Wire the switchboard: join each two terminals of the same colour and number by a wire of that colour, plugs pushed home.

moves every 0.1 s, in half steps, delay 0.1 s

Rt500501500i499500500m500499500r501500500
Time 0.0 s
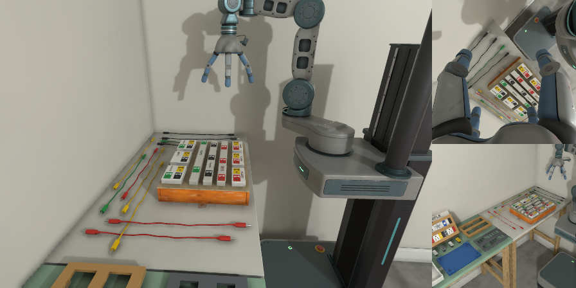C523 R510538500500600500497500400161t500407658i593500658m500593658r407500658e577482486

R498500505t500512500i488500500m500488500r512500500e498500524
R496506506e497506552
R497512503t500511499i489500499m500489499r511500499e498512554
R497516499t500510499i490500499m500490499r510500499
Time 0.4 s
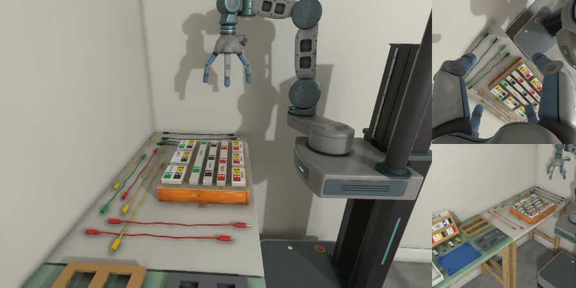C523 R510539500500600500497500400142t500420657i581500658m500581658r419500658e577483493

R495514498t500511500i489500500m500489500r511500500
Rt500513500i488500500m500488500r512500500
Rt500513500i488500500m500488500r512500500
Rt500512500i488500500m500488500r512500500
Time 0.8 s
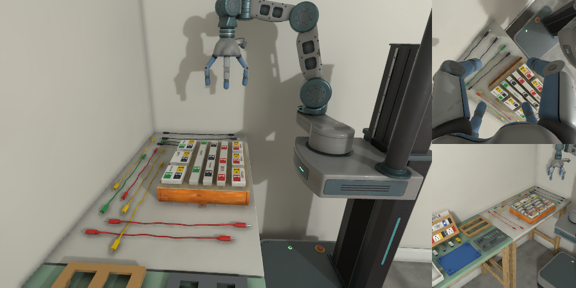C523 R509541500500600500497500400117t500434657i569500658m500569658r431500658e576485496

Rt500512500i488500500m500488500r512500500
R500500500t500512500i488500500m500488500r512500500
Rt500512500i488500500m500488500r512500500
Rt500512500i488500500m500488500r512500500
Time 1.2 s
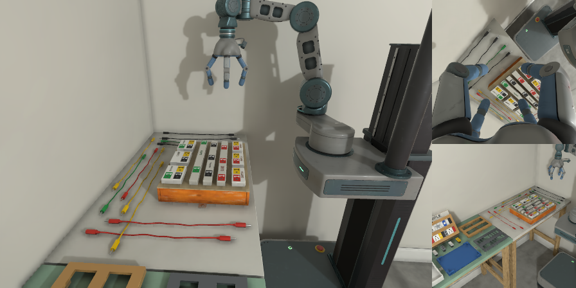C523 R509541500500600500497500400088t500448657i555500658m500555658r445500658e576485496

R500490500t500512500i488500500m500488500r512500500e500490500
R500476500t500512500i488500500m500488500r512500500e500476500
R500464500t500512500i488500500m500488500r512500500e500466500
R500468500t500512500i487500500m500487500r513500500e498468501
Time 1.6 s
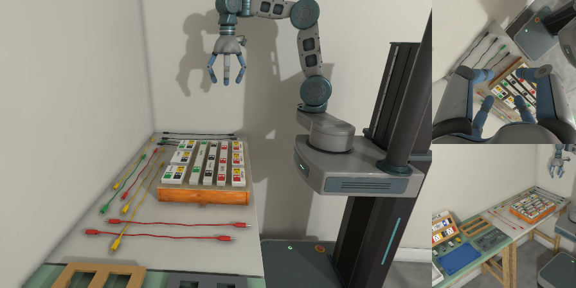C523 R509535500500600500497500400056t500465658i540500658m500540658r460500658e576480496

R500482500t500512500i487500500m500487500r513500500e498482501
Rt500512500i487500500m500487500r513500500
Rt500508500i487500500m500487500r513500500
Rt500505500i492500500m500492500r508500500
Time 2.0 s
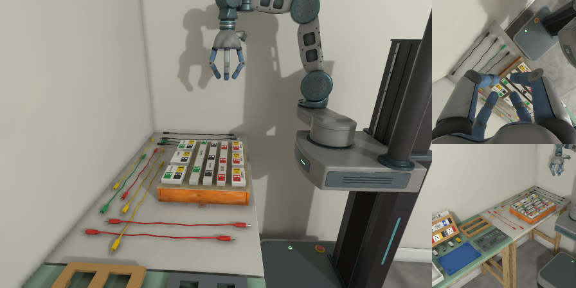C523 R509534500500600500497500400028t500478658i525500658m500525658r475500658e576478496

Rt500503500i494500500m500494500r506500500
Rt500503499i496500498m500496498r504500498
R499500498500502500500t500510495i485500493m500485493r515500493
R494506496497510499500t500503499i495500498m500495498r505500498
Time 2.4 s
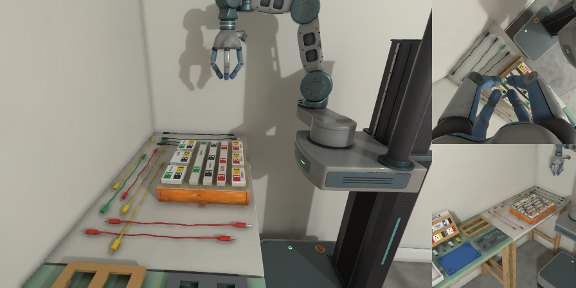C523 R509534500500600500496500400012t500485655i515500655m500515655r485500655e576478496

R483520493493526498500t500507497i489500495m500489495r511500495
R471536491489544500500t500509495i485500492m500485492r515500492e487496492
R464550494489562500500t500495502i506500503m500506503r494500503e484494484
R465560502493576498500e479492478
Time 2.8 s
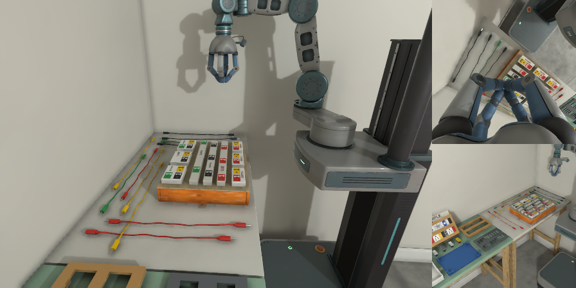C523 R503543498500600492461493408009t500485655i513500654m500513654r487500654e573477494

R468568511499582496500m500508504e477492470
R482568521505580496500e482494466
R496562525512570498500i502500501r498500501e487494464
R506548523514554497500e491496469
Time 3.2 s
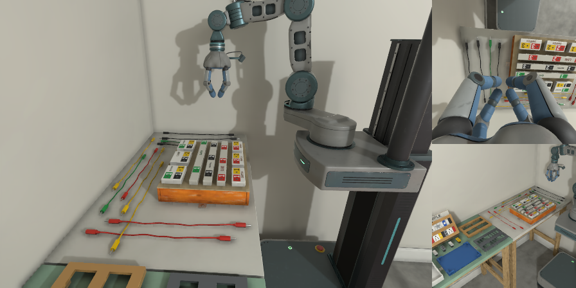C523 R499556502499600495422496438020t500480657i519500657m500519657r481500657e568476488

R509530518512534498500e495498479
R505514509506516500500
hold
hold
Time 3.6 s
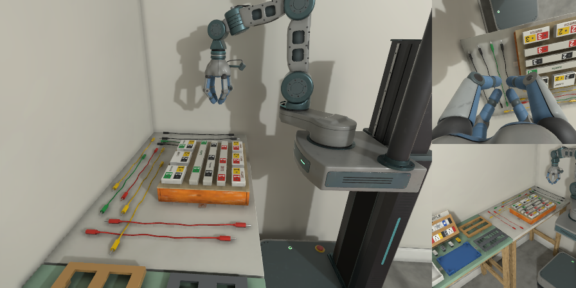C523 R501560504500600500413499451020t500480657i519500657m500519657r481500657e568476485

hold
B499500502
B497500514
B493500532
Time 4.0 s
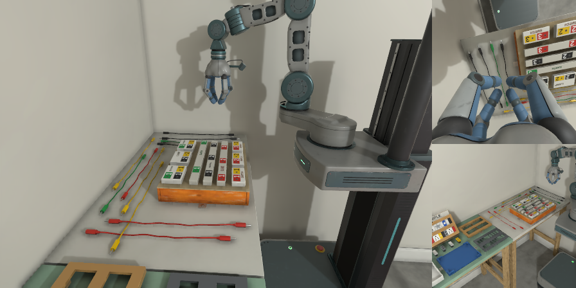C523 R500560503500600500414499449020t500480657i519500657m500519657r481500657e568476484

B489500549
B487499556
B488499553
R500500498 B491500541
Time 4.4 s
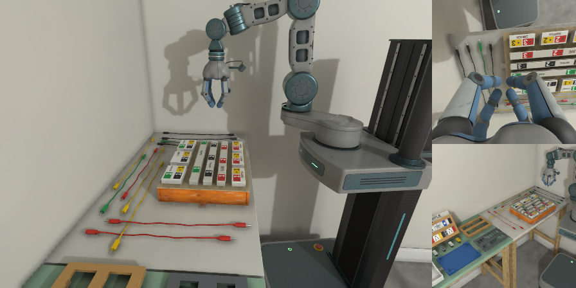C523 R499560485499600500423499437020t500480657i519500657m500519657r481500657e568476477

B495500522
R500500502
R501500504
hold
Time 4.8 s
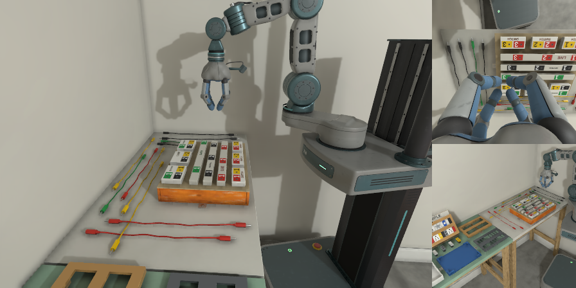C523 R499560480500600500425500434020t500480657i519500657m500519657r481500657e568476475

hold
hold
hold
R503506510
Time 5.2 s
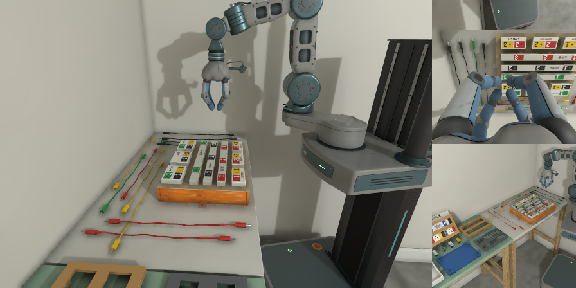C523 R499560481500600500425499434020t500480657i519500657m500519657r481500657e569476475

R509516521
R516530544
R522544562
R525554569
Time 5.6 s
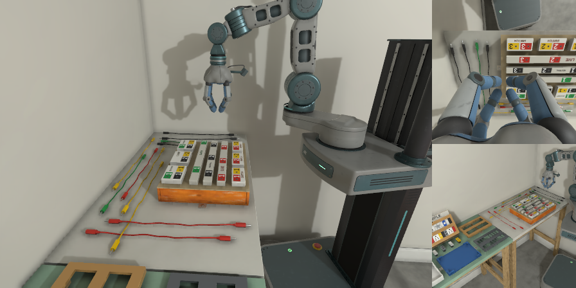C523 R502567491500600500425499434020t500480657i519500657m500519657r481500657e569476478

R527558565
R521552554
R516544542
R509528525
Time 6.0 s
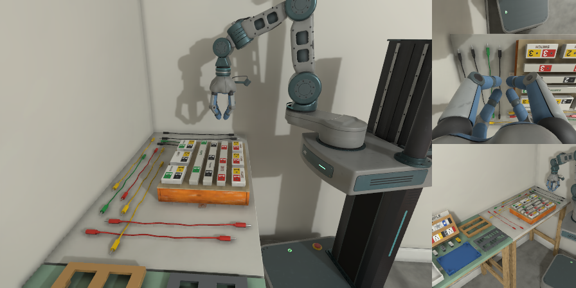C523 R506577501500600499425499434020t500480657i519500657m500519657r481500657e567477483

R506514511502500500500
R502504504
hold
hold
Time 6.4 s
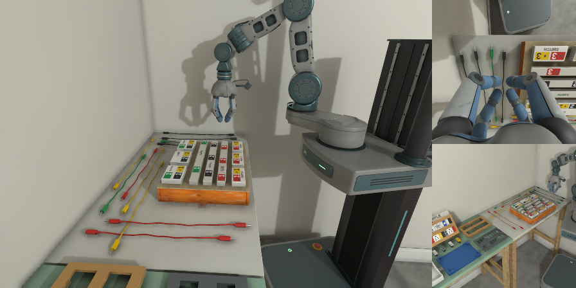C523 R507579502500600500425500434020t500480657i519500657m500519657r481500657e566477484

R498510498t500504500i496500500m500496500r504500500
R494522499501500504500
R486544500501502508500t500504500i495500500m500496500r505500500
R480560499500502512500t500504500i495500500m500496500r505500500
R475572497500500514500t500504500i495500500m500496500r505500500
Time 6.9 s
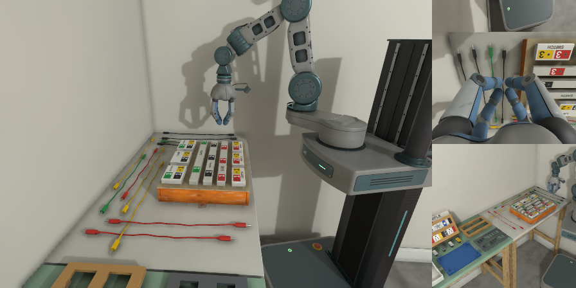C523 R505585502496600500425497434012t500484657i515500657m500515657r485500657e562478485

R476574499502500516500t500504500i495500500m500496500r505500500
R480574499502500514500t500504500i495500500m500495500r505500500
R482568498502500512500t500505500i495500500m500495500r505500500
R486556500501500510500t500505500i494500500m500494500r506500500
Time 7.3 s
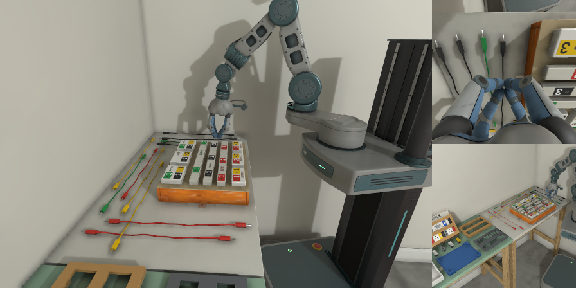C523 R499603502486599501425490434005t500488658i511500659m500512658r489500659e552482488

R494542499i496500499m500495499r504500499
R504526499t500506497i491500496m500491496r509500496
R512514498t500507496i490500495m500490495r510500495
R526506499
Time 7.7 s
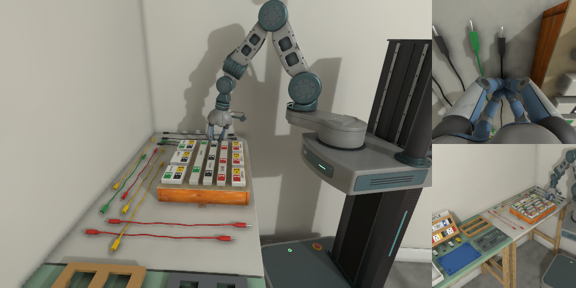C523 R499609502483599501426488434003t500489659i510500659m500511659r489500659e548484490

R540506497t500520488i471500481m500471481r530500481
R548504496t500532476i455500460m500454460r546500459
R552504495t500539467i448500444m500447444r553500443
R552504497m500448444e533492508
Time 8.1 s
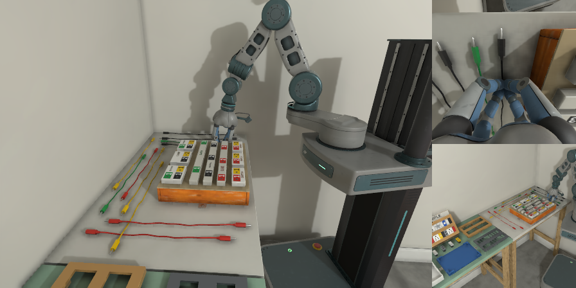C523 R506609501483599502426488434000t500491657i508500658m500509658r492500659e553482490

R550502498e538494509
R552502497e539494509
R550502496e537494507
R550502496e537494505
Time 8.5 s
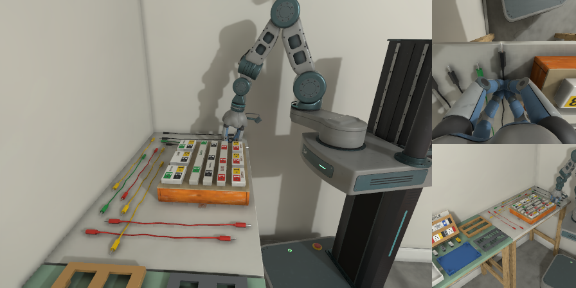C523 R516609500483599502426488434000t500491657i508500658m500509658r492500658e561481491

R550502498e539496505
R550502496e541498507
R546502496e541498507
R534502498e531500506
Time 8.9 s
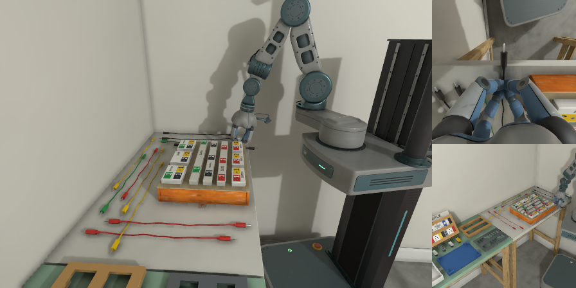C523 R527609500483599502426488434000t500491657i508500658m500509658r492500658e570480492

R522502499
hold
hold
hold
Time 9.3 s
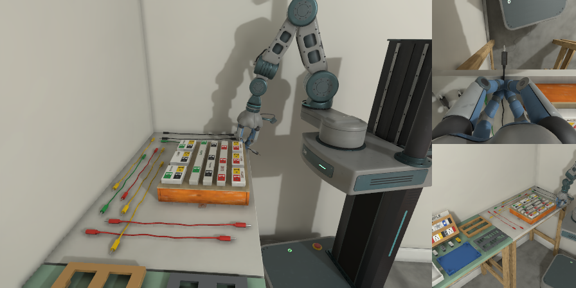C523 R530609499483599502426488434000t500491657i508500658m500509658r492500658e572480493

hold
hold
R502498500t500537469r551500444
R502492500t500531476i456500458m500456457r544500457
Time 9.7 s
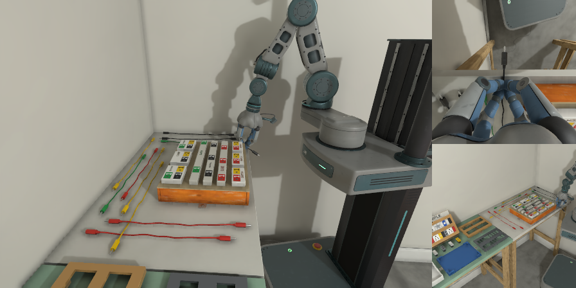C523 R530609499483599501426489434000t500491657i508500658m500509658r492500658e572480493

R504484499498500502500t500511491i480500484m500479483r520500483e534496502
R510476501499500508500t500493499i506500497m500505497r494500497e555494501
R528478500501500520500t500490500i511500499m500510499r489500499e579492500
R540486499502500532500i510500501e599500499
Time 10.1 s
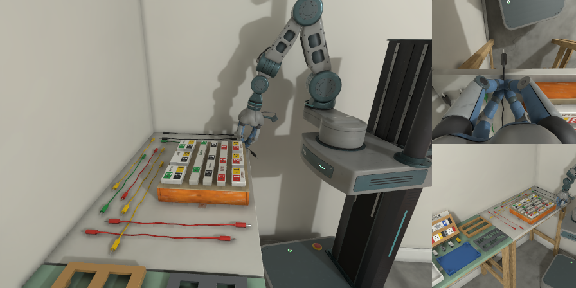C523 R532605499477597501427483434008t500486656i513500656m500513656r487500656e583479492

R550500498503500538500m500506501e598510493
R548508498503500538500i503500501r497500501e577518490
R532508496502500528500e547516492
R518506498500500516500e526510497
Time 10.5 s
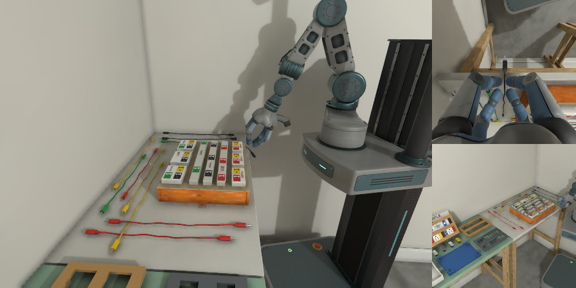C523 R540605499455589504432469434019t500481657i519500658m500519657r481500657e599482491

hold
R502502500500500502500
hold
R500500500
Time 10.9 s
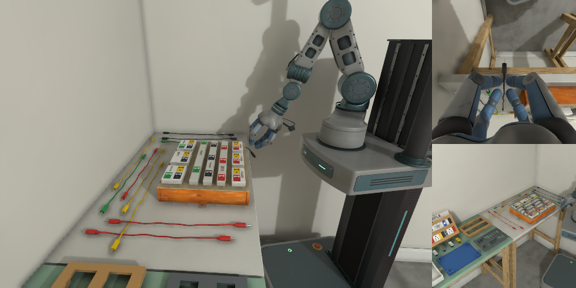C523 R542606499451587504434465434019t500481657i519500658m500519657r480500657e600482491

hold
R496498501500500498500t500504500i495500500m500496500r505500500
R488496502499500494500
R474488503498500486500t500504500i495500500m500496500r505500500e501498494
R456480504497498476500t500504500i495500500m500496500r505500500e491502495
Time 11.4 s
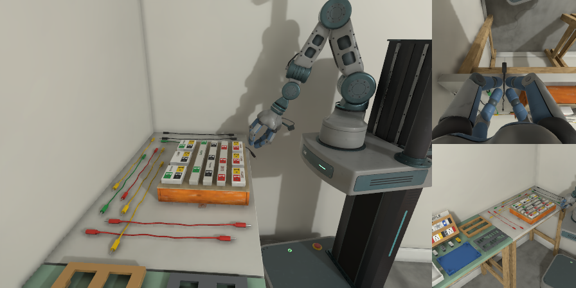C523 R540605499453588503433467434013t500484657i516500658m500516657r484500658e600482490

R446470503498498470500t500504500i495500500m500496500r505500500e470498502
R442464504498500466500t500504500i495500500m500496500r505500500
R442462503498500466500t500505500i494500500m500496500r505500500
R444460501500500466500t500505500i494500499m500495500r506500499
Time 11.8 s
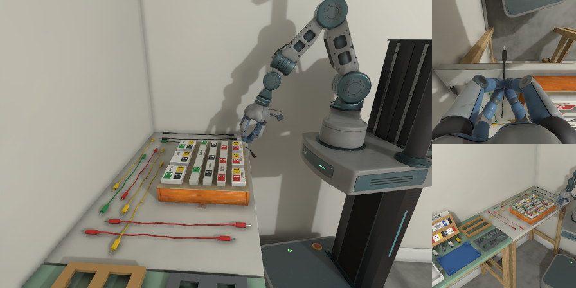C523 R528598500476597501427483434006t500488658i511500659m500513658r488500658e592482491

R448462501500500468500t500506500i494500499m500494500r506500499
R454468502498500470500t500506499m500493499
R466476502497500476500t500506497i491500496m500493496r508500496
R478484501498500486500t500507496i490500495m500492495r510500495
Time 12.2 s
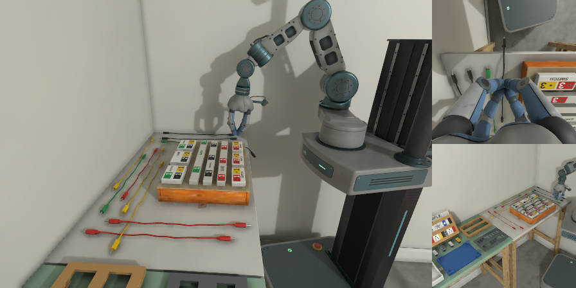C523 R519591500498600499425498434003t500489660i511500660m500511660r489500660e579484493

R490492499501500494500
Rt500507497i490500495m500491496r510500496
hold
Ri491500495m500492496
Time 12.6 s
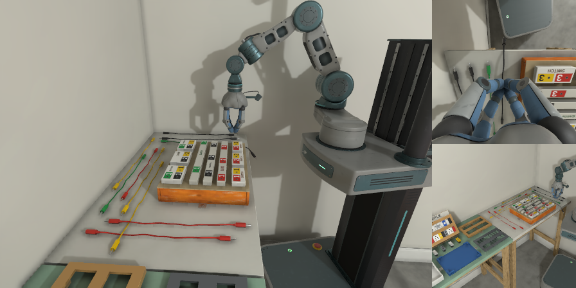C523 R518590500500600500425500434003t500489659i510500660m500511659r490500660e577484493

Rr509500495
R500502500
R502508502500500502500t500506496
R504516501501500506500
R510530503500500512500i492500495
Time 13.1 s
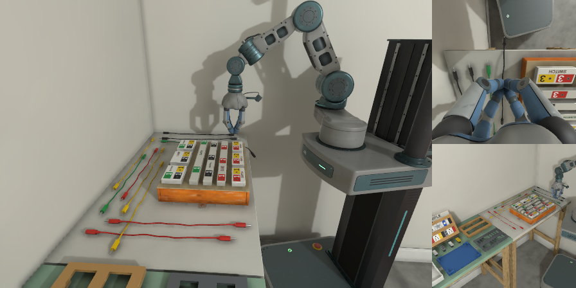C523 R518592500497600500425498434003t500489659i510500659m500511659r490500659e577484493

R515544504500500516500t500506497i492500496r508500496
R517552506500500518500
R517552506502500518500i492500496m500493496
R512546502502500514500t500505497
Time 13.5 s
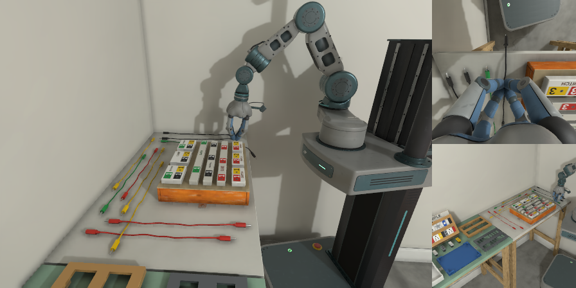C523 R521602502486599501426490434003t500489659i511500659m500511659r490500659e580486493

R508538501501500508500
R504530501r507500496
R504524499t500512494i481500490m500483491r517500490
R510514499t500526482i461500470m500463472r538500470
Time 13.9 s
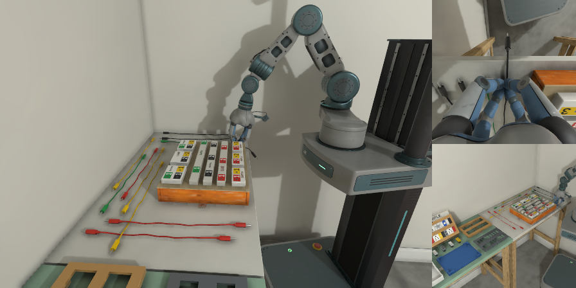C523 R522609502483599501426488434003t500489658i510500659m500511658r490500659e577488494

R516508498t500538470i448500448m500450450r551500448
R526506499t500539467i448500443m500449445r552500443
R532506498t500538468i448500444m500449446r551500444e524500495
R528506498t500538468e518500498
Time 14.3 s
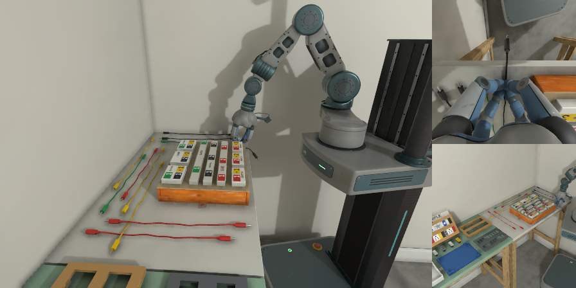C523 R526609501482598501426487434000t500491657i507500658m500509658r492500658e580487493

R520506499
Rt500539468i448500444r552500444
R508504499
hold
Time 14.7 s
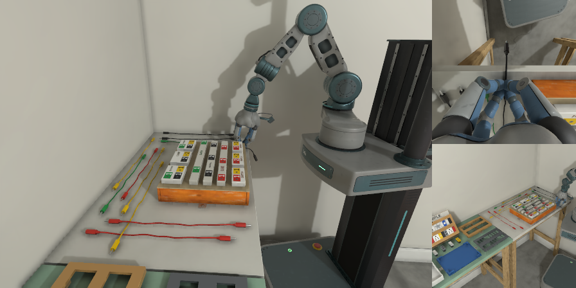C523 R528609501482598501426487434000t500491657i507500658m500509658r492500658e582487493

hold
hold
hold
hold
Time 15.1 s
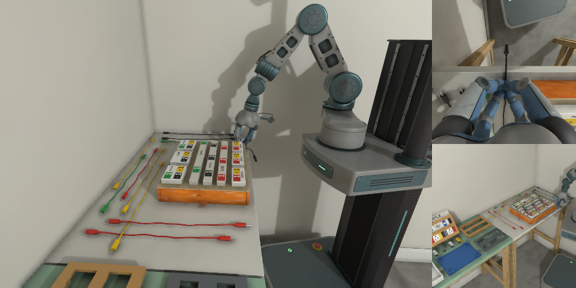C523 R528609501482598501426488434000t500491657i507500658m500509658r492500658e582487493

hold
R504502501t500537470i449500446r552500445
R504498501t500532476i455500458m500456459r544500458
R506490499t500512491i480500484m500479484r520500484
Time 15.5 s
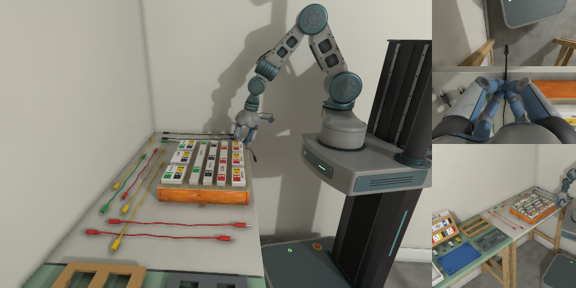C523 R528608501483599501426488434000t500491657i508500658m500509658r492500658e582487493

R506482499500500502500t500494499i506500498m500505498r494500498
R515478494499500510500t500490500i511500499m500510500r489500499
R529482490500500518500
R541490491501500526500i507500501r493500501
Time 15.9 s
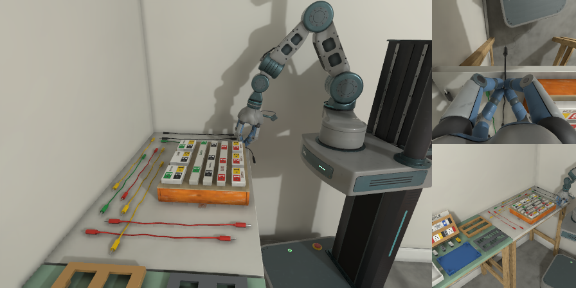C523 R531605500476597501427483434015t500482657i516500657m500517657r484500657e589484492

R545500492502500532500
R544506494502500532500
R538510495502500528500
R526508499501500520500
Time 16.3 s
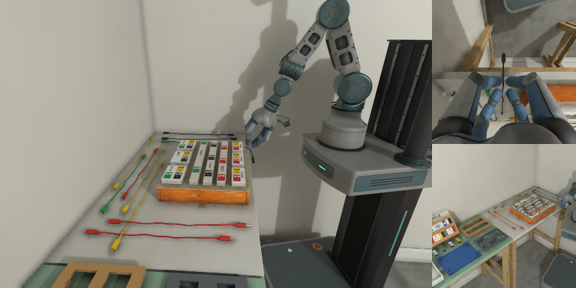C523 R540606499454589503433467433020t500481657i519500657m500519658r481500657e599482490

R514506500500500512500
R506502501501500506500
R502500500500500502500
hold
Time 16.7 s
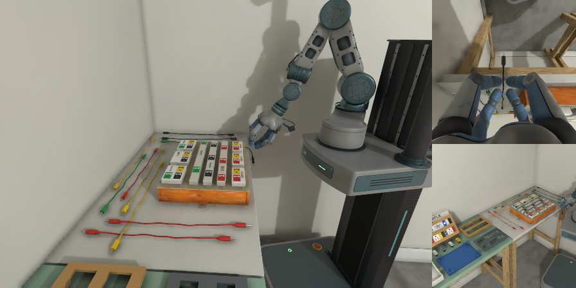C523 R542606499450587503434465433020t500481657i519500657m500519658r481500657e600483491

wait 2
R498502498 B500500499
R498502496 B500500496
R498500496500498500500 B500500493
R497500496 B500500490
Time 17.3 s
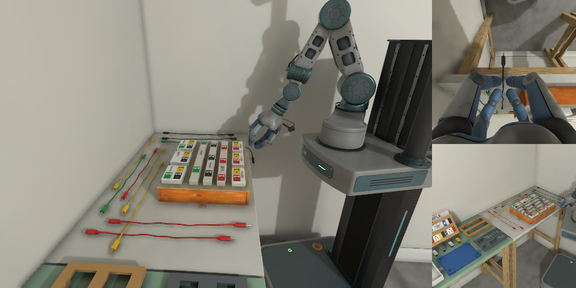C523 R541606499450587503434465434020t500481657i519500657m500519658r481500657e600483491

R495500495500498500500 B500500487
R495500491500496500500 B500500485
R492500487500496500500 B500500483
R491500483500494500500 B500500482
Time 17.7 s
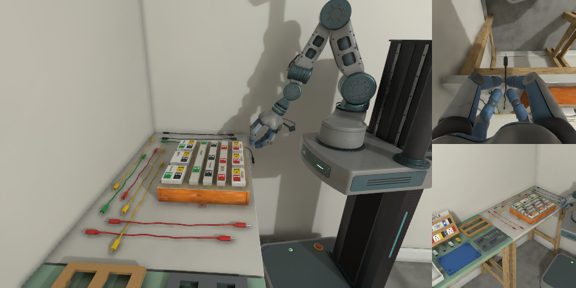C523 R543606501450587504433465435020t500481657i519500657m500519658r481500657e601483491

R489500482500494500500 B500500480
R488500480500492500500 B500500479
R488500480500492500500 B500500478
R485500479500492500500 B500500477
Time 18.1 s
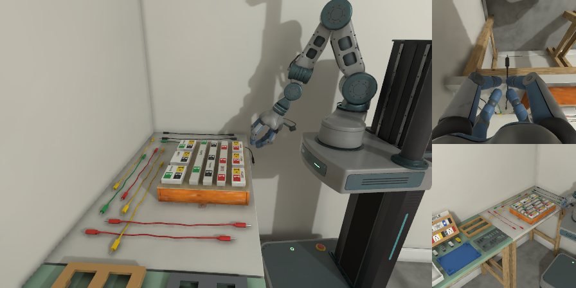C523 R543606501450587505432465436020t500481657i519500657m500519658r481500657e602483492

R484500477500492500500 B500500477
R485500475500490500500 B500500477
R485500475500490500500 B500500478
R484500476498492501500 B500500479
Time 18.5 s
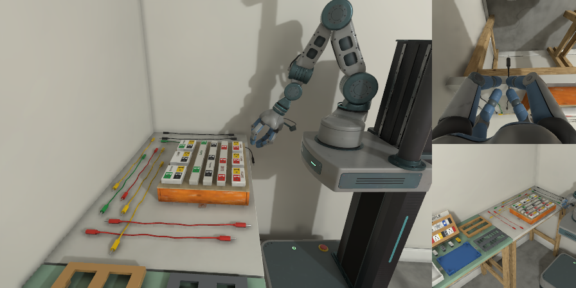C523 R544606502450587505432465436020t500481657i519500657m500519658r481500657e602483492

R484500476498492501500 B500500480
R486500477500492500500 B500500481
R486500479500492500500 B500500483
R488498479500492500500 B500500485
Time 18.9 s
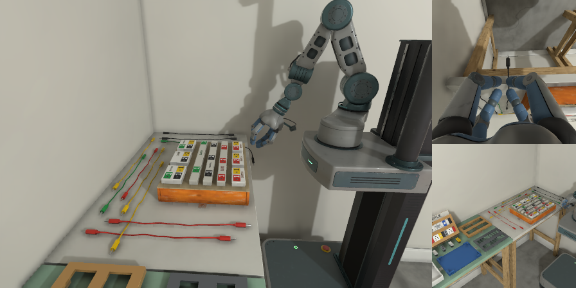C523 R543606502450587505432465436020t500481657i519500657m500519658r481500657e603483492

R488500481500492500500 B500500487
R490500485500494500500 B500500489
R490500487500494500500 B500500492
R491498489 B500500495
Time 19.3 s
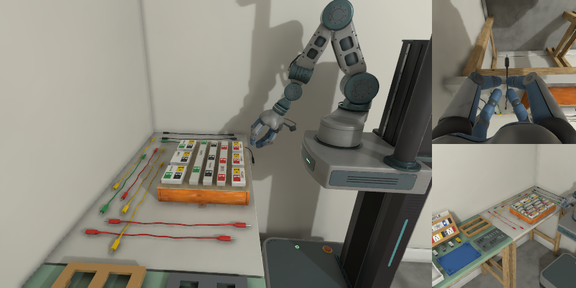C523 R543606501450587504433465435020t500481657i519500657m500519658r481500657e602483492

R493500490500496500500
R494500492
R496500495500498500500
hold
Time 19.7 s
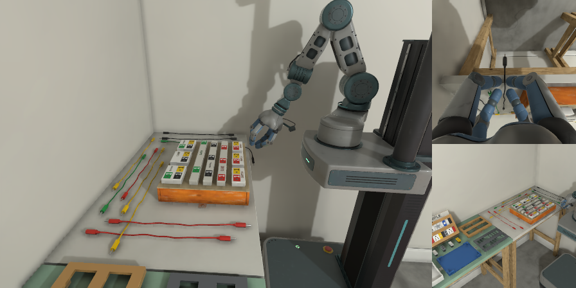C523 R542606499450587503434465434020t500481657i519500657m500519658r481500657e602483492

R499500498
hold
hold
hold
R503504501
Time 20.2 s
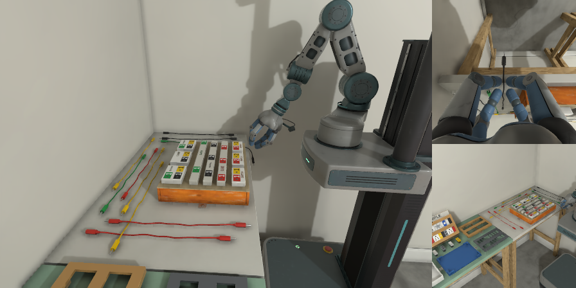C523 R542606499450587503434465434020t500481657i519500657m500519658r481500657e602483492

R506510499
R513522499e494516501
R516532497500498500500e492524501
R513536499e488528503
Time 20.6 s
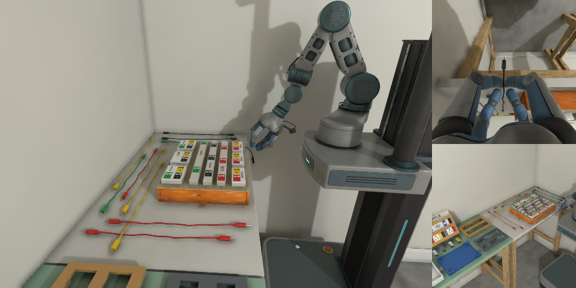C523 R544611499450587503434465433020t500481657i519500657m500519658r481500657e600486492

R508540499e478526505
R504542500
R502540499
R494532501
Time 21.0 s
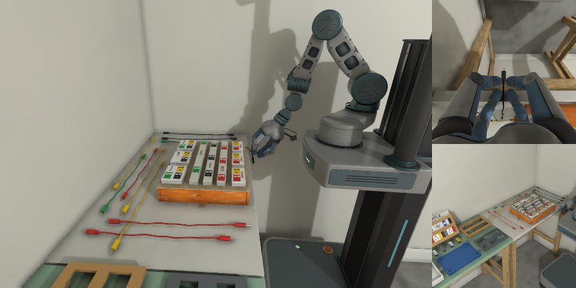C523 R545620499450587503435465433020t500481657i519500657m500519658r481500657e594492494

R489522500
R485512500
R483506501
R486502502
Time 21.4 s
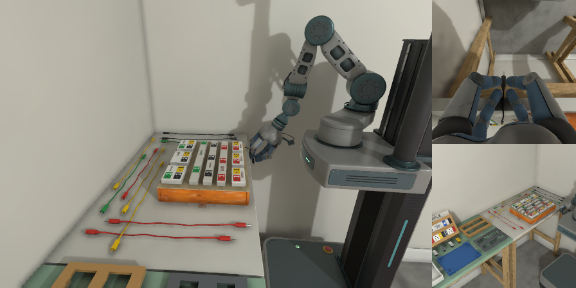C523 R541622499450587503435464433020t500481657i519500657m500519658r481500657e590495495

R492500501
hold
hold
Rt500504500i495500500m500495500r505500500
R498500501
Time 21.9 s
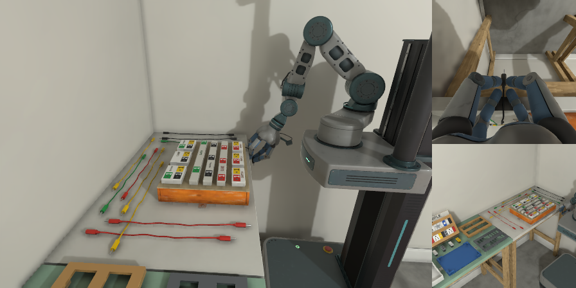C523 R541622499450587503435465433019t500481657i518500657m500519658r481500657e589496495

Rt500505500i495500500m500495500r505500500
Rt500505500i495500500m500495500r505500500
Rt500505500i495500500m500495500r505500500
Rt500505500i495500500m500495500r505500500
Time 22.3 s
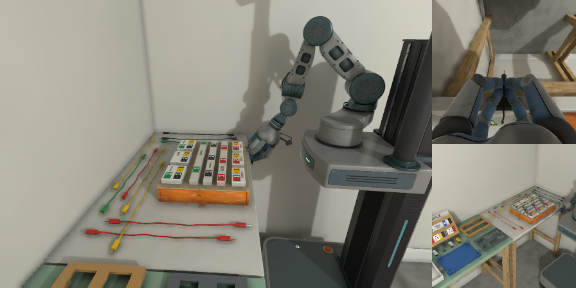C523 R541622499450587503435465433007t500487658i513500658m500513658r487500658e589496495

Rt500507496i489500494m500489494r511500494
Rt500522486i467500477m500466477r533500477
Rt500528480i459500466m500458465r542500465
Ri464500470r541500467
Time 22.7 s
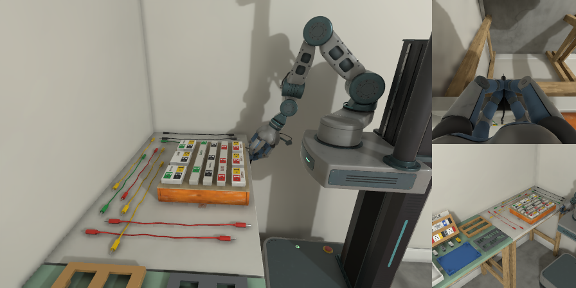C523 R541622499450587503435465433000t500493655i507500656m500511657r489500657e589496495

Rt500524483i464500469r540500466
Ri463500468m500459465r541500465
R498500501t500523484i465500471m500463469r537500469
Rt500520487i469500476m500467475r533500475
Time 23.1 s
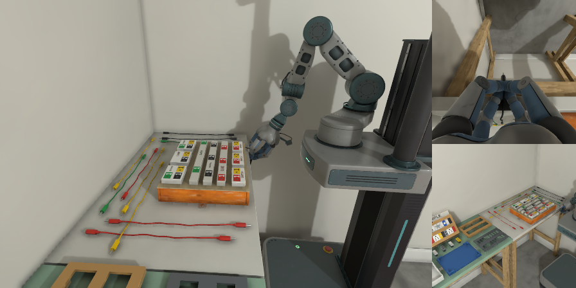C523 R541622499450587503435465433000t500493655i507500656m500508656r492500656e589496495

R498500501t500499500i499500499m500497498r503500498
Rt500501500i495500498m500494497r506500497
Rt500502499r507500496
Ri494500497r508500496
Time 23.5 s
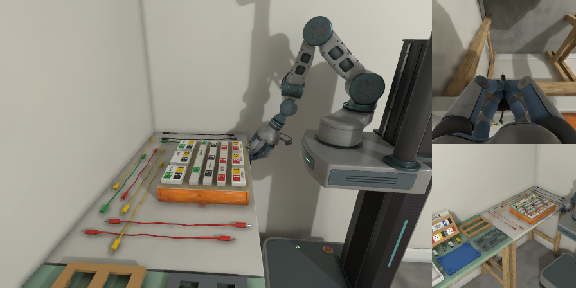C523 R540622499450587503434465433000t500491656i509500657m500509657r490500657e589496495

hold
hold
R504498500
R508496499
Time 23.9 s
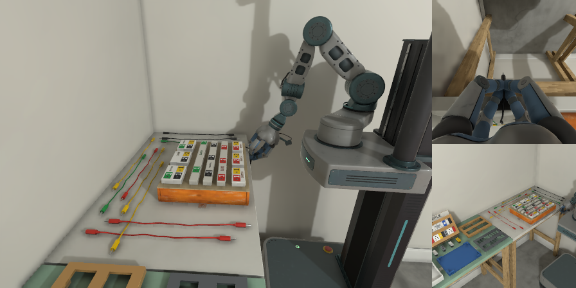C523 R540622499450587503435465433000t500490656i509500657m500510657r490500658e589496495

R515486500
R519474498
R515450500
R506428499
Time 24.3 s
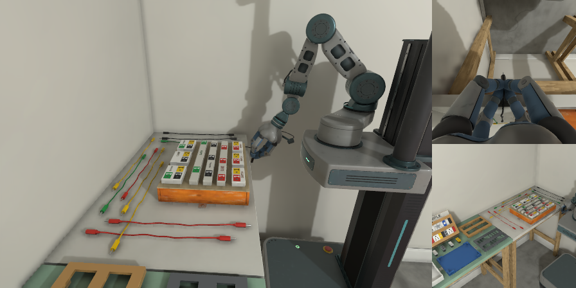C523 R544616499450587503435465433002t500489657i509500657m500510657r490500658e595490494

R500412500501500497500e587442469
R496406500504502494500e592450462
R487400499508504488500e584460461
R475394498510506483500e566470471
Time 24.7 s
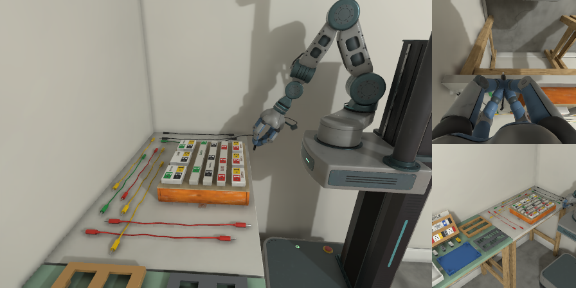C523 R544600499453588505433468433002t500489657i509500657m500510657r490500658e613480486

R469390498513506479500
R467390499515506478500
R465392496514506483500e508490523
R463394490513506490500e497492534
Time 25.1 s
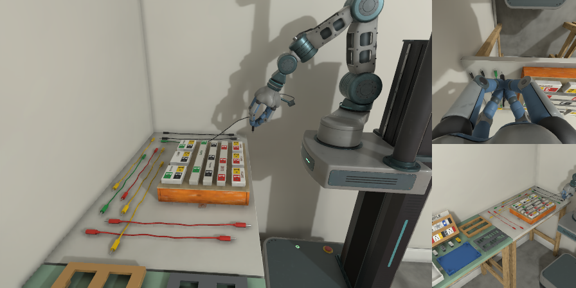C523 R538577499466593515427484434002t500489657i509500657m500510657r489500658e621476486

R461396485507504501500e500496530
R459398481504502509500e503500527
R460398478504502514500
R457400477503502516500
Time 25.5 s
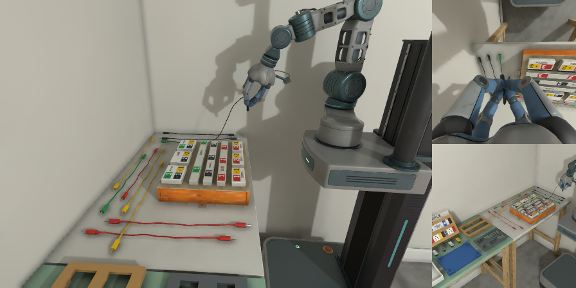C523 R531555496464591520426485435002t500489657i509500657m500510657r489500658e622476492

R457400477503500516500
R459400476503500516500
R458404473500500515500
R461414465500498515500e460500509
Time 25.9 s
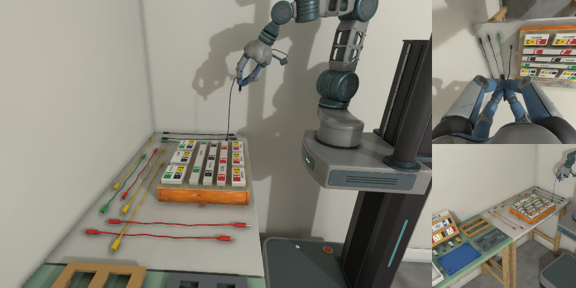C523 R521531491453586521428476435002t500489657i509500657m500510657r489500658e618476494

R466436443495496513500e453500512
R471458419490494511500e453500512
R475474404487492510500
R479480396487488510500e455500502
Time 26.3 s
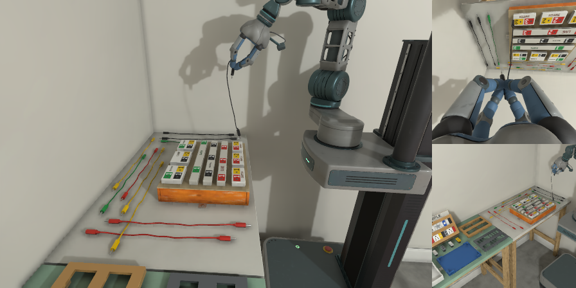C523 R515521478446583515432467434002t500489657i509500657m500510657r489500658e609476496

R480484393486488508500e451500502
R480486393484488509500e445500500
R480486395484488509500e446500495
R480484395484488509500e443500490
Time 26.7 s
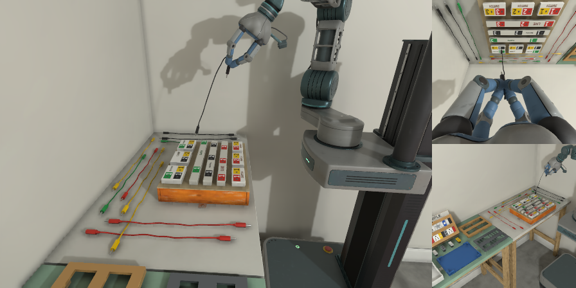C523 R511518455440580501440456433002t500489657i509500657m500510657r489500658e597476496

R480484395484488509500e444500483
R478488394486488508500e443500475
R474492396488490503500e442498458
R470498395489492496500
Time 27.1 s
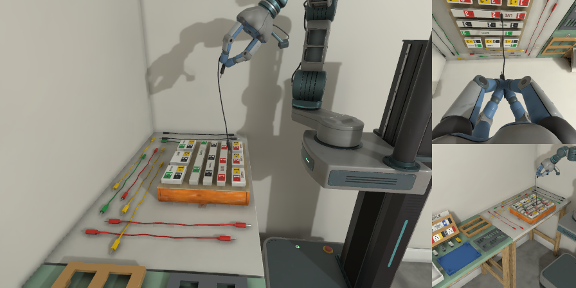C523 R506515433436576488448446433002t500489657i509500657m500510657r489500658e585476490

R467502394492492491500
R465502395491494489500
R463504396491494489500
R463506396491494489500
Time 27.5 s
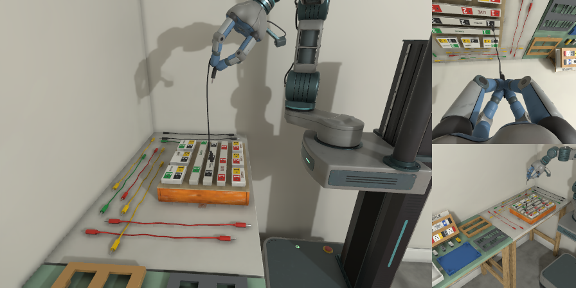C523 R499515410443580481447446435002t500489657i509500657m500510657r489500658e574476474

R464504398491494489500
R462506399491494489500
R458520405493496490500
R455536413494498492500
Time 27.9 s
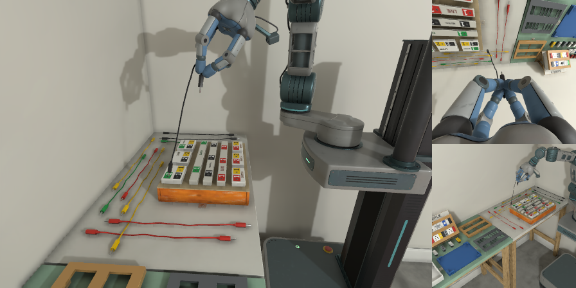C523 R490518386452584474444448436002t500489657i509500657m500510657r489500658e562479456

R451550419497498493500
R448558427499498494500e447538434
R451564432502492495500e447544438
R457566442507482497500
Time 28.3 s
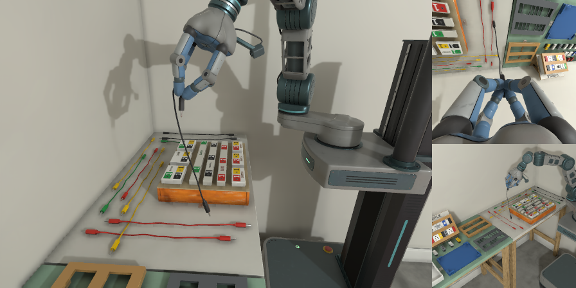C523 R481528371457586473443450435002t500489657i509500657m500510657r489500658e551487441

R472566466521460504500
R485568485533436510500
R493566499539420514500
R496562511541414515500
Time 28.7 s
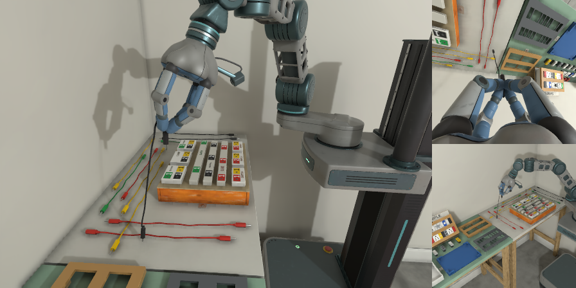C523 R476543364463590475471463412002t500489657i509500657m500510657r489500658e545491435

R496552530541410515500
R494542551542408512500
R491530569542404512500
R491526578541406508500
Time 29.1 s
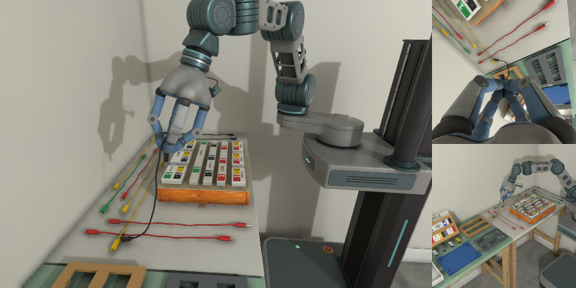C523 R475554374470593482544497410002t500489657i509500657m500510657r489500658e543490439

R489524585534426503500e494502535
R487520595525450498500
R486516602516474493500
R485516600510490487500
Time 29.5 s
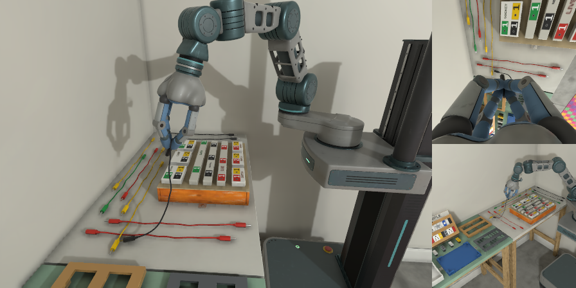C523 R473558391476596488575511435002t500489657i509500657m500510657r489500658e542490448

R485522585494496476500
R486530574481496467500
R487538560473496464500e427520552
R491546543472494466500
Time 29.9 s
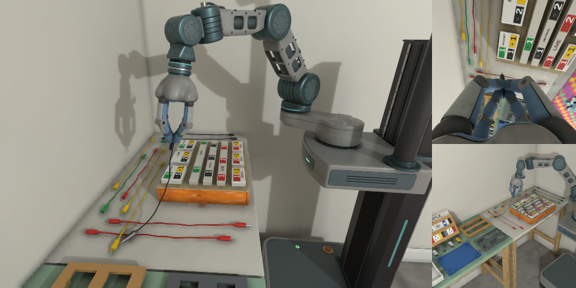C523 R470564410496598479578490439002t500489657i509500657m500510657r489500658e533492459

R498552520481496478500
R500558511491498489500
R502556505
R499550503
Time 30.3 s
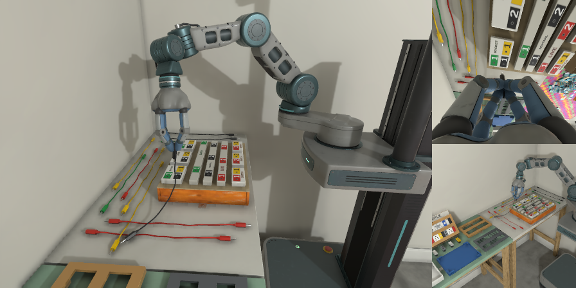C523 R470576413507595471578476442002t500489657i509500657m500510657r489500658e525497462

R498534501
R501520502
R500508500
hold
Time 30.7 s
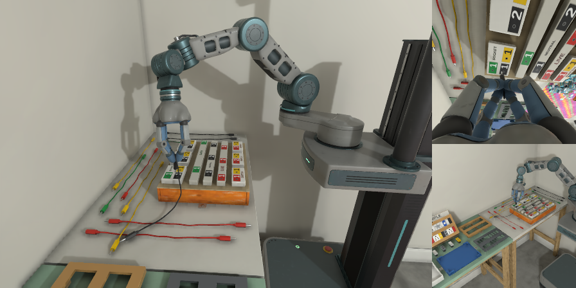C523 R470581413507595471578476442002t500489657i509500657m500510657r489500658e525499462

hold
R500502500498500495500
R500506500494498492500
R497510499491496489500
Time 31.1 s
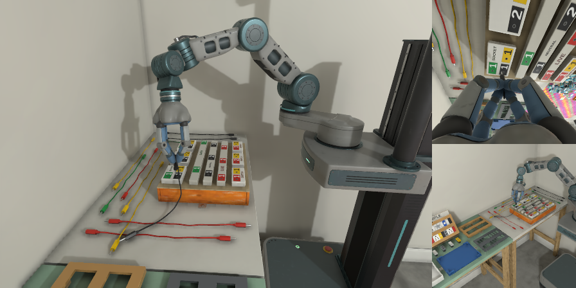C523 R470582413510595469577473443002t500489657i509500657m500510657r489500658e522500462

R499510498491496489500
R501510497
R502510495498498496500
R503510497
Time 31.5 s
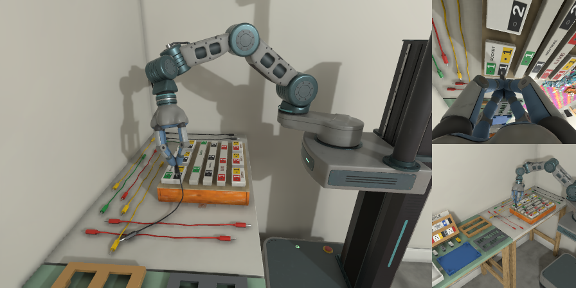C523 R470583412516593466577467446002t500489657i509500657m500510657r489500658e518503462

R499514498
R500514500
Rr510500495
Rt500505498i492500496m500490495r511500494
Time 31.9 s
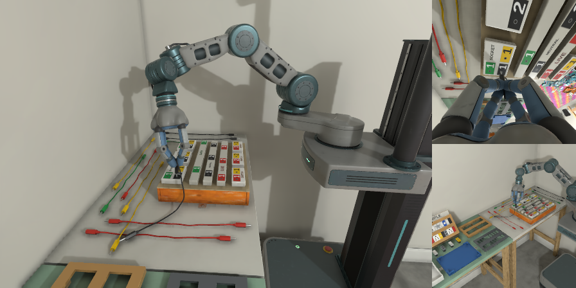C523 R470584412516592465577466446001t500491656i508500656m500511658r489500658e518503462

Rt500505498i492500496m500488494r513500493
Rt500505498i491500495m500487493r514500492
Rt500505497i489500494m500486492r515500492
Rt500504498i491500495m500488494r513500493
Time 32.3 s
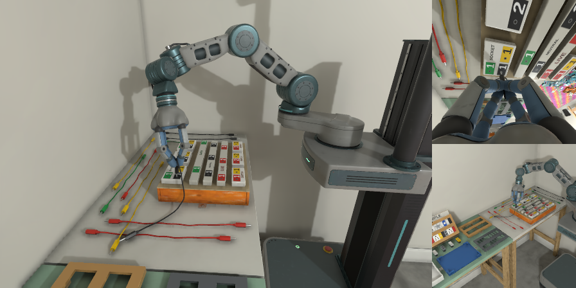C523 R470584412516592465577466446000t500492656i508500656m500511657r489500658e518503462

R500512500t500502499i495500497m500491496r509500495
R500508500
R500504500
R499498503498500496500
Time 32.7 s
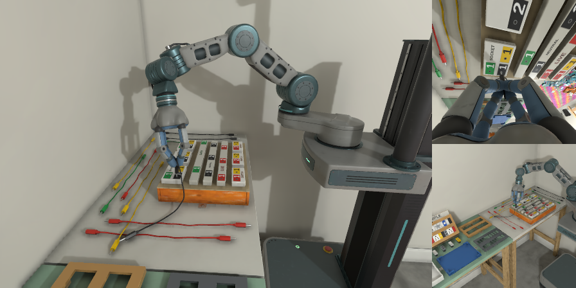C523 R470584412516592465577466446000t500492656i508500656m500511658r488500658e518503462

R497496503493500494500
R494500507488498492500
R498504505488496492500
R500508500
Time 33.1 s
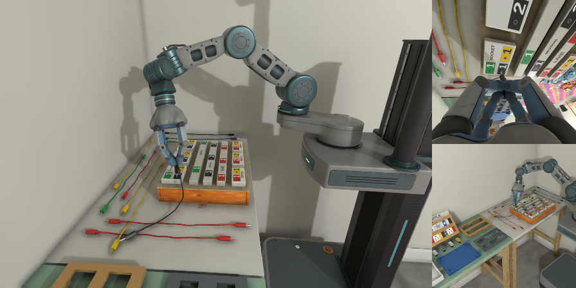C523 R470583413520589460576460449000t500492655i508500656m500511658r488500658e513506463

R502508495
R502510495
R501512497
hold
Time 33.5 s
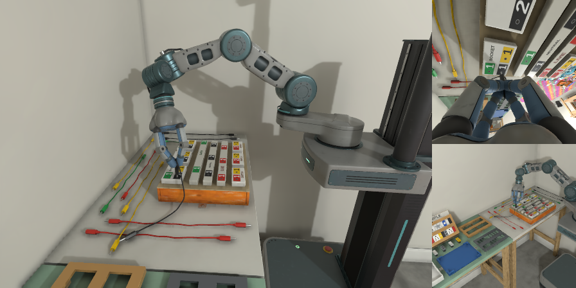C523 R470585412522589459576458450000t500492656i508500656m500511658r488500658e513507463

hold
hold
R500506500
R500510500
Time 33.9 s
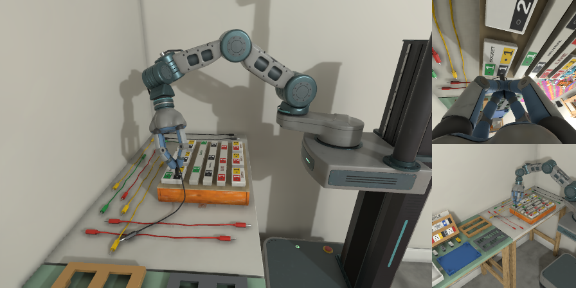C523 R470585412522589459576458450000t500492655i508500656m500511658r488500658e513507463

R502514499
R502520499
R502524499
R502528499
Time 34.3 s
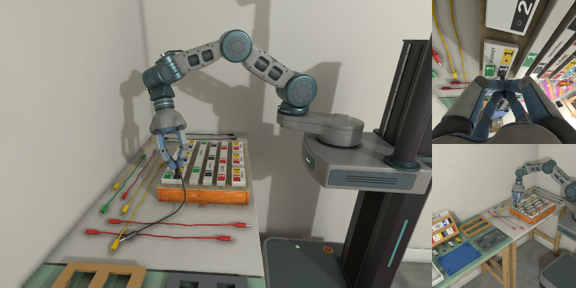C523 R470587413521589459576459450000t500492655i508500656m500511658r488500658e513508463

R501526497t500501500
R503528497t500501500i493500497m500489495r511500495
R503530497t500502499i492500496m500488494r512500494
Rt500502499i490500495m500486493r513500493
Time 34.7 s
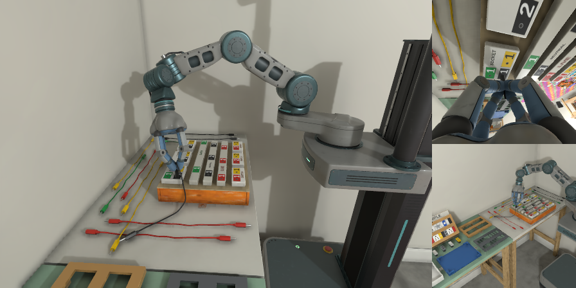C523 R470588413520589458577459451000t500493654i509500656m500512658r489500658e513508463

Rt500503499i488500494m500485492r514500492
Rt500504499i488500493m500483491r515500492
Rt500504499i486500492m500482490r516500491
Rt500505498i485500491m500480489r517500490
Rt500505498i484500491m500479488r518500490
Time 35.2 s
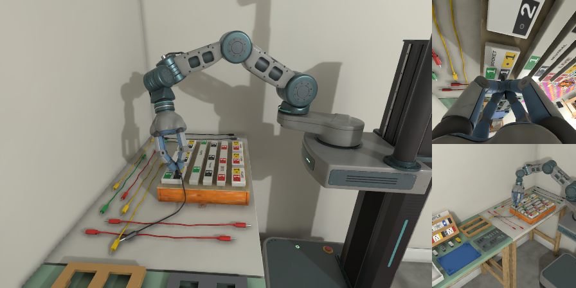C523 R469588413520589458577459451000t500494653i509500657m500513659r490500657e513508463

R505524496t500503499i487500492m500481489r515500491
R505522496t500495501i497500496m500493494r504500495
R505516496t500485503i510500500m500506498r492500499
R505508496t500482504i514500501m500510499r487500500
R503502497t500481506i515500503m500511500r486500502
R501492497t500492502m500507500
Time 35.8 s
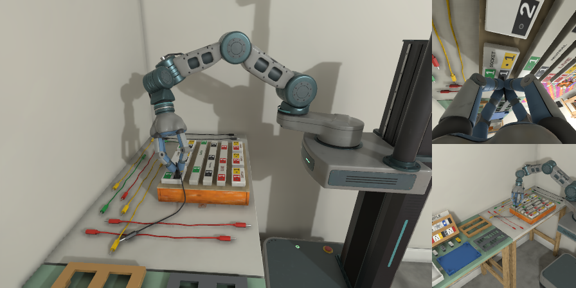C523 R470589412522589459576458450025t500478657i520500657m500521657r479500657e513508463

R500494500t500498501i503500501r497500501
R500498500t500501500
R501490502m500500501
R502478504503502501500
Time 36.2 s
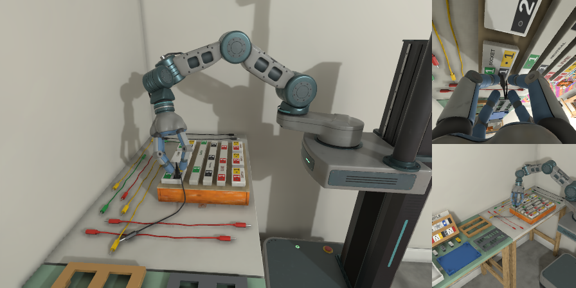C523 R470588412522589459576458450029t500476658i524500658m500524657r476500658e513507463

R501460506507502501500
R502440510510504502500
R503440507514520498500
R504454505520544491500
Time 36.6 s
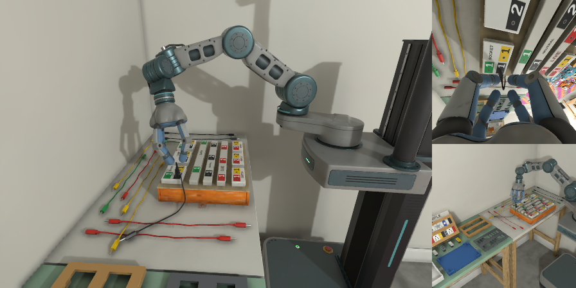C523 R470577414519591464573462442029t500476658i524500658m500524658r476500658e517501462

R502474499524568481500
R502488495528590475500
R501496493529602472500
R501496493528608475500
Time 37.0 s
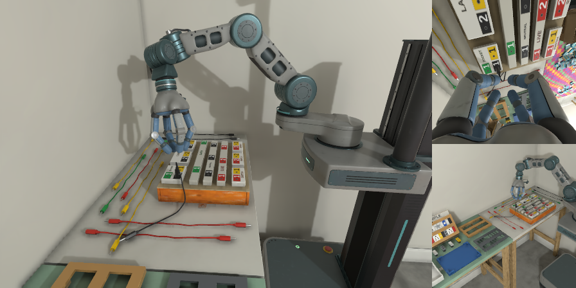C523 R471573414515595471529468410029t500476658i524500658m500524658r476500658e522494457

R499496494527610477500
R499498494526610480500
R501498493525608482500
R501496493524608485500
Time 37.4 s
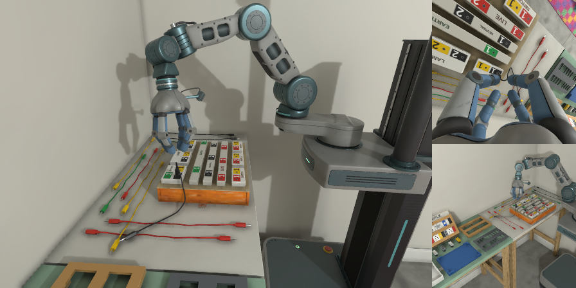C523 R471573413511597479450487414029t500476658i524500658m500524658r476500658e526489451

R499496494521608489500
R499496494519608489500
R500496496518608492500
R501496493517608495500e517492475
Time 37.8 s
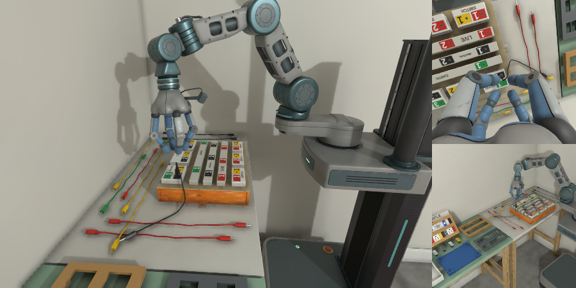C523 R470572412506599488401504485029t500476658i524500658m500524658r476500658e530486445

R501496493516608497500
R501498493514608498500
R499498494513600501500
R499498494512584501500
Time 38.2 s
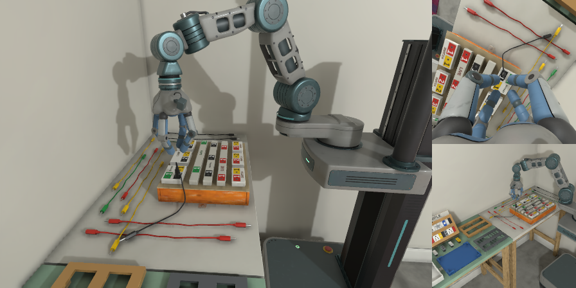C523 R470571410501600496419503559029t500476658i524500658m500524658r476500658e533485439

R501498497508560503500
R500500500505534502500
R500500500503514501500
R500500500500504500500
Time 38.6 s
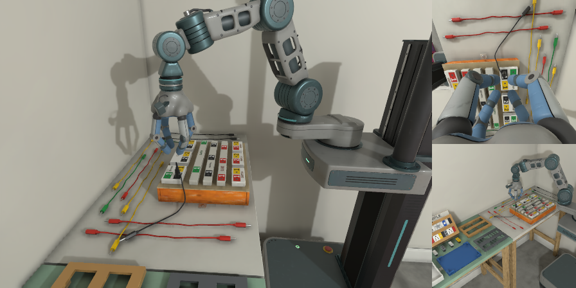C523 R470571410500600500441500580029t500476658i524500658m500524658r476500658e534485436

hold
hold
hold
R501502493500488500500
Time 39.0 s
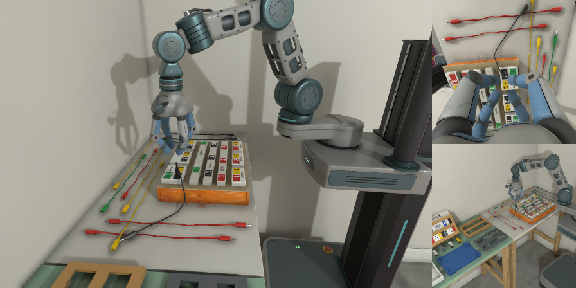C523 R471571410500600500441500581029t500476658i524500658m500524658r476500658e534485436

R505506482500472500500
R511514469500448500500
R512522462500432500500
R511532469500444500500
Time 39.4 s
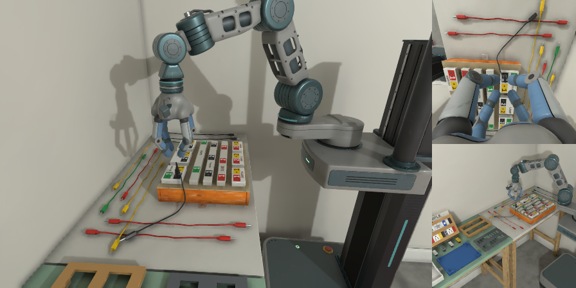C523 R472573405500600500421500562029t500476658i524500658m500524658r476500658e534485434

R505540482500468500500
R504546494500486500500
R502548499
R500546500
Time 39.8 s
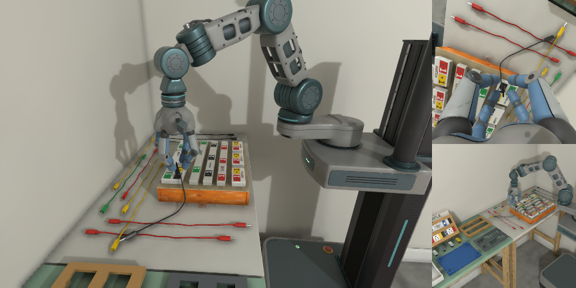C523 R473583402500600500410500543029t500476658i524500658m500524658r476500658e531487432

R500542500
R500530500
R500518500
hold
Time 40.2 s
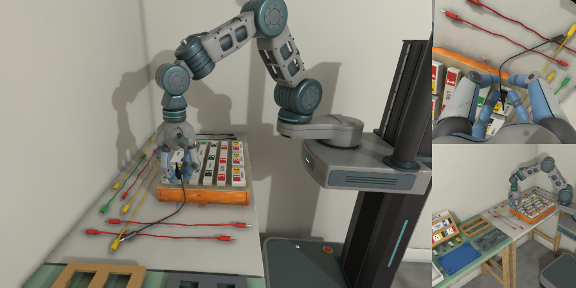C523 R473590402500600500410500543029t500476658i524500658m500524658r476500658e529489431

hold
hold
Rm500486497r514500497
hold
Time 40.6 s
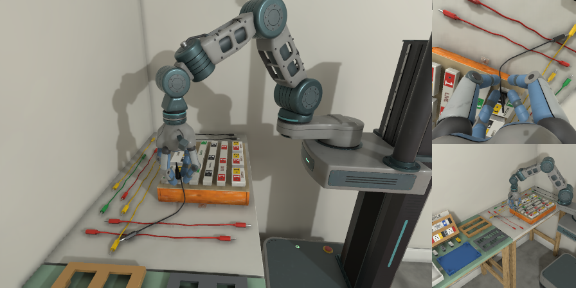C523 R473590402500600500410500543024t500476658i524500658m500519657r482500657e529489431

Rm500486497r514500497
Rm500486495r514500495
Rr511500496
hold
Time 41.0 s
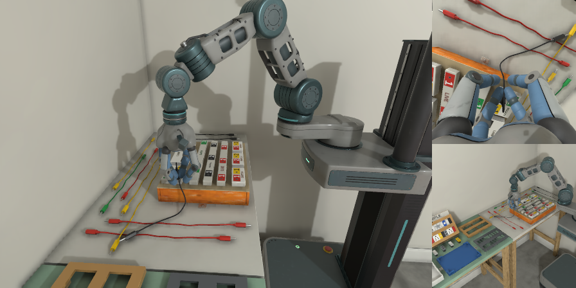C523 R473590402500600500410500543016t500476658i524500658m500511656r489500656e529489431

hold
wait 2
R501494497498508501500
R502486495496518500500
R503470488493534499500
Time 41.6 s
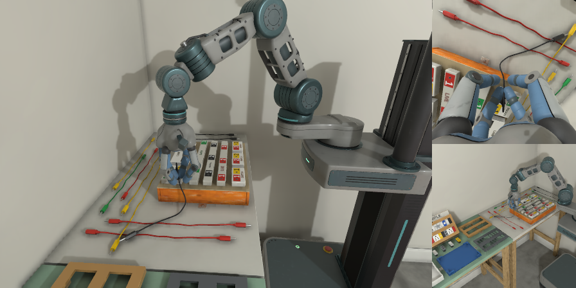C523 R473589401500600499413500549016t500476658i524500658m500511656r489500657e530489431

R505458481491546500500
R505454476488550499500
R506456469483544496500
R503466453479522496500
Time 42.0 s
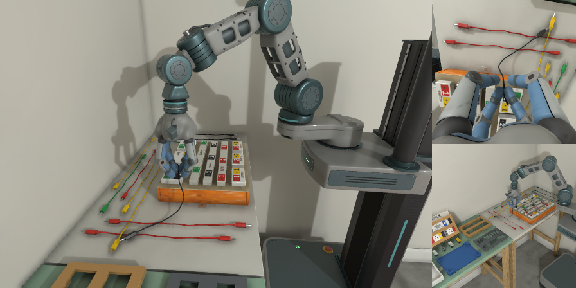C523 R474581397499600492431505572017t500476658i524500658m500512657r489500657e533486433

R504474435472498497500
R505480421469484498500
R502484420467480499500
R501490428467482499500
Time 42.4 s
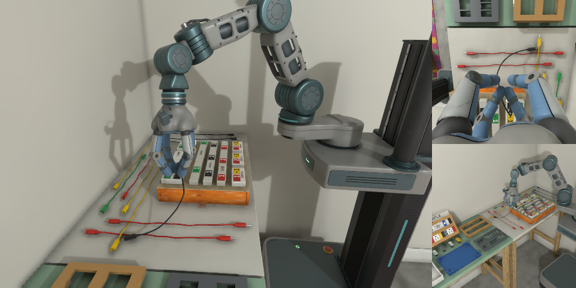C523 R475576384501596473431520569017t500476658i524500658m500512657r492500655e531487433

R501490428465484500500
R502492425470486502500
R505496426477488501500
R507500425
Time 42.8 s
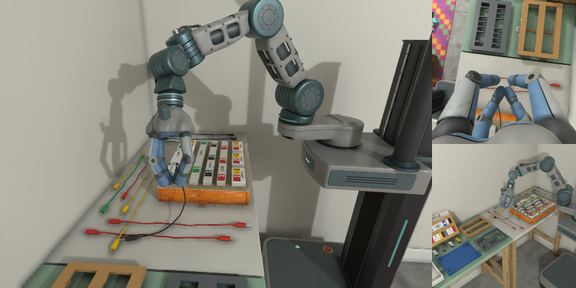C523 R475574367505589454424533556017t500476658i524500658m500512657r492500655e526491431

R509504426
R511504430
R509504441498500501500
R506502463
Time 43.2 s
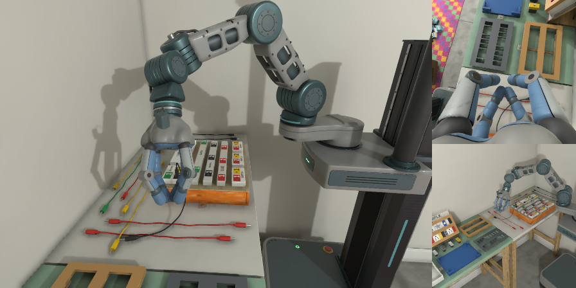C523 R477574351506587451423535553017t500476658i524500658m500512657r492500655e525494422

R503502481
hold
hold
hold
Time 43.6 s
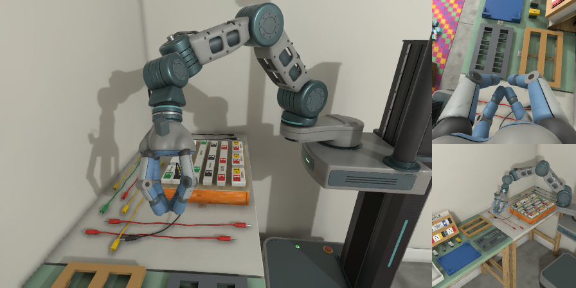C523 R478575349505587450423535553017t500476658i524500658m500512657r492500655e525494421

R500500500
R501500502m500508500r488500502
R499496512503498501500m500512501r484500503
R497492528507498501500
R494488557512496503500r491500501
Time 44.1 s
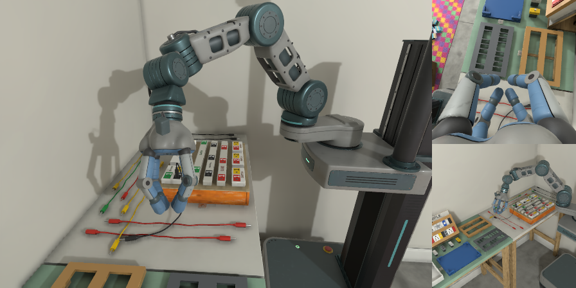C523 R477574351505588452422534553026t500476658i524500658m500521658r480500657e525493422

R494484581518494505500m500503500
R494480596522492506500
R495480598525490507500
R492480597525490507500e517482538
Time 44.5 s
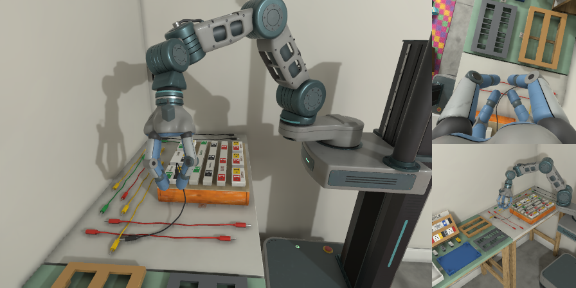C523 R476571370503594466418522553029t500476658i524500658m500524658r476500657e530488429

R493480599524490505500
R492480602524490505500
R492482597526490504500
R491492594526490504500
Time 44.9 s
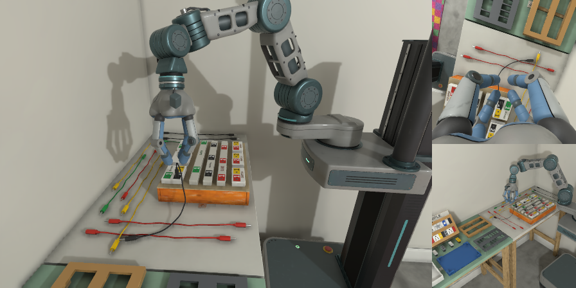C523 R474567392502598482414510550029t500476658i524500658m500524658r476500657e534485436

R486504589525490502500
R484518574520492502500
R485526557519494503500
R489522535512496503500
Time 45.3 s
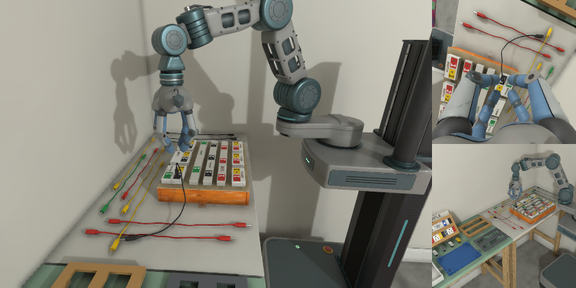C523 R471570409500600498411501545029t500476658i524500658m500524658r476500657e534485439

R494512516507498501500
R498504505
hold
hold
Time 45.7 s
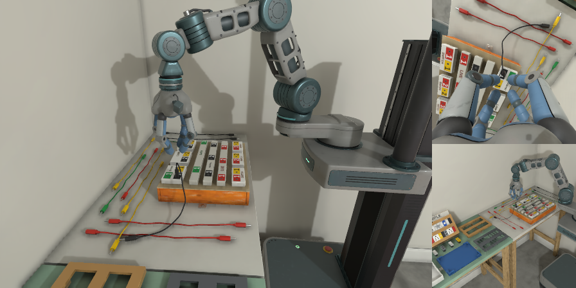C523 R470571410500600500410500545029t500476658i524500658m500524658r476500657e534485439

R504504494500494500500
R507510486500490500500
R513520475503484501500
R515530469503478501500
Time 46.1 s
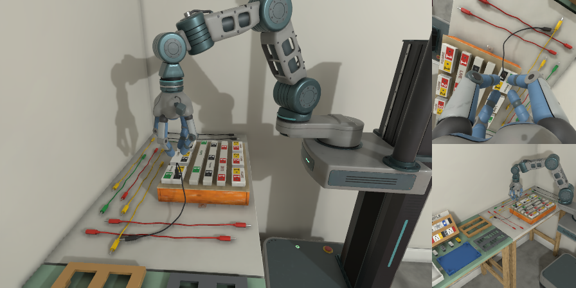C523 R472573408500600500408500538029t500476658i524500658m500524658r476500657e534485437

R512540477500484500500
R506546489500492500500
R504550498
R502550499
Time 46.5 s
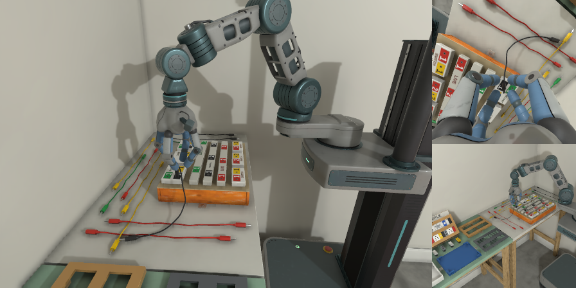C523 R474582404500600501405500530029t500476658i524500658m500524658r476500657e532487434

R500548500
R498542501
R501530502
R501518502
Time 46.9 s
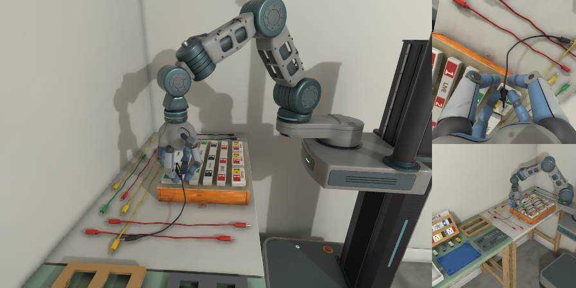C523 R474591404500600501405500531029t500476658i524500658m500524658r476500657e529489433

hold
hold
hold
hold
hold
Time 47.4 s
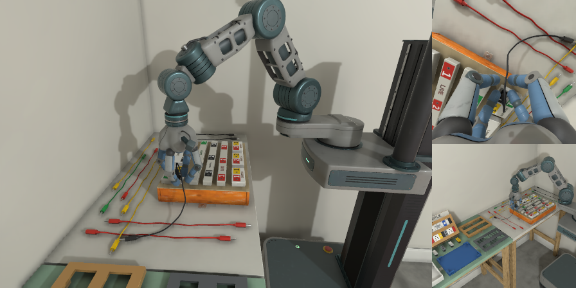C523 R474592405500600501405500531029t500476658i524500658m500524658r476500657e529490433

Rm500487498r513500498
R500500500
Rm500486497r513500497
Rm500486495r514500495
Rr511500496
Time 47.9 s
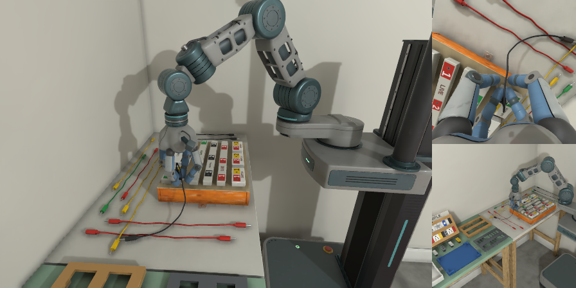C523 R474592405500600501405500531016t500476658i524500658m500511655r489500655e528490433

hold
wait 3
R501492497497502499500
R502484495497506499500
R504468489495512498500
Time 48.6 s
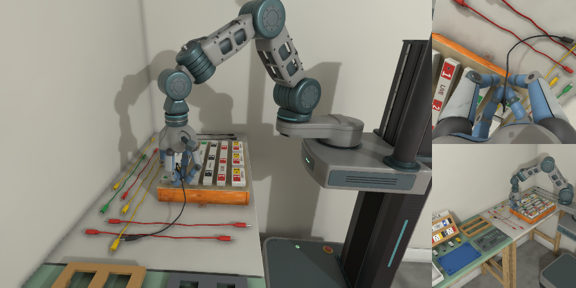C523 R474591404500600500405500532015t500476658i524500658m500510656r490500656e529489433

R505456482492518497500
R507450475489520496500
R507452471487520495500
R506462454481518495500
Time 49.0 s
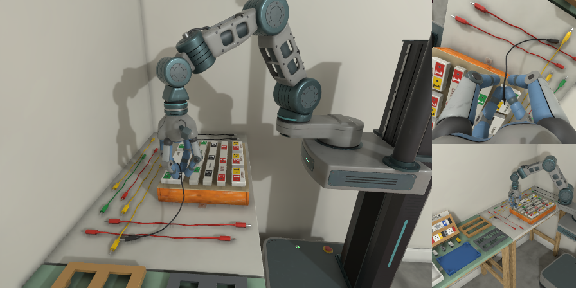C523 R475582400502600494410504543015t500476658i524500658m500510656r490500656e532487435

R504474439474516496500
R504482429469514494500
R504486424468514492500
R503488422468512492500
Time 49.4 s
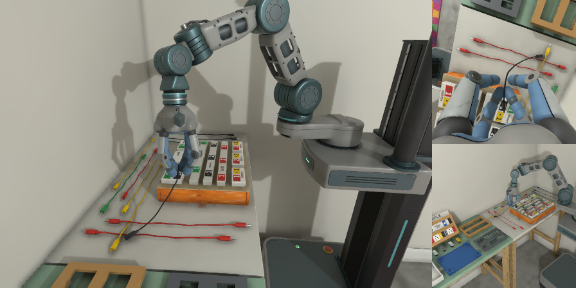C523 R476577387504597475416517552015t500476658i524500658m500510656r490500656e530487435

R505490421469512494500
R504490420472510495500
R504494420476508495500
R502500420485504496500
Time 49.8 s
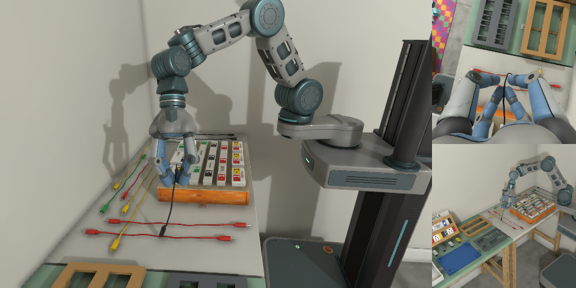C523 R477575369505590456421531554015t500476658i524500658m500510656r490500656e527490431

R503504418
R504506424
R503506437
R500502461
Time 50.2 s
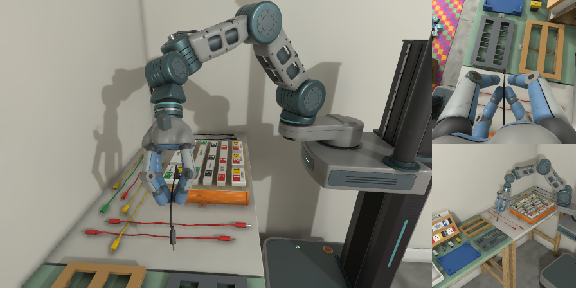C523 R477575353506587452422535553015t500476658i524500658m500510656r490500656e525494422

R500502480
R499500494
hold
hold
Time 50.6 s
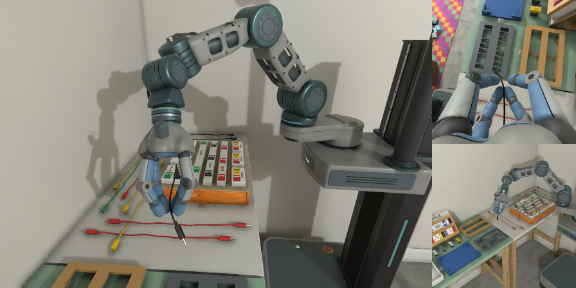C523 R477576349506587452422535553015t500476658i524500658m500510656r490500656e524495420

hold
hold
hold
hold
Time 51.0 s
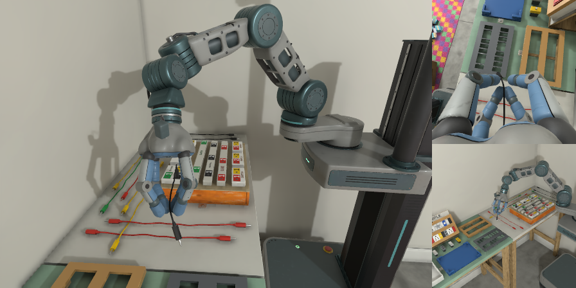C523 R477576349506587452422535553015t500476658i524500658m500510656r490500656e524495421

hold
hold
hold
hold
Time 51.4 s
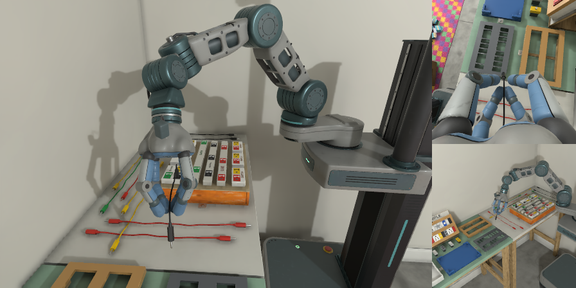C523 R477576349506587452422535553015t500476658i524500658m500510656r490500656e524495421

hold
Rt500510500i490500500
hold
hold
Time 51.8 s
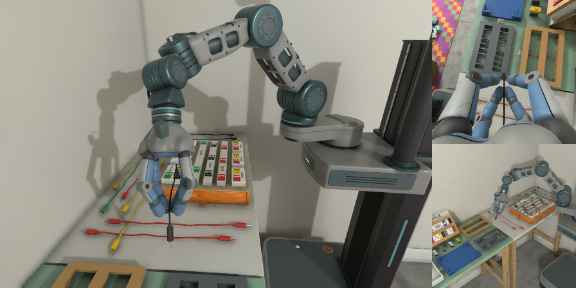C523 R477576349506587452422535553008t500483658i518500658m500510656r490500656e524495421

Ri496500499
hold
hold
hold
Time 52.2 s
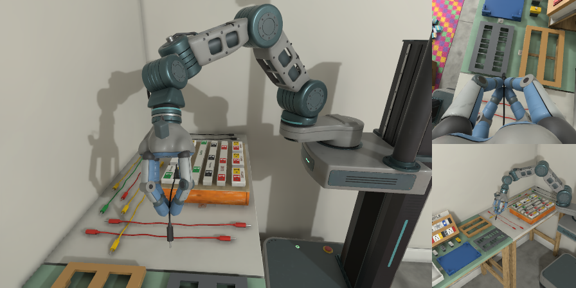C523 R477576349506587452422535553006t500485658i514500658m500510656r490500656e524495421

hold
hold
R502498495
R501498488498500501500
R503496481
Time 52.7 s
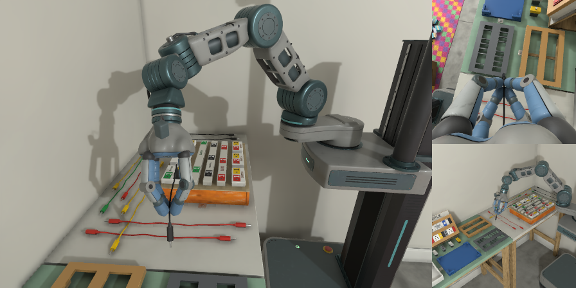C523 R477575348506587451422535553006t500485658i514500658m500510656r490500656e524495420

R503494477
R504492474
R503492472498502501500
R503494477
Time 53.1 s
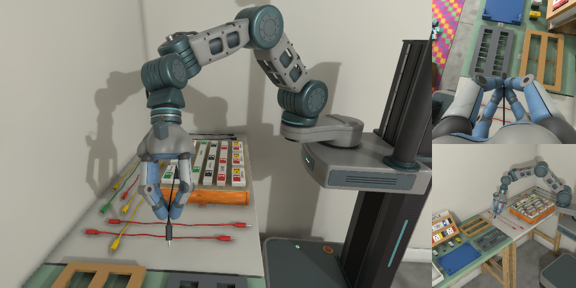C523 R478574343505587451423535553006t500485658i514500658m500510656r490500656e525496417

R502496484
hold
hold
Rt500501499
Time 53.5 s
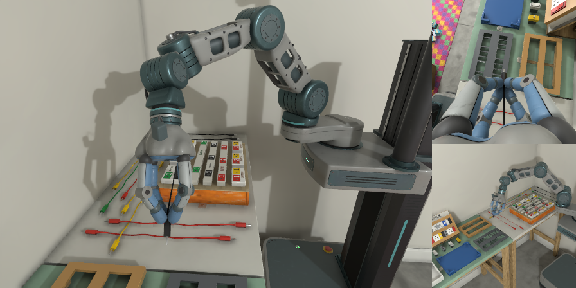C523 R478574342505587450423535553006t500485658i514500658m500510656r490500656e525496416

Rt500502499
hold
Rt500501500
R502498495m500498501r502500501
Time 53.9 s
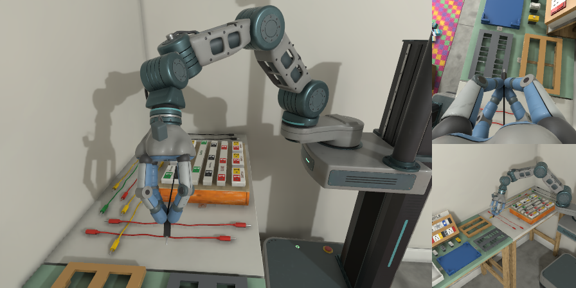C523 R478574342505587450423535553005t500486658i514500658m500510656r490500656e525496416

R503498492
R503498492m500497501r503500501
R501500493m500494500r506500500
R502498495m500493499r507500499
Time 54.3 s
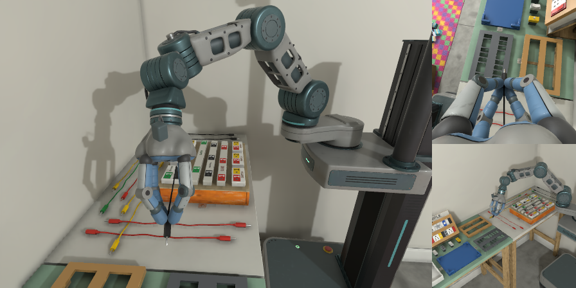C523 R478574341505587450423535553007t500486658i514500657m500512659r489500659e525496416

R503498497501498502500m500491498r509500498
R504488509507494512500t500508496i490500495m500485492r515500492
R509474531517486530500t500522486i468500478m500464473r536500473
R516460556528474549500t500533475i454500459m500449450r551500450
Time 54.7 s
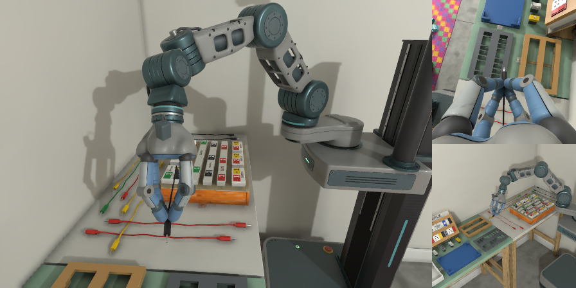C523 R479570344496590457415519549000t500492654i507500654m500509659r491500659e530492417

R518450577541462563500t500530475i457500457m500448445r552500445
R519452588545444563500t500527479i462500464m500452452r548500452
R520464592547424552500t500524483i465500470m500455459r545500459
R517476593545408539500t500498501i500500501m500490495r510500495
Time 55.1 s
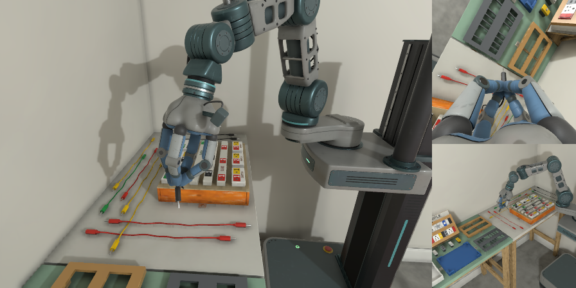C523 R482562360473593475404476514000t500493654i507500654m500509659r492500659e549480425

R516484591541400530500t500499501i499500500m500489494r511500494
R518488590541400524500e523488568
R518490590540402517500
R520494592538404512500
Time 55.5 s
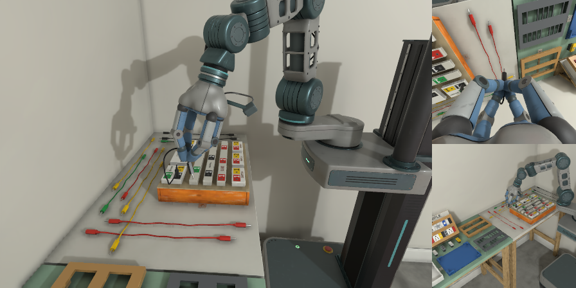C523 R486559379471594482427466441000t500491656i507500655m500509659r491500659e555477438

R520500592538404507500
R519502594537402506500
R517502595536402502500
R517504589527406501500
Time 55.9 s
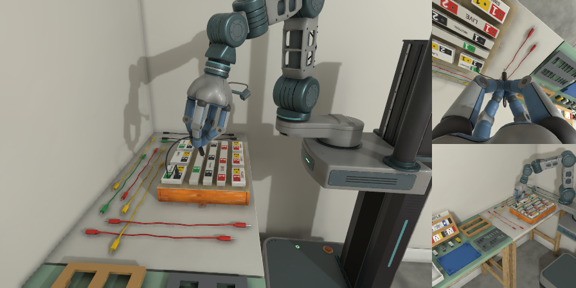C523 R491560401478597489496487401000t500491656i507500655m500509659r491500659e559476450

R516510581512414501500
R512518567492428501500
R508526553472442501500
R504532540461456502500
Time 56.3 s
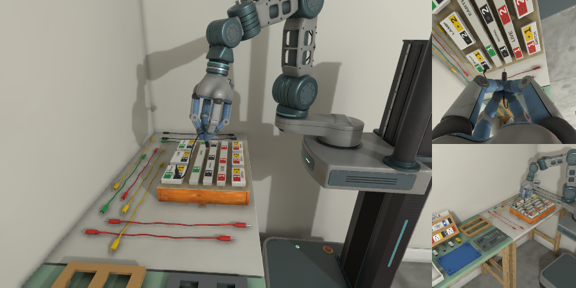C523 R493564414485594470543479412000t500491656i507500655m500509659r491500659e562476462

R504538529462468503500
R504544518473480503500
R502552510
R501556506496498500500
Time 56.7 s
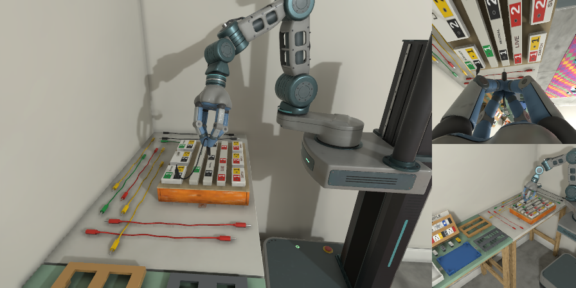C523 R494572417489588455554467423000t500491656i507500655m500509659r491500659e557477468

R500552504
R499540503
R501526502
R502512499
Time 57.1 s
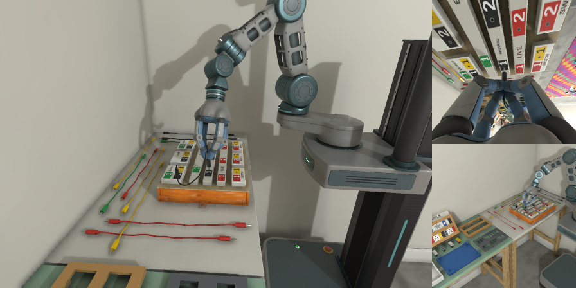C523 R494581417489588454554467423000t500491656i507500655m500509659r491500659e551479468

hold
R500500500
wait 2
R499500503490500502500
R500502504482500504500
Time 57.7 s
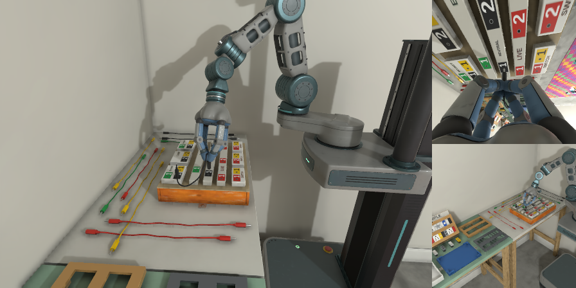C523 R494582417488587452555465424000t500491656i507500655m500509659r491500659e551479468

R500506504482500504500
R499506498486500504500
R499506494
R499508494
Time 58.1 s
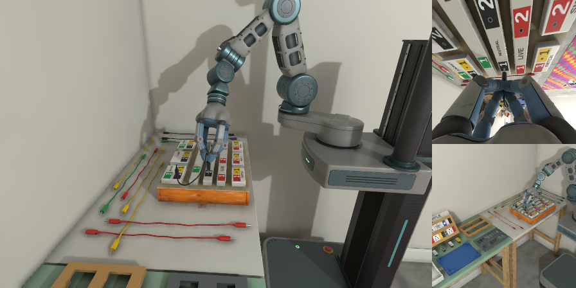C523 R494583417486582444555459427000t500491656i507500655m500509659r491500659e549480471

R500512496
R499514498
R500510500i498500499
hold
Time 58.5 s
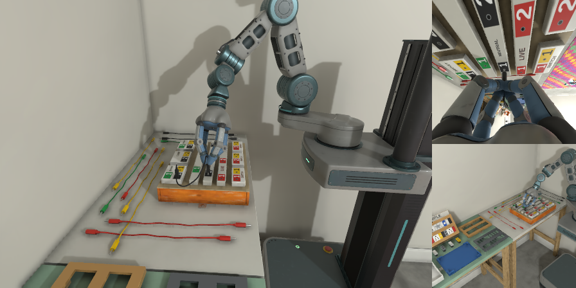C523 R494585416486581444556459428000t500490656i507500655m500509659r491500659e547480470

hold
hold
R502506499
R502510499
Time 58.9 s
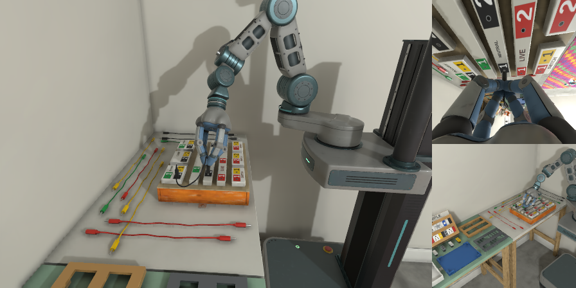C523 R494585416486581444556459427000t500490656i507500654m500509659r491500659e547481470

R503516501
R501522502
R500526500
R499526498
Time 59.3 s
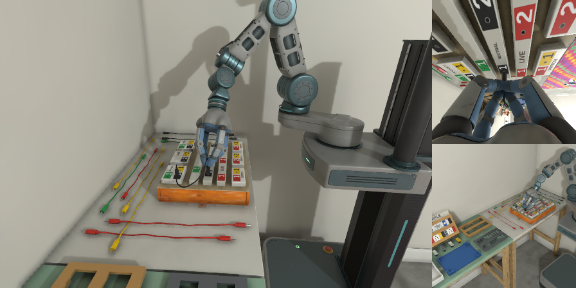C523 R494587416486581443556459428000t500490656i507500654m500510659r491500659e545481470

R502524499
R499524498
R499524498
hold
hold
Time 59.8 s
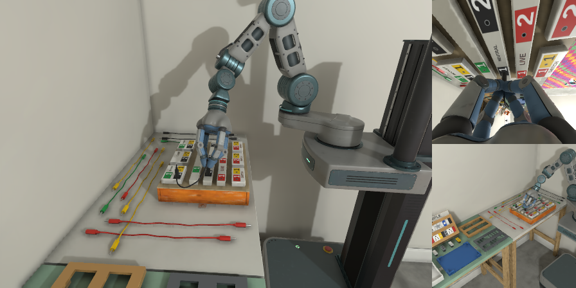C523 R494587416485581443556459428001t500490656i506500653m500510659r490500659e545481470

R499522498t500501499i500500501m500489494r511500494
R499518498t500497500i505500502m500497496r502500496
R499512498t500492502i511500504m500506498r493500498
R499506498t500491502i513500504m500509498r491500498
R500502500t500490503i516500506m500510499r491500499
R500500500i518500507m500506500r494500500
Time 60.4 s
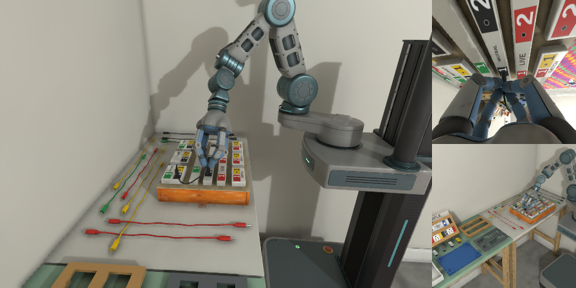C523 R494587416486581444556459427019t500481658i511500653m500518657r481500657e545481470

R502500499t500498500i519500507r498500500
R499496498t500501500i507500503
R500484500502500499500i499500500
R500472500504500498500t500501500i495500499
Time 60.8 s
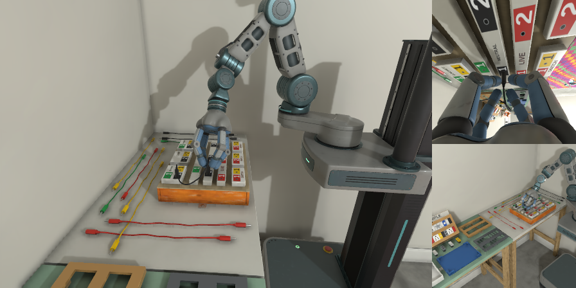C523 R494585416487582444555460427020t500481658i523500658m500520657r480500657e546481470

R499454498510500498500
R499440498514500496500
R501432502514502496500
R501438513515504494500
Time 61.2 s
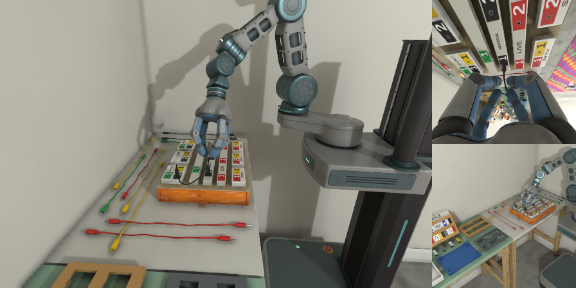C523 R494574416488586451554464424020t500481658i520500658m500520657r480500657e555478469

R507456541512514488500
R512476571511524484500
R514490597512532482500
R516498607511536480500
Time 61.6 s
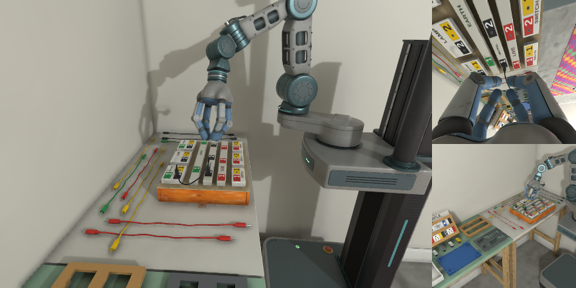C523 R497568433490592462534467412020t500481658i520500658m500520657r480500657e563476473

R518502606511538480500
R519500608512540482500
R518500610512542482500
R517500608512542482500
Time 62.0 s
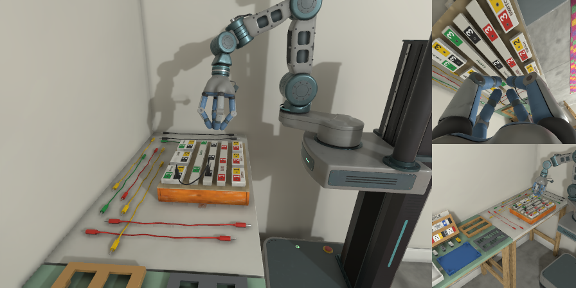C523 R501568456493596471502472404020t500481658i520500658m500520657r480500657e569476477

R517500608512542484500
R517500608513544485500
R517500608514544487500
R517500608514544487500
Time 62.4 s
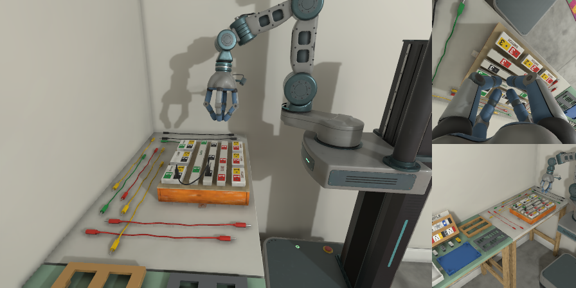C523 R504568477495598481473480406020t500481658i520500658m500520657r480500657e572476480

R517500608515544489500
R516504607515544489500
R516516602516544491500
R515528594516542493500
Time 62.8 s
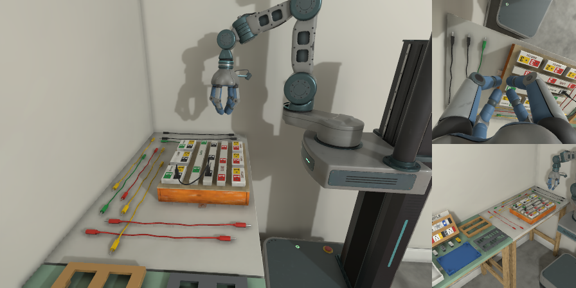C523 R508569499498600491443492418020t500481658i520500658m500520657r480500657e572476484

R511542576515536494500
R507546556512530497500
R504536533508520499500
R503520516506510499500
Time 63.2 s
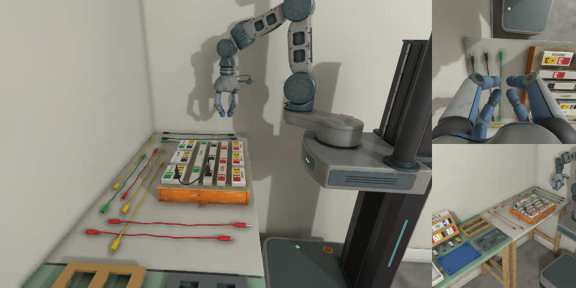C523 R510577512500600499426499433020t500481658i520500658m500520657r480500657e567477487

hold
hold
hold
hold
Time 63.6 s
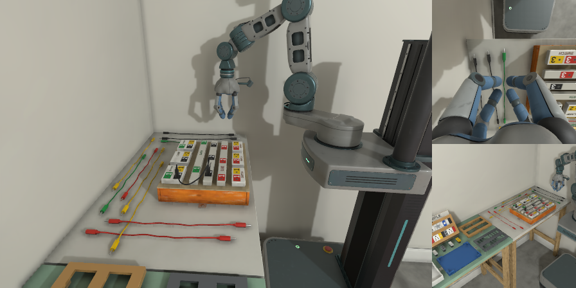C523 R510578513500600500425501434020t500481658i520500658m500520657r480500657e567477487

R496510500499500503500t500505500i495500500m500495500r504500500
R491522500500500504500
R484542498501500508500t500506500i495500500m500495500r504500500
R479560496501500513500t500506500i494500500m500495500r504500500
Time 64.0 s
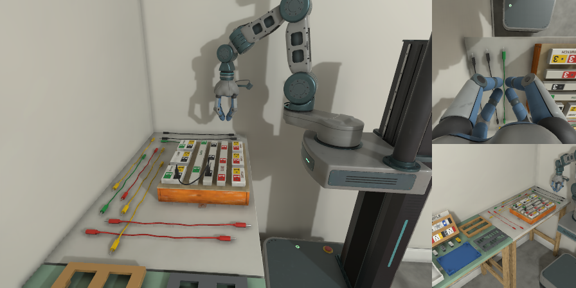C523 R508583513497600501425498434011t500486658i515500658m500516657r484500657e565478488

R476570495499500513500t500506500i494500500m500495500r504500500
R474572496500500515500t500506500i494500500m500495500r504500500
R474572496502500514500t500506499i494500499m500495500r505500500
R477568497501500513500t500505499i493500499m500494500r505500500
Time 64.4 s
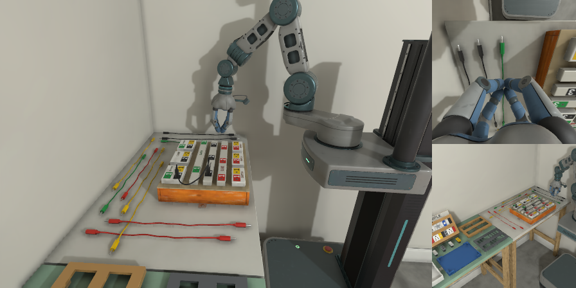C523 R503598512488599501426491434003t500490659i512500659m500512658r487500658e556480492

R484558498500500511500m500494499r506500499
R493546499r507500499
R500532500t500507496i491500495m500492496r507500496
R506520499501500502500r507500496
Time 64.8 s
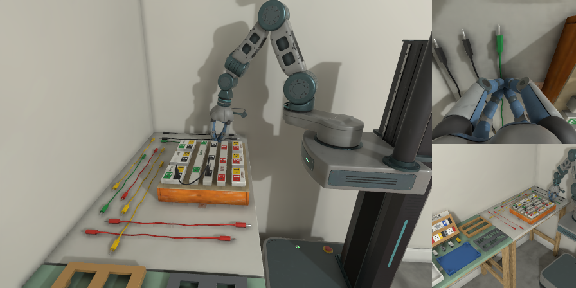C523 R500608511483599501426488434002t500490659i511500660m500511659r488500659e548484495

R520510500t500508496i490500494m500491495r508500495
R533508496t500521488i470500480m500471481r528500482
R547508497t500533476i453500460m500455460r545500462
R553506496t500539466i446500443m500448444r552500446
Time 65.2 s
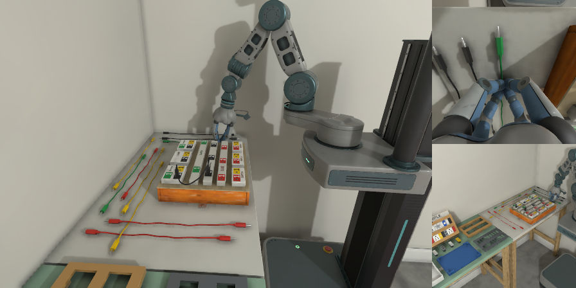C523 R507609511482598501426487434000t500493658i510500659m500508658r490500658e552483495

R554506498
R553506496m500450445
R553506496t500538467e531494511
R553506496e536496513
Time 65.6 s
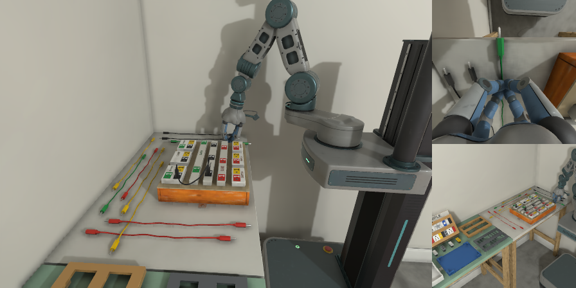C523 R517609511482598502426487433000t500494657i510500659m500508658r490500658e558481496

R554506498e539498515
R554506498e547500517
R553506496e547502517
R549506498e542502512
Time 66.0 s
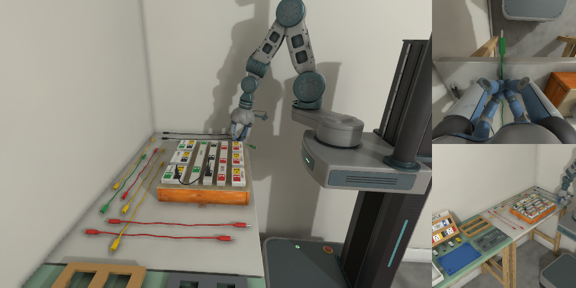C523 R525609510482598502426487434000t500494657i510500659m500508658r490500658e568480499

R536506497e530502509
R523506499
hold
R508506499
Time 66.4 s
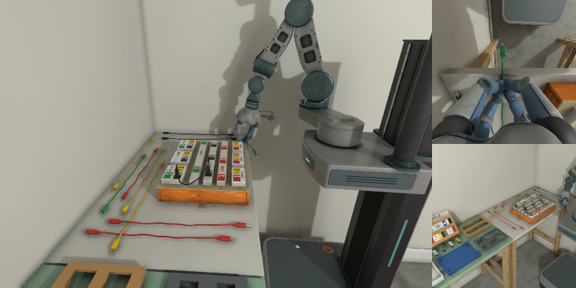C523 R530609510482598501426487434000t500494657i510500659m500508658r490500658e573480500

hold
R506506499
hold
hold
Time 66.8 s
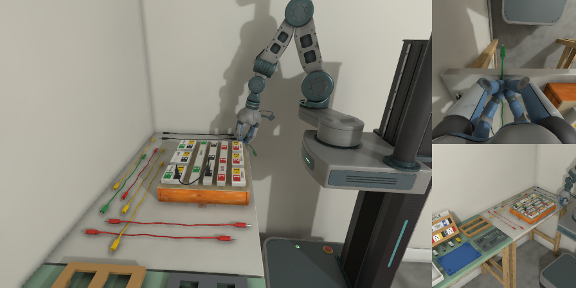C523 R530609510482598501426487434000t500494657i510500659m500508658r490500658e573480500

hold
hold
R506502499i447500444r550500447
R506498499t500531475i454500457m500457458r544500459
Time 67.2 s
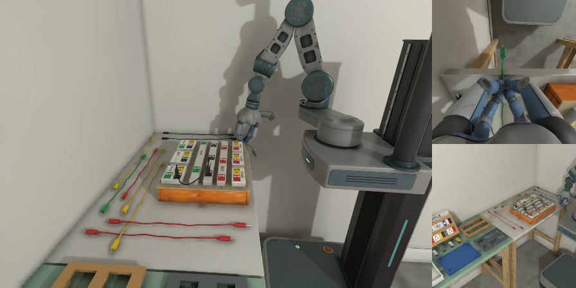C523 R530609510482598501426488434000t500494657i510500659m500508658r490500658e573480499

R506488499499500503500t500510491i478500483m500481484r521500484e528498499
R511478500501500506500t500491499i504500497m500506498r496500498e549498498
R528478503502500519500t500488500i510500499m500511500r491500500e581496502
R542486501501500532500m500510501e600500504
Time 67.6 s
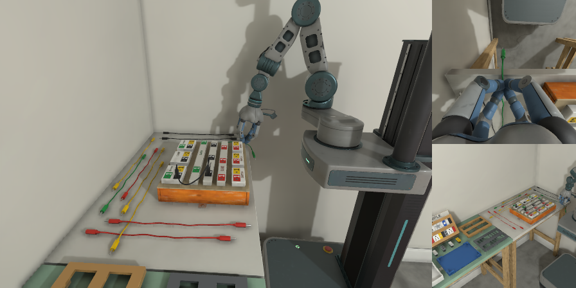C523 R533605510476597502427484433006t500487656i514500657m500512656r486500656e583480499

R550498500502500539500i506500501e597512503
R547508497501500537500e575514502
R531510495501500528500
R517506499501500517500
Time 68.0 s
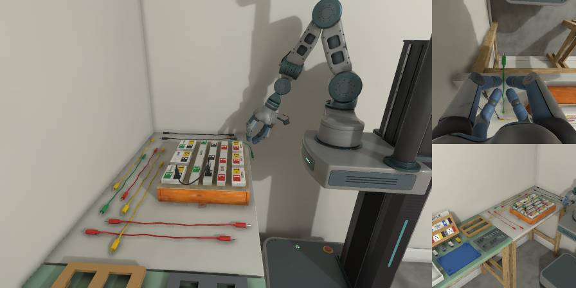C523 R541606510453588503433467433019t500481657i519500658m500519658r481500658e599482500

hold
R504502500499500503500
R500502500
hold
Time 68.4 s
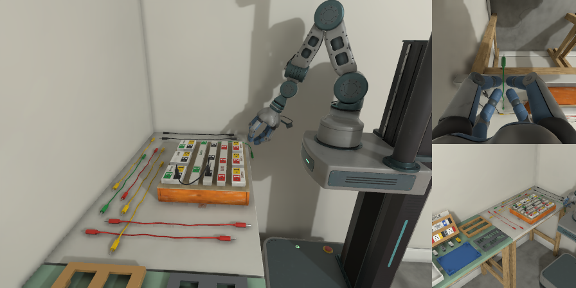C523 R542606510450587503435465433020t500481657i519500658m500519658r481500658e600483500

hold
R503504501
R506510499
R513520499e497518503
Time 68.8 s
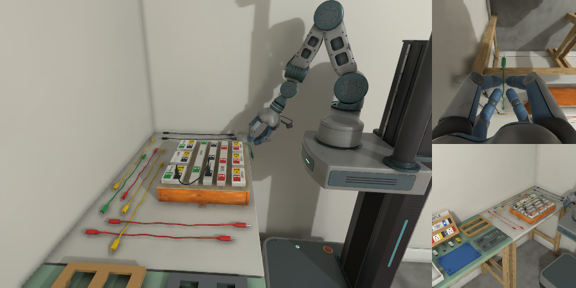C523 R543607510450587503435465433020t500481657i519500658m500519658r481500658e600483500

R517530499e496524506
R515536500e491530508
R511538500e485532511
R504540500e486536508
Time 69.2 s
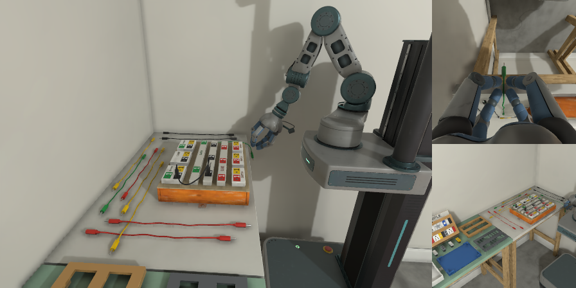C523 R546615510450587503435465433020t500481657i519500658m500519658r481500658e598489502

R502538499e487534506
R496530500e488526503
R489522500e489520500
R485512500e486514502
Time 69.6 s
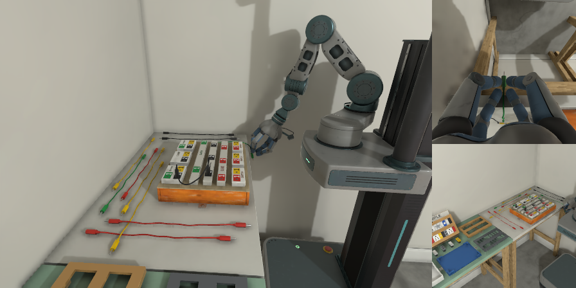C523 R544621510450587503435465433020t500481657i519500658m500519658r481500658e595495503

R483506501e486508502
R486502502
R492500501
hold
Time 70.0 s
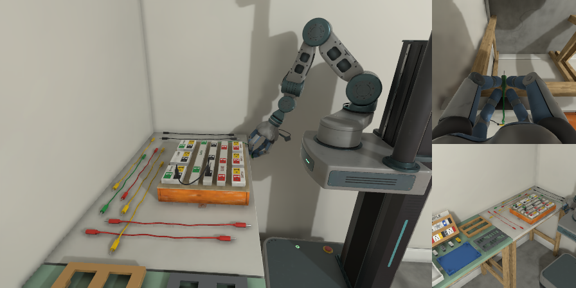C523 R542622510450587503434465433020t500481657i519500658m500519658r481500658e593496503

hold
hold
Rt500505500i495500500m500495500r505500500
R498500501
Rt500505500i494500500m500495500r505500500
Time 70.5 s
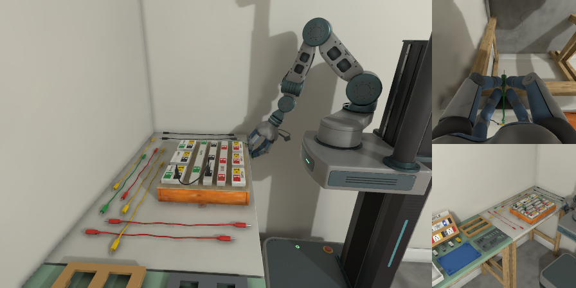C523 R542622510450587503435465433013t500484657i516500658m500516658r484500658e593496503

Rt500505500i494500500m500494500r506500500
Rt500505500i494500500m500494500r506500500
Rt500501500i498500499m500499499r502500499
Rt500516491i476500485m500476485r524500485
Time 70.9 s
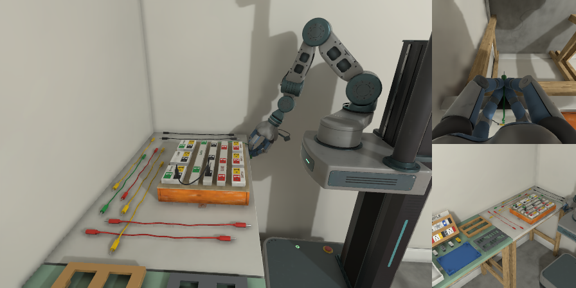C523 R542622510450587503435465433007t500487658i513500658m500513658r487500659e593496503

Rt500529479i457500465m500457465r543500465
Rt500537469i449500447m500448447r552500447
Rt500529477i458500460m500454457r547500456
Rr546500457
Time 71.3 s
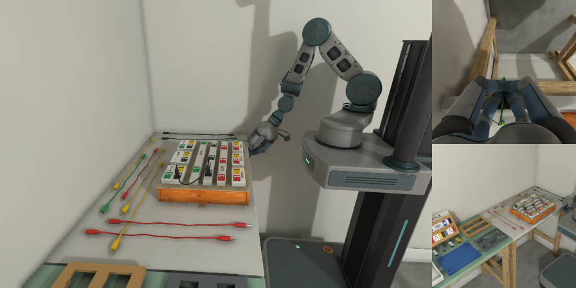C523 R542622510450587503435465433000t500492655i506500655m500510657r490500657e593496503

R497498499i458500460m500454457r546500456
Rt500530476i457500458m500454455r547500454
Rt500531475i457500456m500453454r547500453
R498498501t500532474i456500455m500453453r548500452
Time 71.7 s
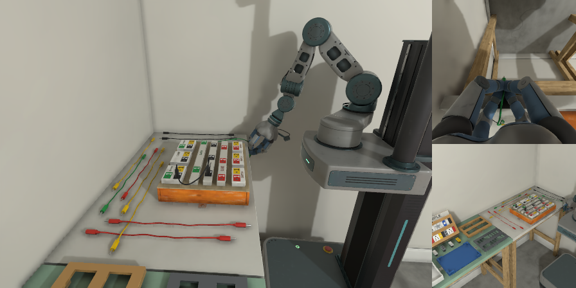C523 R541622510450587503434465433000t500492655i506500655m500509657r490500657e593496503

Rt500532474i456500454m500452451r549500450
R500500500t500532473i455500453m500452450r549500449
Rt500533472i455500452m500452449r549500448
hold
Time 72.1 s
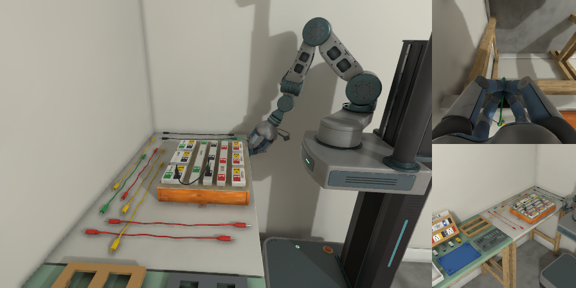C523 R541622510450587503435465433000t500492655i506500655m500509657r490500657e593496503

hold
R504498500
R508496499t500533473
R515488500
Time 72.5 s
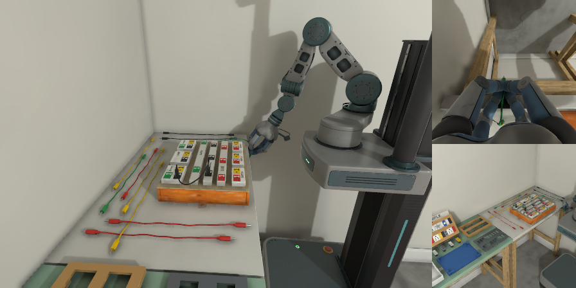C523 R542621510450587503434465433000t500492655i506500655m500509657r490500657e593496503

R519474498
R515450500
R508426499499500498500
R500410500500500496500
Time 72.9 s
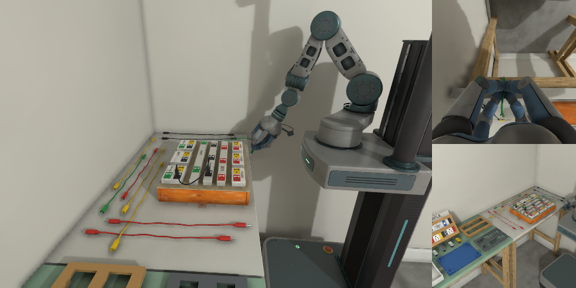C523 R545611510450587503434465433000t500492655i506500655m500509657r490500657e602488499

R493404499504502494500
R482398499510504487500
R473394499515506478500e555470450
R467390499517508475500
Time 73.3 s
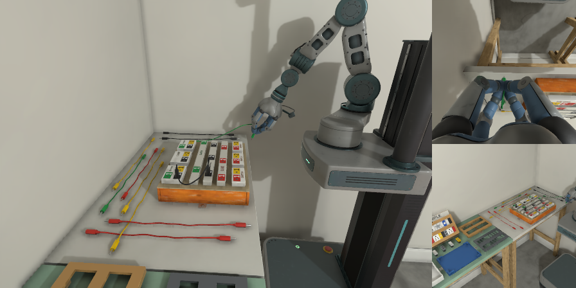C523 R541587510461591511429478433000t500493655i506500655m500509657r490500657e616479488

R468388497517510475500
R465390494514508483500
R462392488512506493500
R462394482508502503500
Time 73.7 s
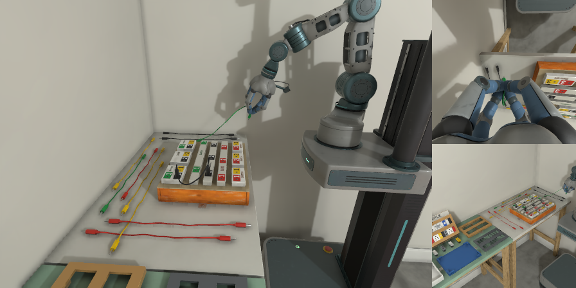C523 R535564509470593522424491435000t500492655i506500655m500509657r490500657e620477487

R459398476505502511500
R457400475505502515500
R458398475505500515500
R458398475503500516500e490498522
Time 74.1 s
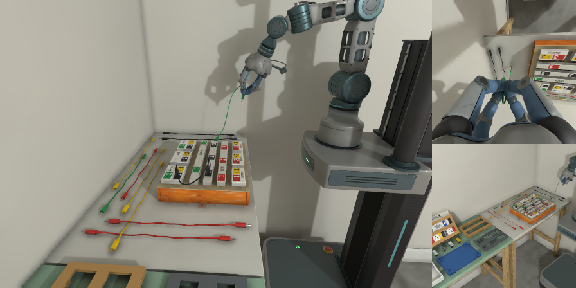C523 R527545504462589525425486435000t500492655i506500655m500509657r490500657e622476489

R458402475503500516500e480500520
R459410470502500514500e473500512
R464418457500500515500e464500513
R469440433495496513500e466500517
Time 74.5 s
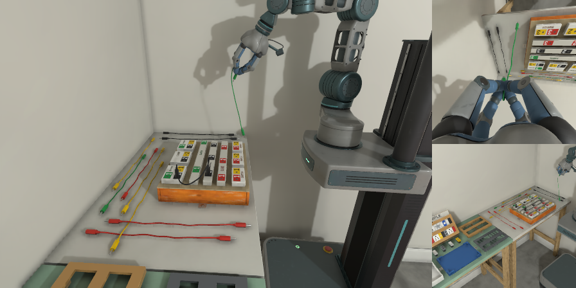C523 R519526498452584525427478435000t500493655i506500655m500509657r490500657e617476493

R473466414490492511500e465502520
R478480399486490508500
R482484394484490509500e462500512
R481486392484490509500e459500511
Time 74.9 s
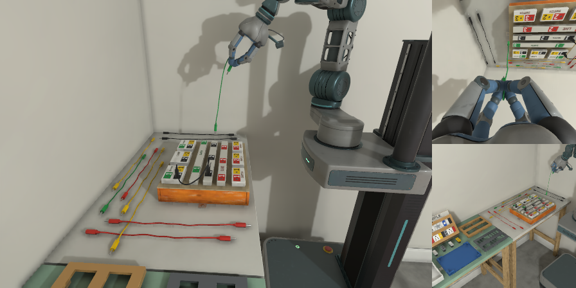C523 R514520477445582514433466434000t500492655i506500655m500509657r490500657e610476496

R481486392485488511500e457500506
R481486392485488511500e451500502
R481484392485488511500e448500496
R480486395484488509500e443500490
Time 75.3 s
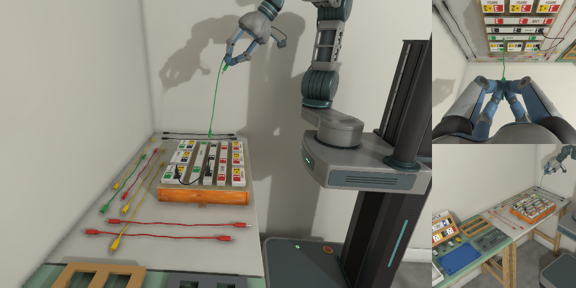C523 R510517454438579501442455433000t500493655i506500655m500509657r490500657e599476496

R480488395486488508500e438500483
R472492396489490505500e434498468
R461494397489492500500
R455500397491492495500
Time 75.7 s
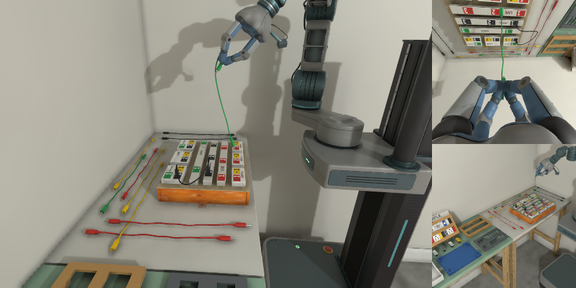C523 R504515432436576489448447433000t500492655i506500655m500509657r490500657e586476489

R452502401492494491500
R449504402492494491500
R446504401492494491500
R449502402492494491500
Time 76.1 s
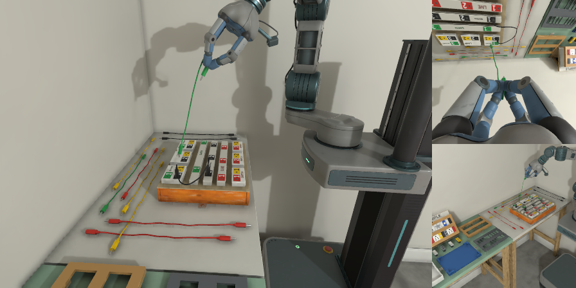C523 R492516408444581481446447434000t500493655i506500655m500509657r490500657e573477473

R449502402492494491500
R447506403492496491500
R444510407492496491500
R438522413494496492500
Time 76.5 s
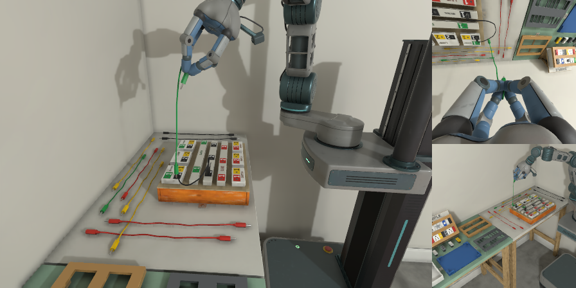C523 R482517390450583476444448435000t500492655i506500655m500509657r490500657e559481455

R434536424496498495500e436542428
R428546431498500495500e433546427
R426550436500500496500
R424554437500498496500
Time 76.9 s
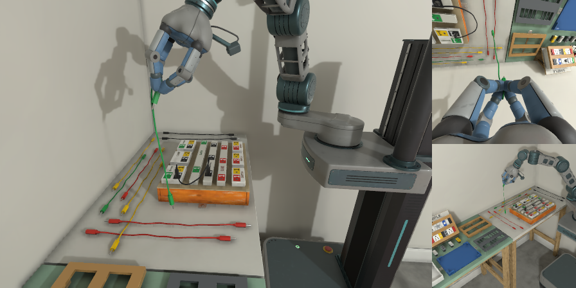C523 R466527373455586475442451435000t500493655i506500655m500509657r490500657e545489438

R431558441503492497500
R449562459516470502500
R471570478528448505500
R488574497536428508500
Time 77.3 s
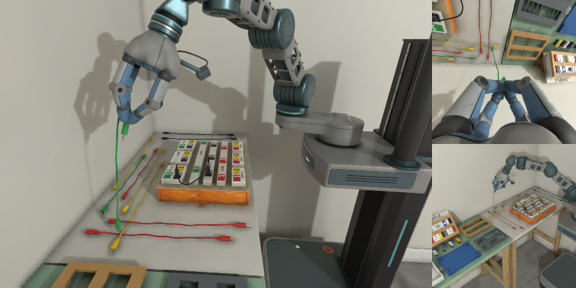C523 R457542365461589477462462416000t500492655i506500655m500509657r490500657e534497428

R497572512542416510500
R502560539543410509500
R508546564543408508500e498498536
R511534585540410507500
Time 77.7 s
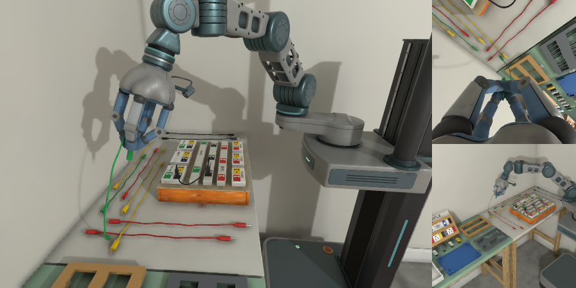C523 R458554375469593483526491404000t500493655i506500655m500509657r490500657e532498431

R513530595536418502500
R515524598529444496500
R513520605519472489500
R513520605509488485500
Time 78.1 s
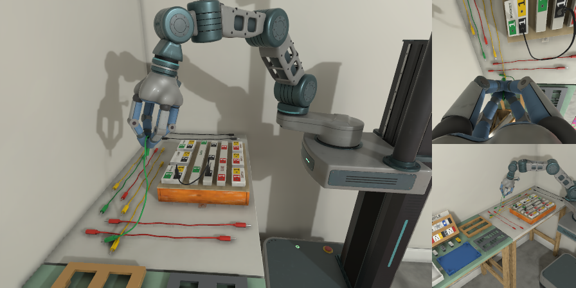C523 R461559396477597490558505418000t500492655i506500655m500509657r490500657e534494443

R512528602502496480500
R508544584493496475500
R506560563489496474500
R503564538490498482500
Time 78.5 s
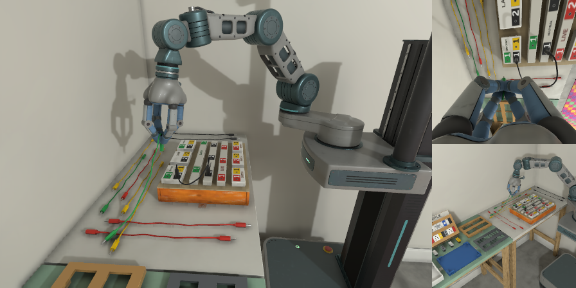C523 R463567411492599486560494420000t500493655i506500655m500509657r490500657e530495455

R503562516494500492500
R502556504498500496500
R499550503
R500534504
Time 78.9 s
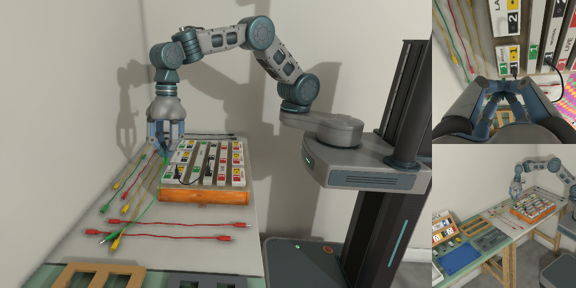C523 R463580413496599484560490421000t500492655i506500655m500509657r490500657e527499457

R501518502
R502508499
hold
hold
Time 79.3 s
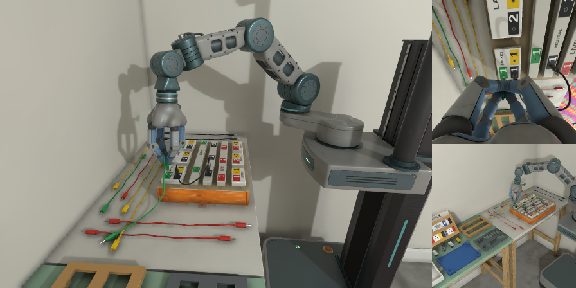C523 R463582413496599484560490420000t500493655i506500655m500509657r490500657e527499457

R500498500
hold
hold
R500502500498500501500
R500504500
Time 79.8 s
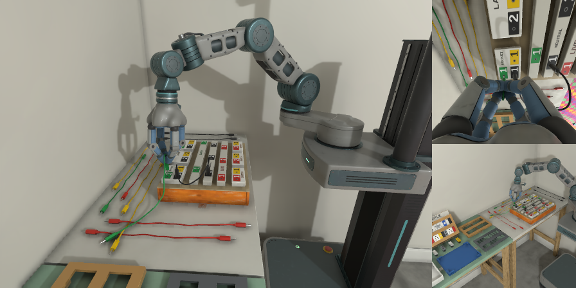C523 R463582413496599484560490420000t500493655i506500655m500509657r490500657e527499457

R500506500497500499500
R499508498
R497510497
R498508496
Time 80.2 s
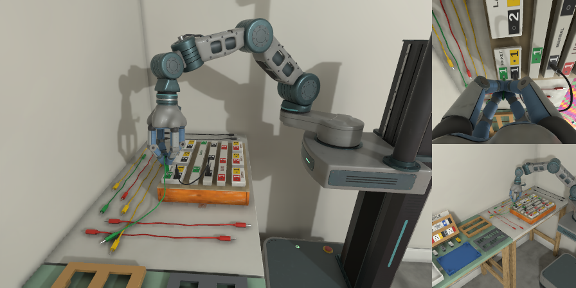C523 R463584413496598483560488421000t500492655i506500655m500509657r490500657e526500457

R499510498
R500510500
R500508500e499512503
Re501508502
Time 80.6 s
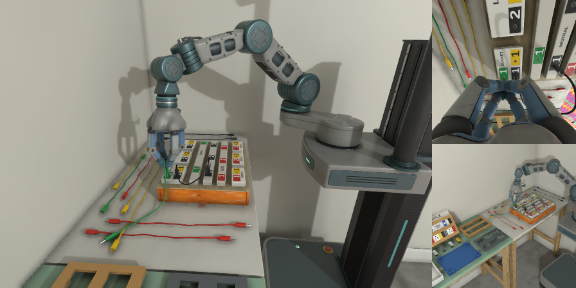C523 R463585413496598483560488421000t500493655i506500655m500509657r490500657e526501457

hold
hold
hold
hold
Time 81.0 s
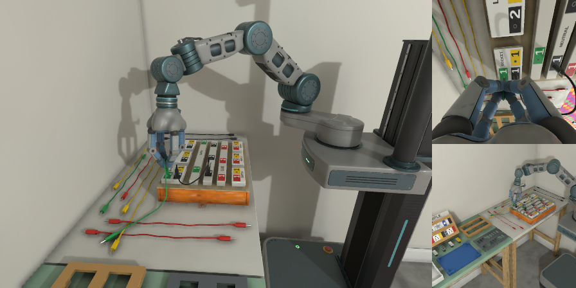C523 R463585413496598483560488421000t500493655i506500655m500509657r490500657e526501457

hold
R500508500
R500512500
R500520500
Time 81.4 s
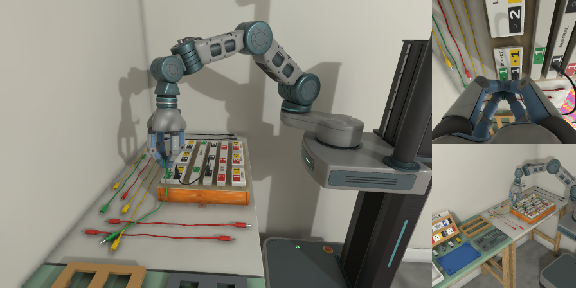C523 R463585413496598483560488421000t500492655i506500655m500509657r490500657e526502457

R499524498
R500526500
R500530500
R499528498
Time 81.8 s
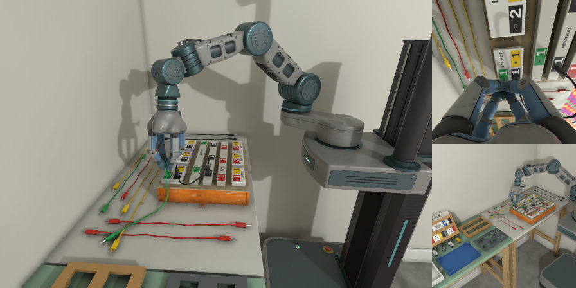C523 R463588413496598482560489421000t500492655i506500655m500509657r490500657e526502457

hold
hold
R500522500t500529477i458500459m500455456r546500455
R500518500t500513489i477500481m500474479r527500478
R500512500t500493500i505500499m500503497r498500496
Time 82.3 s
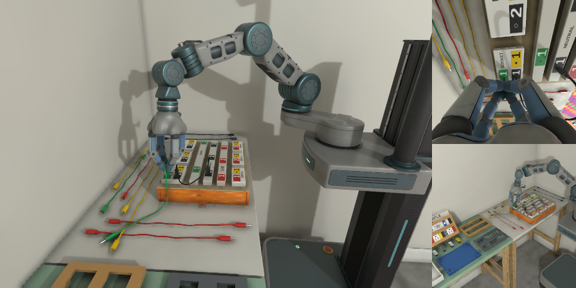C523 R463588413496598482560489421000t500492655i506500654m500509657r489500657e526502457

R500506500t500484503i517500503m500514501r487500500
R500500500i519500504m500516501r486500501
Ri518500504m500515502r486500502
R500496500i507500501m500506501r495500501
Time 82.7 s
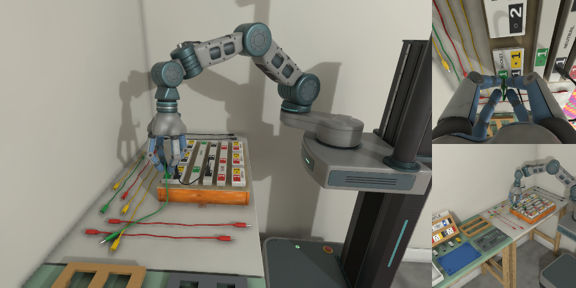C523 R463588413496598483560488421028t500477657i523500657m500524657r477500657e526502456

R500494500i501500500m500500501
R501482502i498500500r502500500
R502468505i498500500m500498500
R503448507504502498500
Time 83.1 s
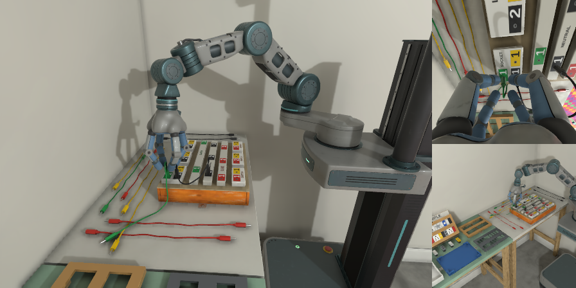C523 R463584413496598483560488421029t500477658i525500657m500524658r476500657e527501457

R503436507505508498500i499500500
R502444504504532494500
R501464502502560490500
R499484498503586486500
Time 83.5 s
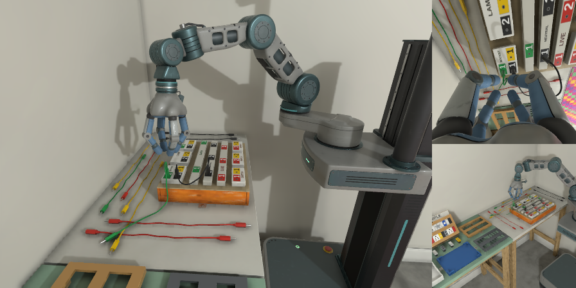C523 R464573414496599486539489409028t500476658i524500657m500524657r476500657e528496457

R500494496502600484500
R498496495503608486500
R498498496503610488500e500496485
R498498496501610488500
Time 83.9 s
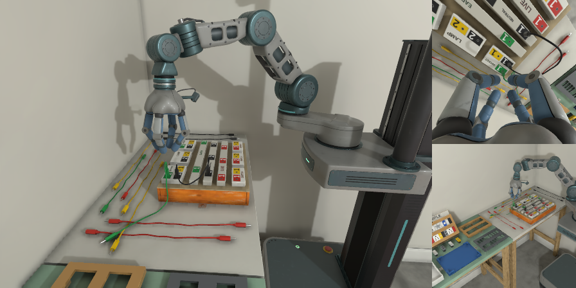C523 R464572413498600490455490411028t500476658i524500657m500524657r476500657e528495453

R498498495501610488500
R498496495501610488500
R499498494502610490500
R498498496503610492500
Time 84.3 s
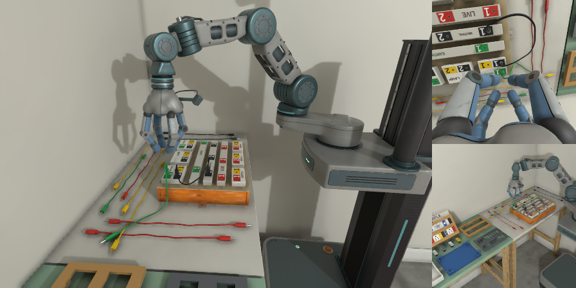C523 R463572412499600493408496462028t500476658i524500657m500524657r476500657e527493449

R498496495503610492500
R498496495504610494500e497500484
R498498496504610494500
R498498496505610496500
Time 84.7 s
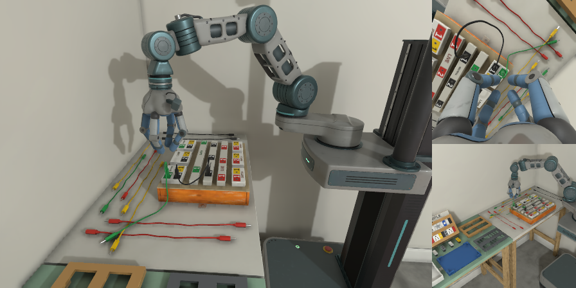C523 R463571412499600496408501540028t500476658i524500657m500524657r476500657e527493446

R498498495505606496500
R499498494504592498500
R499498498502574499500
R500498500502548499500
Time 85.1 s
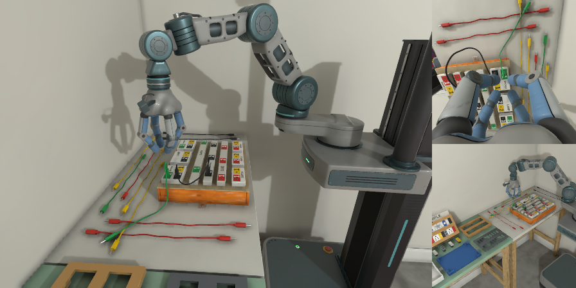C523 R462571411500600499458501591028t500476658i524500657m500524657r476500657e526492442

R499498498502524499500
hold
R500500500
hold
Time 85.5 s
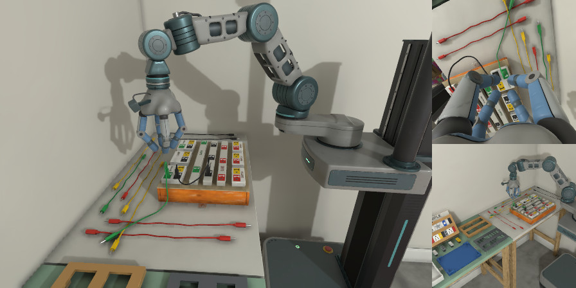C523 R462570411500600500463500593028t500476658i524500657m500524657r476500657e526492441

hold
hold
R499504494500488500500
R500510485500474500500
R501520471500454500500
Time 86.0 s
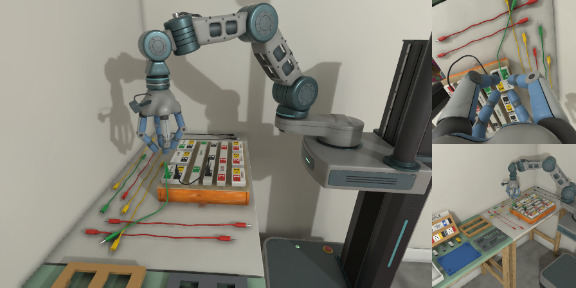C523 R462571409500600500455500589028t500476658i524500657m500524657r476500657e526492441

R500530465501442502500
R499540472501456502500
R498546486498478501500
R500548496
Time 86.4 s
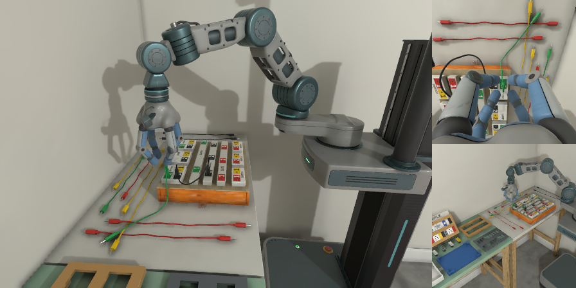C523 R462581404500600500430500572028t500476658i524500657m500524657r476500657e524496437

R500548500500498500500
R500548500e491518500
R500544500e492518501
R501530502
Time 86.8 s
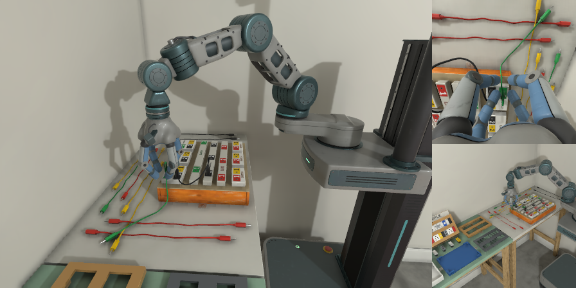C523 R462589404500600500430500571028t500476658i524500657m500524657r477500657e521499436

R501518502
R502512499r498500501
hold
Rr495500503
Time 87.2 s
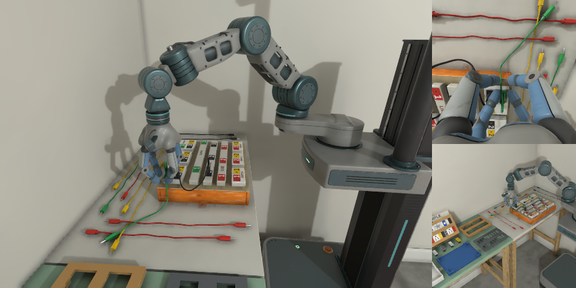C523 R462591404500600500430500571028t500476658i524500657m500524657r480500656e521500436

hold
Rr494500503
Rm500487498r502500501
Rr511500499
Rm500487497
Rm500486495
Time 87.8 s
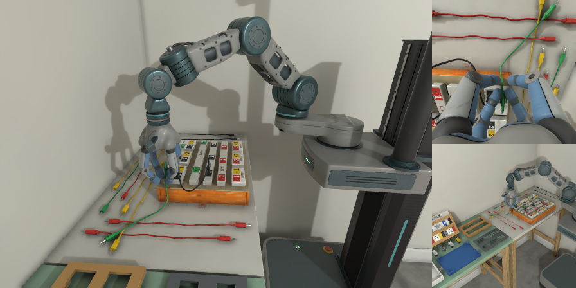C523 R462592404500600500430500571017t500476658i524500657m500512656r487500656e521500436

hold
hold
hold
hold
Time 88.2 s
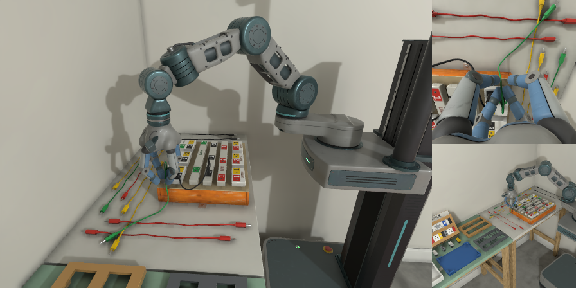C523 R462592404500600500430500571010t500476658i524500657m500505653r486500657e521500436

R500500500
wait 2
R500498500
R499494498
R500490496
R502486495
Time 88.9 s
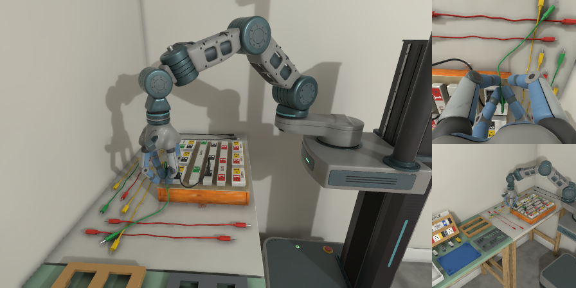C523 R462591403500600500430500571010t500476658i524500657m500505653r486500657e521500436

R500488496
R499492498
hold
R500498500
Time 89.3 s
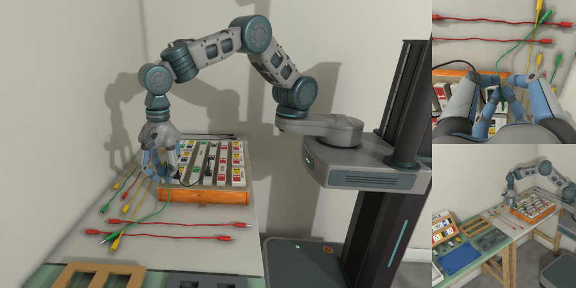C523 R462589403500600500430500571010t500476658i524500657m500505653r486500657e522499436

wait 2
Rm500512504r502500499
Rm500513504r498500500
Rr497500500
Rr496500500
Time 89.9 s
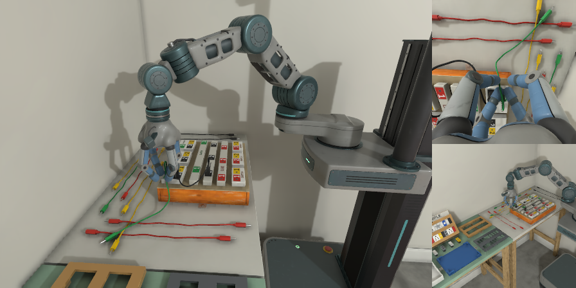C523 R462589403500600500430500571020t500476658i524500657m500516657r485500657e522499436

hold
hold
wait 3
Rm500485495r516500495
hold
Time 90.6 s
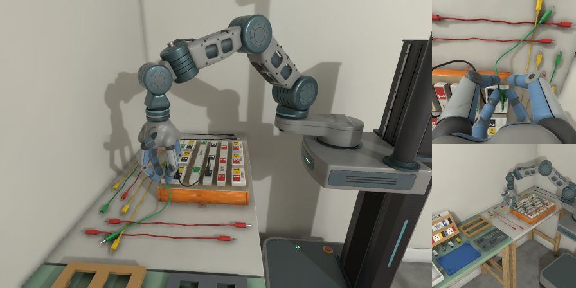C523 R462589403500600500430500571022t500476658i524500657m500518657r482500657e522499436

Rm500486495r514500495
hold
hold
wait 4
R500492496498508501500
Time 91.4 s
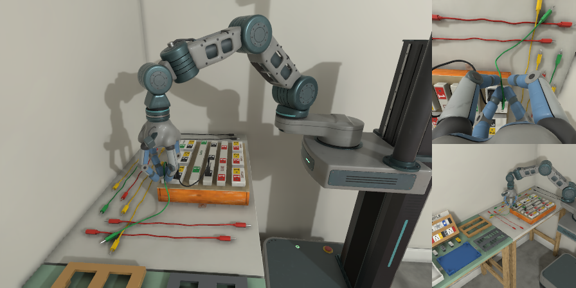C523 R462589403500600500430500571015t500476658i524500657m500510656r490500656e522499436

R499484492496518502500
R500468485492534501500
R499456477487546501500
R497456462481538502500
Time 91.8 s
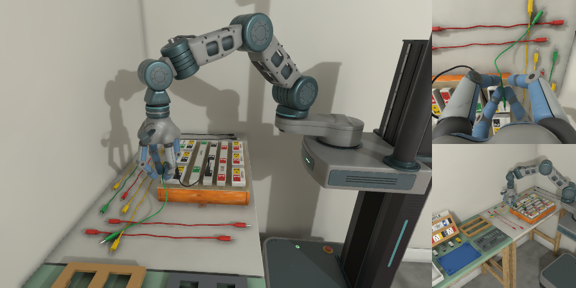C523 R462584400498600496444502583015t500476658i524500657m500510656r490500656e523496437

R491464449476522504500
R487474436471502504500
R483480427467488505500
R483484422465482509500
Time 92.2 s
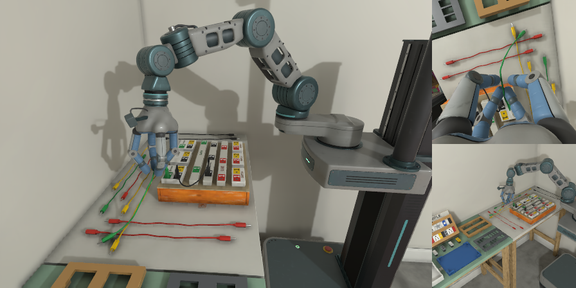C523 R459577386495597476452519586015t500476658i524500657m500510656r490500656e522496438

R484486419465480509500
R486488419467482510500
R485492417473486508500
R487498416483492505500
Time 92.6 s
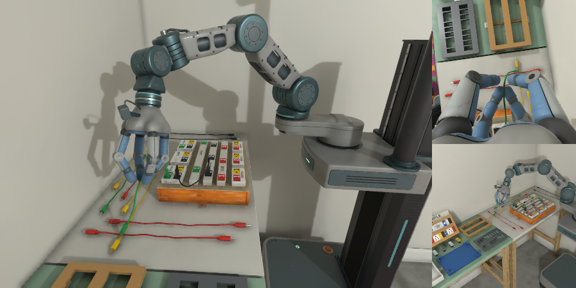C523 R456574371493590456441532575015t500476658i524500657m500510656r490500656e517501436

R489502415
R492504421496498502500
R493504433
R493504459
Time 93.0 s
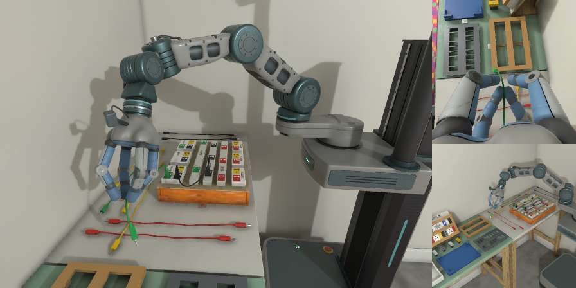C523 R454575352493587451439535571015t500476658i524500657m500510656r490500656e514507425

R497502477
hold
hold
hold
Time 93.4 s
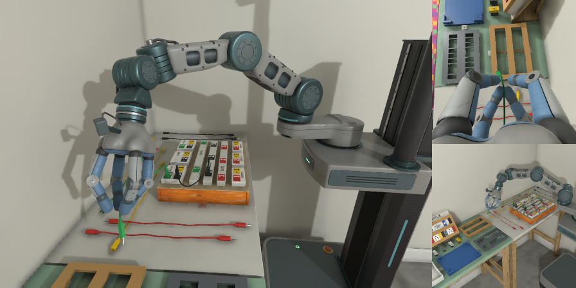C523 R454575349493587451439535571015t500476658i524500657m500510656r490500656e513509422

hold
hold
hold
hold
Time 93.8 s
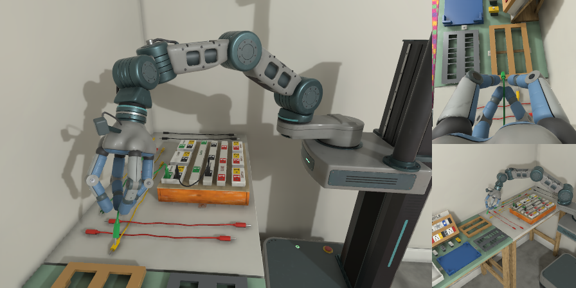C523 R454575349493587451439535571015t500476658i524500657m500510656r490500656e513509423

hold
hold
Rt500508500i492500500
Rt500510500i490500500
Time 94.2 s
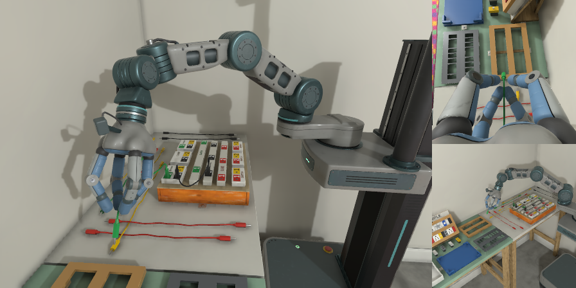C523 R454575349493587451439535571015t500477658i524500657m500510656r490500656e513509423

hold
hold
hold
hold
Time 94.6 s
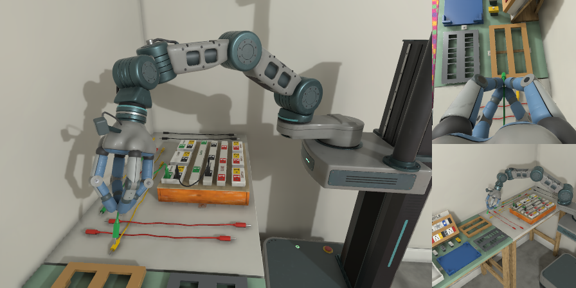C523 R454575349493587451439535571006t500486658i515500658m500510656r490500656e513509423

hold
hold
hold
R499498494
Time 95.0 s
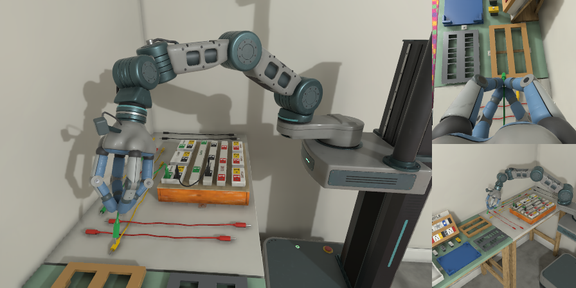C523 R454575349493587451439535571006t500486658i514500658m500510656r490500656e513509423

R498498490
R496498482
R497498477500502500500
R495496474
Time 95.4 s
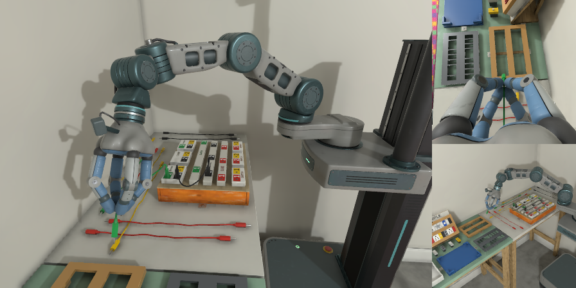C523 R453574347493587451439535571006t500486658i514500658m500510656r490500656e513511420

R497494473
R497496479
R498498486
R500498491500500500500
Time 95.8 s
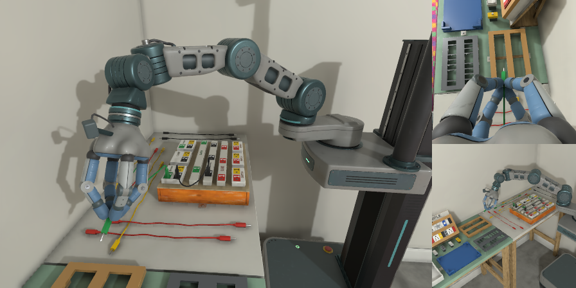C523 R452574343492587451439535571006t500486658i514500658m500510656r490500656e512514416

hold
hold
R500500496i499500500
Ri498500499
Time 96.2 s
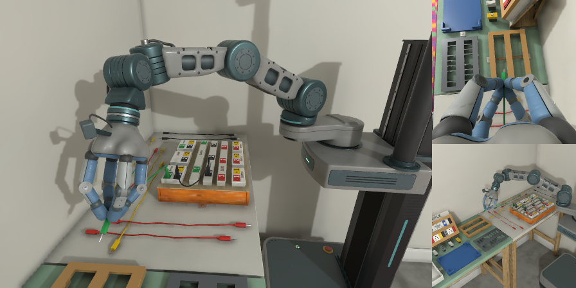C523 R452574342492587451440535572006t500486658i514500658m500510656r490500656e511514416

Ri497500499
Ri498500499
R502498495i499500500m500497501r503500501
R501498493
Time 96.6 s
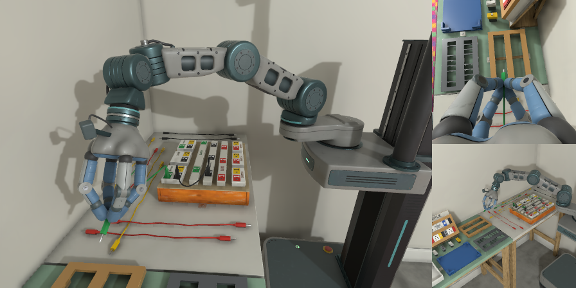C523 R452574342492587451440535572006t500486658i514500658m500511656r490500656e511514416

R500498491
R499498492m500493499r507500499
Rm500492499r508500499
R503498497501498502500m500491498r505500498
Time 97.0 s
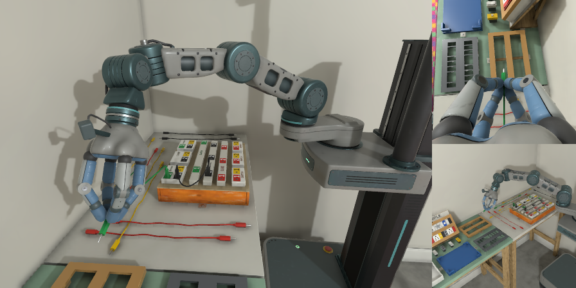C523 R452573342492587451440535572007t500486658i514500658m500511660r489500660e511515415

R508488508508494509500t500507497i490500496m500487493r513500493
R517472530519486524500t500508496i489500494m500485491r515500491e549426518
R527460556533476536500t500508496i488500494m500485491r516500491e577402525
R534452579546466545500t500503499i494500497m500488493r513500493
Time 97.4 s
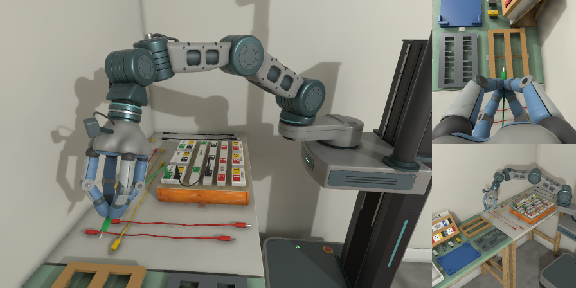C523 R454570345486590458431521569001t500490656i510500656m500510659r490500659e520503418

R537454591551448547500
R538464597551428541500
R537474600549412531500r512500494
R534482599545402524500
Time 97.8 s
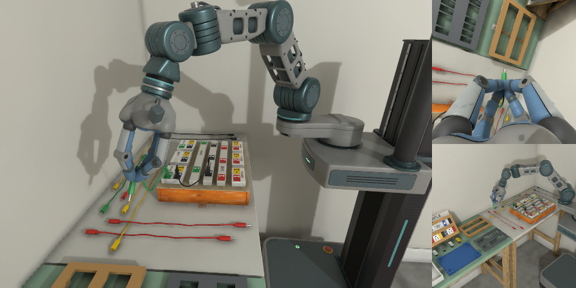C523 R461562364469593479409478534000t500490656i509500656m500510659r490500659e535489427

R538488597544398520500
R538490597542398517500
R541494598542400510500
R540498601539404505500
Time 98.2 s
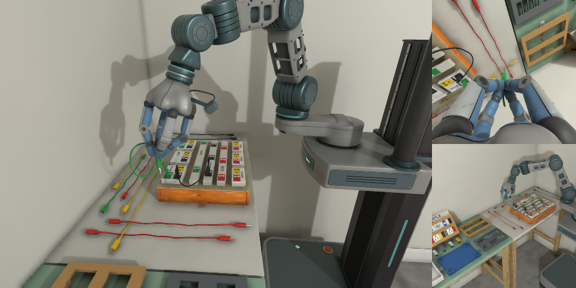C523 R470559386470594485421466449000t500490656i509500656m500510659r490500659e544482441

R539500603538404501500
R539502605537404499500
R539504599530408500500
R537508589519414503500
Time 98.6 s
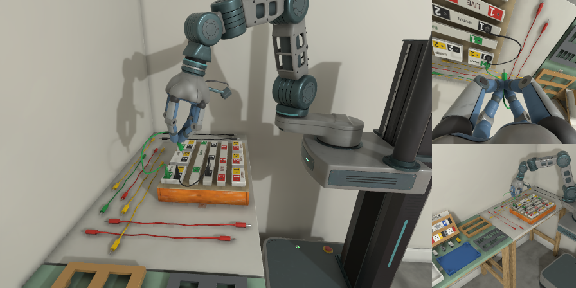C523 R478560407477597491474484405000t500491656i509500656m500510659r490500659e551479454

R529516577501424506500
R522526560481438511500
R517534543468452512500
R515540530468466512500
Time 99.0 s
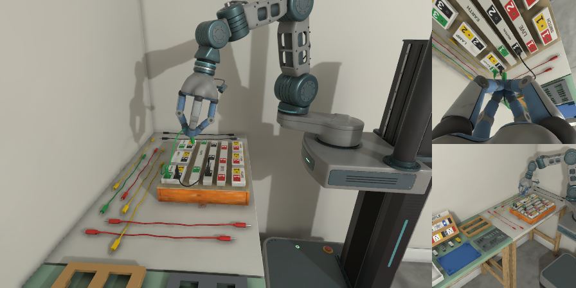C523 R483564419477594475518479404000t500491656i509500656m500510659r490500659e557478469

R511546519475478509500
R506552508
R502554504
R501552502
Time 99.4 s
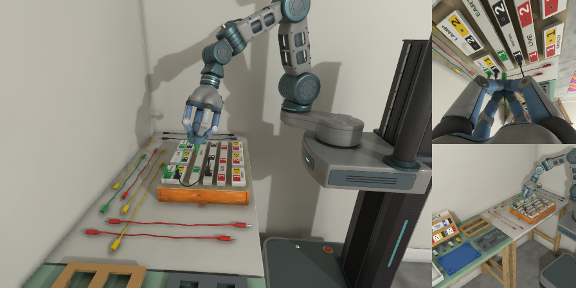C523 R485575422477588459532467411000t500491656i509500656m500510659r490500659e555479473

R502542504500500500500
R502526504
R501512502
hold
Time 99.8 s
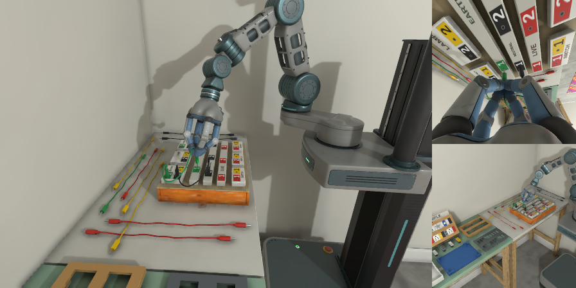C523 R485581423477588459532467411000t500491656i509500656m500510659r490500659e552480472

hold
hold
R501502502495500502500
R501506502492500506500
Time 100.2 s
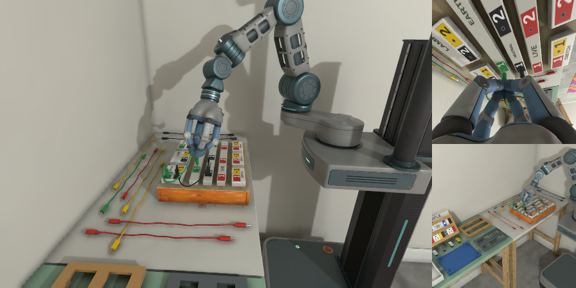C523 R485582423476587457532465412000t500491656i509500656m500510659r490500659e552480472

R500508504490500507500
R500508500490500507500
R497508497
R498510495
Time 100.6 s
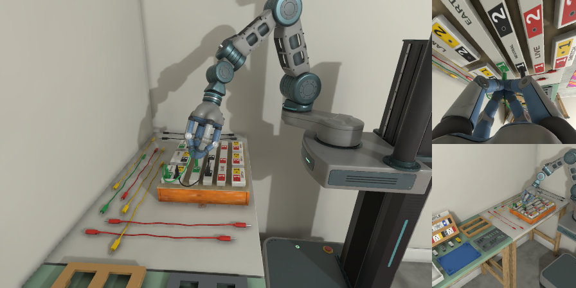C523 R484583423473584453534462414000t500491656i509500656m500510659r490500659e551481474

R497512493
R498512496
R500510500
hold
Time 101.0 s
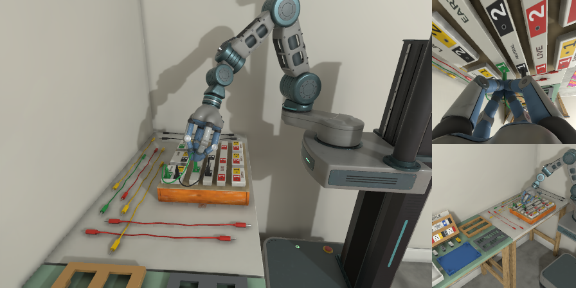C523 R484585422473584452534462414000t500491656i509500656m500510659r490500659e549481473

hold
R501510502
R503512501
R501516502
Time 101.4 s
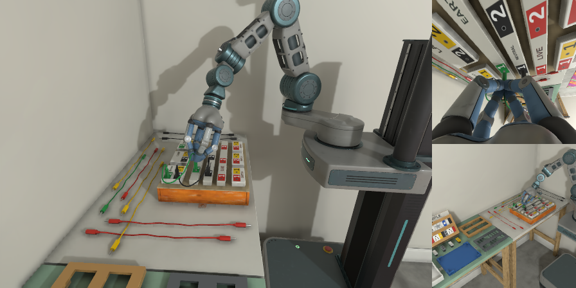C523 R484585422473584452534462414000t500491656i509500656m500510659r490500659e549482473

R503518501
R503522501
R502528499t500503498i493500496m500486492r514500492e489514500
R502530499t500504498i492500496m500485492r515500492e487516499
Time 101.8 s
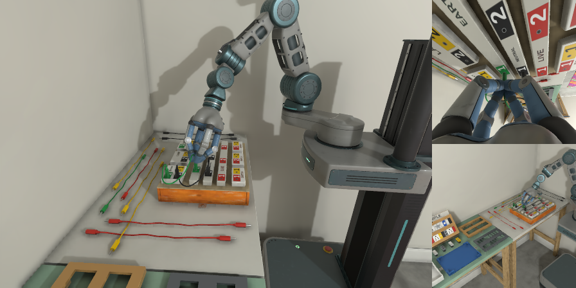C523 R484587422472583452534462414000t500491656i509500656m500510659r490500659e548483473

R500526500t500505498i491500495m500484491r517500491e485510496
R500526500t500505498i490500495m500482490r518500490
Rt500506497i488500494m500481489r519500489
Rt500507496i487500493m500480488r520500488
Ri486500492m500479487r521500487
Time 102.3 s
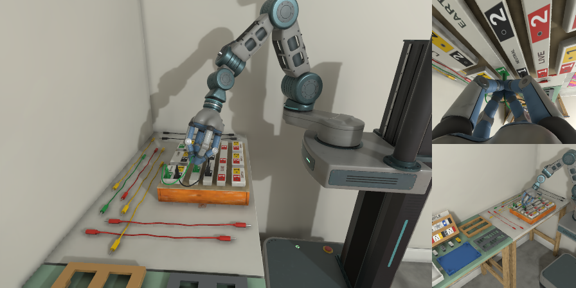C523 R484587422472583452534462414000t500491655i509500656m500510659r490500659e548483473

Rt500508496i485500492m500478487r523500487
R500526500t500509496i484500491m500477486r524500486
Rt500510495i483500490m500476485r525500485
Rt500508496i485500492m500478487r522500487
R500522500t500501498i495500496m500491492r510500492
R500516500t500492501i506500500m500504497r496500497
R500510500t500489502i511500502m500509498r491500498
R500504500t500488503i512500503m500510499r490500499
R500496500t500492503i511500503m500508500r491500500
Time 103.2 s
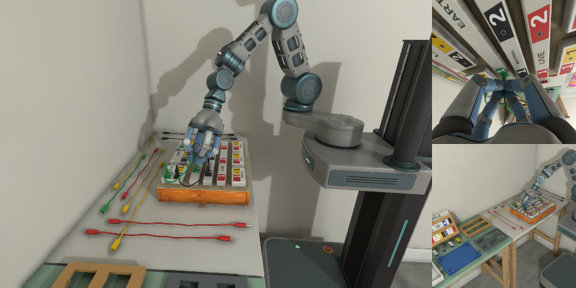C523 R484588422473584453534462414013t500484656i515500656m500515657r485500657e548483473

R500492500t500498501i504500501m500503500r496500500
Rt500501500i500500501r500500501
R498494501i498500500m500499501
R500486500504500498500
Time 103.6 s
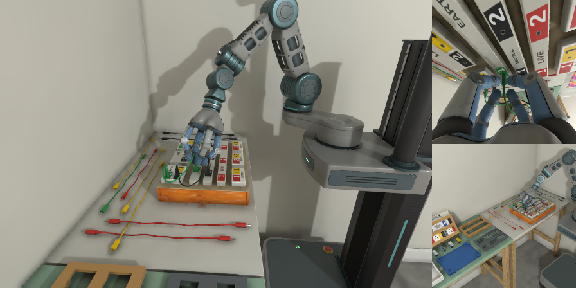C523 R484587422473584453534462414021t500480657i520500658m500520657r480500658e549483473

R500470500508500494500r501500500
R499450498514500492500
R498438496518500490500
R499434494519500489500
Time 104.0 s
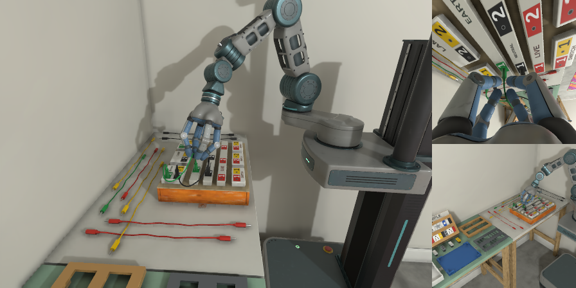C523 R484579422477588459532467411020t500480657i520500658m500520658r480500658e553480472

R507442477517510484500
R519460453515526478500
R531478425513542475500
R540492406513556475500
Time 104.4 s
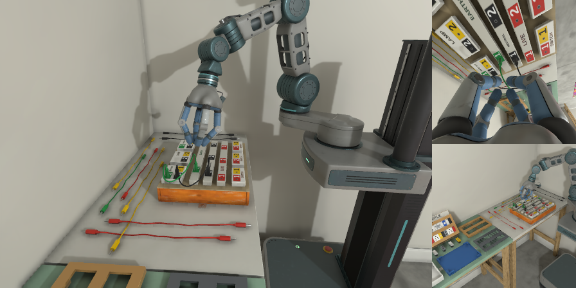C523 R487569416484595471517474405020t500480657i520500658m500519658r480500658e554478465

R546498399513564475500
R548500396513568475500
R546508399513570479500
R542522405514570483500
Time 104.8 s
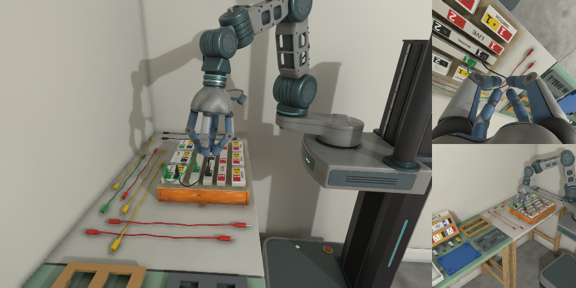C523 R498569393493599488461486409020t500480657i520500658m500519658r480500658e551479448

R536536419515564485500
R527546436514554487500
R518542457509540492500
R510526478505524496500
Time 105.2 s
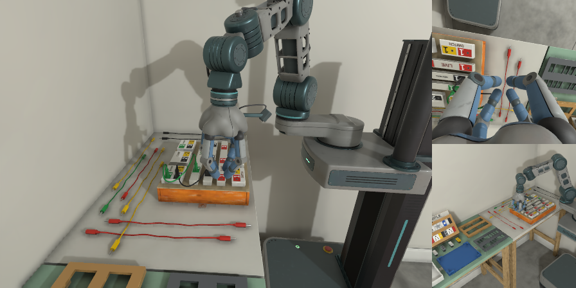C523 R504576380499600499430499428020t500480657i520500658m500519658r480500658e546483431

R505510491502510499500
R502504499
hold
hold
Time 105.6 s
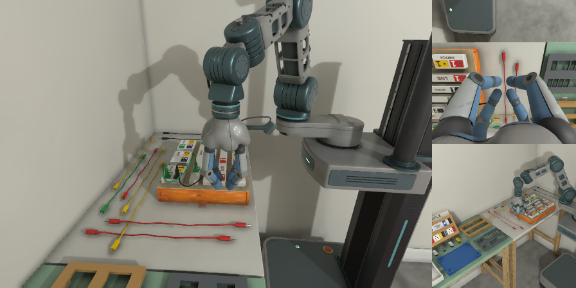C523 R505579378500600500425501434020t500480657i520500658m500519658r480500658e545484429

hold
R496508502499500503500t500505500i494500500m500494500r506500500
R492522501500500504500
R485544505501500508500t500505500i494500500m500494500
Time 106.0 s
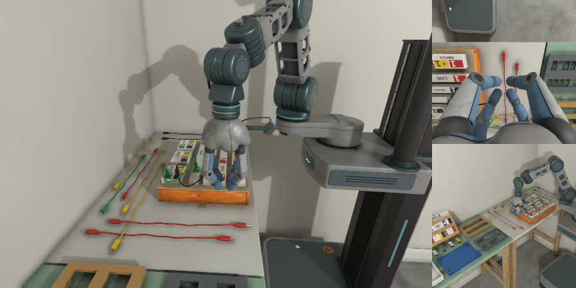C523 R504581378499600500425499434013t500484657i516500658m500516658r484500658e545484429

R478562505500500511500t500505500i494500500m500494500r506500500
R476572506499500513500t500505500i494500500m500494500r506500500
R475572507500500515500t500505500i494500500m500494500r506500500
R476572506500500515500t500505500i493500499m500493499r507500499
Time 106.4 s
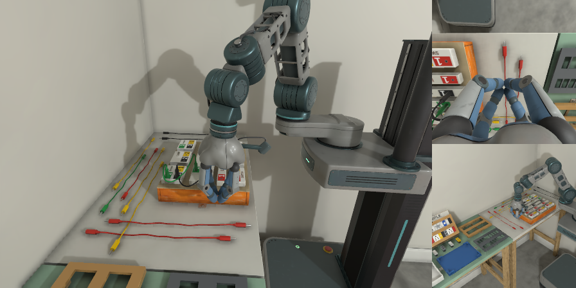C523 R500593379491600501425494434005t500488658i512500659m500512659r488500659e542488424

R480568504499500513500t500506499
R486556504500500509500t500512494i481500490m500481490r519500490e486528484
R495540502501500506500t500525483i462500472m500462472r538500472
R503526501t500536471i449500450m500448450r551500450
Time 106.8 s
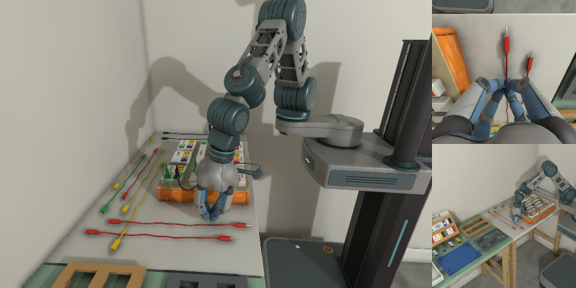C523 R496606380484599501426489434001t500490659i510500659m500510660r490500659e539493420

R513516499t500538467i447500442m500446442r553500442
R525508498t500537468r553500443
R540506498i448500443r552500443
R549504498
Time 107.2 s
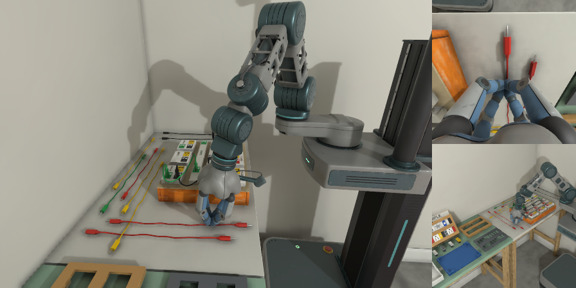C523 R498609380482598501426487434000t500492657i508500658m500508659r491500659e541493419

R554504498i448500444
R554506498
R552504499
R552504499
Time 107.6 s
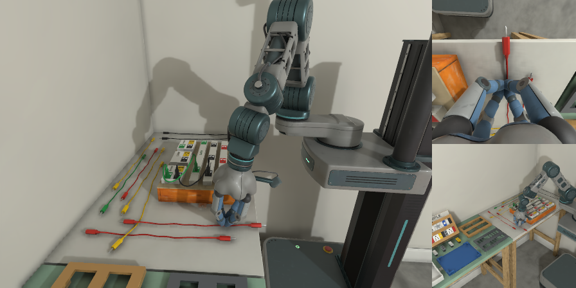C523 R510609379482598501426487434000t500492657i508500658m500508659r491500659e546490419

R553504501
R552504499
R548504499
R535504500
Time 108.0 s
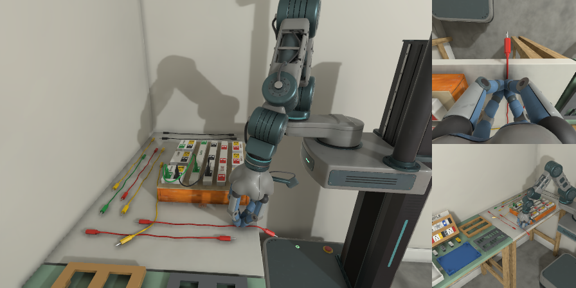C523 R518609379482598501426487434000t500492657i508500658m500508659r491500659e550488419

R524504500
hold
hold
hold
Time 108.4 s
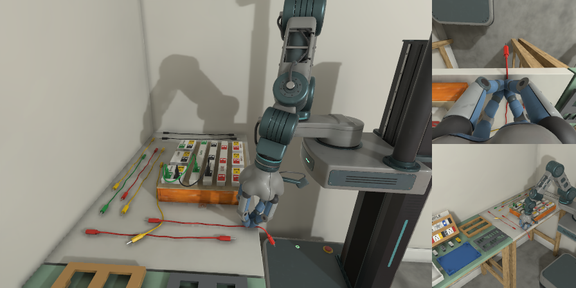C523 R522609379482598501426487434000t500492657i508500658m500508659r491500659e552488418

hold
hold
hold
hold
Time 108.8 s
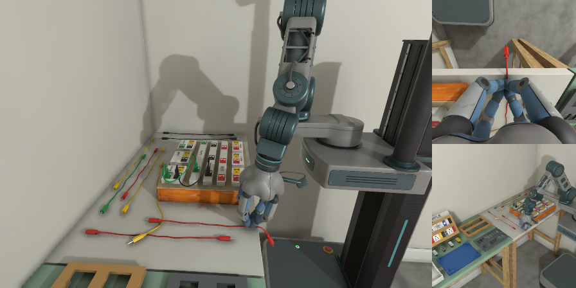C523 R522609379482598501426487434000t500492657i508500658m500508659r491500659e552488418

hold
R504502500t500536470i449500445m500448444r551500445
R504496500t500525480i461500464m500460463r540500464
R506486499500500500500t500504494i488500489m500488488r512500489
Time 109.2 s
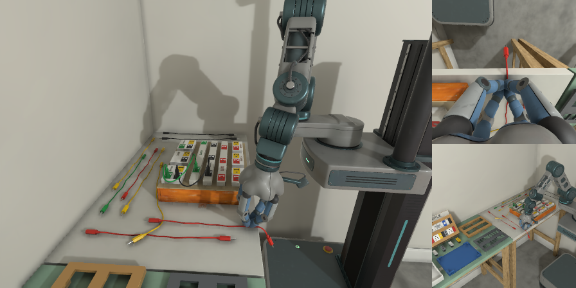C523 R522609379482598501426487434000t500492657i508500658m500508659r491500659e552488419

R512478497501500506500t500490500i509500498m500509498r491500498
R527480492502500519500t500490501i510500499m500510499r490500499
R543486488503500531500i509500501
R548498490502500539500
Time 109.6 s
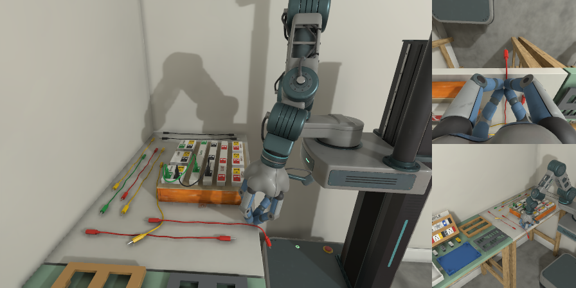C523 R526605378474596502427481434014t500483657i516500656m500516657r484500657e559485417

R543508494502500539500
R531510497502500530500
R518506496501500517500
R507504501501500506500
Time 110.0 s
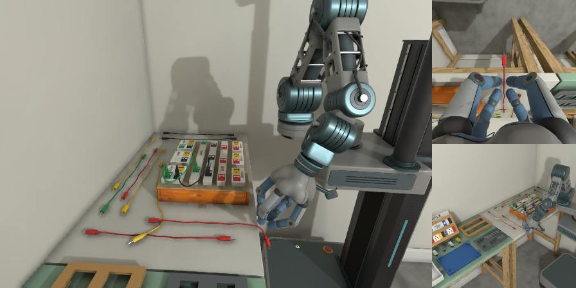C523 R533606376452588503434466433019t500481657i519500658m500519657r481500657e570488409

R503502501501500502500
hold
hold
hold
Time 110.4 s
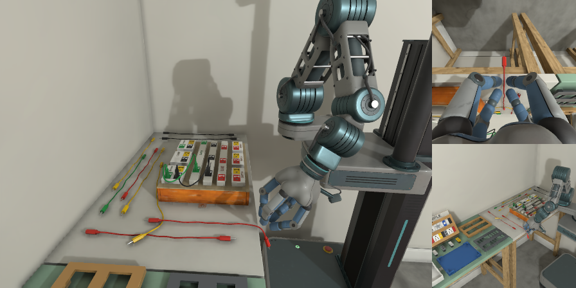C523 R534606376450587503434465433019t500481657i519500658m500519657r481500657e571488408

R503504501
R506510499
R513520499
R516528497
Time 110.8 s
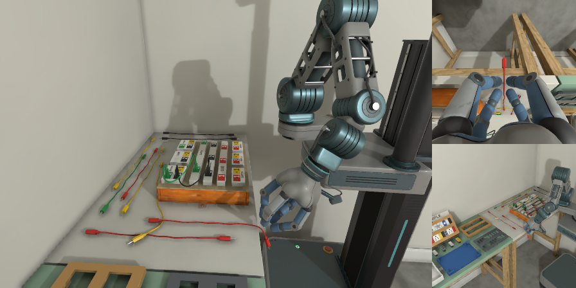C523 R535609376450587503434465433019t500481657i519500658m500519657r481500657e572489406

R514534498
R510536498
R504538500
R501536502
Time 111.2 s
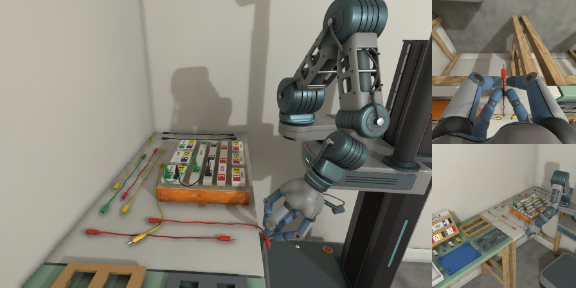C523 R537616376450587503434465433019t500481657i519500658m500519657r481500657e574494400

R495528502
R489518500
R485510500
R483504501
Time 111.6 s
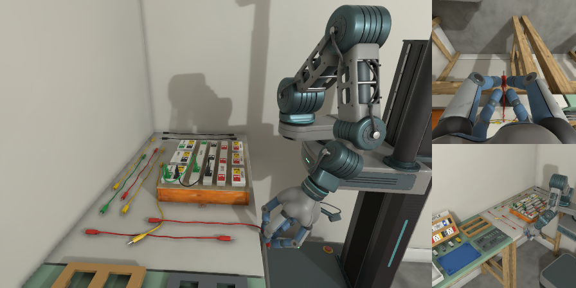C523 R535620376450587503434465433019t500481657i519500658m500519657r481500657e573497397

R486502502
R492500501
R496500502
hold
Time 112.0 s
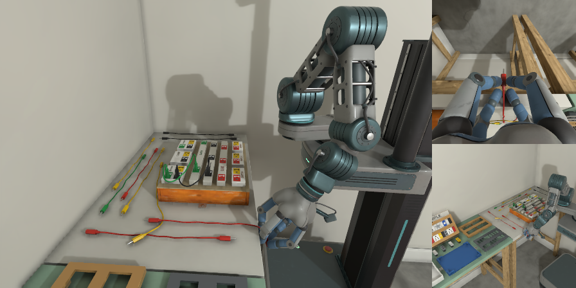C523 R533621376450587503434465433019t500481657i519500658m500518657r481500657e572498397

R498500501m500501501r499500501
hold
Rm500502501r498500501
Rt500505500i495500500m500496500r504500500
hold
R496500502t500505500i495500500m500496500r504500500
Rt500505500i494500500m500495500r504500500
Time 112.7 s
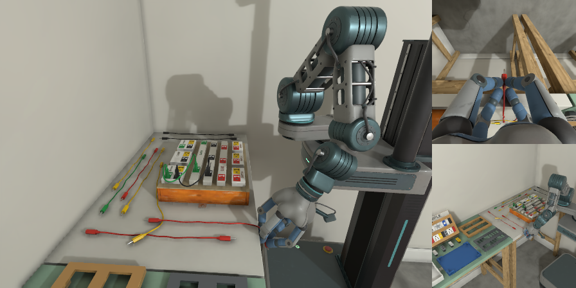C523 R533621376450587503434465433010t500486658i515500658m500515657r485500657e572498397

Rt500505500i494500500r504500500
Rt500500499i499500499m500501500r505500500
Rt500509496i487500493m500488494r512500494
Rt500523485i465500475m500466476r533500476
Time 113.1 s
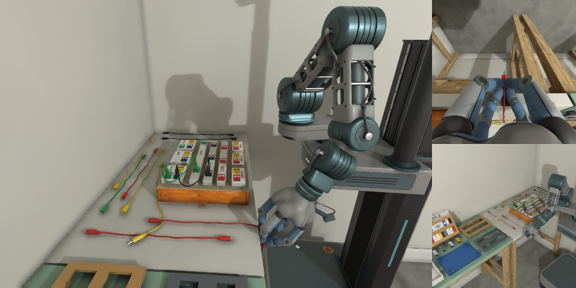C523 R533621376450587503434465433007t500488657i513500658m500514657r487500658e572498397

Rt500533475i453500457m500453458r546500457
Rt500524482i463500469m500460467r539500467
Rt500523484i465500471m500462469r538500469
hold
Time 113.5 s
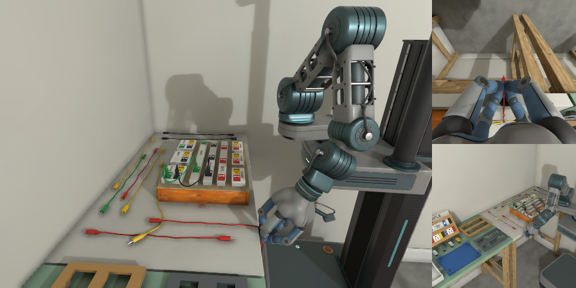C523 R533621376450587503434465433000t500493655i507500655m500510656r489500657e572498397

hold
R500498500
hold
hold
hold
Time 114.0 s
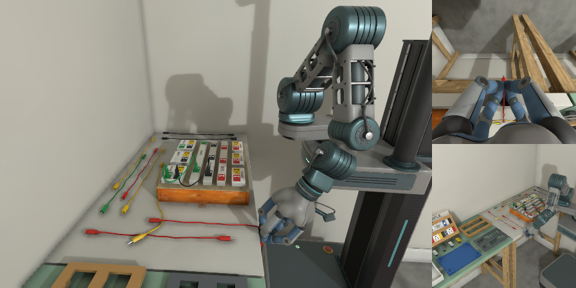C523 R533620376450587503434465433000t500493655i507500655m500510656r489500657e572497397

hold
R502500499
R508496499
R515488500
R520476500
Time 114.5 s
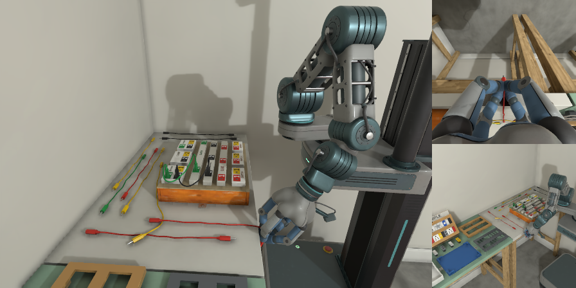C523 R534620376450587503434465433000t500493655i507500655m500510656r489500657e573497397

R515452500
R508428499
R500412504500498496500t500524482i463500467m500460466r540500465
R495406509500496491500t500527479i459500462m500457460r543500460
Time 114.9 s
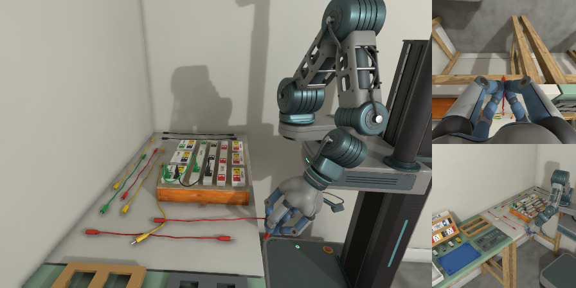C523 R537608376451587502435465433000t500493655i507500655m500510656r489500657e572487408

R486400519500492485500t500530475i456500455m500454454r546500453
R481396526497488477500t500531474i455500452m500452451r548500450
R477394532494484472500
R475394533494484472500m500453451
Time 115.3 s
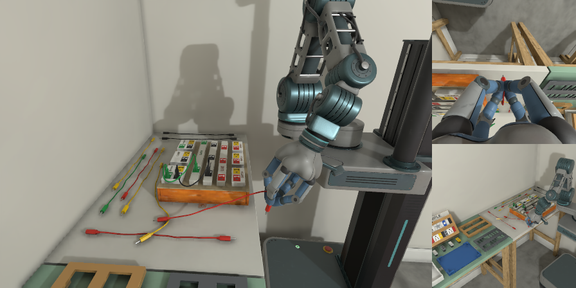C523 R534584381465594496436473428000t500493654i507500655m500509656r490500657e564477437

R474396531494484472500
R471400534495480474500
R465420550501472482500t500529477i458500458m500458458r543500458
R456442565505462491500t500526480i461500464m500461464r540500463
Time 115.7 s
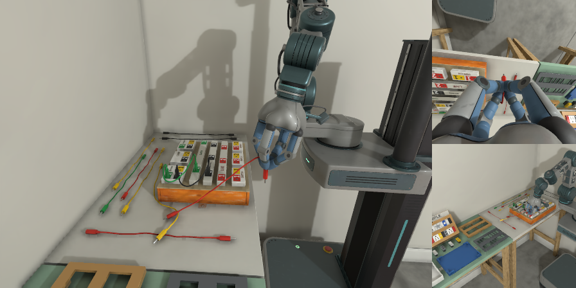C523 R529564389483598490444482419000t500493654i507500655m500508655r491500656e565476458

R447466578510452498500t500499500i497500498m500496498r505500497
R443480588514446503500i496500498
R442490593515446504500r505500497
R442494591514446503500t500501500
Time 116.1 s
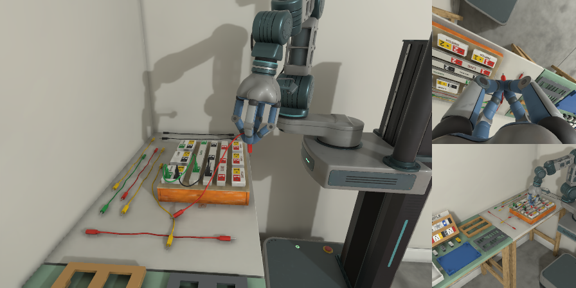C523 R519559404486599492473488405000t500491655i508500656m500510656r490500656e568476467

R442498593514446503500
R442504593512448501500
R454514590504448500500
R466526587498452501500
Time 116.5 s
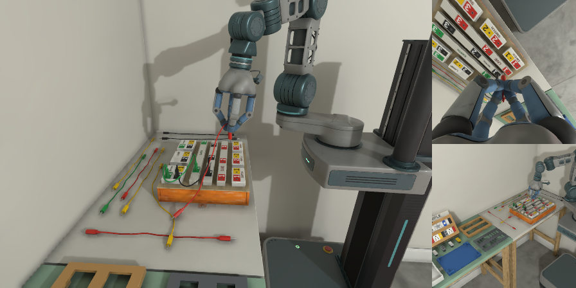C523 R506560426489599494515496401001t500490656i508500656m500510656r490500656e569476471

R486542574487460501500
R504556553480470500500
R509562531485484500500
R506560513
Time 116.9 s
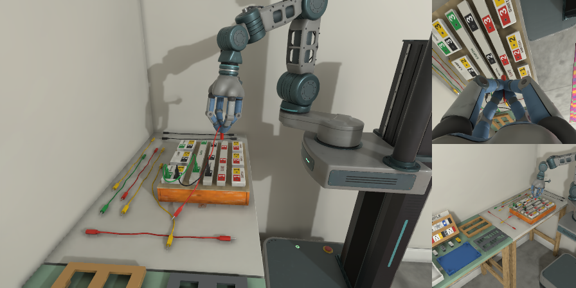C523 R505571438491598482537486408001t500490656i508500656m500510656r490500656e570476477

R503554503498500501500
R503548501
R502532504500500500500
R500518500
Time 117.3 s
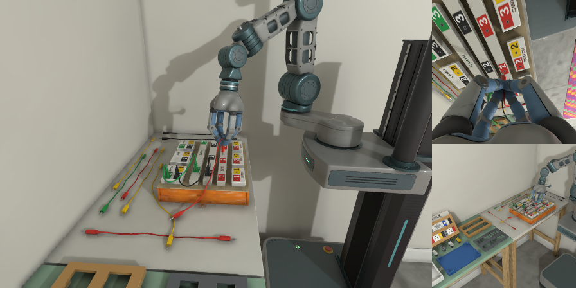C523 R506580438491598481537485408002t500489657i509500656m500510656r490500656e566477475

R500508500
hold
hold
hold
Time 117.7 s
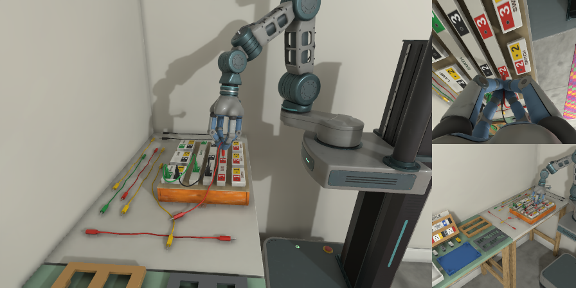C523 R506582438491598481537485408003t500488657i509500656m500510657r490500657e565477475

hold
hold
R502500499495500502500
R504502498488500503500
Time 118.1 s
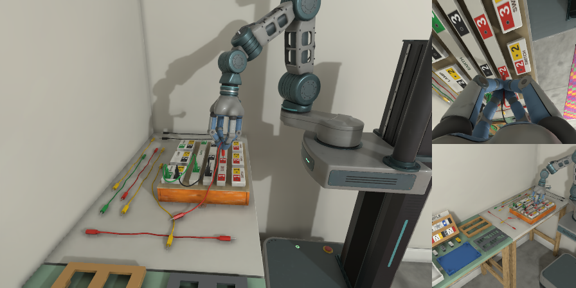C523 R506582438491598480537485408003t500488657i509500656m500510657r490500657e565477475

R504502498486500504500
R500504496490500502500
R498508495
R498510496498498501500
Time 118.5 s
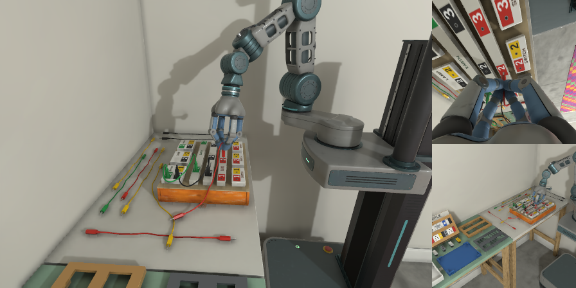C523 R506583437489596473538479410003t500488657i509500656m500510657r489500657e565477477

R499510498
R500510500
hold
R500504500
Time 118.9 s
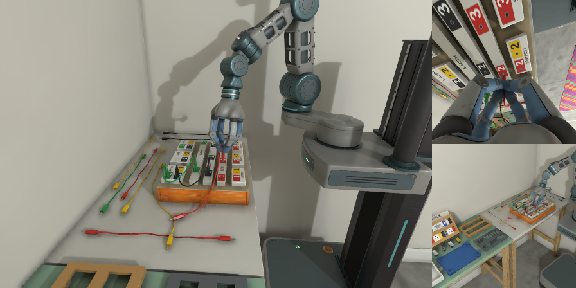C523 R506585437489595472539479410003t500488657i509500656m500511657r489500657e564477476

hold
hold
hold
R501506502
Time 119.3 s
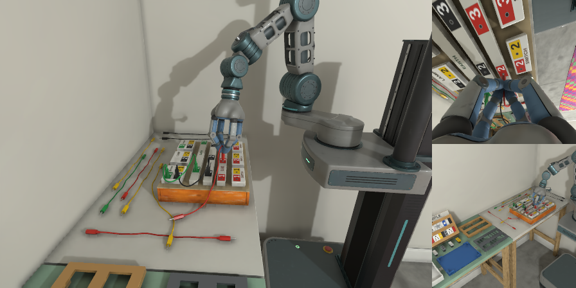C523 R506585437488595472539479410003t500488657i509500656m500511657r489500657e564477476

R501510502
R501516502
R501520502
R501524502t500505498i493500497m500492496r508500496
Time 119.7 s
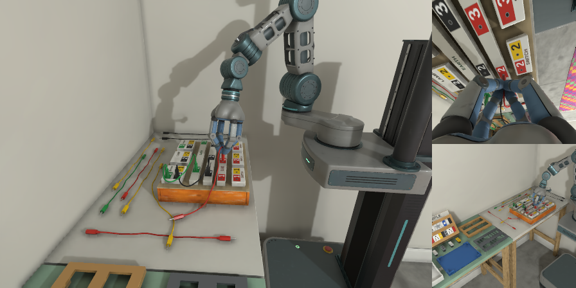C523 R506586437488595472539478410004t500488657i508500656m500511657r489500657e563477476

R500526500t500506497i492500496m500491495r510500495
R502520499t500506497i492500496m500489495r511500495
R502520499t500505497i491500495m500488494r512500494
Rt500505497i490500494m500487493r514500493
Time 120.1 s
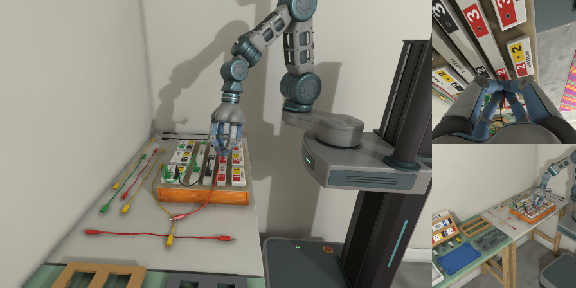C523 R506588437488595472538478410000t500493655i507500655m500511657r489500657e562477476

Rt500505498i489500494m500486492r515500492
Rt500505497i488500493m500485491r516500491
Rt500506497i487500493m500484491r517500491
Ri486500492m500482490r518500490
R501518497t500505497i489500493m500485491r515500491
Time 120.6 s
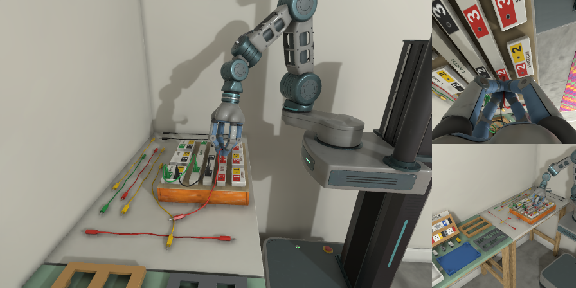C523 R506588438488595472538479410000t500492655i507500655m500511657r489500657e562477476

R501516497t500497500i499500498m500496496r504500496
R501512497t500488502i512500502m500508500r492500500
R501506497t500485503i516500503m500512501r488500501
R501500497i517500504m500513502r486500503
Ri510500502m500508501r491500501
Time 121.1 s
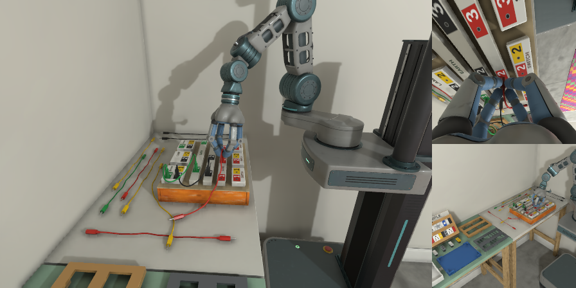C523 R506588437489595472538479410026t500478657i522500657m500522657r478500657e562478476

R500496500i504500500r497500500
R500496500
R501486502i499500500
R504468505504500498500m500499500
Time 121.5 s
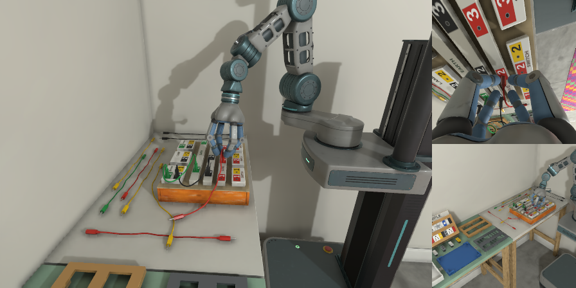C523 R506586437489596473538479410028t500477657i524500657m500524657r476500657e563477476

R505452507505504498500
R507438506505506496500
R504444505505524491500
R501462502502552484500
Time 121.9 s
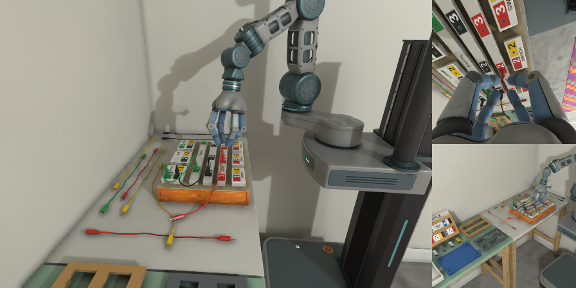C523 R507574439490597477525481405028t500477657i523500658m500523657r476500657e571476478

R498482496499578478500e499500498
R497492497499594477500
R498496496499604477500
R496498495499608477500
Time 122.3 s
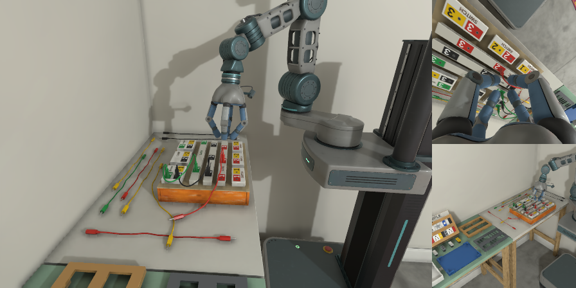C523 R507572438492598482465480409027t500477657i523500658m500523657r476500657e571476476

R496498495499608478500
R496496495500608480500
R498496495501608482500
R498498495501608482500
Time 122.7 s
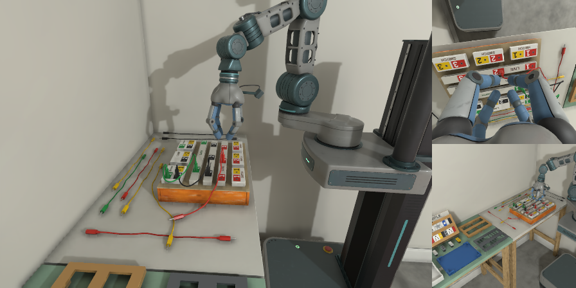C523 R506572437495599488405491471027t500477657i523500658m500523657r476500657e569476473

R496498495502608484500
R496498495503608486500
R498498495504608489500
R498498496504608489500
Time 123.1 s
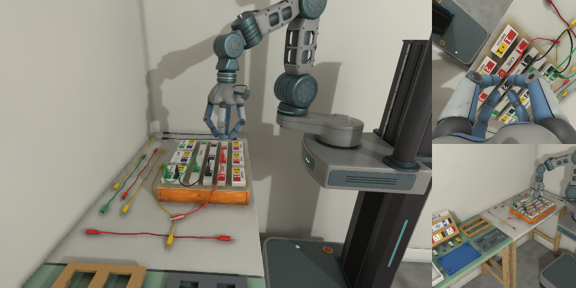C523 R505571436497600493412500547027t500477657i523500658m500523657r476500657e567476468

R496498495505606491500e490500482
R496498495506606493500
R498496496506598493500
R498496496505584496500
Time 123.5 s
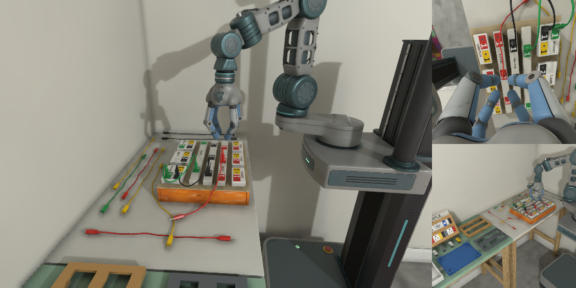C523 R505571436499600498459502591027t500477657i523500658m500523657r476500657e566476464

R497498497504560498500
R499500498502534499500
R500500500502514499500
hold
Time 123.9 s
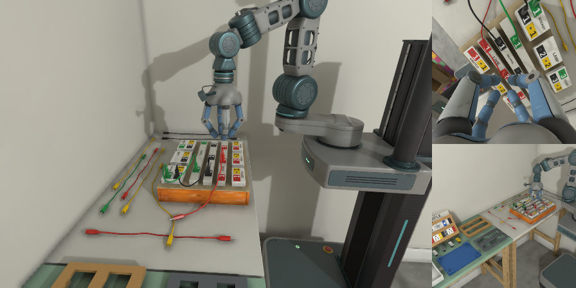C523 R505571436500600500489500599027t500477657i523500658m500523657r476500657e565476462

R500500500500500500500
hold
hold
R499504494500486500500
R501508487500468500500
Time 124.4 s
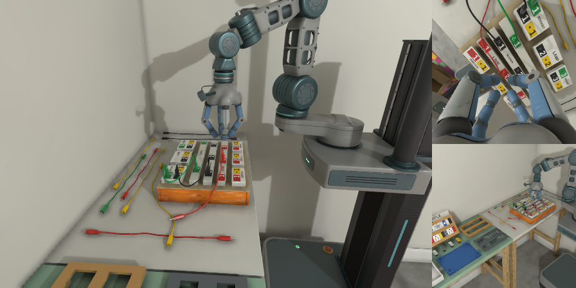C523 R505571435500600500485500599027t500477657i523500658m500523657r476500657e565476462

R498516475500440500500
R496526467500422500500
R499536472500436500500
R499544483498464501500
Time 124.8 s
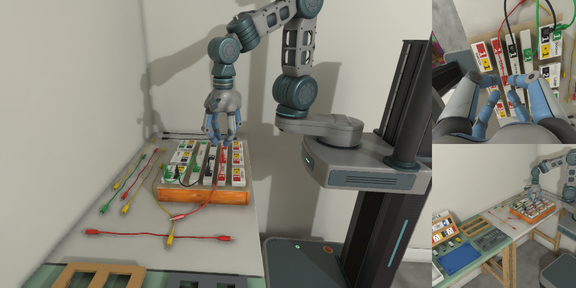C523 R504577429500600500441500581027t500477657i523500658m500523657r476500657e560476459

R499550494498484501500
R499552498
R500550500
R500544500
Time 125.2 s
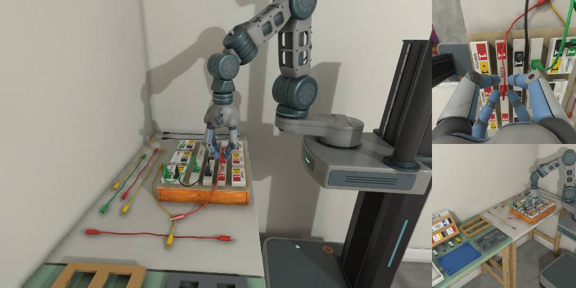C523 R504588428500600500437500578027t500477657i523500658m500523657r476500657e554477456

R500532500
R500518500
R500508500
hold
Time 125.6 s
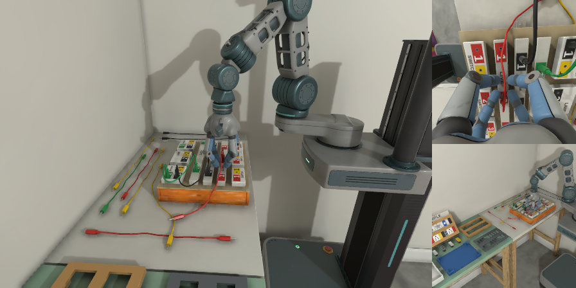C523 R504592428500600500437500578027t500477657i523500658m500523657r476500657e551478454

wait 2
Rm500487498r512500499
hold
Rm500487497r513500498
Rm500486495r515500495
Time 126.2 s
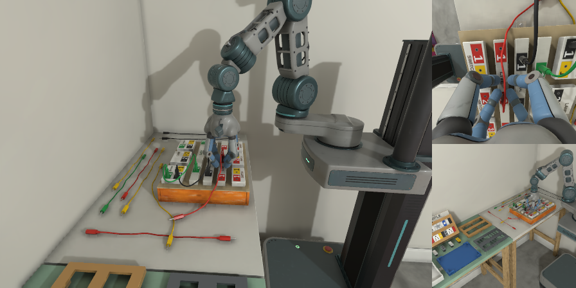C523 R504592428500600500437500578016t500477657i523500658m500512656r487500656e551478454

hold
hold
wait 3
R499492498500498500500
R500484496498496501500
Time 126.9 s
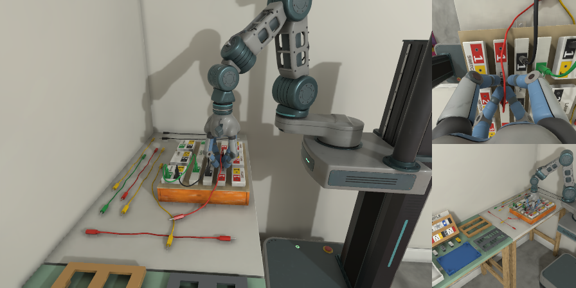C523 R504591428500600500437500578014t500477657i523500658m500509656r489500656e551478454

R500468491494490501500
R501454487491486500500
R499446483491484500500
R497448479491484500500
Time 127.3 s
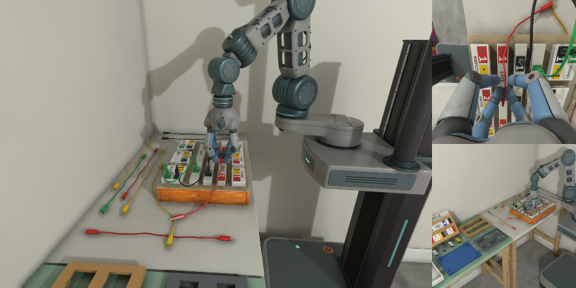C523 R504582426500600494430504572014t500477657i523500658m500509656r489500656e557477458

R495452469492494501500
R491460460494508501500m500492496
R490466448493520499500
R485472441489528500500e491500489
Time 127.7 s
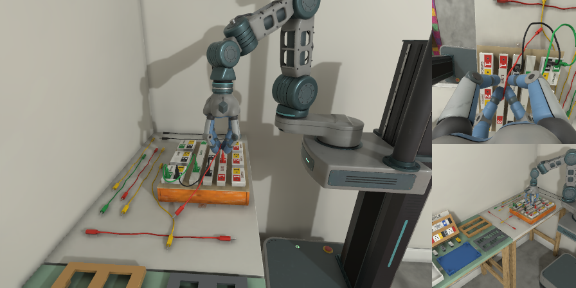C523 R502574418499599489433507574014t500477657i523500658m500510656r489500657e558476457

R477478438482530504500
R469484439473530508500
R462490438464530512500
R459494437460528513500
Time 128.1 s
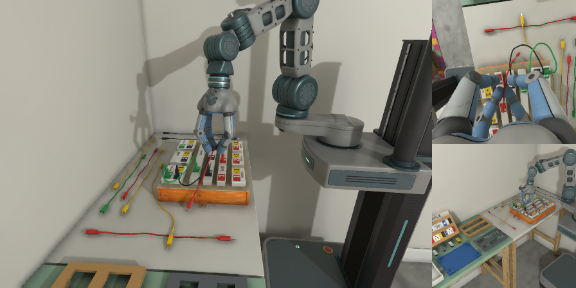C523 R496570404490596473450519585014t500477657i523500658m500510656r489500657e557477456

R458500438461522511500
R458504433469516509500
R458512429483508505500
R459514426493502503500
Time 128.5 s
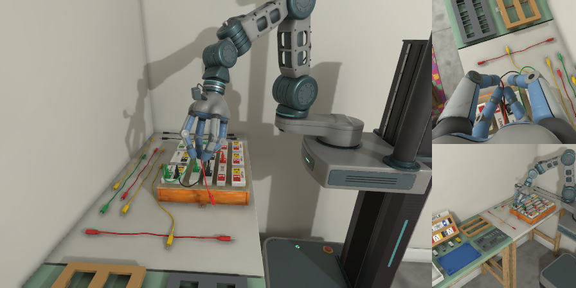C523 R488571393481588456460534585014t500477657i523500658m500510656r488500657e551478453

R463516431
R469516444
R480510463
R489506479
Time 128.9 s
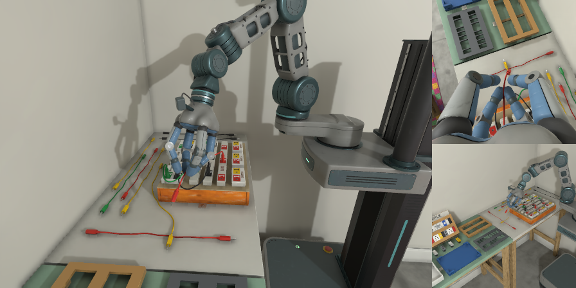C523 R481574380481587454460535584014t500477657i523500658m500510656r489500657e543480444

hold
hold
R499500503
hold
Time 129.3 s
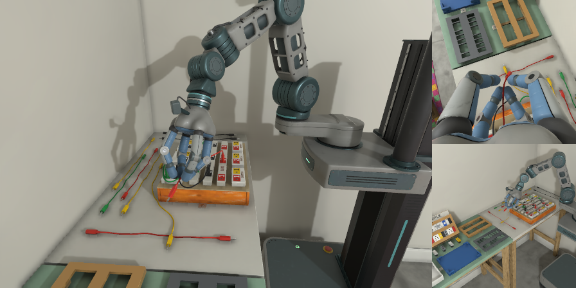C523 R480575379480587454459535584014t500477657i523500658m500509656r489500657e543481444

hold
hold
hold
hold
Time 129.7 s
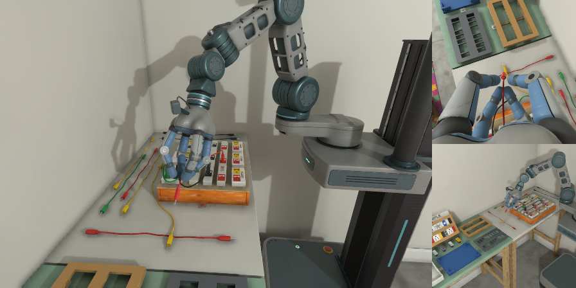C523 R480575379480587454459535584014t500477657i523500658m500509656r489500657e543481444

R502500499
hold
hold
hold
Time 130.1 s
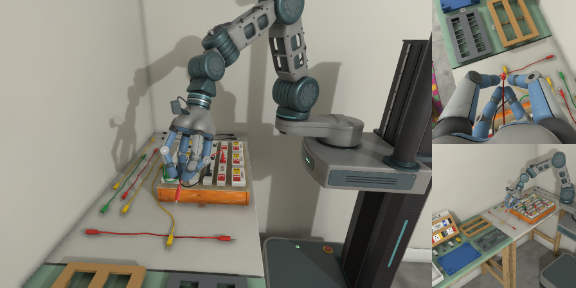C523 R480575379480587454459535584014t500477657i523500658m500509656r489500657e543481444

Rt500501500i499500500m500496499r505500498
Rt500510500i490500500m500492496r509500495
hold
Ri492500500
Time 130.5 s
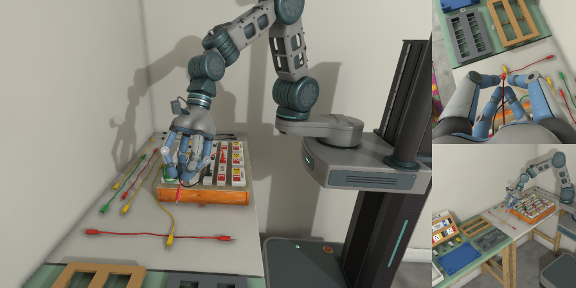C523 R480575379480587454459535584006t500484658i517500658m500509656r489500657e543481444

hold
hold
hold
hold
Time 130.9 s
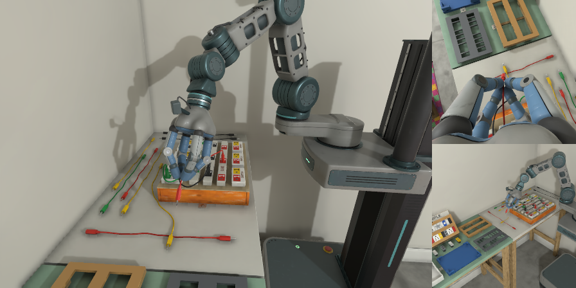C523 R480575379480587454459535584004t500486658i515500658m500509656r489500657e543481444

hold
hold
R498498495
R496498491
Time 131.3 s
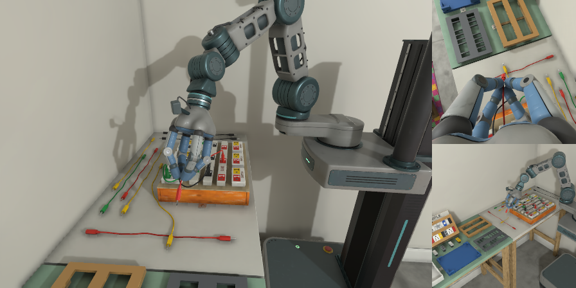C523 R480575378480587454459535584004t500486658i515500658m500509656r489500657e543481443

R491498484
R489496479
R490496476
R490496476
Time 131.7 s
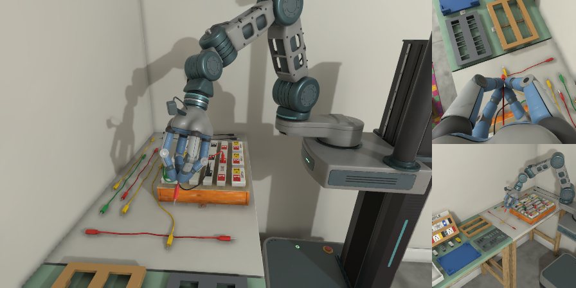C523 R478574375480587455459535584004t500486658i515500658m500509656r489500657e541482441

R491496480498502501500
R493498484
hold
hold
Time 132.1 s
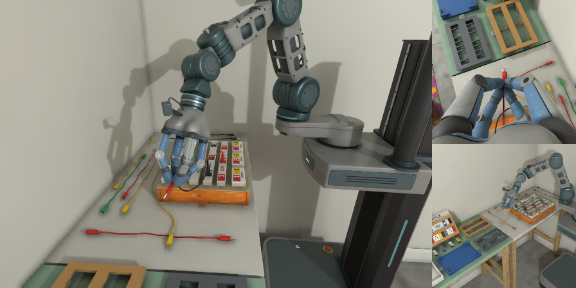C523 R477574372480587454460535585004t500486658i515500658m500509656r489500657e540482439

hold
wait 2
R498498495t500504500i495500500m500502502r499500501
R497498493t500505500i494500500
R498498490t500506500i496500500m500502501
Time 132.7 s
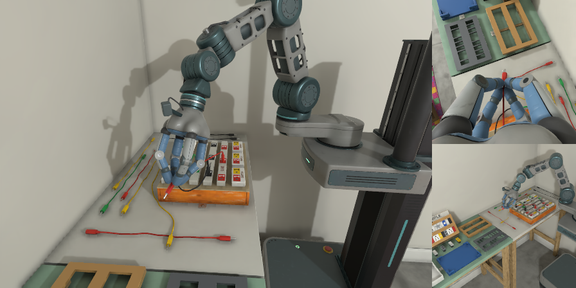C523 R477574372480587454460535585005t500489658i512500659m500512658r486500658e540482439

R499498494t500507496i489500494m500490495r510500495
R502496499503498501500t500507496i489500494m500488494r512500494
R506490508506494504500r512500495
R518476527522486515500
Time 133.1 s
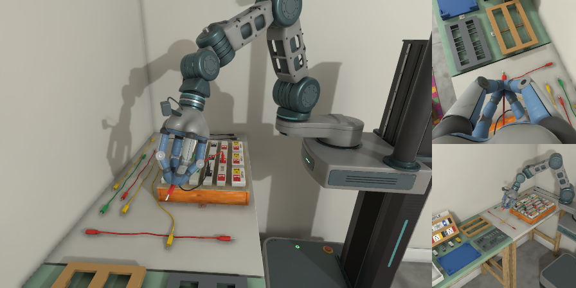C523 R477573372480587456458533584000t500492657i509500657m500511658r488500658e541482439

R533460551537474525500i490500495m500488494r512500494
R547450567549456533500i493500497m500489495r510500495
R549452577556442532500
R549464581553422527500
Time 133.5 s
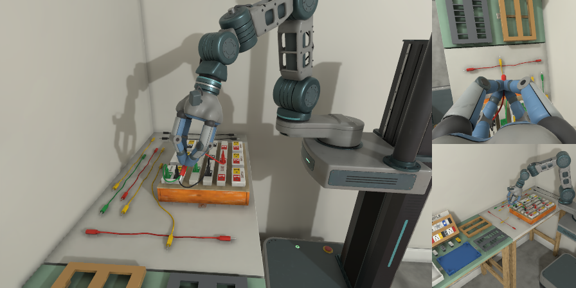C523 R485564385470592476431496572000t500492656i508500657m500511658r488500658e555477444

R549476581550404520500
R545484583548394514500
R546488580545390509500
R549492581543390503500
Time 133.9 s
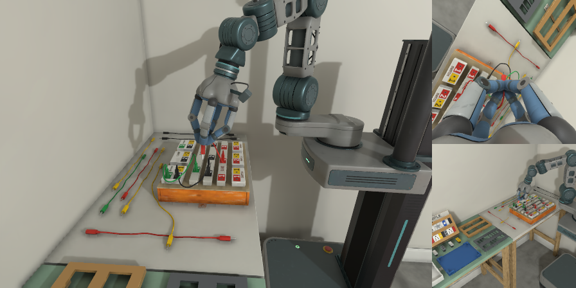C523 R496559404472595487405471492000t500492656i508500657m500511658r488500658e565476456

R550496585539392498500
R549500588534394494500
R549502588533394490500
R550504585526394491500
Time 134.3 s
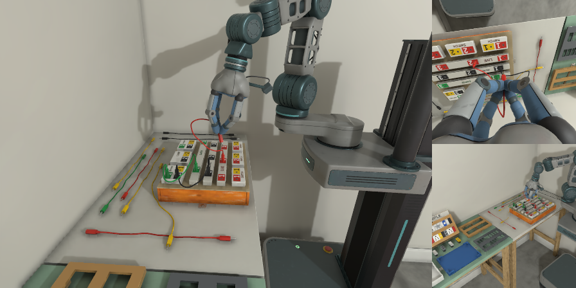C523 R505559420482598493432482429000t500492656i508500657m500511658r488500658e572476468

R550508581518400496500
R543518569499416513500
R537528554480434529500e587512589
R532538538472452536500e584510583
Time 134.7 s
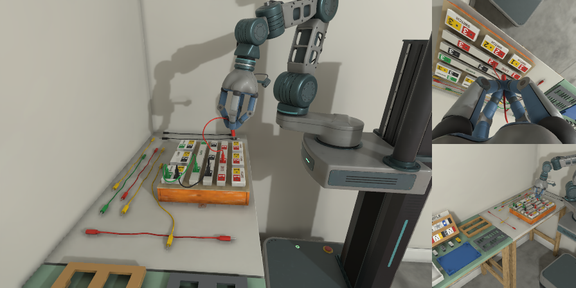C523 R515564434477595479493477403000t500492656i508500657m500511658r488500658e585478483

R525544528473466534500e561500561
R515552515481482521500e519488529
R510558507491494508500e484484503
R503556503e469488489
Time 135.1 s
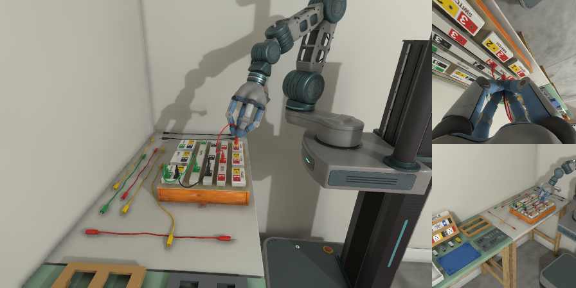C523 R518575437468588466508467406000t500492656i508500657m500511658r488500658e591477490

R501550502e468494486
R502534504e475498489
R501520502
R500508500
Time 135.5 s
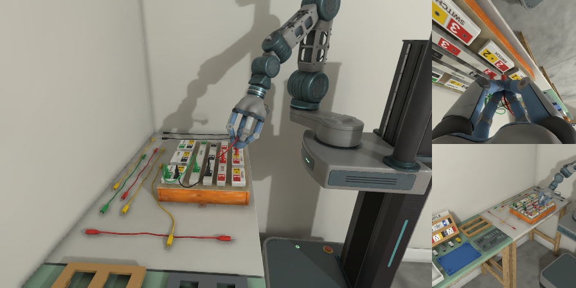C523 R518581437468588466508466406000t500492656i508500657m500511658r488500658e585476488

hold
R501500502
hold
hold
hold
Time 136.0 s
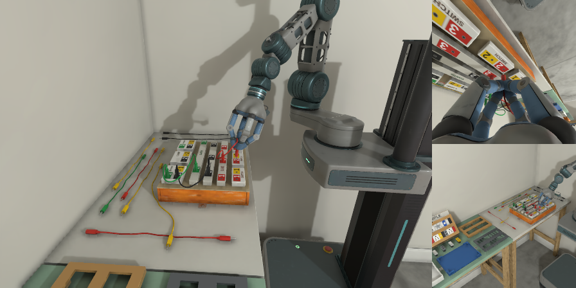C523 R518581437468588466508467406000t500492656i508500657m500511658r488500658e585476487

R500502500503498497500
R500504500505498491500
R498504501504498489500
R497506499505498491500
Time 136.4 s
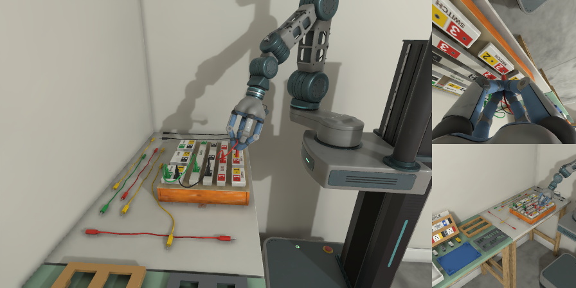C523 R518582438473591468507468405000t500492656i508500657m500511658r488500658e583476486

R497508497504498494500
R495508493
R497510497
R500510500
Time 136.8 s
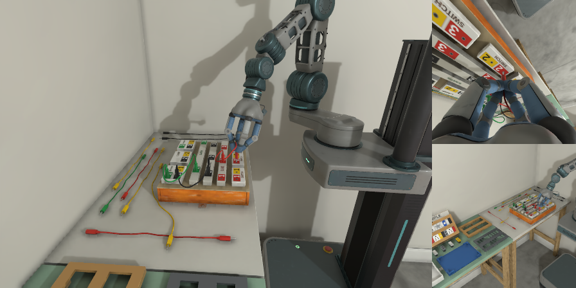C523 R517584437475592469507470405000t500492656i508500657m500511658r488500658e580476485

R500508500
R500506500e501504502
Re501504502
hold
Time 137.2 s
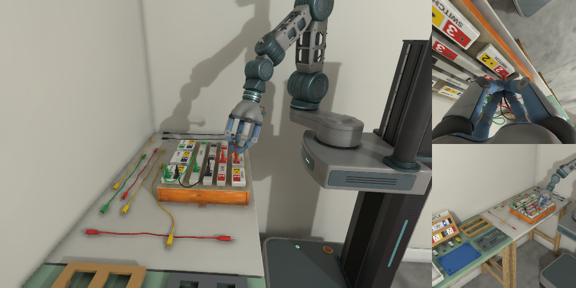C523 R518585437475592469507470405000t500492656i508500657m500511658r488500658e579477484

hold
hold
hold
hold
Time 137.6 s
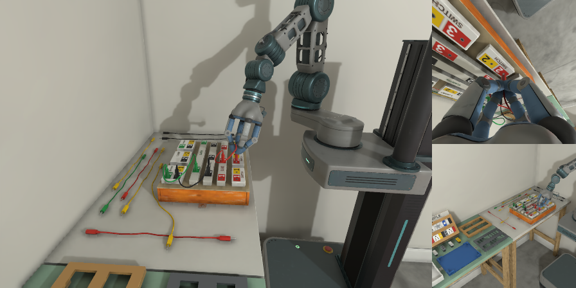C523 R517585437475592469507470405000t500492656i508500657m500511658r488500658e579477484

R500504500
R502506499
R502510499
R502516499
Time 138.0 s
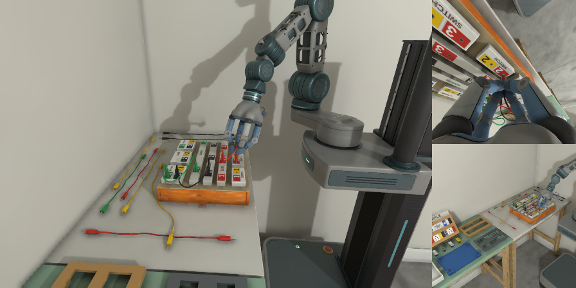C523 R518586437475592469507470405000t500492656i508500657m500511658r488500658e579477484

R500520500
R500522500i492500495m500488494r512500494
R500520500t500505498i491500495m500487494r513500494
R500524500t500506497i490500494m500486493r514500493
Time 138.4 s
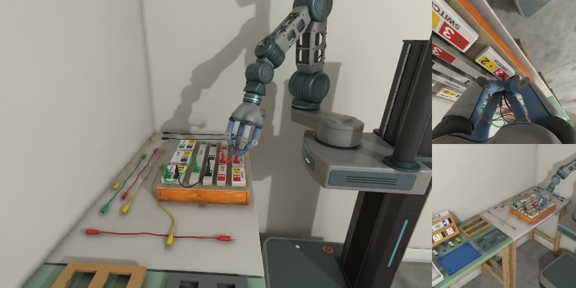C523 R518587437474591468508469405000t500493656i508500657m500511658r488500658e578477484

Ri488500493m500484492r515500492
Rt500507497i487500493m500483491r516500491
Rt500508496i485500491m500482490r517500490
Ri483500490m500481489r518500489
Rt500510495i482500489m500480488r520500489
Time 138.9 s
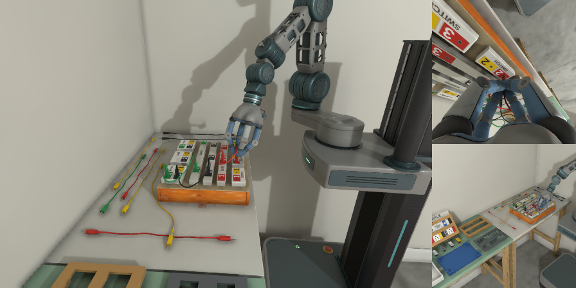C523 R518587437474591468508469405000t500493656i510500658m500511658r488500658e578477484

Ri480500488m500479488r521500488
Rt500511494i479500487m500478487r522500487
Rt500509495i482500489m500480489r519500489
R499520498t500501498i492500494m500491494r509500494
R500514500t500491501i505500498m500504498r497500498
R500508500t500488502i509500500m500509500r492500500
R500502500t500487503i512500502m500509500r491500500
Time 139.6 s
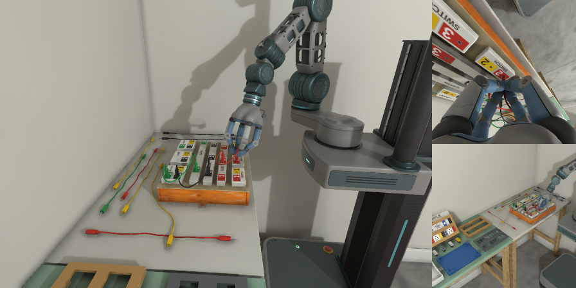C523 R518588437475592469507470405009t500486656i512500656m500515657r486500657e577477483

R499496498t500493502i508500502
R500494500t500498500m500502500r497500500
R500496500i501500500r500500501e508504503
R500490500t500501500r501500500
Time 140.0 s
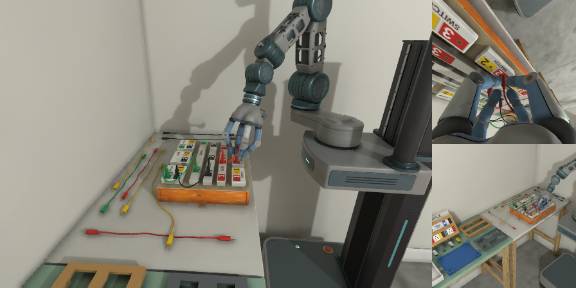C523 R518587437475592469507470405021t500480657i520500658m500520657r479500657e578477484

R499476498502500499500i499500500r501500500
R499458498505500496500
R499444498507500495500
R499436503508502492500
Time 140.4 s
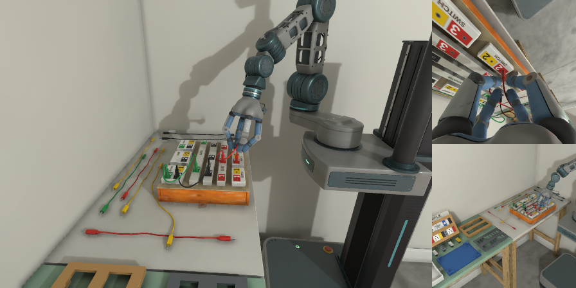C523 R518579437477593472507472404020t500481658i519500658m500520657r480500657e583477486

R500436509509502492500
R496448530507508490500
R490470561506516489500e512492508
R489486590505522487500e510494509
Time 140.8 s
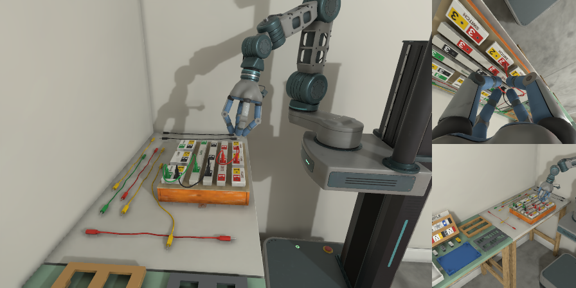C523 R517569444482596478499477403020t500481658i519500658m500520657r480500657e587477488

R489496605503526488500e508498509
R487500610503530488500
R485502611505530487500
R488502612506530489500
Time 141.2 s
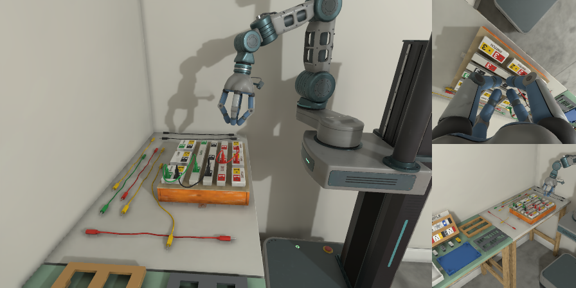C523 R514568467487598483477481405020t500481658i519500658m500520657r480500657e588477490

R490500611506530489500
R488500612507532490500
R487500610507532490500
R487500610507532490500
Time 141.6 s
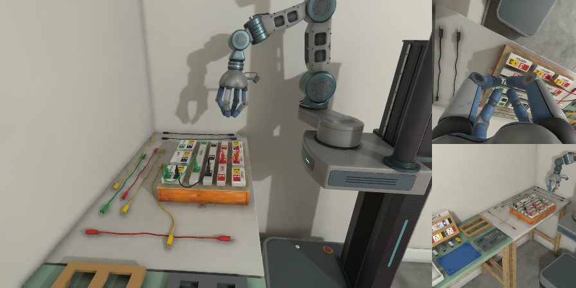C523 R512568490492599489455487412020t500481658i519500658m500520657r480500657e585477493

R487500610507530490500
R487510606509530492500
R488522601509530492500
R490536587509528492500
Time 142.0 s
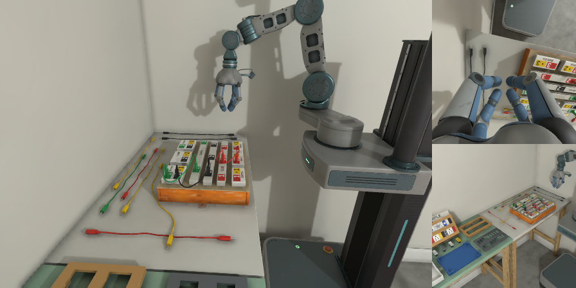C523 R510570513497600495436494424020t500481658i519500658m500520657r480500657e577479498

R491546569508526494500e463520525
R493542544507518497500
R497526523504510500500
R497512508503504501500
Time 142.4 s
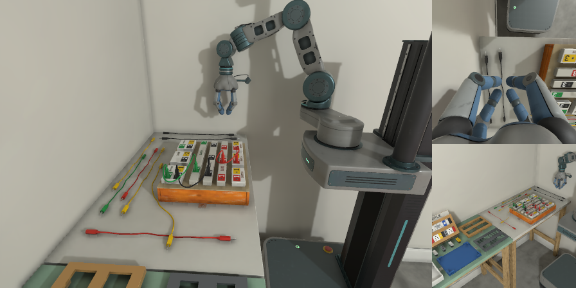C523 R509578524500600499426499433020t500481658i519500658m500520657r480500657e571483502

hold
hold
hold
R496510500501500502500t500505500i495500500m500495500r505500500
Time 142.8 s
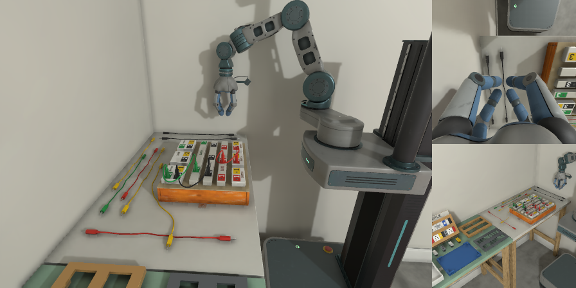C523 R509578525500600500425500434020t500481658i519500658m500520657r480500657e571483502

R493522499502500504500
R487544499501500506500t500505500i494500500m500495500r505500500
R480562498500500511500t500506500i494500500m500495500r505500500
R476574500500500515500t500505500i494500500m500495500r505500500
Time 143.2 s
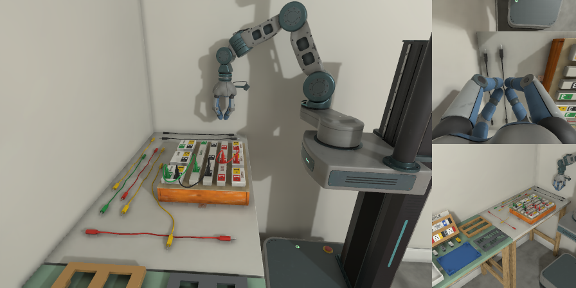C523 R506587525495600500425497434009t500487658i513500658m500514657r486500657e567485503

R477576497502500514500t500506500i494500500m500495500r505500500
R478572499502500514500t500506499i493500499m500495500r505500500
R480568498501500513500t500506499i494500499m500494500r506500500
R487556499500500511500t500504498i494500497m500496498r504500498
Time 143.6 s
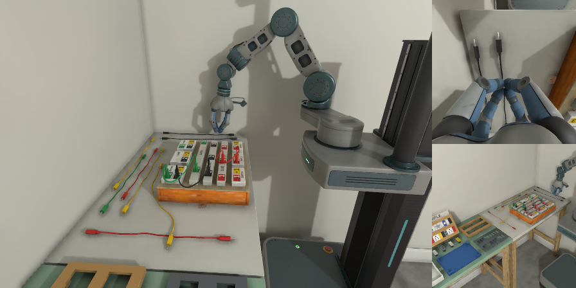C523 R501602524486599501426490434004t500489659i511500660m500512659r488500659e561490506

R494544501t500507496i490500495m500492496r508500496
R502528499t500508496m500492495r509500495
R510516498m500492496r508500496
R525508498t500514493i480500489m500483490r517500490
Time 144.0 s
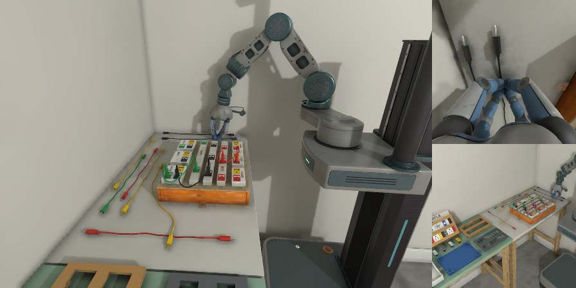C523 R501609524482598502426488433001t500491658i510500659m500511658r489500659e558492507

R540508496t500527482i461500470m500463472r537500472
R551506493t500538469i448500447m500450450r550500450
R554506494t500539466i446500442m500449446r551500445
R554506494t500538467i447500443m500450447r551500446e535492500
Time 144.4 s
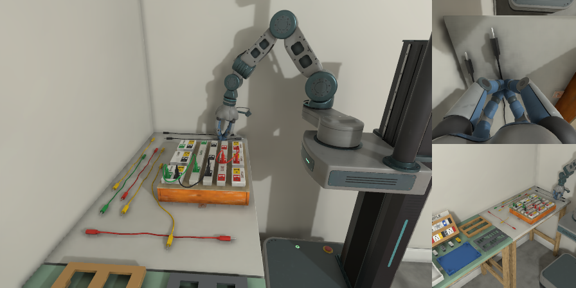C523 R509609523482598502426488433000t500493657i509500659m500508657r491500658e564489507

R554506494e535494500
R554506494
R552506495t500538468
R552506495
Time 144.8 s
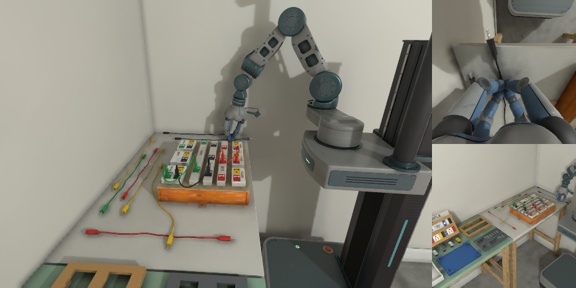C523 R520609522482598502426488433000t500493657i509500659m500508657r491500658e571487506

R555504496
R552504495
R548504494
R537504495
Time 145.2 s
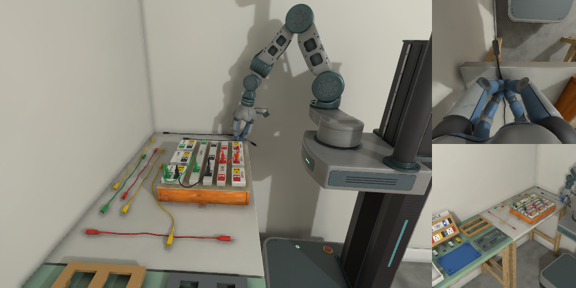C523 R528609521482598501426488433000t500493657i509500659m500508657r491500658e577485506

R525504498
hold
hold
hold
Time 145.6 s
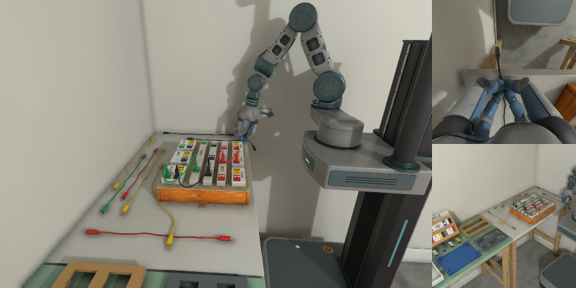C523 R531609521482598501426488433000t500493657i509500659m500508657r491500658e579484505

hold
hold
hold
hold
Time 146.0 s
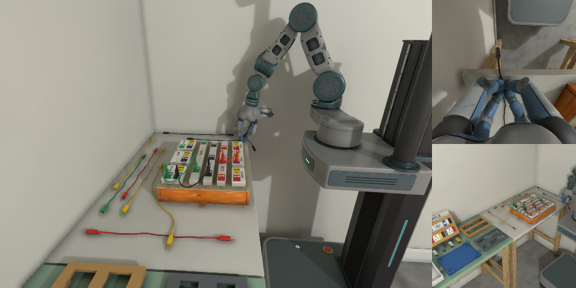C523 R531609521482598501426488433000t500493657i509500659m500508657r491500658e579484505

hold
hold
R504502500t500536469i449500446m500452450r549500449
R504498500t500523482i463500467m500466470r535500469
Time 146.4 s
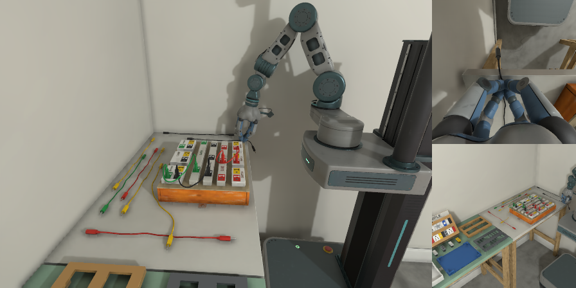C523 R531609521483598501426488433000t500493657i509500659m500508657r491500658e579484505

R504490500t500499495i494500491m500495492r506500492
R504482500501500502500t500485500i513500499m500514500r487500500
R513478505502500510500t500485501i514500500m500514501r486500501
R525480511504500518500m500512502
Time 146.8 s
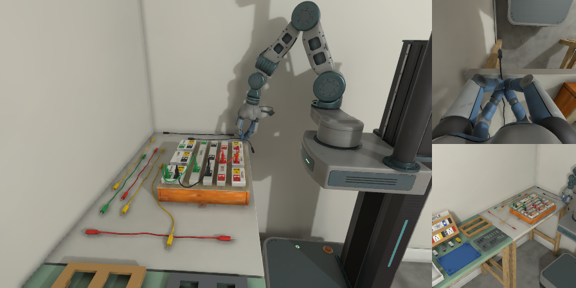C523 R532606521480598502427486433017t500481656i517500657m500517656r483500656e584483504

R534490513503500527500
R541500508503502531500r498500500e567498503
R540508502505502531500e563510503
R536510497504500529500e551514506
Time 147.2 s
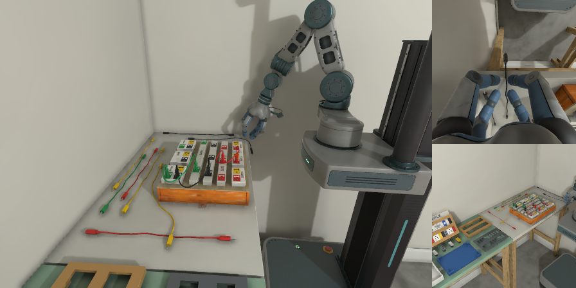C523 R540605523461592505430474433028t500476657i523500658m500523657r477500658e597482505

R525506498503500523500e533508505
R513504501501502513500e518508505
R504502500e509504500
R504502498501500502500
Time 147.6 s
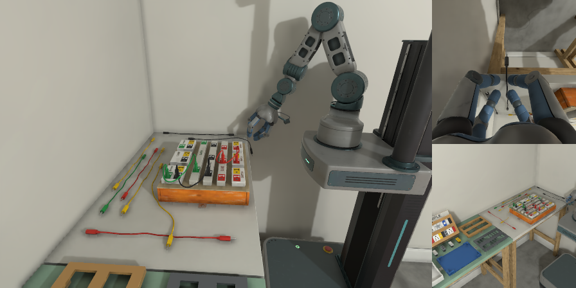C523 R543606523451587507433467433028t500476657i524500658m500523657r477500657e601484505

hold
hold
hold
R502504499
R505510498497498499500
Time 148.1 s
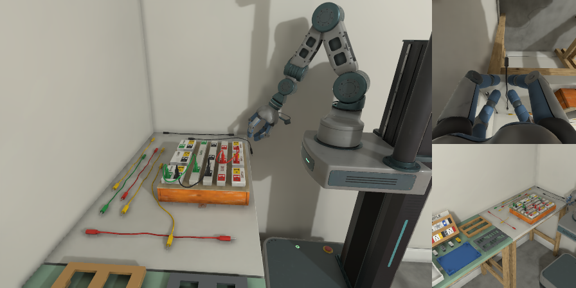C523 R543606523450587507433467433028t500476657i524500658m500523657r477500657e601484505

R514520496496498500500e505516511
R517528495494498501500e510524513
R517534495e503528516
R512538497497498499500
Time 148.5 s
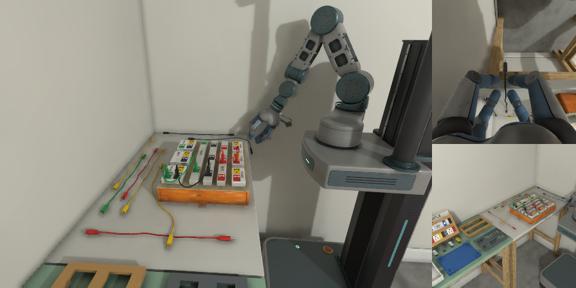C523 R546611522450587504434465433028t500476657i524500658m500523657r477500657e602489508

R505540498
R500538500
R496530500
R489522500
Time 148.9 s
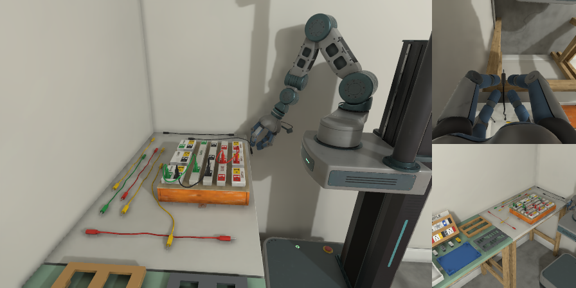C523 R547619522451587503434465433028t500476657i524500658m500523657r477500657e597494513

R485512500
R483506501
R486502502
R491500500
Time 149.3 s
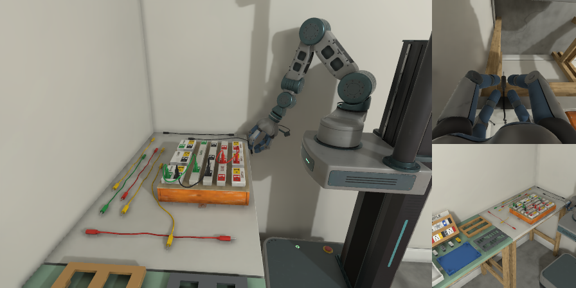C523 R544621522451587503434465433028t500476657i524500658m500523657r477500657e593496514

R496500500
hold
Re518508490
hold
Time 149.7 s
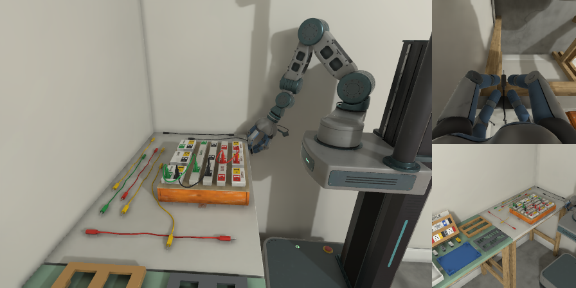C523 R543621522451587503434465433028t500476657i524500658m500523657r477500657e593496513

Rm500501501r499500501
Rr498500501
Rt500505500i494500500m500496501r504500501
hold
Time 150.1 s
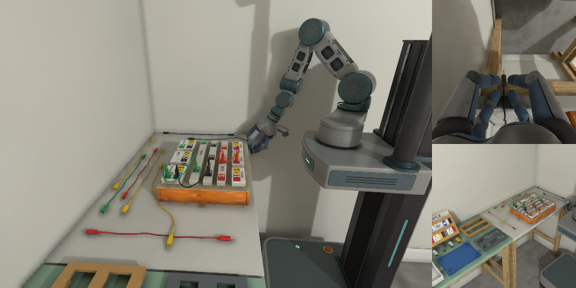C523 R543621522451587503434465433026t500477657i523500658m500522658r478500658e593496513

Rt500505500i494500500m500495500r505500500
Rt500505500i494500500m500494500r506500500
Rt500505500i494500500m500494500r506500500
Rt500505500i494500500m500494500r506500500
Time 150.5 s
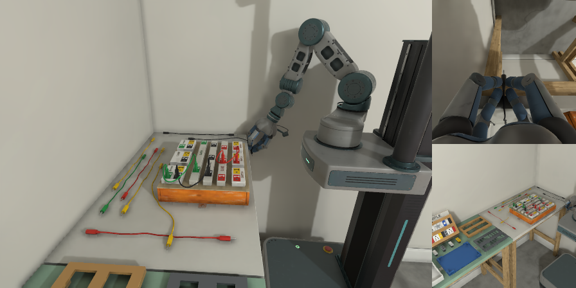C523 R543621522451587503434465433013t500484658i515500658m500516658r484500658e593496513

Rt500505500i494500500m500494500r506500500
Rt500505500i494500499m500494499r502500499
Rt500502500i498500499m500497499r503500499
Rt500515491i476500485m500475485r526500485
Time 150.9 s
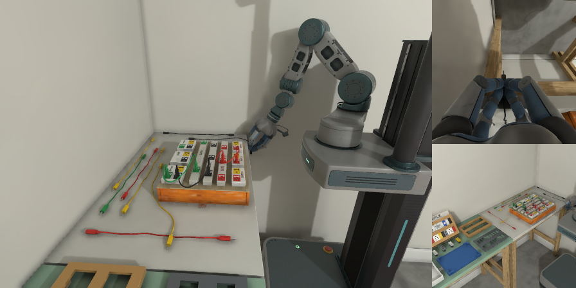C523 R543621522451587503434465433006t500488658i512500659m500513659r486500659e593496513

Rt500528480i458500465m500457465r544500465
Rt500536470i449500447m500448446r553500446
R498500501t500532473i453500451m500451449r550500448
Rt500529477i456500457m500456456r545500456
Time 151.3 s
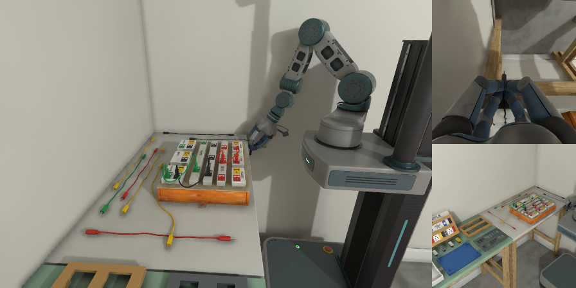C523 R543621522451587503434465433000t500492655i507500656m500508657r491500657e593496513

R497500499t500526480i460500463m500459462r542500462
R497500499t500523484i463500469m500463468r538500468
R496498500t500501500i494500497m500494497r507500497
Re514506492
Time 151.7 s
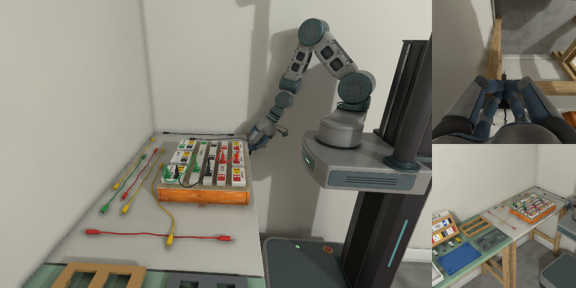C523 R542621522451587503434465433000t500492655i507500656m500508657r491500657e593496513

hold
Rm500492496r508500495
Rr509500495
hold
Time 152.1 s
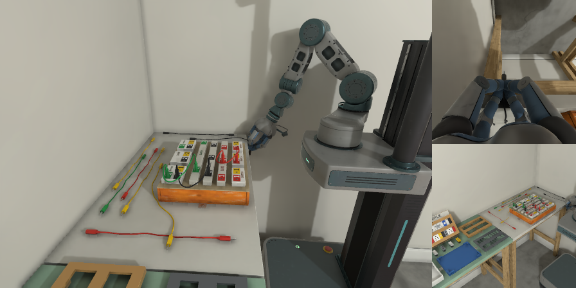C523 R542621522451587503434465433000t500490657i508500657m500509657r490500658e594496512

R500500500
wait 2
R504498500
R508496499
R515488500
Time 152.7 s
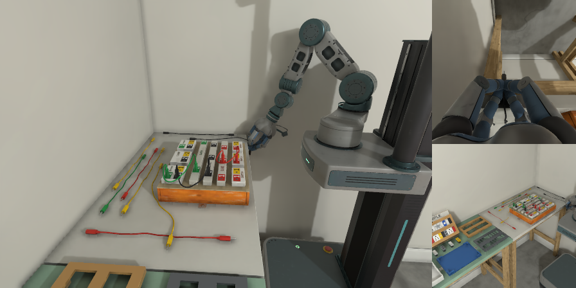C523 R542621522451587503434465433000t500490657i508500657m500509657r490500658e594496512

R519474498e532482484
R517448499t500504498e549464472
R508424499e555450461
R496412495499502498500e559446446
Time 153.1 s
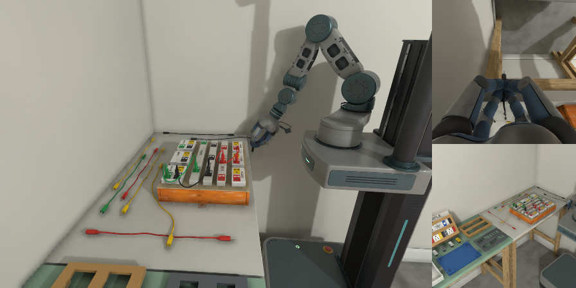C523 R546613522451587503434465433001t500489657i509500657m500509657r490500658e603489507

R489406490499504492500
R478402479497510484500
R465400470496516476500
R457400462496518471500
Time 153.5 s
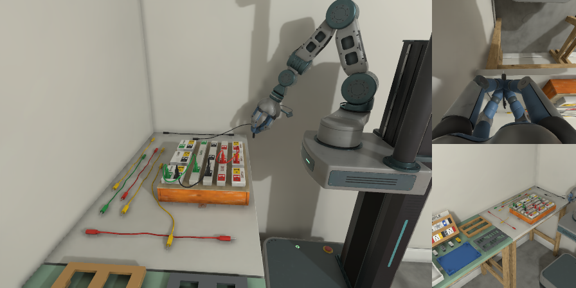C523 R543593519458591504429469437002t500488657i509500657m500509657r490500658e613479494

R456400458496520471500
R456400458498522470500
R455402456498524470500
R449418448497530477500
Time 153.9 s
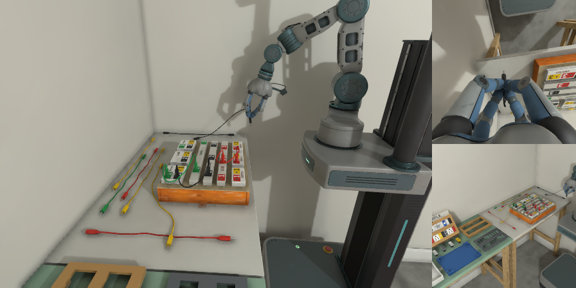C523 R535572511478597507415484449002t500488657i509500657m500509657r490500658e611477492

R441438441494536487500
R434462428493544499500
R426482421492550506500
R424490415489552509500
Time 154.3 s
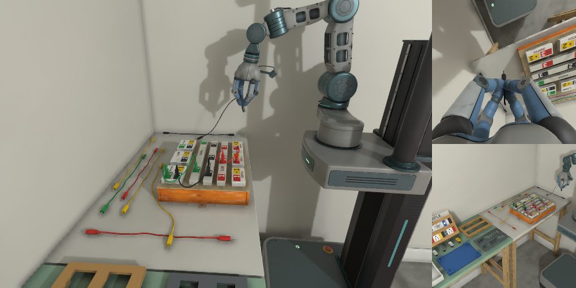C523 R521560495486599507403488481002t500488657i509500657m500509657r490500658e599477492

R424492415487554510500e439514481
R425492417487554510500
R426494416489552509500
R422498416488550507500
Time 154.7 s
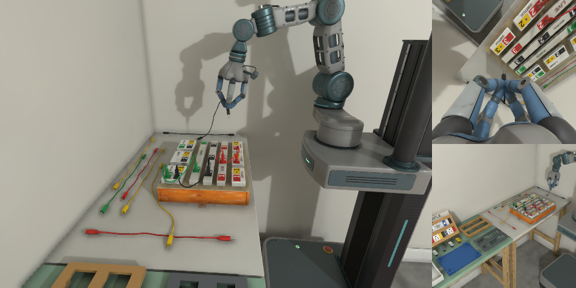C523 R505559478482598505404482520002t500488657i509500657m500509657r490500658e585480487

R422502416485550505500
R425502417485550505500
R425502419485550505500
R425502417486550504500
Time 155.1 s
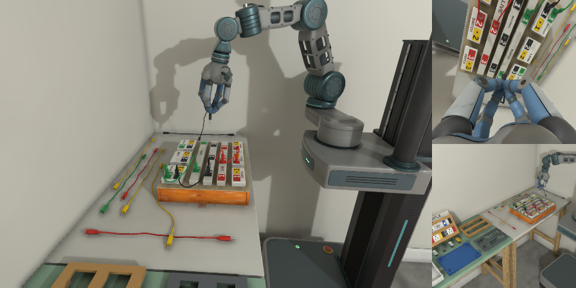C523 R490559462481598502416483551002t500488657i509500657m500509657r490500658e569485481

R427504418487550501500
R435508426498546495500
R447512438510538489500
R466514456520528485500
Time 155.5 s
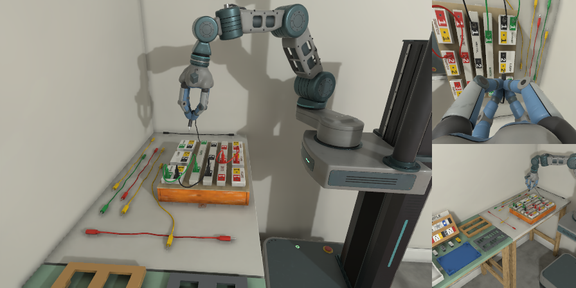C523 R476560446485599504438487578002t500488657i509500657m500509657r490500658e549491468

R486514473521518484500
R493512484521512484500
R494510487523510483500
R495514485525510482500
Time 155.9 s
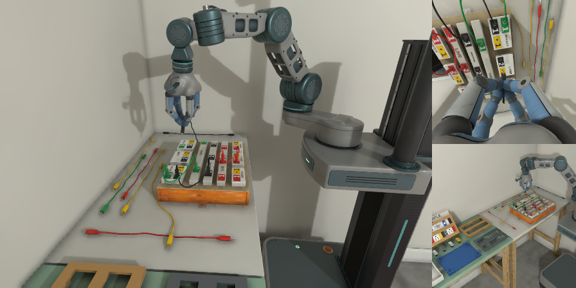C523 R472563441499598520448482584002t500488657i509500657m500509657r490500658e534492450

R498518486524510485500
R499520487523508488500
R499520492519508489500
R501522493516506491500
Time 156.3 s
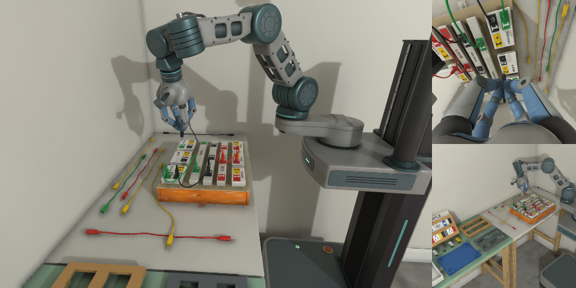C523 R471566438509594532452476584002t500488657i508500657m500509657r490500658e524495428

R504536498511502495500e488510462
R503550501507500497500e505496502
R502554499e506492519
R499548498500500500500
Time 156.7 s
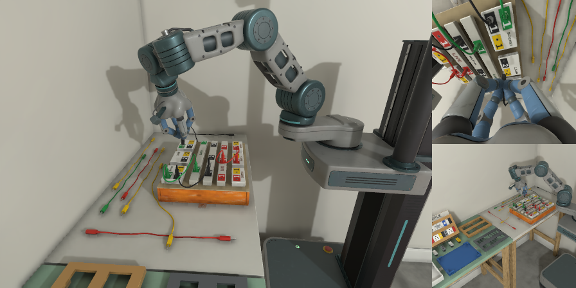C523 R471576437514591539453472583002t500488657i508500657m500509657r490500658e522496424

R499532498
R499516498
R498506501
hold
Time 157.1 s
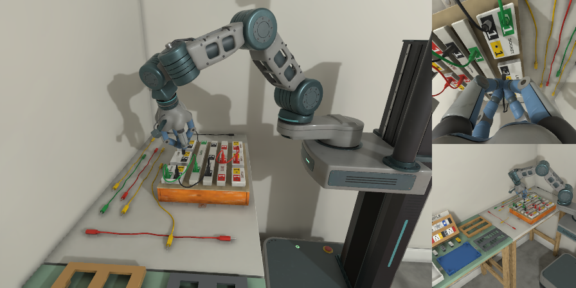C523 R471581436514591538453472584002t500488657i508500657m500509657r490500658e522496426

hold
hold
hold
hold
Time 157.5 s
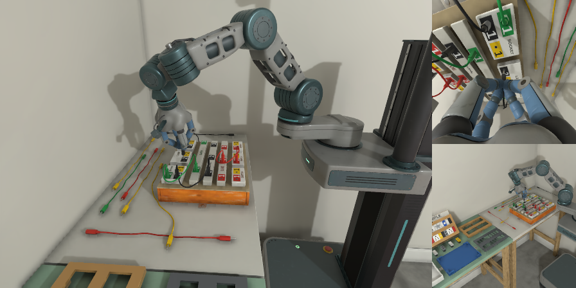C523 R471581436513591538453472584002t500488657i508500657m500509657r490500658e522496426

R500502500
R500504500502502499500
R498508501
R498510501502502499500
R501508506
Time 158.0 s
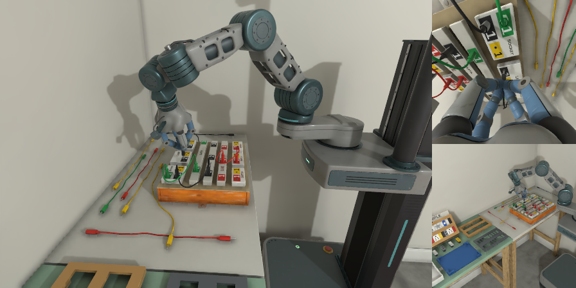C523 R471582437514591539453472584002t500488657i508500657m500509657r490500658e521497425

R503508507
R502510505
R501510502
R500508500
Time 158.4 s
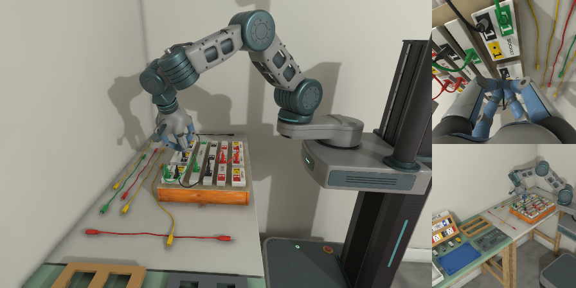C523 R471584438515591539454471584002t500488657i508500657m500509657r490500658e521497426

hold
hold
R498506501
R498510501
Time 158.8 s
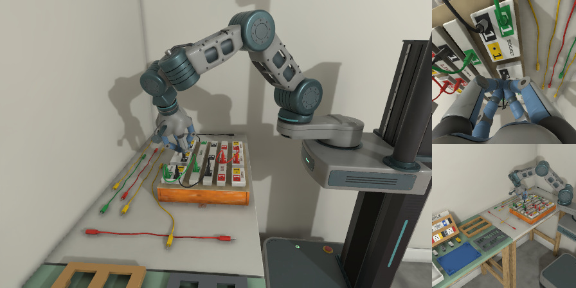C523 R471584437514591539454471584002t500488657i508500657m500509657r490500658e521497426

R500514500
R501518502
R501518502
R498522501i492500496
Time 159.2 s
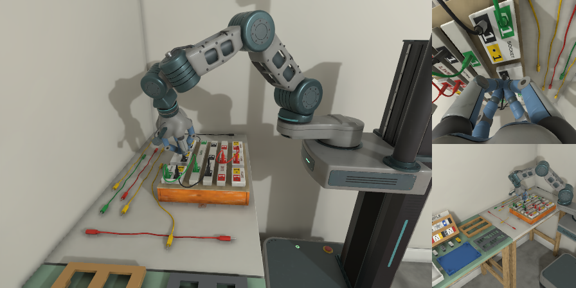C523 R471586437514591539454471584003t500489657i508500657m500510658r489500658e521498427

R498524501t500506497i491500496m500489495r512500494
R499524503t500506497i491500495m500487494r513500493
Ri490500495m500486493r515500493
Rt500507496i489500494m500485492r516500491
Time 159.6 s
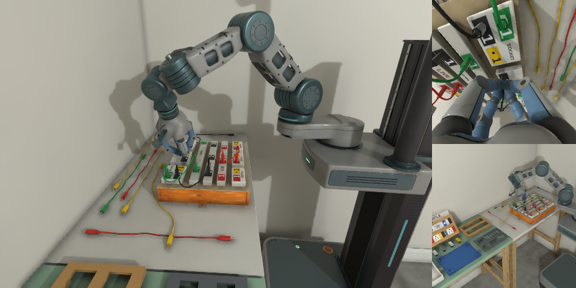C523 R471588437514591539454471584002t500489657i507500656m500511658r488500658e521498427

Rt500508496i487500493m500484491r517500491
Rt500510495i486500492m500482490r518500490
Rt500510494i485500491m500481489r519500489
Rt500511494i484500491r520500488
Rt500512494i483500490m500479488r521500488
Rt500510494i486500491m500482489r519500489
R501514502t500501497i498500496m500494494r507500494
R501510502t500491500i511500500m500508498r493500498
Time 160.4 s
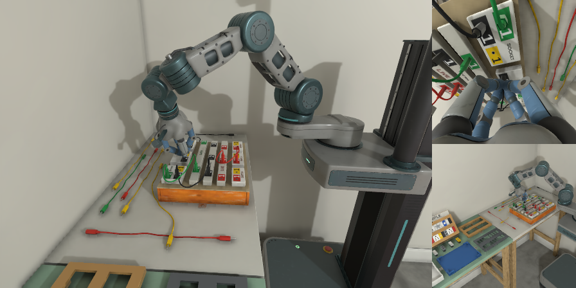C523 R471588437514591539454471584004t500488656i508500655m500511657r488500657e521498427

R499506503t500488501i516500502m500513500r488500500
R499500503i517500503m500514501r487500501
R501496502i510500502m500509501r487500502
R503494501m500503500r487500502
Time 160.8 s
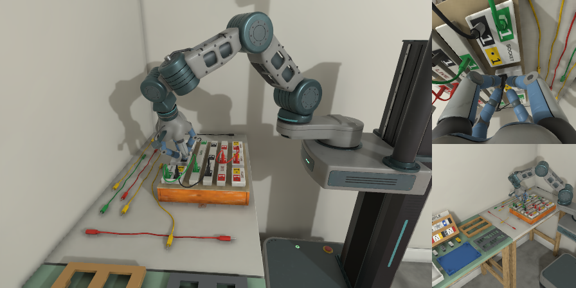C523 R471588437514591539453471584027t500477657i523500657m500524657r483500655e520498427

Ri501500500r487500502
R503484501i499500500r488500503
R499472498496500502500r500500501
R498454495492498501500r505500500
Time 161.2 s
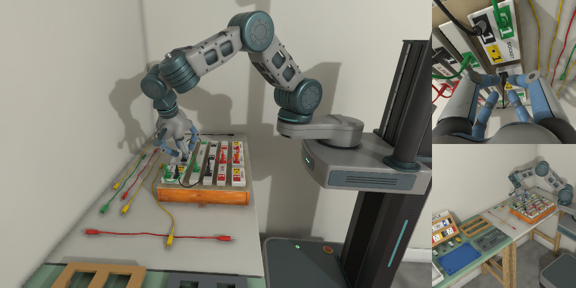C523 R471585437514591538454472584028t500477657i524500657m500524657r471500658e521497427

R498438495489496500500
R496442495486480497500
R498460496484456489500
R502478504481432482500
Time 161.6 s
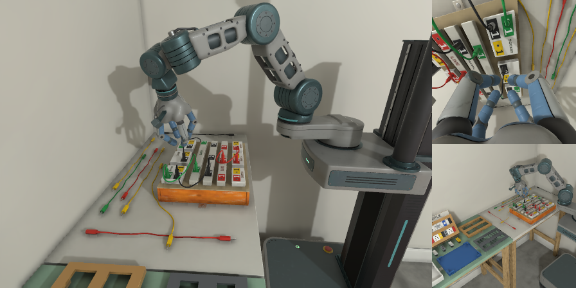C523 R470573436511595530435484574028t500477657i523500657m500524657r476500657e526492431

R502490505479412477500
R503494507479402477500
R503496507478398479500
R504496505479396481500
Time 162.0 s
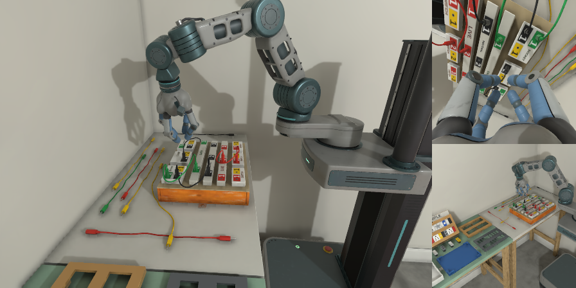C523 R471572437508597523403503523028t500477657i523500657m500524657r476500657e530488439

R503496507479396483500
R503496507480396485500
R503496507482396488500
R503496507483396490500
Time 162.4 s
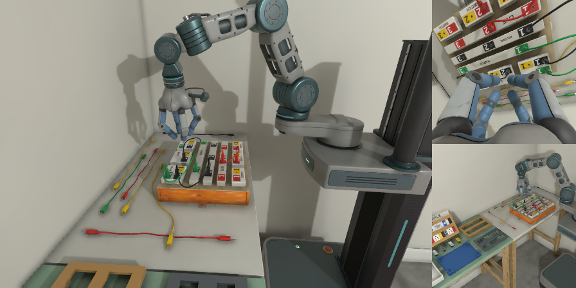C523 R472571438504599513421511440028t500477657i523500657m500524657r476500657e534485447

R502496505483396492500
R502498505484396494500
R503498507486398497500
R503496507487406499500
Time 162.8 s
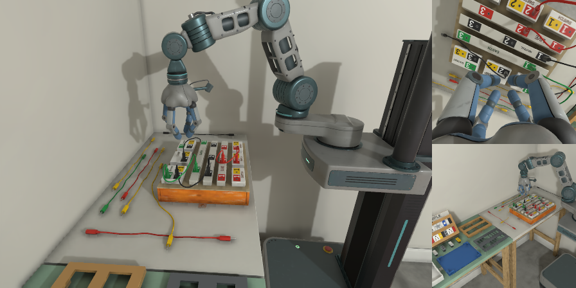C523 R472571439502600505476505403028t500477657i523500657m500524657r476500657e537484454

R504496505489422500500
R502498504494444501500
R501500502496468502500
R500500500498486501500
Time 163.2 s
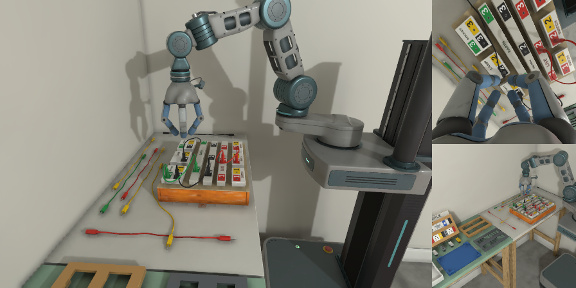C523 R473571440500600500519500402028t500477657i523500657m500524657r476500657e539483458

hold
hold
R501504508500492500500
R503510516500480500500
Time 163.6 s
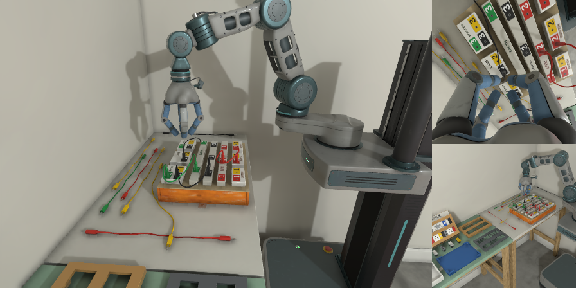C523 R473571440500600500523500403028t500477657i523500657m500524657r476500657e539483459

R504520529500466500500
R506530534500458500500
R505538526500466500500
R501544513500482500500
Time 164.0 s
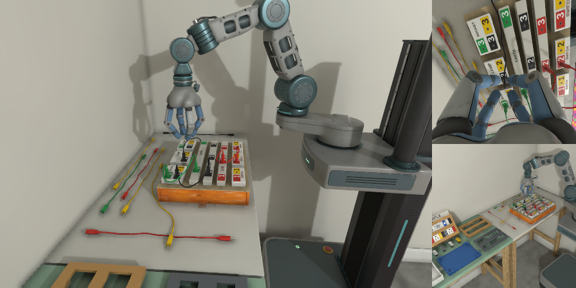C523 R474578446500600500548500412028t500477657i523500657m500524657r476500657e538484462

R500550504
R501550502
R503546501
R500542500
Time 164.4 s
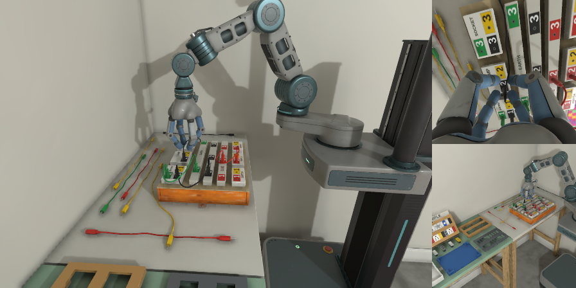C523 R474587446500600500549500413028t500477657i523500657m500524657r476500657e535486461

R500532500
R500518500
hold
hold
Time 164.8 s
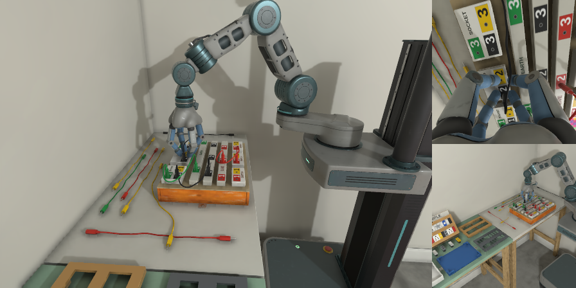C523 R474592446500600500549500413028t500477657i523500657m500524657r476500657e533487461

hold
R500500500m500488499r513500498
hold
Rm500487498r513500497
Rm500485495r514500495
Rr511500496
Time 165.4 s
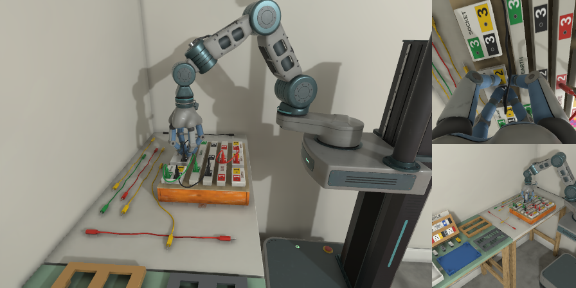C523 R474592446500600500549500413015t500477657i523500657m500511656r489500655e533487461

hold
hold
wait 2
R501494502
R502484505502502499500
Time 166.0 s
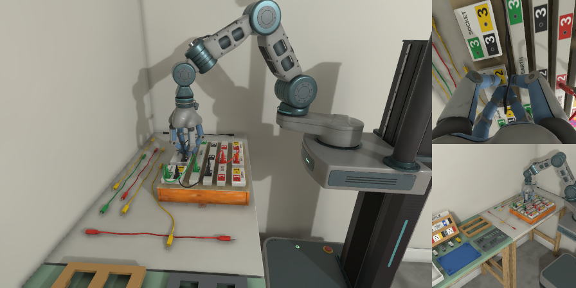C523 R474591447500600500549500413015t500477657i523500657m500510656r490500656e533487461

R505468511505504498500
R507456516507506497500
R510450522511508495500
R513452529514508496500
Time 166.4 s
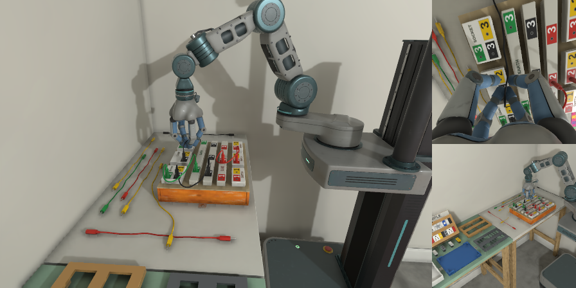C523 R475583450502600505545504411015t500477657i523500657m500510656r490500656e536485461

R521464539518508492500
R530476553526508489500
R534484562529510487500
R537486565529510487500
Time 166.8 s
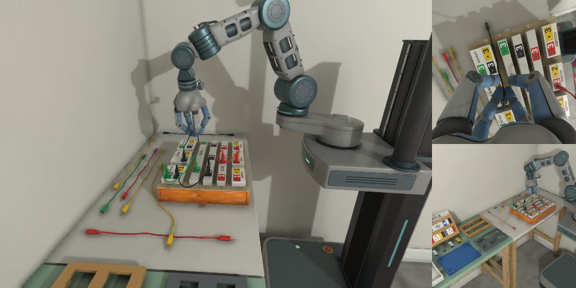C523 R482576462511597523539517410015t500477657i523500657m500510656r490500656e538484459

R538488566531510486500
R539490568531508486500
R538492566527508488500
R541494569523506492500
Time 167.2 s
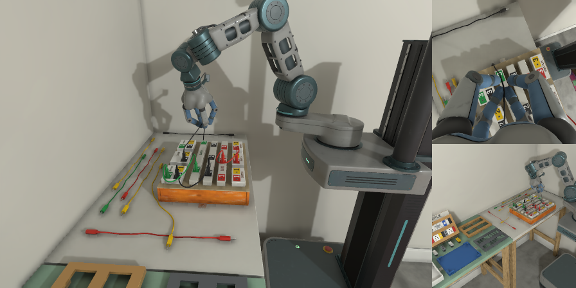C523 R490574477520589540536531412015t500477657i523500657m500511656r490500656e536485456

R543500573515504495500
R540504572
R537506565
R529504553e523494538
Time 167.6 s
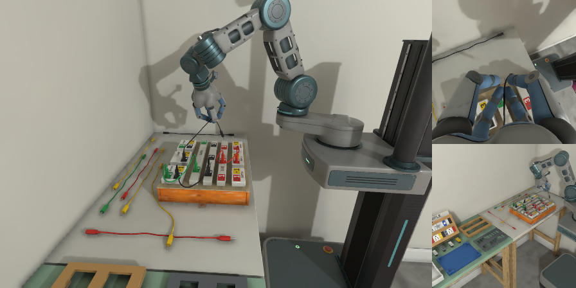C523 R498575491522587544535535413015t500477657i523500657m500511656r490500656e540483462

R520502535
R511502519
hold
R501500502
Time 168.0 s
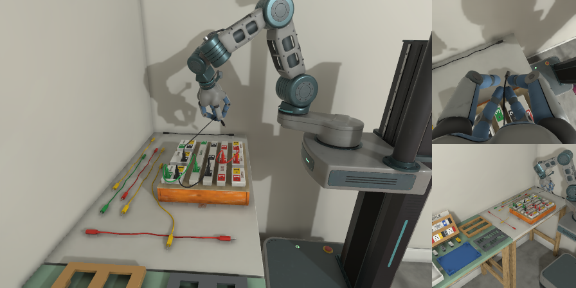C523 R500575495522587544535535413015t500477657i523500657m500510656r490500656e543482466

hold
hold
hold
hold
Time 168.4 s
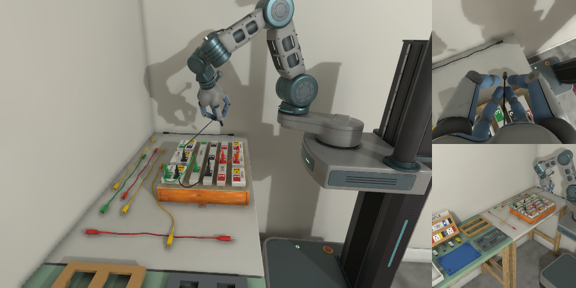C523 R500575495522587544535535413015t500477657i523500657m500510656r490500656e543482466

hold
hold
Rt500507500i492500500
Rt500510500i491500500
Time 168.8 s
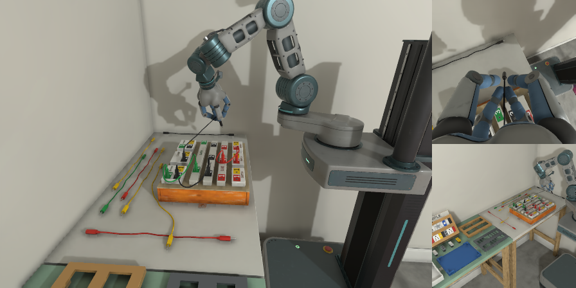C523 R500575495522587544535535413012t500480657i520500658m500510656r490500656e543482466

hold
Rt500504500
Ri498500500
hold
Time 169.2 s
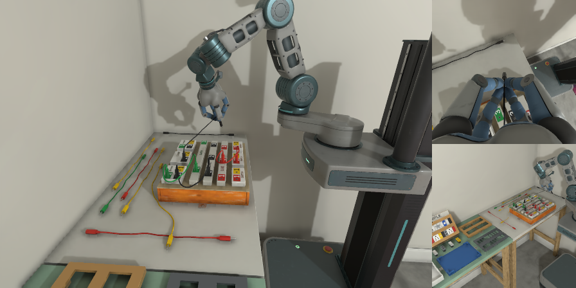C523 R500575495522587544535535413006t500486658i515500658m500510656r490500656e543482466

hold
hold
hold
R503498503
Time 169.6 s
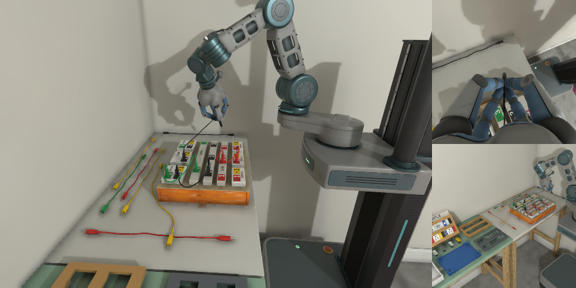C523 R500575495522587544535535413006t500486658i514500658m500510656r490500656e543482466

R508498508
R513496514502502499500
R515496520
R518496521499502498500
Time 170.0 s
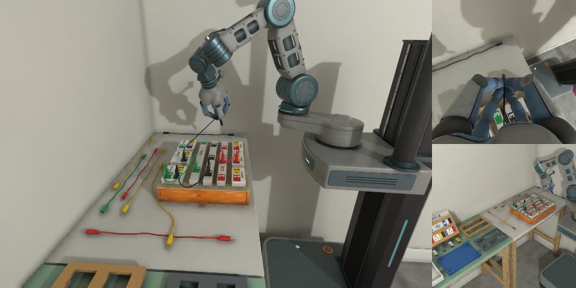C523 R503574498523587544535535413006t500486658i514500658m500511656r490500656e544482467

R518494521499504498500
R514496518
R509498511
hold
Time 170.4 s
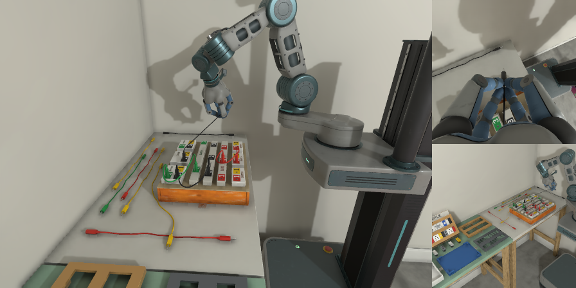C523 R505574500524587544534535412006t500486658i514500658m500511656r490500656e546481469

hold
Ri499500500
Ri498500500
Ri497500499
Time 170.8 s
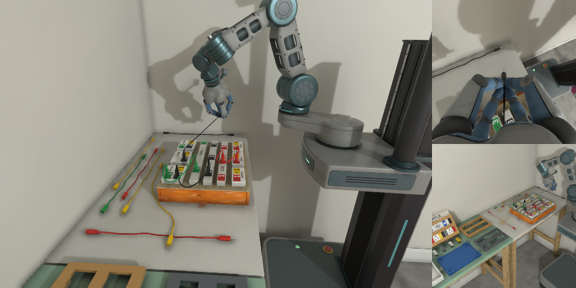C523 R505574500524587544534535412006t500486658i514500658m500511656r490500656e546481469

hold
Rt500501500i498500499
Ri497500500m500500501r499500502
R502500505i494500500m500497501r502500502
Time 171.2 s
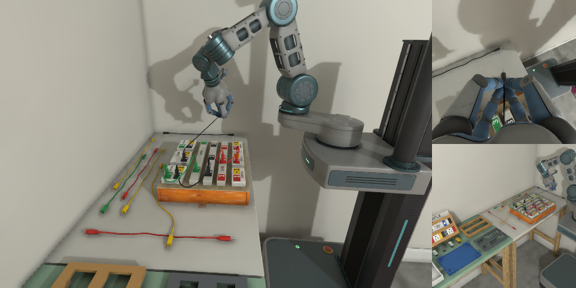C523 R505574500524587544534535412007t500486658i513500658m500512658r489500657e546481469

R503498507i499500500r503500501
R502498505m500494499r506500499
R504498505i501500499m500492499r503500499
R503498503501500502500m500491498r503500498
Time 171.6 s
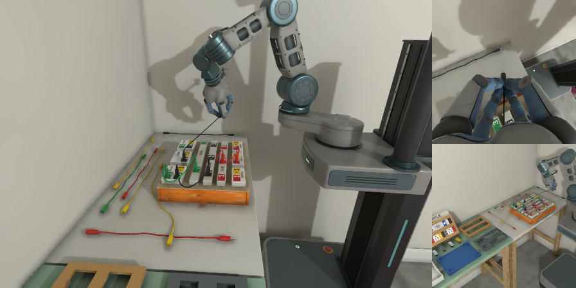C523 R506573501524587544534535412007t500486658i513500658m500512660r488500659e547481470

R503498501498502505500m500490498
R500486489489508520500t500507497i490500495m500486492r514500493
R497472473478516540500t500508496i488500494m500486491r516500492
R495460459468528557500i487500494m500484490r517500492
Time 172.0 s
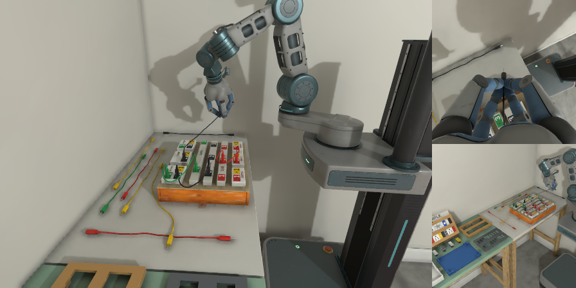C523 R505570497509594534519531407000t500490656i508500656m500509659r489500659e557478473

R493454449459540566500t500506497i490500495m500484490r517500491
R490456443457554562500i490500494m500483490r518500490
R490464437458570549500t500506497i489500494m500482490r519500490
R486474432462586532500t500507496i487500493m500481488r520500489
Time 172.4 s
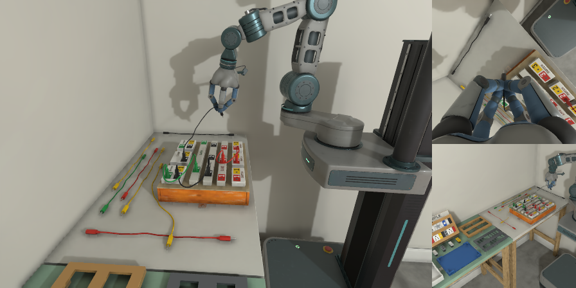C523 R502562485479597510469503405000t500491656i508500656m500509659r489500659e584477479

R484480428466598517500t500508496i486500492m500480488r521500488
R485486426468602507500t500508495i485500491m500478486r522500487
R486490423469602503500i486500491m500479487
R486494423470604500500t500504497i492500495m500485491r516500491
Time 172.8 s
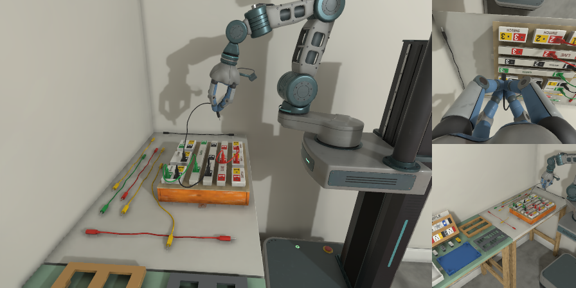C523 R499559469478598505414483452000t500491655i508500656m500509659r489500659e583478474

R485498421472606497500t500502500i495500498m500489494r512500494
R483502420473608494500t500503499i494500497m500488493r513500493
R483504422478606494500m500487493r514500493e459496466
R487508431494594496500t500502499i495500497m500489494r512500494
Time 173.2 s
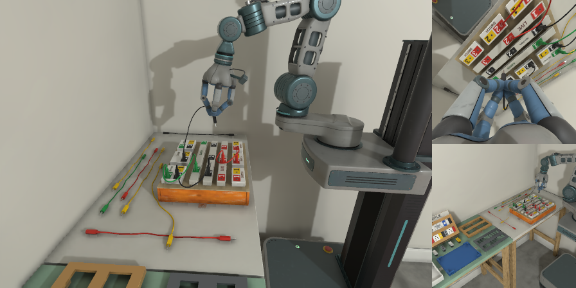C523 R496560453485599503405484528000t500491656i508500656m500509659r489500659e575477466

R492514442513574494500
R494520450531556495500
R498526460545542493500
R501530467548532494500
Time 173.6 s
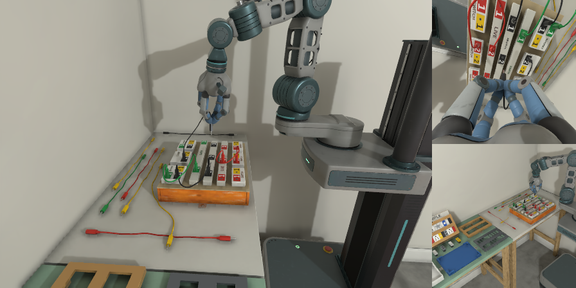C523 R495563445494596526420479557000t500490656i508500656m500509659r489500659e561476451

R501536471543524499500
R501544482530514500500
R500552491515506500500
R501556497
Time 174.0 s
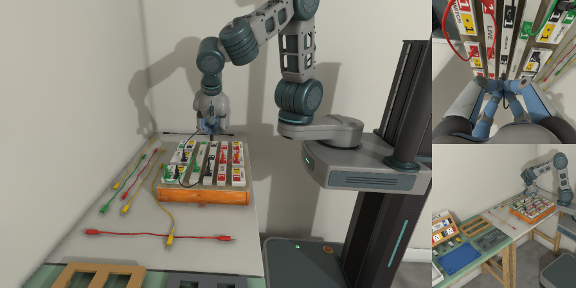C523 R495572440499588547427467560000t500490656i508500656m500509659r489500659e548479434

R502554499
R502540499
R499522498
R500510500
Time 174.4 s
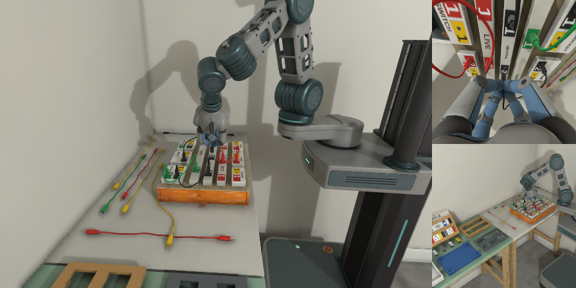C523 R496581440499588547427467560000t500490656i508500656m500509659r489500659e545481432

hold
hold
hold
R497500499502502499500
R496504500505502498500
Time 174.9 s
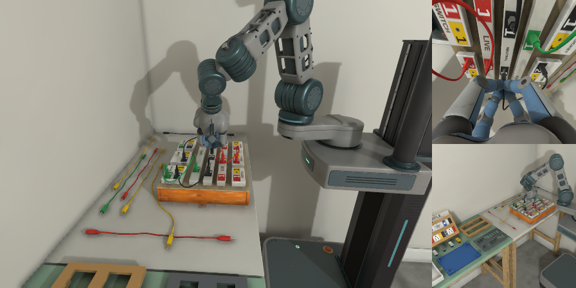C523 R496581440499588547427467560000t500490656i508500656m500509659r489500659e545481432

R496508500507502497500
R496508502505502498500
R498508505
R499508507
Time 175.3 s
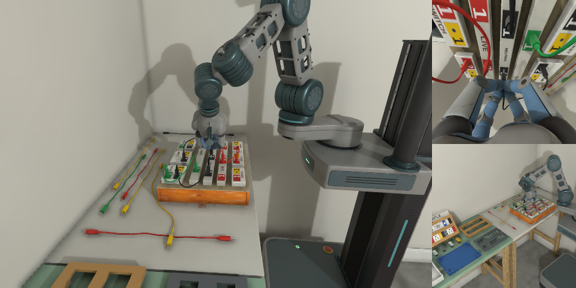C523 R495583441502586551428466560000t500490656i508500656m500509659r489500659e542483429

R501510506
R502512504
hold
R498506501
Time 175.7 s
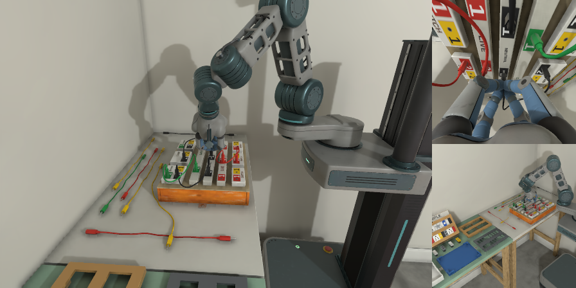C523 R495585441502586551428466560000t500491656i508500656m500509659r489500659e541483429

Rt500503498i493500496m500487492r514500492
Rt500504498i492500496m500485492r516500492
Rt500505498i491500495m500484491r517500491
R501504502t500506497i489500494m500483490r518500490
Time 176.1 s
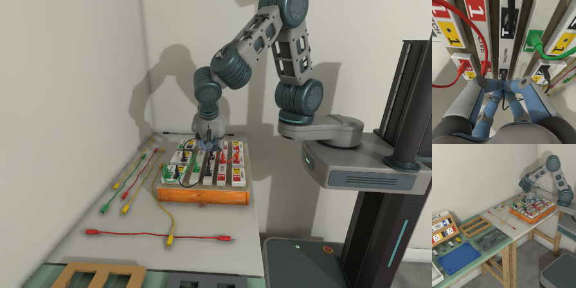C523 R495585441502586551428466560000t500490656i508500656m500509659r489500659e541483429

hold
R501506502t500507496i487500492m500481488r520500488
R501510502t500508496i486500492m500480488r521500488
R501516502t500509495i485500491m500478487r522500487
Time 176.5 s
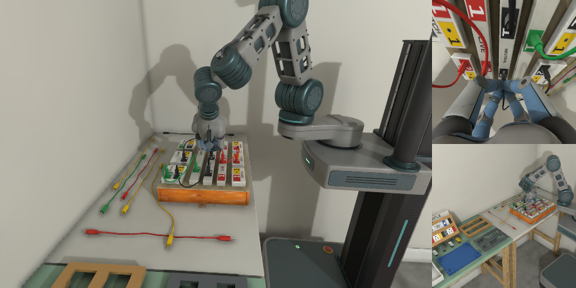C523 R495585441502586551428466560000t500491656i508500656m500509659r489500659e541483429

R501518502t500507497i487500493m500481489r520500489
R501524502t500508496i486500492m500480488r521500488
R499528503m500478487r523500487
R499524503t500509495i484500490m500477486r524500486
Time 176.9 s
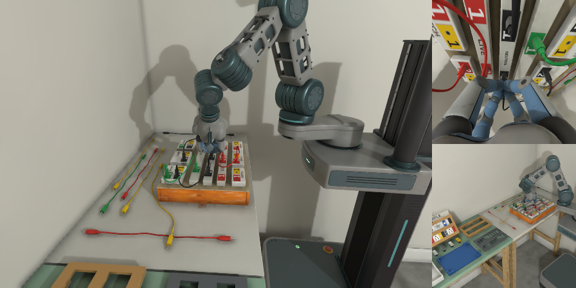C523 R495587441501586551428466560000t500491655i508500656m500509659r489500659e540484428

R499524503t500510495i483500490m500476485r525500485
Rt500510494i482500489m500475484r526500484
R500524504t500511494i481500488m500474483r527500483
Rt500512493i480500487m500473482r528500482
Ri479500486m500472481r529500481
Rt500513492i478500485m500471480r530500480
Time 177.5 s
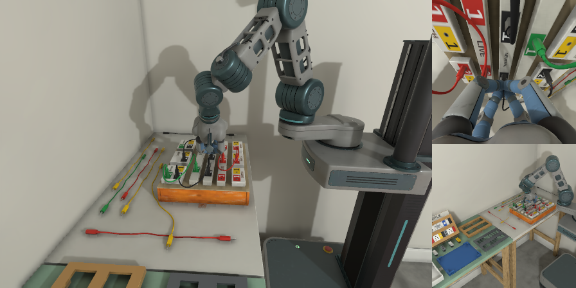C523 R495587441501586551428466560000t500491655i507500655m500509659r489500659e540484428

hold
R500522504t500507495i486500490m500479486r522500486
R500518504t500497500i501500498m500497494r504500494
R500512504t500489502i512500502m500510498r492500498
R500504504t500487503i514500503m500512499r490500499
R499500503t500485505i516500504m500512500r490500500
R500494500t500491503i508500502m500506501r495500501
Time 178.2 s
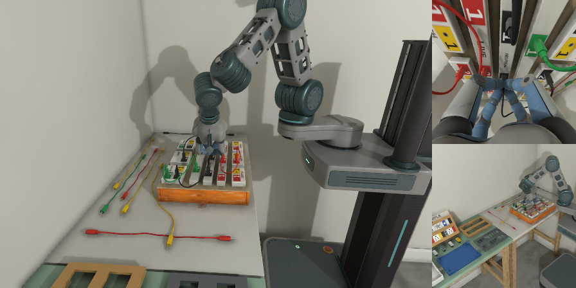C523 R495588441502586551428466560021t500480657i519500657m500519657r481500657e540484428

Ri502500501m500501501
R500496500i498500500r501500500
R500490500m500499500
R500480500t500501500
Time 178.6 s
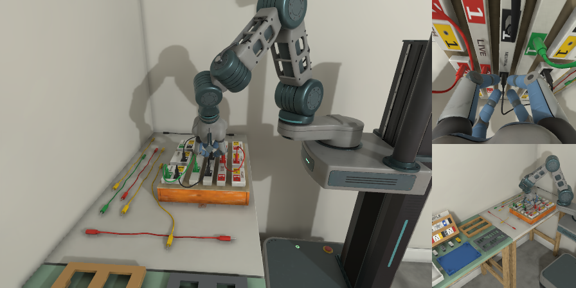C523 R495587441502586551428466560027t500475659i521500658m500521658r479500658e540483428

R500460500
R501444502498500501500t500503499
R502436504497500499500t500503499
R502440510497498497500
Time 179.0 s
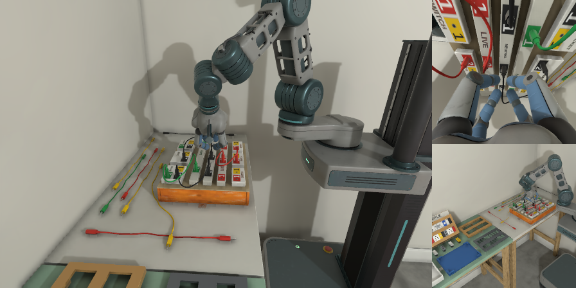C523 R495577441501587550428467560024t500477658i520500658m500521657r479500657e546481432

R505454531498490495500
R512470558500482489500t500501500
R517484584499472483500
R517496599498466479500
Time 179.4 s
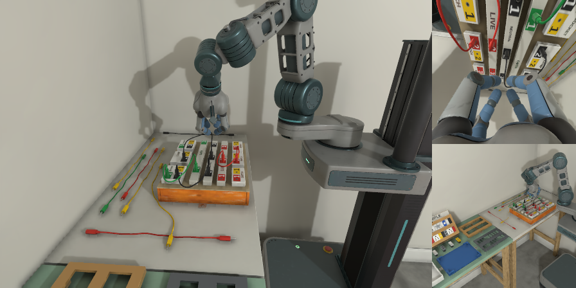C523 R497569450502588548420472554023t500479658i520500658m500521657r479500657e551478441

R519500608496462480500
R521502609496460480500
R523500608497460479500
R520500607497460479500
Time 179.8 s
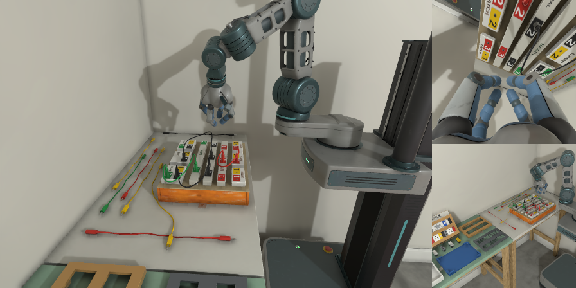C523 R501569472501589546405486529022t500479658i520500658m500521657r479500657e559477455

R520500605497458477500
R520500607497458477500
R520500607497456477500
R520502607497454477500
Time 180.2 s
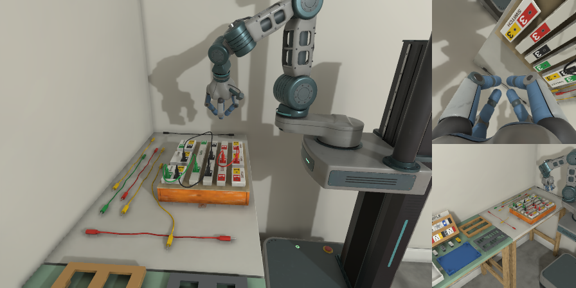C523 R506569498502590544400505495022t500479658i520500658m500521657r479500657e564476467

R520502607497454479500
R521506602497454479500
R519526588499452477500
R513552571499452477500
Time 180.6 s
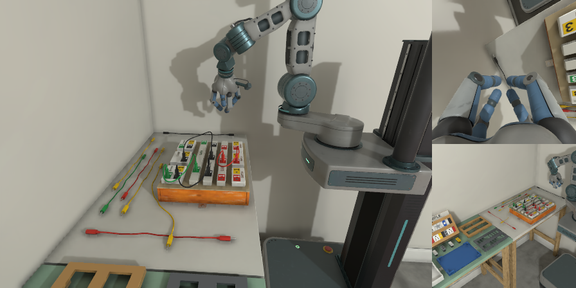C523 R510570517502591542408518466022t500479658i520500658m500521657r479500657e566477476

R508578553497452479500
R508590542496454480500
R507586532496458482500
R506570524498466486500
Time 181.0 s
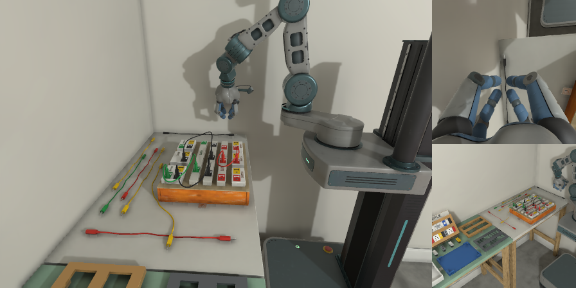C523 R512586528503591540428530438022t500479658i520500658m500521657r479500657e557479484

R503546512499478492500
R502522505498488496500
R501508502
hold
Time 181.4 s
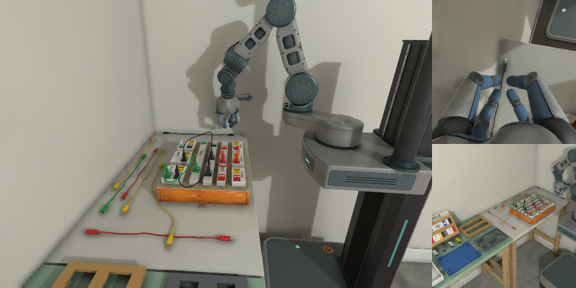C523 R513595531502592540440533427022t500479658i520500658m500521657r479500657e553481487

hold
hold
hold
R496504502503502501500t500506500i495500500m500495500r505500500
R494510507503504501500
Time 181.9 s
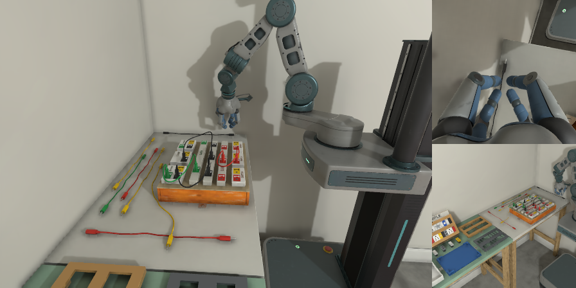C523 R512595531502592540439533428021t500480658i520500658m500520657r480500657e553481487

R490518513503510503500t500506500i494500500m500495500r505500500
R486526519505514507500t500506500i494500500m500495500r505500500
R484530522506514508500t500506500i494500500m500495500r505500500
R484532522505514507500t500506500i494500500m500495500r505500500
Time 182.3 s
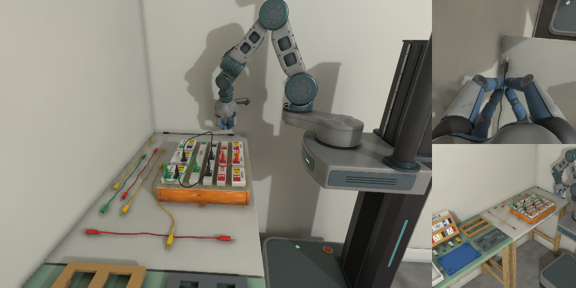C523 R510600535502590543432533434006t500488658i513500658m500514658r486500658e546484489

R485530522505514507500t500506500i494500500m500495500r505500500
R488528518504510505500t500505499i493500499m500494500r506500500
R496524515502506504500m500493499r507500499
R500520511t500507497i491500496m500494497r507500497
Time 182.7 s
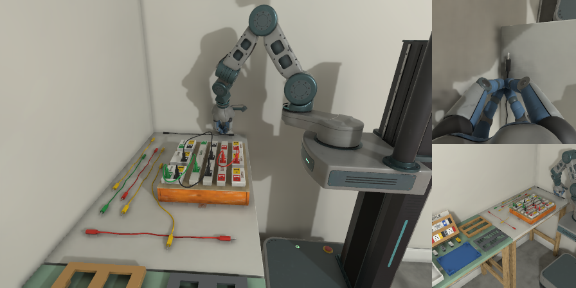C523 R507606539503589545426532441003t500490660i511500660m500511659r488500660e539489491

R500516509t500507496i491500495m500493496r507500496
R500514504500502500500t500509496i490500495m500492495r508500495
R499508492495508502500t500522487i470500480m500472482r528500481
R497506479489512505500t500535474i454500459m500456461r545500461
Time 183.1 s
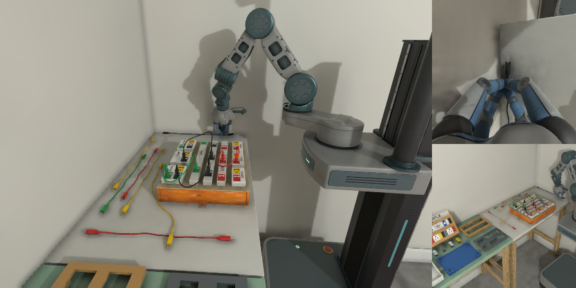C523 R507608539503590543423530443000t500491659i509500659m500509658r490500658e538490492

R496504467485518505500t500541465i447500443m500449446r552500445
R495504459483522505500m500450446r551500446
R496504456483524505500
R496504456482524504500
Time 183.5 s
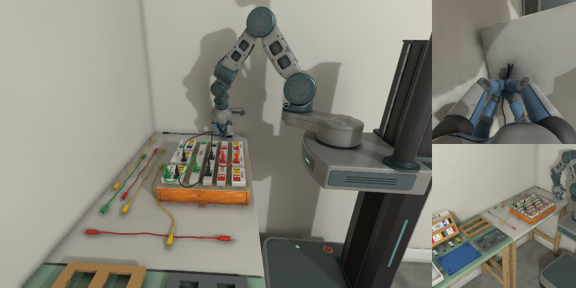C523 R507609532505594533415522452000t500492658i509500658m500508657r491500658e539489492

R496504456481524502500i448500444
R495504459481520502500
R497504469486516502500
R497504479492510501500
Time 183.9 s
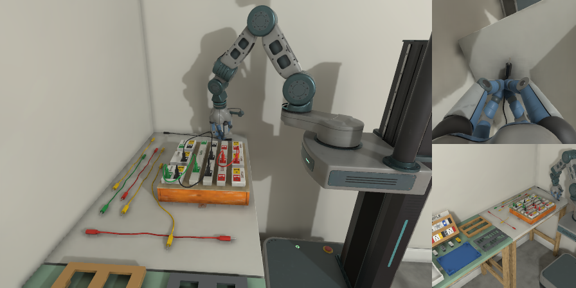C523 R506609524508597521408515464000t500492658i509500658m500508657r491500658e540488492

R499504487496504500500
hold
hold
hold
R500498496t500536470i451500451m500454454r547500453
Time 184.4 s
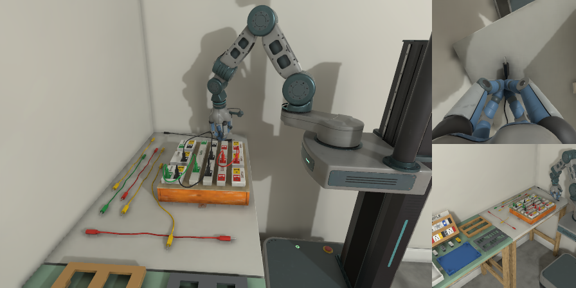C523 R506609524508598520408515465000t500492658i509500658m500508657r491500658e539488492

R500490496497498499500t500519485i470500476m500472477r529500477
R498466496496494500500t500497496i499500494m500500495r501500495e531486502
R497440499492486501500t500489499i510500499m500511500r490500500
R497412499484474503500
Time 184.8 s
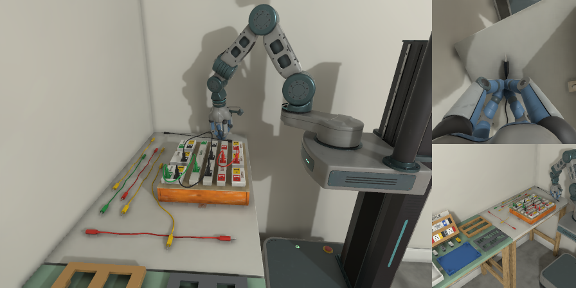C523 R505604523508598518409514461002t500490656i511500657m500510656r489500656e545485491

R494398496477466503500
R493402499476464506500t500497501i504500501
R496418500480468504500
R496446500486478504500
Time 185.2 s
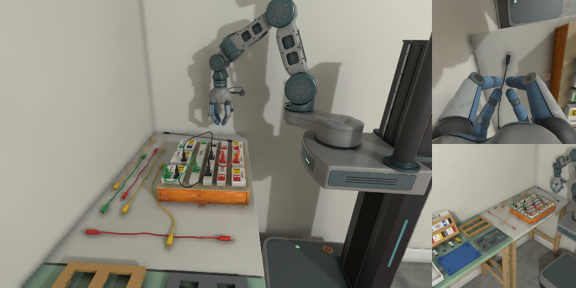C523 R504584522501600505420504440019t500481657i519500657m500519657r481500658e559480492

R496472500492488501500
hold
R500498500
hold
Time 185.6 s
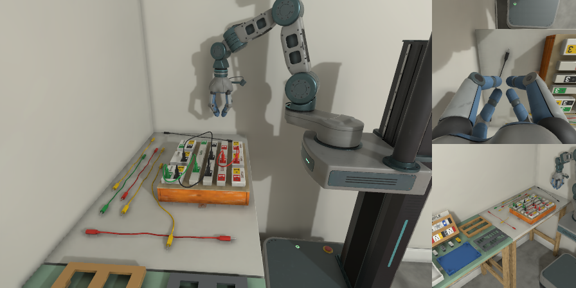C523 R504579522500600501425500434020t500481658i519500658m500519657r481500658e561480493

hold
hold
R496510500501500502500t500505500i495500500m500495500r506500500
R490522502500500504500
R483542505500500509500t500505500i495500500m500495500
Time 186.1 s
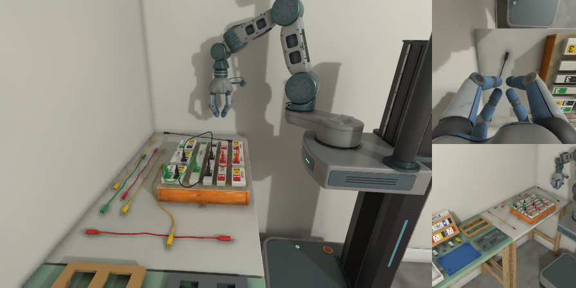C523 R503581522499600501425499434013t500484658i516500658m500516657r484500658e560480494

R477560508500500511500t500505500i494500500m500495500r506500500
R474570509501500513500t500505500i495500500m500495500r506500500
R471574508500500515500t500505500i494500500m500495500r506500500
R474572509500500515500t500506499i494500499m500494499r506500499
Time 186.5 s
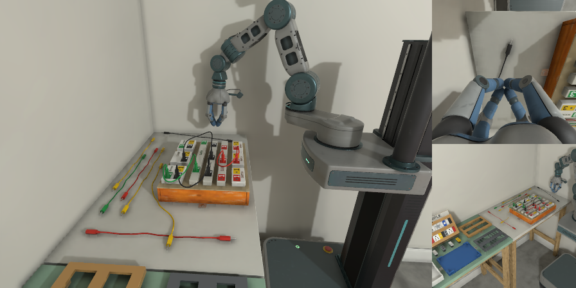C523 R497595524490600501426493434005t500488658i512500658m500512658r489500659e553484498

R477568508502500514500t500506499i494500499m500493499
R485558505502500510500t500505498i494500497m500494498r507500497
R492544501501500506500t500507497i491500496m500492496r510500495
R500530500
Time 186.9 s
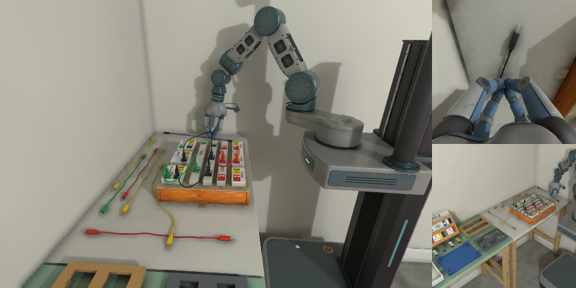C523 R493608525483599501426488433003t500490659i511500659m500511659r489500659e547489502

R507518497m500492496
R519508489t500513493i482500490m500483490r519500489
R534508483t500526482i462500471m500463472r539500470
R545506478t500537469i449500448m500450449r552500447
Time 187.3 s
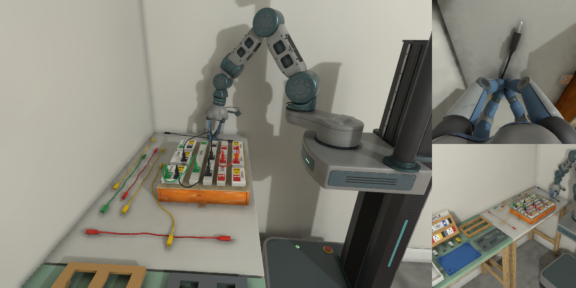C523 R498609523482598502426488433000t500492658i509500658m500509658r491500659e548488502

R549506477t500538467i448500444m500449446r553500443
R546504476
R546504476i449500445
R549504477
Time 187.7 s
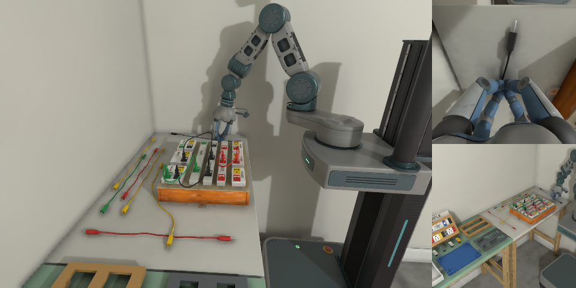C523 R506609518482598502427488433000t500492657i509500658m500508657r491500658e553485500

R549504478
R549504477
R547504477
R547504477
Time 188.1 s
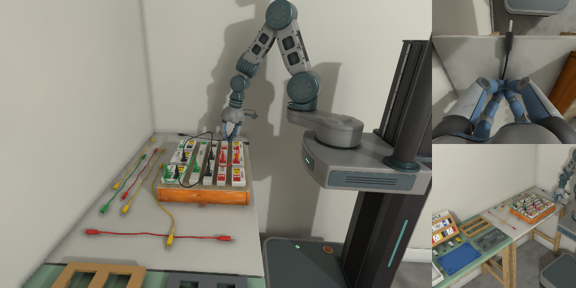C523 R515609514482598502426488433000t500492657i509500658m500508657r491500658e558482498

R547504477e530494500
R549504477e538496503
R549504477e544498505
R547504477e546500506
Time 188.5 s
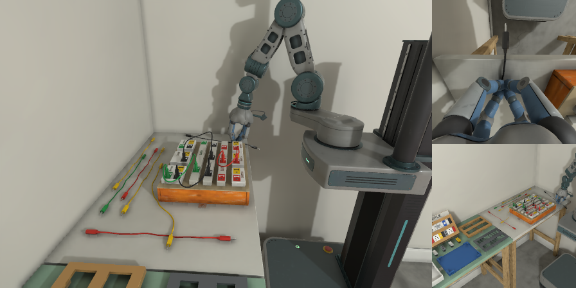C523 R525609509482598502426488433000t500492657i509500658m500508657r491500658e566481498

R543504479e543502503
R532504484e529502502
R519504489e516502502
R511504495
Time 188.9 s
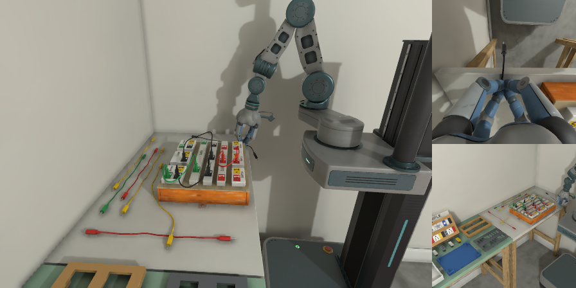C523 R530609507482598501426488433000t500492657i509500658m500508657r491500658e573481498

hold
hold
hold
hold
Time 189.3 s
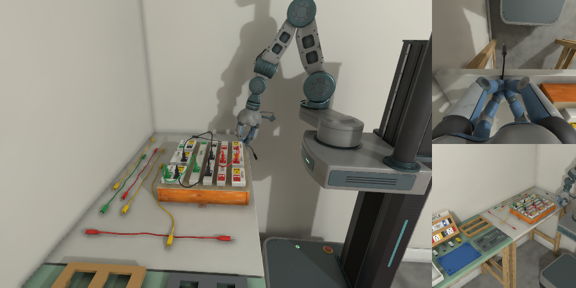C523 R530609507482598501426488433000t500492657i509500658m500508657r491500658e574481498

hold
hold
hold
hold
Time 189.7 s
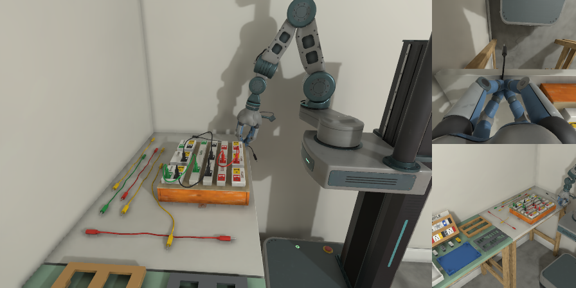C523 R530609507482598501426488433000t500492657i509500658m500508657r491500658e574481498

hold
hold
R504500498t500537469m500451447r552500444
R506496499t500528478i458500461m500460462r543500460
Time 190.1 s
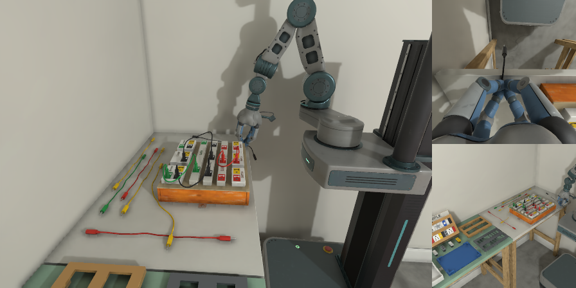C523 R530609506482598501426488433000t500492657i509500658m500508657r491500658e574481498

R506486499501500502500t500506492i485500486m500486487r516500486
R511478500501500506500t500488499i510500498m500511499r490500498
R526480500500500520500t500485501i514500500m500514501r486500500
R543486499501500532500m500513502r487500501
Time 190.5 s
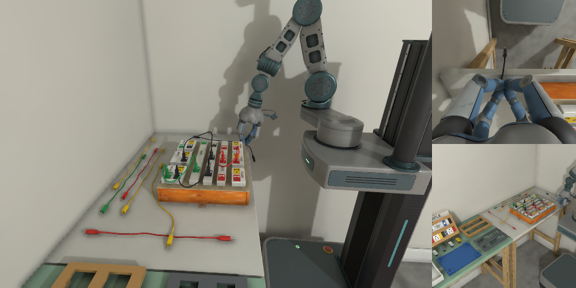C523 R534605506473596502428481433019t500480657i518500656m500518657r482500657e583479498

R551498497502500539500
R543508494502500539500
R529510496501500528500
R519504498501500517500
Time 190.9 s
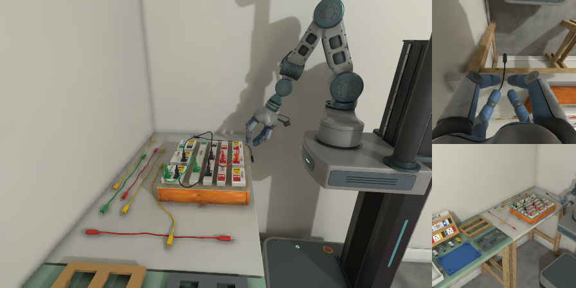C523 R541606506453588503433467433028t500476658i523500658m500523658r477500658e599482497

hold
R503502501
hold
hold
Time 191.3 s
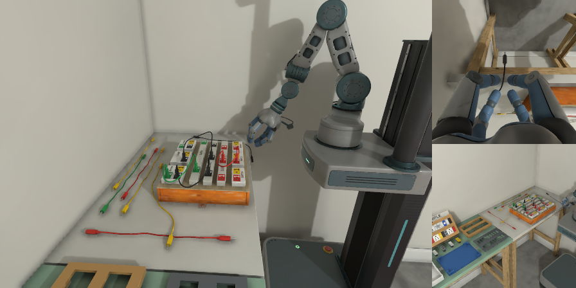C523 R542606506450587503435465433028t500476658i523500658m500524658r477500658e600483497

hold
R504504498e504504498
R508512499e502510499
R514522498e498516501
R518530496498500501500e495520504
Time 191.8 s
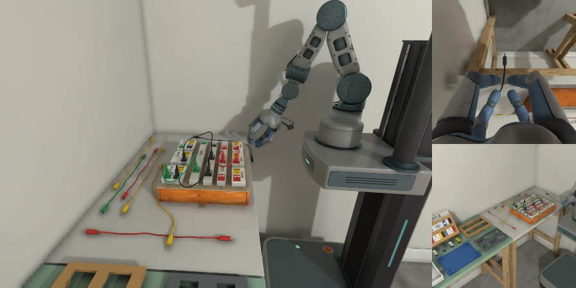C523 R543609505450587503435465433028t500476658i523500658m500524658r477500658e600485497

R516538497e487528510
R512542497e481532511
R504546500e480536509
R502544499e474536511
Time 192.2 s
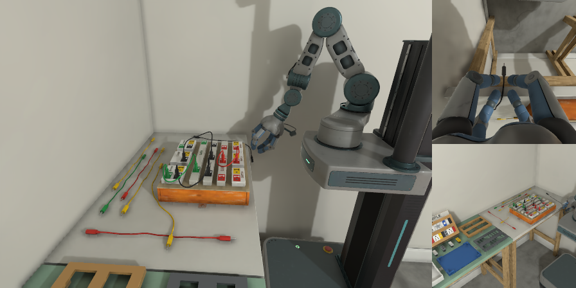C523 R546617505450587503435464433028t500476658i523500658m500524658r477500658e597491499

R497538499
R489528500
R486516502
R483508501
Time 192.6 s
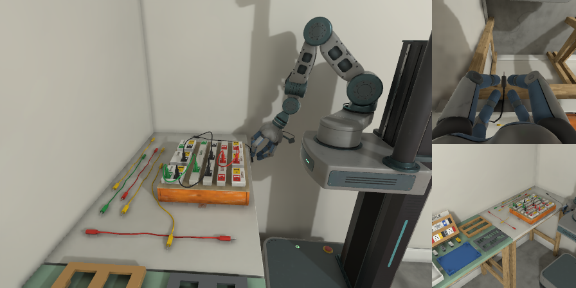C523 R544624505450587503435464433028t500476658i523500658m500524658r477500658e591497501

R483502501
R489502500
hold
hold
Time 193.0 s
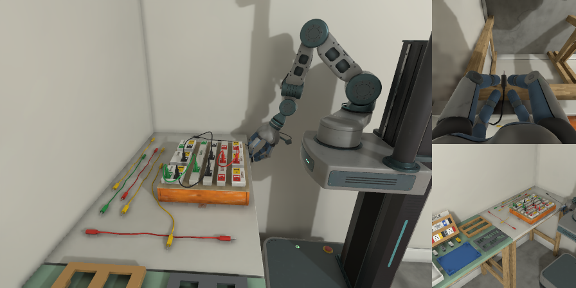C523 R542624505450587502435464433028t500476658i523500658m500524658r477500658e589497501

hold
Rt500505500i495500500m500495500r505500500
hold
Rt500506500i494500500m500494500r505500500
Rt500506500i494500500m500494500r505500500
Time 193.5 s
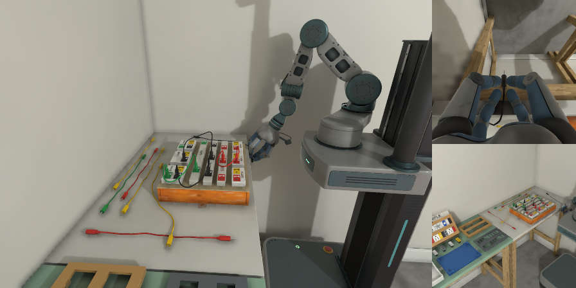C523 R542624505450587503435464433019t500481658i519500658m500519658r481500658e589497501

Rt500505500i494500500m500494500r505500500
Rt500506500i494500500m500494500r505500500
Rt500506500i494500500m500494500r506500500
Rt500506500i494500500m500497500r506500500
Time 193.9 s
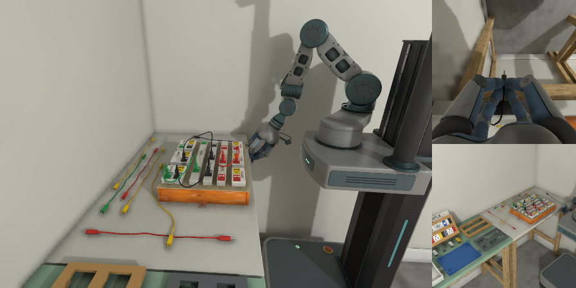C523 R542624505450587503435464433007t500487658i513500658m500514658r485500658e589497501

Rt500501499i496500499m500499499r501500499
Rt500516490i476500485m500475485r524500485
Rt500530479i458500465m500456465r543500465
Rt500532477i456500460m500453460r546500461
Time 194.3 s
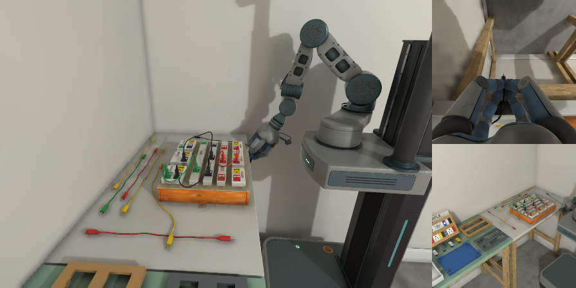C523 R542624505450587503435464433000t500493656i507500657m500510657r489500657e589497501

R498498501t500526482i462500468m500460467r540500468
Rt500523484i465500472m500465472r534500473
R496500500t500520487i470500477m500470478r529500478
Rt500517490i474500482m500475483r525500483
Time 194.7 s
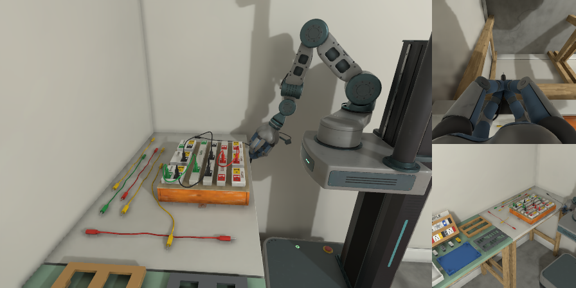C523 R541624505450587503435464433000t500493656i507500657m500508656r491500656e589497501

R497500499t500513493i480500487m500480487r519500488
R498498501t500509496i486500491m500485492r514500492
Rt500505498i491500495m500491496r508500496
R498500501t500504498i493500496m500493496r506500497
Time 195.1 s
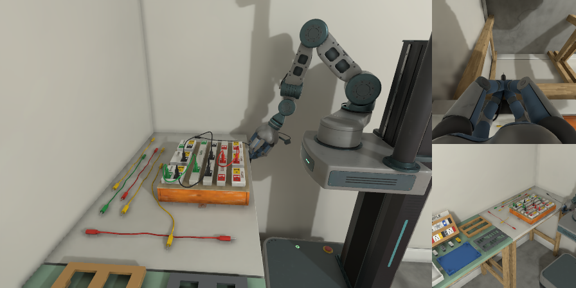C523 R541624505450587503435464433000t500492657i508500657m500509657r491500657e589497501

hold
Rt500505498
hold
hold
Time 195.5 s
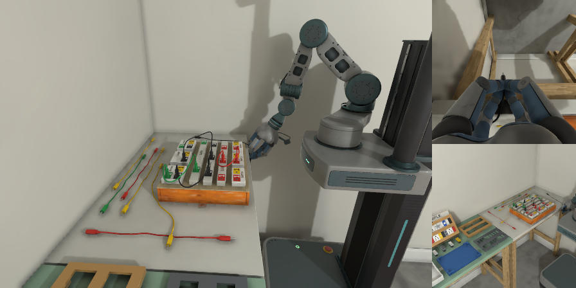C523 R541624505450587503435464433000t500492657i509500657m500510657r490500657e589497501

R504498498
R508496499m500491496
R515486500
R520474500
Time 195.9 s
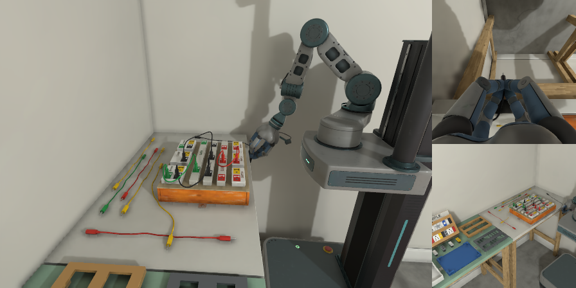C523 R542623505450587503435464433000t500491658i510500658m500510658r490500657e591496501

R517448499e558460477
R508424499e578448464
R501408497499502498500e585446454
R492406497499504492500
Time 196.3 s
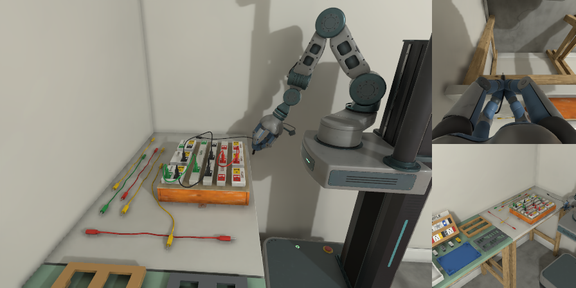C523 R545608505450587503434464434000t500492657i509500657m500510658r490500657e605486494

R480398494497508484500
R468396486494514476500
R458394483494518472500
R455392482495520467500
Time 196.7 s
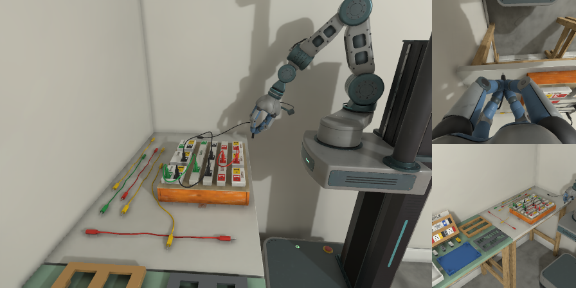C523 R540587503464593504424473441000t500492657i509500657m500510658r490500657e616479487

R454392481496522467500
R452396480497526469500
R441412471495536478500
R428434466493548488500
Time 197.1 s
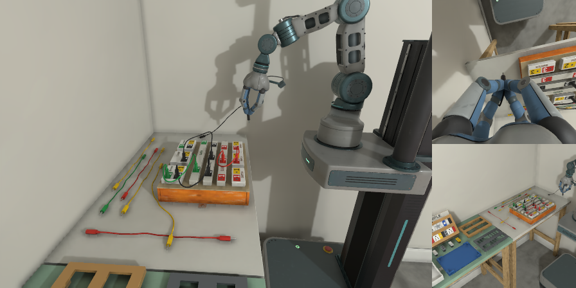C523 R530566498484599506410488458000t500491658i509500657m500510658r489500658e608478490

R414460457492562501500
R402478451491570510500
R399490448489574514500e425522487
R397494449487574515500e421526484
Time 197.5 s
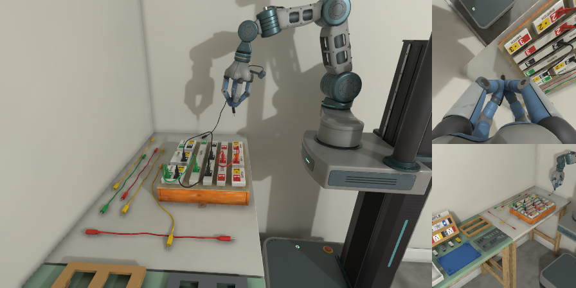C523 R511559489484598506402483506000t500492657i508500657m500510658r489500658e592481489

R398498451486572513500e414530483
R395500450484570509500
R398502451483570505500
R400504452485568505500
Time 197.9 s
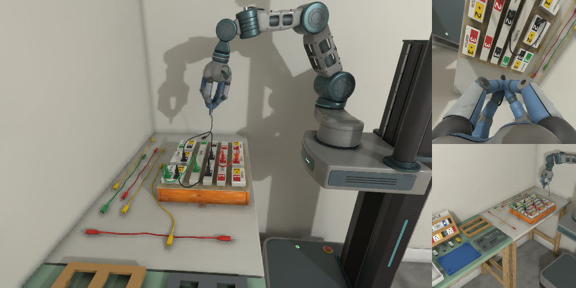C523 R489559479481598505419482556000t500491658i509500657m500510658r489500658e573488485

R413512460497562499500
R432518469512554493500
R457528477526542484500
R477534488535532480500
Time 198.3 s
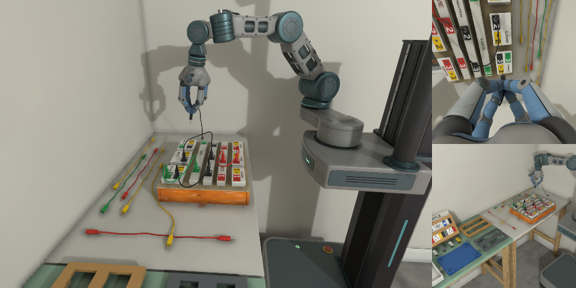C523 R474564472493598519448480583000t500492658i509500657m500510658r489500658e549494475

R492542492534522483500
R499552494526512489500
R504558498515506494500
R502562499
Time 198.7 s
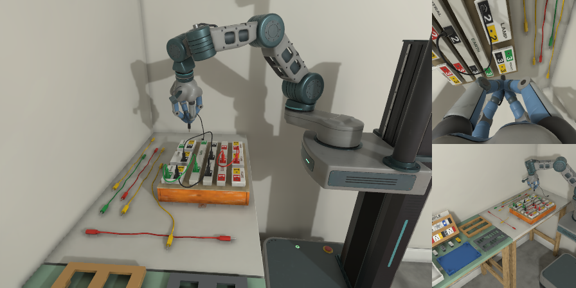C523 R474575471502594534454471584000t500492657i508500657m500510658r489500658e535498462

R500550491
R499530483
R497512473
R496504471
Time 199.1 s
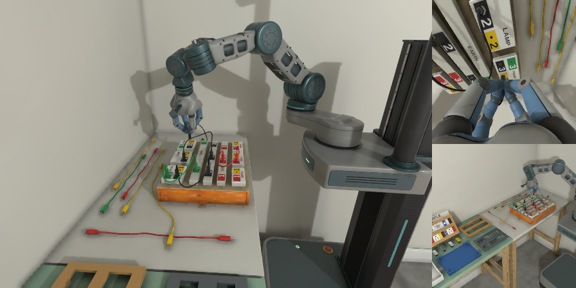C523 R473581467502594534454471584000t500492657i508500657m500510658r489500658e534502461

R498500475
R499502483
R500504491
hold
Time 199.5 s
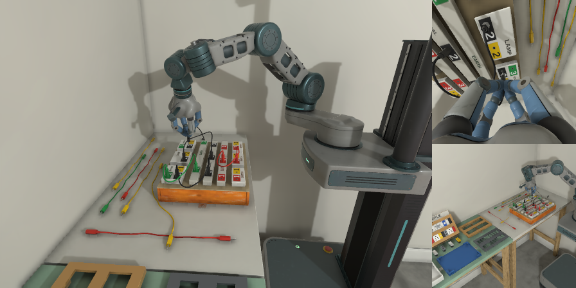C523 R473581464502594534454471584000t500492657i508500657m500510658r489500658e534502458

hold
hold
R498502501
R500506500499502498500
R500508500500502496500
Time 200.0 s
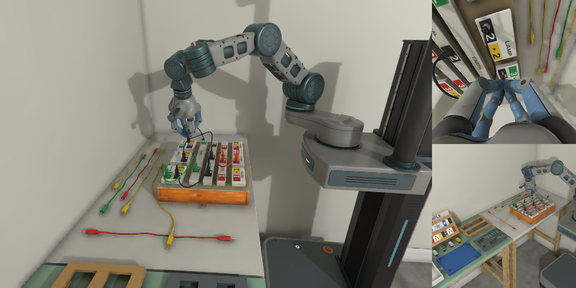C523 R473582464503594534454471584000t500492657i508500657m500510658r489500658e533503458

R500510500
R501510502
R501508506
R501510506
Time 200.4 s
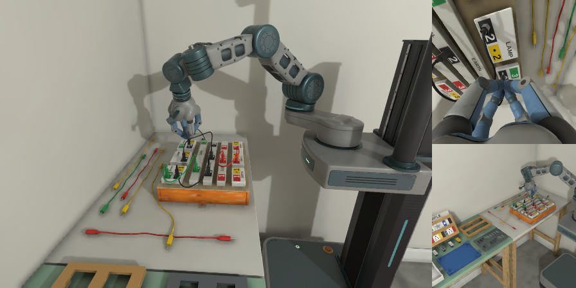C523 R473583465504594534454472584000t500491658i509500657m500510658r489500658e532504458

R501516502
hold
R500516500
R499514503499500498500t500505497i491500495r509500495
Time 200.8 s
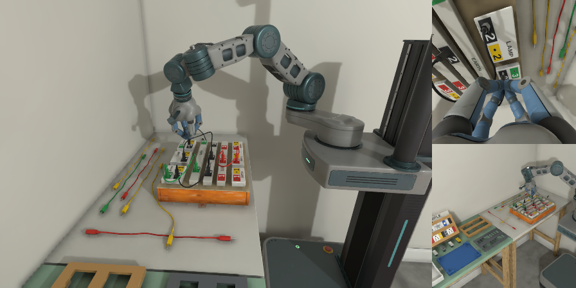C523 R473584464504594534454472584000t500492657i509500657m500511658r489500658e533504459

Rt500506497i490500495m500488494r510500495
Rt500507496i488500494m500487493r512500494
Rt500507496i487500493m500486492r513500493
Rt500508495i486500492m500484491r514500492
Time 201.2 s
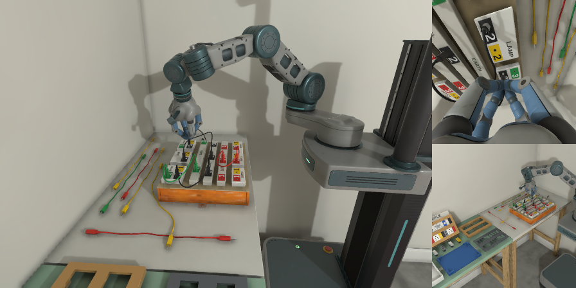C523 R473584464504594533454472584000t500493656i509500657m500511658r489500657e533504459

Rt500508496i485500492m500483491r515500492
R499510503t500509495i484500491m500482490r516500491
R499504503t500510495i483500490m500481489r517500490
R499498503t500508496i485500492m500484491r515500492
R499496503t500504498i491500495m500490495r509500495
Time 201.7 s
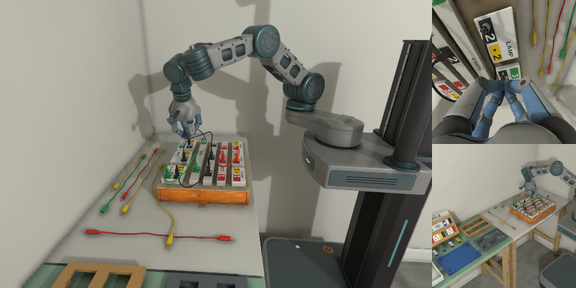C523 R473583464504594533454472584000t500493656i509500657m500510658r490500657e532504459

R497498503501500497500t500504498i492500496m500491496r508500496
R498502505
R501506506
R502508505
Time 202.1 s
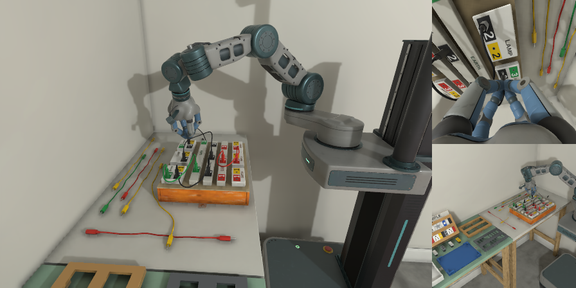C523 R473584465506594534454472584000t500492657i509500658m500511658r489500658e531504459

R502510504
R498510501
R500508500
R501508502
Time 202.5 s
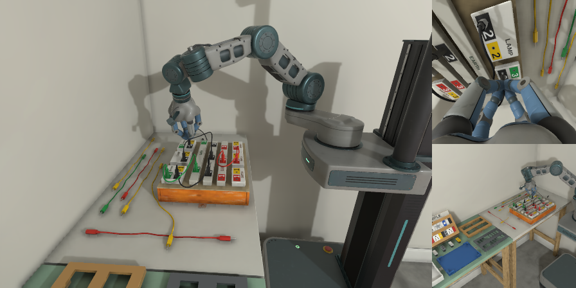C523 R473585466505594534454472584000t500492656i509500658m500511658r489500658e532504459

R501506502499500498500
hold
hold
hold
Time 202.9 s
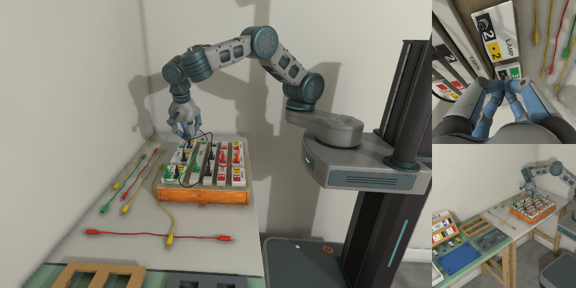C523 R473585466506594533454473584000t500492656i509500658m500511658r489500658e531504459

R500506500
R499508498
R499514498
R499518498
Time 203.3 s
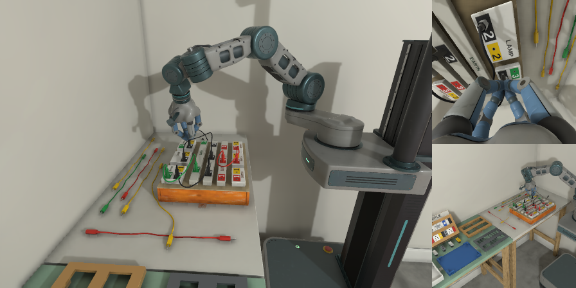C523 R473585465506594533454473584000t500493656i509500658m500511658r489500658e531505459

R500522500i492500495
R501526502t500505498i490500495m500488494r510500495
R501526502t500506497i489500493m500487493r511500494
R499526503t500507497i487500493m500486492r513500493
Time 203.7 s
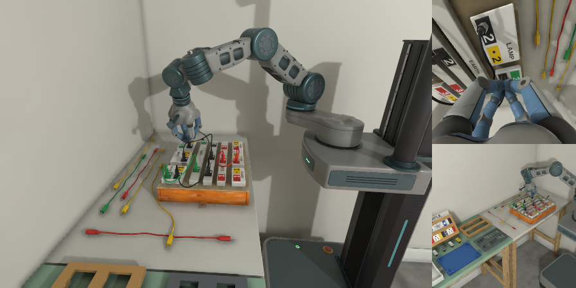C523 R473587465505594533454473584000t500493656i510500658m500511658r489500658e531506459

R500526504i485500491m500484491r514500492
R498526505t500508496i483500490m500483490r515500491
Rt500509496i482500490m500482490r516500491
Rt500509495i481500489m500480489r517500490
Rt500510495i480500488m500479488r518500489
Rt500511494i479500487m500478487r519500488
Ri478500487m500477487r520500488
Rt500509495i481500488m500480488r517500489
R498522505t500499499i493500494m500493494r506500495
R498516505t500487501i508500498m500507498r492500499
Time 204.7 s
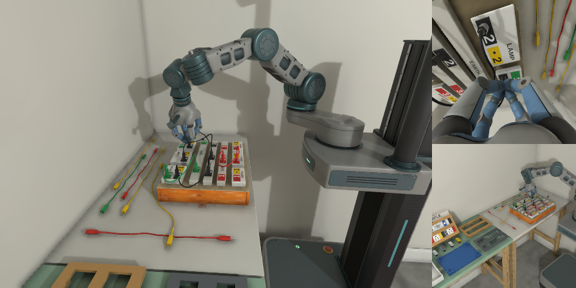C523 R473587465505594533454473585000t500493655i511500658m500512658r489500657e531506459

R499510503t500484502i513500500m500512500r487500501
R499502503t500484503i514500501m500513501r485500502
R501494502m500509501r490500501
R500494500t500498500i504500500m500503500r497500500
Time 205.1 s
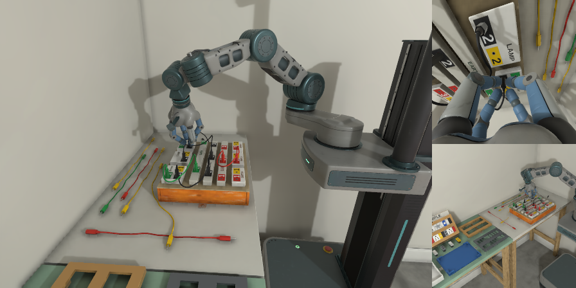C523 R473588465506594533454473584028t500476657i523500657m500524657r476500657e531506459

R498496501i501500500
R499492498m500499500r501500500
R499482498498500501500
R498464495496500502500
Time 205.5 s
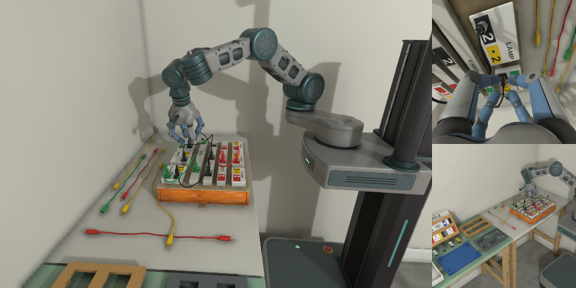C523 R473587465506594533453473584029t500476657i524500657m500524657r476500657e531505459

R494444492492500501500
R494440492490486498500
R496452495487464490500
R500470500486438484500e512480519
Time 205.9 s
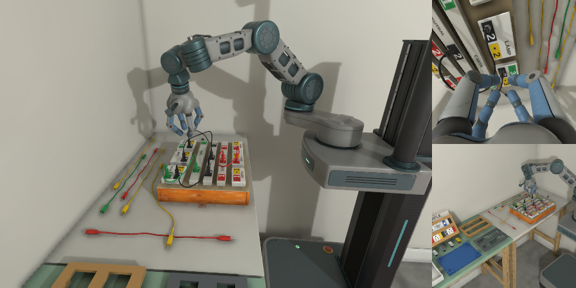C523 R472575463504596527443480580028t500476657i524500657m500524657r476500657e533498461

R502486504487416480500
R502494505487402480500
R503496507487396480500
R505496507485394480500
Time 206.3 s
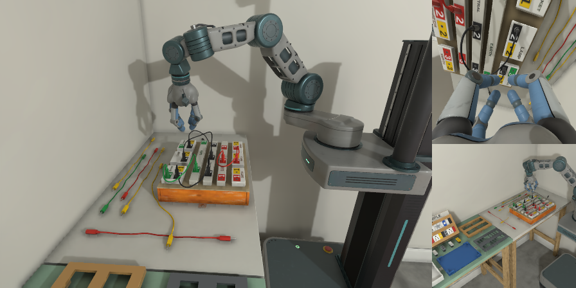C523 R472573464503598520404497527028t500476657i524500657m500524657r476500657e537494466

R502496505486394482500
R503496507486394484500
R503496507488394488500e514496527
R503498507487394490500
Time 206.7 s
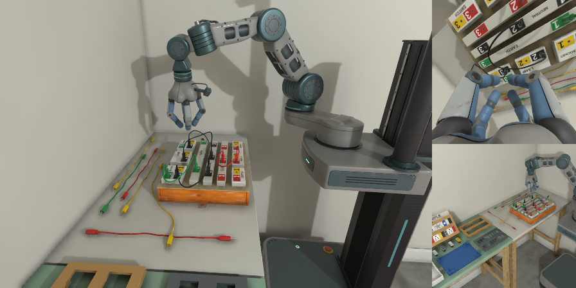C523 R473572465502599513409508460028t500476657i524500657m500524657r476500657e540492471

R502496505487392490500
R502496505488392492500
R502498505487394495500
R503498507488404499500
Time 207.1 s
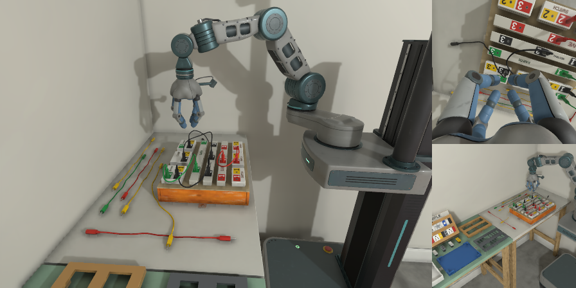C523 R474571466501600506465506407028t500476657i524500657m500524657r476500657e542490477

R502498505491418500500
R501498502494442501500
R501498502496468502500
R501500502498486501500
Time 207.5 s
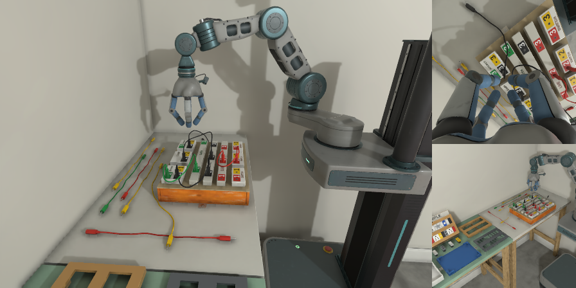C523 R474571467500600500517500401028t500476657i524500657m500524657r476500657e544490479

hold
R500500500
hold
hold
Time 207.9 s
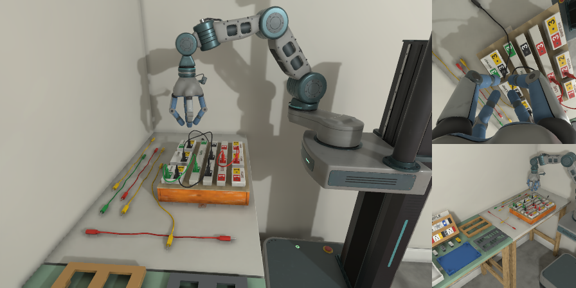C523 R474571467500600499520499402028t500476657i524500657m500524657r476500657e544490480

R506504504502508499500
R512508512502518499500
R522516521500532500500
R526526526500540500500e518502516
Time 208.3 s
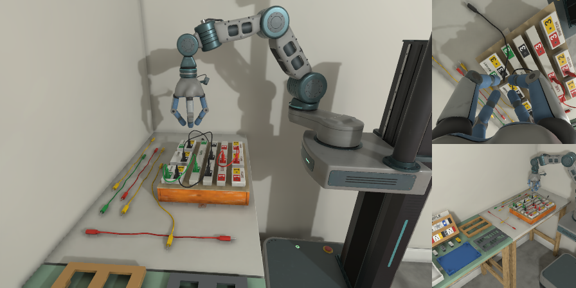C523 R477573469500600500507500400028t500476657i524500657m500524657r476500657e545489481

R521536517502532499500
R510544509502516499500
R503550503500506500500
R501550502
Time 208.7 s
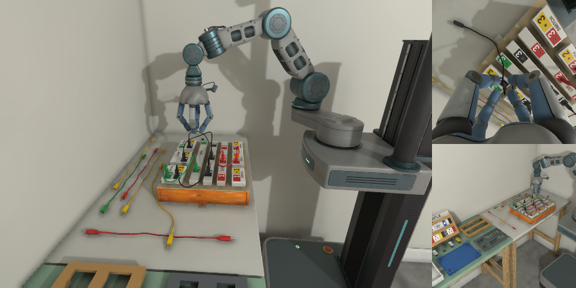C523 R479583472500600501492501400028t500476657i524500657m500524657r476500657e546491482

R503548501
R501542497
R500530500
R500518500
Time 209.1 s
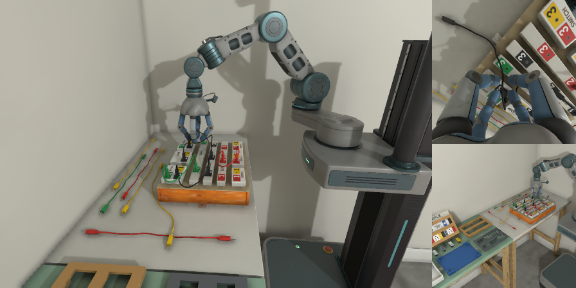C523 R480591472500600500492500400028t500476657i524500657m500524657r476500657e543493482

R500508500
hold
hold
Rm500490500r510500500
Rm500487498r512500498
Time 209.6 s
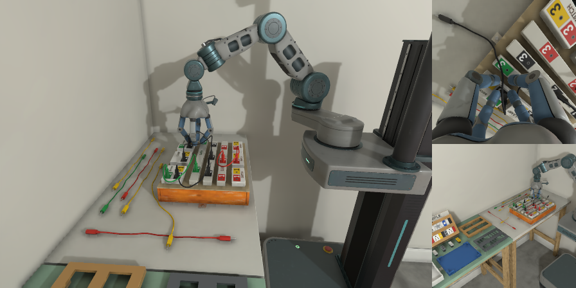C523 R480591472500600500492500400027t500476657i524500657m500522657r477500657e543494482

Rm500486497r513500497
Rm500484494r515500495
Rr512500495
Rm500491496r510500496
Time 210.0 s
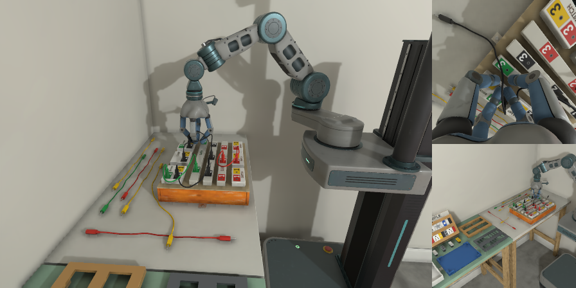C523 R480591472500600500492500400014t500476657i524500657m500509656r490500656e543494482

Rr509500496
hold
Rm500492496
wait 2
R501494502501498497500
R504484505
R510468509505498496500
R516456512506498493500
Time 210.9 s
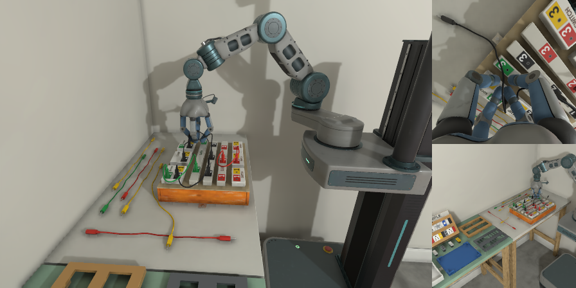C523 R481588473502600502493502400014t500476657i524500657m500509656r490500656e544493481

R517450514508498492500
R519454522511496491500
R525464537516490486500
R531474550521484482500
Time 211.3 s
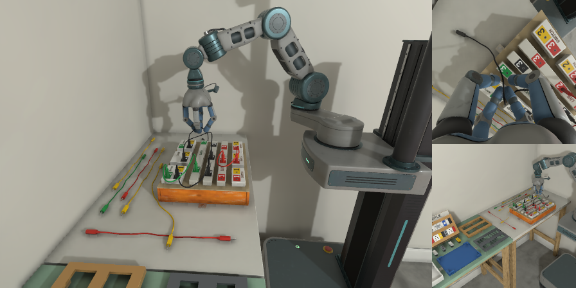C523 R484579477507599508496508400014t500476657i524500657m500510656r489500656e547489480

R535482561524482481500
R537486565526482480500
R539488568525482478500
R540488567525482478500
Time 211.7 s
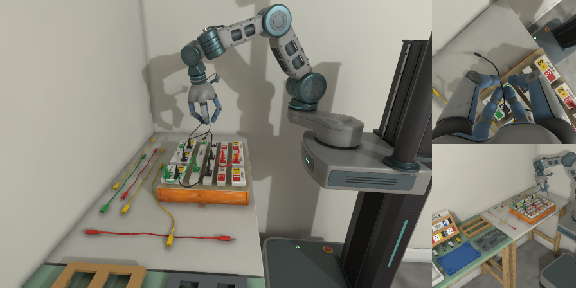C523 R492575490518595525511523403014t500476657i524500657m500510656r489500656e544488476

R540490567523484479500
R540494567521488482500
R540500572513494490500
R543502573507498495500
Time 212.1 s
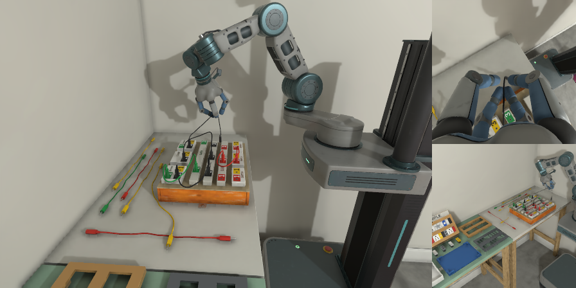C523 R500574504527587540524534409014t500476657i524500657m500510656r489500656e542488475

R540504566
R531504552
R519502533
R511502519
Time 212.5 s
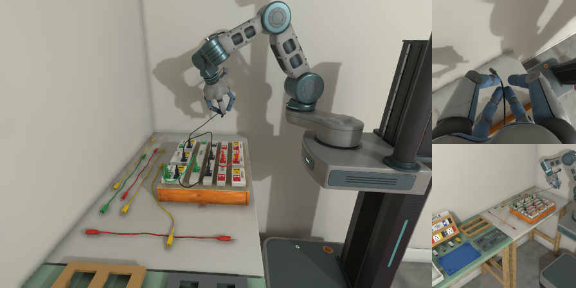C523 R508574517528586542525535410014t500476657i524500657m500510656r489500656e547486481

R503502507
hold
hold
hold
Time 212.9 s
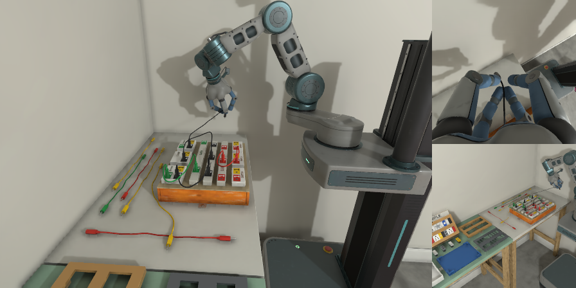C523 R509574518528586542525535410014t500476657i524500657m500510656r489500656e547486482

hold
hold
hold
hold
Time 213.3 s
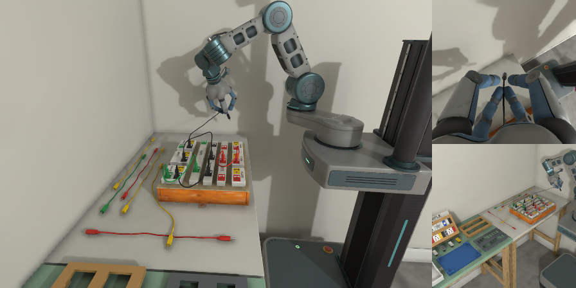C523 R508574518528586542525535410014t500476657i524500657m500510656r489500656e547486482

hold
hold
Rt500508500i492500500
Rt500510500i490500500
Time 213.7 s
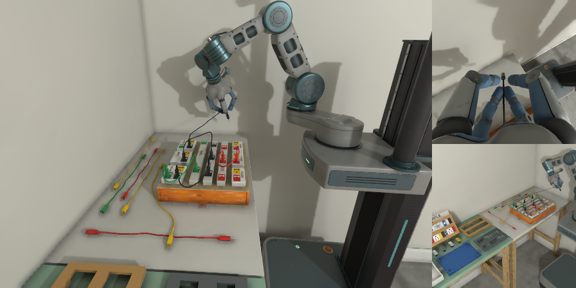C523 R508574518528586542525535410013t500478657i523500657m500510656r489500656e547486482

hold
Rt500504500
hold
hold
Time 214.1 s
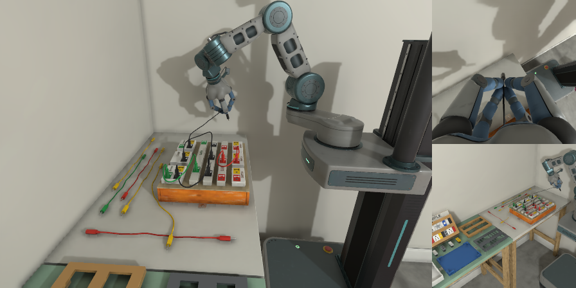C523 R508574518528586542525535410005t500486657i515500657m500510656r489500656e547486482

hold
hold
Ri499500500
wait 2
R502498505e507504506
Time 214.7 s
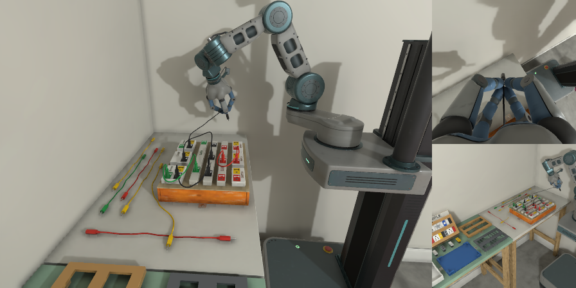C523 R508574518528586542525535410005t500486658i515500658m500510656r489500656e547486482

R507498510
R511498515
R512498519
R514498522
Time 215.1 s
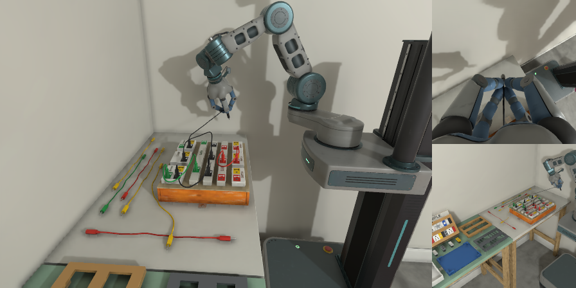C523 R510574521528586542525535410005t500486658i515500658m500510656r489500656e549486483

R515496524499500503500
R512498519
R508498514
hold
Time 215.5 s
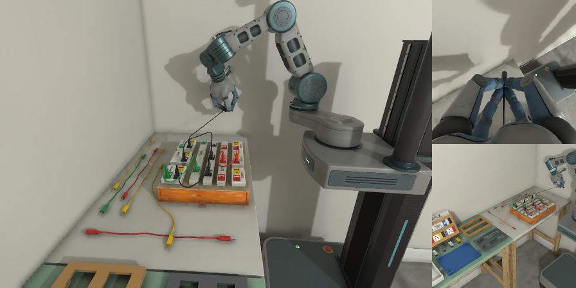C523 R512574524527587541525535410005t500486658i515500658m500510656r489500656e552485485

hold
hold
R504500505m500498501r503500501
R505498507
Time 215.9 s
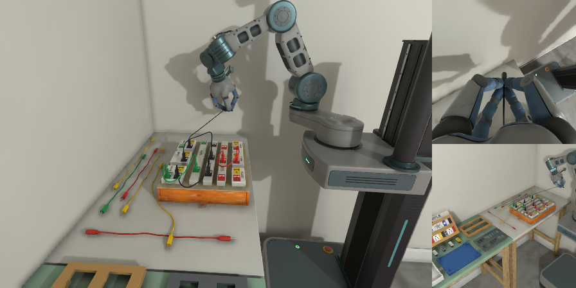C523 R512574525527587541525535410006t500486658i515500658m500510657r489500657e552485486

R506498508m500497501
R505498507m500494499r507500499
Rm500493499r508500499
R503496501498502505500m500496498r505500498
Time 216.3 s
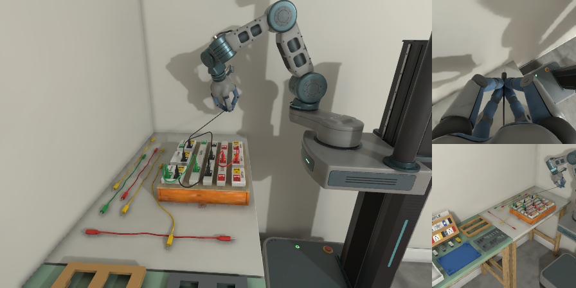C523 R513573525527587541525535410006t500486658i515500658m500511660r489500660e552485486

R498486490494508522500t500515492i477500487m500474483r526500483
R497474477487514541500t500528481i459500468m500456462r544500462
R493462464479522557500t500535471i451500450m500448443r552500443
R491458454474532566500t500530476i458500458m500450448r550500448
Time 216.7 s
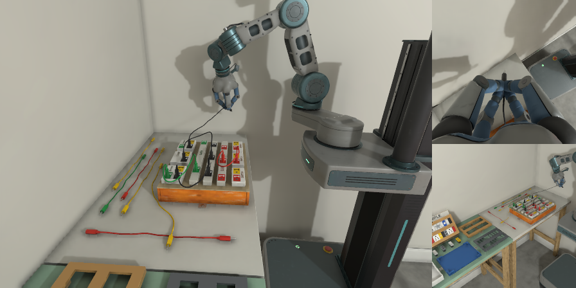C523 R511568520502595531503530405000t500492654i506500654m500508658r493500658e569480489

R488460448470544566500t500527479i463500465m500453455r545500455
R487464445465556559500t500524483i467500471m500457461r542500462
R482470440465574544500t500499500i499500500m500491495r509500495
R481478436465590529500i499500500
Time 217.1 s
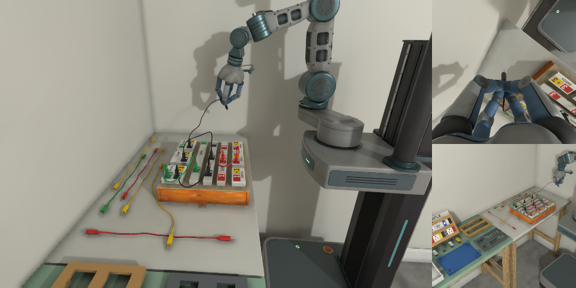C523 R507561508476596516452502412001t500490655i507500654m500510659r491500658e591476492

R477486433466598517500
R479488433465600511500t500501500
R479492431467602505500
R478496429469604503500m500488494e462502493
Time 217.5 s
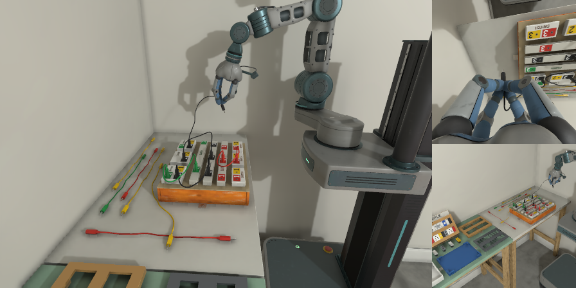C523 R504559495477597511410483460002t500490655i507500654m500511659r490500659e587476489

R477500427470604500500
R480502428471604499500
R478506433482598499500
R480512445497588497500
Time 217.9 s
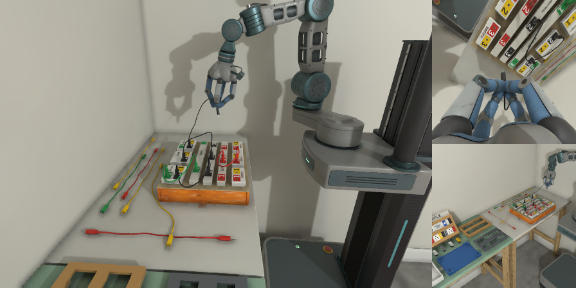C523 R498560479485599508411483542002t500490655i507500654m500512660r490500659e578477486

R487518466519568494500
R492524482537550490500
R494530487546538491500
R499536492547530493500
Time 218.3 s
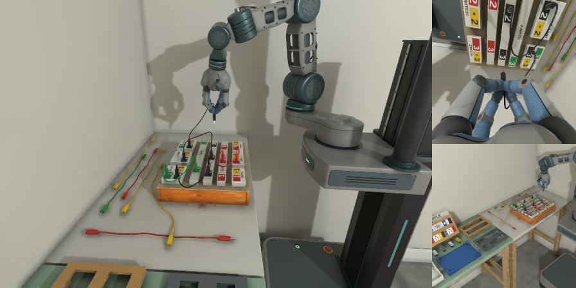C523 R497565476498593536429474566002t500490655i507500654m500512660r490500659e561479473

R501544497533518495500
R501554497518508496500
R502558499508504499500
R500556496
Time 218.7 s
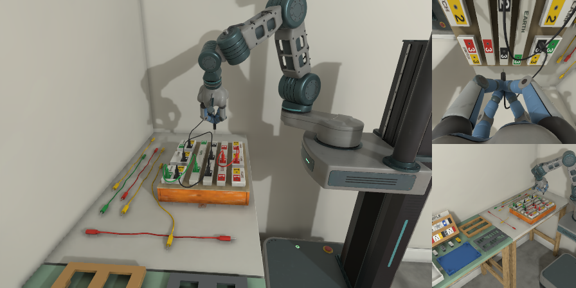C523 R497576475503588547433467567002t500490655i507500654m500512660r490500659e550483463

R499540487
R499520478
R498506470
R498502470
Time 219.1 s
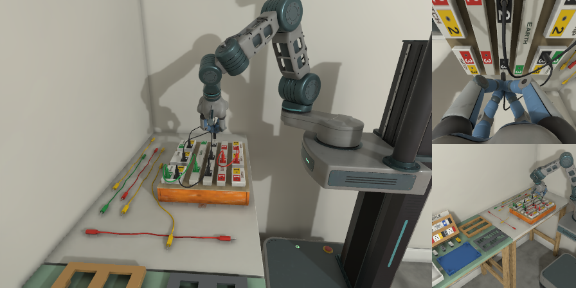C523 R497581471503588547433467567002t500490655i507500654m500512660r490500659e548485461

R499502478e499506492
R501502487e501508497
R500502496
R499502498
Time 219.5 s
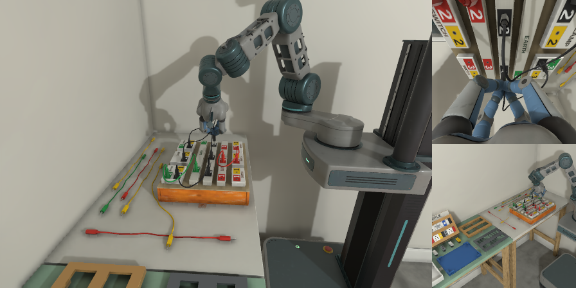C523 R497581468503588547433467566002t500490655i507500654m500512660r490500659e547486459

hold
hold
hold
R499504498507500501500
R500506496514498503500
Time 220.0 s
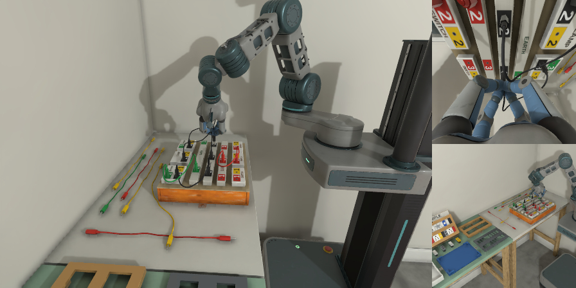C523 R497581468503587548433466566002t500490655i507500654m500512660r490500659e547487458

R499508494519498505500
R498508496521498504500
R498508501516498502500
R500508504
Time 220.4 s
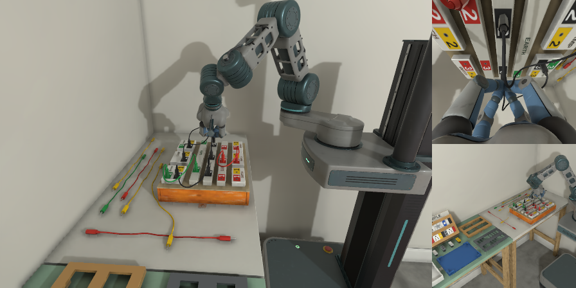C523 R496583467500580560433456559002t500490655i507500654m500512660r490500659e544489451

R501508508
R501508508
R499510503
R500512500
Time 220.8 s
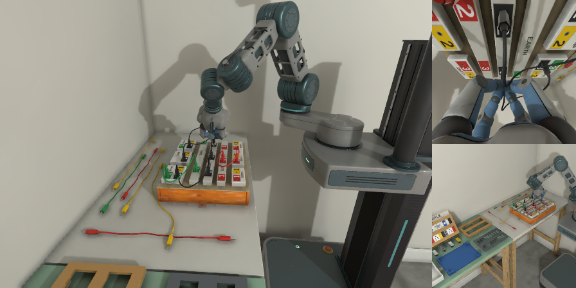C523 R497584468500580560433455559003t500490655i507500654m500512660r490500659e543490451

R501510502
hold
hold
R499506503
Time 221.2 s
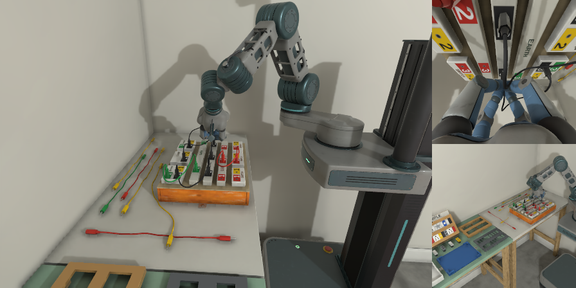C523 R497585468500580560433455559003t500490655i507500654m500512660r490500659e543490451

R501510502
R501518502
R501522502
R499524503
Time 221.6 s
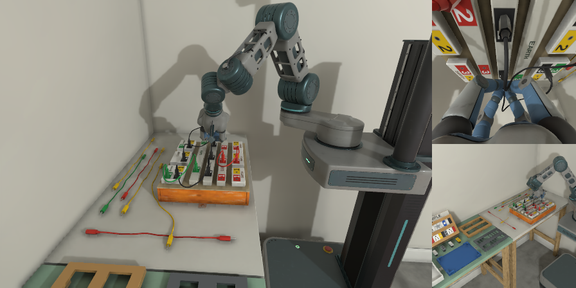C523 R497587468500580560434455560003t500490655i506500653m500512660r490500659e542491450

R499526503
R499526503i500500501
R501526502
Ri499500500m500487493r514500493
R502526504t500505498i498500500m500486492r515500492
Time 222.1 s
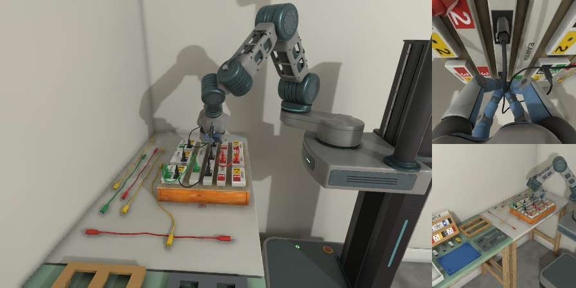C523 R497587468499580560434454560003t500488656i505500652m500510659r489500659e542491450

Rt500504498i500500501m500488494r513500494
Rt500505498i499500501m500487493r514500493
Rt500506497i498500500m500486492r515500492
Rt500504498i499500501m500488493r513500493
R502522504t500500499i505500503m500497496r505500496
R502516504t500495500i512500504m500506498r495500498
R502510504t500493501i515500505m500509499r492500499
R501504502t500495501i518500507m500509500r491500499
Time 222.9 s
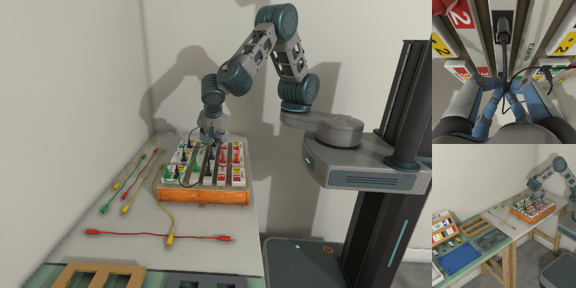C523 R496588468500580560433455559012t500483657i505500650m500514657r485500657e542491450

R503500501i521500509r494500500
R500500500i522500510m500502500r498500500
Ri513500505
R501492502i500500501
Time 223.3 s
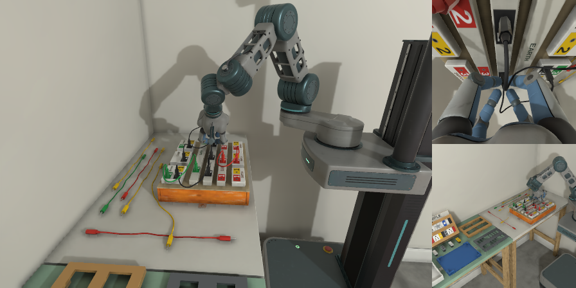C523 R497588469500580560433455559020t500481657i525500659m500520657r480500657e542491450

R502480504496500500500i495500498
R501464508492500501500i494500498
R501448513489500500500
R502436514487500499500
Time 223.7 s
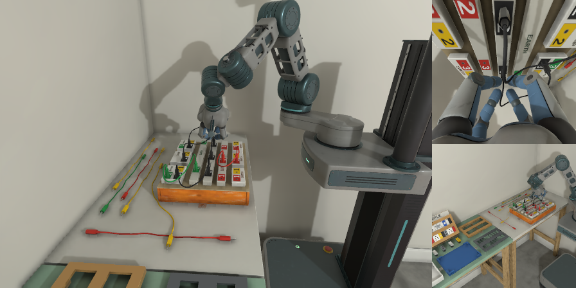C523 R497581470500583556433458561020t500481657i520500658m500520657r480500657e546487455

R499434513487500499500
R500442496486496497500
R499458468486488493500
R497474434486478489500
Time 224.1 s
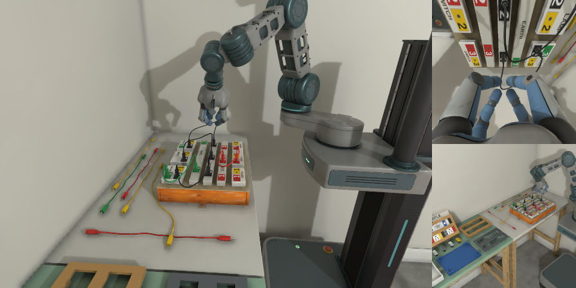C523 R497569468499589546430467563020t500481657i520500657m500520657r480500657e552482461

R498490409486468484500
R497498394488462481500
R496502391488460481500
R495502389486460484500
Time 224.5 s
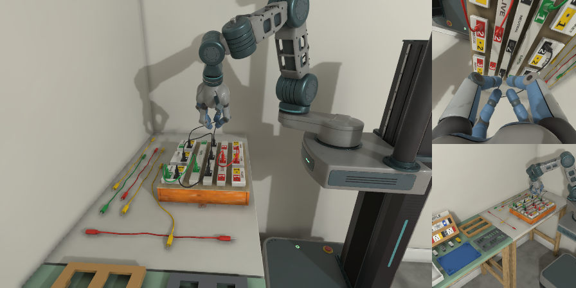C523 R496567447500593538412482545020t500481657i520500657m500520657r480500657e550482454

R496502391485458485500
R498500390485456485500
R496500391485456487500
R496500391484456488500e485518465
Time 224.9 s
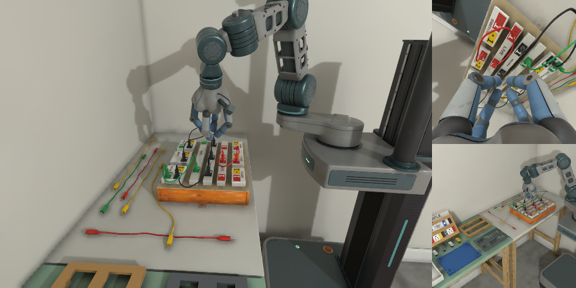C523 R495568423500596528401495516020t500481657i520500657m500520657r480500657e547484446

R496500391484456489500
R497500392484454489500
R496502391483454492500
R496502391483454492500
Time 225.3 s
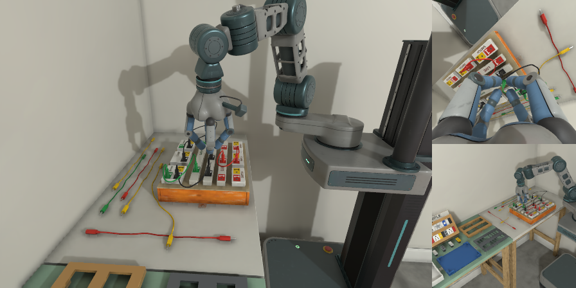C523 R495568397500599516402503479020t500481657i520500657m500520657r480500657e544488437

R497500392484454494500
R495508393485454496500
R495522399483454496500
R495536415484458498500
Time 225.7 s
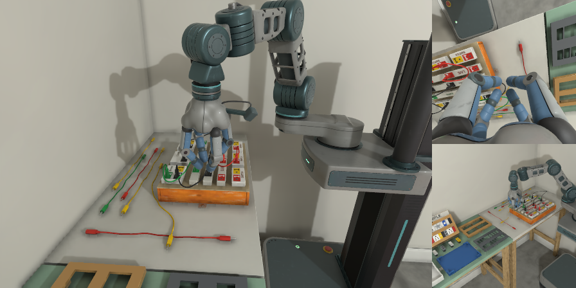C523 R494571375499600506415503447020t500481657i520500657m500520657r480500657e540492427

R495546434487466499500e479536477
R498542455489474500500e485528487
R497528477493486499500
R499512492496494500500
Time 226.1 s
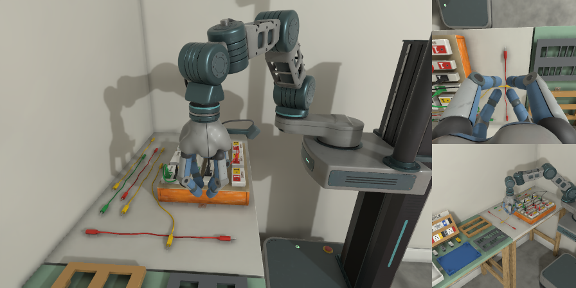C523 R493578366500600500425500434020t500481657i520500657m500520657r480500657e536498423

R499504498
hold
hold
hold
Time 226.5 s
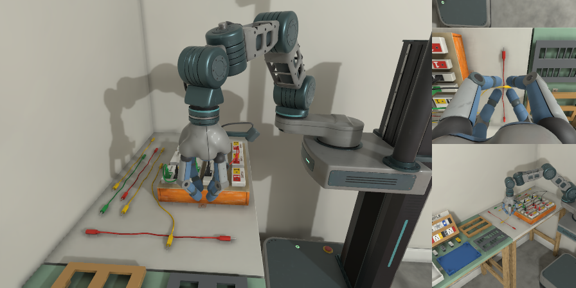C523 R493578366499600500425499434020t500481657i520500657m500520657r480500657e536498423

R497510499t500505500i495500500m500495500r504500500
R494522501500500504500
R487542499501500508500t500505500i495500500r505500500
R482556499500500511500t500505500i495500500m500495500r505500500
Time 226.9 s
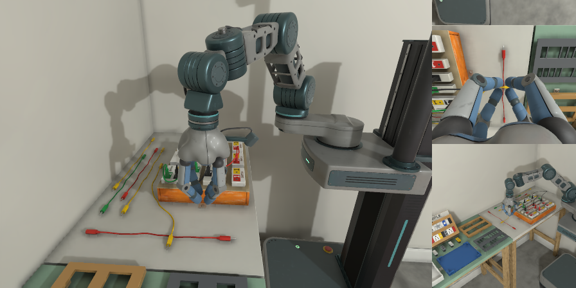C523 R492583366497600500425498434011t500485657i515500657m500515657r484500657e536499422

R478568499501500513500t500505500i495500500m500495500r505500500
R476570500501500513500t500505500i495500500m500495500r505500500
R480570498499500513500t500505500i495500500m500495500r505500500
R481568497499500513500t500506500i494500500m500494500r506500500
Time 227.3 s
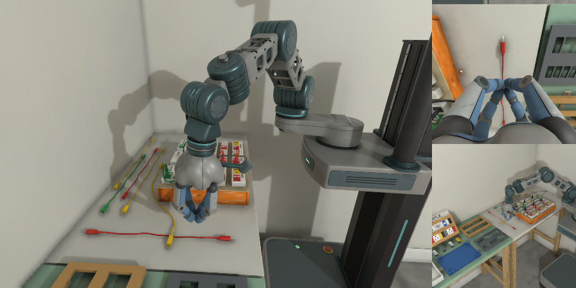C523 R487598366488599501426492434004t500489658i512500659m500512658r487500658e535504418

R485558500500500511500t500505499i493500499m500494499r507500499
R491546500501500506500t500505497i493500496m500494497r506500497
R497534499t500507496i490500495m500492496r509500496
R503524501t500508496m500491495
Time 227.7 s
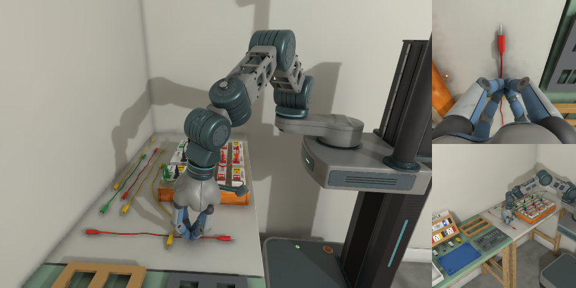C523 R485609366483599501426488434001t500490659i511500659m500511659r489500659e534509415

R513512501m500491496r509500496
R527508497t500514493i481500490m500482490r518500490
R540508496t500527482i461500471m500462471r538500471
R549506496t500538469i448500448m500449449r552500448
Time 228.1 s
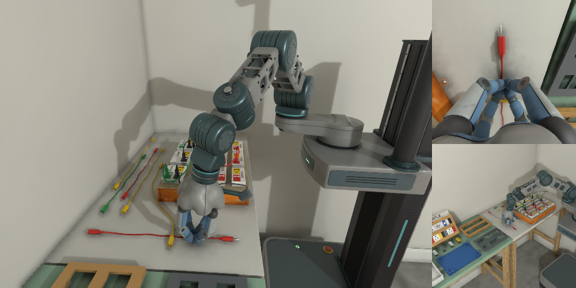C523 R490609365483598501426487434000t500493658i510500659m500509658r490500659e536508415

R549506496t500539466i447500443m500448444r553500444
R549506496t500538467m500449445r552500444e522496501
R549506496e523496503
R551504497e523496503
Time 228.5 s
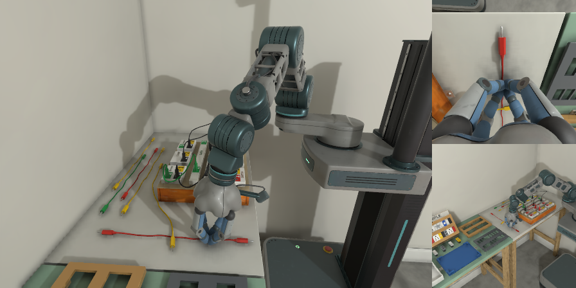C523 R499609364483598500426487434000t500493657i509500659m500508658r490500658e541506416

R549504496
R549506496
R549504496
R551504497
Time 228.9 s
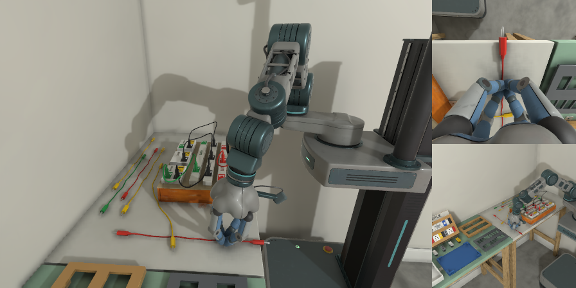C523 R508609363483598501426487434000t500493657i509500659m500508658r490500658e546504416

R549504496
R547504497
R547504497
R545504498
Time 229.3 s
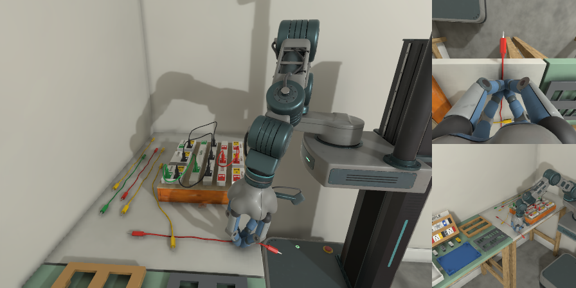C523 R517609362483598500426487434000t500493657i509500659m500508658r490500658e550502416

R532504499
R522504499
hold
hold
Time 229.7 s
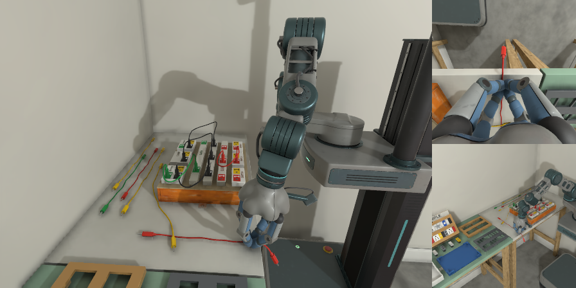C523 R521609362483598501426487434000t500493657i509500659m500508658r490500658e552501416

hold
hold
hold
hold
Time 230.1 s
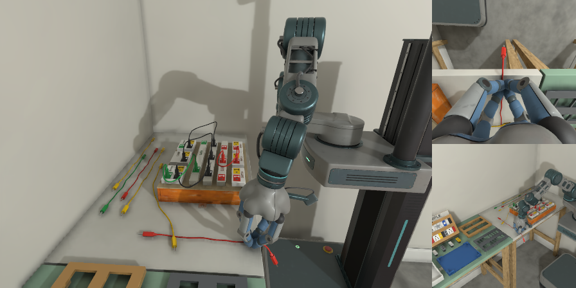C523 R521609362483599501426488434000t500493657i509500659m500508658r490500658e552501416

hold
R504500500i448500444m500450446r551500445
R504496500t500529477i456500459m500458460r543500460
R506486499501500502500t500508492i481500485m500483486r518500485
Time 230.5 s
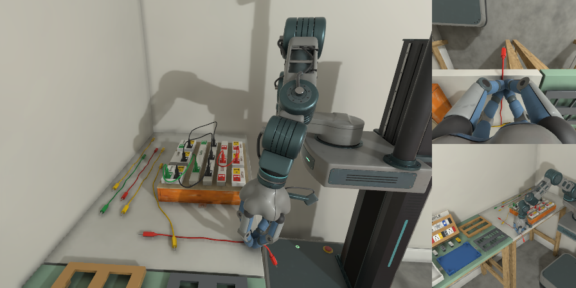C523 R522609362483599501426488434000t500493657i510500659m500508658r490500658e552501416

R511476500501500508500t500491499i506500497m500507498r494500497
R527478501502500519500t500488500i510500499m500511500r490500499
R542488501501500532500
R549500498502500539500
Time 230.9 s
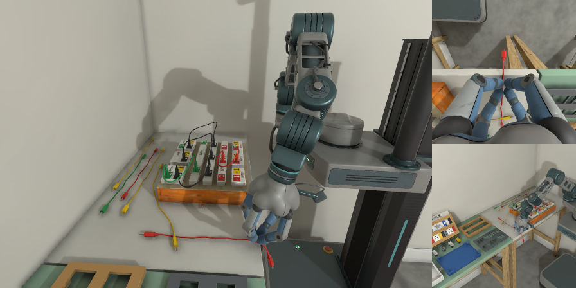C523 R526605362471596501428479433015t500482657i517500657m500516657r483500657e560499415

R547506497503500538500r498500501
R531508497502500530500
R517506499502500519500
R507504501
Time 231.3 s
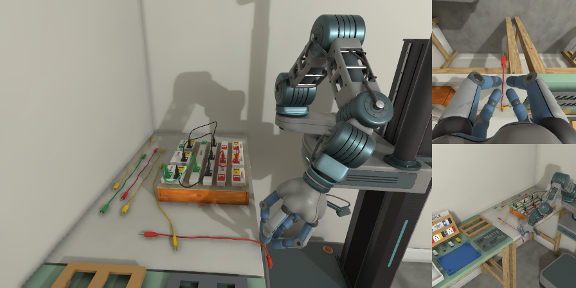C523 R533606362451587503435465433020t500480657i520500657m500519658r480500658e571501410

hold
hold
hold
R503504501
R506510499
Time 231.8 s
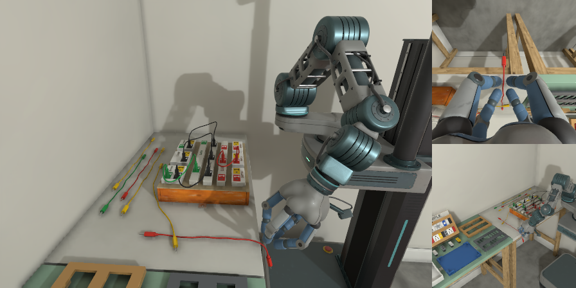C523 R533606362451587503435465433020t500480657i520500657m500519658r480500658e571501409

R513520499
R517530499
R515538500
R509540500
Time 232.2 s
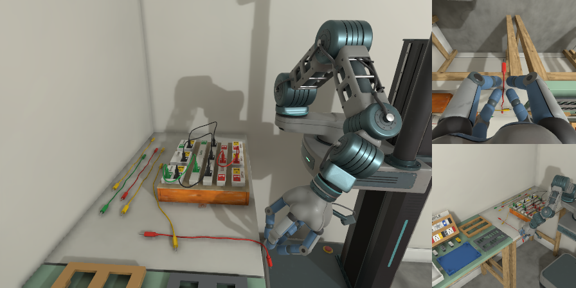C523 R536613362450587503435465433020t500480657i520500657m500519658r480500658e573505407

R504540500
R501538502
R496532500
R491522500
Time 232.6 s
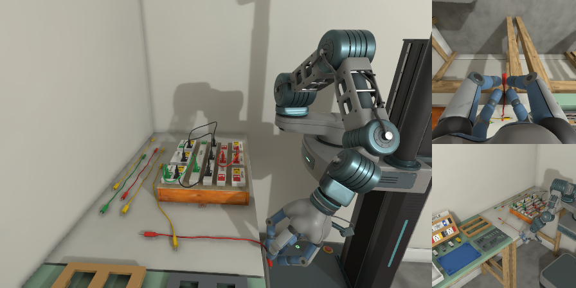C523 R536621362450587503434465433020t500480657i520500657m500519658r480500658e573509403

R486512502
R481506502
R486502502
R492500501
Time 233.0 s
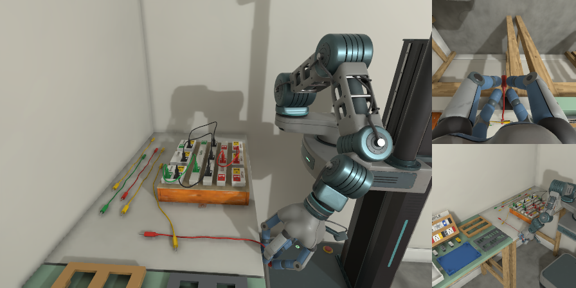C523 R533622362451587503434465433020t500480657i520500657m500519658r480500658e571510403

R496500502
hold
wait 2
Rt500504500i495500500m500494500r505500500
hold
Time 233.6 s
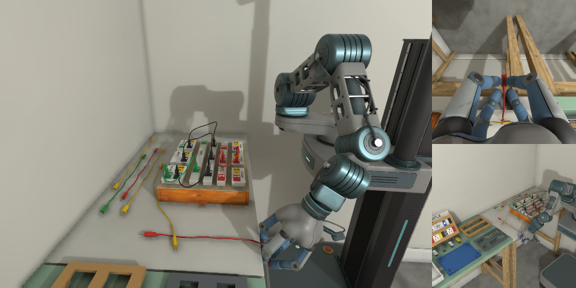C523 R533622362451587503435465433020t500480657i520500657m500519658r481500657e571510403

R499498498t500504500i495500500r505500500
Rt500504500i495500500m500494500r505500500
Rt500504500i495500500m500494500r505500500
Rt500505500i495500500m500497500r505500500
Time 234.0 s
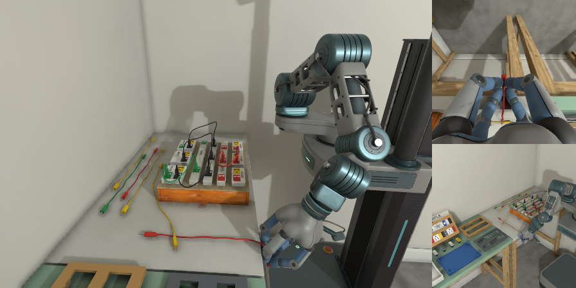C523 R533622362451587503435465433008t500485658i514500658m500512659r486500658e571510403

Rt500514492i478500487m500477486r522500487
Rt500528480i458500466m500458465r542500466
Rt500537469i448500446m500447445r552500446
Rt500535472i450500449m500449447
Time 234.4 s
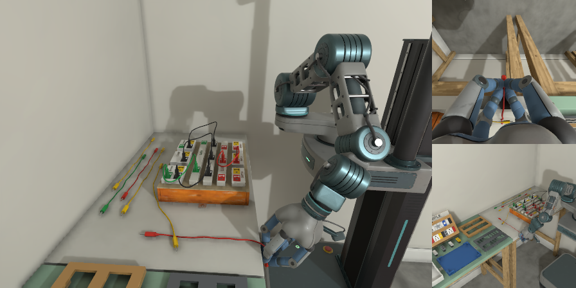C523 R533622362451587503435465433000t500492654i507500656m500508657r490500657e571510403

R498500501t500532474i454500451r549500448
Ri455500453r550500448
hold
hold
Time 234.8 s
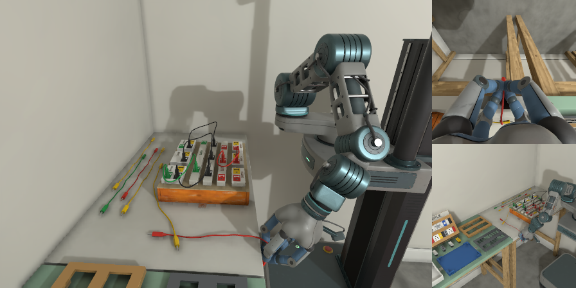C523 R532622362451587503435465433000t500492654i506500655m500508657r489500657e571510403

R500498500
hold
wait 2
R504500500
R509496500
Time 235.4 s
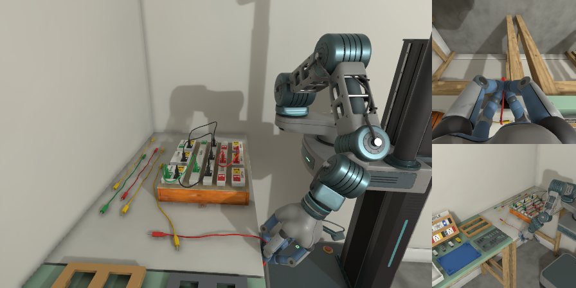C523 R533622362451587503434465433000t500492654i506500655m500508657r489500657e571510403

R515488500
R519476498
R515450500
R508426499e504460533
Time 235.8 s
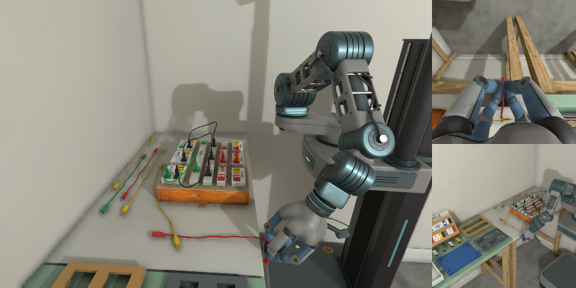C523 R536618362451587503435465433000t500492654i506500655m500508657r489500657e573506405

R500412500497500499500e498452545
R495406502496498495500e490444557
R486400504487494486500
R476396506481492478500
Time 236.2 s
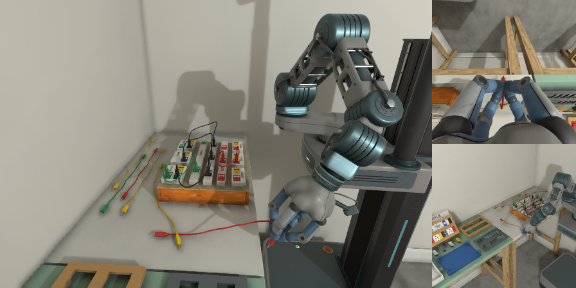C523 R535596362455589497434465433000t500492654i506500655m500508657r489500657e570495418

R468392507475492474500
R466392506475492474500
R462396503477492477500
R457400501480494485500
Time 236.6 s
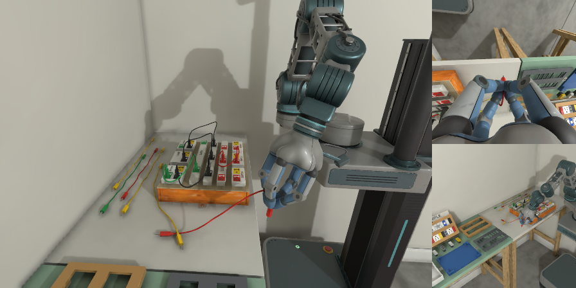C523 R530577363470594481432465435000t500492654i506500655m500508657r489500657e564483439

R446406497485496496500
R437412497492498506500
R434414494494498511500
R433414492495498513500
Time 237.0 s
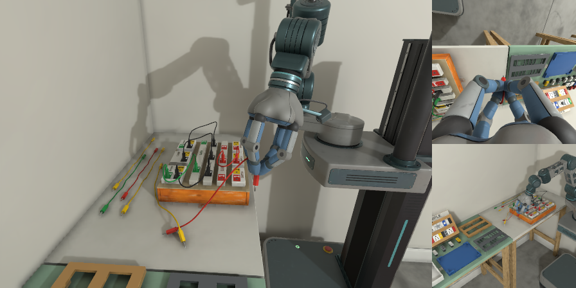C523 R518557362472592472434460436000t500492654i506500655m500508657r489500657e561480446

R434414494495498513500
R436414493495498513500
R438412492494498516500
R442418493496496517500
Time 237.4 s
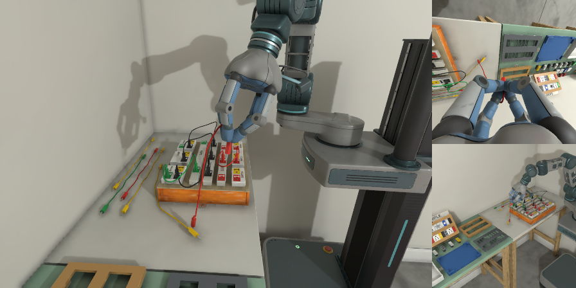C523 R502536360463587467440450437000t500492654i506500655m500508657r489500657e559479445

R459448496505486515500
R475488498513472514500
R497538503525456513500
R514578511535442511500
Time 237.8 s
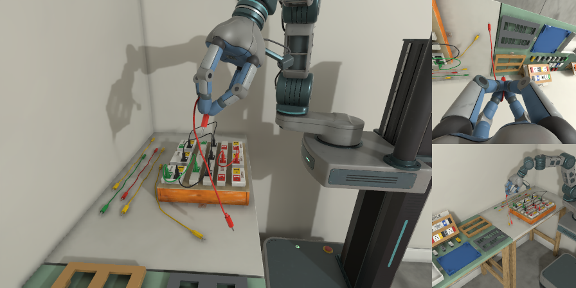C523 R497532360461586467459452423000t500492654i506500655m500508657r489500657e557480443

R522596516540432511500
R522590525540424511500
R516570547542418512500
R510548568541414513500
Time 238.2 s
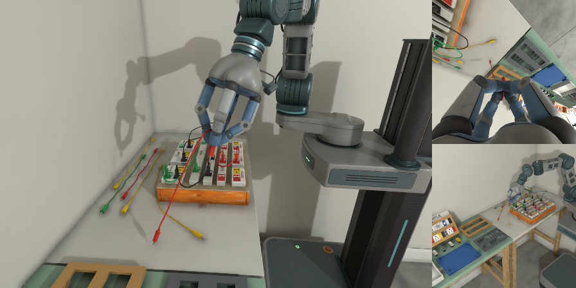C523 R501549364469591474503473404000t500492654i506500655m500508657r489500657e556480444

R506534583540414511500
R504528590536420508500
R505522596529444501500
R505518601519472494500
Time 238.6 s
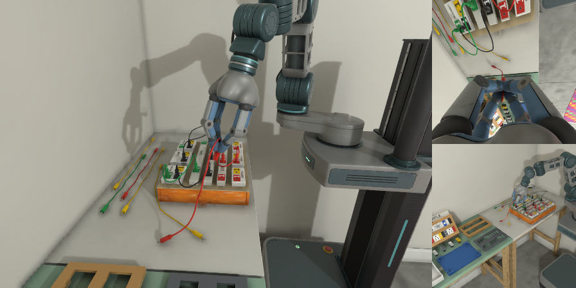C523 R502557382475595483559501419000t500492654i506500655m500508657r489500657e558478453

R503518597512488488500
R502524584505494482500
R498540555495496474500e482514530
R498554529486496469500
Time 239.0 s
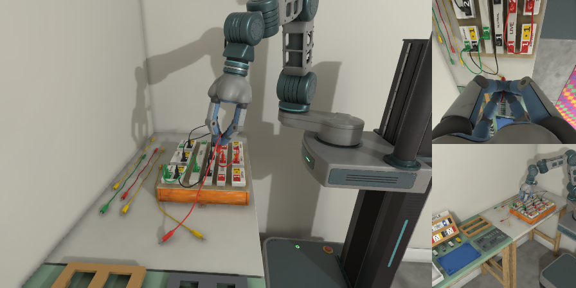C523 R503562401486598487566500425000t500492654i506500655m500508657r489500657e558479461

R497562512487496475500
R497562503492498486500
R501560502
R501554506
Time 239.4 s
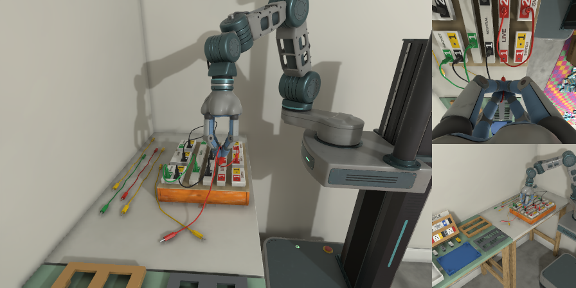C523 R503575403501598480567484427000t500492654i506500655m500508657r489500657e551483461

R502538514
R501518522
R501504528
R501500528
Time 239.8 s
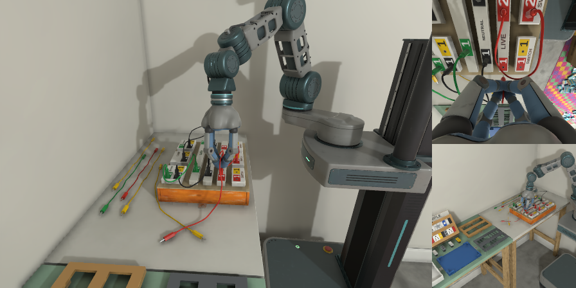C523 R503581407501598480567484427000t500492654i506500655m500508657r489500657e551483462

R501502522
R501504513
R501504506
hold
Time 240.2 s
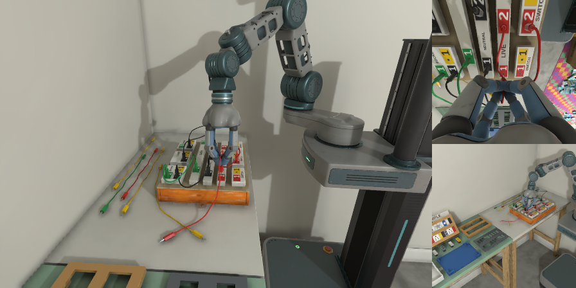C523 R504582411501598479567484427000t500492654i506500655m500508657r489500657e552483464

hold
hold
R500502500
R500506500
R500508500
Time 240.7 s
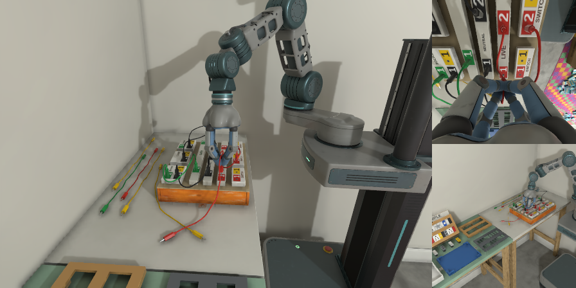C523 R504583411501598480566484427000t500492654i506500655m500508657r489500657e551483464

R502508499501500502500
R501510497
R500510496
R500510496
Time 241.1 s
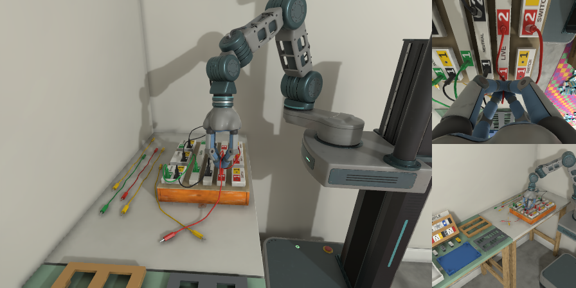C523 R504584411500598480567485427000t500492654i506500655m500508657r489500657e551483463

R499514498
R500510500
hold
hold
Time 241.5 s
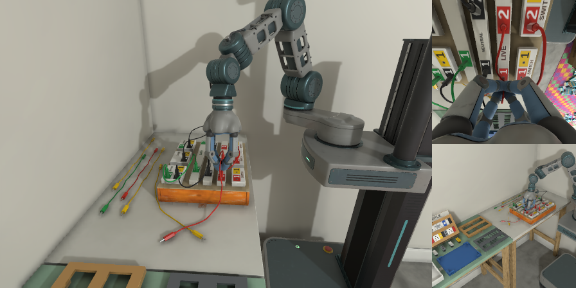C523 R504586410500598480567485427000t500492654i506500655m500508657r489500658e550484462

hold
R500506500
R500510500
R500516500
R500522500
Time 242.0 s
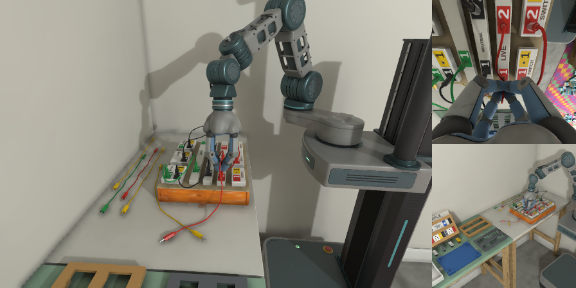C523 R504587410500598480567485427000t500492654i506500655m500508657r489500658e550484462

R500528500
R500528500
R500528500
hold
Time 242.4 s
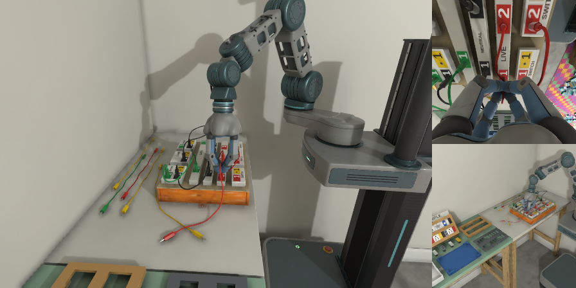C523 R504588410499598479567485427000t500492654i505500654m500508657r489500658e550484462

hold
R500526500t500528479i460500460m500455455r547500454
R500522500t500512491i479500482m500475479r528500478
R500514500t500492501i507500499m500504497r499500496
R500508500t500484504i518500503m500515501r488500500
R500502500t500482505i521500504m500517501r486500500
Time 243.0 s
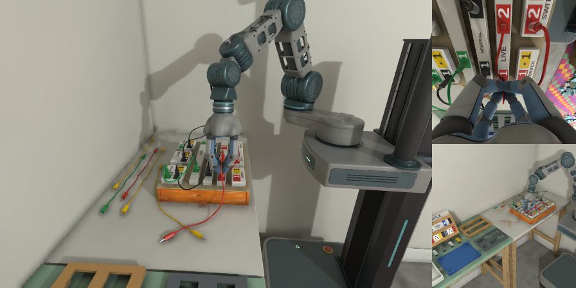C523 R504588410500598480567485427002t500490653i507500653m500511656r487500656e550484461

Rt500485504i520500505m500515502r486500502
R500494500t500496501i507500502m500506501r494500501
R500494500t500501500i500500501m500500501r499500501
R499486503m500498500r502500500
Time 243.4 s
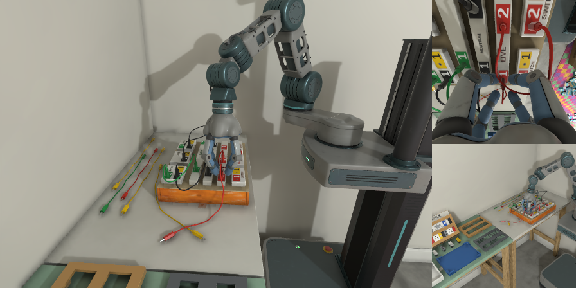C523 R504588410500598480567485427032t500474658i526500658m500525657r475500657e550484462

R500474504t500502500
R501452508502502499500
R504438509505508498500
R503442507507528495500i499500499
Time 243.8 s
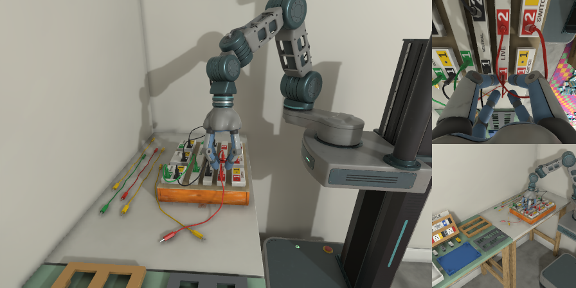C523 R504579412500598481565486425029t500476658i524500658m500524657r476500657e553481464

R501460502507554490500
R499480498507580486500
R498492496506598484500
R498498495504608485500
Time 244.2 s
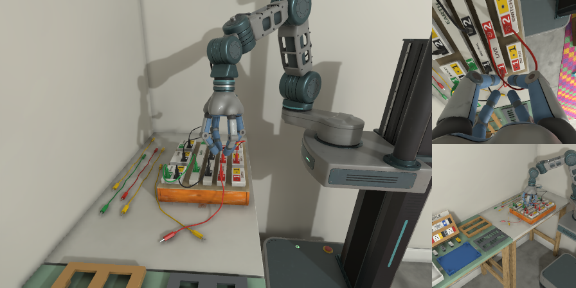C523 R504573412500599486516486402028t500476658i523500657m500524657r476500657e555480464

R499498494504612485500
R499498494505612487500e496504491
R498498495506610489500
R498496496506612489500
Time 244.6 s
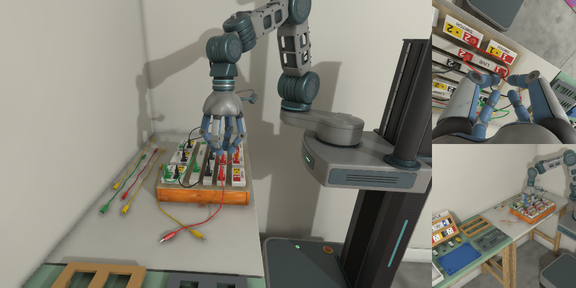C523 R504572411500600490439492421028t500476658i523500657m500524657r476500657e554480461

R498496495504612489500
R498498495505612491500
R500498496506610493500
R500498496506610493500
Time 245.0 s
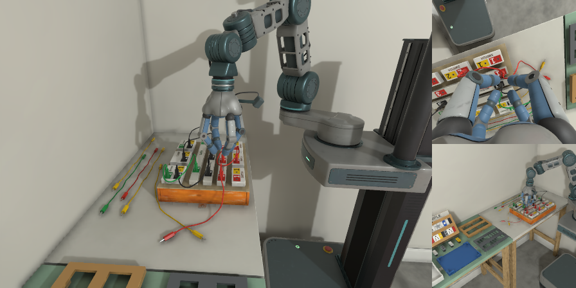C523 R504572410500600494400499490028t500476658i523500657m500524657r476500657e553480459

R499498494507612495500
R498498495505612496500
R498498495505608498500
R498498496504594498500
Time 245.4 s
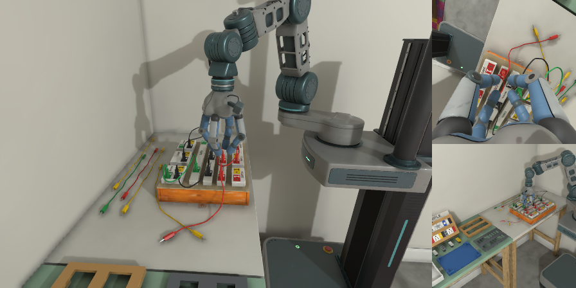C523 R503571409500600498424501565028t500476658i523500657m500524657r476500657e552479456

R498498496504576500500e498506495
R500498500503548501500
R500498500500524500500
R499500498500508500500
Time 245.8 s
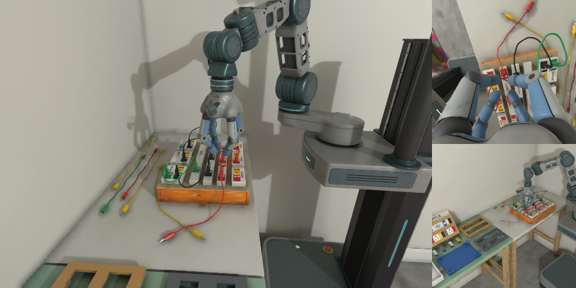C523 R503571408500600500455500589028t500476658i523500657m500524657r476500657e552480455

R500500500
hold
hold
hold
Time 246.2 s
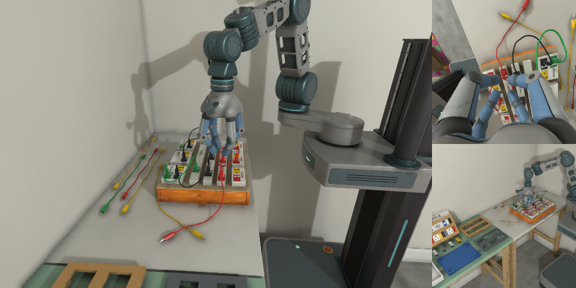C523 R503571408500600500455500589028t500476658i523500657m500524657r476500657e552480455

R499504492500490500500
R499508483500478500500
R501518471500460500500
R500528465498450501500
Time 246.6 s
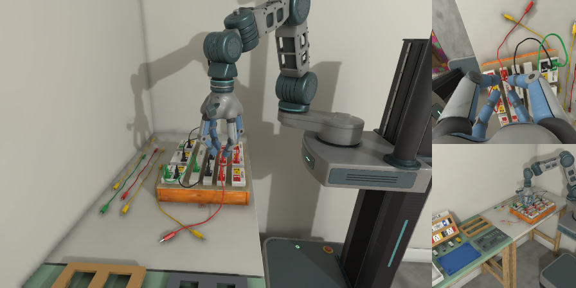C523 R503573405500600501442500581028t500476658i523500657m500524657r476500657e550481452

R501538473498462501500
R501546487500480500500
R500550496
R499550498
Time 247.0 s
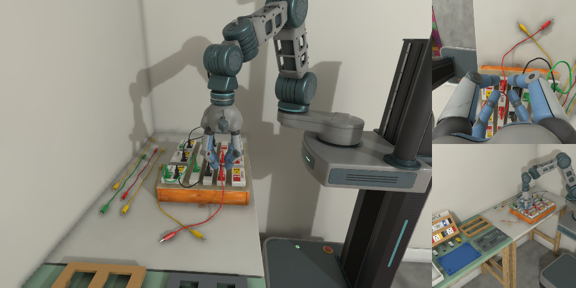C523 R503582401500600500427500569028t500476658i523500657m500524657r476500657e547483448

R500546500
R501542502
R501530502
R500518500
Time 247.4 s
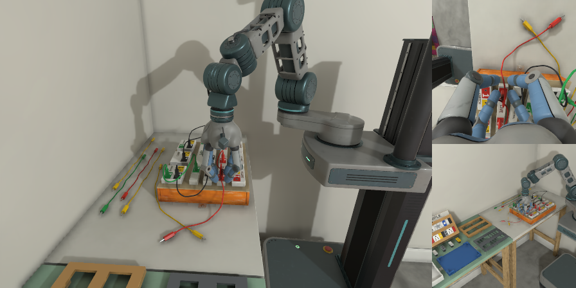C523 R503590401500600500428500569028t500476658i523500657m500523657r476500657e544486445

hold
hold
hold
hold
Rm500487498r513500498
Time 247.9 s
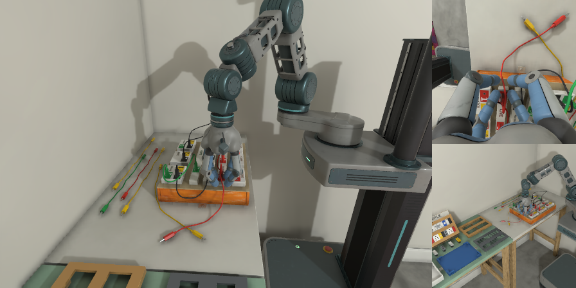C523 R503592401500600500428500569028t500476658i523500657m500523657r476500657e544486445

hold
Rm500487498r513500498
Rm500486495r514500495
hold
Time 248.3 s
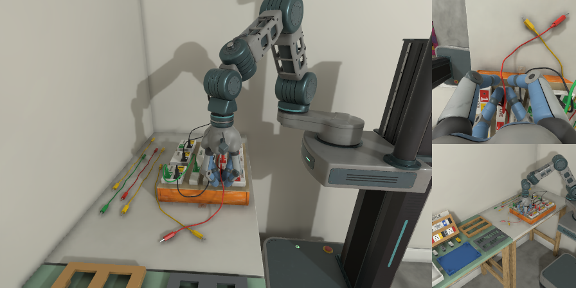C523 R503592401500600500428500569015t500476658i523500657m500511656r489500656e544486445

Rm500491496
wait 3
R499494498498500501500
R500484496496500500500
R501468488494500501500
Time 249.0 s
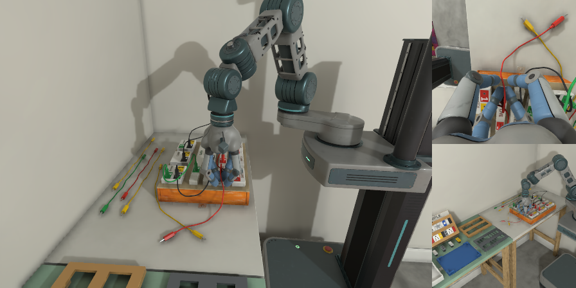C523 R503590401500600499428501569014t500476658i523500657m500510656r490500656e545485446

R501456482491502500500
R500450476488502499500
R501454471487504499500
R498464455480504500500
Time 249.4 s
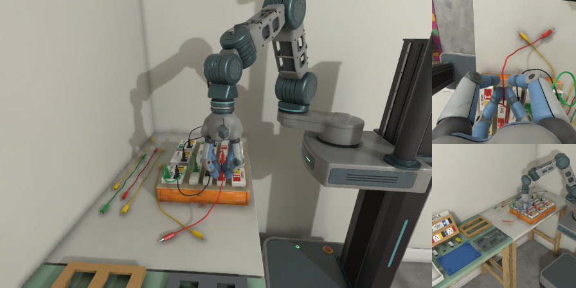C523 R503580395499599489429507570015t500476658i523500657m500510656r490500656e547483449

R495474439474504500500
R493482429470504500500
R494486426468504501500
R493486424468504501500
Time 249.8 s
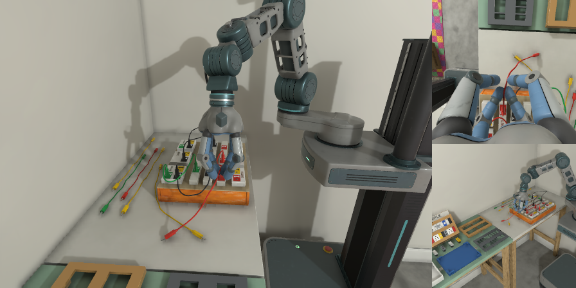C523 R502576381499596471431520570015t500476658i523500657m500510656r490500656e546483449

R494486422468504501500
R494490422471504499500
R494494422476502500500
R496500421485502500500e482522464
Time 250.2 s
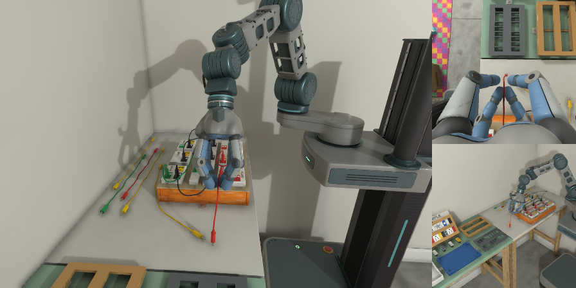C523 R500574362498587452433535566015t500476658i523500657m500510656r490500656e543485445

R498502420
R499504428
R498504440
R498504460
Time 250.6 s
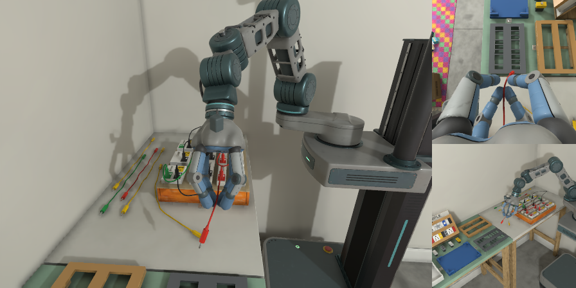C523 R500575348498587451433535565015t500476658i523500657m500510656r490500656e539489435

R499502478
hold
hold
hold
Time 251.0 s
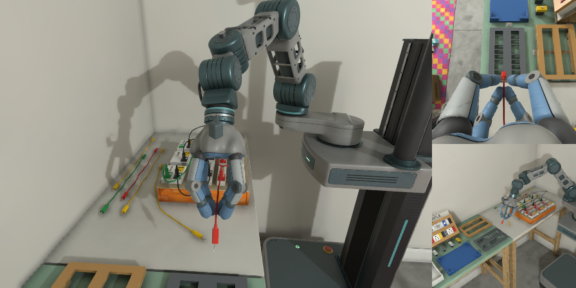C523 R500575346497587450433535565015t500476658i523500657m500510656r490500656e539490433

hold
hold
hold
hold
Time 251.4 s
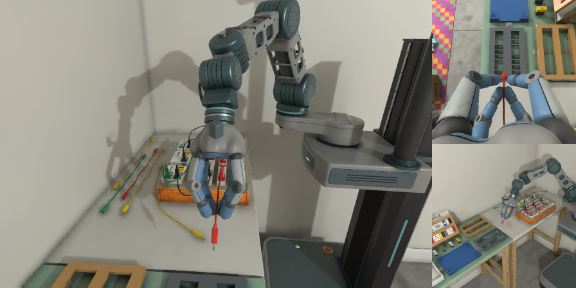C523 R500575346497587450433535565015t500476658i523500657m500510656r490500656e539490433

hold
hold
Rt500507499i493500500m500494497r507500497
Rt500510500i491500501m500492496r509500496
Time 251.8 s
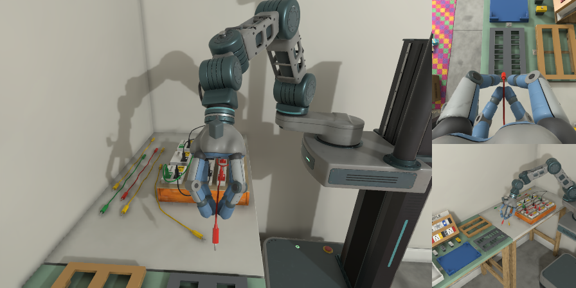C523 R500575347497587450433535565011t500480657i521500657m500510656r490500656e539490433

hold
Ri495500500
hold
hold
hold
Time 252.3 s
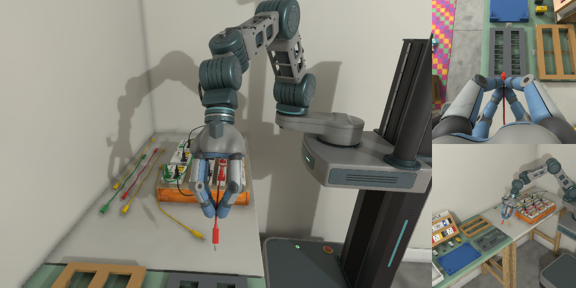C523 R500575347497587450433535565005t500486658i515500658m500510656r490500656e539490433

hold
hold
R499498494
R500498489
R499498483
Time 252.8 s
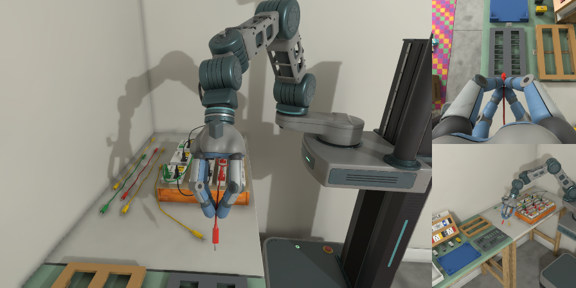C523 R500575346497587450433535565005t500486658i515500658m500510656r490500656e539490432

R499496477
R497496473
R497496473
R499496478
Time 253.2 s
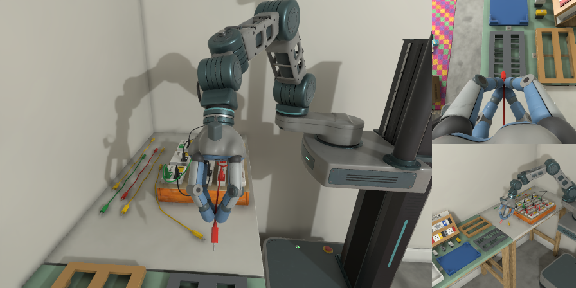C523 R499574341497587450433535565005t500486658i515500658m500510656r490500656e538491428

R498498486
R499498492
hold
Rt500501499i498500499
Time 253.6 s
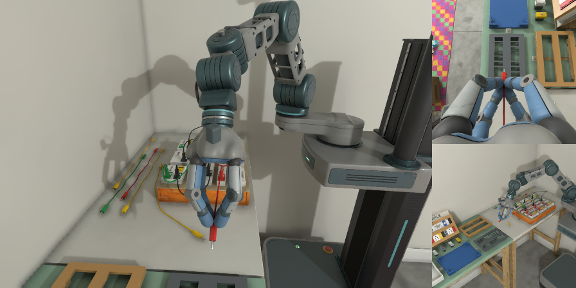C523 R499574339497587451433535566006t500486658i515500658m500510656r490500657e538492427

Ri497500499
Rt500502498i496500499
Rt500501499i496500499
Rt500501500i498500499
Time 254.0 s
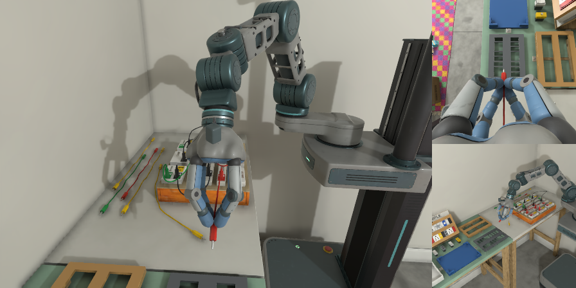C523 R499574339497587450433535566005t500486657i514500658m500510656r490500657e538492427

Ri500500499
hold
Ri500500499
Ri499500500
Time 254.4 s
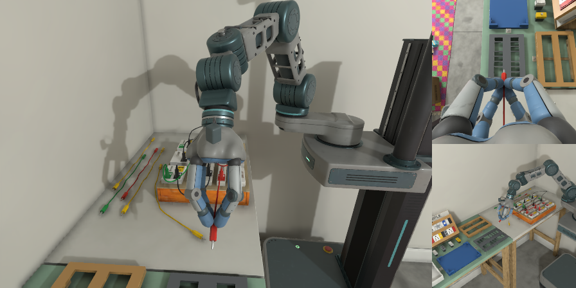C523 R499574339497587450433535566005t500486658i514500657m500510656r490500657e538492427

hold
Ri499500500
hold
hold
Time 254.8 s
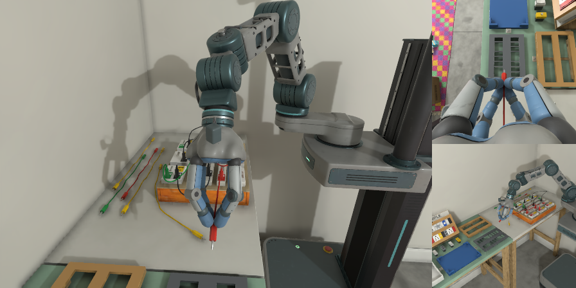C523 R499574339497587450433535566005t500486658i514500658m500510656r490500657e538492427

hold
R500498496
R501498493
R500498491
R500500491
hold
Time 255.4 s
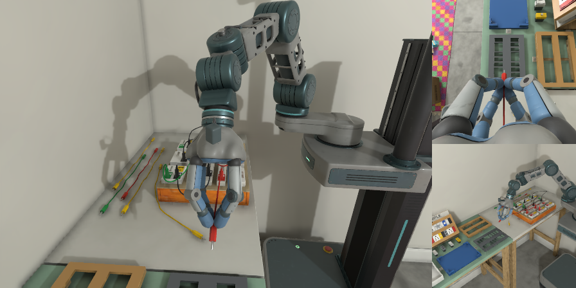C523 R499574338497587451433535566004t500486657i514500658m500510656r490500656e537492427

hold
Ri499500500
Rt500499500
Ri498500500
hold
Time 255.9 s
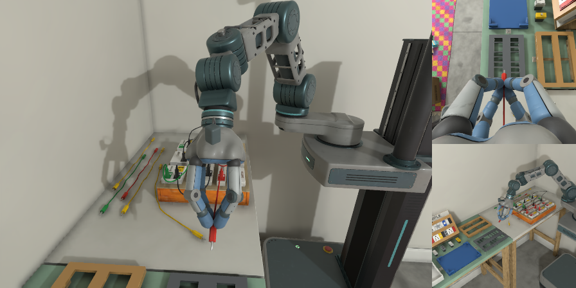C523 R499574338497587451433535566005t500486657i514500658m500510656r490500656e537492426

R501498493t500506498i492500496m500495498r505500498
Rt500506497r505500497
R502498490
Ri494500497m500494497r506500497
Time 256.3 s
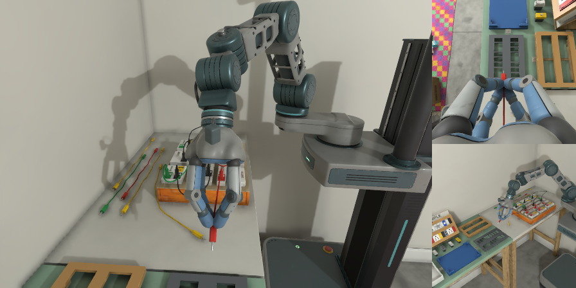C523 R499574338497587451433535566002t500489656i511500656m500510656r490500657e537492426

R502496495502498504500t500503499
R503492501503496507500
R509480520512488517500
R514464546523478533500
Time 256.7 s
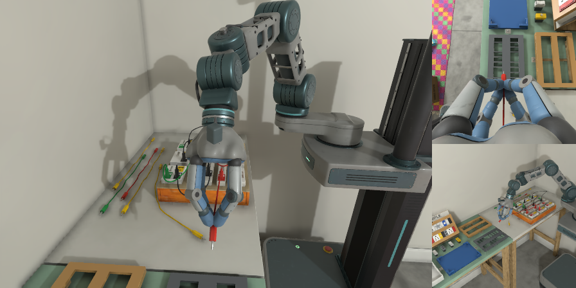C523 R499573339495588452431531565002t500489656i510500656m500510657r489500657e540490427

R518452571536462548500
R520450587543446553500
R519460590544428551500
R518474591543410543500
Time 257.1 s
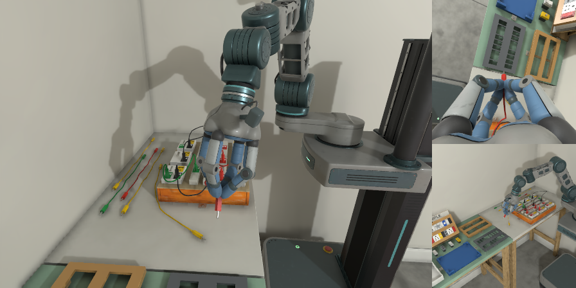C523 R503563353477592470409491541002t500489656i510500656m500510656r490500657e552482435

R517482589541400534500
R516486587541396528500
R518490586540394522500
R517496589541396515500
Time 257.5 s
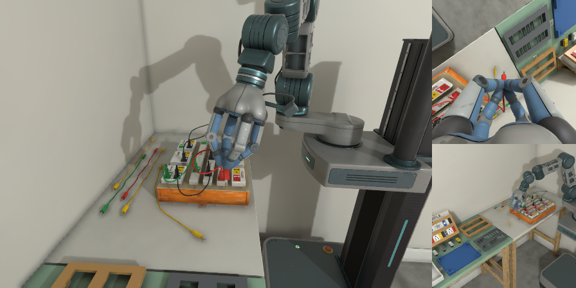C523 R507559374473594478416466457002t500489656i510500656m500510656r490500657e558478448

R516498591541398508500
R518500590538400503500
R518502590535400500500
R517506589530402498500
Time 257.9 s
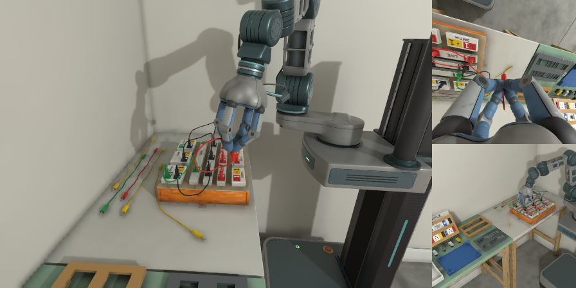C523 R510559390481597486463480410002t500489656i510500656m500510656r490500657e561476458

R515512570512412503500
R513520545489428509500
R513528525471446515500
R514534511462458519500
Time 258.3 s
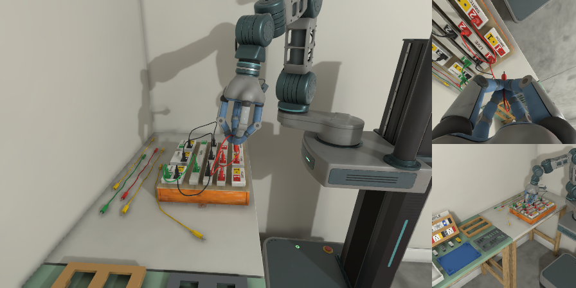C523 R513563403485596475525479405002t500489656i510500656m500510656r489500657e567475470

R511542504466470517500
R505550502479484511500
R501558502491494504500
R502558504
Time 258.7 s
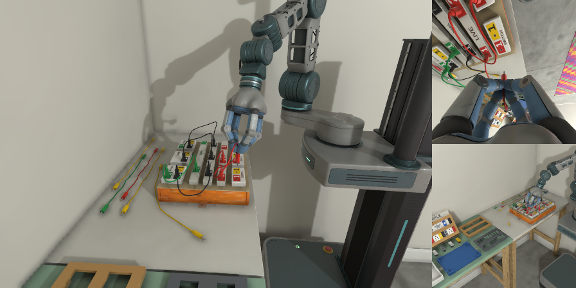C523 R515572403481589458540468414002t500489656i510500656m500510656r489500657e568475473

R502548510
R502530519
R503514527
R502502530
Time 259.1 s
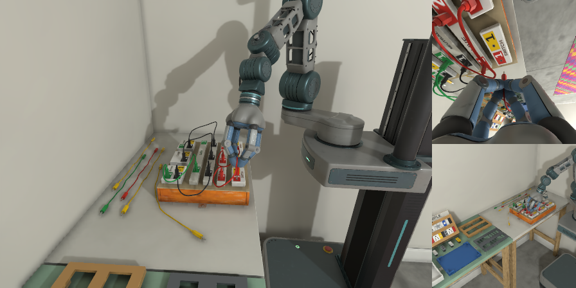C523 R515581406482588457541467415002t500489656i510500656m500510656r489500657e566476472

R503502527
R501504517
R500504509
hold
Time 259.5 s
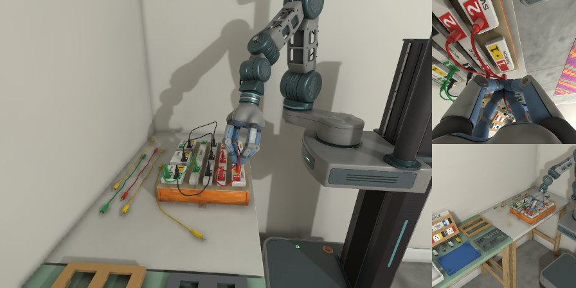C523 R515581410481588457540467415002t500489656i510500656m500510656r489500657e567476474

hold
hold
R502502499504500498500
R502504499508502499500
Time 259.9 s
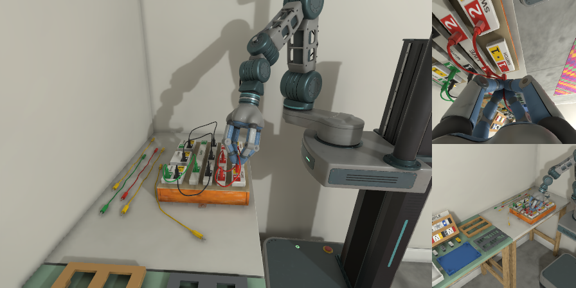C523 R516582411482589459540468414002t500489656i510500656m500510656r489500657e567476474

R501506497511502500500
R500508496511502500500
R499510494
R497510493504500498500
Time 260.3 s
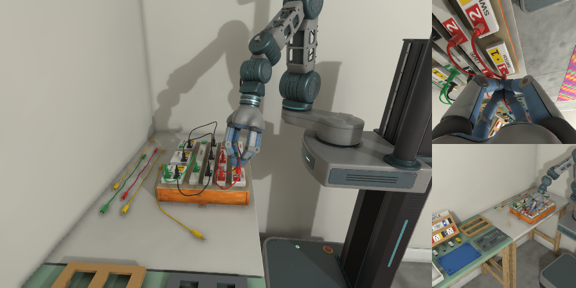C523 R516584410482592464539473412002t500489656i510500656m500510656r489500657e566476471

R498510496
R500512500
R501514502r507500497
Rt500503498i494500497m500492496r509500496
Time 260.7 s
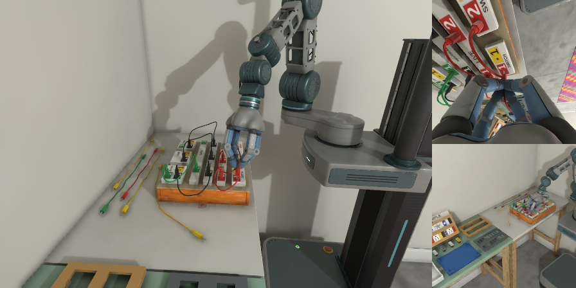C523 R515584409482592464539473412001t500490656i510500656m500510657r489500657e565476470

Rt500504498i493500496m500491495r510500495
Rt500505498i492500496m500490495r511500494
Rt500506497i490500495m500489494r512500493
Rm500488493r513500493
Rt500507496i488500494m500487492r514500492
R501512502i487500493m500485491r516500491
R501508502t500508496i486500492m500484491r517500490
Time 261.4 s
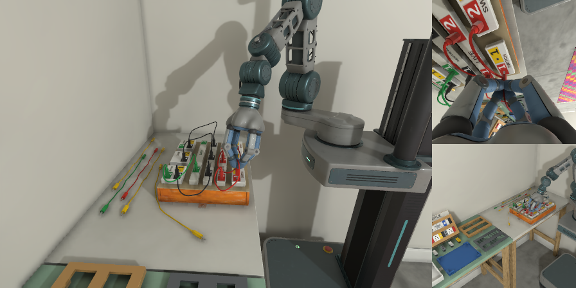C523 R516584409482592464539474412000t500490655i509500655m500510656r490500657e565476470

R501504502
R501498502t500509495i484500491m500482489r519500489
R501496502496502502500t500506497i489500494m500487492r515500492
R501496502495502502500t500502499i495500497m500493496r509500495
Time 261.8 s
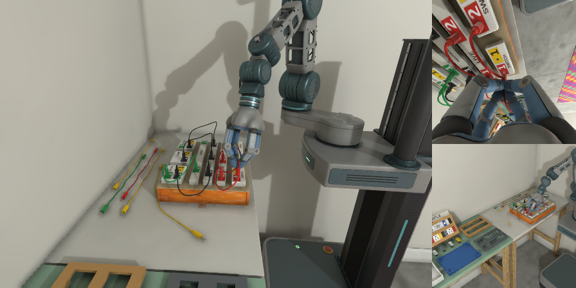C523 R516583410482591464539473412000t500490655i509500655m500510656r489500657e566476471

R500500500495500502500i497500498m500495497r507500496
R498506496t500501499
R498510495
R498510496
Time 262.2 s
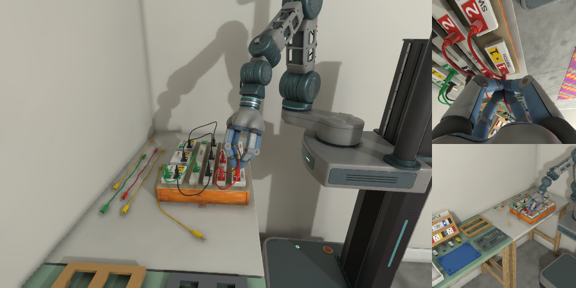C523 R515584409481590462539471413001t500490655i509500655m500510656r489500657e565476471

R500510500e496510500
Re500506500
Rt500502500r507500497
hold
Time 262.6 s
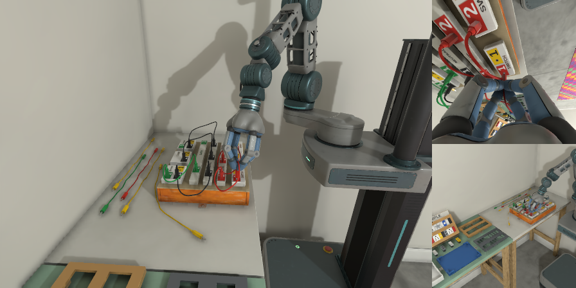C523 R515585409481590462539471413001t500490656i509500655m500510656r489500657e565477471

hold
R500502500
hold
hold
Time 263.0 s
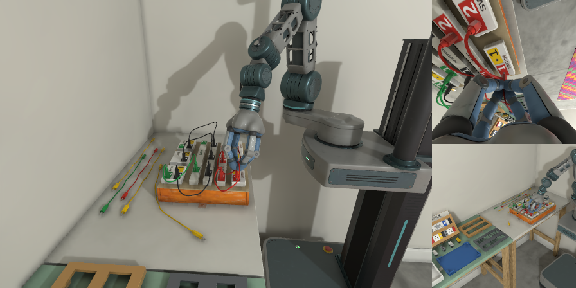C523 R515585409481590462539471413001t500490656i509500655m500510656r489500657e565477471

R501504502
R501508502
R501512502
R501516502
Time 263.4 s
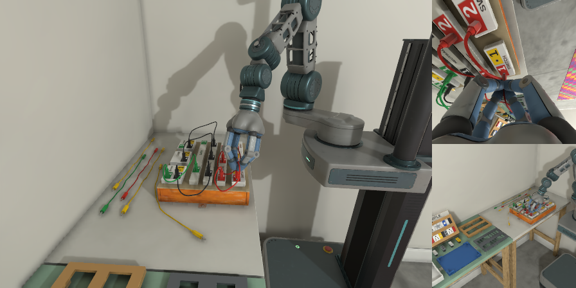C523 R515586409481590462539471413001t500490656i509500655m500510656r489500657e565477470

R501520502
R501524502
R500524500
R500526500t500502499i495500498m500493497r508500496
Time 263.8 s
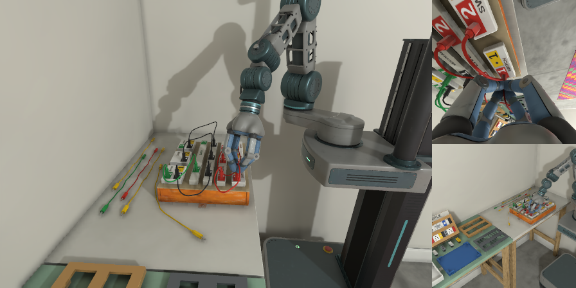C523 R515587409480590461539471413001t500490655i509500655m500510656r489500657e564477470

R500528500t500503499i494500498m500492496r510500495
Rt500504498i493500497m500490495r511500494
Ri492500496m500489494r512500493
Rt500505498i491500496m500488494r513500493
Rt500506497i489500495m500487493r514500492
Rt500507497i488500494m500486492r515500491
Rt500507496i487500493m500485491r516500490
R500526500t500506497i489500495m500487493r514500492
R500524500t500499500i498500499m500496497r505500496
R500518500t500492502i508500502m500507500r494500500
R500510500t500489503i512500503m500510502r490500501
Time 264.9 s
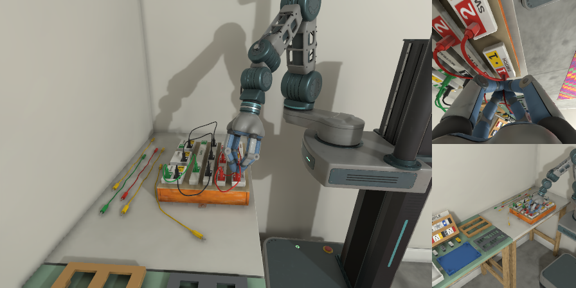C523 R516588409481590462539471413006t500488655i510500654m500512656r487500656e564477470

R500504500t500488503i514500504m500511502r490500501
R499496498t500492502i512500504r493500501
R501494502t500498500i504500501m500503500r497500500
Ri500500501r500500501
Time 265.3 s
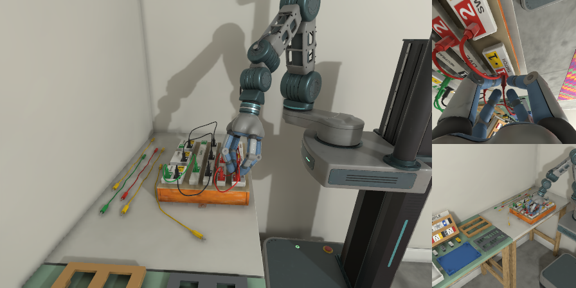C523 R516588409481590462539471413024t500478658i522500658m500521657r479500657e564477470

R500494500i498500500r501500500
R500484500502500499500t500501500
R499468498505500498500
R499450498509500496500
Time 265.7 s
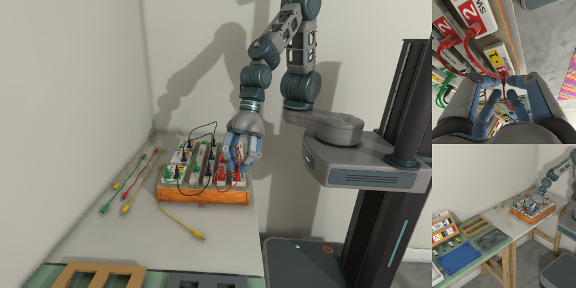C523 R516583409482592464539473412023t500479657i521500658m500521657r480500657e565477471

R498438496513500494500
R498434496514502492500
R488444481512514488500
R468460462508536483500
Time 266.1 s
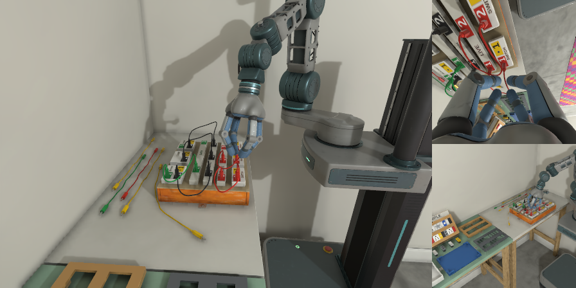C523 R515571408486595472534478409023t500479657i521500658m500521657r480500657e568475472

R449478439506560478500
R438492422504578474500
R431498412504590474500
R428502411505596476500
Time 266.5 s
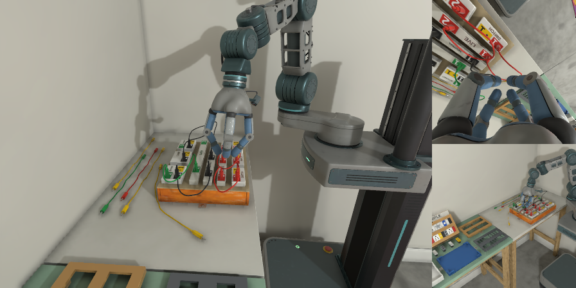C523 R501568391492598483470482406023t500479657i521500658m500521657r480500657e554479455

R432512419506596480500
R440532428506596484500
R452556440507598486500e440548413
R462580453508598488500
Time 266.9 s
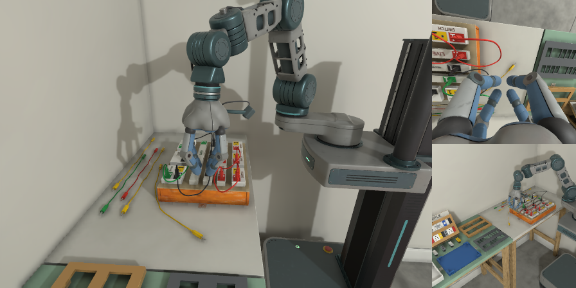C523 R489577377497600494415494448023t500479657i521500658m500521657r480500657e539487434

R472590466509590490500
R479582472508574494500
R486558482505554498500
R492530491502532499500
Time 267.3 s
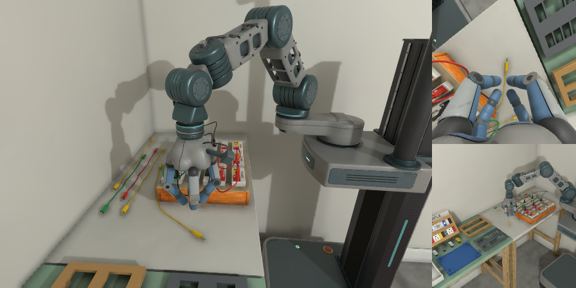C523 R485592372500600500400500494023t500479657i521500658m500521657r480500657e531497420

R495512498500514500500
hold
hold
hold
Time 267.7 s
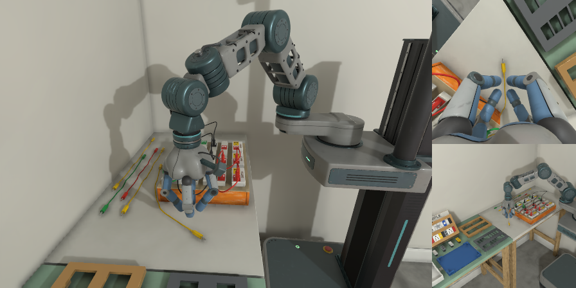C523 R485593372500600500400500498023t500479657i521500658m500521657r480500657e530498419

hold
hold
Rm500491500r509500500
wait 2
Rm500496500
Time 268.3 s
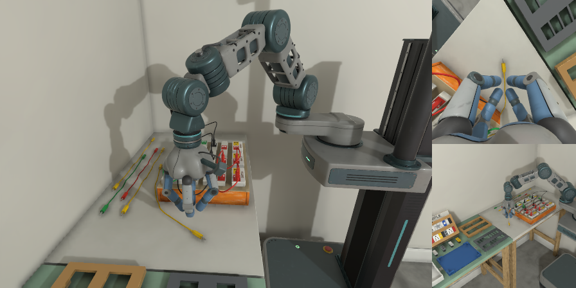C523 R485593372500600500400500497016t500479657i521500658m500514657r486500658e530498420

hold
hold
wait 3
R500506500500498500500
R502516499500496500500
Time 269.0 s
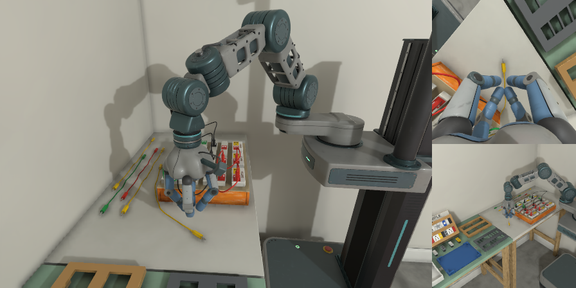C523 R485593372500600500400500496014t500479657i521500658m500512658r488500658e530498419

R502532499501494502500
R502544499501490502500
R500548500500490500500
R500546500500490500500
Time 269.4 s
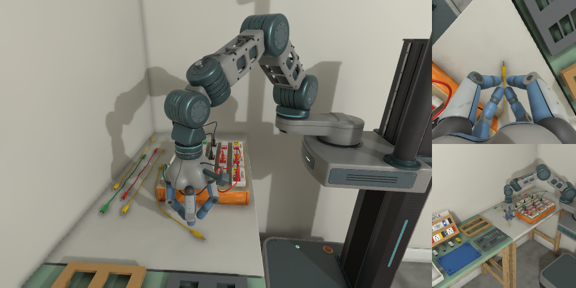C523 R485601372500600501400500491014t500479657i521500658m500512658r488500658e528501417

R500538500
R502532499
R502524499
R505518498
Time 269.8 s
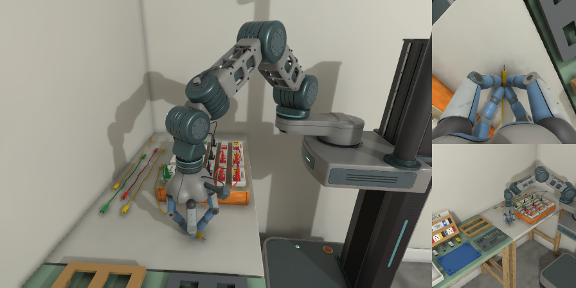C523 R485608371500600501401500488014t500479657i521500658m500512658r488500658e527504415

R515508489498504501500
R526504480498506501500
R533500470500498500500
R538500466502484499500
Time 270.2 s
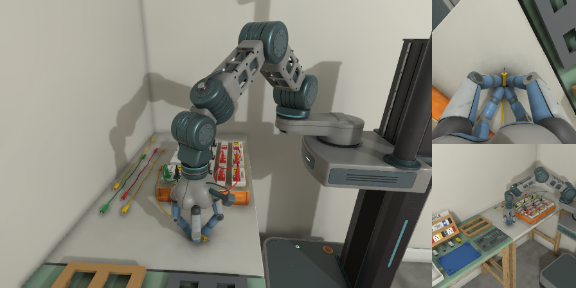C523 R490609368499600500401499489014t500479657i520500658m500512658r488500658e529504413

R541500465500464500500
R542500466500446500500
R542500471500434500500
R543502474500432500500
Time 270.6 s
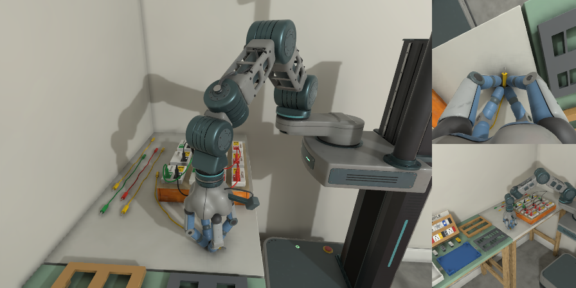C523 R499609360499600500414499450014t500479657i520500658m500512658r488500658e533503409

R548502481500442500500e523502497
R550500489500458500500i501500500e523496497
R549500496499478498500e520492502
R543502499499496498500
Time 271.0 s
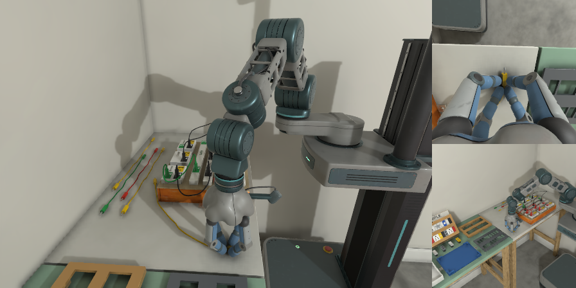C523 R510609357500600499429499429014t500479657i520500658m500512658r488500658e538502409

R531500502502504499500
R519500503r502500499
R506502499500502500500
Rr501500500
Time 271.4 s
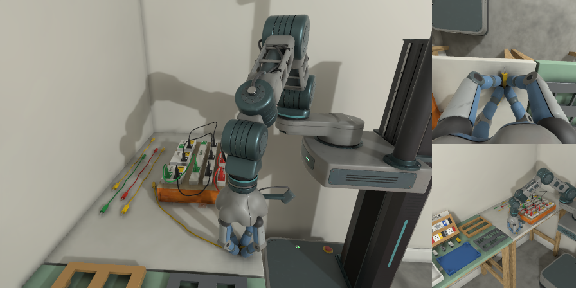C523 R513610358499600500428500431014t500479657i520500657m500512658r488500658e540501409

R500500500
hold
hold
R500496500t500501500i499500500m500507500r491500499
R500488500r489500499
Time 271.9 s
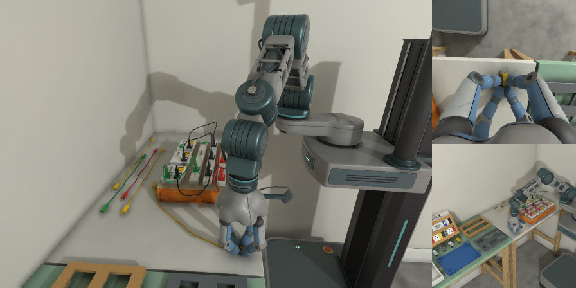C523 R513609358499600500428500431014t500479657i520500658m500512658r488500658e540501409

R498474501r492500500
R494458501500502500500r497500500
R483440501r501500500
R474424500500502500500m500501500
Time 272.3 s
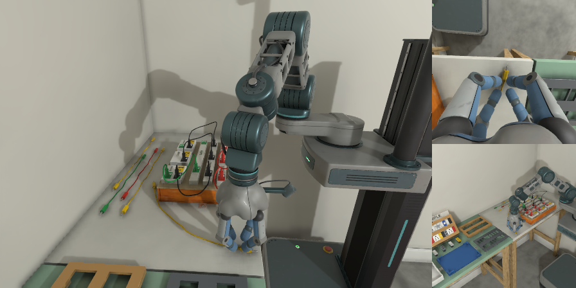C523 R512603358499600500427499431020t500480657i520500657m500519658r479500657e541497412

R470416502500504500500r501500500
R470416502
R474428500502502499500
R478444501
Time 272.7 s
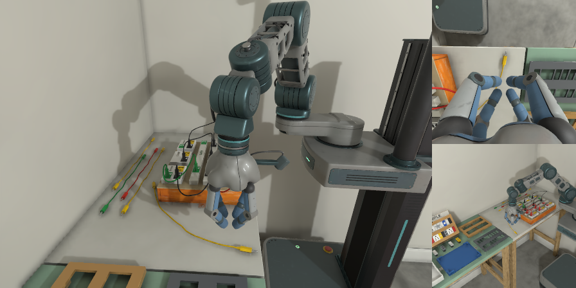C523 R505584358500600500426499433020t500480657i520500657m500519658r480500657e541492416

R487464499500502500500
R493482499
R497494499
hold
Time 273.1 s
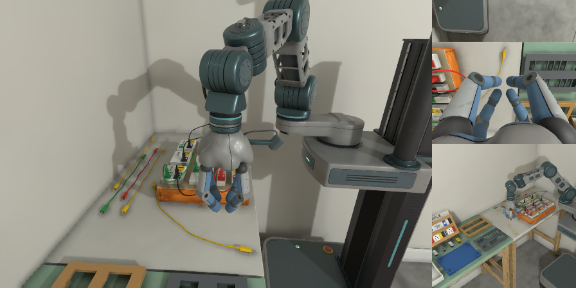C523 R503579358500600500425499433020t500480657i520500657m500520658r480500657e541491416

hold
R497508503501500502500t500505500i495500500m500495500r505500500
R493520505502500504500
R487540506501500506500t500505500i495500500m500495500
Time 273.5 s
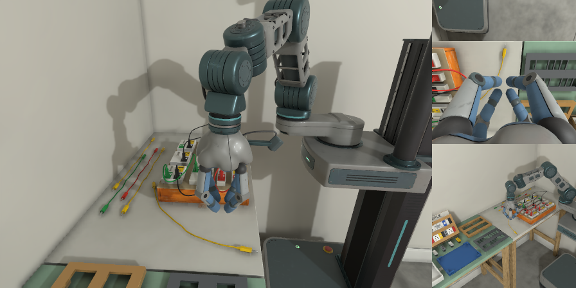C523 R502582359498600500425499433012t500485658i516500658m500516658r484500657e541492416

R482558508500500511500t500505500i495500500m500494500r505500500
R479570511501500513500t500505500i495500500m500495500r505500500
R477570512502500514500t500505500i495500500m500494500r505500500
R477570512500500515500t500506500i494500500m500494500r505500500
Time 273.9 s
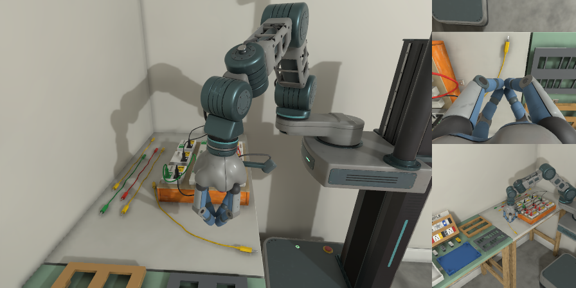C523 R497596361489599501426493434004t500489658i512500658m500512659r488500658e539496413

R480566509499500513500t500506499i493500499m500494499r506500499
R486556508500500509500t500504499i495500499m500496499r505500499
R491544504501500506500t500507496i491500495m500491495r508500496
R498532501i491500495m500490495r509500495
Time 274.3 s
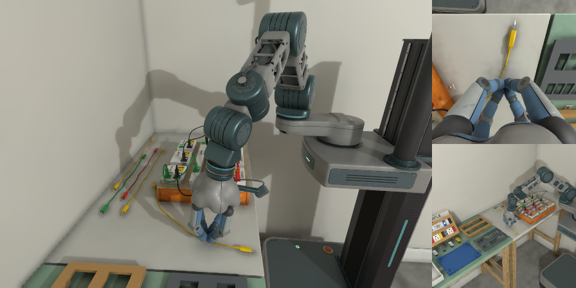C523 R494607362483599502426489434001t500490659i511500659m500510659r489500659e538500410

R505522498t500507497r508500496e500514496
R516512493m500491496r508500496e508506499
R528506490t500512494i482500490m500482490r517500491e513500494
R541506484t500526482i462500471m500462471r537500472e518498490
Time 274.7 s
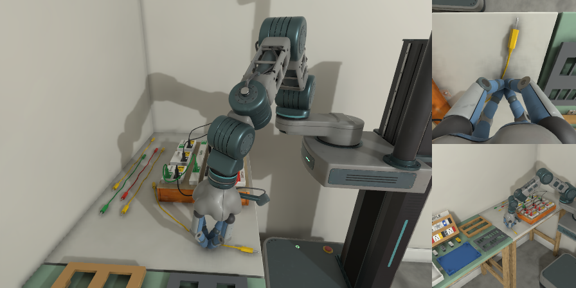C523 R497609361482598501426488434000t500491658i511500659m500510659r489500659e539501409

R547506482t500537469i449500448m500449448r551500449
R545506483t500538467i448500444m500448444r552500445
R545504483i448500445
R547504482t500537468
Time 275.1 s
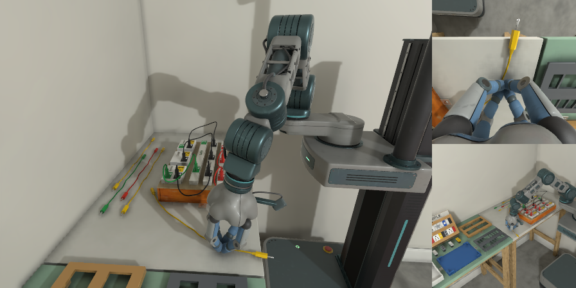C523 R507609357482598501426488434000t500493657i509500658m500508658r491500658e543500407

R547504482
R547504482
R547504482
R545504483
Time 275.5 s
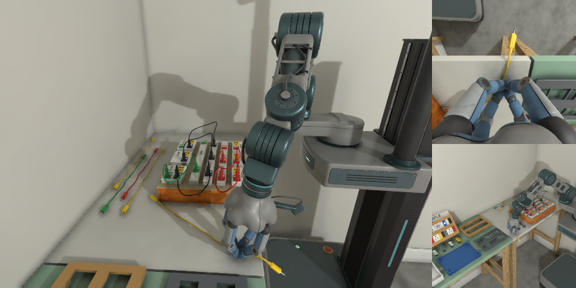C523 R516609353482598501426488434000t500493657i509500658m500508658r491500658e548500404

R541504484
R530504489
R521504493
hold
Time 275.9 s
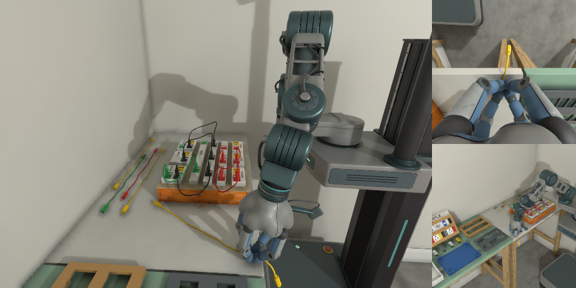C523 R521609351482598501426488434000t500493657i509500658m500508658r491500658e551499403

hold
hold
hold
hold
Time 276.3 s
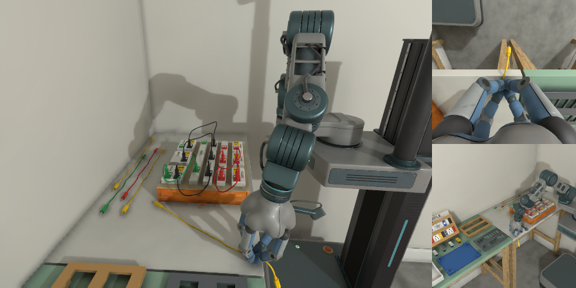C523 R521609351482598501426488434000t500493657i509500658m500508658r491500658e551499403

hold
hold
hold
hold
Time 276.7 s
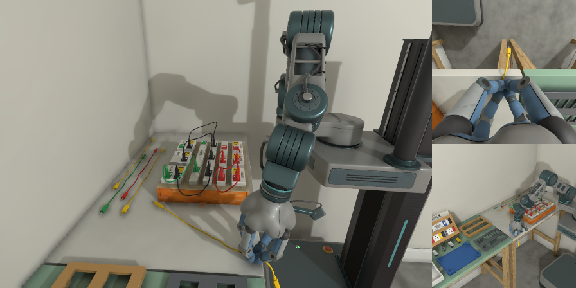C523 R521609351482598501426488434000t500493657i509500658m500508658r491500658e551499403

hold
R504500498t500532474i453500454m500454454r546500455
R504494498t500513488i475500479m500476479r525500479
R505484498501500502500t500491498i504500496m500506496r496500496
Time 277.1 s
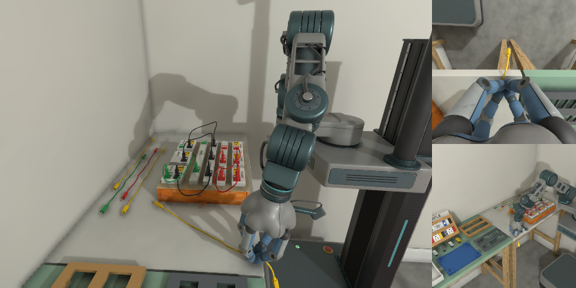C523 R521608351483598502426488434000t500492656i510500657m500509657r490500657e551499403

R511478495501500506500t500484501i514500500m500515500r486500500
R526480489502500519500t500486502i513500501m500514501
R539486485501500532500
R549498487502500539500
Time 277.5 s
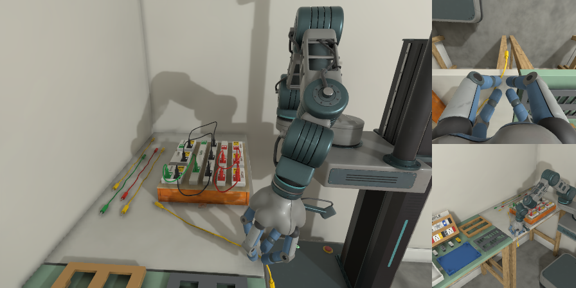C523 R526605349471596502428479433025t500477657i522500657m500522657r478500657e558497401

R545508493502500539500
R531510497502500530500
R519506498502500519500
R509502500
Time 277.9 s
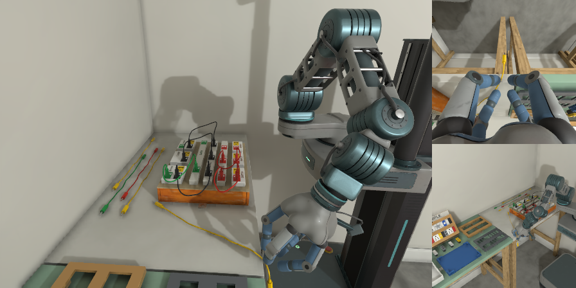C523 R532606348450587503434465433027t500477657i524500658m500523658r476500658e570499394

hold
hold
hold
R504506500
R507512501
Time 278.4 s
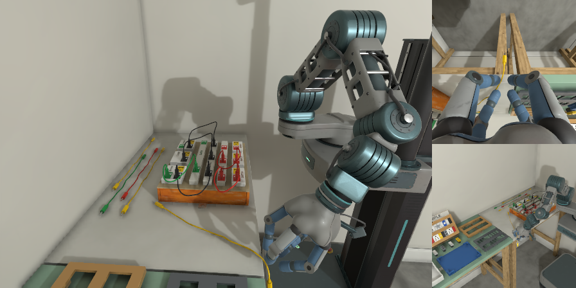C523 R533607348450587503434465433027t500477657i524500658m500523658r476500658e571500394

R513522501499498503500
R519532498
R517540499499500503500
R509544500
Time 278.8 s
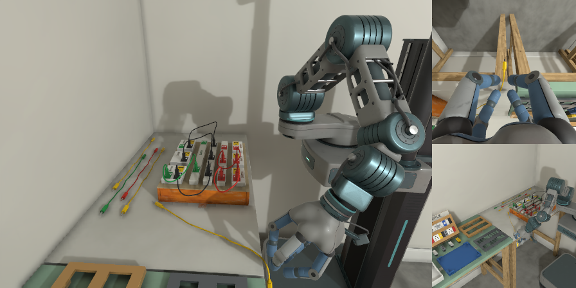C523 R536613348449586503435464433028t500477657i524500658m500523658r476500658e573503391

R503546501
R500544500
R497538499
R492528501e493524494
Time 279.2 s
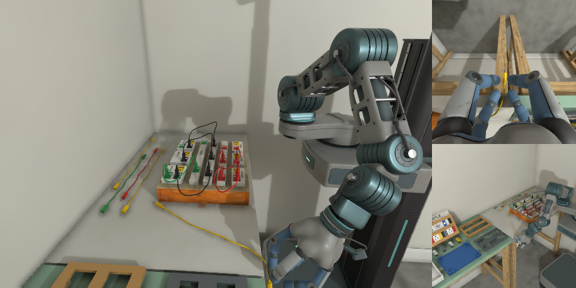C523 R536622348449586503435464433028t500477657i524500658m500523658r476500658e574509387

R486516502e489516500
R481508502e487510501
R485502500
R489502500
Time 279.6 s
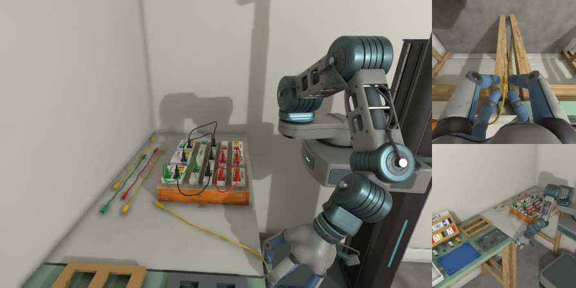C523 R533624348449586503435464433028t500477657i524500658m500523658r476500658e572512387

hold
hold
hold
Rt500505500i495500500m500495500r505500500
R498500501
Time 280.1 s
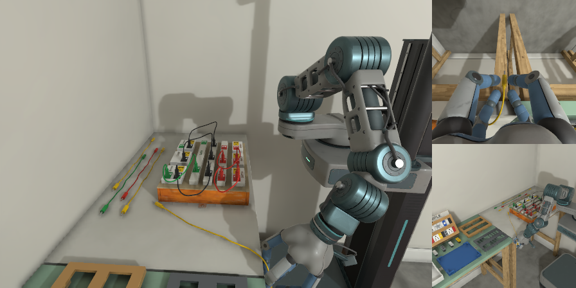C523 R532624348449586503435464433026t500478657i523500658m500523658r477500658e572512387

Rt500505500i495500500m500495500r506500500
Rt500505500i494500500m500495500r506500500
Rt500505500i495500500m500495500r506500500
Rt500505500i494500500m500495500r506500500
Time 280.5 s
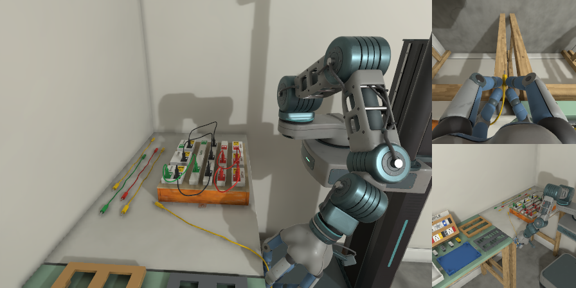C523 R532624348449586503435464433011t500485658i515500658m500515658r485500658e571512387

Rt500505500i494500500m500495500r506500500
Rt500505500i494500500m500495500r506500500
Rt500505500i494500500m500499500r501500500
Rt500506500i498500499r501500499
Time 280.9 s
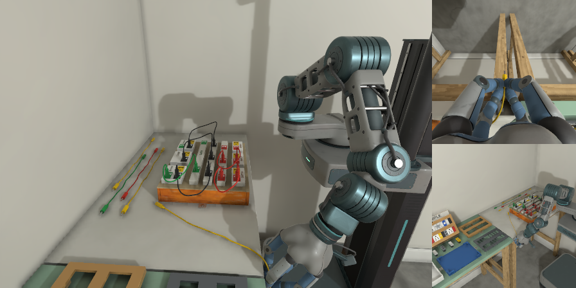C523 R532624348449586503435464433006t500489659i512500659m500514659r487500659e571512387

Rt500507499
Rt500508499
Rt500510495i487500494m500487494r513500494
Rt500524483i465500476m500466477r535500476
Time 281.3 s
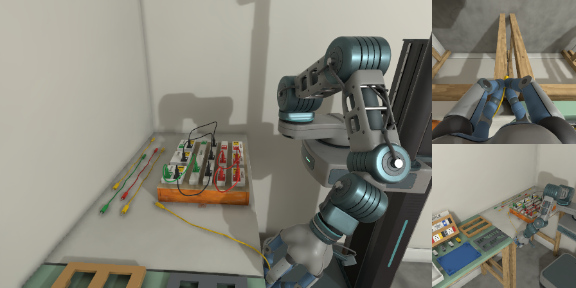C523 R532625348449586503435464433001t500492659i511500658m500513658r489500658e571512387

Rt500536470i450500454m500451456r549500455
Rt500538466i449500446m500449447r551500447
Rt500537468i452500450m500453451r547500451
R498498501t500534472i455500456m500456458r544500457
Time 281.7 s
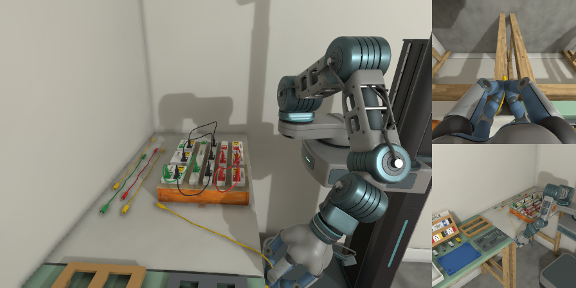C523 R532624348449586503435464433000t500494658i507500657m500508656r493500656e571512387

R497498499t500532475i458500461m500459463r541500462
Rt500529478i462500467m500463468r537500468
R497500499t500526482i465500473m500466474r534500474
Rt500523485i469500478m500470479r530500479
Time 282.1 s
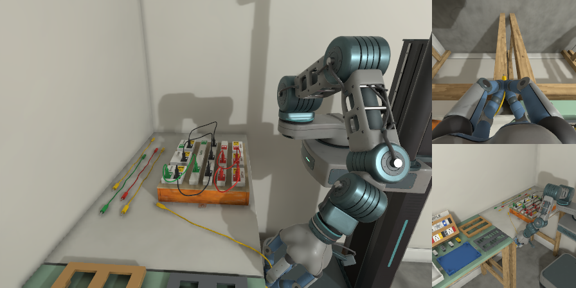C523 R531624348449586503435464433000t500492658i508500657m500510657r492500657e571512387

R498498501t500520488i474500483m500475484r525500484
Rt500517490i479500487m500480488r520500488
Rt500513493i485500491m500486492r514500492
R500500500t500509496i491500496m500492496r508500496
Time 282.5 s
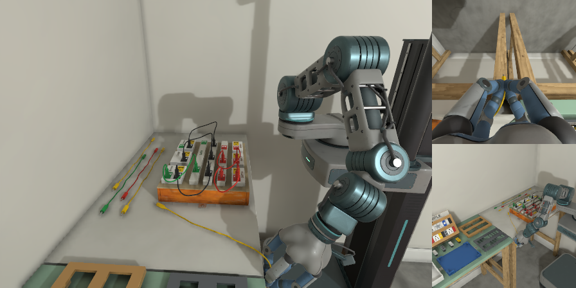C523 R531624348449586503435464433000t500491659i508500658m500511658r491500658e571512387

hold
Ri491500495
hold
Ri490500494
hold
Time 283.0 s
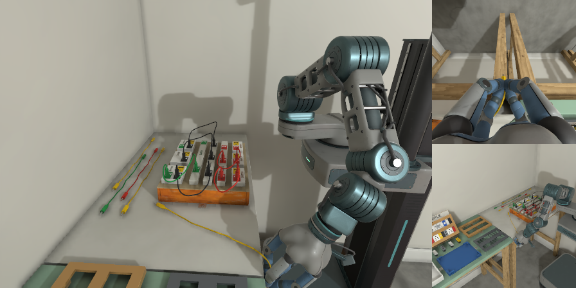C523 R531624348449586503435464433002t500490660i510500658m500511658r490500658e571512387

hold
R503500501
R509496500
R515488500
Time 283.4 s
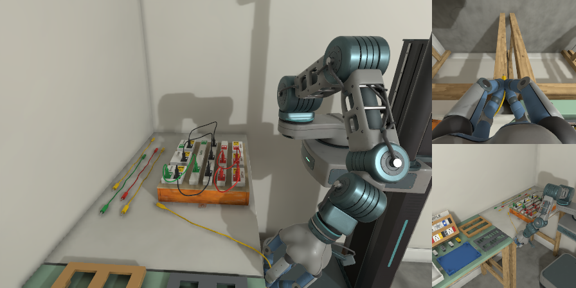C523 R532624348449586503435464433002t500490660i510500658m500511658r490500658e571511387

R519476498
R515452500
R509428500
R501412502
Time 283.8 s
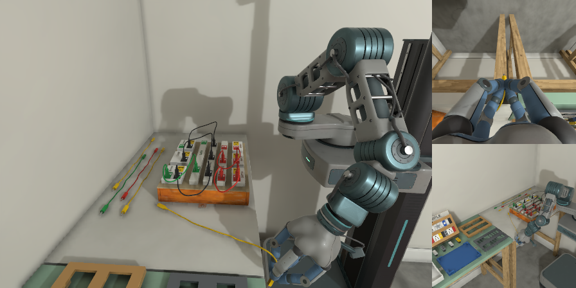C523 R535614348449586502436463433002t500490660i510500658m500511658r490500658e573505391

R494408501499498498500
R483406501492494491500
R471402504483492486500
R460398509477490482500
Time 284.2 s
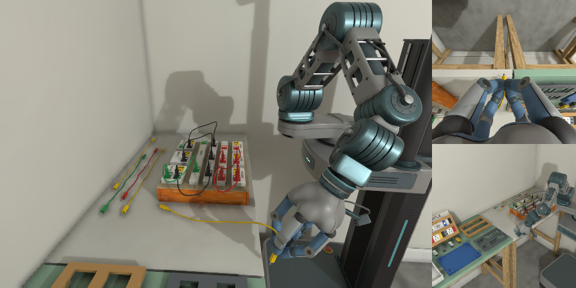C523 R531592348455589492436462433002t500490660i510500658m500511658r490500658e568492405

R456398508473488479500
R453398507471490478500
R452398506471490480500
R447404504479492487500
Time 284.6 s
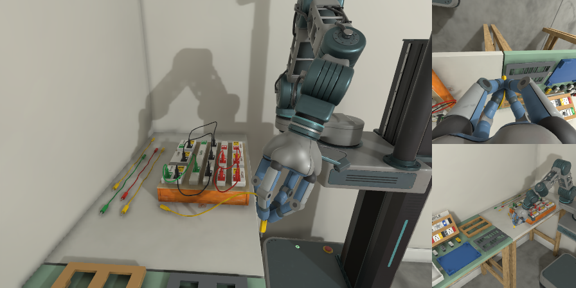C523 R523573349469591473435459436002t500490660i510500658m500511658r490500658e560482428

R443408503487496495500
R438412503493498503500
R434414503497498508500
R434416503498500510500
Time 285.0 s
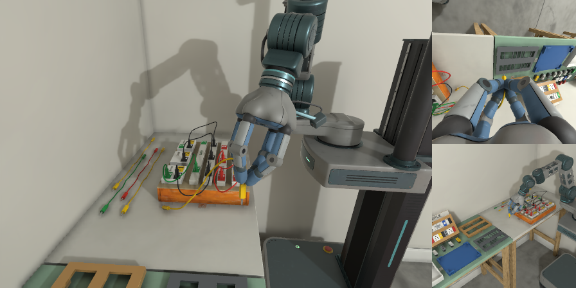C523 R510554350469589466437454437002t500490660i510500658m500511658r490500658e557479436

R433416501498500510500
R434414503498500510500
R433418505499500512500
R426430510500500511500
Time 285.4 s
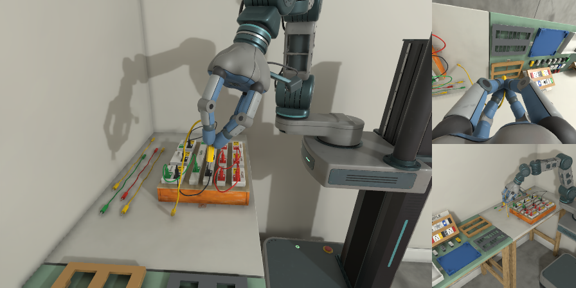C523 R496536350463586465441449437002t500490660i510500658m500512658r490500658e555479436

R418444516502502510500
R409460527503502507500
R403474533505502507500
R400478537506502508500
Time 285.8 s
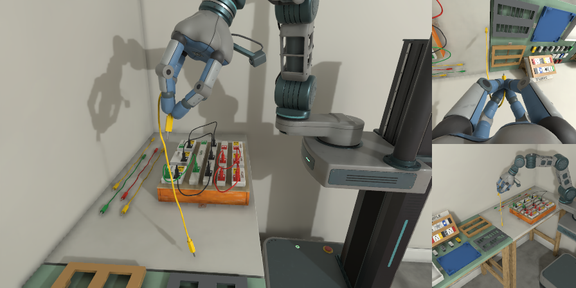C523 R477526356458585467443448436002t500490660i510500658m500512658r490500658e549481432

R400478537504504509500
R400478537504504509500
R400478537506502508500
R400478535506502508500
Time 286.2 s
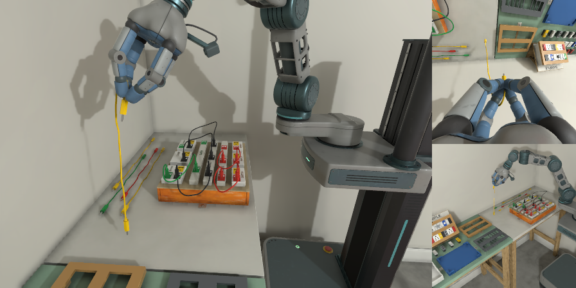C523 R453521365453584472445447435002t500490660i510500658m500512658r490500658e539485427

R404480535505504507500
R421492543504504505500
R445508548505504502500
R481532561508502499500
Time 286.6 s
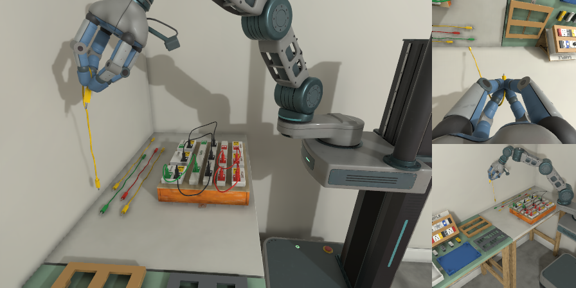C523 R439520373451584476445449434002t500490660i510500658m500512658r490500658e529491423

R513554569508502494500e516482563
R531564576509502492500e528478573
R534568579509502490500
R536570574510500487500
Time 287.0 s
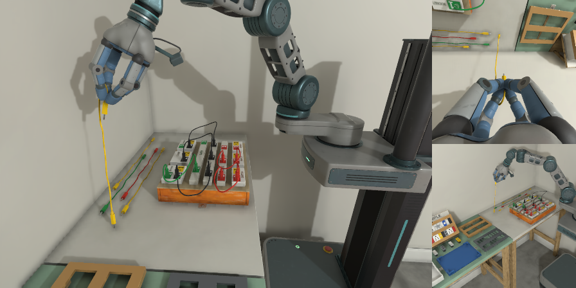C523 R444535390456588483441457432002t500490660i510500658m500512658r490500658e533487437

R538568573509500485500
R540566572509500485500
R545566572510500483500
R548566571511500480500
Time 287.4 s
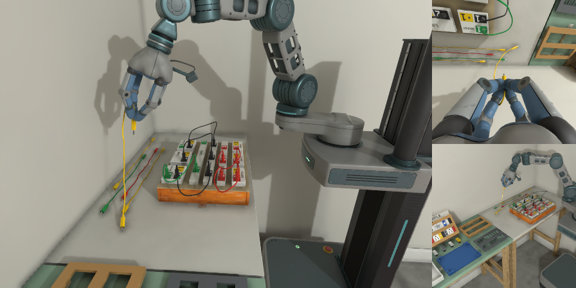C523 R452548404464593488437467429002t500490660i510500658m500512658r490500658e538484447

R549564568511500480500
R554562564509498481500
R560558557505498482500
R559556544502500484500
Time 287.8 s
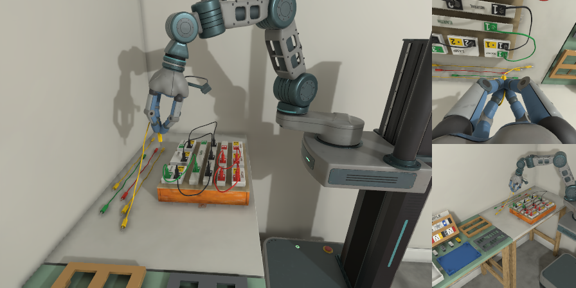C523 R466563419478597494434481427002t500490660i510500658m500511658r490500658e542482454

R551554532501500487500
R531556517
R513556505501500497500
R504554500
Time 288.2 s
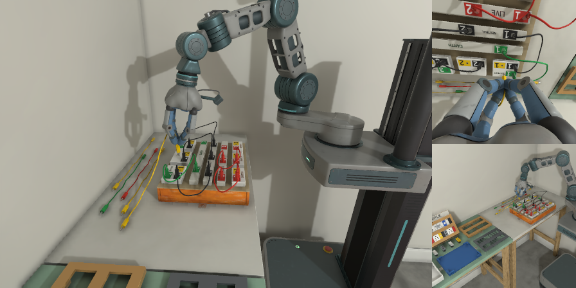C523 R472573422483598494433484427002t500490660i510500658m500511658r490500658e542482457

R502546499
R503532501
R503518501
R502508499
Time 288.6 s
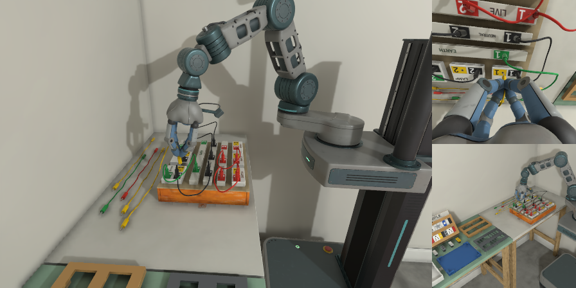C523 R472581422483598495433484427002t500490660i510500658m500511658r490500658e540484456

hold
hold
hold
R501502502502500504500
R501504502503500507500
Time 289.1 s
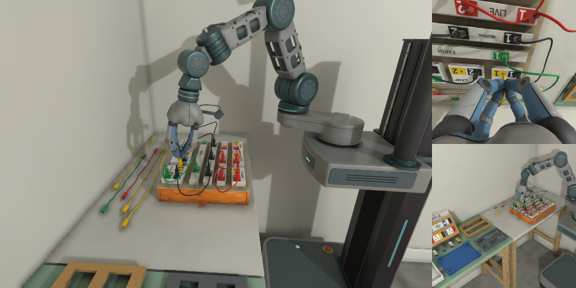C523 R472581422481598495434484427002t500490660i510500658m500511658r490500658e541484455

R498506501503502507500
R496506500
R496508500501500502500
R496510500
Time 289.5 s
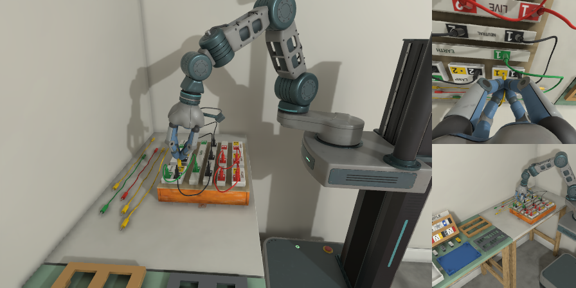C523 R471582422478598496434483427002t500490660i510500658m500511658r490500658e541484455

R500510500
R500510500
hold
hold
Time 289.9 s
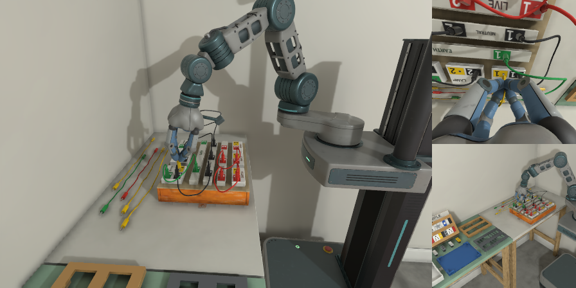C523 R471584422478597496434482427002t500490660i510500658m500512658r490500658e540484454

hold
R500502500
R501498502500500500500
R503494501
R502490499501500502500
R499496498
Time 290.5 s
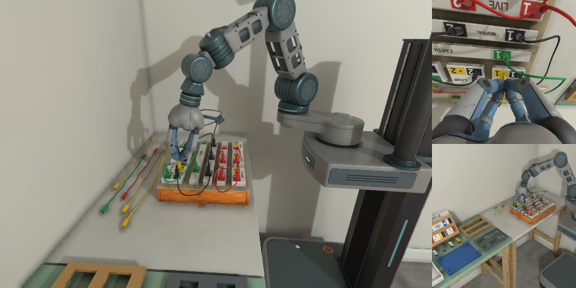C523 R471582422477597497434482427002t500490660i510500658m500512658r490500658e541484455

R497504499
R496510502
R496510502
hold
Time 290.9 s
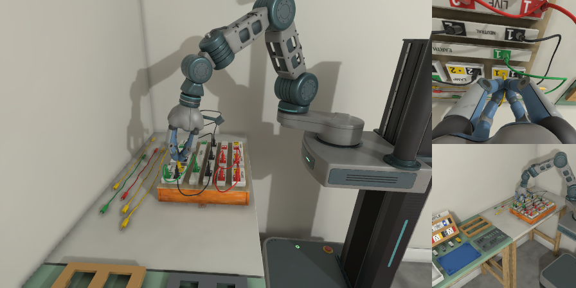C523 R471584422477597497434482427002t500490660i510500658m500512658r490500658e540484454

R500506500
hold
hold
R500502500
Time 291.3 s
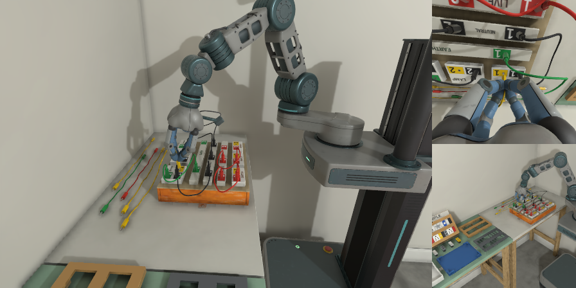C523 R471584422477597497434482427000t500492659i509500658m500511658r490500658e540484454

R501498502
R503494501502500504500
R504492500501502506500i489500495
R503496501501502506500
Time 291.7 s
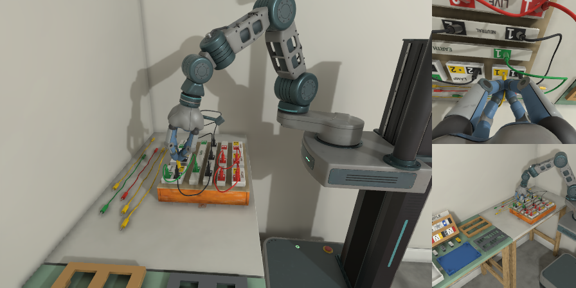C523 R471583422474597497434480428000t500493659i509500658m500511658r490500658e542483454

R500504500501500506500
R497510499
R497512499
R498512501
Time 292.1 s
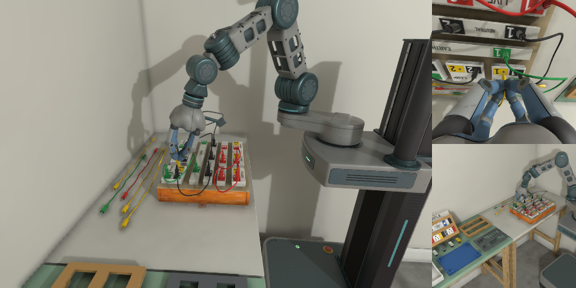C523 R470583422471596497435478427000t500493659i509500658m500511658r490500658e542483454

R501512502
hold
hold
hold
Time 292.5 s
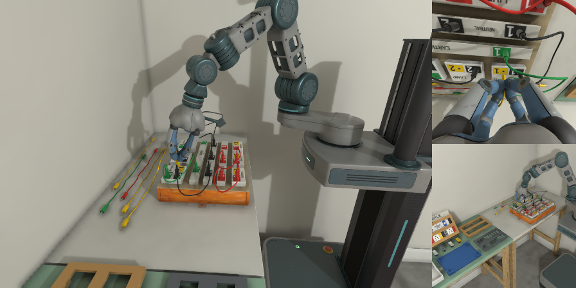C523 R470583422471596497435478427000t500493659i511500659m500511658r490500658e542483454

R503510501
R503506501
R501498502
R501494502
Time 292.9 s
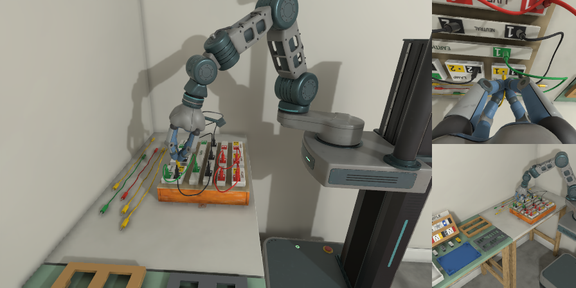C523 R471583422472596498435479427000t500492659i511500659m500511658r490500658e542483454

R505492502499500503500r509500495
R510494502496498506500
R511498504494498507500
R508502503493498505500
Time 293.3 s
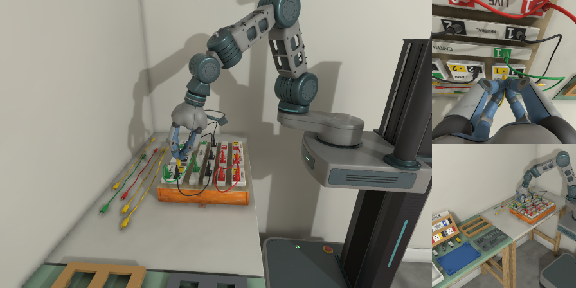C523 R472582422468595494436474427000t500492659i511500659m500511658r490500658e545482456

R503506501
R497508499
R496512500
R496510500
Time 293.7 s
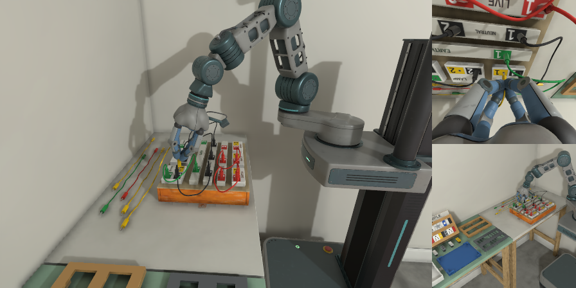C523 R472584422468594493437473427000t500492659i511500659m500511658r490500658e545482457

R500508500
hold
R500506500500500500500
R501504502
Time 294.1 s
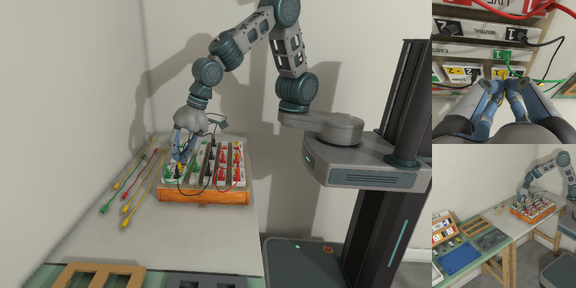C523 R472584422467594493437473428000t500492659i511500659m500511658r490500658e545482457

hold
hold
hold
R502506499
R503510501
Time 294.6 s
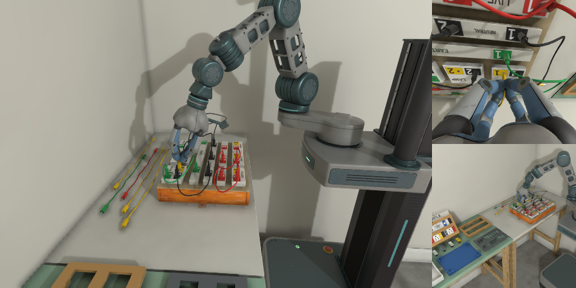C523 R472584422467594493437472428000t500492659i511500659m500511658r490500658e545482457

R503516501
R503520501
R502522499
R503526501
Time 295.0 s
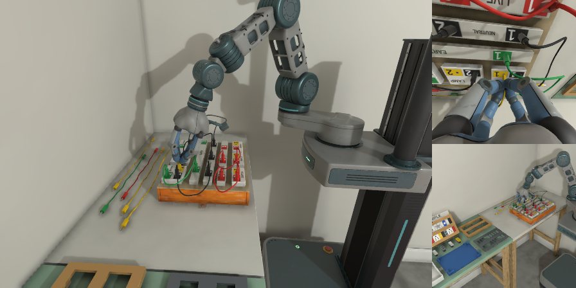C523 R472586422466594493437472428000t500492659i511500659m500511658r490500658e544483456

R503528501
R503530501
R501530502
Rt500508496i489500494m500489495r510500495
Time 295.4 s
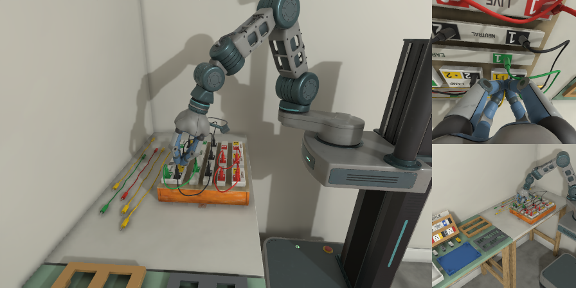C523 R472587422466594493437472428000t500493658i509500658m500512658r490500658e544483456

Rt500509495i488500493m500488494r511500494
Ri486500493m500487494r512500494
Rt500510494i485500492m500486493r514500493
Rt500511494i484500491m500485492r515500492
Ri483500490m500483491r516500491
Rt500509495i486500492m500486493r513500493
R498518501t500499497i497500495m500496496r503500496
R498514501t500487499i509500498m500508499r491500499
R498508501t500483500i514500499m500512500r486500500
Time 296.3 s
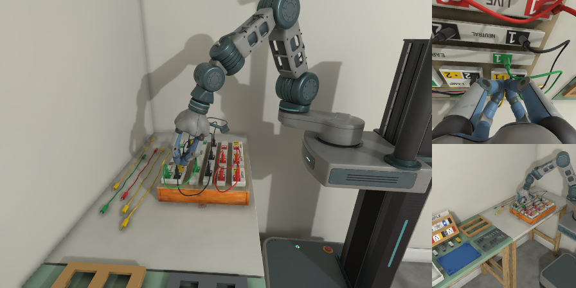C523 R472588422467594493437472428004t500491656i510500656m500514657r489500656e543483456

R500500500t500484501i515500501m500512501r486500501
R500492500t500492501m500507501r491500501
Rt500498501i504500501r497500501
R500498500t500501500
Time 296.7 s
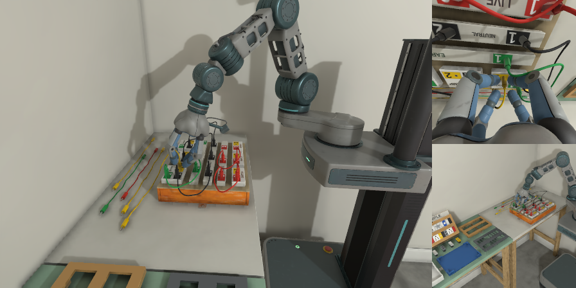C523 R472587422467594493437473428029t500476658i524500657m500524658r476500657e543483456

R502490499t500501500
R504478498501500497500i499500500m500499500
R503460497500500496500
R503442497501500493500
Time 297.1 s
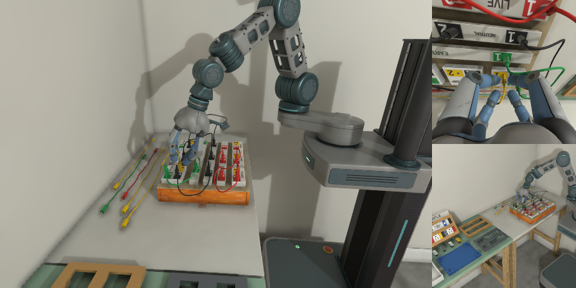C523 R473581422469595493436474427028t500476658i524500658m500523658r476500658e545482457

R505432496501504493500
R505432496499512492500e516494511
R503448497493534490500
R500470500485562487500
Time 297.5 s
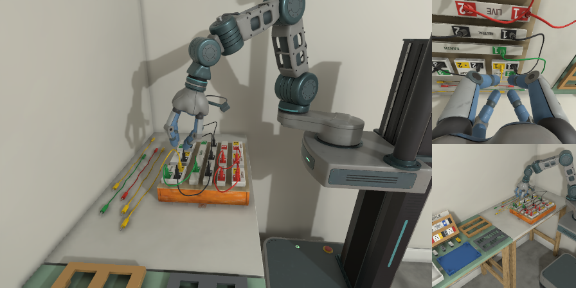C523 R474569421475597495423477441028t500476658i523500657m500523657r476500658e548480459

R495488498481586486500
R493496499479598487500
R495496502479602487500
R496496502479604487500
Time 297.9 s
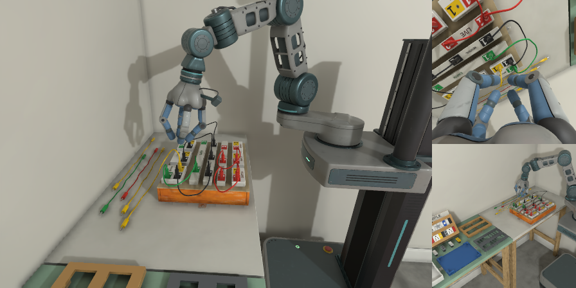C523 R473567421481598496402482509028t500476658i523500657m500523657r476500658e546480457

R494498501482606488500
R494498501484606489500
R494498501486606489500
R496498500486606489500e482508493
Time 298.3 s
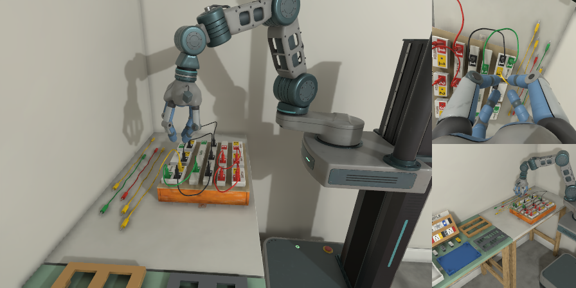C523 R472567421487599497436494577028t500477658i523500657m500523657r476500658e543481454

R496498500489606490500
R495498502491606489500
R494498501492604491500
R494498501494604492500
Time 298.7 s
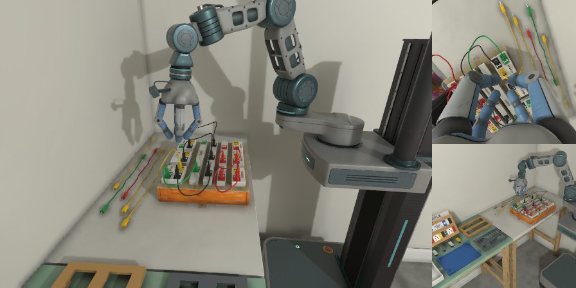C523 R471566421492600498498502600028t500477658i523500657m500523657r476500658e539482452

R495496502496606491500
R496496500496606491500
R496498500499596492500
R496498502499580494500
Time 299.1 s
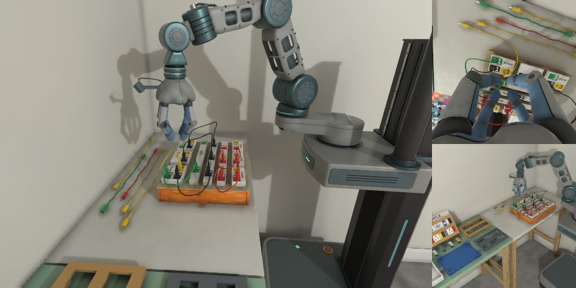C523 R470566422499600500572501570028t500477658i523500657m500523657r476500658e536483449

R496500502500558496500e488506499
R498500501501532497500
R500500500500514500500
R501500497500504500500
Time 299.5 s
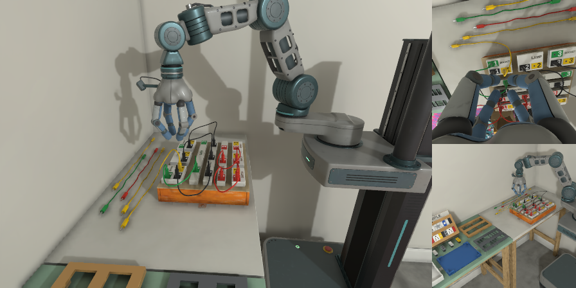C523 R470566422500600500585500552028t500477658i523500657m500523657r476500658e535484449

hold
hold
R494504507500508500500
R490510511500516500500e495496485
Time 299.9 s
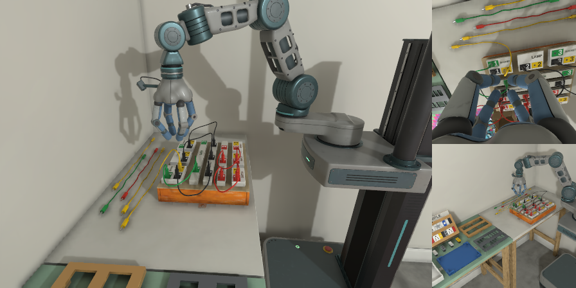C523 R469566422500600500586500551028t500477658i523500657m500523657r476500658e534484448

R484516514500524500500e498492461
R483520512500530500500e499494444
R485522515501532502500e498500440
R489530516503526501500e496506451
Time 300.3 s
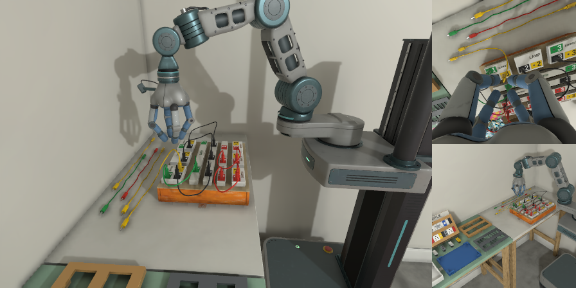C523 R466570425500600499595500532028t500477658i523500657m500523657r476500658e533483439

R494540511503518501500e490510467
R497546508e488512481
R497548503
R498548501
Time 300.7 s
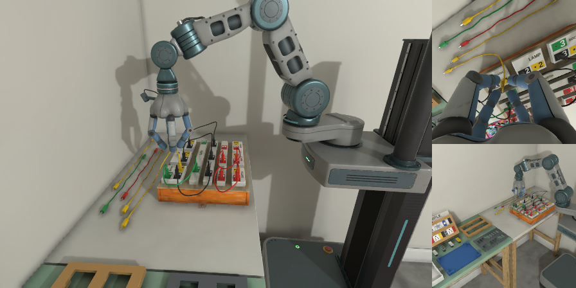C523 R465580426500600500597500525028t500476658i523500657m500523657r476500658e531486434

R498548501
R501546502
R501542502
R500532500
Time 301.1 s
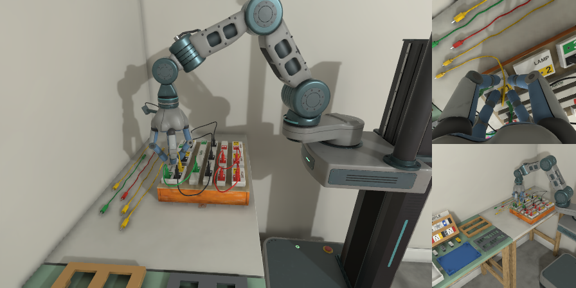C523 R465590427500600500597500525028t500477658i523500657m500523657r476500658e527488434

R500518500
R500508500
hold
hold
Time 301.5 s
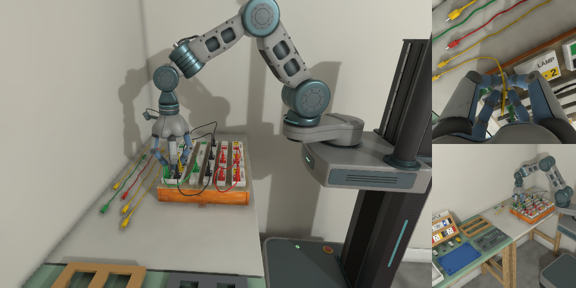C523 R465592427500600500597500525028t500477658i523500657m500523657r476500658e526489434

hold
Rm500488499r511500500
Rm500487498r514500498
Rm500486497r515500497
Rm500486495r515500494
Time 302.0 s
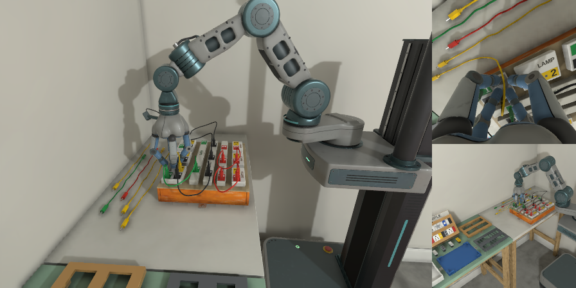C523 R465592427500600500597500525017t500477658i523500657m500512656r488500657e526489433

hold
Rm500491496
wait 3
R498492501500494500500
R495484504499486503500
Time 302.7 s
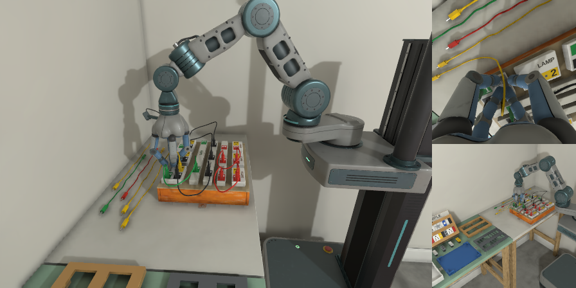C523 R465591427500600500597500525014t500477658i523500657m500510656r490500656e526489434

R490468507501472506500
R484454509501458508500
R480448504502450510500
R475454498501448508500
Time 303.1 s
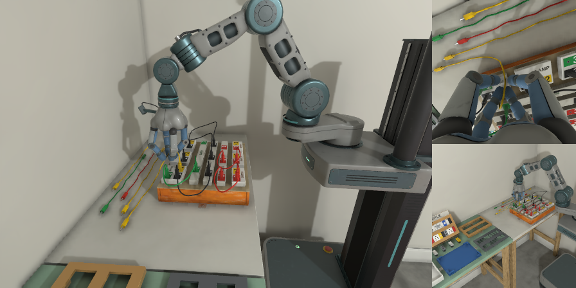C523 R462584428495600500588504547014t500477658i523500657m500510656r490500656e530486435

R465466480496444506500
R456478460491440504500
R452488449487438506500
R449490444485436506500
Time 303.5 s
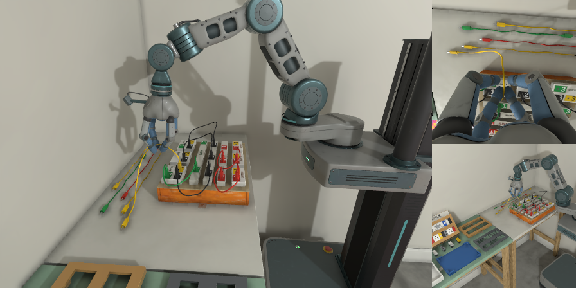C523 R453577421491599492556511582014t500477658i523500657m500510656r490500656e526488437

R457490440484436507500
R468492437484436509500
R493494433484438514500
R514494428483438516500
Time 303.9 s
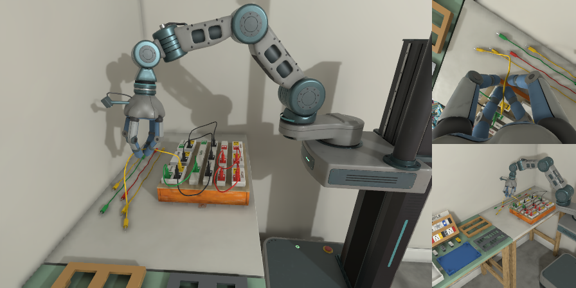C523 R447575407492597478512523597014t500477658i523500657m500510656r490500656e519494438

R528492424483438516500
R531494425484440518500
R530496424483442521500
R532496423483446521500
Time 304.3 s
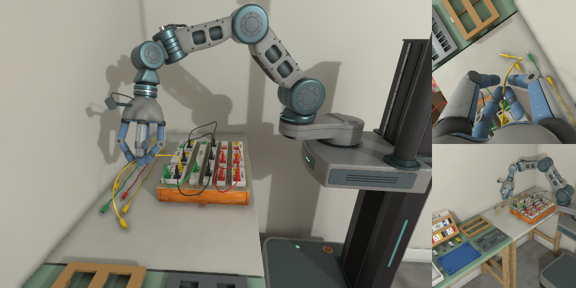C523 R452574393492593465471531591014t500477658i523500657m500510656r490500656e521492436

R530496424486454519500
R523498422489464516500
R514498417493478510500
R507502416495492504500
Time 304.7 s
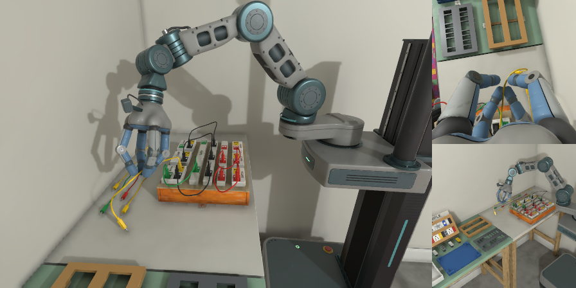C523 R457573376493589455441533574014t500477658i523500657m500510656r490500656e522493431

R504504415
R504502415
R504502415500500500500
R503502416
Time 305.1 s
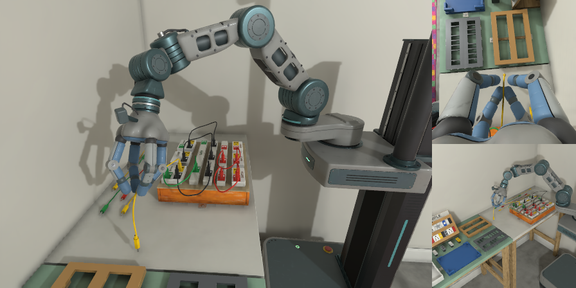C523 R458574358493588454440533573014t500477658i523500657m500510656r490500656e520497421

R502502425
R501502438
R501500458
R500500476
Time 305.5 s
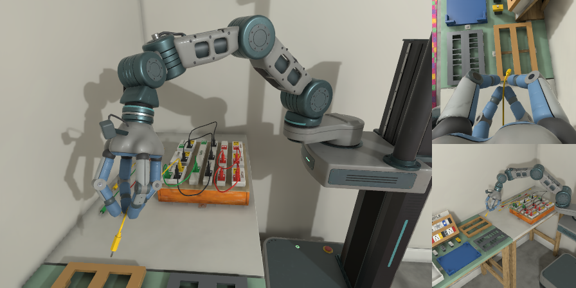C523 R459574344493588454440533573014t500477658i523500657m500510656r490500656e519502412

hold
hold
hold
hold
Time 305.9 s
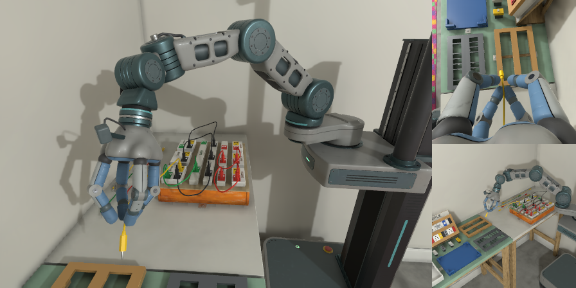C523 R459574342493588454440533573014t500477658i523500657m500510656r490500656e519503412

hold
hold
hold
hold
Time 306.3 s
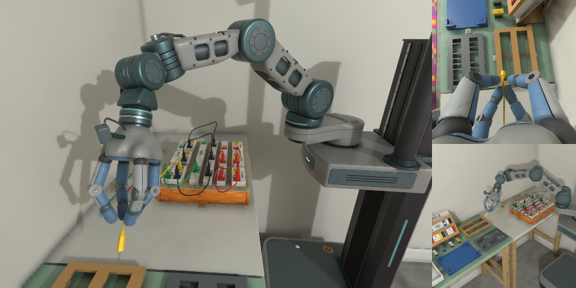C523 R459574342493588454440533573014t500477658i523500657m500510656r490500656e519503412

hold
Rt500510500i490500500
hold
Ri492500500
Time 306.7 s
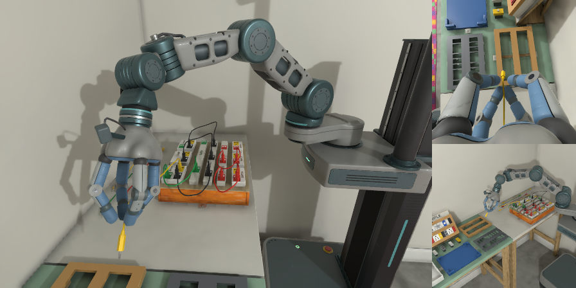C523 R459574342493588454440533573010t500481658i520500658m500510656r490500656e519503412

hold
hold
hold
hold
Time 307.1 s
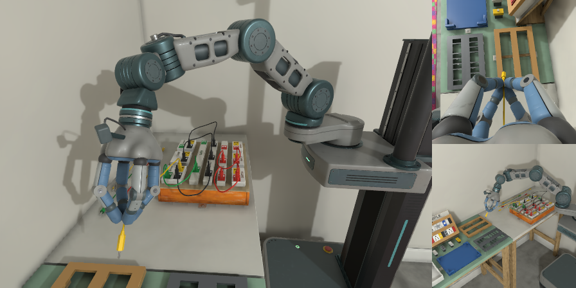C523 R459574342493588454440533573005t500486658i515500658m500510656r490500656e519503412

hold
hold
R498498496
R499498492
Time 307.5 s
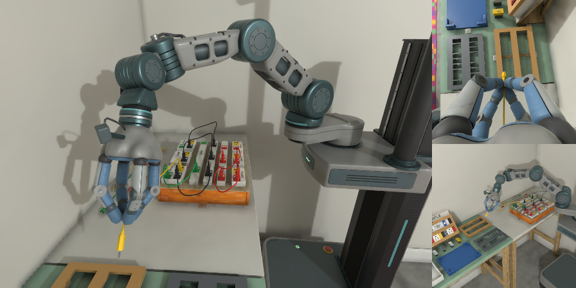C523 R459574342493588454440533573005t500486658i515500658m500510656r490500656e519503412

R499498483
R499498478
R498498475
R498498475500498500500
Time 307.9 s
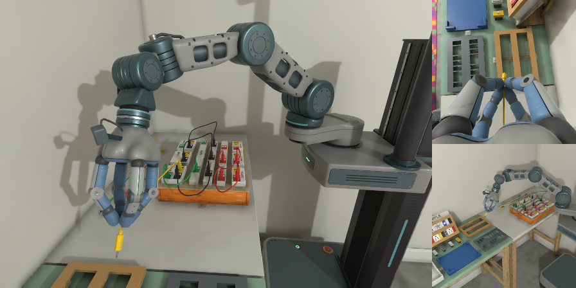C523 R458574339493588454440533573005t500486658i515500658m500510656r490500656e518506409

R499498478
R500498485
hold
hold
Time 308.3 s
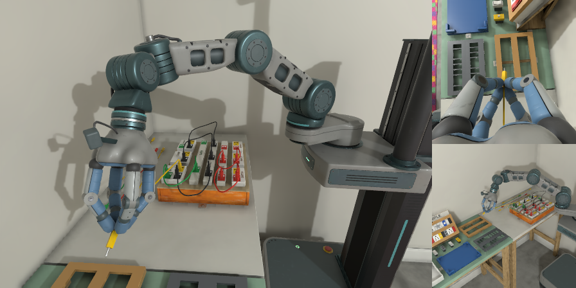C523 R458574335493589454439533572005t500486658i515500658m500510656r489500656e517509407

hold
R499498494t500506499i494500499m500498501r503500501
hold
R501500493t500506500m500497501
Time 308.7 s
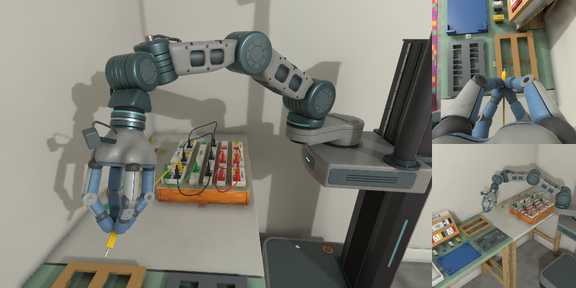C523 R458573335493588454439533572005t500488658i513500658m500511658r489500658e516510407

R502500495t500500499i494500499m500494499r507500499
R504496498501498502500i494500500m500492499r508500499
R507492506505496507500i494500499m500491498r509500498
R523480527512488519500t500502499i497500498m500494497r506500497
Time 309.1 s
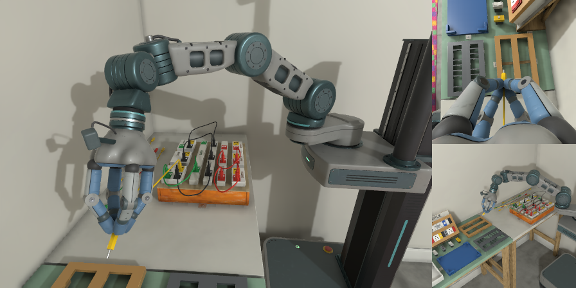C523 R458573335493589454438532572005t500487658i510500659m500511660r489500660e518508407

R538466551524480531500t500508497i489500494m500487492r514500492
R550454574535470539500
R555454585541460543500
R558464593542444541500
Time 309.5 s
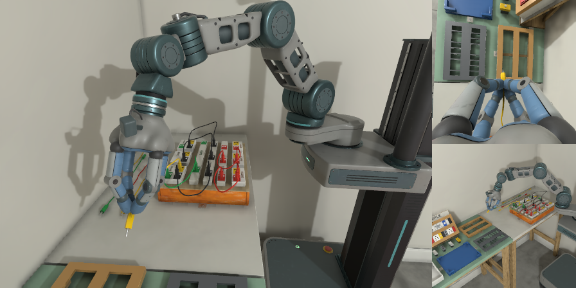C523 R467565348476592470420499559000t500491657i509500658m500510659r490500660e537487412

R560472594541428534500
R561480595540416526500
R563486595538408523500
R565490594537406519500
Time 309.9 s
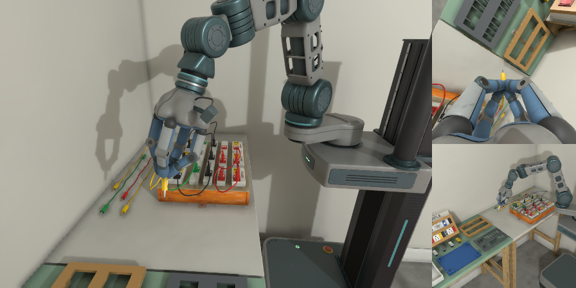C523 R478561365470593479405472511000t500491657i509500658m500510659r490500660e552478425

R566492591537408514500
R564494592536412508500
R564498592534416503500
R562500593531420497500
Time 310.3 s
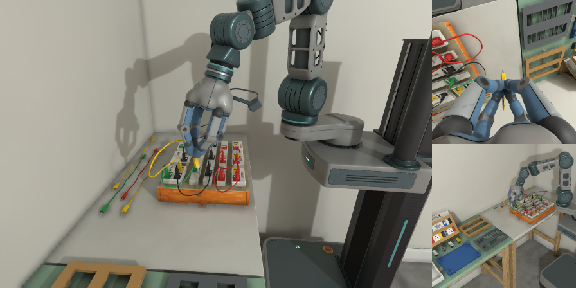C523 R492559384473595483423468445000t500491657i509500658m500510659r490500660e563475441

R564502592533420495500
R563502590530420493500i491500495
R562504591525420491500
R557506584515422495500
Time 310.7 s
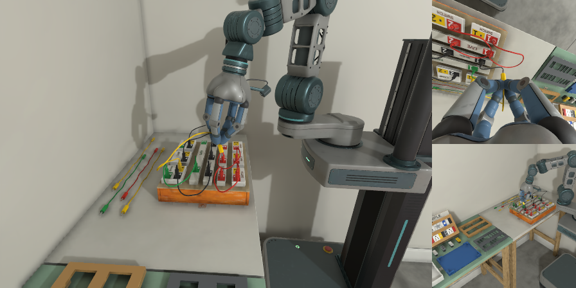C523 R507559405484598491474487404000t500491657i509500658m500510659r489500660e571475455

R548512575503428501500
R537522560483440512500
R525530548468454521500e561510585
R518536536464466522500e541502578
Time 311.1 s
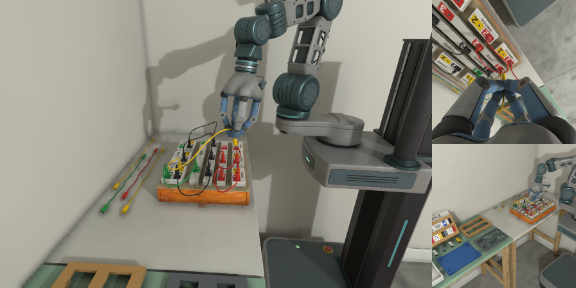C523 R514563416484596479515481403000t500491657i509500658m500510659r489500660e583478471

R514542527469476518500e505488567
R509550516481486511500e475484544
R506554508e462486517
R502554504e458492499
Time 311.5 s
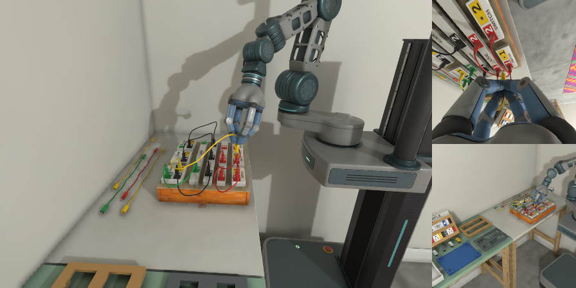C523 R516572421478589459533467411000t500491657i509500658m500510659r489500660e580475480

R501548502498500501500e463496490
R502534504e474498492
R501520502e485500496
hold
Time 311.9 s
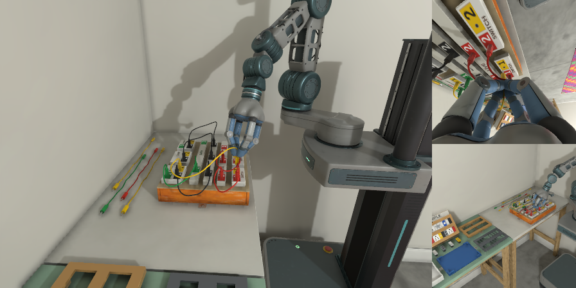C523 R517581421478588458533467412000t500491657i509500658m500510659r489500660e574475479

hold
hold
hold
R500502500500498496500
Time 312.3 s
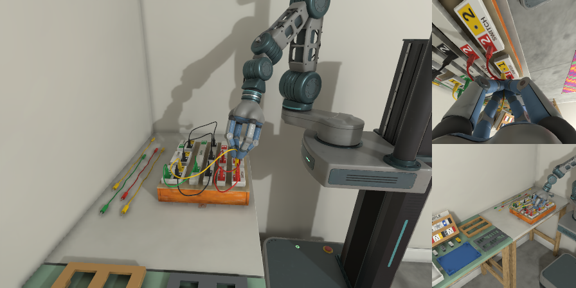C523 R516581421478588458533467412000t500491657i509500658m500510659r489500660e574475479

R498504501500496489500
R496506500498496490500
R496508495498496495500
R498508495
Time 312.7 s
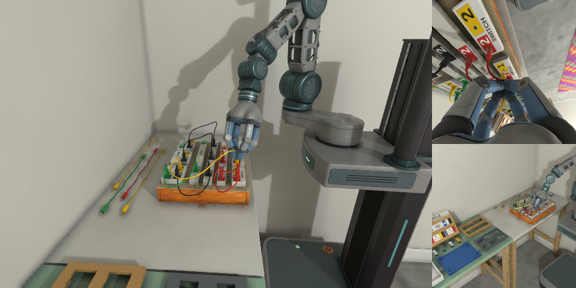C523 R516582421484589457533464413000t500491657i509500658m500510659r489500660e570475477

R498508495e487504499
R498510496e487506501
R500510500e491506500
R500510500e496504500
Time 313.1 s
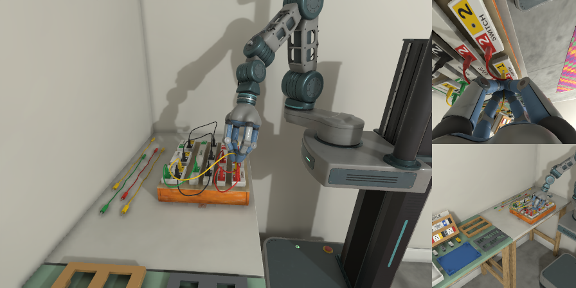C523 R516584420484589457534464413000t500492657i509500658m500510659r489500660e568476477

hold
R503506501501500497500
hold
hold
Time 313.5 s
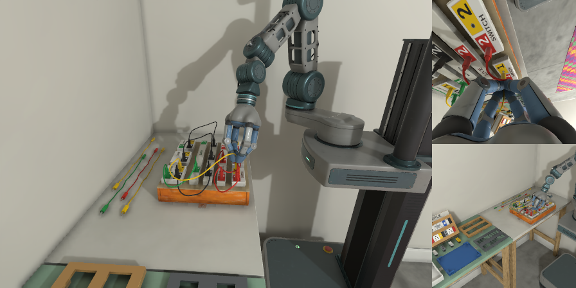C523 R516584420485589457533463413000t500492657i509500658m500510659r489500660e567476477

hold
R503508503
R503510503
R503514503
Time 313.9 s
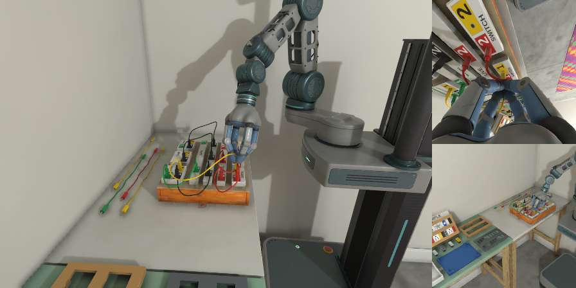C523 R516585420485589457533463413000t500492657i509500658m500510659r489500660e567476477

R503518501
R503522501
R503524503
R503528503e487510495
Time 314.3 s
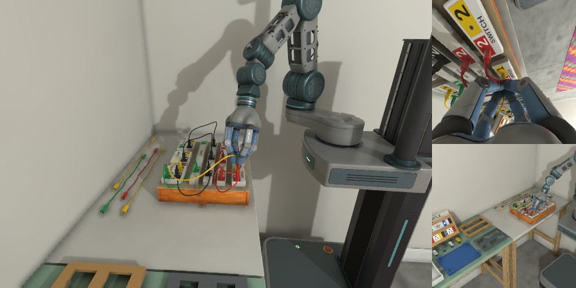C523 R516586420484589456534463413000t500492656i508500658m500510659r489500660e566477477

R500528500
hold
Rt500504498i489500495m500485493r516500492
Rt500505497i488500494m500484492r517500491
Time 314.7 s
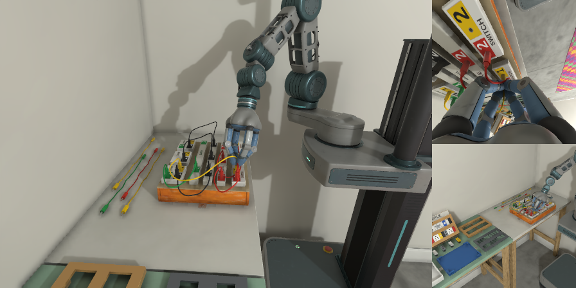C523 R516587420484588456534463413000t500492656i508500658m500510659r489500660e566477477

Rt500506497i487500493m500483491r518500490
Rt500507497i486500492m500482490r519500490
Rt500508496i484500491m500481489r520500488
Ri483500490m500479488r522500487
Rt500506496i486500491m500482489r519500489
R500520500t500499499i496500496m500493494r508500494
R500516500t500491501i508500499m500506498r495500497
R501508502t500488502i512500501m500510499r490500499
R501502502t500486503i514500502m500511500r489500499
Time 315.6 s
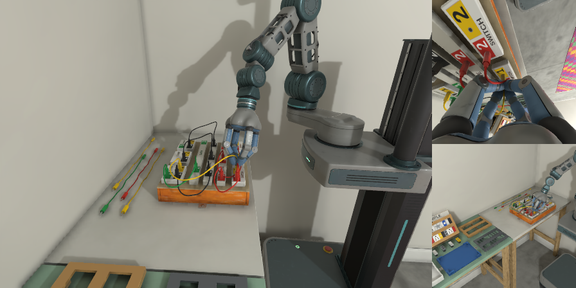C523 R516588420485589457533463413010t500485656i513500656m500514657r486500657e566478477

Rt500493501m500508500
R502496499t500498500i504500500m500503500r497500500
R500496500t500501500i500500499
R500492500i499500500m500499500
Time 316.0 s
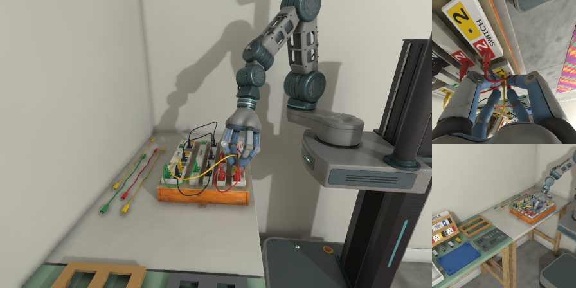C523 R516587420485589457533464413023t500479657i521500657m500521657r479500657e566477477

R500484500503502501500r501500500
R499468498504502500500
R499450498508500499500
R499438498510502498500
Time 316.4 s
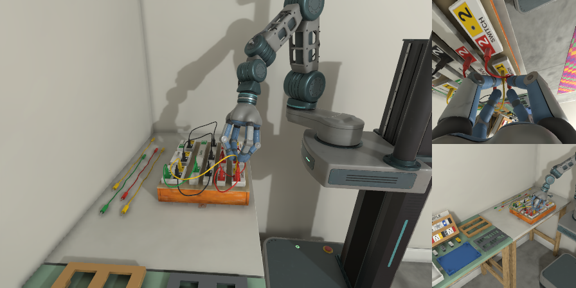C523 R516579420485591461532467411022t500479658i521500658m500521657r479500657e571476479

R497436497509504496500
R479446492508516492500
R452462484504534485500
R426480476502554480500
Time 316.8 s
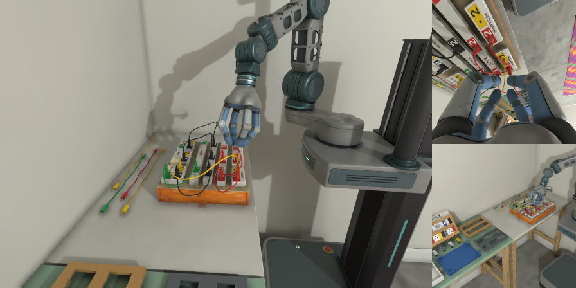C523 R510569418486594467513469406022t500479658i521500658m500521657r480500657e572475478

R407494471500570476500
R397500469498580475500
R394502468498584475500
R396500467499584477500
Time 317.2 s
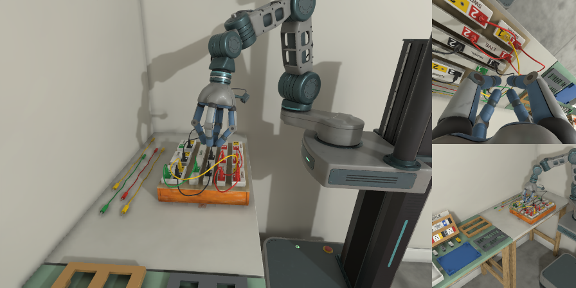C523 R491568413487596474462471412022t500479658i521500658m500521657r480500657e555478466

R396500467499586478500
R395500469498586481500
R395502469499588483500
R397502469500588485500
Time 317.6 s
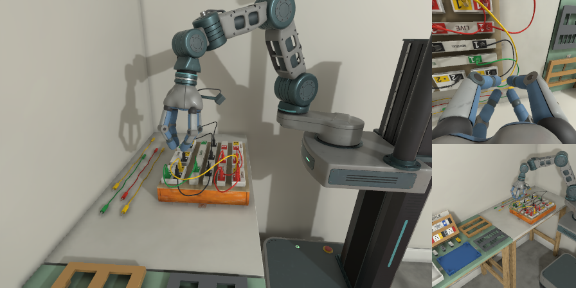C523 R466568406489598482410482460022t500479658i521500658m500521657r480500657e536485453

R396500467498588486500e418552438
R404512470499588487500e423558440
R415532476500586489500e432560440
R431558478501586493500e445562443
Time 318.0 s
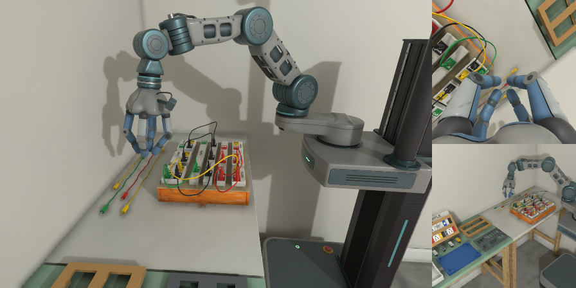C523 R447573400490599489403493522022t500479658i521500658m500521657r480500657e519497440

R448580481501586493500e455560448
R459586487500580496500
R467578490501568497500
R477556493500548500500
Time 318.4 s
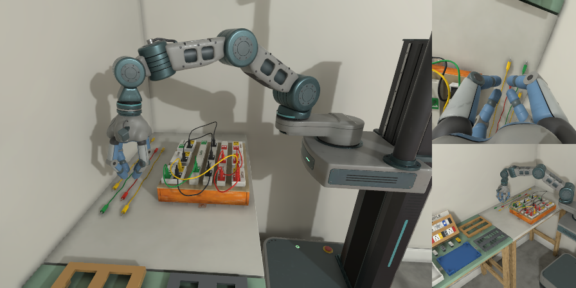C523 R439590398491600496428496569022t500479658i521500658m500521657r480500657e511510430

R488532497501528502500
R495512498501512502500
hold
hold
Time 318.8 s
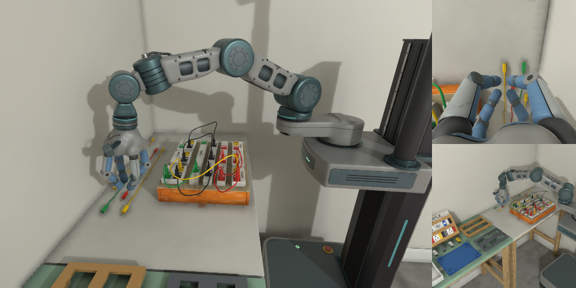C523 R438593397490599497434496575022t500479658i521500658m500521657r480500657e509513427

hold
Rm500491500r509500500
hold
hold
hold
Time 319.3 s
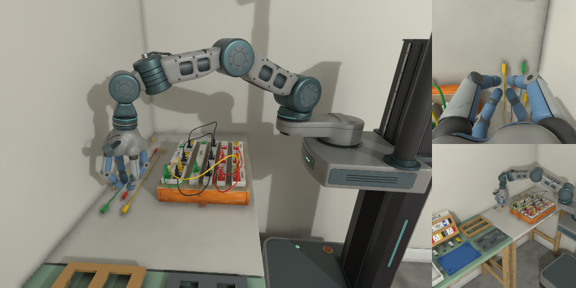C523 R438593397490599497434496575015t500479658i521500658m500513657r487500657e509513427

hold
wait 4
R498506501
R497516499
R495532498498500501500
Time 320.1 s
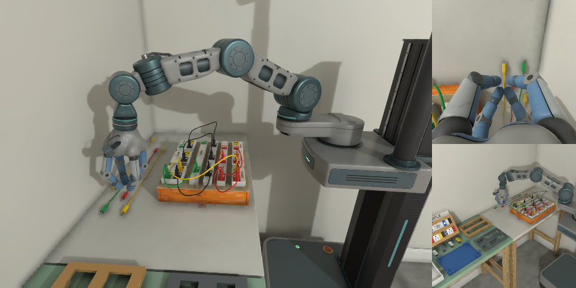C523 R437595397490599497434496575014t500479658i521500658m500512658r488500658e509514427

R494546496499498503500
R493550499
R494546496
R495538498498500501500
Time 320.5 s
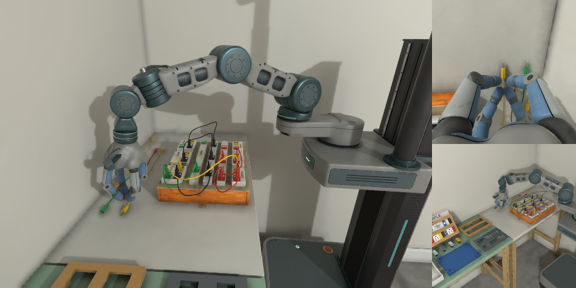C523 R436604397489599496433495574014t500479658i521500658m500512658r488500658e507519426

R497532497
R498522496499496503500
R499514487499492503500
R499506472500484504500
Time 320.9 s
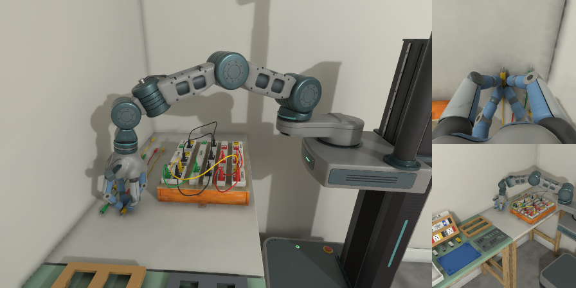C523 R436609395488599495431495572014t500479658i521500658m500512658r488500658e506521426

R500502454501474508500
R503502437504454509500m500499500r501500500
R507500427506436508500m500498500
R517500418510418507500r502500500
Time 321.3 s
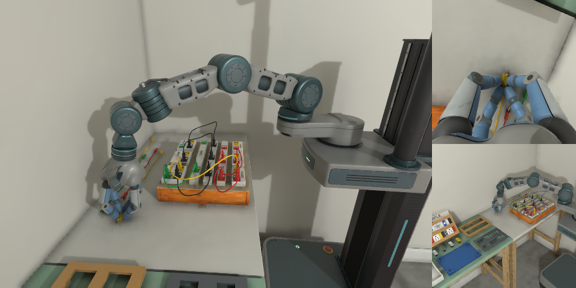C523 R436609384484599493413490547013t500480657i521500658m500512658r488500658e508524419

R527500416513406505500m500497499
R541502419515402500500m500499499r501500500
R554502428516406493500
R566502441516416486500m500501500r499500500e515526454
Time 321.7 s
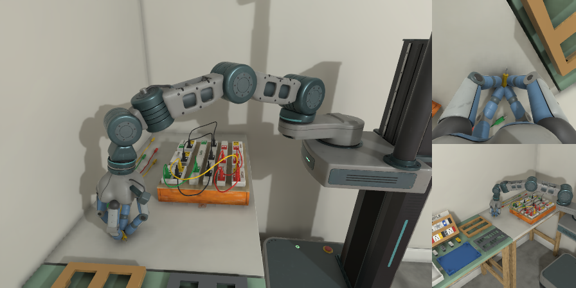C523 R446609365491599495404490472012t500480657i521500658m500511657r489500658e510528409

R576502449515430485500r499500499e520516461
R584502463510444489500
R589502474506454493500
R590500487503462497500
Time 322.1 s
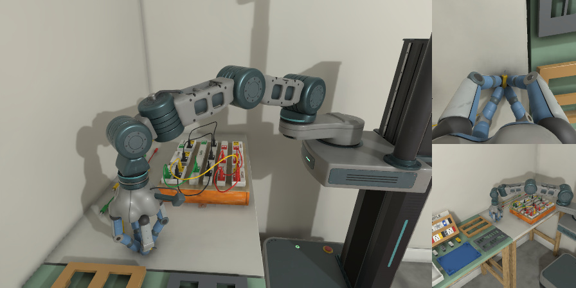C523 R461609358498600500420498439013t500480657i521500658m500512658r487500657e516525404

R592500490501468497500r501500500
R593500494499474498500r502500500
R594500500499480498500
R595500507499486498500
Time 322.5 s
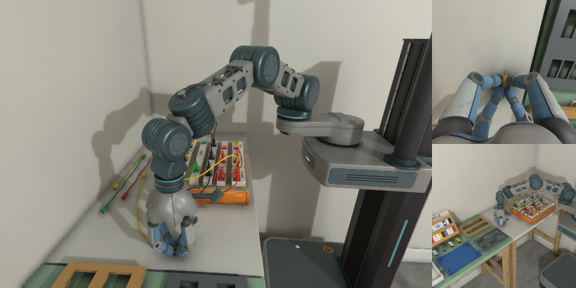C523 R481609357499600499434499425014t500480657i521500658m500512658r488500657e525514407

R595500507501490497500
R594500509502496499500
R590502511500504500500
R582502512499512498500e538476518
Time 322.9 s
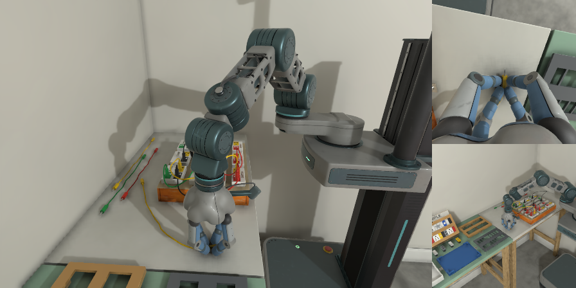C523 R503609359499600499436499423014t500480657i521500658m500512658r488500658e535506411

R568502510501516497500e532482512
R544502507501514497500e518492507
R525502502
R509502500499504498500
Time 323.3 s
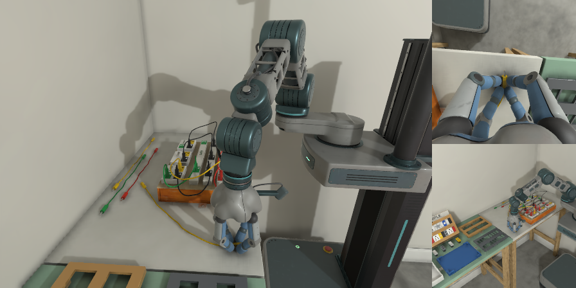C523 R511609360499600499430499429014t500480657i521500658m500512658r488500658e539503413

R502500499500502500500
hold
hold
hold
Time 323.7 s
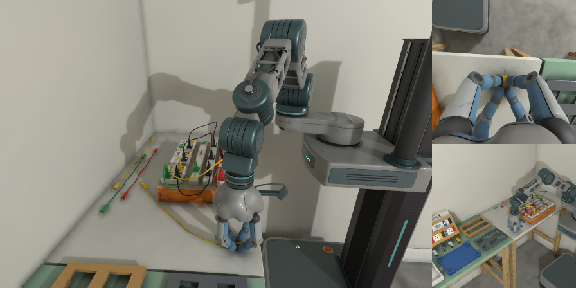C523 R511609360499600500429499429014t500480657i521500658m500512658r488500658e540503413

R500496500r501500500
R500490500r499500500
R496474502t500499500i501500500m500502500r498500500
R492458501t500501500i499500500m500508500r492500500
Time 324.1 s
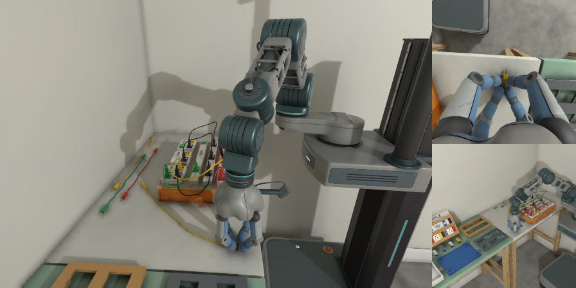C523 R511606360499600500429499429015t500479658i521500658m500513658r487500658e540502414

R485438500500504500500m500507500r493500500
R476424500
R470416500500506500500i499500500
R470416500502506499500
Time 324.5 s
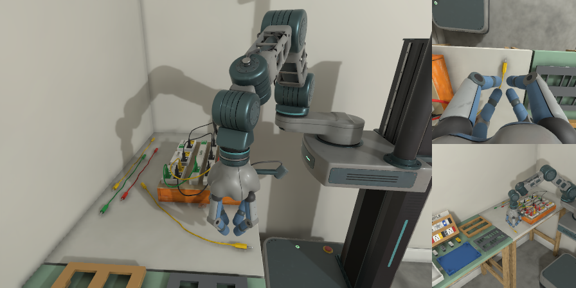C523 R506590360499600499427499432020t500481657i520500658m500519658r480500658e540496417

R473426499500506500500
R478444501500504500500
R486466502
R493482499
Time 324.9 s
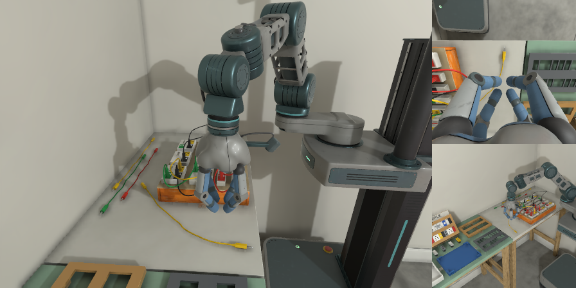C523 R502579361499600499425499433020t500481657i520500658m500520658r480500658e540493419

R499494498
hold
hold
hold
R500500500
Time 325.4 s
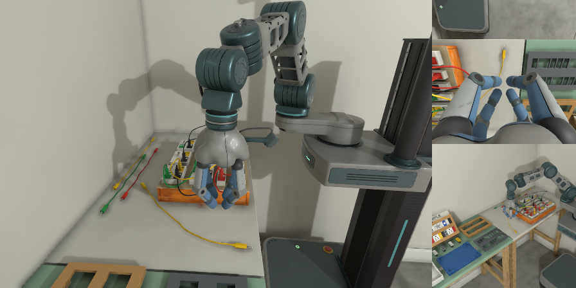C523 R502579360499600500425499433020t500481657i520500658m500520658r480500658e540493419

hold
R498504501t500505500i495500500m500494500r506500500
R495514502501500502500
R489532505501502506500t500505500i495500500m500494500r506500500
R484552507500500511500t500505500i495500500m500494500r506500500
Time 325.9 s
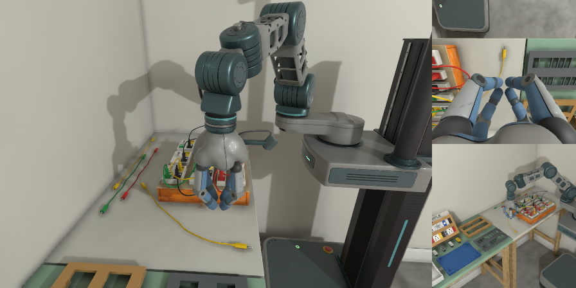C523 R500583361497600500425497434009t500486658i515500658m500514658r486500658e539494418

R478566510501500513500t500505500i495500500m500494500r506500500
R474570509501500513500t500505500i495500500m500494500r506500500
R475572509501500513500t500506500i494500500m500494499r507500499
R475570509500500515500t500506499i493500499e496534486
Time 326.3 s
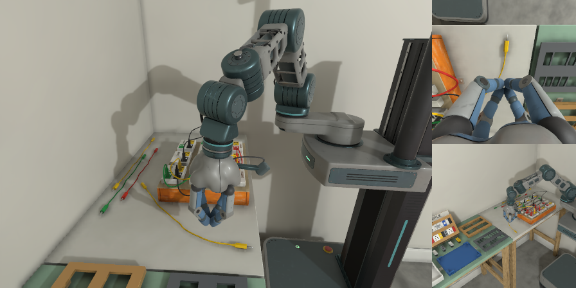C523 R495597363489599501426492434003t500489659i512500659m500511659r488500659e538499415

R482562508501500513500t500505497i494500497m500492496r508500496
R489550505t500507496i491500495m500489495r511500495
R496536502499500503500
R503524501
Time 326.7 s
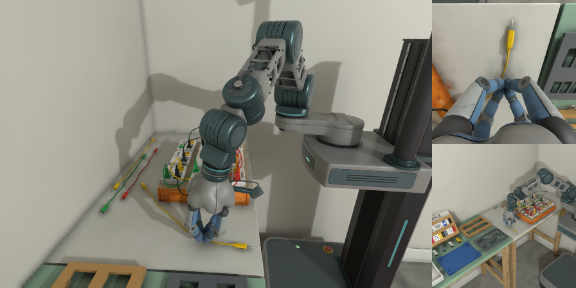C523 R492608364484599501426489434002t500490659i511500659m500510659r489500660e537504413

R514512496
R528506490t500512494i482500490m500480489r520500489
R542506486t500526483i462500472m500461470r540500470
R547506484t500537470i449500449m500448447r553500446
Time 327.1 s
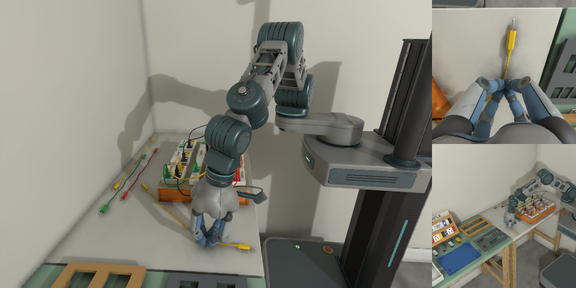C523 R497609362483598501426488434000t500492658i510500658m500509659r490500659e539504412

R550504485t500538467i448500444m500447442r554500441
R550504485t500537468i449500445r553500442
R550504485m500448443
R547504484
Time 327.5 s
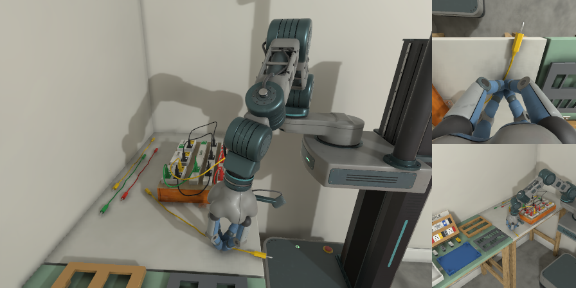C523 R506609359483598501426488434000t500493657i509500658m500508659r491500659e544502410

R549504483
R549504483
R550504485
R546504486
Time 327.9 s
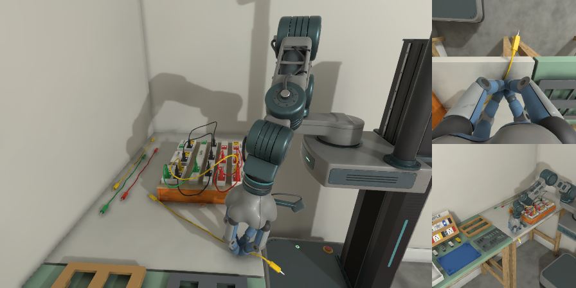C523 R516609356483598501426488434000t500493657i509500658m500508659r491500659e548501408

R540504487
R526504491
R517504495
hold
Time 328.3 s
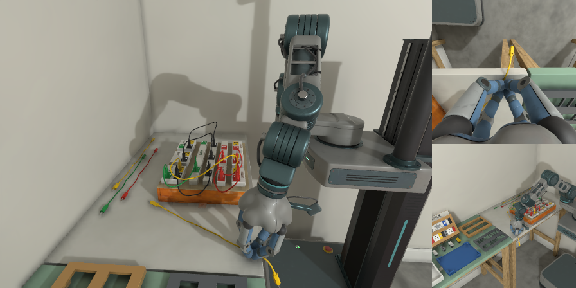C523 R521609354483598501426488434000t500493657i509500658m500508659r491500659e551501407

hold
hold
hold
hold
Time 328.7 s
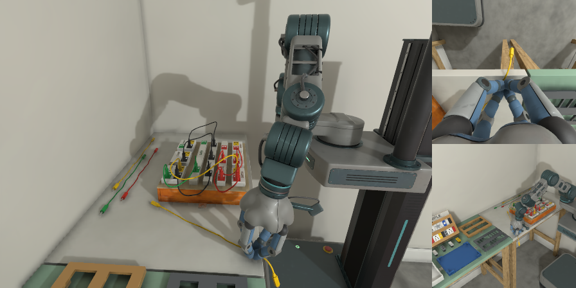C523 R521609354483598501426488434000t500493657i509500658m500508659r491500659e551501407

hold
hold
hold
hold
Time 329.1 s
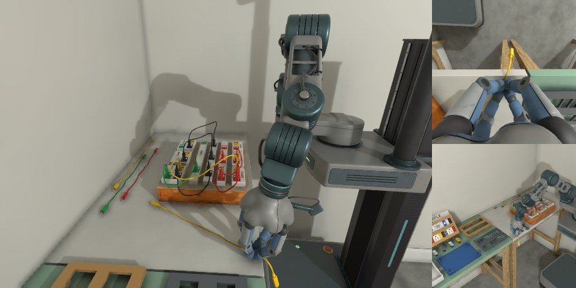C523 R521609354483598501426488434000t500493657i509500658m500508659r491500659e551501407

R504500498t500534471i451500449m500450447r551500446
R504496498t500520484i467500471m500466470r535500469
R504488498500500500500t500496497i497500493m500498493r504500492
R504480498501500502500t500485501i513500500m500515499r486500499
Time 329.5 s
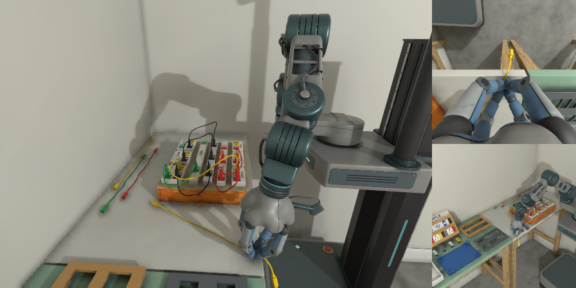C523 R521607354483598501426488434001t500490655i511500656m500510657r489500657e551500407

R511478491500500511500t500485502i513500501m500515500
R522482481502500519500i511500502r489500501
R534490479502500525500
R539500485503500531500t500499500
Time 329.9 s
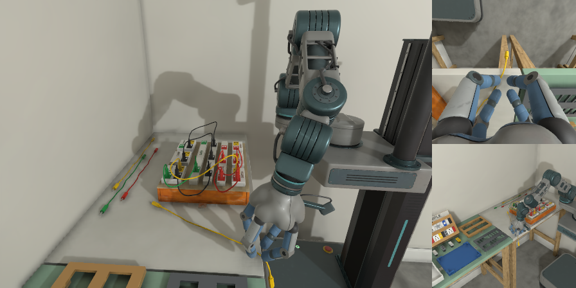C523 R526604350469595502429478433028t500476658i523500658m500523657r477500657e558499404

R540508491502500534500
R537510495502500530500
R525508498501500522500e542520482
R513504501501500513500
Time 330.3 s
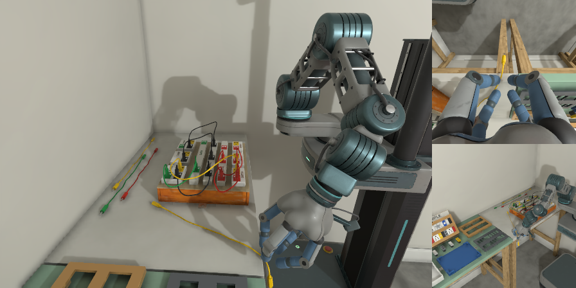C523 R532606349452588503434466433028t500477658i523500658m500524658r477500657e569501399

R505502502501500506500
hold
hold
hold
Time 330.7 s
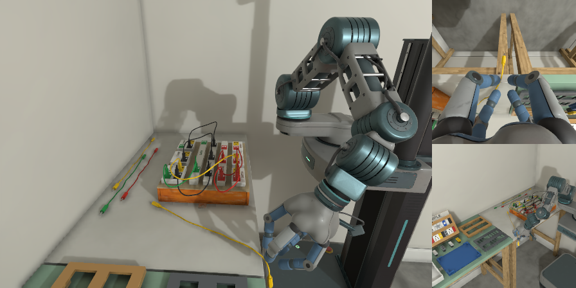C523 R532606350450587503435465433028t500477658i523500658m500524658r477500657e571502398

R503504501
R507510501
R514522503
R518532501
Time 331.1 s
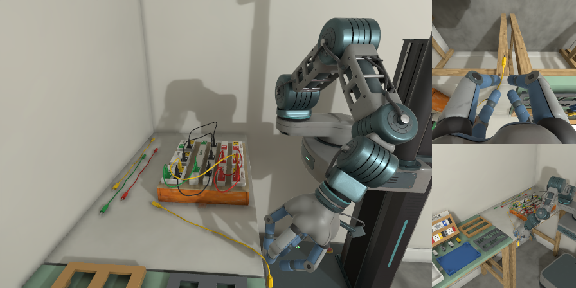C523 R534608350450587503435465433028t500477658i523500658m500524658r477500657e571504397

R515540500
R511542500
R504544500
R501544502
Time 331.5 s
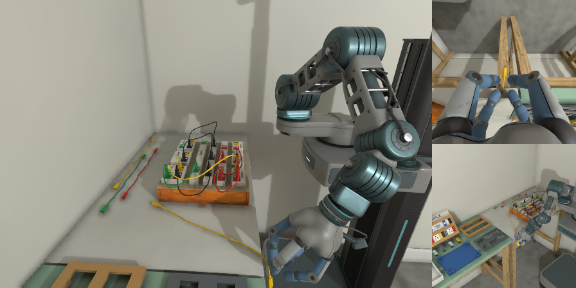C523 R536617350450587503434465433028t500477658i523500658m500524658r477500657e573509394

R496536502
R491526500
R487516499
R483508501
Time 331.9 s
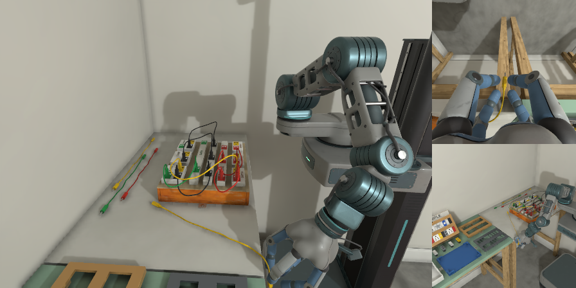C523 R535623350450587503435465433028t500477658i523500658m500524658r477500657e572512391

R483502501
R489500500
hold
hold
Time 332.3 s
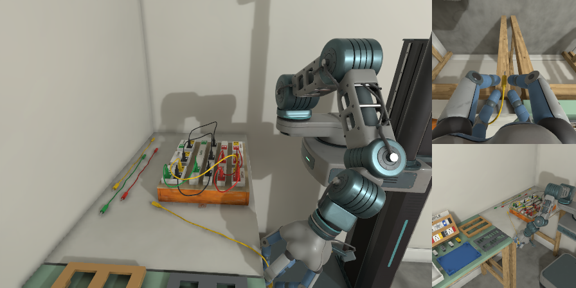C523 R532624350451587503435465433028t500477658i523500658m500523657r477500657e571513391

Rt500505500i494500500m500495500r505500500
R498500501
Rt500505500m500495500r505500500
Rt500505500i494500500m500495500r505500500
Rt500505500i494500500m500495500r505500500
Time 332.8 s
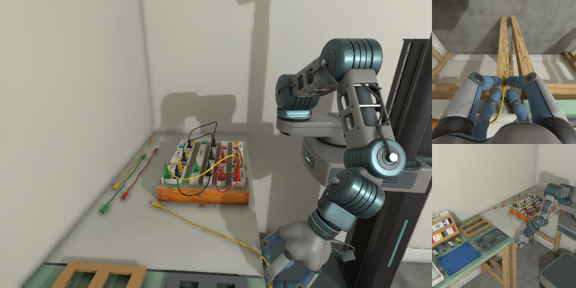C523 R532624350450587503435465433018t500482658i518500658m500519657r482500657e570513391

Rt500505500i494500500m500495500r505500500
Rt500506500i494500500m500495500r505500500
Rt500506500i494500500m500495500r505500500
Rt500506500i498500500m500499500r500500499
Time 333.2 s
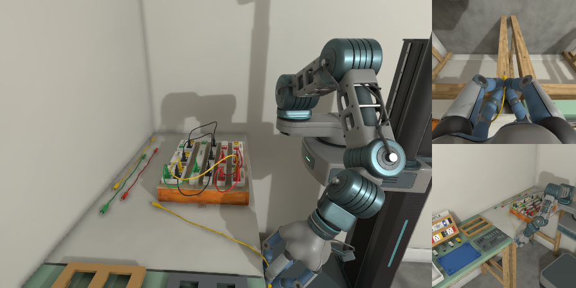C523 R532624350451587503435465433007t500488658i512500659m500514658r486500658e570513391

Rt500508495i488500493m500489494r512500494
Rt500523485i465500475m500466477r534500477
Rt500534472i451500454m500452456r549500456
Rt500535470i451500448m500450448r550500449
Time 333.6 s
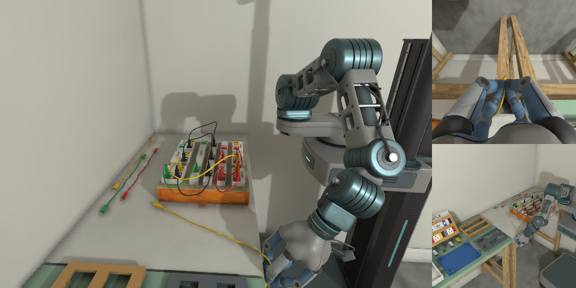C523 R532624350451587503435465433000t500493656i507500656m500511657r490500657e571513391

Rt500534471
R498498501m500451449
hold
R496498502
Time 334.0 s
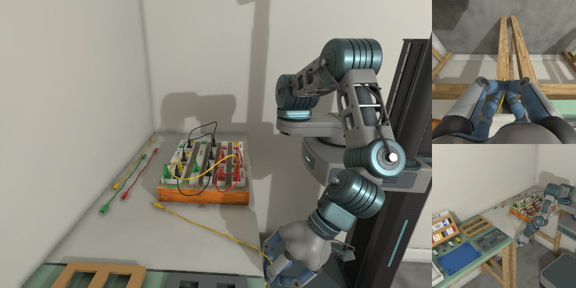C523 R532624350451587503435465433000t500493656i507500656m500510657r490500657e570513391

hold
R497500499
R497500499
hold
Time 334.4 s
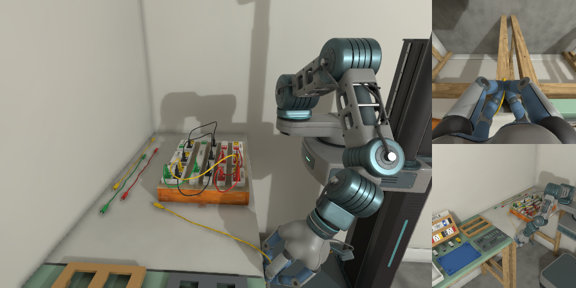C523 R531623350451587503435465433000t500493656i507500656m500510657r490500657e570513391

hold
hold
hold
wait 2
R504498500
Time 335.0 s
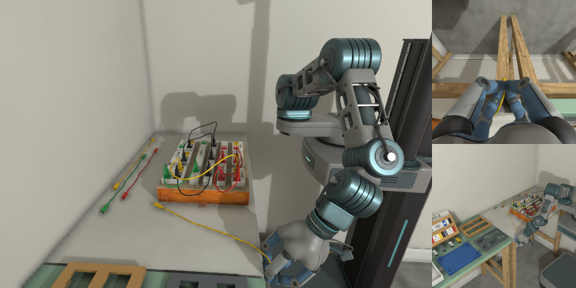C523 R531623350451587503435465433000t500493656i507500656m500510657r490500657e570513391

R509494500
R515486500
R520474500
R517448499
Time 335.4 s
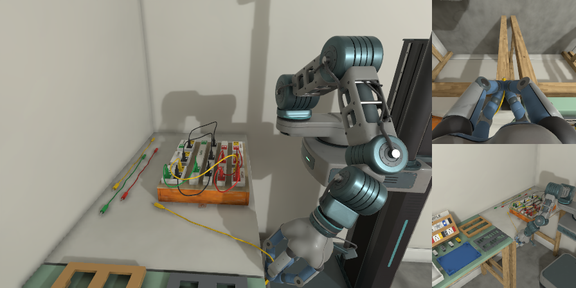C523 R535619350451587503435465433000t500493656i507500656m500510657r490500657e572510392

R508424499
R498410501497500499500
R492404501494498496500
R477398503487494490500
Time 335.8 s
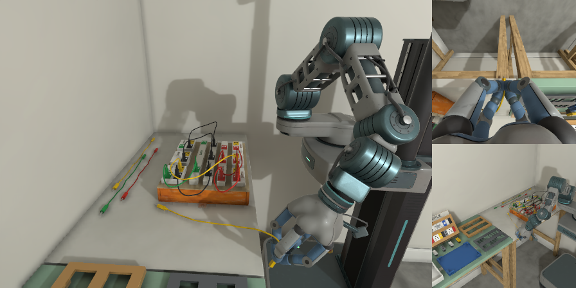C523 R534600350452588499435464433000t500493656i507500656m500510657r490500657e571499401

R465396504480490485500
R454394505474490481500
R452394506472490480500
R451396504472490482500
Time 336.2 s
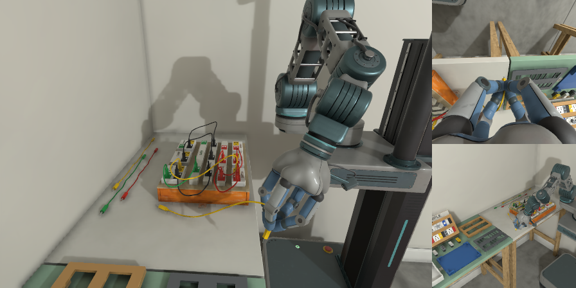C523 R525578350465591479435460435000t500493656i507500656m500510657r490500657e562486422

R449398503474490485500
R442402501482494493500
R435406502489498500500
R433412501496498506500
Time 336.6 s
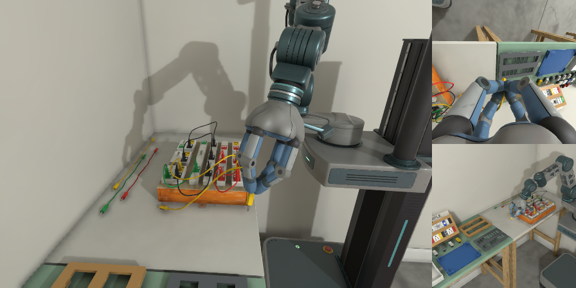C523 R515559350470590467436456438000t500493656i507500656m500510657r490500657e558481436

R431412502498498510500
R431412502499500512500
R431412502499500512500
R429416503500500509500e484506488
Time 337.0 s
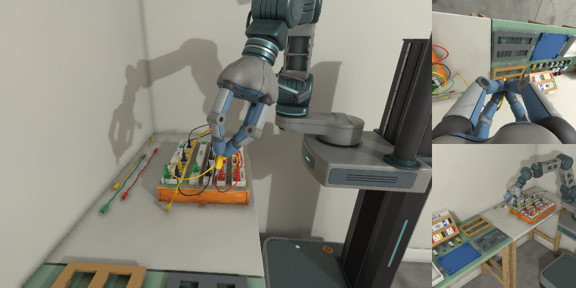C523 R500541351464587466440450438000t500493656i507500656m500510657r490500657e556480437

R424424505500500509500e479508483
R414440513500502511500e473512479
R404456520502502510500
R396468526504502509500
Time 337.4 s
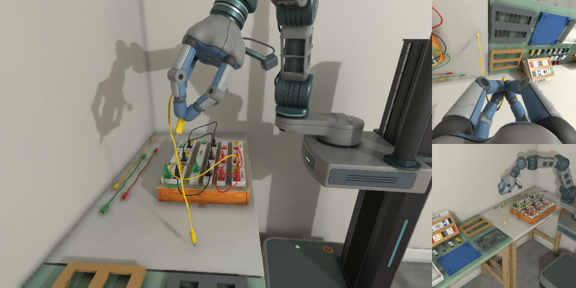C523 R479526354458585467443447437000t500493656i507500656m500510657r490500657e550482433

R394472527504502509500
R396474526504502509500
R397474530504504509500
R402476536506504508500
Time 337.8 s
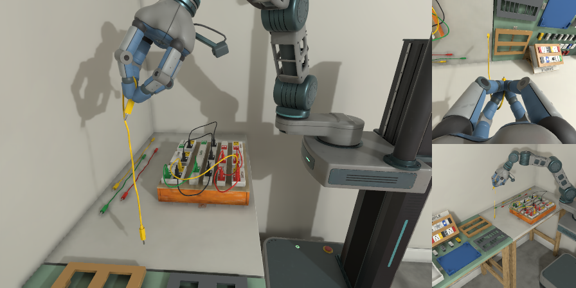C523 R457521361453583470445446436000t500493656i507500656m500510657r490500657e540486426

R413480547506504508500
R435486570506504508500
R454490594508504508500
R464492607507506506500
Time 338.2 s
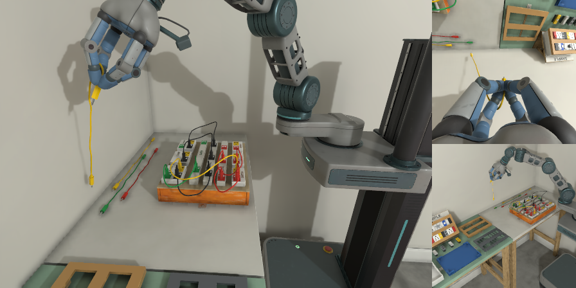C523 R444518377448582476446447435000t500493656i507500656m500510657r490500657e534488428

R468496608509506505500
R476504604510506502500
R483512601509504500500
R501532593509504496500
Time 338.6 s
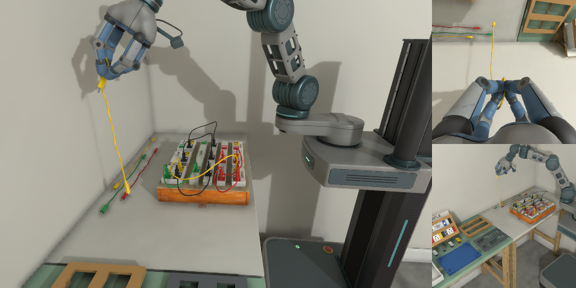C523 R439520399447583483444450434000t500493656i507500656m500510657r490500657e535485440

R520554585509504492500e523492562
R531566580509502490500e523492562
R533570581508500488500
R536570578509500485500
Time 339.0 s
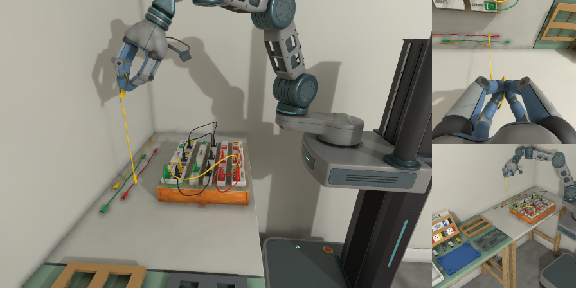C523 R445532414452587488440458432000t500493656i507500656m500510657r490500657e540483452

R540570576509502485500
R542568576510500483500
R546568576509500481500
R547566573508498479500
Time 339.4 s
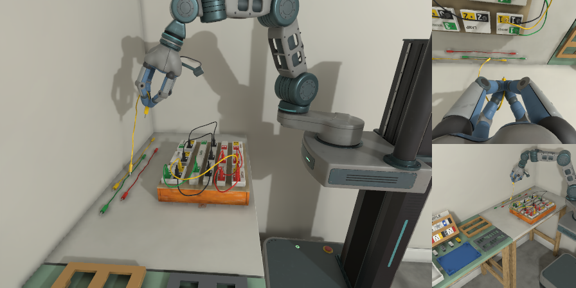C523 R454547430462592495436470430000t500493656i507500656m500510657r490500657e545481461

R551566572507498477500
R555564570505498476500
R558564564504498474500
R558562549502498475500
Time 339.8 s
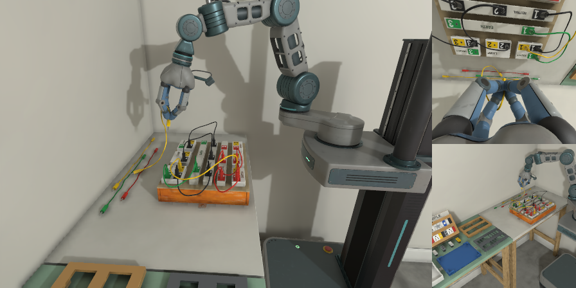C523 R468563446480598498433485427000t500493656i507500656m500510657r490500657e547481468

R554560533501500478500
R536560517500500485500
R516558506
R505556502
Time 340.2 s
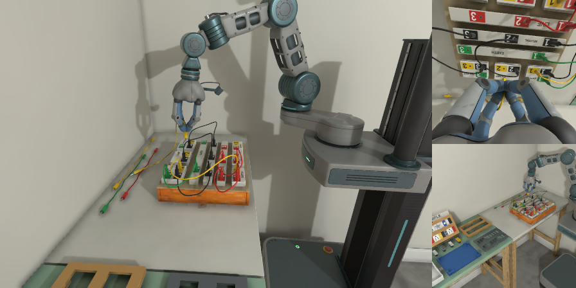C523 R474574450489599498432491427000t500493656i507500656m500510657r490500657e545482470

R504550500
R502534499
R500518500
R500508500
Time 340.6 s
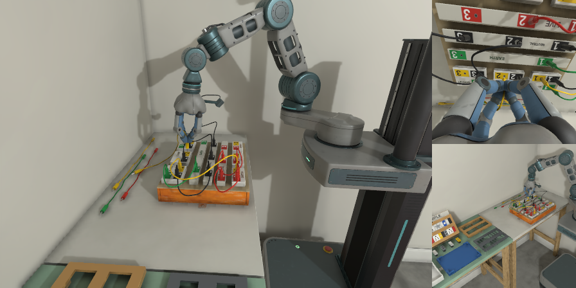C523 R475582450489599498432491427000t500493656i507500656m500510657r490500657e543483469

hold
hold
hold
hold
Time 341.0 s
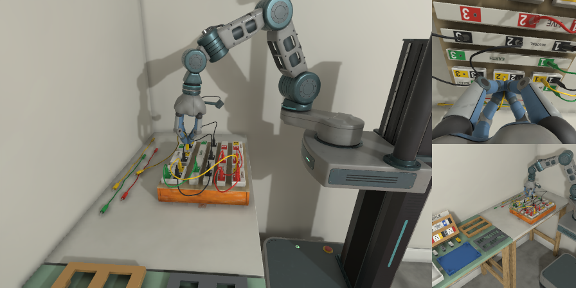C523 R475582450489599498432491427000t500493656i507500656m500510657r490500657e543483469

hold
R499500498
R498502496
R497506497501500502500
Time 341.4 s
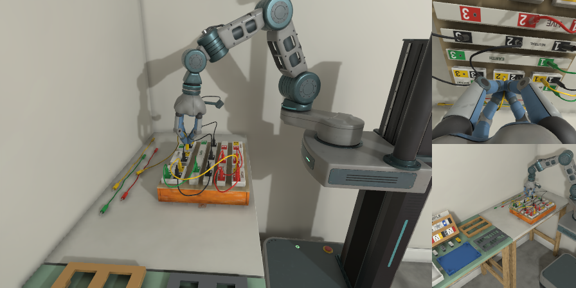C523 R474582449489599498432491427000t500493656i507500656m500510657r490500657e543484469

R495508498
R495508498
R495508498
R497510499
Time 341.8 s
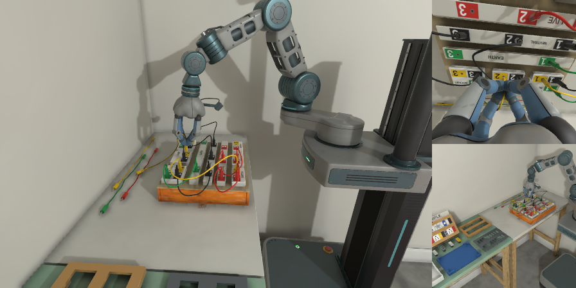C523 R473584449488599498432491427000t500493656i507500656m500510657r490500657e541484468

R500510500
R500508500
hold
hold
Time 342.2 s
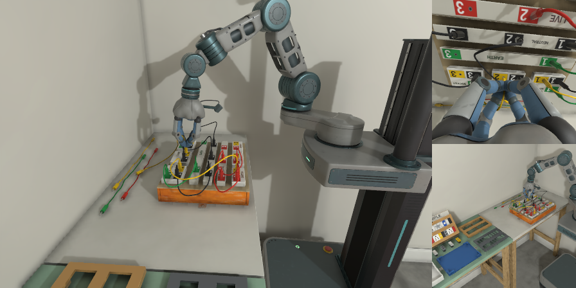C523 R473585449488599498432491427000t500493656i507500656m500510657r490500657e541485468

R501508502
R501512502
R503518501
R501520502
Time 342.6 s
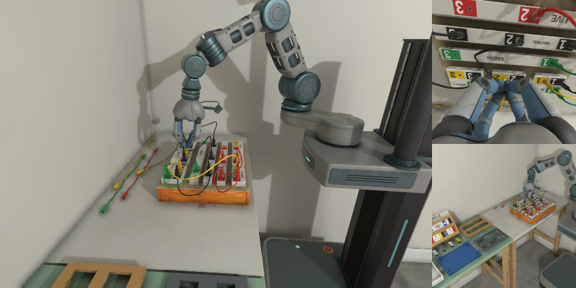C523 R473586449488599498432490427000t500494656i507500656m500510657r490500657e541485468

R501524502
R501528502
R500524500
hold
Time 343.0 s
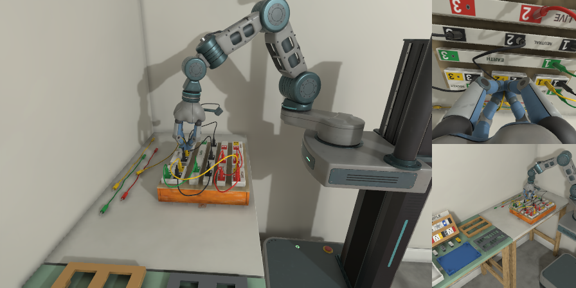C523 R473588449487599498432490427000t500493656i507500656m500510657r490500657e540485468

R500522500
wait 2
R500520500t500530475i456500456m500455456r546500456
R500516500t500513489i476500479m500473479r527500479
R500510500t500491500i505500498m500502497r498500497
R500504500t500483502i517500501m500513501r487500501
R500500500t500481503i519500502m500515501r485500501
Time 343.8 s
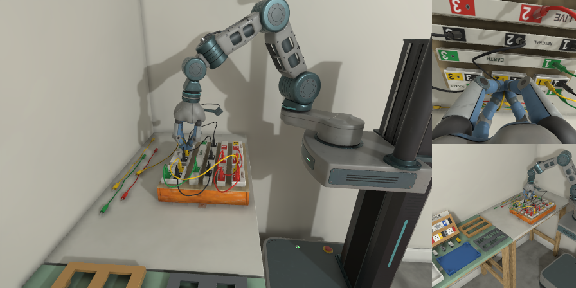C523 R473588449488599498432491427008t500487655i511500655m500513655r487500655e540485468

Rt500489503i516500503m500515503r485500503
R500496500t500497501i506500501m500511501r494500501
R500494500i500500501m500507501r499500500
R502484499i498500500r502500500
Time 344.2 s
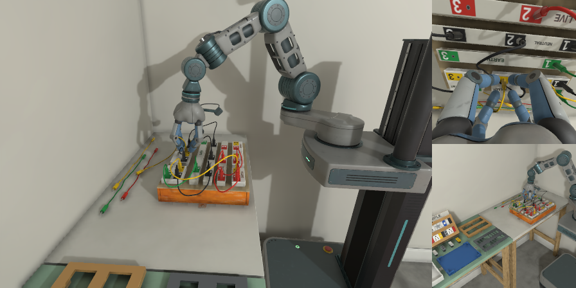C523 R473588449488599498432491427032t500476658i525500657m500527657r475500657e540485468

R504472498m500501501
R505452498501500497500
R505434498m500498500
R505428498500506496500m500497500
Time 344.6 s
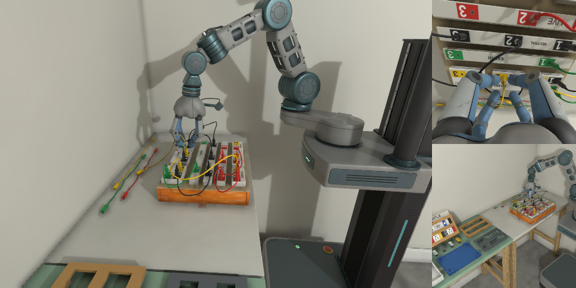C523 R474578449489599499432492427033t500476658i524500657m500528658r476500657e544482468

R505436498498518496500m500496499
R501456497496546495500m500496500
R497476499494574496500e498502501
R496492502493594494500m500498500
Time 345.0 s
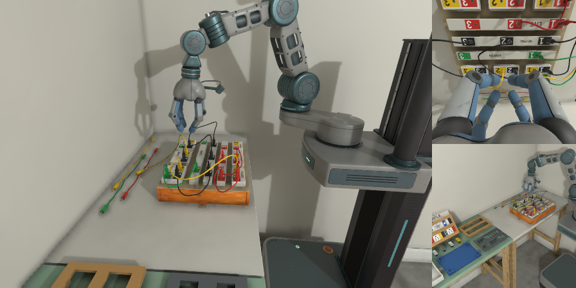C523 R475568448491600499417492446030t500476658i524500657m500525658r476500657e546481469

R496496502492604497500
R496498500492606497500
R496498500492606497500
R495498502494606496500
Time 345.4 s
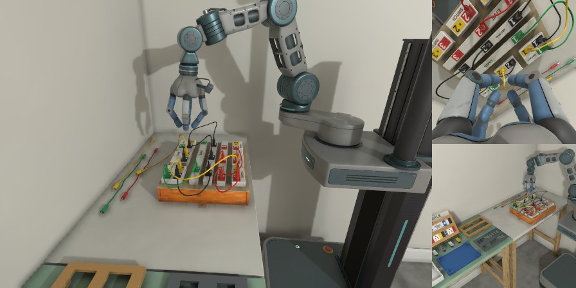C523 R474567448493600499402494517029t500476658i524500657m500524658r476500657e545481467

R496498502494606496500
R496498500494608496500
R496498502496608495500
R495498502496606495500
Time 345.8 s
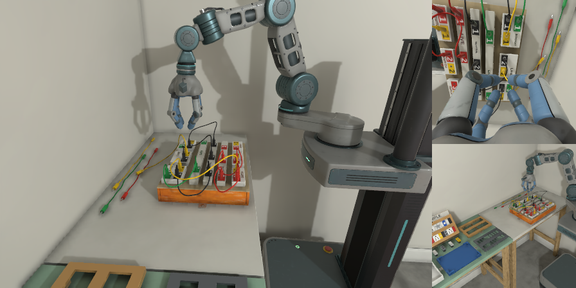C523 R473566449496600499451499587029t500476658i524500657m500524658r476500657e543481465

R494498501497606497500e492502497
R496496502498608496500
R496496502498608496500
R496498500498606496500
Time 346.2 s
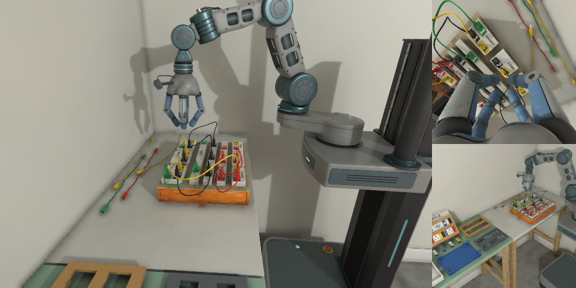C523 R472566449498600499517501599029t500476658i524500657m500524658r476500657e541481464

R496498500498602496500
R496498502501590497500
R496498500501572497500
R497500499500544500500
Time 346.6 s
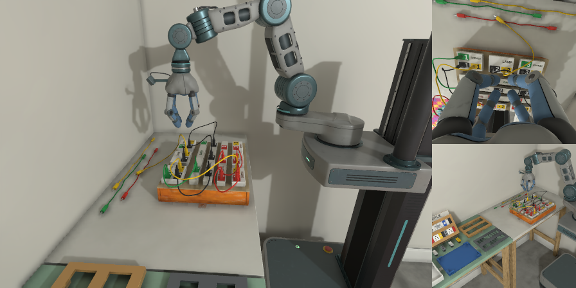C523 R471565449501600499580500561029t500476658i524500657m500524658r476500657e540481461

R500500500500522500500
hold
hold
hold
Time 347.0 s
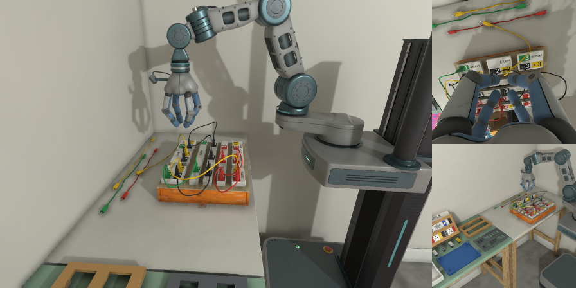C523 R471565449501600499585500552029t500476658i524500657m500524658r476500657e540481461

R500500500500500500500
hold
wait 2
Re501496487
Re501494473
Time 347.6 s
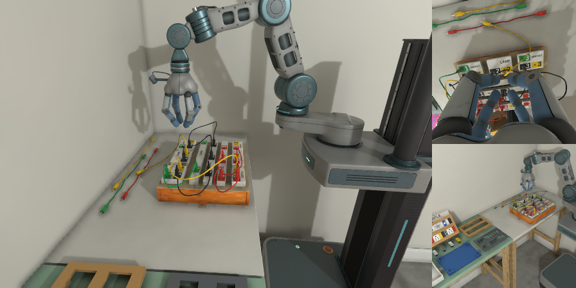C523 R471565449501600499585500552029t500476658i524500657m500524658r476500657e540480460

Re503494466
Re503496466
Re502496464
Re502498464
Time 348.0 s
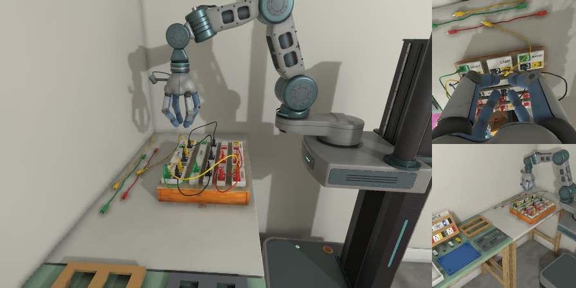C523 R471565449501600499585500552029t500476658i524500657m500524658r476500657e540479453

Re502500464
Re499502463
Re499502463
Re500504465
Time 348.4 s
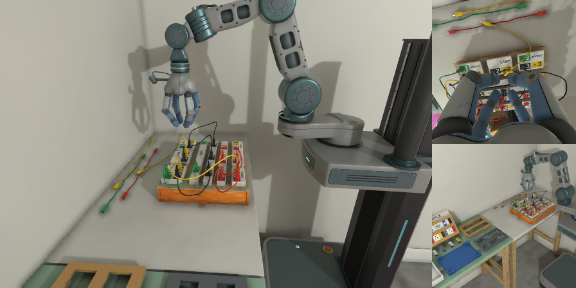C523 R471565449501600499585500552029t500476658i524500657m500524658r476500657e540480446

Re499506468
Re499508468
Re499510468
Re498510470
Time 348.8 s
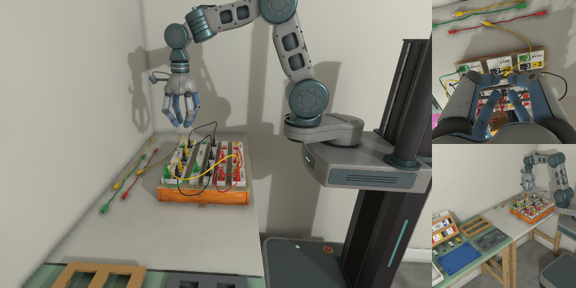C523 R471565449500600499585500552029t500476658i524500657m500524658r476500657e540481439

Re499512472
Re500514474
Re499518477
Re500520480
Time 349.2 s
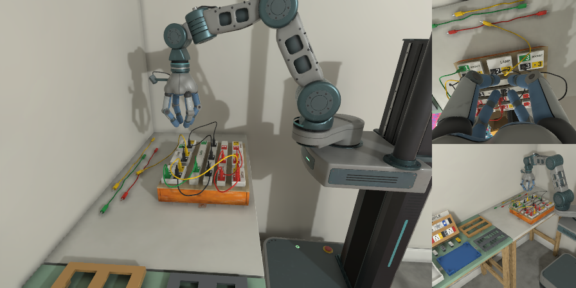C523 R471565449501600499585500552029t500476658i524500657m500524658r476500657e540484434

Re501522482
Re501524482
Re500526485
R500500500e501526488
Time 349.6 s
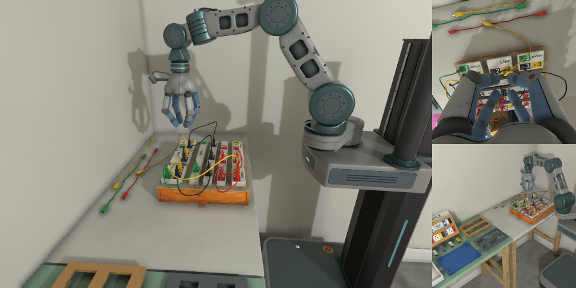C523 R471565449501600499585500552029t500476658i524500657m500524658r476500657e540489431

Re502530490
Re499536492
Re503536492
R499500503500504500500e499530498
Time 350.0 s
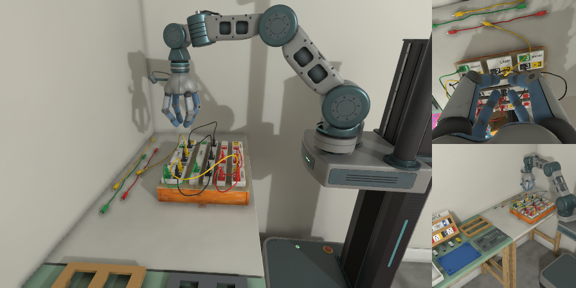C523 R471565449501600499585500552029t500476658i524500657m500524658r476500657e540496429

R496504506500516500500
R494508511500534500500
R487514521503562501500
R483520527503584501500
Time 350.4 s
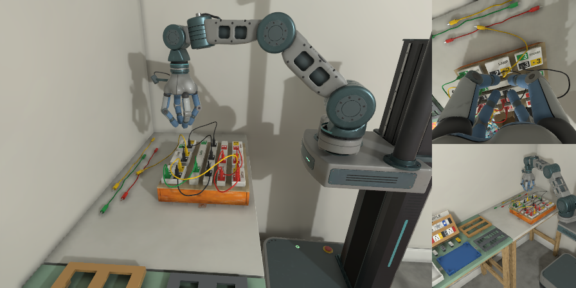C523 R470568452500600500598500521029t500476658i524500657m500524658r476500657e538499430

R482524530500590500500e479520518
R483524527500576500500e480556513
R490526517500546500500
R499530503501520502500
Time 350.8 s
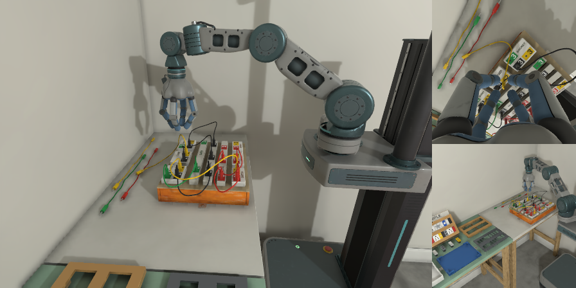C523 R467573457500600500597500476029t500476658i524500657m500524658r476500657e535507433

R501532502501508502500
R500538500
R500544500
R500546500
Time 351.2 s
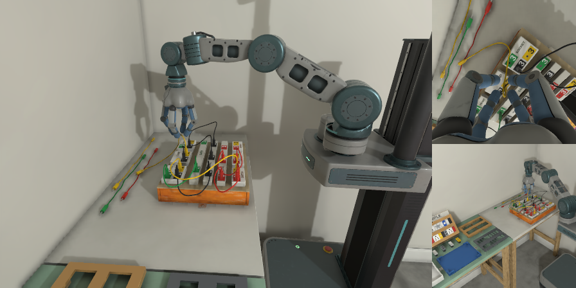C523 R467581457500600501597500474029t500476658i524500657m500524658r476500657e535512432

R500542500
R500530500
R500518500
hold
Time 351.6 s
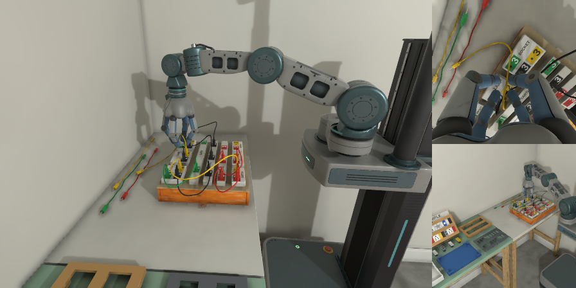C523 R467587457500600501597500474029t500476658i524500657m500524658r476500657e535520432

R500502500
hold
hold
hold
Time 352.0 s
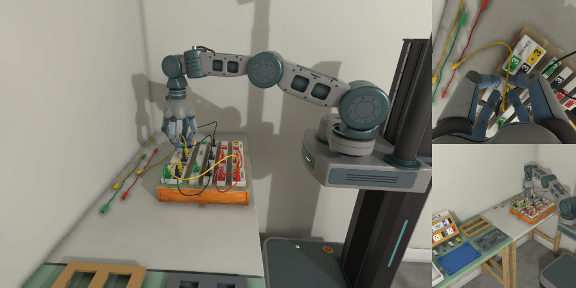C523 R467587457500600501597500474029t500476658i524500657m500524658r476500657e535521432

R500500500500500500500m500486497r513500498
hold
Rm500486497r513500497
Rm500487495r514500495
Rm500490496
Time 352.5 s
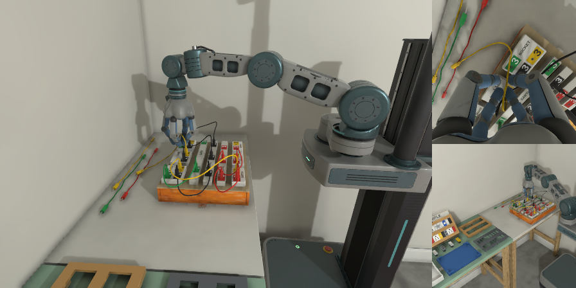C523 R467587457500600501597500474015t500476658i524500657m500510655r489500655e535521432

hold
hold
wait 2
R500494504503496501500
R500486509505492502500
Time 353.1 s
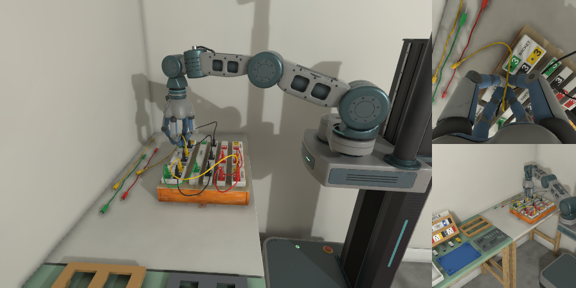C523 R467587457500600501597501475015t500476658i524500657m500509656r490500656e535521432

R500472515506488504500
R496460521507480506500
R483462516505468507500
R465472504500454504500
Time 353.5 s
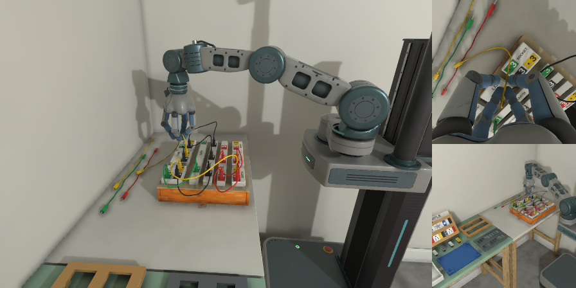C523 R465580461495600505599505490015t500476658i524500657m500509656r490500656e535516431

R447482493493444503500e467494539
R438488488488438503500
R434490483485432506500
R433492477484428509500e444450562
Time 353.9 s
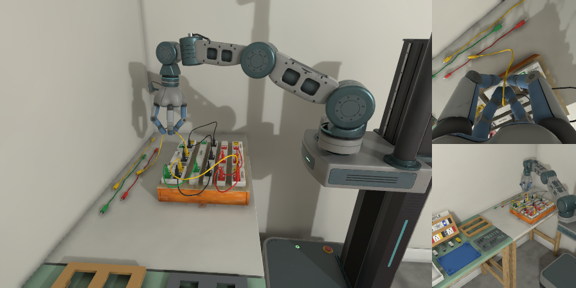C523 R453577458492600496594508534015t500476658i524500657m500510656r490500656e526513440

R452492464483428512500
R476494449482426514500
R497494434484426518500
R508494424485426520500
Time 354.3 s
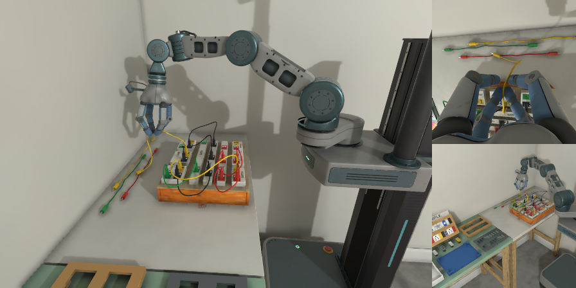C523 R446575448489598481563521575015t500476658i524500657m500510656r490500656e520507447

R516494421486426523500e508504494
R516496421487428525500
R516496421488430527500
R515496419488430527500
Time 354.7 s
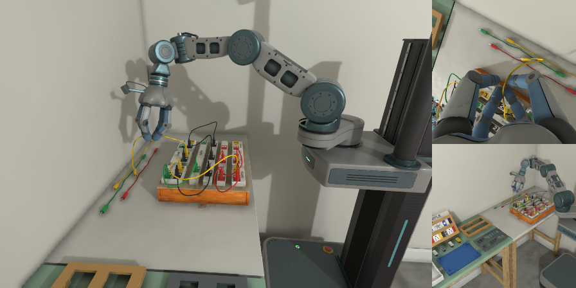C523 R449574431486593467512535593015t500476658i523500657m500510656r490500656e523508444

R516496421489434529500
R514498422488438532500e510522483
R514496422489448529500e508520479
R509494422493460523500e507516471
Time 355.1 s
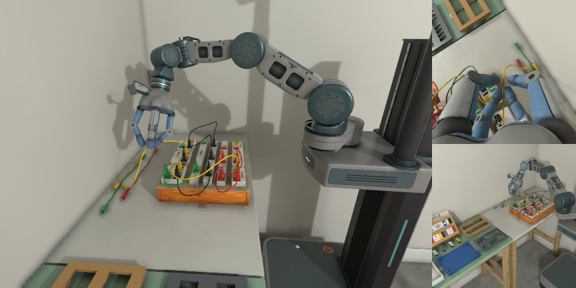C523 R451573416484588455467539586015t500476658i523500657m500510656r490500656e525511440

R502492419496474515500e500508465
R496494417e496506460
R490492417
R491490419
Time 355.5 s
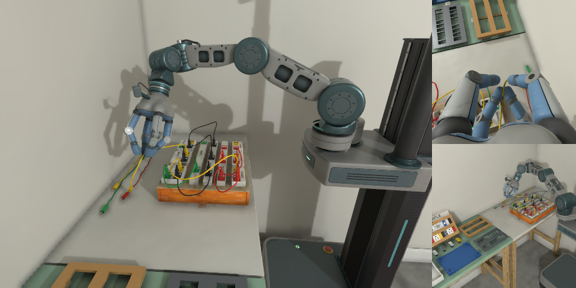C523 R451572399484585450451537579015t500476658i523500657m500510656r489500656e524512432

R491490419498500501500
R490490417
R490492428e496504465
R493492440e493506470
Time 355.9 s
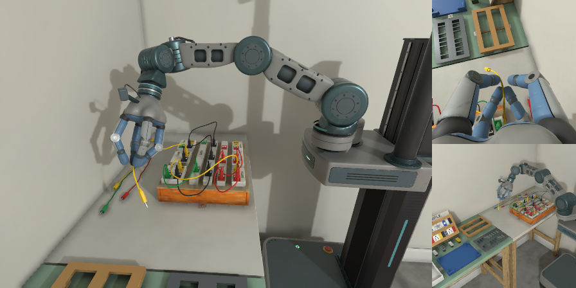C523 R450570382484585449451538578015t500476658i523500657m500510656r489500656e523512424

R496494456
R497496473
R498500490
hold
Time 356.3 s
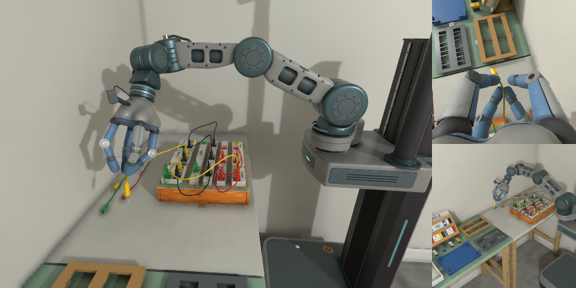C523 R449569374484585449451538579014t500476658i523500657m500509656r489500656e522512420

R500500500
hold
hold
hold
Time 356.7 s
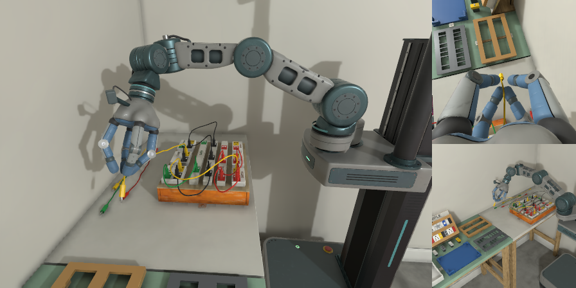C523 R449569374484585449451538579015t500476658i523500657m500509656r489500656e522512420

hold
hold
hold
hold
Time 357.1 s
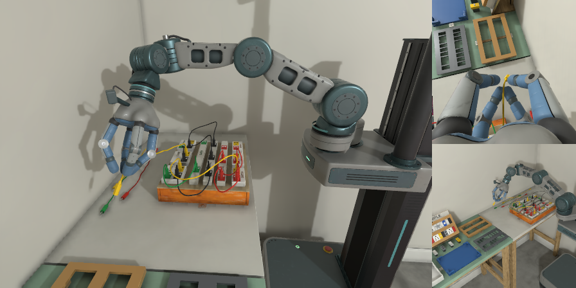C523 R449569374484585449451538579015t500476658i523500657m500509656r489500656e522512420

hold
hold
hold
hold
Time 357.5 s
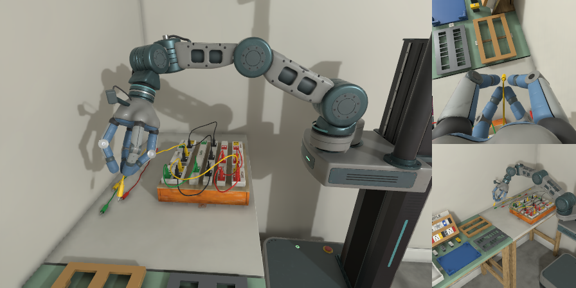C523 R449569374484585449451538579015t500476658i523500657m500509656r489500656e522512420

Rt500504500i497500500m500496499r505500499
Rt500510500i490500500m500492496r509500496
hold
hold
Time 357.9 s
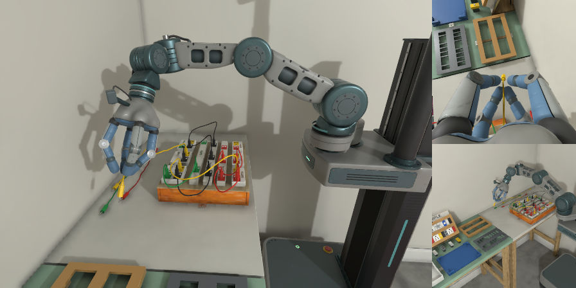C523 R449569374484585449451538579009t500482658i519500658m500510656r489500657e522512420

Rr509500495
hold
hold
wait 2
R498498496
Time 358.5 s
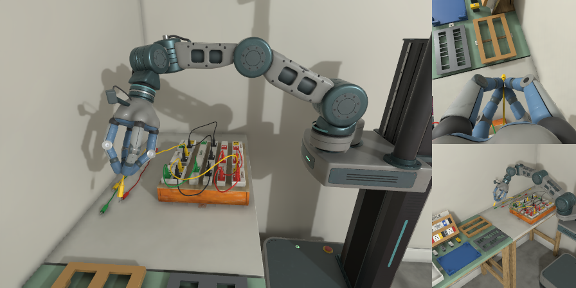C523 R449569374484585449451538579005t500486658i515500658m500510656r490500657e522512420

R496496491
R493494484
R491492480
R490490476498502501500
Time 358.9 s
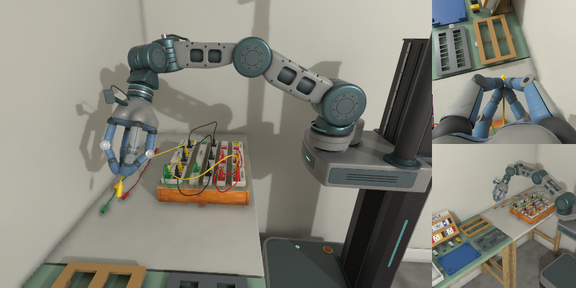C523 R447568371484585449451538579005t500486658i515500658m500510656r490500657e521512420

R490490476
R493494479
R494496487
hold
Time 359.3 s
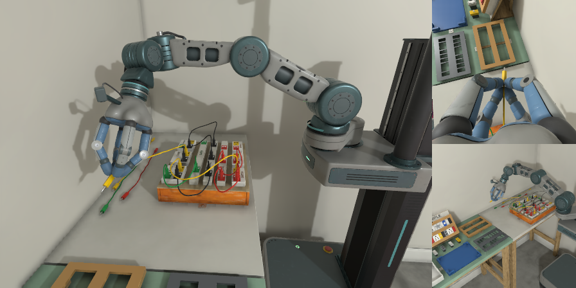C523 R445566368483584449452538579005t500486658i514500658m500510656r489500657e519512419

hold
hold
hold
hold
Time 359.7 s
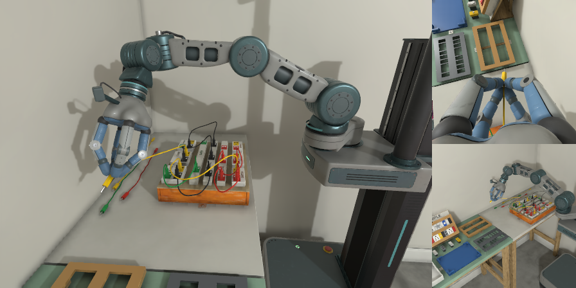C523 R445566367483584449452538579005t500486658i514500658m500510656r489500657e519512419

hold
Re502492499
R498500496e509476500
Re508466503
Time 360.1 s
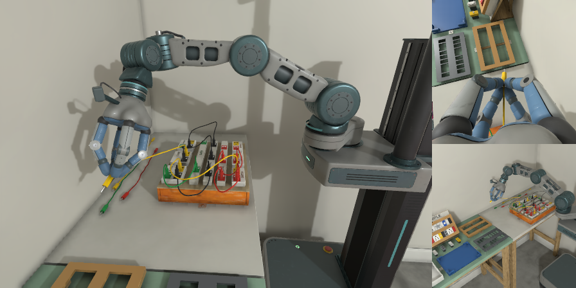C523 R445566367483584449452538579005t500486658i514500658m500510656r489500657e519509419

Re508464503
Rt500501500e507466506
Rt500506500i494500500m500498502r503500501e505466507
R499500494e503468507
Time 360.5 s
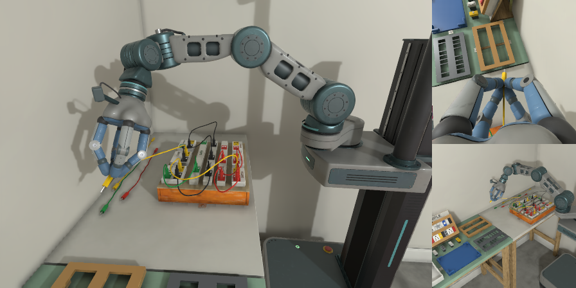C523 R445566367483584449452538579004t500488658i513500658m500511658r488500658e520506419

R499498492t500506499m500496500r505500500e503468507
R498498496t500507499i500500499m500492499r508500499
R499498494501500502500t500508499m500496498r509500498
R502498495t500507496i489500494m500487493r513500493
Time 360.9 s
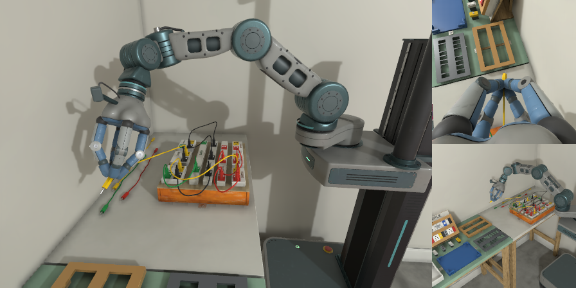C523 R445566367483584449451538579001t500491659i512500658m500512660r489500661e520502420

R513494510510496509500t500508495i486500495m500485492r514500492
R531490532526488519500r514500492
R554486555542478527500m500485493
R567482573555468535500
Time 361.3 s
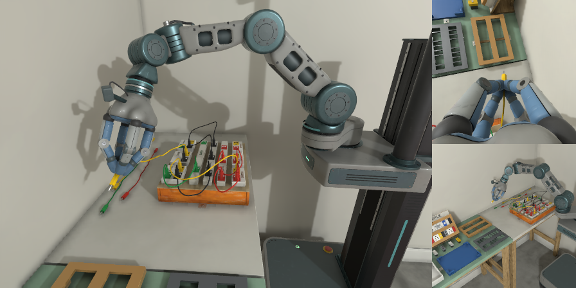C523 R450564372476589461441519579000t500492658i508500658m500511660r489500660e533494415

R574482585559454535500
R580484587558436529500
R579486590553424523500
R579490590547414517500
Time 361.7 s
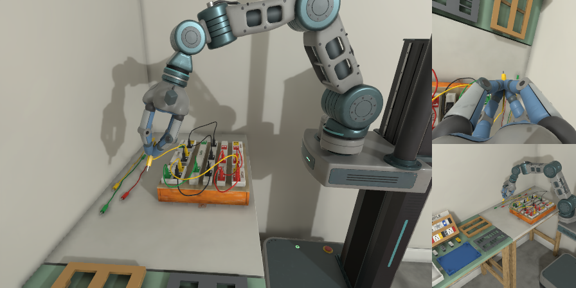C523 R466561390466593484414476545000t500492658i508500658m500511660r489500660e557483410

R580490587542410512500
R581490587541410508500
R581492585538412503500
R578496584536416497500
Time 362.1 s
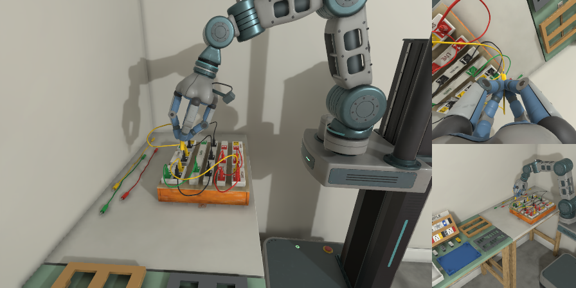C523 R482559408467594488409465477000t500492658i508500658m500511660r489500660e572477414

R577500586533420490500
R577500586529422487500
R579500586529422485500
R579502586526420484500
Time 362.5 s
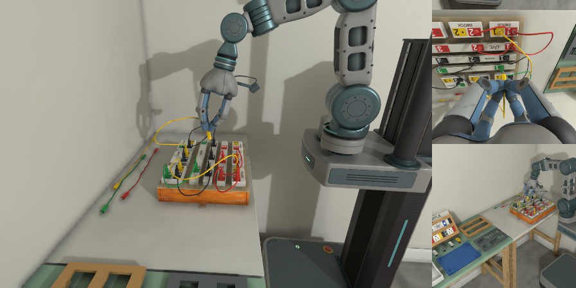C523 R501559428480598494442484420000t500492658i508500658m500511660r489500660e580475416

R575504583520420485500
R569508579510424489500
R559514570496432502500
R546524554478442520500
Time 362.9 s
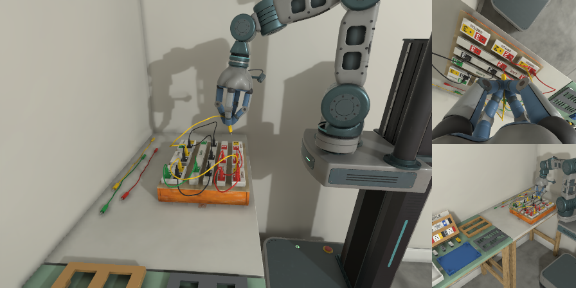C523 R514561443485598489490487401000t500492658i508500658m500511660r489500660e583475417

R533534540467454530500e474502540
R522540530466466532500e464506562
R518546521474478526500
R508552514487490515500
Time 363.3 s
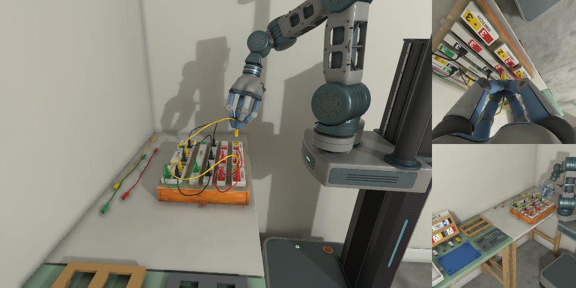C523 R518570448471589464516468407000t500492658i508500658m500511660r489500660e576476427

R504556505
R503554503
R502542504
R501526502
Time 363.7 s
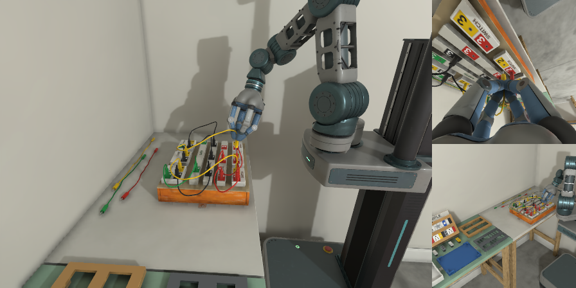C523 R518580448471588463517467407000t500492658i508500658m500511660r489500660e573477434

R502512499t500507497
hold
hold
hold
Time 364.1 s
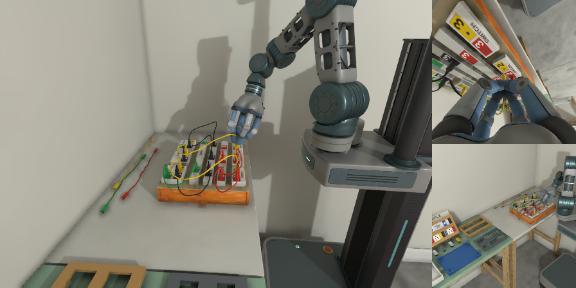C523 R519581448471588464517467407000t500493658i508500658m500511660r489500660e573477434

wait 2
R498502501506500493500
R497502499510500487500
R496504495510498487500
R496506495507498490500
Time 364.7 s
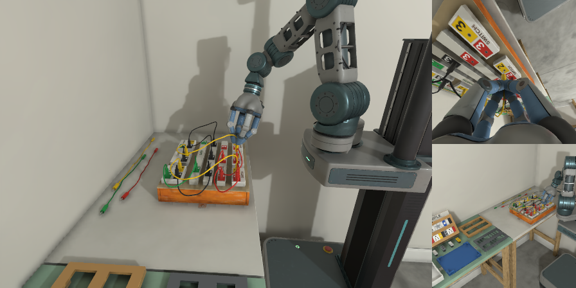C523 R518582448476591467515470406000t500493658i508500658m500511660r489500660e572477432

R497508497
R497510497
R499512498
R500512500
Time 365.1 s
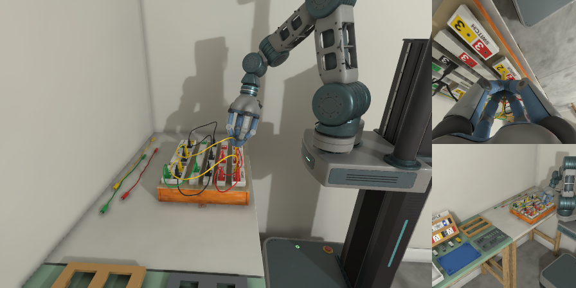C523 R518583448479593469515472405000t500493658i508500658m500511660r489500660e571478432

R500510500
hold
hold
hold
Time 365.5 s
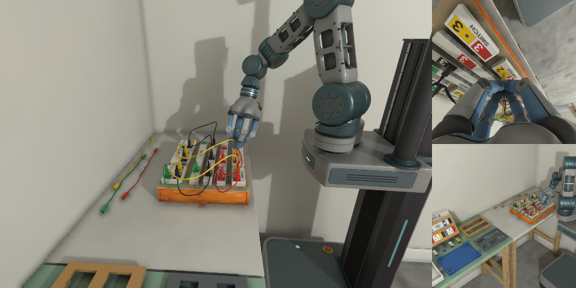C523 R518585448479593469515472405000t500493658i508500658m500511660r489500660e571478433

R502506499
R502510499
R502514499
R500520500
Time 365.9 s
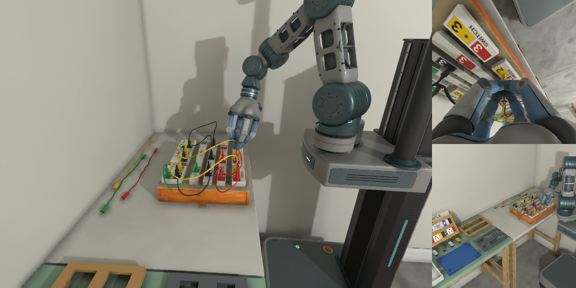C523 R518585448478593469515472405000t500493658i507500658m500511660r489500660e571478433

R499524498
R499526498
R499522498r515500492
Rt500508496i489500494m500483492r516500492
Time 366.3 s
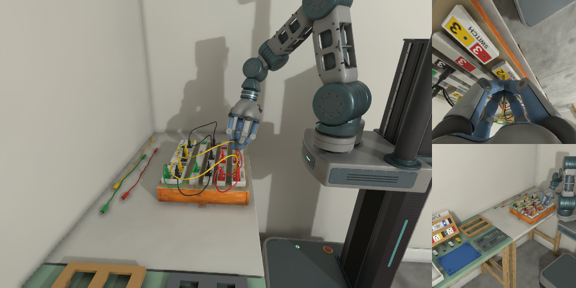C523 R518587448478592469516472405000t500493658i507500658m500512660r489500660e570478434

Ri488500493m500482490r517500491
Rt500509495i486500493m500481490r518500490
Rt500510495i485500492m500479489r520500489
Rt500511494i484500491m500478488r521500488
Ri483500490m500477487r522500487
R499520498t500509494i485500491m500480488r519500489
R499516498t500500497i496500495m500491493r508500493
R499512498t500490499i509500499m500504497r495500497
R499506498t500487500i512500500m500509498r490500498
R502500499i513500501m500510499r489500499
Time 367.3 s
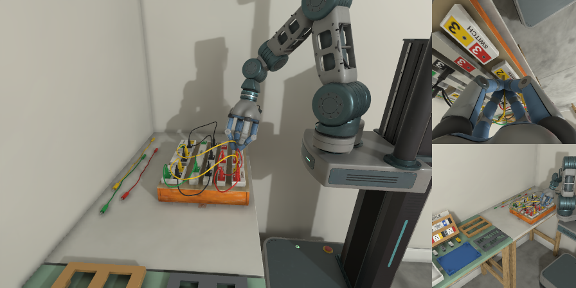C523 R518588447479593469515472405010t500485656i513500657m500514657r486500657e570479434

R500496500r492500500
R500496500i503500500m500503500r497500500
R498496501
R500486500502500499500m500499500
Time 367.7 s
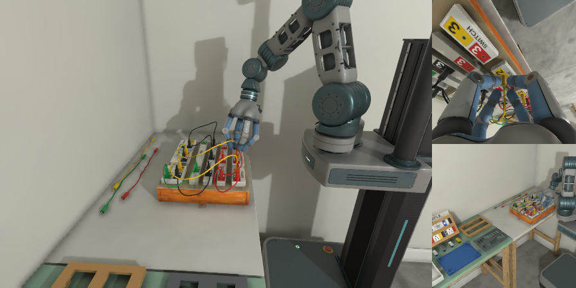C523 R518587447479593469515472405023t500479657i521500657m500521657r479500657e570478433

R500470500504500498500
R499452498505500496500
R499440498505500496500
R495436502507500495500
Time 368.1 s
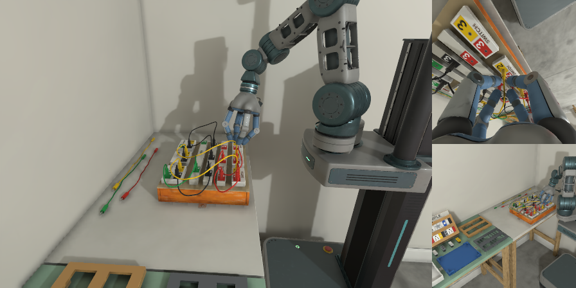C523 R518576447481594473514475404022t500479657i521500657m500521657r479500657e574476428

R484440507507498497500
R458458518507494497500
R429478533510488498500
R407494543510484498500
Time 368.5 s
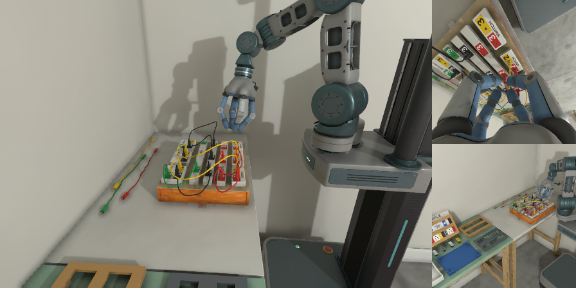C523 R510568451484596478518481404022t500479657i521500657m500520657r479500657e571476428

R398500547509484500500
R397500549509484500500
R397500549511482500500
R396502547512482501500
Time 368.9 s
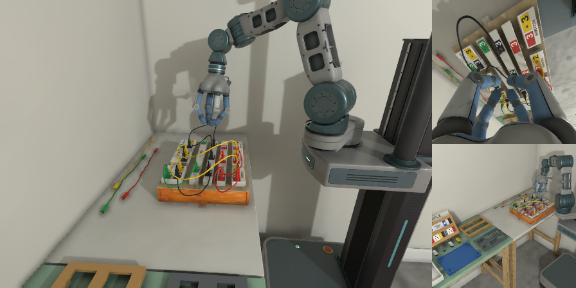C523 R488568462488598483530487405022t500479657i521500657m500520657r479500657e554481439

R396502547510482502500e418542547
R397500549509482500500
R395502550511482500500
R395502550511482500500
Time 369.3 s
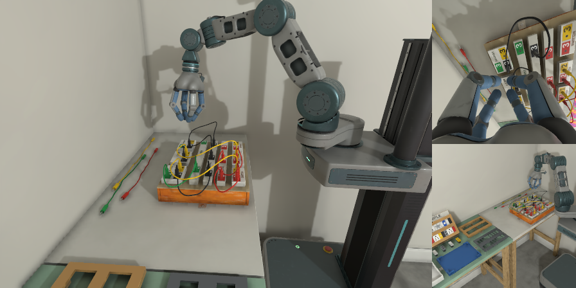C523 R464568473492599489544494410022t500479657i521500657m500520657r479500657e535491450

R396502547509482500500
R403510547509482500500
R412528543508482499500
R427552534508482499500
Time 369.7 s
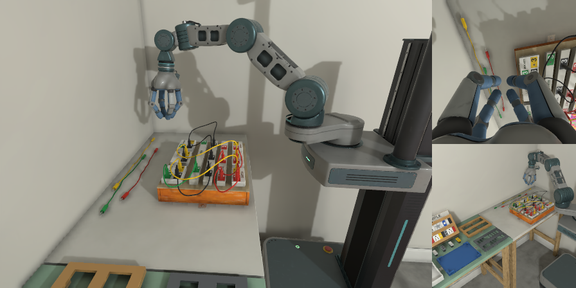C523 R446571482494600494554498416022t500479657i521500657m500520657r479500657e517503462

R443580525510482498500
R457590517508482499500e458598490
R467584510508484499500e464586487
R477562512506490499500e477560493
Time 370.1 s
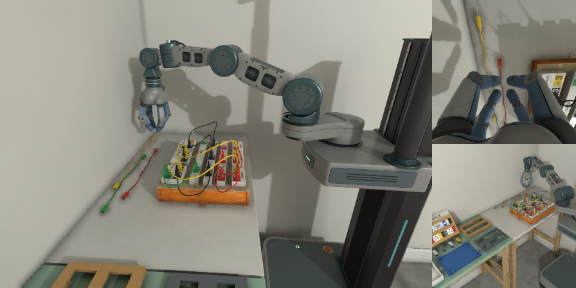C523 R436589486498600499565501424022t500479657i521500657m500520657r479500657e507522463

R486538508e489536496
R493514503503498501500
hold
R500502500
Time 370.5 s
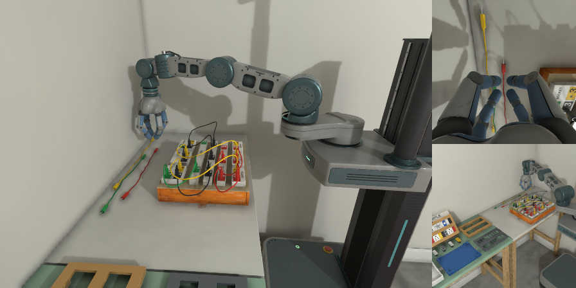C523 R435592487497600501566502425022t500479657i521500657m500520657r479500657e505527463

hold
hold
Rm500491500r510500500
hold
Rr508500500
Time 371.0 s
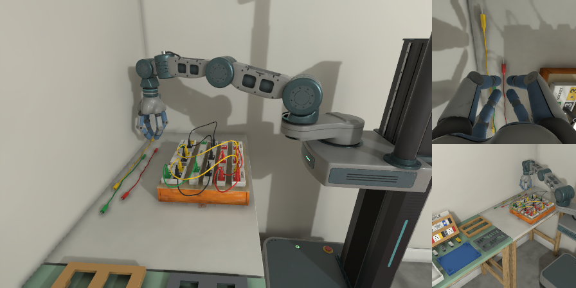C523 R435592487497600501566502425019t500479657i521500657m500517658r483500657e505527463

hold
hold
Rr501500500
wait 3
R500508500
R500516500
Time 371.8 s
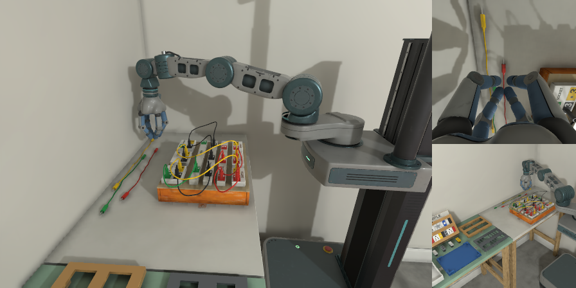C523 R435592487497600501566502425014t500479657i521500657m500512658r488500658e505527463

R500532500501498502500
R498544501
R498550501
R498548501500498500500
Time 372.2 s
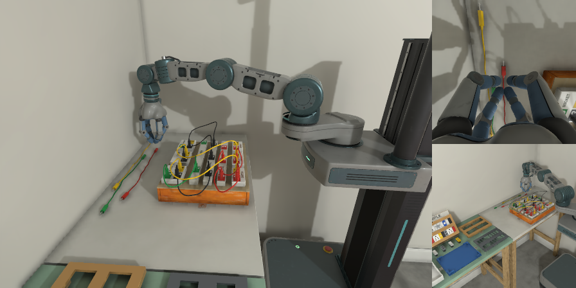C523 R435601487497600501567503426014t500479657i521500657m500512658r488500658e504530462

R500542500
R500532500
R499522503501502502500
R500514509501506502500
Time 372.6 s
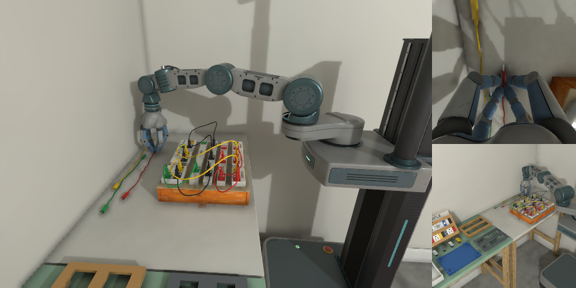C523 R435608487497600501567503426014t500479657i521500657m500512658r488500658e504533463

R500508524499514503500
R501504543499526503500e501514528
R506502559499542503500e502514534
R510500568498556501500m500499500r502500500e505512541
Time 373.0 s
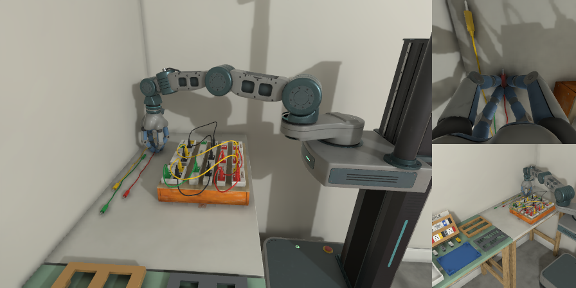C523 R435609495495600501552504415014t500479657i521500657m500512657r488500658e504535467

R518500577497576499500e501508552
R530500583496590495500m500498500e503508557
R544500577496596495500r502500499e511502545
R556502569496594495500e524494531
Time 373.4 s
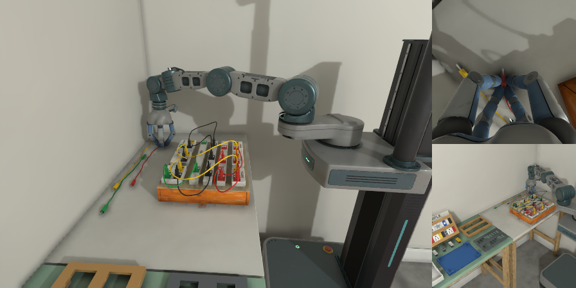C523 R441609512498600501493501400013t500479657i521500657m500511658r489500658e506536478

R572502554497582497500m500498499e535488511
R578500544499568498500
R586500532500556500500m500499498r500500499
R589500524500544500500m500500498
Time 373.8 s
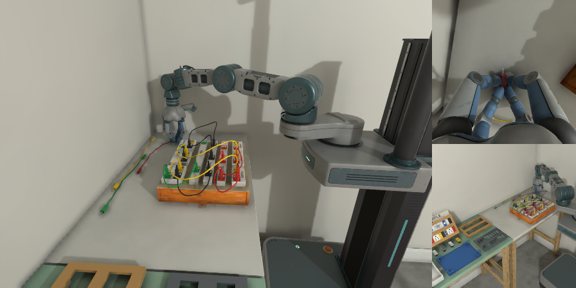C523 R457609521499600500444499417013t500479657i521500657m500511658r489500657e514532478

R592500516499536498500r499500499
R594500511501530497500m500500499r499500500
R594500505501524497500m500501501r498500501e558478473
R594500500499518498500m500501502r499500502
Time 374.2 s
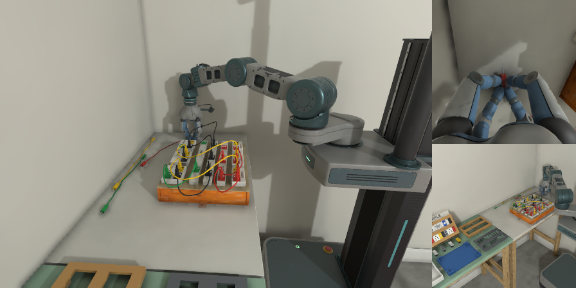C523 R474609524499600500428499431013t500479657i521500657m500512656r488500657e526527474

R592500497499516498500
R592500497499514498500m500499502r501500500
R594502490499512498500m500498501r502500499
R593502488499508498500m500497500r503500498e562474477
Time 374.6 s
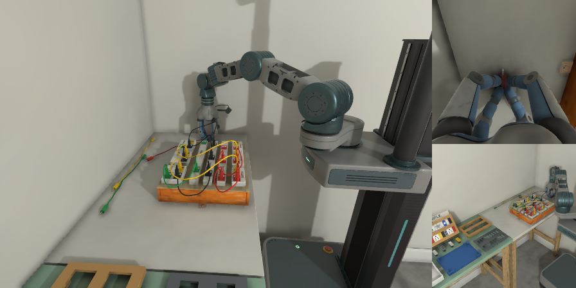C523 R496609522499600500420499440014t500479657i521500657m500512659r487500658e539520469

R593504488m500497499r504500498e564476476
R590504487m500497498r504500498e561476480
R581504486499496498500m500498497
R567502488499492498500m500500497
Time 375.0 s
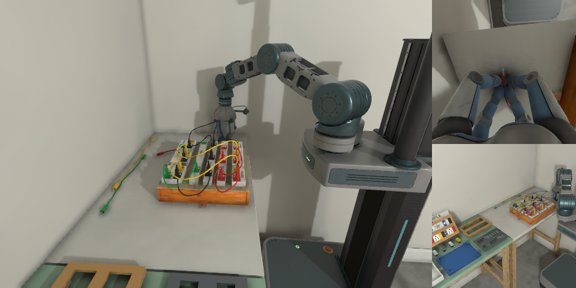C523 R513609520499600500419499441012t500479657i521500657m500510658r489500657e552515465

R542502492m500501497r502500499e523476492
R523502497r500500501e504480500
Rm500502500r498500501
Rm500502502r496500502
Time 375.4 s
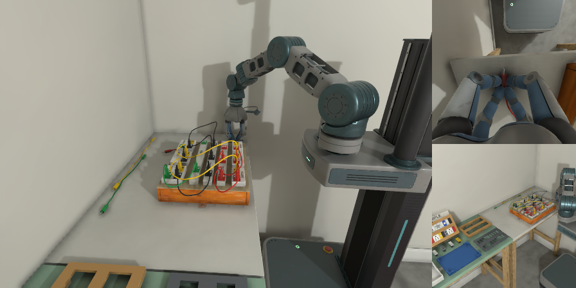C523 R521610518499600500421499438013t500480657i520500657m500511655r490500657e555511464

R500500500500498500500m500500502r495500502
Rm500499503r494500503
Rm500496501
R498500501m500498500r498500501
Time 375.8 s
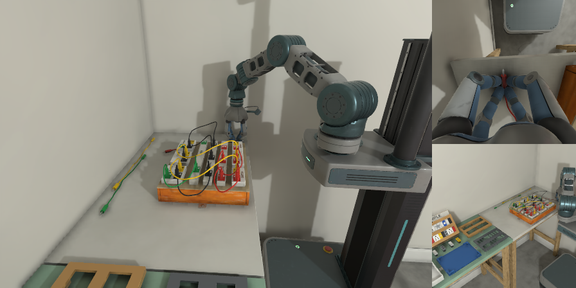C523 R521609518499600500422499438014t500479657i520500657m500512658r488500658e556511464

R498496501m500501498r501500499
R498484501t500501500i499500500m500502498r501500499e496484500
R496466502t500502500i498500500m500507499r495500499e495474498
R490448502500498500500i499500500r493500499
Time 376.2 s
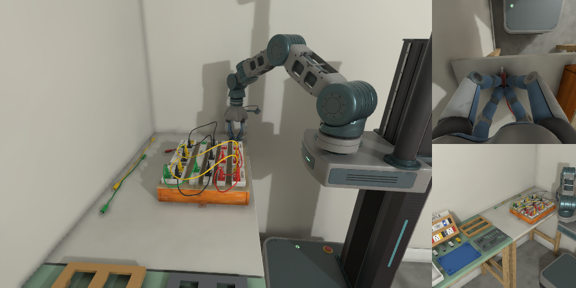C523 R521607518499600500422499438014t500480657i520500657m500513657r487500658e555508464

R479430503500496500500t500501500m500505501r494500500
R471418504500496500500m500503501
R469414503500494500500
R471422504r499500500
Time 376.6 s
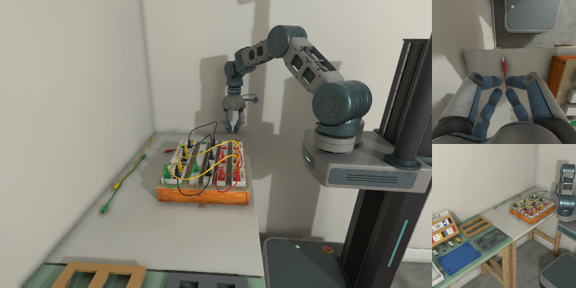C523 R516592519499600500423500436019t500481657i519500657m500518657r481500657e554502461

R476434504500496500500
R484454503
R489474500499498498500
R496490500
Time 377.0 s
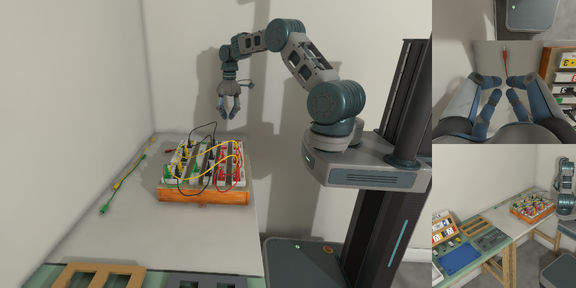C523 R512580519499600500425500434019t500481657i519500657m500519657r481500657e552499461

hold
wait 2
R500500500
Rt500504500i496500500m500495500r505500500
R497508499499500503500
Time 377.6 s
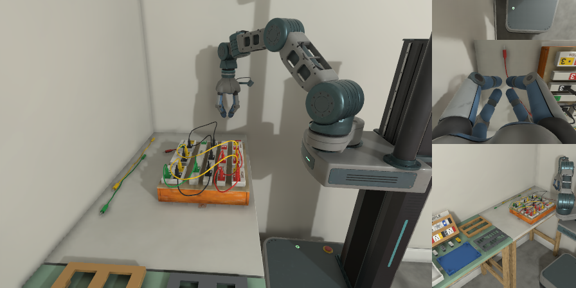C523 R512579519500600500425500434018t500482657i519500657m500518658r481500657e551499461

R492520497500500504500t500504500m500495500r505500500
R484540494501500508500t500504500i496500500m500495500r505500500e505516502
R480558489501500513500t500504500i496500500m500495500r505500500e510520502
R477568486500500515500t500504500i496500500m500495500r505500500e509522505
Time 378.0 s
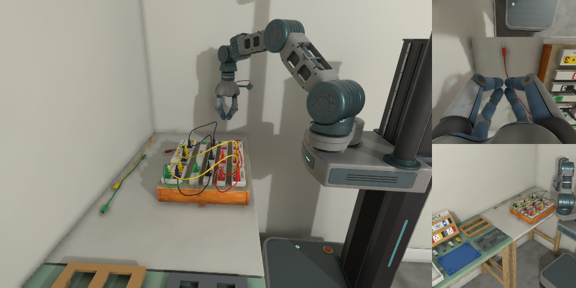C523 R509585518496600500425497434008t500486657i515500657m500513658r487500658e552502462

R475572487500500515500t500505500i496500500m500495500r505500500
R473570488501500513500t500505500i495500500m500494499r506500499
R475566489501500513500t500506500i495500500m500494499r506500499
R483556492502500510500i494500499
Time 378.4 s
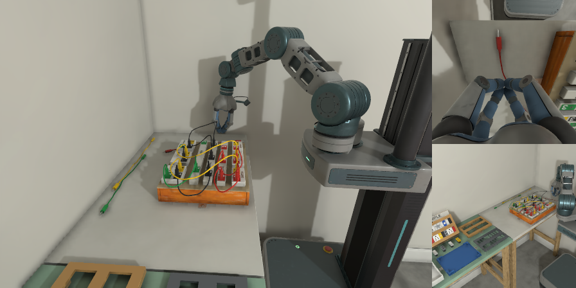C523 R503600516486599501426490433003t500489659i512500658m500511659r488500659e552507463

R494546496501500506500t500505498i494500498m500493497r507500497
R499530498t500507496i491500496m500490495r510500495
R504522500i492500496
R519510503i491500495r511500495
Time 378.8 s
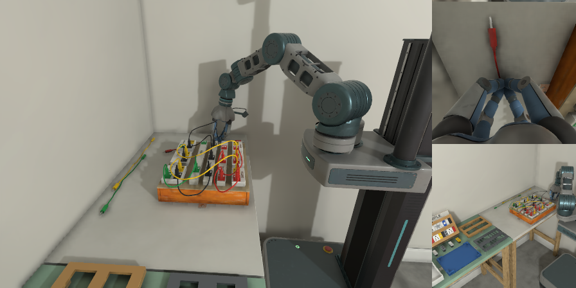C523 R502609515482598501426487433000t500491659i512500659m500510659r489500660e552510465

R532506503t500513493i482500490m500480489r520500489
R543506503t500526482i462500471m500460470r540500470
R548504505t500537469i449500449m500448446r553500446
R550504504t500538467i448500445m500447442r554500442
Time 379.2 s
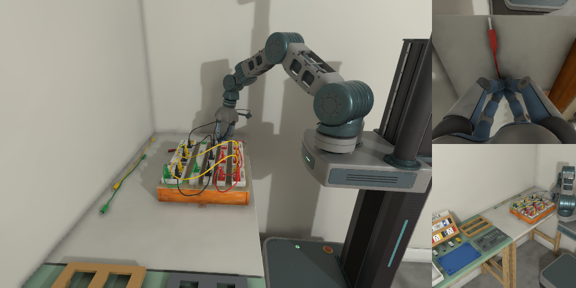C523 R509609516482598501427487433000t500493657i510500658m500508659r490500659e556508464

R550504504m500448443e518478505
R550504504m500448443e512470508
R548504505t500537468e512474508
R548504505e514480507
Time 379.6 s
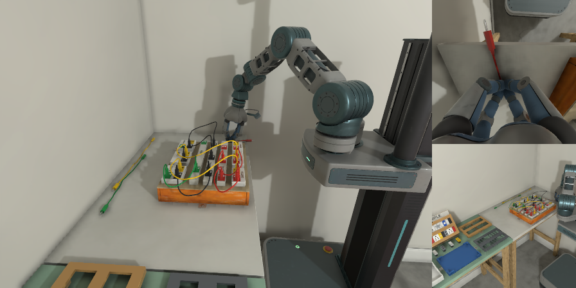C523 R518609517482598501427487433000t500493657i509500658m500508659r491500659e559503466

R550504504e513480510
R548504505e513482510
R545504504e512482508
R534504503e506486508
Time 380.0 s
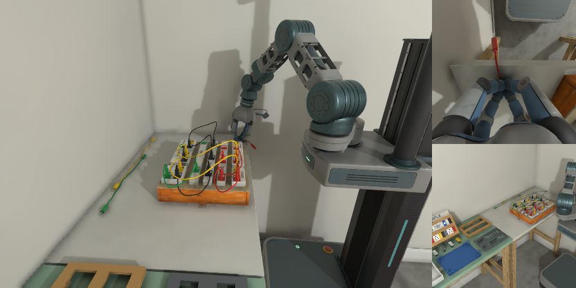C523 R527609518482598501427487433000t500493657i509500658m500508659r491500659e562498467

R520504502e502490505
R510504502
R507504501
hold
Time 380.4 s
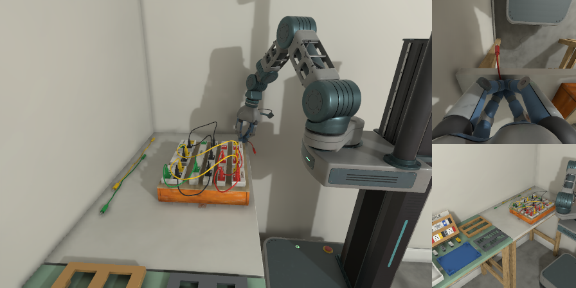C523 R530609518482598501427487433000t500493657i509500658m500508659r491500659e563497468

hold
hold
hold
hold
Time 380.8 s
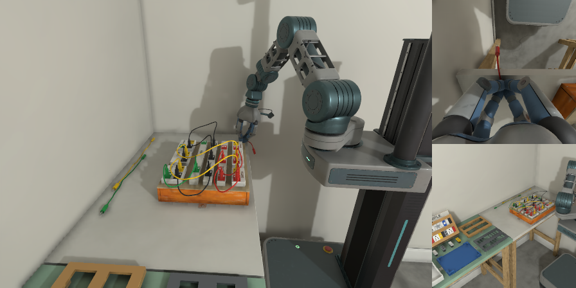C523 R531609518482598501427487433000t500493657i509500658m500508659r491500659e563497468

hold
hold
R502500499r553500443
R502496499t500529476i457500459m500456457r546500456e496492502
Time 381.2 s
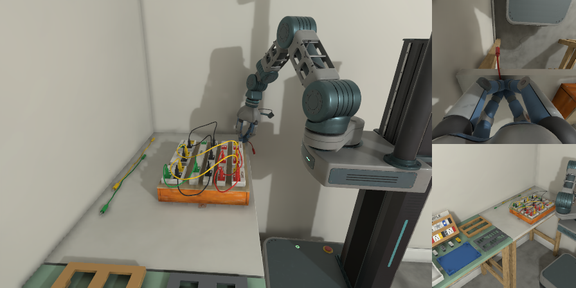C523 R531609518482598501426487433000t500493657i509500658m500508659r491500659e563497468

R503488501t500508491i481500484m500482483r520500483e495486502
R503482503501500502500t500488499i508500498m500510497r492500497e501482497
R513480510500500511500t500484501i514500500m500515499r486500499e515482504
R525480517502500519500m500514501e528482514
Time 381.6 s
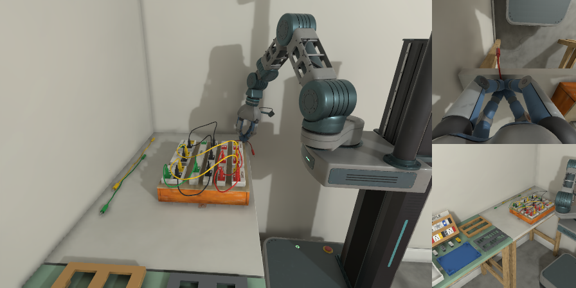C523 R532606519479598502427486433011t500484656i515500656m500514656r485500656e563494468

R537490519500500526500t500492502e539486524
R541500513500500530500e546494535
R539508505501500532500i501500500e549502537
R535510500502500530500e546506536
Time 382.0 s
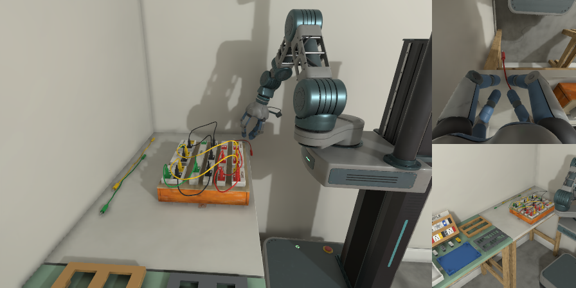C523 R538605522463593502430474433028t500476657i523500658m500523657r477500658e572492474

R526508500501500522500e535508530
R515504500499500513500e522506521
R506502499501500506500e511504510
R502502499
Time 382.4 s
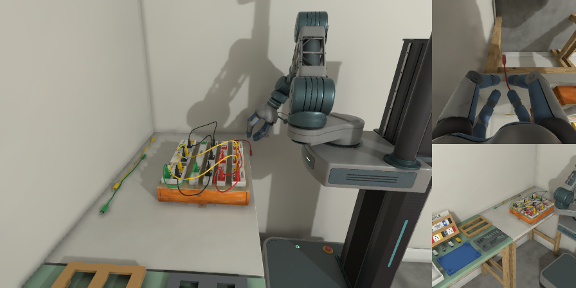C523 R542606521450586503435465433028t500476657i523500657m500524657r477500658e578493478

hold
hold
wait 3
R502502499
hold
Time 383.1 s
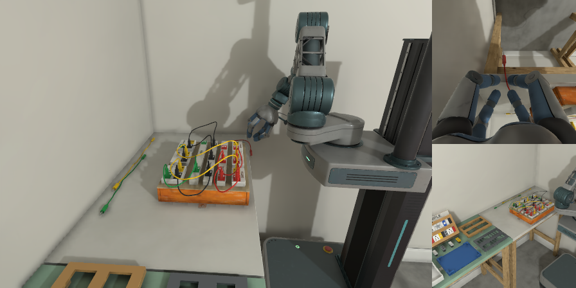C523 R542606521450586503435465433028t500476657i523500657m500524657r477500658e578493479

hold
hold
R504504498
R508510499
R514522498e506506524
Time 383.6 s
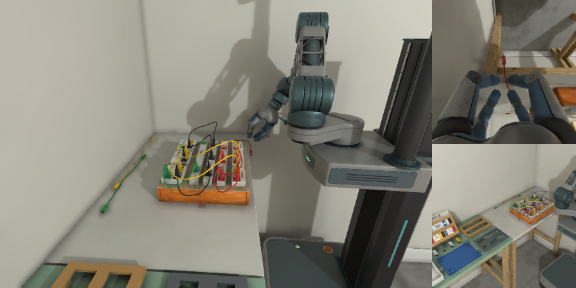C523 R543607521450586503435465433028t500476657i523500657m500524657r476500658e578494479

R518532496499500503500e512508532
R516540497e514514542
R510542498e510516544
R504544500e508520542
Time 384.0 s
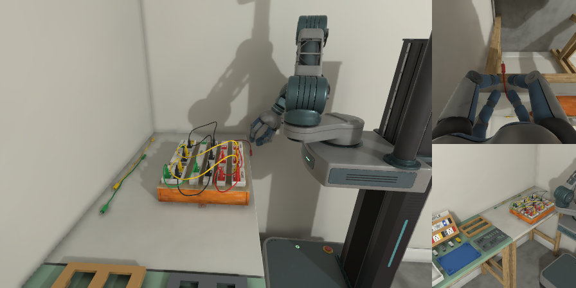C523 R547615521449586503435464433028t500476657i523500657m500524657r476500658e581497487

R502544499
R497536499
R491528500
R484518503
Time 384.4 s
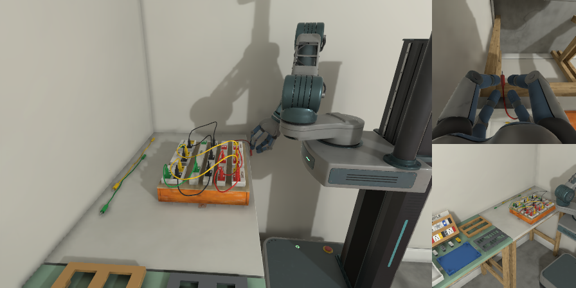C523 R546623520449586503435463433028t500476657i523500657m500524657r476500658e582502493

R481508502
R485502500
R491500500
R496500500
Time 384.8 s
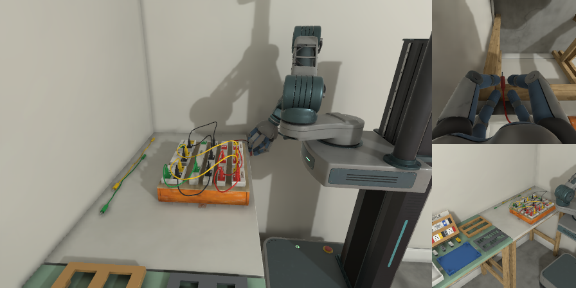C523 R543624521449586503435464433028t500476657i523500657m500524657r476500658e580503494

R498500501
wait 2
Rt500505500i495500500m500495500r505500500
hold
R498500501t500505500i495500500r505500500
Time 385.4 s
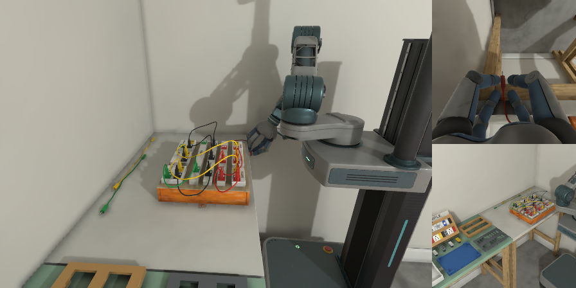C523 R543624521449586503435464433024t500479658i522500657m500522657r478500658e580503494

Rt500505500i495500500m500495500r505500500
Rt500505500i495500500m500495500r505500500
Rt500505500i495500500m500495500r505500500
Rt500505500i495500500m500495500r505500500
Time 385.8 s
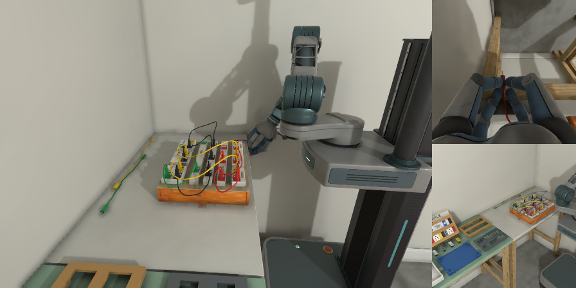C523 R542624521449586503435464433011t500486658i515500658m500515657r485500658e579503494

Rt500505500i495500500m500495500r505500500
Rt500506500i495500500m500499500r503500500
Rt500500499i494500499m500500499r500500499
Rt500503498i497500498m500496498r504500498
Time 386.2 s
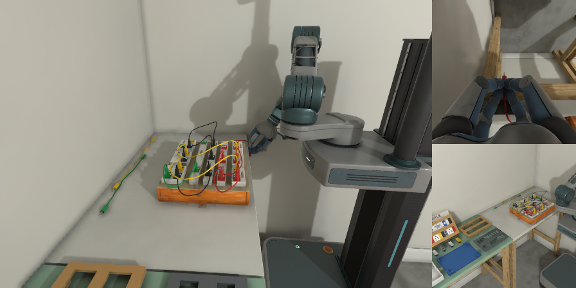C523 R542624521449586503435464433007t500489659i512500659m500515658r486500659e579503494

Rt500517490i476500485m500474485r526500485
Rt500531479i459500465m500456466r544500465
Rt500533474i455500457m500453457r547500456
Rt500530476i458500459m500454458r546500457
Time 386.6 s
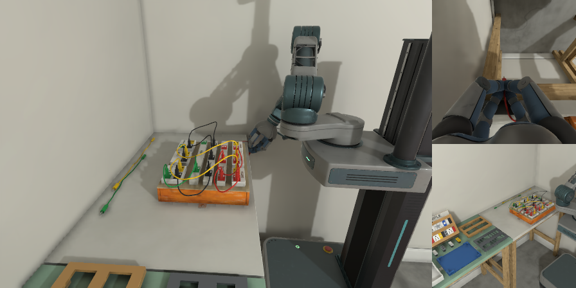C523 R542624521449586503435464433000t500493656i507500656m500511657r489500657e579503494

R500498500i458500459m500454457r547500456
R498498501t500531475i457500457m500454455r547500454
Rt500531474i457500456m500453454r548500453
R496498502t500532474i456500455m500453453r548500452
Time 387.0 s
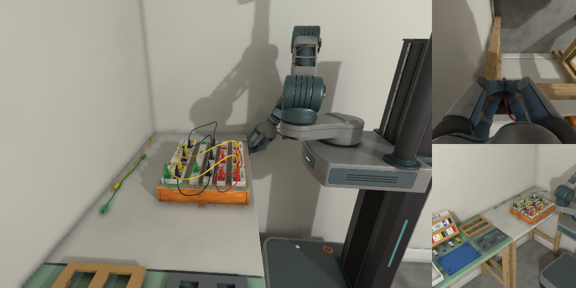C523 R542624521449586503435464433000t500493656i507500656m500510657r490500657e579503494

Rt500532473i455500454m500452452r549500451
R498498501t500533472i455500452m500452450r549500449
Ri454500451m500451449r550500448
R497498499
hold
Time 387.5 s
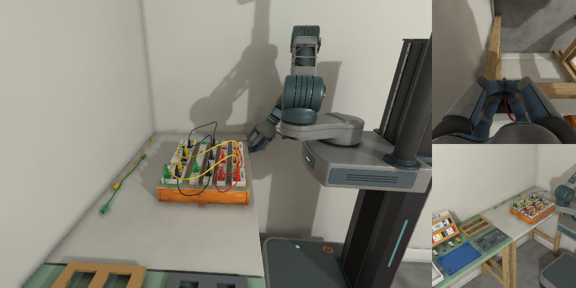C523 R542624521449586503435464433000t500493656i507500656m500510657r490500657e579502494

R500500500
hold
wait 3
R504498500
R508496499
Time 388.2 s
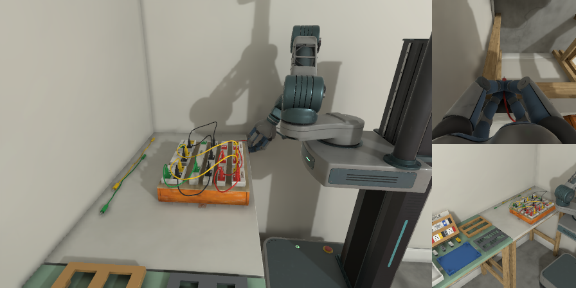C523 R542624521449586503435464433000t500493656i506500656m500510657r490500657e579502494

R514488498
R517476499
R515450500
R509428500
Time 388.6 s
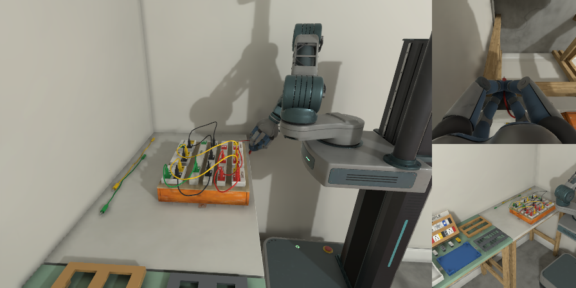C523 R545620521449586503435464433000t500493656i506500656m500510657r490500657e580498490

R502414499501500497500
R496408500502500495500e473436442
R488400497506504489500
R480396494512506482500
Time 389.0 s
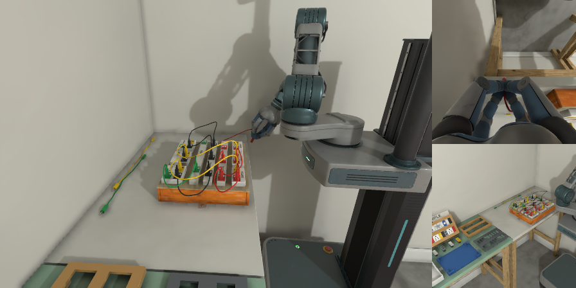C523 R545598521453588506433468433000t500493656i506500656m500510657r490500657e574484476

R471394489516508476500
R467394490517508475500
R468394492516508478500
R468392492516506482500
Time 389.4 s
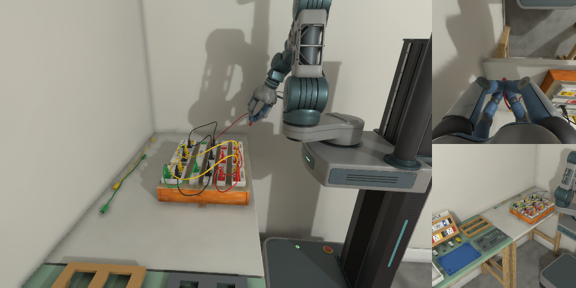C523 R540579519468593518426487434000t500493656i506500656m500510657r490500657e567476448

R466394491512504493500
R465396494508502503500
R463398496505500511500
R463398494506500513500
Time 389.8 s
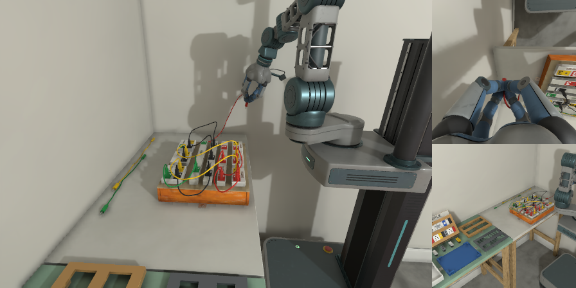C523 R533556518471592527423495436000t500493656i506500656m500510657r490500657e568475434

R464400492505502515500
R465406489504504518500
R470434487495516519500
R476470484486530519500
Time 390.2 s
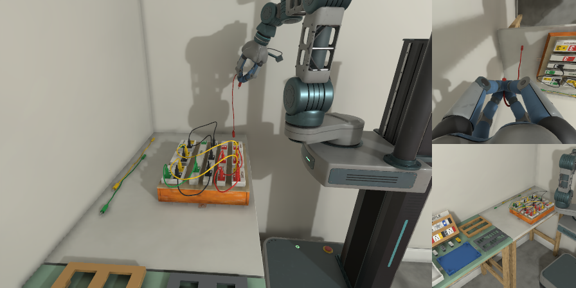C523 R525536516462587531422488438000t500493656i506500656m500510657r490500657e568475428

R485520480472552516500
R491560475460570518500
R494576472454580516500
R495574467454586514500
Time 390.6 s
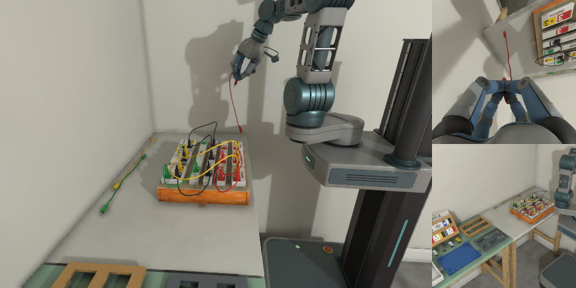C523 R522542511463589527407468480000t500493656i506500656m500510657r490500657e569475428

R489558455454592514500
R483542442454596514500
R479530433455598513500
R475526428456594510500
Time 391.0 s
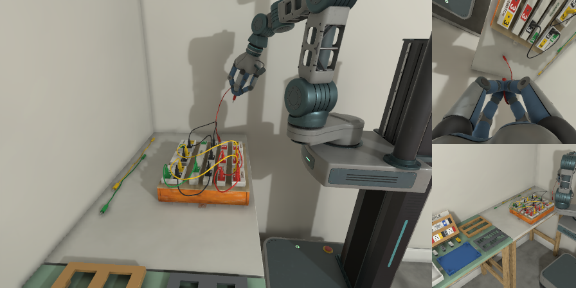C523 R519554499470594517428466560000t500493656i506500656m500510657r490500657e571475427

R472522421464574503500
R471520412472548497500
R467518405482524493500
R467518405487508486500
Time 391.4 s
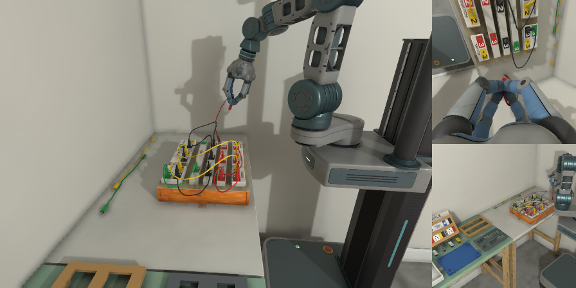C523 R513558483475596509456480588000t500493656i506500656m500510657r490500657e575475424

R468522418495500474500
R470532432502500464500
R475542448507502462500
R481548462507502466500
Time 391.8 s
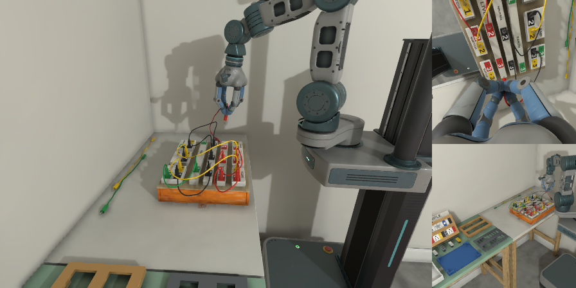C523 R508564466496600507455491589000t500493656i506500656m500510657r490500657e567475427

R491554480505500481500
R497556493
R501554497502500499500
R499546498
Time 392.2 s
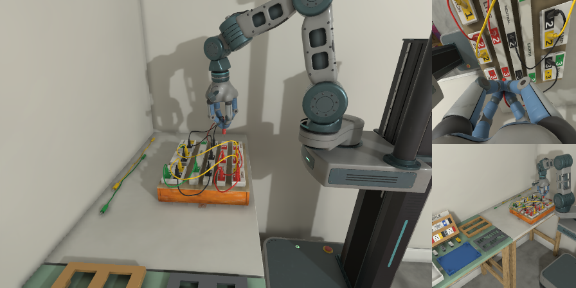C523 R506575462508599511455494589000t500493656i506500656m500510657r490500657e558477430

R498534496
R499518498
R500506500
Re500504496
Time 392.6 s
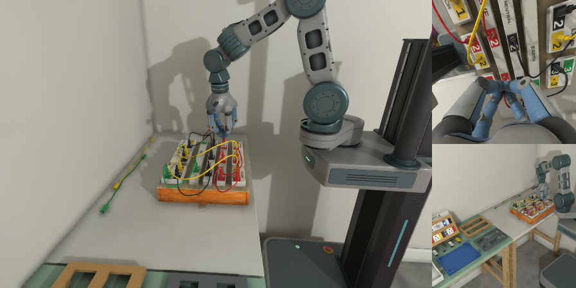C523 R506582462508599511455494589000t500493656i506500656m500510657r490500657e556478430

hold
hold
hold
hold
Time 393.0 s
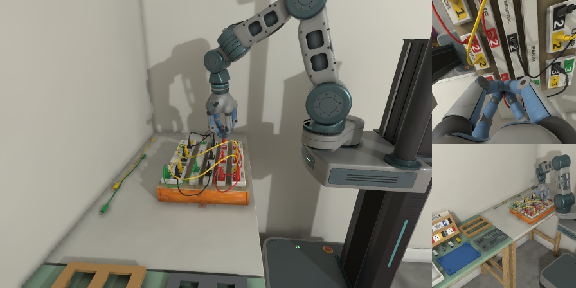C523 R506582462508599511455494589000t500493656i506500656m500510657r490500657e556478430

hold
R501502502
R502504504503500501500
R502506505
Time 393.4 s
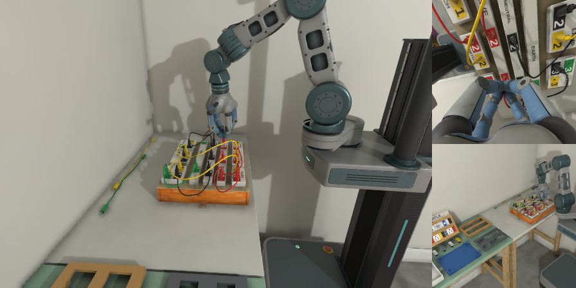C523 R506582462508599512455493589000t500493656i506500656m500510657r490500657e556479430

R502508505504500500500
R501510506
R502510504
R501512502
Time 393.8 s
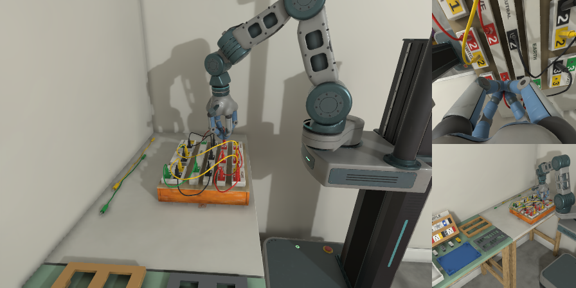C523 R506584463508599514455492589000t500493656i506500656m500510657r490500657e555479430

R501512502
R500508500
hold
hold
R500508500
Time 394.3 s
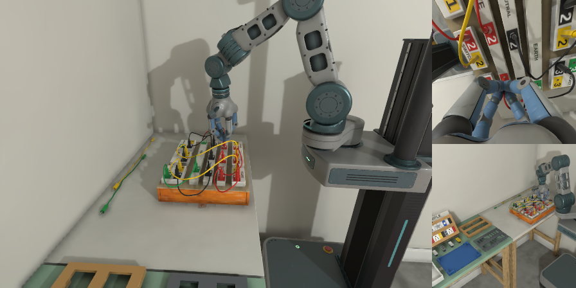C523 R506585463508599514455491589000t500493656i506500656m500510657r490500657e554479430

R501512497
R501518497
R500520500
R502524499
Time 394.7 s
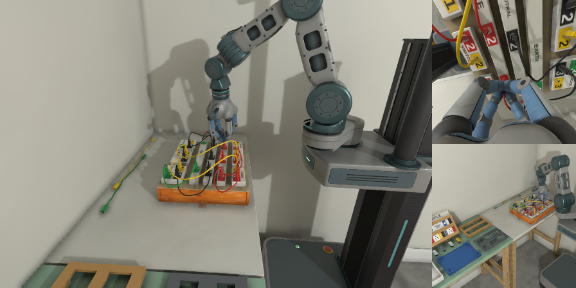C523 R506587463508599514455491589000t500493656i506500656m500510657r490500657e553479430

R502528499
R502522499
hold
hold
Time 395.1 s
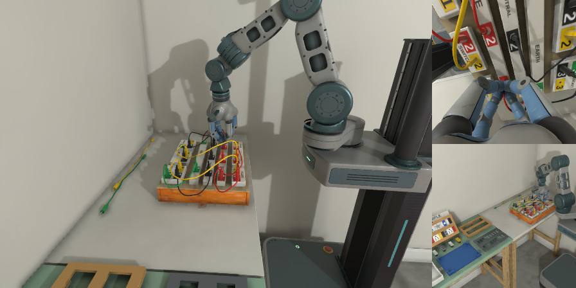C523 R506588463507599514455491589000t500493656i506500656m500510657r490500657e553480430

R500520500t500530476i458500458m500455456r546500455
R500516500t500513489i477500480m500474479r527500478
R500510500t500491499i506500498m500502497r499500496
R500506500t500483502i517500502m500513501r487500500
R500500500t500482504i519500504m500515502r486500502
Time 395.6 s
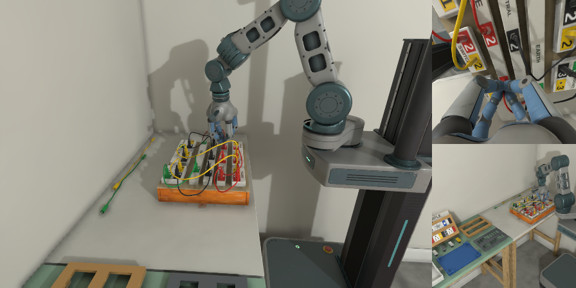C523 R506588463508599514455491589015t500483656i515500655m500516656r484500656e553480431

Rt500489503i516500504m500515503r486500502
R500496500t500497501i506500501m500506501r494500501
R500494500m500500501r499500500
R499484498498500501500i499500500m500498500r502500500
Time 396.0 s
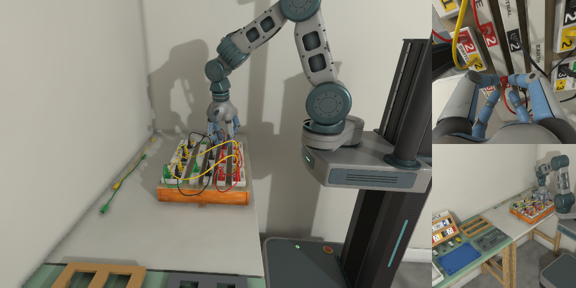C523 R506587463508599513455492589030t500476658i525500657m500525658r475500657e553480430

R497468497i499500500m500498500
R496448495496498502500
R495438493496494502500
R497446497496472500500
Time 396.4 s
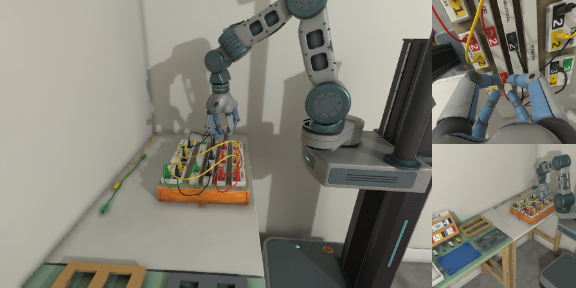C523 R506578462506599512453493588029t500476658i524500657m500524658r476500657e558477429

R498462501494446496500
R500480504490420493500
R502492504490402491500
R504498505490394491500
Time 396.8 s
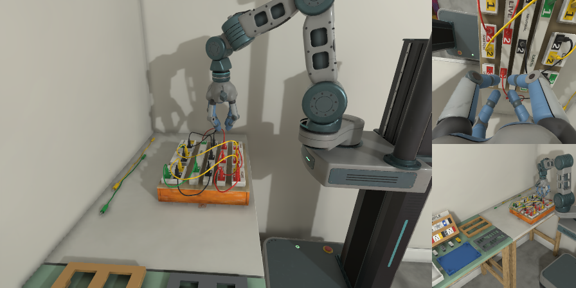C523 R506572462505600508410501543029t500476658i524500657m500524658r476500657e561476430

R502498505490394493500
R502498505491394495500e503500503
R502496505492394497500
R504496505494392496500
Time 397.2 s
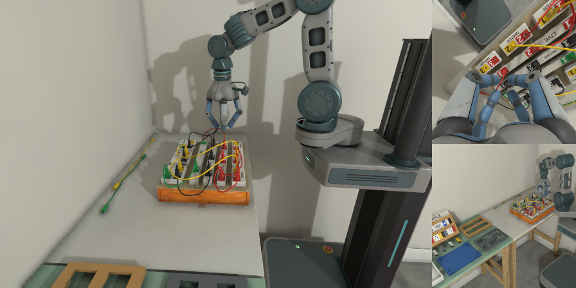C523 R506572463503600505403504477029t500476658i524500657m500524658r476500657e562476431

R505498507494392496500
R502498505492394497500
R504496505493394499500
R504496505496394500500
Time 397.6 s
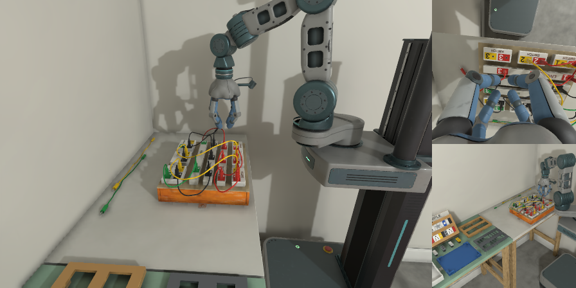C523 R507571464502600502447503415029t500476658i524500657m500524658r476500657e563475433

R502496505496396500500
R502498504496410500500
R502498504496428502500
R501498502498456501500
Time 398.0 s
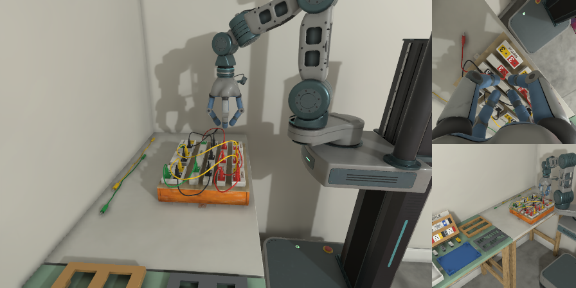C523 R507570465500600500514500401029t500476658i524500657m500524658r476500657e565475435

R501500502500478500500
R500502500500492500500
hold
hold
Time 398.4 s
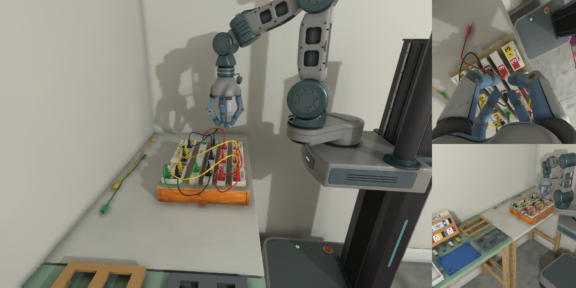C523 R507571465500600500520500402029t500476658i524500657m500524658r476500657e565475435

hold
R500494500
R500486500500498500500
R500478500500488500500e506500489
R500474500500474500500
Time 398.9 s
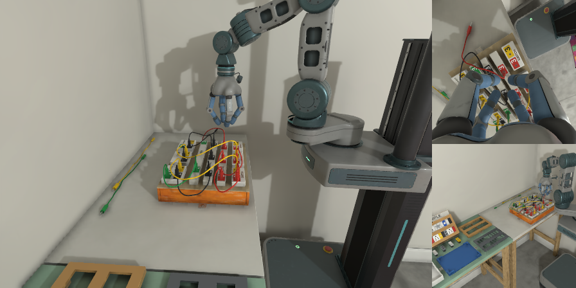C523 R507568465500600500524500403029t500476658i524500657m500524658r476500657e566475434

R500478500500444500500
R498488501500420500500
R496494500500418500500
R497496497500432500500
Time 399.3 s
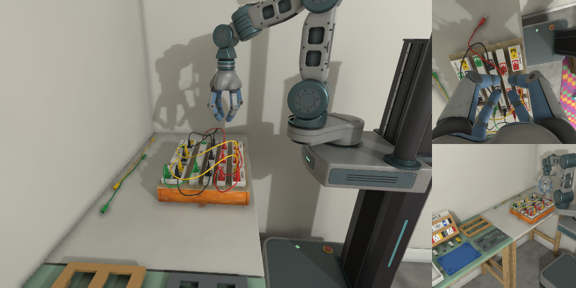C523 R507565465500600500567500425029t500476658i524500657m500524658r476500657e567475434

R500498500500456500500
R501500502500478500500
R500500500500492500500
hold
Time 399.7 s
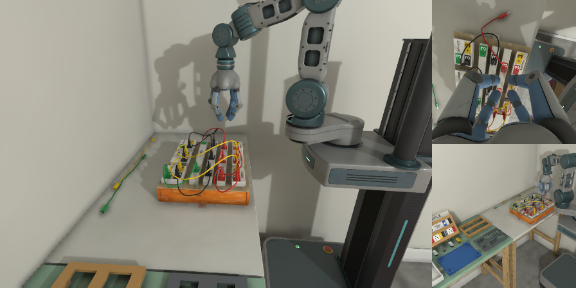C523 R507565465500600500581500442029t500476658i524500657m500524658r476500657e568475435

hold
hold
R501504506498510501500
R502508514498524501500
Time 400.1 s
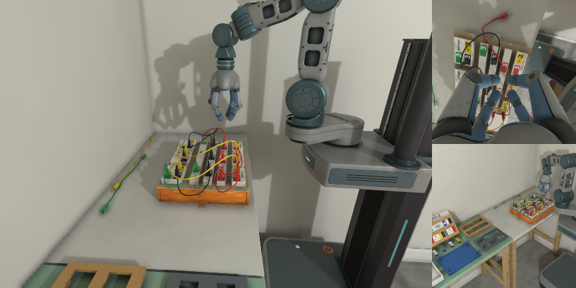C523 R507565465500600500580500440029t500476658i524500657m500524658r476500657e567475435

R501518528500544500500
R500526535500556500500
R500534530500550500500
R501538522501534502500
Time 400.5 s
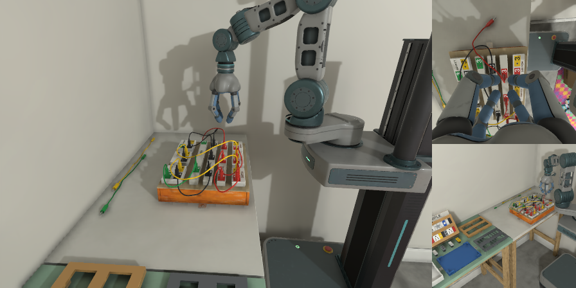C523 R507571472500600499552500415029t500476658i524500657m500524658r476500657e563475438

R501542508
R501544502500504500500
R500544500
R500544500
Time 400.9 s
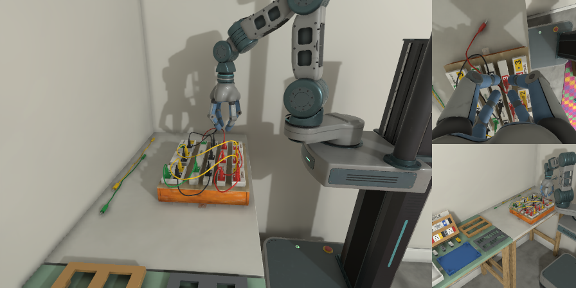C523 R507580472500600499549500413029t500476658i524500657m500524658r476500657e559475441

R500542500
R500538500
R500526500
R500514500
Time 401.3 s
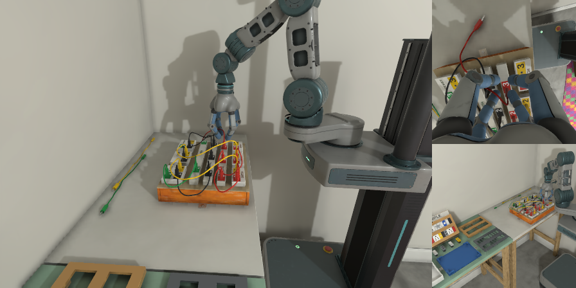C523 R507587472500600499549500413029t500476658i524500657m500524658r476500657e555476444

R500506500
hold
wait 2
Rm500486497r513500498
hold
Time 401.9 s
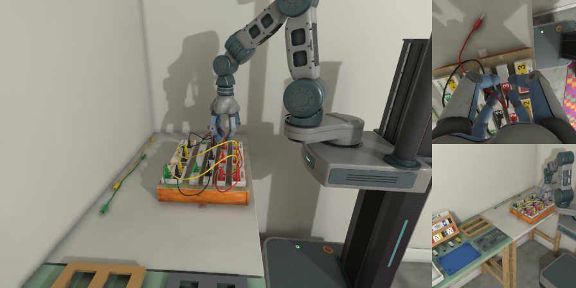C523 R507588472500600500549500413023t500476658i524500657m500518657r481500657e555476444

Rm500486497r513500497
Rm500486495r514500495
Rm500490496
hold
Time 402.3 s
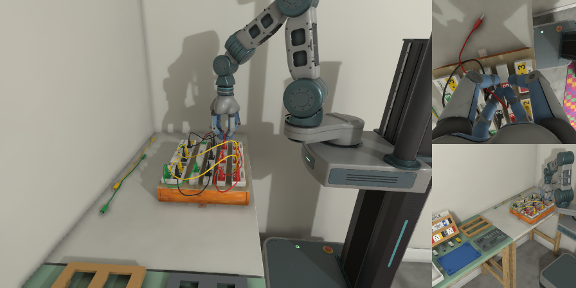C523 R507588472499600500549500413015t500476658i524500657m500510656r490500656e555476444

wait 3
R501496502501496502500
R499488503501490502500
R499474507502480504500
R498464510502470505500
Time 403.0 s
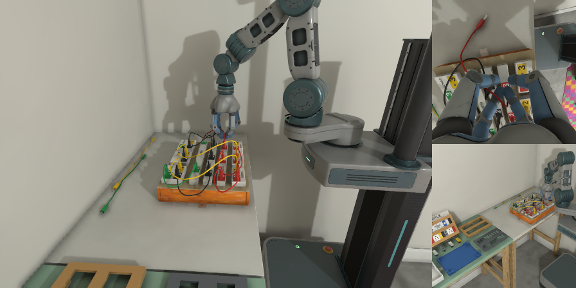C523 R507584473497600500558502418015t500476658i524500657m500510656r490500656e557476443

R499460512503464507500e529494481
R497458514504466509500
R497460519504474509500
R499462522504484509500
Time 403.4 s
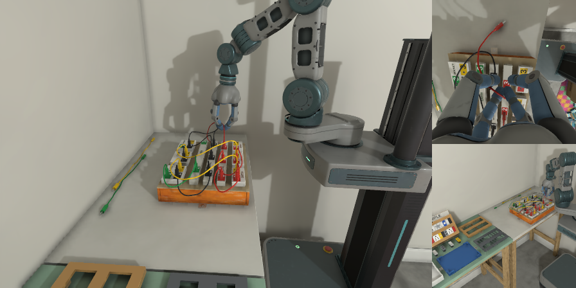C523 R506576476492600502573507432014t500476658i524500657m500510656r489500656e563475440

R499464527504492509500e529498502
R500464530504498509500e533500510
R502466534504500509500e530502509
R504466533504502509500e525504507
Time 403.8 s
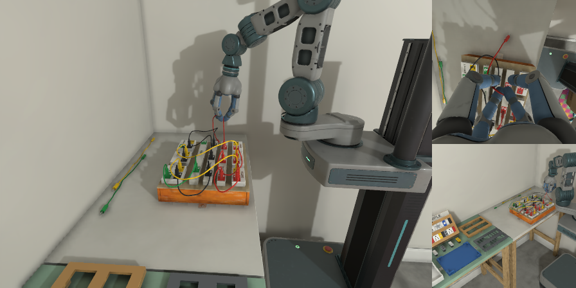C523 R506570482485599505575514435014t500476658i524500657m500509655r488500657e569475440

R508470534501510506500
R516476537499518503500
R521480539498522501500
R526480539498524501500
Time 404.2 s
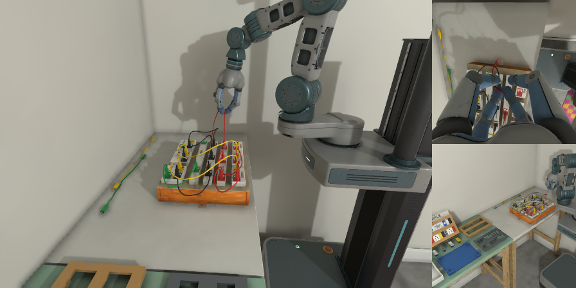C523 R510565489483598506566516427011t500476658i524500657m500507654r486500658e572475441

R527480541497528499500
R527482543499530498500
R535490541509532490500
R547500538517536479500
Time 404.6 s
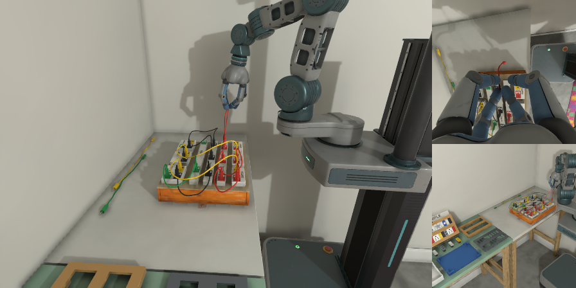C523 R515563494488599510554515417007t500476658i524500657m500503652r479500661e572475441

R555508537531542471500
R563514540540546467500r522500490
R567516545545544467500r523500491
R567518554543540473500r524500492
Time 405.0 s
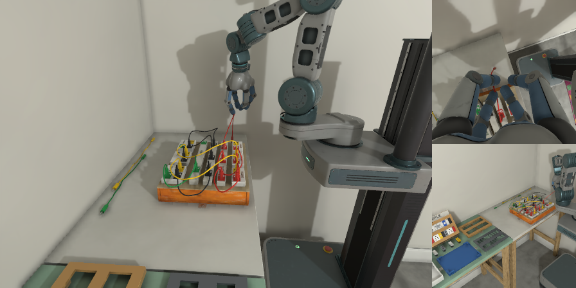C523 R528568499518593533534526410007t500476658i524500657m500502652r456500666e567474441

R563520571532528484500r524500493
R561522585521518493500r525500496
R559520592r525500498
R495506489496496500500r501500500 B500500502
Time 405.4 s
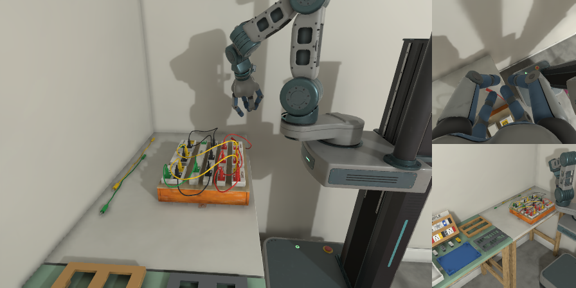C523 R535570508525589539528532410007t500476658i524500657m500502652r472500663e562474444

R485508472
R494502485499496498500
hold
hold
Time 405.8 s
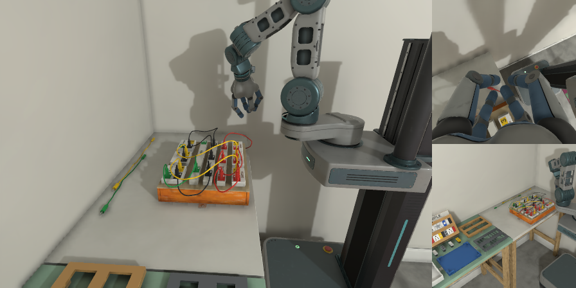C523 R533571504524589538532530410007t500476658i524500657m500502652r466500664e562475442

R500500500
R502500504t500501500i499500500m500507503r507500497
R498498496499504503500t500500499m500522506r511500493
R493496483496508506500t500500499
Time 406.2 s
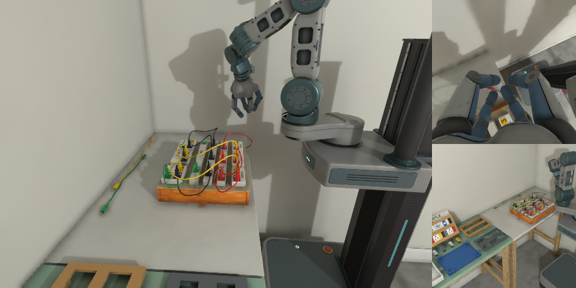C523 R532571503523590538530530410017t500477657i523500657m500513655r473500661e562475442

R483492460492514512500t500499500
R472488436488522518500t500500501m500506501
R463484420485526522500i501500500
R462484416484530522500
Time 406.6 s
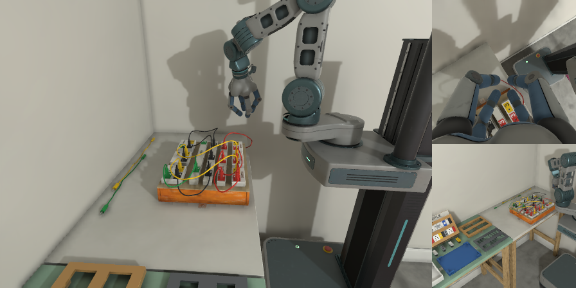C523 R526568489516595527512525404028t500477658i523500657m500523657r477500657e567474438

R460484417481532521500
R460484417480534519500
R455492421480534519500
R453504431479534518500
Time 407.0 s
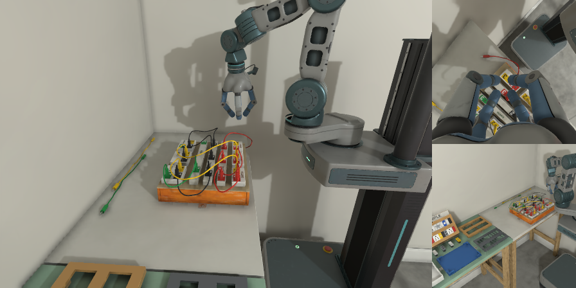C523 R518566474508599513488514402028t500477658i524500657m500523657r477500657e571475434

R451516447480530515500
R453524466483524512500
R466522482488516507500
R481514491492510506500
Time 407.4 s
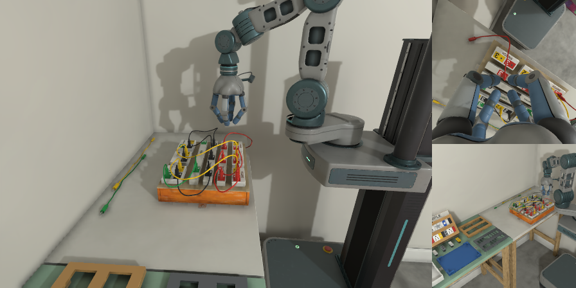C523 R509570465502600502470502405028t500477658i524500657m500523657r477500657e567474435

R490506498
hold
hold
hold
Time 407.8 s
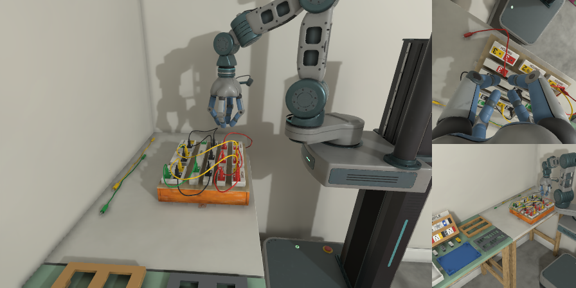C523 R508571465500600500468500405028t500477658i524500657m500523657r477500657e566474436

R508504503
R516510506
R525520513
R531530515
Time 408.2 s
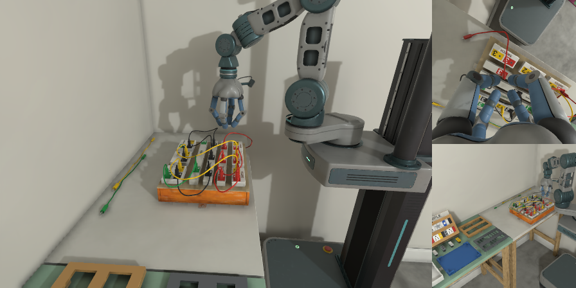C523 R511573466500600500469500405028t500477658i524500657m500523657r477500657e567474436

R524538511
R513544505
R505550502
R500552500
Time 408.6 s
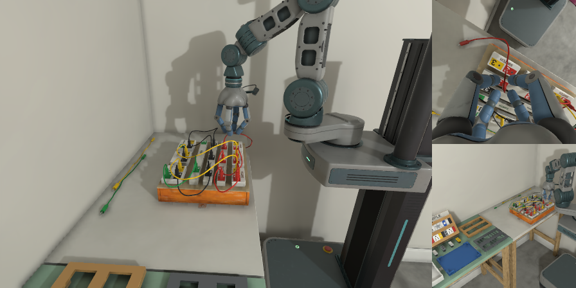C523 R514582468500600500468500405028t500477658i524500657m500523657r477500657e564475438

R500548500e465504509
R500542500e467506503
R502530499e477506503
R500518500e487506501
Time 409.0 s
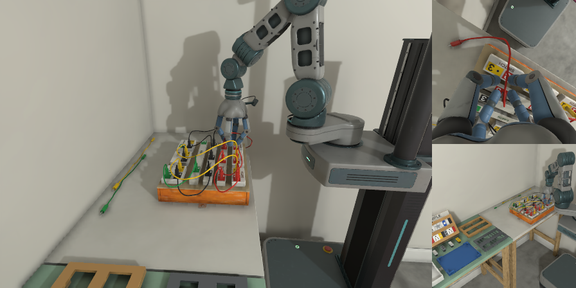C523 R514591468500600500469500405028t500477658i524500657m500523657r477500657e557476440

hold
R499502498
hold
hold
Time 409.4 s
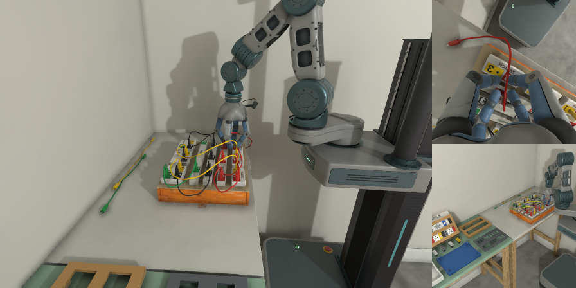C523 R514592468500600500468500405028t500477658i524500657m500523657r477500657e557476440

Rr499500500
Rm500494500r506500500
Rm500487498r513500498
Rm500486497r514500497
Rm500485495r515500495
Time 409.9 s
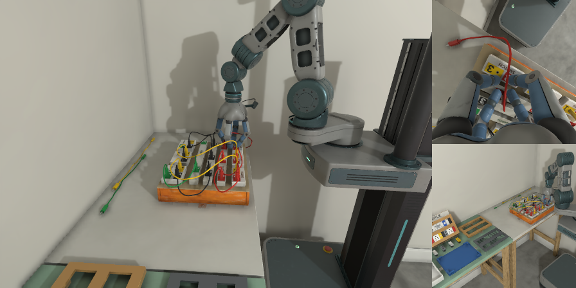C523 R514592467500600500468500405018t500477658i524500657m500513656r486500656e557476440

Rm500488495r512500495
hold
hold
hold
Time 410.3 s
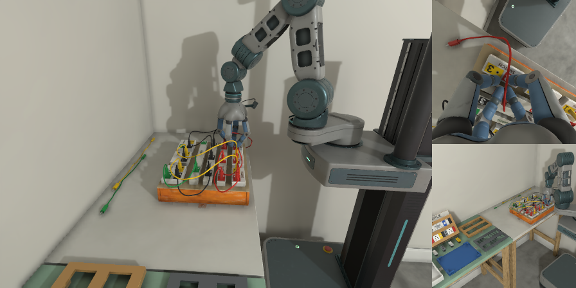C523 R514592468500600500469500405014t500477658i524500657m500510656r490500656e557476440

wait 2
R503494501499504498500
R505484502501506497500
R511470504502510495500
R518458505503516492500
R518450507505516491500
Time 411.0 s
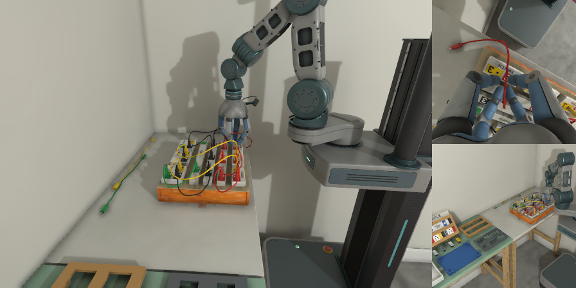C523 R516586468503600501461502408014t500477658i524500657m500510656r490500656e561475437

R522452510507512491500
R531462521510496487500
R538472534513480486500
R543480545517466484500
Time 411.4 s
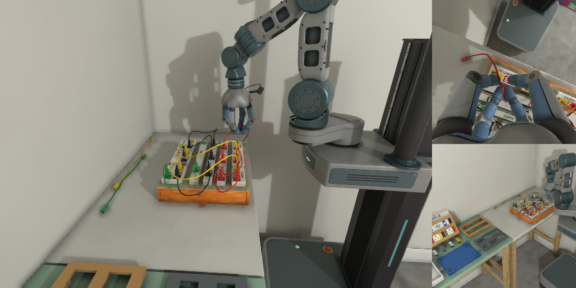C523 R523578473511599508464512408014t500477658i524500657m500510656r490500656e566474434

R543486549520458481500
R535490557519454479500
R528490564518456477500
R522490571518458475500
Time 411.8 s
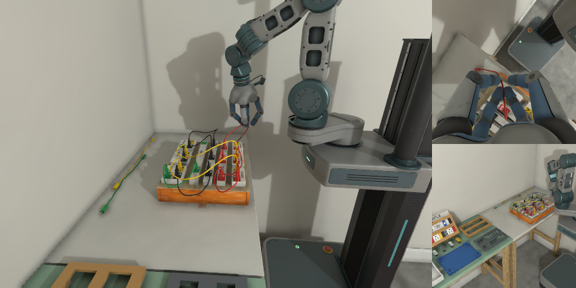C523 R531575485520595526496527404014t500477658i524500657m500510656r490500656e566474434

R516492573517462473500
R517496575514470477500
R522498576510478483500r509500496
R528500575507488491500
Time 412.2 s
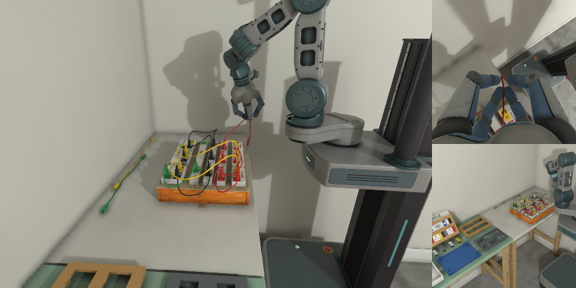C523 R534574499527588539521534408014t500477658i524500657m500510656r490500656e560475440

R531504572
R528506564
R523504553501500502500
R515502535
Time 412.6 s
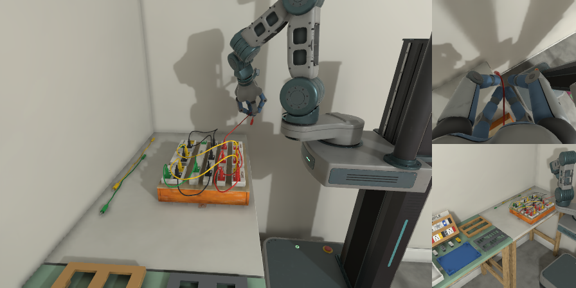C523 R540575513528587541525535410014t500477658i524500657m500510656r490500656e558475447

R508500518
R503500507
hold
hold
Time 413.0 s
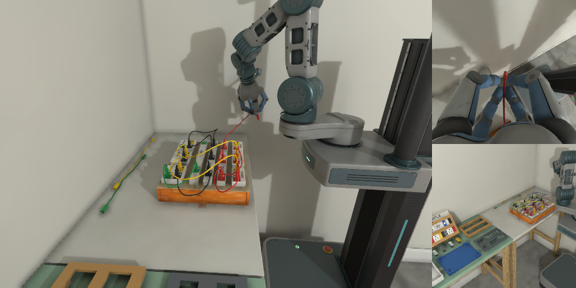C523 R542575517527587541525535410014t500477658i524500657m500510656r490500656e558475448

hold
hold
hold
hold
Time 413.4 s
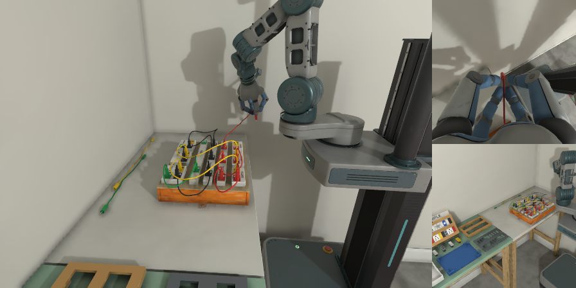C523 R542575517527587541525535410014t500477658i524500657m500510656r490500656e558475448

hold
hold
Rt500510500i490500500
hold
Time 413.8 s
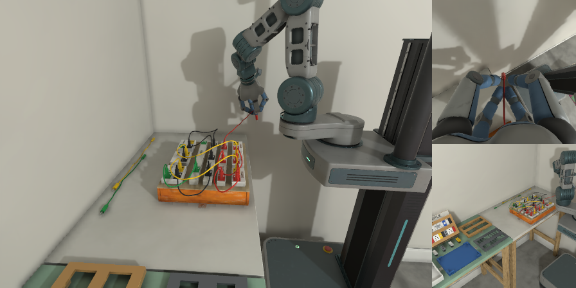C523 R541575517527587541525535410014t500477658i524500657m500510656r490500656e558475448

hold
hold
hold
hold
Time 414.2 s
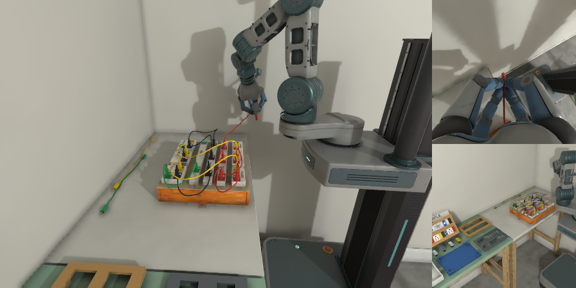C523 R541575517527587541525535410005t500486658i515500658m500510656r490500656e558475448

hold
hold
hold
R502500504
R506498508
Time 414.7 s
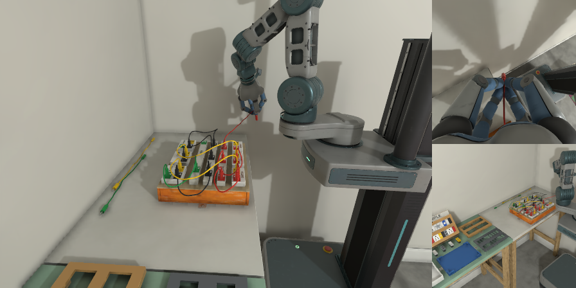C523 R541575517527587541525535410005t500486658i515500658m500510656r490500656e558475449

R511496515
R513496520
R514496522
R514494522
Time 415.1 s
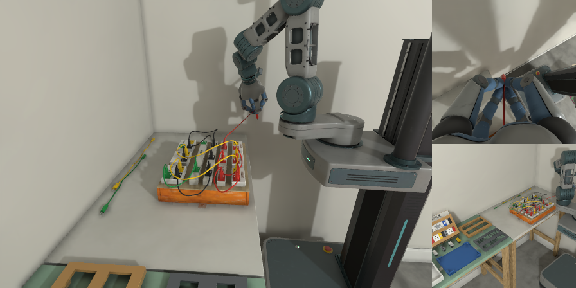C523 R543574520527587541525535410005t500486658i515500658m500510656r490500656e559475450

R512494517
R507496512
R506498508
Ri498500500
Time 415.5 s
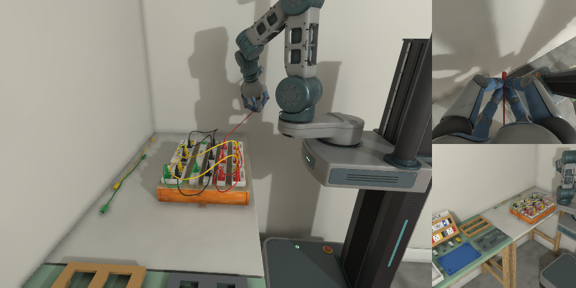C523 R545574523527587541525535410005t500486658i515500658m500510656r490500656e560475451

hold
Ri497500499
R502500504i497500499
Ri499500499
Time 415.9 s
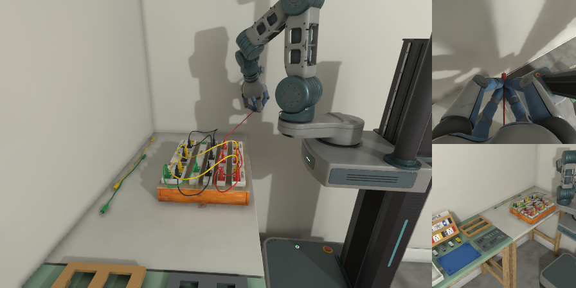C523 R545574523527587541525535410006t500486658i514500658m500510656r490500656e560475451

Rt500506497i492500496m500496498r505500498
R502500506i491500496m500495498r506500497
R505498507t500506497i492500496
R505498507
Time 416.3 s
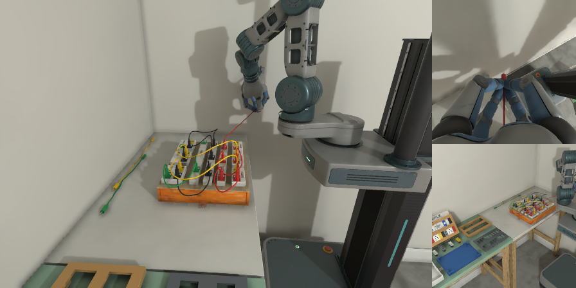C523 R546574523527587541525535410002t500489656i510500656m500511656r490500657e560475451

R505498507
hold
R501496502499502503500
R494482487489512520500e520498476
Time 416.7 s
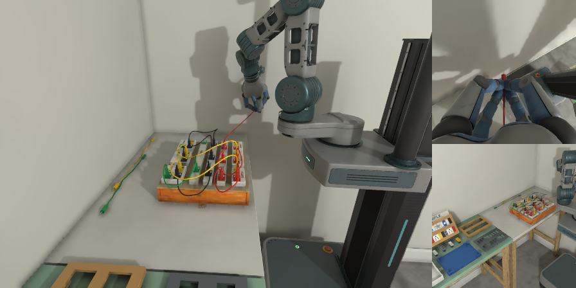C523 R546573523527587541525535410002t500490656i510500656m500511657r489500657e560475451

R487466469477524538500e541498458
R477454451468540553500
R469450439460554559500
R466454432465570550500
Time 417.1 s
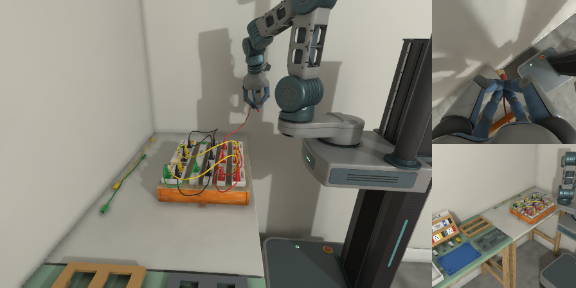C523 R541565514502598518489518402002t500490656i510500656m500510656r489500657e568475442

R467466429474586535500
R464478426481596521500m500495497
R463486424483602512500
R463490424485606506500
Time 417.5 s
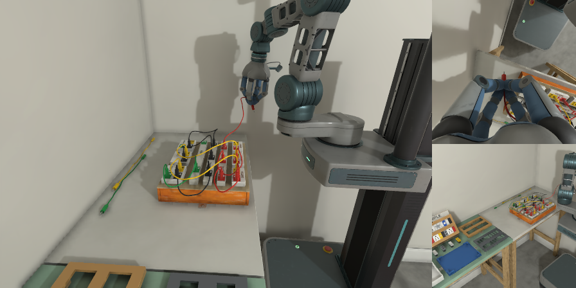C523 R533560499492599507429499430002t500490656i510500656m500510656r489500657e571476433

R461492425485606506500
R460496423487606506500
R460500422486606504500
R461504419487604501500
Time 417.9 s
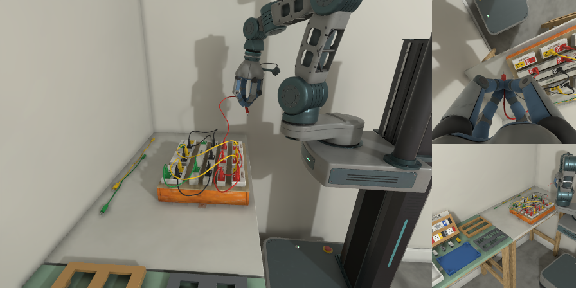C523 R525559482492600504400492500002t500490656i510500656m500510656r489500657e575476427

R462506423492600501500
R471510434509584501500
R481514445526564500500
R489522455539548500500
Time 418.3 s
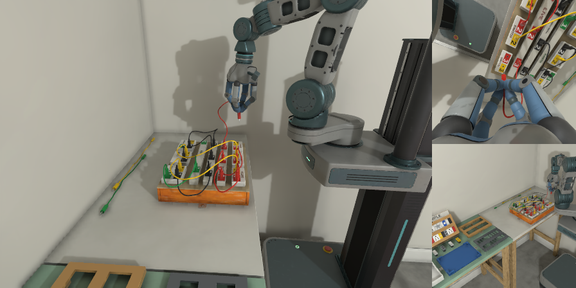C523 R519561470496599510416491553002t500490656i510500656m500510656r489500657e579475424

R496526465548536501500
R499532472546526500500
R499538477538518501500
R498548486522512501500
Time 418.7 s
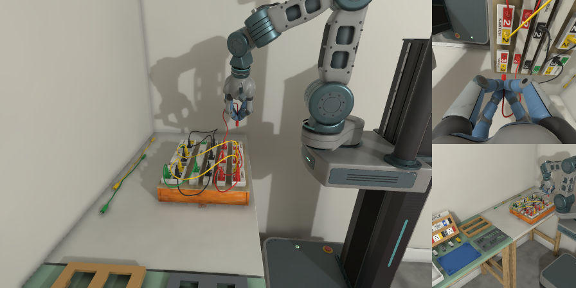C523 R518567463502592540431472566002t500490656i510500656m500510656r489500657e575474420

R499552492509504501500
R501554497502500499500
R501548497
R501534497
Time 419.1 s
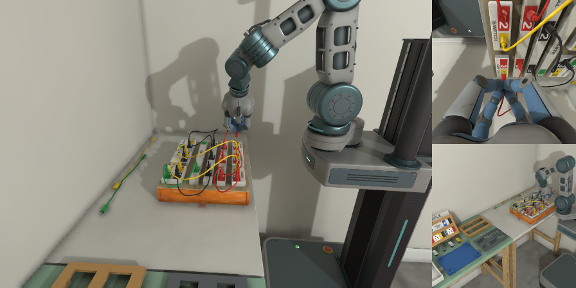C523 R518577462503588547433467567002t500490656i510500656m500510656r489500657e567476419

R500520500
hold
R500502500
hold
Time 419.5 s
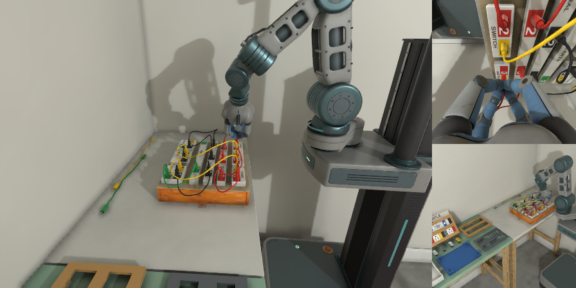C523 R518581461503588547433467567002t500490656i510500656m500510656r489500657e566476420

hold
hold
R501502502491500499500
R500504504485500500500
R499506509483500501500
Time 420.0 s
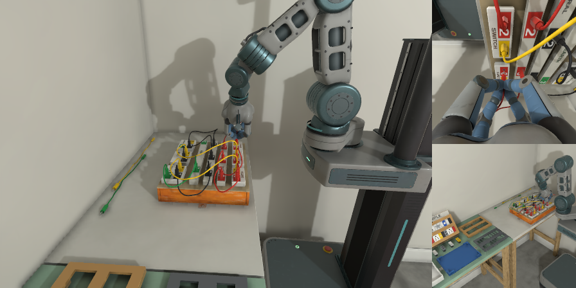C523 R518582461503591542433471568002t500490656i510500656m500510656r489500657e566475421

R501508508485500500500
R501508506
R501508506496500500500
R499510503
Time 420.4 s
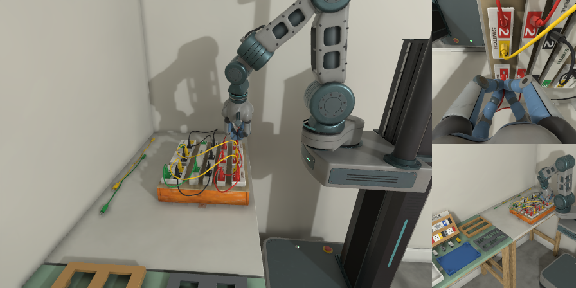C523 R518584463503594535433476570002t500490656i510500656m500510656r489500657e566475423

R501512502
hold
R500504500
R500504500
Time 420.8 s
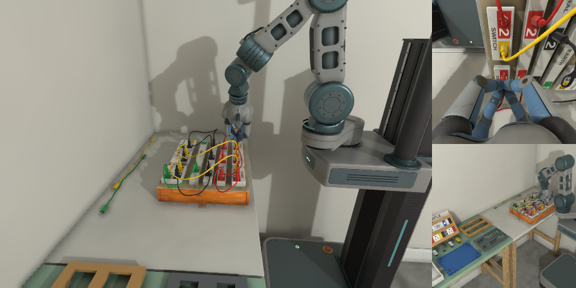C523 R518585463503594535433476570002t500490656i510500656m500510656r489500657e565475424

hold
Ri495500498m500494497
Rt500504498i494500497m500493496r508500496
Ri492500496m500492496r509500495
R500504500t500502499i496500498m500495497r506500497
R500508500
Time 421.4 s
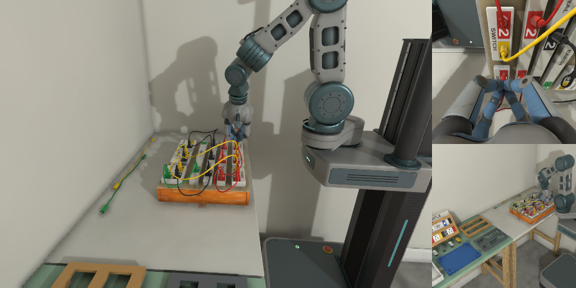C523 R518585463503594535433476570002t500490656i509500656m500510656r489500657e565475424

R501512497
R501516497e488506492
R502522499e483508492
R502526499t500504498i494500497m500493496r508500496e481508497
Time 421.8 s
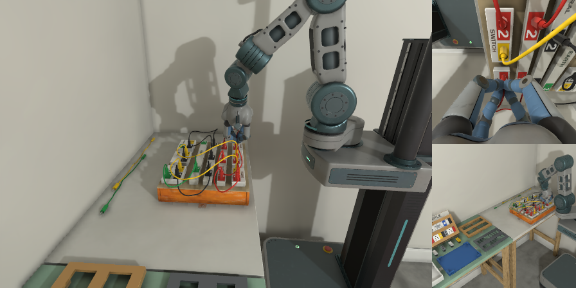C523 R518587462503594535433476570002t500490656i509500656m500511656r489500657e563476423

R500522500i493500496m500492496r510500495e486506502
R500520500t500505497i492500496m500490495r511500494
Ri491500496m500489495r512500494
Rt500506497i490500495m500488494r514500493
Rt500507497i489500495m500487493r515500492
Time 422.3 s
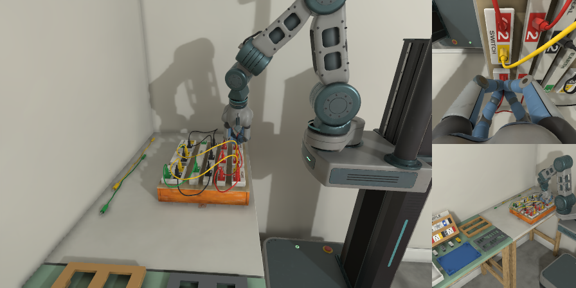C523 R518588462502594535433475570000t500491655i508500655m500510656r489500656e563476422

Rt500508496i488500493m500486492r516500491
Ri487500493m500485491r517500490
Rt500508496
R501516502t500504498i493500496m500491495r511500494
R501514502t500495500i504500500m500502499r500500498
R501508502t500489503i511500503m500510502r492500501
R500504500t500488503i513500504m500511502r490500502
R500500500t500490502i514500504m500510502r490500502
R500496500t500497501i507500502m500504501r496500501
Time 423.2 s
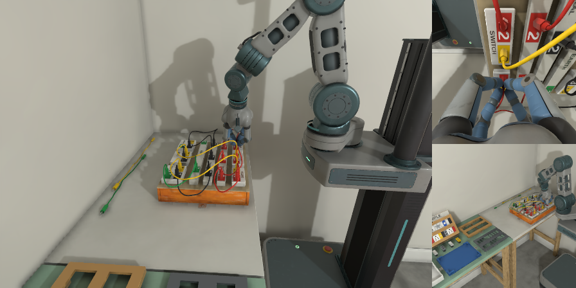C523 R518588463503594535433476570019t500480658i518500657m500518657r482500657e563477423

R500494500i502500500m500501500r499500500
R500492500t500501500i499500500
R500478500498500501500
R501462502497500503500
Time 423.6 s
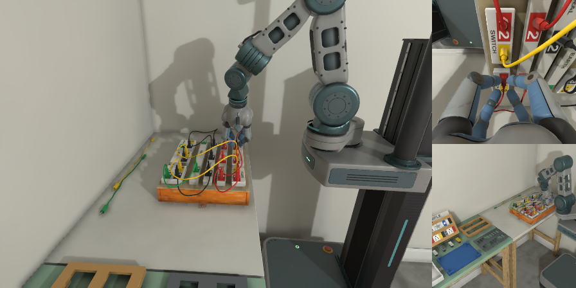C523 R518587462503594535433476570023t500479658i522500658m500521658r479500658e565476422

R501444502493498505500
R501436502492498506500
R493436503493492503500
R478444505493480499500
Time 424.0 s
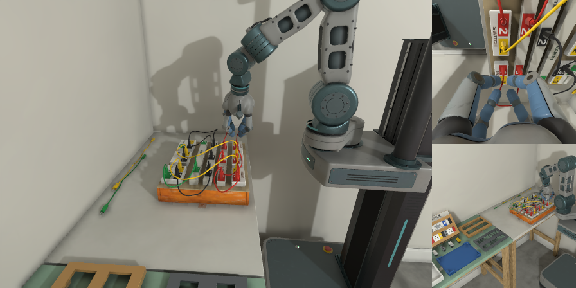C523 R518575463499595530433477570023t500479658i521500658m500521657r479500658e575474421

R446464506494456492500
R414484509494432485500
R396498510495416483500
R390500513497408484500
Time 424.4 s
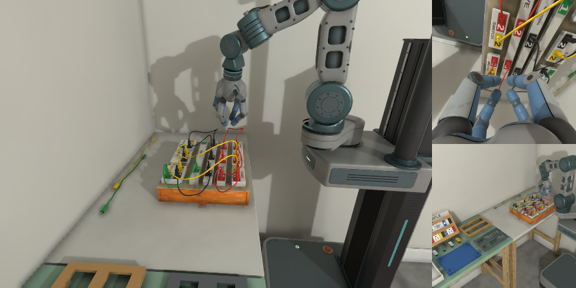C523 R502568464495597524407487534023t500479658i521500658m500521657r479500658e566475426

R389500511498406486500
R387500510499404487500
R387502512500404489500
R387500512502404490500
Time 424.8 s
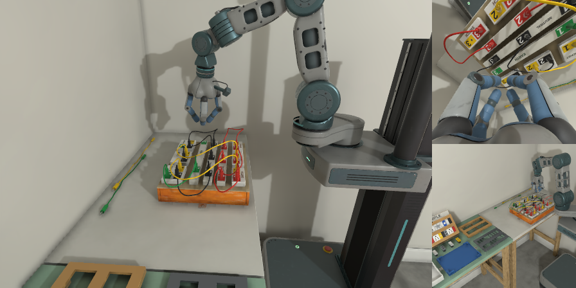C523 R481568466492598519403497475023t500479658i521500658m500521657r479500658e548478435

R387500512503404492500e419530535
R387502510504402494500e420536537
R387502510505402496500e422540540
R390504513505404496500
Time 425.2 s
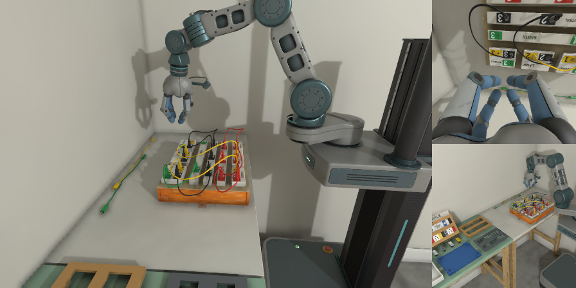C523 R454568468487598513450504413023t500479658i521500658m500521657r479500658e531486444

R400520510506404498500
R416544508506402499500
R435572506509402501500
R450590506510406502500
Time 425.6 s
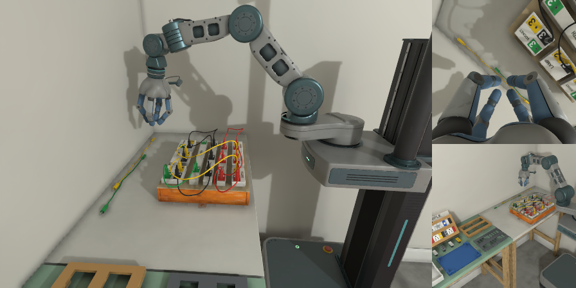C523 R437576470483598507519510402023t500479658i521500658m500521657r479500658e517496452

R460588504509418505500
R470572502507432506500
R483546501504456505500
R491524499503478503500
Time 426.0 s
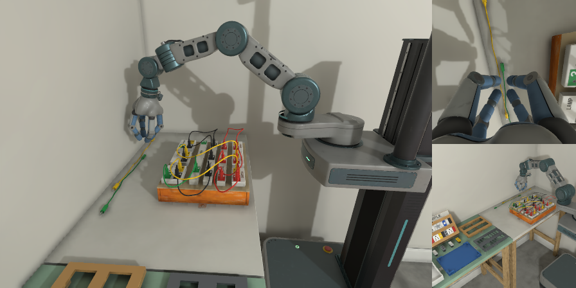C523 R430591471479598502561515422023t500479658i521500658m500521657r479500658e511503457

R496510500
hold
R501500502
hold
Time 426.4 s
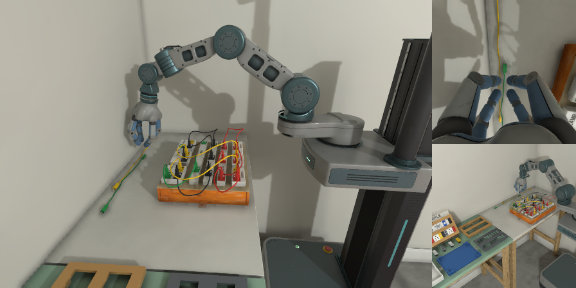C523 R429593471478598502565516426023t500479658i521500658m500521657r479500658e510504457

hold
hold
Rm500491500r510500500
hold
hold
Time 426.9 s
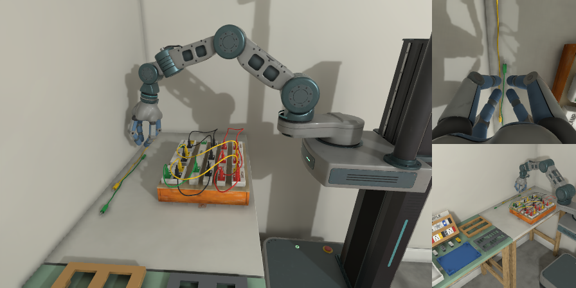C523 R429593471478598502565516425018t500479658i521500658m500516658r485500658e510504457

hold
hold
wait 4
R500506500
R497516499499500498500
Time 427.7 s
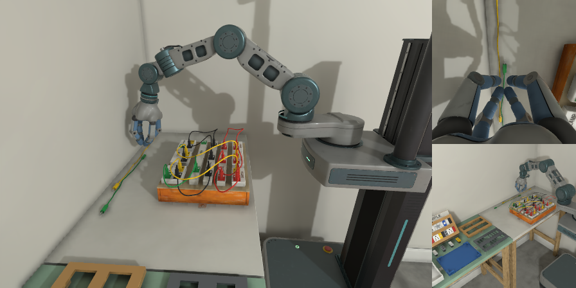C523 R429593471478598502565516425015t500479658i521500658m500513658r488500658e510504457

R494532501499502498500
R492544501499504498500
R491548499499506498500
R491546499
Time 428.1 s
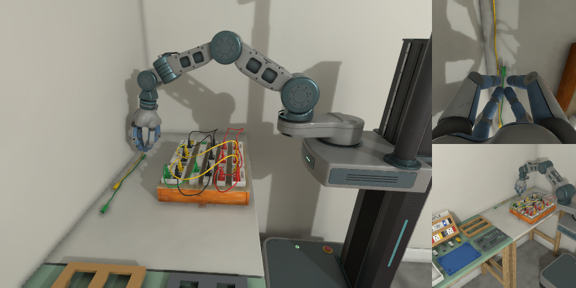C523 R428601471480598502563514424015t500479658i521500658m500513658r488500658e507510458

R491540499
R494532501
R495522504500502500500
R498516510
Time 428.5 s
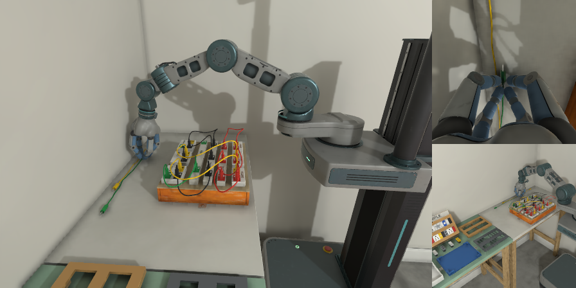C523 R426609471481598502562514423015t500479658i521500658m500513658r488500658e504515459

R500508524497506499500
R504504540498512496500
R505504557498516494500
R508504564497520493500m500498500r501500499
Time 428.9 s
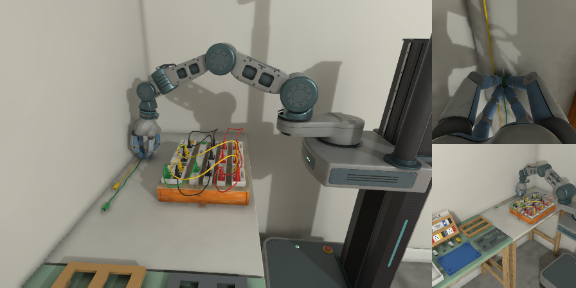C523 R427609478483598503557512418014t500479658i519500657m500512658r488500658e504518463

R513504580496528491500
R518504586496538491500m500497500r501500498
R524504590494550492500m500497499
R530504589492560491500r502500498
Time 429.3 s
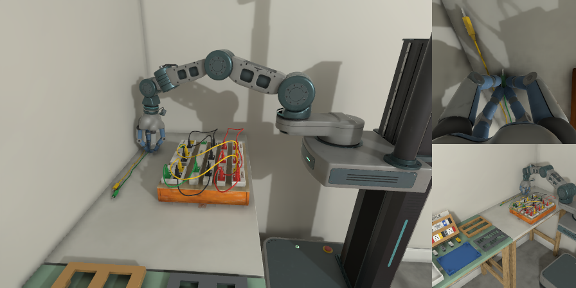C523 R431609497490600503529505404012t500479658i519500657m500510658r489500657e503523473

R540502587493570488500m500500499
R548502582493574488500m500502500r500500502e512522543
R560502572493574490500m500504500r498500503
R569502564497572493500m500505501r499500503
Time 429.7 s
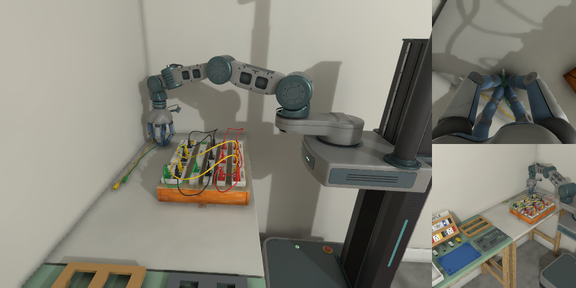C523 R442609513498600500477500403015t500479658i520500658m500513657r488500658e506527483

R578500554498566494500r499500502
R583502541498558496500m500501500r500500501
R589502529499548498500m500498500r501500500
R593502523501540497500m500495499r501500498
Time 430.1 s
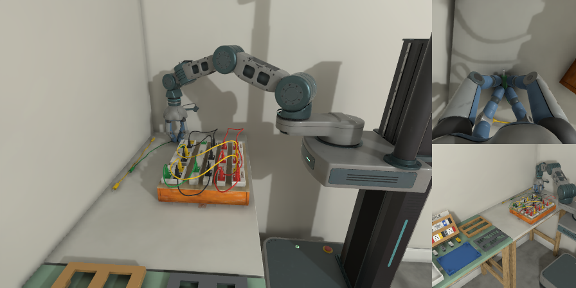C523 R457609520499600500444499417017t500479658i520500658m500515658r488500659e513516485

R594502516501532497500m500492499r501500497
R592502511499526498500m500491498r498500498
R591500504499522498500m500491498r499500497e545462487
R594500501499520498500
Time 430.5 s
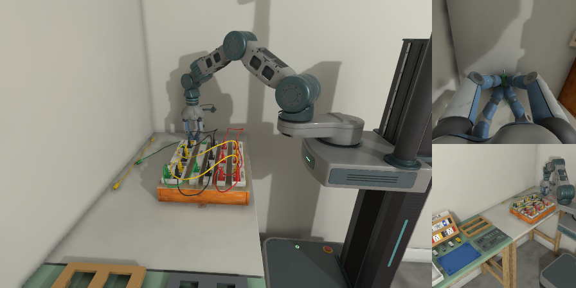C523 R479609523500600500427499432010t500479658i521500658m500508657r487500656e523506483

R592500495502516499500m500497498r501500499
R592500495502514499500m500503498r502500501
R592500491499510498500m500510501r502500502
R592500491499508498500m500510500
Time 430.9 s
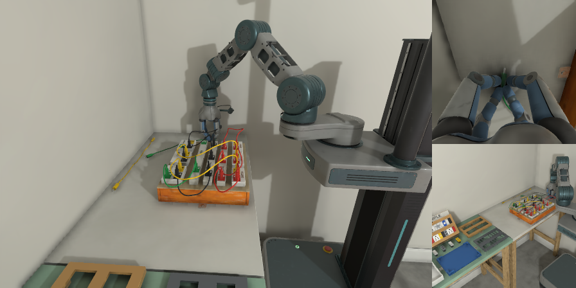C523 R499609521500600500421500439014t500479658i521500658m500512657r488500657e533497480

R591500489m500504501
R590500487m500499500
R580500487499498498500m500497501
R565500489499494498500r500500501
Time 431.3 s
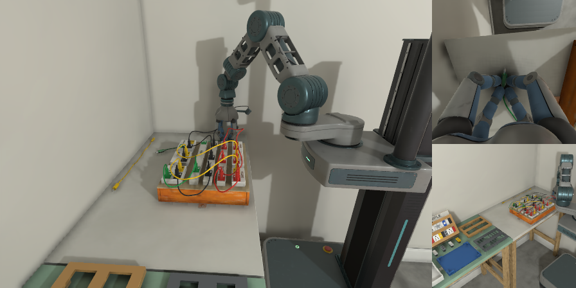C523 R516609519500600500420500440016t500479658i521500658m500513658r489500657e542491478

R543500493m500498500
R523500497
R508500499
R503502501r501500499
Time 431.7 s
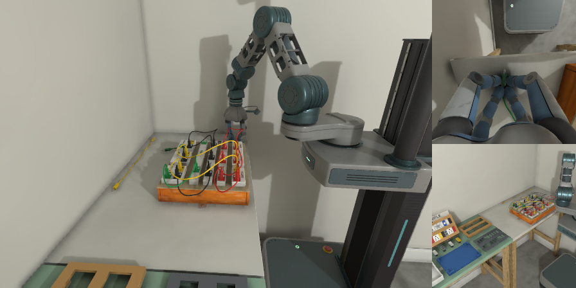C523 R521609518500600500421500438015t500479658i521500658m500513658r488500658e545490477

Rr501500498
Rr500500497
R500500500
Rr500500499
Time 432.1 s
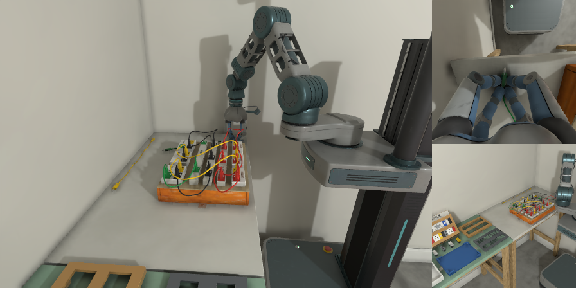C523 R521609518500600500421500438015t500479658i521500658m500513658r488500656e544490477

Rr500500501
Rr500500502
hold
hold
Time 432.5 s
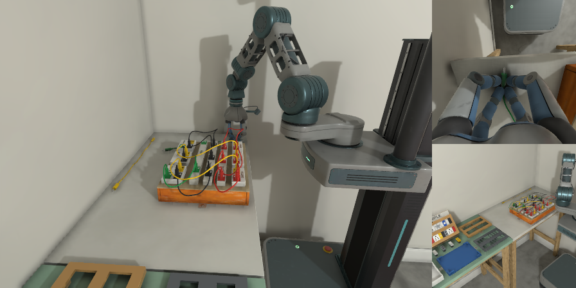C523 R521609518500600500421500438015t500479658i521500658m500513658r488500657e544490477

hold
hold
R500496500t500502500i499500500m500507500r491500500
R500488500r490500500
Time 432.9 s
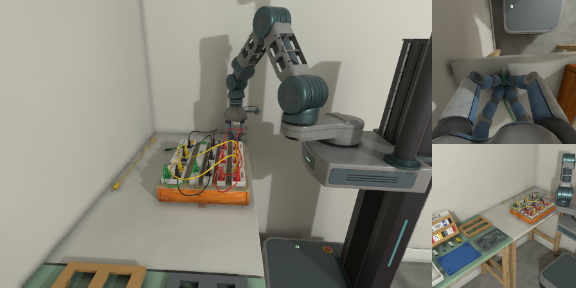C523 R521609518500600500421500438015t500479658i521500658m500514658r487500658e545490477

R498474501500498500500r492500500
R494458501r498500500
R484438503500496500500
R475424502500496500500
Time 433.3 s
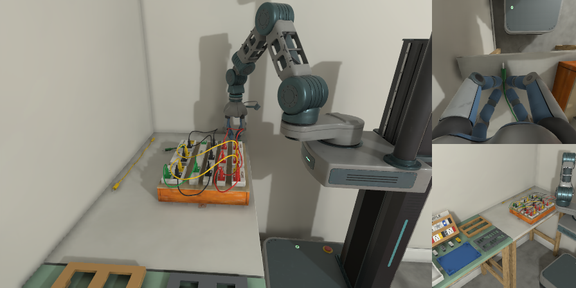C523 R519600518500600500422500437020t500481658i520500658m500520658r480500658e546486473

R470418502500496500500
R469418505500494500500
R473428503
R477442503497496499500
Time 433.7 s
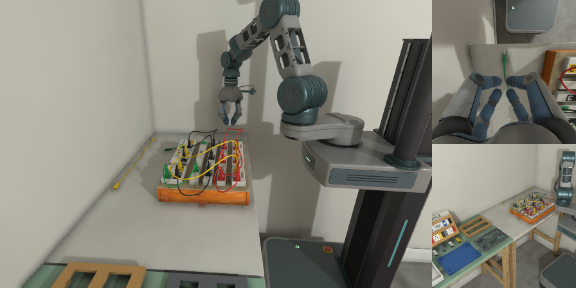C523 R513584519500600501425501434020t500481658i520500658m500520658r481500658e548482467

R486464502
R492484501
R498494501
R500498500
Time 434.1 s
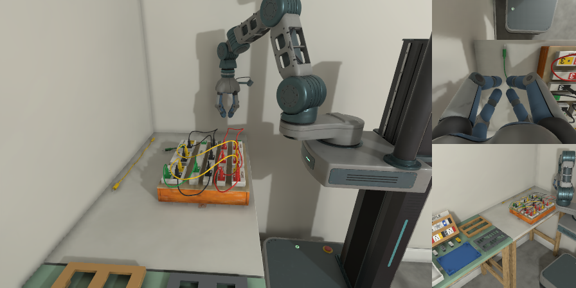C523 R511578519501600500425500434020t500481658i520500658m500520658r481500658e548481467

hold
hold
R497510499501500502500t500506500i495500500m500494500r505500500
R492522497500500504500e496510500
R487542495501500508500t500506500i494500500m500494500r505500500
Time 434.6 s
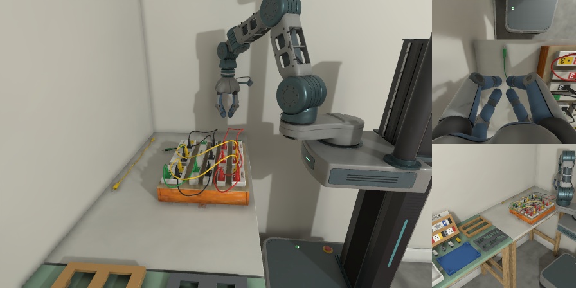C523 R510581519499600500425499434012t500485658i517500658m500516658r483500658e548482467

R482558493501500513500t500506500i494500500m500494500r506500500
R477568492502500514500t500506500i494500500m500494500r505500500
R475570493502498514500t500506500i494500500m500494500r506500500
R476570491502500514500t500505499i493500499m500493499r506500499
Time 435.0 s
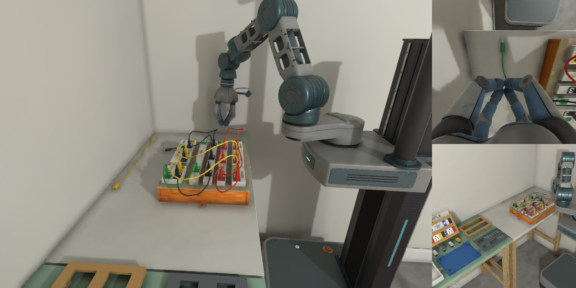C523 R506594517490600500426493433003t500490659i512500659m500511659r487500659e545486470

R479568492501500513500t500504498i496500498m500495498r504500498
R485558496500500511500t500507497i491500496m500491496r508500496
R492546497m500491495
R499532498t500507497i491500496r508500496
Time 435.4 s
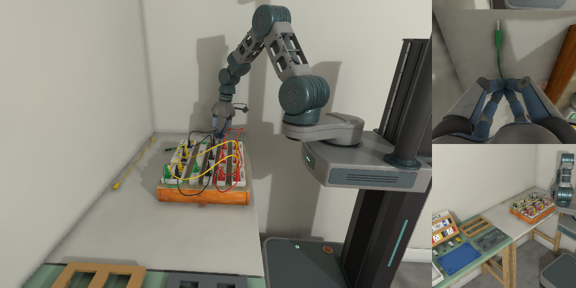C523 R502606516483599501427488433001t500490659i512500659m500510659r488500659e543490476

R504522498
R515512500i492500496
R530508500t500520488i471500481m500471481r528500482
R544508501t500532476i455500460m500455460r545500461
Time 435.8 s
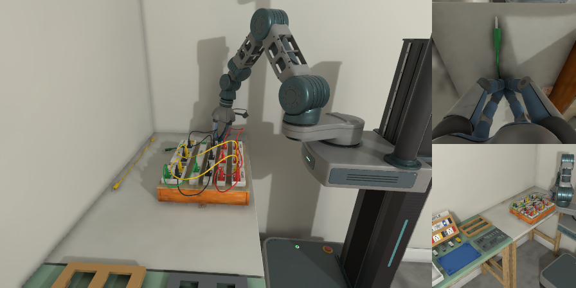C523 R503609516482598501427488433000t500492658i511500659m500510659r488500659e543491477

R550506500t500539466i447500444m500448443r552500445
R552506499t500538467i448500445m500449445
R550506500r551500446
R551506502t500537468
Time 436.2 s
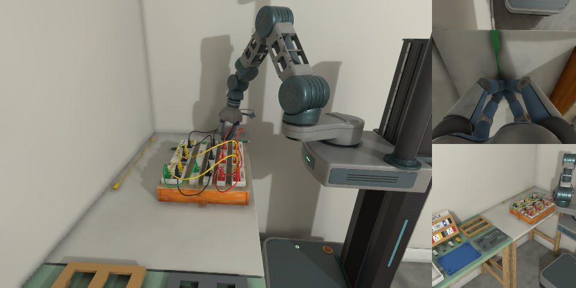C523 R514609516482598501427488433000t500493657i510500658m500508658r490500658e548489477

R551506502
R552506499
R552506499
R550506500
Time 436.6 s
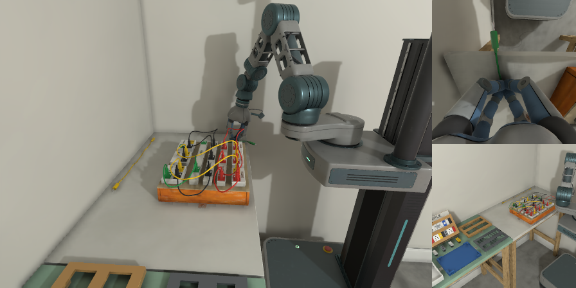C523 R522609517482598501427488433000t500493657i510500658m500508658r490500658e553487477

R544506501
R535506500
R523506499
R513506499
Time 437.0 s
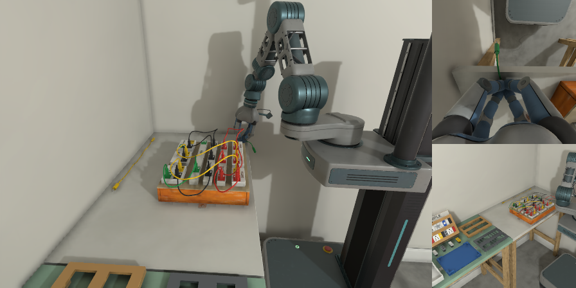C523 R530609517482598501427487433000t500493657i510500658m500508658r490500658e556486477

hold
hold
hold
hold
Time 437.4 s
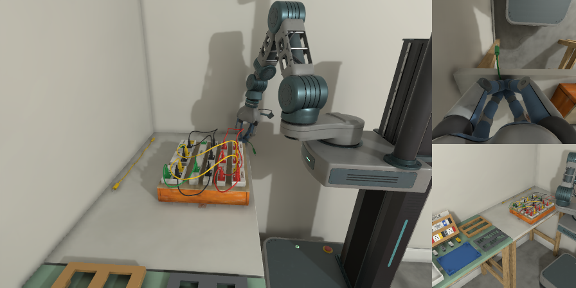C523 R530609517482598501427488433000t500493657i510500658m500508658r490500658e556486477

hold
hold
hold
hold
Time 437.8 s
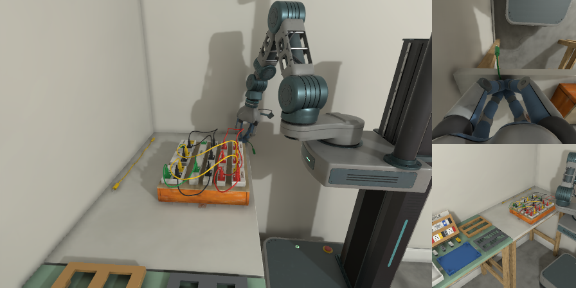C523 R530609517482598501427488433000t500493657i510500658m500508658r490500658e556486477

hold
R504502500t500533472i452500452m500453452r547500453
R506496499500500500500t500515487i472500477m500474477r528500477
R508486499501500502500t500492498i502500496m500504496r498500496
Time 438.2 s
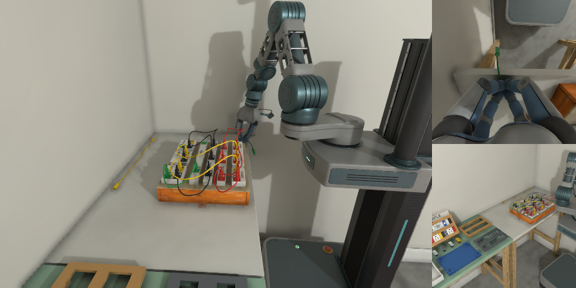C523 R531609517483598501427488433000t500493657i510500658m500508658r490500658e556486477

R511478500501500506500t500484501i514500500m500516500r487500500
R528480499500500520500t500485502r487500501e540490491
R543488499501500532500i510500501
R549500498501500539500
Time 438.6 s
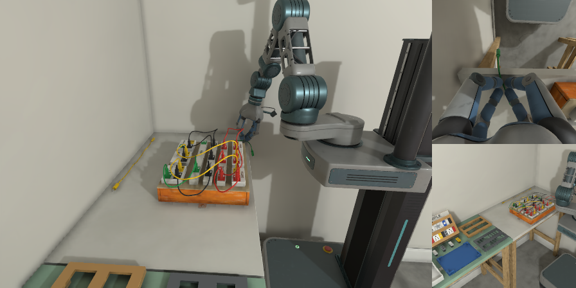C523 R535605516473596502428481433023t500478657i521500657m500521657r479500657e564484476

R543508499501500539500
R530510500501500528500
R519506498501500517500
hold
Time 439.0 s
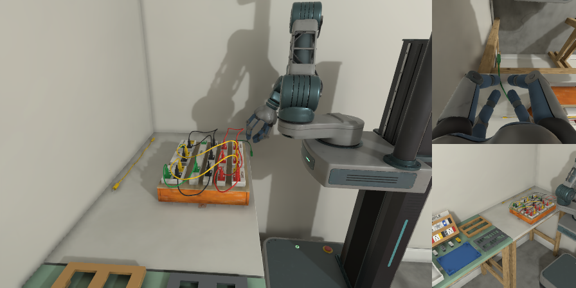C523 R542606516451587503435465432028t500476658i523500657m500524658r476500658e575487483

R502502499
hold
hold
hold
R503504503
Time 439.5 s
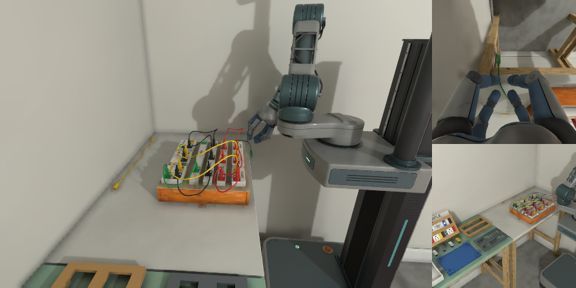C523 R542606516450587503435465433028t500476658i523500657m500524658r476500658e576487483

R509510507
R516520513499500503500
R520528515
R516538513501502502500
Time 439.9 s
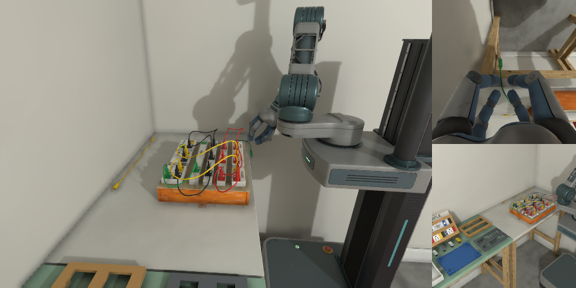C523 R545610518449586502436464433028t500476658i523500657m500524658r476500658e579490488

R512542508
R506546504
R503546501500500500500
R496540500
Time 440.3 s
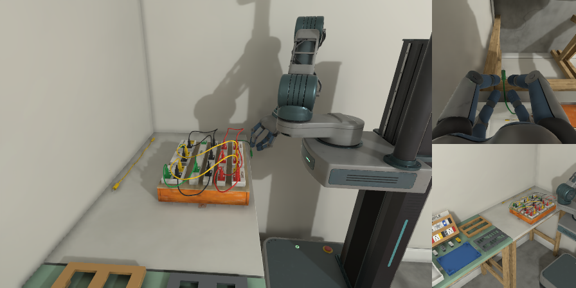C523 R547620519449586503435463433028t500476658i523500657m500524658r476500658e582497496

R491530499
R485520500
R483510501
R486504502
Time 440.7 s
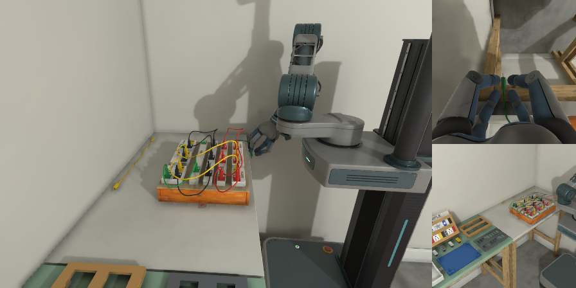C523 R544624519449586503435463433028t500476658i523500657m500524658r476500658e581501499

R490500502
hold
hold
hold
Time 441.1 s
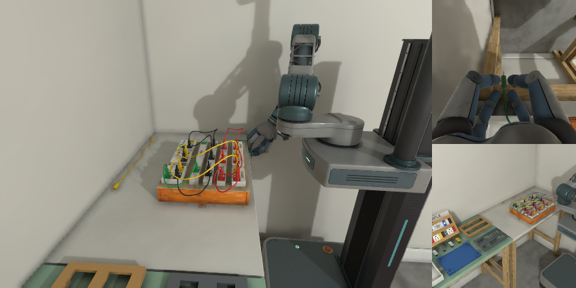C523 R543624520449586503435464433028t500476658i523500657m500524658r476500658e580501499

Rt500506500i496500501m500494500r505500500
hold
R497500499t500506500i495500500r505500500
Rt500506500i494500500m500494500r505500500
R500500500t500506500i494500500m500494500r505500500
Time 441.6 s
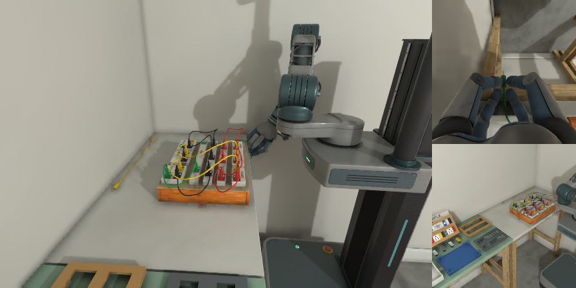C523 R542624520449586503435464433013t500484658i517500658m500517658r482500658e580501499

Rt500506500i494500500m500494500r505500500
Rt500506500i494500500m500494500r506500500
Rt500501499i494500499m500499499r506500499
Ri494500500r506500500
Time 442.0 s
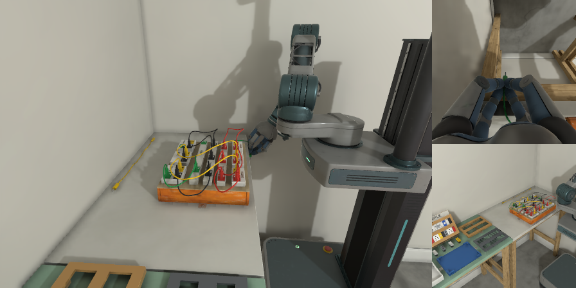C523 R543624520449586503435464433007t500488659i513500658m500514659r487500658e580501499

Rt500510494i487500493m500485492r512500493
Rt500525485i468500476m500464476r532500476
Rt500535475i455500457m500452458r545500457
Rt500527481i462500466m500459466r539500466
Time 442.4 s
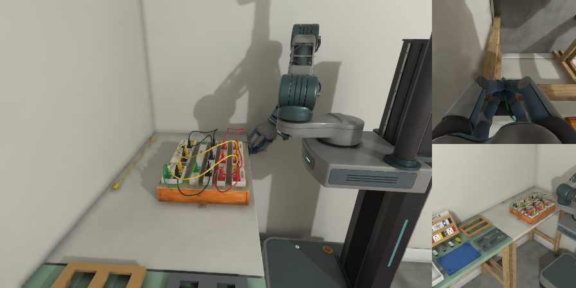C523 R543624520449586503435464433000t500493655i507500656m500510657r490500657e580501499

R497498499t500525482i464500469m500460467r538500468
Rt500526482i464500468m500459466r538500467
R496498500t500526481i463500467m500459465r539500466
Rt500527480i462500465m500458463r540500464
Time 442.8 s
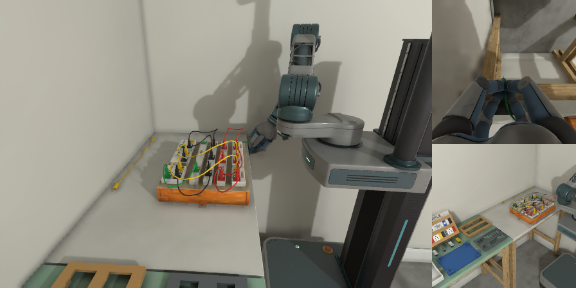C523 R542624520449586503435464433000t500493655i507500656m500510657r490500657e580501499

R498498501t500528479m500457462r541500463
R498498501i461500463m500456461r542500462
Rt500529478i460500462m500456460r542500461
Rt500529477i460500461m500455458r543500459
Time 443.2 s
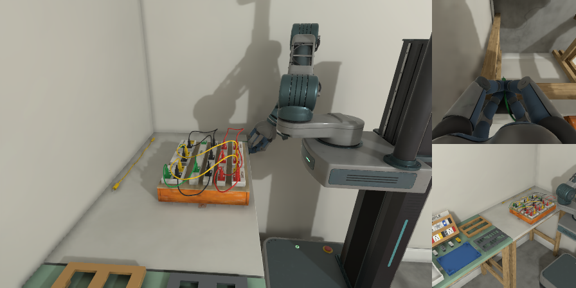C523 R542624520449586503435464433000t500493655i507500656m500510657r490500657e579501499

Rt500530476i459500460m500454457r544500458
Ri458500459m500454456r544500457
Rt500531475i458500457m500453454r545500455
hold
Rt500532474i457500455m500452452r546500453
Rt500533473i456500454m500452451r546500452
Rt500533472i456500452m500451449r547500450
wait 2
R502498499
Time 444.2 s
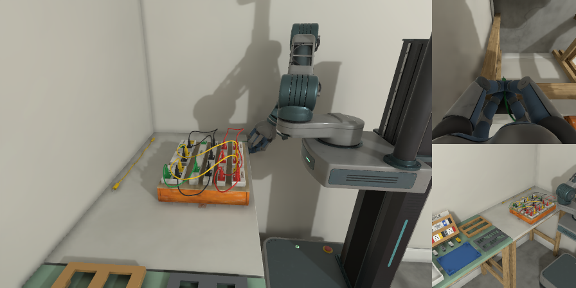C523 R542624520449586503435464433000t500494655i506500655m500510657r490500657e579501499

R508496499
R515486500
R520474500
R514448498
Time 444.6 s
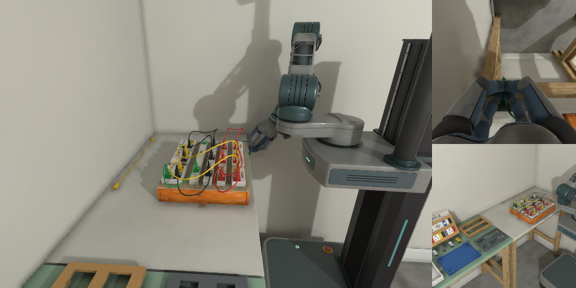C523 R545620520449586503435464433000t500494655i506500655m500510657r490500657e581498496

R508426499
R502410499
R495404498503500497500
R486398497508504488500
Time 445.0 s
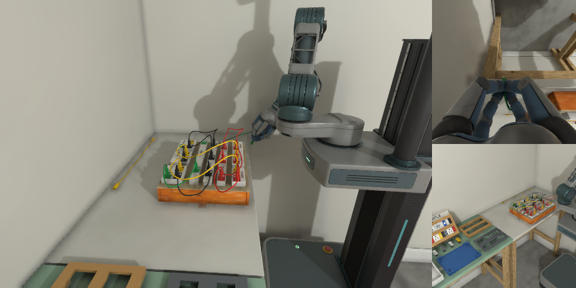C523 R545601519451587505434467433000t500494655i506500655m500510657r490500657e577486483

R476394495511508480500
R469392494515508474500
R467390495519508472500
R461392495518506477500
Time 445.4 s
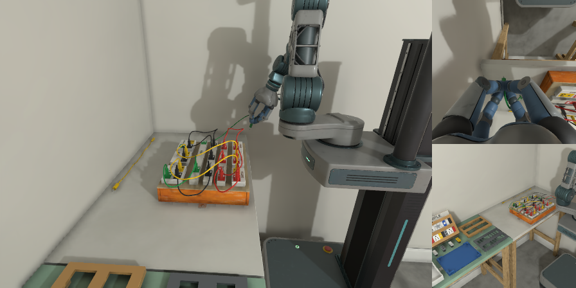C523 R539578519468593519425488435000t500494655i506500655m500510657r490500657e566476453

R453398496515506485500
R442406501509504496500
R430414504505500507500
R424420505502500510500
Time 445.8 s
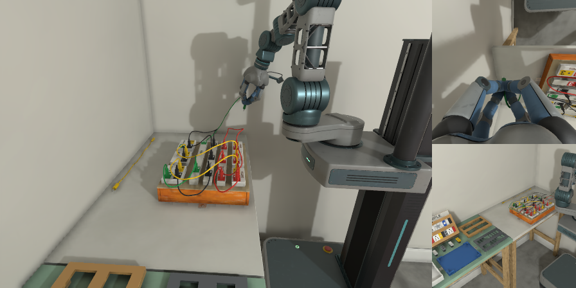C523 R526558519470592525424493436000t500494655i506500655m500510657r490500657e566475438

R424420505503500512500
R421422504502500514500
R422424505502502514500
R414434507500506515500
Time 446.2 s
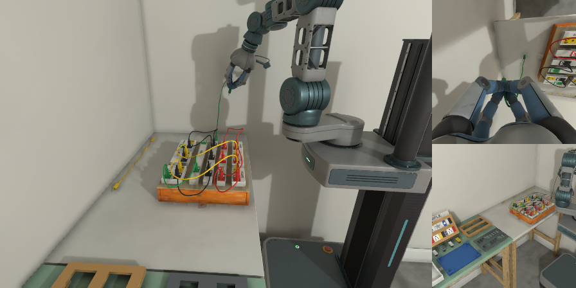C523 R512544520464589527424488437000t500494655i506500655m500510657r490500657e566475439

R407444507496510517500
R401452508495512519500
R402460510493516518500
R408480509486526517500
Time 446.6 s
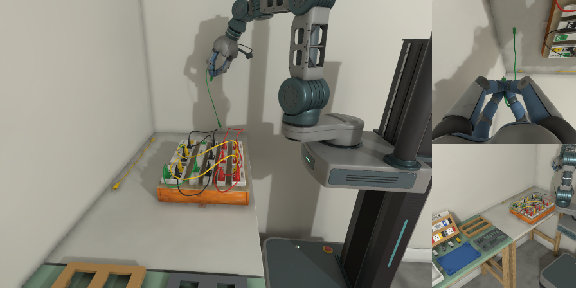C523 R491533521456586528420477444000t500494655i506500655m500510657r490500657e562475446

R416508508475538513500
R428544505462558508500
R440568498452574505500
R456572473449588507500
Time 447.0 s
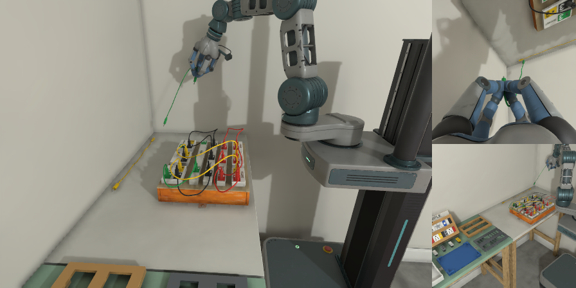C523 R476540522461590522408463487000t500494655i506500655m500510657r490500657e552478457

R473564446449596507500
R482552418451600508500
R487546405455598506500
R489538398464580502500
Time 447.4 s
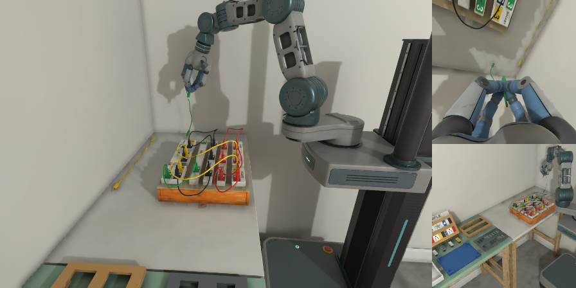C523 R471552507469594513428468562000t500494655i506500655m500510657r490500657e547480454

R490530396472556497500e492504456
R489524394482530493500
R487520390489510490500
R485524395496502485500
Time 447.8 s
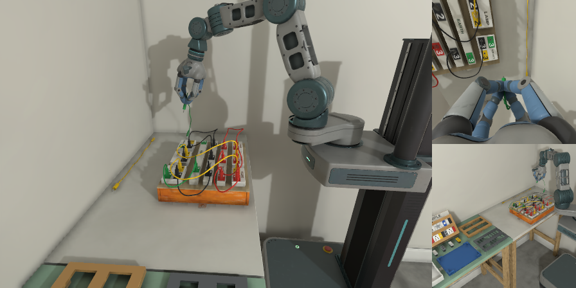C523 R469558484476597507447481582000t500494655i506500655m500510657r490500657e546480445

R486532402501500478500
R484546418511500471500
R485558439517502469500
R491562465513502479500
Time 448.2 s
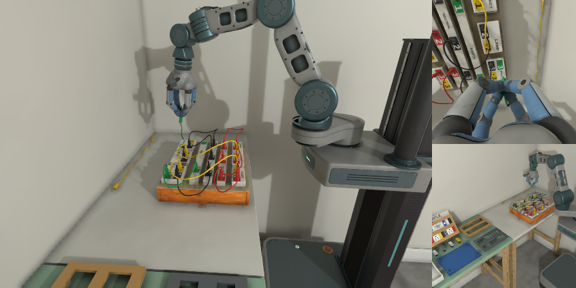C523 R466569465497599514444487582000t500494655i506500655m500510657r490500657e535485437

R497560484507500491500
R503554497
R498550496
R499536498
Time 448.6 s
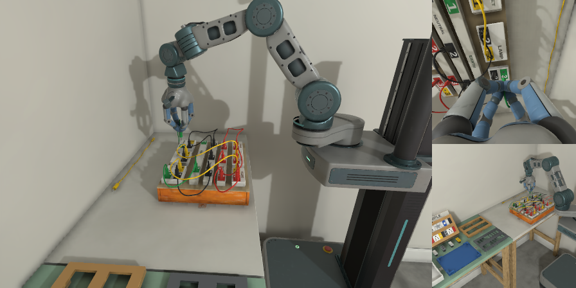C523 R466580464500599516444487582000t500494655i506500655m500510657r490500657e530489436

R500520500
hold
hold
hold
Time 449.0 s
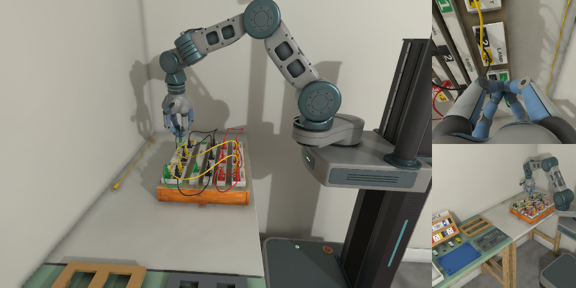C523 R466582464499599516444487582000t500494655i506500655m500510657r490500657e530490436

hold
R500500500
hold
hold
hold
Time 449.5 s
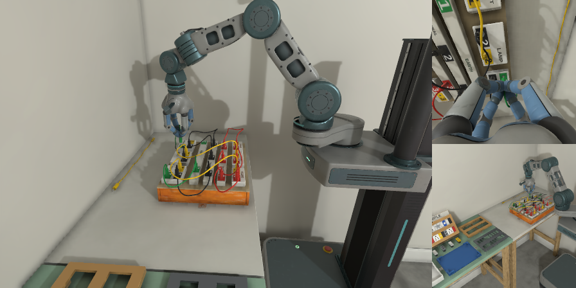C523 R466582464499599516444487582000t500494655i506500655m500510657r490500657e530490436

hold
hold
R500500500500502500500
hold
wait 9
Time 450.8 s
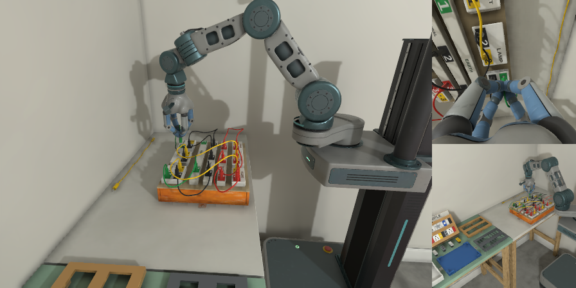C523 R466582464500599516445487582000t500494655i506500655m500510657r490500657e530490436

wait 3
R501502502
R502504504503500501500
R502506504504500500500
R502506504
R502508504502500499500
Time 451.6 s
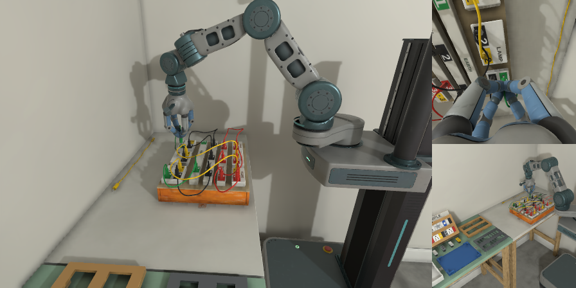C523 R466583465499598518445485582000t500494655i506500655m500510657r490500657e529490436

R501510506
R501512502
R500512500
R500508500
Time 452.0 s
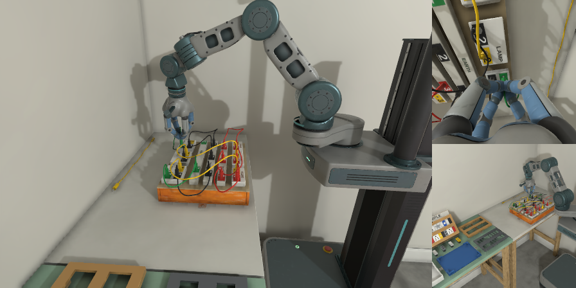C523 R466585465500598518445485582000t500494655i506500655m500510657r490500657e529491436

R501506502
hold
hold
hold
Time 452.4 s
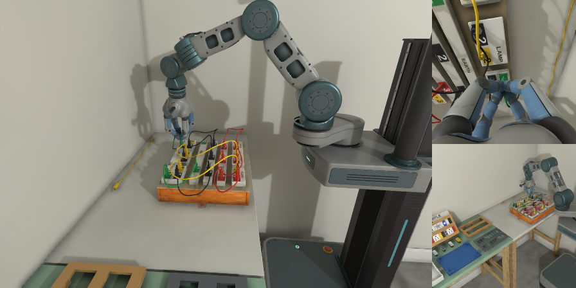C523 R466585466499598518445485582000t500494655i506500655m500510657r490500657e529491436

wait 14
R500508500
R500512500
R500518500
R500522500
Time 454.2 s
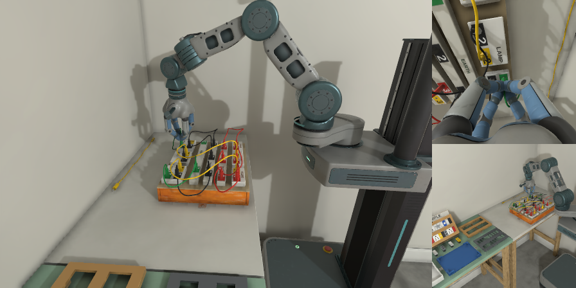C523 R466586465499598518445485582000t500494655i507500655m500510657r490500657e528491436

R500526500
R501530502
R500524500
hold
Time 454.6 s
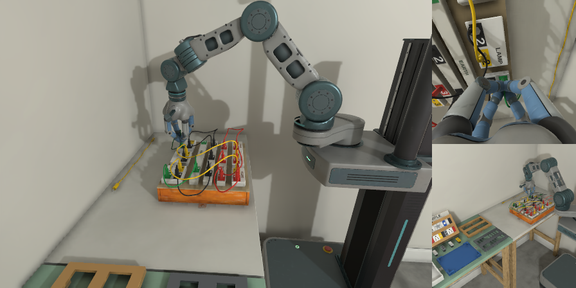C523 R466588466499598518445484582000t500494655i507500655m500510657r490500657e528492436

R500524500
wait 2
R500522500t500529476i459500459m500454455r544500457
R500518500t500512489i478500481m500473478r525500479
R500512500t500491500i505500498m500501496r498500497
R500506500t500483503i517500503m500513501r487500501
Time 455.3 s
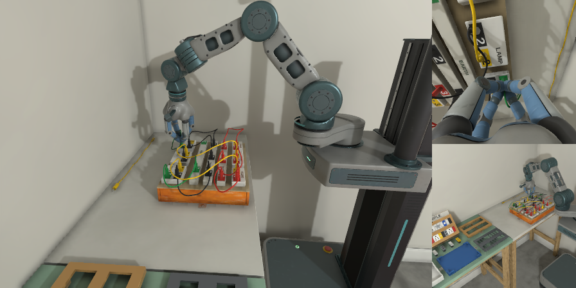C523 R466588466499598518445484582000t500493654i507500654m500511656r490500656e528492436

R500500500t500481505i519500504m500514502r485500502
Ri517500504m500514502r485500503
R500496500t500496501i506500501m500506501r488500502
R500494500t500501500m500501500
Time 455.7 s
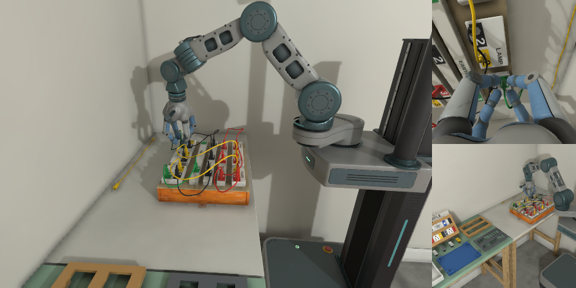C523 R466588465500598518445485582031t500475658i525500658m500525657r476500657e528492436

R499484498i498500500m500498500
R498472496498500501500r498500501
R496452495496500500500r501500500
R495438493495494498500r504500500
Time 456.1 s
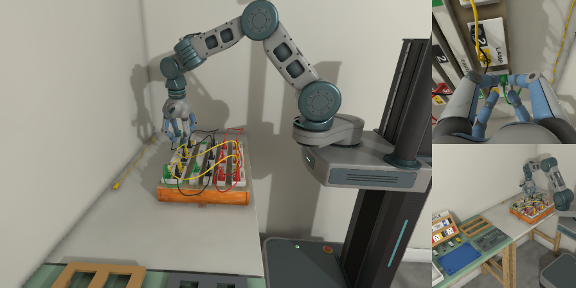C523 R466584465499599517445485582029t500476658i524500658m500524657r470500658e529490436

R496444495496474495500r505500499
R497460497495450493500r505500499
R499478503495424489500
R502492506494404487500e501496513
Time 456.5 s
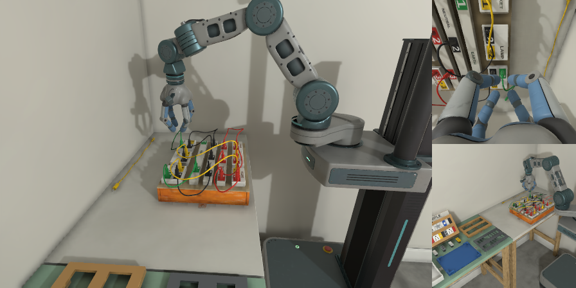C523 R465573464499599514425490566028t500477658i524500658m500524657r475500658e532487438

R502498506494396487500r501500500
R502498504494392487500
R502496506495392489500
R503496507496392491500
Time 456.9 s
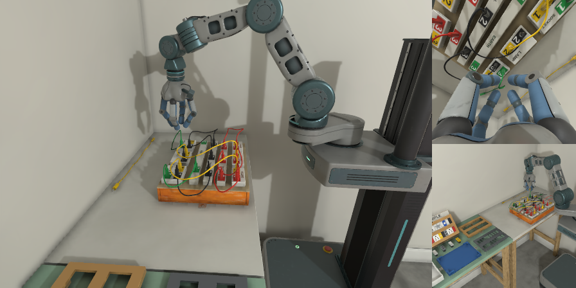C523 R465572465500600509400500496028t500477658i524500658m500524657r476500657e532486441

R502496506494392492500
R502498506494392492500
R501498508495394493500
R502496506496394495500
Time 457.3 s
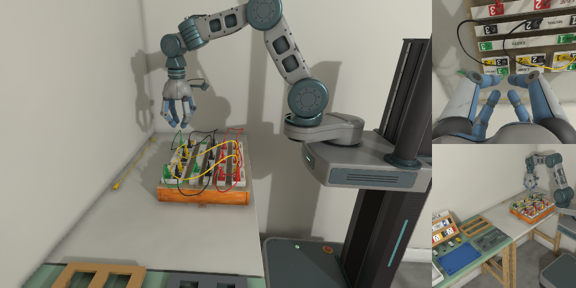C523 R466571466500600505440504420028t500477658i524500658m500524657r476500657e533484446

R502496506494392496500
R502498506495396498500e505498515
R502498506496410500500
R503498501497428499500
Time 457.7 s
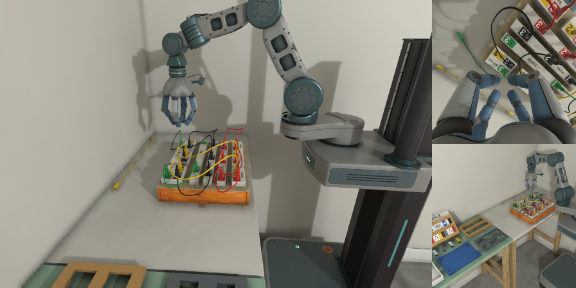C523 R466571467499600501502501400028t500477658i524500658m500524657r476500657e533483450

R502498504497454499500
R501500502497478499500
R500500500500492500500
hold
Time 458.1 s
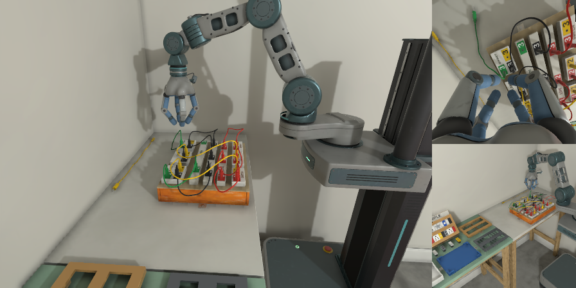C523 R467571467500600500531500405028t500477658i524500658m500524657r476500657e533483451

hold
hold
R500494500
R500488500500498500500
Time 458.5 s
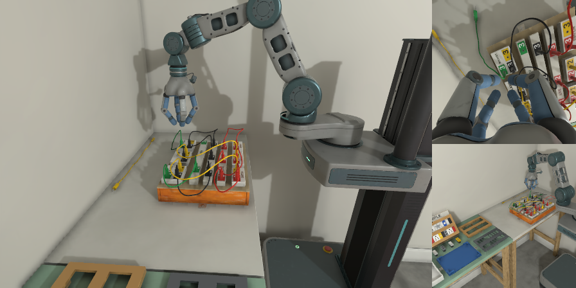C523 R467570468500600500532500405028t500477658i524500658m500524657r476500657e534483451

R500478500500492500500
R500474500500480500500
R498478501500454500500
R497486499500432500500
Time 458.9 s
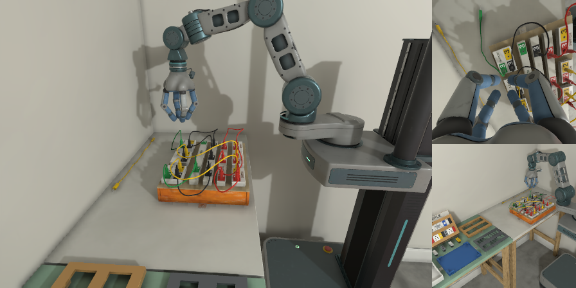C523 R466565467499600500553500415028t500477658i524500658m500524657r476500657e535482451

R497492499500430500500
R497494499500442500500
R500496500500462500500
R500498500500480500500
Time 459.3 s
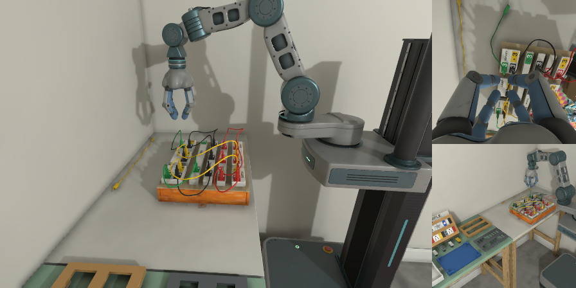C523 R466564467500600500580500440028t500477658i524500658m500524657r476500657e535482453

R500500500
hold
hold
hold
R496504506500490500500
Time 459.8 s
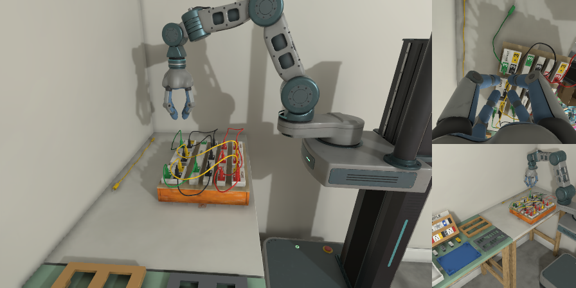C523 R466564467500600500581500441028t500477658i524500658m500524657r476500657e535482453

R494510511502480499500
R492514517501476497500
R491514515499474498500
R491514515500474500500
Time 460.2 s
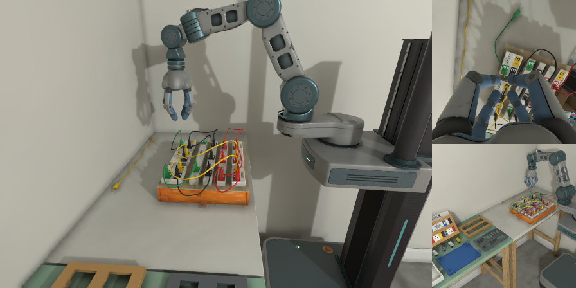C523 R464567470501600500590500455028t500477658i524500658m500524657r476500657e532483455

R492514517500474500500
R493518514500476500500e494504542
R494530511500480500500e495504554
R497542514498486501500e495508548
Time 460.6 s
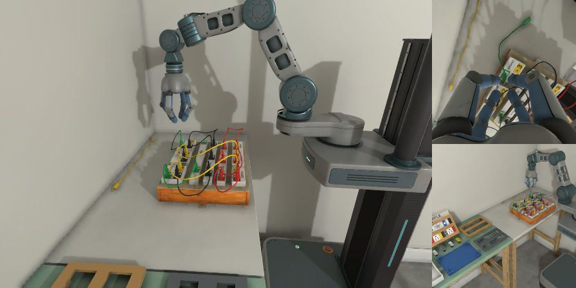C523 R463571473501600501596499472028t500477658i524500658m500524657r476500657e530484463

R500548504498492501500e490510526
R499550498
R502550499
R501550502
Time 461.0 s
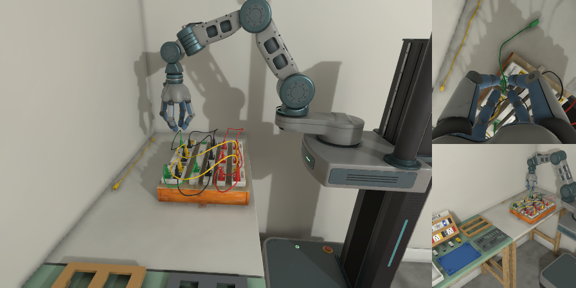C523 R463580474501600500597499475028t500477658i524500658m500524657r476500657e528487466

R501546502
R500540500
R500530500
R500518500
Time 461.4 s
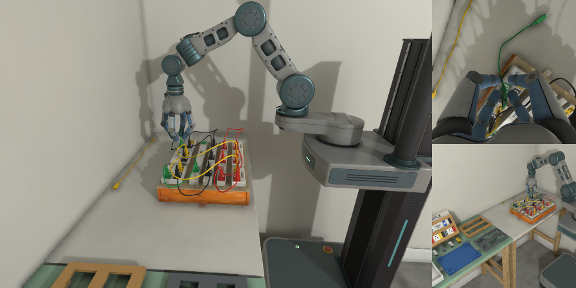C523 R463590474501600500597499475028t500477658i524500658m500524657r476500657e524489467

hold
hold
Rm500498500r501500500
Rm500487498r513500498
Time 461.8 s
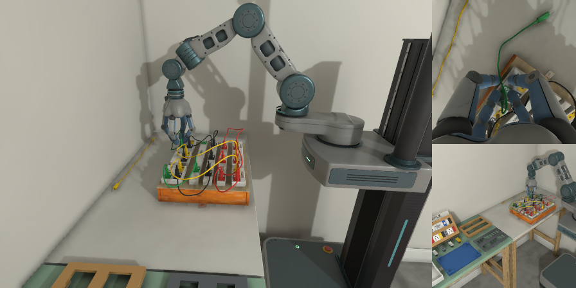C523 R463591474501600500597499475027t500477658i524500658m500523657r477500657e524489467

hold
Rm500486497r514500497
Rm500486495r514500495
hold
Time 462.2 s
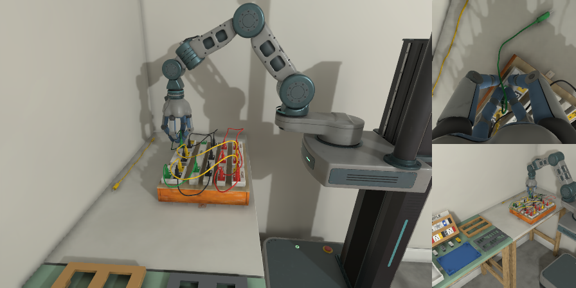C523 R463591474501600500597500475015t500477658i524500658m500510656r490500656e524489467

Rm500491496
hold
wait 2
R499494503
R497486503503502501500
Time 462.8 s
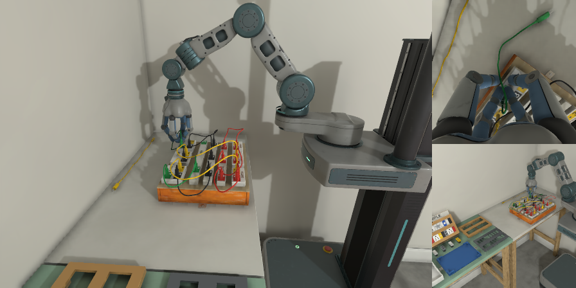C523 R463590474500600500597500475014t500477658i524500658m500510656r490500656e524489467

R492470508505502502500
R489458509506502504500
R486452513506504504500e513492505
R484452518508508503500e511496510
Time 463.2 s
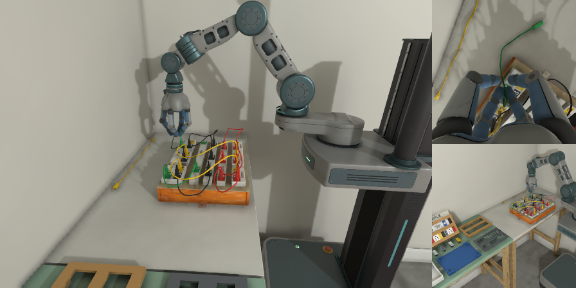C523 R460582476498600505596503472014t500477658i524500658m500510656r490500656e527487466

R486454532508514503500e507498512
R486458543509518505500e504502514
R488460553511522504500e503504516
R493462560510526502500e500508520
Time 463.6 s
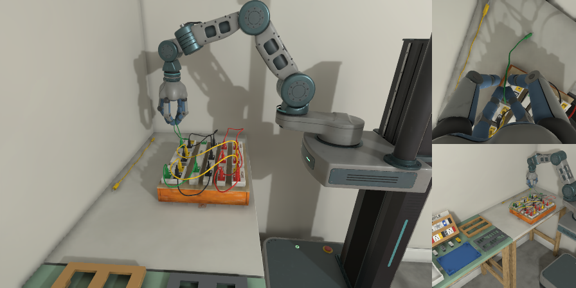C523 R457574484496599511592508462015t500477658i524500658m500510656r490500656e528488469

R504468566512532502500e501504517
R517474569514538503500e504502514
R526478570514542503500
R534482568514542503500
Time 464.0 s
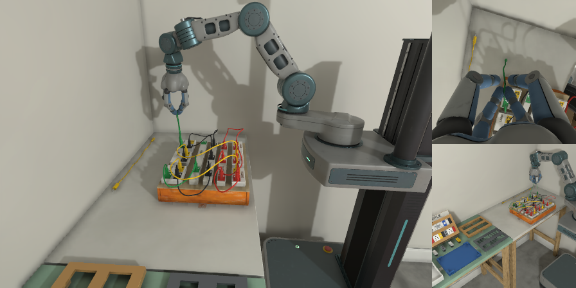C523 R461568500499598521576514437015t500477658i524500658m500511657r489500656e529488473

R547488558515542500500
R561494550516542497500
R568498547518540497500
R572502545518540497500
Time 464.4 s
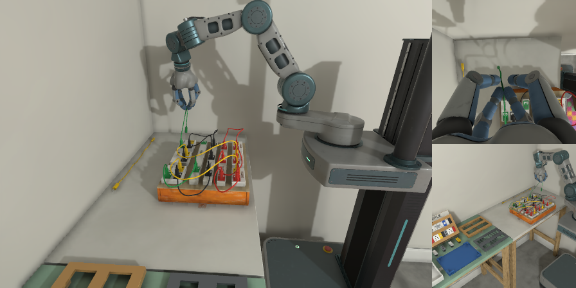C523 R474567509508595531556522420016t500477658i524500658m500511657r488500657e532486473

R574508540518536497500
R574516536517532495500
R573522534515528494500
R573528534515526494500
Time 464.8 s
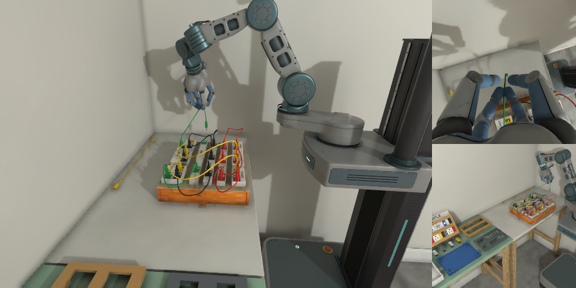C523 R489570516518590538537530412016t500477658i524500658m500512657r488500657e535484473

R567528530515522494500
R557522526513518494500
R533516512507510495500
R517510504503506497500
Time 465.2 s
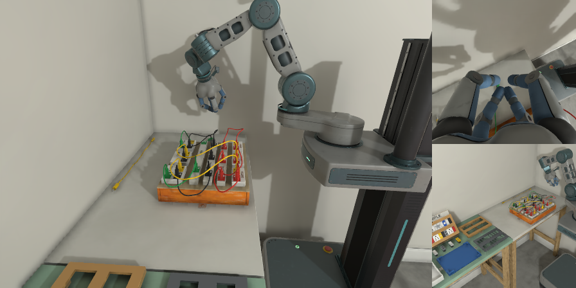C523 R498574521525587542529535411015t500477658i524500658m500510656r490500656e537483474

R507504501
hold
hold
hold
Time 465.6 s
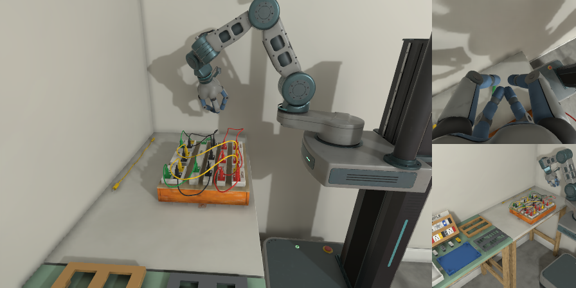C523 R499574521526587542528535411015t500477658i524500658m500510656r490500656e536483474

R493498488498498501500m500509501r490500501
R483494475494494501500m500514501r485500502
R464488452486488502500
R450484434479484502500m500508501r492500501
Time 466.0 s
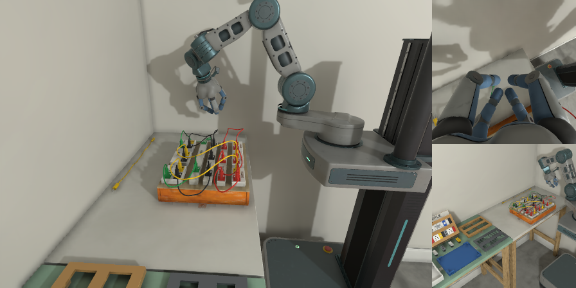C523 R495573515524589539532531410025t500477658i524500658m500521657r479500657e536483472

R443482422476480504500
R441482419475478507500
R439480420475478507500
R439480420475476507500
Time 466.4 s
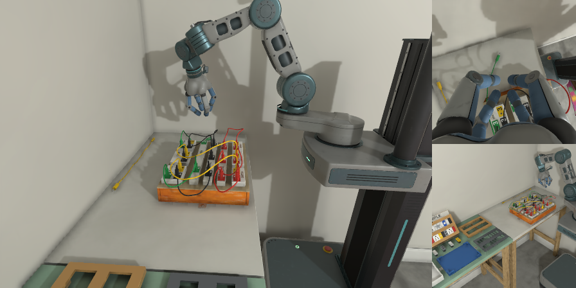C523 R483570498516595526545517412028t500477658i524500658m500524658r477500657e536483469

R437482418475476507500
R441482419475476508500
R447490418478476509500
R457502421479476511500
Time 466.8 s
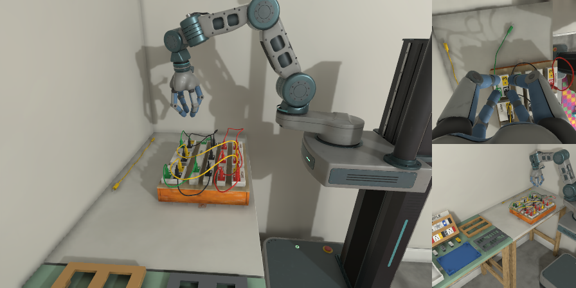C523 R470566481507599512559505420028t500477658i524500658m500524658r476500657e534484467

R474516429481478511500
R490524441482484510500
R499522461487490506500
R500514480493496503500
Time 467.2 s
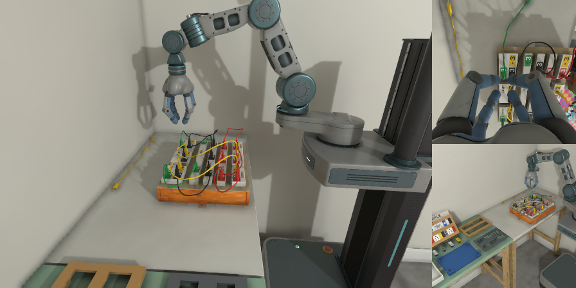C523 R466570468501600502569501427028t500477658i524500658m500524658r476500657e534483467

R499506494496498502500
hold
hold
hold
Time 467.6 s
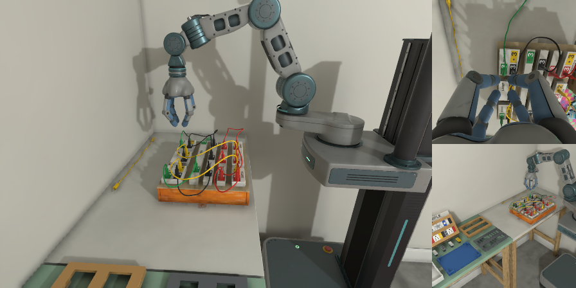C523 R466571467500600500569500428028t500477658i524500658m500524658r476500657e535483467

hold
R501504508
R502508519500502500500
R503516532498504501500
R504524540498504501500
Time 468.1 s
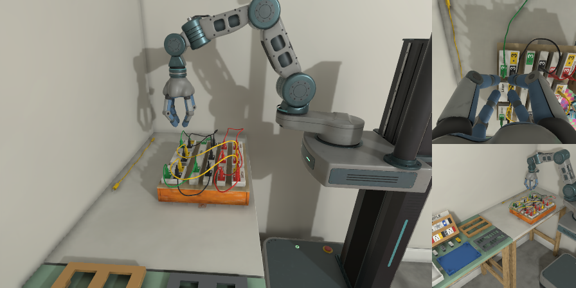C523 R466572469500600500569500427028t500477658i524500658m500524658r476500657e535483469

R505536531
R503544516500502500500
R500550504
R501550502
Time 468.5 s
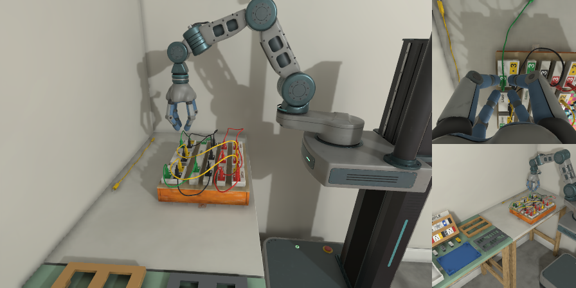C523 R467582475500600500567499426028t500477658i524500658m500524658r476500657e532485471

R500548500
R500542500
R499532498
R499520498
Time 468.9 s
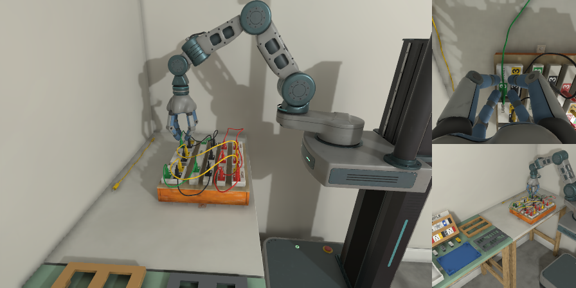C523 R467590475500600499567499426027t500477658i524500658m500523657r476500657e529488472

R502514499
R500512500
hold
Rm500504502
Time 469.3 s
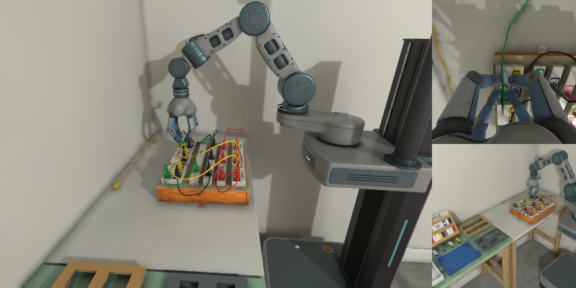C523 R467590475501600498567499426026t500477658i524500658m500521656r476500657e528488472

hold
Rm500498502r513500498
Rm500490500
Rr514500497
Rr514500495
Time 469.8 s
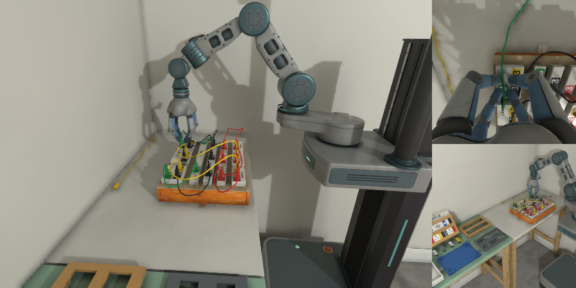C523 R467591475501600499567499426018t500477658i524500658m500513656r489500655e528488472

hold
hold
hold
hold
hold
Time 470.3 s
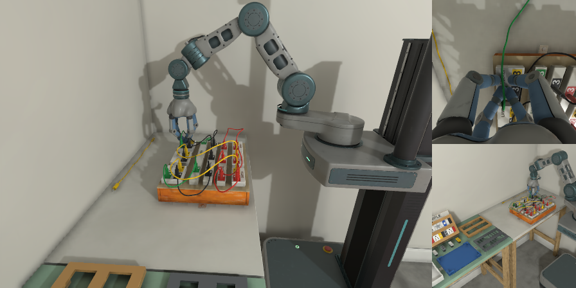C523 R467591475500600499567499426019t500477658i524500658m500514657r496500653e528488472

hold
R500500500
R500496500
R501490502
R502488504
R502488504
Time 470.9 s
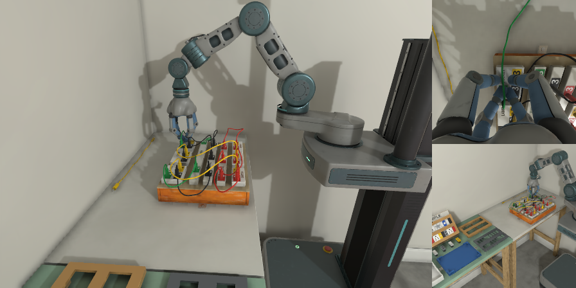C523 R467589475500600500567500426019t500477658i524500658m500514658r496500653e529487472

R499492503
R499496503
hold
hold
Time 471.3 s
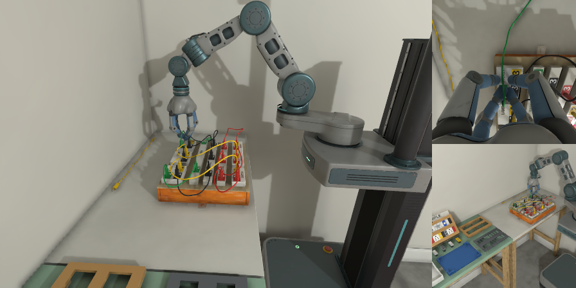C523 R467589476500600500567500426019t500477658i524500658m500515658r497500653e529487472

hold
Rm500499499r488500505
Rm500502500r486500505
Rm500503500
Rr493500502
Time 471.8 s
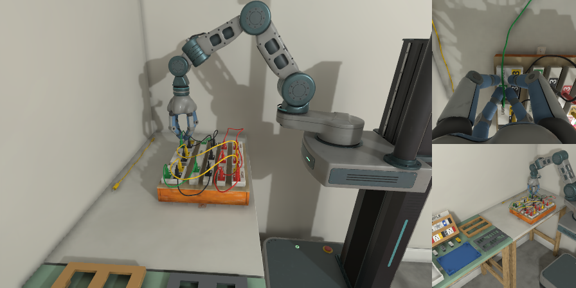C523 R467589476500600500567500426021t500477658i524500658m500516658r484500657e529487472

hold
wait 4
Rm500484494r516500494
hold
hold
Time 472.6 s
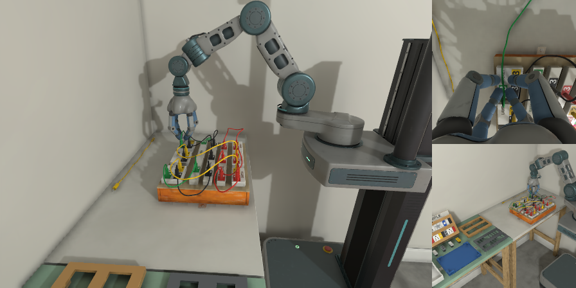C523 R467589476500600500567500426014t500477658i524500658m500510656r490500656e529487472

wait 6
Rm500488493r512500493
hold
hold
Rm500488493r512500493
hold
hold
hold
hold
hold
R501492502502498499500
R500484504503496501500
R500470511507494501500
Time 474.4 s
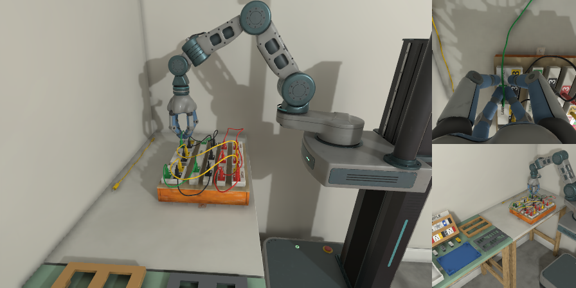C523 R467586477500600501569501427014t500477658i524500658m500510656r490500656e530487472

R501458517509492501500
R501450522511492500500
R505452526510498498500
R511458536508512499500
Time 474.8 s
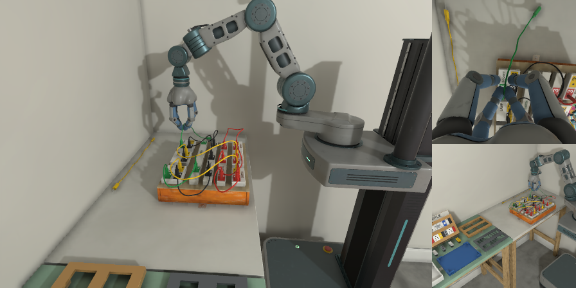C523 R468578481500600507571505430014t500477658i524500658m500510656r490500656e534484471

R518466547508524499500
R523472553510534498500
R527478554513538494500
R536484552520538491500
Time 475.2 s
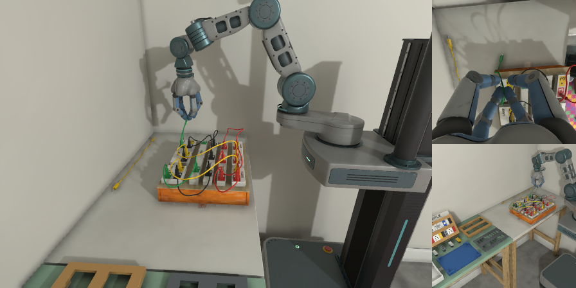C523 R472572491504599514555510417014t500477658i524500658m500510656r490500656e536483472

R544490553529536487500
R552494550537534484500
R553498547539532483500
R554502551534524488500
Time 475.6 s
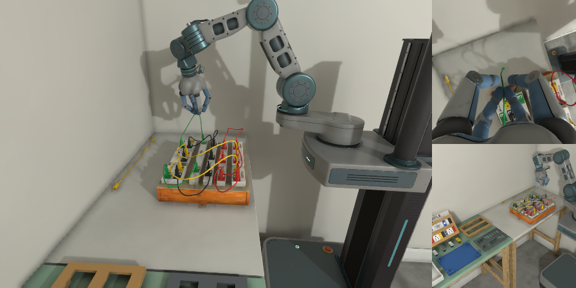C523 R483570502519592533534526410014t500477658i524500658m500510656r490500656e532485467

R555508557527516491500
R554514560515510494500
R549518557
R545518553
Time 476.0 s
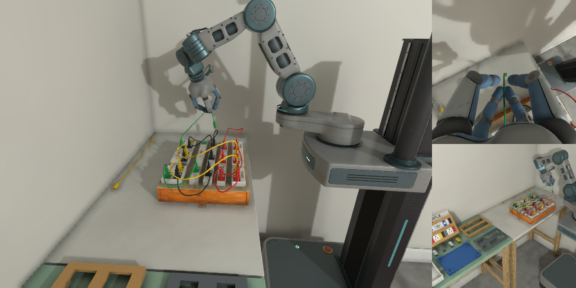C523 R494573514526587542528535411014t500477658i524500658m500510656r490500656e533484470

R536514543
R523510527
R511504515
R505502507
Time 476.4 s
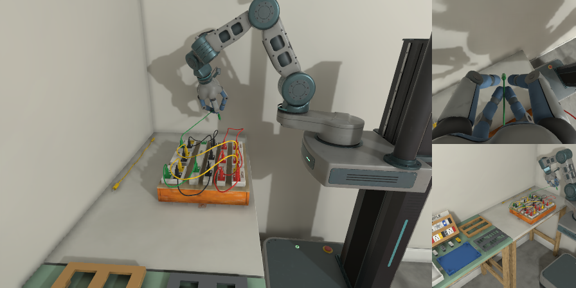C523 R499575521526587542528535411014t500477658i524500658m500510656r490500656e536483474

hold
hold
hold
hold
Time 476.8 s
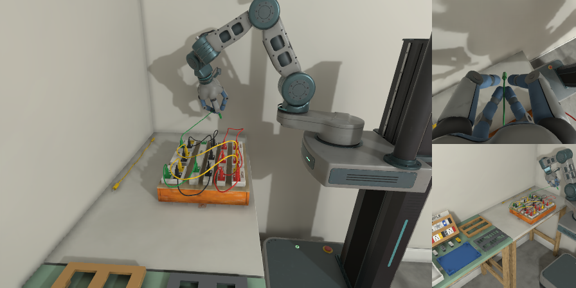C523 R499575521526587542528535411014t500477658i524500658m500510656r490500656e537483474

Rt500509500i492500500m500492496r508500496
Rt500510500i490500500
hold
hold
hold
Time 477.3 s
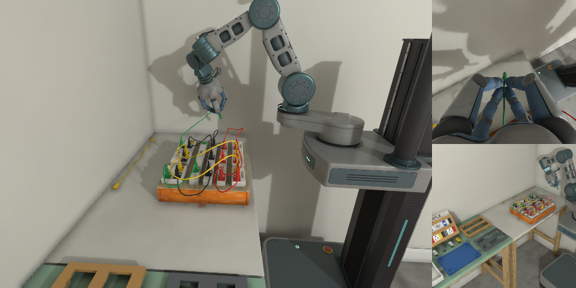C523 R499575521526587542528535411006t500486658i515500658m500510656r490500656e537483474

hold
hold
hold
hold
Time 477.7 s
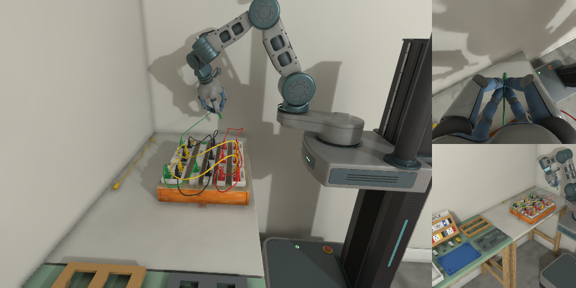C523 R499575521526587542528535411005t500486658i515500658m500510656r490500656e537483474

R502498504
R506498508
R508496514
R512496519
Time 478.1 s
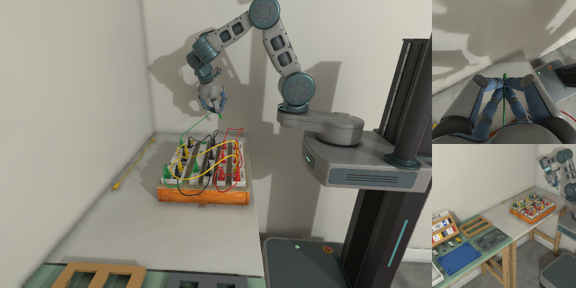C523 R500575522526587542528535411005t500486658i515500658m500510656r490500656e537483475

R514496522500498500500
R512496523
R510496518
R507496512
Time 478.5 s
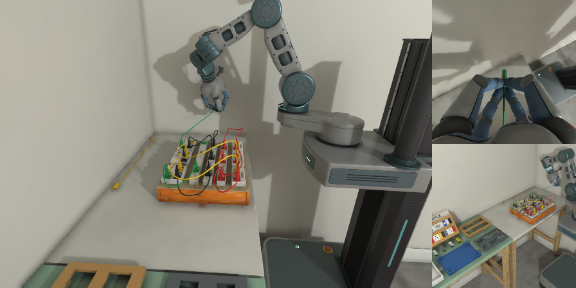C523 R502574526526587542529535411005t500486658i515500658m500510656r490500656e539482477

hold
hold
R502500504i498500499
hold
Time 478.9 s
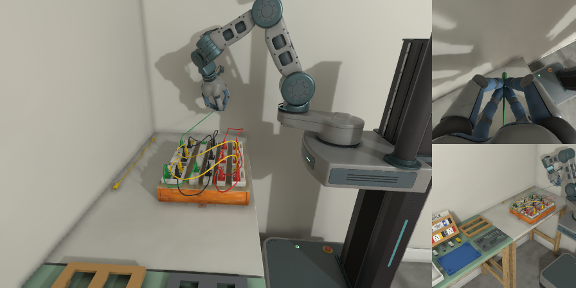C523 R503574526525587542529535411006t500486658i514500658m500510656r490500656e540482477

R502500506i497500499
Ri499500499m500502501r502500501
R505500507
Rt500506497i492500496m500494497r506500497
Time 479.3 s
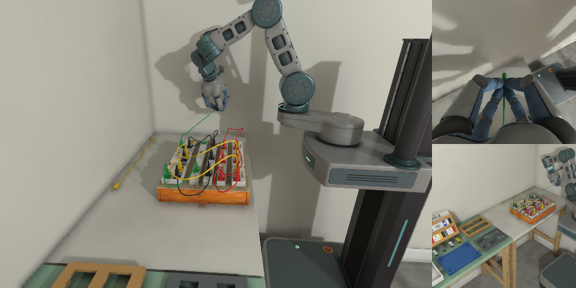C523 R503574527526587542529535411008t500486658i513500657m500513657r489500658e540482477

R503498503t500507497
Rm500491496
R501498502501500502500
R500492496497504514500i495500498r507500496
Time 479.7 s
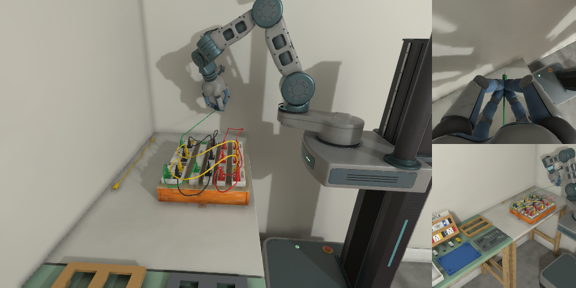C523 R503573527525587542529535411002t500491656i510500655m500512657r489500657e540482477

R497482484491508530500t500503499i494500498m500491496r508500496
R495470474486514548500t500503498i493500497m500490495r510500495
R492464466480520561500t500504498i492500496m500488494r511500494
R491462460474528566500t500505497i491500495m500487493r513500493
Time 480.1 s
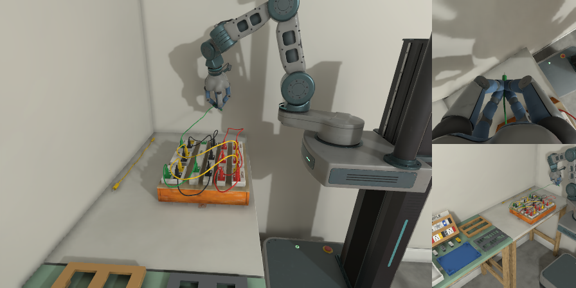C523 R501567522496595532505532405001t500492655i509500656m500512657r489500657e560476478

R491464458469536565500t500505497i490500494m500486492r514500492e630492498
R488468453468550557500t500506497i489500494m500485492r515500492
R484474448464568544500t500507497i488500493m500484491r516500491
R480480443461584530500t500507496i487500492m500482490r517500490
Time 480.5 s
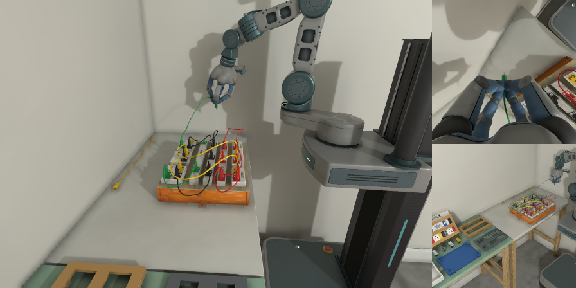C523 R498562513471594520464509407000t500492655i508500655m500512657r489500657e579475475

R479486442461590521500t500508495i486500491m500481489r518500489
R480488443462592514500i485500491m500480488r519500488
R481492441463592510500t500509495i484500490m500479488r520500488
R478496438463594505500t500510494i483500489m500478486r521500486
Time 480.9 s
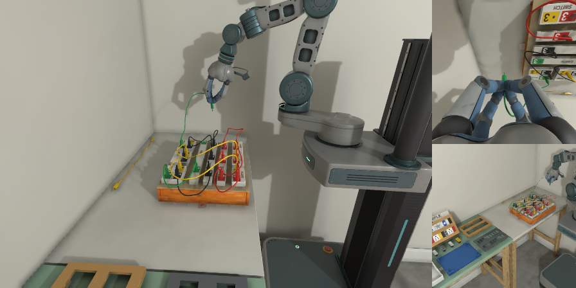C523 R494559500471595514415481450000t500493655i508500655m500511657r489500657e578475469

R477498436464596502500i482500489m500477486r522500486
R477502436465598500500t500511494i481500488m500476485r523500485
R478504438469598498500t500512493i480500487m500475484r524500484
R479506441483590496500t500509495i485500491m500480488r520500488
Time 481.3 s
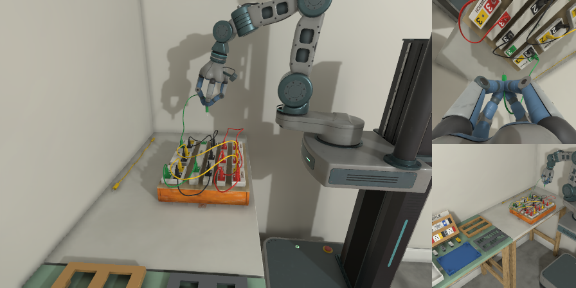C523 R489559487478597508405477522000t500493655i507500655m500511657r490500657e570475464

R484512448503574492500t500505497i491500494m500485492r514500492
R488520453524558490500t500501500i497500498m500491496r508500496
R493526459540546487500i497500499m500492496r507500496
R497530467545534489500
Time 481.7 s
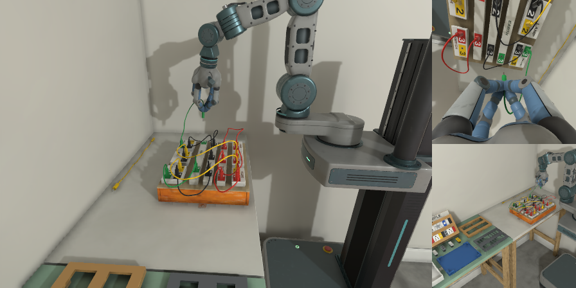C523 R487564477494595532425475561001t500492656i508500655m500512657r489500657e557475453

R497536473540526491500t500502499i495500498m500490495r509500495
R499544483526516495500t500503498i493500496m500489494r511500494
R501552491513508499500t500504498i492500496m500488494r512500494
R503554497504502500500t500505497i491500495m500486493r513500493
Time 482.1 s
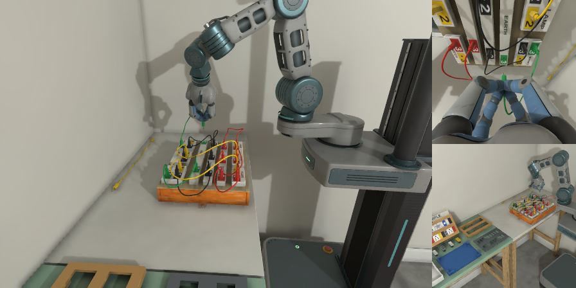C523 R487574474501588547431467564000t500492655i508500656m500512657r489500657e544478443

R501550497i490500494m500485492r514500492
R499540498t500506496i489500493m500484491r515500491
R499524498t500505497i491500494m500486492r513500492
R500512500t500501500i496500498m500492496r508500496
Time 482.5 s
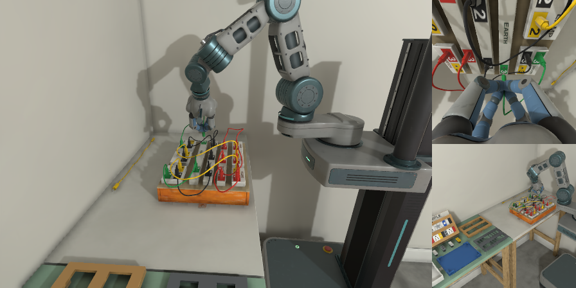C523 R487581473501588547431467564000t500493655i508500655m500511657r489500657e540479442

hold
hold
Rt500503499i495500498m500490495r509500495
Rt500503498i493500496m500489494r511500494
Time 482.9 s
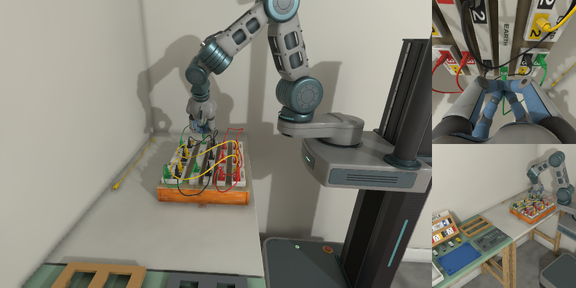C523 R487581473501588547430467564001t500492656i508500656m500512658r489500658e540480442

Rt500504498i492500496m500487494r512500494
Rt500505497i491500495m500486493r513500493
R501500502496500500500i490500494m500485492r514500492
R502502504489500500500t500504498i492500496m500488493r512500493
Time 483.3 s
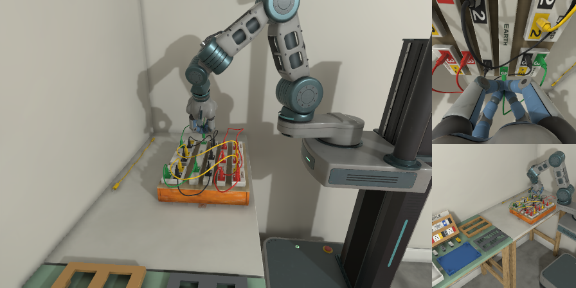C523 R487581473501589545430468565000t500493655i508500655m500512658r489500658e540479443

R501504506485500500500t500501500i496500499m500491496r508500496
R501506508483500501500
R501508508487500501500i496500498
R501508506t500503499i494500497m500490495r510500495
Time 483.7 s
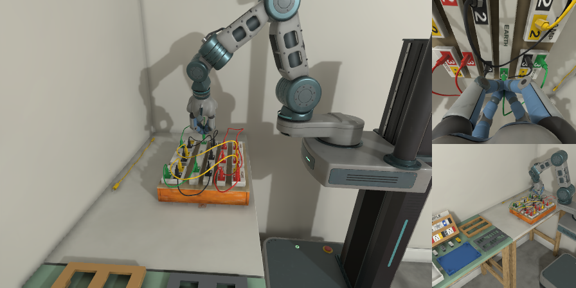C523 R487583475500593536431474567001t500492656i508500656m500512658r489500658e542478447

R500510504t500504498i493500496m500488494r511500494
R499512503t500505497i492500495m500487493r512500493
R500510500t500502499i495500497m500490495r509500495
R500506500
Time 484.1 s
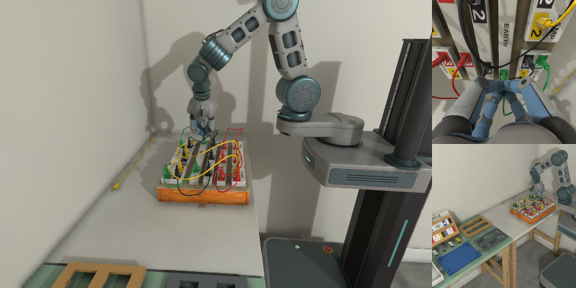C523 R487585475500593536431474567000t500492656i508500656m500512658r489500658e541479448

R500504500499500498500
R500504500t500503499i494500497m500489495r510500495
Rt500504498i493500496m500488494r512500494
Rt500505498i492500496m500487493r513500493
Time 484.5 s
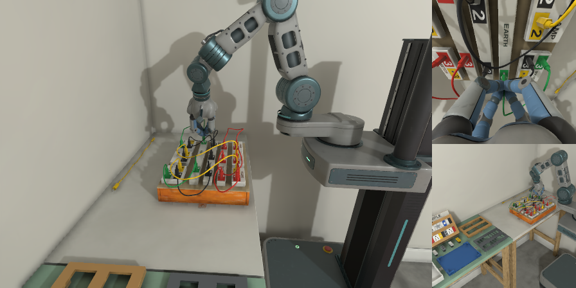C523 R487585475501593536431475568000t500493656i508500656m500512658r489500658e541479448

Rt500505497i490500495m500485492r514500492
Rt500506496i489500494m500484491r515500491
R501506497t500507496i488500493m500483490r516500490
R500508496t500503499i494500497m500489495r510500495
R500512496
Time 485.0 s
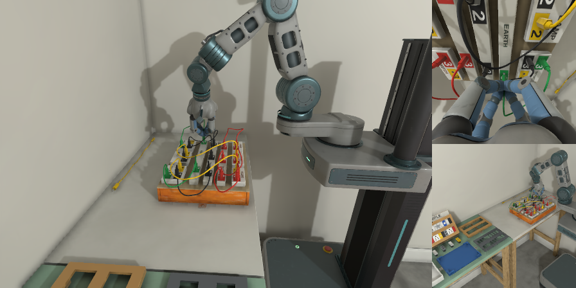C523 R487585475501593536431475568000t500493656i507500656m500511658r489500658e540479448

R501516497
R502518499t500504498i492500496m500487493r513500493
R502522499t500505497i491500495m500486492r514500492
R500524500t500506497i490500495m500484492r515500492
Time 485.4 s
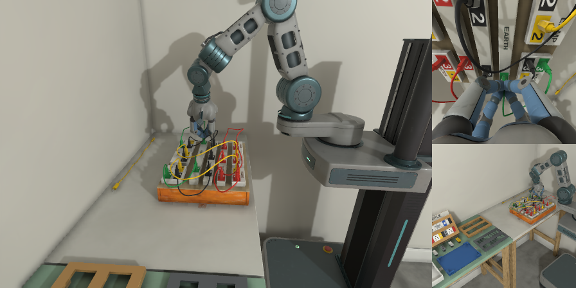C523 R487587474501593536431474568000t500493656i507500656m500512658r489500658e539480448

R500520500i489500494m500483491r516500491
R500520500t500507496i488500493m500482490r517500490
Rt500508495i487500492m500481489r518500489
Ri486500491m500480488r519500488
Rt500509495i485500491m500479488r521500488
Rt500510495i484500490m500478487r522500487
Rt500511494i483500489m500477486r523500486
Ri482500488m500476485r524500485
Rt500509494i484500490m500478487r521500487
R501516502t500500498i496500496m500490493r509500493
R501512502t500490501i509500501m500504498r495500498
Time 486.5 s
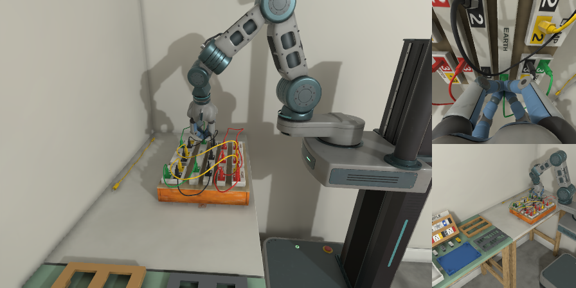C523 R487587474500593536431474568000t500493655i507500655m500511658r489500657e539480447

R500506500t500487503i513500503m500509500r491500500
R500500500t500488503i514500503m500510501r490500501
Rt500494502i509500502r492500502
R502494499i503500501m500503501r497500501
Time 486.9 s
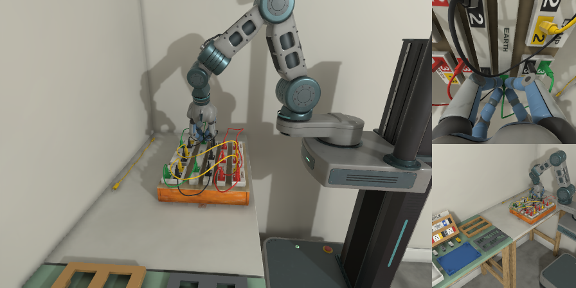C523 R487588475501593536431475568021t500480657i519500657m500520657r481500657e539480448

R500496500
R500486500499500503500m500499500
R501470502495498504500
R503452501492498508500
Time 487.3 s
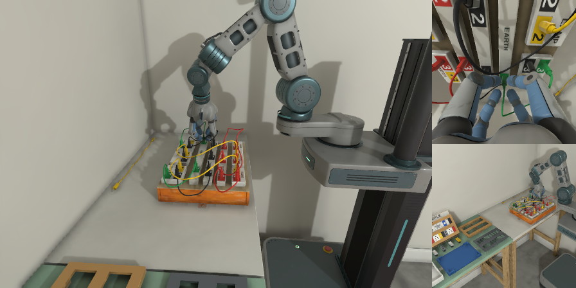C523 R487586474500594535431475568023t500479658i521500658m500521658r479500658e542478448

R503438501491498508500
R497434497491498508500
R488438492489496509500
R469454479489498509500
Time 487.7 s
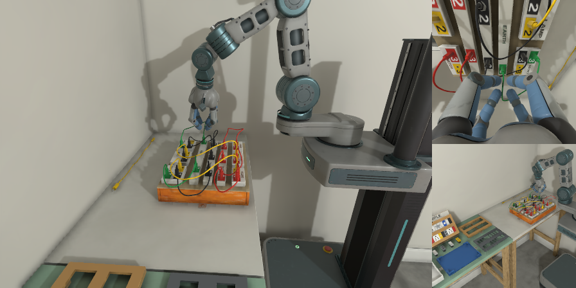C523 R486571473492596527431475568023t500479658i521500658m500521658r479500658e554475451

R442476457489498509500
R422492440491498510500
R414500432490500511500
R413500431490500511500
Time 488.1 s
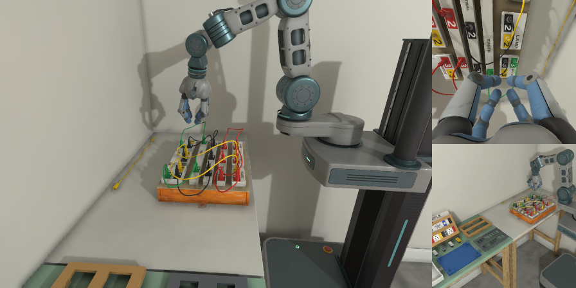C523 R471568462485597520432475569023t500479658i521500658m500521658r479500658e547477448

R413500431490500511500
R411502430488498512500
R411500430488498514500
R412500431488500514500
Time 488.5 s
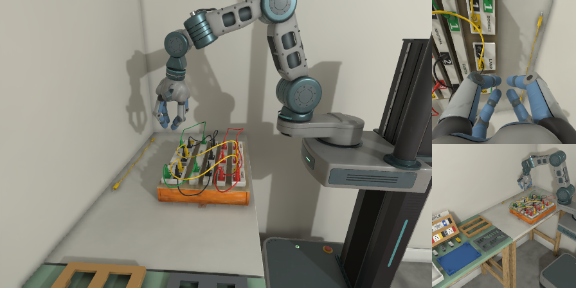C523 R453568448478597513434476571023t500479658i521500658m500521658r479500658e535482444

R411502430488500512500
R417514434488500512500
R428534444488500514500
R443558455488500514500
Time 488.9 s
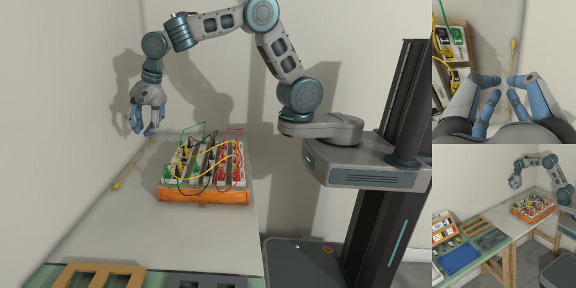C523 R437570435472596506436476573023t500479658i521500658m500521658r479500658e523489439

R457584466488500512500
R467594475490500511500
R475586482490502511500
R483564486492502508500
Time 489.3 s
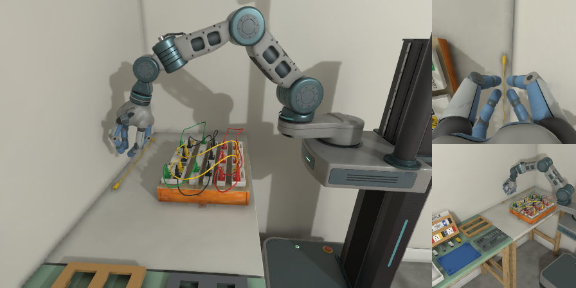C523 R427588427464593498438477575023t500479658i521500658m500521658r479500658e516497438

R491538495495500504500
R495516498497500503500
hold
hold
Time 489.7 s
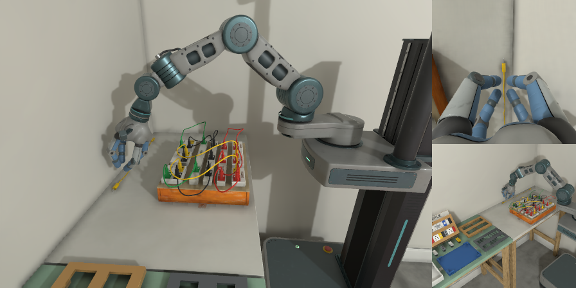C523 R426594426462592496439478576023t500479658i521500658m500521658r479500658e514499438

hold
hold
R501500502
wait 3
R497504503501498502500t500506500i494500500m500494500r505500500
R493510505502498504500
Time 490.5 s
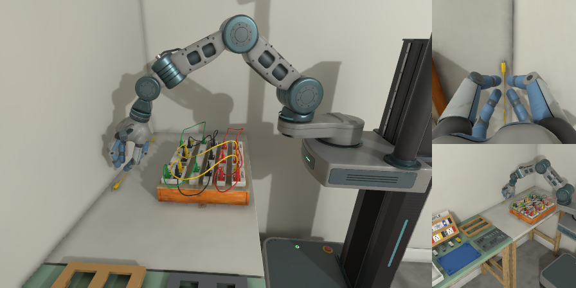C523 R426594427461592496439477576018t500482658i518500658m500518658r481500658e514499439

R489520509502496506500t500506500i494500500r506500500
R486530513506496508500t500506500i494500500m500494500r506500500
R483536516507494510500t500506500i494500500m500494500r506500500
R483534516505494511500t500506500i494500500m500494500r506500500
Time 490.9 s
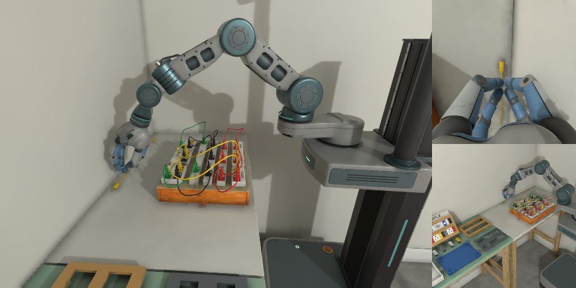C523 R423599429456590498438471573006t500488658i513500658m500513658r487500658e511502439

R483532516505494511500t500506499i493500499m500494499r506500499
R483530512504496509500m500494499r507500499
R487526506502498506500t500506497i492500496m500493497r507500497
R488522503t500507497i491500496m500492496r508500496
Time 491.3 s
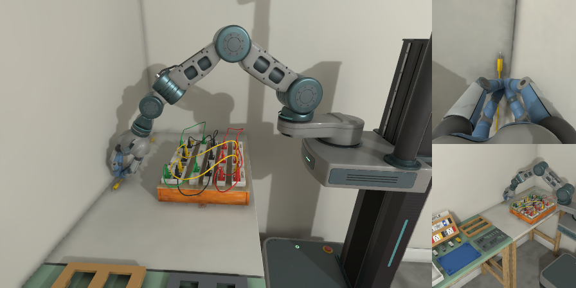C523 R419606432451587499438466570003t500490659i511500660m500511659r488500659e509506440

R490518502i491500495m500491495
R494514501502498499500t500507497m500492496r508500496
R504508498502492495500t500513493i481500490m500483490r517500490
R516508497504488489500t500527482i462500471m500463472r537500472
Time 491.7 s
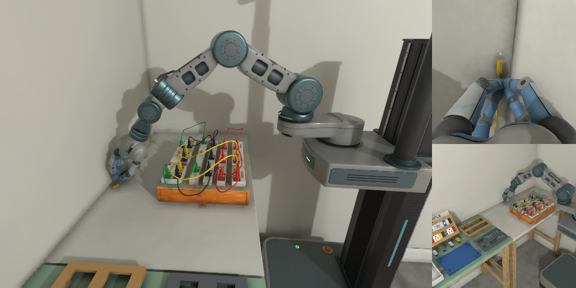C523 R418608432452588499436466568001t500490659i511500659m500510659r489500659e507508440

R529508496505482482500t500538468i448500448m500450449r550500449
R541506495506478478500t500539466i448500443m500449445r551500445
R544504496505474476500i448500444r551500446
R544504496504474474500m500450446
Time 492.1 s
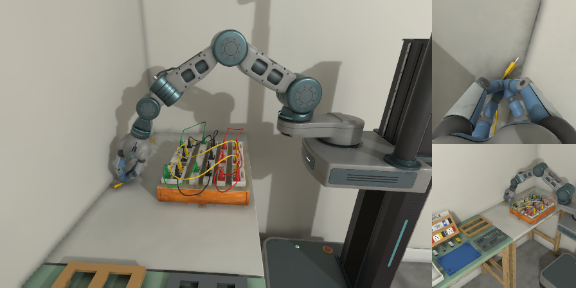C523 R425609431464593496422472557000t500493657i509500658m500508658r491500658e508507441

R542504497502476475500
R540506496501478478500
R529506496500482485500
R521506498500488489500
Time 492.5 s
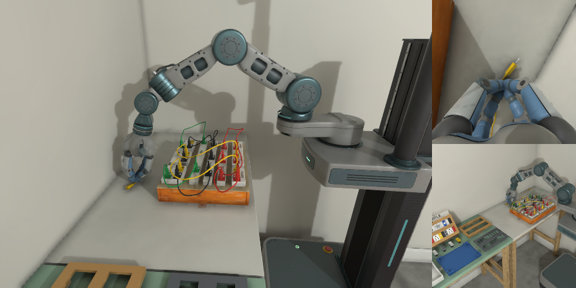C523 R432609431478597493411483543000t500493657i509500658m500508658r491500658e507507443

hold
hold
hold
hold
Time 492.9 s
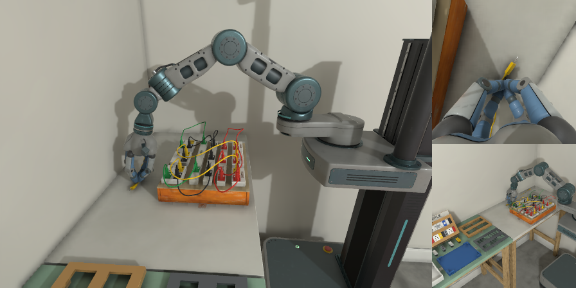C523 R433609430479598492410484541000t500493657i509500658m500508658r491500658e507507444

hold
R506498499t500534472i452500451m500454453r547500453
R506490498500502496500t500517486i471500476m500472477r528500477
R503466492501514491500t500495498i500500495m500501496r500500496
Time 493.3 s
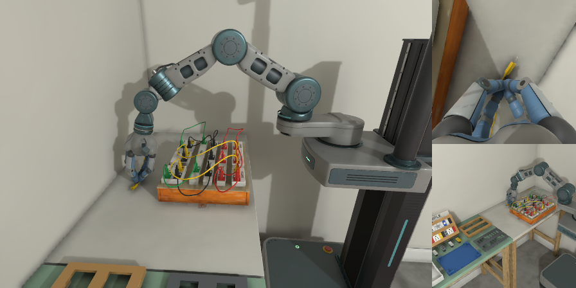C523 R434608430481598492410486542000t500492657i509500658m500508657r491500657e508507443

R501444487502530484500t500488500i511500499m500512500r489500500
R504432479502546475500t500489501
R504436474505554472500
R503456481506542478500
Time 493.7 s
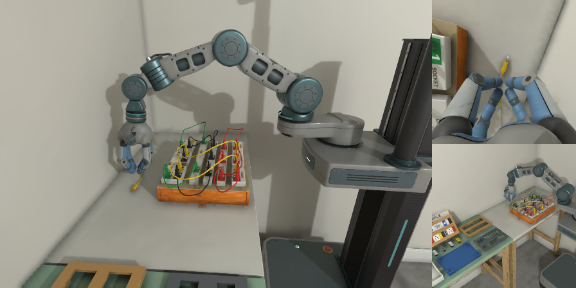C523 R435595427494600498425497566019t500481657i519500657m500519657r481500657e507510439

R504478489503522488500
R503492497502508495500
hold
hold
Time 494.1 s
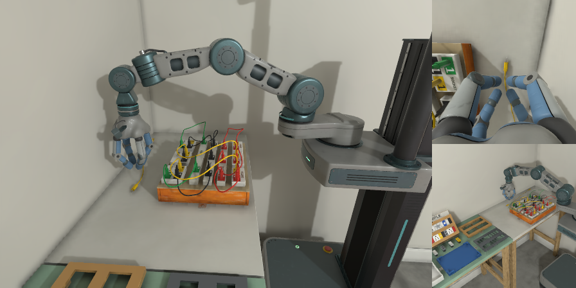C523 R435592425500600500432500573021t500480657i520500657m500520658r480500658e505513436

hold
hold
Rm500492500r509500500
hold
hold
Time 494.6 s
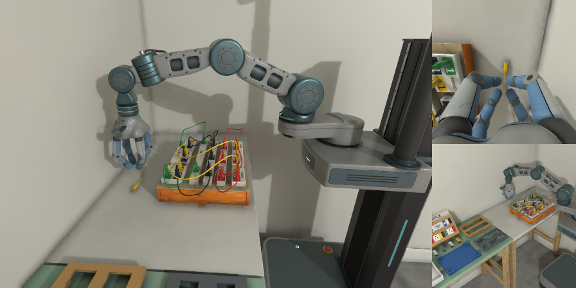C523 R435592425500600500432500573015t500480657i520500657m500514658r486500658e505513436

Rm500496500
Rr501500500
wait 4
R500506500500502500500
R498516501500504500500
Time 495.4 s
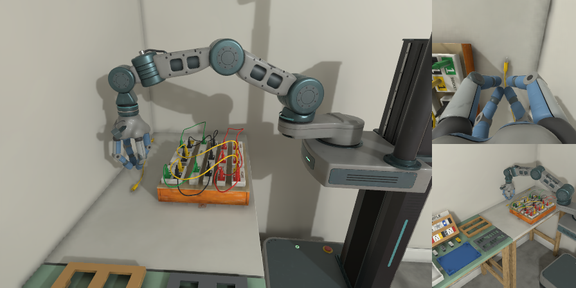C523 R435593425500600500433500574014t500480657i520500657m500512658r488500658e505513436

R497532499499506503500
R496544495499508503500
R498548494499508503500
R496548495499508503500
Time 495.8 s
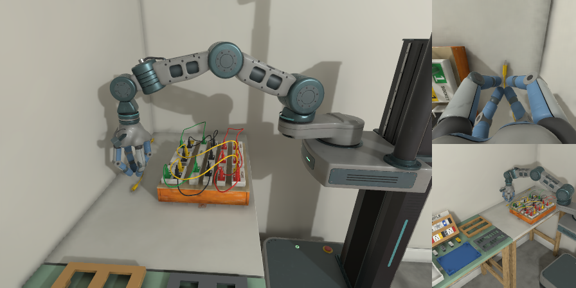C523 R434602424499600500437499578014t500480657i520500657m500512658r488500658e504516436

R497540499
R499532498
R500524496
R499516492501498502500
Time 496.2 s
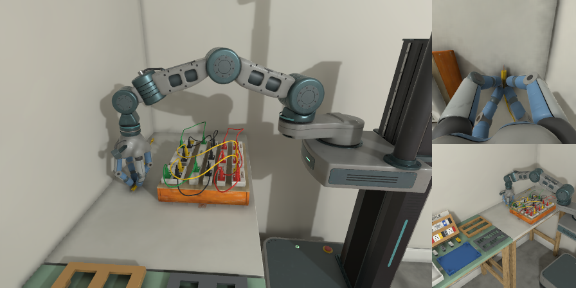C523 R434609424498600499438499578014t500480657i520500657m500512658r488500658e503520435

R499508477500496504500
R499502461498492505500
R497500447499488507500m500499499
R495500439499484507500
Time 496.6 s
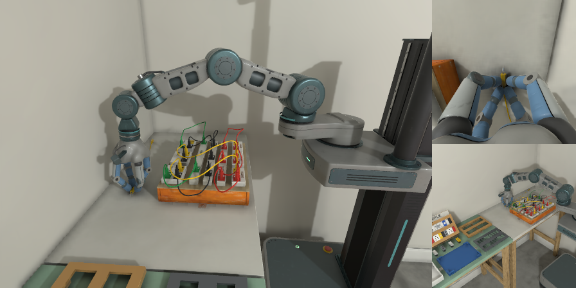C523 R433609415494600498433497574013t500480657i520500657m500512658r488500658e503519432

R499500426498478510500r501500499
R501500417498472510500r502500499
R505500411499466509500
R509500409501458508500r501500500
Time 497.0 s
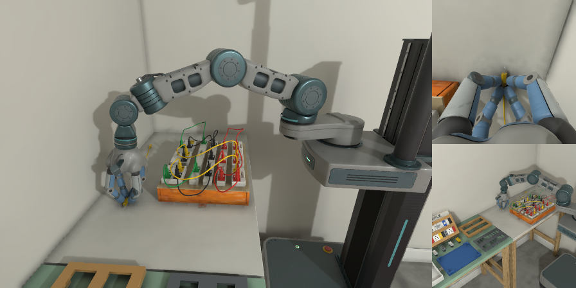C523 R434609400489599496421494561013t500480657i520500657m500512657r488500657e505520423

R515500409503448507500
R521500412504442505500r500500501
R529500416507436501500r499500500
R537500419508430499500r500500499
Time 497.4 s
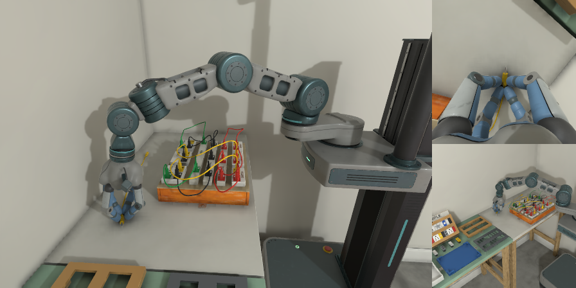C523 R439609379488599494402489516013t500480657i520500657m500512657r488500658e508522414

R547502423510428493500
R557502430511428491500
R565500439510432489500r501500500
R574500449509438490500
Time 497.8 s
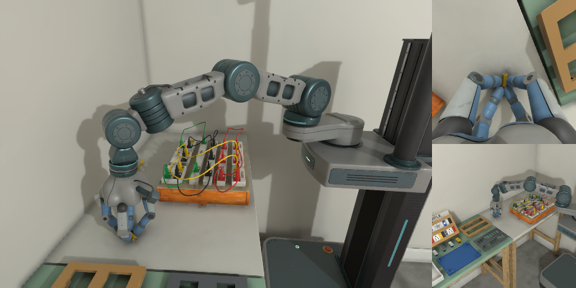C523 R450609366496600497405495471013t500480657i520500657m500512657r488500657e512525404

R580500459506446493500r502500501
R584500468502452495500
R589498479501458497500
R590500487502464499500r502500499
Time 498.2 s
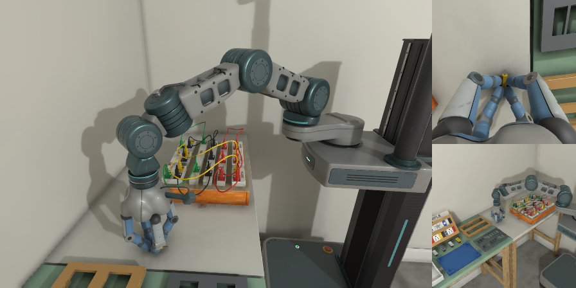C523 R467609359500600500421499438013t500480657i520500657m500512657r489500658e519515401

R592500491500470500500
R592500495499476498500r501500497e538456512
R592500502501482497500r500500497
R593500508501486497500r499500497
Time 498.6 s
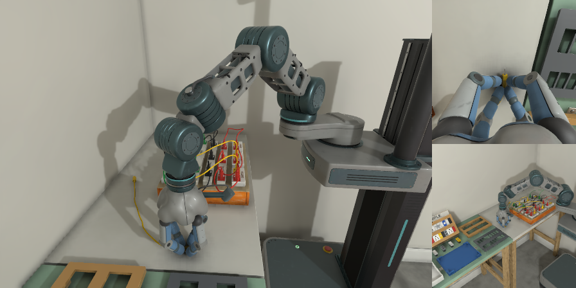C523 R486609358499600500434499425013t500480657i520500657m500512657r489500656e527505403

R593500508499494498500m500500501r499500499
R589500509500504500500r499500501
R578500510500512500500r500500502
R566500506501514497500m500499499r501500502
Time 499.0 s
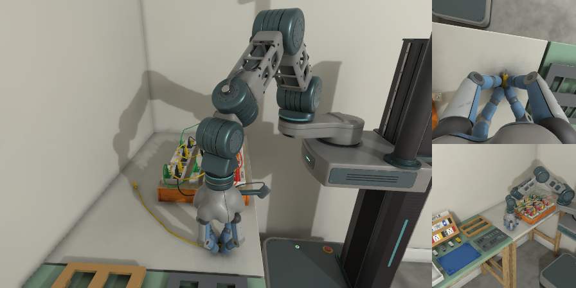C523 R507609360499600499432499426014t500480657i520500657m500512658r488500657e537497405

R542500506501512497500r502500502
R523500503r503500501
Rr503500501
hold
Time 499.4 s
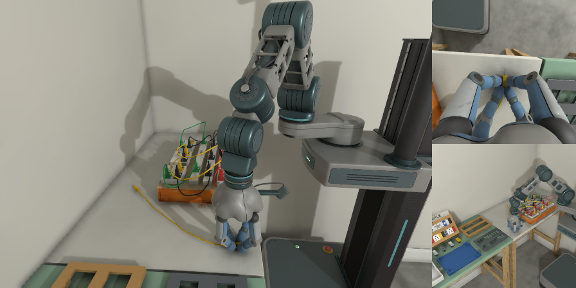C523 R511609360500600500430500429013t500480657i520500657m500512657r489500659e539494405

Rr502500499
Rr500500497
Rr496500498
R500498500t500501500i499500500m500509500r489500499
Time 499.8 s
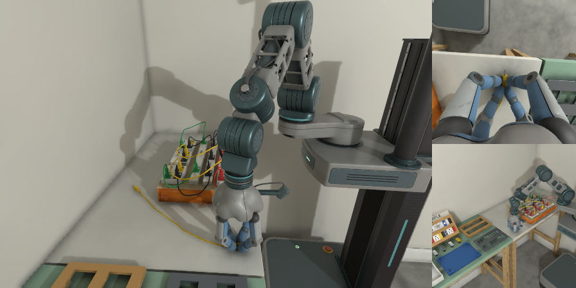C523 R511609360500600500430500429013t500480657i520500657m500512657r488500657e539495405

R500492500m500511500r488500500
R498480501500502500500m500509500r493500500
R496466502m500503500r498500500
R489448500500502500500r501500500
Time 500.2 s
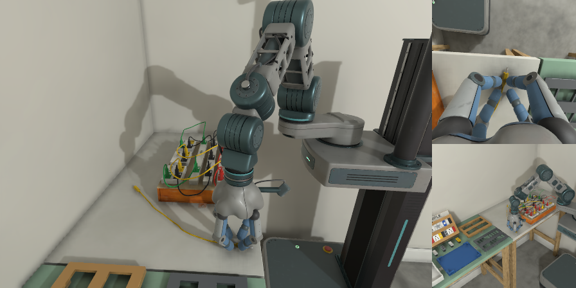C523 R511605360500600500429500429021t500481657i520500657m500521657r479500657e540493407

R480432500500504500500m500499500
R472420501500506500500m500499500
R470416500500506500500
R470420500500504500500
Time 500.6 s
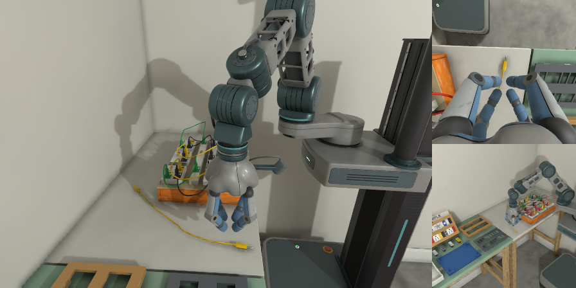C523 R505587360500600499426499432020t500481657i520500657m500520657r480500657e542488412

R476434500500504500500
R483454501
R489474500
R496490500
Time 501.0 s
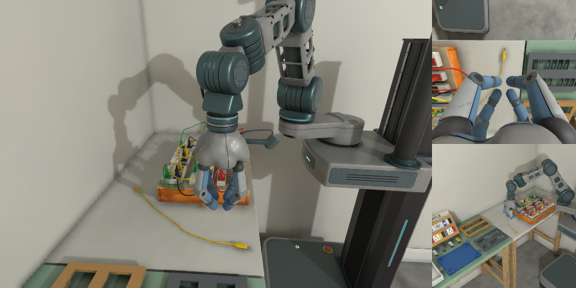C523 R502578360500600499425500433020t500481657i520500657m500520657r480500657e542486414

hold
R500500500
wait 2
R496508502501502502500t500504500i495500500m500496500r504500500
R493520503502502504500
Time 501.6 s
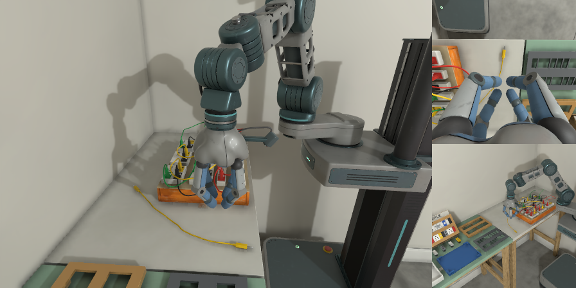C523 R502579360500600500425499433020t500481657i519500657m500520657r480500657e542486414

R487542506501500508500t500505500m500495500r504500500
R482560508500500511500t500505500i495500500m500495500r504500500
R476570510501500513500t500505500i495500500m500495500r504500500
R473574509502500514500t500505500i495500500m500495500r504500500
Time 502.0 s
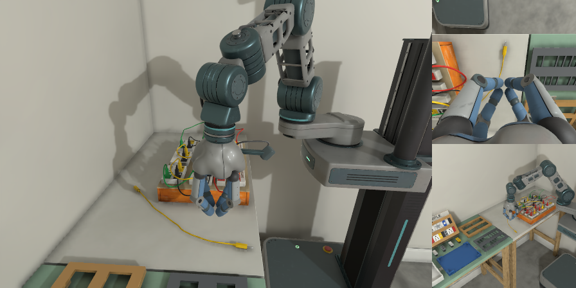C523 R498588362494600501425496434008t500487657i514500657m500514657r485500657e540489411

R477572508500500515500t500505500i495500500m500495500r504500500
R479568507499500513500t500506500i494500500m500495500r505500500
R485556506499500509500i493500499m500494499r505500500
R493544503501500506500m500494499r506500500
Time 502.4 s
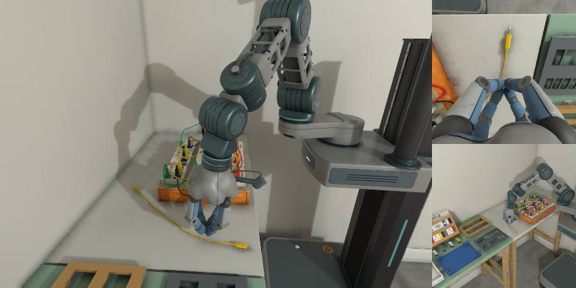C523 R493603364485599501426490434003t500490659i512500659m500511659r487500658e537494406

R500530500t500505498i494500497m500495498r504500498
R507518497t500507496i490500495m500492496r507500496
R519508494t500509496i489500495m500491495r508500495
R534508488t500521487i469500480m500471481r528500482
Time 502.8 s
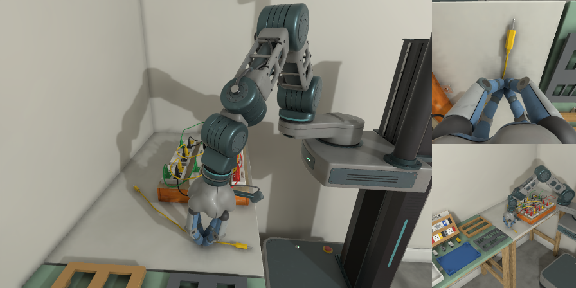C523 R493608364483598502426488434000t500491659i511500660m500510659r488500659e537496404

R546506485t500533476i453500459m500455461r545500462
R550506485t500540466i446500442m500448444r552500446
R548506486t500539466
R548504486e522498495
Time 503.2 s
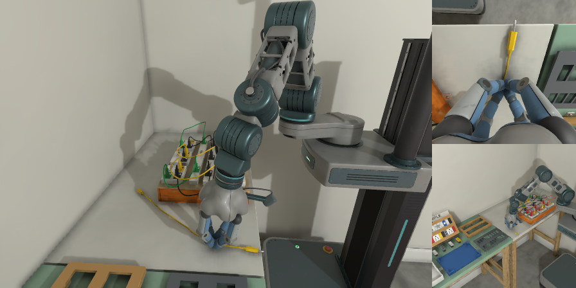C523 R501609361482598501426487434000t500493658i509500659m500508658r490500658e542494403

R550504485m500450445
R550504485
R550504485
R549504483
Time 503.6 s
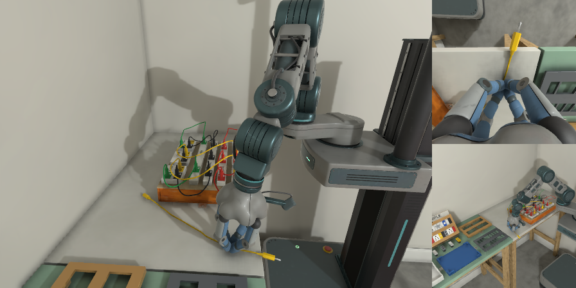C523 R512609357482598501426487434000t500493658i509500659m500508658r490500658e547493401

R548504486
R543504488
R533504490
R523504492
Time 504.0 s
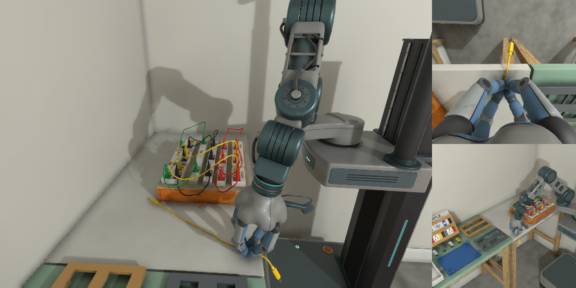C523 R520609355482598501426488434000t500493658i509500659m500508658r490500658e551492399

hold
hold
hold
hold
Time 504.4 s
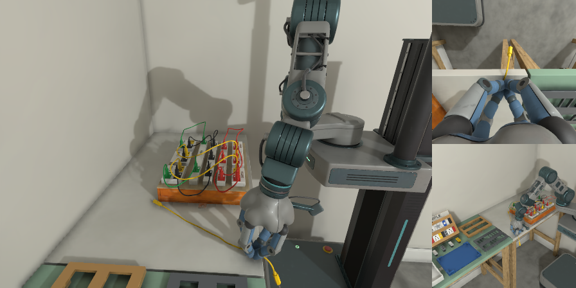C523 R521609354482598501426488434000t500493658i509500659m500508658r490500658e551492399

hold
hold
hold
hold
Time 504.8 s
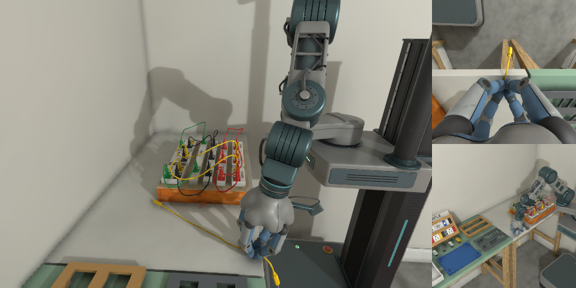C523 R521609354482598501426488434000t500493658i509500659m500508658r490500658e551492399

hold
hold
R504502500t500538467i447500443m500450446r550500447
R504498500t500529477i456500459m500459461r541500462
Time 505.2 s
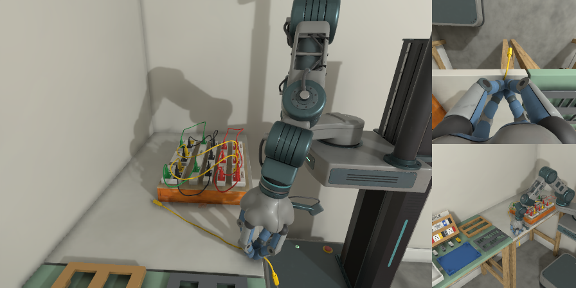C523 R521609354483598501426488434000t500493658i509500659m500508658r490500658e551492399

R502490499t500506492i483500485m500486487r515500487
R504482498501500502500t500487499i509500497m500511498r491500498
R511478491499500509500t500484500i514500499m500515500r487500500
R524480485501500517500
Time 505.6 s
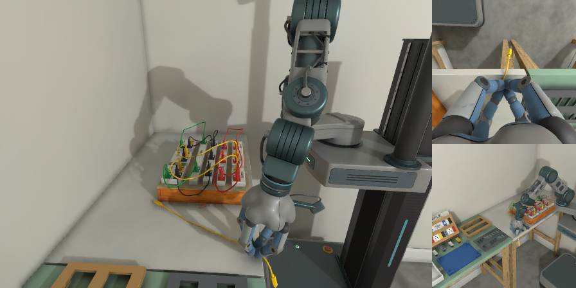C523 R522606354480598501426486434012t500484656i515500656m500514656r485500656e553491400

R534490483503500527500m500509502r492500502
R540500487503500533500
R540506492502500534500i501500500
R535510496502500530500
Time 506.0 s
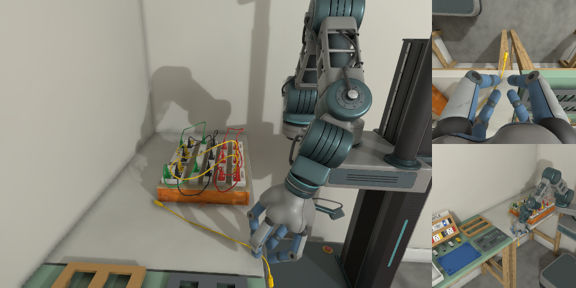C523 R529605351460592503431472433028t500476657i524500658m500523657r477500657e565491393

R524508500501500522500
R515504500501500513500
hold
hold
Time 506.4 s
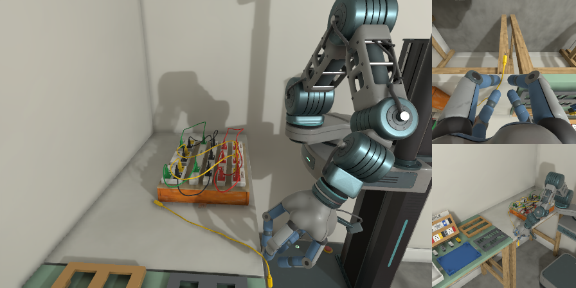C523 R533606351451587503434465433028t500476657i523500657m500523657r477500657e572493389

hold
R503506501
R506512499
R515522500498498501500
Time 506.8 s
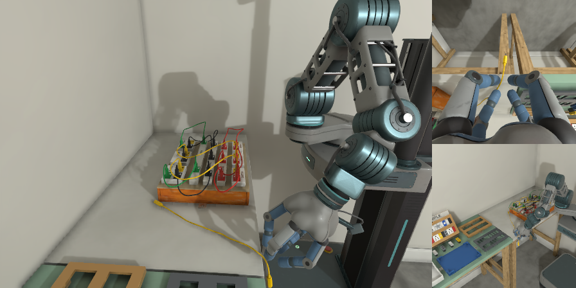C523 R533607351451587504434465433028t500476657i523500657m500523658r477500657e572493388

R520532500
R516540502
R511542500
R504544500
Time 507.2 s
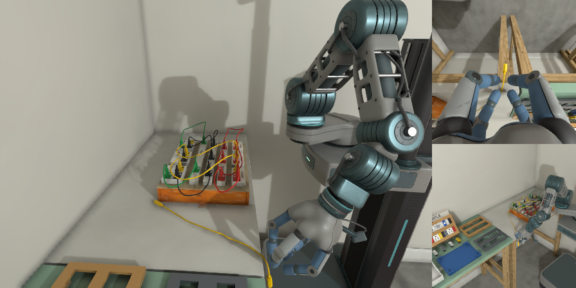C523 R536614351450587503435465433028t500476657i523500657m500523658r477500657e574498384

R500542500500500500500
R496536500
R491526499
R486514502
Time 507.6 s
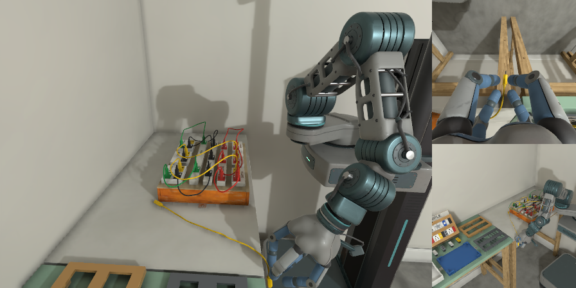C523 R536622350450587503435465433028t500476657i523500657m500523658r477500657e575503379

R481506502
R485502500
R489502500
hold
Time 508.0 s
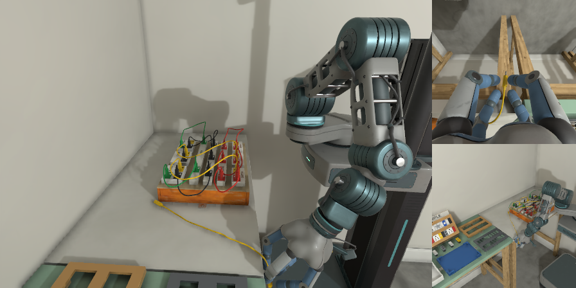C523 R532623351450587503435465433028t500476657i523500657m500523658r477500657e572504379

hold
hold
Rt500504500i495500500m500495500r505500500
hold
Rt500504500i495500500m500495500r505500500
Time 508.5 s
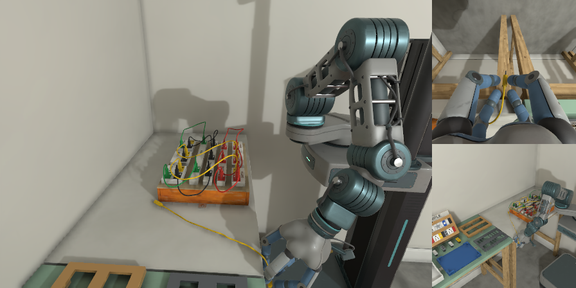C523 R532624351450587503435465433021t500480657i520500658m500519658r481500657e572504379

Rt500505500i495500500m500495500r505500500
Ri495500500m500495500r505500500
Rt500505500i495500500m500495500r505500500
Rt500505500i495500500m500495500r505500500
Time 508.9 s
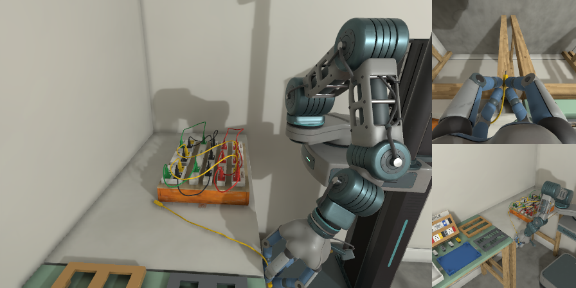C523 R532624351450587503435465433011t500485657i514500658m500514658r486500658e572504379

Rt500505500i495500500m500495500r505500500
Rt500505500i495500500m500499500r501500500
Rt500505500i494500500
Rt500506500i493500499
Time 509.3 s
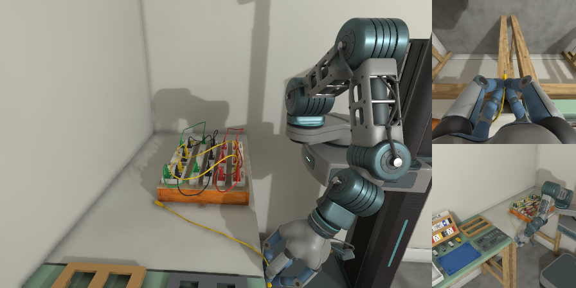C523 R532624351450587503435465433007t500489658i512500659m500514659r486500659e572504379

Rt500506500i499500499m500499499
Rt500508499
Ri496500498m500497499r503500499
Rt500518489i472500484m500475486r525500486
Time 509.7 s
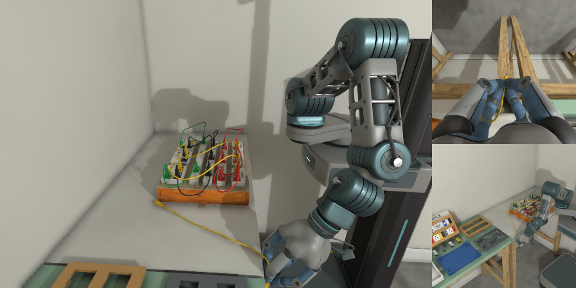C523 R532624351450587503435465433004t500491660i513500659m500514658r486500659e572504379

Rt500531476i453500463m500457466r543500466
Rt500540464i445500443m500448447r551500447
Rt500538466r549500448
R498500501t500535470i451500451m500456457r544500457
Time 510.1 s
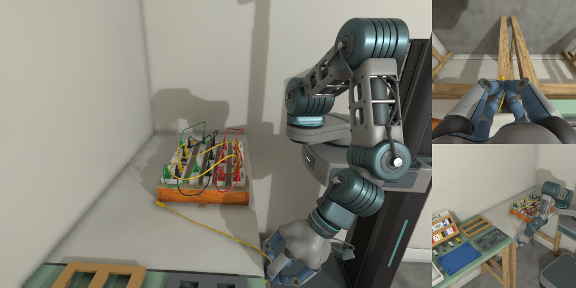C523 R532624351450587503435465433000t500494658i507500658m500507656r492500656e572504379

R497498499t500532475i455500460m500461465r539500465
R496498500t500528480i460500468m500465472r535500472
Rt500525483i464500473m500469477r531500477
R498500501t500521486i468500477m500473481r527500481
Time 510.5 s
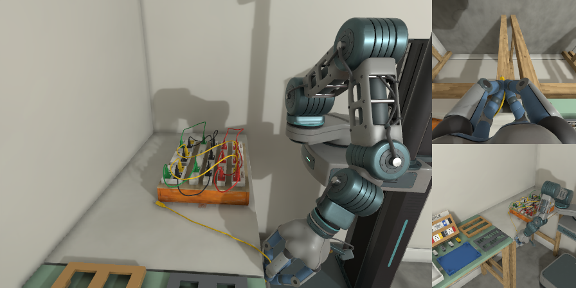C523 R532623351450587503435465433000t500493658i509500659m500509657r491500657e572504379

R498500501t500518489i473500482m500478486r522500486
Rt500515492i478500487m500483490r517500490
Rt500511494i484500491m500489494r511500494
Rt500506497i488500494m500492496r507500496
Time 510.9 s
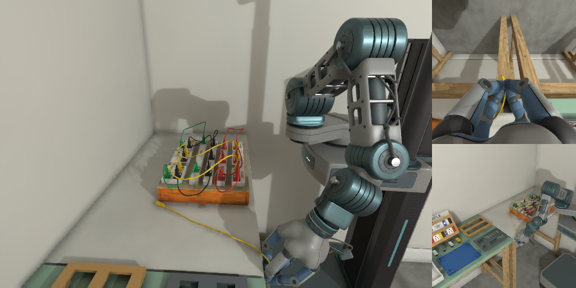C523 R531623351450587503435465433000t500494658i509500659m500510657r491500657e572504379

hold
hold
Rt500508496
hold
hold
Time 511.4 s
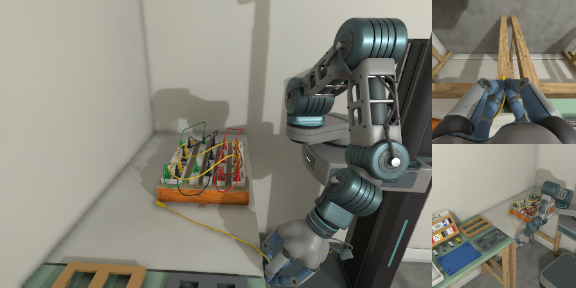C523 R531623351450587503435465433000t500492659i511500660m500510657r490500657e572504379

R504498498
R508496499
R515486500
R520472500
R515448500
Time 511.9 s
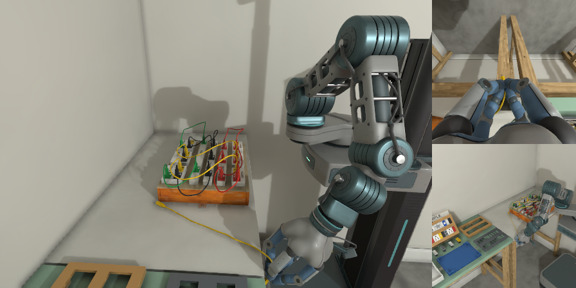C523 R535619350450587503435465433000t500492659i511500660m500510657r490500657e573502380

R508426499
R498412501499500498500
R492404501496498495500
R477400503487494490500
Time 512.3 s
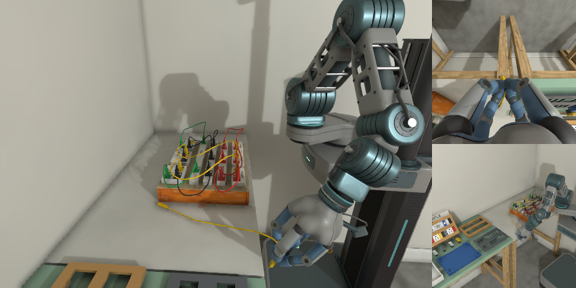C523 R535603350452588501435465433000t500492659i511500660m500510657r490500657e572490392

R466398502480490485500
R456396504475488482500
R453396503472488481500
R451396504472490481500
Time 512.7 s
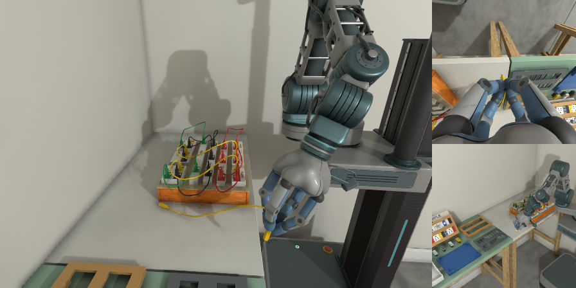C523 R527581350463591482436461434000t500492659i511500660m500510657r490500657e563479417

R449398502473492483500
R444404502481494491500
R437408501489496500500
R435410500494498507500
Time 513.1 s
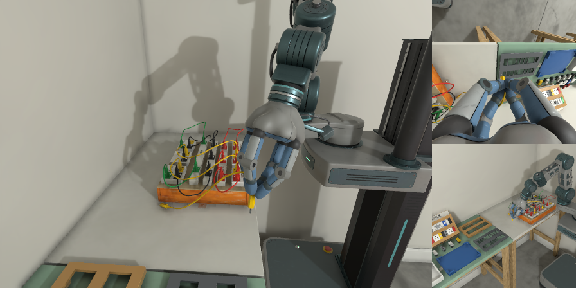C523 R515560350470590467436456437000t500492659i511500660m500510657r490500657e560476434

R432412499498500510500
R430412500498500512500
R430414500500500511500
R431416501499500509500
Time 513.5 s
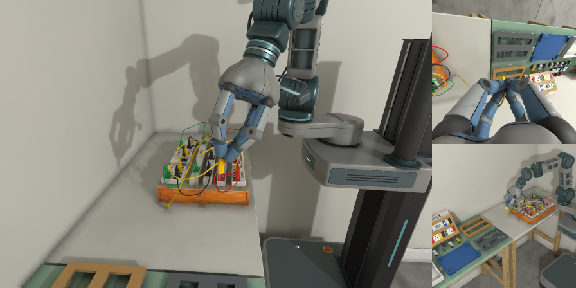C523 R501541350464587466440451437000t500492659i511500660m500510657r490500657e559476435

R428422505498500510500
R418438511500500511500
R406454519502502510500
R398466522504502509500
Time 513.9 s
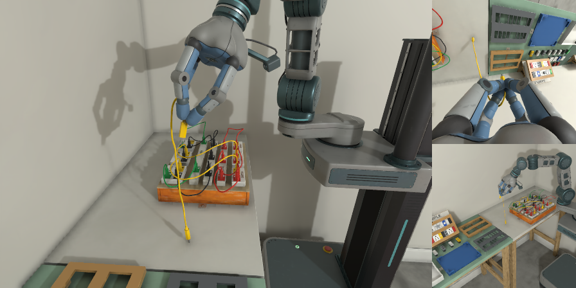C523 R480527353458585467443447437000t500492659i511500660m500510657r490500657e554477431

R396472525504502509500
R394474528504502509500
R396474527504504509500
R401474532504504509500
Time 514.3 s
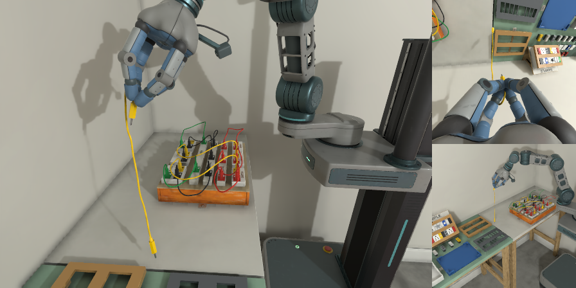C523 R458521360453583470445446436000t500492659i511500660m500510657r490500657e544481425

R409476541504504509500
R430482565506504508500
R450490587507504506500
R463494601507504506500
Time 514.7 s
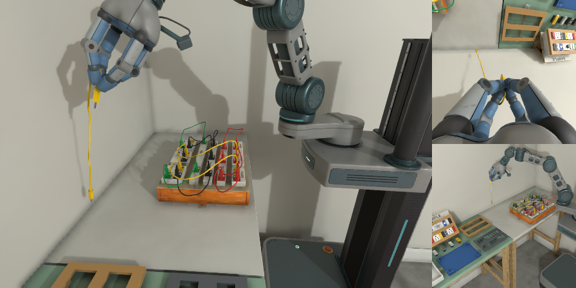C523 R444518374449582475446447435000t500493659i511500660m500510657r491500657e537484426

R467496606509506505500
R472498606508506503500
R479504603508506503500
R492520603508504499500e509490557
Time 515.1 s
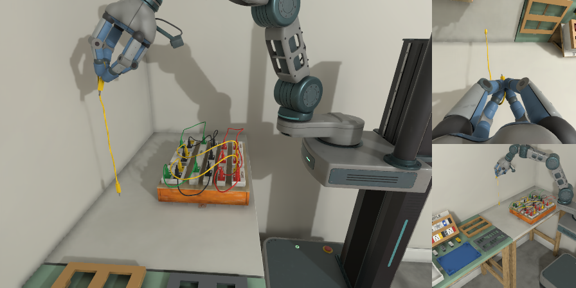C523 R439518394446582481445449434000t500493659i511500660m500510657r491500657e538482436

R508534599508504494500e516490558
R521546595509504492500e524488555
R527552593509502492500
R529554592511502491500
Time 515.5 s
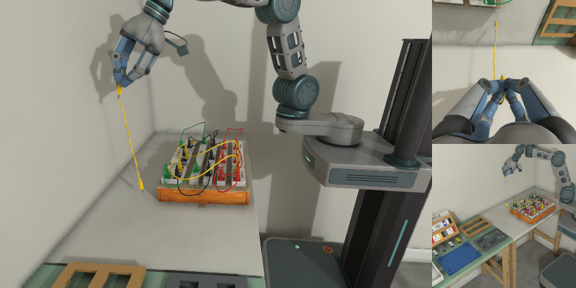C523 R443529417450586489441457432000t500493659i511500660m500510657r491500657e543479448

R528552595509502492500
R527552593509502490500
R530552594510502489500
R531554593510502487500
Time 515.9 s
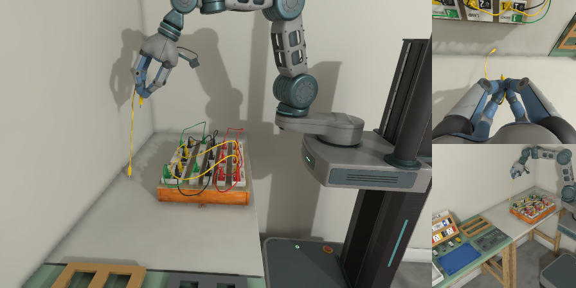C523 R450540437456590496437466430000t500493659i511500660m500510657r491500657e548477457

R534552590507500486500
R537550591506500484500
R539550590508500483500
R540552587507500482500
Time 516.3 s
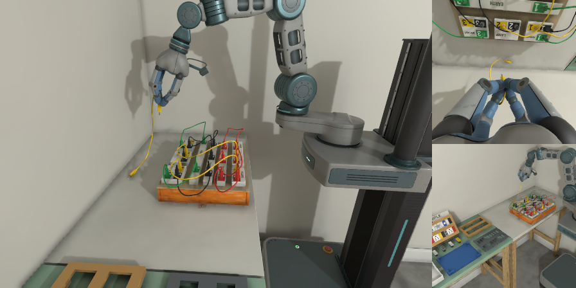C523 R457550454465594500434475429000t500493659i511500660m500510657r491500657e550477464

R540552587505498482500
R546552587497496484500
R553552577488496483500
R557552561480494485500
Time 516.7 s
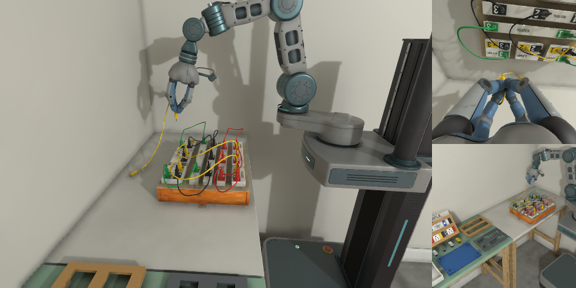C523 R469563473478597496434482428000t500493659i511500660m500510657r490500657e552477473

R551556541476494489500
R536558522482496495500
R518558507490498498500
R506554499
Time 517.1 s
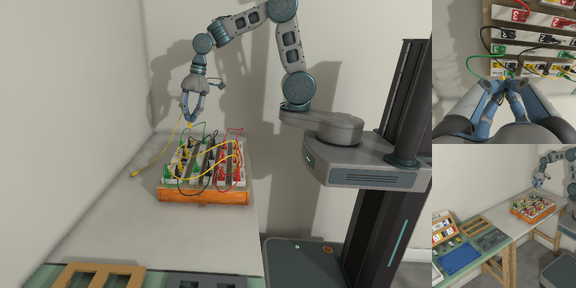C523 R475575477482597484435476428000t500493659i511500660m500510657r490500657e551478480

R503548501
R503534501
R502520499
hold
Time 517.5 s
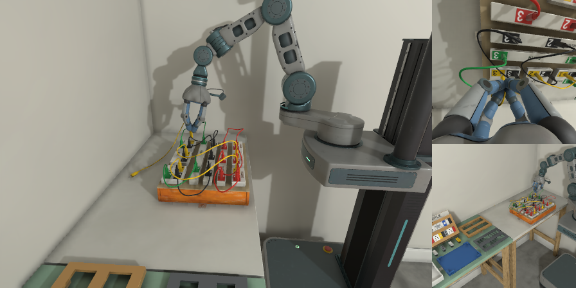C523 R476581477482597484435476428000t500493659i511500660m500510657r490500657e548480481

hold
hold
R501502502
R499504503
R499506503
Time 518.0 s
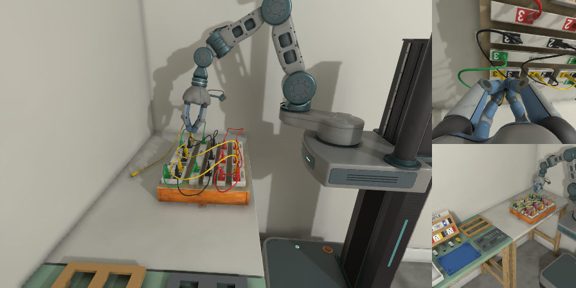C523 R475582477482597484435476428000t500493659i511500660m500510657r490500657e547480481

R496506502499500503500
R496508500
R496510500
R497510499
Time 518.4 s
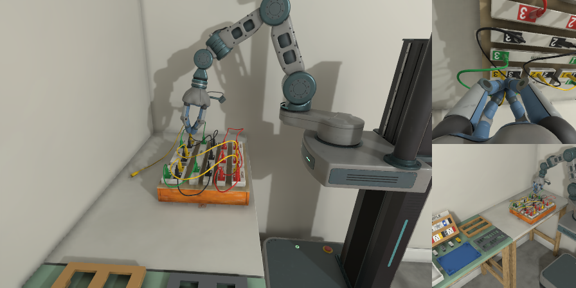C523 R475584477481597484435475428000t500493659i511500660m500510657r490500657e546480482

R500510500
hold
hold
hold
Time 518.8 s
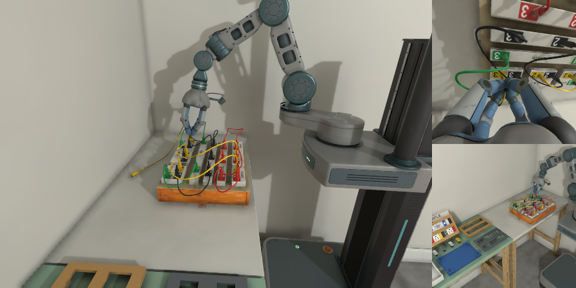C523 R475584477480597484435475428000t500493659i511500660m500510657r491500657e546480482

R504508498
R504510498
R504514498
R504518498
R504522500
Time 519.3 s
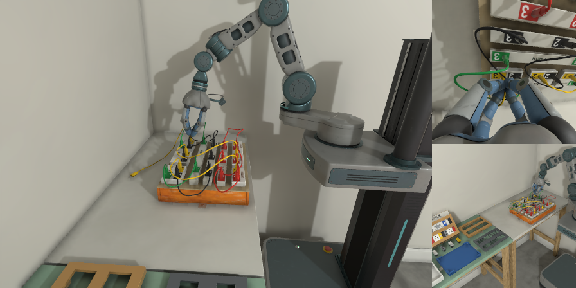C523 R475585477480597484435475428000t500493659i511500660m500511657r490500657e546480482

R503526501
R502528499501502497500
R501526497
Ri487500493m500489495r508500496
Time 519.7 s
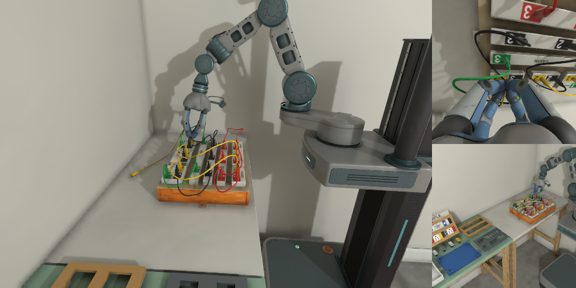C523 R475587477480597484435475428000t500493658i509500660m500512658r490500657e545481482

Rt500509495i485500492m500488494r510500495
Ri484500491m500487494r511500495
Rt500510494i482500490m500485493r512500494
Rt500511494i481500489m500484492r513500493
Rt500512494i480500489m500483491r514500493
Rt500512493i480500488m500482490r515500491
Rt500510494i482500489m500484491r513500492
R499518498t500499498i495500494m500495496r502500497
R499512498t500487499i509500497m500507499r490500500
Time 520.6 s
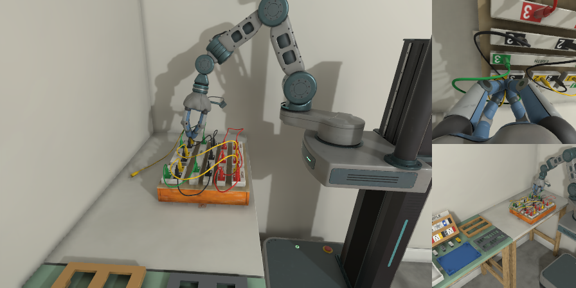C523 R475587477480597484435475428000t500494657i509500659m500512658r491500656e545481482

R499506498t500483500i514500499m500511500r486500501
R500500500t500482501i516500500m500512501r485500502
R500492500t500491501i510500501m500508501r491500502
Rt500498500i504500500m500503500r497500500
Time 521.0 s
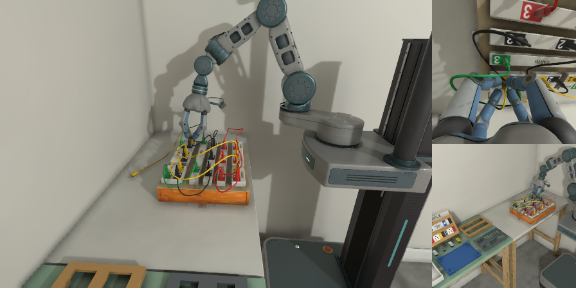C523 R475587477481597484435475428030t500475657i523500657m500524658r476500657e545481482

R500498500t500501500
R502492499t500503499i495500498m500494498r506500498
R504478498501500497500t500507497i488500495m500487495r512500495
R503460497t500510495i482500492m500482492r517500492
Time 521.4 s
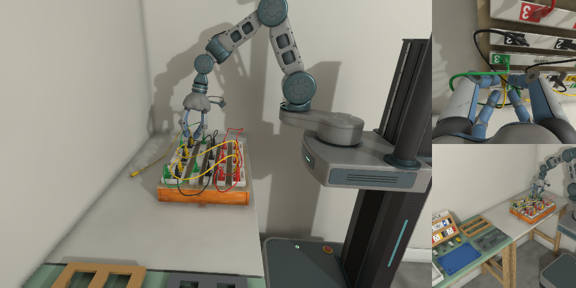C523 R476585477481597485434476428022t500478656i520500656m500520656r481500656e546480481

R504440494503500497500i487500494m500487494r512500494
R507432495502504495500t500495503i509500504m500510504r490500504
R504430494501512493500m500514506r486500506
R503448497500536489500t500492504m500512504r488500505
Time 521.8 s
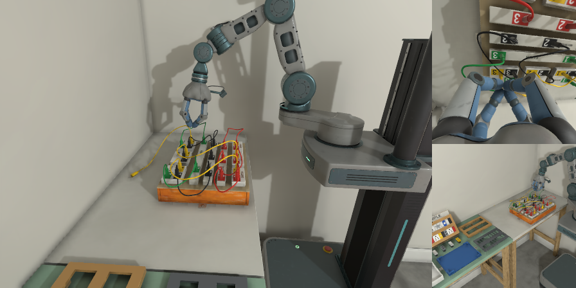C523 R477574476484598486432479430015t500482655i515500654m500516654r484500654e552478479

R497470499494566487500m500505502r495500502
R495488498491588484500
R494496501491600484500
R496498500491604484500
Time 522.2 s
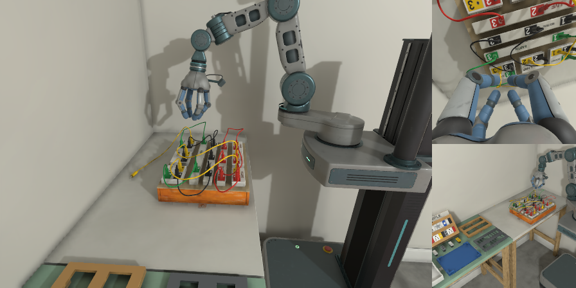C523 R476568476487599489405485473029t500476657i523500657m500524658r476500658e551477475

R496498500492606486500
R496498502494606485500e486502488
R494498502494606485500
R494498501494606487500
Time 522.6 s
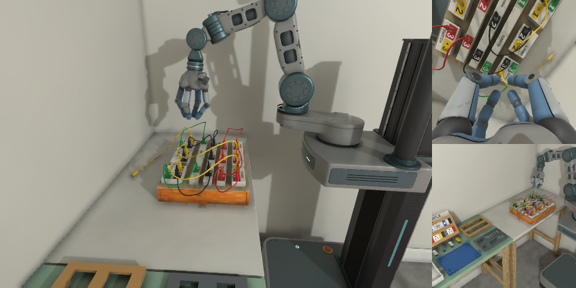C523 R476567476491599492412496548029t500476657i523500657m500524658r476500658e548478472

R494498501497606488500
R496498500498604490500
R496496500499604492500
R496496500501604491500
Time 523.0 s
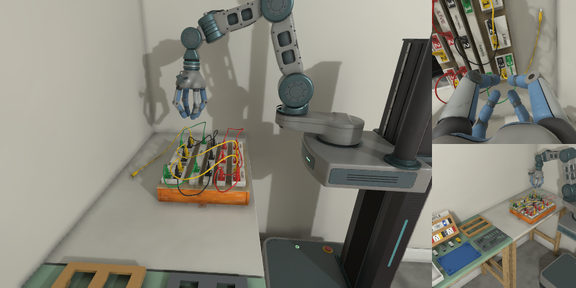C523 R474567476495600496479503598029t500476657i523500657m500524658r476500658e545478468

R496498500501606491500
R496498500501606493500
R496498502501604493500
R496498500502596495500
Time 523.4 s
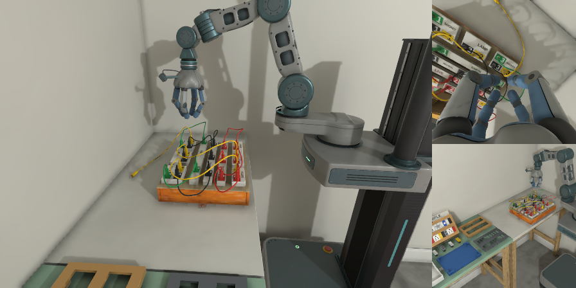C523 R474566476499600498553502585029t500476657i523500657m500524658r476500658e542479464

R496498500503580497500
R497498499503558497500
R498498501501532497500
R498500501502514499500
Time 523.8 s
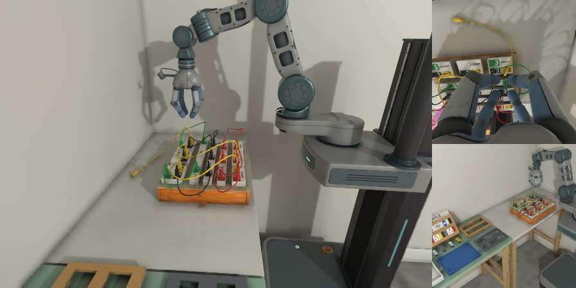C523 R473566476501600500584499554029t500476657i523500657m500524658r476500658e540480461

hold
hold
hold
hold
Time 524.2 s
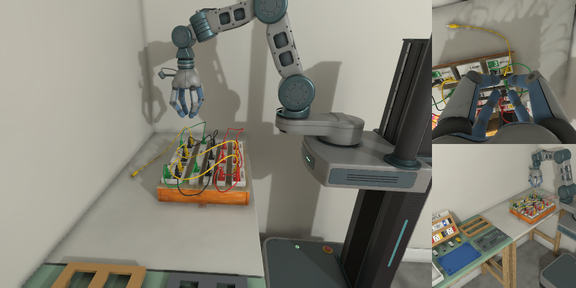C523 R473566476501600501585499552029t500476657i523500657m500524658r476500658e540480461

R495502504
R487506510500502500500
R470512517500504500500
R456516525499508503500
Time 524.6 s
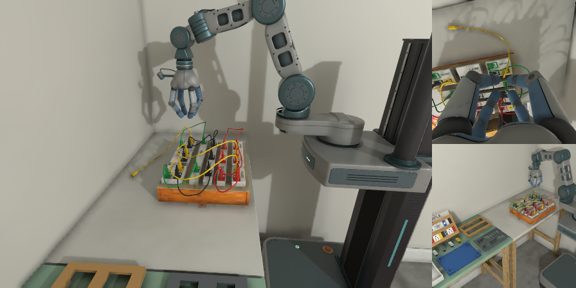C523 R470567478501600500586499551029t500476657i523500657m500524658r476500658e536481462

R451522528499508503500
R456524525501508502500
R469532518
R482540510501502502500
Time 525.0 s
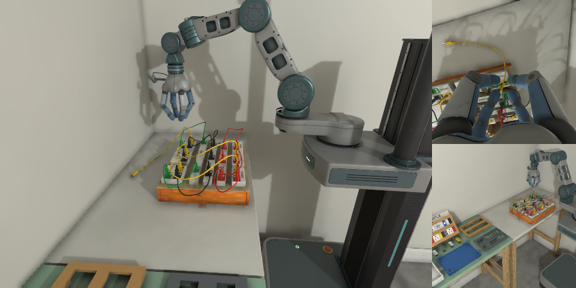C523 R460574484500600500589499546029t500476657i523500657m500524658r476500658e528487466

R495546504
R498548501
R500548500
R500548500
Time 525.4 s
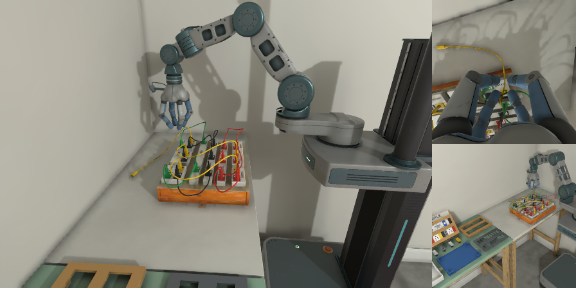C523 R460584484500600500589500546029t500476657i523500657m500524658r476500658e524489467

R502546499
R500542500
R500530500
R501518502
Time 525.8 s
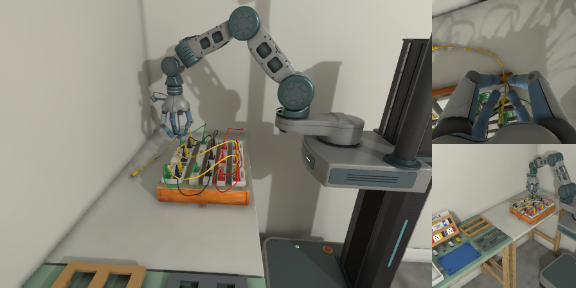C523 R460591484500600500589500546029t500476657i523500657m500524658r476500658e521492467

hold
R500502500
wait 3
Rm500498500r502500500
Rm500486497r513500498
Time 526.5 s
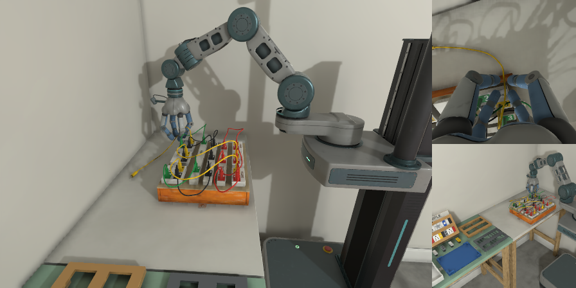C523 R460592484500600500589500546028t500476657i523500657m500524658r476500658e521492468

Rr513500498
Rm500486496r514500497
Rm500487495r514500495
hold
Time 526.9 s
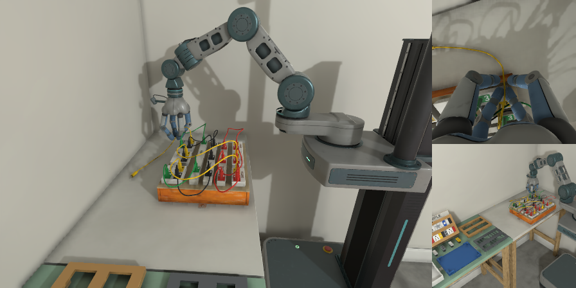C523 R460592484500600500589500546014t500476657i523500657m500510655r490500656e521492467

hold
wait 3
R498492501501498502500
R494484501499494503500
R490468502501488506500
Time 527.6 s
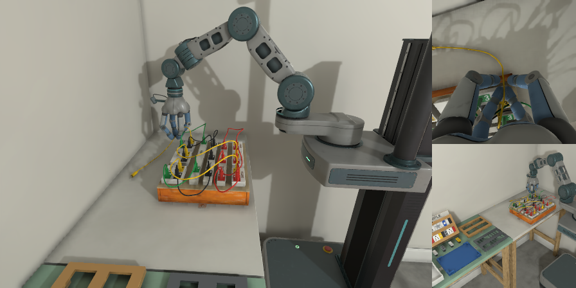C523 R459590484498600500587501549014t500476657i523500657m500510655r490500656e522491467

R484454503501484508500
R480448500502478510500
R475450493499472509500
R473464472492458508500
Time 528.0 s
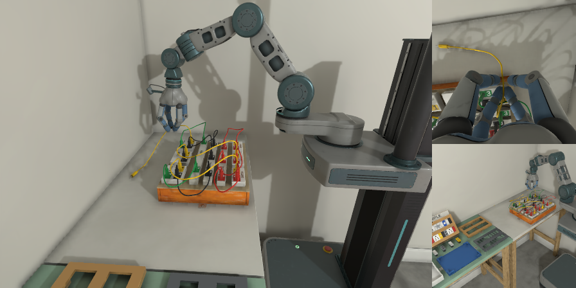C523 R455581484492600500579506561014t500476657i523500657m500510655r490500656e525488467

R469474453486446508500
R468484440482436510500
R470488435480432513500
R479490431479430516500m500492496
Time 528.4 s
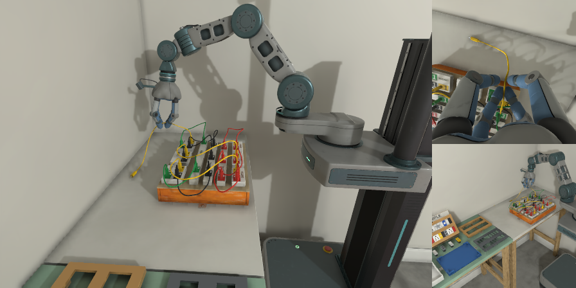C523 R448576470488598483539521590014t500476657i523500657m500510655r490500656e523490470

R487490425480430519500
R496490421482432523500
R500492419481434526500
R502492419480436528500
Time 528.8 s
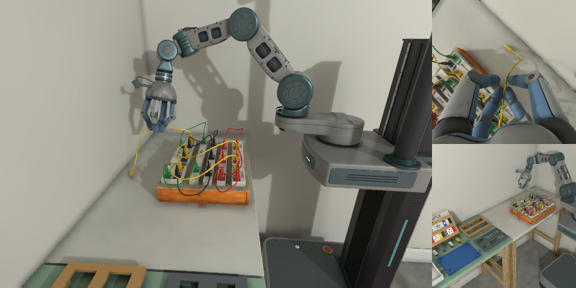C523 R447574455485593466494533594014t500476657i523500657m500510655r490500656e522492472

R504494418480440530500
R504494418483452527500
R506492417487464521500e500498489
R505490415492480512500e503494477
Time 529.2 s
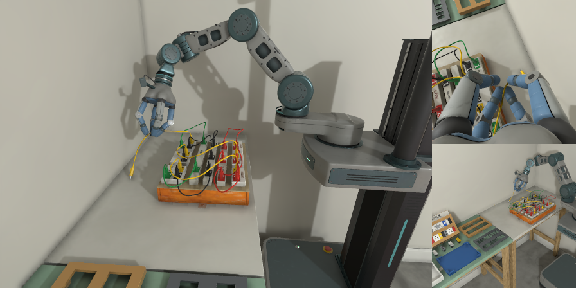C523 R448572437483585451455538581014t500476657i523500657m500510655r490500656e521492470

R506490417496492506500
R507490414
R506490413
R505490415
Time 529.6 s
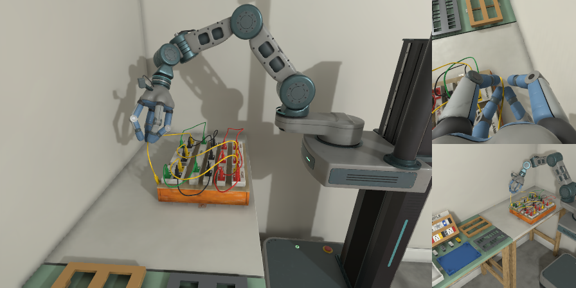C523 R449570420483584449451538579014t500476657i523500657m500510656r489500656e523490462

R506490417
R506492423
R505494437
R502496460
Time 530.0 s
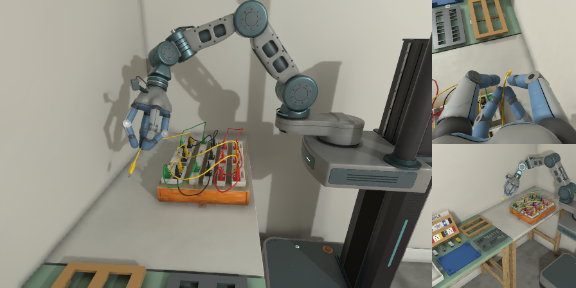C523 R450568404483584449451538579014t500476657i523500657m500510656r490500656e523489453

R501496478
hold
hold
hold
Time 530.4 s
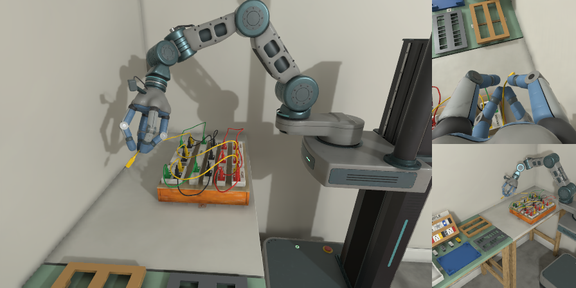C523 R450568401483584449451538579014t500476657i523500657m500510655r490500656e523489451

hold
hold
hold
hold
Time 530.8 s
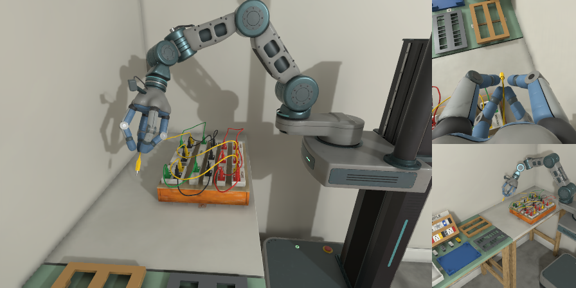C523 R450568401483584449451538579014t500476657i523500657m500510656r490500656e523489451

hold
hold
hold
hold
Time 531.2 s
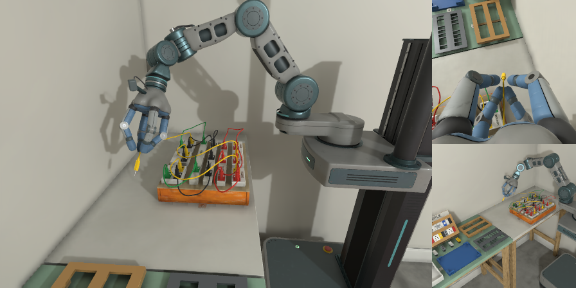C523 R450568401483584449451538579014t500476657i523500657m500510656r490500656e523489451

Rt500506500i494500500r507500497
Rt500510500i491500500r509500495
hold
Rr509500495
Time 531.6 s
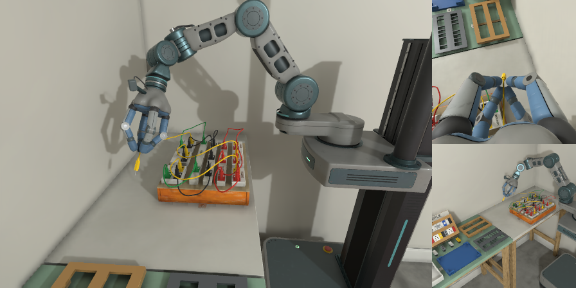C523 R450568401483584449451538579006t500484658i516500657m500510656r490500656e523489451

hold
hold
hold
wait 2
R498500496
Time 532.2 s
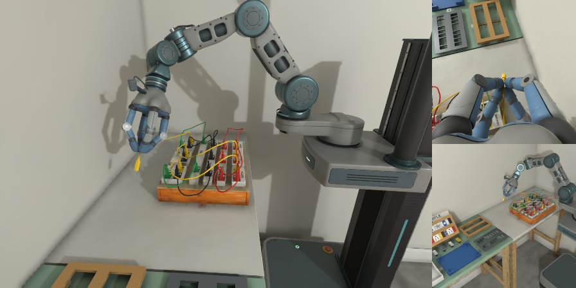C523 R450568401483584449451538579005t500486658i515500658m500510656r490500656e523489451

R496498491
R493496483
R490494478
R490494476
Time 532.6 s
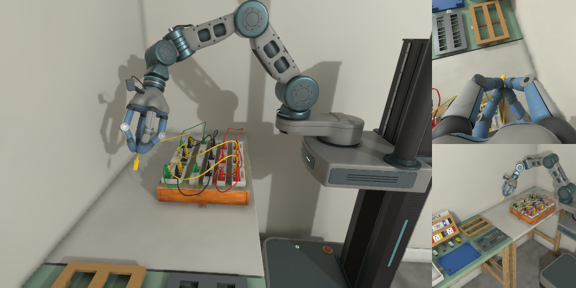C523 R448567398483584449451538579005t500486658i515500658m500510656r490500656e522490450

R490494476
R491494480
R494496485
hold
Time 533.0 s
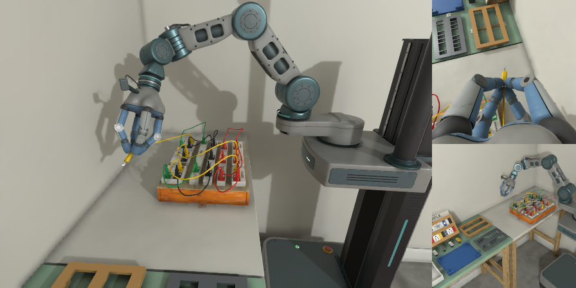C523 R447566395483584449451538579005t500486658i515500658m500510656r489500656e521491448

hold
hold
R499500494t500505500i495500500m500499502r503500501
R499498492
R499498492t500506500i500500499m500497501
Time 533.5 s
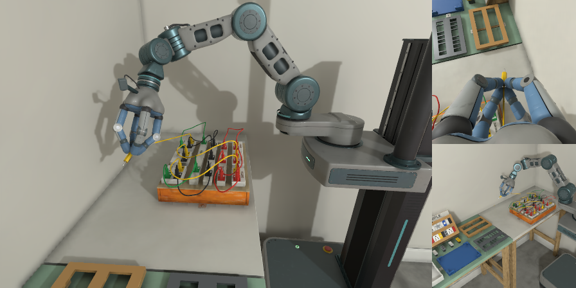C523 R447566394483584449451538579005t500488658i513500658m500512658r488500658e521491447

R499498494t500507499i501500499m500494499r507500499
R501498497t500508499m500492499r508500499
R506496504506498504500t500508498m500497498r509500498
R524492525524492516500t500505498i499500500m500494498r507500497
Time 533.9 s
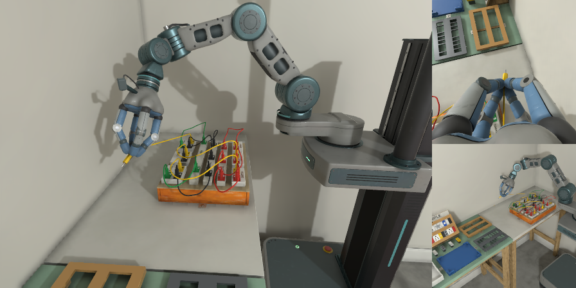C523 R447566395482585450451536579003t500490660i514500658m500512660r488500661e522490447

R546486546542482527500t500511494i490500496m500486492r515500492
R565482566558470534500
R573482579566458537500m500486493
R577484587565440531500
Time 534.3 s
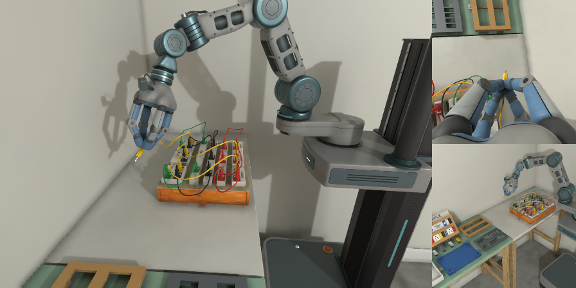C523 R458563407469592477431495572000t500492659i512500657m500511660r490500660e542479444

R578486590559426520500
R576488591550416511500
R577490589545410504500
R579490588542410501500
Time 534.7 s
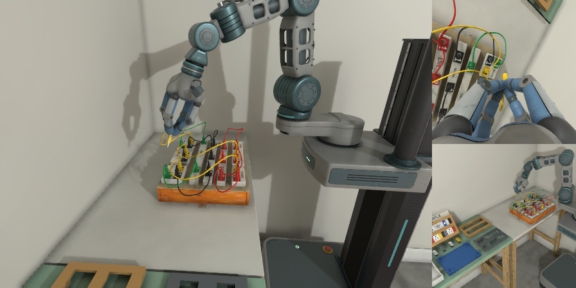C523 R472561423466593492408468524000t500492659i512500657m500511660r490500660e560475453

R580490585539412499500
R578494584534416492500e564502562
R578498586531420487500
R577502589528422484500
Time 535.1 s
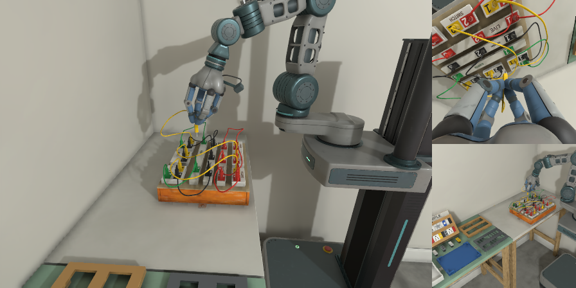C523 R489559440471596496414472458000t500492659i512500657m500511660r490500660e575475465

R577502587524422481500
R577502587522420480500
R576502585518418481500
R572506580508422488500
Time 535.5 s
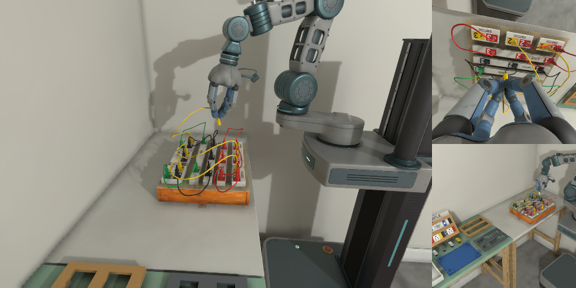C523 R507559460485599499456493411000t500492659i512500657m500511660r490500660e585476474

R564512573498428496500
R548520560481440512500
R535528546465452526500
R527536532461464532500e527490532
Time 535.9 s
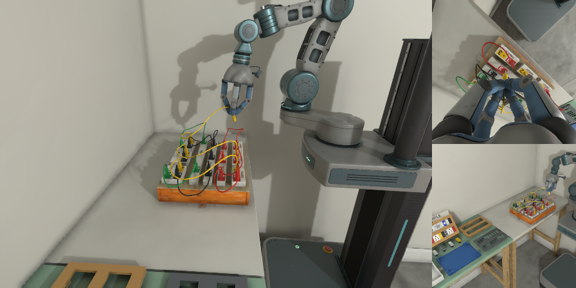C523 R517563472481596481500481402000t500492659i512500657m500511660r490500660e596477479

R519540524467474529500e503486547
R511548515480484519500e484488548
R506556508491494508500e472492541
R503556503e468496531
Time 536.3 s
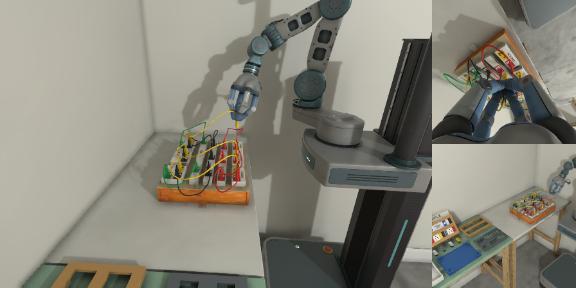C523 R520571475471589464517467407000t500492659i512500657m500511660r490500660e594475489

R503550503e470500526
R502534504e479502518
R501520502e489502509
R500508500e495500504
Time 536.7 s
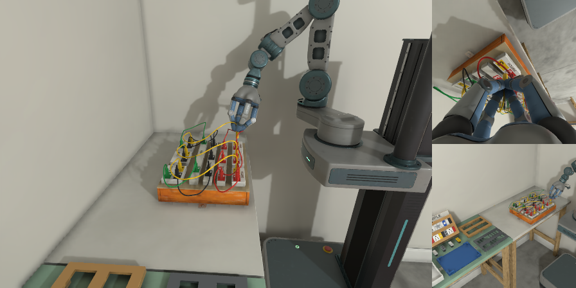C523 R520581476471588463517467407000t500492659i512500657m500511660r490500660e589475493

hold
hold
hold
hold
hold
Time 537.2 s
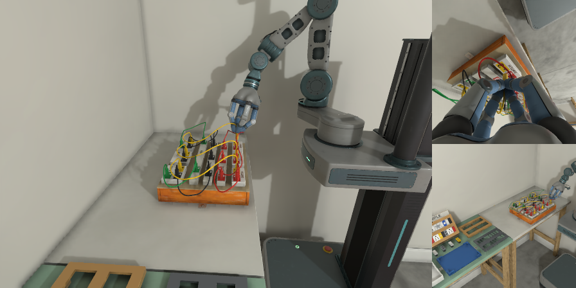C523 R520581476471588463517467407000t500492659i512500657m500511660r490500660e589475493

hold
hold
hold
hold
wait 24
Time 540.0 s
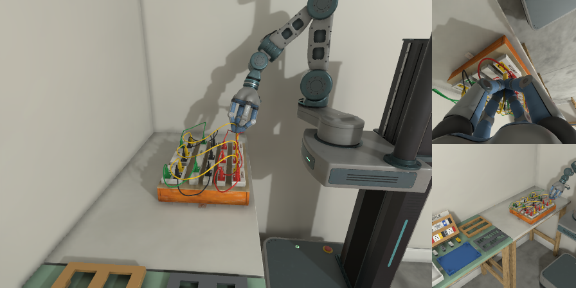C523 R520581476471588463517467407000t500492659i512500657m500511660r490500660e589475493

hold
hold
hold
hold
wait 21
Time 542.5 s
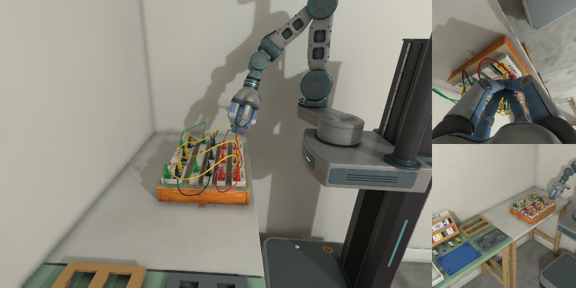C523 R520581476471588463517467407000t500492659i512500657m500511660r490500660e589475493

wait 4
R501502497506502499500
R500504496513504501500
R497504493513504501500
R495504493509502501500e504500500
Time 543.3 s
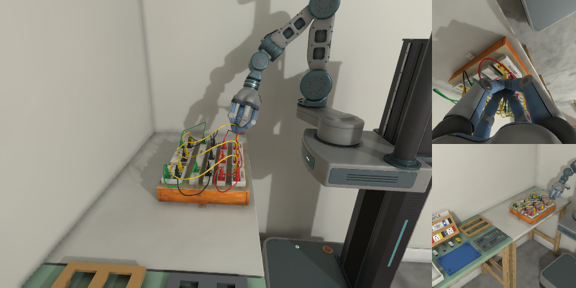C523 R520582475470590469515472405000t500492659i512500657m500511660r490500660e591474491

R496506495504502500500e498500505
R498508496e493500505
R498510496e491502504
R499510498e491502504
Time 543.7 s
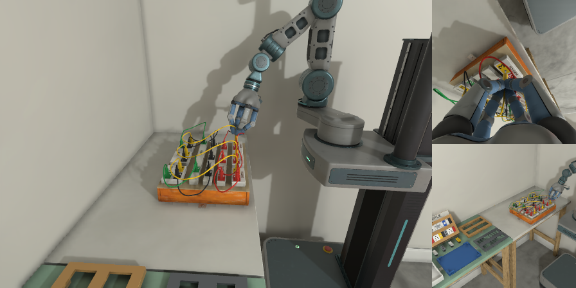C523 R519583474470591472514475404000t500492659i512500657m500511660r490500660e590475492

R501508502e493502505
Re495502504
hold
hold
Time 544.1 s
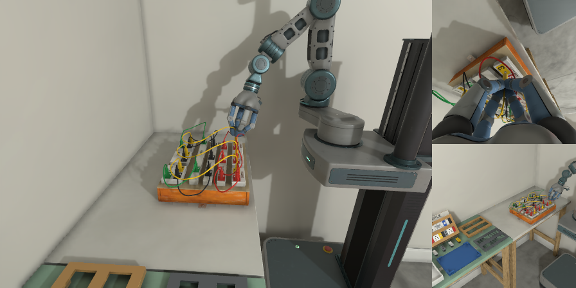C523 R519584475470591472514475404001t500491659i512500657m500511660r489500660e589475493

R503504501
R503506503
R503510503
R503514501
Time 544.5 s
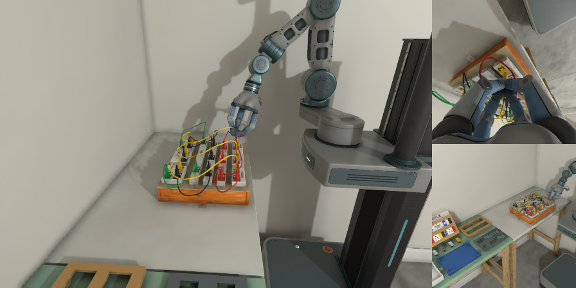C523 R520585475470591472514475404001t500492659i512500657m500511660r489500660e589475493

R503518501t500510495i491500496m500485493r516500492e488506507
R501522502t500511494i490500495m500483492r517500491e484508509
R501522502t500512494i489500494m500482491r518500490e483506505
R502522499501500497500t500513493i490500494m500481489r519500489e484506503
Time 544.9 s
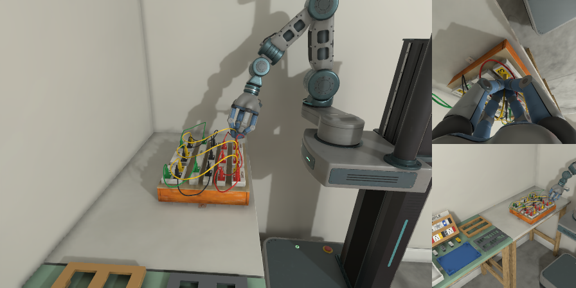C523 R520587475469591471514475404000t500492659i509500656m500511660r490500660e588475494

R502522499i489500494m500480489r519500489e486506504
Rt500514493i488500494m500478488r521500488
Rt500514492i487500493m500477487r522500487
Rt500515491i486500492m500476486r523500486
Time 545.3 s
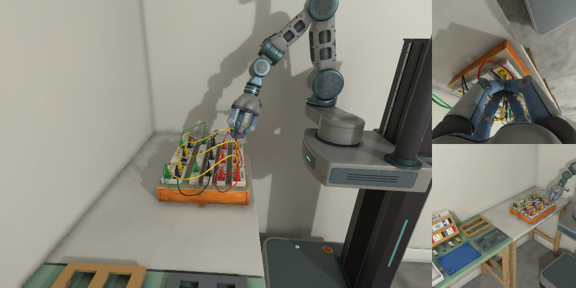C523 R520587475469591472514475404000t500493658i509500655m500511660r491500659e588476494

Rt500516491i485500491m500475485r524500485
Rt500517490i484500490m500474484r525500484
Ri483500490m500473483r526500484
R500520500t500514491i486500491m500476485r523500485
R500518500t500502496i497500497m500490492r509500493
R500512500t500489499i510500501m500506497r492500497
R502506499t500484499i515500502m500512498r486500498
R503502501t500483501i517500504m500513499r485500500
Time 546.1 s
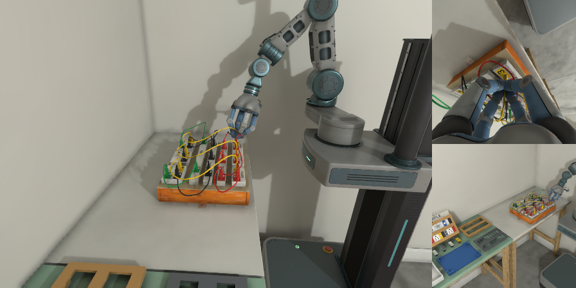C523 R520588475471591472514475404012t500484657i514500655m500515657r485500657e588476494

R500496500t500491501m500511500e510504502
Rt500498501i504500501m500508500r496500501
R502496499t500501500m500503500
R497488499503500497500i499500500m500500501r501500500
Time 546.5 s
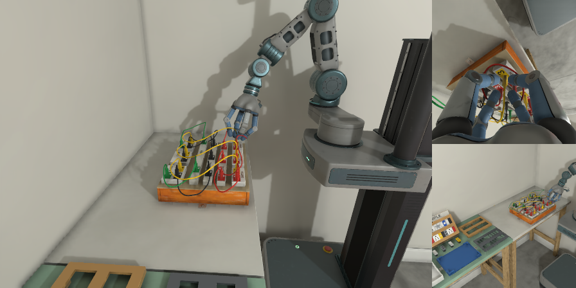C523 R520587475470591472514475404031t500476658i525500658m500526657r476500658e589477494

R497474499508500492500m500498501
R497456497514498487500
R497444497520498481500m500498500
R498434494524500474500
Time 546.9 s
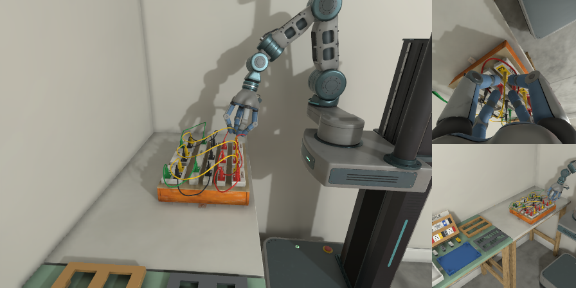C523 R520581475477595479513481403029t500477657i524500658m500524658r476500658e592475493

R500430489523506473500
R505432481522514475500
R512442473518524477500
R514456472513526484500
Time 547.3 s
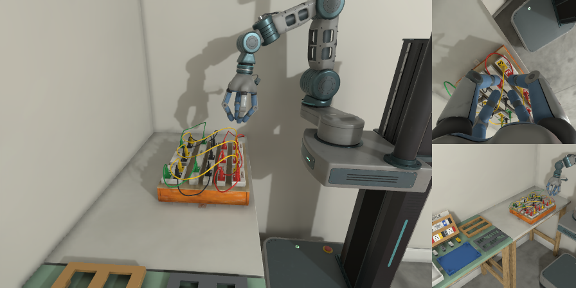C523 R521565472495600496502496400028t500477657i524500658m500524658r476500658e590475490

R509476481509518490500
R504490489504510494500
R503498497501504497500
hold
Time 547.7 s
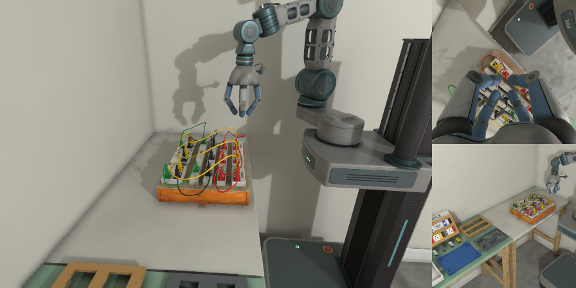C523 R523562469500600500492500400028t500477657i524500658m500524658r476500658e588474489

hold
R498500501
R499500498t500494500i505500500m500506500r494500500
R504500494500504500500t500482500i517500500m500518500r482500500
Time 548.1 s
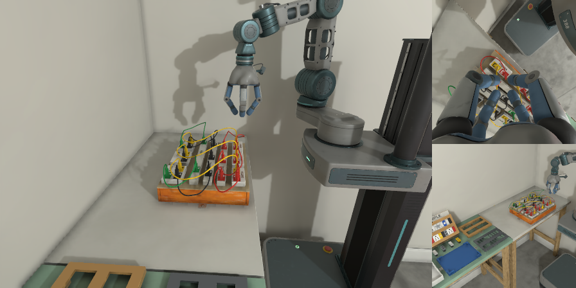C523 R523562469500600500492500400028t500476657i524500658m500524658r476500658e588474489

R510498487501510502500t500473500i527500500m500527500r473500500
R518496475500518504500
R525496463499526507500
R530496459499532507500
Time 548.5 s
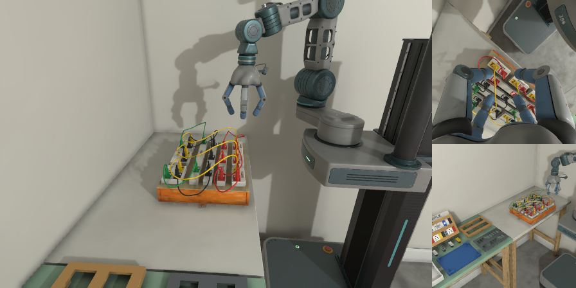C523 R525561465498600500483500402079t500450658i548500658m500548658r452500658e592474490

R529496457499532507500
R530496454499532507500
R531496456499532507500
R531494456496534506500e510500509
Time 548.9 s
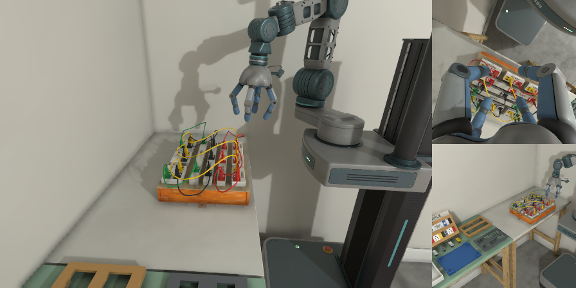C523 R532560455491600501457497410084t500449657i551500658m500551658r449500658e595475493

R531496456496534506500e507500506
R531496456495532509500
R529496455495530509500
R527496458496530506500
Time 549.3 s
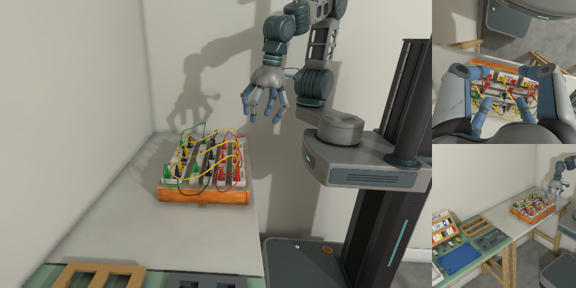C523 R538559447486599501439492421084t500449657i551500658m500551658r449500658e595475495

R525496463495526504500e480502509
R518496475497518503500e478502510
R509498485498510501500e483502507
R506500493498504501500
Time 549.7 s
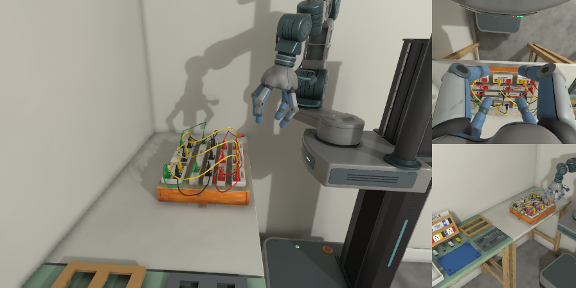C523 R542558440483598501427488433084t500449657i551500658m500551658r449500658e591475496

hold
hold
hold
hold
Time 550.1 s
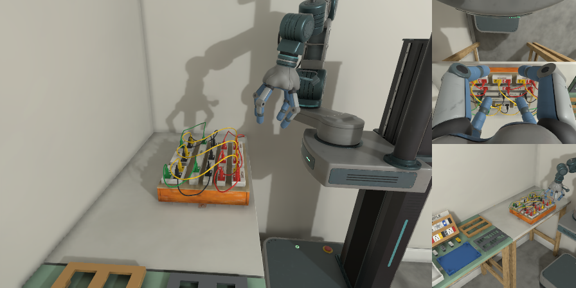C523 R543559439482598501427487433084t500449657i551500658m500551658r449500658e591475497

hold
hold
hold
hold
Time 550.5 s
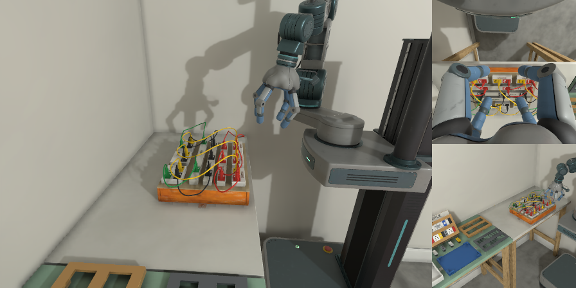C523 R543559439482598501427487433084t500449657i551500658m500551658r449500658e591475497

hold
hold
hold
hold
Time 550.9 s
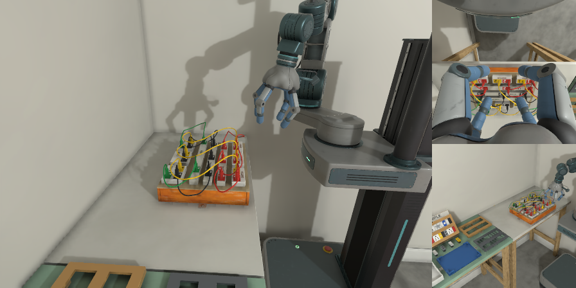C523 R543559440482598501427487433084t500449657i551500658m500551658r449500658e591475497

done
